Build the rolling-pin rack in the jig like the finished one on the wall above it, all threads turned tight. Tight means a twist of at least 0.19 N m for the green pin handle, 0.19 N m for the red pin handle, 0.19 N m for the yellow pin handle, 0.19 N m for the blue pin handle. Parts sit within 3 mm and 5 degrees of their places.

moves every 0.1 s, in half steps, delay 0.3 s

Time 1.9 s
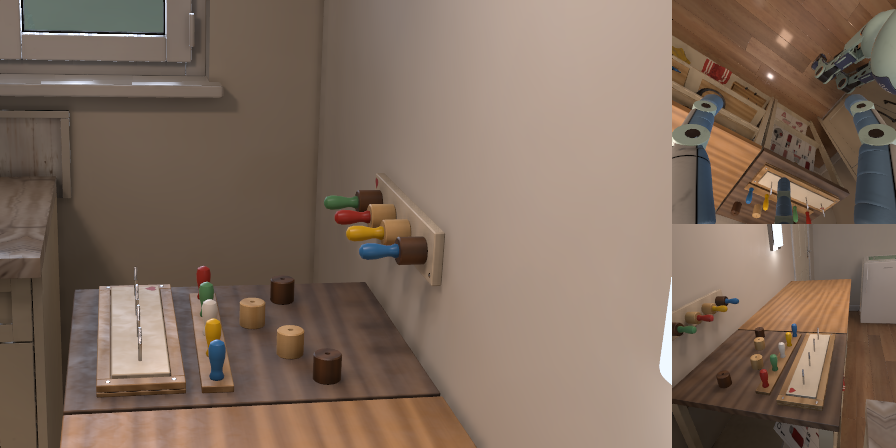C517 R348619574500600500471500596142t500418647i571541647m429541647e286530627

hold
B504500500
B513499500
B526498500
B538496500
B549495500
B556495500
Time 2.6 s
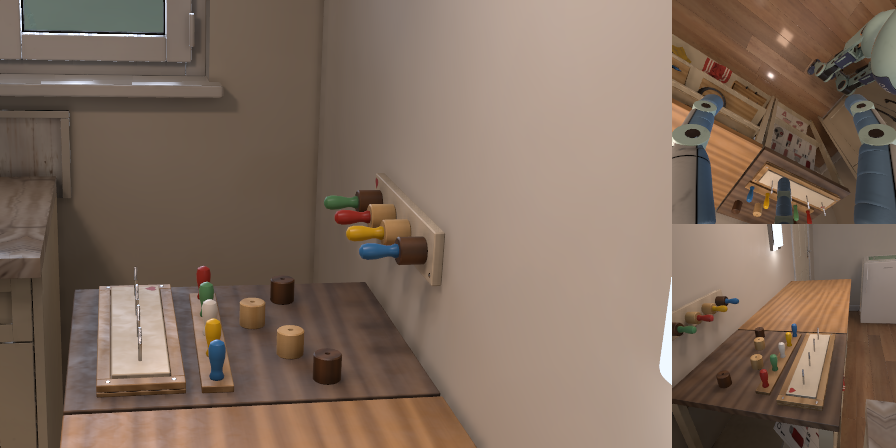C517 R351618575500600500471500596142t500418647i571541647m429541647e289530627

B560495500
B563495500
B562495500
B557495500
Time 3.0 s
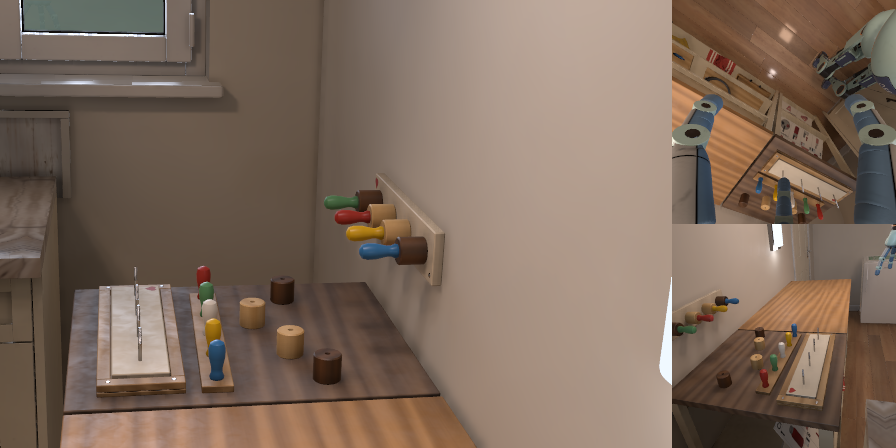C517 R373619579500600500471500596142t500418647i571541647m429541647e308529631

B550495500
B540496500
B529498500
B516499500
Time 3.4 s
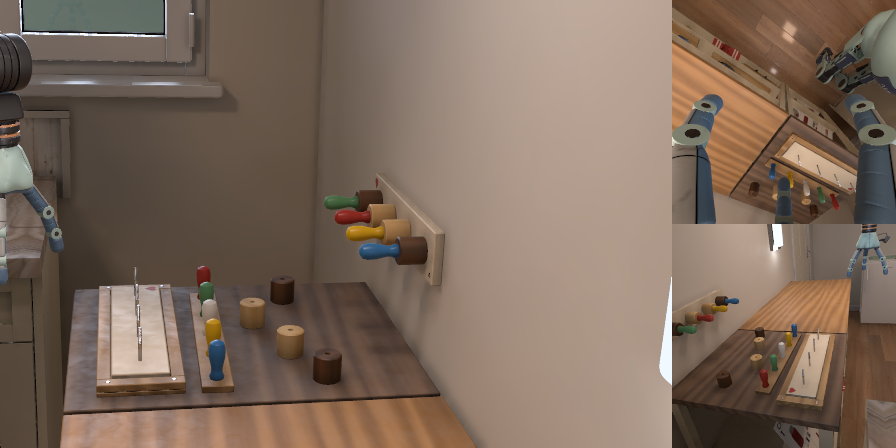C517 R400619584500600500471500596142t500418647i571541647m429541647e335529637

hold
hold
hold
hold
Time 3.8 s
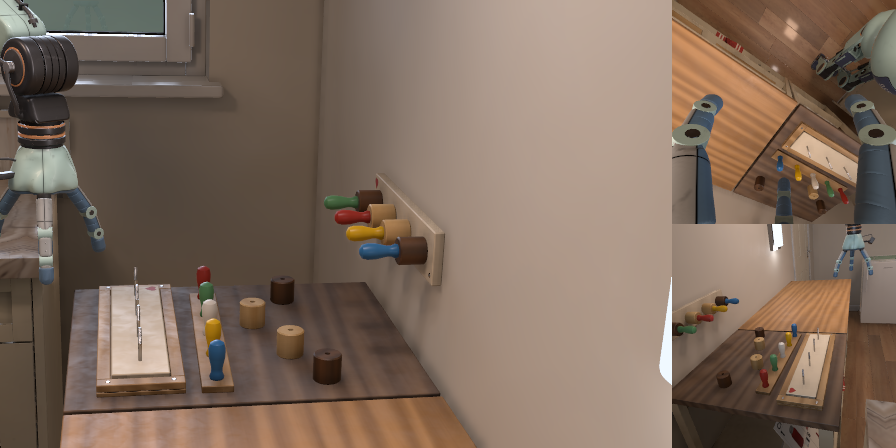C517 R411619587500600500471500596142t500418647i571541647m429541647e348530639

hold
hold
hold
E500501
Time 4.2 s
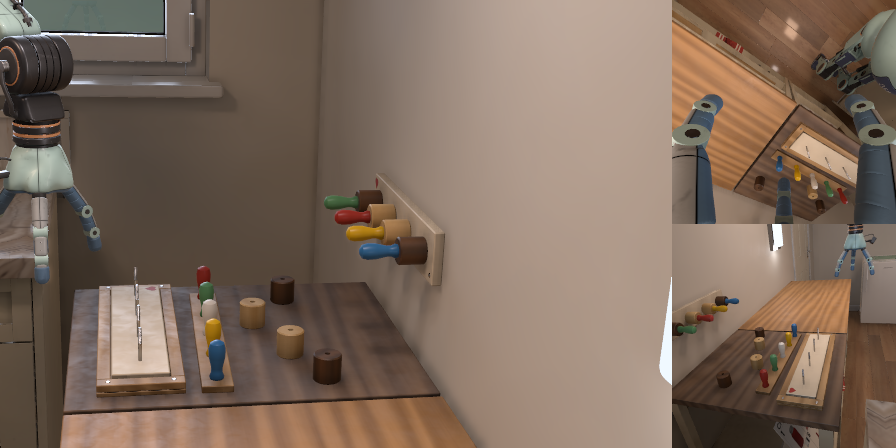C517 R410619586500600500471500596142t500418647i571541647m429541647e348530639

E493515
E480542
E465571
E457588
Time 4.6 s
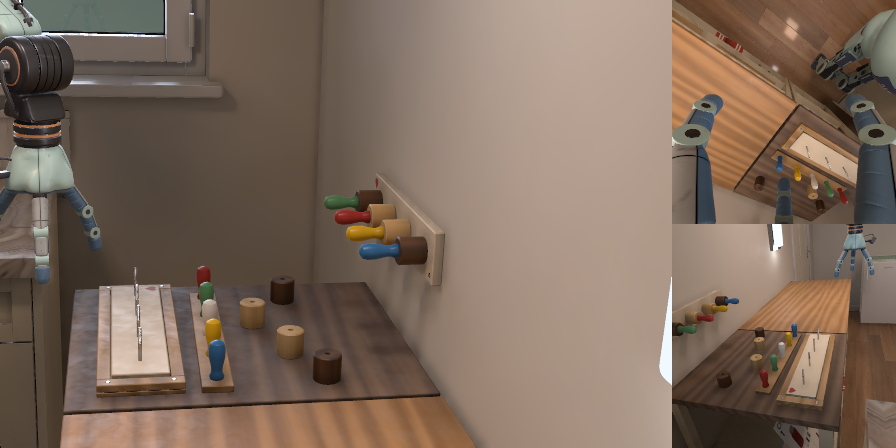C517 R410619586500600500471500596142t500418647i571541647m429541647e348530639

E459583
E472557
hold
hold
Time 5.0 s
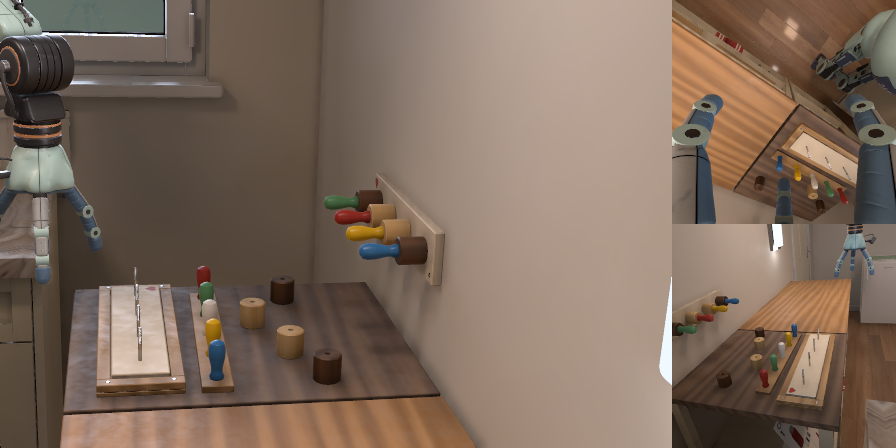C517 R410619586500600500471500596142t500418647i571541647m429541647e348530639

hold
hold
hold
hold
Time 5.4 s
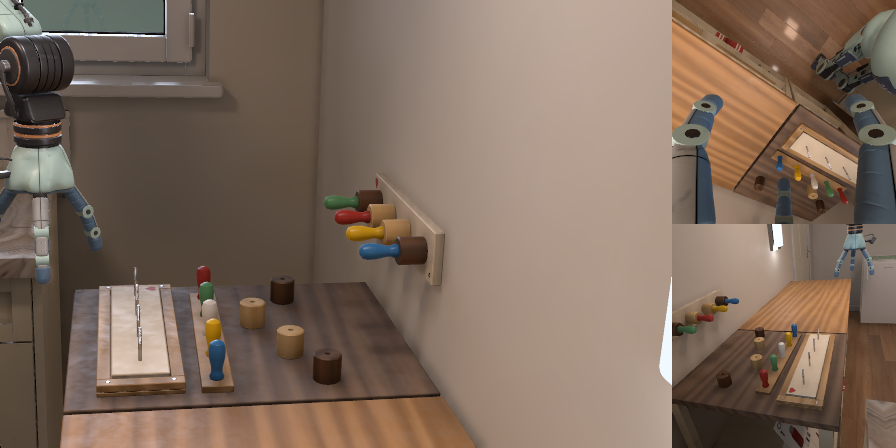C517 R410619586500600500471500596142t500418647i571541647m429541647e348530639

R513506508500504500500t500504500i496498500m504498500
R529514518500508498500t500512500i490494500m510494500
R553526533500514498500i490494500m510494500
R571534547499520496500t500510499i491495499m509495499
R586542555501526496500t500507500i491495500m509495500
R591544558501530494500t500506500i490495500m510495500
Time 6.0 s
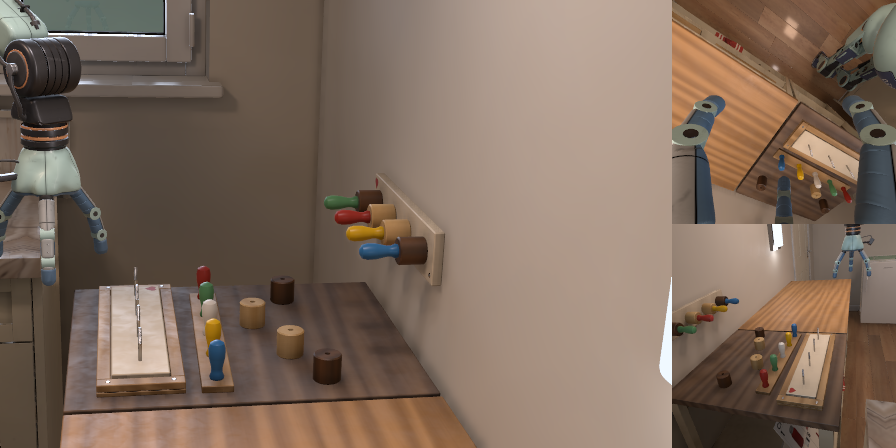C517 R412620588500600500473500596142t500421647i568539647m432539647e349530639

R593546560501532494500t500505500i490494500m510494500
R595548564503532494500t500506500i490494500m510494500
R595548564503534494500t500507500i490494500m510494500
R595546562503536492500t500508500i491495500m509495500
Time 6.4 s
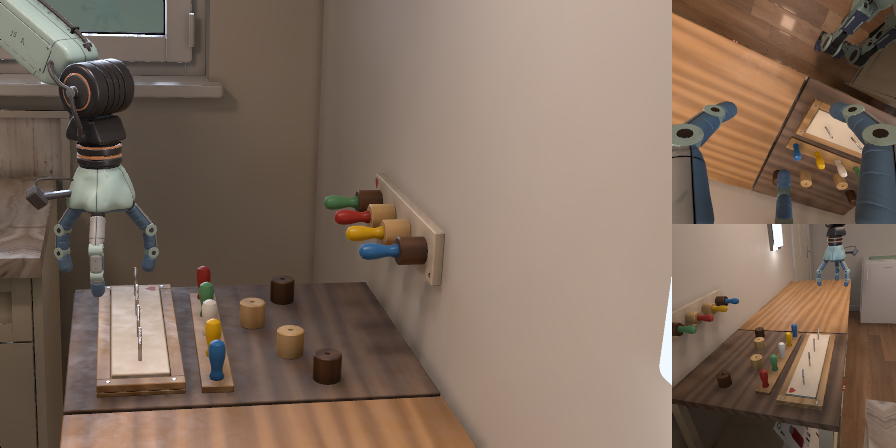C517 R428627598502600500490500599114t500434647i556532647m444532647e359534637

R595546560503536492500t500508500i496498500m504498500
R595546560503536492500t500509500i496498500m504498500
R595548562503536494500t500509500
R595548562505534493500t500500499i495497499m505497499
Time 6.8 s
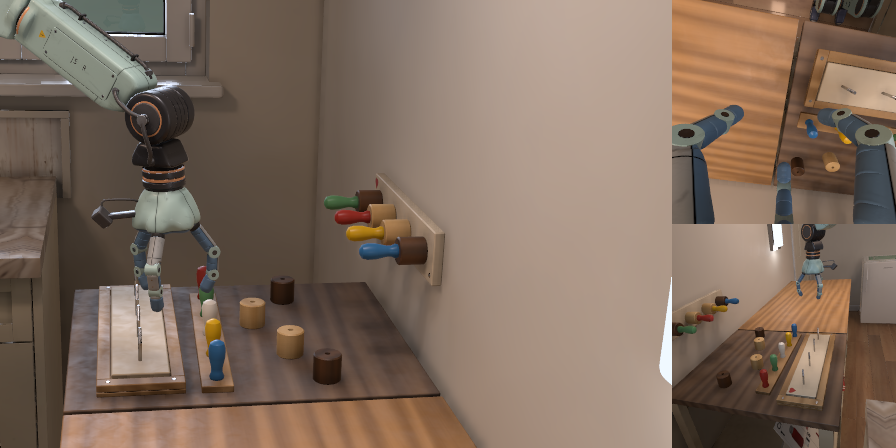C517 R451639613506600500518499598088t500443647i543525647m457525647e372541638

R595548562505534491500t500511499i481489496m519489496
R595548560505534491500t500505499i495497499m505497499
R595548560505532493500t500517498i486492497m514492497
R595550558505530493500t500498501i510506502m490506502
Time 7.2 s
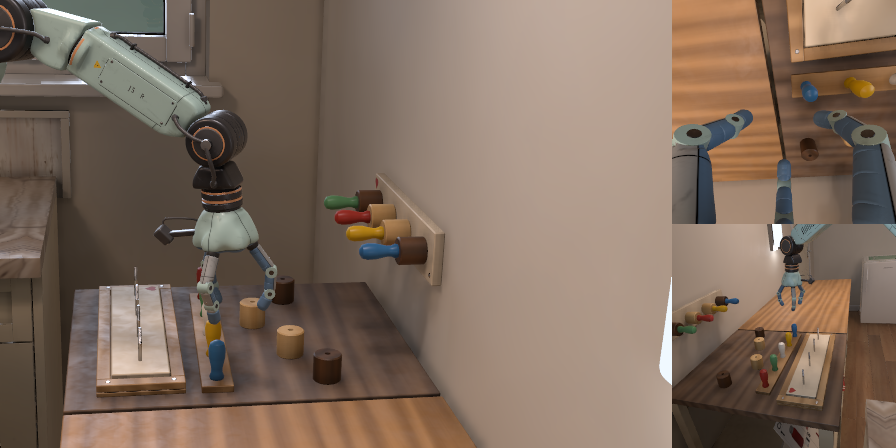C517 R472649626510599500543496590076t500452647i539523647m461523647e387553640

R585552549505528493500
R574552541503524494500
R554542527503516496500
R534532514501508496500
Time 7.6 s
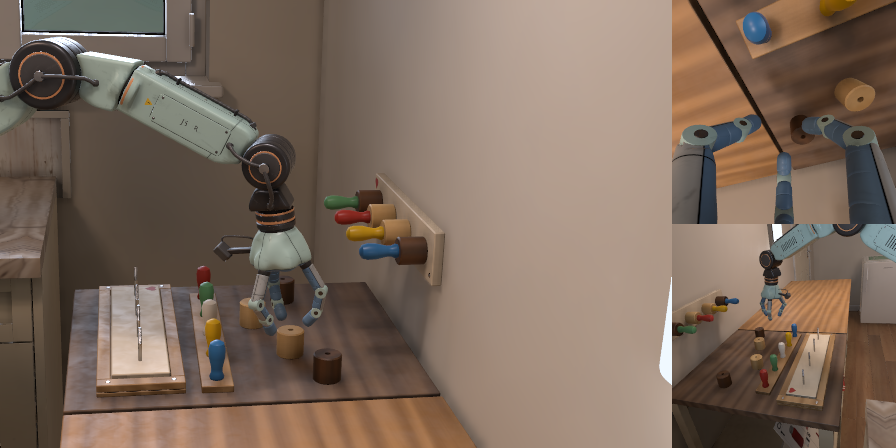C517 R492659639514599500563491577051t500463645i527516645m473516645e401571645

R517516504
hold
hold
hold
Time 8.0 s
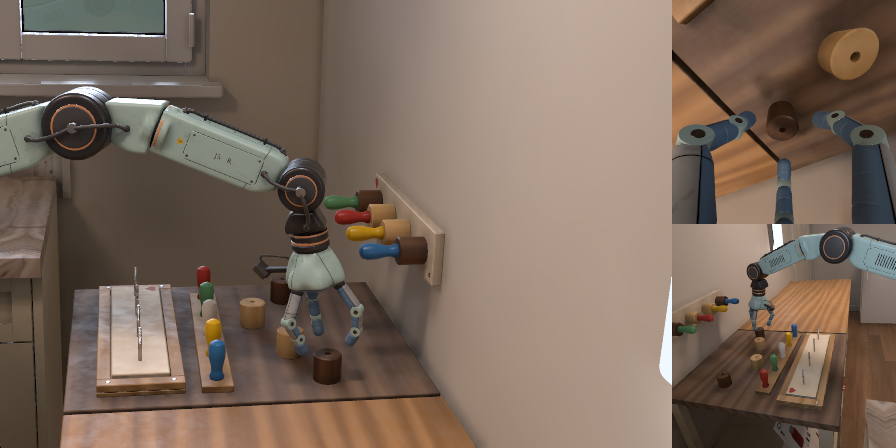C517 R505668646517599500572488568073t500456647i538522647m462522647e410588647

R503518494t500506500i495497500m505497500
R507538491t500512500i490494500m510494500
R507544493t500513500i490494500m510494500
R502538498t500512500i489494500m511494500
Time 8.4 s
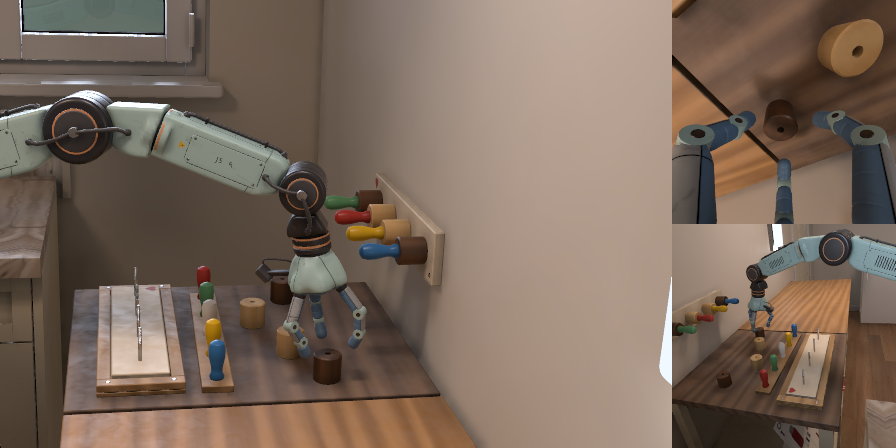C517 R505669646518598500572487568073t500456647i538523647m462522647e410588647

R500522500t500505498i494496498m506496498
R498510500t500515495i481489493m519489493
Rt500524489i471483484m529483484
Rt500529486i466480479m534481479
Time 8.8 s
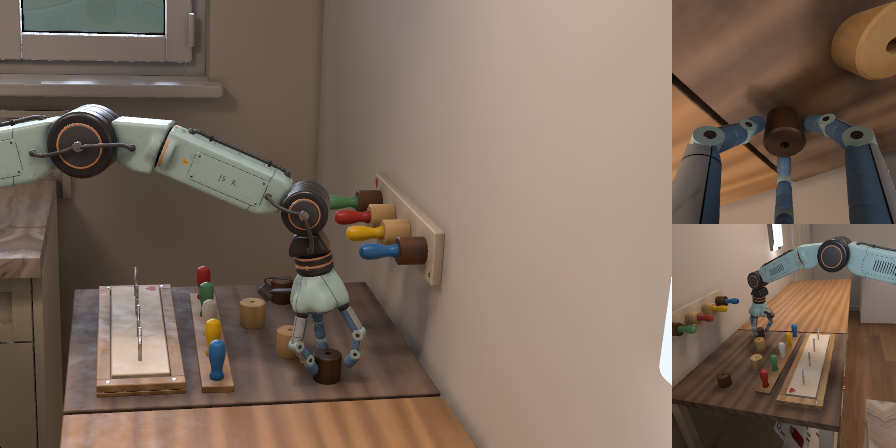C517 R506677645517598500572487568049t500469647i529517647m471517647e412594647

R500502500t500529485i465479477m534481478
Rt500527486i466479478m533482479
Rt500526487i467480479m532483480
Ri468480480m531483481
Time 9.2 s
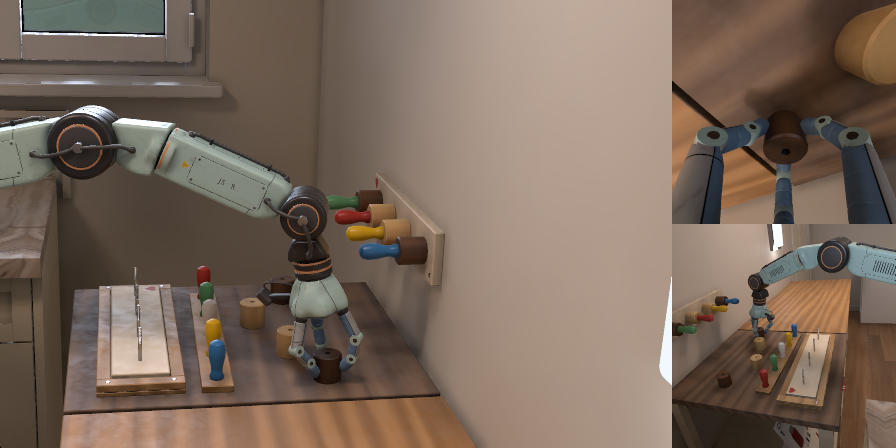C517 R506678645518598500572487568039t500473646i525515646m476513645e412594647

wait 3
R496488501t500525488m531484481
R488472500
R467450496
R443436496
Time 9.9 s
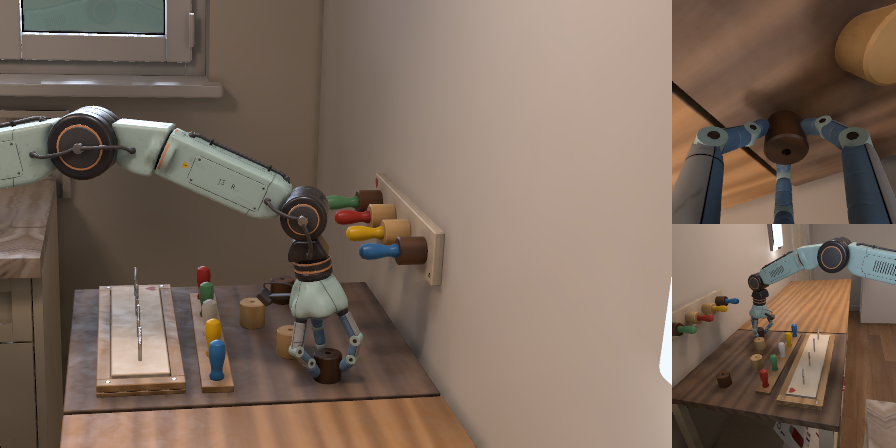C517 R506678645518598500572487568039t500474645i525515646m476513645e412594647

R419430495
R402432493
R392440492
R388452493
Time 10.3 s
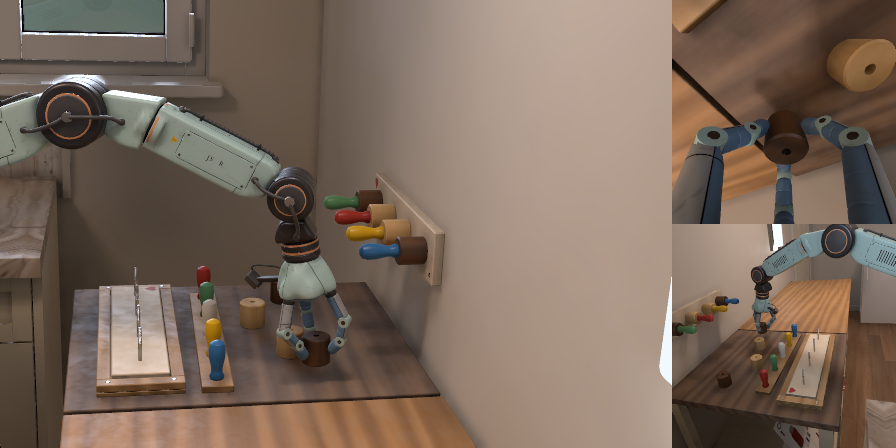C517 R499669644518598500572487568039t500473645i525515646m476513645e406579647

R382462494
R378470494i468479479m531484481
R378478492
R380484492
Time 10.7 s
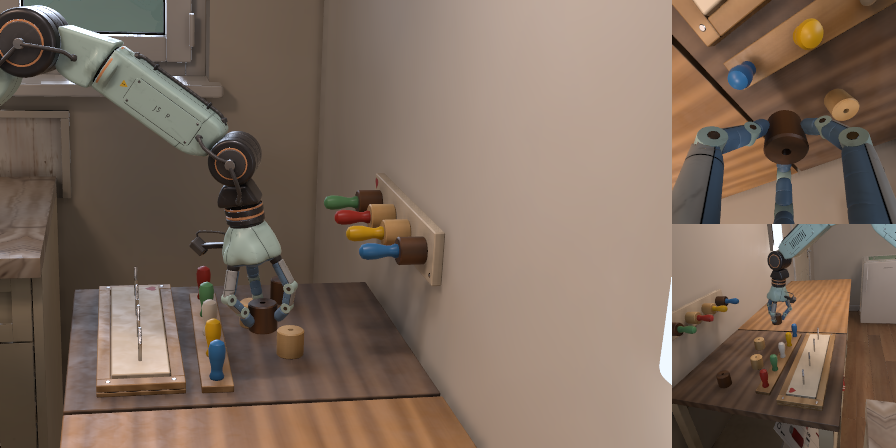C517 R476657643519598500572487568039t500473645i525515646m477513645e389554647

R388490493
R398494493
R425496494
R451498496
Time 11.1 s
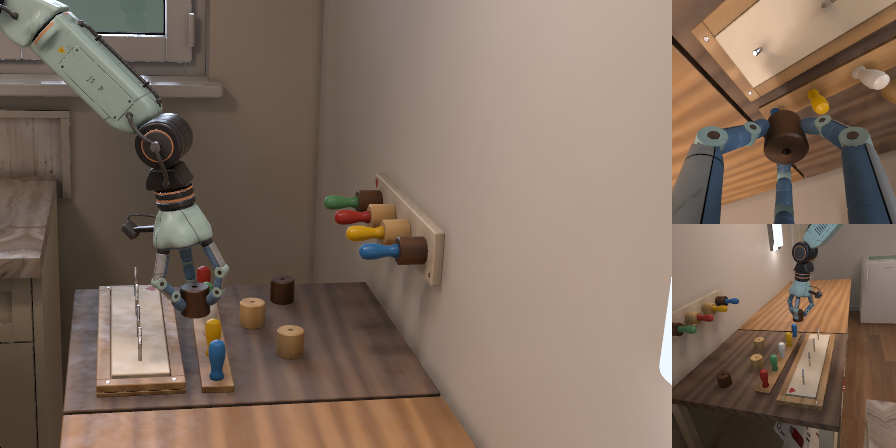C517 R450652641519598500572487568039t500473645i525515646m477514645e369539648

R476500499
hold
R500500500500500502500
hold
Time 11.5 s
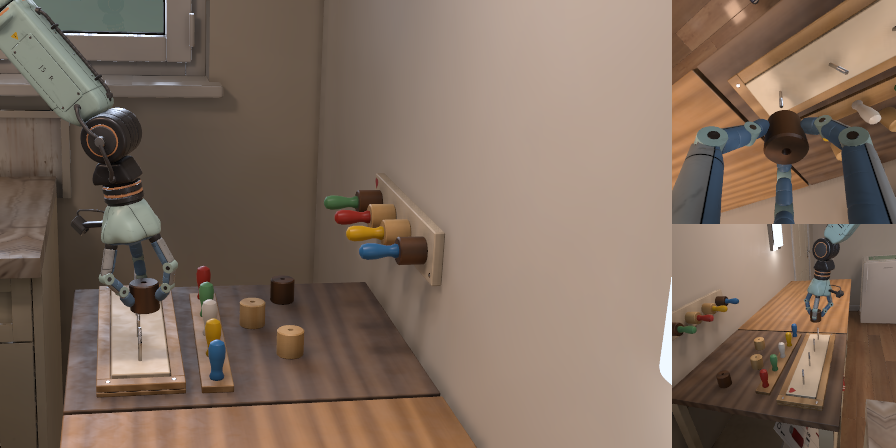C517 R432651640518598500572487568039t500473645i525515646m477514645e357532648

R500504498500500502500
R500522498503500504500
R502538500503500508500
R502536500
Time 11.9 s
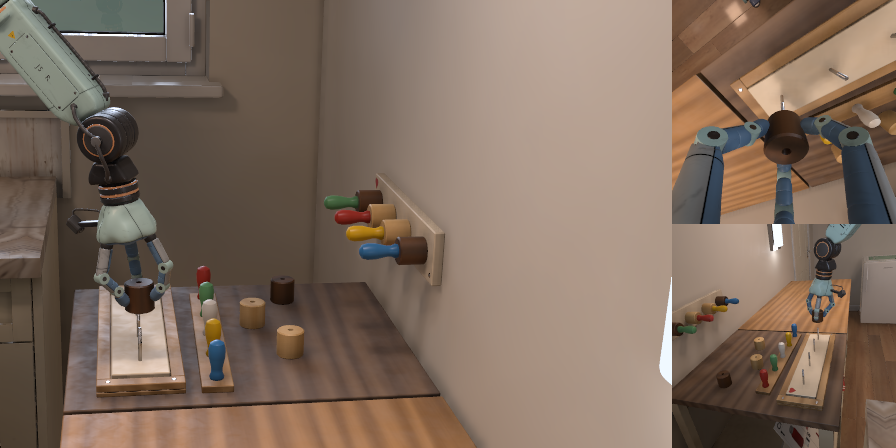C517 R431651640517598500572487568039t500473645i525515646m477514645e356532648

R500524500
R498516500i467479479m532485481
R500514500
hold
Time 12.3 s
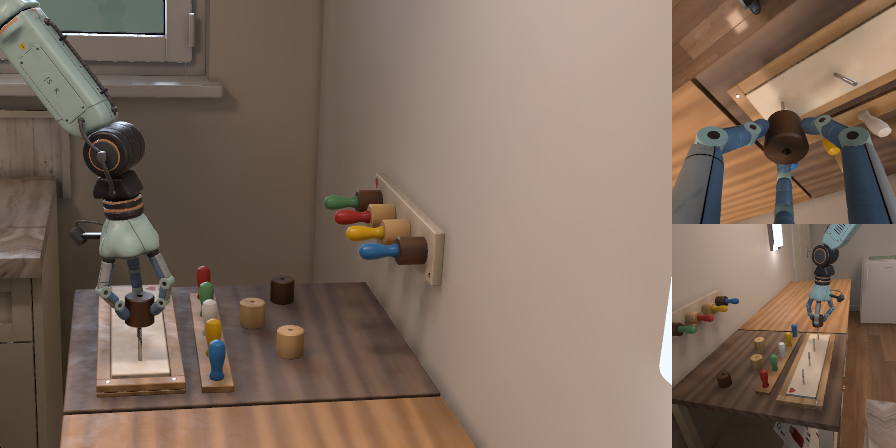C517 R431657640514599501573489568039t500473645i525515646m477514645e362535647

hold
hold
R500514500
R500528500
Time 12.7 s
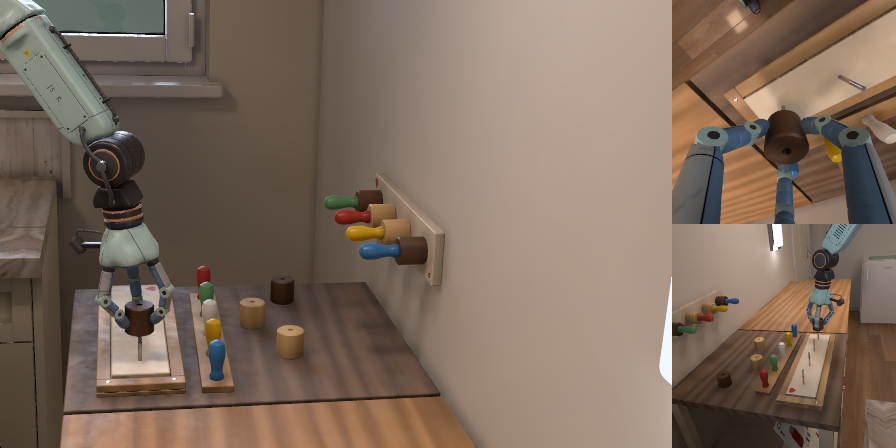C517 R431660640514599501573489568039t500473645i526514646m477514645e364536647

R500530500i467480480m530484482
R500526500
R500516500
Rt501523489i467483480m528482482
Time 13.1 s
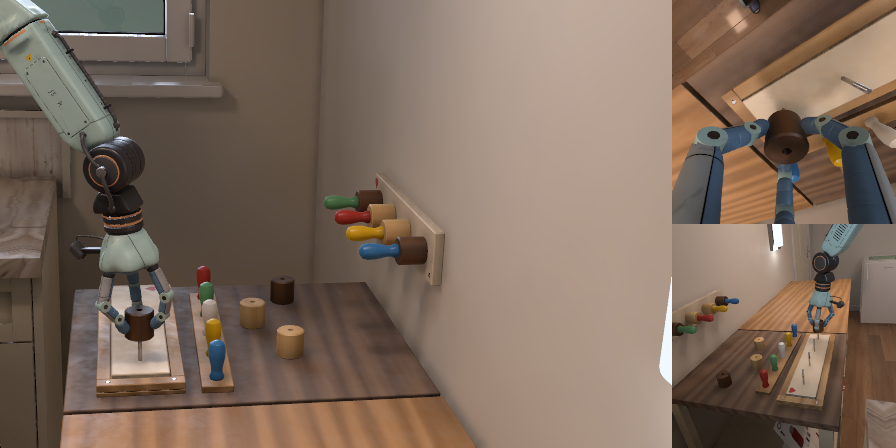C517 R431663640514599501573489568039t500473645i526514646m477514645e366537647

Rt501522490i468486481m526481483
Rt501521491i468488483m524480485
Rm523480485
R498492500t501521491
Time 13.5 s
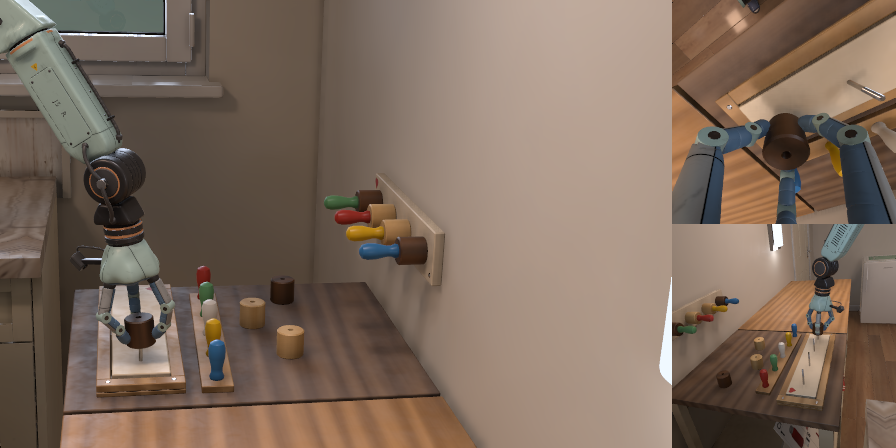C517 R431667640513599501573489568038t500474645i526511646m480517645e369538647

R498486500t501521491i471485484m525483486
Rt501520491i473483484m526487486
R498500500t501520491i475482484
R498506500t501519492i475482485m526489486
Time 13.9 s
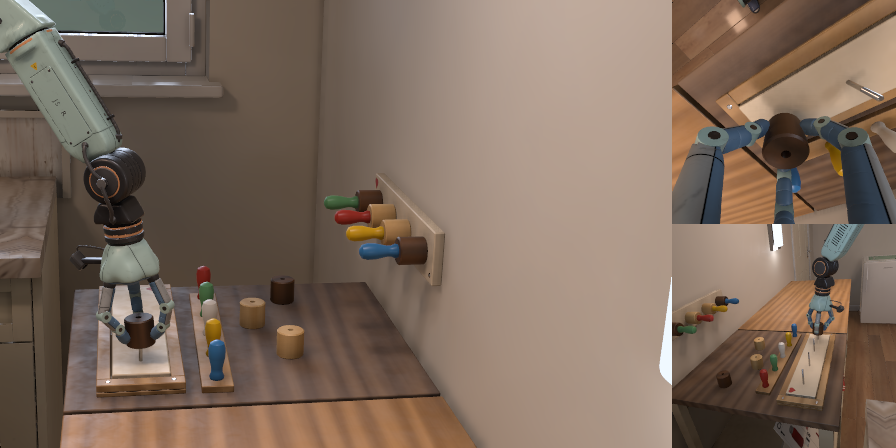C517 R431666640514599501573489568038t500474645i523515645m477513645e368538647

R500510500t501519492
R500512500
R500512500t501519492i474485486m524485486
hold
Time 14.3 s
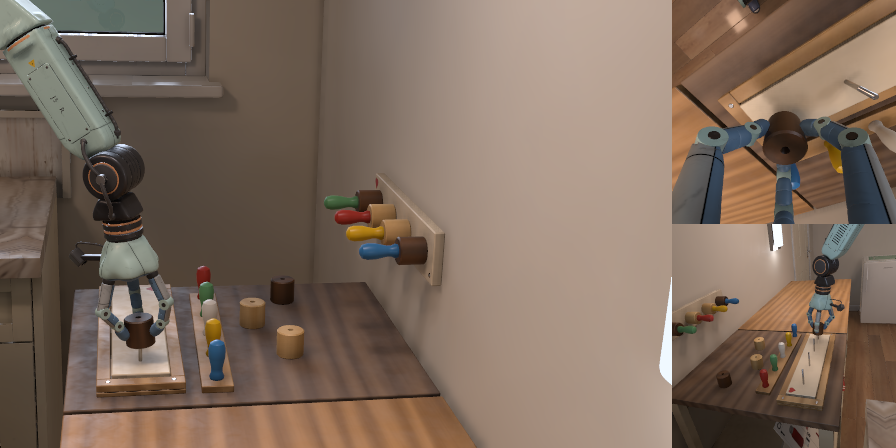C517 R431665640514599501573489568038t500474645i523515645m477513645e368538647

Rt501520491i473485485m525483485
hold
hold
R498498500t501521490i472484484m527483484
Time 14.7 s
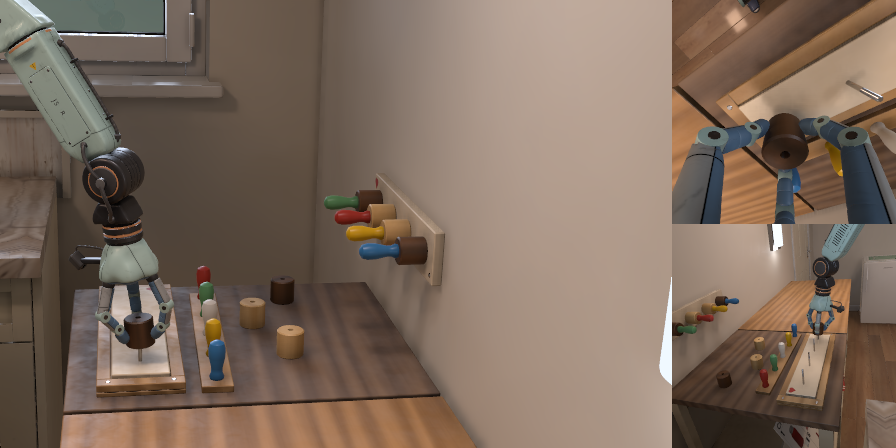C517 R431666640514599501573489568038t500474645i524514645m477515645e368538647

R498490500
R498490500
hold
R500504500t501522490m528482483
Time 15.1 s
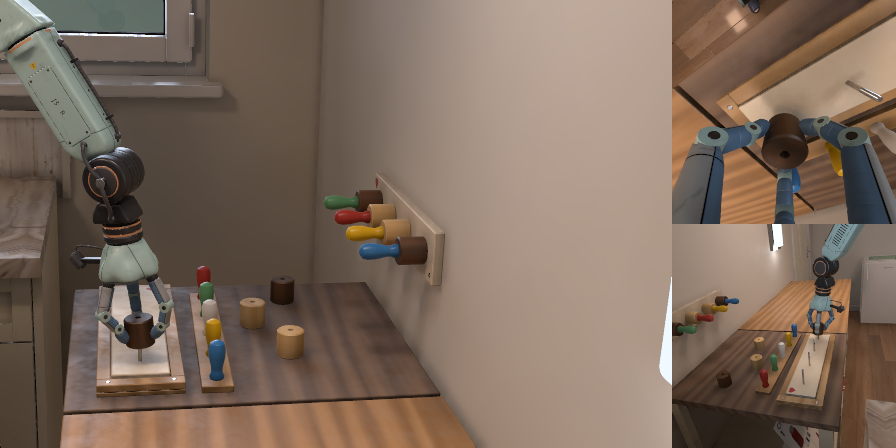C517 R431666640514599501573489568038t500474645i524514645m477514645e368538647

R500510500
R500512500
R498512500
R498510500
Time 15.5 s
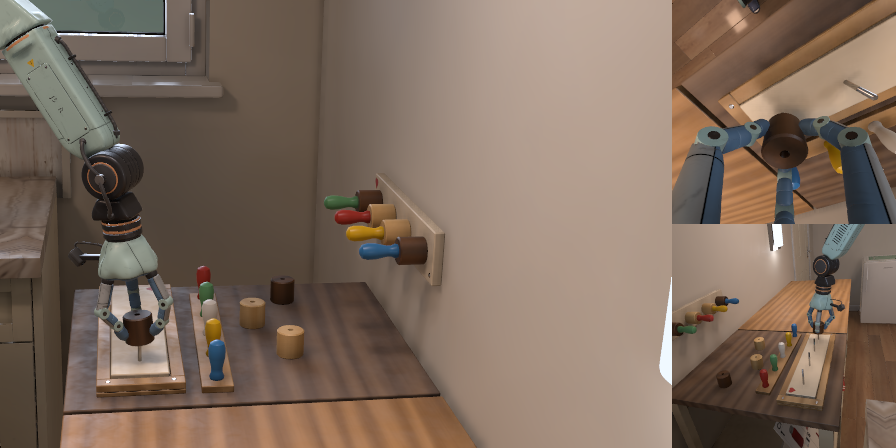C517 R431665640514599501573489568038t500474645i524514645m477514645e367538647

hold
hold
R498498500t501522490i471484483m528481482
R498490498t501522490
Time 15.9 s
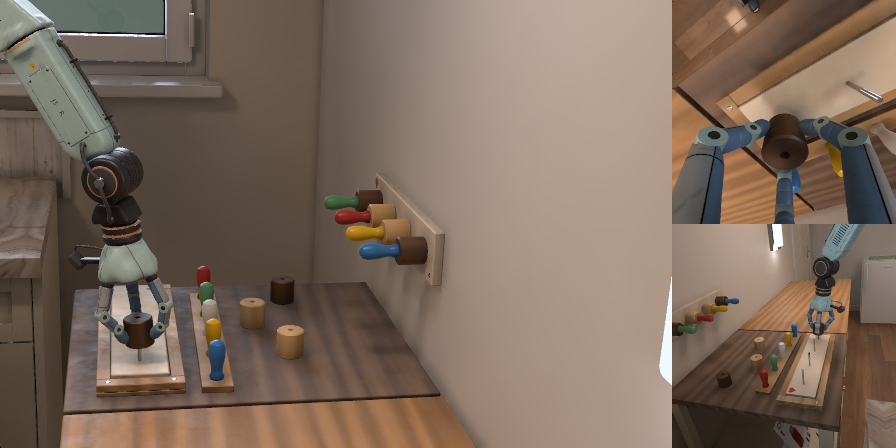C517 R431666640514599501573489568038t500474645i523514645m477515645e368538647

R498490498t501522490
R498496500t501522490
R498506500
R498510500
R498512500
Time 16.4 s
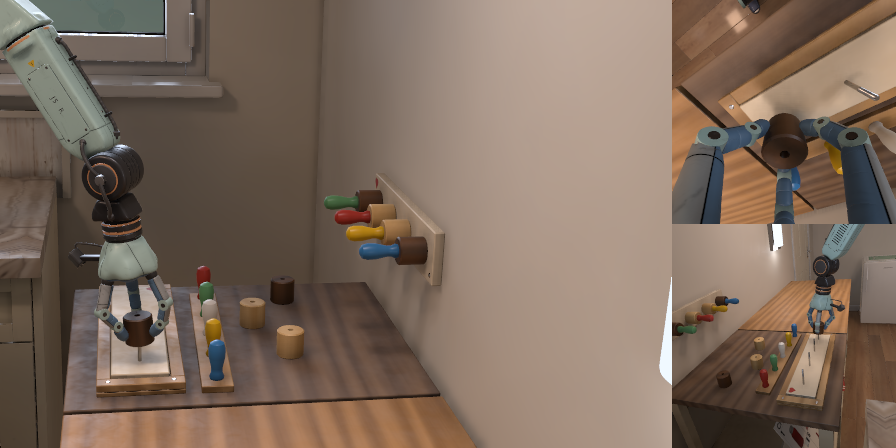C517 R431665640514599501573489568038t500474645i523514645m476514645e367537647

R498512498i473483484
hold
R498510500
Rt501522490i472482483m530481481
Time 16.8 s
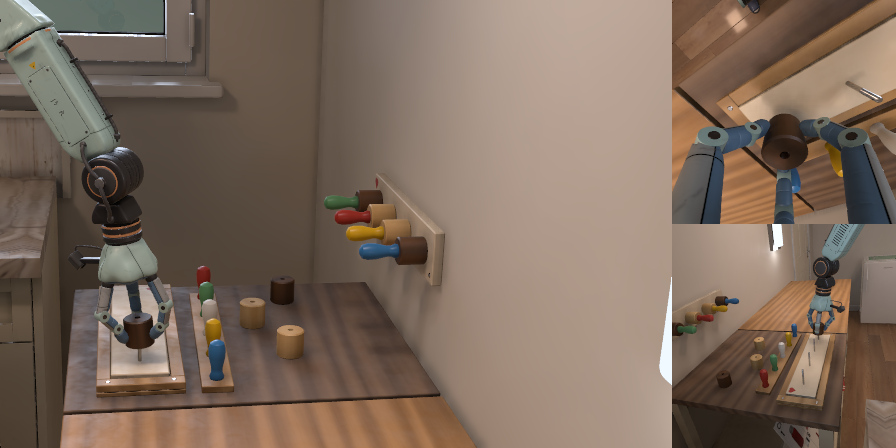C517 R431666640514599501573489568038t500474645i522515645m476514645e368538647

hold
R498508500
R496498499
R496490499
R496492501
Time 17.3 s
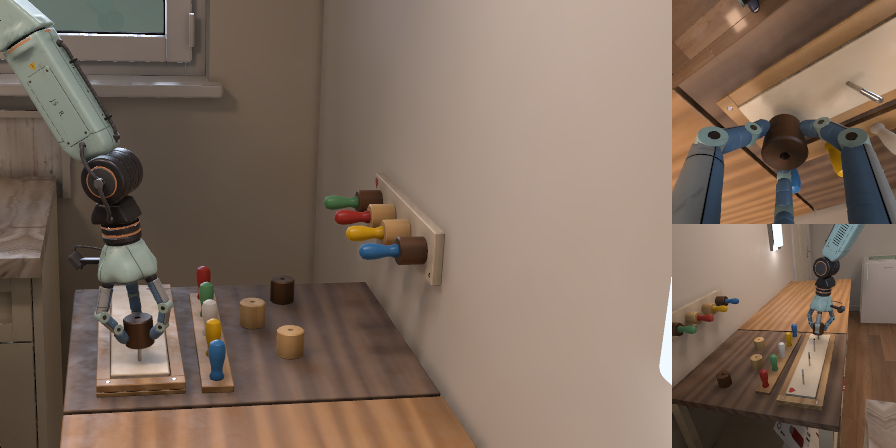C517 R431667640514599501573489568038t500474645i522515645m476514645e368538647

hold
R498504500
R498510500
R498512500
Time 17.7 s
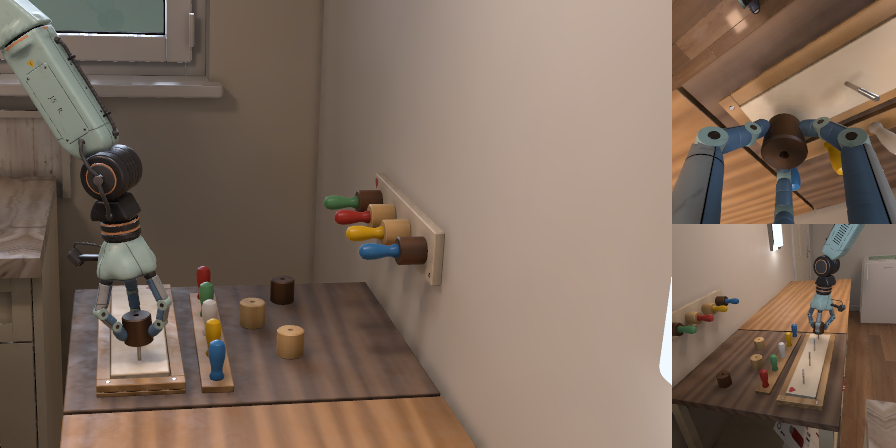C517 R430665640514599501573489568038t500474645i523514645m476514645e367537647

R498512498i473482484
R496508499
hold
R496504501
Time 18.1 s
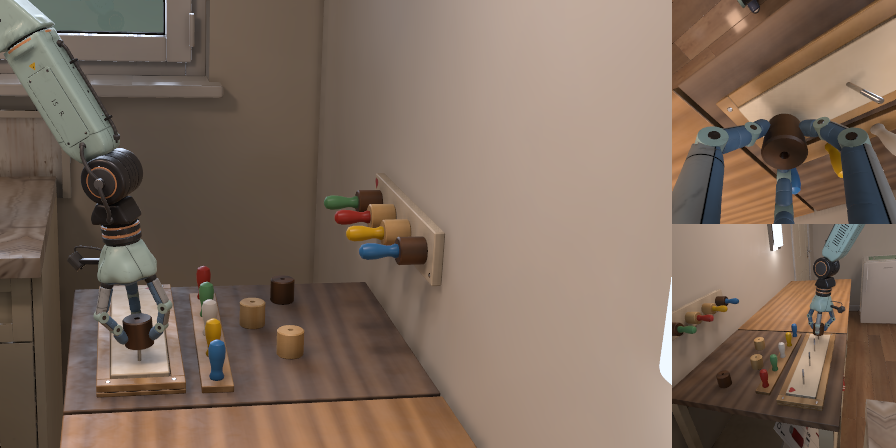C517 R431667640514599501573489568038t500474645i523514645m476514645e368538647

hold
R498504500
R496518499
R496532499
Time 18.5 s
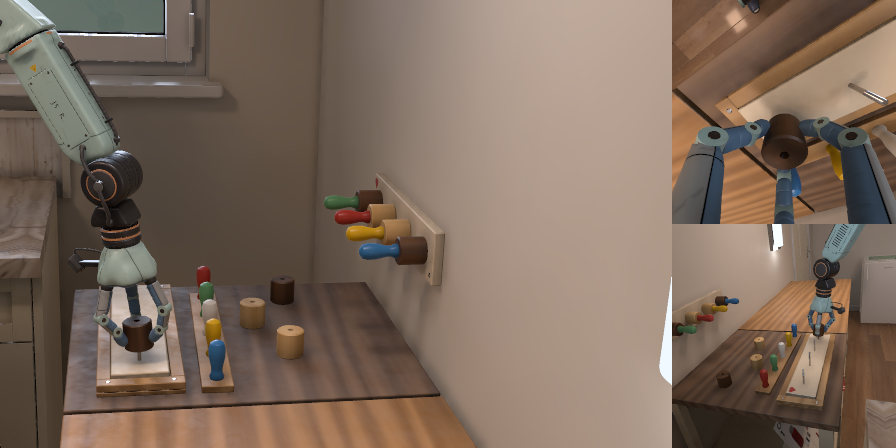C517 R430668640514599501573489568038t500474645i523514645m476514645e369538647

R498532500
R498520500
hold
hold
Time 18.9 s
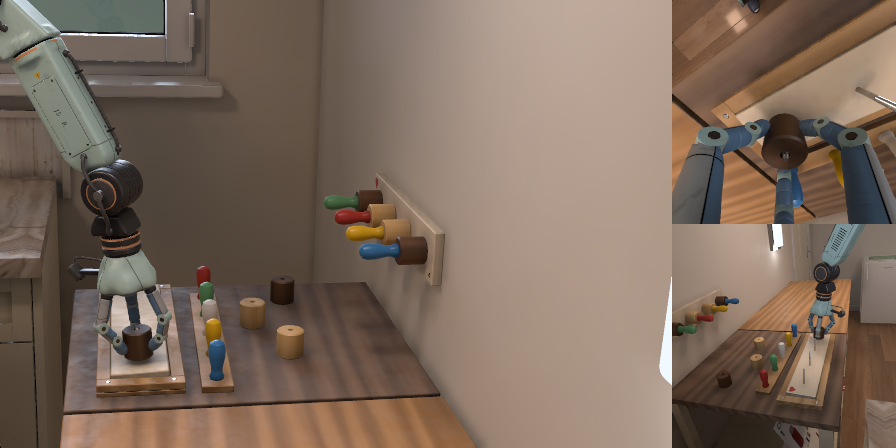C517 R430671640514599501573489568038t500474645i523514645m476514645e371540647

hold
R496504501t500517494i479485489m524484487
Rt500506498i492494497m509494497
Rt500499500i501500500m499500500
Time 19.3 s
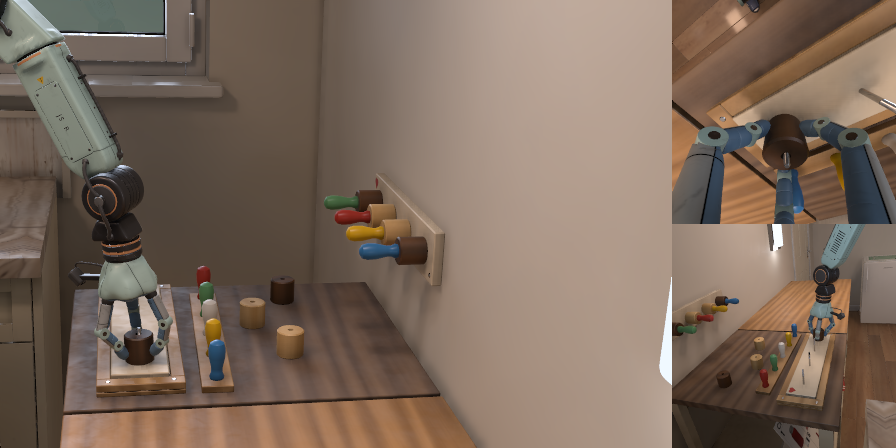C517 R431673640514599501573489568038t500475645i522515645m476515646e373541647

Rt500497500i503501500m498501500
Rt500495500i504502500m497502499
Rt500484501i513506501m490506500
Rt500486501i512505501m489506500
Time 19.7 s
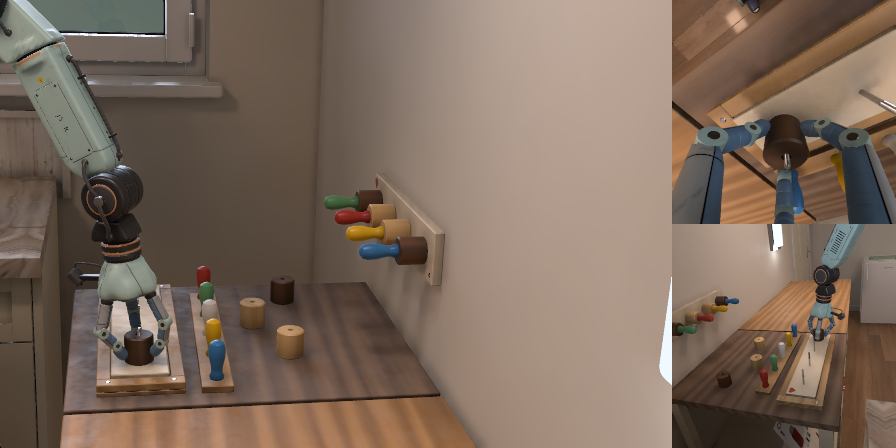C517 R430674640513599501573489568041t500474645i523516645m473516646e373541647

Rt500490501m491504500
Rm497501500
hold
hold
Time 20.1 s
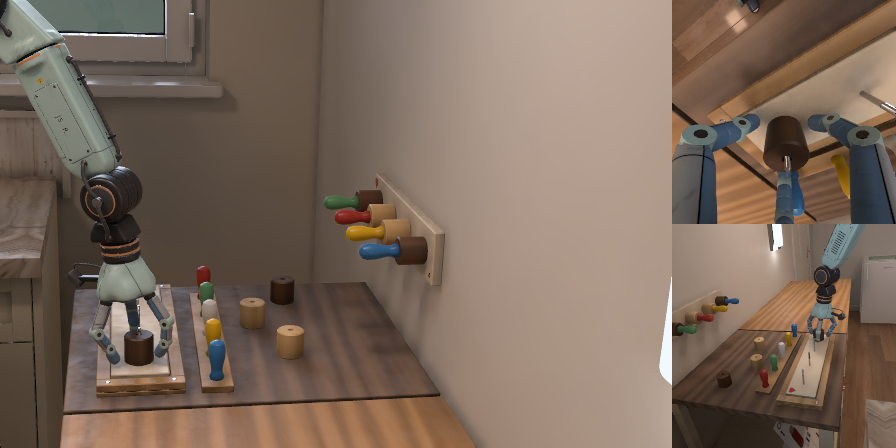C517 R430674640514599501573489568062t500461646i533520646m466520646e373541647

Rt500499500
R500498500
R500484500
R502468500
R506452503
R519442509500500502500
R550444524501500504500
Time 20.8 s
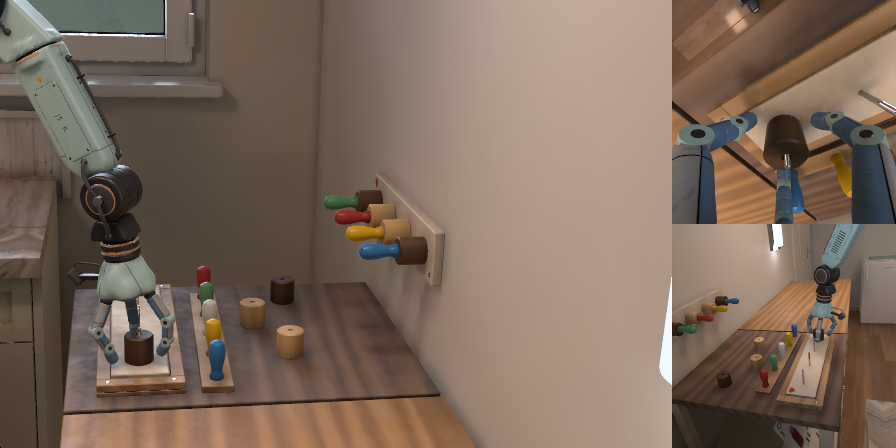C517 R430672640514599501573489568069t500457646i537521646m463521646e372540647

R582452539499502506500
R601468549499500508500
R610484552501500508500
R612498554501500506500
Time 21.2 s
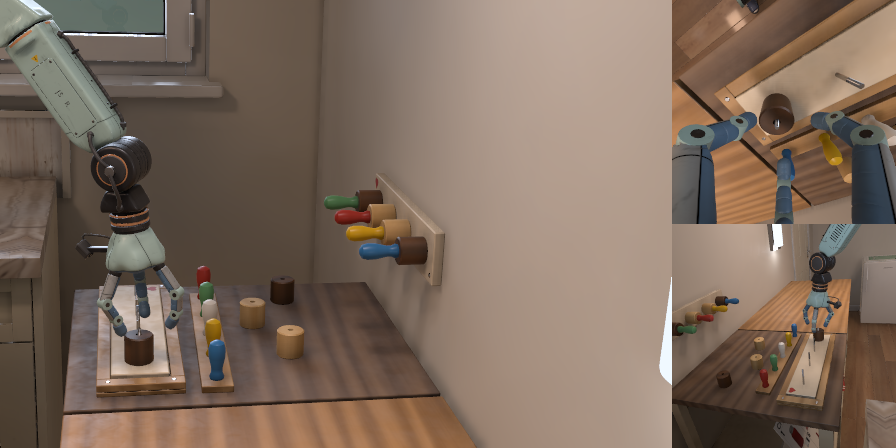C517 R435661642513599501573490568069t500457646i537521646m463521646e367538648

R612506554499500506500
R610516554499500506500
R608526552501500504500
R599538545500500502500
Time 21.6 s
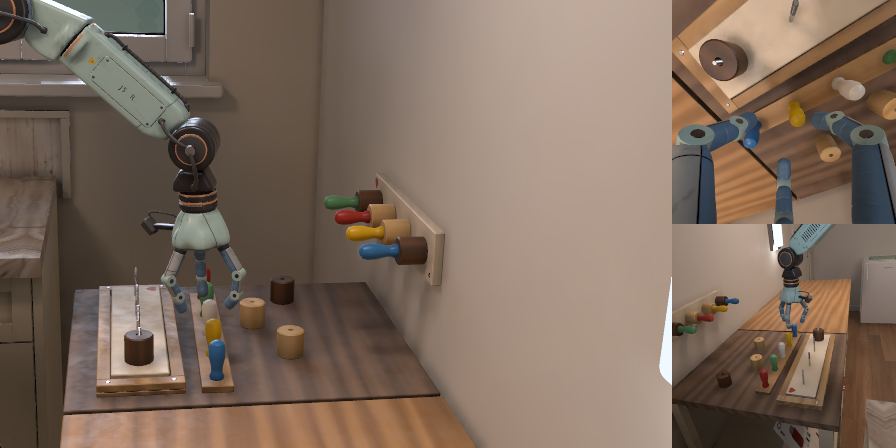C517 R458656653506600501574495567069t500457646i537521646m463521646e382548652

R584546539500500502500
R558544527
R534534516502500500500
R515516506
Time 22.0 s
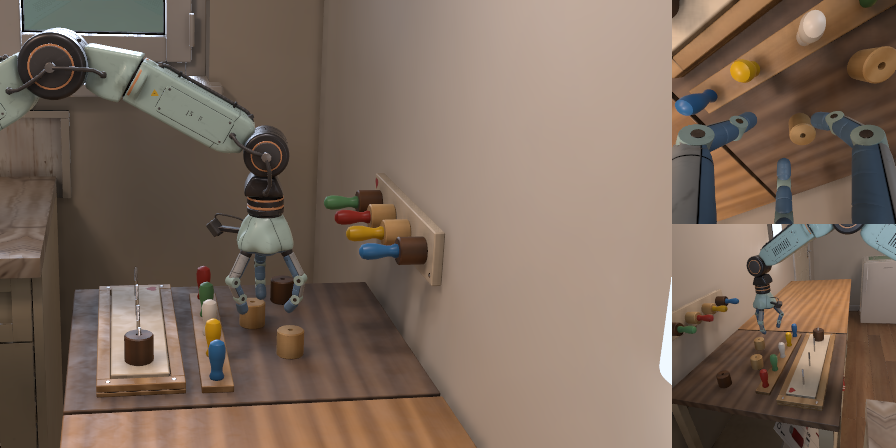C517 R481661664501600499574500567069t500457646i537521646m463521646e400569656

R504506501
hold
hold
R502520500t500505500i495497500m505497500
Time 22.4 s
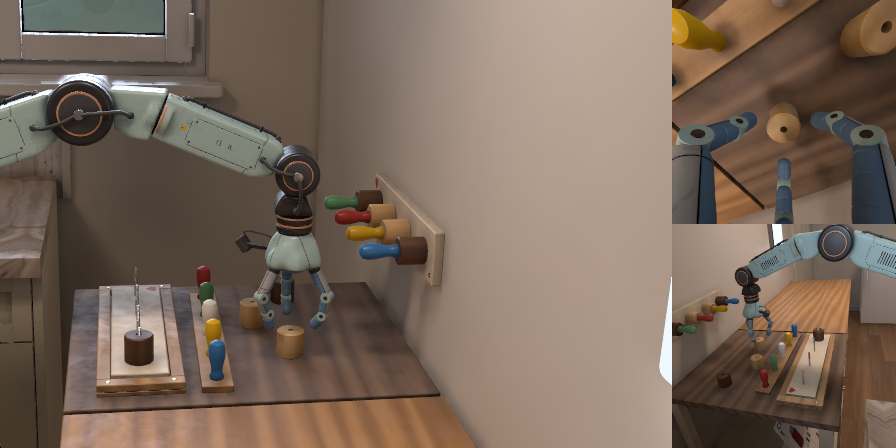C517 R490669668499600500574501567069t500457646i537521646m463521646e407584658

R502540498t500511500i490494500m510494500
R502544498t500511500m510494500
R500538500t500511500i491494500m510494500
R498524500t500507498i491495497m509495497
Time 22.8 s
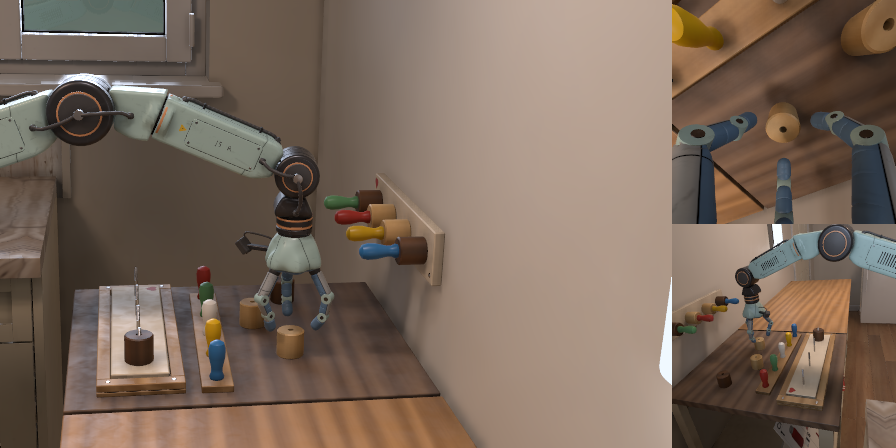C517 R490670668500600500574500567068t500458646i536521646m463521646e408584658

R500510500t500503500i498499500m503498500
Rt500508497i490494496m511494496
R500502500t500520492i476486488m524486488
Rt500530485i464479476m536479476
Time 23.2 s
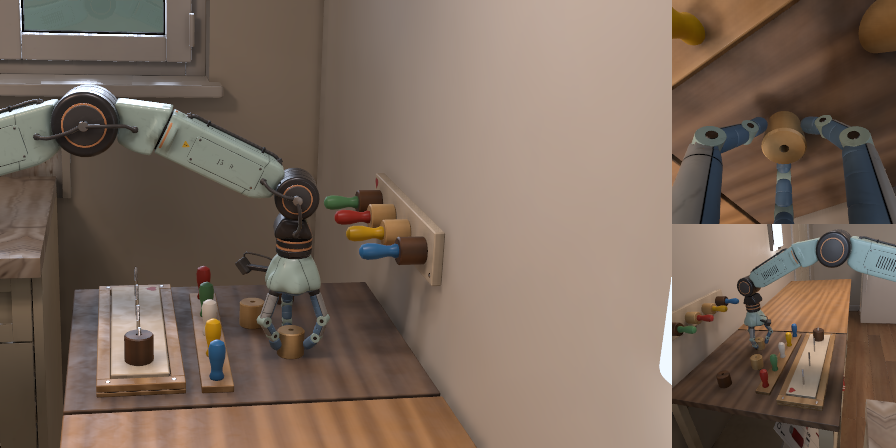C517 R490678668500600500574500567043t500471646i526515646m474515646e409588658

hold
Ri465481477m534480477
Rt500527487i467482479m532481479
Rt500526487i467482480m531481480
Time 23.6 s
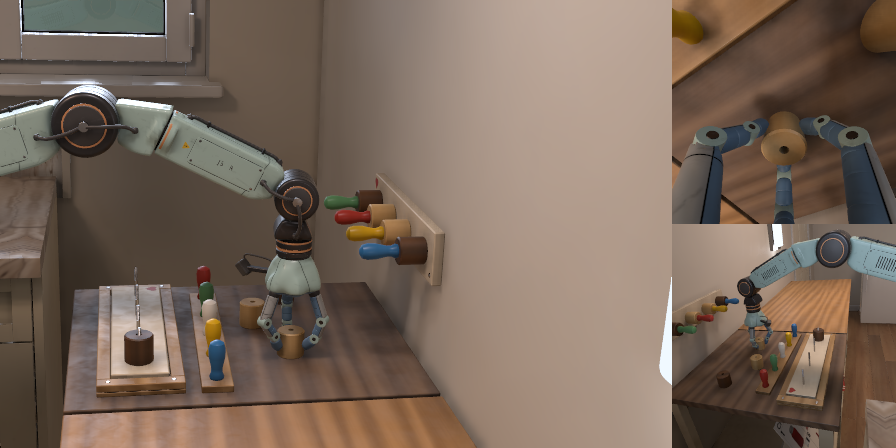C517 R490678668500600500574500567039t500472645i524513645m477514645e409588658

Ri468482480
Rt500525488i468483481m530482481
Ri469483481
R498498500
R494486499
R488470500
R466446499
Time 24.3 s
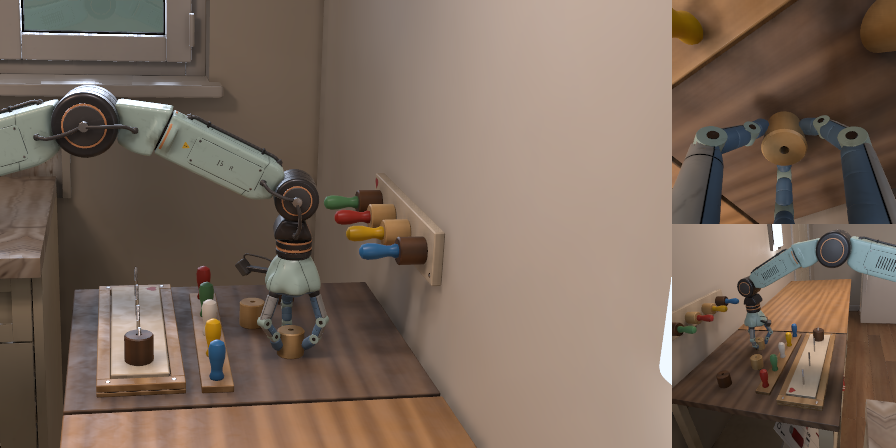C517 R490678668500600500574500567038t500473645i524513645m477514645e409588658

R439432496
R415426495
R400430495
R390440495
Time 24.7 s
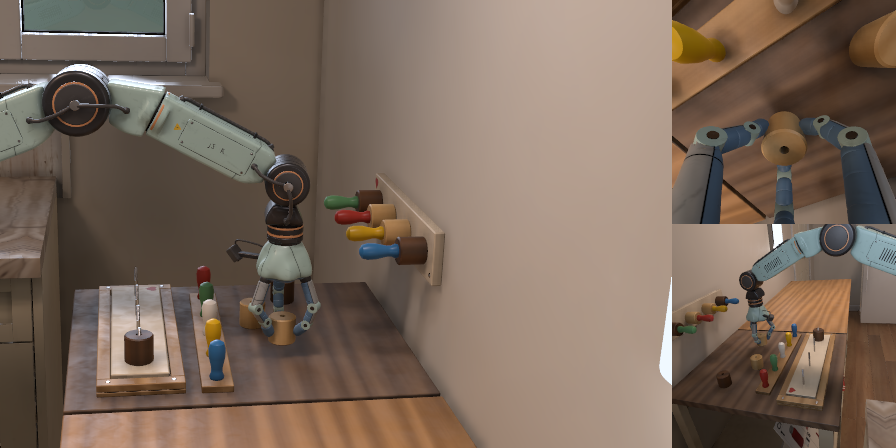C517 R485670668500600500574500567038t500473645i524513645m477514645e406580658

R384452493
R378462492
R376472492
R382482494
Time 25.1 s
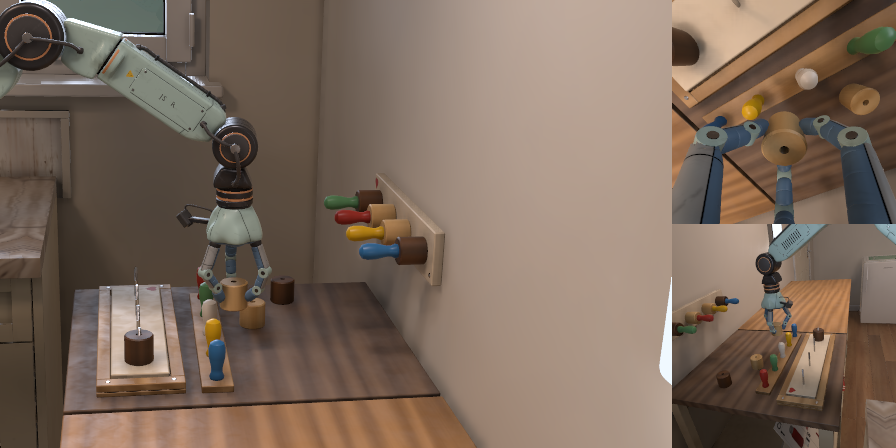C517 R462657667501600500574499567038t500473645i524513645m477514645e389556657

R394490494m529481481
R421496495
R447498497
R476500499
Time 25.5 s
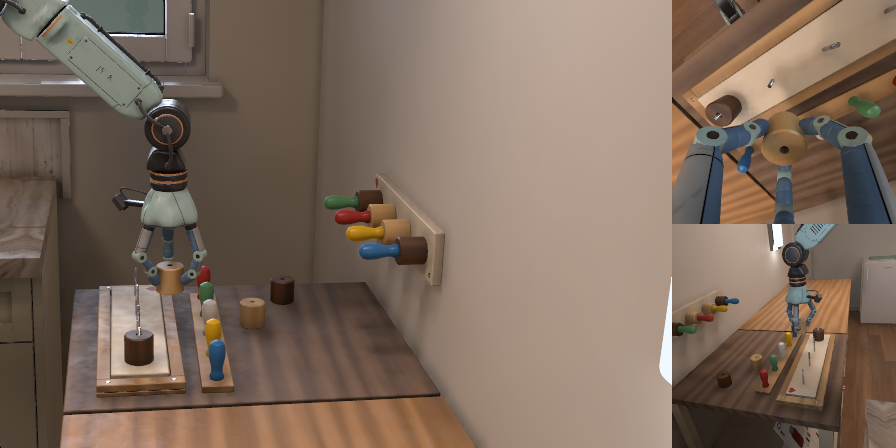C517 R436652665501600500574499567038t500473645i524513645m477514645e369539655

R492500499
R500500500
hold
R500502500
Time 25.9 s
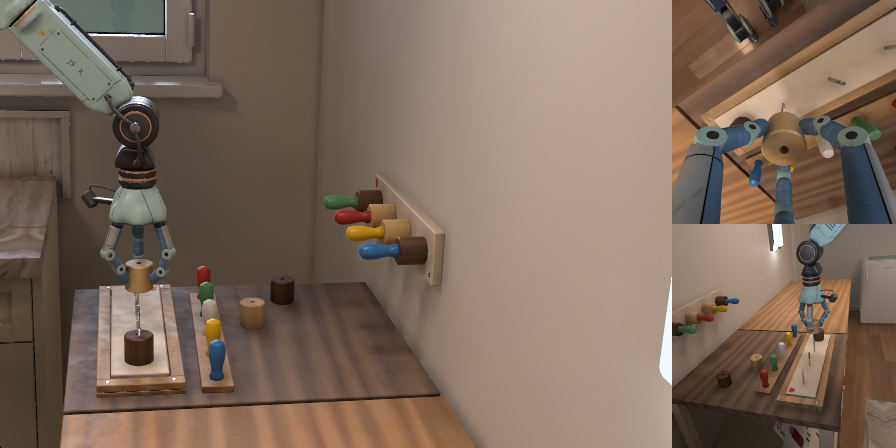C517 R426651664500600500574500567038t500473645i524513645m477513645e360534654

R498520498
R498536498
R500534500
R500524500
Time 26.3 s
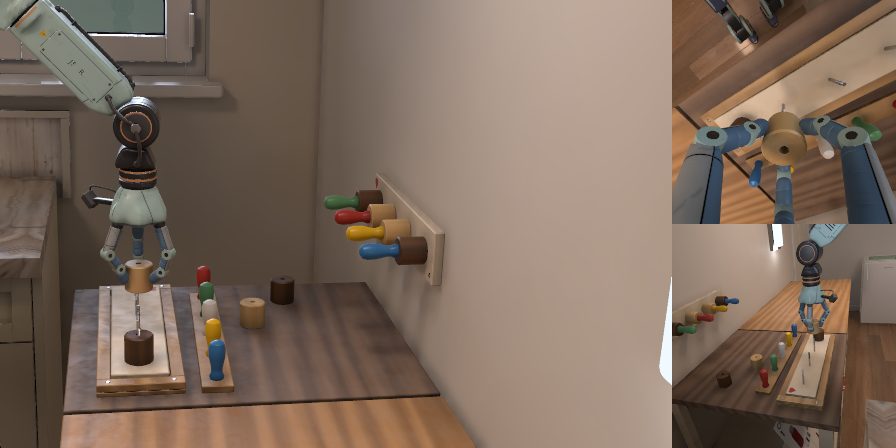C517 R426652664500600500574500567038t500473645i524513645m477513645e361534654

R498518500
R498514500
R500508500
hold
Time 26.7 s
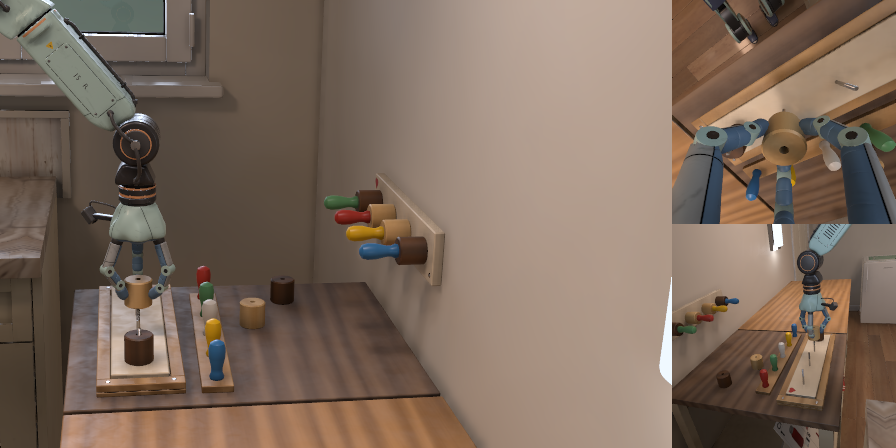C517 R426659664500600500574500567038t500473645i524513645m477513645e365536655

hold
hold
R500512500
R502526500
R502532500
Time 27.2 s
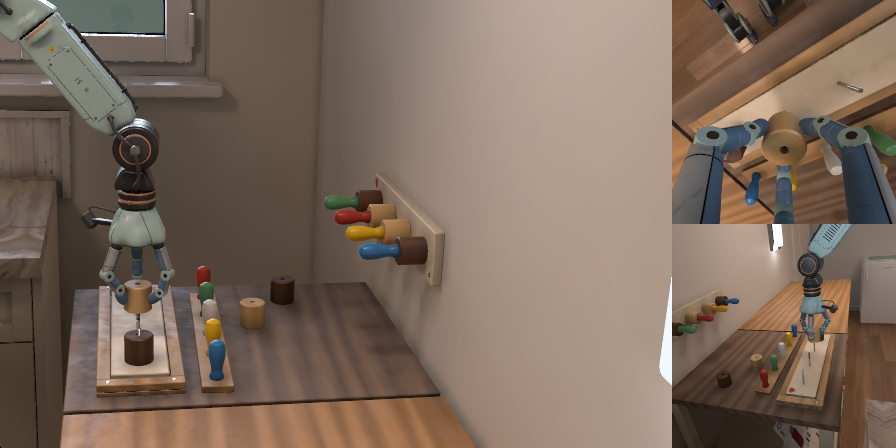C517 R426660664500600500574500567038t500473645i524513645m477513645e366537655

R500528500
hold
R498504500
hold
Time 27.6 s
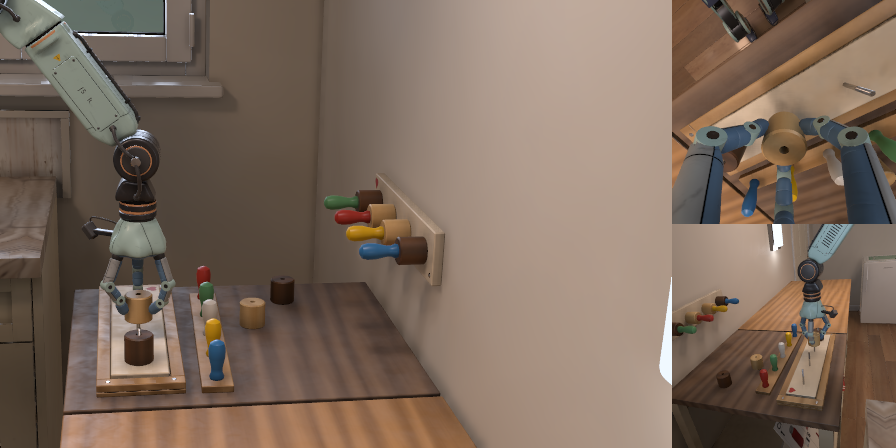C517 R426665664500600500574500567038t500473645i524513645m477513645e369539656

hold
R500516500
R500532500
R502530500
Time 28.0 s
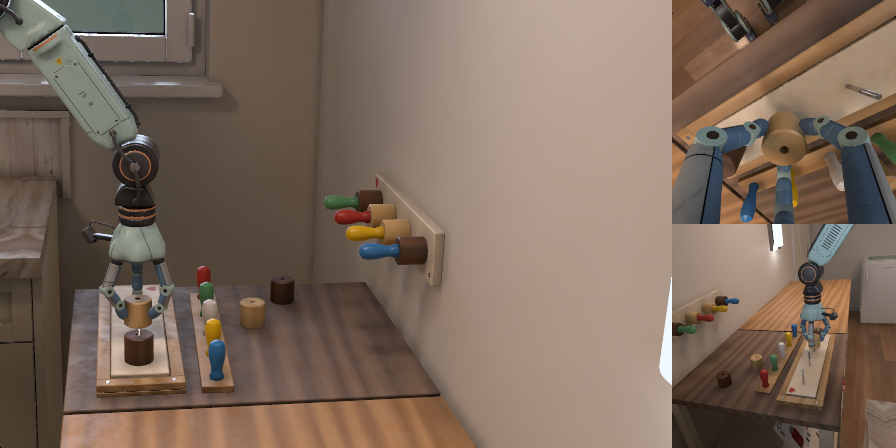C517 R426667664500600500574500567038t500473645i524513645m477513645e370540656

R500518500
R500508498
hold
hold
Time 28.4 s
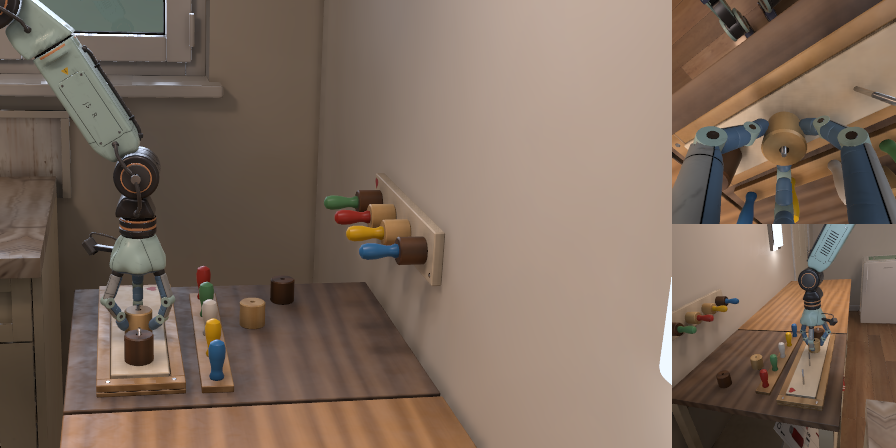C517 R426672664500600500574500567038t500473645i524513645m477513645e373542656

hold
Rt500513495i483491493m516489493
Rt500501500i499500500m501500500
Rt500498500i502501500m498501500
Rt500496500i503502500m497502500
Rt500489500i509505500m490505500
Rt500486500i512507500m487507500
Rt500490501i509506501m490506501
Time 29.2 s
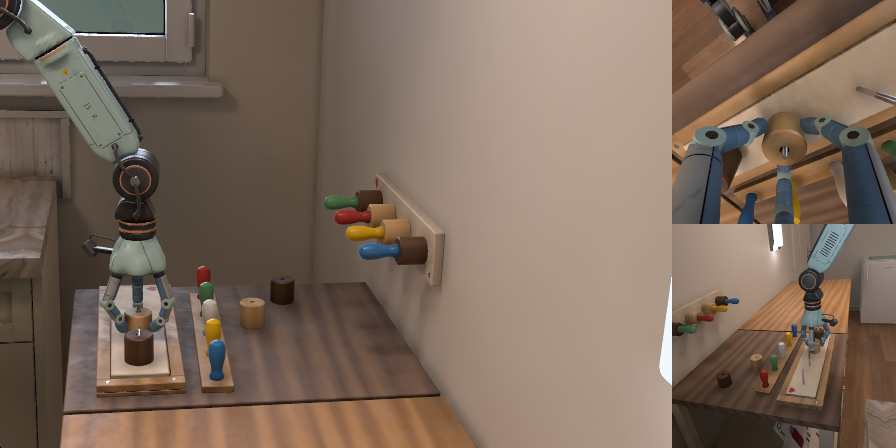C517 R426672664500600500574500567042t500471646i526515646m475515646e374542656

Ri505503501
hold
hold
hold
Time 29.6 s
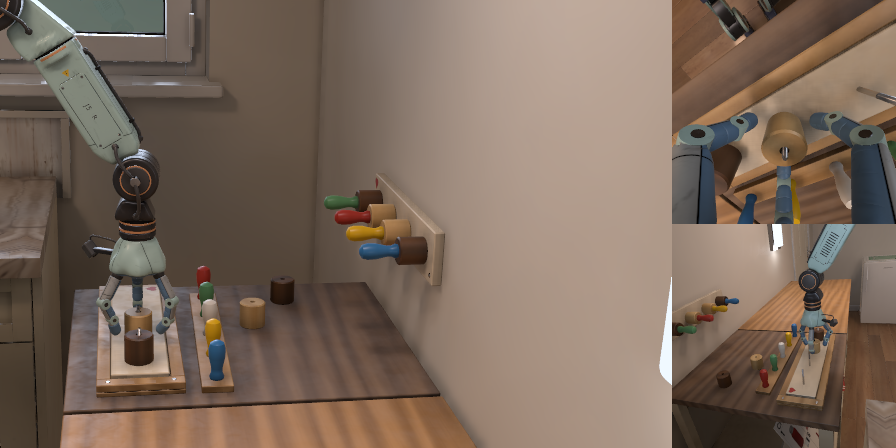C517 R426673664500600500574500567068t500458646i536521646m463521646e374542656

hold
R500492500
R500480502
R503466504500498500500
R507454505500494500500
R523452519500486500500
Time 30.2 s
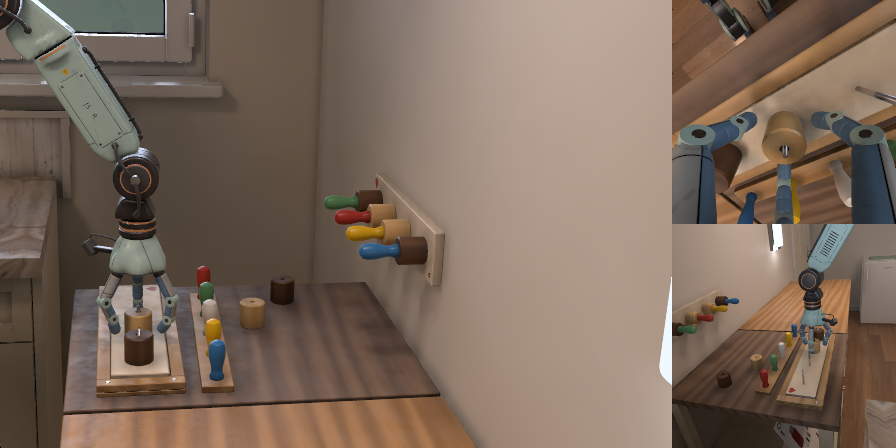C517 R426671664500600500574500567070t500457647i537521647m463522647e373542656

R549456538500474500500
R570468555500466500500
R581480566500462500500
R586492569500458500500
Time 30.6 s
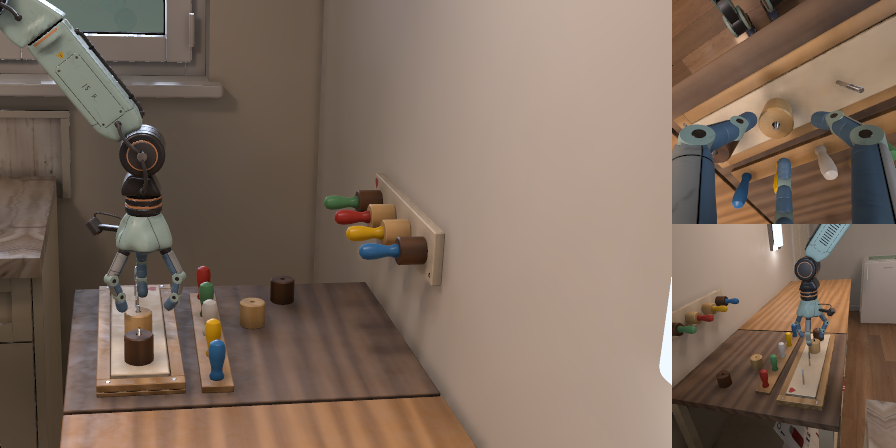C517 R430662667500600500568500573070t500457647i537521647m463522647e369539656

R588500569500456500500
R588506569500458498500
R586512569502458498500
R579524564502462498500
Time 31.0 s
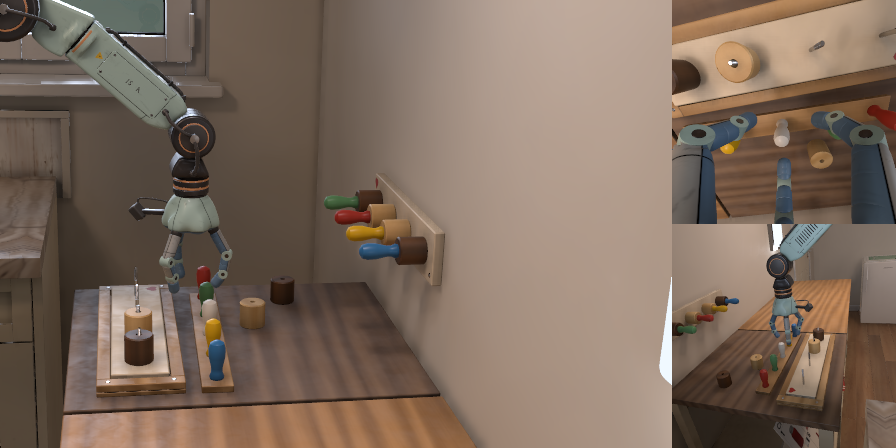C517 R448658681499600500543501590070t500457647i537521647m463522647e378546662

R568538553500468498500
R549542538500476498500
R525538521502486500500
R509526507502494498500
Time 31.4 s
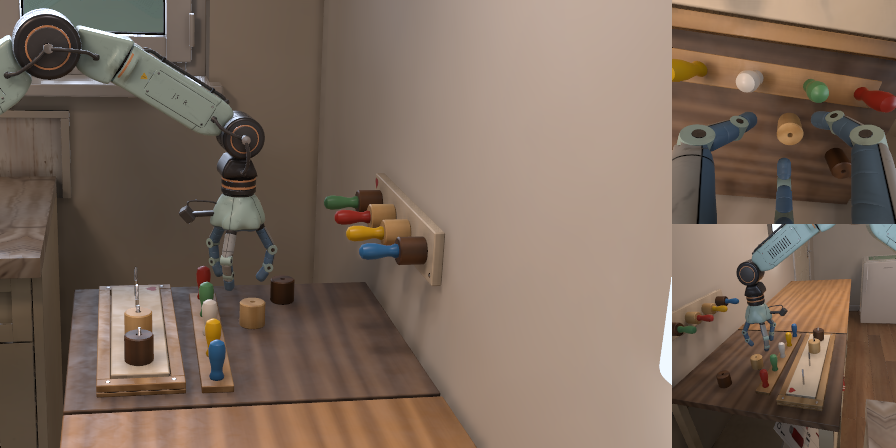C517 R466661696500600500515501599070t500457647i537521647m463522647e391561669

hold
hold
R500500500500500500500
hold
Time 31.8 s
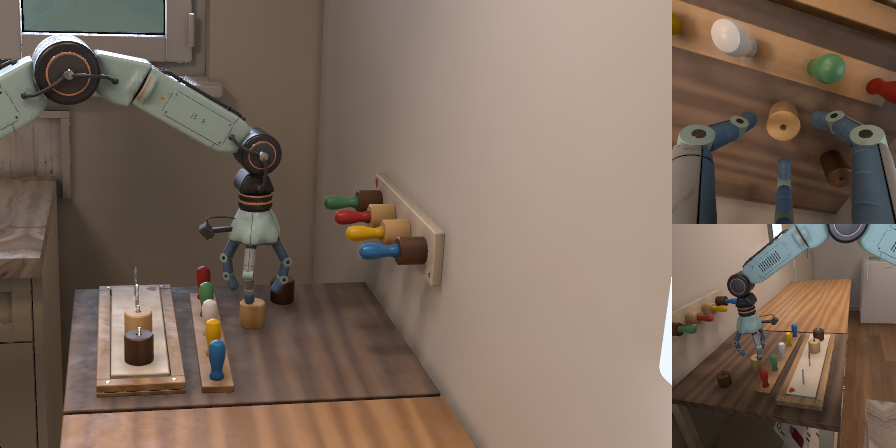C517 R471668700500600500505500600070t500457647i537521647m463522647e397571673

hold
R500520498t500512500i490494500m510494500
R500542498
R500546498t500512500i489494500m511494500
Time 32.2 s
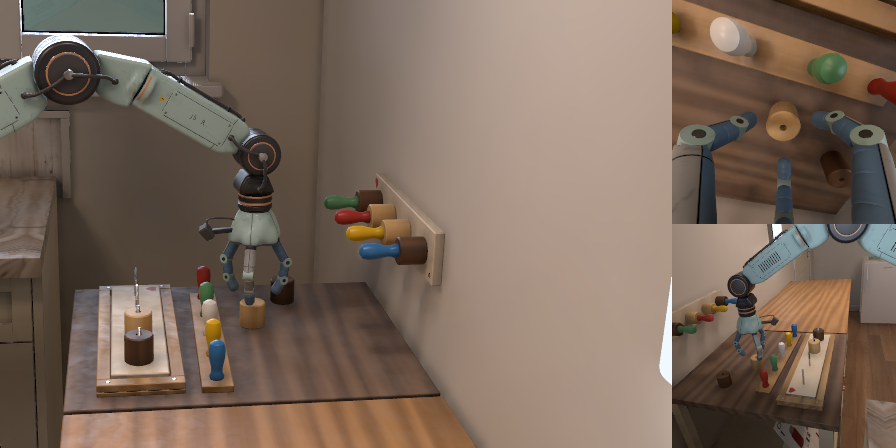C517 R471668700500600500505500600070t500457647i537521647m463522647e397571673

R500540500t500504499i495497499m505497499
R500524500t500514495i483490493m517490493
R500510500t500505499i494497498m506496498
Rt500516494i481489491m519489491
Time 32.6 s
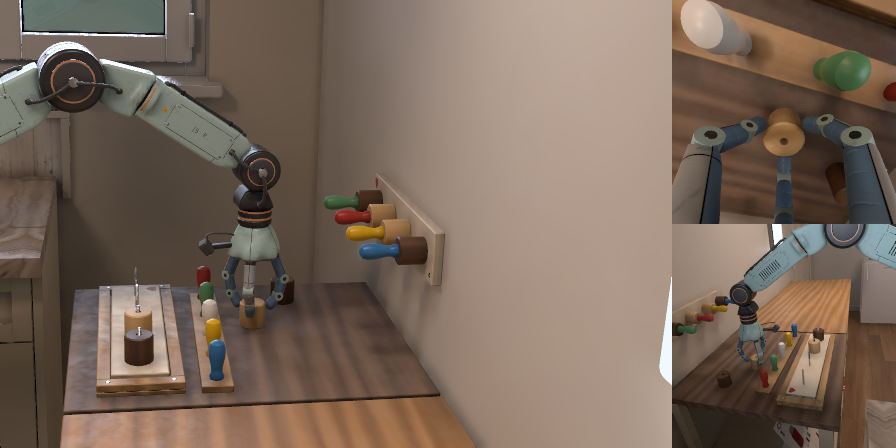C517 R471676699500600500505500600046t500470647i527516647m473516647e399574674

Rt500526488i469482481m531482481
Rt500530485i465479476m536479476
R500502500t500528486i466480478m533480478
Rt500526487i468482480m531481480
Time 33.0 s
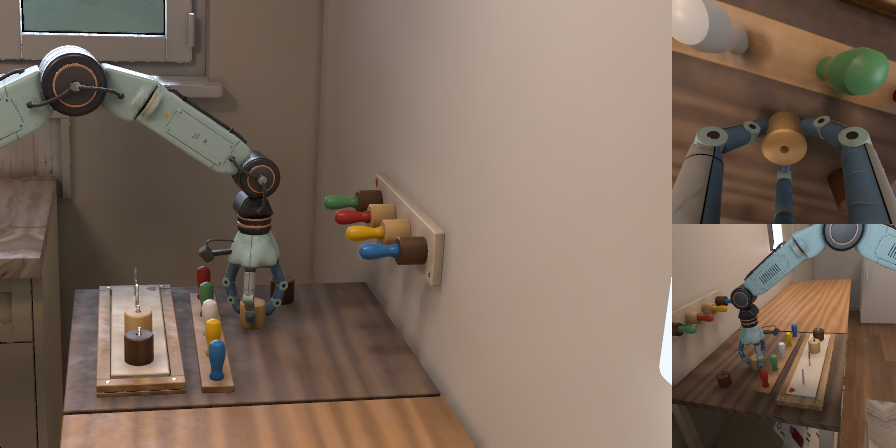C517 R471678699500600500505500600039t500473646i524514645m476514645e400575674

Rt500524488i470483482m529482482
Rt500523489i471483483m528482483
Rt500522490i472484484m527483484
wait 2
R500488500
R498470500500498500500
R490444497500494500500
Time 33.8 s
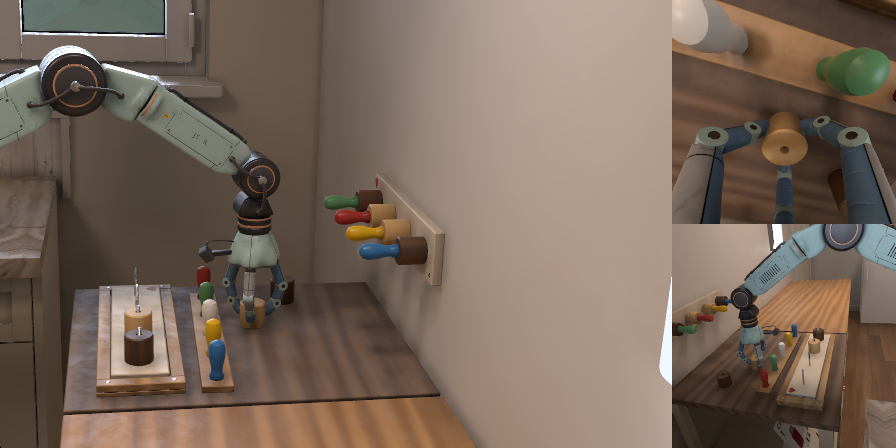C517 R471678699500600500505500600038t500474645i524514645m477514645e400575674

R479424495500492500500
R454414490500490500500
R429416485500486500500
R409432482500484500500t500521490i473484485m526484485
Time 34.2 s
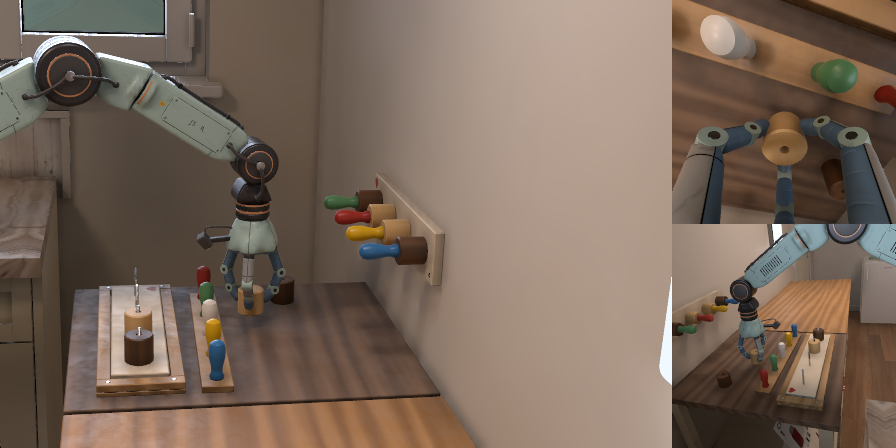C517 R470670699500600500502500600038t500474645i524514645m477514645e397571673

R394450478500484502500
R388466475500486502500
R386478475498486502500
R392488476498486502500t500522490i472484484m527483484
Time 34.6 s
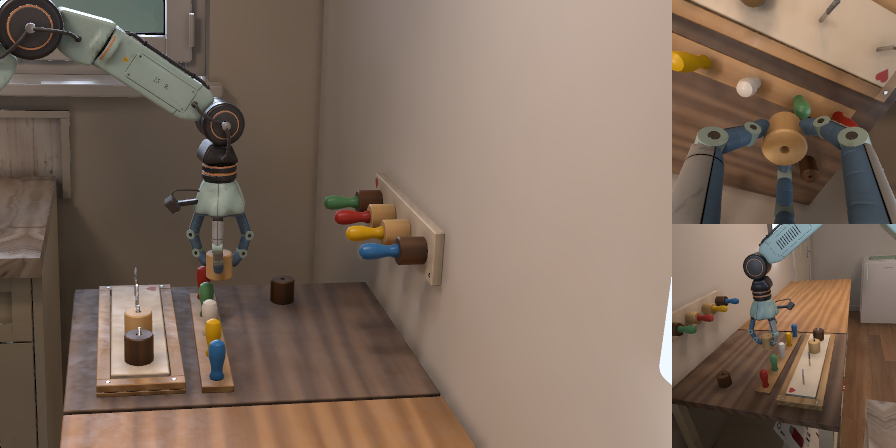C517 R453654696501600500492500600038t500474645i524514645m477514645e384553669

R402494479500488502500
R431502485500494502500
R458510491498496502500
R481508496
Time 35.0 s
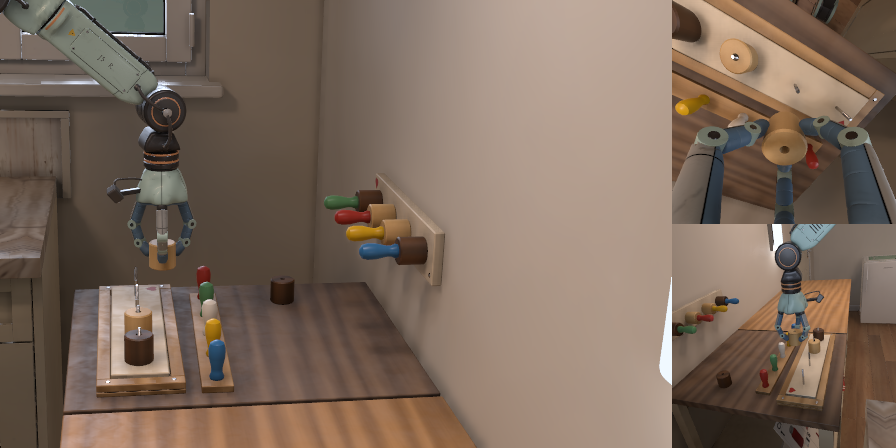C517 R429650690501600500482500598038t500474645i524514645m477514645e366539663

hold
R500500500
hold
R500504500
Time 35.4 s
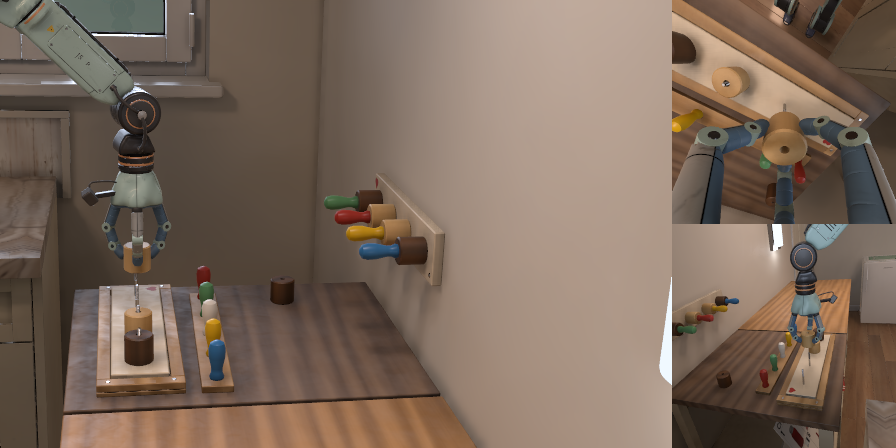C517 R421651688500600500479501598038t500474645i524514645m477514645e360535661

R500520500
R500536498
R500534498
R498524500
R498516500
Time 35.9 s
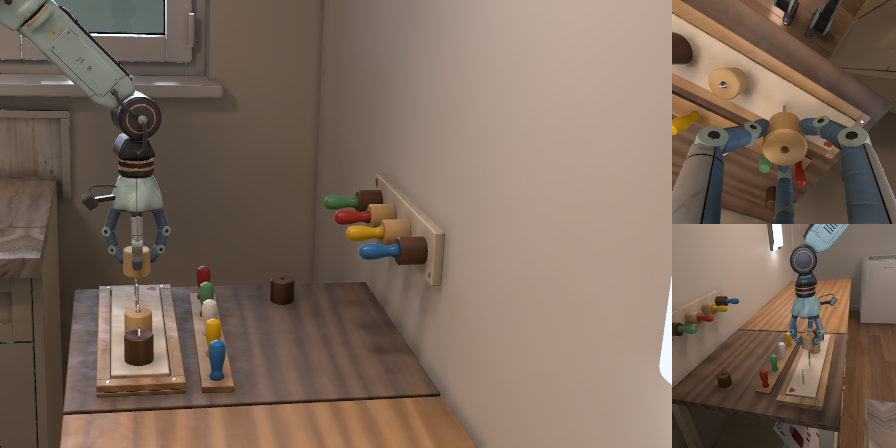C517 R421654688500600499479501598038t500474645i524514645m477514645e361536662

R500514500
R500508500
hold
R500500500
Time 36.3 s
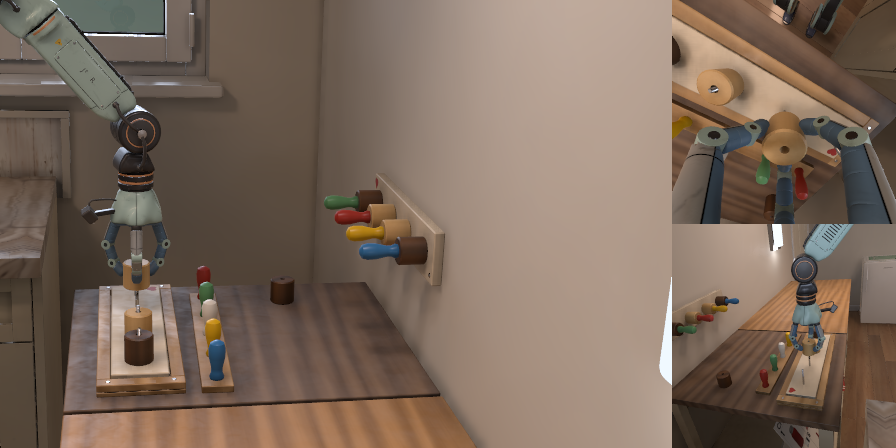C517 R421659688500600499479501598038t500474645i524514645m477514645e364537663

hold
R500502500
R500512500
R500526500i472485485m526483485
R500530500
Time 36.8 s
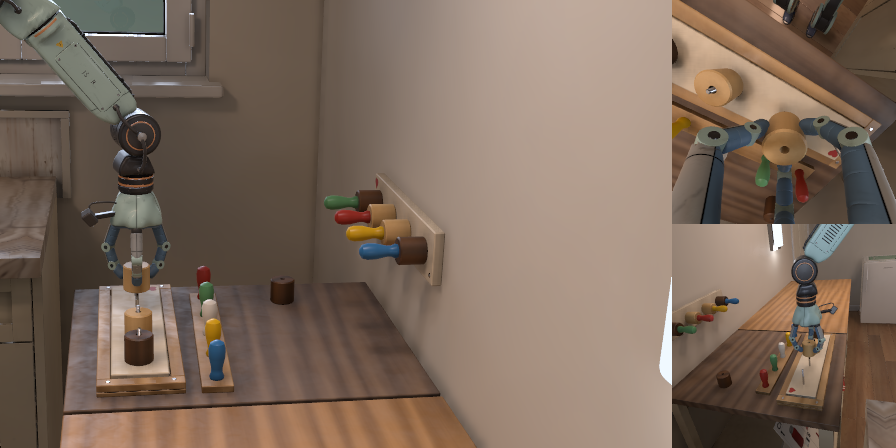C517 R421660688500600499479500598038t500474645i524514645m477514645e365538663

R500526500
R500516500
hold
hold
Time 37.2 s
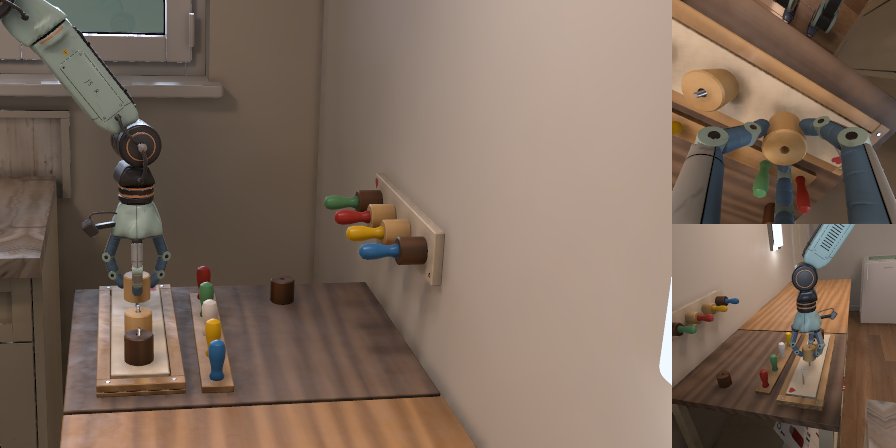C517 R421665688500600499479501598038t500474645i524514645m477514645e367539665

hold
R500516500
R500530500
R500530500
R500518500
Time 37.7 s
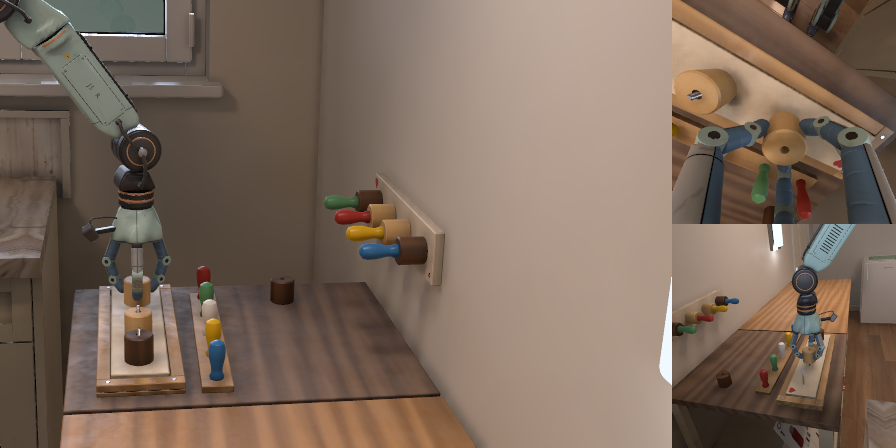C517 R421667688500600499479500598038t500474645i524514645m477514645e368540665

R498510500
R500502500
hold
hold
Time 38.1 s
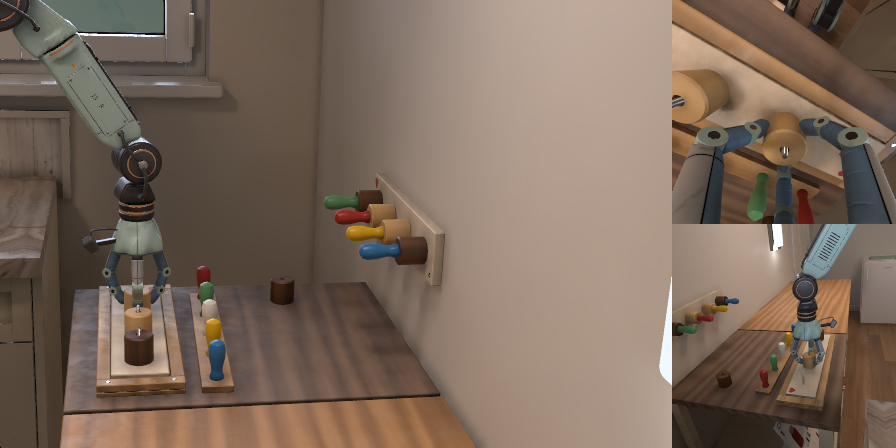C517 R421672688500600499479501598038t500474645i524514645m477514645e372543666

R500502500t500511496i486492494m514491494
Rt500501500i499500500m501500500
Rt500498500i502501500m498501500
Rt500496500i503502500m497502500
Rt500489500i509505500m491505500
Rt500482500i515508500m485508500
Rt500487501i511506501m488506501
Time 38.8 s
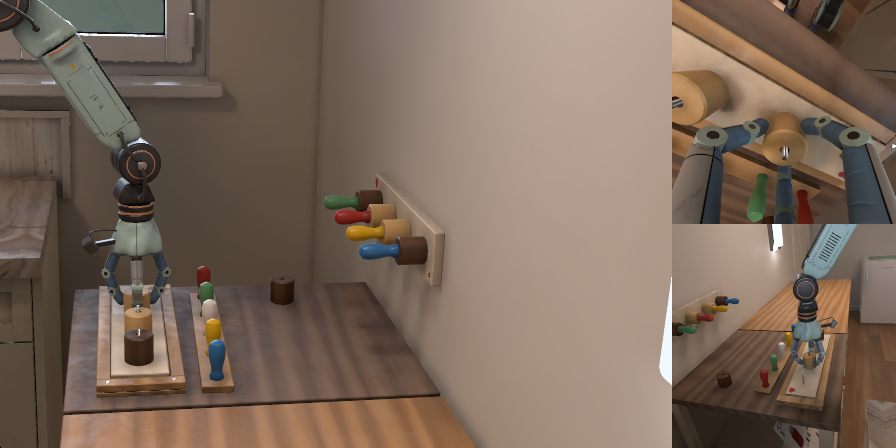C517 R421672688500600500479500598042t500472646i526515646m475515646e372543666

hold
hold
hold
hold
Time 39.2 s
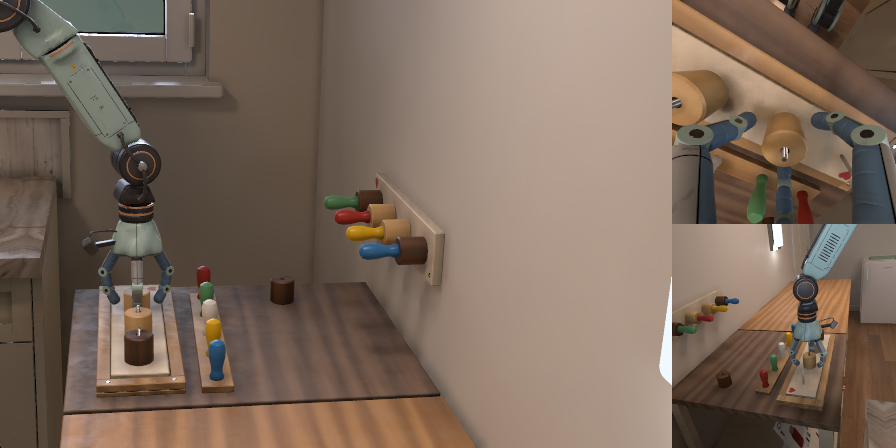C517 R421673688500600499479501598072t500456646i538522646m462522646e372543667

hold
R500492500
R500478500
R504466503502500500500
R511460509
R531462522502500498500
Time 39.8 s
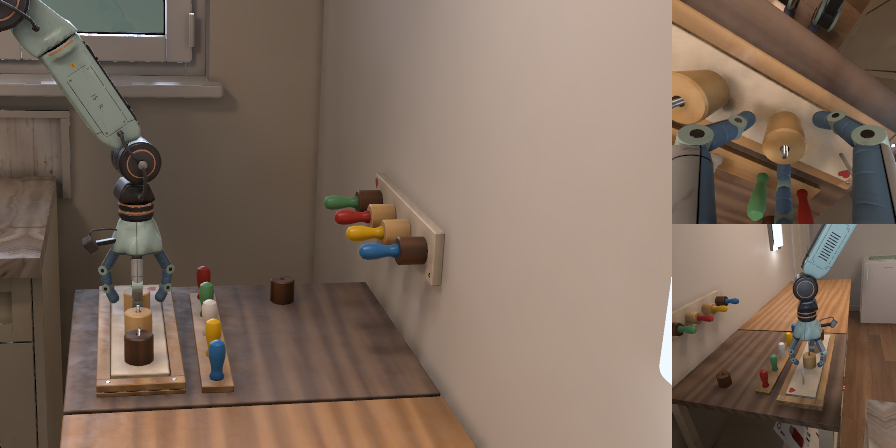C517 R421671688500600499479501598073t500455647i538522646m461522647e371543666

R558468543501500496500
R578478556501500494500
R589488563503500494500
R591494564505500493500
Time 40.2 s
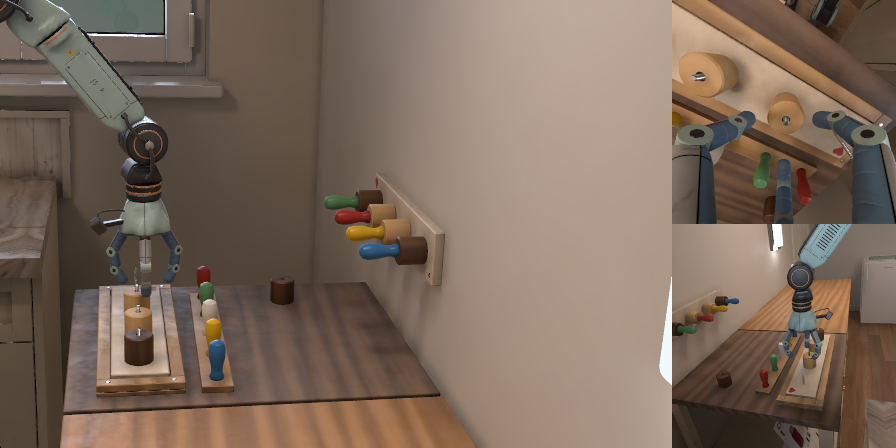C517 R426663692501600501479499598073t500455647i538522646m461522647e369540665

R592498566505500493500
R592502566505500491500
R591506564505500491500
R591508564505500491500
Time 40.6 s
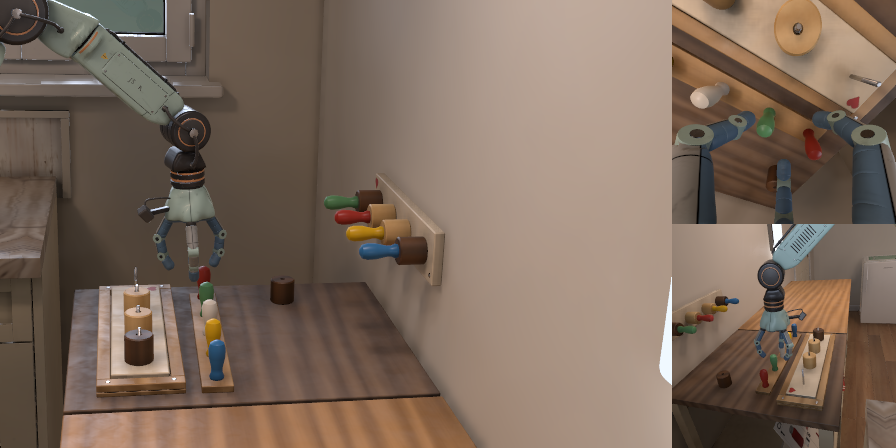C517 R445660706505600503479498598073t500455647i538522646m461522647e377548671

R589514565505500491500
R585520563505500491500
R578528556503500492500
R560530540503500494500
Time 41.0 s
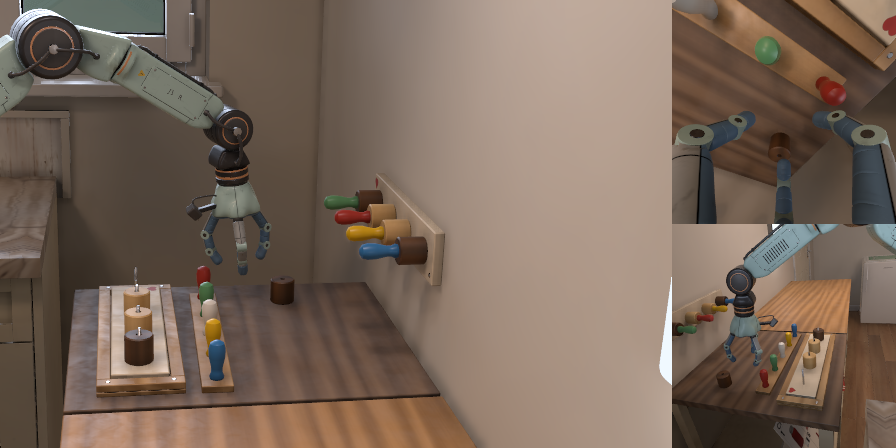C517 R465661720511599506479497598073t500455647i538523646m461522647e388562679

R538528525
R520520513
hold
R502502502
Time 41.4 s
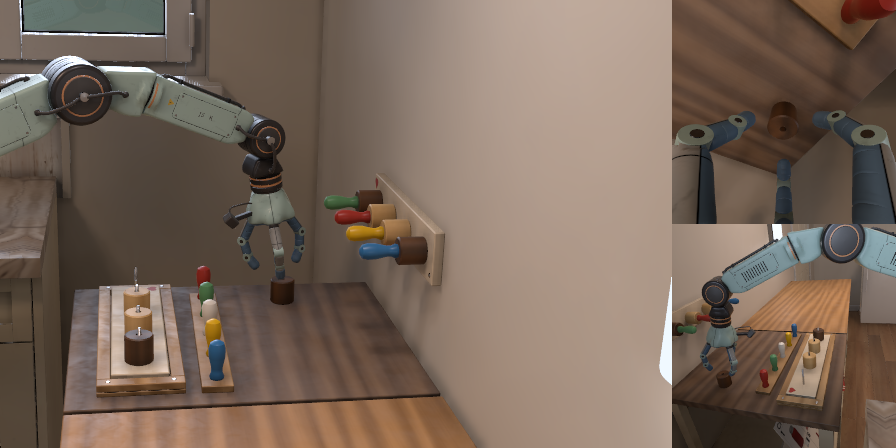C517 R481667731514599507479496598073t500455647i538523646m461522647e398581686

hold
hold
R502522500t500512500i490494500m510494500
R504542499
R502546500t500512500i490494500m511494500
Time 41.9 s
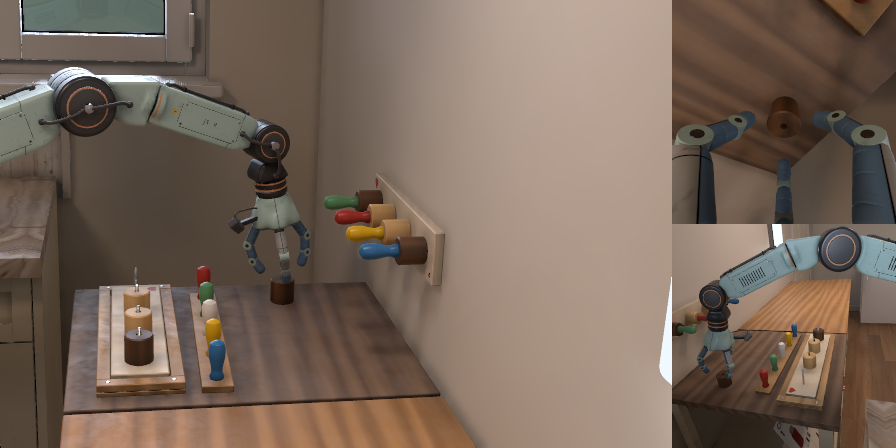C517 R482668732515599508479495598073t500455647i538522646m461522647e399586687

R500538500i491495500m509495500
R500524500t500505500i496497500m505497500
R500510500t500504500i496497500m504498500
Rt500510497i490494496m511494496
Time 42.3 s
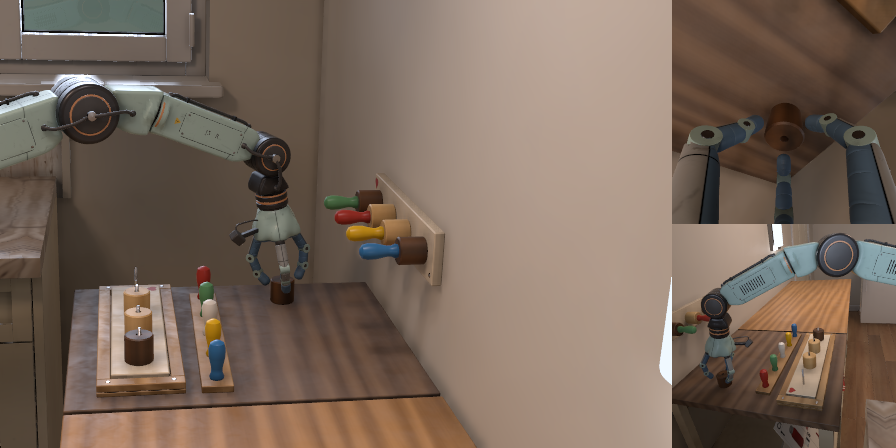C517 R483675732515599508479495598052t500467647i530517647m470517647e400590687

Rt500519492i477487488m523487488
Rt500524489i471483483m529483483
Rt500519492i476486487m524486487
Rt500518493i478487489m522487489
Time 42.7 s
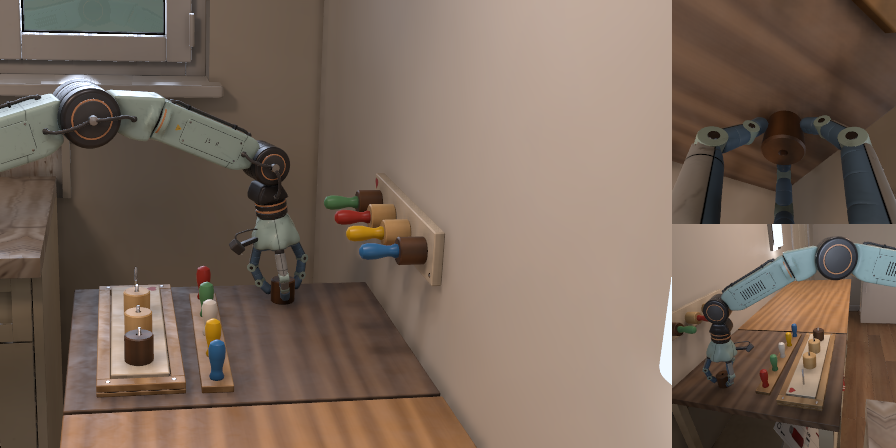C517 R483678732515599508479495598041t500471647i525514647m475514647e401591688

Rt500517493i479488490m521488490
Rt500516493m520488490
Ri479489490
Ri480489490
hold
Ri479488490
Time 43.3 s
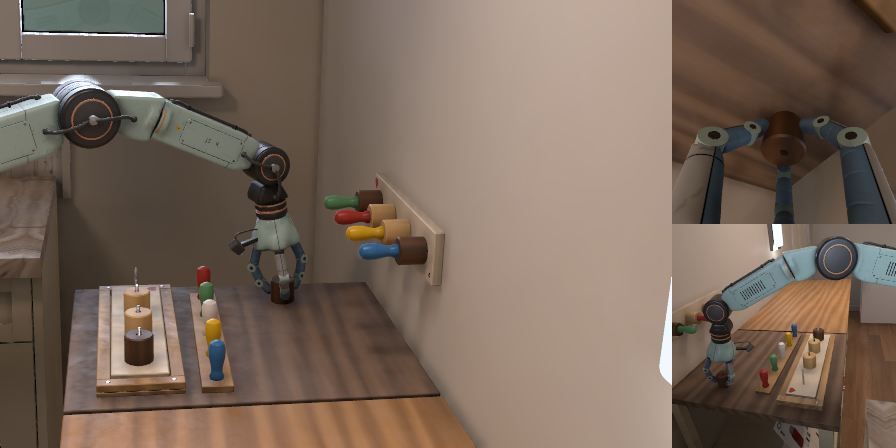C517 R483678732515599508479495598039t500473646i524514646m477514646e401591688

Rt500517493
R500498500
R498488498
R490474497
R471454492
R450440487
R429434481
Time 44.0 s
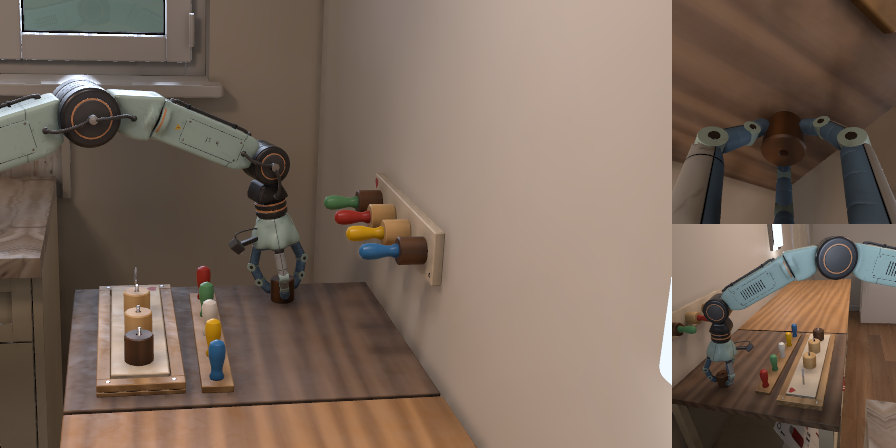C517 R482678732515599508479495598038t500473646i524514646m476514646e401590688

R412434475
R401442471
R397452469
R393464470
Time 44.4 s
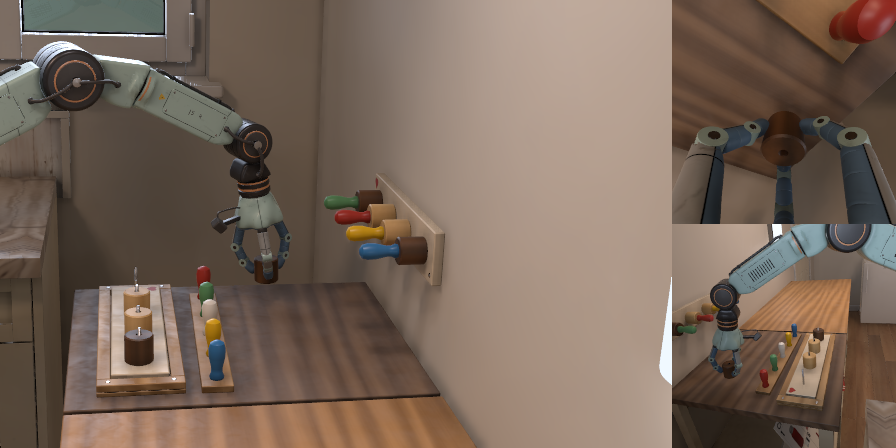C517 R472666729516598508479495598038t500473646i524514646m477514646e393572684

R391470470
R389478469
R389484469
R397490471
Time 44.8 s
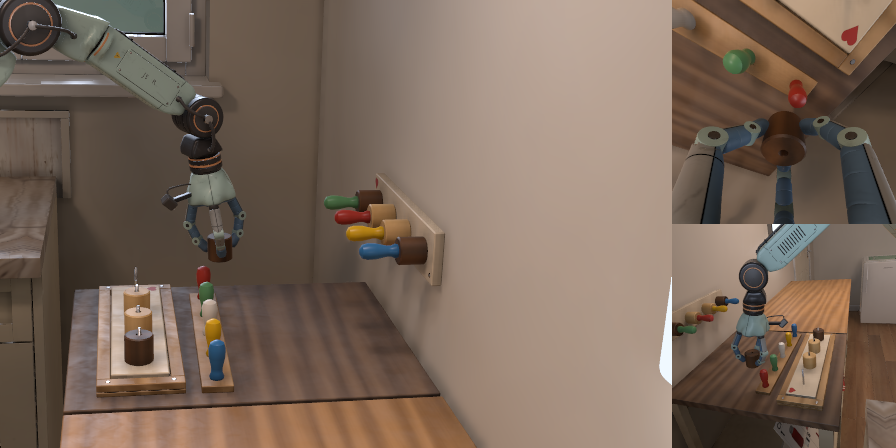C517 R450656723516598508479495598038t500473646i524514646m477514646e377551677

R408494474
R431498481
R458498489
R479500495
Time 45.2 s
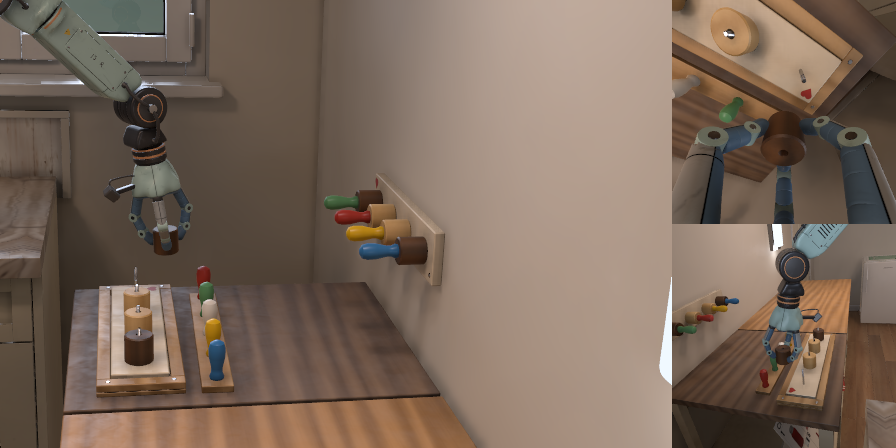C517 R426652716516598508479495598038t500473646i524514646m477514646e362538670

hold
hold
hold
R502518500497500504500
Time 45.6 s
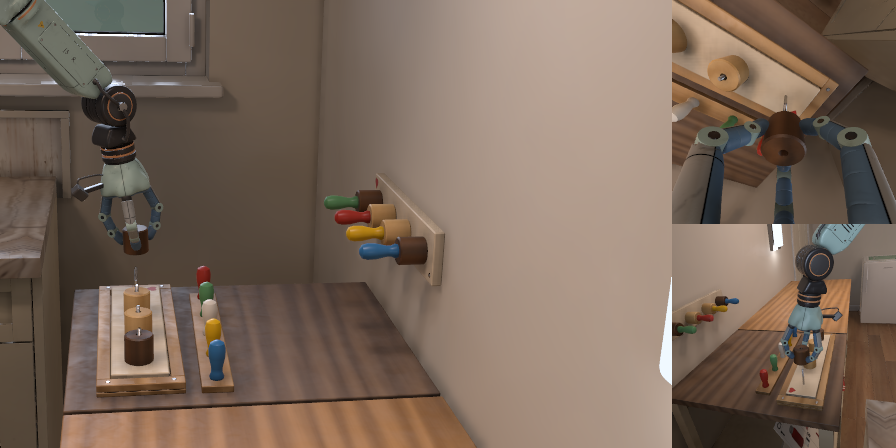C517 R415652713516598508479495598038t500473646i524514646m477514646e355534666

R504536499495500507500
R504536499
R502524500
R498516498
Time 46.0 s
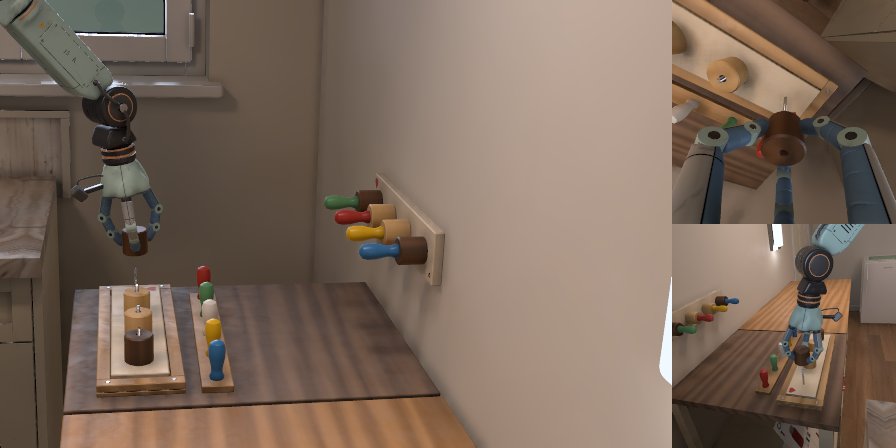C517 R415652713515599508479496598038t500473646i524514646m477514646e357535667

R498514498t500516493i479489490m521489490
R500510500
hold
Rt500517493i478488489
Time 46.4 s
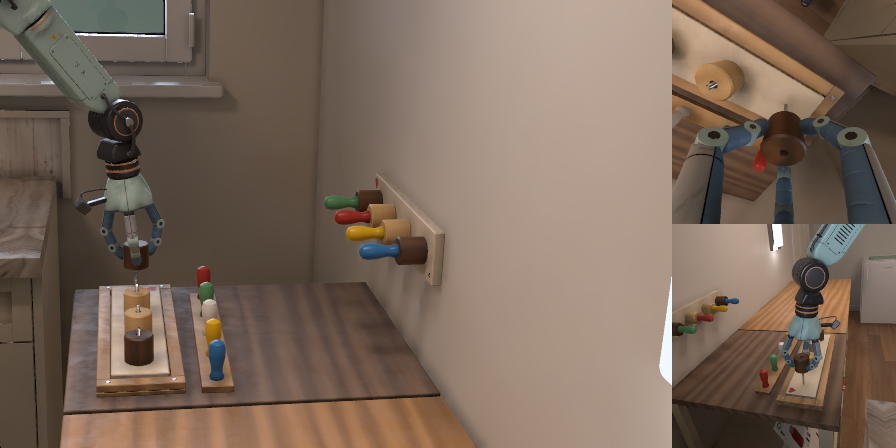C517 R416659713512599506479497598038t500473646i524514646m477514646e360537670

R500498500
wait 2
R500514500
R500526500
R500530500
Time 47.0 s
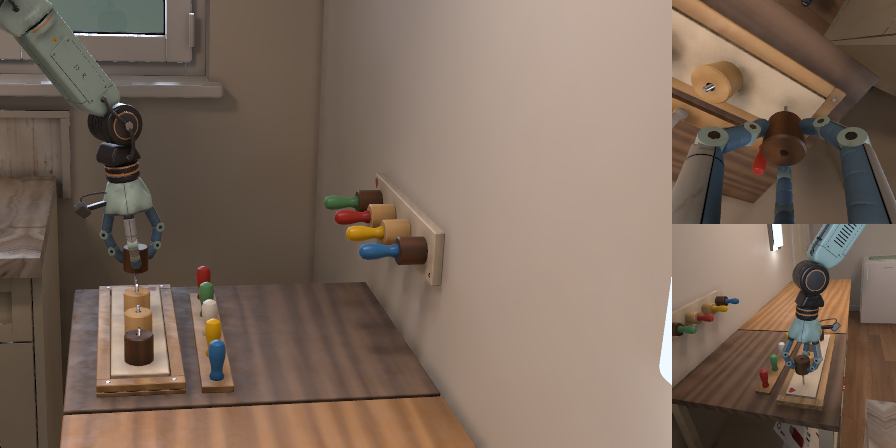C517 R416660713512599506479497598038t500473646i524514646m477514646e361538670

R500526500
R500516500
hold
hold
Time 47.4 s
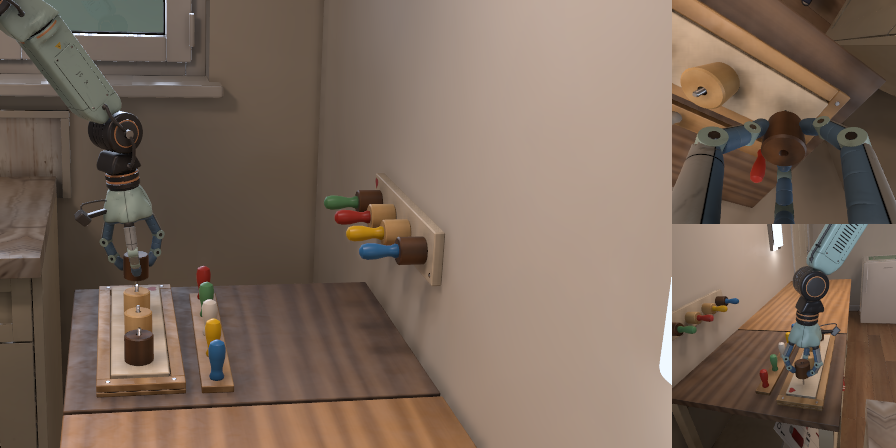C517 R416665713512599506479497598038t500473646i524514646m477514646e363539672

hold
R500516500
R500532500
R500530500
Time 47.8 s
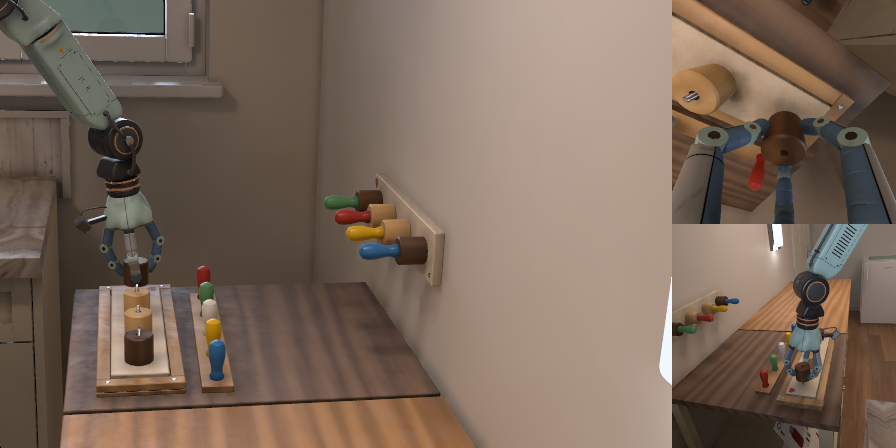C517 R416667713512599506479497598038t500473646i524514646m477514646e364540673

R500518500
R498508498
hold
hold
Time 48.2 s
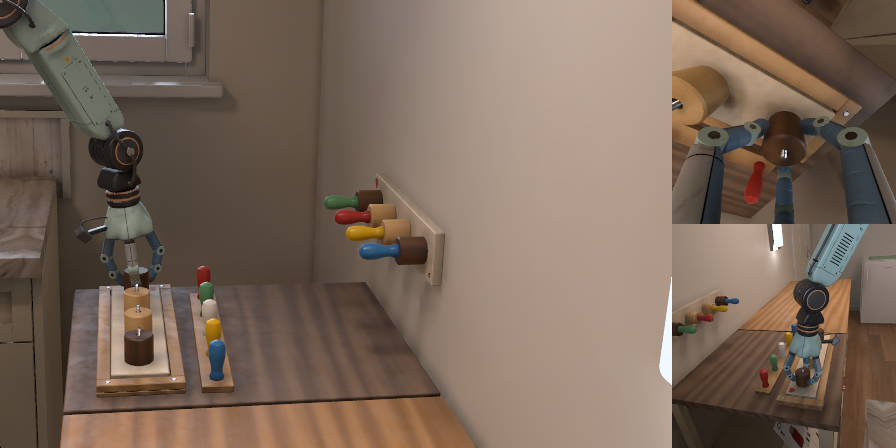C517 R416672713512599506479497598038t500473646i524514646m477514646e367542675

hold
Rt500509497i488494496m511494496
Rt500501500i499500500m501500500
Rt500498500i502501500m498501500
R500502500t500496500i503502500m497502500
Rt500493500i506503500m494503500
Rt500493500i506503500m494503500
Ri504502500
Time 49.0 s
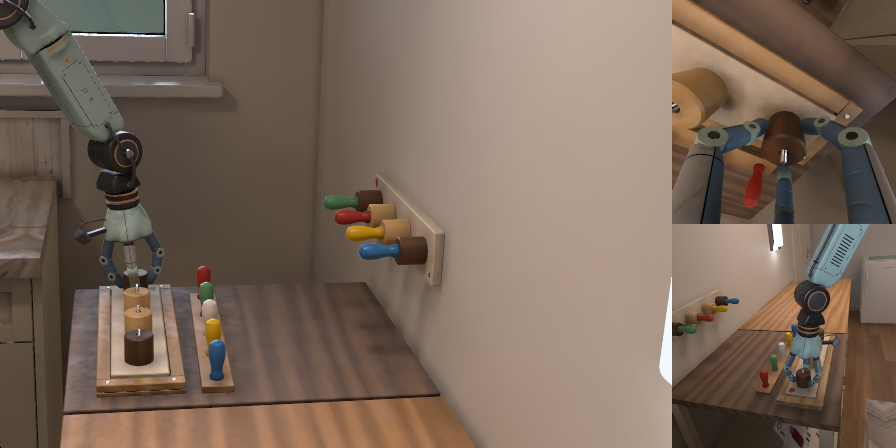C517 R416673713512599506479497598042t500472646i525515646m475515646e367543675

hold
hold
hold
R500492500
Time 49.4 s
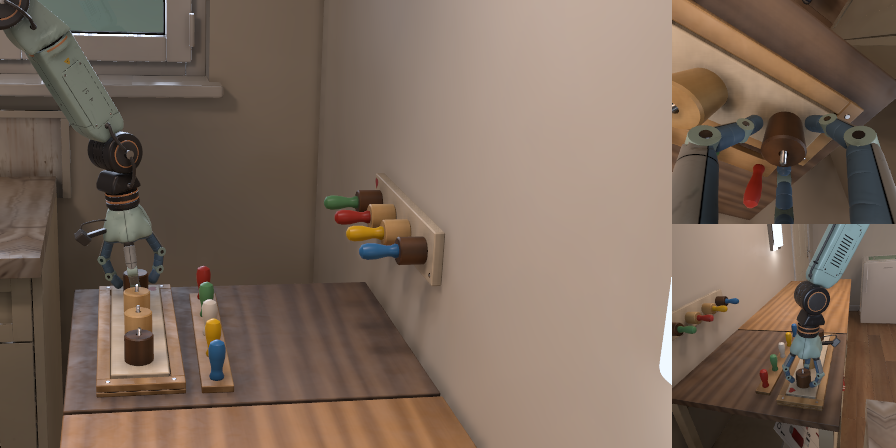C517 R416673713512599506479497598055t500464646i531518646m469518646e367543675

R500476500
R504460499498494500500
R508448497496482503500
R527444490494468503500
R558452482493452505500
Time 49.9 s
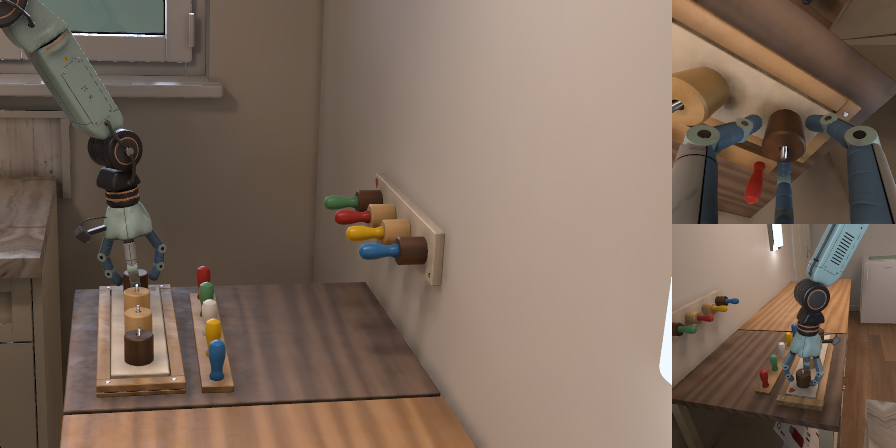C517 R416670713512599506479497598057t500464646i531518646m468518646e366542674

R587466472491436507500
R604486466491426507500
R608500463491426507500
R600510464493432505500
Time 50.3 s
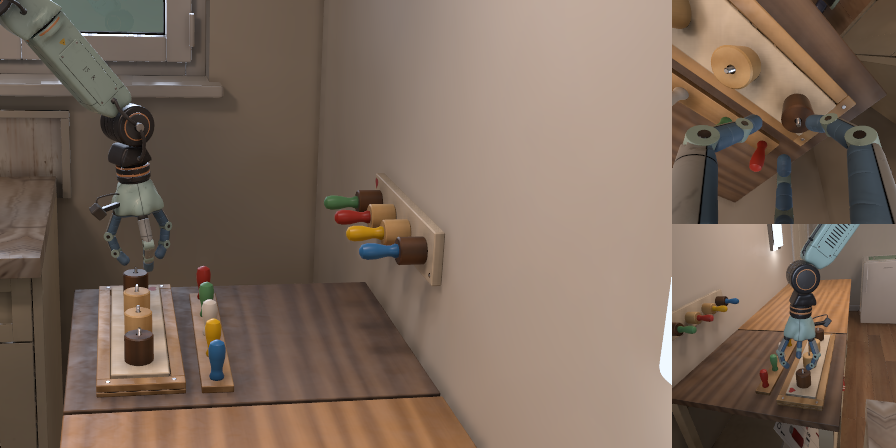C517 R422659710509599504456500590057t500464646i531518646m468518646e365540671

R575518474495448505500
R543526486496470503500
R517524494498486500500
R504512499500494498500
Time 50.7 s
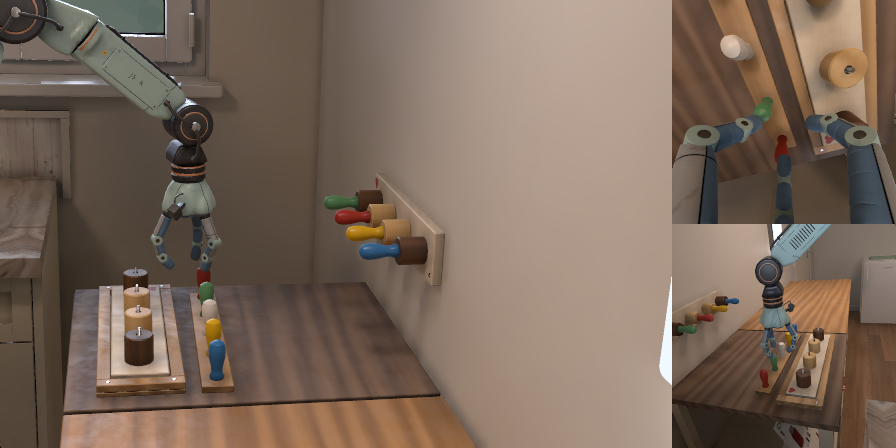C517 R444658703501600501416500555057t500463646i531518646m468518646e378549671

hold
hold
R498518500t500505500i496497500m504497500
R498536500t500511500i490494500m510494500
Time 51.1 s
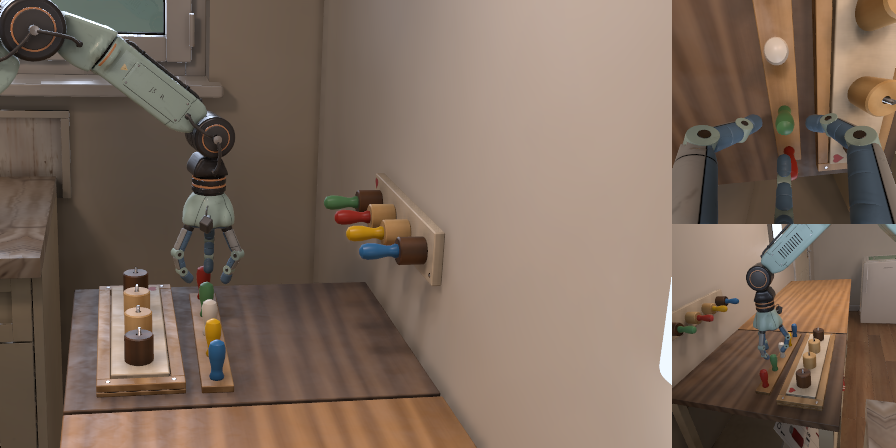C517 R450662701499600500409500542057t500463646i531518646m468518646e384554672

R498540500t500511500
R500532500t500511500i490494500m510495500
R500520500t500508500m507496500
R500508500t500507497i490494496m510495496
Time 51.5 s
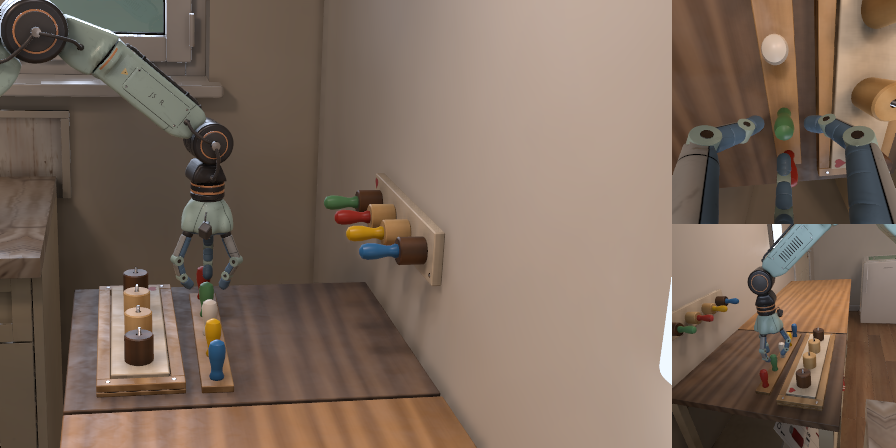C517 R450666701500600500409500542048t500468646i528516646m472516646e385555672

Rt500503500i497498500m503498500
Rt500503499i495497498m505497498
Rt500514494i482490490m517490491
Rt500525486i470483478m530483478
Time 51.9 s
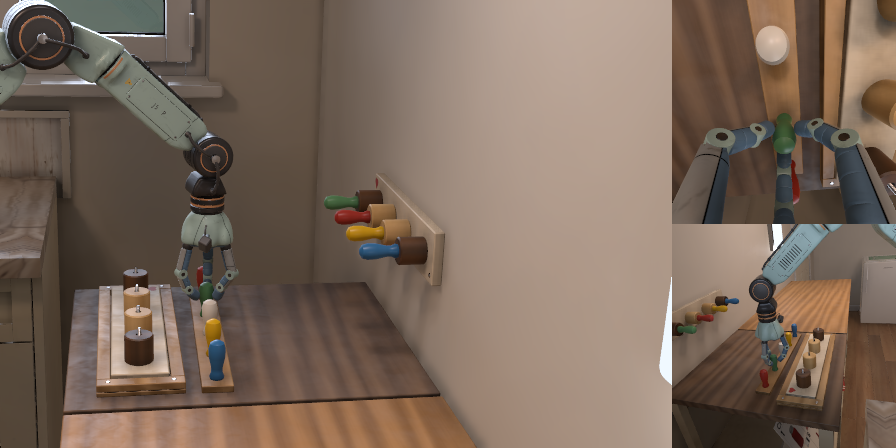C517 R450671701500600500409500542025t500480646i518510646m482510646e387557673

Rt500528483i467481473m533481473
Ri468482474m532481474
R500500500
Rt500526484
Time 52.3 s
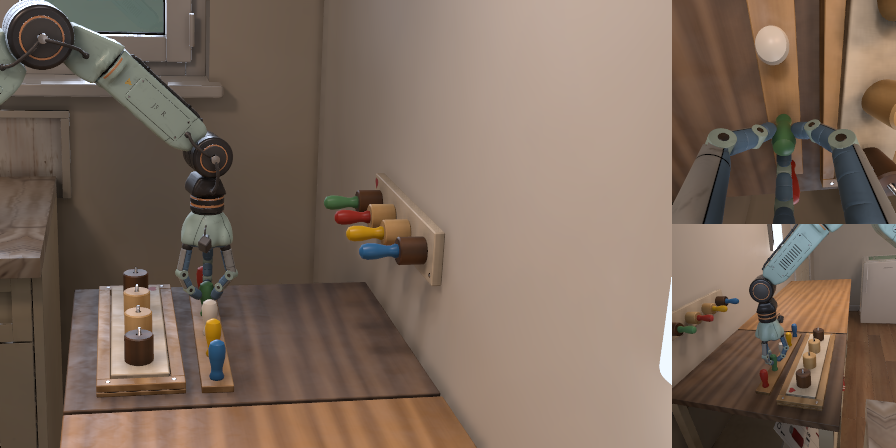C517 R450671701500600500409500542019t500482645i515508645m485509645e387557673

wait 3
R500488500
R500474500500498500500
R496456503500488500500
R490440503500476500500
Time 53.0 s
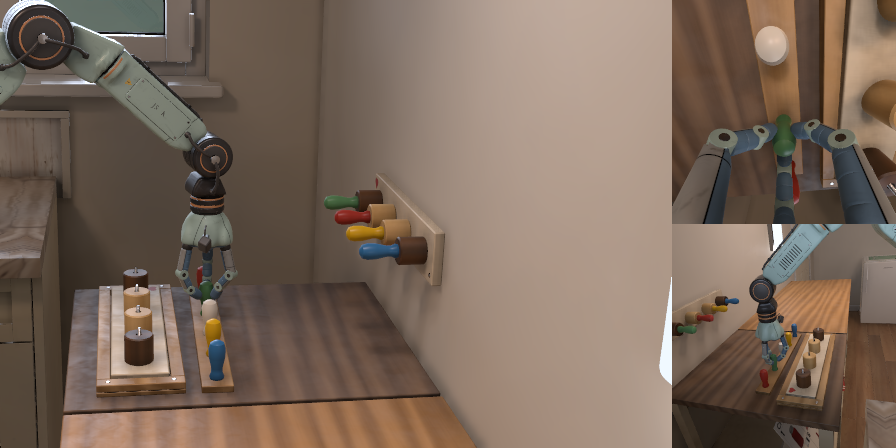C517 R450671701500600500409500542018t500483645i515508645m485509645e387557673

R467426512500456500500
R442422522500438500500
R417434529500428500500
R402454535500426502500
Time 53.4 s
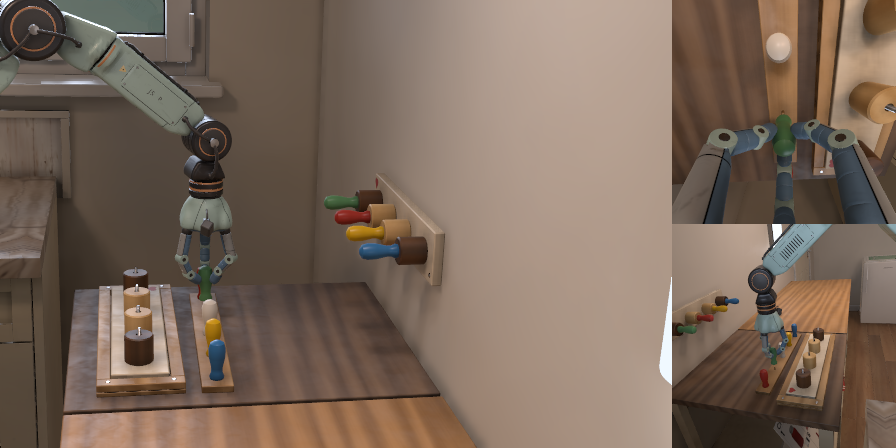C517 R449662701500600500406500533018t500483645i515508645m485509645e383553672

R402472535500432502500
R409486532500442502500
R431496525498462502500i467483474m531480474
R456498518500480502500
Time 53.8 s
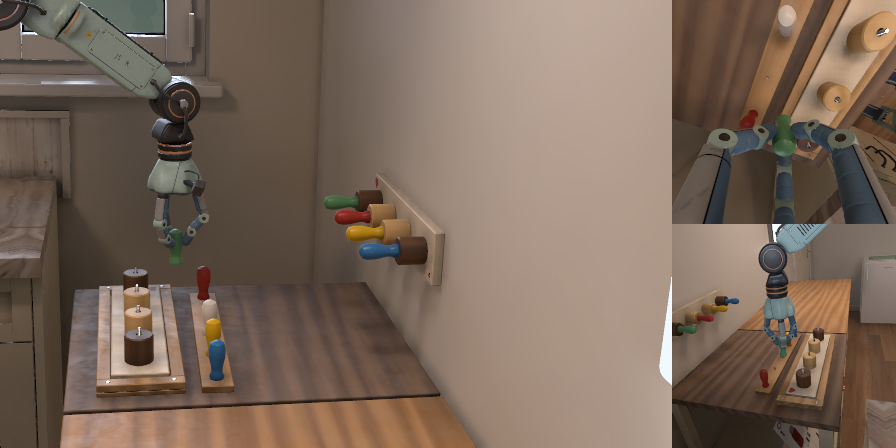C517 R435649706501600500401501490018t500483645i515508645m485509645e368541670

R479500509500492502500
hold
hold
R500500500500500500500
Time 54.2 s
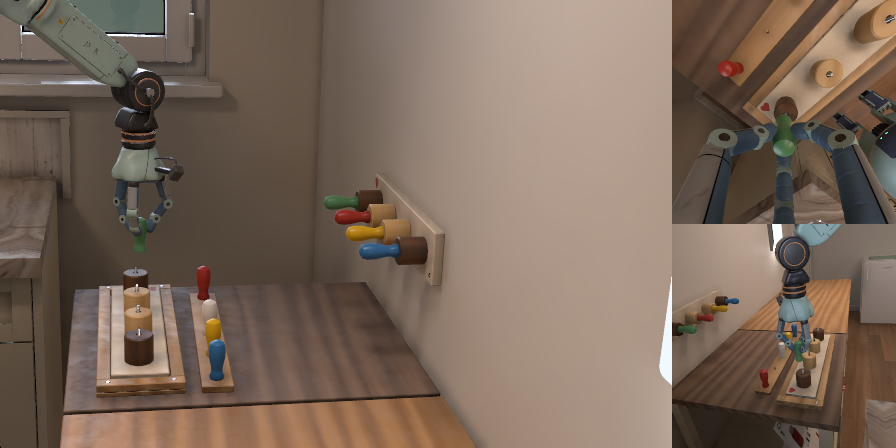C517 R417646713500600500412500453018t500483645i515508645m485509645e360537669

R500502500
R498516498
R498530498
R498532498
R500528498
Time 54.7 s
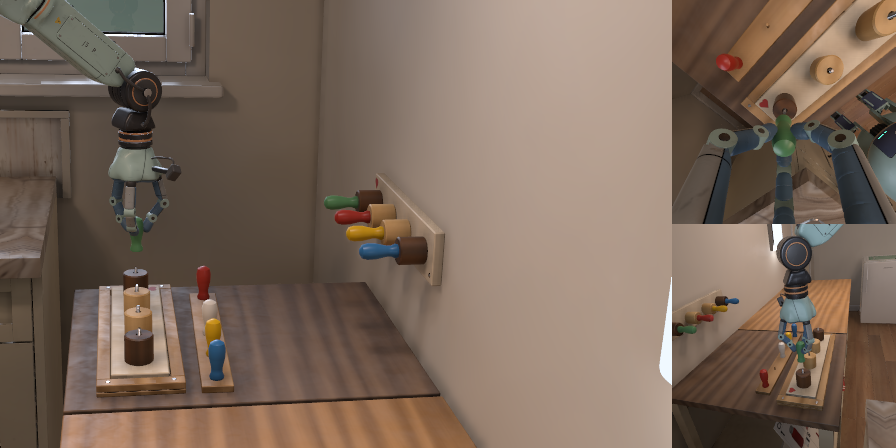C517 R416646713500600500412500452018t500483645i515508645m485509645e359536669

R500520500
R500514500
R500510500
R500510500
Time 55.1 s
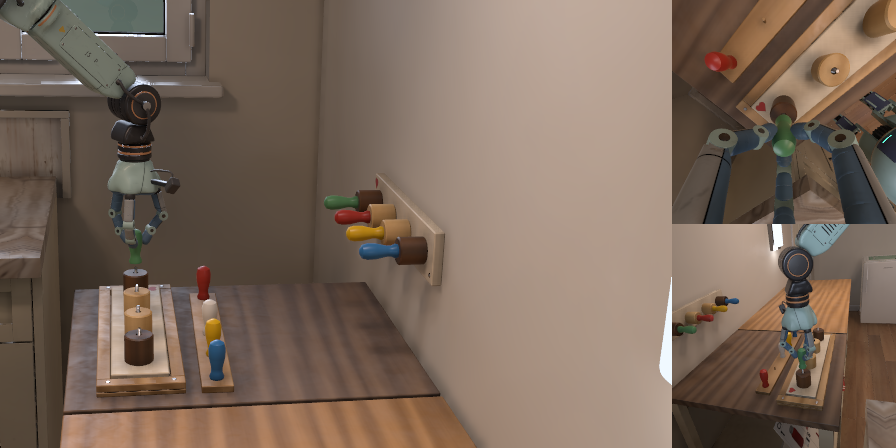C517 R416653712500600500412500452018t500483645i515508645m485509645e362538671

R500510502
R498508502
hold
hold
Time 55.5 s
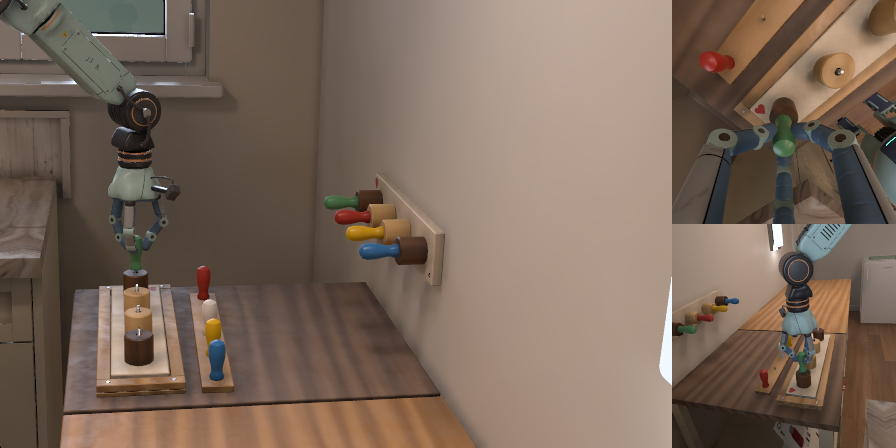C517 R416655713500600500412500452018t500483645i515508645m485509645e363539671

R498504500500522500500
R498504500500550500500
R498504500500582500500
R500504502500604500500i468484475
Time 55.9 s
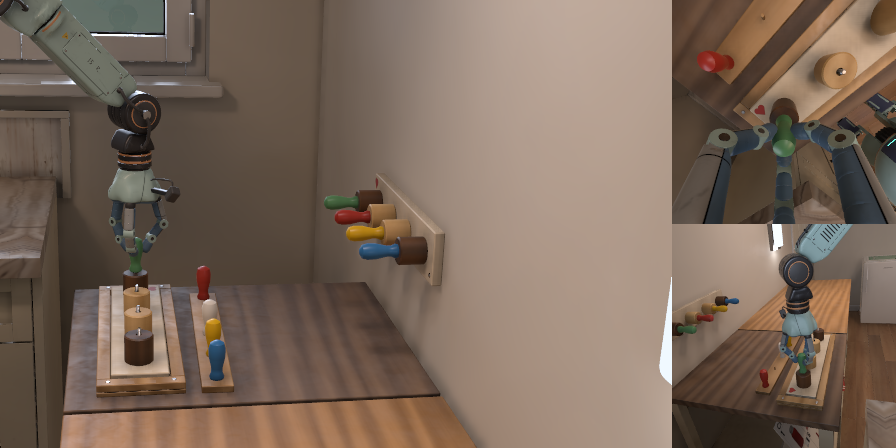C517 R416656713500600500412500452018t500483645i515508644m485509644e363539672

R500504502500616500500
R500504502500618500500
R500504502500618500500
R500504502500618500500
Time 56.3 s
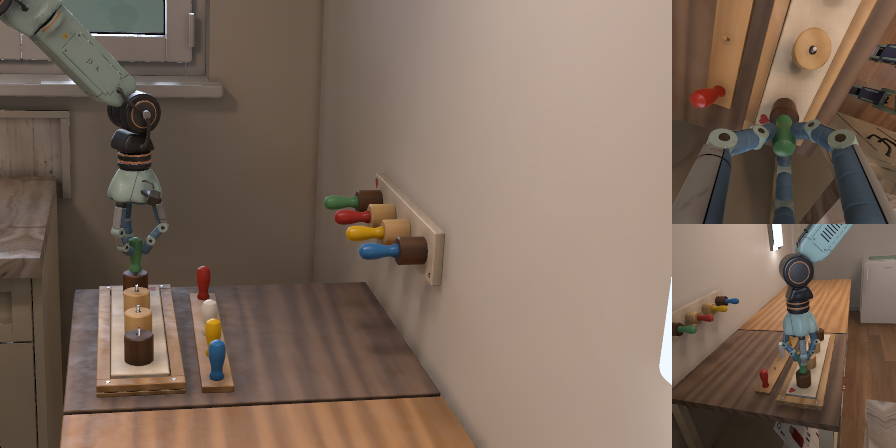C517 R416656713500600500400500496018t500483645i515508644m485509644e363539672

R500504502500620500500
R500504502500618500500
R500504500500618500500
R500504500500616500500
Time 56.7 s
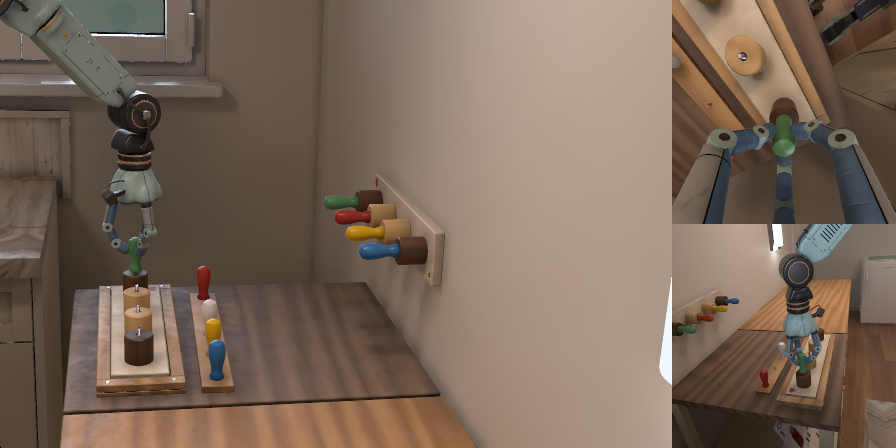C517 R416656713500600500441500581018t500483645i515508644m485509644e363539672

R500504500500618500500
R500504500500618500500
R500504500500618500500
R500504500500618500500
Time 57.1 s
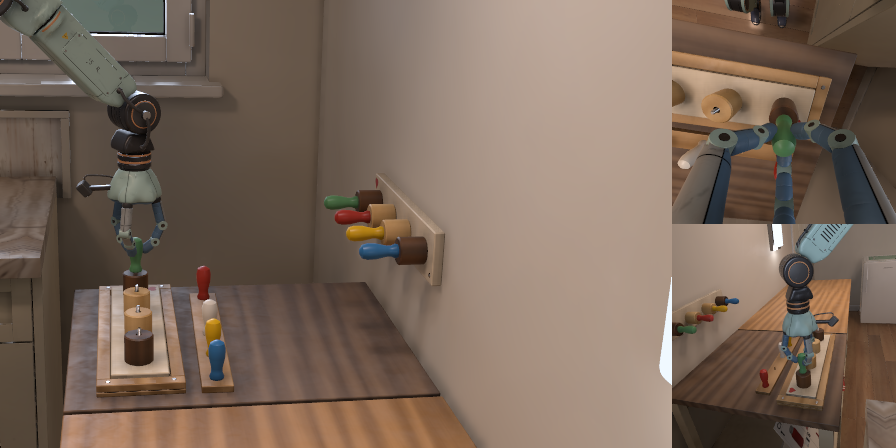C517 R415656713500600500525500597018t500483645i515508644m485509644e363539672

R500504500500618500500
R500504500500620500500
R500504500500618500500
R500504500500618500500
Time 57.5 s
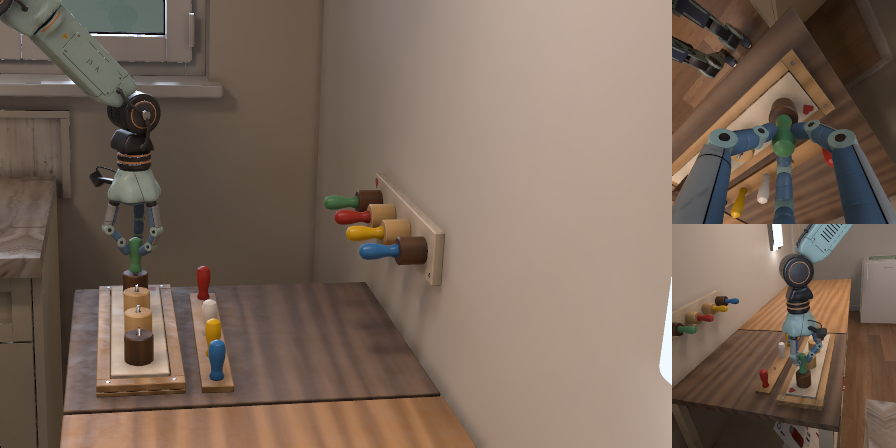C517 R416656713500600500590500543018t500483645i515508644m485509644e363539672

R500504500500618500500
R500504500500618500500
R500504498500618500500
R500504498500618502500
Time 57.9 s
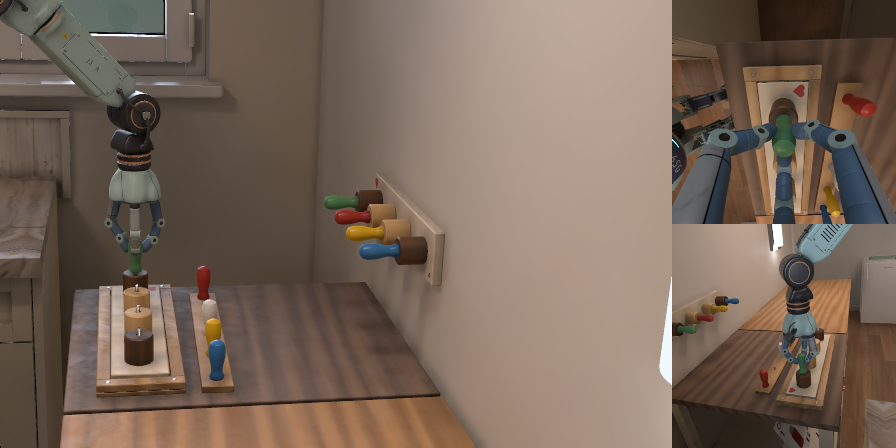C517 R416656713500600500590500457018t500483645i515508644m485509644e363539672

R498504500500618502500
R498504500500618500500
R498504500500618500500
R498504500500610500500
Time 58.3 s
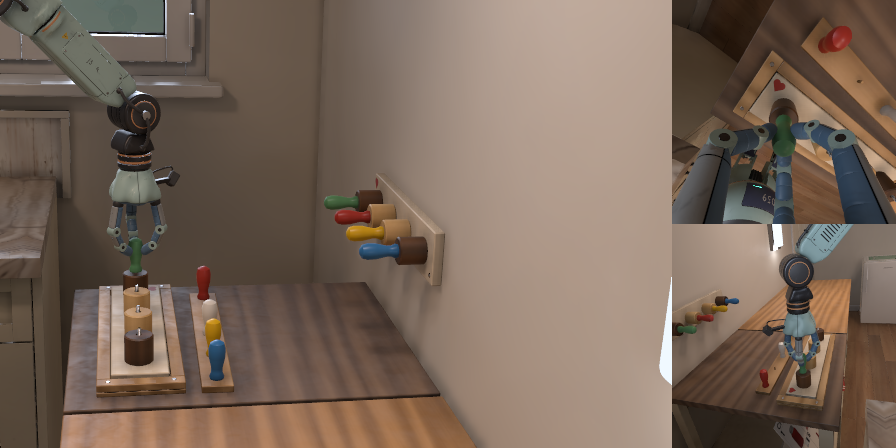C517 R416656713500600500525500403018t500483645i515508644m485509644e363539672

R498504500500568500500
hold
hold
R498504500500502500500
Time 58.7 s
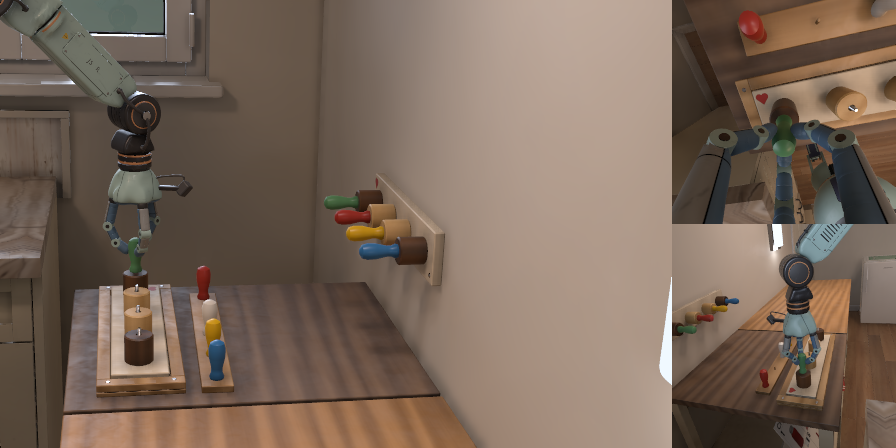C517 R416656713500600500443500418018t500483645i515508644m485509644e363539672

hold
hold
R498504500500496502500t500520488i474488483m524484482
R498504500500488502500t500507497i490495496m509494496
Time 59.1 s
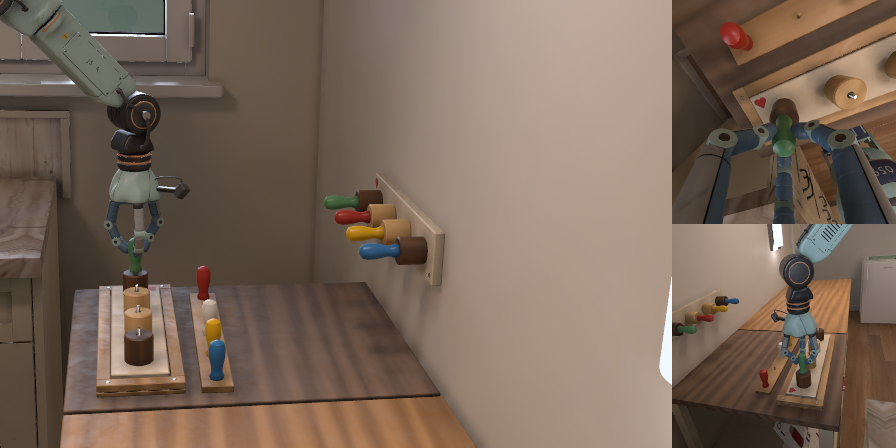C517 R416656713501600500434500425018t500483645i515508644m485509644e363539672

R498504500500472500500t500499500i501500500m500501500
R498504500500454500500t500497500i503501500m498502500
R498502502500424500500t500496500i504502500m497503500
R500498500500396500500t500493501i506503501m494504501
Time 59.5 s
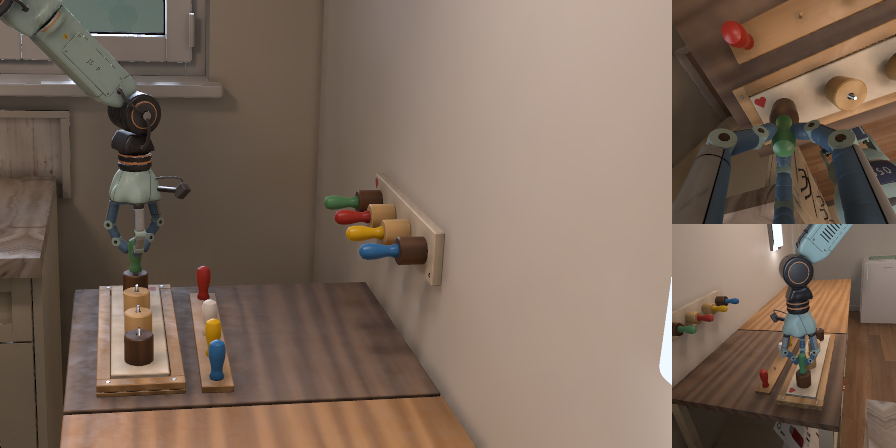C517 R416656713500600500437500422019t500483645i515509645m484509645e363539672

R500494500500384500500t500493501i507504501m494503501
R500494500500384500500t500495501i505503501
R500494500500382500500m497501501
R500494500500384500500
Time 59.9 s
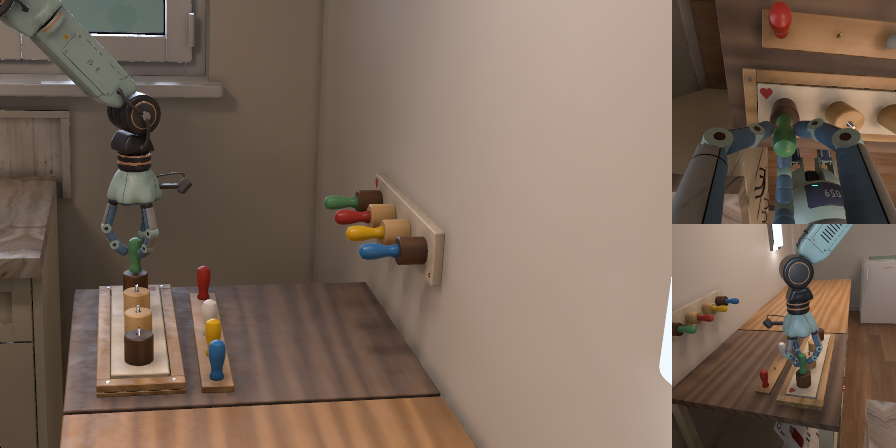C517 R416656713500600500487500401028t500478645i519511645m481511645e363539672

R500496500500384500500
R500500500500384500500
R500500500500384500500
R500500500500384500500
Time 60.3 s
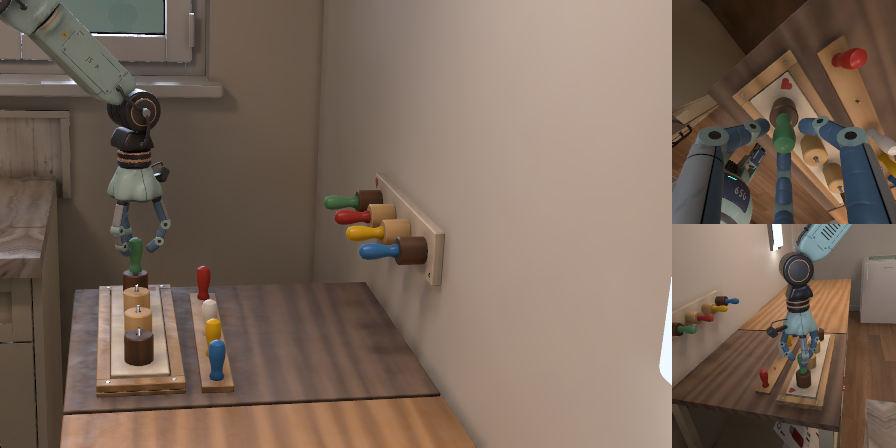C517 R416655713500600500568500426038t500473646i524514646m477513646e363539671

R500500500500384500500
R500500500500382500500
R500500500498384500500
R500500500498386500500
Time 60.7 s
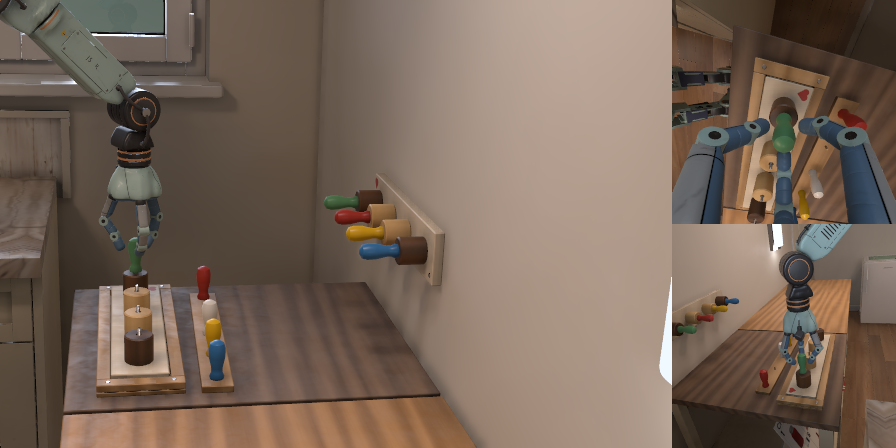C517 R416655713500600500600500494038t500473646i524514646m476513646e362539671

R500502500500382500500
R500500500500384500500
R500500500500384500500
R500500500500384500500
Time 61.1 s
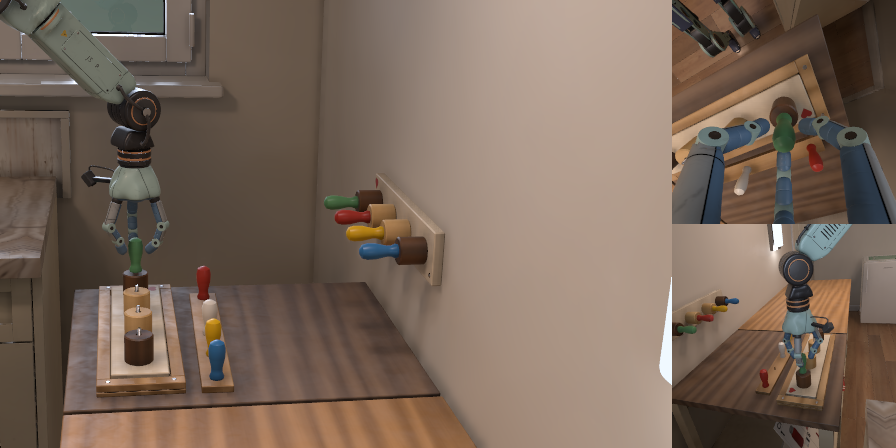C517 R416655713500600500560500580038t500473646i524514646m476513646e363539671

R500500500500384500500
R500500500500384500500
R500500500500384500500
R500500500500382500500
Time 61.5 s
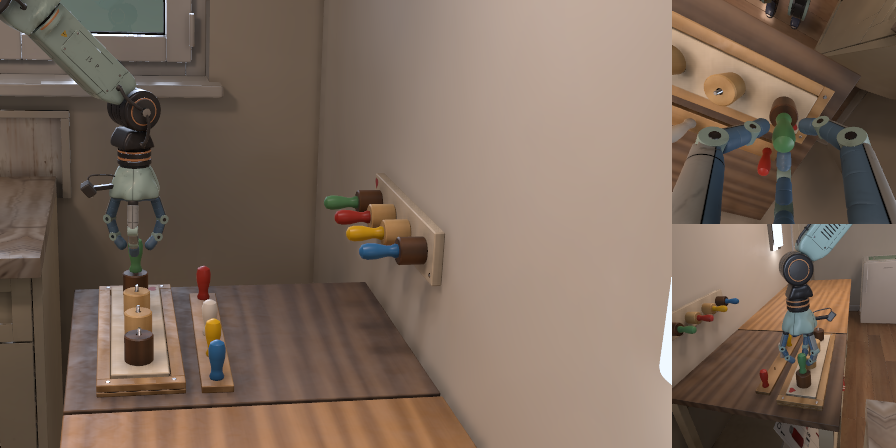C517 R416655713500600500477500597038t500473646i524514646m476513646e363539671

R500500500500384500500
R500500500500382500500
R500500500500382500500
R500500500500392500500
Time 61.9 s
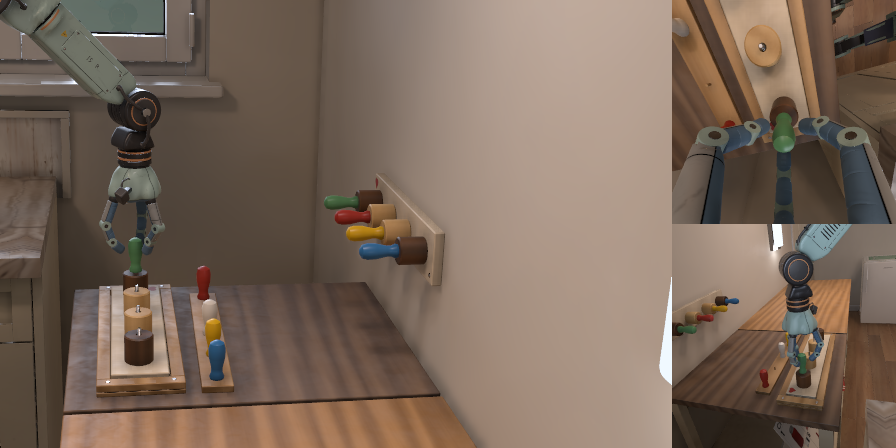C517 R416655713500600500410500544038t500473646i524514646m476513646e363539671

R500500500500434500500
R500500500500476500500
hold
hold
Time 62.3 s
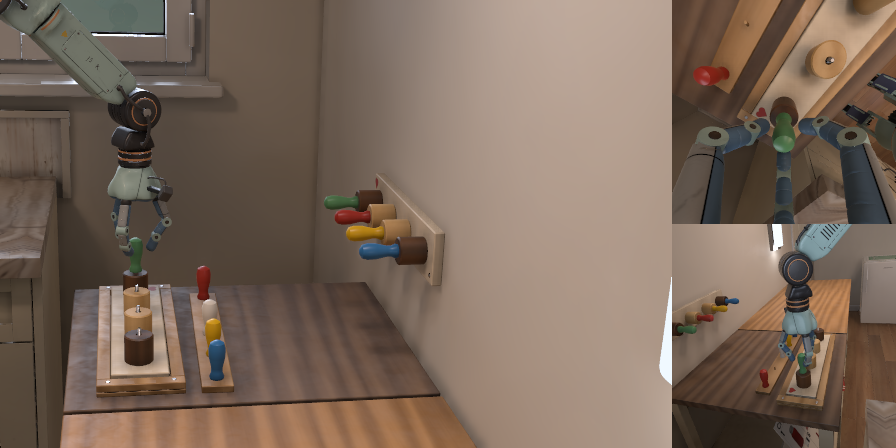C517 R416655713500600500408500461038t500473646i524514646m476513646e363539671

Rt500505500i496498500m505497500
R500500500500502500500t500511500i491495500m510494500
R500502500500506500500
R500502500500510500500t500503499i496498499m505498498
R500502500500520500500t500511494i486492492m515491491
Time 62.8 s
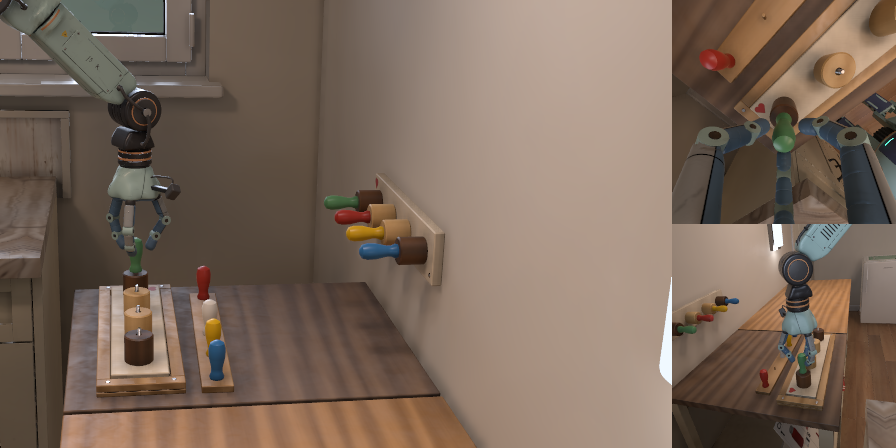C517 R416655713500600500413500452037t500474646i524513646m477513647e363539671

R500502500500538500500t500522487i473485481m528484479
R500500500500570500500t500528482i467481473m533480472
R500500500500600498500t500527483i468482475m532480473
R500498500500614498500
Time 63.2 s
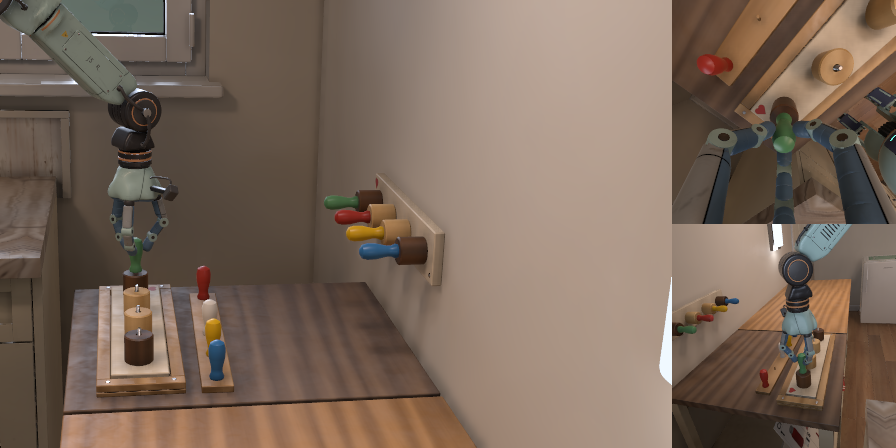C517 R416655713500600500410500457023t500480646i517510646m484510646e363539671

R500498500500618500500m530479474
R500498500500618500500
R500498500500618500500
R500498500502616500500
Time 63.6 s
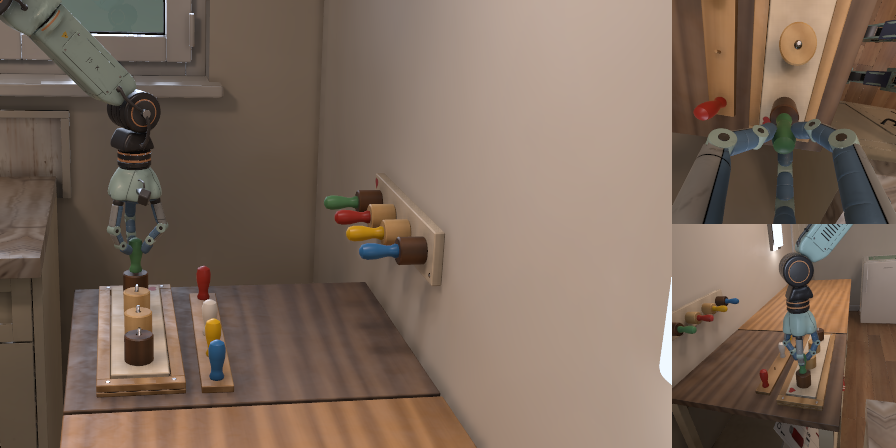C517 R416655713500600500403500525018t500483645i516508644m486510645e363539672

R500498500500616500500
R500498500500618500500
R500498500500618500500
R500498500500616500500
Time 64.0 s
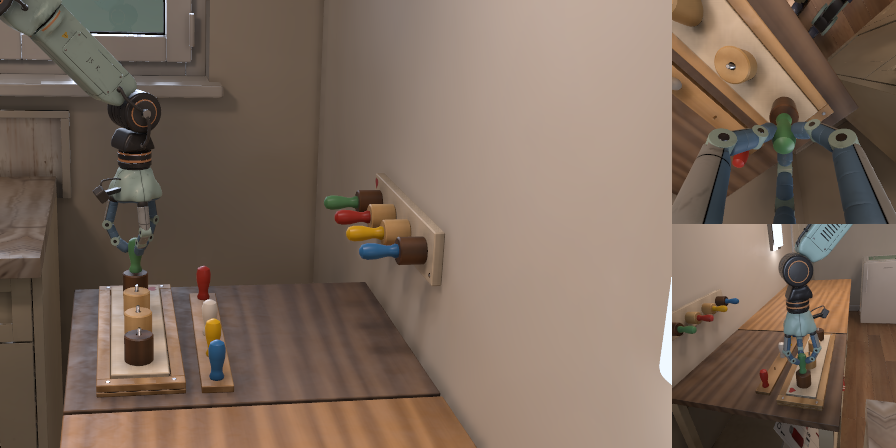C517 R416655713500600500458500591018t500483645i516508644m486509645e363539672

R500498500500616500500
R500498500500618500500i468483476m530478474
R500498500500618500500
R498498500500618500500
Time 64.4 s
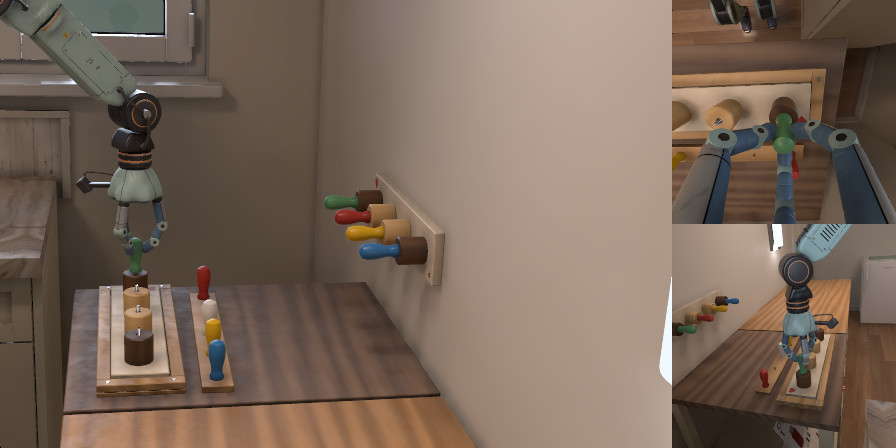C517 R416656713500600500544500590018t500482645i516508644m486509645e363539672

R498498500500618500500
R500498500500616500500
R500498500500618500500
R500498500500618500500
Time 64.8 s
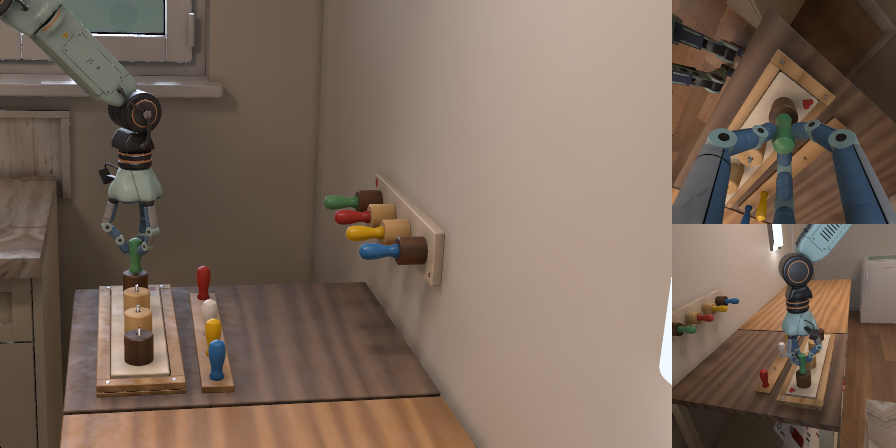C517 R416656713500600500597500522018t500482645i515508644m486509645e363539672

R500498500500616500500
R500498500500618500500i469483476m529477474
R498498500500618500500
R498498500500618500500
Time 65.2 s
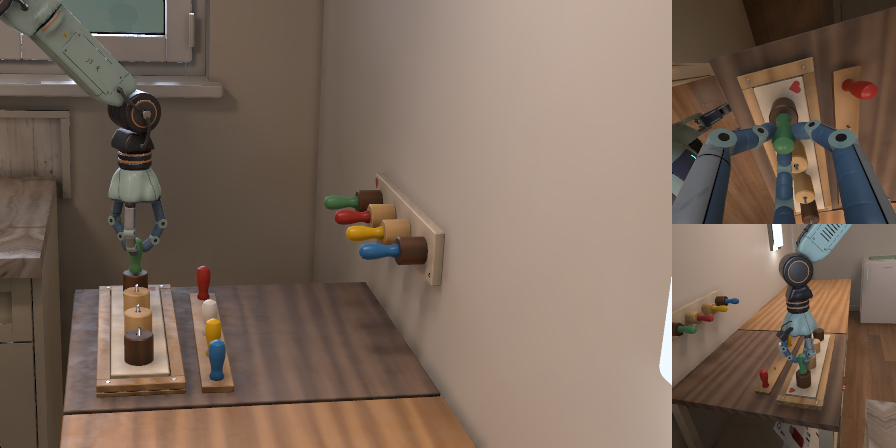C517 R416656713500600500579500439018t500482645i515508644m486509645e363539672

R500498500500618500500
R500498500500616500500
R500498500500608500500
R500498500500568500500
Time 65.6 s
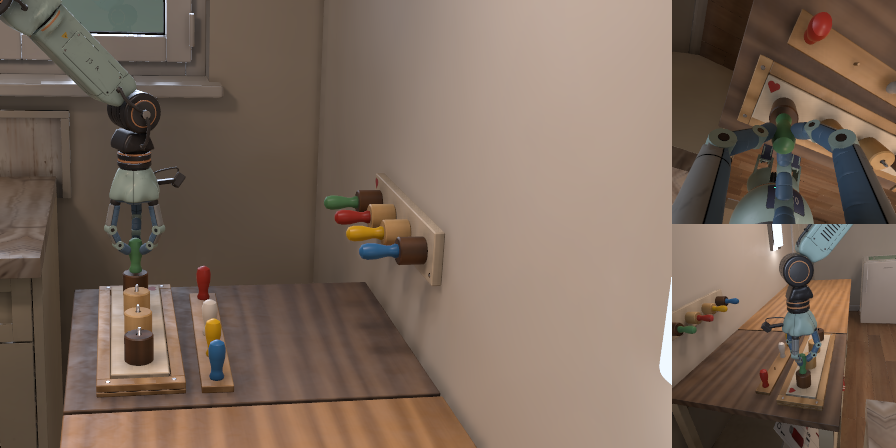C517 R416656713500600500514500401018t500482645i515509644m485509645e363539672

R500498500500526500500
hold
hold
hold
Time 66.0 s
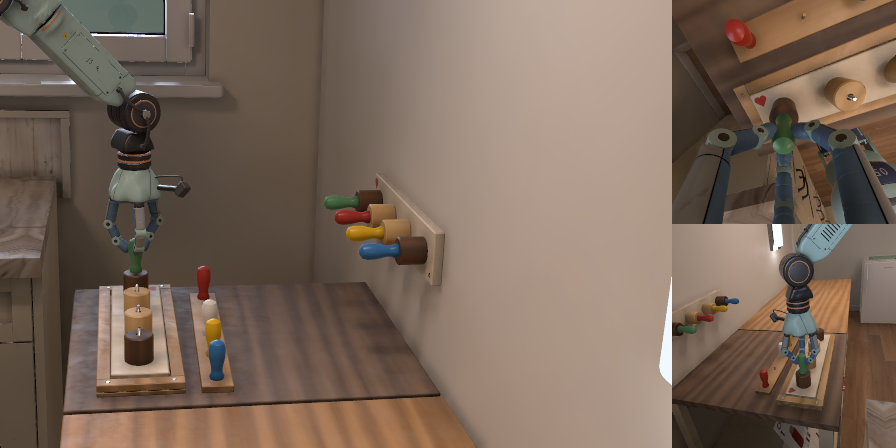C517 R416656713500600500436500423018t500482645i515509644m485508645e363539672

hold
hold
R500496500
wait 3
R498498500500496500500t500514493i483490490m516487489
R498498500500490500500t500499500i499500500m501500500
R500496500500474500500t500498500i502501500m498501500
R500496500500452500500t500496500i503502500m497502500
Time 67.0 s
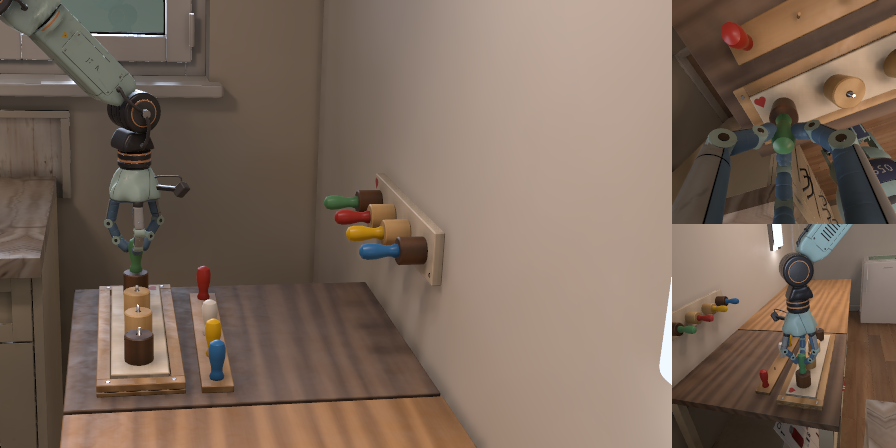C517 R416655713500600500434500425018t500482645i515509644m485508645e363539672

R500498500500422500500t500495500i505502500m495504500
R500500500500398500500t500493501i507503501m494504501
R500500500500386500500t500496501
R500500500500386500500t500498501
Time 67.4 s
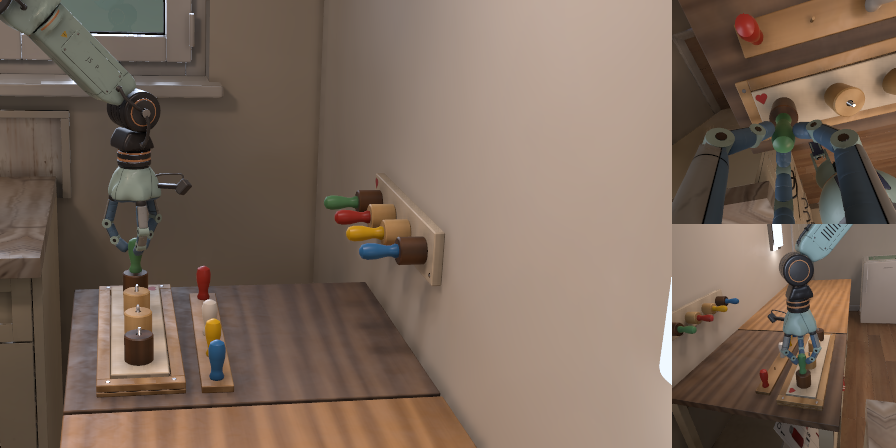C517 R416655713500600500451500413025t500479645i517511645m482510646e363539671

R500498500500384500500i501501501
R500498500500382500500t500499500
R500500500500382500500
R500500500500384500500
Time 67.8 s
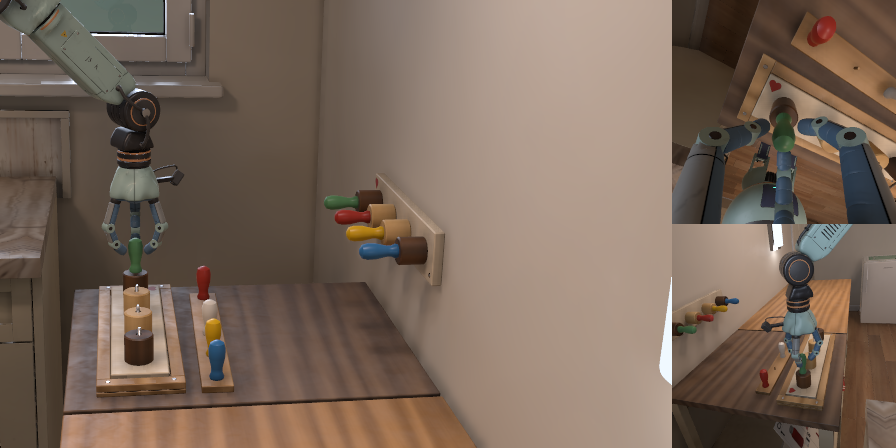C517 R416655713500600500529500404037t500473646i523513646m477513646e362539671

R500500500498384500500
R500500500498384500500
R500500500500382500500
R500500500500382500500
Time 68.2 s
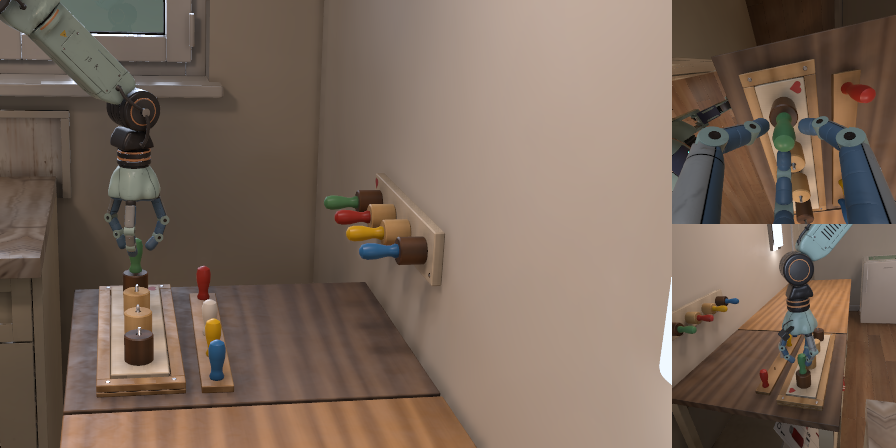C517 R416655713500600500593500462038t500472646i523514647m477513646e362539671

R500500500500384500500
R500500500500384500500
R500500500500382500500
R500500500498384500500
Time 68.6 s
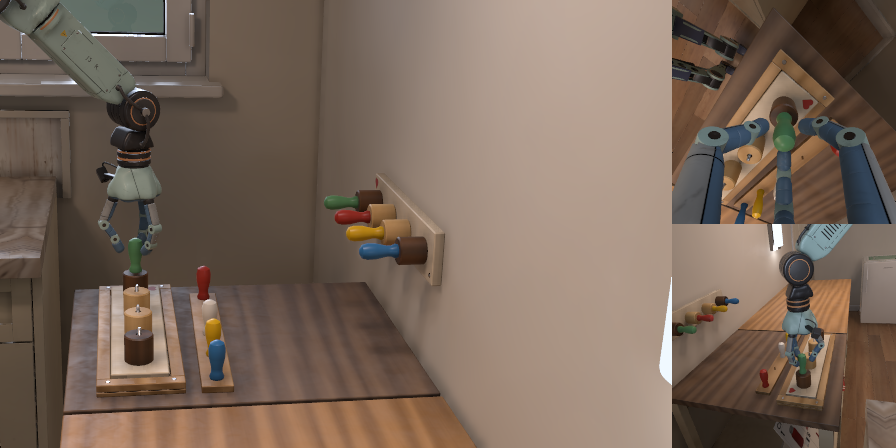C517 R415655713500600500588500547038t500472646i523514647m477513646e362539671

R500500500498384500500
R500500500500384500500
R500500500500384500500
R500500500500384500500
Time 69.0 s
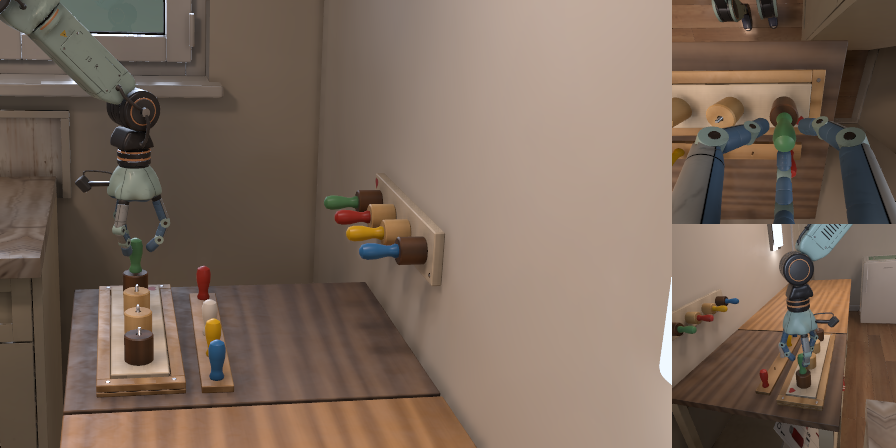C517 R415655713500600500520500598038t500472646i523514647m477513646e362539671

R500500500500384500500
R500500500500384500500
R500500500500384500500
R500500500500382500500
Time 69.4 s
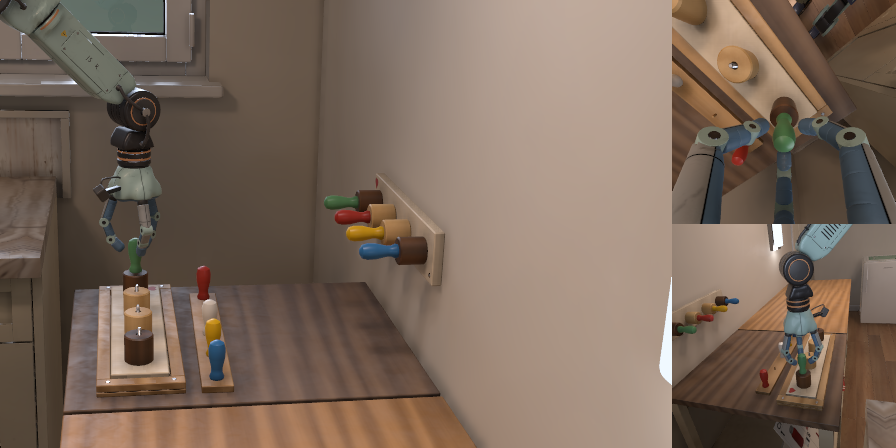C517 R415655713500600500438500578038t500472646i523514647m477513646e362539671

R500500500500382500500
R500500500500392500500
R500500500500432500500
hold
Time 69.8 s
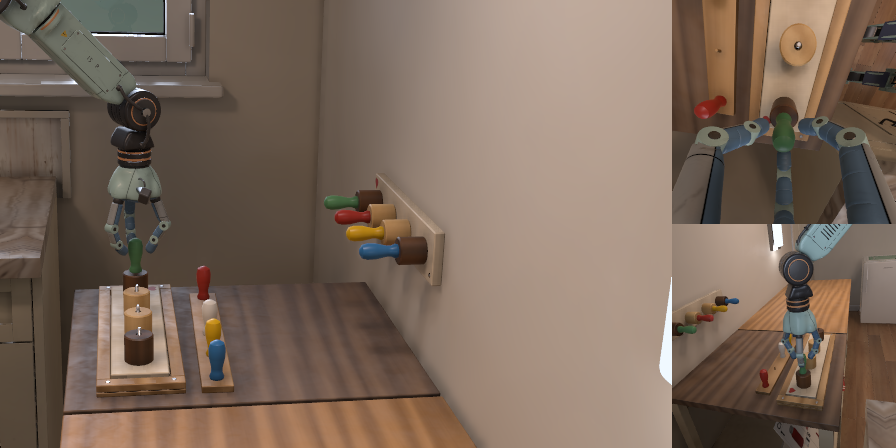C517 R415655713500600500400500502038t500472646i523514647m477513646e363539671

hold
hold
hold
hold
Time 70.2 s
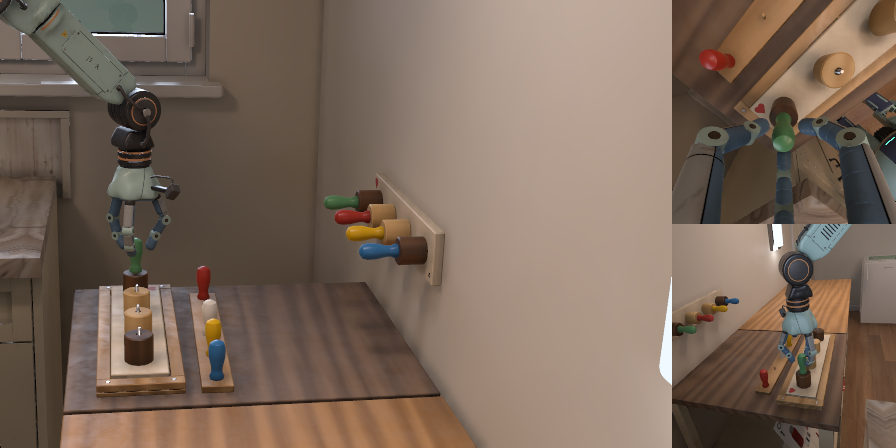C517 R415655713500600500412500452038t500472646i523514647m477513646e363539671

R500502500
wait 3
Rt500511500i490494500m510494500
R500500500500502500500
R500502500500506500500t500504500i498499499m502499499
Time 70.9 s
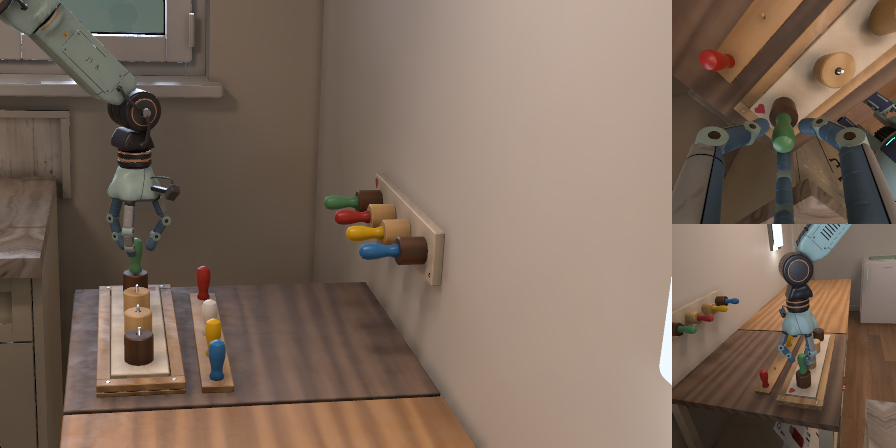C517 R415655713500600500412500452038t500472646i523514647m477513646e363539671

R500502500500510500500t500507497i490494495m510494495
R500502500500520500500t500518490i477486485m523486485
R500500500500536500500t500528482i466480473m534480473
R500500500500568500500t500526484i468482475m531481475
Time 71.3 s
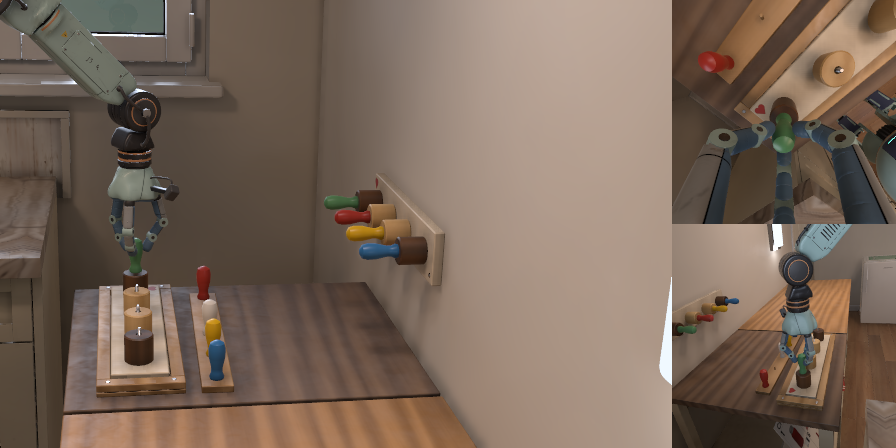C517 R416655713500600500411500455024t500479647i517510646m483510647e363539671

R500500500500600500500t500520489i474487483m524485483
R500500500500616500500t500520489i473487482m524483483
R500500500500618500500t500523487i470485478m527481479
R500500500500618500500t500526484i467483474m530479475
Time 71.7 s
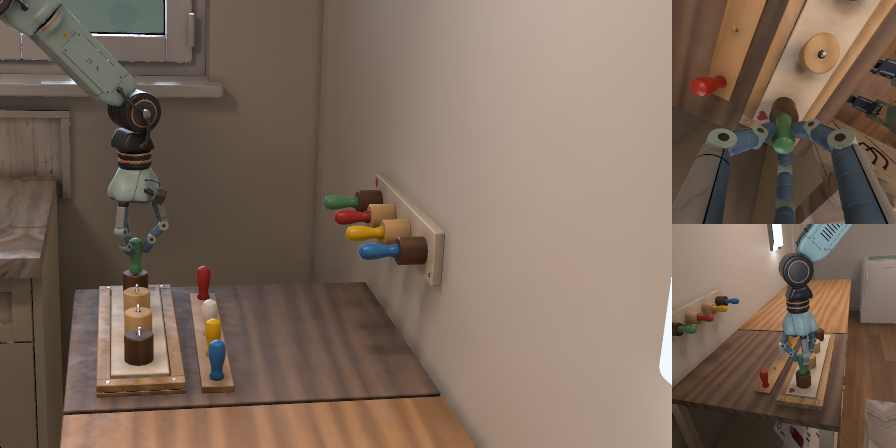C517 R415656713500600500400500493019t500482645i516508645m486510645e363539672

R500500500500618500500t500527483i466482472m531479473
R500500498500620500500
R500500498500618500500i466483473m531478474
R500500498500618500500
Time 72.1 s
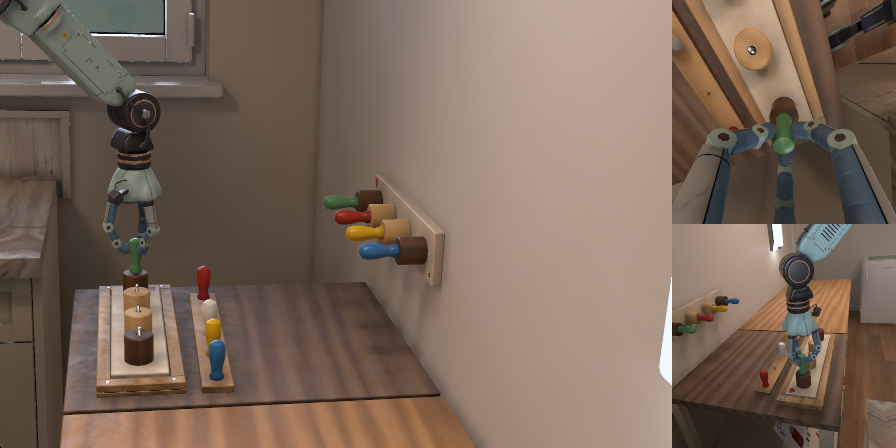C517 R415656713500600500431500572019t500482645i515508645m486510645e363539672

R500500500500618502500
R500500500500616502500
R500500498500618500500
R500500498500618500500
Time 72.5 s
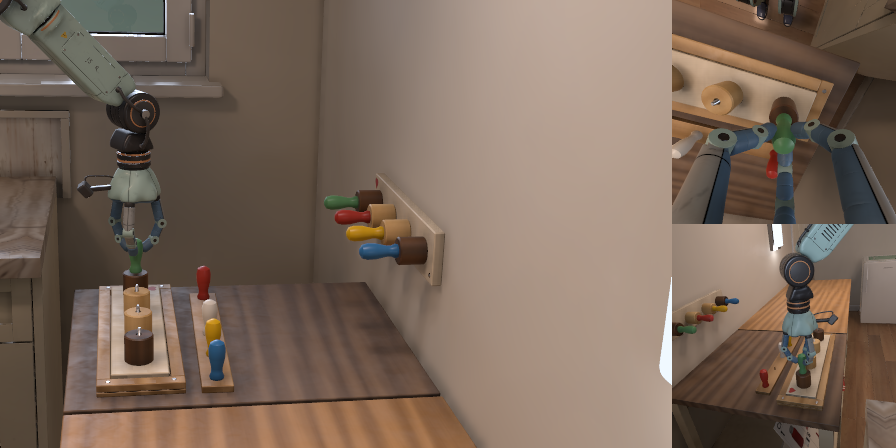C517 R415656713501600500513500599019t500482645i515508645m486510645e363539671

R500500498500618500500
R500500500500616500500
R500500500500618500500
R500500498500618500500
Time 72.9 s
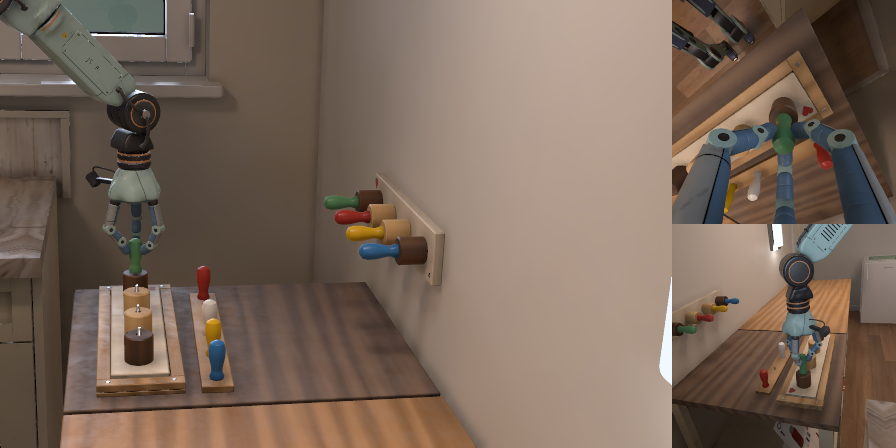C517 R416656713500600500585500553019t500482645i515508645m486510645e363539672

R500500498502618500500
R500500500502618500500i465483472m530477474
R500500500500618500500
R500500500500616500500
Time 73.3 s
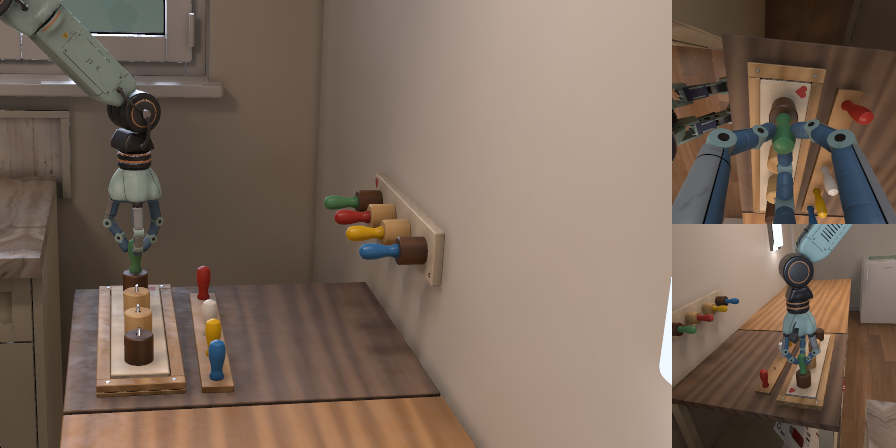C517 R416656713500600499595500468019t500482645i515508645m486510645e363539672

R498500500500618500500
R498500500500618500500
R500500500500616500500
R500500500500616500500
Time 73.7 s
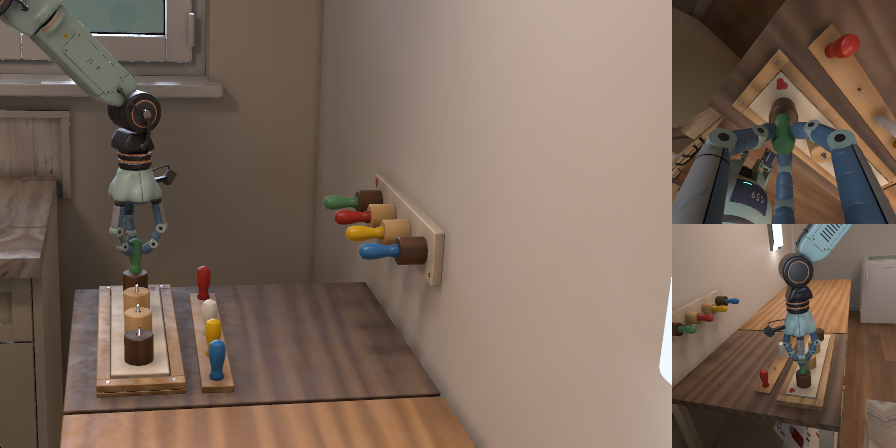C517 R416656713500600500535500406019t500482645i515508645m485509645e363539672

R500500500500610498500
R500500500500570498500
R500498500500524500500
Rt500525485i468485475m528478477
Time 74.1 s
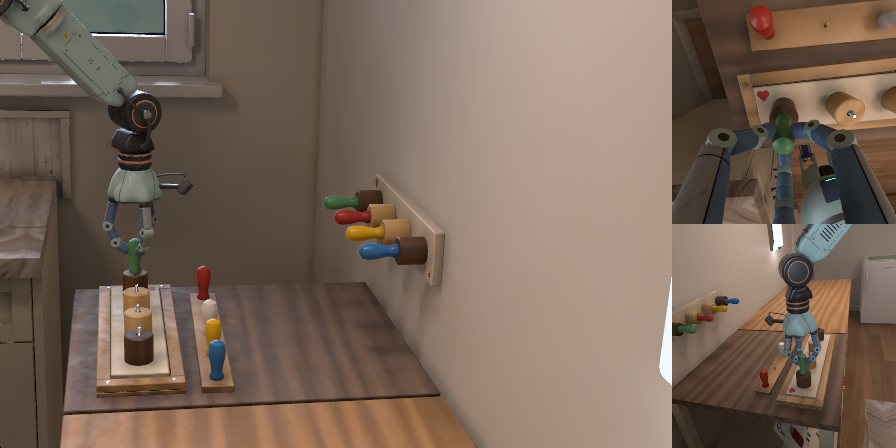C517 R416656713499600500460499408019t500482645i515508645m485509645e363539672

Rt500519490i473489483m521481484
Ri474489483
hold
R500500502500498498500t500510496i486493493m512490494
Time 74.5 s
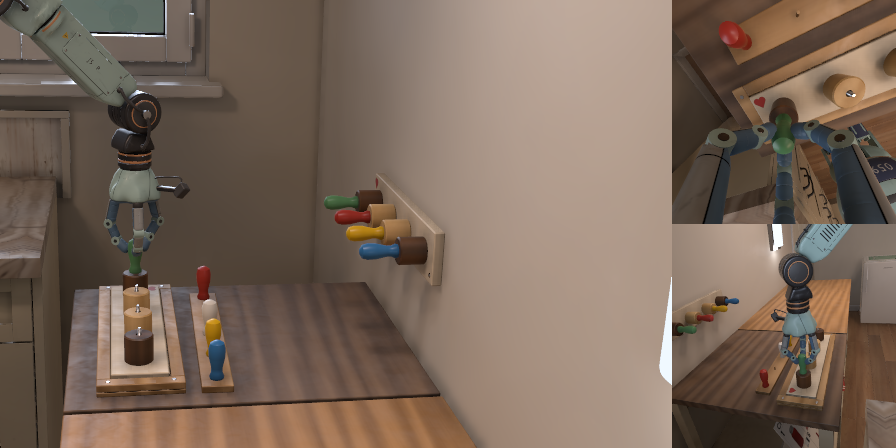C517 R415656713500600500434499425019t500482645i515508645m485509645e363539672

R500500502500494500500t500501500i500499500m501500500
R500500502500482500500t500498500i502500500m499501500
R500500500500466500500t500496499i504501499m498502499
R498500500500440500500t500494500i506503500m495504500
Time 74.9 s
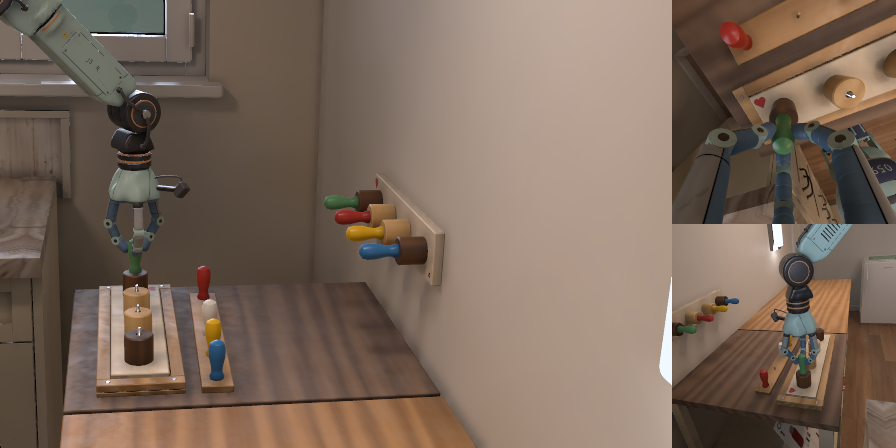C517 R416656713500600500435500424020t500481646i515510645m484509646e363539672

R500500500500408500500t500493500i508504500m494505500
R500500500500390500500t500496501i506503501
R500500500500386500500t500498501m497502501
R500498500500382500500i501500501m499500501
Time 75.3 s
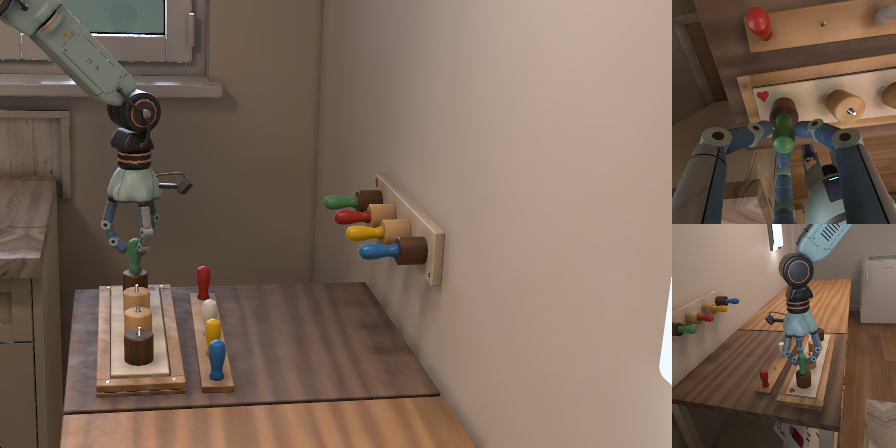C517 R415655713500600500466500406030t500476645i519511645m480511646e363539672

R500498500500382500500
R500500500500384500500
R500500500500386500500
R500500500500384500500
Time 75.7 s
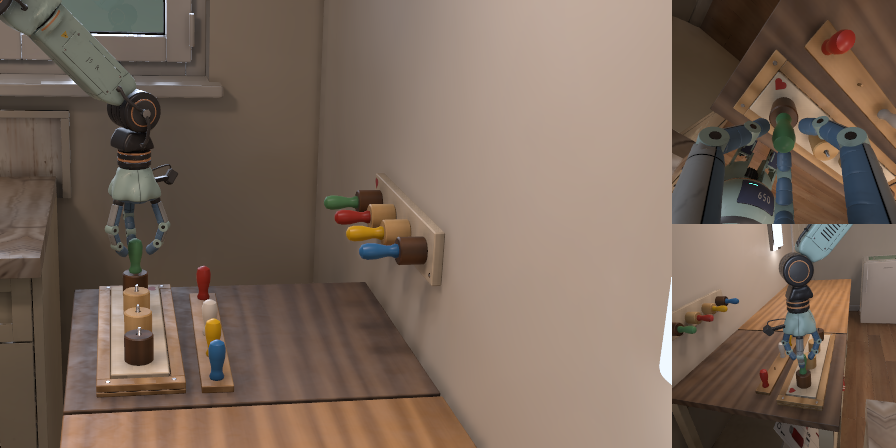C517 R415655713500600500550500413039t500473647i524514646m476514647e363539672

R500500500500384500500
R500500500500382500500
R500500500500384500500
R500500500498384500500
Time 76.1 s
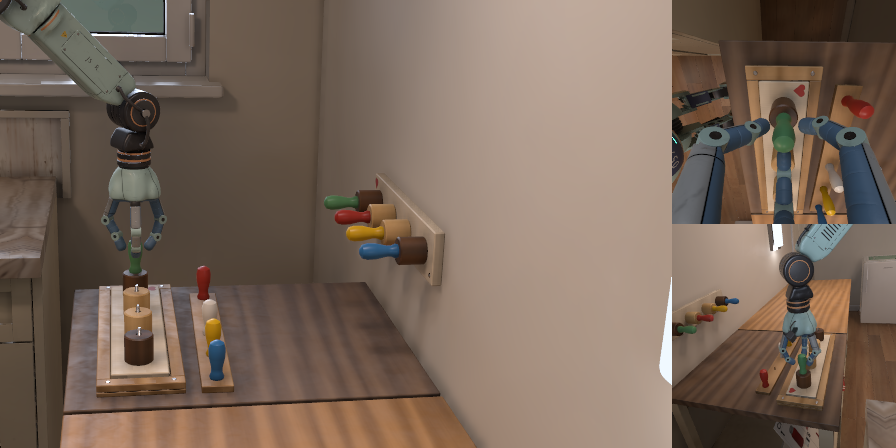C517 R415655713500600500598500483039t500473647i524514647m476514647e363539671

R500500500498384500500
R500500500500384500500
R500500500500384500500
R500500500500382500500
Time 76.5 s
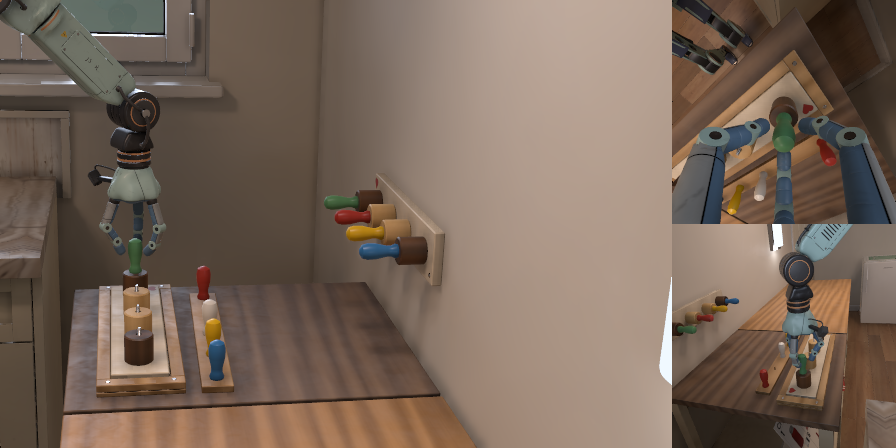C517 R415655713500600500583500556039t500473647i524514647m476514647e363539671

R500500500500384500500
R500500500498386500500
R500500500498384500500
R500500500500382500500
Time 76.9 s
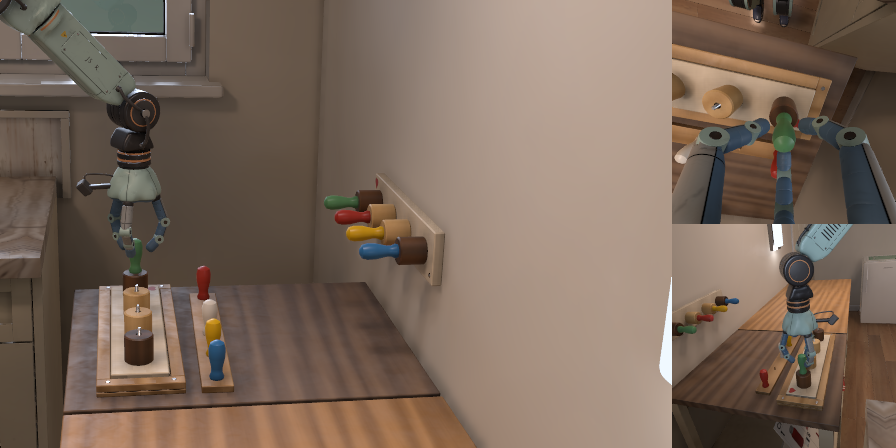C517 R415655713500600500499500600039t500473647i524514647m476514647e363539671

R500500500500384500500
R500500500500384500500
R500500500500384500500
R500500500500384500500
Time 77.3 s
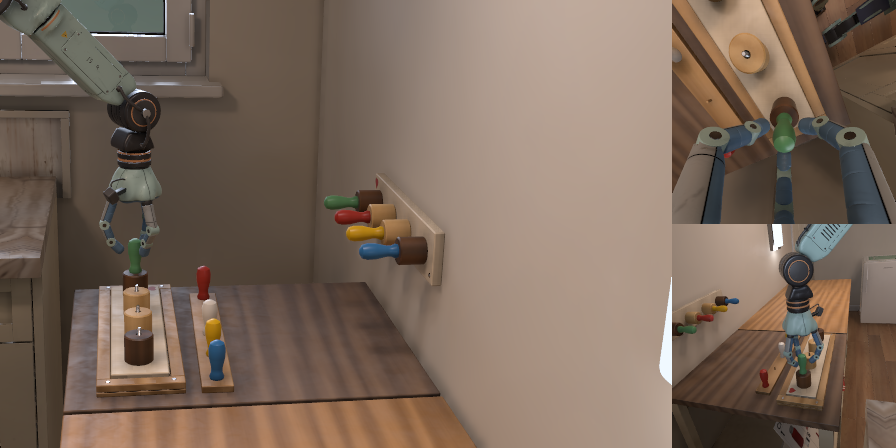C517 R416655713500600500422500563039t500473647i524514647m476514647e363539671

R500500500500384500500
R500500500500408500500
R500500500500458500500
R500500500500490500500
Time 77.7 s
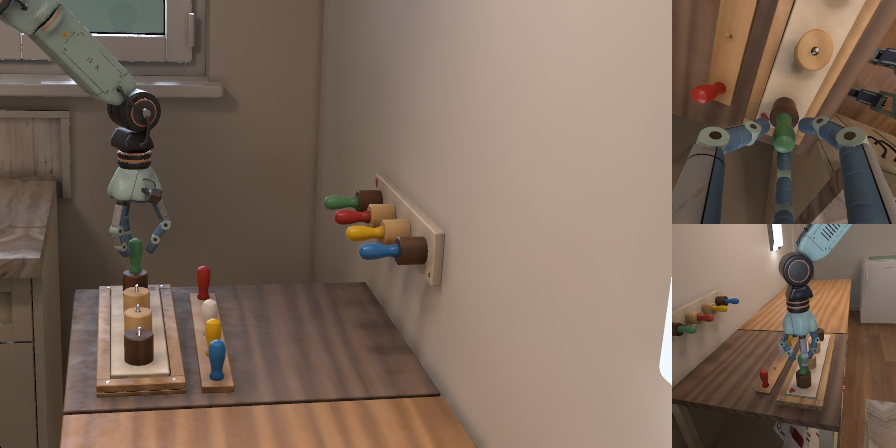C517 R415655713500600500402500481039t500473647i524514647m476514647e363539672

hold
hold
Rt500511500i490494500m510494500
R500500500500502500500t500507497i490495496m510494496
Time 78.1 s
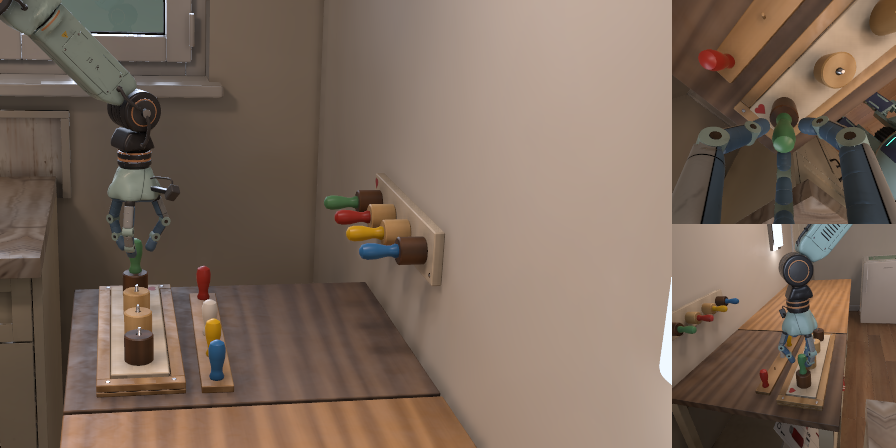C517 R415655713500600500412500452039t500473647i524514647m476514647e363539672

R500500500500506500500t500504500i496498500m504498500
R500502500500510500500t500504500i496498500m502499500
R500502500500520500500t500510497i488493495m513493494
R500502500500536500500t500521490i475485484m526485483
R500502500500570500500t500520488i474485482m526484482
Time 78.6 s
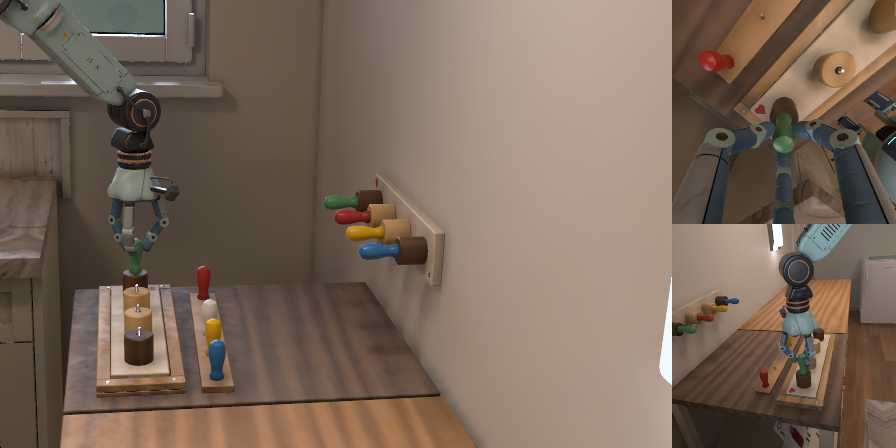C517 R415655713500600500411500454024t500480645i517510645m483510646e363539672

R500500500500602500500i475486483
R500500498500616500500t500520488i473486481m526484481
R500500498500616500500t500523486i470484478m529482478
R500500500500618500500t500525484i468482474m532480474
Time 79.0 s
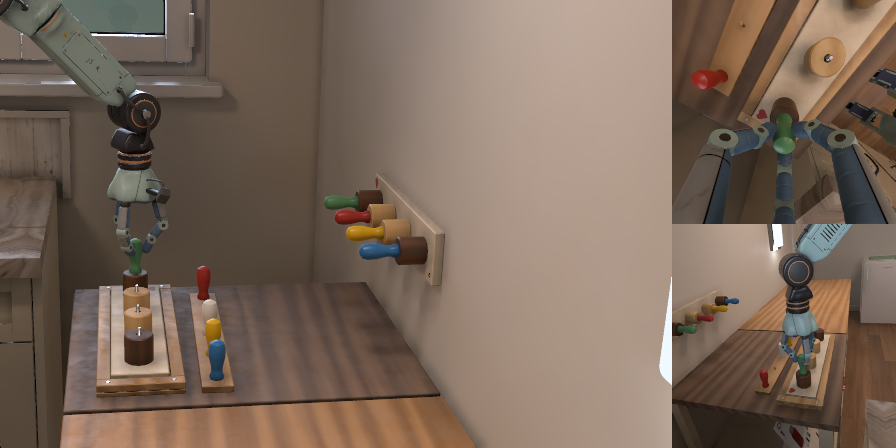C517 R416656713500600500401500483019t500482646i516509646m485510645e363539672

R500500500500618500500t500527483i467481472m533480472
R500500500500618500500
R500498500500616500500i467481473
R500498500500618500500
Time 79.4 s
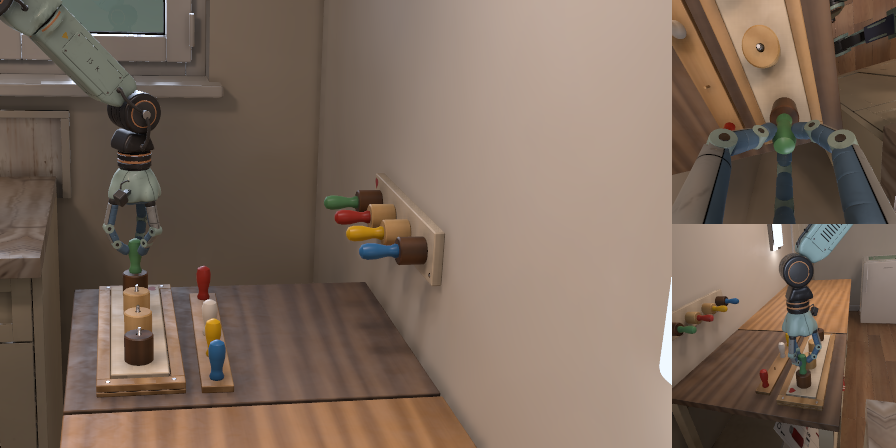C517 R416656713500600500424500565019t500483645i515509645m485509645e363539672

R500500500500618500500
R500500500500616500500
R500498500500616500500
R500498500500618500500
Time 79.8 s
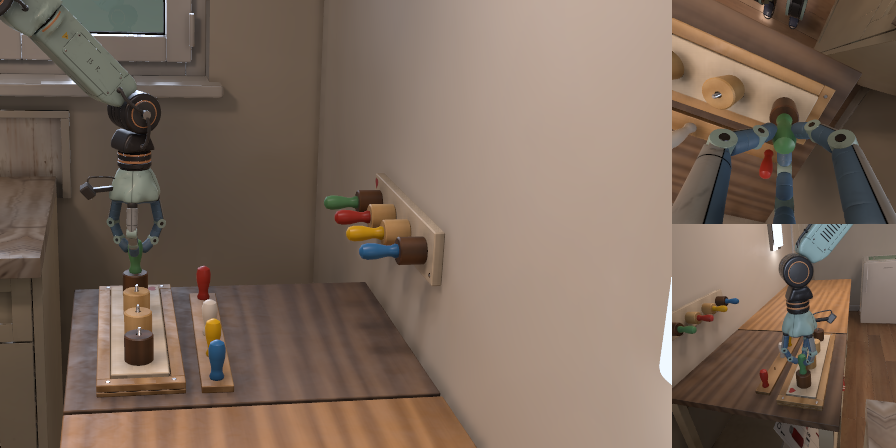C517 R416656713500600500502500600019t500483645i515509645m485509645e363539672

R500500500500618498500
R500498500500618498500
R500498500500618500500
R500498500500618500500
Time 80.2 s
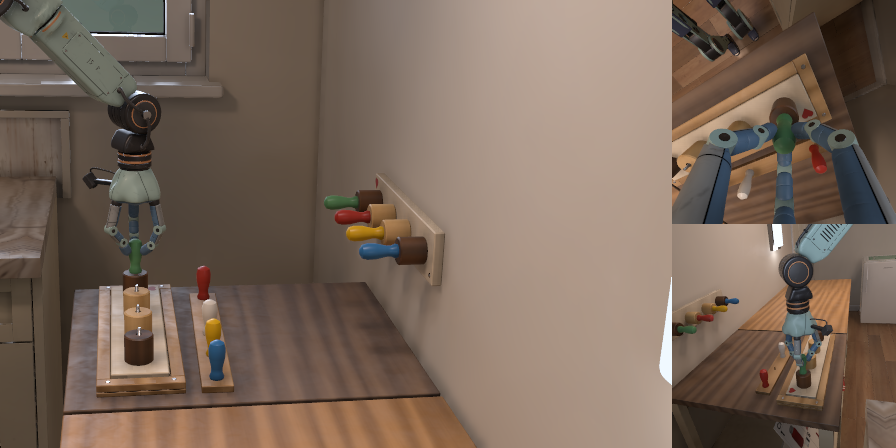C517 R415656713500600500579501562019t500483645i515509645m485509645e363539672

R500498500500618500500
R500498500500616500500
R500500500500618500500
R500498500500618498500
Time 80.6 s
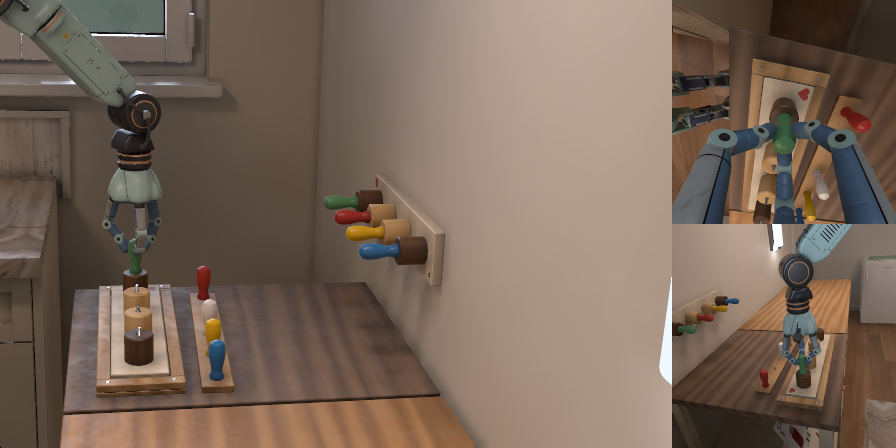C517 R415656713500600500598500478019t500483645i515509645m485509645e363539672

R500498498500618498500
R500500498500618500500
R500498500500618500500
R500498500500616500500
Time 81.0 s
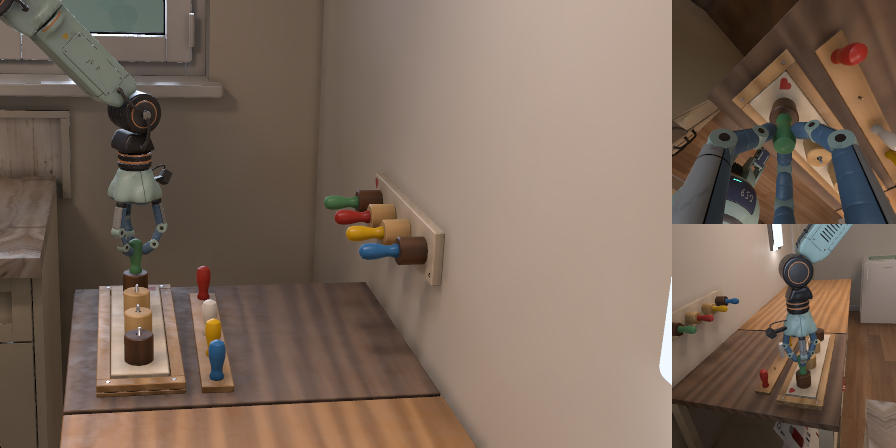C517 R416656713500600500545500411019t500483645i515509645m485509645e363539672

R500498500500608500500
R500498498500568500500
R500498500500526500500
Rt500524485i469482475m530481476
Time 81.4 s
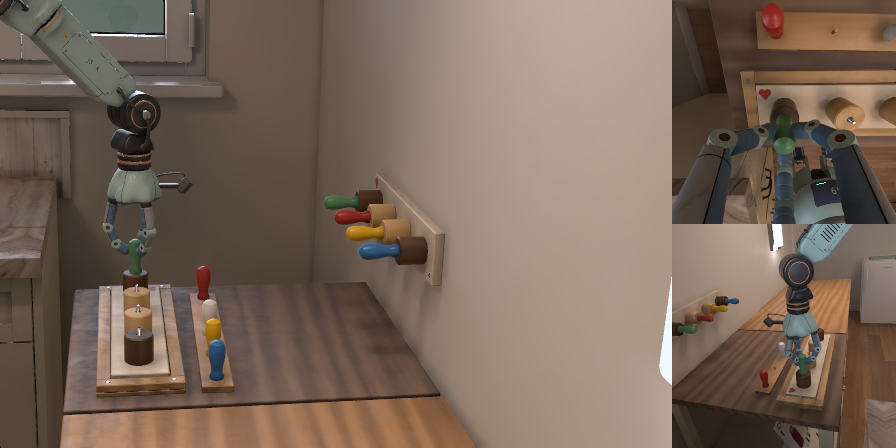C517 R416656713500600500459500409019t500483645i515509645m485509645e363539672

R500498500t500518490i475485483m524484484
Ri476486483m523484484
hold
hold
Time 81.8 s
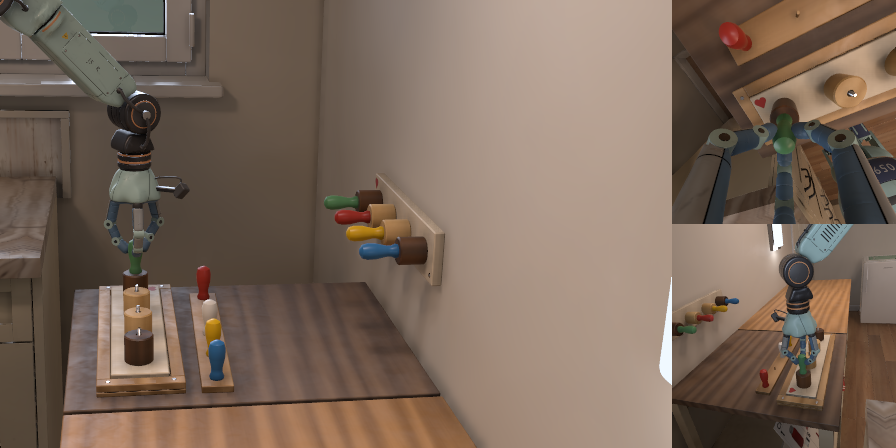C517 R416656713500600500433500425019t500483645i515509645m485509645e363539672

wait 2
R500498500500496500500t500510496i487492493m513492493
R500498500500488500500t500499500i499500500m501500500
R500498500500474500500t500498500i502501500m498501500
R500498500500454500500t500496500i503502500m497502500
R500498500500422500500t500494500i506503500m494504500
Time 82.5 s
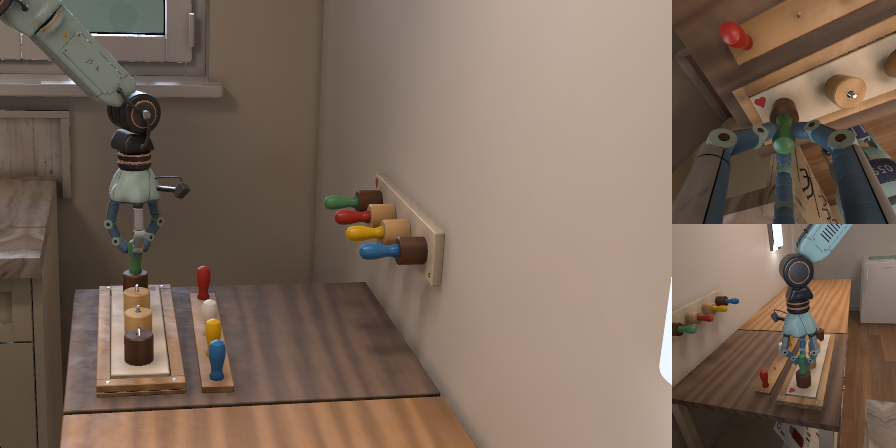C517 R416656713500600500435500424020t500482645i516509645m484509646e363539672

R500500500500396500500t500493500i507503500m493505500
R500500500500386500500t500495501i505502501m495503501
R500500500500382500500
R500498500500382500500
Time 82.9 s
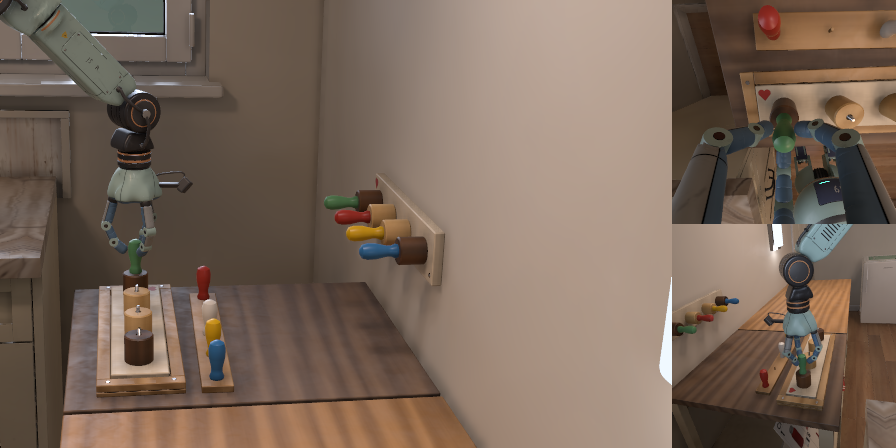C517 R416655713500600500475500403031t500476646i520512646m480512646e363539672

R500498500500382500500
R500500500500384500500
R500500500500384500500
R500500500498380500500
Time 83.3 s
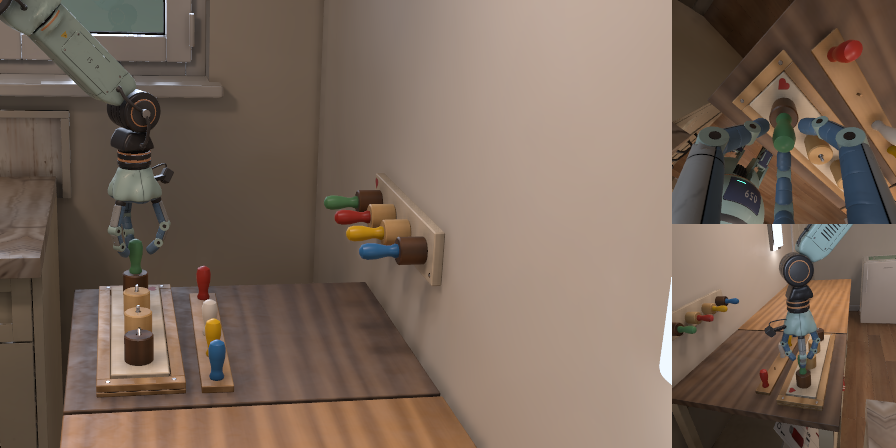C517 R416655713500600500560500420039t500473647i524514647m476514647e363539671

R500500500498382500500
R500500500500382500500
R500500500500382500500
R500500500500382500500
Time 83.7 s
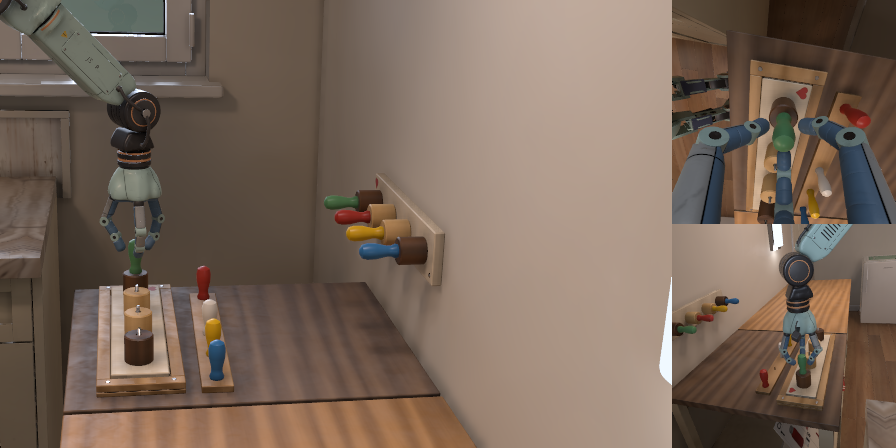C517 R416655713500600500600500496039t500473647i524514647m476514647e363539671

R500500500500382500500
R500500500500382500500
R500500500498382500500
R500500500498382500500
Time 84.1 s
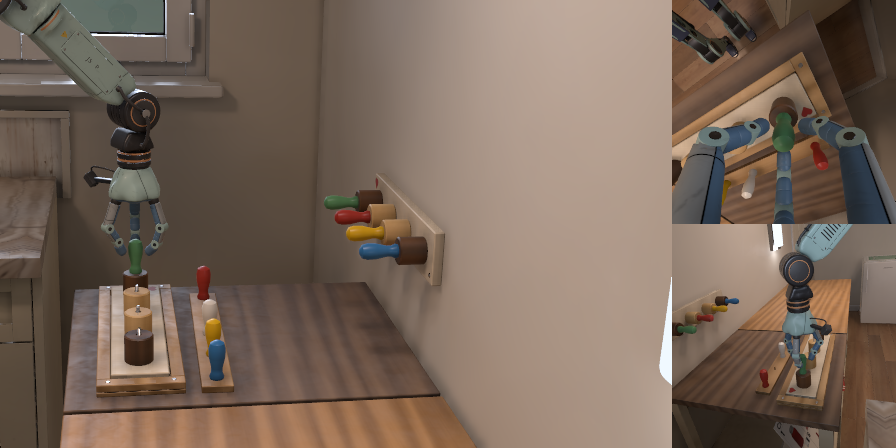C517 R416655713500600500567500575039t500473647i524514647m476514647e363539671

R500500500500380500500
R500500500500382500500
R500500500500390500500
R500500500500430500500
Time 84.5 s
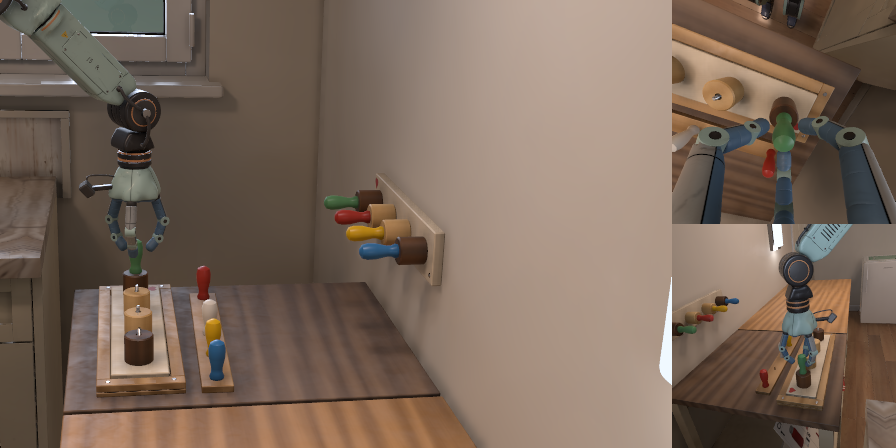C517 R416655713500600500484500599039t500473647i524514647m476514647e363539672

hold
hold
hold
hold
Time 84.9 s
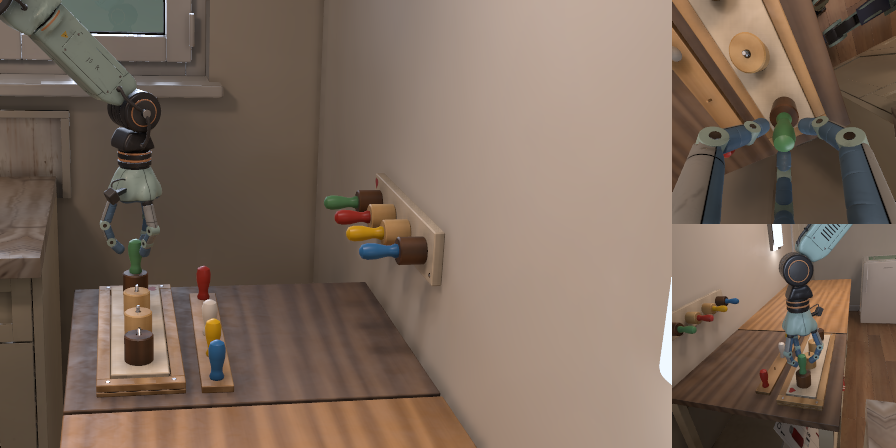C517 R416655713500600500429500570039t500473647i524514647m476514647e363539671

hold
R500502500
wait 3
Rt500512500i490494500m511494500
R500500500500502500500t500507497i490495496m510494496
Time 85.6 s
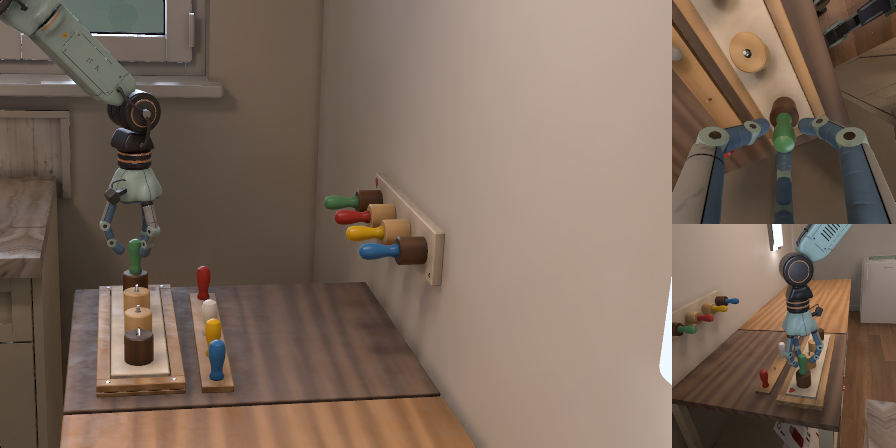C517 R416655713500600500428500570039t500473647i524514647m476514647e363539672

R500500500500506500500t500503500i496498500m504498500
R500502500500510500500t500499500i499499500m502499500
R500502500500520500500t500512496i486492493m515492493
R500502500500536500500t500524488i472484481m528484481
R500500500500570500500t500530482i465480471m535479470
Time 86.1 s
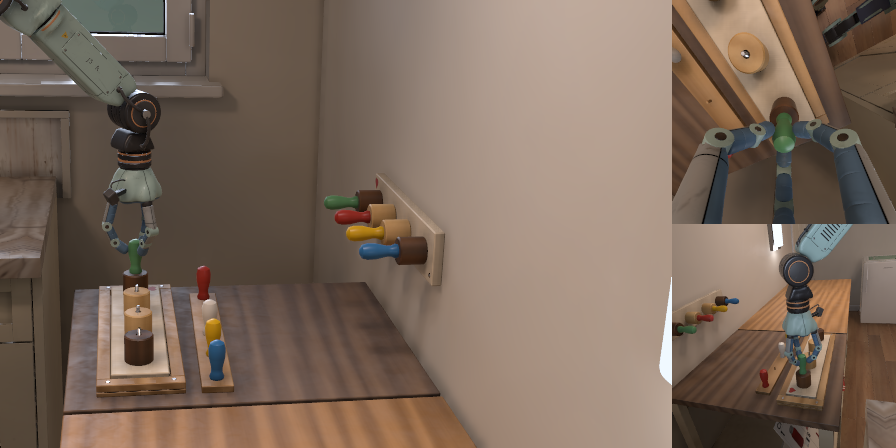C517 R416656713500600500430500572025t500479646i517510646m482510646e363539672

R500500500500602500500
R498500500500614500500t500527483m533480472
R498498500500616500500i465482472
R500498500500618500500
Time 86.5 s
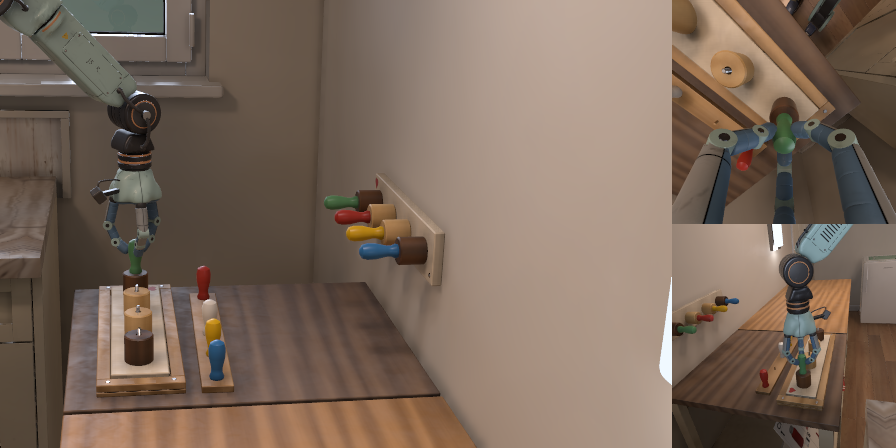C517 R416656713500600500465500594019t500483645i516508645m485509645e363539672

R500498500500618500500
R500498500500620500500
R500498500500618500500
R500498500500618500500
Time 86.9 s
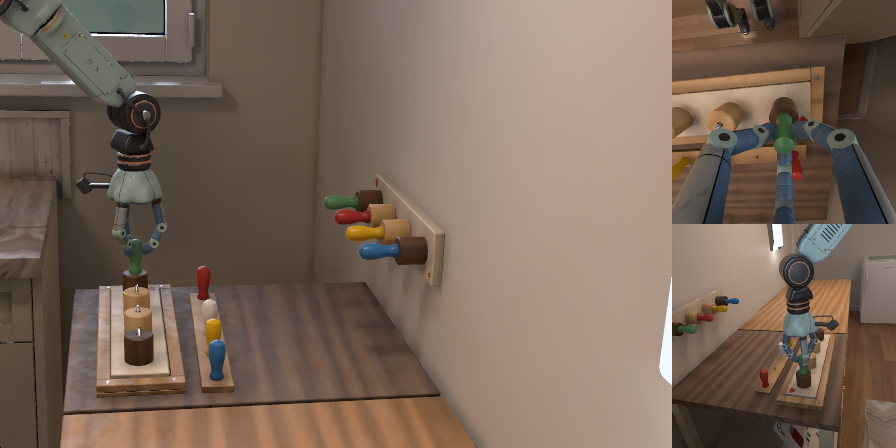C517 R416656713500600500549500587019t500483645i516508645m485509645e363539672

R500498500500618500500
R500498500500618500500i465483472
R500498500500614500500
R500498500500598500500t500522487i469487479m527482479
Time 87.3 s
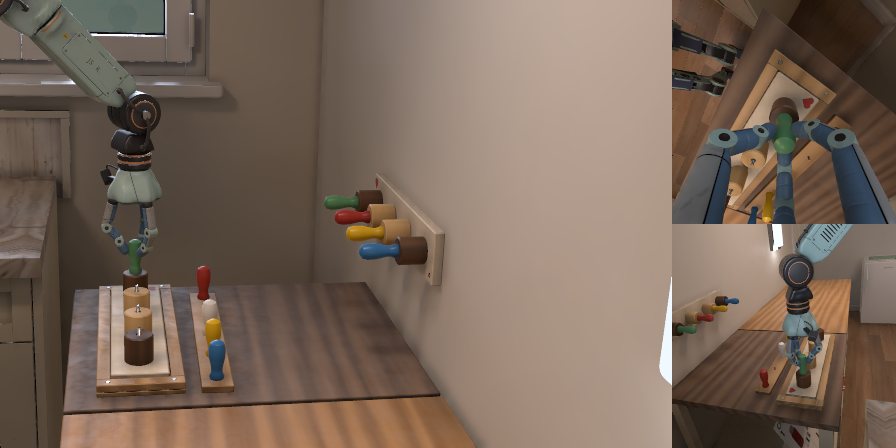C517 R416656713500600500599500517019t500483645i516508645m486509645e363539672

R500498500500578500500t500519490i472490483m522483484
R500498500500560500500t500522488i468489480m524481481
R500498500500548500500t500524485i464488475m527478477
R500500500500536500500t500527483i461487471m529476473
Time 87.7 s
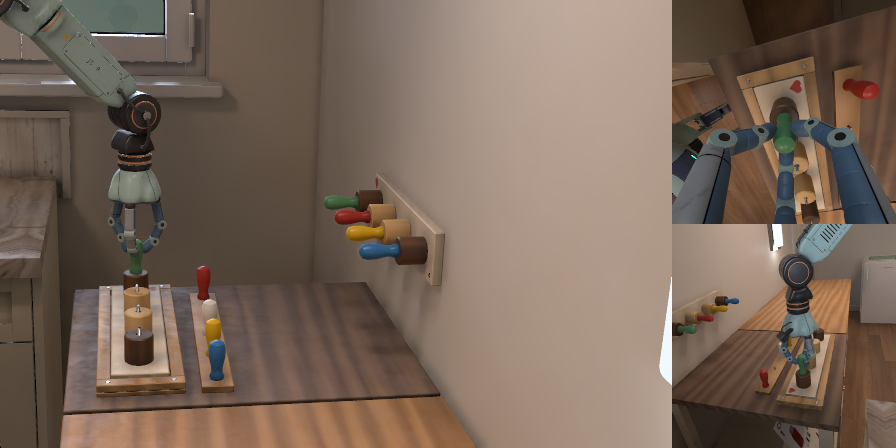C517 R415656713500600500582500443019t500483645i517506645m487511645e363539672

R500500500500526500500i462489472m529474472
R500498500500514500500i461491472m528472473
hold
Ri460492472m527470472
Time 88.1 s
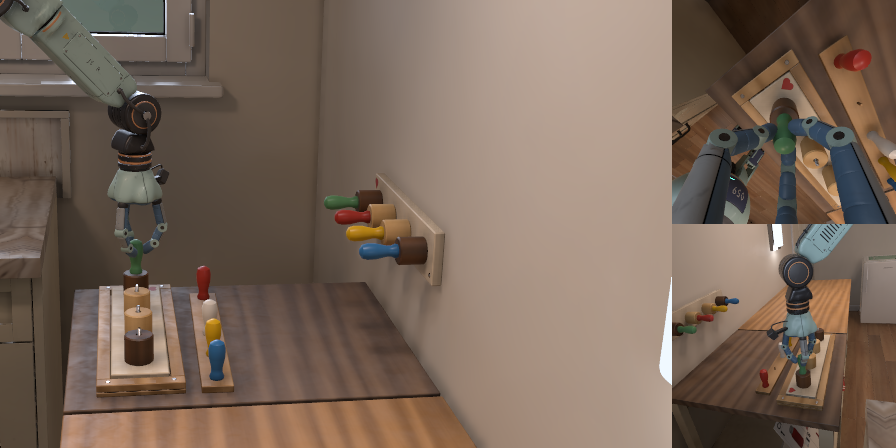C517 R416656713500600500559500419018t500483645i517504645m489513645e363539672

hold
Rt501526484i460494472m526469472
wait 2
Rt501526484i459495472m526467471
hold
Rt501525484i459496472m525467472
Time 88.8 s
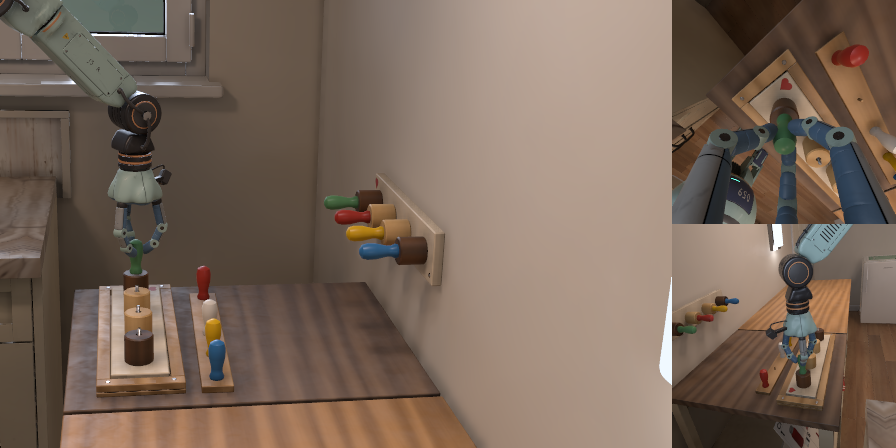C517 R416656713500600500557500418018t500484644i517504645m488514645e363539672

R498496500t501526484i459497472
Rt501526484m525466471
R500498498500510500500t501525484i459497472
R500498498500526500500t501525484i459497472
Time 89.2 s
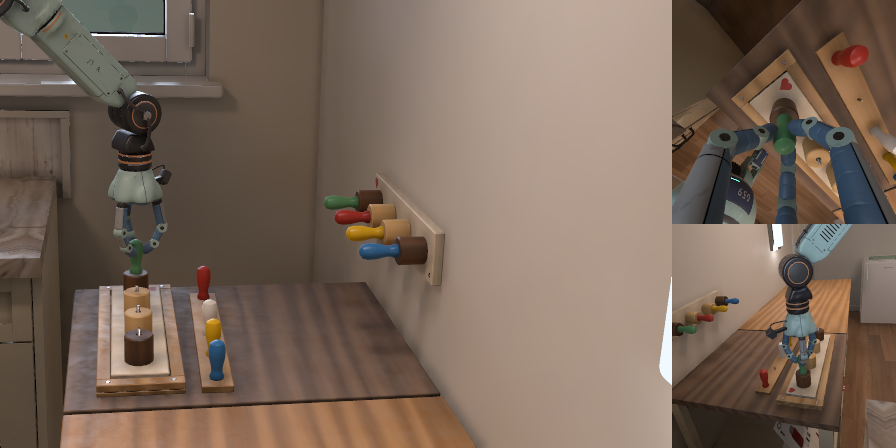C517 R416656713500600500557500418018t500484644i517504645m488513645e363539672

R500498500500528500500t501526484i459498472m525466471
Rt502526484m525465471
Rt502525485i458499472
Rt502525484
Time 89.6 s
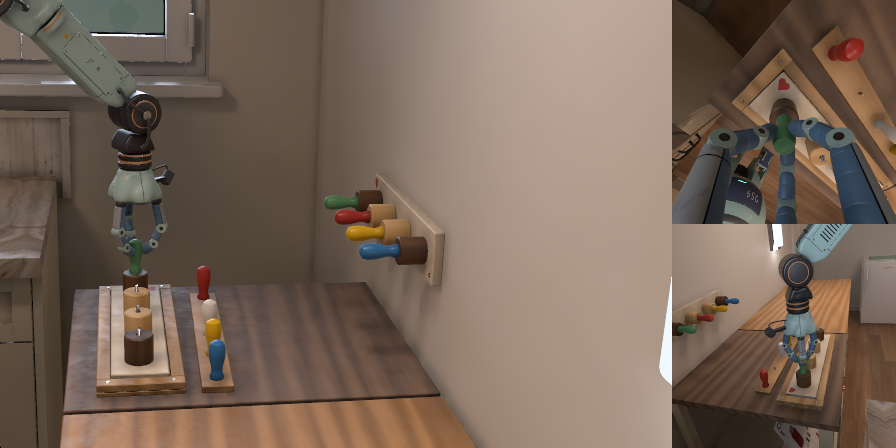C517 R416656713500600500547500412018t500484644i516505645m487513645e363539672

Rt502525484m525464470
Rt501514493i475497487m519481486
Rt500501500i500499500m501500500
Rt500498500i502501500m499501500
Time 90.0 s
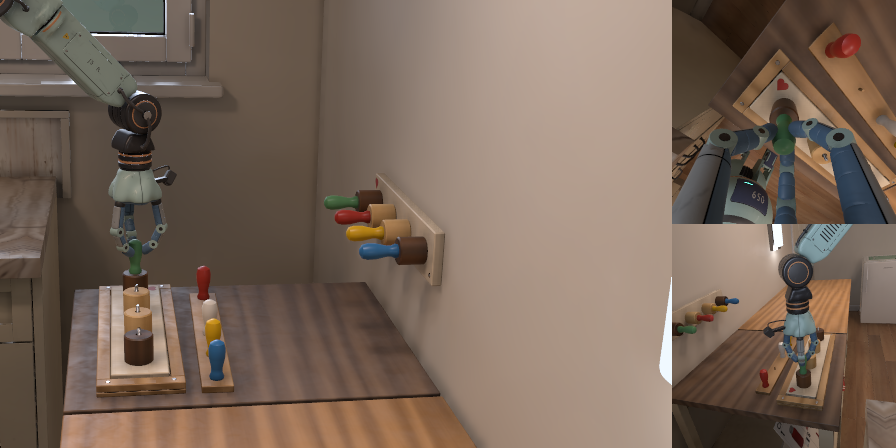C517 R416656713500600500545500411018t500484644i516506645m486512646e363539672

Rt500496500i503503500m497501500
Rt500489500i509508500m489503500
Rt500484501i512511501m485504500
Rt500489501i510509501m488503500
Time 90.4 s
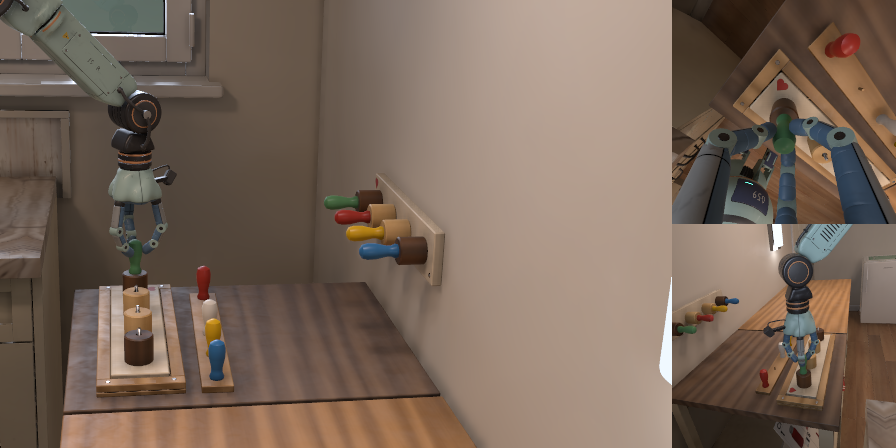C517 R416656713500600500544500410023t500481645i518505646m485515646e363539672

Rt500495501i505505501m494501500
hold
Rm500499500
hold
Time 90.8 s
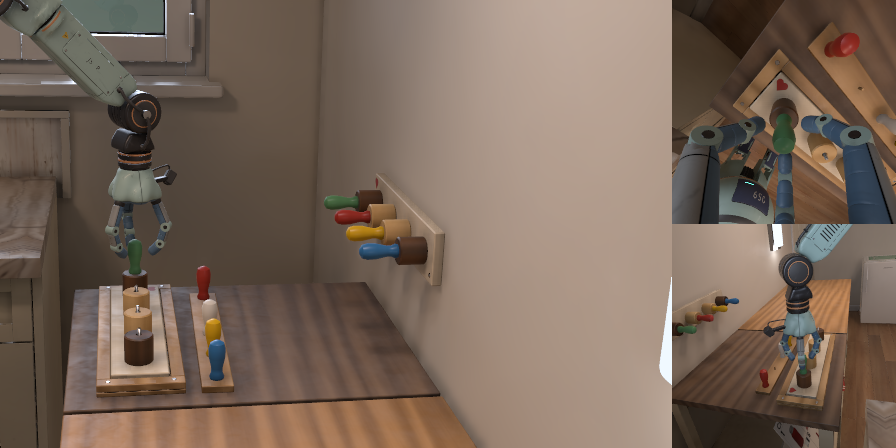C517 R416656713500600500544500410049t500467646i529516646m472518646e363539672

hold
R500492500
R500478500
R508470503500486500500
R521472507500462500500
R536482511500438500500
R549492516500416500500
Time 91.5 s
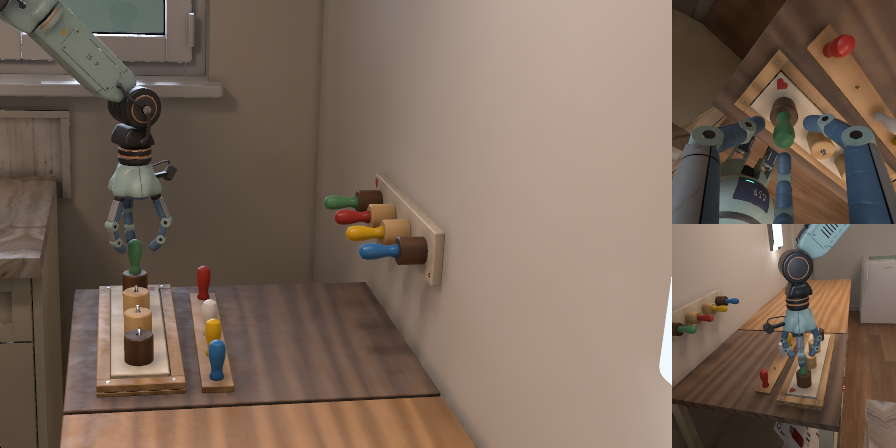C517 R416653713500600500545500411050t500467646i529516647m471517646e362538671

R553500517500404500500
R553504517500400500500
R550508515500400500500
R549510516502400500500
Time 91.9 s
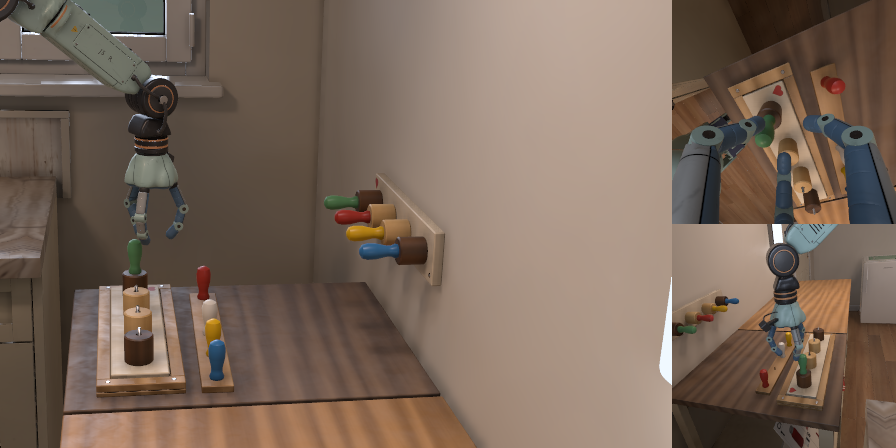C517 R424649716500600500584500445050t500467646i529516647m471517646e365540672

R547514516502400500500
R547518516500400498500
R544526514500400498500
R540536513500400500500
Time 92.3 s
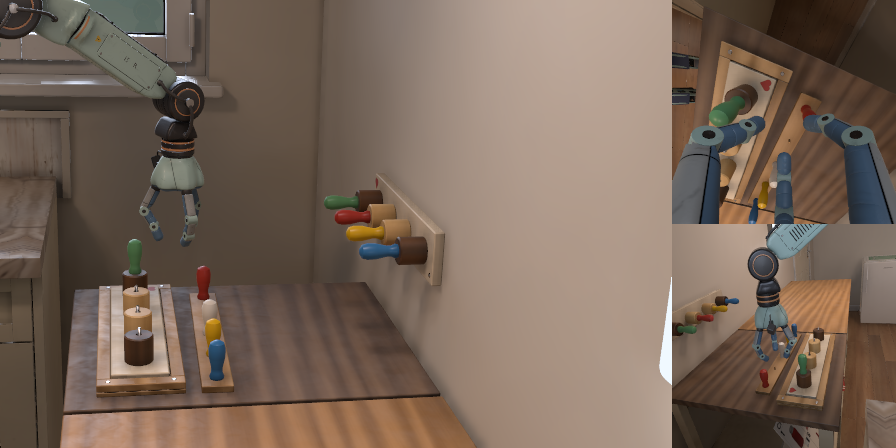C517 R435651719499600500599501517050t500467646i529516647m471517646e372546676

R530542510500414500500
R515540506500440498500
R506526501502466498500
R500510500502486500500
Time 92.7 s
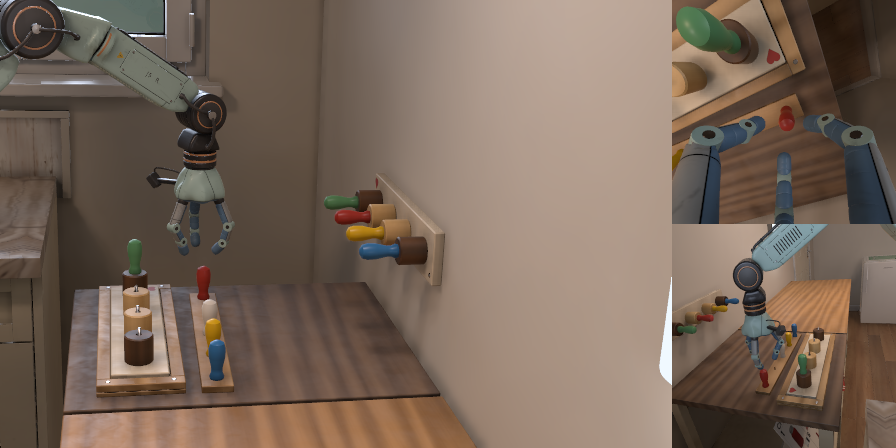C517 R444657722499600500561501579050t500467646i529516647m471517646e380554680

R500502500500496500500
hold
hold
hold
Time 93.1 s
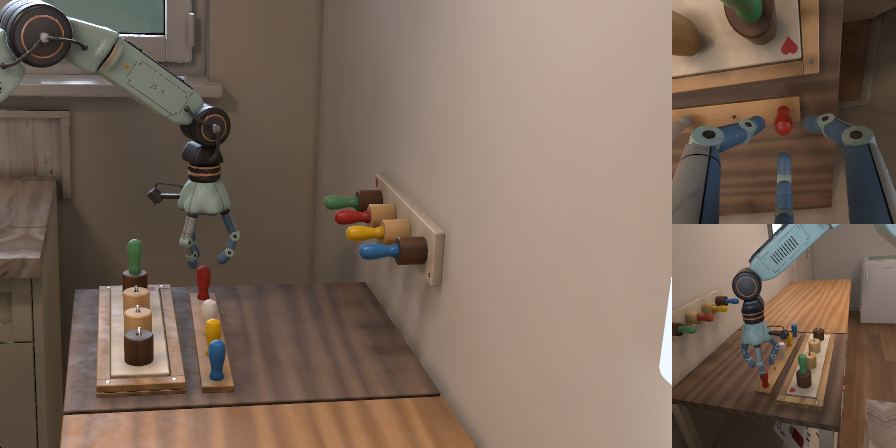C517 R446662723500600500542500591050t500467646i529516647m471517646e383558682

R500518500t500506500i494497500m504497500
R502536498t500512500i489494500m510494500
R502540498t500512500i489494500
R500532500t500507500i490495500m510494500
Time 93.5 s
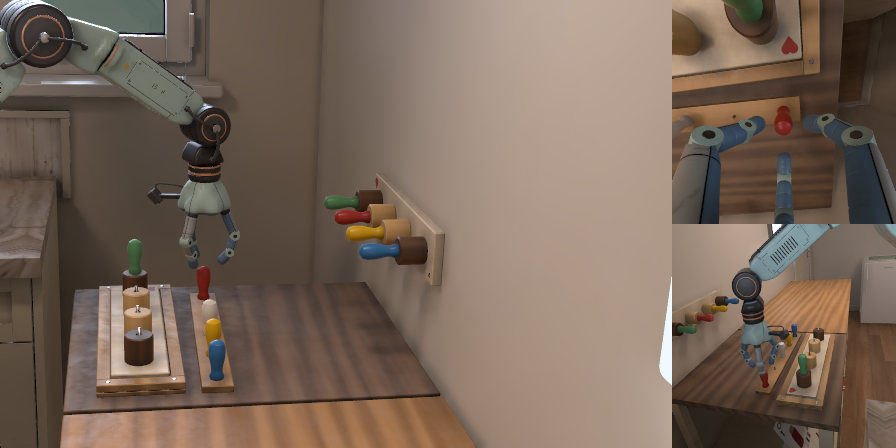C517 R446662723500600500542500591050t500467646i529516647m471517646e383558682

R498520500t500505500i495497500m504498500
R500508500i497498500m504498500
R500502500t500511495i486492492m513493493
Rt500520489i474485482m525485483
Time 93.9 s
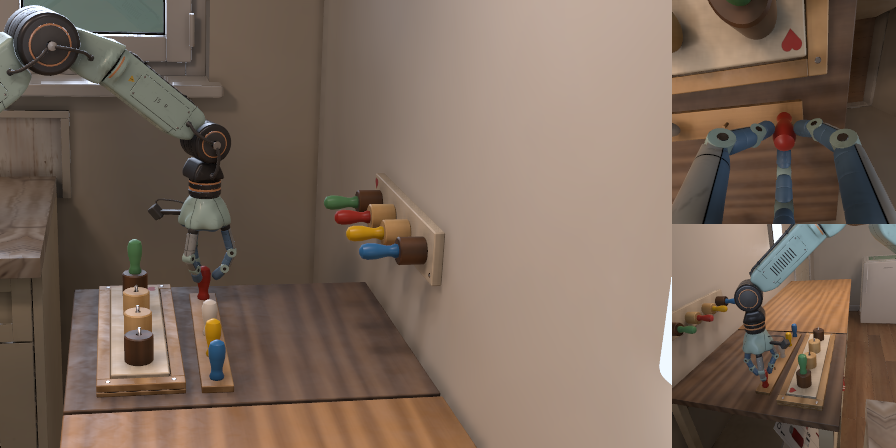C517 R446669723500600500542500591027t500479646i519511647m481511646e385561683

Rt500522487i472484479m527484480
Rt500519489i475486483m524486484
hold
Rt500520489i474485482m525484483
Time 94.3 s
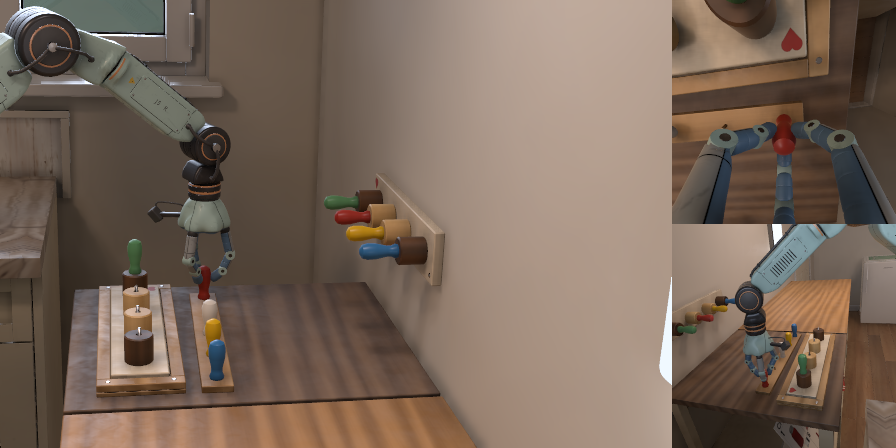C517 R446671723500600500542500591019t500482646i515509646m484510645e385561683

Rt500521488i473484480m526484481
Rt500522487i472484479m527483480
Ri472484480
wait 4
R502502500
hold
hold
Ri471484479m528483479
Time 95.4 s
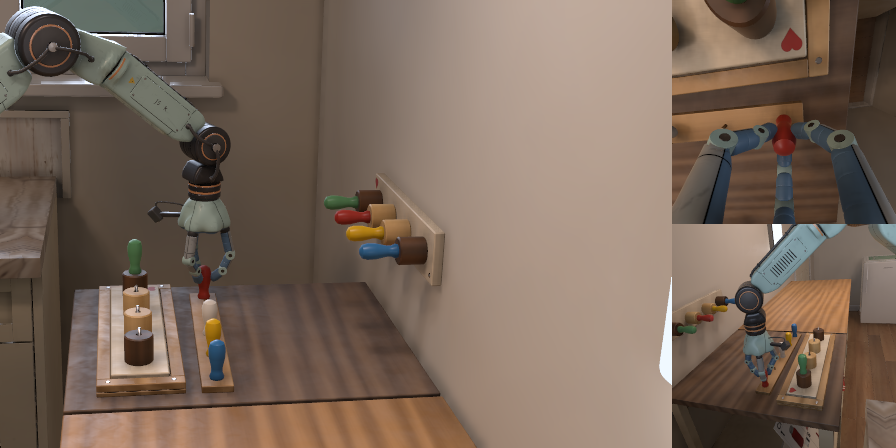C517 R446671723500600500542500591019t500483645i515509645m484510645e385561683

hold
R498494500
R498484500
R500466498500488500500
R497448496500464500500
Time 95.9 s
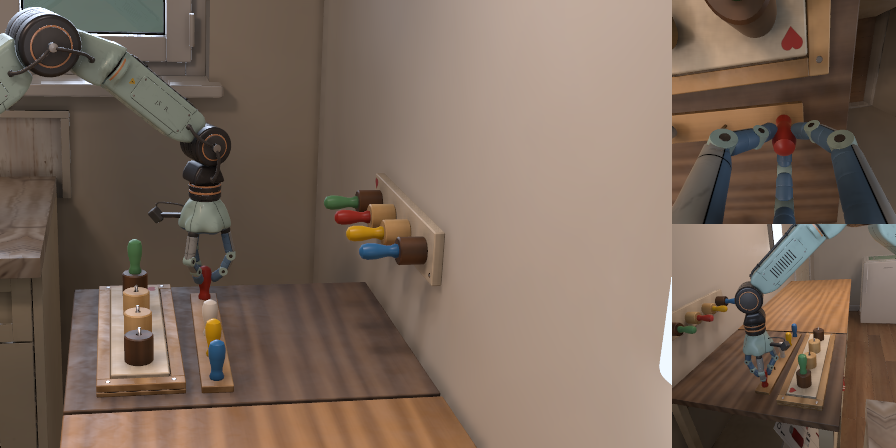C517 R446671723500600500542500591019t500483645i515509645m484510645e386562683

R490438485500438500500
R480434472500416500500
R473442461500402500500
R467452452500396500500
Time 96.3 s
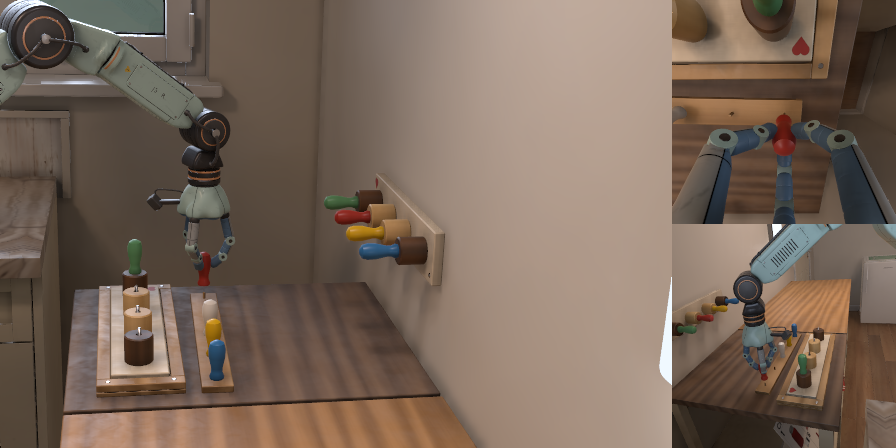C517 R445662722500600500524500597019t500483645i515509645m484510645e383558682

R465464446498398500500
R460474445498398500500
R460480443498396500500
R458484441498396502500
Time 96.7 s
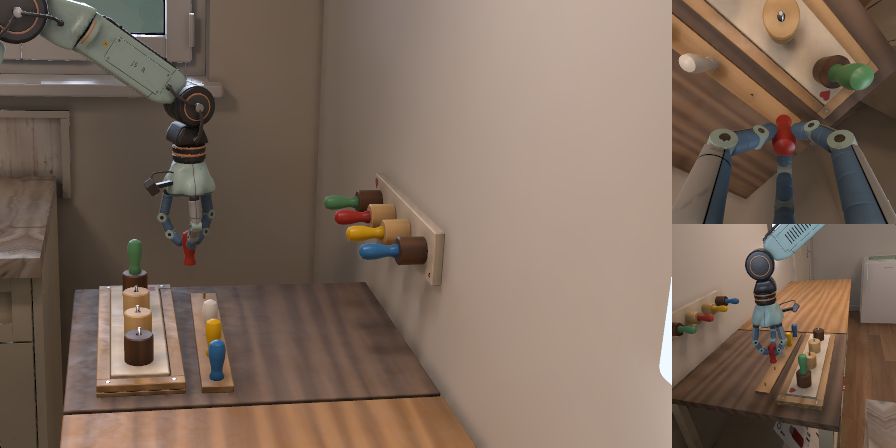C517 R439651713500600501453500588019t500483645i515509645m484510645e375548675

R456490439498398502500
R455494435500400500500
R460494441500416500500
R468496456498444500500
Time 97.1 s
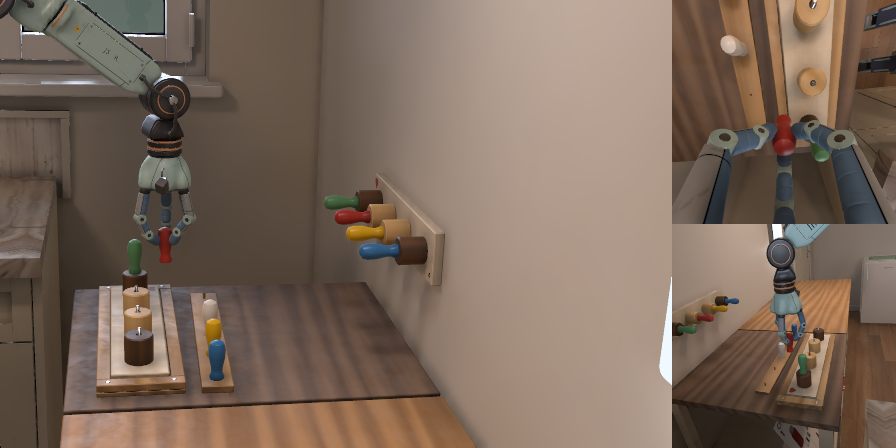C517 R430647700500600500405500531019t500483645i515509645m484510645e366539667

R480500472498470500500
hold
hold
hold
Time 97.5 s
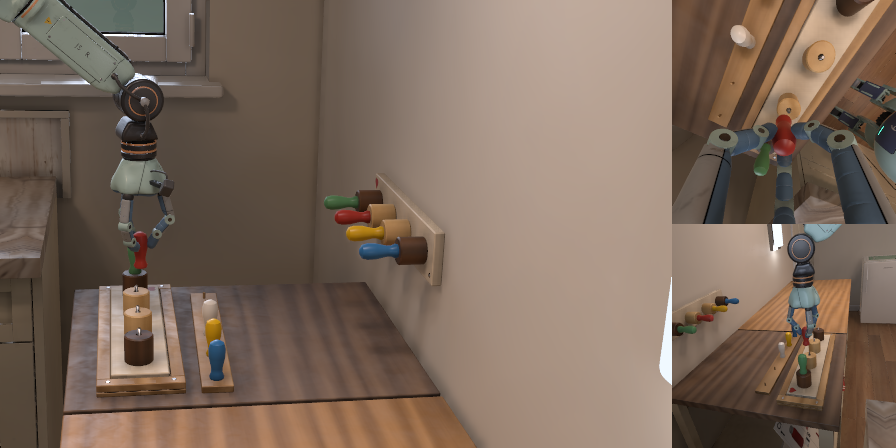C517 R422646689501600500403501478019t500483645i515509645m484510645e358534661

R498516498
R494530497
R496532499
R498528500
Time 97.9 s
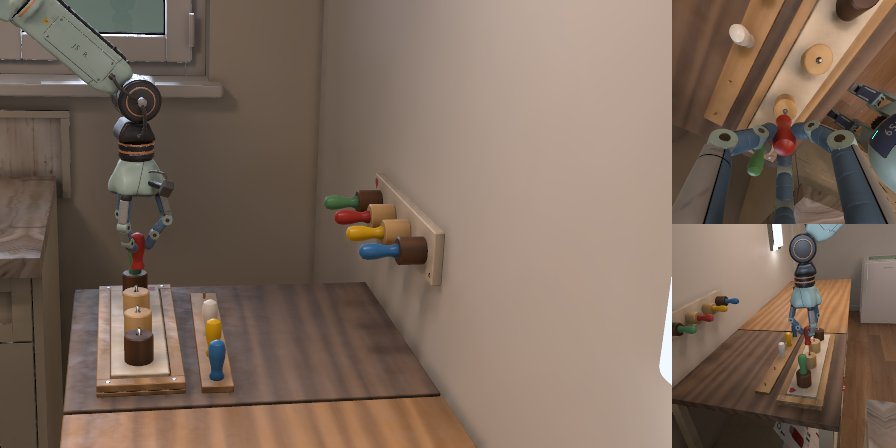C517 R421646688500600500403500476019t500483645i515509645m484510645e357534660

R500520500
R500514500
R500510500
R500510500
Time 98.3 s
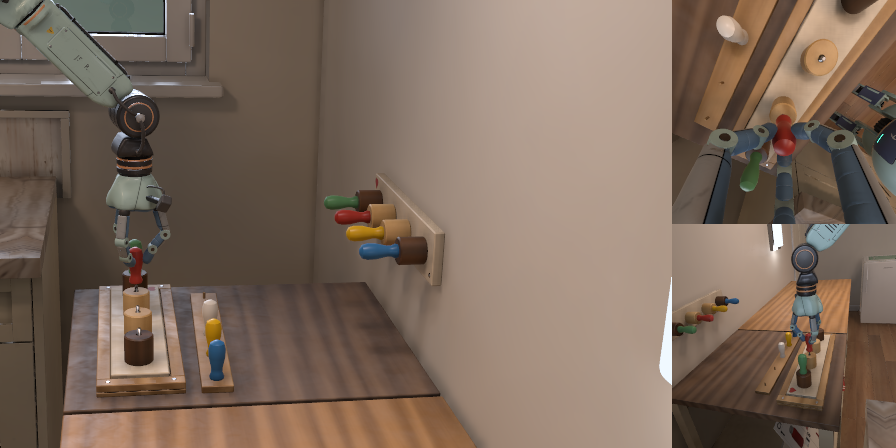C517 R420652688500600500403500476019t500483645i515509645m484510645e360535661

R500508502
R498508502
Rt500523487m528482479
R498502500
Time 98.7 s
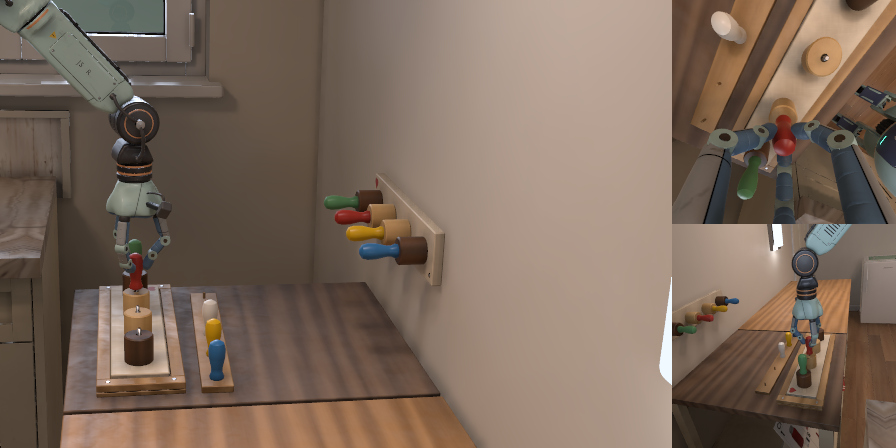C517 R421655688500600500403500476019t500483645i515509645m484510645e361536662

Rt500524486i470485478m529482478
hold
R498502500500504500500
R498502500500522500500
R498502500500548500500
R498502500500580500500
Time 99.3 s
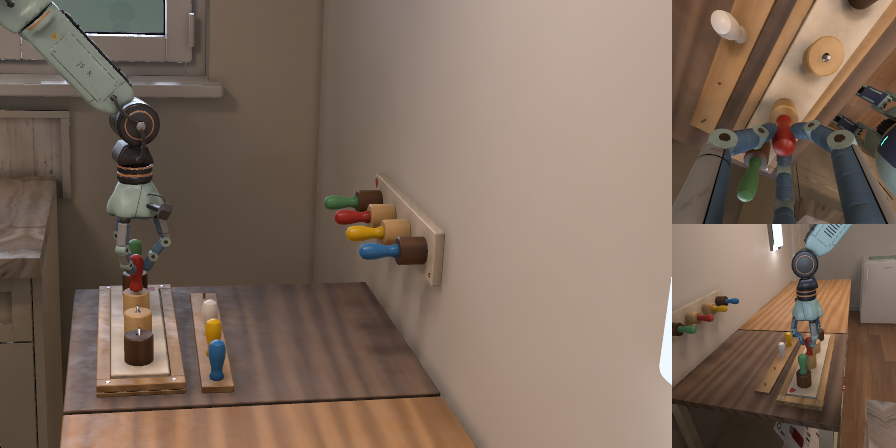C517 R421656688500600500403500476019t500483645i515509645m484509645e362536662

R498502500502604500500
R498502500502614500500
R498502500500618502500
R500502500500618502500
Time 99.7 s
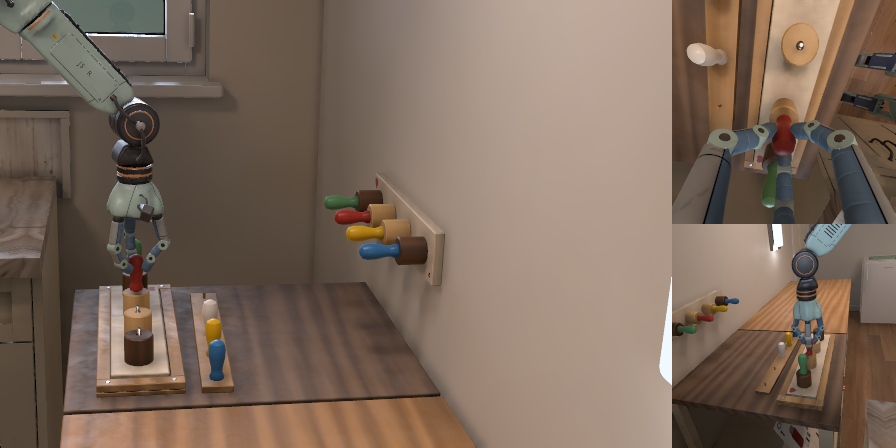C517 R421656688500600500402501520019t500483645i515509645m484509645e362536662

R500502500500618500500
R500502500500618500500
R500502500500618500500
R500502500500618500500
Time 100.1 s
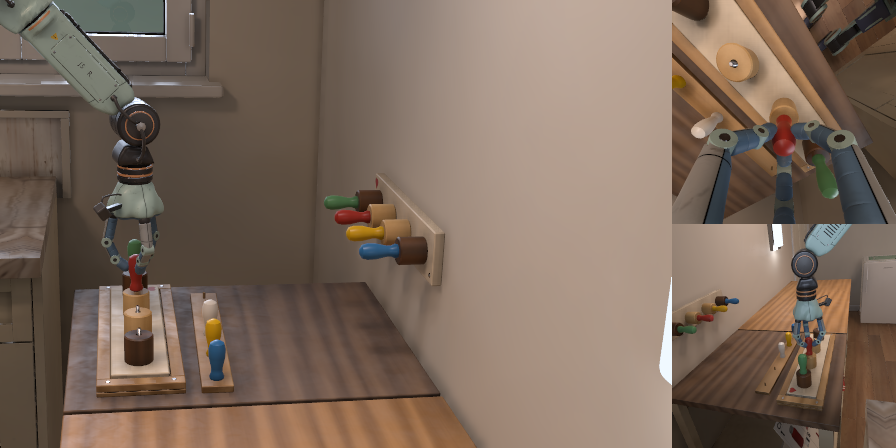C517 R420656688500600500453500588019t500483645i514509645m484509645e362536662

R500502500500618500500
R500502500500616500500
R500502500500618500500
R500502500500616500500
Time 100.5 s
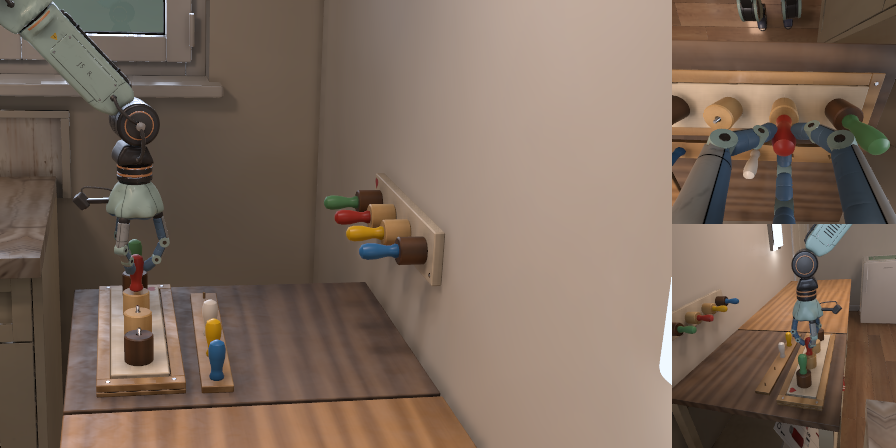C517 R420656688500600500528500596019t500483645i514509645m484509645e362536662

R500502498500616500500
R500502498500616500500
R500502498500616500500
R500502498500616500500
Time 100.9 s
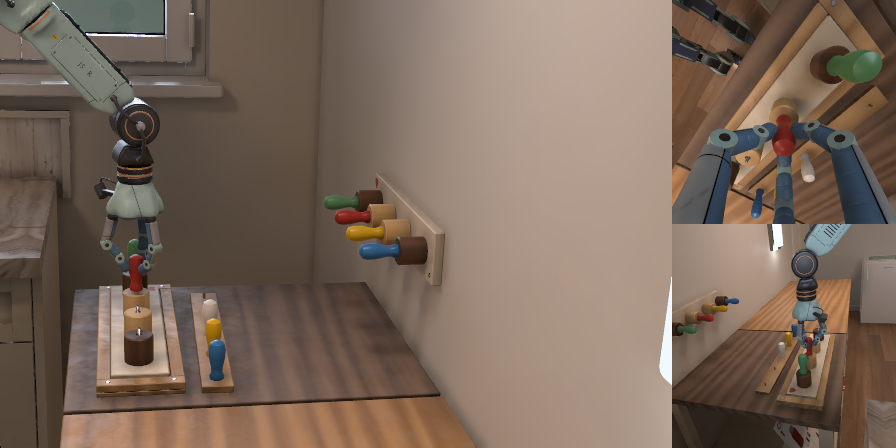C517 R420656688500600500596500529019t500483645i514509645m484509645e362536662

R500502498500616500500
R498502498500616500500
R498502498500616500500
R498502498500618500500
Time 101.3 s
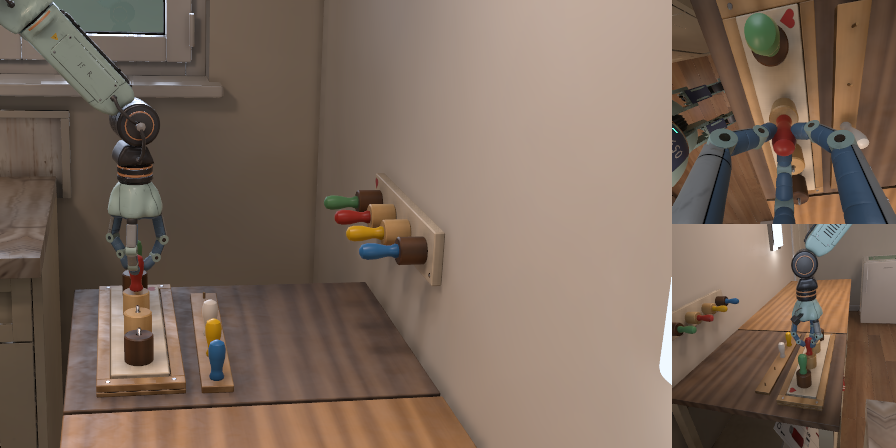C517 R421656688500600500583500445019t500483645i515509645m485509645e362536662

R498502498500618500500
R498502498500616500500
R498502498500616502500
R498502498500616502500
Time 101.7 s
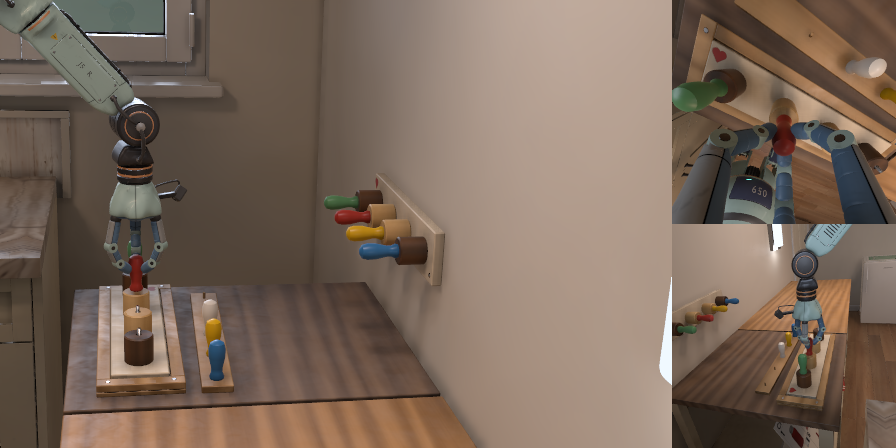C517 R421656688500600500510500401019t500483645i515509645m485509645e362536662

R498502500500608500500
R498502500500568500500
R498502500500524500500
hold
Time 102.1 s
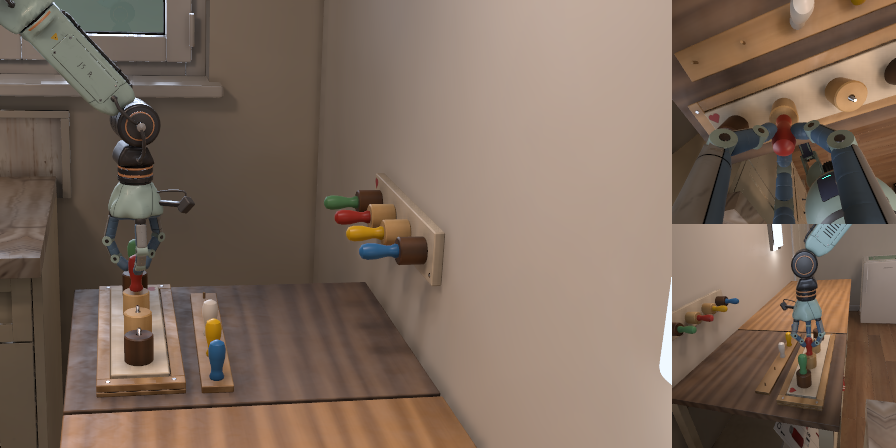C517 R421656688500600500431500428019t500483645i515509645m484509645e362536662

hold
R498502500500496500500t500519490i477488486m523485485
R498502500500488500500t500507497i491496496m508494496
R498502500500472500500t500499500i501500500m499500500
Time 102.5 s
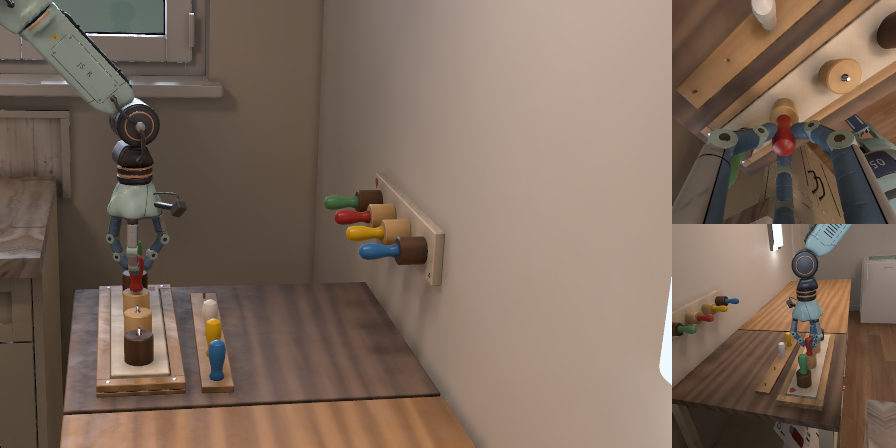C517 R421656688500600500418500443019t500483645i515509645m484509645e362536662

R498502500500452502500t500497500i503501500m498502500
R498502500500422502500t500496500i504502500m496503500
R500498500500396500500t500493500i507504500m494505500
R500496500500386498500t500493501i507504501m495503501
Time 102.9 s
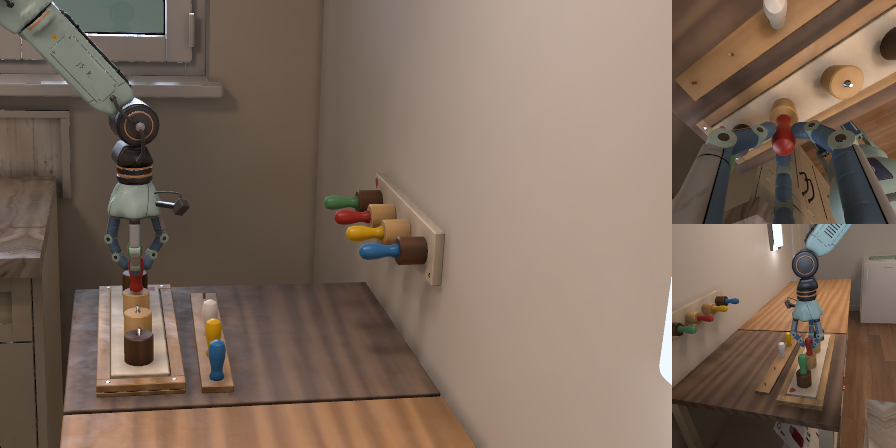C517 R421656688500600500427500432022t500481646i516510646m483509645e362536662

R500494500500384500500t500496501i505503501
R500496500500384500500i502501501m498501501
R500496500500384500500
R500498500500382500500
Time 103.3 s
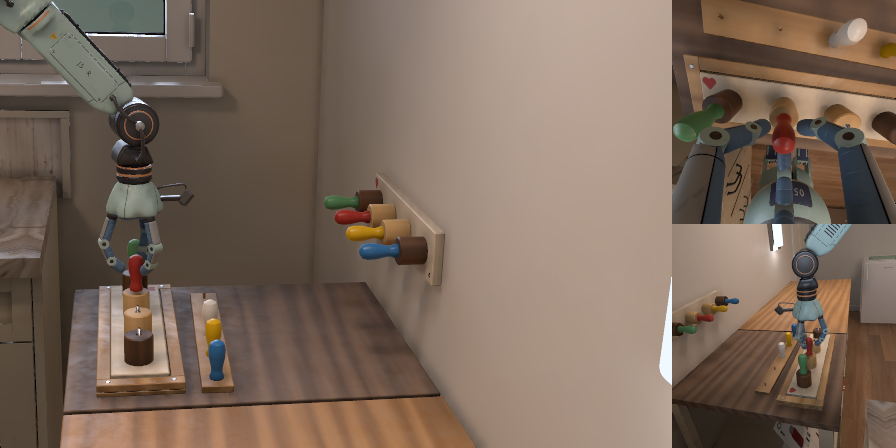C517 R420656688500600500495500400036t500473646i523513646m478513646e362536662

R500498500500382500500
R500500500500384500500
R500500500500384500500
R500500500500384500500
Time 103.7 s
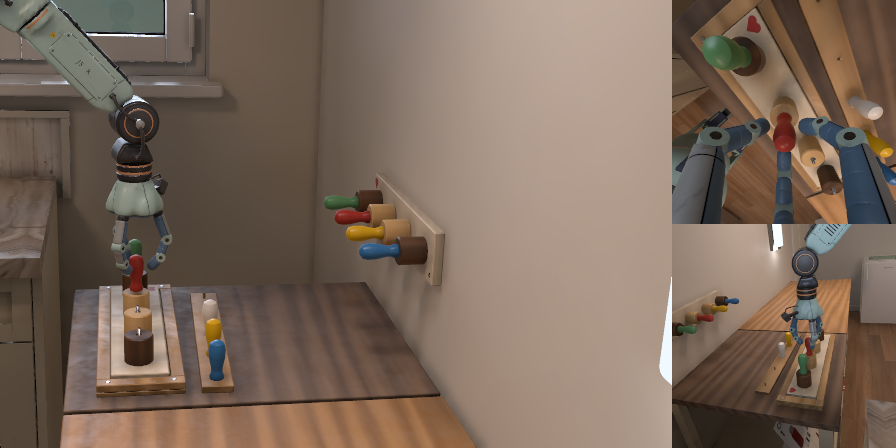C517 R420655688500600500565500424038t500473647i524514647m477514646e361536662

R500500500500384500500
R500500500498384500500
R500500500498384500500
R500500500500384500500
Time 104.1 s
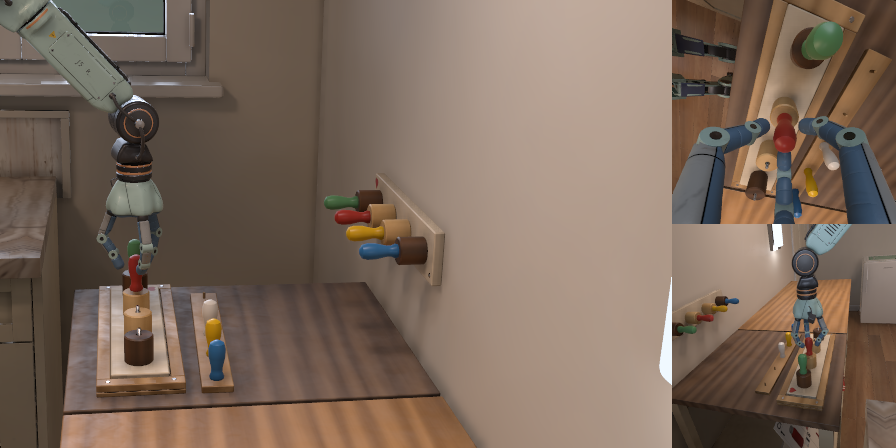C517 R420655688500600500599500513038t500473647i524514647m477514646e361536662

R500500500500384500500
R500500500500382500500
R500500500500384500500
R500500500500384500500
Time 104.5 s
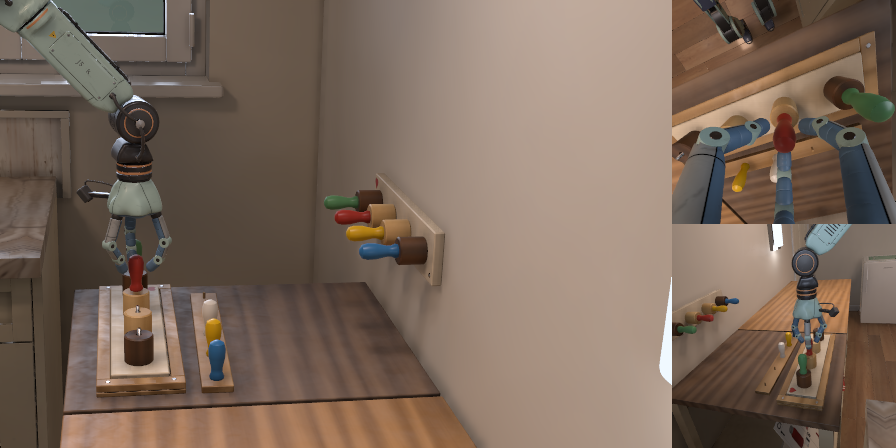C517 R420655688500600500553500585038t500473647i524514647m477514646e361536662

R500500500500384500500
R500500500498382500500
R500500500498382500500
R500500500500384500500
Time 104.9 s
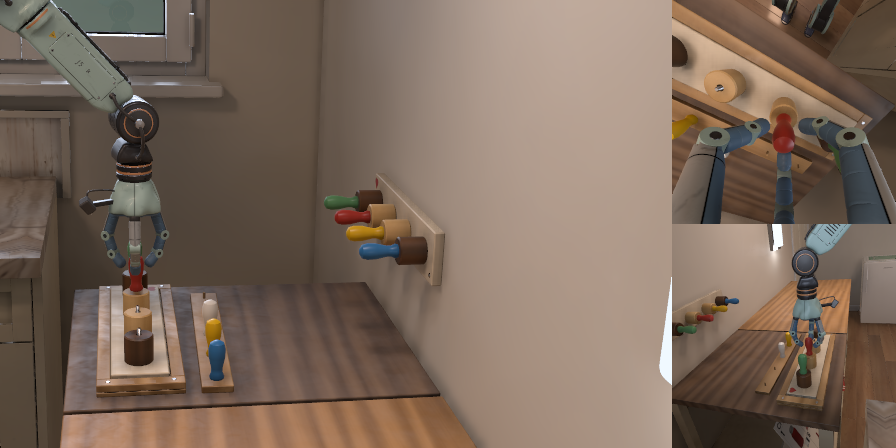C517 R420655688500600500470500595038t500473647i524514647m477514646e361536662

R500500500500384500500
R500500500500384500500
R500500500500392500500
R500500500500432500500
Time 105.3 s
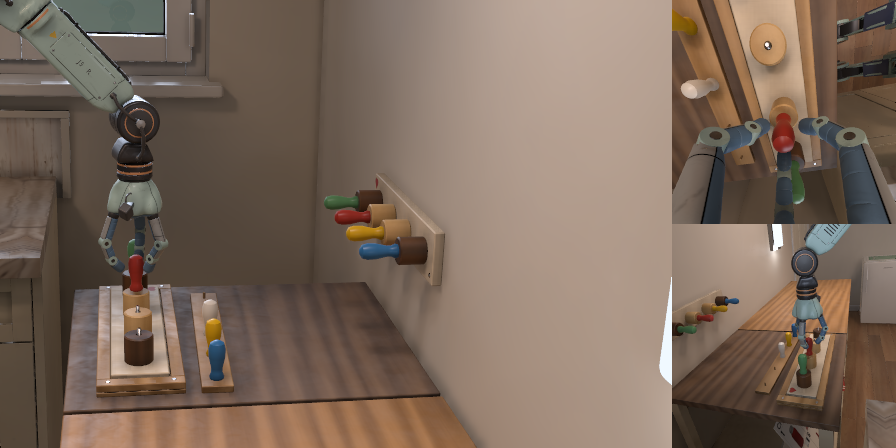C517 R420655688500600500407500537038t500473647i524514647m477514646e361536662

R500500500500476500500
hold
hold
Rt500511500i490494500m510494500
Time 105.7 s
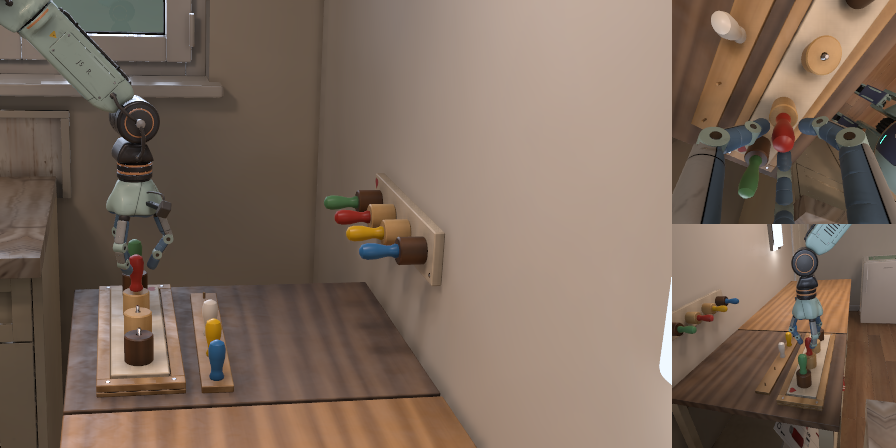C517 R420655688500600500403500477038t500473647i524514647m477514646e361536662

R500500500500502500500t500508497i490494496m509495496
R500502500500506500500t500504500i496498500m503498500
R500502500500510500500t500500501i496498500m503498500
R500500500500520500500t500511496i488493494m511493495
R500500500500538500500t500522488i474485482m526485483
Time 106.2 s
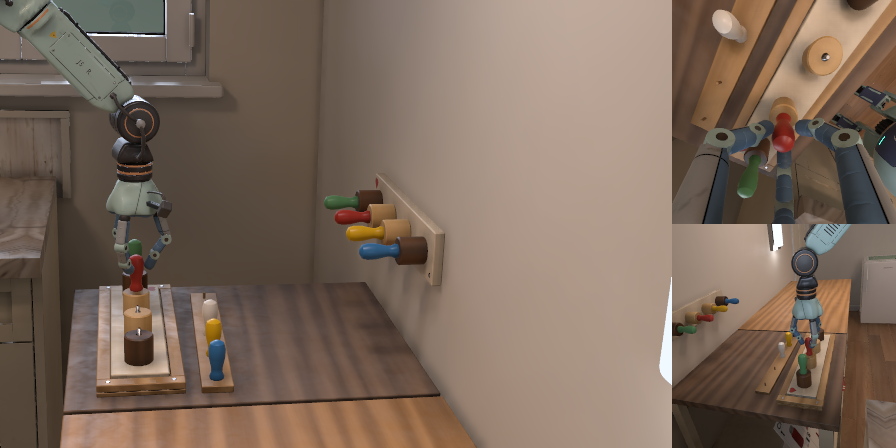C517 R420655688500600500403500476025t500480646i518510646m482510646e361536662

R500502500500570500500t500530480i466480470m534480471
R500500500500600500500t500528482i467481472m533480473
R500500500500614500500
R500498500500618500500m531479474
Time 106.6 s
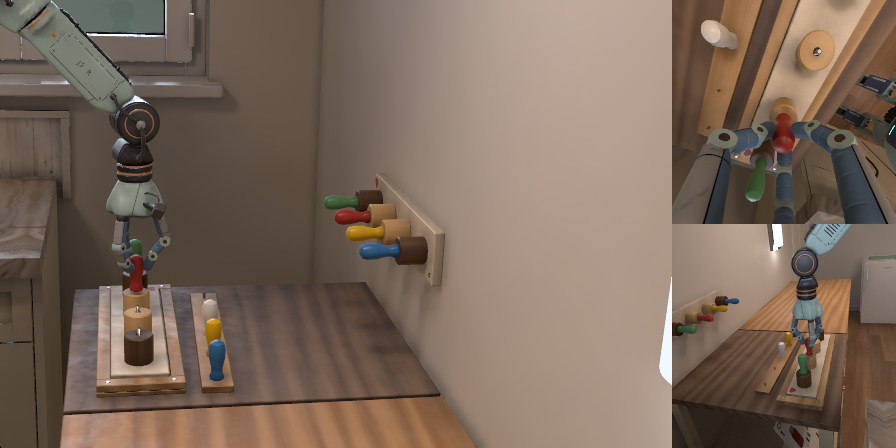C517 R420655688500600500400500492020t500481646i515509645m485510645e361536662

R500498500500616500500
R500500500500618500500
R500498500500618500500
R500498500500618500500
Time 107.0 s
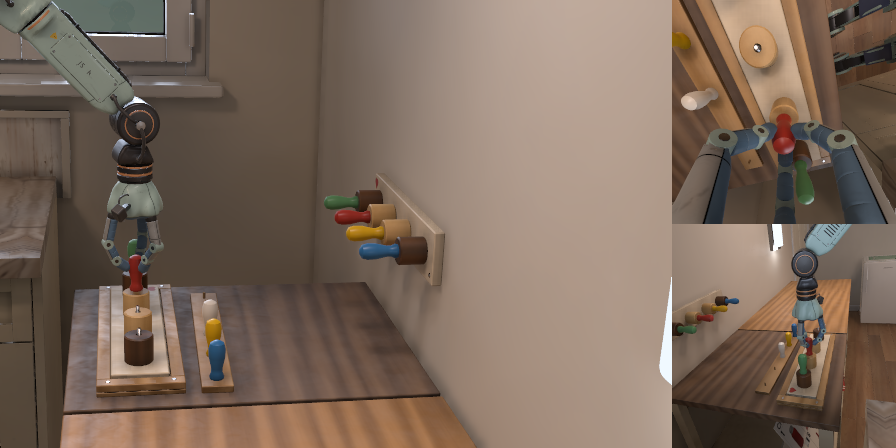C517 R420655688500600500419500558018t500483645i514509645m486510645e362536662

R500498500500616500500
R500498500500618500500
R500498498500616500500
R500498498502618500500
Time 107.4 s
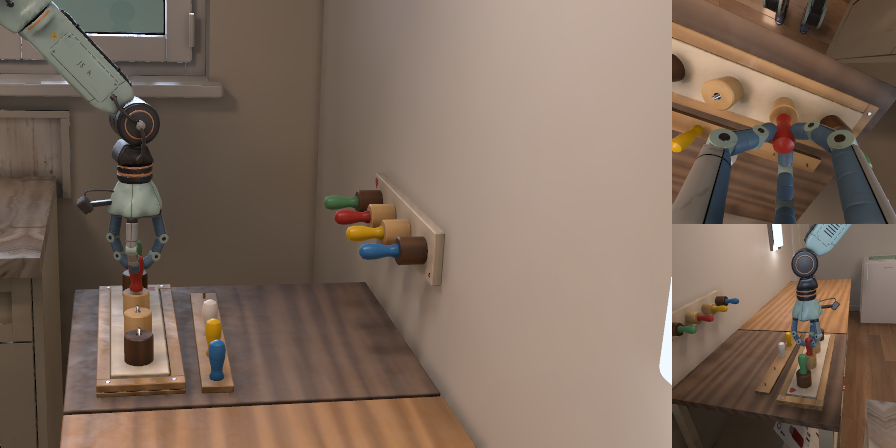C517 R420655688500600500504500600018t500483645i514509645m486510645e362536662

R498498498502618500500
R498498498500616500500
R500498500500618500500
R500498500500620500500
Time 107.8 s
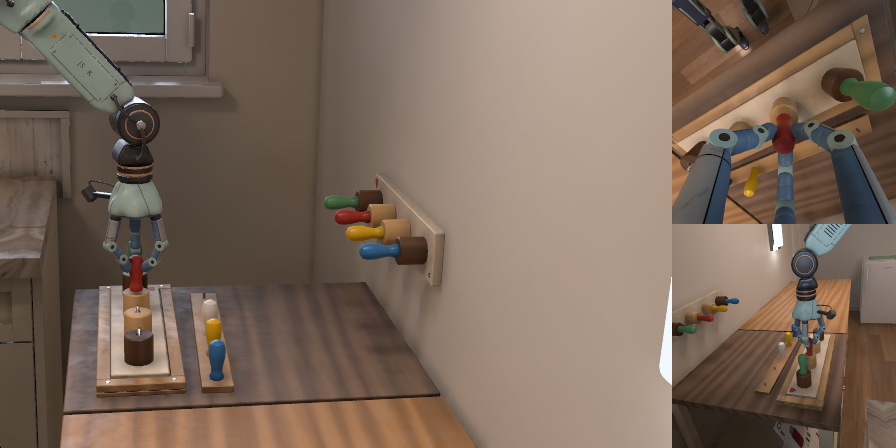C517 R421655688500600500580500560018t500483645i514509645m486510645e362536662

R498498498500618500500
R498498498500618500500
R498500498502616500500t500526484i467482473m531478474
R500500500502618500500
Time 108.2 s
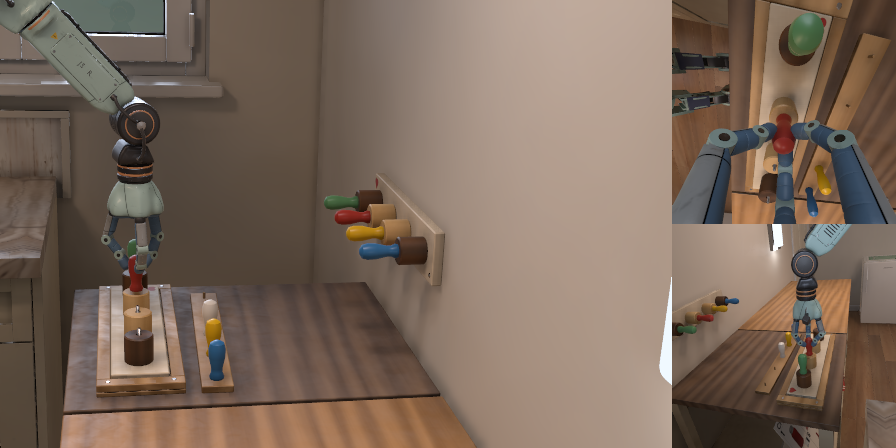C517 R421656688500600500597500476018t500483645i514509645m486510645e362536662

R500498500500618500500
R498498500500618500500
R498498500500618500500
R498498500500618500500
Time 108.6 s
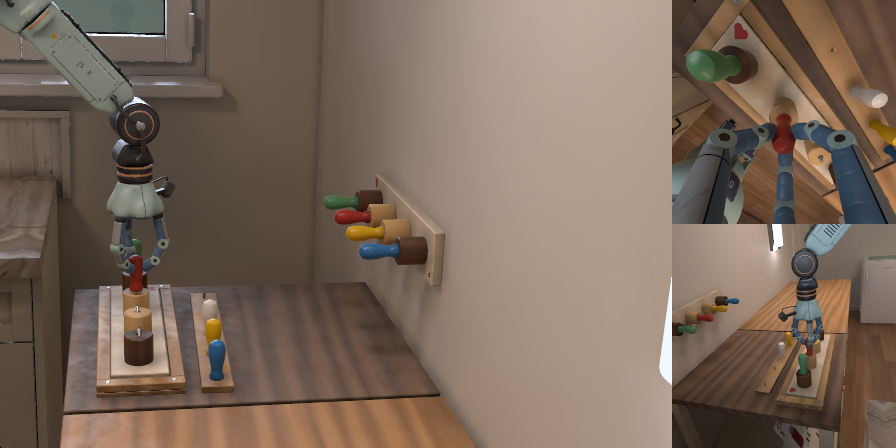C517 R421656688500600500543500410018t500483645i514509645m486510645e362536662

R500500500500618500500
R500498500500610500500
R498498500498570500500
hold
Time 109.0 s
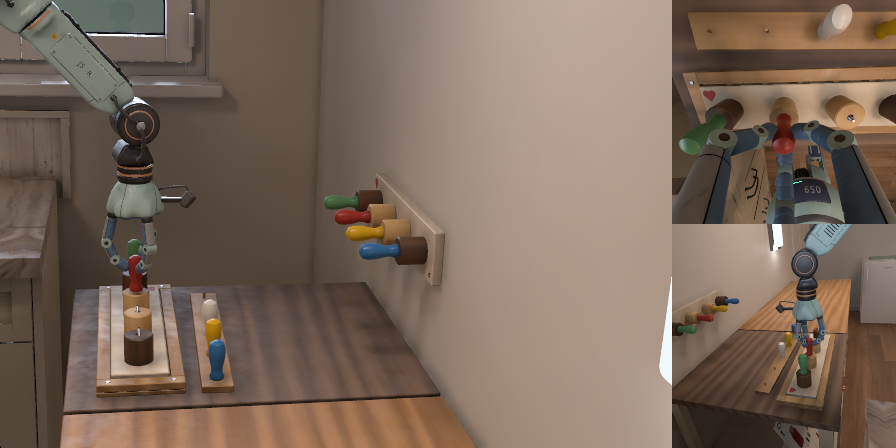C517 R420656688500600500457500410018t500483645i514509645m486510645e362536662

hold
R498498500500500500500m531477473
Rt500521489i473486482m525482482
R500498500500496500500t500507497i490495495m509493495
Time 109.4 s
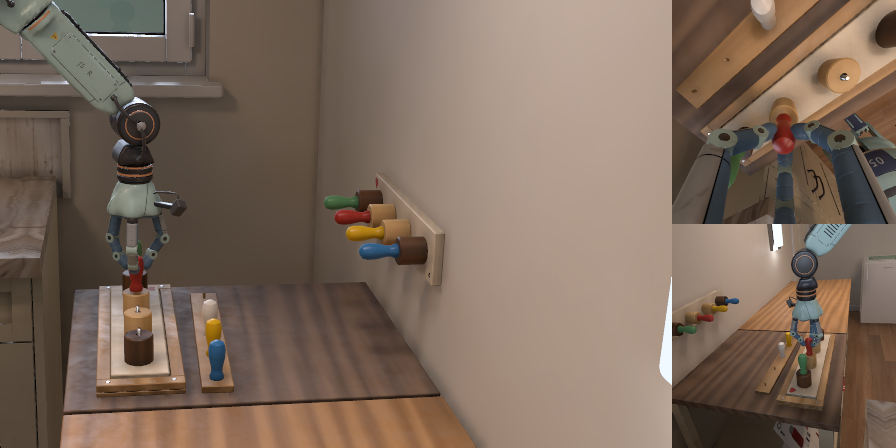C517 R420656688500600500418500443018t500483645i514509645m486510645e362536662

R500498500500488500500t500499500i501500500m499501500
R498500500500474500500t500497500i503501500m498502500
R498500500500454500500t500496500i504502500m497503500
R500500500500422500500t500493500i507504500m494503500
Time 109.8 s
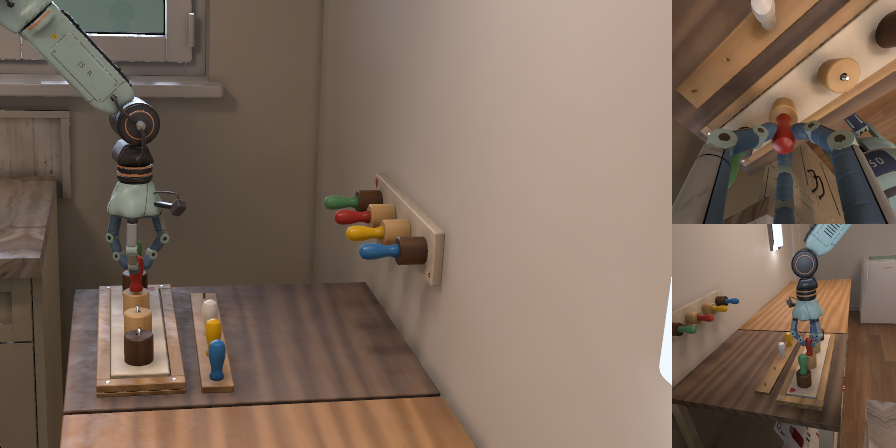C517 R421656688500600500418500443019t500482645i514509645m485510645e362536662

R500498500500398500500t500493500i508504501m494502501
R500498500500388500500t500496501i505502501
R500498500500382500500m497501501
R500500500500382500500
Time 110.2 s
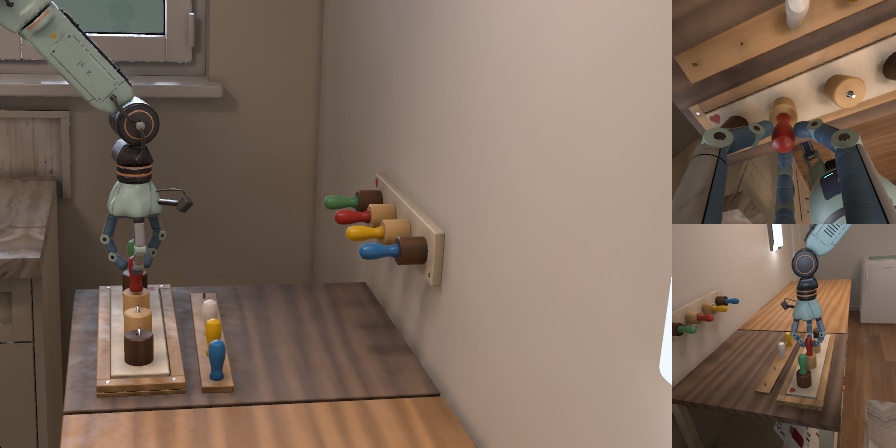C517 R420655688500600500444500417029t500477646i519512645m482512645e361536662

R500500500500384500500
R500500500500384500500
R500498500500384500500
R500498500500384500500
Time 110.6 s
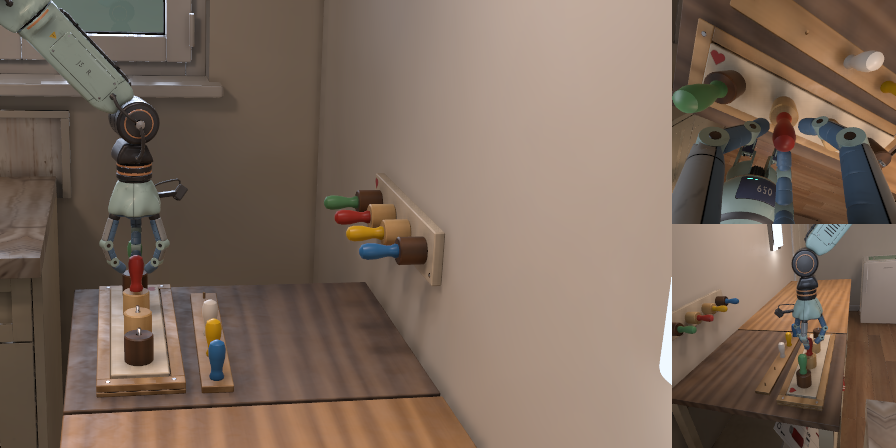C517 R420655688500600500527500404038t500473647i524514646m477514646e361536662

R500500500500384500500
R500500500500384500500
R500500500500384500500
R502500500500382500500
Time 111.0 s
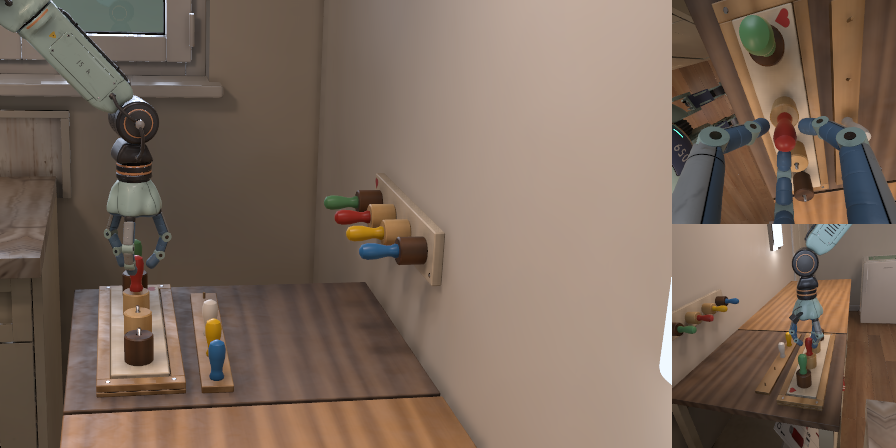C517 R420655688500600500586500449038t500473647i524514646m477514646e361536662

R502500500498384500500
R500500500498384500500
R498500502500384500500
R500500500500384500500
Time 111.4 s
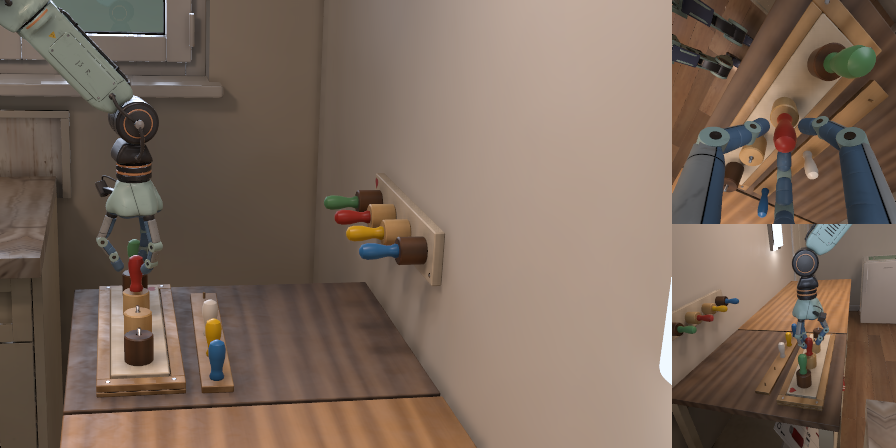C517 R420655688500600500590500544038t500473647i524514646m477514646e361536662

R500500500500382500500
R500500500500382500500
R500500500500384500500
R500500500500386500500
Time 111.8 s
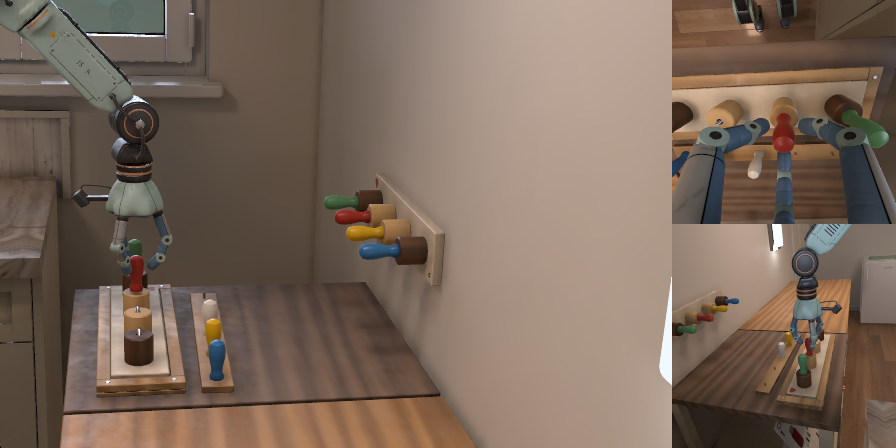C517 R420655688500600500524500597038t500473647i524514646m477514646e361536662

R500500500498382500500
R500500500498382500500
R500500500500384500500
R500500500500384500500
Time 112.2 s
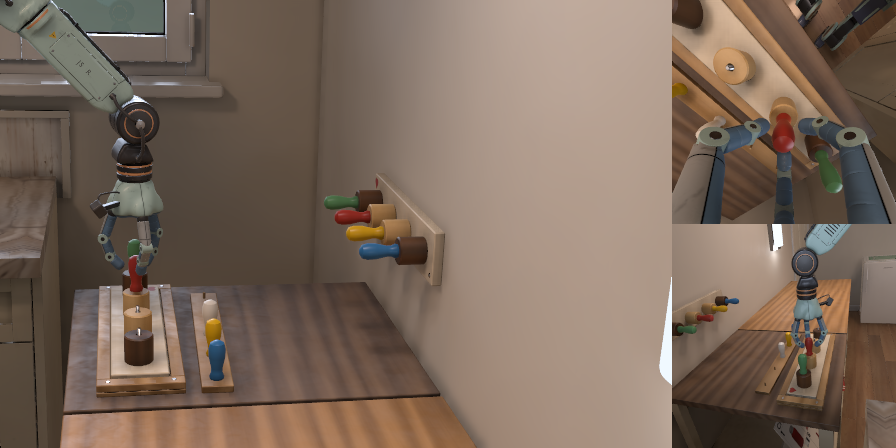C517 R420655688500600500441500581038t500473647i524514646m477514646e361536662

R500500500500392500500
R500500500500432500500
hold
hold
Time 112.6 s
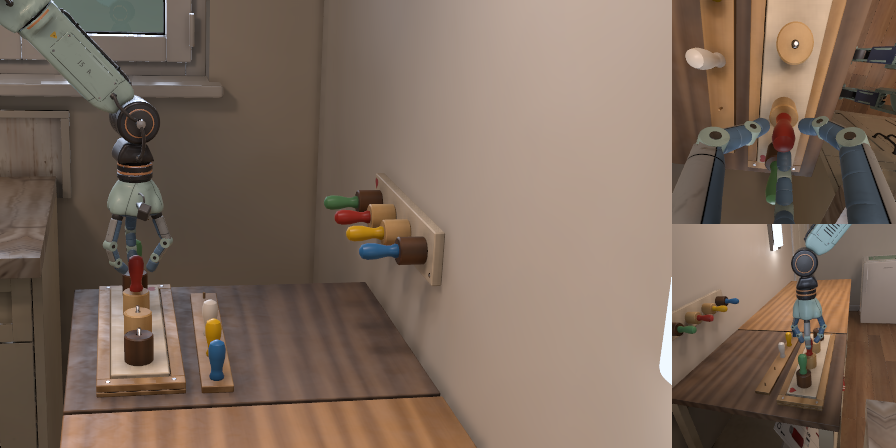C517 R420655688500600500400500505038t500473647i524514646m477514646e361536662

hold
Rt500512500i490494500m509494500
R500500500500502500500
R500502500500506500500t500503499i496498499m503498499
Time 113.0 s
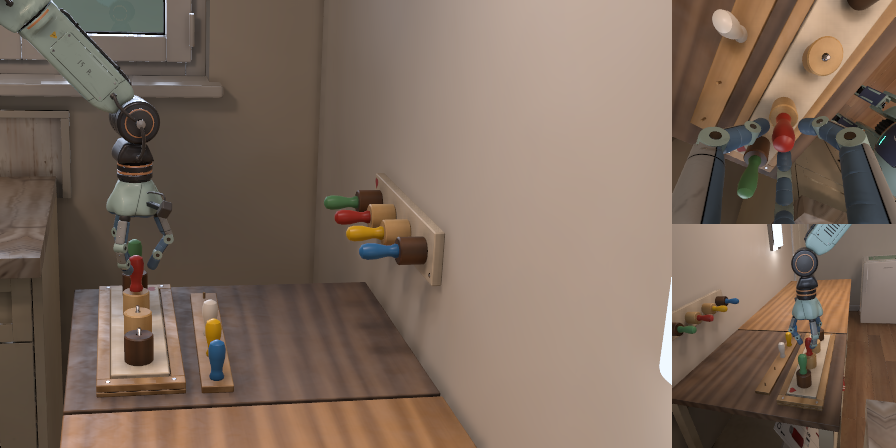C517 R420655688500600500403500475038t500473647i524514646m477514646e361536662

R498502500500510500500t500511494i486492492m514492492
R498502500500520500500t500521487i475485482m525485482
R500500500500536500500t500529482i467481474m533481475
R500500500500570500500
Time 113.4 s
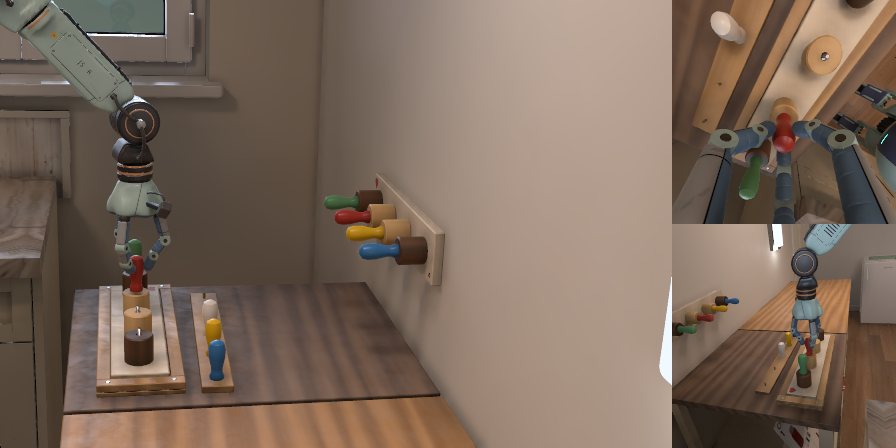C517 R420655688500600500402500478024t500480647i517510646m482510646e361536662

R500500500500600500500
R500498500500614500500m530481476
R500498500500618500500
R500500498500616500500
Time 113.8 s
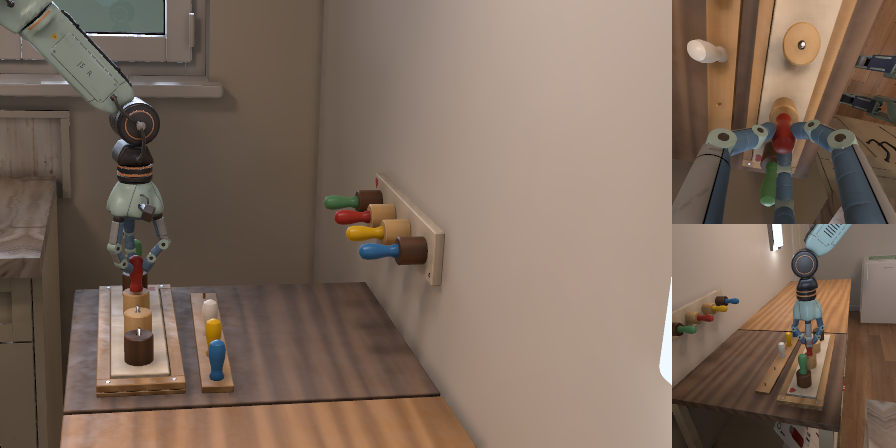C517 R420656688500600500402500518018t500482645i515508645m486509644e362536662

R500500498500618500500
R498498498500618500500
R498498498500616500500
R500500500500616500500
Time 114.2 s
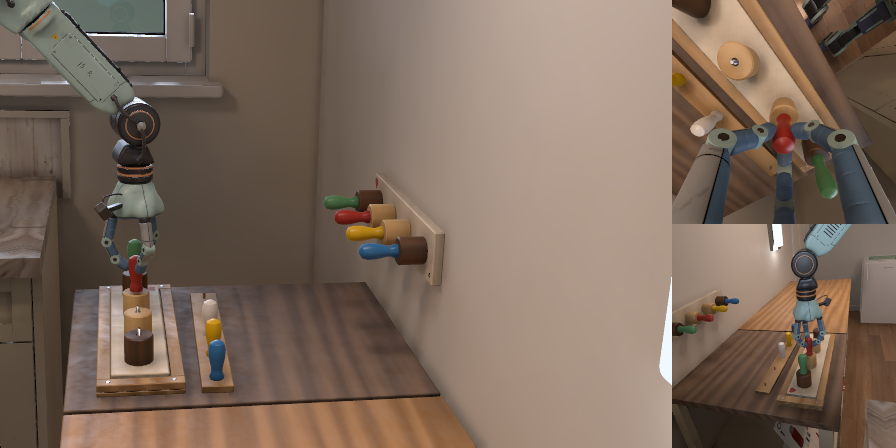C517 R420656688500600500451500587018t500482645i515508645m485509644e362536662

R500500500500618500500
R498498498500618500500
R498498498500618500500
R500500500500616500500
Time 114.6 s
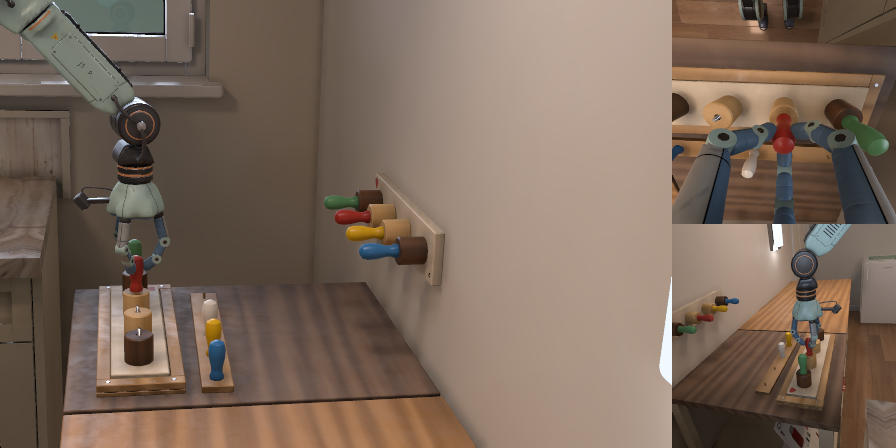C517 R421656688500600500537500593018t500482645i515508645m485509644e362536662

R500500500500616500500i469481474m529480475
R498498500500616500500
R498498500500618500500
R498498500500618500500
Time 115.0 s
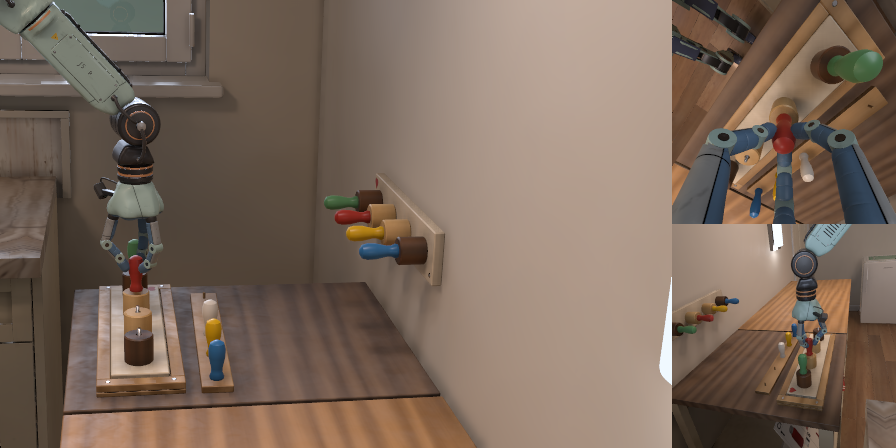C517 R421656688500600500592500540018t500482645i515508645m485509644e362536662

R498500500500620500500
R498500500500618500500
R498498500500618500500
R498498500500618500500m529479476
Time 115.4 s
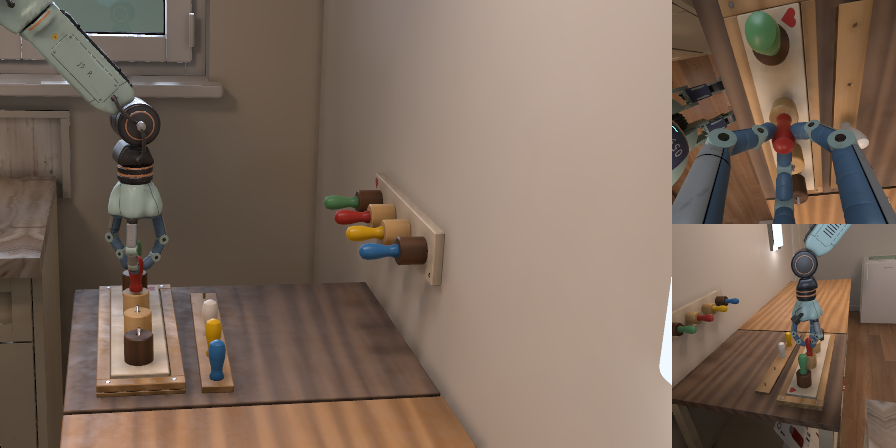C517 R420656688500600500584500446018t500482645i515508645m485509644e362536662

R500498500500618500500
R500498500500618500500
R498498500500618500500
R498498500500618500500
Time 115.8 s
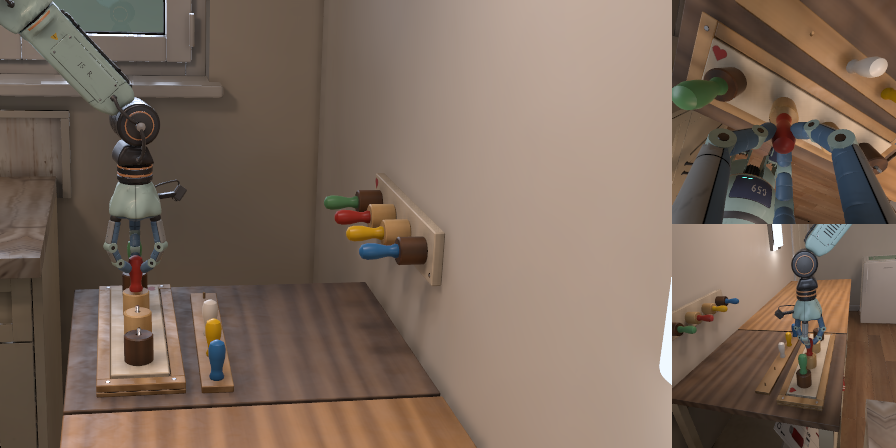C517 R420656688500600500511500401018t500482645i515508645m485509644e362536662

R500498500500608500500
R500498500498568500500
R500498500498526500500
hold
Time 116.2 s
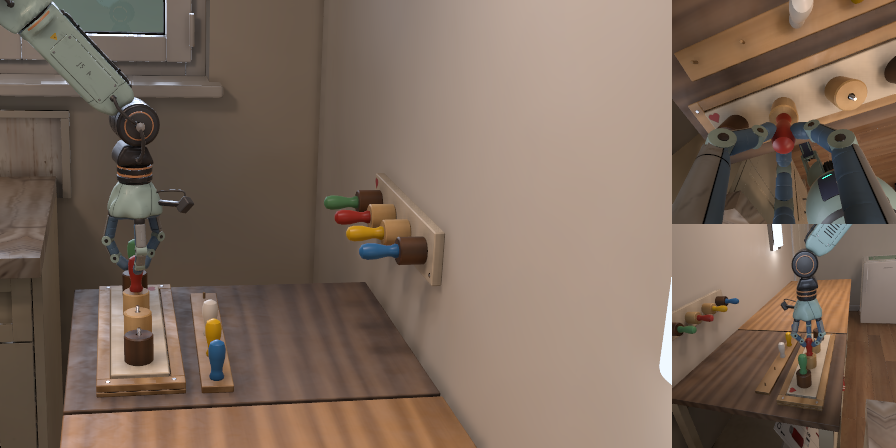C517 R420656688500600500438500421018t500482645i515508645m485508644e362536662

hold
hold
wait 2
R498496500
hold
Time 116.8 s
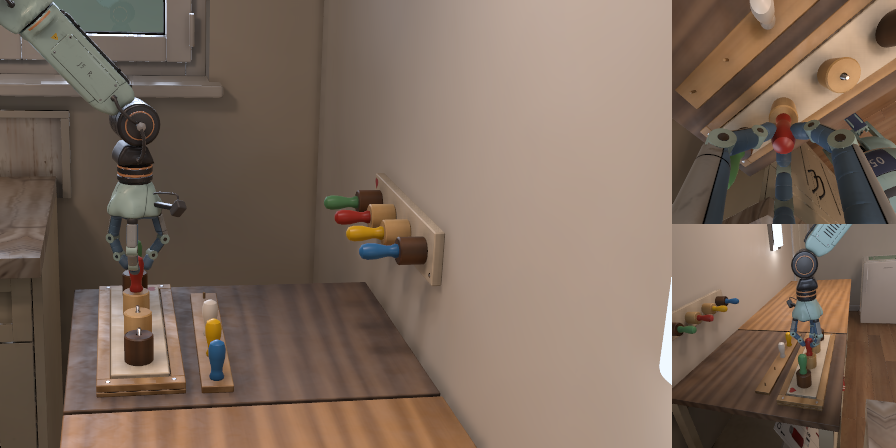C517 R420656688500600500417500444018t500482645i515508645m485508644e362536662

hold
R500498500500496500500t500522488i476485482m523484483
R500498500500488500500t500508497i491494496m508494496
R500496500500474500500t500499500i501500500m499501500
R500498500500454500500t500497500i503501500m498502500
R500498500500422500500t500496500i504502500m497502500
R498498500500396500500t500494500i506504500m495504500
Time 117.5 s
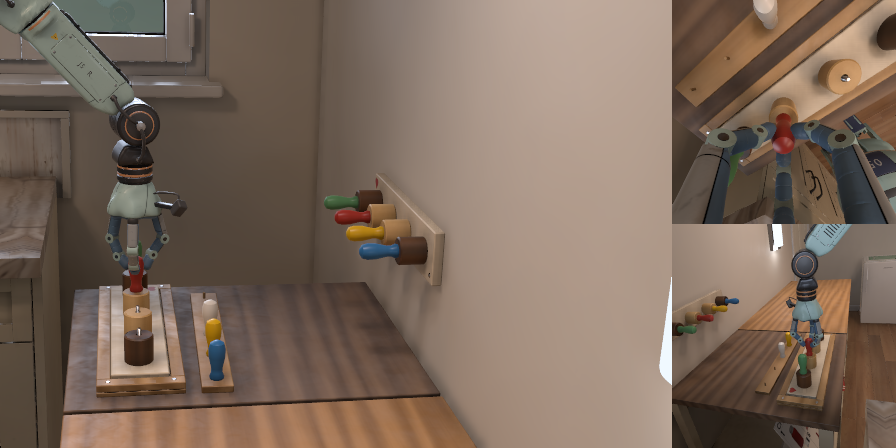C517 R420656688500600500420500440019t500481645i515508645m485508645e362536662

R498498500500386500500i506504501m494504501
R500500500500384500500
R500500500500382500500t500498501m497501501
R500498500500384500500
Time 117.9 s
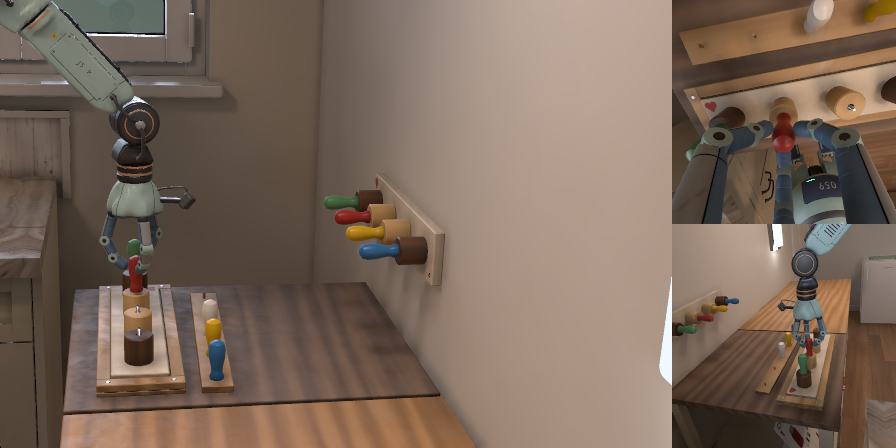C517 R420655688500600500462500407029t500477646i519511645m481511645e361536662

R500498500500384500500
R500500500500384500500
R500500500500382500500
R502500500500384500500
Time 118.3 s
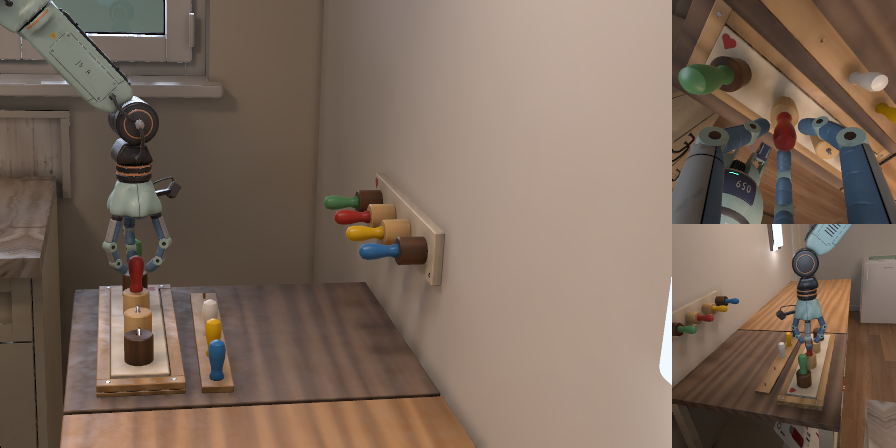C517 R420655688500600500547500412038t500473647i523514646m476513646e361536662

R502500500500384500500
R500500500498384500500
R500500500498384500500
R500500500500382500500
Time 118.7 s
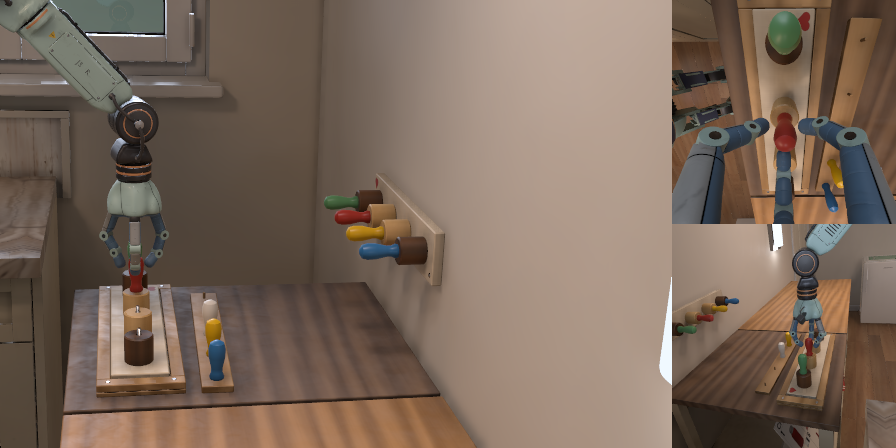C517 R420655688500600500598500480038t500472647i523514646m476513646e361536662

R500500500500382500500
R500500500500384500500
R500500500500384500500
R500500500498384500500
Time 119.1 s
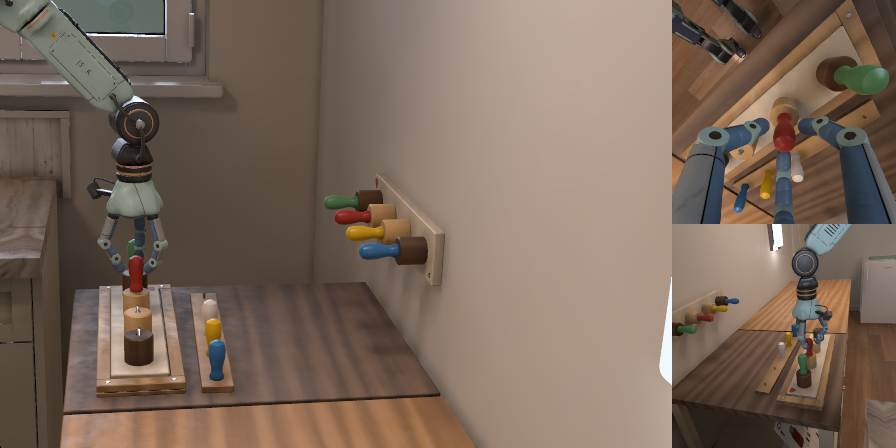C517 R420655688500600500578500563038t500472647i523514646m476513646e361536662

R500500500498382500500
R500500500500382500500
R500500500500384500500
R500500500500384500500
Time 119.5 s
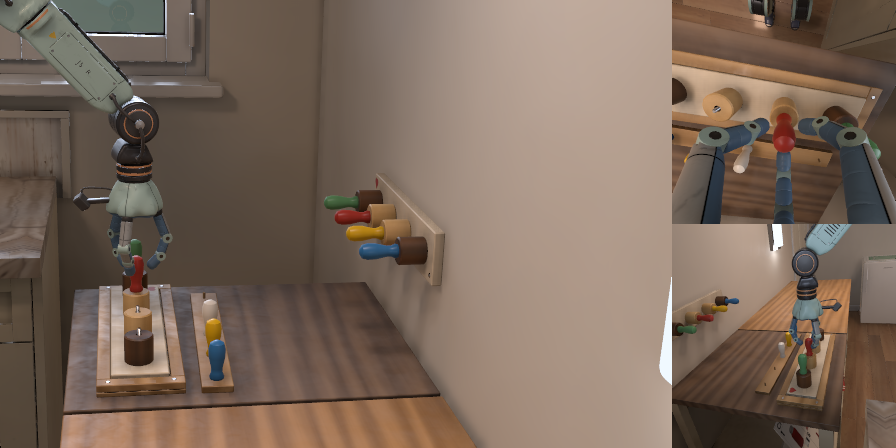C517 R420655688500600500502500600038t500472647i523514646m476513646e361536662

R500500500500384500500
R500500500500382500500
R500500500500384500500
R498500500500390500500
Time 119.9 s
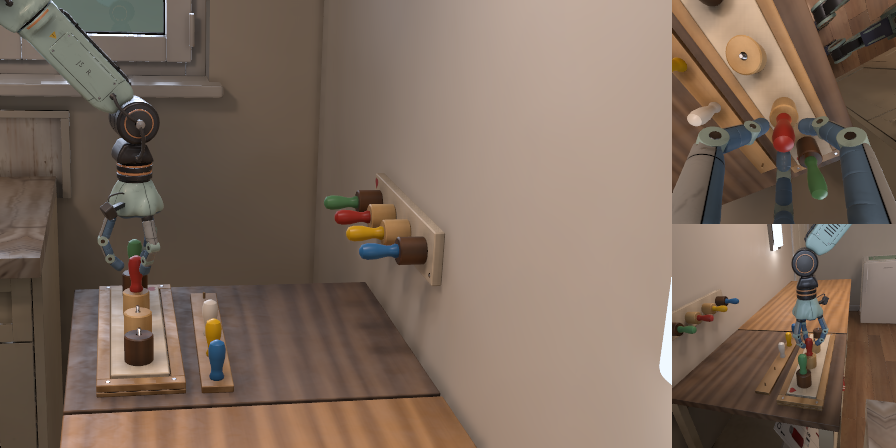C517 R420655688500600500424500565038t500472647i523514646m476513646e361536662

R498500500500432500500
R500500500500476500500
hold
hold
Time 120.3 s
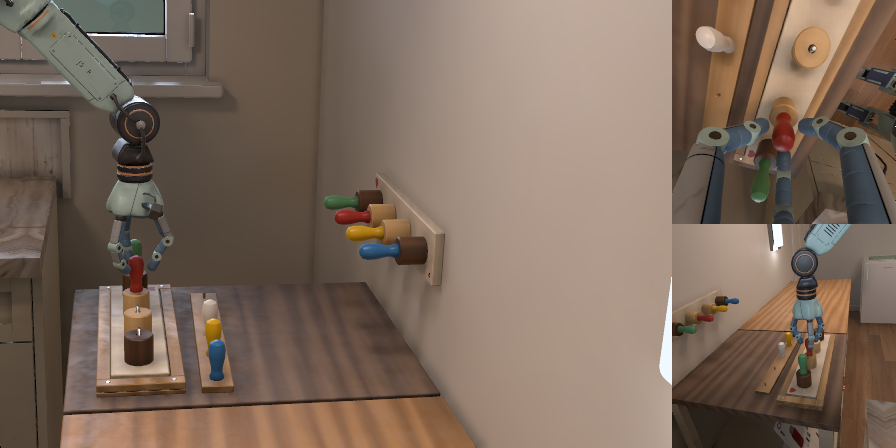C517 R420655688500600500401500485038t500472647i523514646m476513646e361536662

hold
hold
hold
R500502500
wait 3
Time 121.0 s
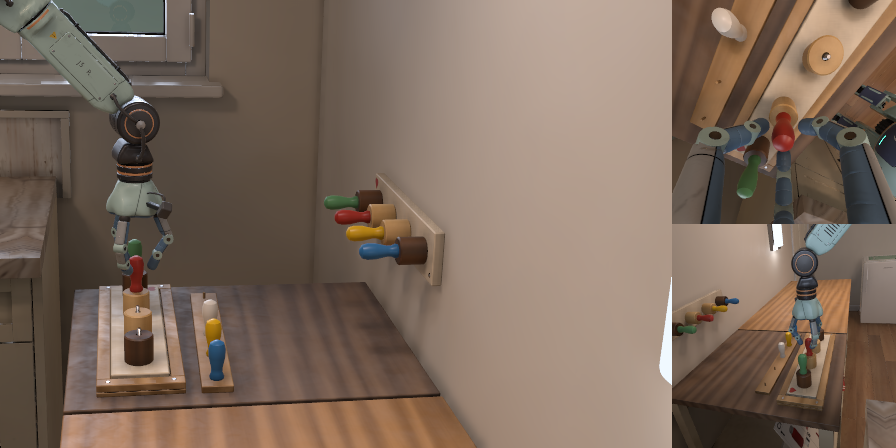C517 R420655688500600500403500475038t500472647i523514646m476513646e361536662

Rt500512500i491495501m509495501
R500500500500502500500
R500500500500506500500t500506500i495497500m505498500
R500502500500510500500t500507496i491494495m510495495
R498502500500520500500t500515491i482489488m518489488
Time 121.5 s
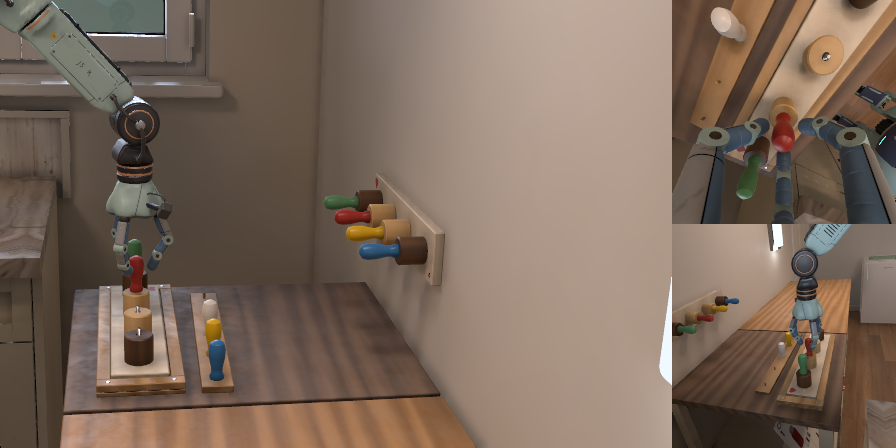C517 R420655688500600500403500475036t500474647i523513646m477513646e361536662

R498502500500536500500t500523487i474485481m526485481
R500500498500570500500t500528483i469483475m530482476
R500500498500600500500t500528482i468482474m530481475
R500500500500614500500m531481475
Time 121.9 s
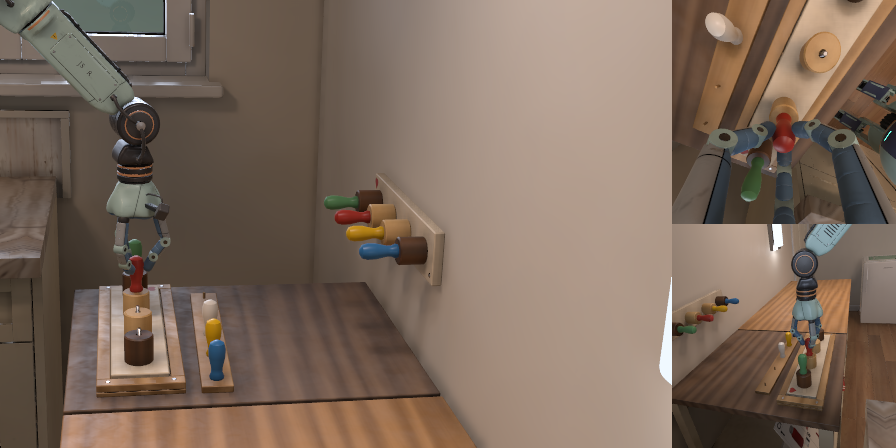C517 R420656688500600500401500484020t500481646i516509646m485509646e362536662

R498498500500618500500
R498498500500616500500t500527483
R498500500500616500500
R500500500500618500500
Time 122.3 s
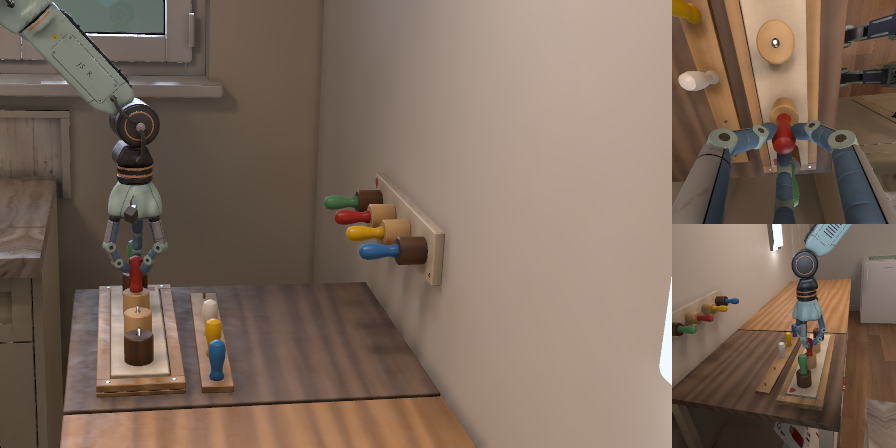C517 R420656688500600500408500539018t500482645i514509645m485509645e362536662

R500498500500618500500
R498498500502616500500
R498500500502618500500
R500500500500618500500
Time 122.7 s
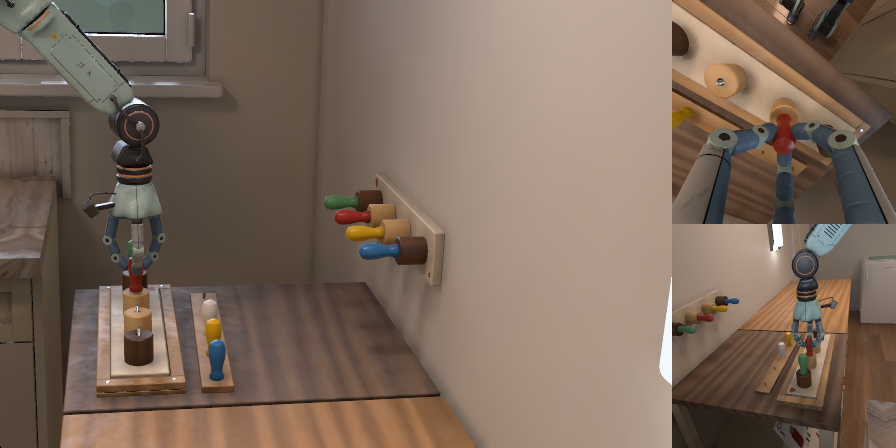C517 R420656688500600500483500598018t500483645i514510645m485509645e362536662

R500498500500618500500i470480475m530480474
R498498500500618500500
R498498498502618500500
R500500500502618500500
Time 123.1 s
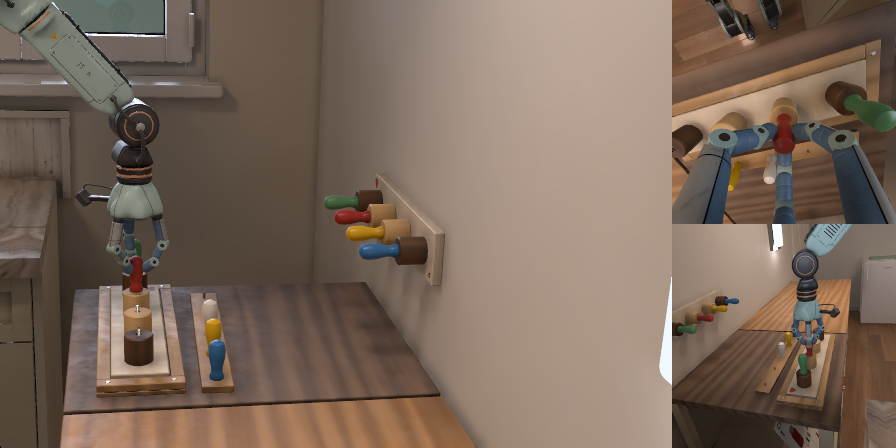C517 R420656688500600500564500576018t500483645i514510645m485509645e362536662

R500500500500616500500
R498498500500618500500
R498498500500618500500
R498498500500618500500
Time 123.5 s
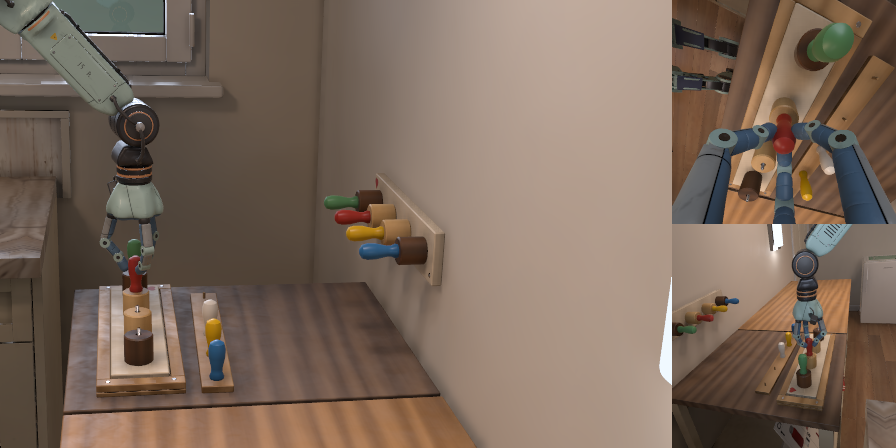C517 R420656688500600500600500509018t500483645i515509645m485509645e362536662

R500498500500618500500
R500498500500618500500
R498498500500618500500m529479475
R498498500500618500500
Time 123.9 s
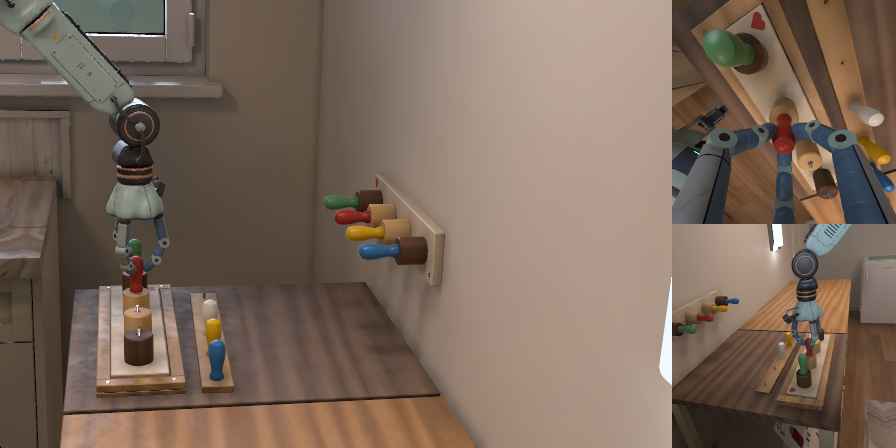C517 R420656688500600500562500421018t500483645i515509645m485509645e362536662

R498498500500618500500
R498498500500618500500
R498498500500610500500
R500498500500568500500
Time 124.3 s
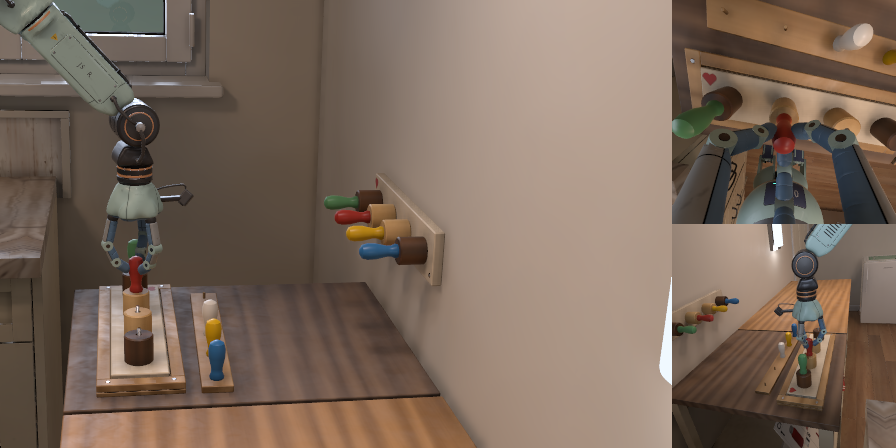C517 R420656688500600500479500402018t500483645i515509645m485509645e362536662

hold
hold
hold
hold
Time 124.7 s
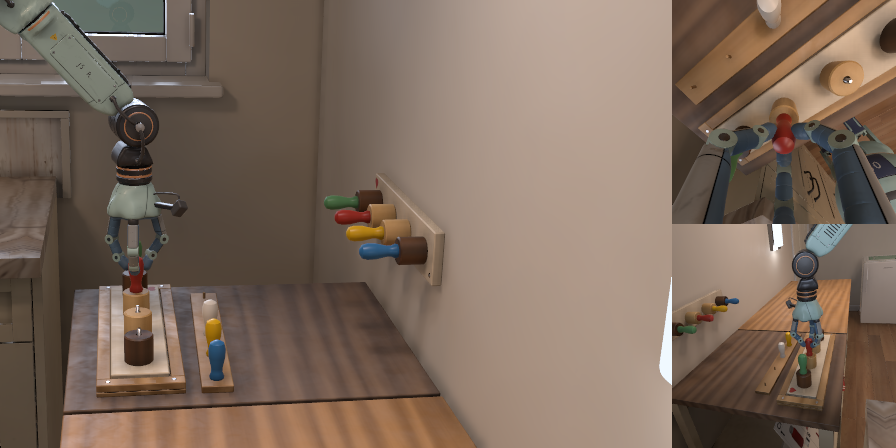C517 R420656688500600500419500442018t500482645i515509645m485509645e362536662

hold
R498496500
hold
Ri470479475m529479475
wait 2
R500496500500498500500t500515493i483488490m516488490
R500496500500490500500t500501500i499500500m501500500
R498496500500474500500t500498500i502501500m498501500
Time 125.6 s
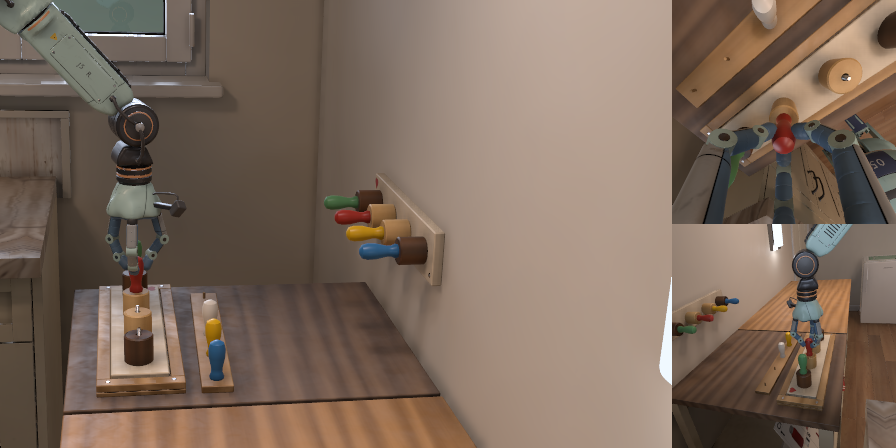C517 R420656688500600500418500443018t500482645i515509645m485508645e362536662

R498498500500454500500t500496500i503502500m497502500
R500498500500422502500t500494500i506502500m495504500
R500498500498396500500t500493500i507503501m494504501
R500500500500384500500
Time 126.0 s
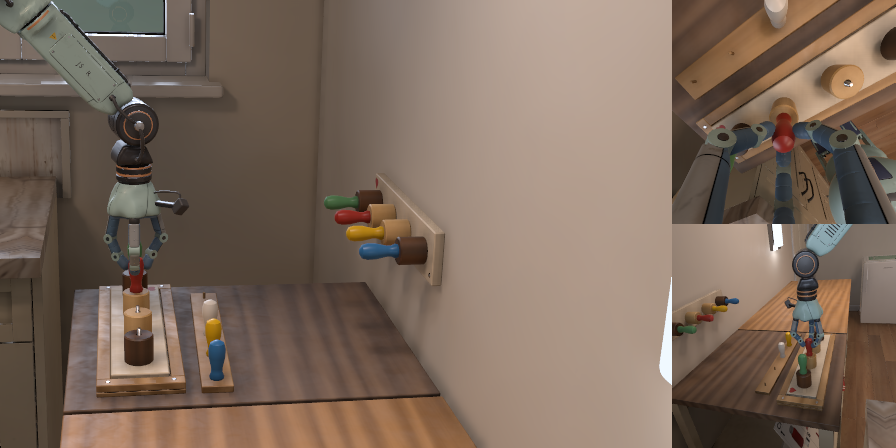C517 R420656688501600500424501435022t500480646i516510646m483509646e361536662

R500500500500382500500m497502501
R500500498500382500500
R500498500500382500500
R500498500500382500500
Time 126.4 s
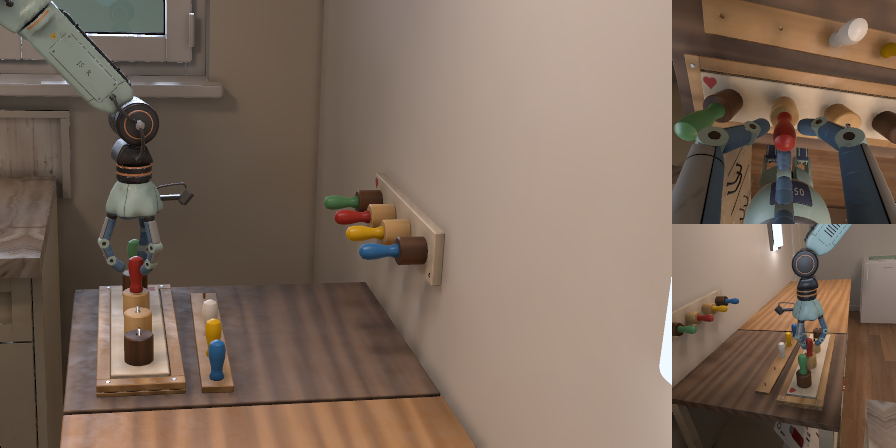C517 R420655688500600500495500400037t500473646i523513646m478513646e361536662

R500500500500382500500t500500501m499500500
R500500500500382500500
R500500500500384500500
R500500500500382500500
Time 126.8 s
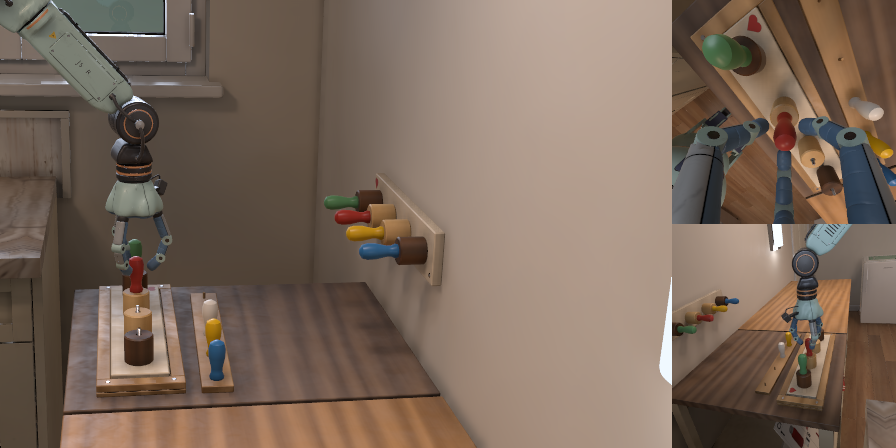C517 R420655688500600500574500433039t500472646i524514646m477514646e361536662

R500500500500384500500
R502500500498384500500
R502500500498384500500
R500500500500382500500
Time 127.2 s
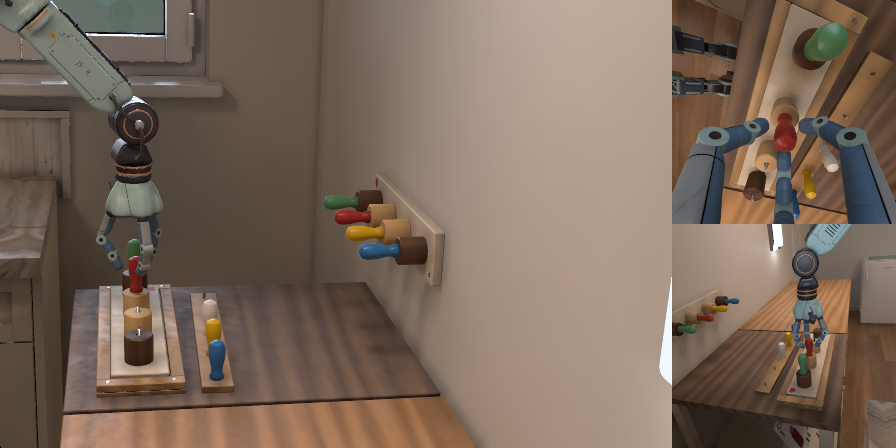C517 R420655688500600500599500515039t500472647i524514646m476514647e361536662

R498500500500382500500
R500500500500382500500
R500500500500384500500
R500500500500384500500
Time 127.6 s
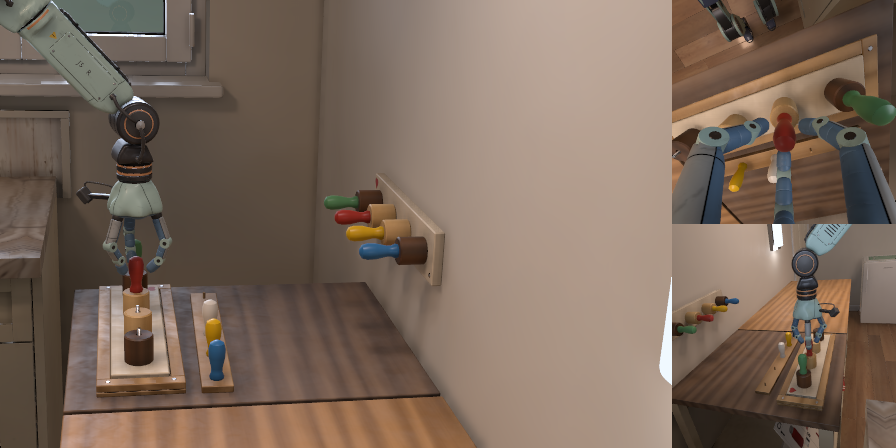C517 R420655688500600500551500586039t500472647i524514646m476514647e361536662

R500500500500392500500
R500500500500430500500
hold
R500500500498496500500
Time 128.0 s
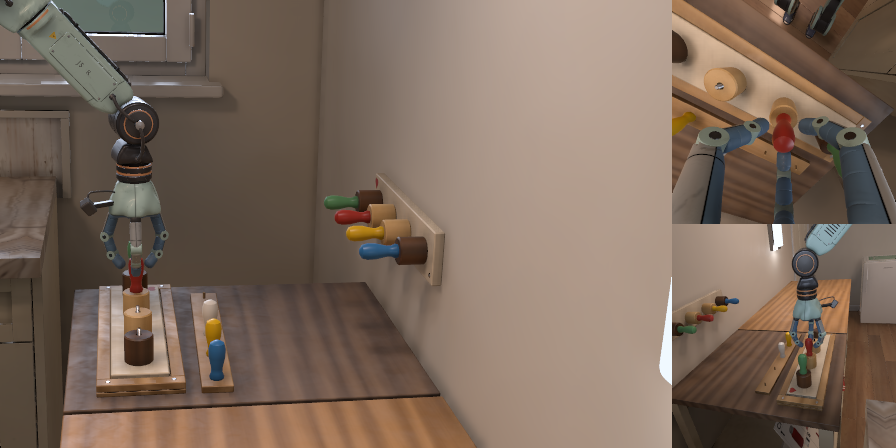C517 R420655688500600500467500594039t500472647i524514646m476514647e361536662

hold
R500500500500500500500
hold
hold
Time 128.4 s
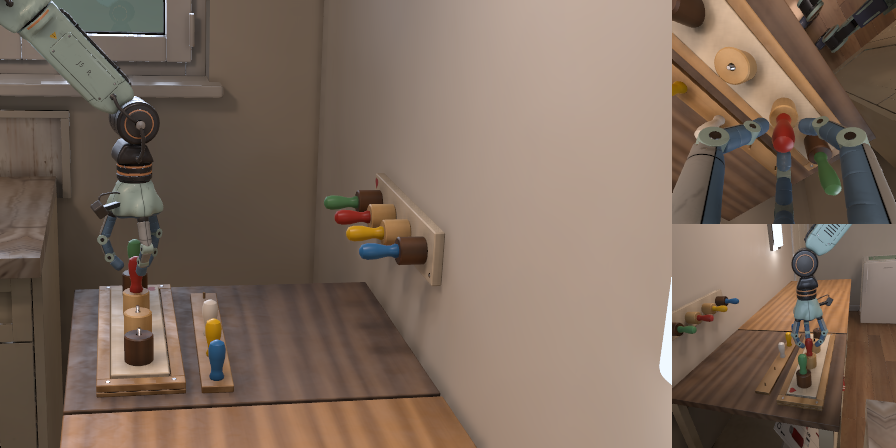C517 R420655688500600500448500585039t500472647i524514646m476514647e361536662

hold
hold
R500502500
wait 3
Rt500512500i490494500m510494500
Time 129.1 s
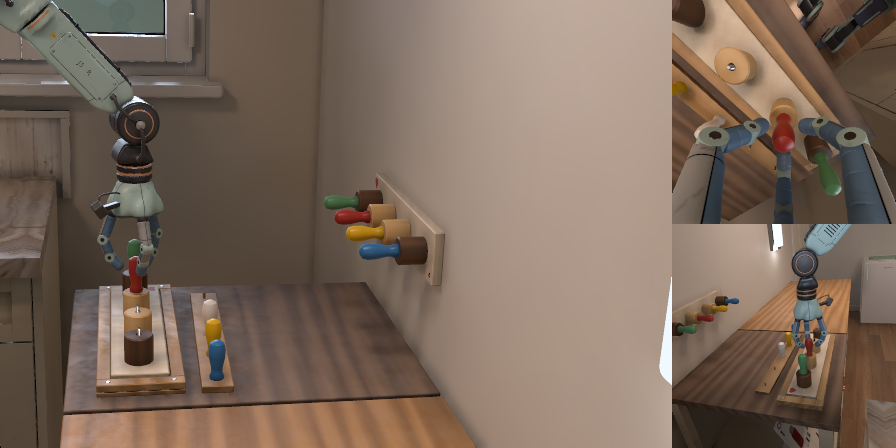C517 R420655688500600500448500585039t500472647i524514646m476514647e361536662

R500500500500502500500t500505498i495497498m505497498
R500500500500506500500t500515494i482490492m518490492
R500502500500510500500t500505500i496498500m501500500
R500502500500520500500t500499501i501501501m501500500
R500500500500538500500t500510495i487493493m515491492
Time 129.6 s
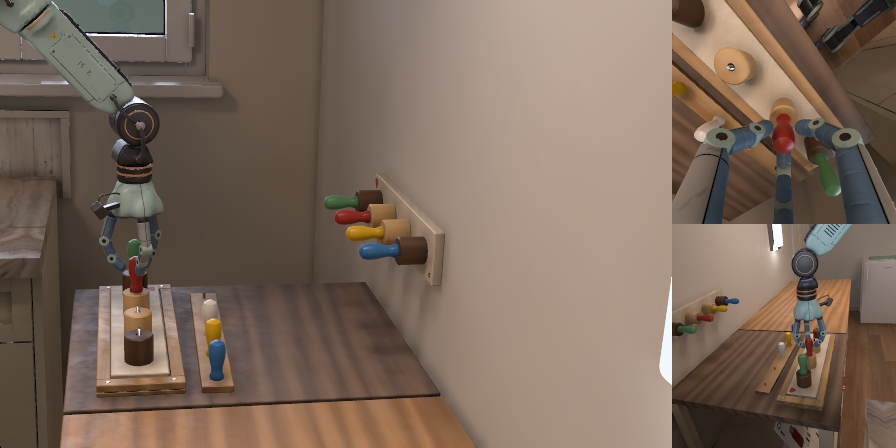C517 R420655688500600500449500586026t500479647i519511646m481511647e362536662

R500502500500570500500t500521486i473485480m529482479
R500502500500600500500t500527482i467482473m534479472
R500500500500614500500t500525484i468483475m532479474
R500498500500620500500
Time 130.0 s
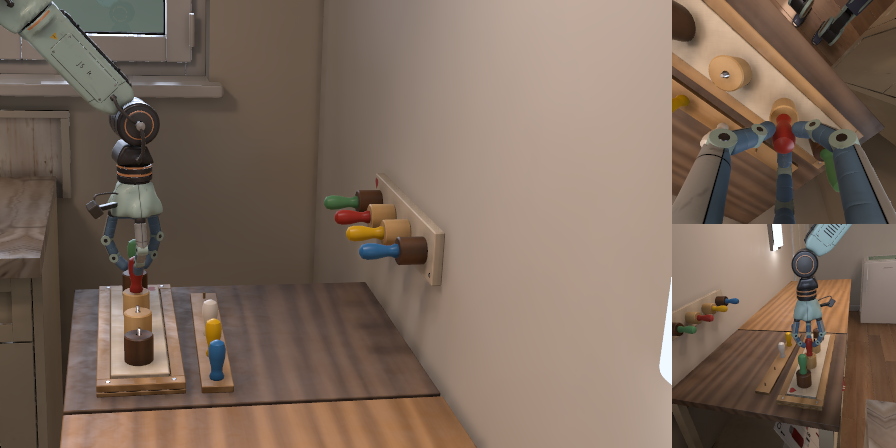C517 R420656688500600500464500593022t500481646i516509645m483511646e362536662

R500498500500620500500m531479475
R500498500500618500500
R500498500500618500500m530479475
R500498500500618500500
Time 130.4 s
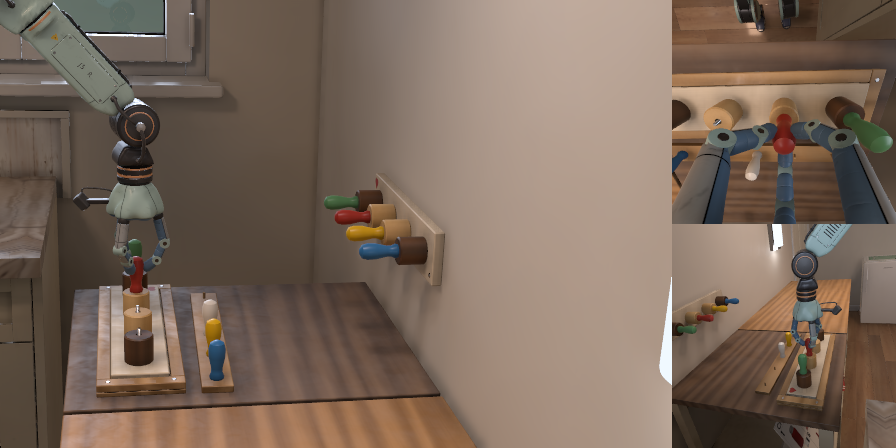C517 R420656688500600500542500591019t500483644i515508644m485510644e362536662

R500498498500616500500
R500498498500618500500
R498498500500618500500
R498498500502614500500i467485475
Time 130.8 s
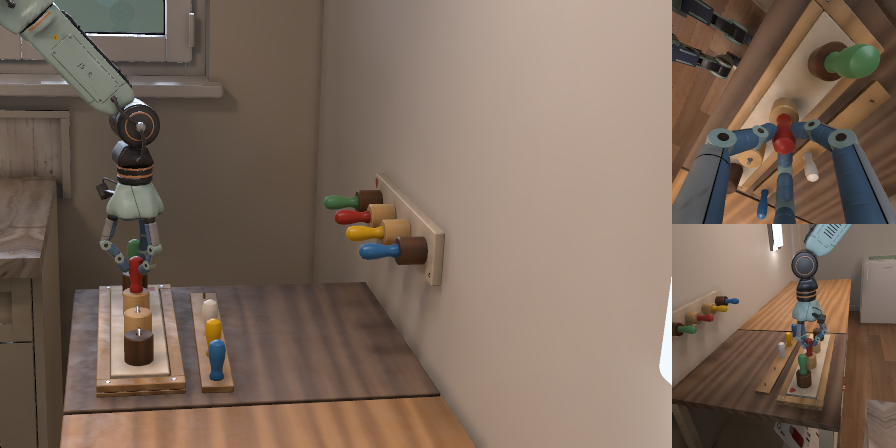C517 R420656688500600500597500524019t500483644i515508644m485510644e362536662

R498498498502598500500
R500498498500578500500m528477476
R500498500500560500500i465487474
R500498500500548500500i464489474m525474476
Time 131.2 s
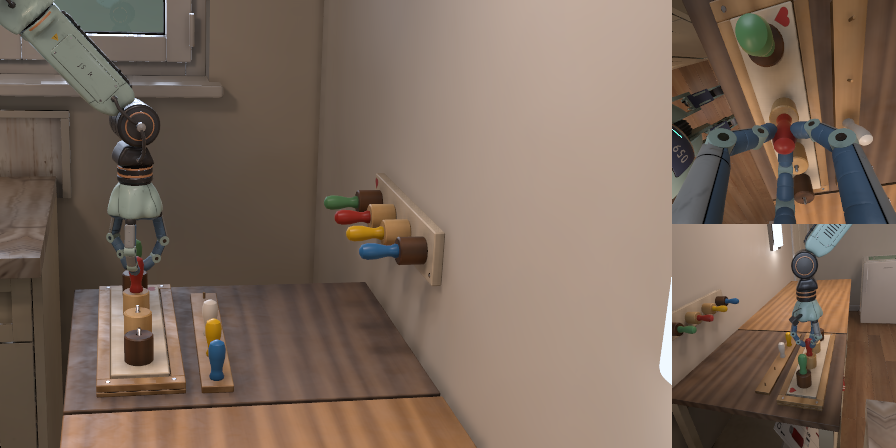C517 R420656688500600500580500441019t500483644i516507644m486511644e362536662

R500498498500536500500
R500498500500524500500i463492474m523471476
R500498500500514500500
Ri462493474m522470476
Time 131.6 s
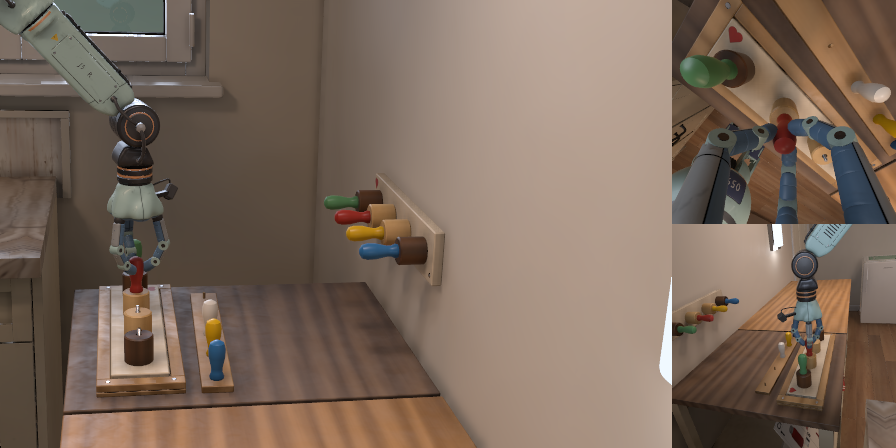C517 R420656688500600500544500410018t500483644i517504644m489514644e362536662

R498498498
Rt501524485i462494474m522469475
hold
R500498500500506500500t501524485i462496474m522468475
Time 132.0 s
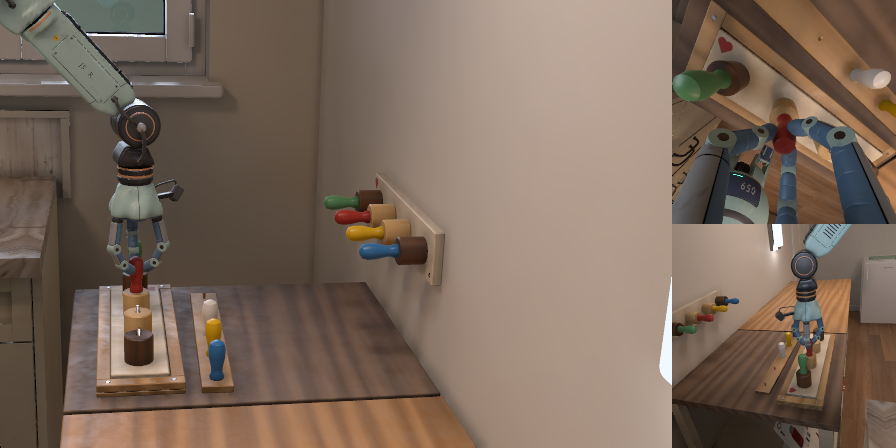C517 R421656688500600500533500406018t500483644i517504644m489513644e362536662

R500498500500520500500
R500498498500528498500t501524485i462496474m522467474
R498498498500520498500t501524485i462496474
Rt501524485i461497474m522466473
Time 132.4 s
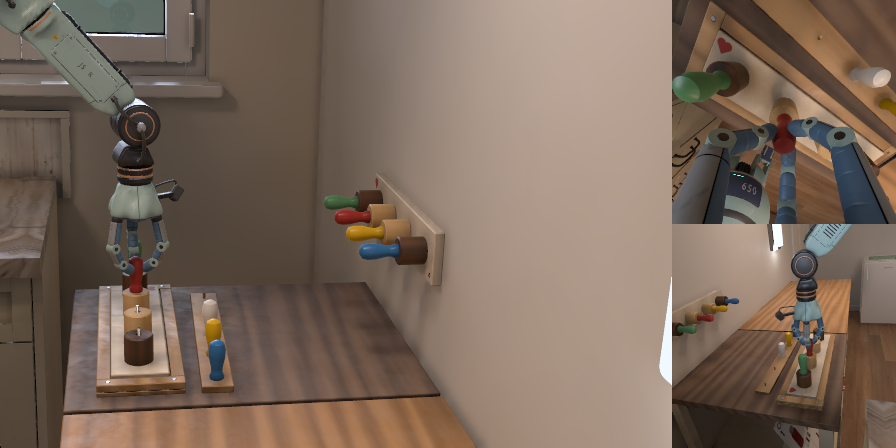C517 R420656688500600500530500405018t500483644i517504644m488513644e362536662

Rt501524485i461498474
Rt501524485m521465473
Rt501517491i472494483m520477482
Rt500504499i493500498m504494498
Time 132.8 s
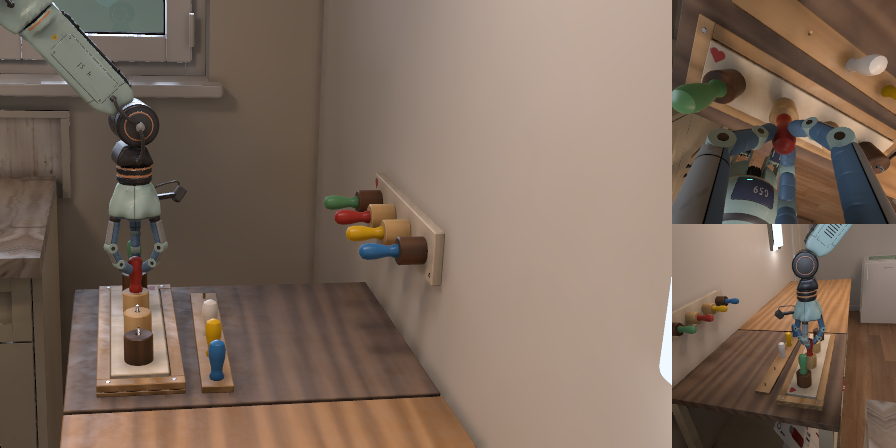C517 R420656688500600500520500402018t500483644i516504644m488513644e362536662

Rt500499500i501501500m499501500
Rt500497500i502502500m497502500
Rt500493500i505505500m493503500
R500500500t500486501i510510501m485504501
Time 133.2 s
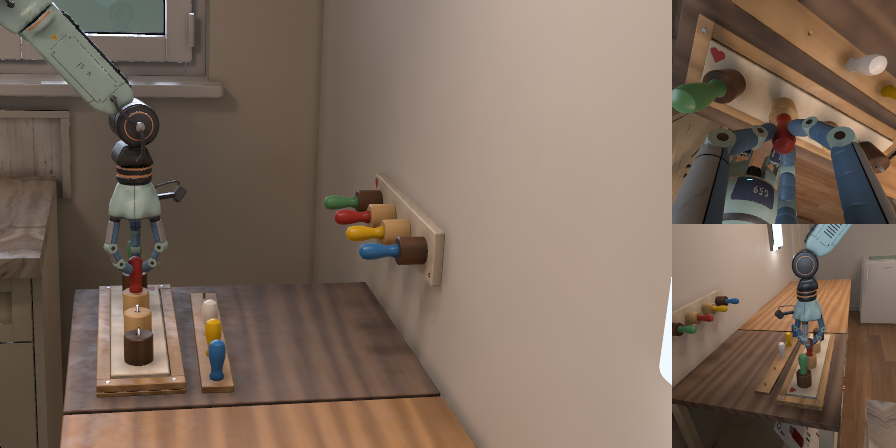C517 R420656688500600500520500402020t500482645i518504645m488513645e362536662

Ri511512501
Rt500493501i507508501m491501501
Rt500498501i502504501m496500501
hold
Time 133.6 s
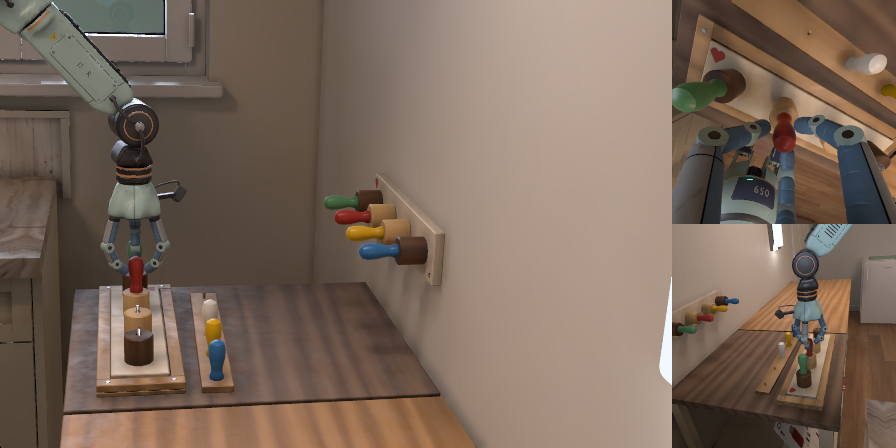C517 R420656688500600500519500402039t500471645i525511645m478516645e362536662

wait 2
R500496500
R500480500
R504466497500494500500
R513458488500476500500
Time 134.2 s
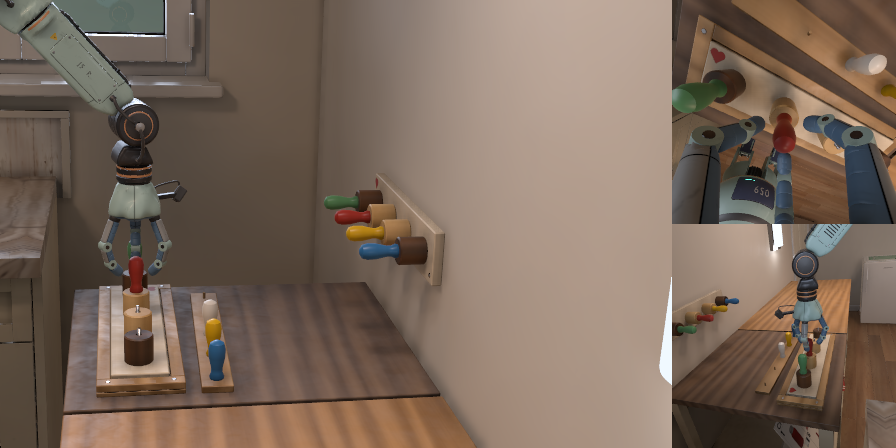C517 R420656688500600500519500402050t500467647i529517647m472517646e362536662

R529460476500452502500
R551474459500424502500
R565490445500404500500
R571500440500396500500
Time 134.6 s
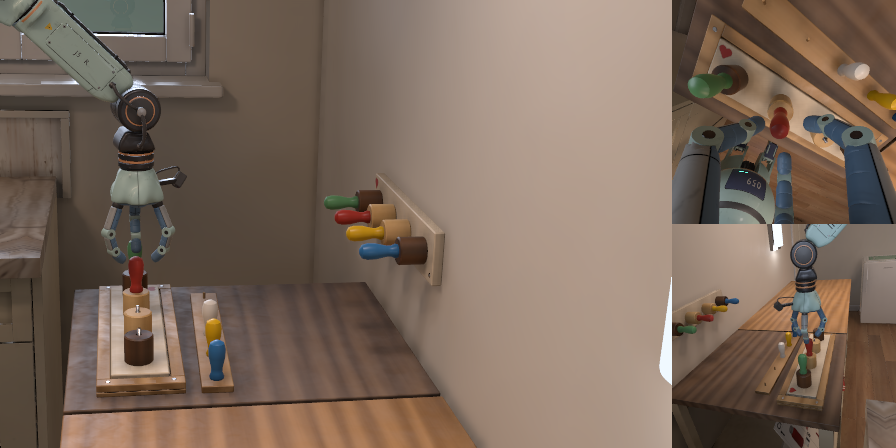C517 R422648687500600500532500405050t500467647i529517647m471517646e359534661

R569504442500394498500
R565508445498394498500
R564514447498394498500
R564522447500394500500
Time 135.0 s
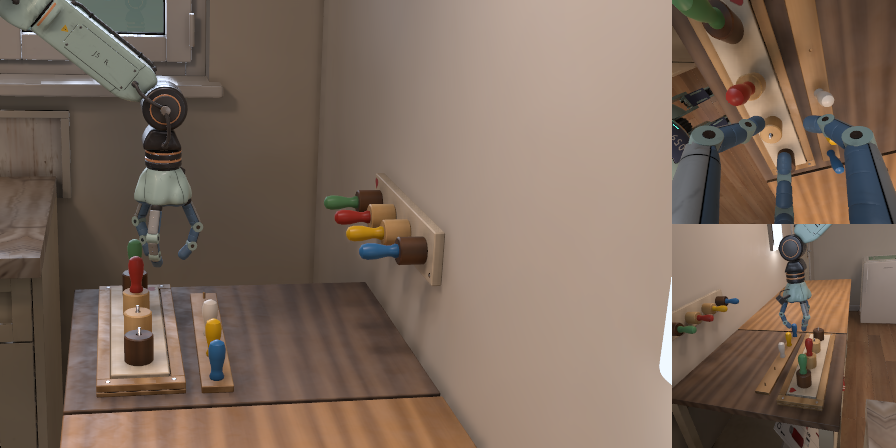C517 R436646675499600501586501449050t500467647i529517647m471517646e365537658

R562532447500396500500
R556548452500398498500
R544558464500410498500
R526552480498438498500
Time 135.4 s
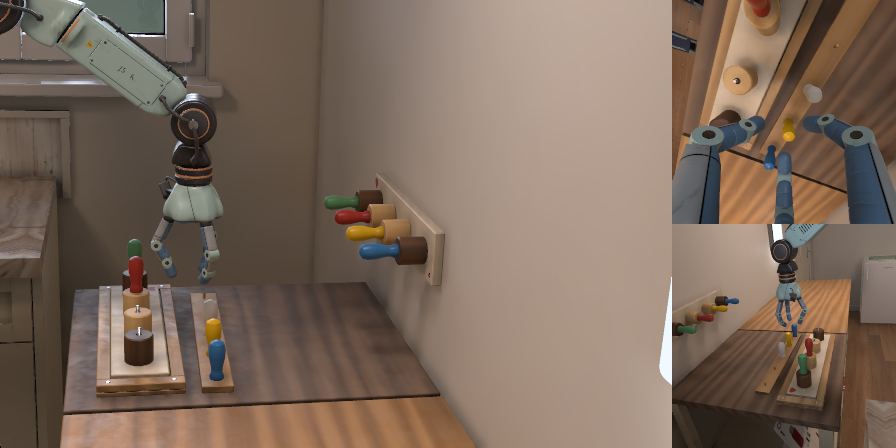C517 R450650663499600500597501526050t500467647i529517647m471517646e375543655

R511538490498466498500
R502518498500486498500
R498504500
R498500500500500500500
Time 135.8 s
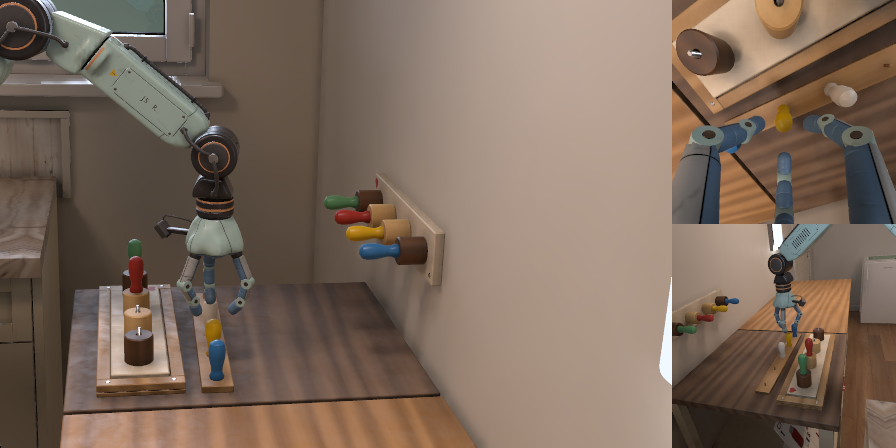C517 R459661657500600500568500574050t500467647i529517647m471517646e386552653

hold
hold
R500516502t500508500i493496500m507496500
R500534502t500512500i490494500m510494500
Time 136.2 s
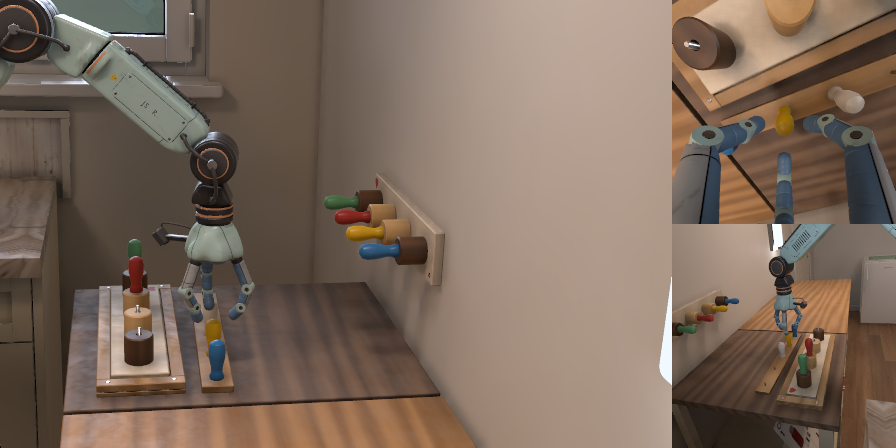C517 R458662657500600500565500576050t500467647i529517647m471517646e387552653

R500538500t500512500i490494500m510494500
R500532500t500502500i498499500m502498500
R500518500t500509496i489493495m511493495
R500510500t500504500i496498500m504497500
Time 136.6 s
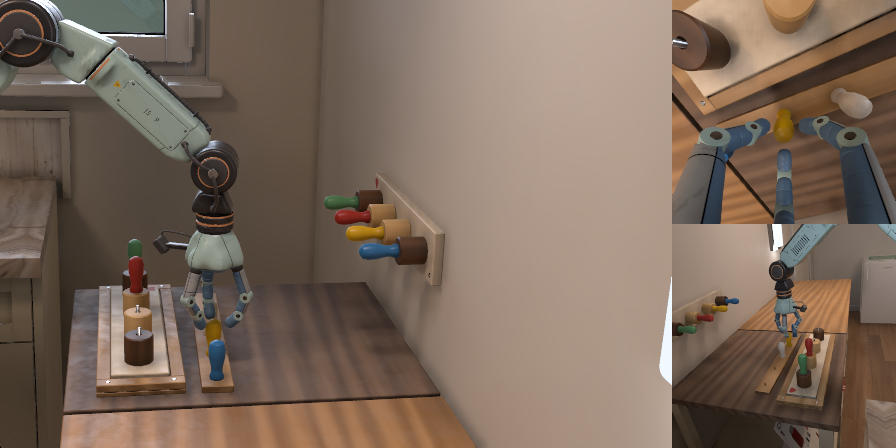C517 R459667657500600500565500576035t500476647i523513647m478513647e388554653

Rt500509497i489494495m511494495
Rt500518491i478487486m522488486
Rt500528482i466481472m533481473
Rt500526484i468482475m531482476
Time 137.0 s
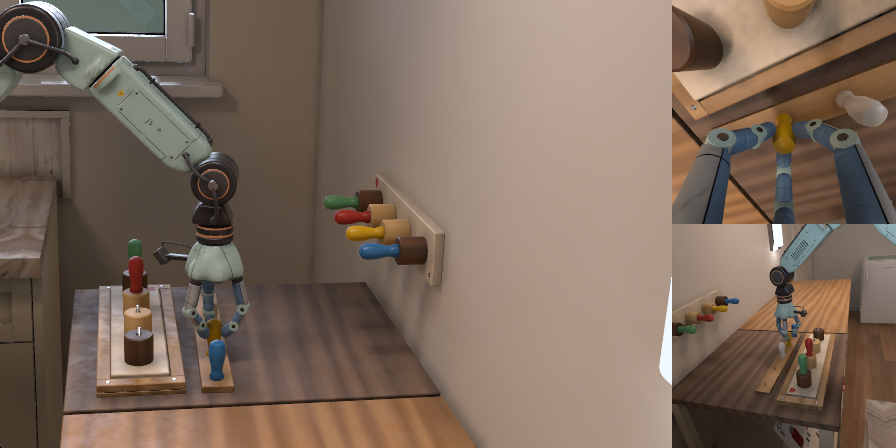C517 R459671657500600500565500576023t500481646i517510646m483509646e390556653

Rt500526484i468481475m531482475
Rm532482475
hold
hold
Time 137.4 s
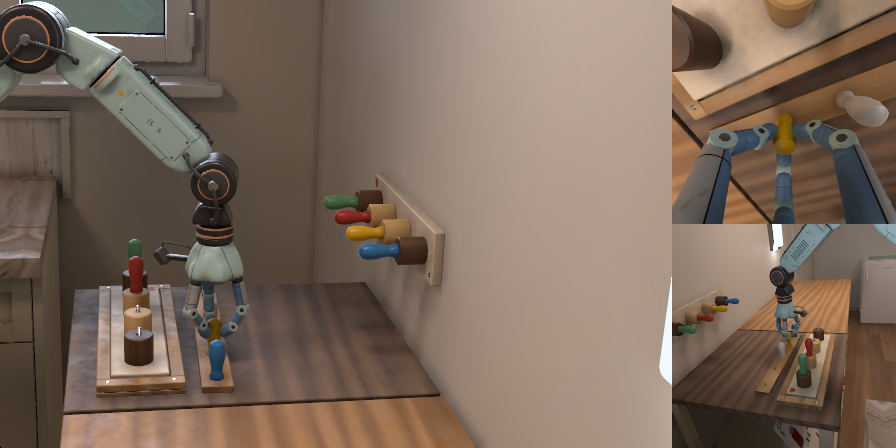C517 R459671657500600500565500576019t500483645i515509645m485509645e390556653

R500490500
R500476500500496500500
R498460500500474500500
R494448501500450500500
R484440502500426500500
R476440505500408500500
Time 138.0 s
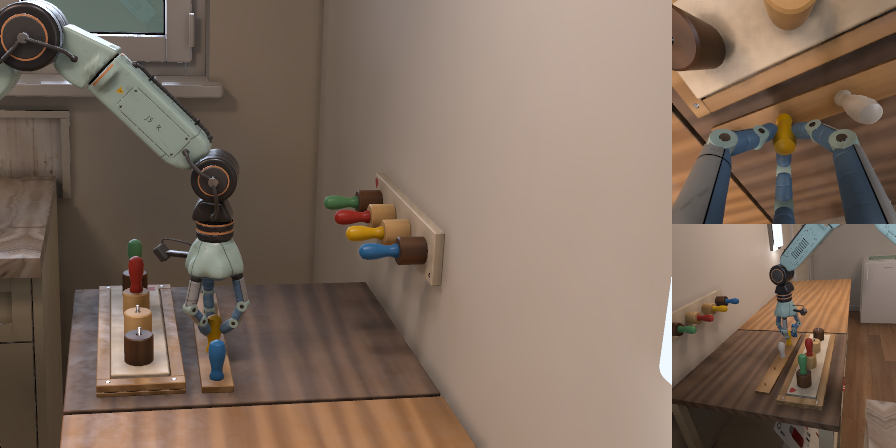C517 R459668657500600500564500577019t500483645i516509645m485509644e389555653

R467448508500402500500
R459456512500400500500
R451466511498400500500
R447474511498400500500
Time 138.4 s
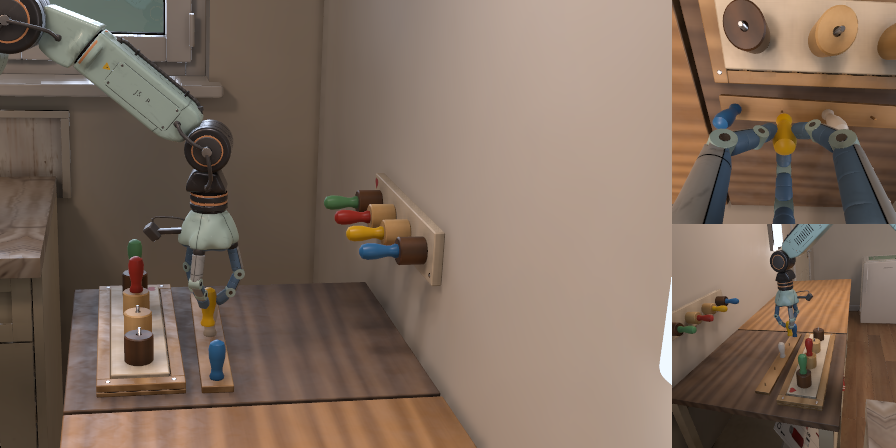C517 R455656657500600500517500599019t500483645i516509645m485509644e382548653

R443480514500398502500
R441484514500398502500
R437488514500400502500
R435492515500406500500
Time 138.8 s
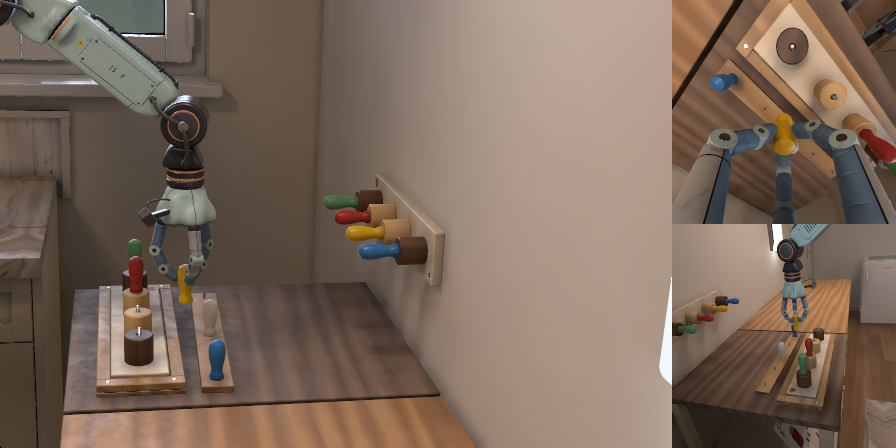C517 R445648660501600500445501584019t500483645i516509645m485509644e372541654

R445496513500428500500
R461498509500454502500
R480500505500478502500
hold
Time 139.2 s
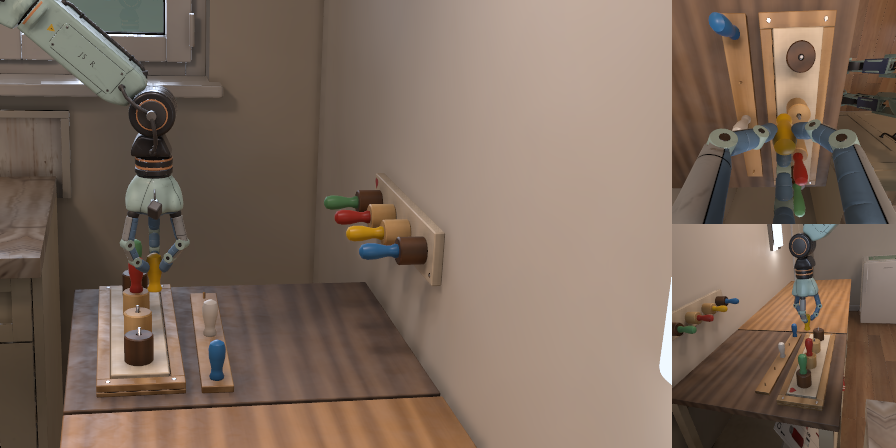C517 R433646662500600500405500532019t500483645i516509645m485509644e361535654

Rt500526484m532483475
hold
R500502500
R498514500
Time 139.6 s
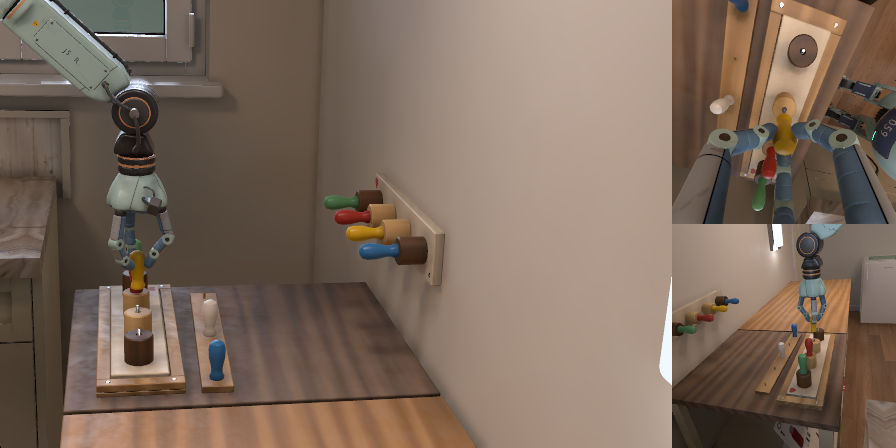C517 R426646664500600500400500503019t500483645i516509645m485509644e357533654

R498528502500502500500
R500532502
R500530500
R500522500
R500514500
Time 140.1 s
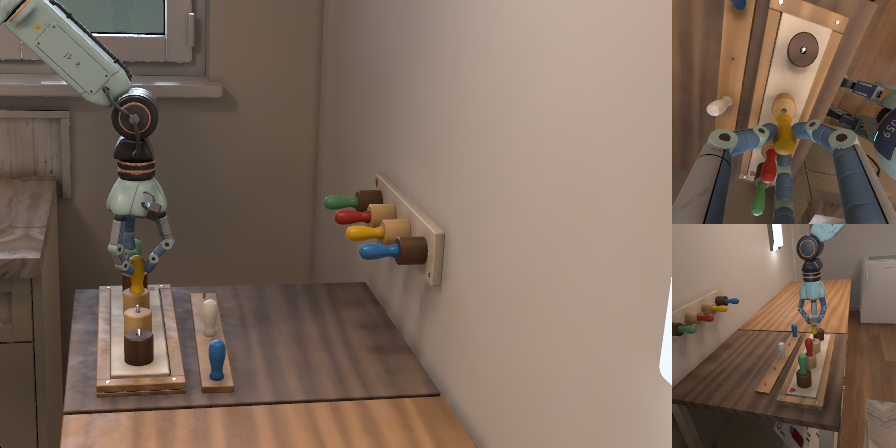C517 R426649664500600500400500503019t500483645i516509645m485509644e359534654

R500510500
R498508500
R498508500
R500508500
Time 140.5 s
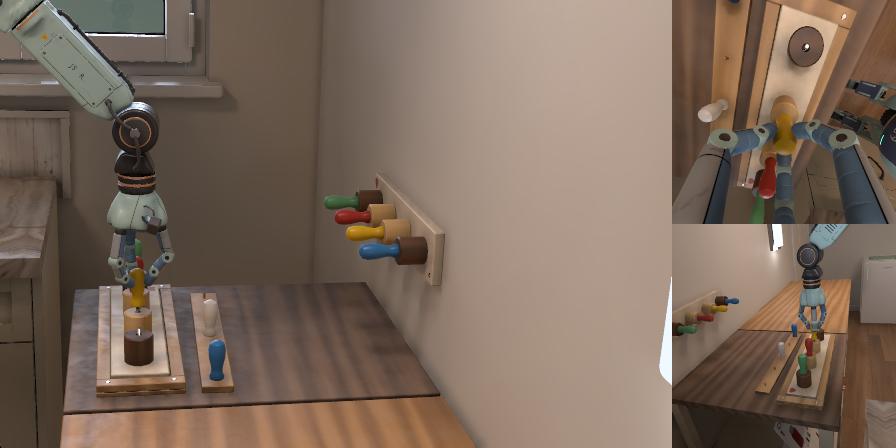C517 R426654664500600500400500504019t500483645i516509645m485509644e362535655

hold
hold
R498502500500524500500
R498502500500550500500
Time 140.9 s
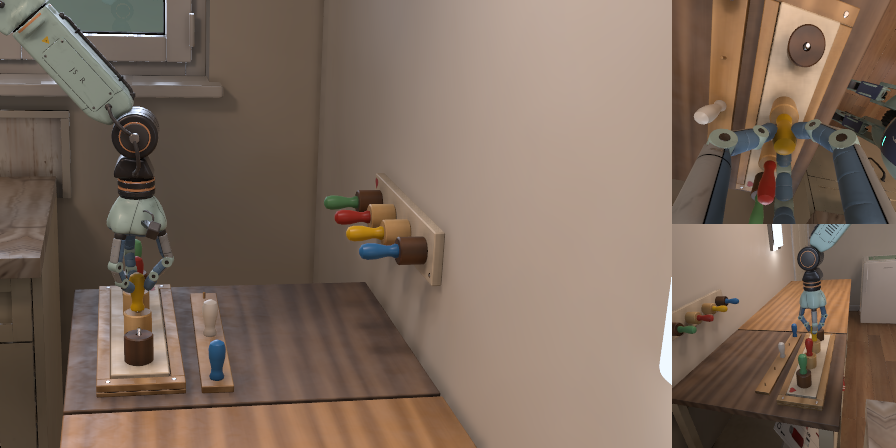C517 R426656664500600500400500504019t500483645i516509645m485509644e363535655

R498502500500580500500
R498502500500604500500
R498502500500616500500
R498502500500620500500
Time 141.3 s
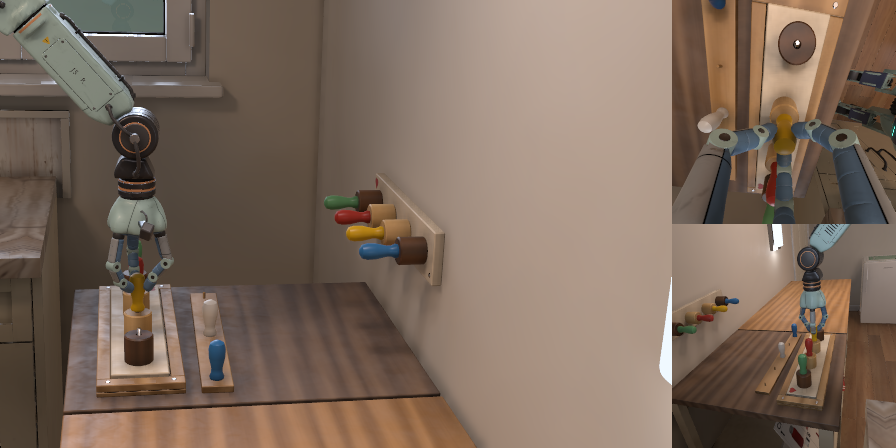C517 R426656664500600500401500516019t500483645i516509645m485509644e363535655

R498502500500620500500
R498502500500620500500
R500502500500618500500
R500502502500616502500
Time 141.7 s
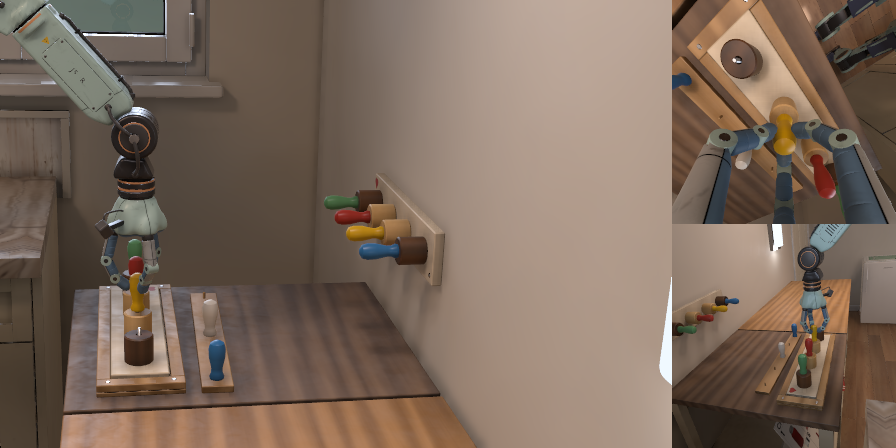C517 R426656664500600500449500586019t500483645i516509645m485509644e363535655

R500502502500618502500
R500502502500618500500
R500502502500618500500
R500502502500618500500
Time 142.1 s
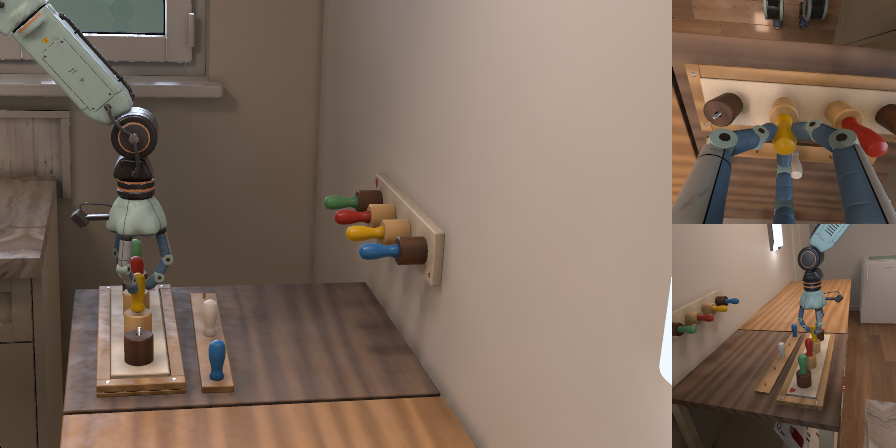C517 R426656664500600500534500594019t500483645i516509645m485509644e363535655

R500502502500620500500
R500502502500618500500
R500502500500616500500
R500502500500618500500
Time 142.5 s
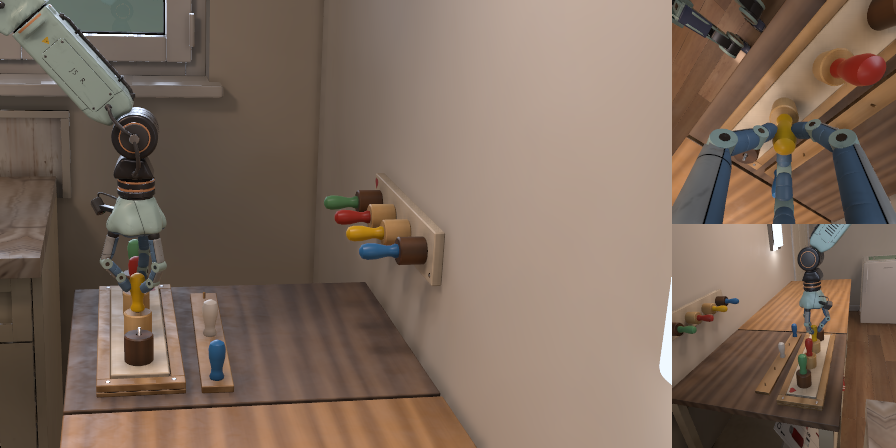C517 R426656664500600500594500534019t500483645i516509645m485509644e363536655

R502502500500618500500
R502502500500620500500t500526483i467482474m532484475
R500502500500620500500
R500502500500616500500
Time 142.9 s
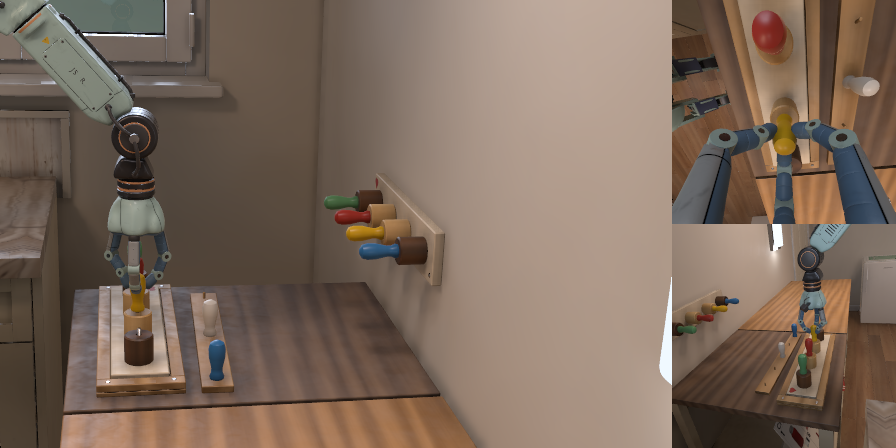C517 R426656664500600500586500449019t500483645i516509645m485509644e363535655

R502502500500616498500
R502502500500618498500
R500502498502620500500
R500502498502618500500
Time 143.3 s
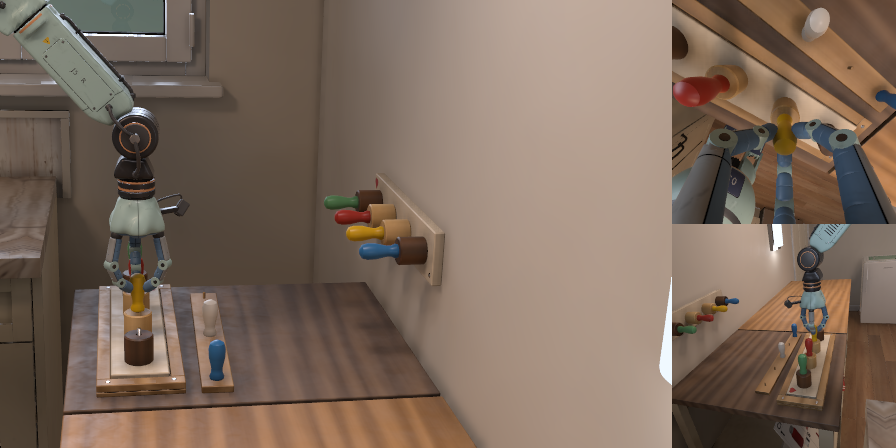C517 R426656664500600500526500403019t500483645i516509645m485509644e363536655

R500502498500618500500
R500502498500608500500
R500502498500570500500
hold
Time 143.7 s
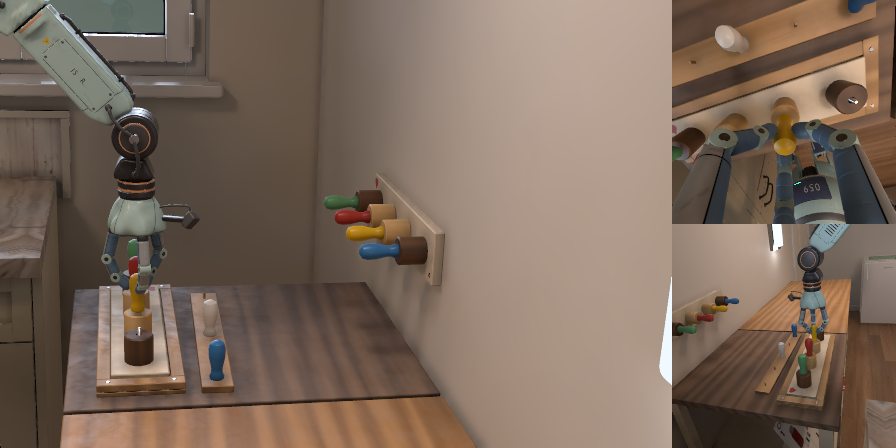C517 R426656664500600500433500426019t500483645i516509645m485509644e363535655

R498502500500504500500
hold
hold
R498502498500496500500t500520488i474486482m525486483
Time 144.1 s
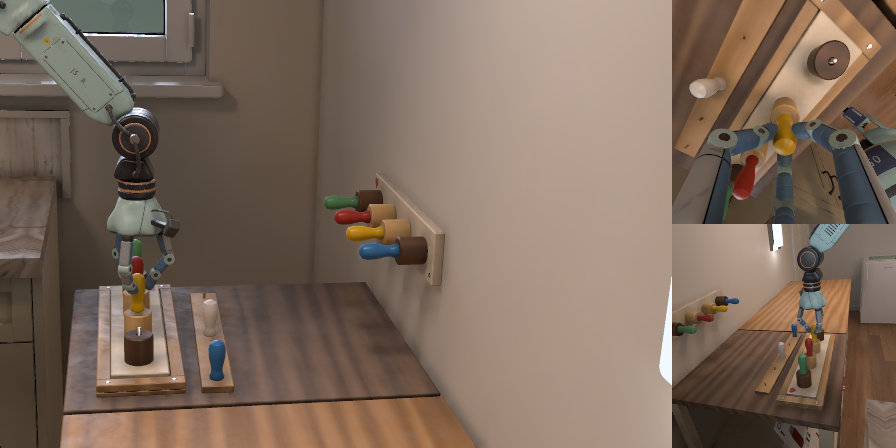C517 R426656664500600500405500469019t500483645i516509645m485509644e363536655

R500502498500488500500t500507497i490495496m509495496
R500502500500472500500t500499500i501500500m500501500
R500502500500452500500t500497500i503501500m498502500
R498500500500422500500t500496500i504502500m497503500
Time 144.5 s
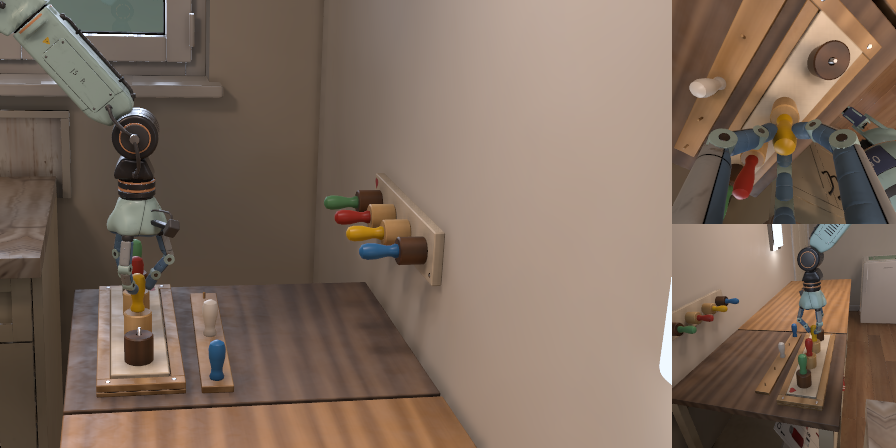C517 R426656664500600500405500468019t500483645i516509645m485509644e363536655

R500498500500396500500
R500496500500386500500t500498500
R500496500500384500500t500497501i502501501m497501501
R500496500500384500500t500496501i503501501m496502501
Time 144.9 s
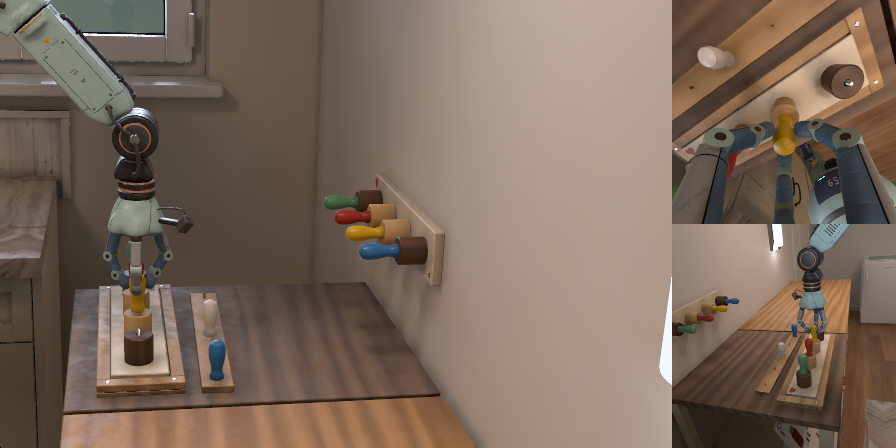C517 R426656664500600500430500429026t500479645i519511645m482511645e363536655

R500496500500382500500t500496501i503502501
R500498500500382500500t500497501m497501501
R500498500500384500500i502501501
R500500500500384500500
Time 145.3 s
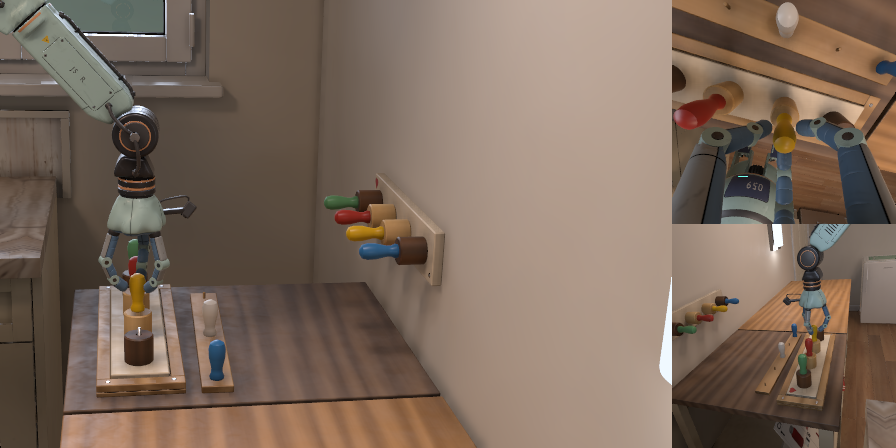C517 R426655664500600500509500400033t500475646i521512646m479513645e362535655

R500500500500382500500t500499500
R500500498500384500500
R500500498500384500500
R500500500500384500500
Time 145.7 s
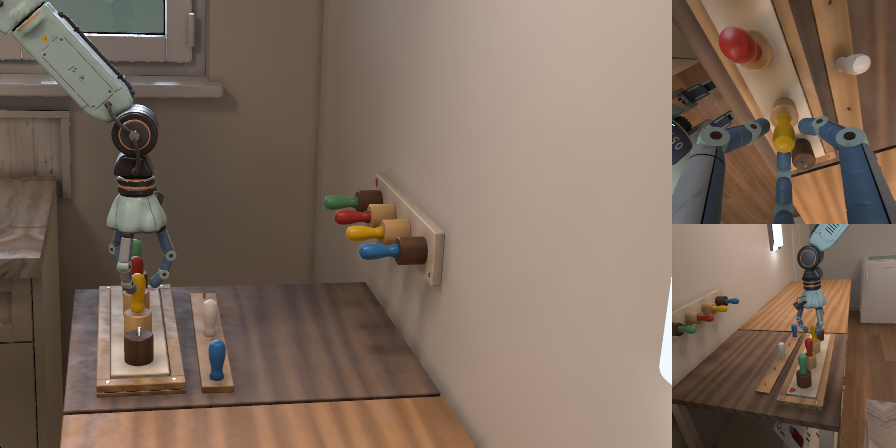C517 R426655664500600500583500444038t500473647i524514647m477513646e362535655

R500500502500384500500
R500500500500384500500
R500500500498384500500
R500500500498384500500
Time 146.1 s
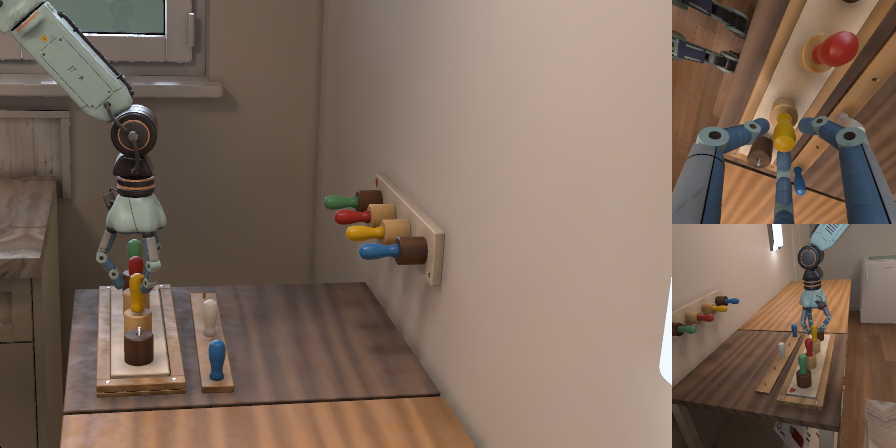C517 R426655664500600500596500528038t500472647i524514647m477513646e362535655

R500500500500382500500
R500500500500382500500
R500500500500384500500
R500500500500384500500
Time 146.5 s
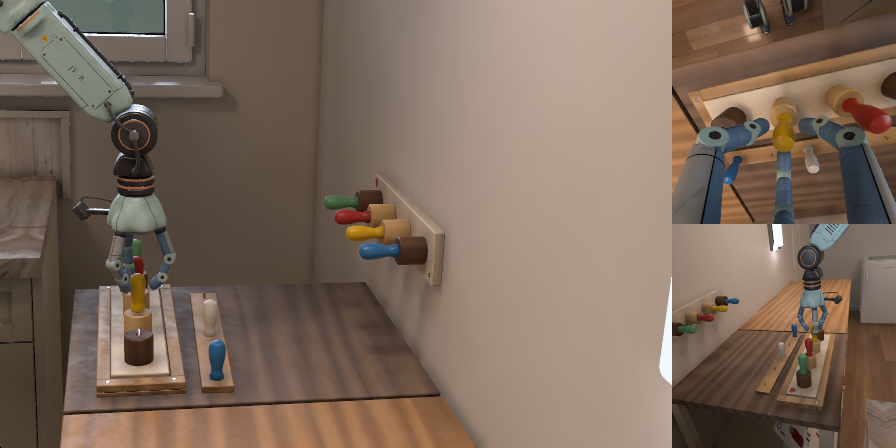C517 R426655664500600500540500592038t500472647i524514647m477513646e362535655

R500502500498384500500
R500500500498384500500
R500500500500384500500
R500500500500382500500
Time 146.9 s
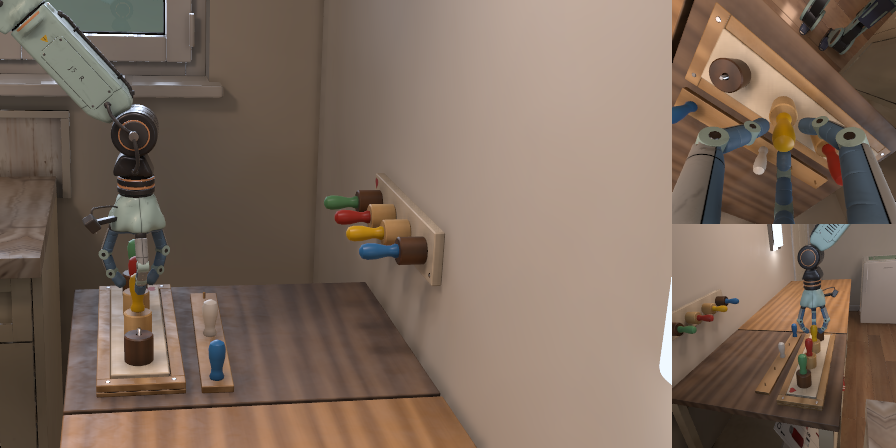C517 R426655664500600500454500589038t500472647i524514647m477513646e362535655

R500500500500392500500
R500500500500432500500
hold
R500500500500496500500
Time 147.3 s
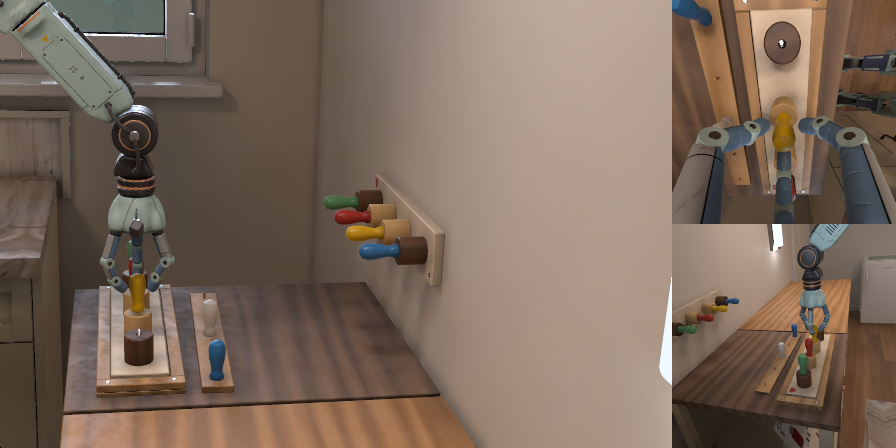C517 R426655664500600500403500522038t500472647i524514647m477513646e362535655

hold
hold
R500500500500502500500t500506500i494497500m504498500
R500500500500504500500t500505499i496498498m503499499
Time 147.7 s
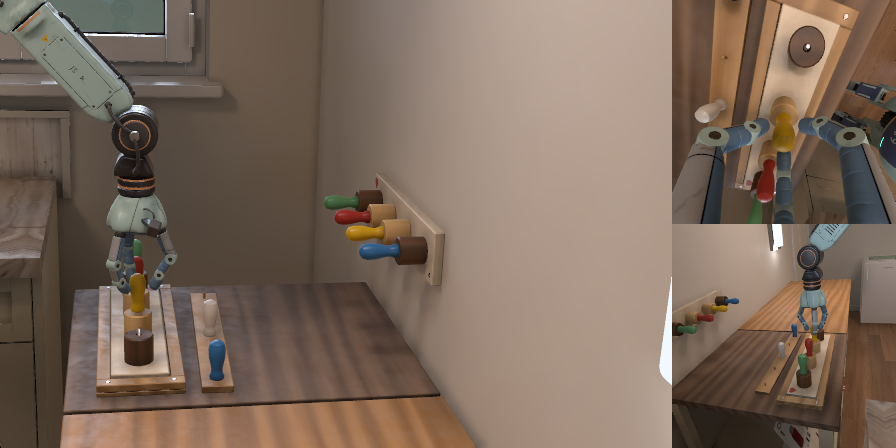C517 R426655664500600500400500502038t500472647i524514647m477513646e362535655

R500500500500506500500t500513495i484491492m515491493
R500502500500510500500t500504500i496498500m503498500
R500502500500520500500i502501502
R500500500500536500500t500505498i493496497m507496497
R500502500500570500500t500517491i478487486m522488487
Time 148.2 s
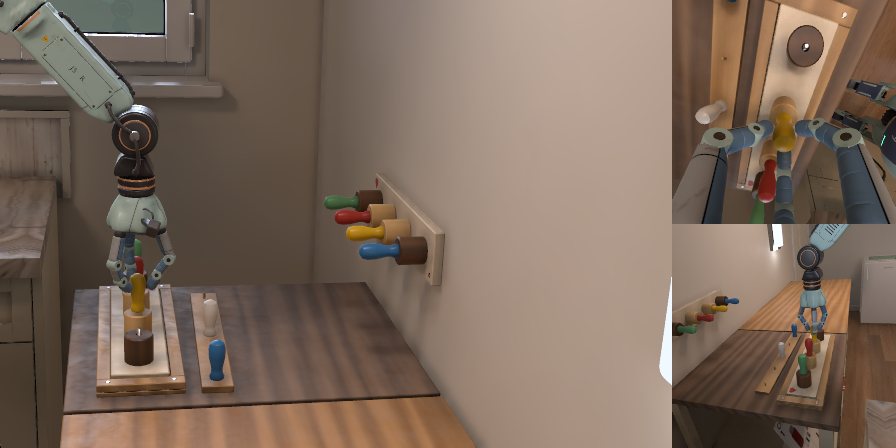C517 R426655664500600500400500505026t500479645i518510645m481511645e362535655

R500502500500602500500t500527483i467481474m532482475
R500500500500614500500m530482476
R500498500500616500500t500525485i469483476
R500498500500618500500t500524485i469484476m528482477
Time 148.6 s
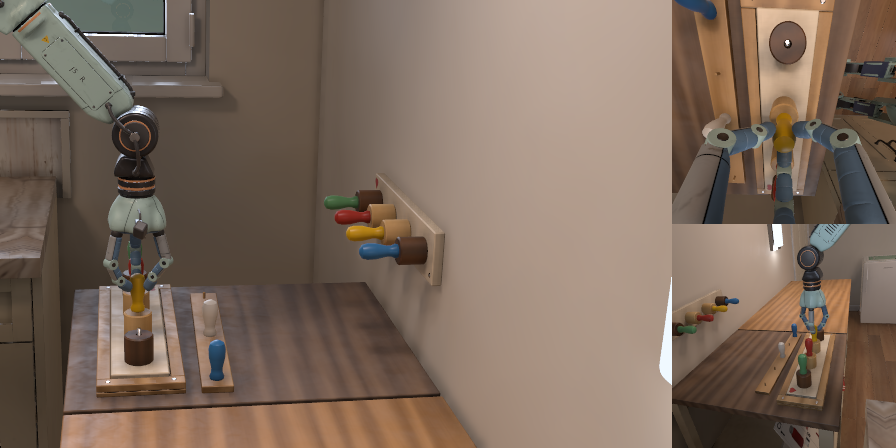C517 R426655664500600500406500535021t500482645i516509645m485510644e362535655

R500498500500616500500
R498498500500618500500m528481477
R500498500500618500500
R500498500500616500500
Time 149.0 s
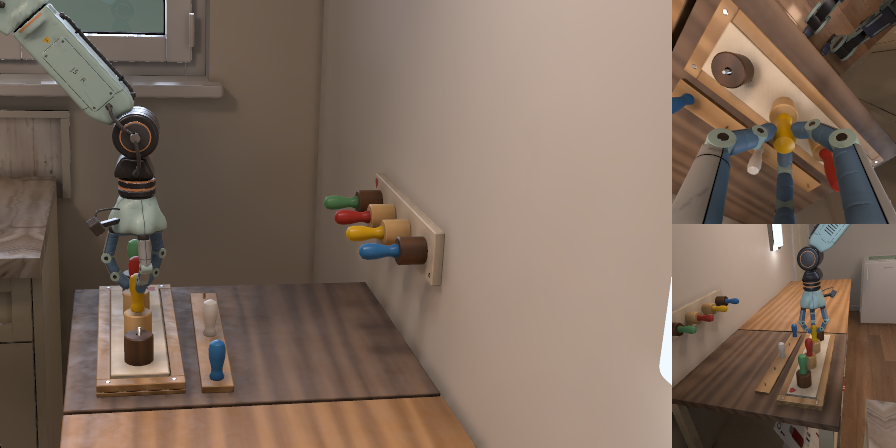C517 R426655664500600500467500594019t500482644i516508644m486509644e363535655

R500498500500618500500
R500498500500618500500
R500498500500618500500
R500498500500618498500
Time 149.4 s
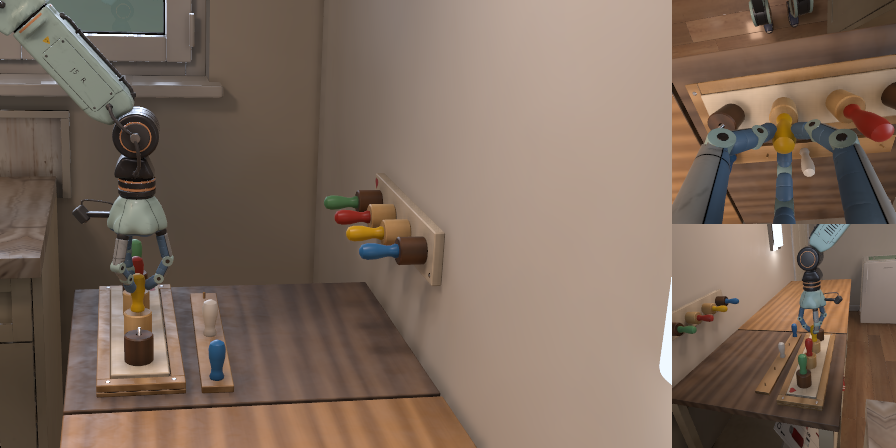C517 R426655664500600500552500585019t500482644i516508644m485509644e363535655

R500498500500618498500
R500498500500618500500
R500498500502618500500
R500498500500618500500
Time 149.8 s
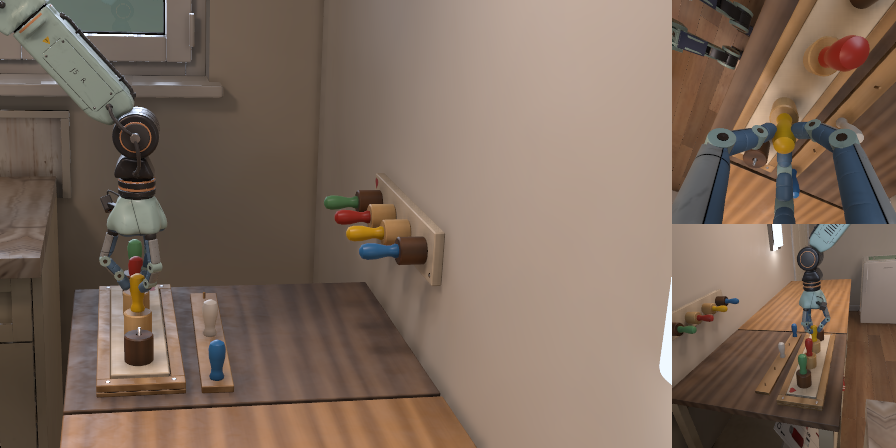C517 R426655664500600500599500514019t500482644i516508644m486509644e363535655

R500498500500618500500
R500498500500616500500
R500498500500618500500
R500498500500618500500
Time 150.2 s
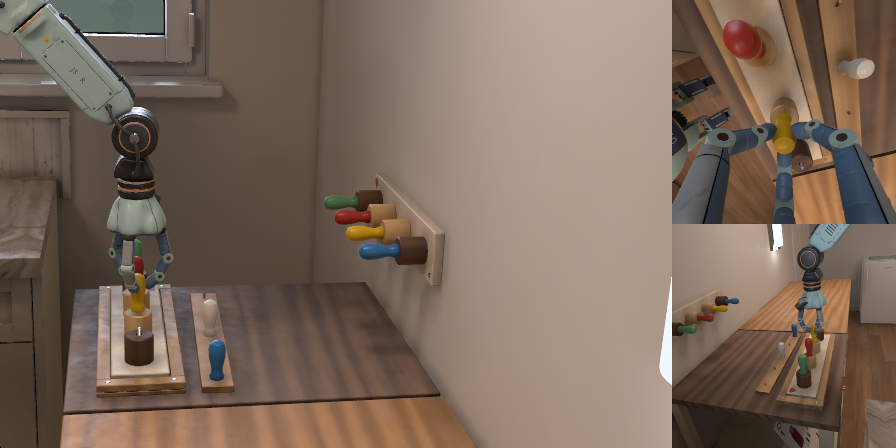C517 R426656664500600500573500432019t500482644i516508644m486509644e363535655

R500498500500620498500m528480477
R500498500500620498500
R500498500500618500500
R500498500500616500500
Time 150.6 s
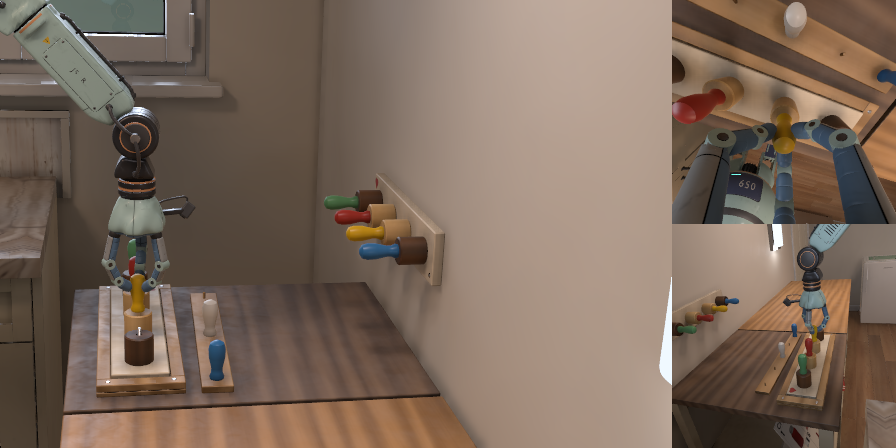C517 R426656664500600500506500400019t500482644i516508644m485509644e363536655

R500498500500608500500
R500498500500568500500
R500498500500524500500
hold
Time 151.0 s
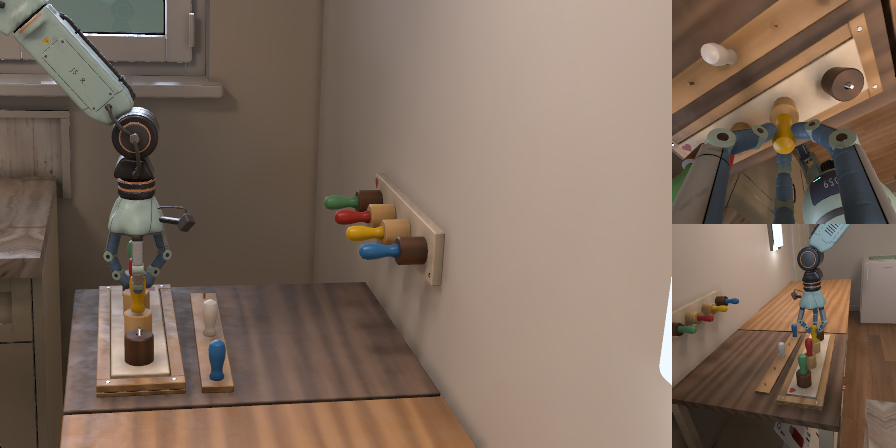C517 R426656664500600500419500442019t500482644i515509644m485509644e363535655

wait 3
R500496500
hold
hold
Rt500523486i471484478m527481478
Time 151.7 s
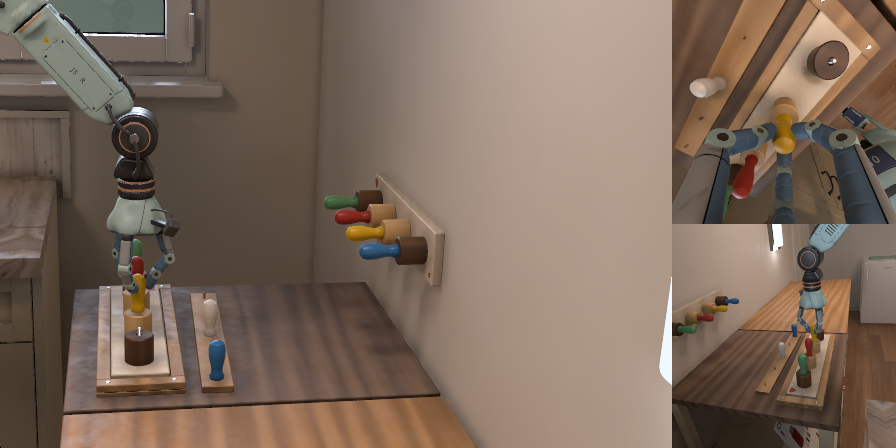C517 R426656664500600500405500468019t500482644i515509644m485509644e363535655

R498496500500496500500t500512494i485492491m514490491
R498496500500490500500t500499500i500500501m500500501
R500496500500474500500t500498500i502501500m498501500
R500498500500454500500t500496500i503502500m497502500
R500498500500424500500
R500498500500398500500t500498500
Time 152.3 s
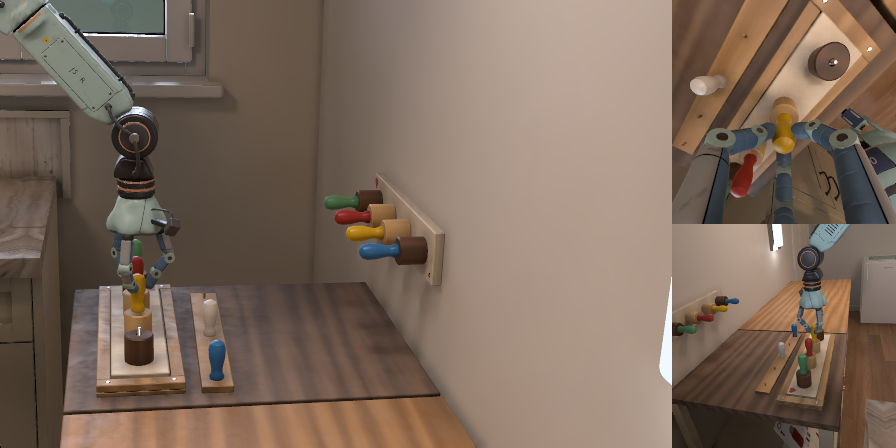C517 R426655664500600500406500465021t500481645i516509645m484509644e362535655

R500500500500386500500i502500500m499501500
R500500500500384500500t500498501i503501501m497502501
R500500500500384500500t500497501i504502501m496503501
R500498500500384500500t500496502i503502502m496502502
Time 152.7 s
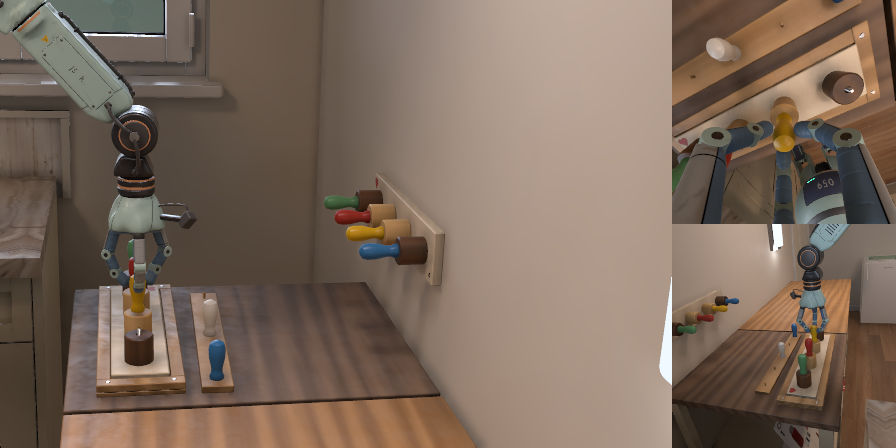C517 R426655664500600500438500421027t500477645i519511645m481510644e362535655

R500498500500384500500t500497501i503502501m497502501
R500500500500382500500m498501501
R500500500500384500500
R500500500500384500500
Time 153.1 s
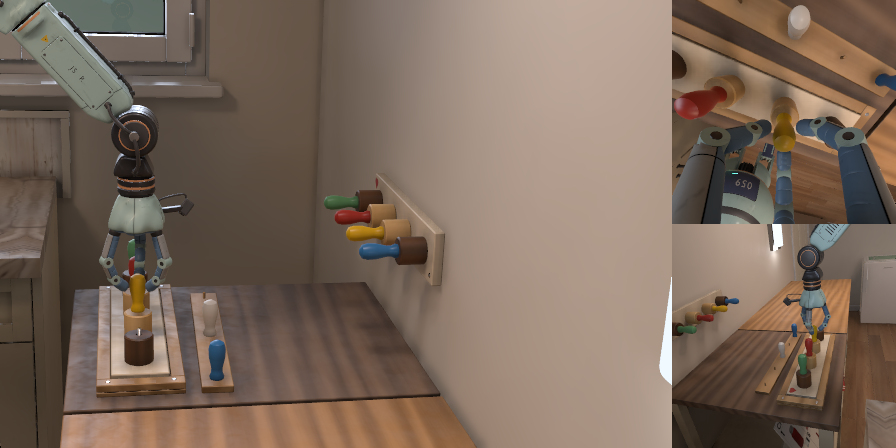C517 R426655664500600500520500402034t500475646i522512646m478513646e362535655

R500500500500384500500
R500500500498384500500
R500500500498384500500
R500500500500384500500
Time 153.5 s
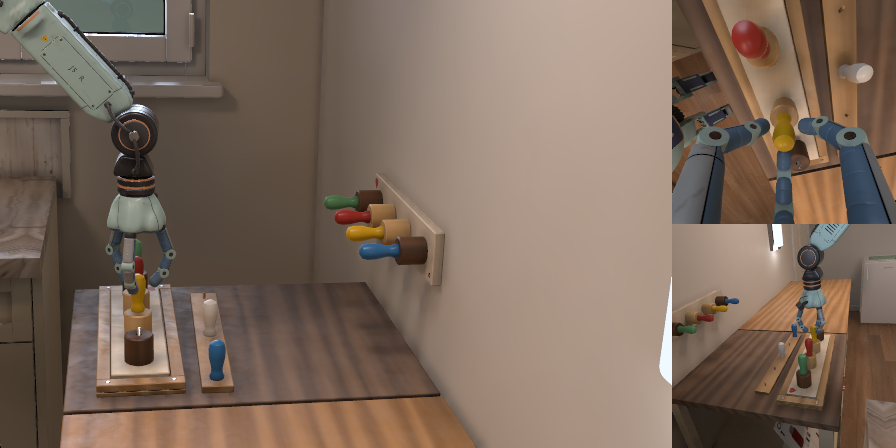C517 R426655664500600500589500454038t500473646i524513646m476514646e362535655

R500500498500384500500
R500500500500384500500
R500500500500384500500
R500500500500384500500
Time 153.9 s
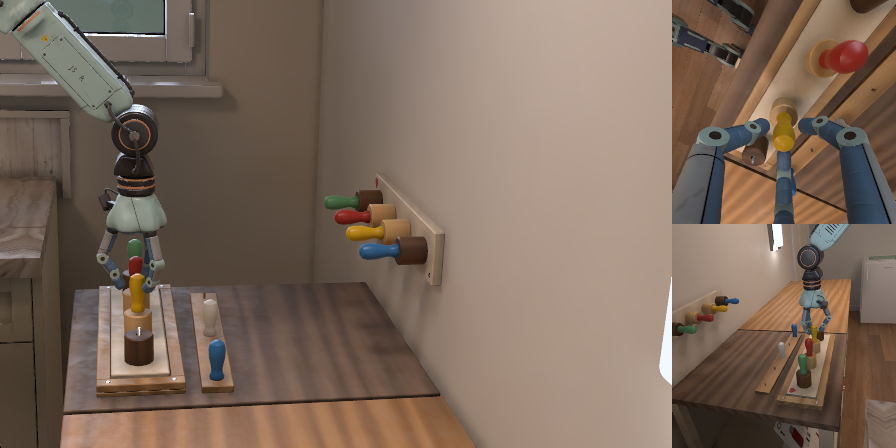C517 R426655664500600500592500539038t500473646i524513646m476514646e362535655

R500500500498384500500
R500500500498384500500
R500500500500382500500
R500500500500384500500
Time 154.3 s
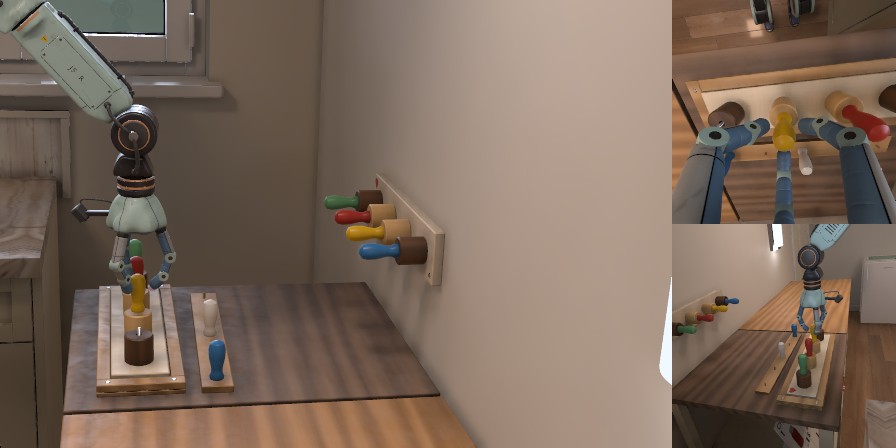C517 R426655664500600500530500596038t500473646i524513646m476514646e362535655

R500500500500384500500
R500500500500382500500
R500500500500384500500
R500500500500392500500
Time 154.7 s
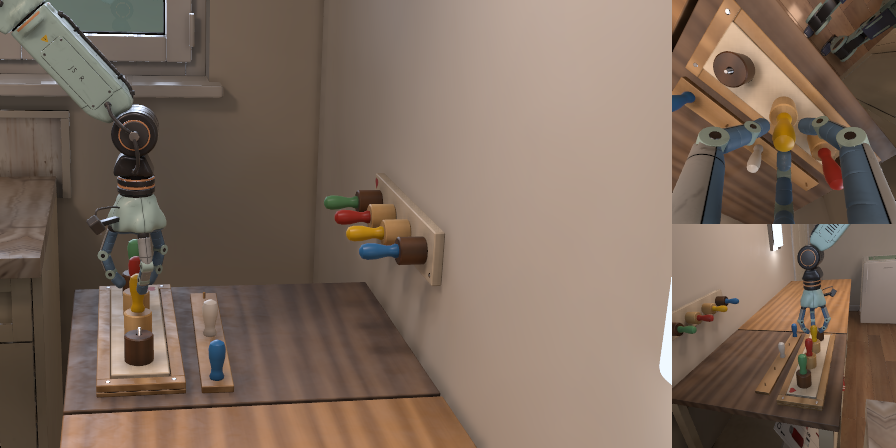C517 R426655664500600500446500584038t500473646i524513646m476514646e362535655

R500500500500434500500
R500500500500476500500
hold
hold
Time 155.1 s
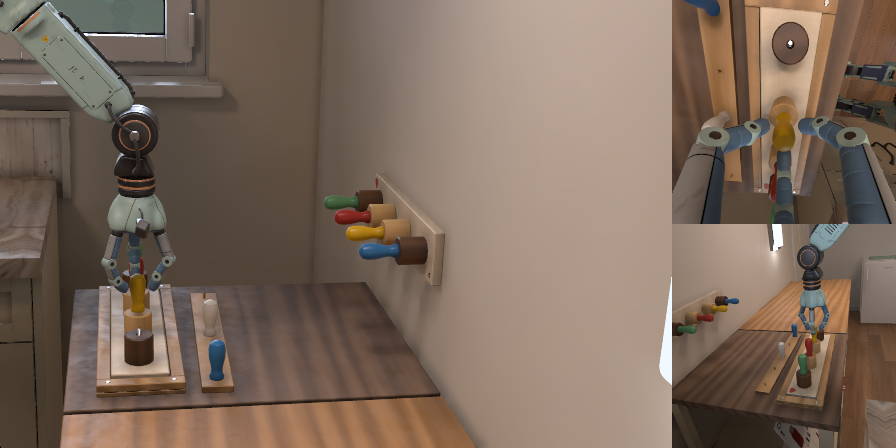C517 R426655664500600500401500514038t500473646i524513646m476514646e362535655

hold
hold
hold
R500502500
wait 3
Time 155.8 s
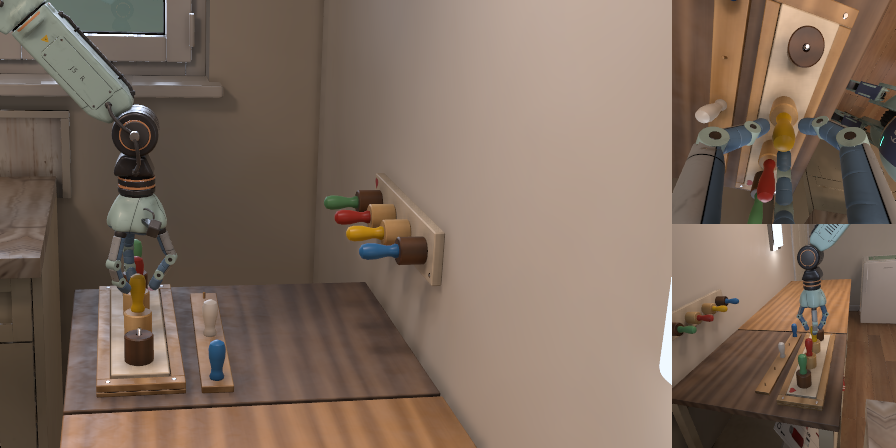C517 R426655664500600500400500503038t500473646i524513646m476514646e362535655

Rt500511500i490495500m510494500
R500500500500502500500
R500500500500506500500t500503500i498499500m502499500
R500502500500510500500t500507497i490494495m510494495
R500502500500520500500t500519490i477487485m523486485
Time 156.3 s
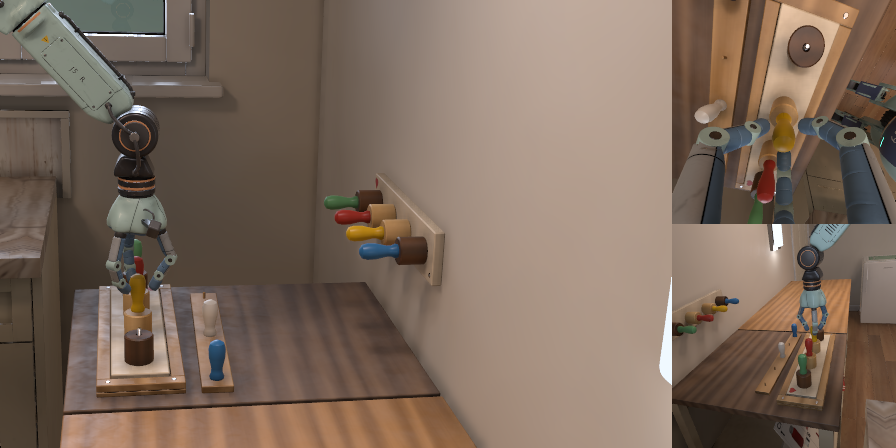C517 R426655664500600500400500503035t500475647i523513646m478513647e362535655

R500502500500538500500t500529482i466481473m534480472
R500500500500570500500t500528482i467481473m534480472
R500500500500600500500
R500500500500614500500m532480473
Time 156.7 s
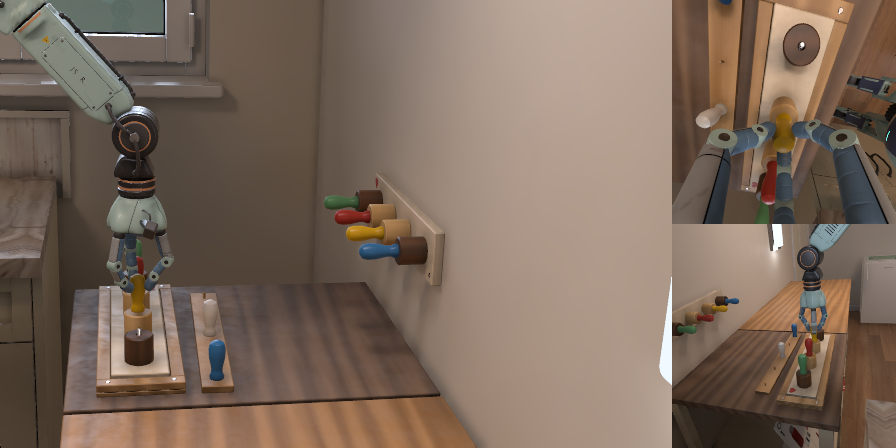C517 R426655664500600500401500512020t500482646i516509645m484509646e363535655

R500500500500618500500
R500500500500616500500
R500500500500618500500
R500500500500618500500
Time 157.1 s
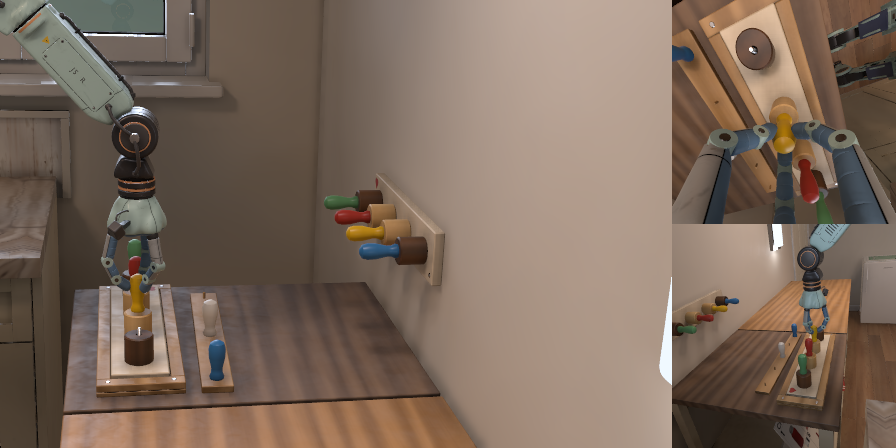C517 R426655664500600500430500571018t500483645i515509645m486510645e363535655

R500500500500618500500
R500500500500618500500
R500500500500618500500
R500500500500618500500
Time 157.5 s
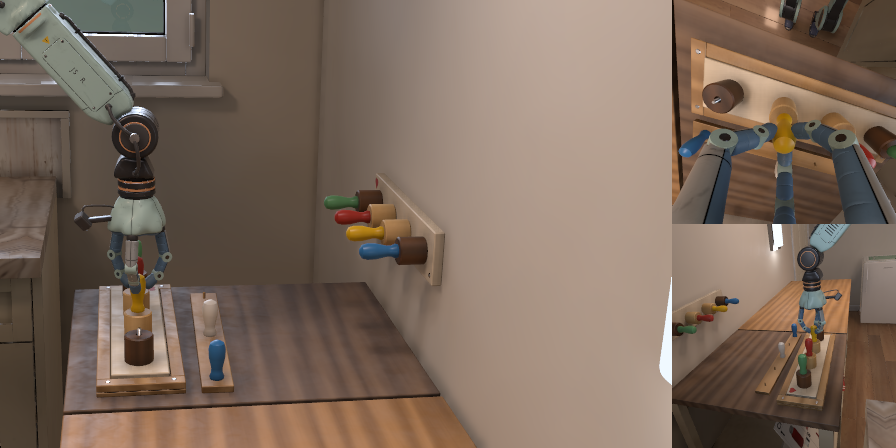C517 R426655664500600500510500599018t500483645i515509645m486510645e363535655

R500500500500616500500
R500500500500616498500
R500500500500618498500
R500500500500618500500
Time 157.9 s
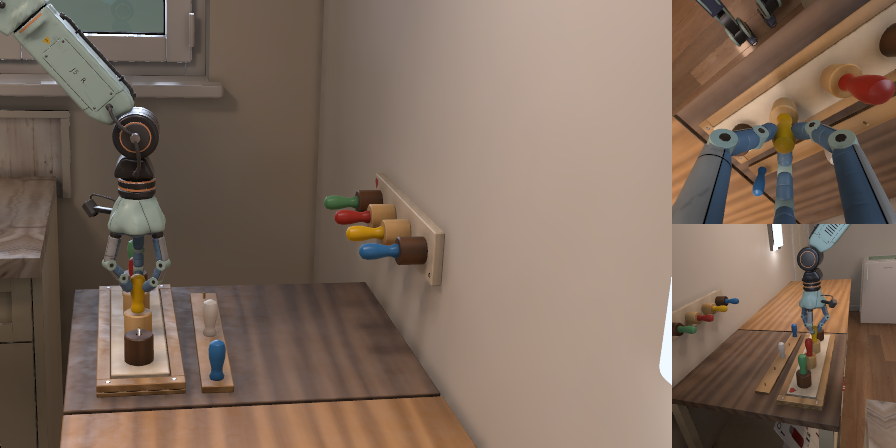C517 R426656664500600500584500554018t500483645i515509645m486510645e363536655

R500500500500616500500
R500500500500618500500
R500500500500618500500m531479473
R500500500500618500500
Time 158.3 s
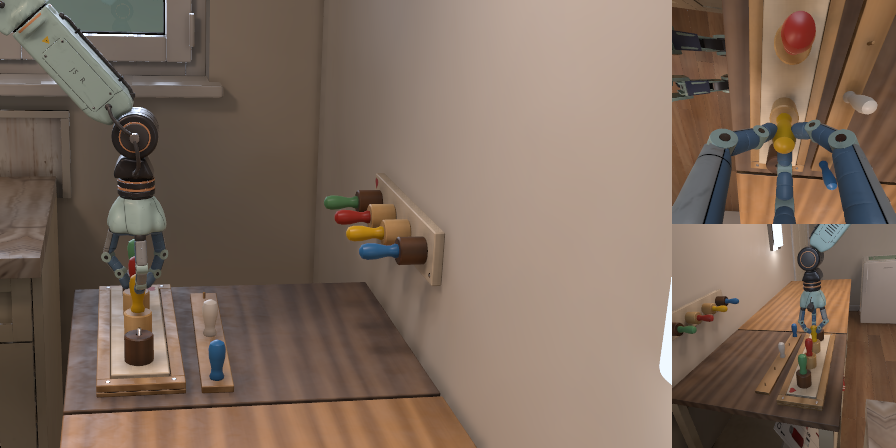C517 R426656664500600500595500470018t500483645i515509645m486510645e363535655

R500500500500616498500
R500500500500618498500
R500500500500618500500
R500500500500620500500
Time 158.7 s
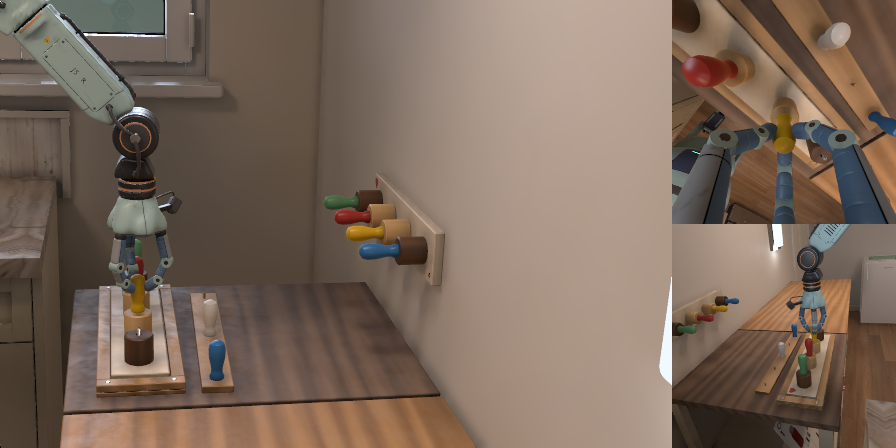C517 R426656664500600500538500407018t500483645i515509645m485509645e363536655

R500500500500618500500
R500500500500618500500
R500500500500610500500
R500500500500568500500
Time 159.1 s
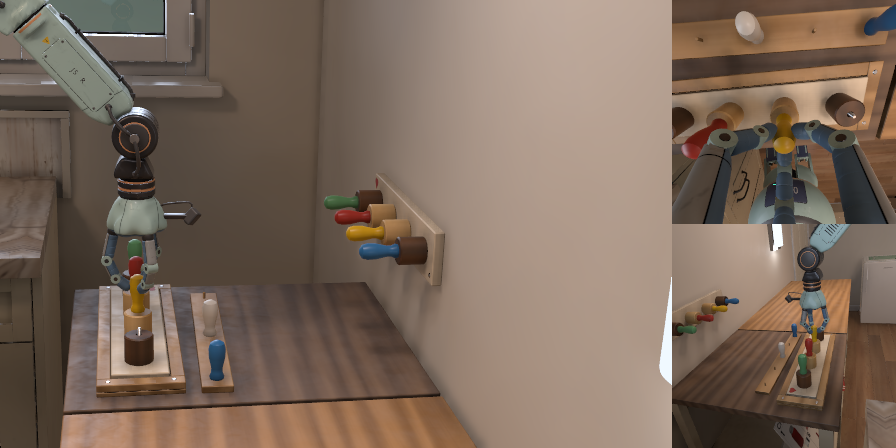C517 R426656664500600500451500413018t500483645i515509645m485509645e363535655

hold
hold
hold
R500498500500496500500t500514493i482489489m518488489
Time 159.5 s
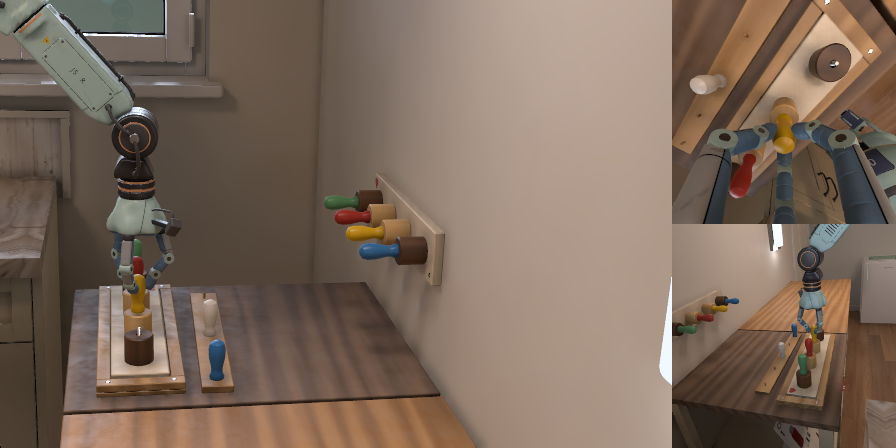C517 R426656664500600500405500467018t500483645i515509645m485509645e363535655

R500498500500490500500t500499500i499500500m501500500
R500500500500474500500t500498500i502501500m498501500
R500500500500452500500t500496500i503502500m497502500
R500500500500422500500t500494500i506503500m494504500
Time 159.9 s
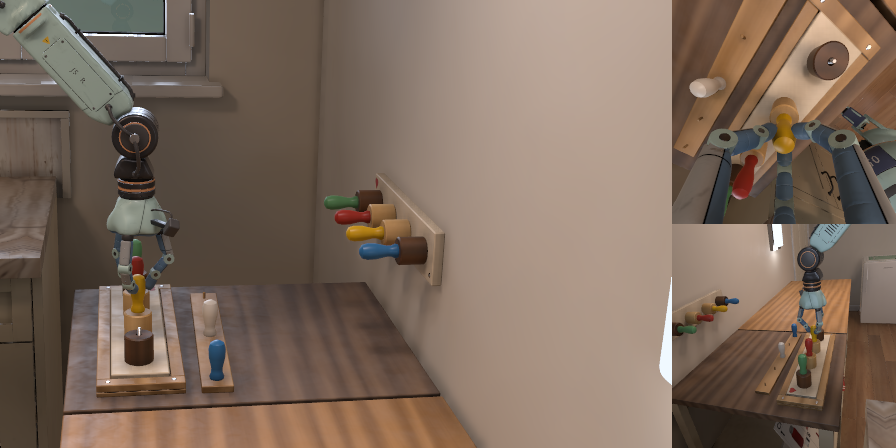C517 R426656664500600500405500468019t500483645i515509645m485509645e363535655

R500498500500398500500t500492501i507503501m493504501
R500498500500386500500t500495501i505502501m495503501
R500500500500384500500
R500500500500384500500m499500500
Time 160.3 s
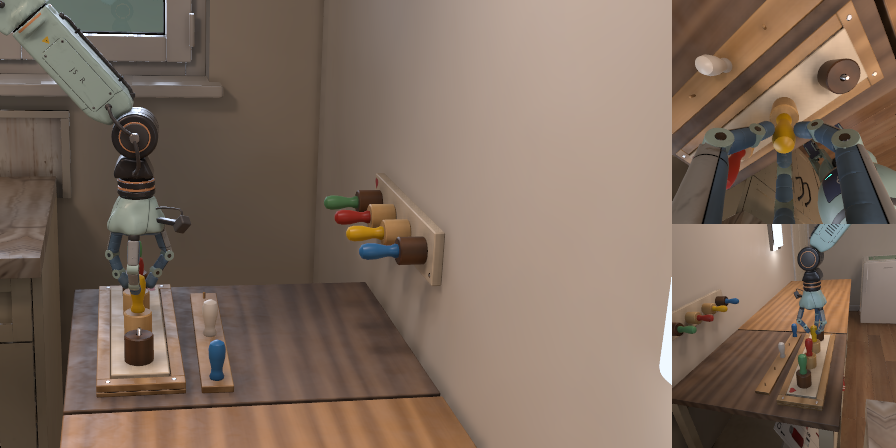C517 R426656664500600500423500436027t500478645i518511645m481511646e363535655

R500498500500384500500
R500498500500384500500
R500500500500384500500
R500500500500382500500
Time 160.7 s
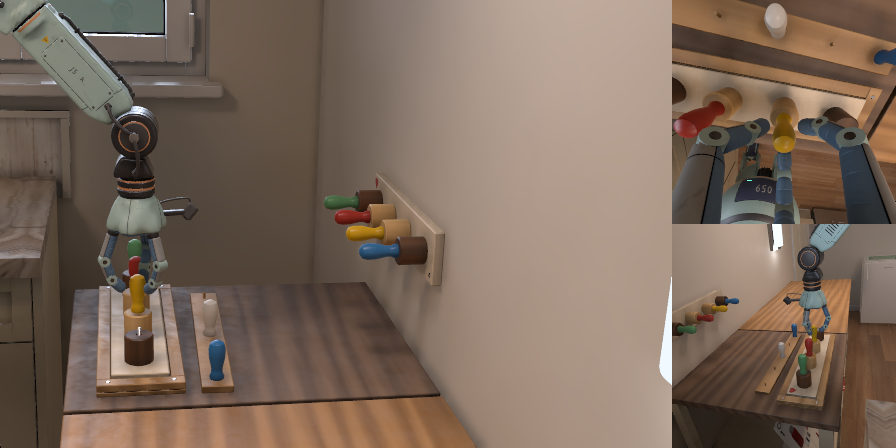C517 R426655664500600500499500400038t500473646i523513646m477514647e362535655

R500500500498384500500
R500500500498384500500
R500500500500384502500
R500500500500384502500
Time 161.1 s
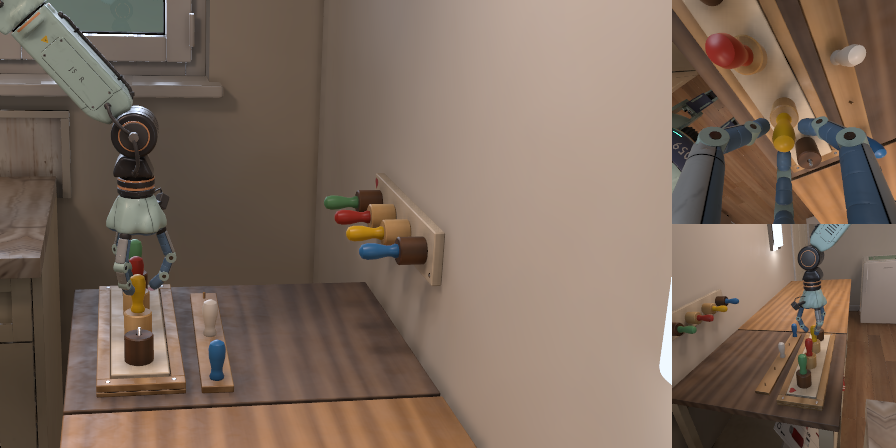C517 R426655664500600500576500435038t500473646i523513646m476514646e362535655

R500500500500384500500
R500500500500382500500
R500500500500382500500
R500500500500384500500
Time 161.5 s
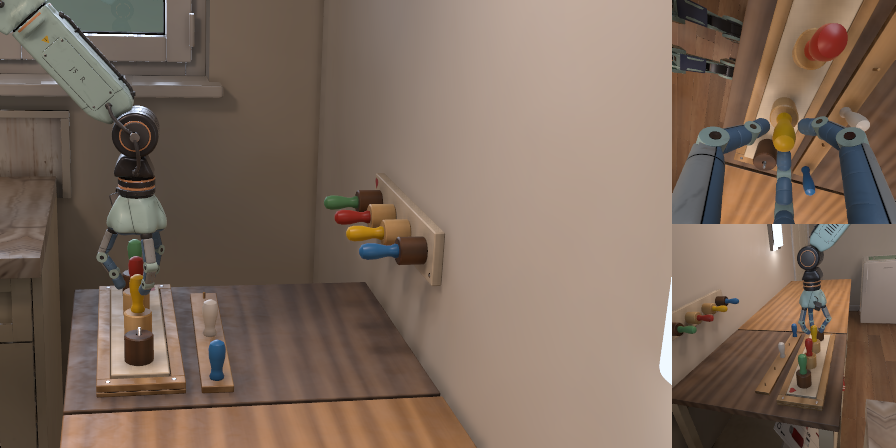C517 R426655664500600500599500517038t500473646i523513646m476514646e362535655

R500500500500384500500
R500500500500386500500
R500500500500384500500
R500500500500384500500
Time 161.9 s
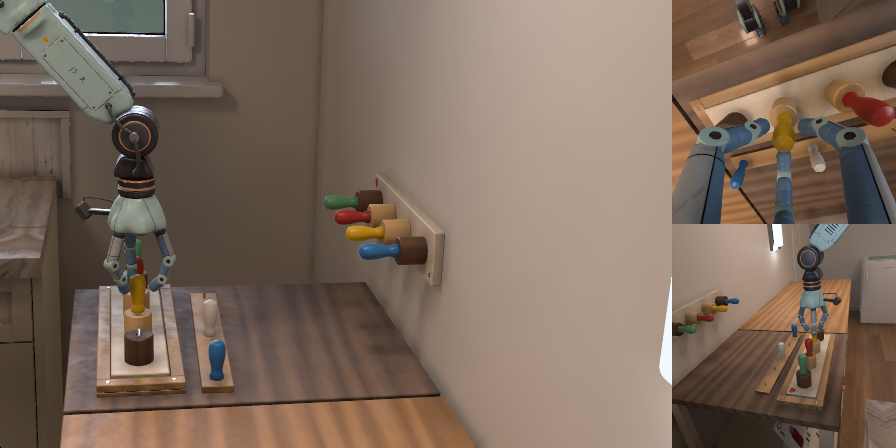C517 R426655664500600500549500587038t500473646i523513646m476514646e362535655

R500500500500382500500
R500500500500382500500
R500500500500382500500
R500500500500384498500
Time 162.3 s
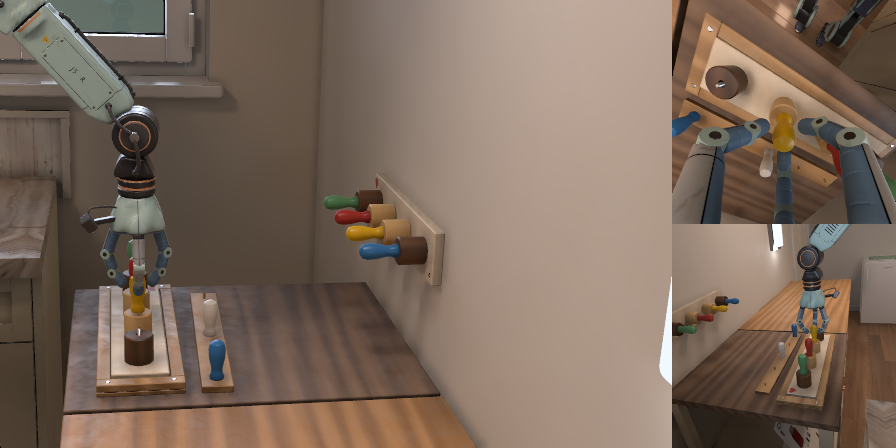C517 R426655664500600500465500594038t500473646i523513646m476514646e362535655

R500500500500392498500
R500500500500432500500
hold
hold
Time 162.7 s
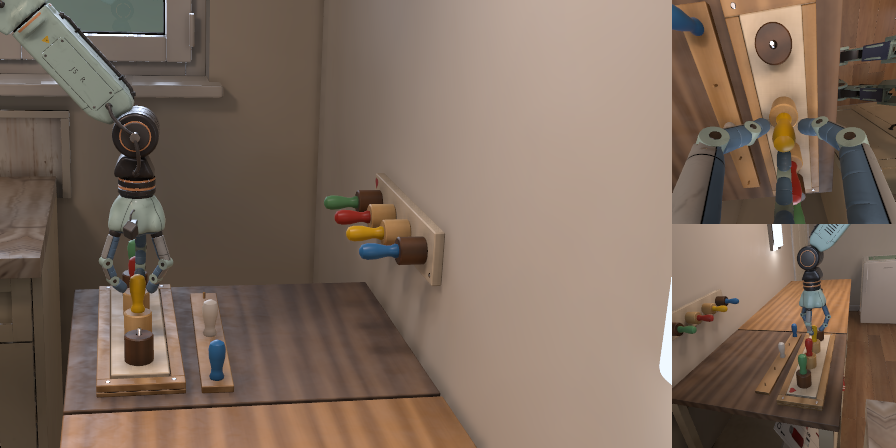C517 R426655664500600500409500542038t500473646i523513646m476514646e362535655

R500500500500500500500
hold
Rt500506500i496498500m505497500
R500500500500502500500t500504499i497498499m503498499
Rt500512495i485491493m516491493
R500502500500506500500t500504500i497498500m504498500
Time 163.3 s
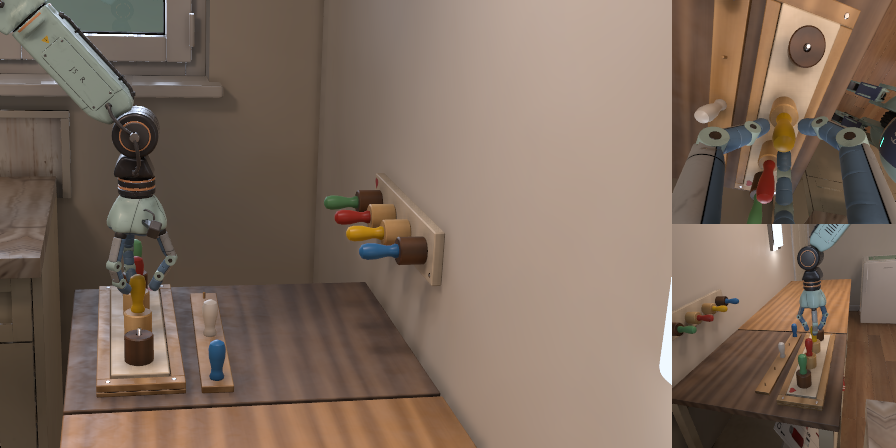C517 R426655664500600500400500502038t500473646i523513646m476514646e362535655

R500502500500510500500i499500502
R500500500500520500500t500504499i493497498m507496498
R500502500500538500500t500517491i478488486m522487486
R498502500500570500500t500526482i467481473m533481472
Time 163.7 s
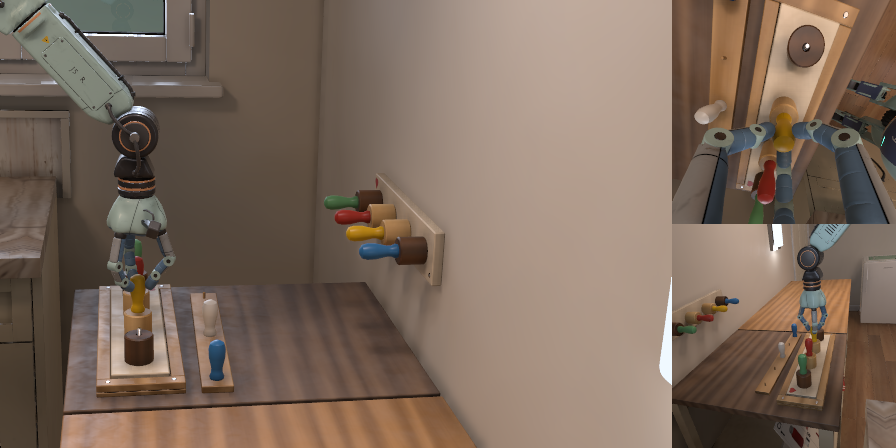C517 R426655664500600500400500505022t500480645i517509644m484510644e363535655

R500500500500600500500t500525484i469483475
R500500500500614500500m530481475
R500500500500616500500
R500498500500618500500i469485477
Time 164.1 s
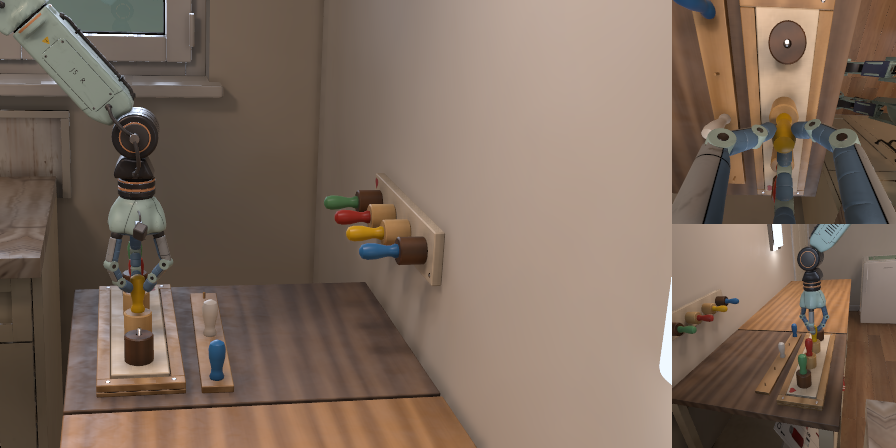C517 R426656664500600500404500527020t500482645i516508645m485509645e363535655

R500498500500618500500m529480475
R500500500500618500500
R500498500500616500500
R500498500500618500500
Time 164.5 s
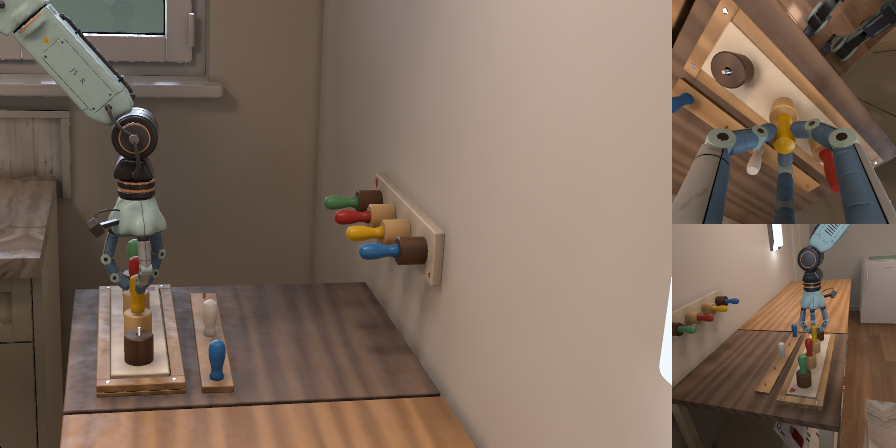C517 R426656664500600500466500594019t500483644i516507644m486510644e363535655

R500500500500618500500i468486477
R500498500500618500500
R500498500500618500500
R500500500500618500500
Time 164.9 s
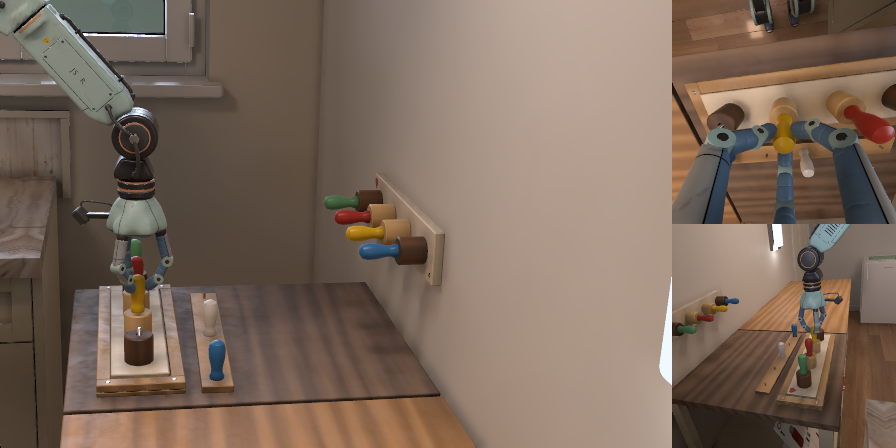C517 R426656664500600500551500586019t500483644i516507644m486510644e363535655

R500498500500618500500i469486477m529479474
R500498500500618500500
R500498500500618500500
R500498500500618498500i469487478
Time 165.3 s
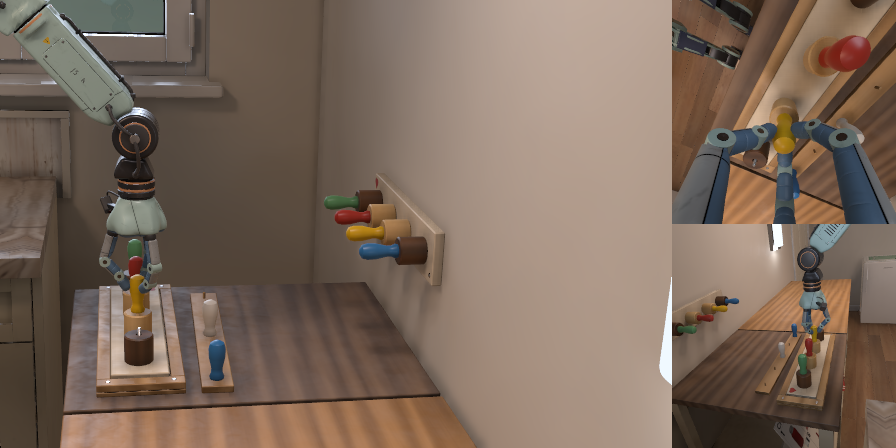C517 R426656664500600500599500514019t500483644i516508644m486510644e363536655

R500498500500618498500
R500498500500618500500
R500498498502616500500
R500498498500618500500
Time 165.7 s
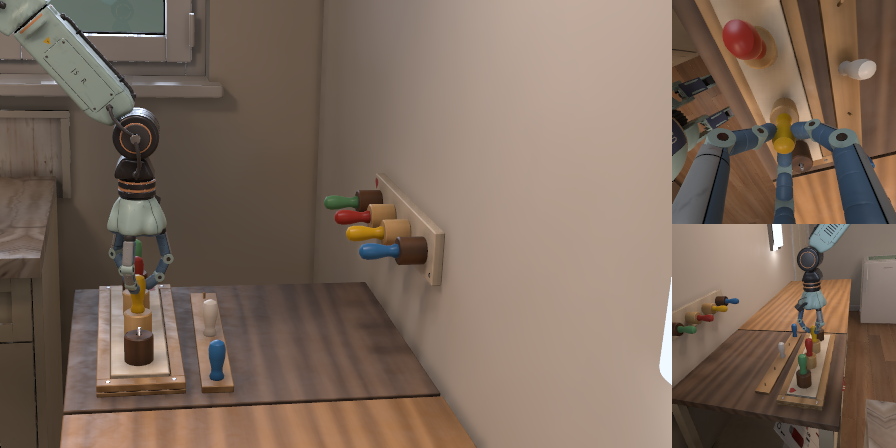C517 R426656664500600500574500432019t500483644i516508644m485509644e363536655

R500498500500618500500
R500498500500616500500
R498498500500618500500
R498498500500618500500
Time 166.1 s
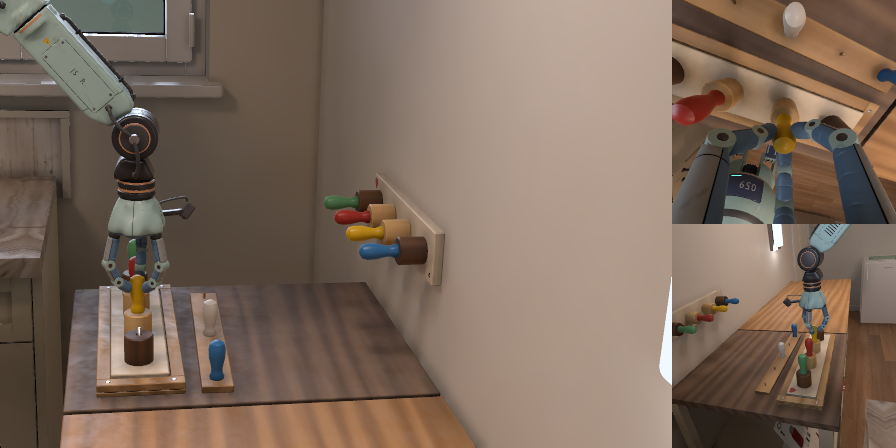C517 R426656664500600500494500400019t500483644i516508644m485509644e363536655

R498498500500610500500
R500498500500570500500i469488479m529478474
hold
hold
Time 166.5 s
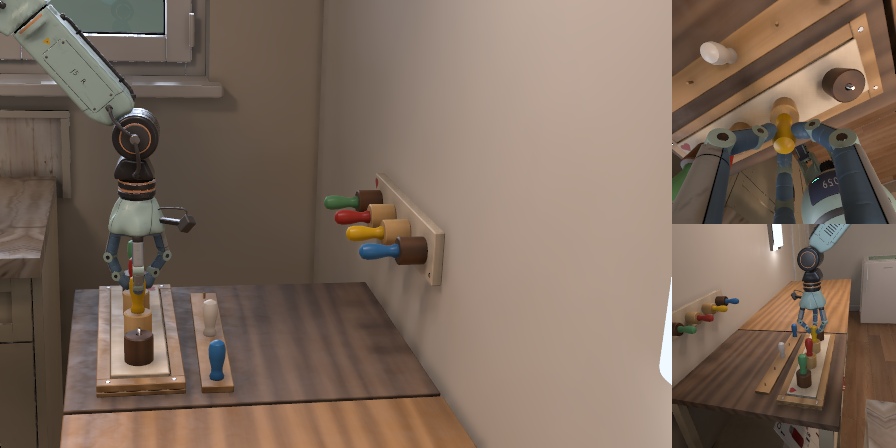C517 R426656664500600500419500441019t500483644i516508644m485509644e363536655

hold
hold
hold
R498496502
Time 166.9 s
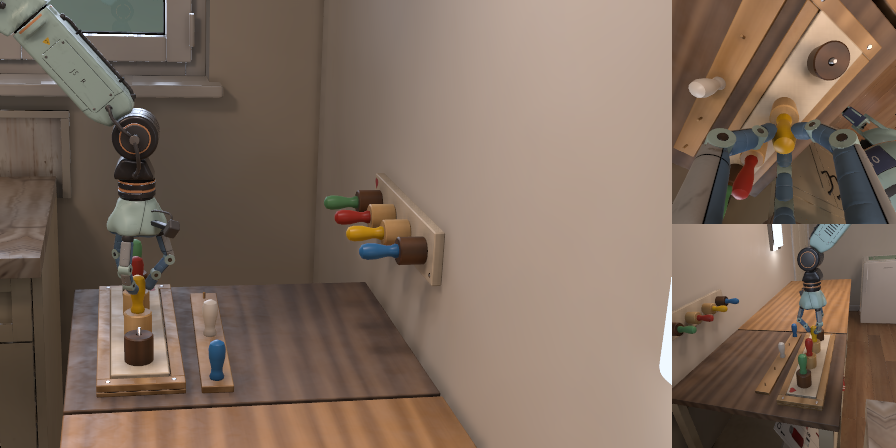C517 R426656664500600500405500468019t500483644i515509644m485509644e363536655

hold
hold
Ri470487480m531480473
hold
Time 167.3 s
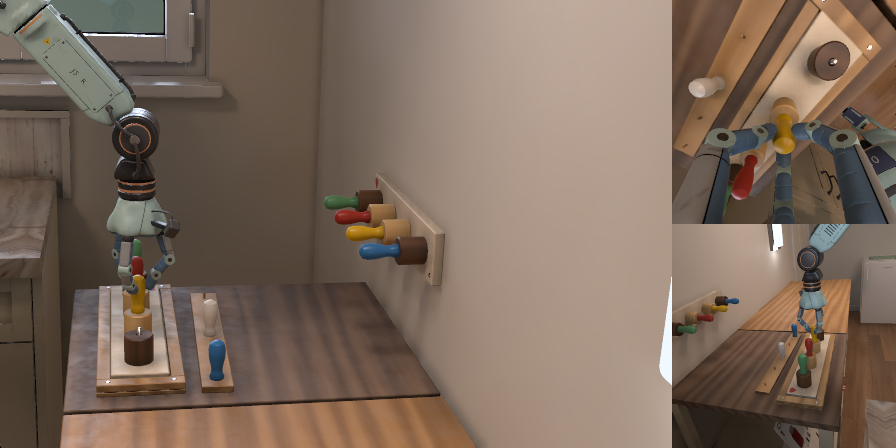C517 R426656664500600500405500468019t500483644i515509644m485508644e363536655

Rt500519489i478489486m526485481
R500498500500498500500t500507497i492496496m510494495
R500498500500490500500t500499500i501500500m500501500
R498498500500474498500t500497500i503501500m498501500
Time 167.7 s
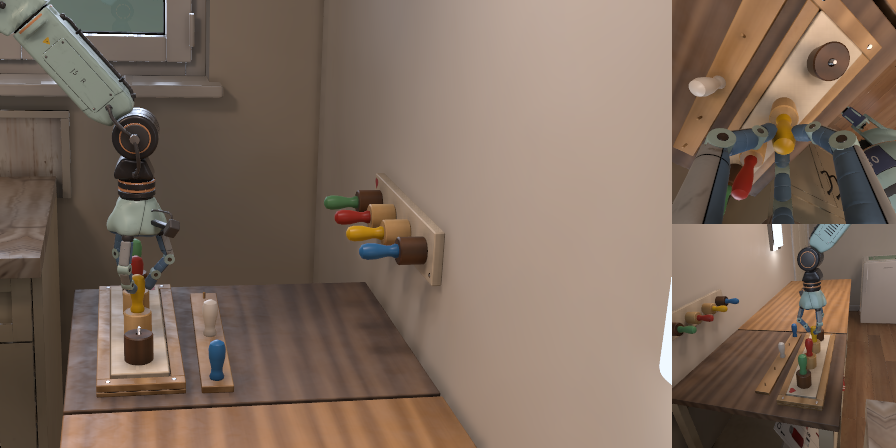C517 R426656664500600500405500468019t500483644i513510644m483507644e363536655

R498498500500454498500t500497500i504502500m498502500
R500498500500422500500
R500498500500396500500t500499500
R500500498500386500500t500498501i503501501m498502501
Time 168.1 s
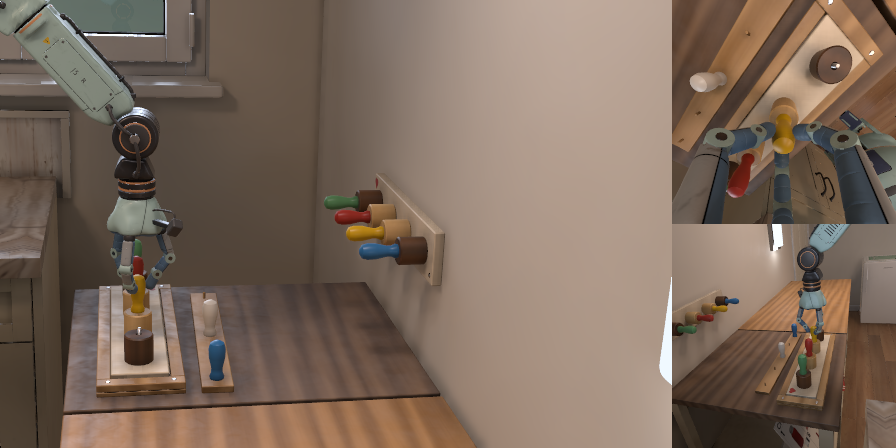C517 R426656664500600500409500459023t500480645i515511645m481508645e363535655

R500500500498384500500t500496501i504501501m497503501
R500498500500384500500
R500498500500382500500t500497501i503501501m498502501
R500500498500382500500t500498501i503500501m499502501
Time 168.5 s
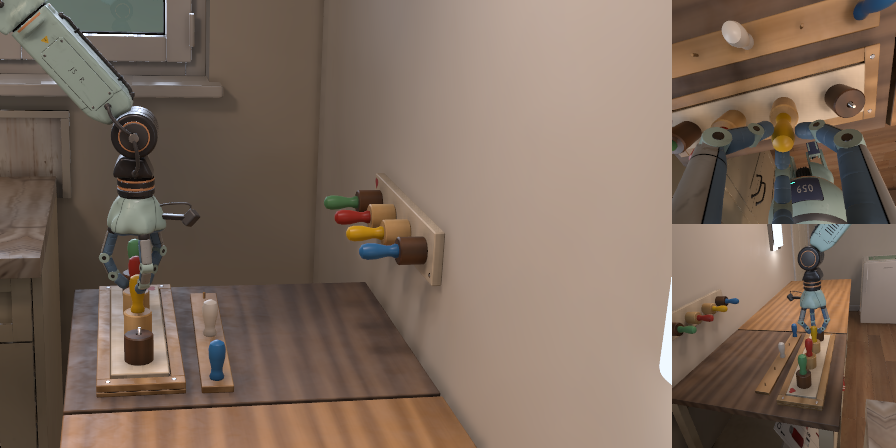C517 R426655664500600500457500410028t500478645i518513644m480509645e362535655

R500500500500382500500i502500501m499502501
R500500500500382500500t500499500
R500500500500382500500t500499500
R500500500500384500500i501500500
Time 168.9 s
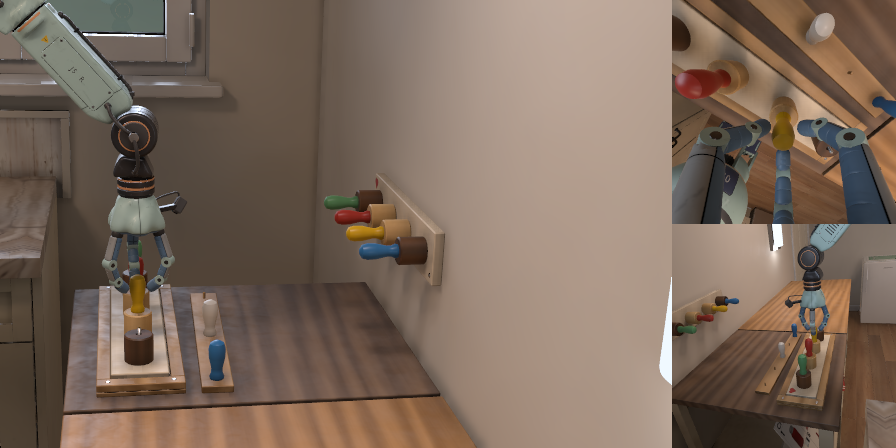C517 R426655664500600500542500409036t500474646i522514646m477512646e362535655

R500500500500384500500
R500500500498382500500
R500500500498382500500
R500500500500384500500
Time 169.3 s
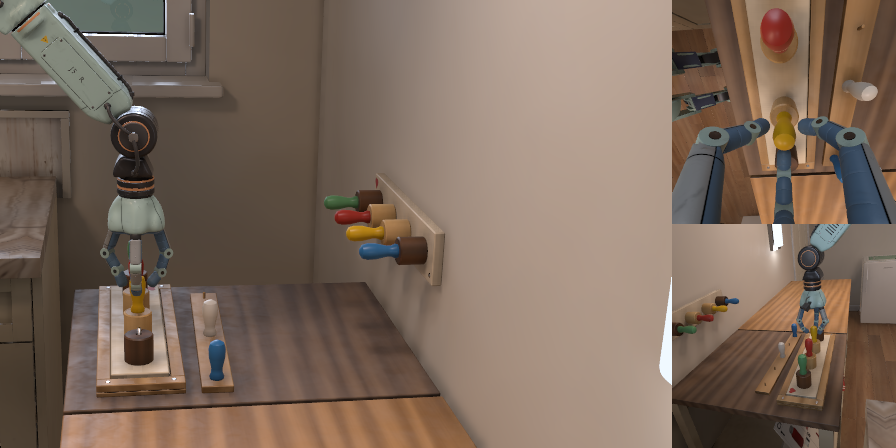C517 R426655664500600500597500475038t500473646i523513646m477513647e362535655

R500500500500384500500
R500500500500382500500
R500500500500384500500
R500500500500384500500
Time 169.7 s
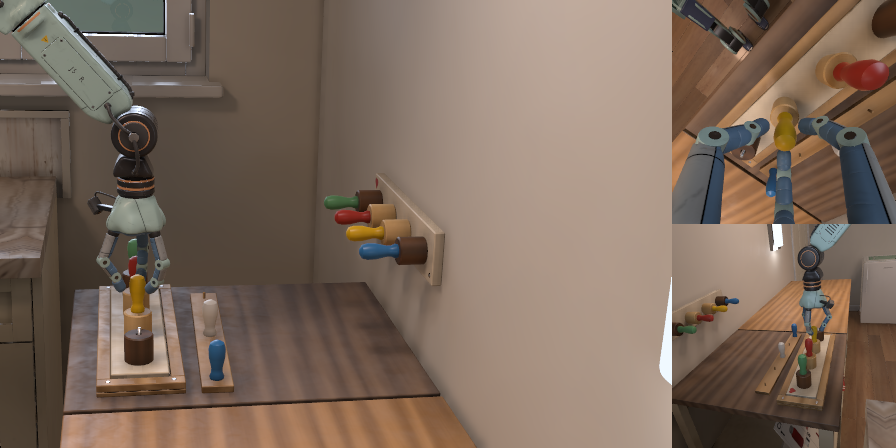C517 R426655664500600500580500559038t500473646i524513646m477514647e362535655

R500500500498390500500
R500500500498432500500
R500500502500476500500
hold
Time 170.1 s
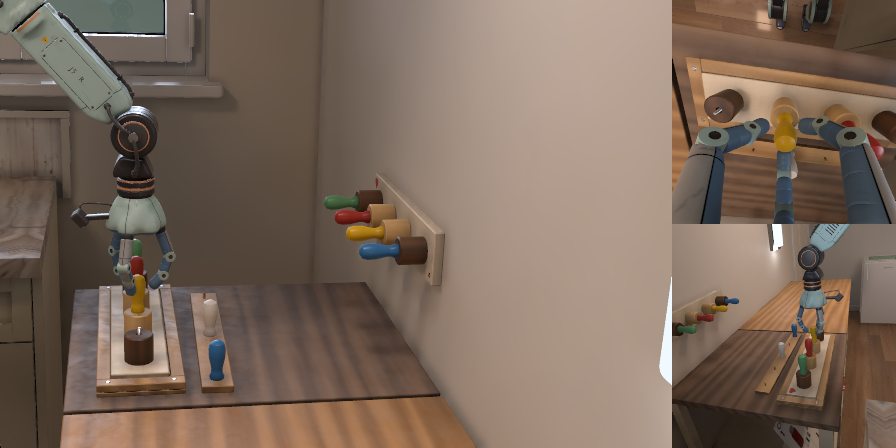C517 R426655664500600500505500600038t500473646i524513646m477514647e362535655

hold
hold
hold
R500502498
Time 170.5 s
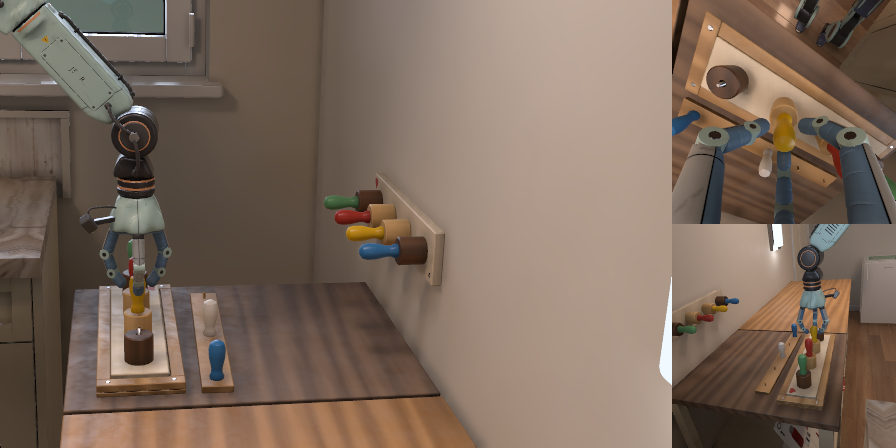C517 R426655664500600500475500597038t500473646i524513646m477514647e362535655

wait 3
R500500500500502500500t500511500i490495500m510494500
hold
R500500500500504500500t500506500i495498500m502499499
R500502500500510500500t500507496i490494495m511494494
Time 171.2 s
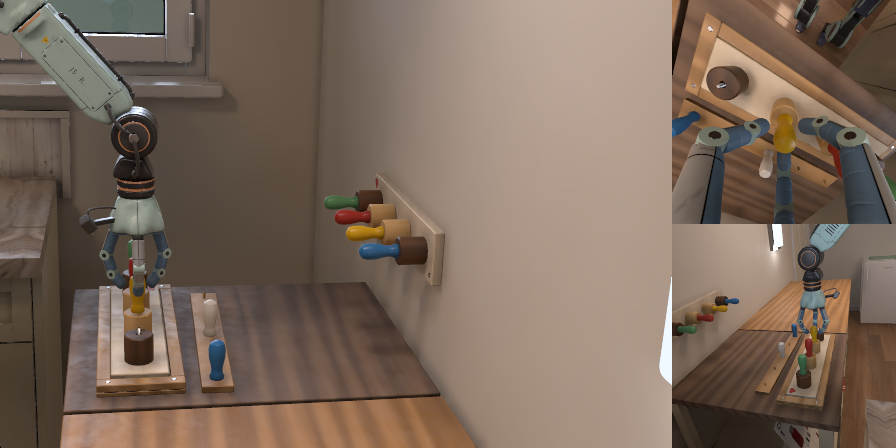C517 R426655664500600500475500597038t500473646i524513646m477514647e362535655

R500502500500522500500t500516491i478487486m524486485
R500500500500536500500t500520489i475485483m528484482
R500500500500568500500t500518490i475487483
R500500500500600500500m524484483
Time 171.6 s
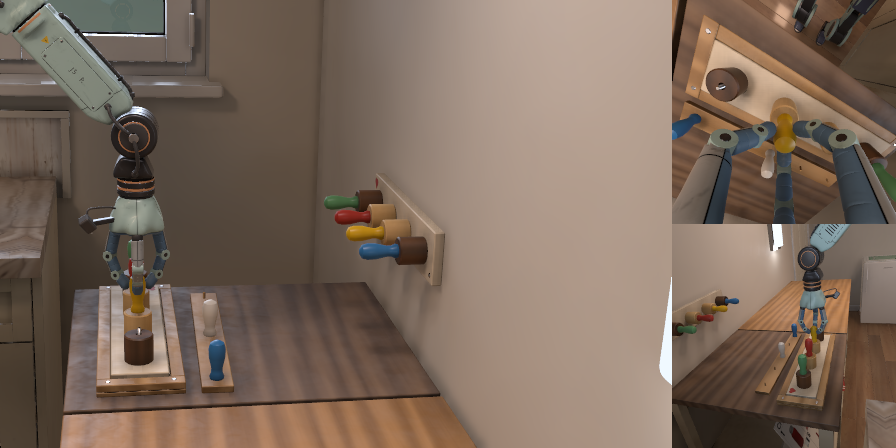C517 R426656664500600500479500598023t500482646i517510646m482510646e362535655

R500500500500614500500t500519489i472489482m525482482
R500500500500618500500t500522487i469487478m528480478
R500500500500618500500t500524485i466486475m531478475
R502500500502618500500t500526484i464485473m532478473
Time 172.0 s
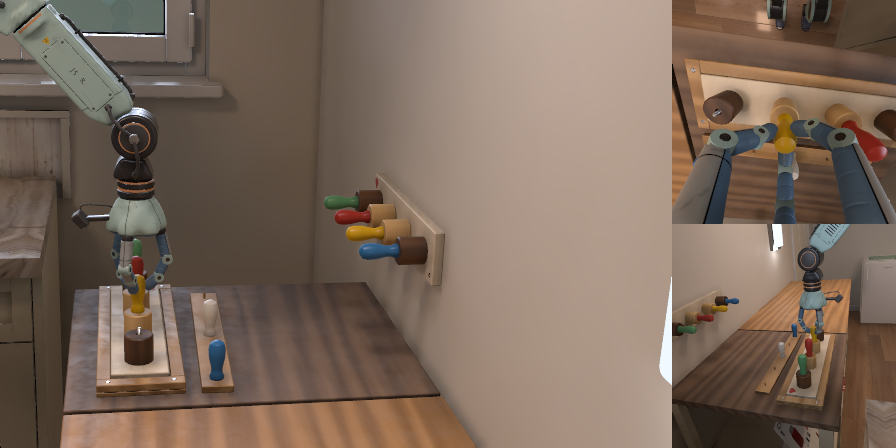C517 R426656664500600500529500596019t500483645i517507645m485511645e363535655

R502500498502618500500
R502500498500618500500m532477473
R500500500500618500500
R500498500500618500500
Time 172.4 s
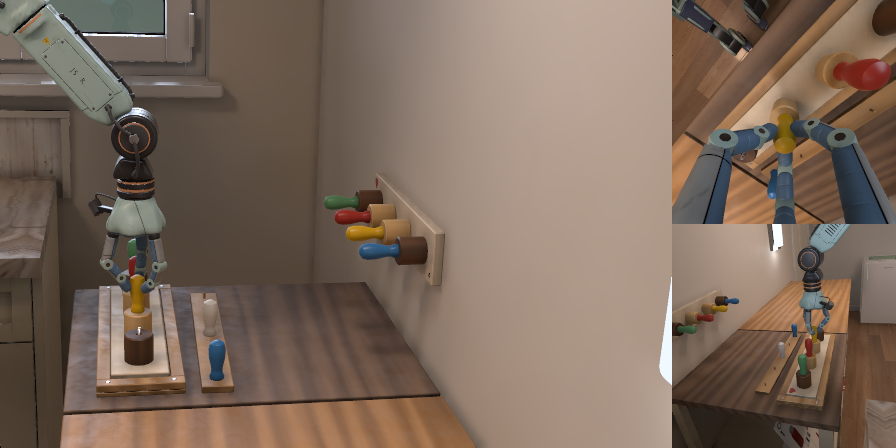C517 R426656664500600500592500539018t500484645i517507645m485510645e363535655

R500498500502616500500
R500500500502616500500t500523486i466488476m529478476
R500498498500598500500t500518490i472492483m523481483
R500498498500578500500i471492481m523480482
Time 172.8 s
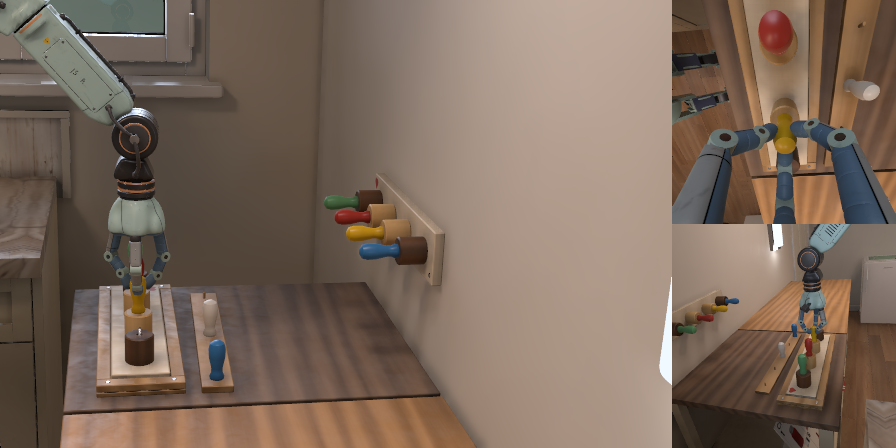C517 R426656664500600499589500453018t500484645i516507645m485510645e363536655

R500500500500560498500t500522487i467490478m526478479
R500500498500548498500t500524485i464489474m529476475
R500498498500536500500t500525484i462490472m529474473
R500498498500526500500i461491472
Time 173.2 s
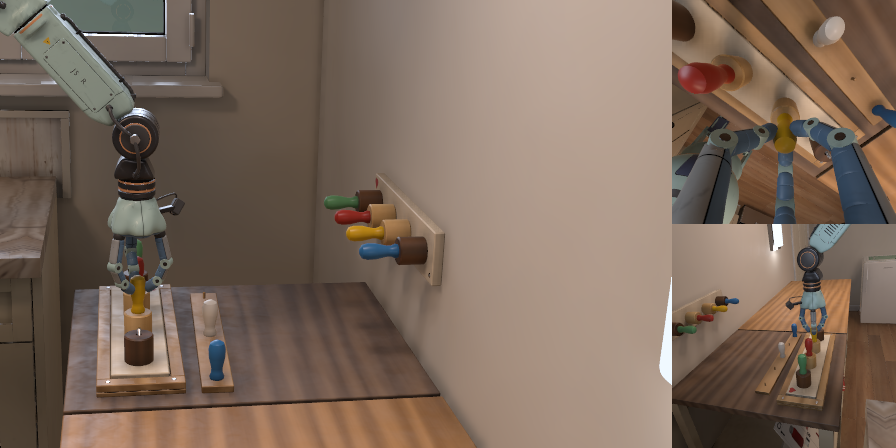C517 R426656664500600500534500406019t500484645i517506645m486511645e363536655

R500498498500516500500i460492472m527472474
hold
Rt501525484i460493472m526471473
hold
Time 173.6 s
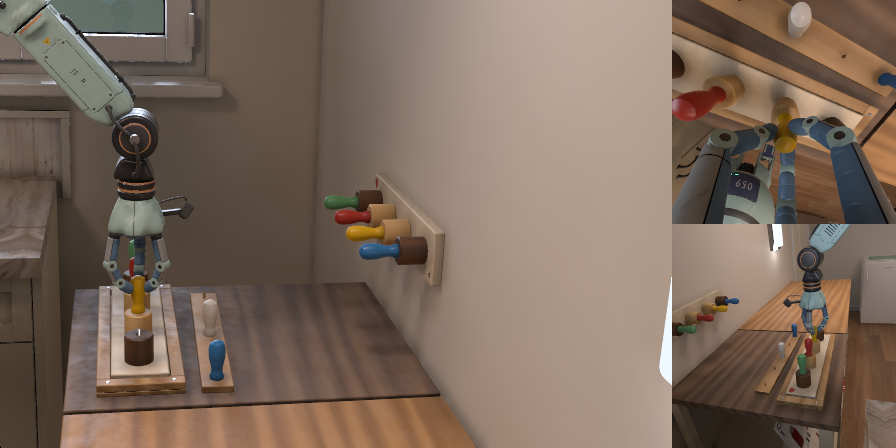C517 R426656664500600500507500400018t500484645i518504645m488512645e363536655

Rt501520489i466492479m524477480
Rt500507497i488497495m508492495
Rt500499500i501500500m499500500
Rt500497500i502502500m497501500
Rt500496500i503503500m496502500
Rt500486500i510510500m485506500
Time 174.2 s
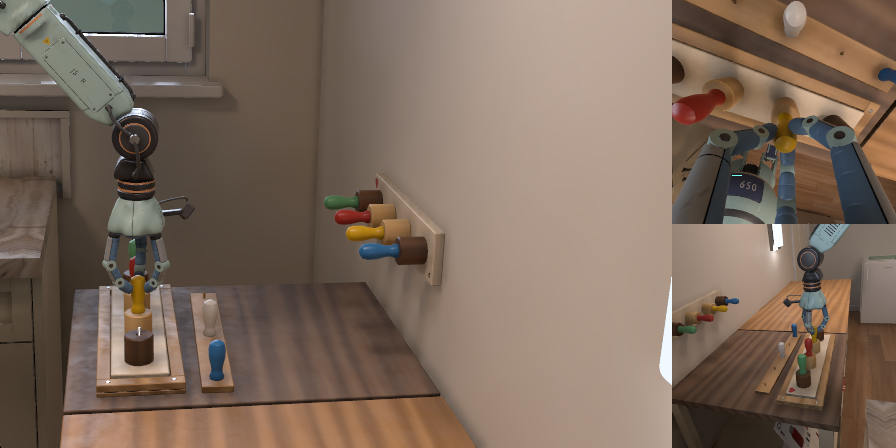C517 R426656664500600500505500400020t500483645i519504645m488512645e363536655

Rt500484501i510512501m486504501
Rt500490501i506509501
Rm495500501
hold
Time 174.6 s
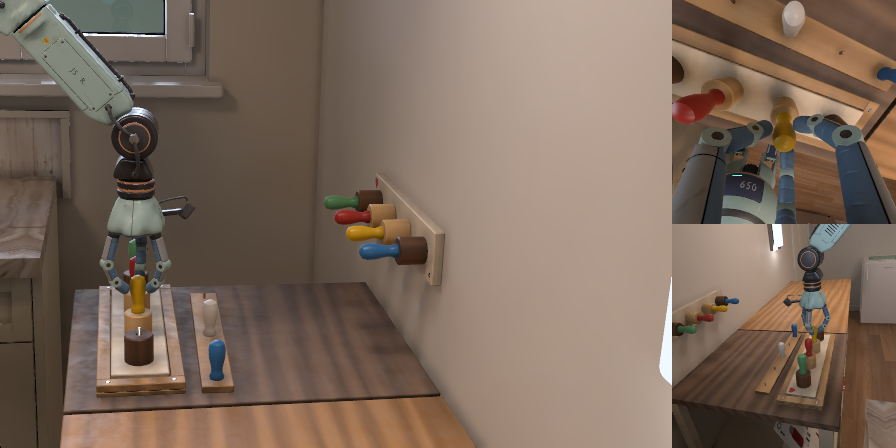C517 R426656664500600500504500400037t500473645i525509646m479516646e363535655

Ri500501500
hold
R500498500
R500486500
R504472499500496500500
R513464490500480500500
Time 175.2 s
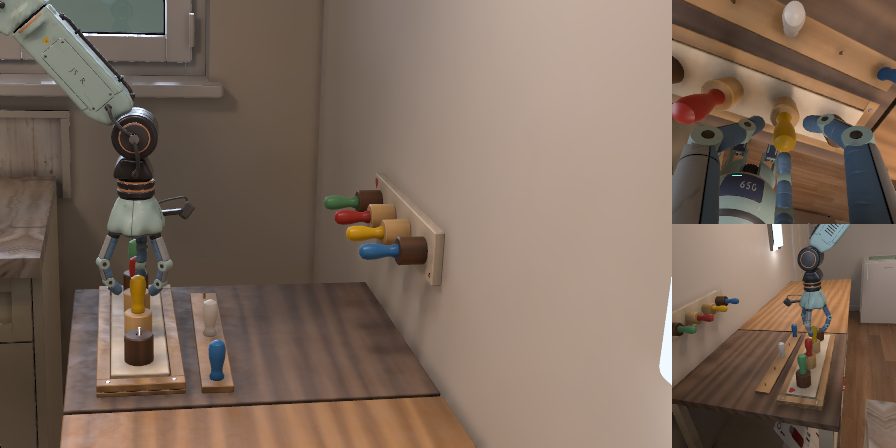C517 R426656664500600500504500400050t500467646i529516647m471517647e363535655

R527468478500460500500
R546480464500432500500
R562494451500410500500
R567502447500400500500
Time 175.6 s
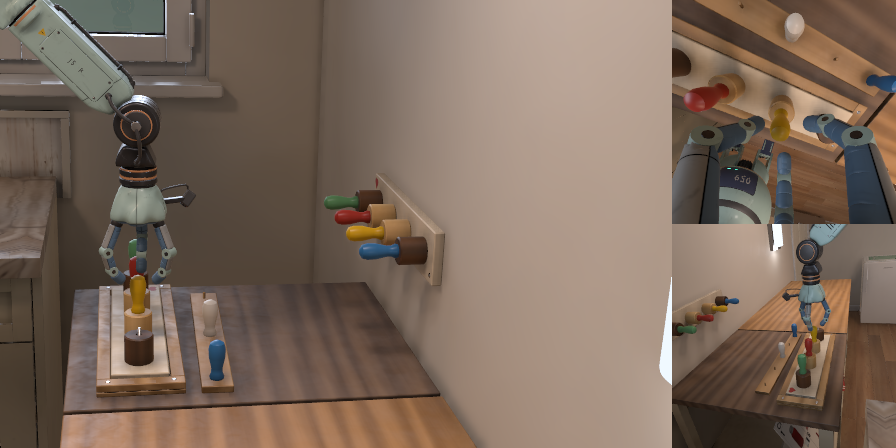C517 R428650663500600500515500401051t500467646i529517647m471517647e360534654

R564504447500396500500
R562508449498396500500
R560512452498396498500
R560518452500396498500
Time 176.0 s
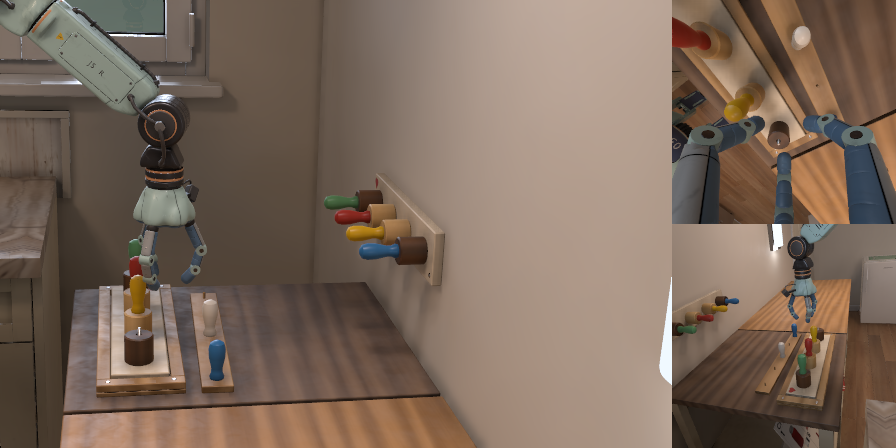C517 R441648653500600500573501432051t500467646i529517647m471517647e367538652

R560524454500398500500
R555538456500400500500
R547548461500408498500
R531548476500434498500
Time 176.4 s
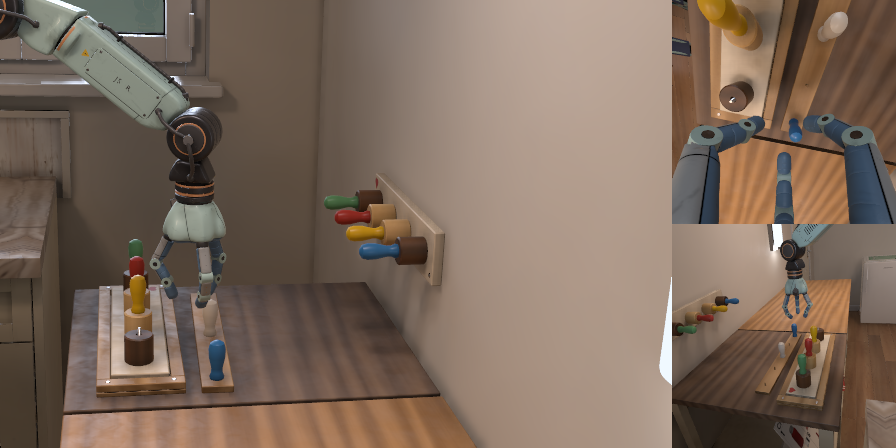C517 R454651642500600500600500503051t500467646i529517647m471517647e378545648

R515538488500460498500
R502522498498482498500
hold
R500500502500500500500
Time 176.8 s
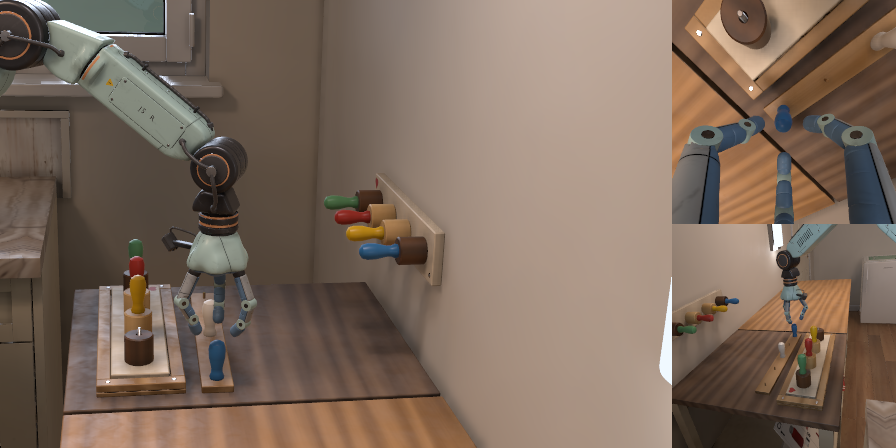C517 R463661635499600500582500557051t500467646i529517647m471517647e389554644

hold
hold
R500518500t500505500i495497500m505497500
R500534498t500511500i490494500m510494500
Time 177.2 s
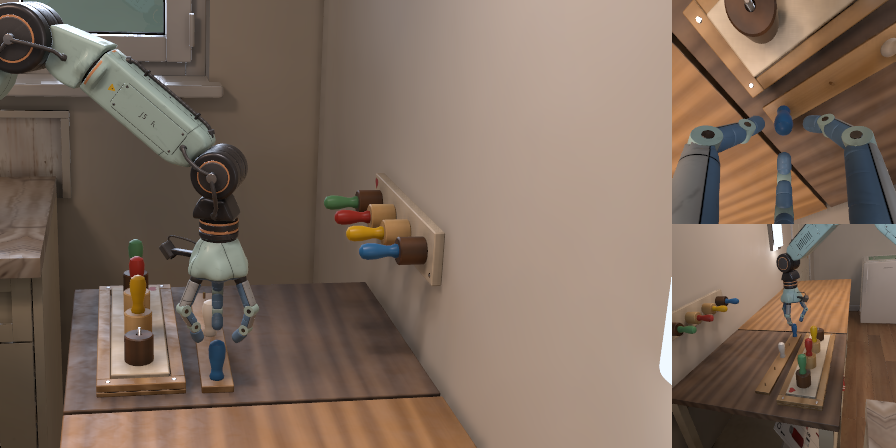C517 R463662635500600500579500561051t500467646i529517647m471517647e390555644

R500538498t500511500i490494500m510494500
R500530500t500511500i490494500m510494500
R498520502t500507498i490494496m510494496
R500508500t500503500i496498500m504498500
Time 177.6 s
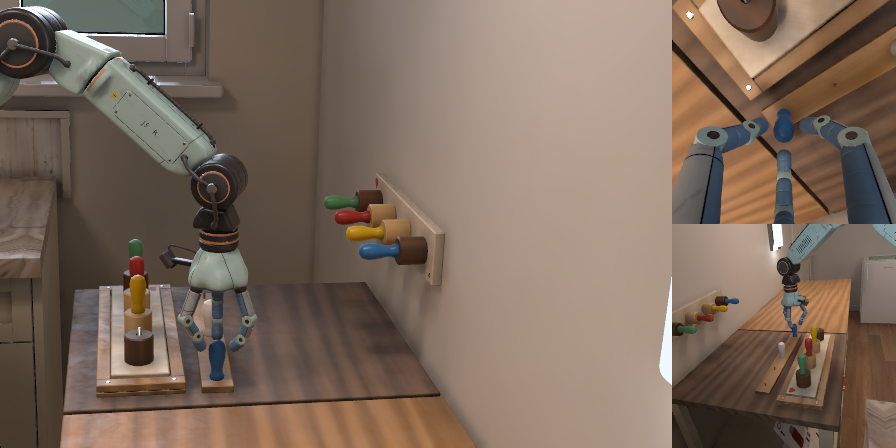C517 R463667635500600500579500561037t500474646i523513647m477514647e391557644

Rt500507497i490495495m510494495
Rt500517492i479489488m521488488
Rt500526485i469482476m531482476
Rt500524486i471483479m529483478
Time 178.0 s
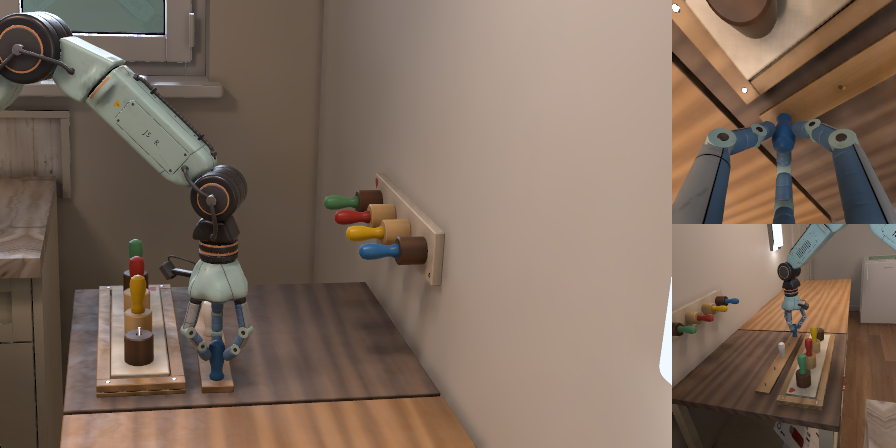C517 R463670635500600500579500561023t500480646i517509646m484510646e393559643

Rt500523487i473484480m527483479
Rt500521488i474485482m526484481
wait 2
R500490500
R500476500500496500500
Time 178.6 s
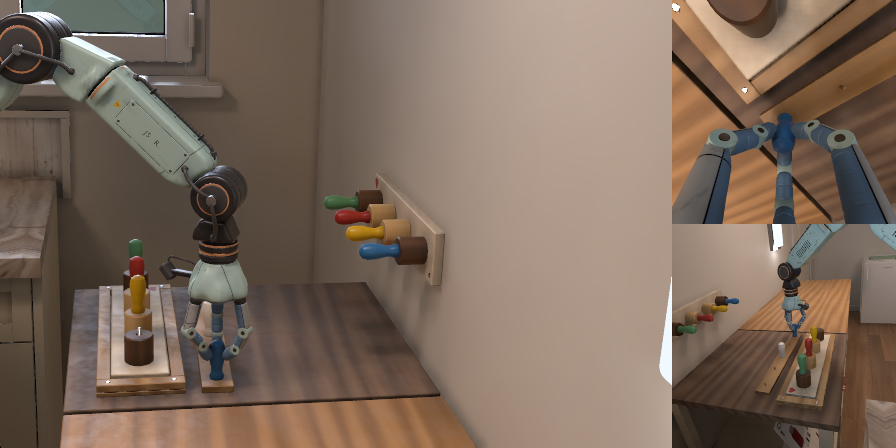C517 R463671635500600500579500561019t500482645i515509645m485509646e393559643

R498460500500478500500
R496450503500454500500
R486442504500428500500
R476442503500410500500t500522487i474484481m526483480
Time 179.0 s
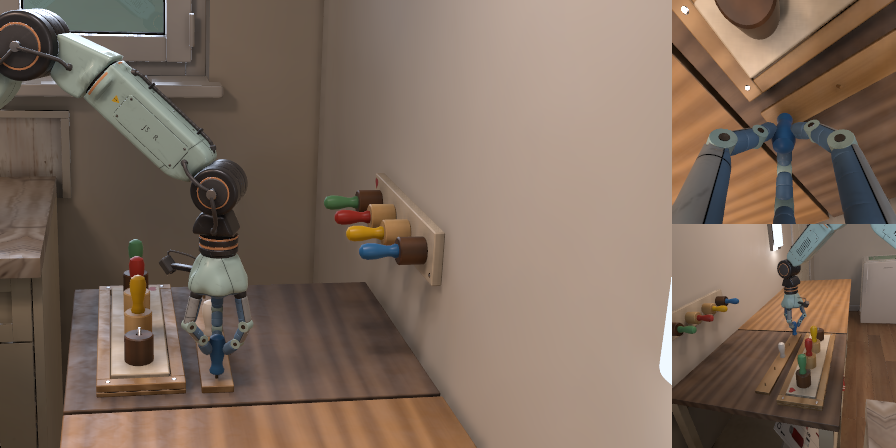C517 R463667635500600500577500564019t500482645i515509645m485509646e392558643

R468446504500404500500
R461456507500402502500
R455466508500402502500
R449472509500400500500t500523487i473483480m527482479
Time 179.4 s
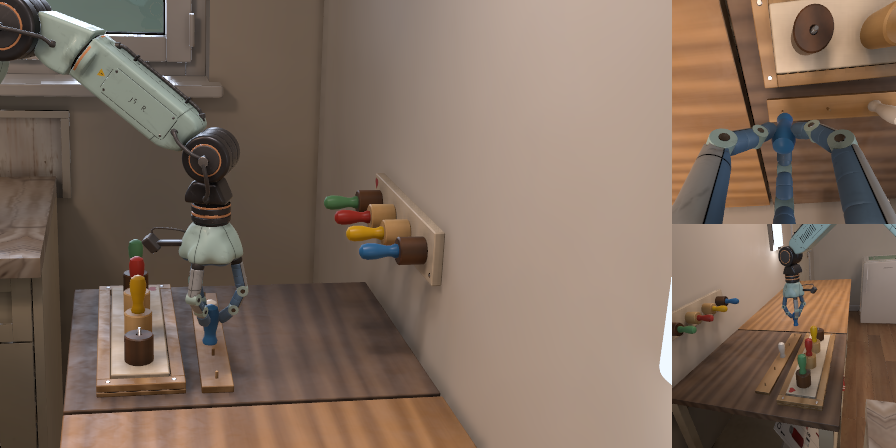C517 R459655635501600500530500595019t500482645i515509645m485509645e386551644

R445478509500402500500
R441484510498400500500
R441490510498402500500
R439492510500408502500
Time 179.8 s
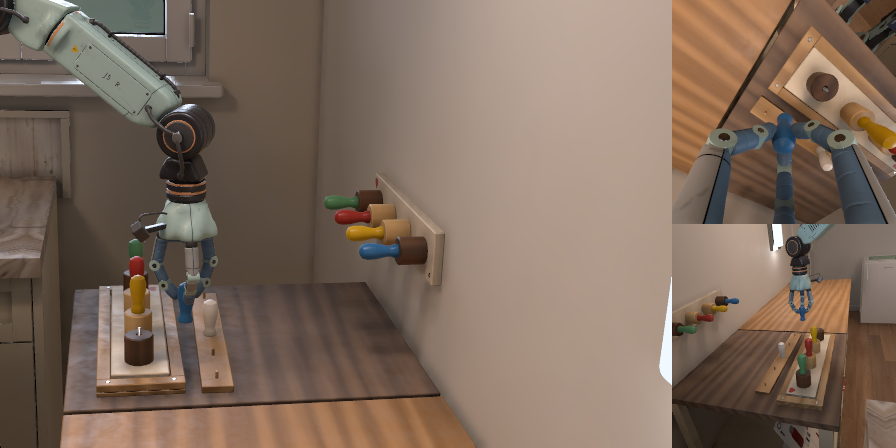C517 R449648637500600500457500591019t500482645i515508645m485509645e376543646

R446494507500430502500
R460498505500456502500
R478500503500480500500
hold
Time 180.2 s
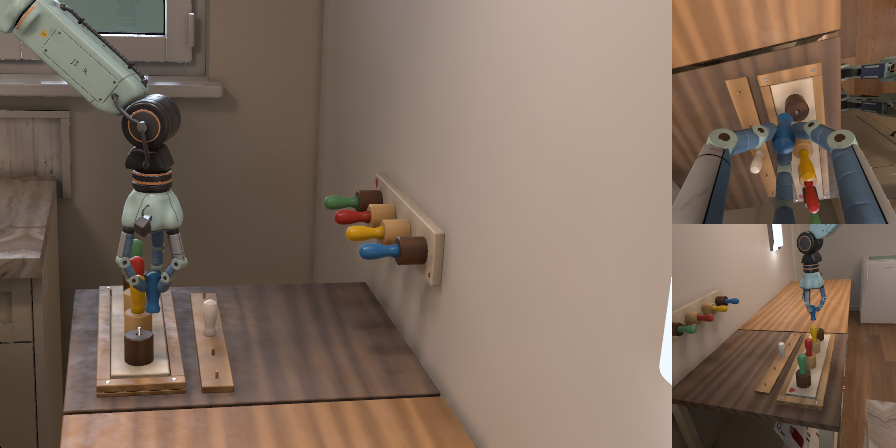C517 R436646639500600500409500542019t500482645i515508645m485509645e365536647

R500500500500500502500
Rt500522487i474484481m526482480
hold
R500502500
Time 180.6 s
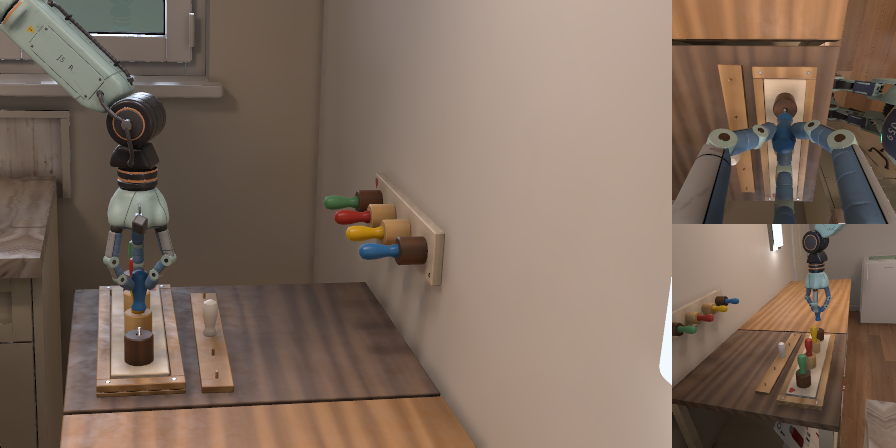C517 R431645640500600500404500529019t500482645i515508645m485509645e361534648

R500514502
R501528504t500523487i473483480m527481479
R500532502
R498528500
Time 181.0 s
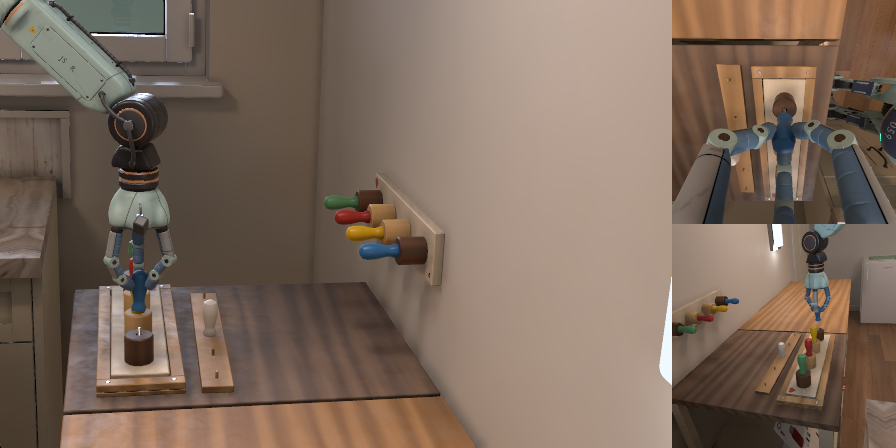C517 R431646640500600500404500529019t500482645i515508645m485509645e361534648

R498520500500500498500
R500514500
R500510500
R500510500
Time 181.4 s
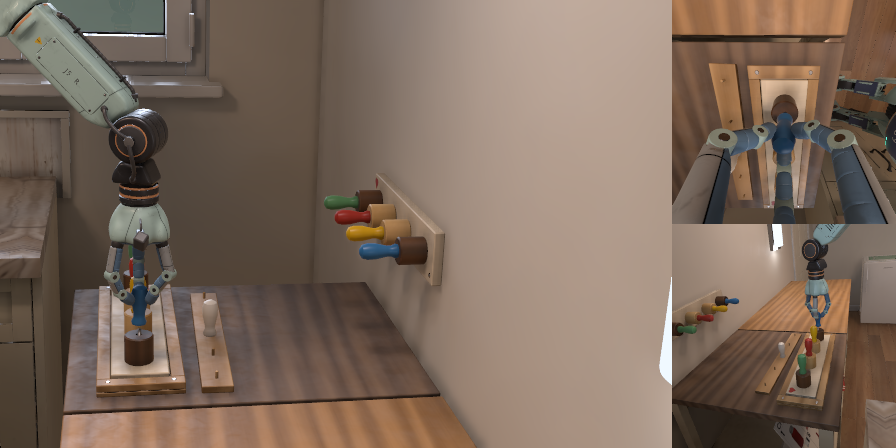C517 R431652640500600500404500530019t500482645i515508645m485509645e364536648

R500508500i474483481m526482480
R498508498
hold
hold
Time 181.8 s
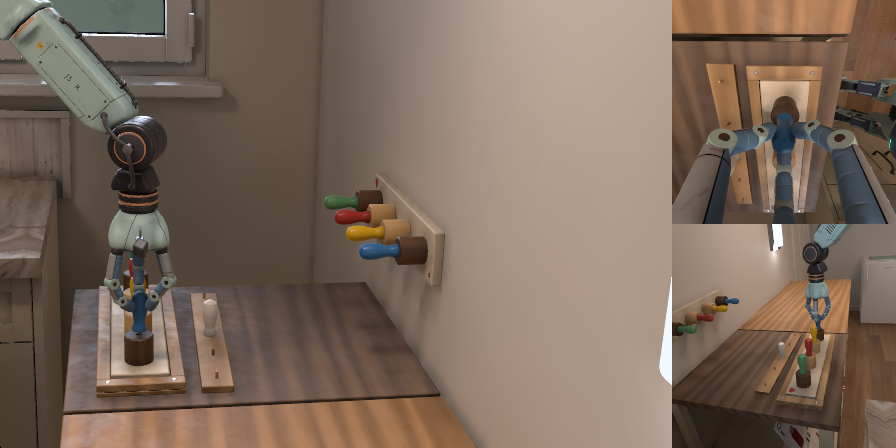C517 R431655640500600500404500530019t500482645i515508645m485509645e366537648

R500500500500524500500
R500500500500550500500
R500500500500580502500
R500500500500604502500
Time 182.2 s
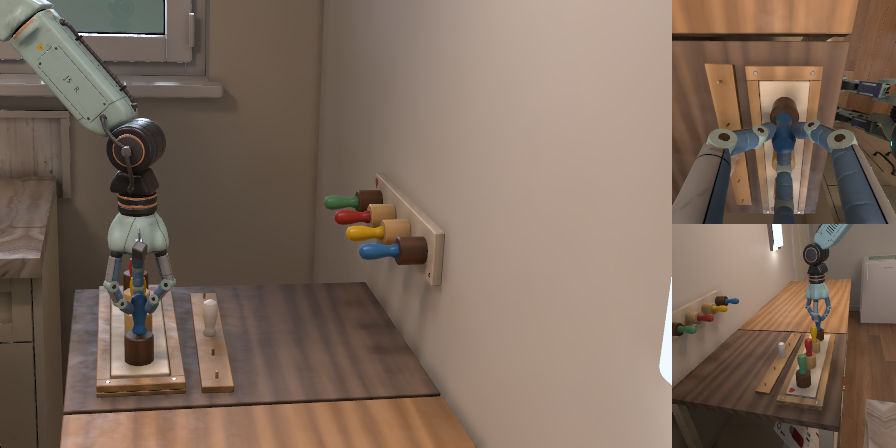C517 R431655640501600500405500532019t500482645i515508645m485509645e366537648

R498500500500614500500
R498500500500616500500
R498500500500618502500
R500500500500618502500
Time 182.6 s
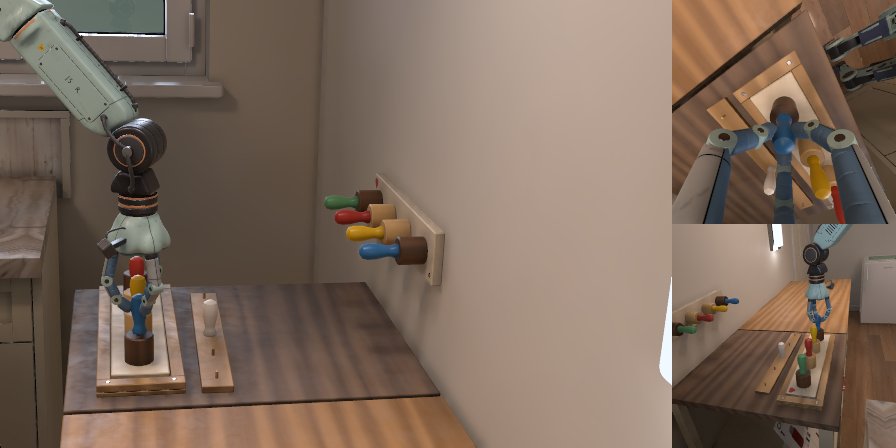C517 R431655640500600500444500583019t500482645i515508645m485509645e366537647

R498500500500616500500
R498500500500618500500
R498500500502618500500
R498500500502616500500
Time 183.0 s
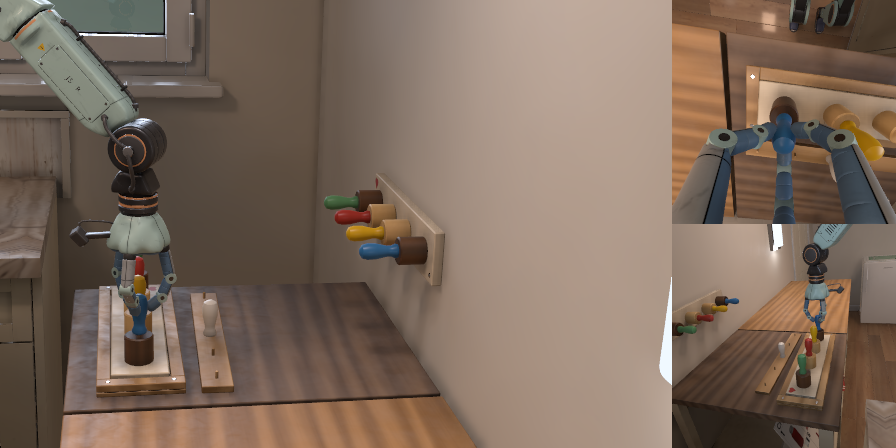C517 R431655640500600500528500596019t500482645i515508645m485509645e366537648

R498500500502618500500
R498500500500618500500
R498500500500616500500
R500500500502616500500
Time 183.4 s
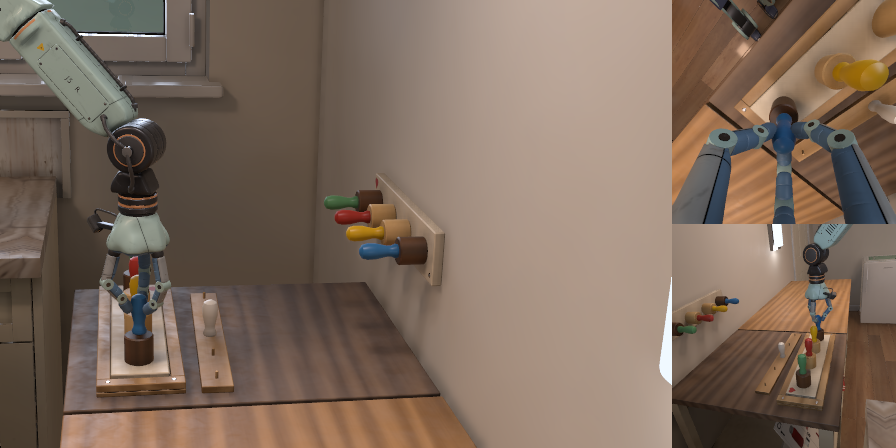C517 R431655640500600500592500539019t500482645i515508645m485509645e366537648

R500500500502618500500
R498500500500618500500m526480480
R498500502500618500500
R498500502500616498500
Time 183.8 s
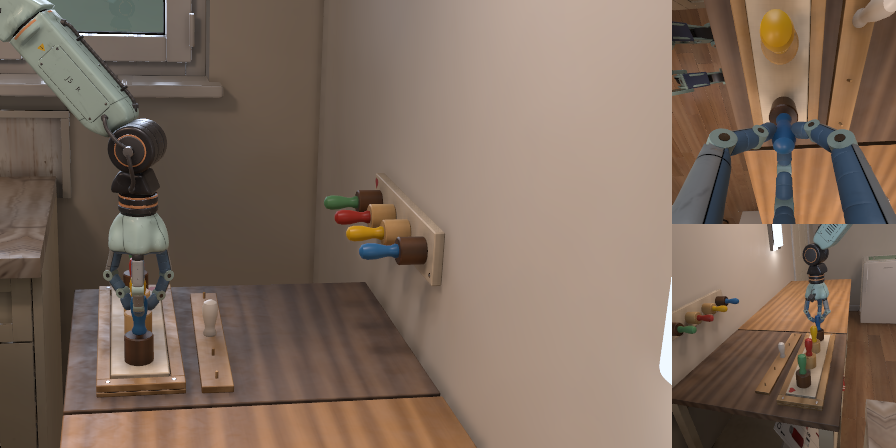C517 R431655640500600500589500455019t500482645i515508645m485509645e366537648

R500500500500616498500
R500500500500618498500
R500500500500618500500
R500500500500618500500
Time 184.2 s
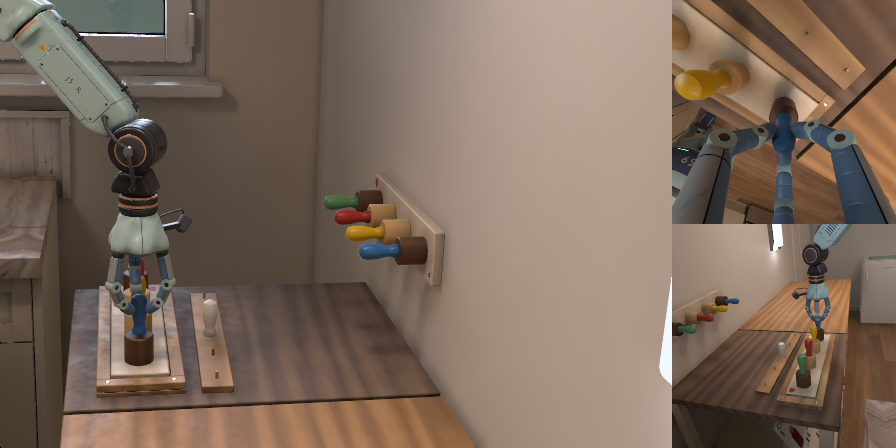C517 R431655640500600500522500402019t500482645i515508645m485509645e366537648

R500500500500616498500
R500500500500618498500
R500500500500618500500
R500500500498608500500
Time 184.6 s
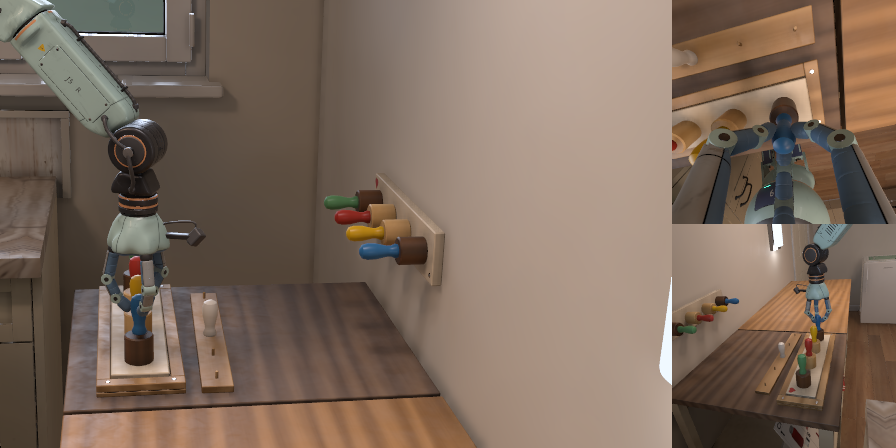C517 R431656640500600500438500421019t500482645i515508645m485509645e367537647

R500500500498566500500
R500500500500524500500
R500500500500504500500
hold
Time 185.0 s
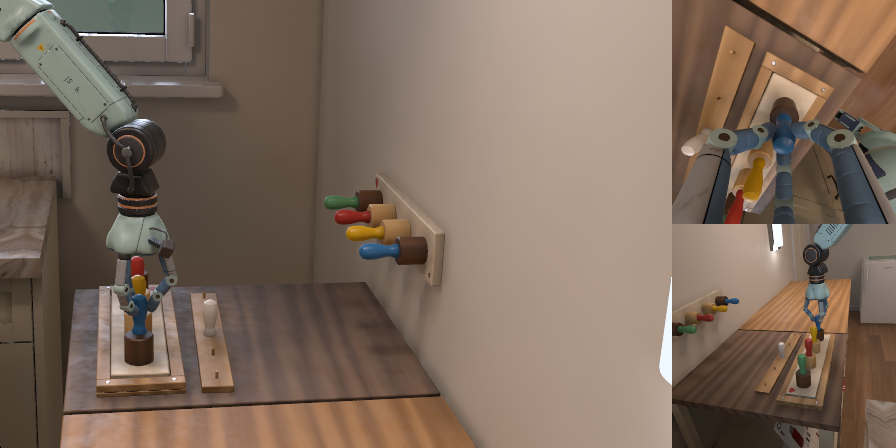C517 R431656640500600500401500490019t500482645i515508645m485508645e366537648

hold
R500500500500496500500t500517491i480487487m520485487
R500500500500490500500t500506497i493495496m507494496
R500500500500474500500t500499500i501500500m499500500
R500500500500454502500t500497500i503501500m498502500
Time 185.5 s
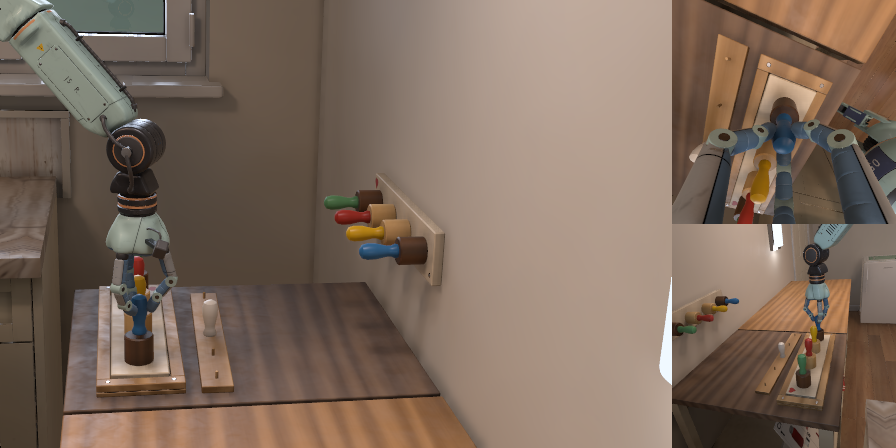C517 R431656640500600500400500495019t500482645i515508645m485508645e366537648

R500500500498424502500t500496500i504502500m496503500
R500500500498398500500t500493500i507504500m493505500
R500498500500386500500t500493501
R500496500500384500500t500496501i504503501
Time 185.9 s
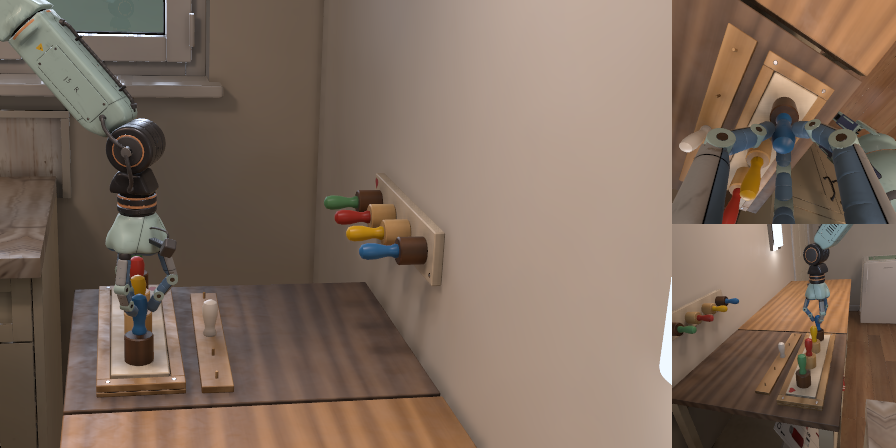C517 R431655640500600500403500475023t500479646i517509646m483509646e366537647

R500496500500384500500m498501501
R500498500500384500500
R500498500500384500500
R500500500500384500500
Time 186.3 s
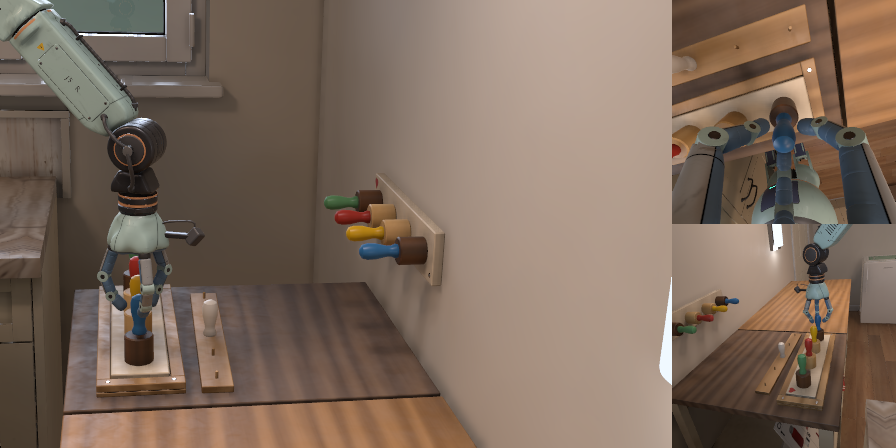C517 R431655640500600499452499412038t500472646i523513646m477514646e366537648

R500500500500384502500
R500500500500382502500
R502500500500384500500
R500500500500382500500
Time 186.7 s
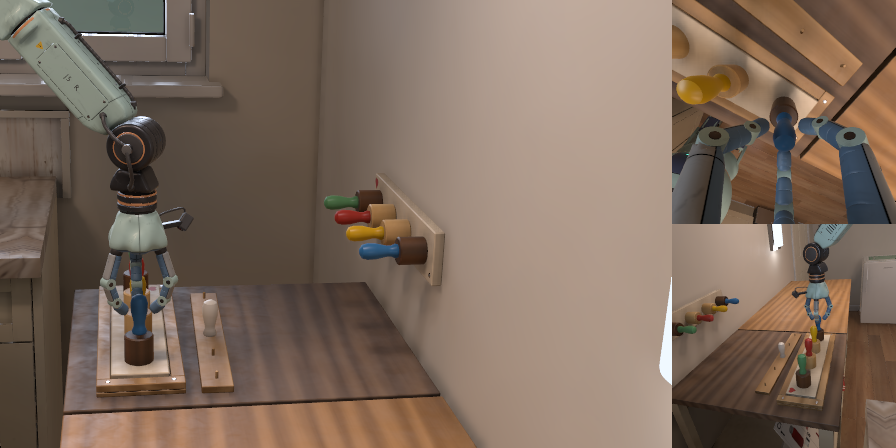C517 R431655640500600500536499407039t500472647i524514647m476514647e366537648

R500500500500382500500
R500500500500382500500
R500500500500384500500
R500500500500384500500
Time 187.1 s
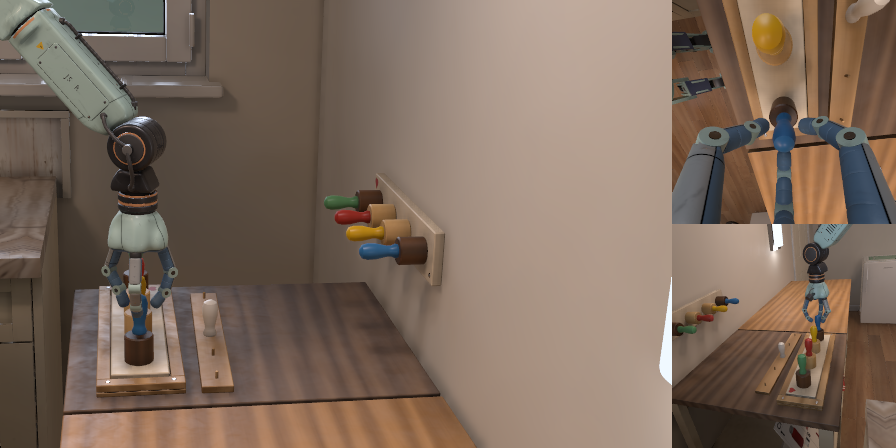C517 R431655640500600500591500458039t500472647i524514647m476514647e366537648

R500500500500384500500
R500500500498384500500
R500500500498382500500
R500500500500384500500
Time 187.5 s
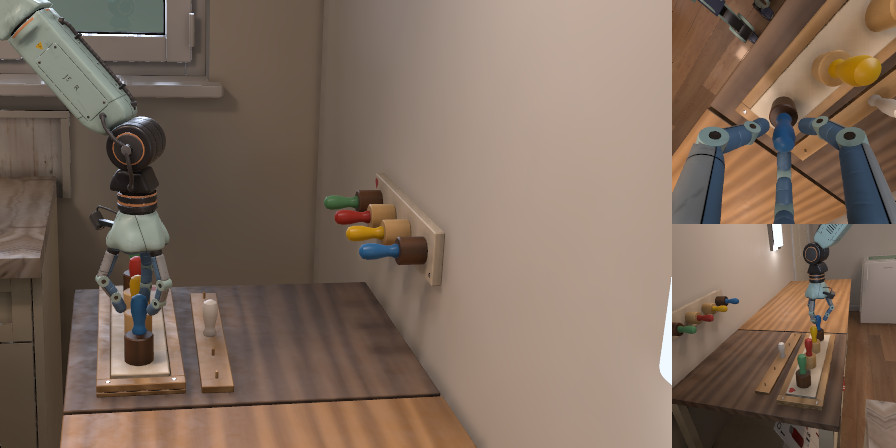C517 R431655640500600500584500554039t500472647i524514647m476514647e366537648

R500500500500384500500
R500500500500384500500
R500500500500382500500
R500500500498384500500
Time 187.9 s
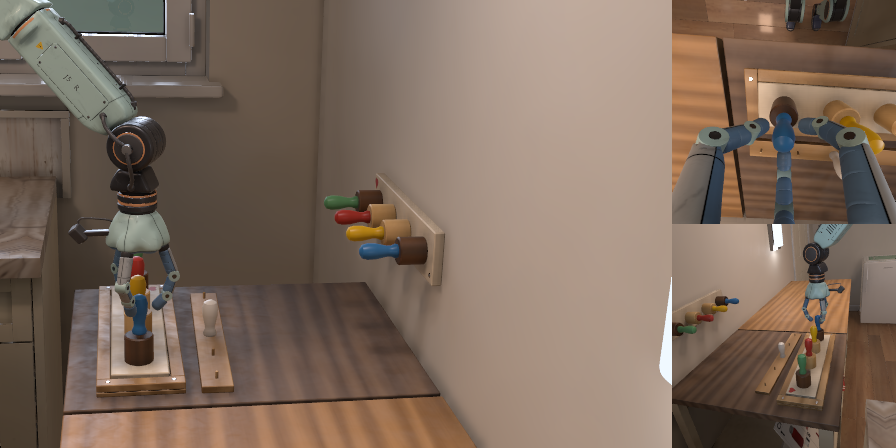C517 R431655640500600500524500597039t500472647i524514647m476514647e366537648

R500500500498386500500
R500500500500390500500
R500500500500432500500
R500500500500476500500
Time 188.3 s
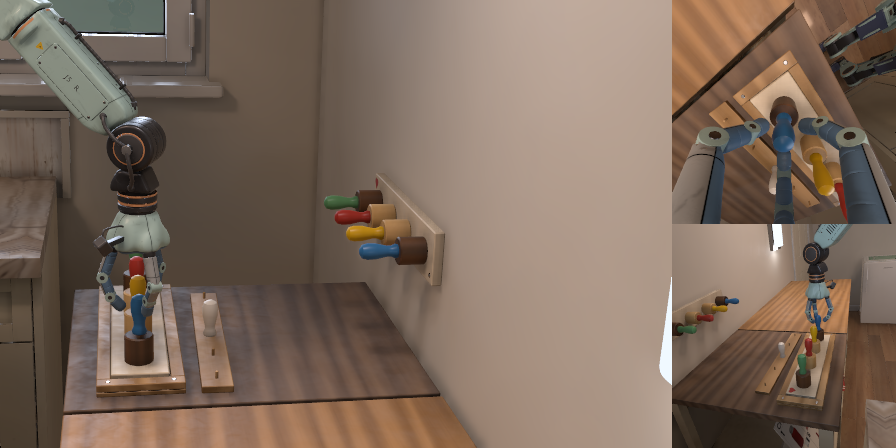C517 R431655640500600500432500574039t500472647i524514647m476514647e366537648

R500500500
hold
Rt500506500i495497500m506497500
Rt500505500i496498499m504498499
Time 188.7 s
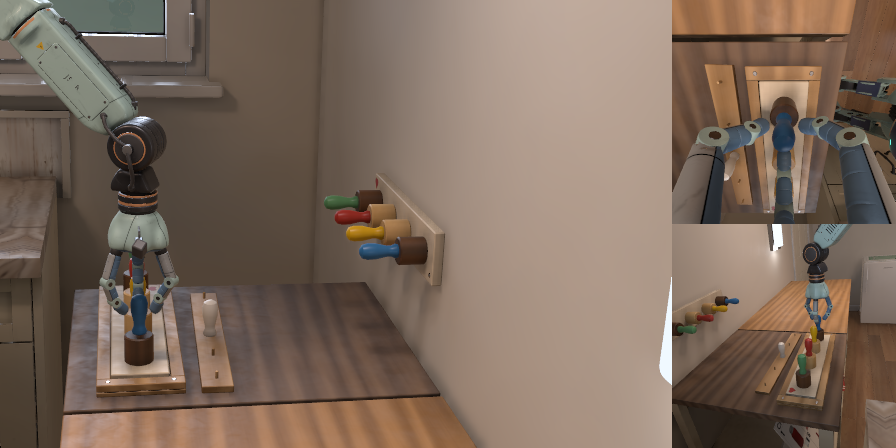C517 R431655640500600500404500530039t500472647i524514647m476514647e366537648

R500500500500502500500t500513495i484491492m516490492
R500500500500506500500t500505500i496498500m505497500
R500502500500510500500t500501501
R500502500500520500500t500508497i491495496m509495496
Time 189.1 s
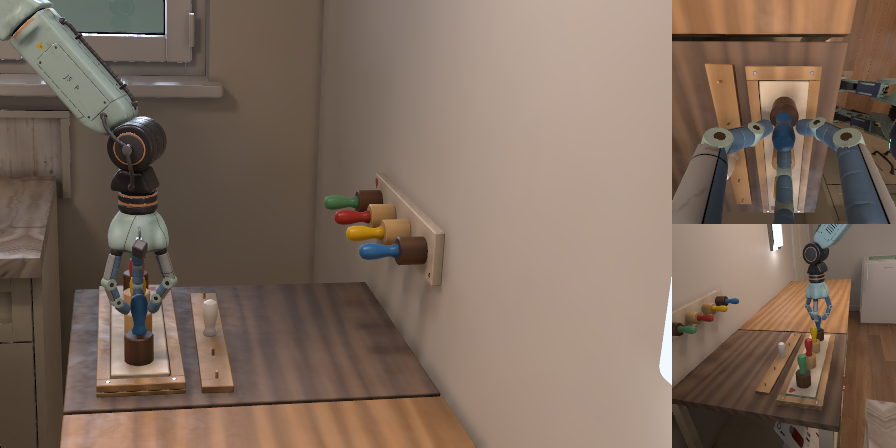C517 R431655640500600500405500530030t500477646i520512646m480512646e366537648

R500502500500538500500t500520489i476486484m524486483
R500502500500570500500t500522487i474485481m526484480
R500500500500600500500t500519490i477488485m522486484
R498498500500614500500t500520489i476487484m523484483
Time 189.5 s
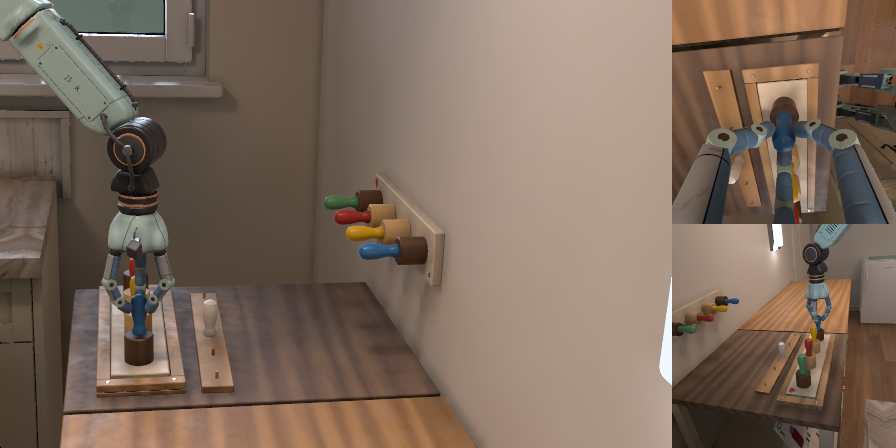C517 R431655640500600500409500541021t500481646i516509645m485510646e366537648

R498498500500618500500t500522487i473485481m526482479
R498498500500618500500t500525484i470483477m529481475
R500498500500618500500t500526484i470483476m530480474
R500498500502618500500
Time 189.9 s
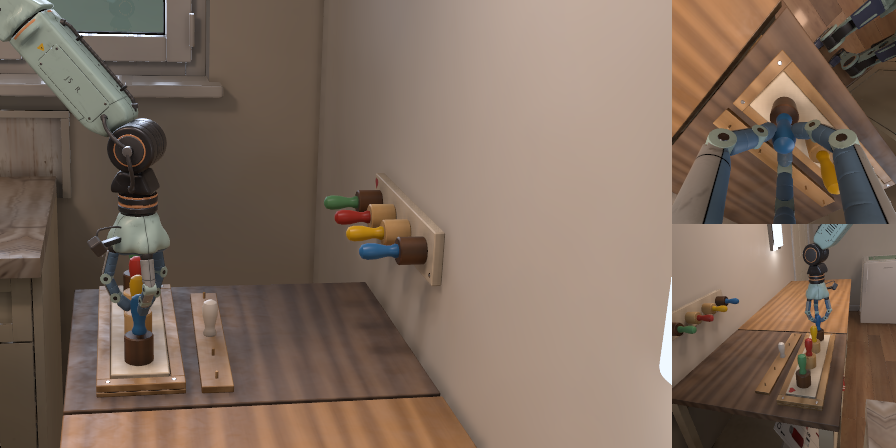C517 R431655640500600500461500592019t500482645i515509644m486510645e366537648

R500498500502618500500
R498498500500618500500
R498498500500618500500
R500498500500618500500
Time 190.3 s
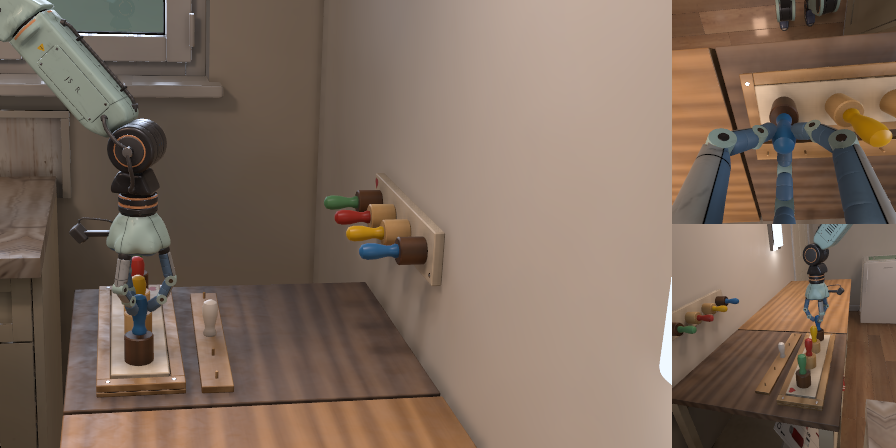C517 R431655640500600500547500588019t500482645i515509644m486509645e366537647

R500498500500618500500
R500498500500618500500
R498498500500618500500
R498498500500618498500
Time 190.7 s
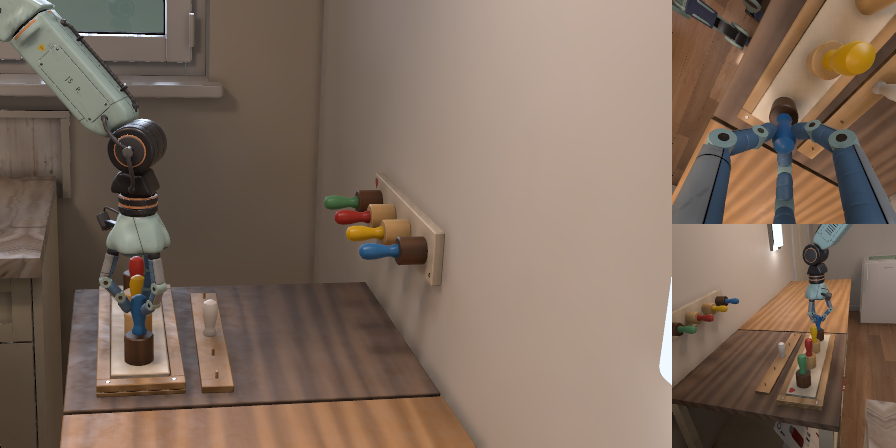C517 R431656640500600500598500520019t500482645i515509644m486509645e366537648

R500498500500618498500
R500498500500618500500
R500498500500618500500i470483478
R500498500500616498500
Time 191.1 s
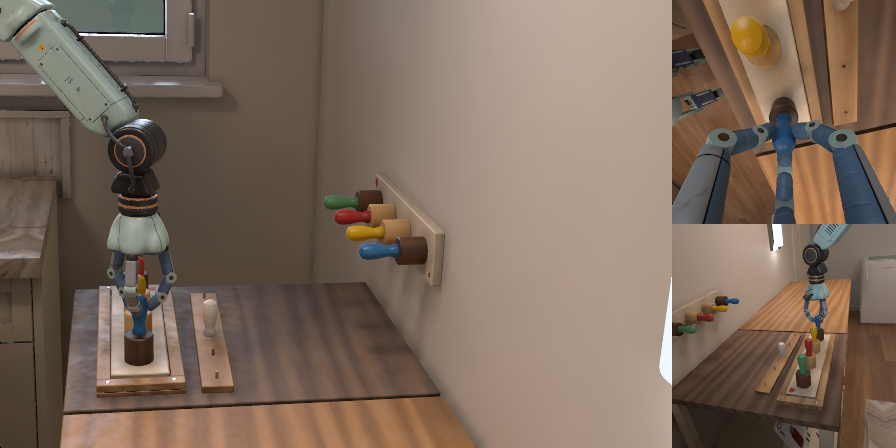C517 R431656640500600500577500437019t500482645i515509644m486509645e366537648

R498498500500616498500
R500498500500618500500
R500498500500620500500
R500498500500618500500m530479473
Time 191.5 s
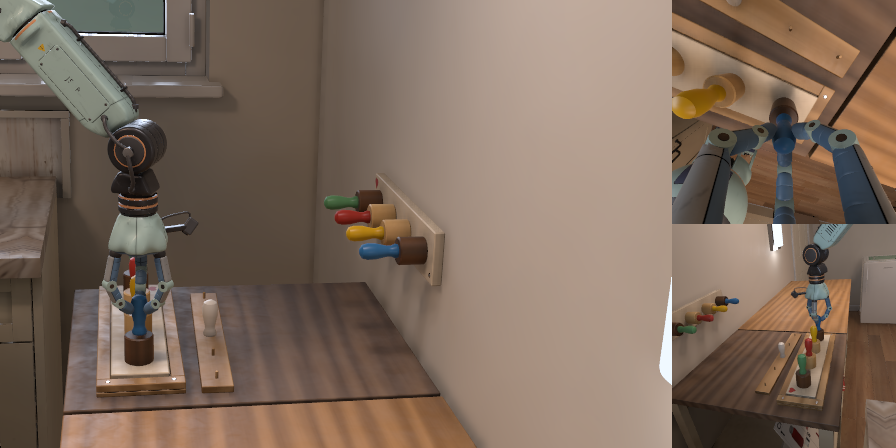C517 R431656640500600500501500400019t500482645i515509644m486509645e366537648

R498498500500618500500
R500498500500618500500
R500498500500608500500
R500498500500568500500
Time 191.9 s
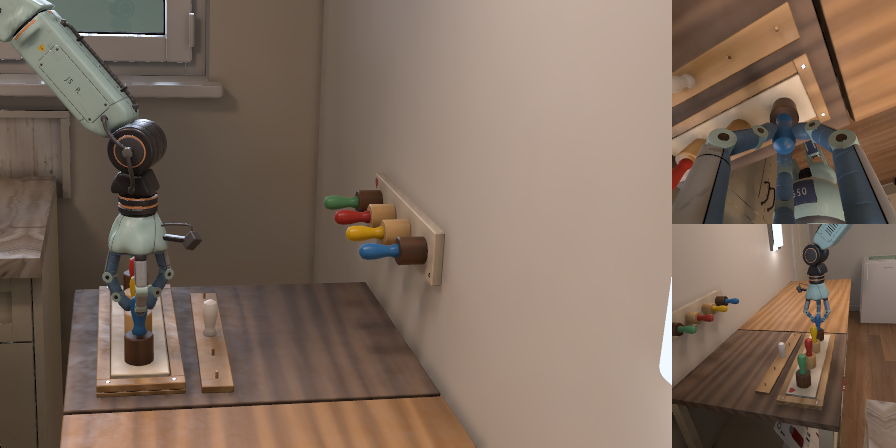C517 R431656640500600500422500437019t500482645i515509644m486509645e366537647

R500498500500526500500
hold
hold
hold
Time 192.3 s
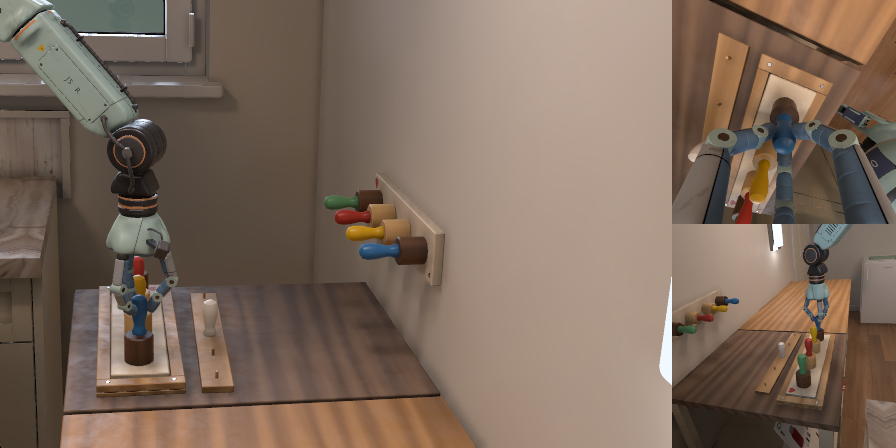C517 R431656640500600500400500495019t500482645i515509644m486509645e366537647

hold
R500496500t500526484i471483479
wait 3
R498496500500496500500t500514493i484491491m517488488
R498496500500488500500t500500499i499500500m501500500
R500498500500472500500t500498500i502501500m498501500
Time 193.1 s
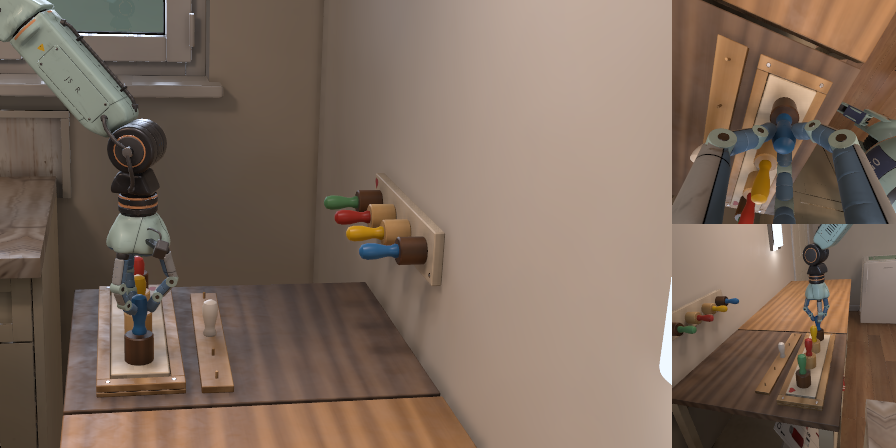C517 R431655640500600500400500495019t500482645i515509644m485509645e366537647

R500498500500454500500t500496500i504502500m497502500
R500498500500424500500t500496500i504501500m497502500
R500498500500398500500t500497500m498502500
R500498500500386500500i502501500m497502500
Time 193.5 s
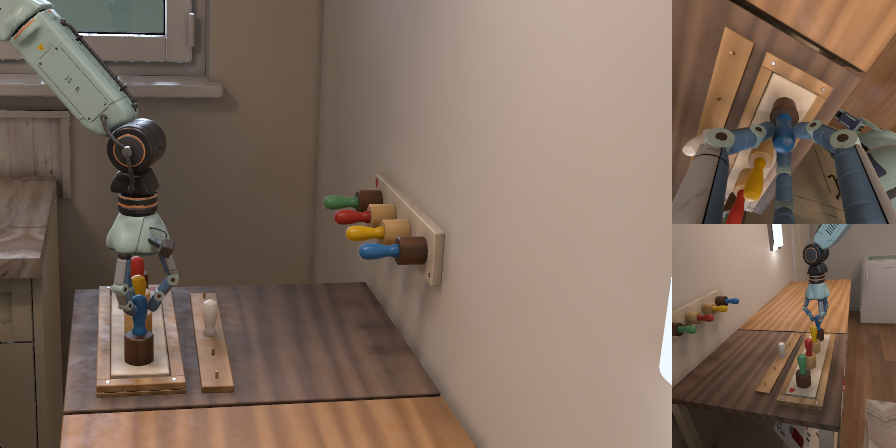C517 R431655640500600500402500480024t500480645i517511645m483510645e366537648

R500498500500384500500t500498501i503502501m497502501
R500500500500384500500t500497501i503502501m496502501
R500500500500384500500t500497501i503502501
R500500500500384500500
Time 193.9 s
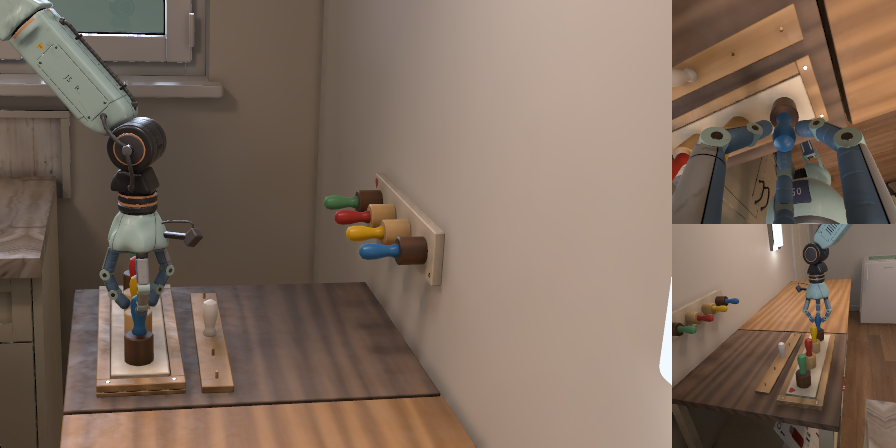C517 R431655640500600500443500418030t500476645i520512645m480512645e366537648

R500500498500382500500
R500500498500384500500
R500500500500384500500t500499500
R500500500500382500500
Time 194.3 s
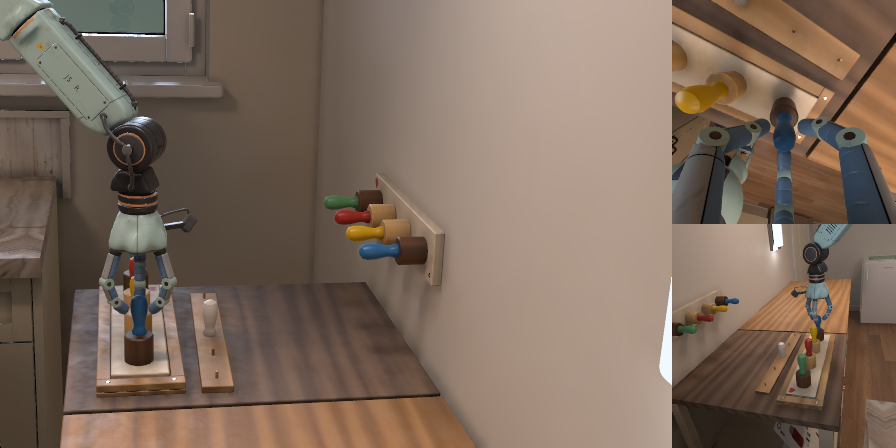C517 R431655640500600500516500401037t500474646i523513646m477513646e366537648

R500500500500382500500
R500500500500382500500
R500500500498384500500
R500500500498384500500
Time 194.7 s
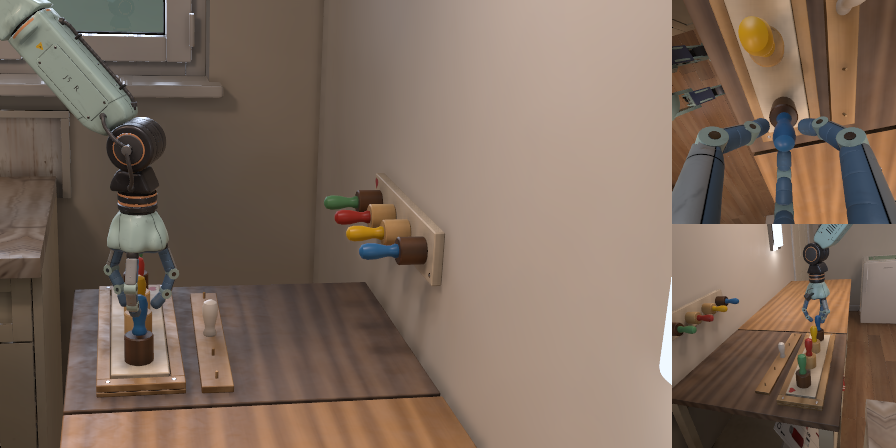C517 R431655640500600500591500459038t500473646i523514646m477513646e366537647

R500500500500382500500
R500500500500384500500
R500500500500384500500
R500500500500384500500
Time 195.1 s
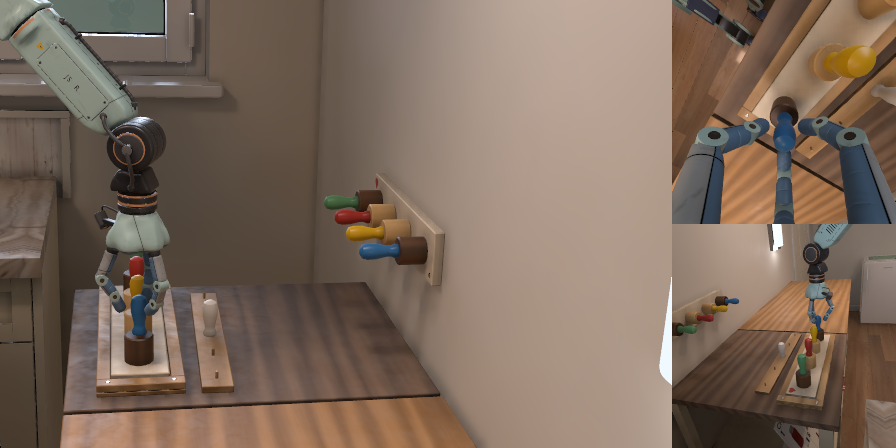C517 R431655640500600500590500544038t500472646i523514646m477513646e366537648

R500500500500384500500
R500500500498384500500
R500500500498384500500
R500500500500384500500
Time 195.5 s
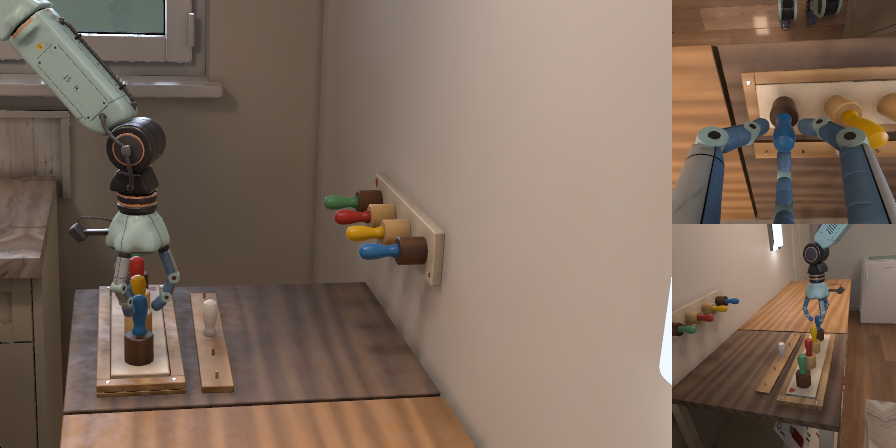C517 R431655640500600500523500597038t500472646i523514646m477513646e366537647

R500500500500384500500
R500500500500384500500
R500500500500392500500
R500500500500432500500
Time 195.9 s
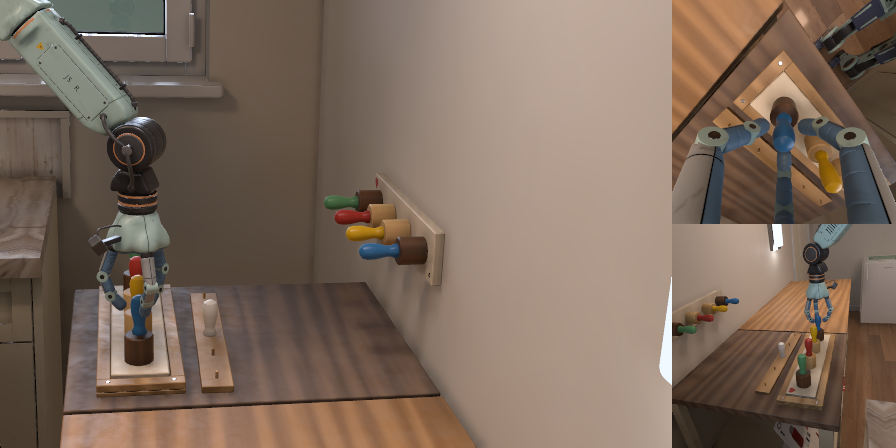C517 R431655640500600500440500580038t500472646i523514646m477513646e366537647

R500500500500476500500
hold
hold
hold
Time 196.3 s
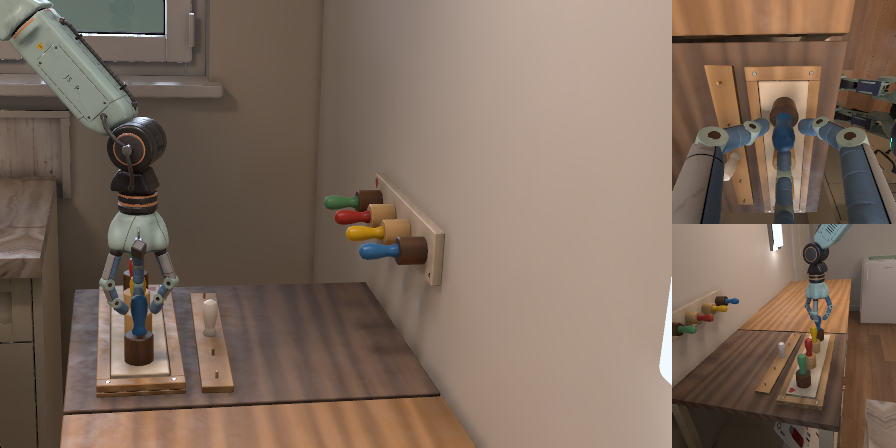C517 R431655640500600500405500530038t500472646i523514646m477513646e366537647

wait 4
R500502500t500511500i491494500m509495500
R500502500500502500500
R500500500500506500500t500506500i496497500m504497500
R500500500500510500500t500507497i490494495m510494495
R500502500500520500500t500518490i477487485m523487485
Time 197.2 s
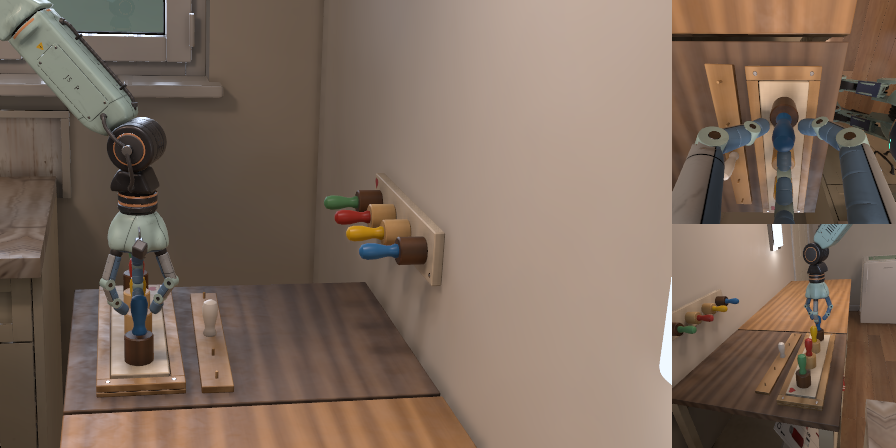C517 R431655640500600500404500530035t500474646i522513646m478513646e366537647

R500502500500536500500t500528482i467481473m533480473
R500500500500570500500t500528482i467481473m533480473
R500500500500600500500
R500500500500614500500
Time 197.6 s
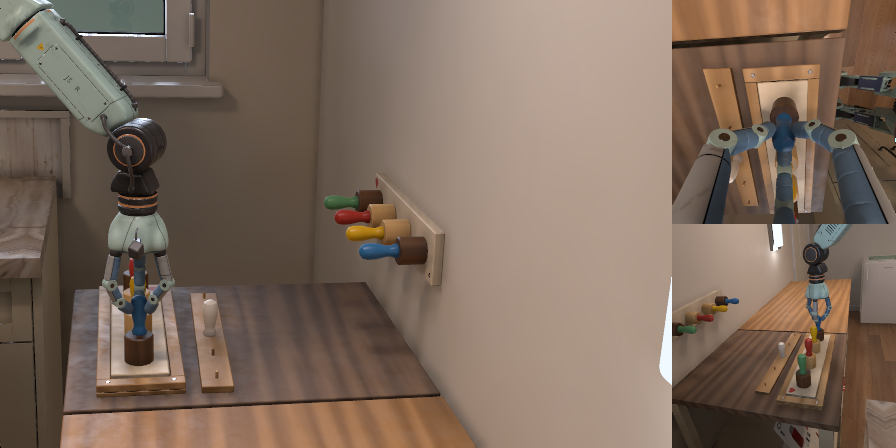C517 R431655640500600500408500538020t500482646i516509645m485510645e366537647

R498500500500618500500
R498500500500618500500m531479474
R500500500500618500500
R500500500500618500500
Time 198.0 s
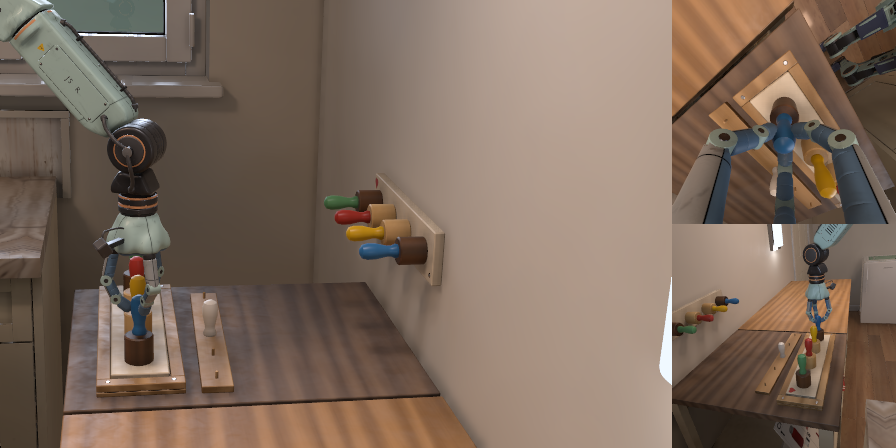C517 R431655640500600500441500581019t500483645i515509645m486510645e366537648

R500500500500618500500
R500500500502618500500
R500500500502616500500
R500500500500618500500
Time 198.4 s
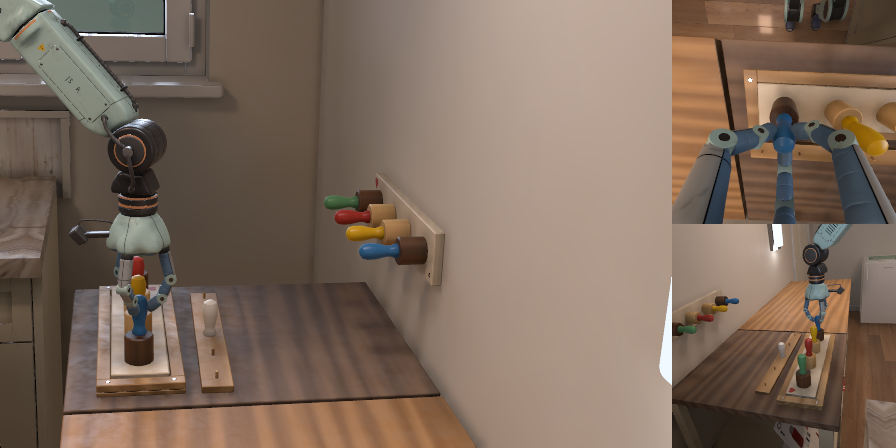C517 R431656640500600499536500593018t500483645i515509645m485510645e366537648

R500500500500618500500
R498500500500618500500
R498500500500618500500
R500500500500616500500
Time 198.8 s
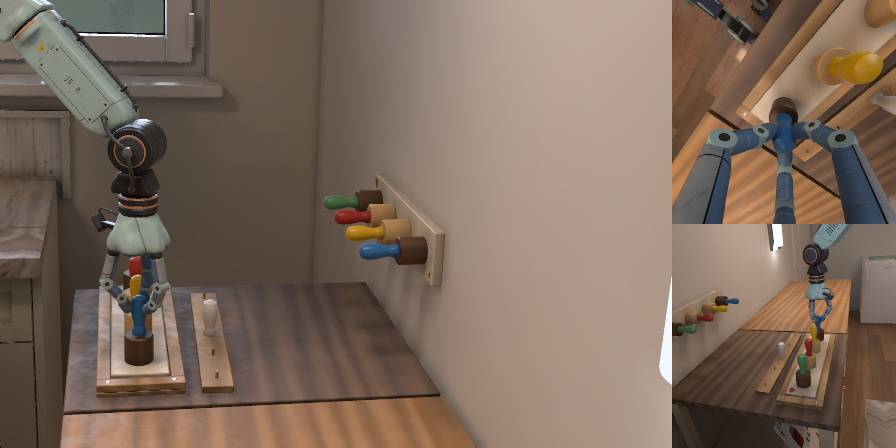C517 R431656640500600500595500531018t500483645i515509645m485510645e367537647

R500500500500618500500
R500500500500618500500t500526484m531478473
R498500500500618500500
R498500500500618500500
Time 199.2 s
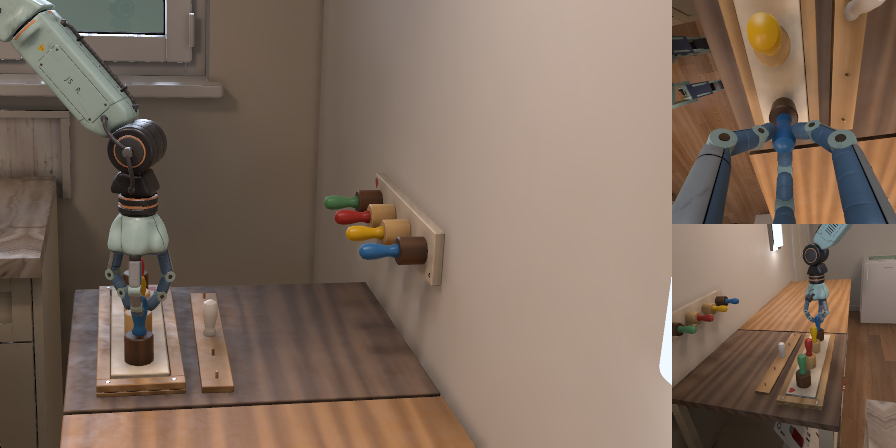C517 R431656640500600500584500446018t500483645i515509645m485510645e366537647

R498500500500618500500
R498500500500618500500
R500500500500618500500
R500500500500616500500
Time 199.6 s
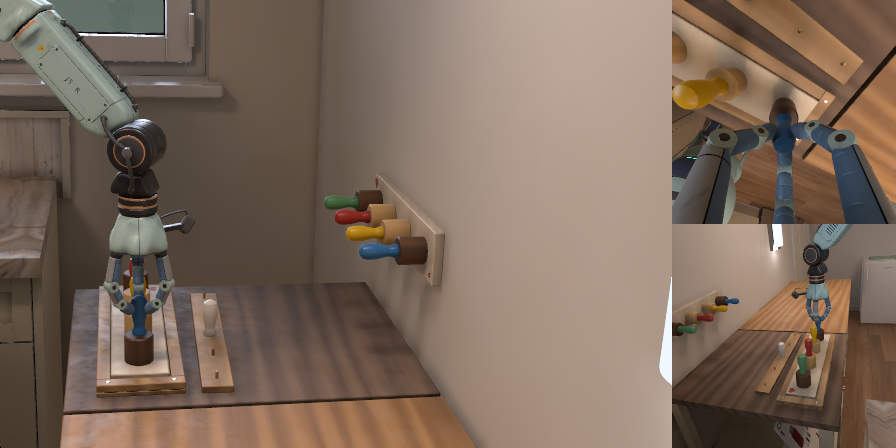C517 R431656640500600500511500401018t500483645i515509645m485510645e366537647

R500500500500618500500
R500500500500618500500
R500500500500610500500
R500498500500568500500
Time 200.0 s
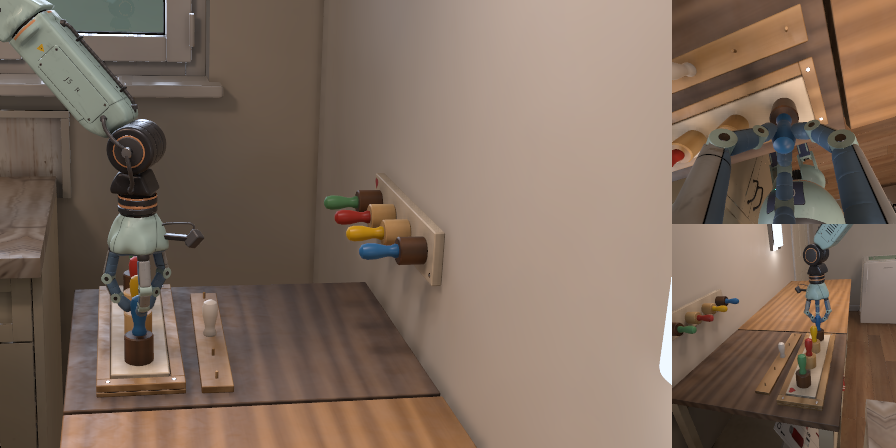C517 R431656640500600500430500428018t500483645i515509645m485509645e366537647

R500498500500524500500
hold
hold
hold
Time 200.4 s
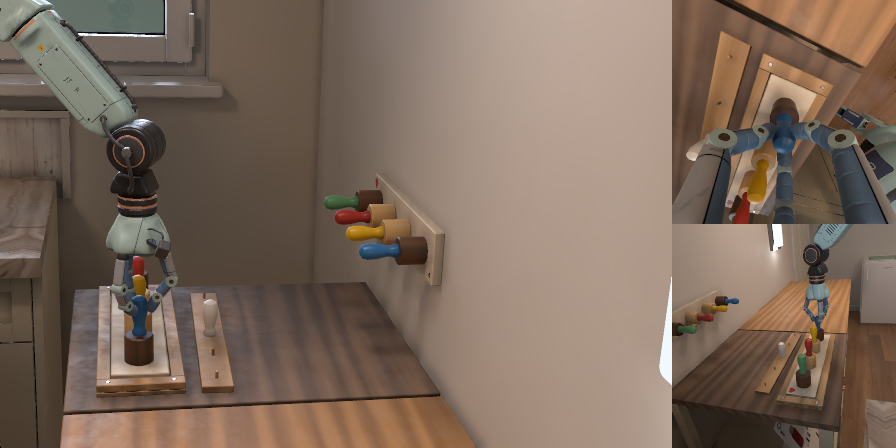C517 R431656640500600500400500491018t500483645i515509645m485509645e366537647

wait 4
R500498500500496500500t500514493i482489489m517487489
R500498500500490500500t500499500i499500500m501500500
R500498500500474500500t500498500i502501500m499501500
R500498500500454502500t500497500i504502500m497502500
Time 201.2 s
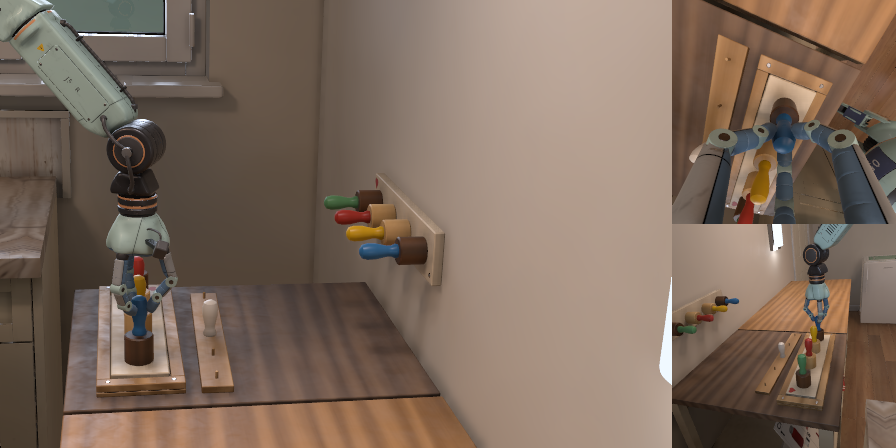C517 R431656640500600500400500494019t500483645i515509645m485509645e366537648

R500498500500424502500t500494500i506503500m495504500
R500500500500398500500t500492501i507503501m493504501
R498500500500386500500t500495501m495503501
R498500500500384500500
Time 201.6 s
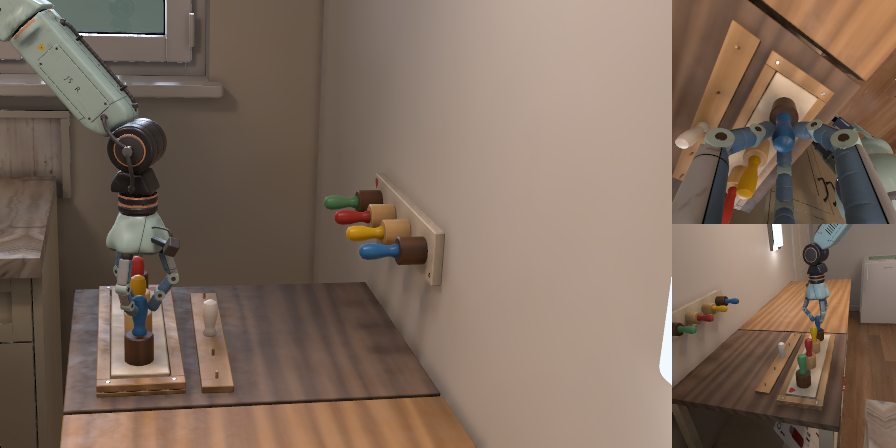C517 R431655640500600500405500468025t500479645i518511645m482510646e366537647

R500498500500382500500
R500498500500384500500m499500500
R500500500500384500500
R500500500500382500500
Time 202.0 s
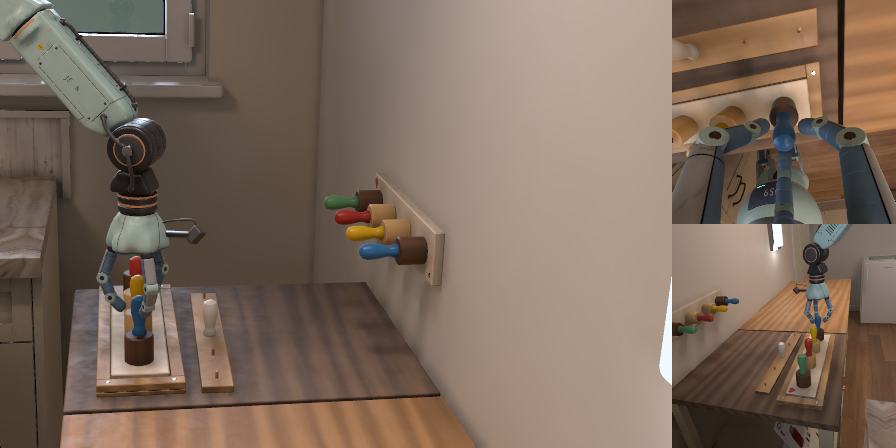C517 R431655640500600500462500407038t500473646i523514646m477514646e366537648

R500500500500384500500
R500500500500384500500
R500500500500384500500
R500500500500382502500
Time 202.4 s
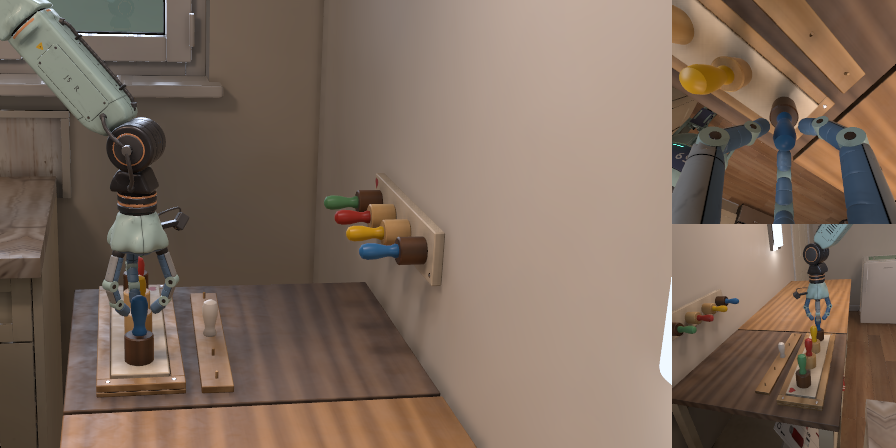C517 R431655640500600500548500412038t500473646i524514646m476514646e366537648

R500500500500384502500
R502500500500384500500
R500500500500384500500
R500500500500384500500
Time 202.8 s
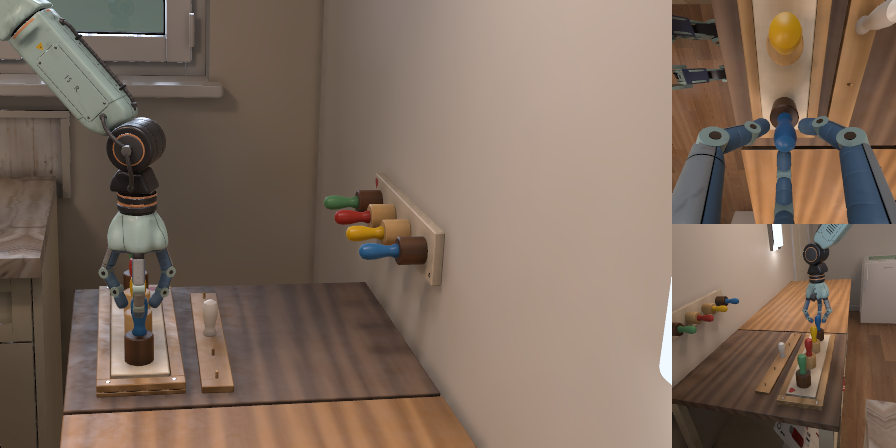C517 R431655640500600500598500480038t500473646i524514646m476514646e366537648

R500500500500384500500
R500500500500384500500
R500500500500382500500
R500500500500384500500
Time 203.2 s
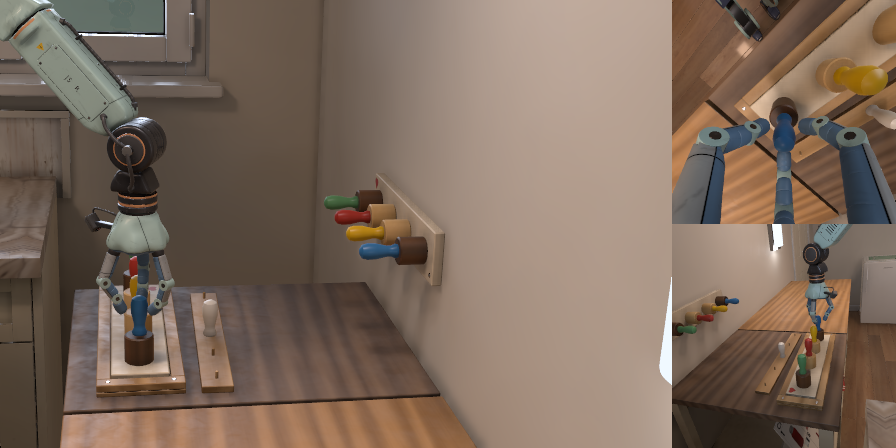C517 R431655640500600500578500562038t500473646i524514646m476514646e366537647

R500500500500384500500
R500500500500384498500
R500500500500384498500
R500500500498384500500
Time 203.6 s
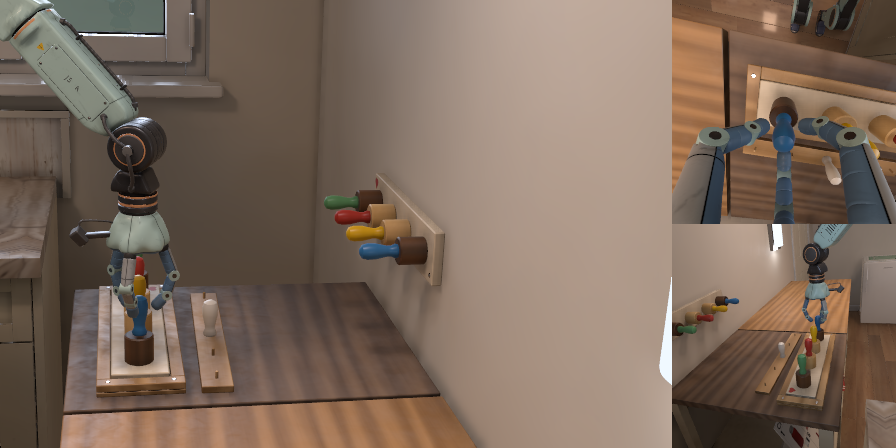C517 R431655640500600500502500600038t500473646i524514646m476514646e366537647

R500500500498384500500
R500500500500390500500
R500500500500432500500
R500500500500478500500
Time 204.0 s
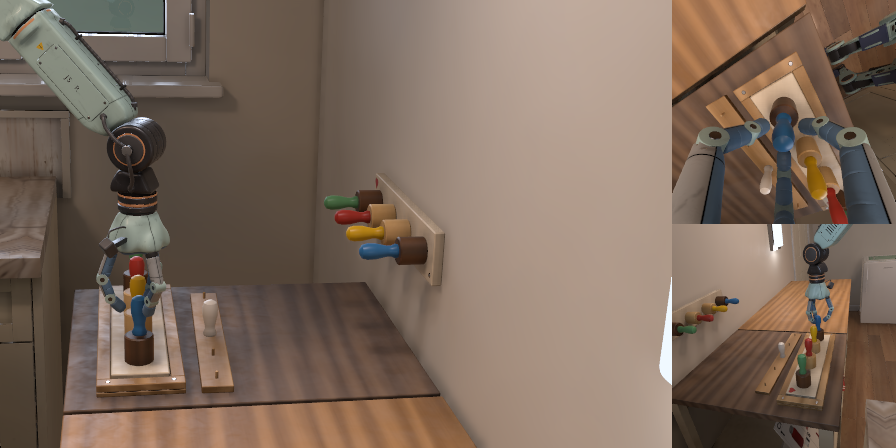C517 R431655640500600500425500566038t500473646i524514646m476514646e366537648

R500500500500496500500
hold
Rt500506500i495497500m505497500
Rt500511500i490494500m510494500
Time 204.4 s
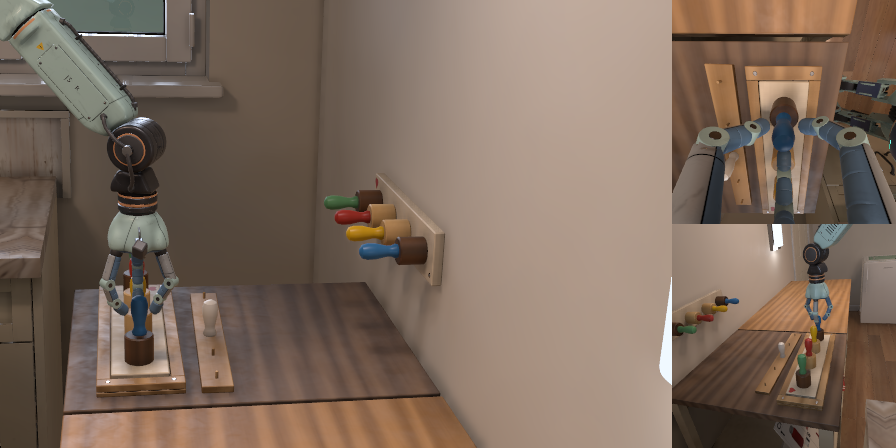C517 R431655640500600500404500529038t500473646i524514646m476514646e366537648

R500500500500502500500t500504500i497498500m503498500
R500500500500506500500t500508497i489494495m511493495
R500502500500510500500t500518490i478488486m522487486
R500502500500522500500t500528483i467481475m533481474
R500500500500538500500t500528482i467482474m533481473
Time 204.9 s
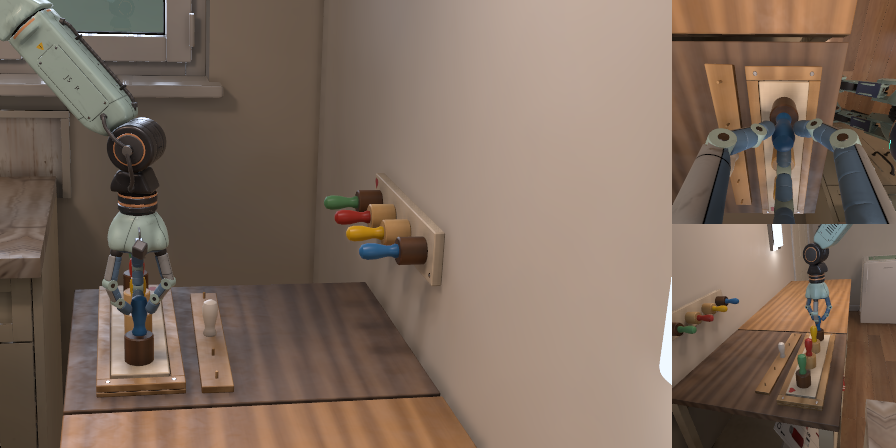C517 R431655640500600500405500530024t500480647i518510647m482510647e366537648

R500500500500570500500t500527483m532481474
R500500500500600500500i468483475
R498500500500614500500t500523487i471485479m529482478
R500500500500616500500t500526484i468483475m532480474
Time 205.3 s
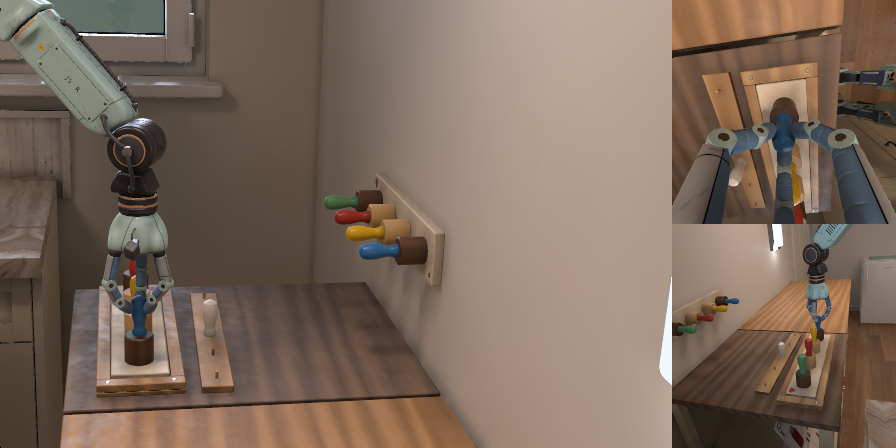C517 R431655640500600500411500546019t500482645i515508644m485509645e366537648

R500500500500618500500i468484475
R500500500500618500500
R500500500500618500500
R500500500500618500500
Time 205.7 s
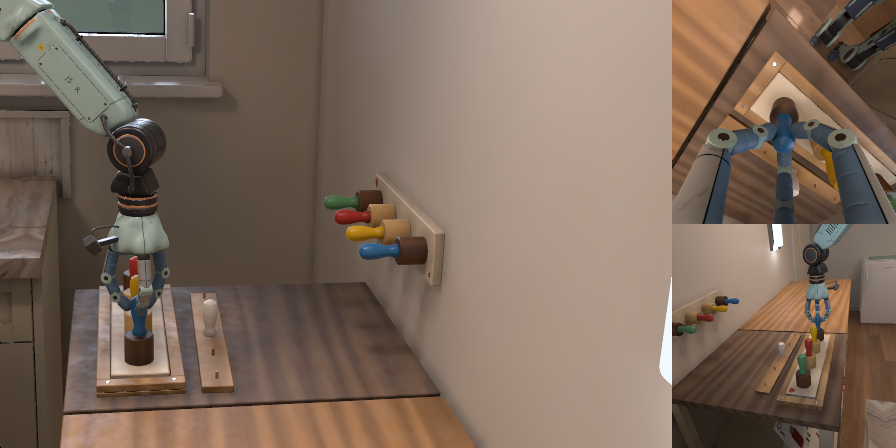C517 R431655640500600500471500596019t500482645i515508644m485509645e366537648

R500500500500618500500
R500500500500616500500
R500500500500618500500
R500500498500618500500
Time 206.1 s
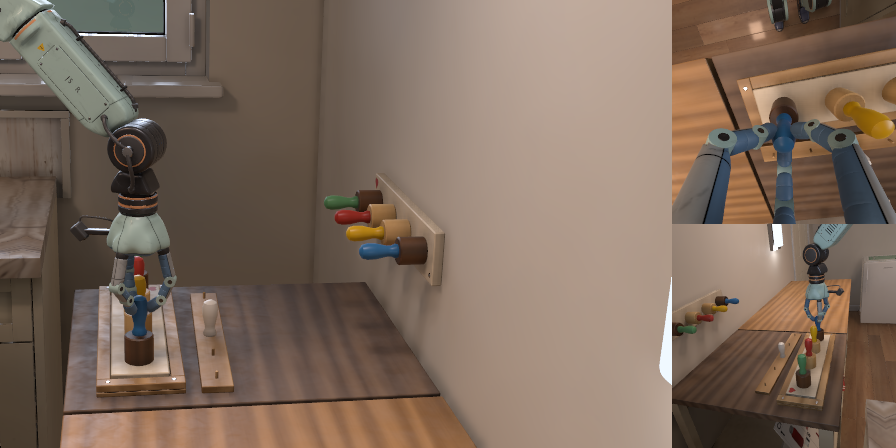C517 R431655640500600500557500582019t500483645i515508644m485509645e366537648

R500500498500616500500
R498500498500618500500
R498500500500618500500
R498500500500620500500
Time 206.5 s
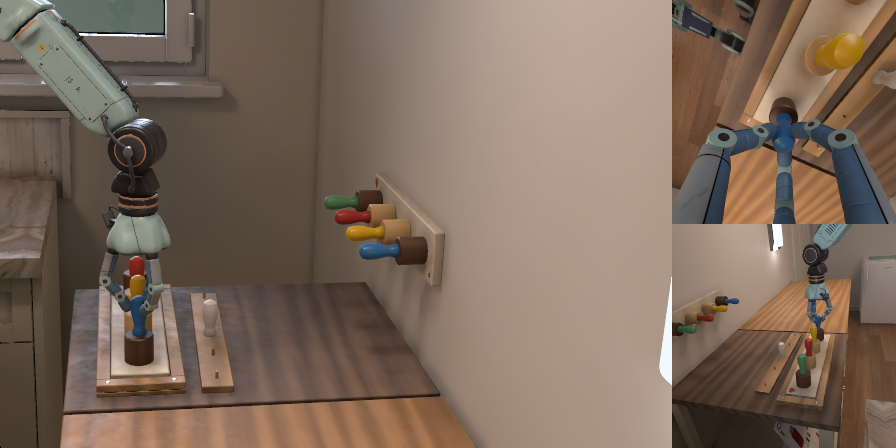C517 R431655640500600500600500510019t500483645i515508644m485509645e366537648

R498500498500618500500
R498500498500618500500i467485475m531479474
R498500500500618500500
R498500500500618500500
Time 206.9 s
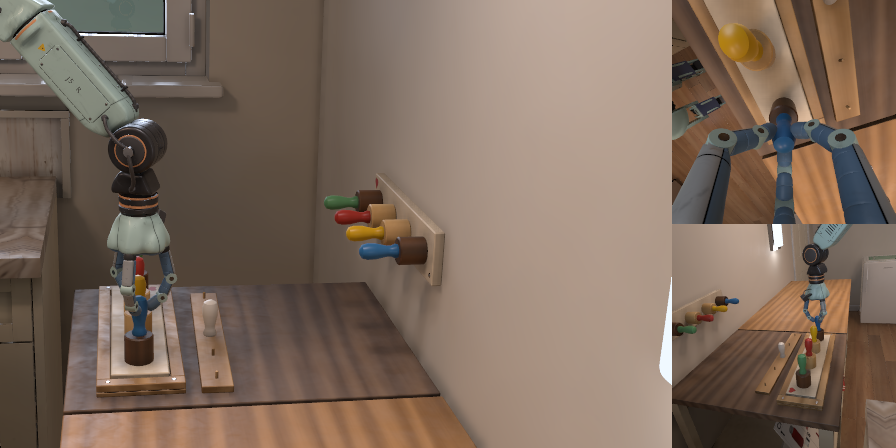C517 R431656640500600500570500429019t500483645i515508644m485510645e366537648

R498500500500616500500
R498500500500618500500
R498500500500618500500
R498500500500618500500
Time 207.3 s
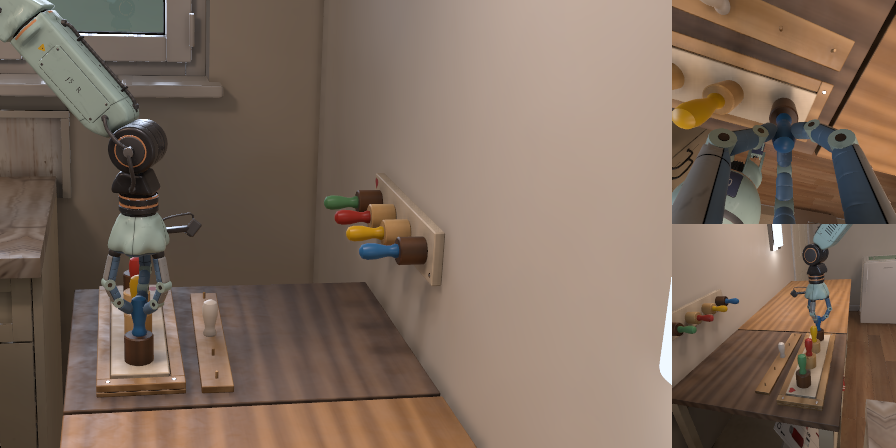C517 R431656640500600500489500401019t500483645i515508644m485509645e366537647

R498500500500618500500
R498500500500608500500
R498500500500570500500
hold
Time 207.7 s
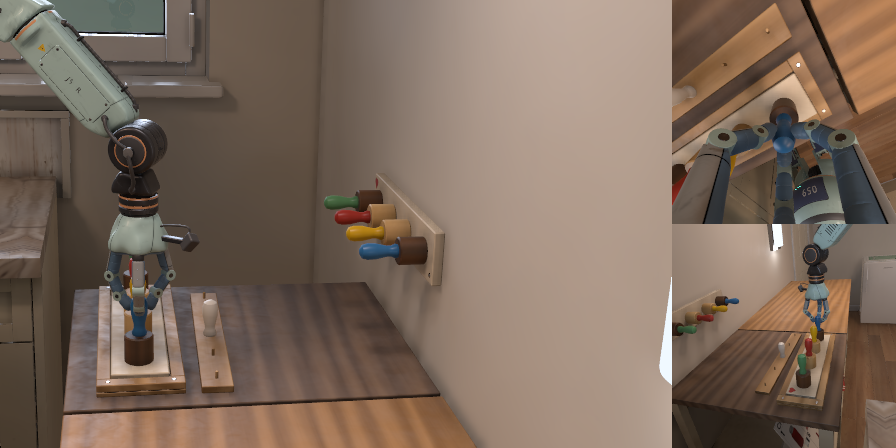C517 R431656640500600500416500446019t500483645i515508644m485509645e367537647

hold
hold
R498500502500496500500t500514493i481492490m518488489
R498500502500490500500t500501500i499500500m501500500
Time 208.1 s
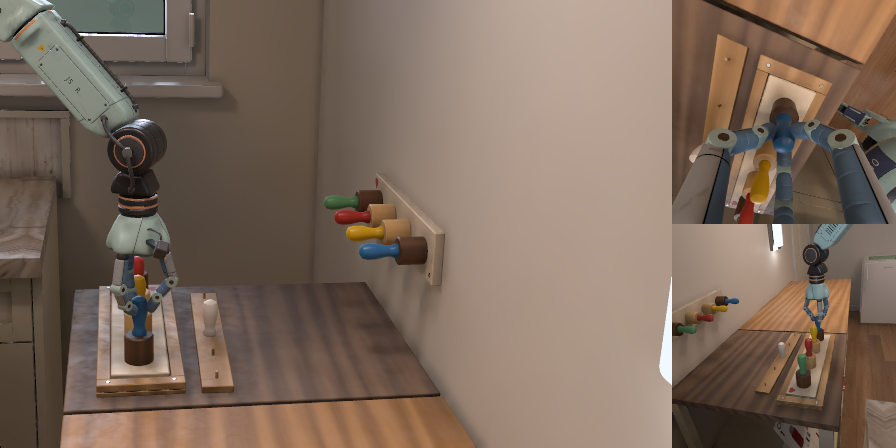C517 R431656640500600500400500495019t500482645i515508644m485509645e366537647

R498500502500474500500t500498500i502501500m498501500
R500500502500452500500t500496500i503502500m497502500
R500500500500422500500t500495500i505503500m495503500
R500500500500396500500t500493501i506504501m494504501
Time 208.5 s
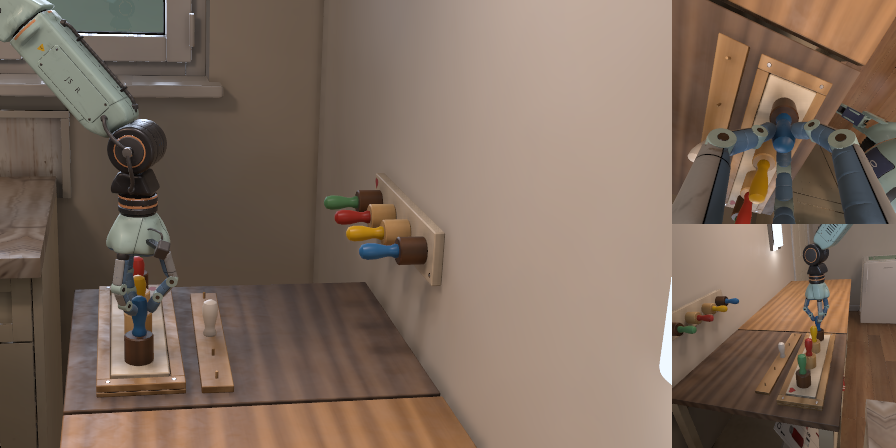C517 R431655640500600500400500492020t500481645i515508645m484509645e366537647

R500500500500384500500t500495501
R500498500500384500500i503502501m497502501
R500498500500384500500
R500498500500382500500
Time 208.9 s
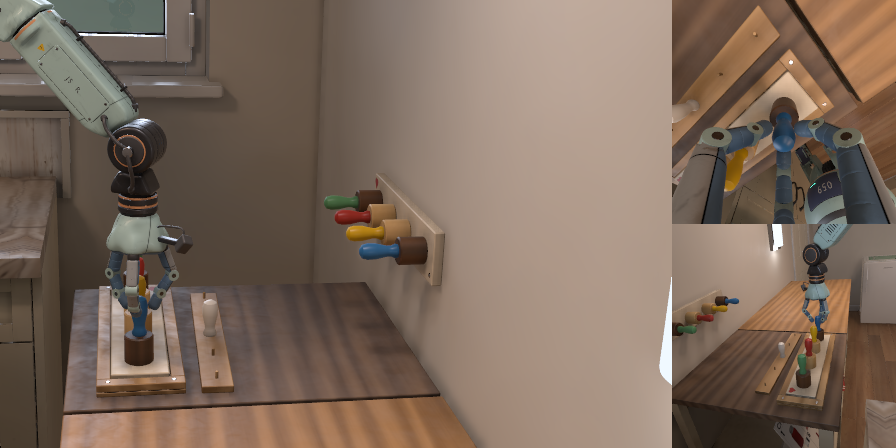C517 R431655640500600500420500440032t500475646i520511645m479512645e366537647

R500500500500382500500
R500500500500382500500
R500500500500384500500
R500500500500384500500
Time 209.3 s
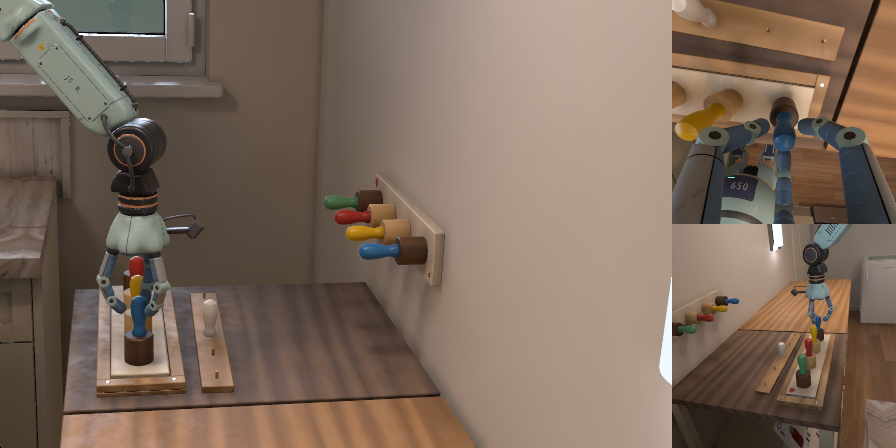C517 R431655640500600500495500400038t500473646i523513646m477513646e366537648

R500500500500384500500
R500500500500382500500
R500500500500384500500
R500500500500382502500
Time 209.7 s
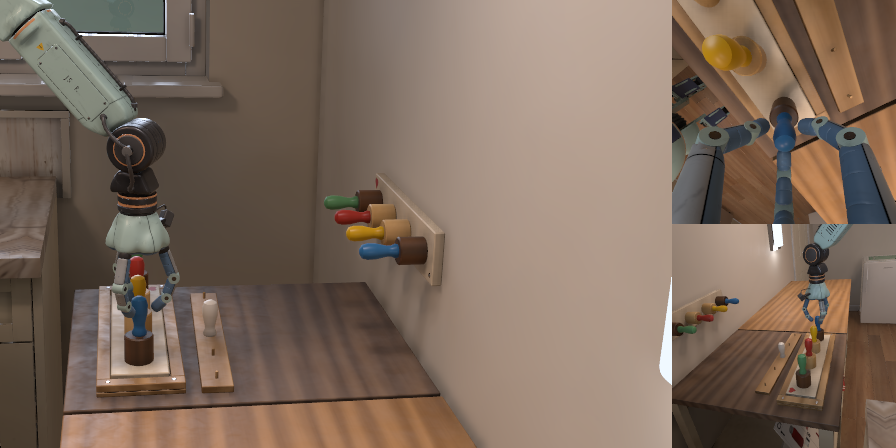C517 R431655640500600500574500433038t500473646i523513646m477513646e366537648

R500500500500382502500
R500500500500384500500
R500500500500382500500
R500500500500384500500
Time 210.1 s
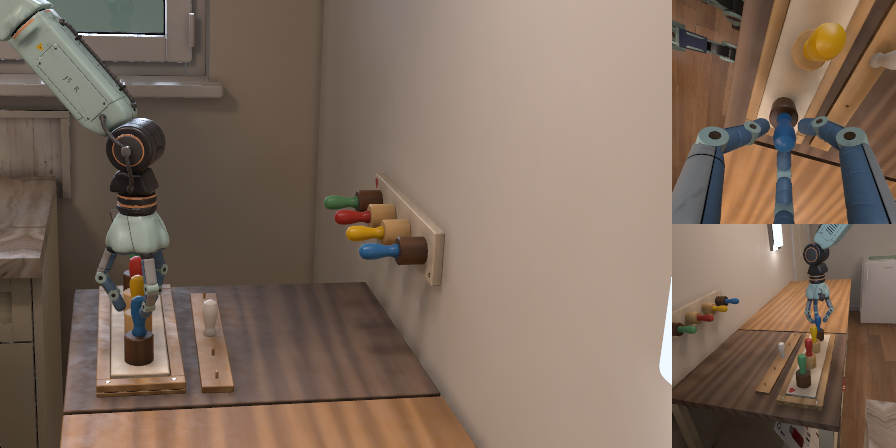C517 R431655640500600500599500515038t500473646i523513646m477513646e366537648

R500500500500382500500
R500500500500392500500
R500500500500432500500
R500500500500476498500
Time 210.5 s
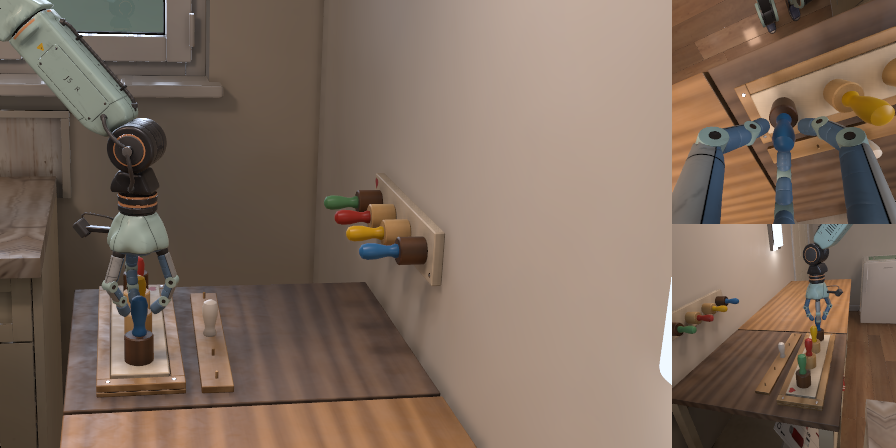C517 R431655640500600500551500586038t500473646i523513646m477513646e366537647

hold
R500500500500500500500
hold
Rt500505500i496498500m505497500
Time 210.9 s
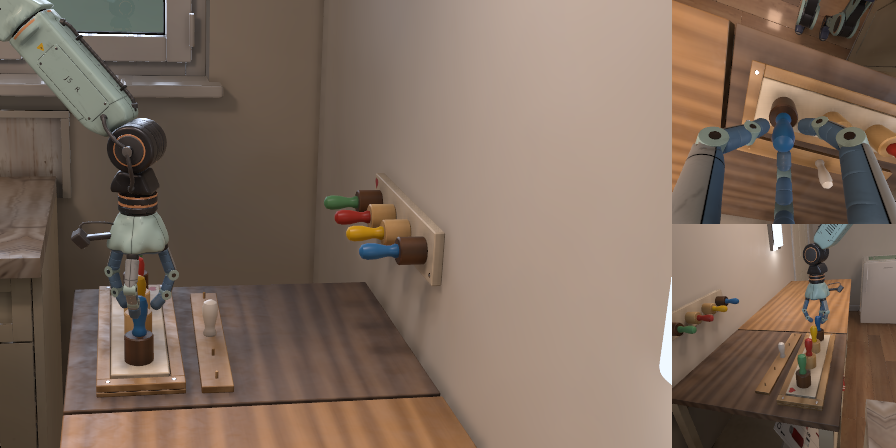C517 R431655640500600500501500600038t500473646i523513646m477513646e366537647

Ri497499499m503498499
R500500500500502500500t500512495i485491493m515491493
R500500500500506500500t500504500i497498500m504498500
R500502500500510500500t500502501i498498502
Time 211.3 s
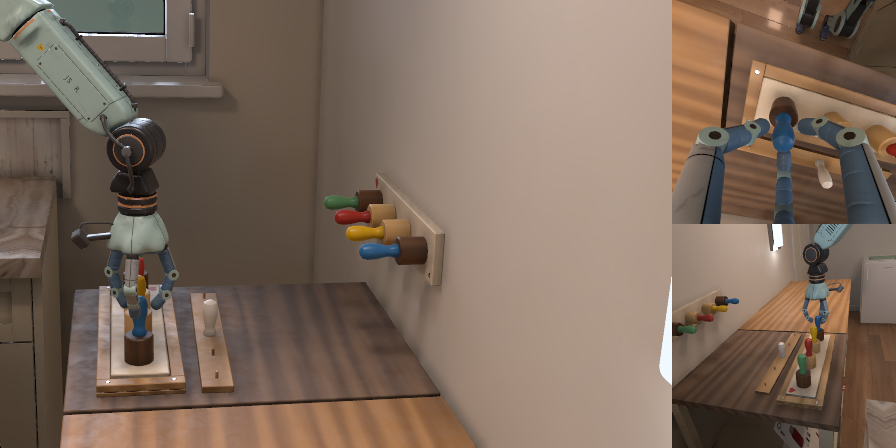C517 R431655640500600500501500600037t500474646i523513646m477513646e366537647

R500502500500520500500t500505498i494497498m507496497
R500502500500538500500t500517490i479488486m522487485
R500502500500570500500t500523486i472484479m528483478
R500500500500600500500i473485480m527483479
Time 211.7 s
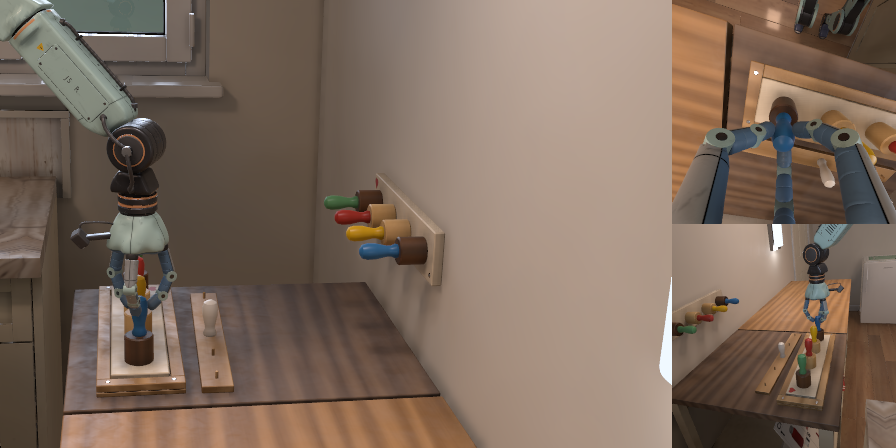C517 R431655640500600500505500600024t500480646i518510646m483510646e366537647

R500498500500614500500t500523487i472485479m528482478
R500498500500616500500t500524485i470484476m530480475
R500498500500618500500
R500498498500618500500i470484477
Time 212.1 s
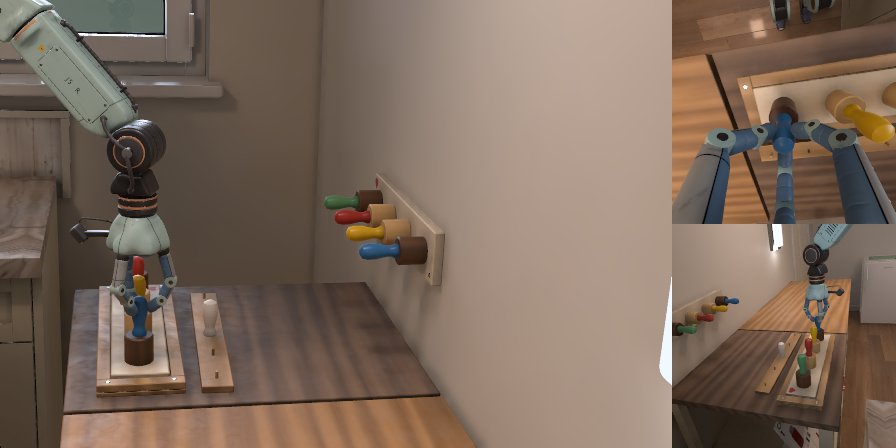C517 R431656640500600500553500585019t500482644i515508644m485510644e366537648

R498498498502618500500
R498498500502618500500
R498498500500620500500
R500498500500620500500
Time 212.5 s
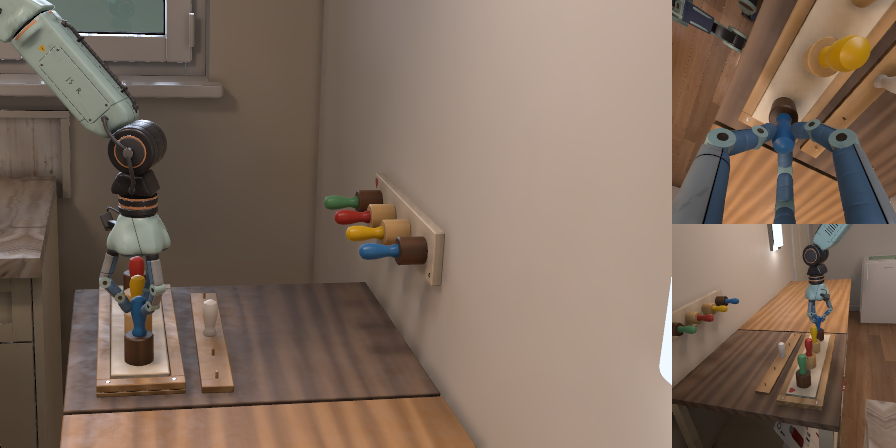C517 R431656640500600499599500514019t500483644i516508644m486510644e367537648

R500498500500618500500
R498498500500614500500i470485477m529479475
R498498500500596500500
R500498500500578498500i468487477m527477476
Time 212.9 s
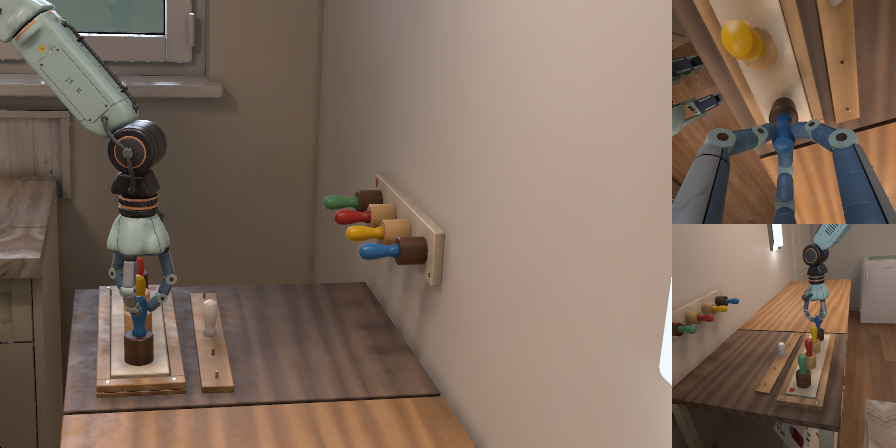C517 R431656640500600500573500432019t500483644i516508644m486510644e367537647

R500498500500562498500
R500498500500548500500i466489476m524475476
R500498500500536500500
R502498500500526500500i464490476m522473477
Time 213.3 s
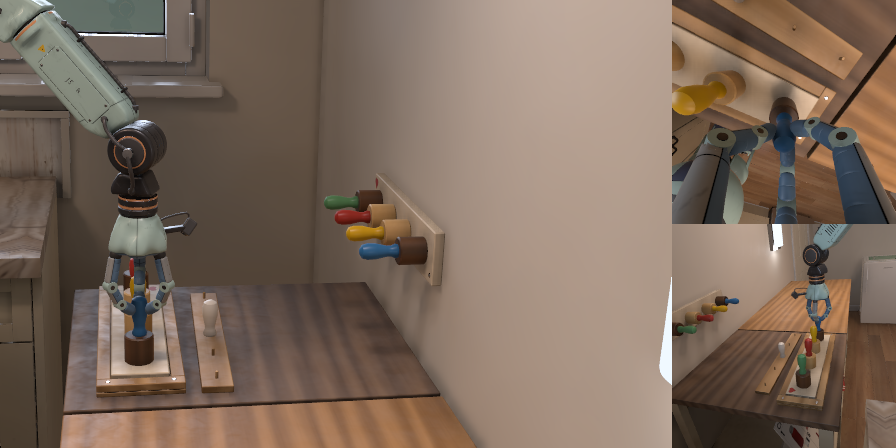C517 R431656640500600500509500400019t500482644i518506644m489512643e367537647

R500498500500514500500
Ri464491476m521472476
hold
Rt501525485i464492476m521471476
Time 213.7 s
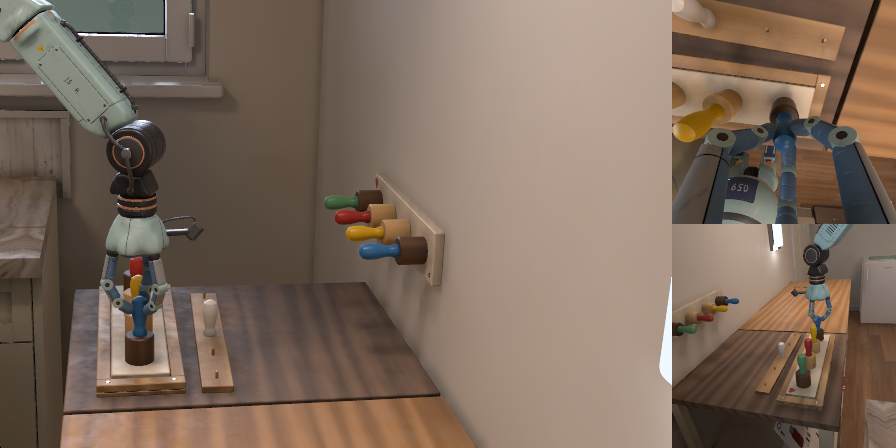C517 R431656640500600500481500402019t500482644i518505644m490512643e366537647

Rt501519490i471490483m519478482
Rt500507497i489498496m507492496
Rt500499500i501500500m499500500
Rt500497500i502502500m497501500
Rt500495500i503503500m496502500
Rt500481501i514512501m480508501
R500500500t500477501i517514501m474509502
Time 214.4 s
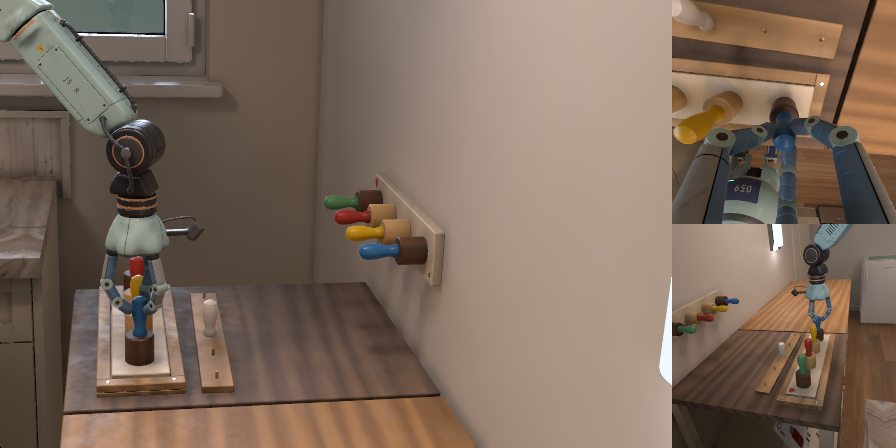C517 R431656640500600500480500402021t500481645i520506645m489513644e366537647

Rt500483501i514512501m479506502
Rt500493501
hold
hold
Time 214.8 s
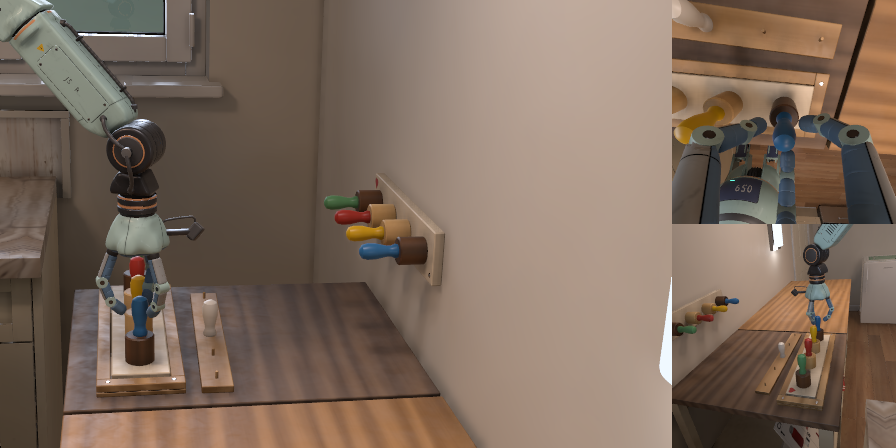C517 R431656640500600500479500402042t500469645i527512646m479517645e366537647

hold
R500498500
R500486500
R500474500
R500462500
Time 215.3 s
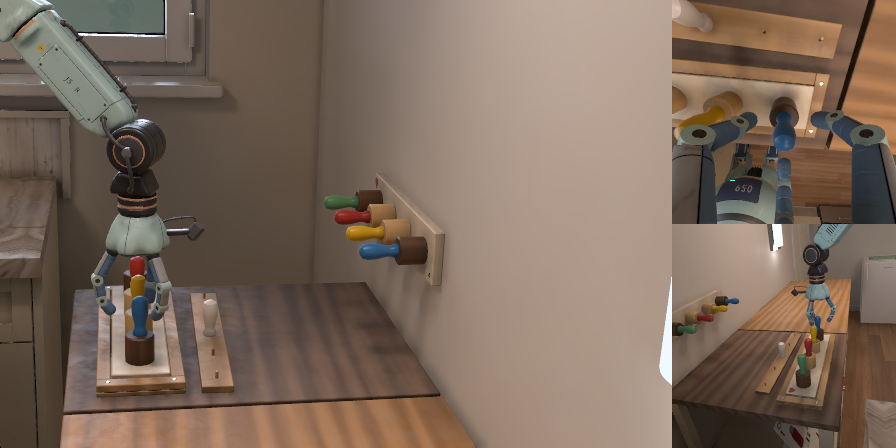C517 R431656640500600500479500402069t500458647i537521646m463522646e366537647

R500452500
R496438499
R492424497
R481424494
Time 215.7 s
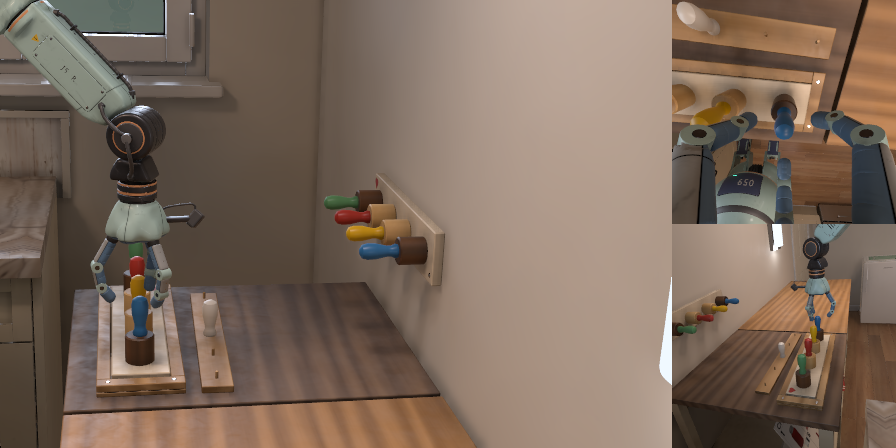C517 R431649640500600500479500402069t500458647i537521646m463522646e363535648

R473430492
R473452492
R477472493
R487488496
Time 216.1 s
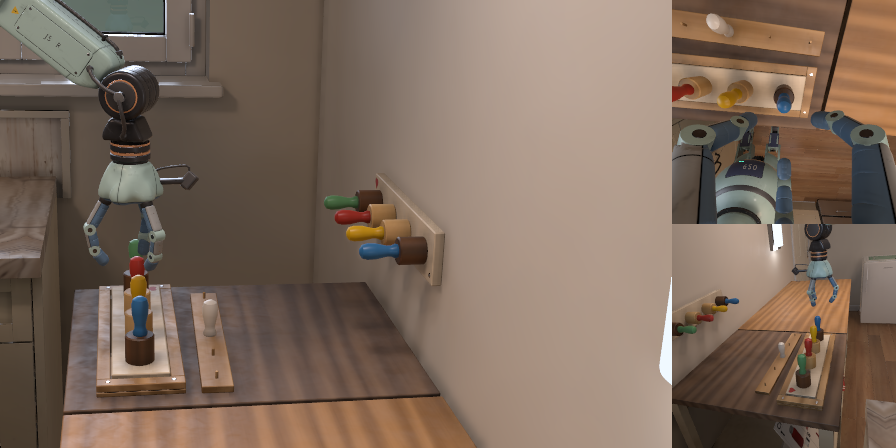C517 R428634639501600500479500402069t500458647i537521646m463522646e354531648

hold
hold
hold
hold
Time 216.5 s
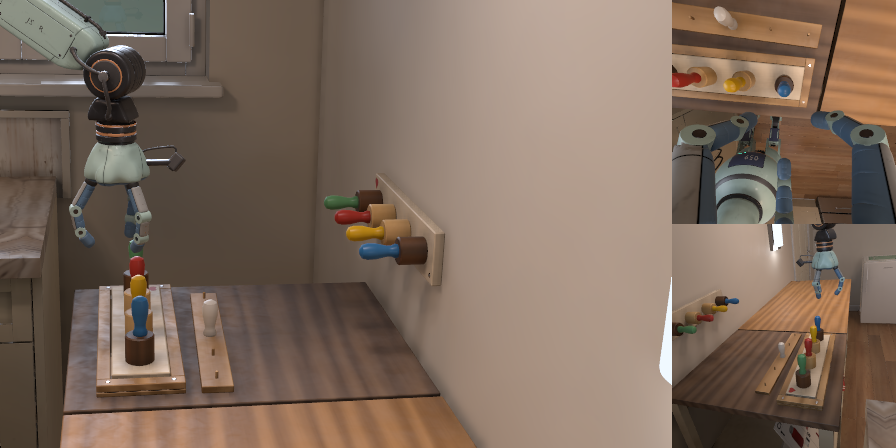C517 R424628638500600500479500402069t500458647i537521646m463522646e347529649

hold
R500502500
hold
hold
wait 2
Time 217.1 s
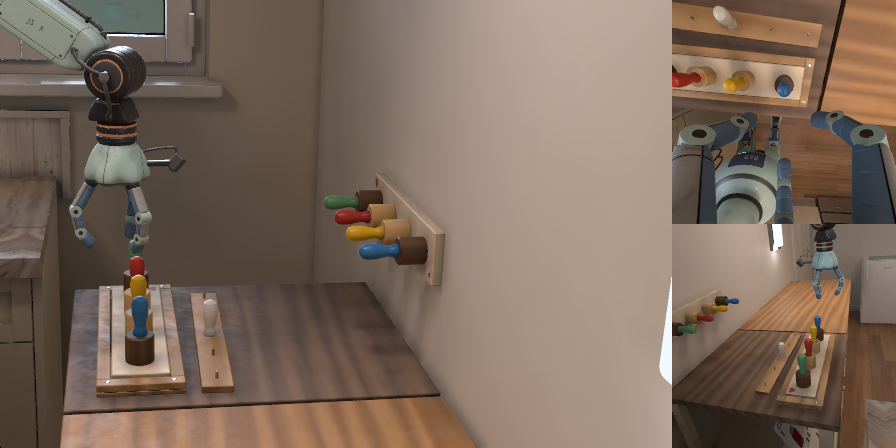C517 R424628638500600500479500402069t500458647i537521646m463522646e347529649

hold
hold
hold
hold
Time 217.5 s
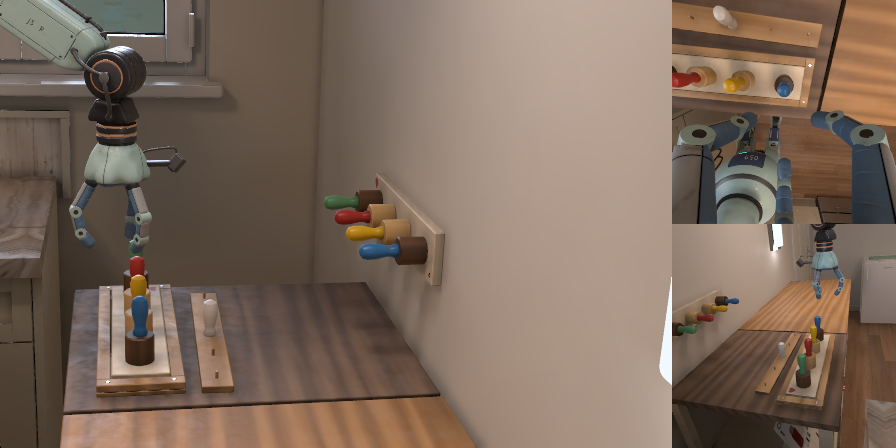C517 R424628638500600500479500402069t500458647i537521646m463522646e347529649

hold
hold
hold
hold
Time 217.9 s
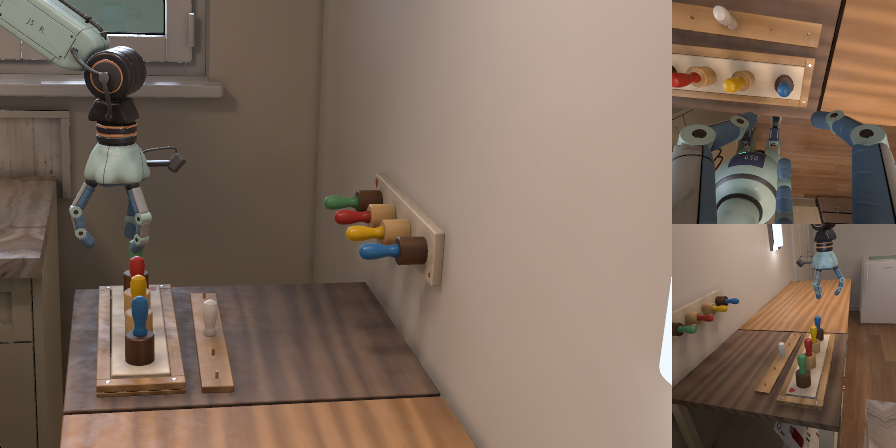C517 R424628638500600500479500402069t500458647i537521646m463522646e347529649

done
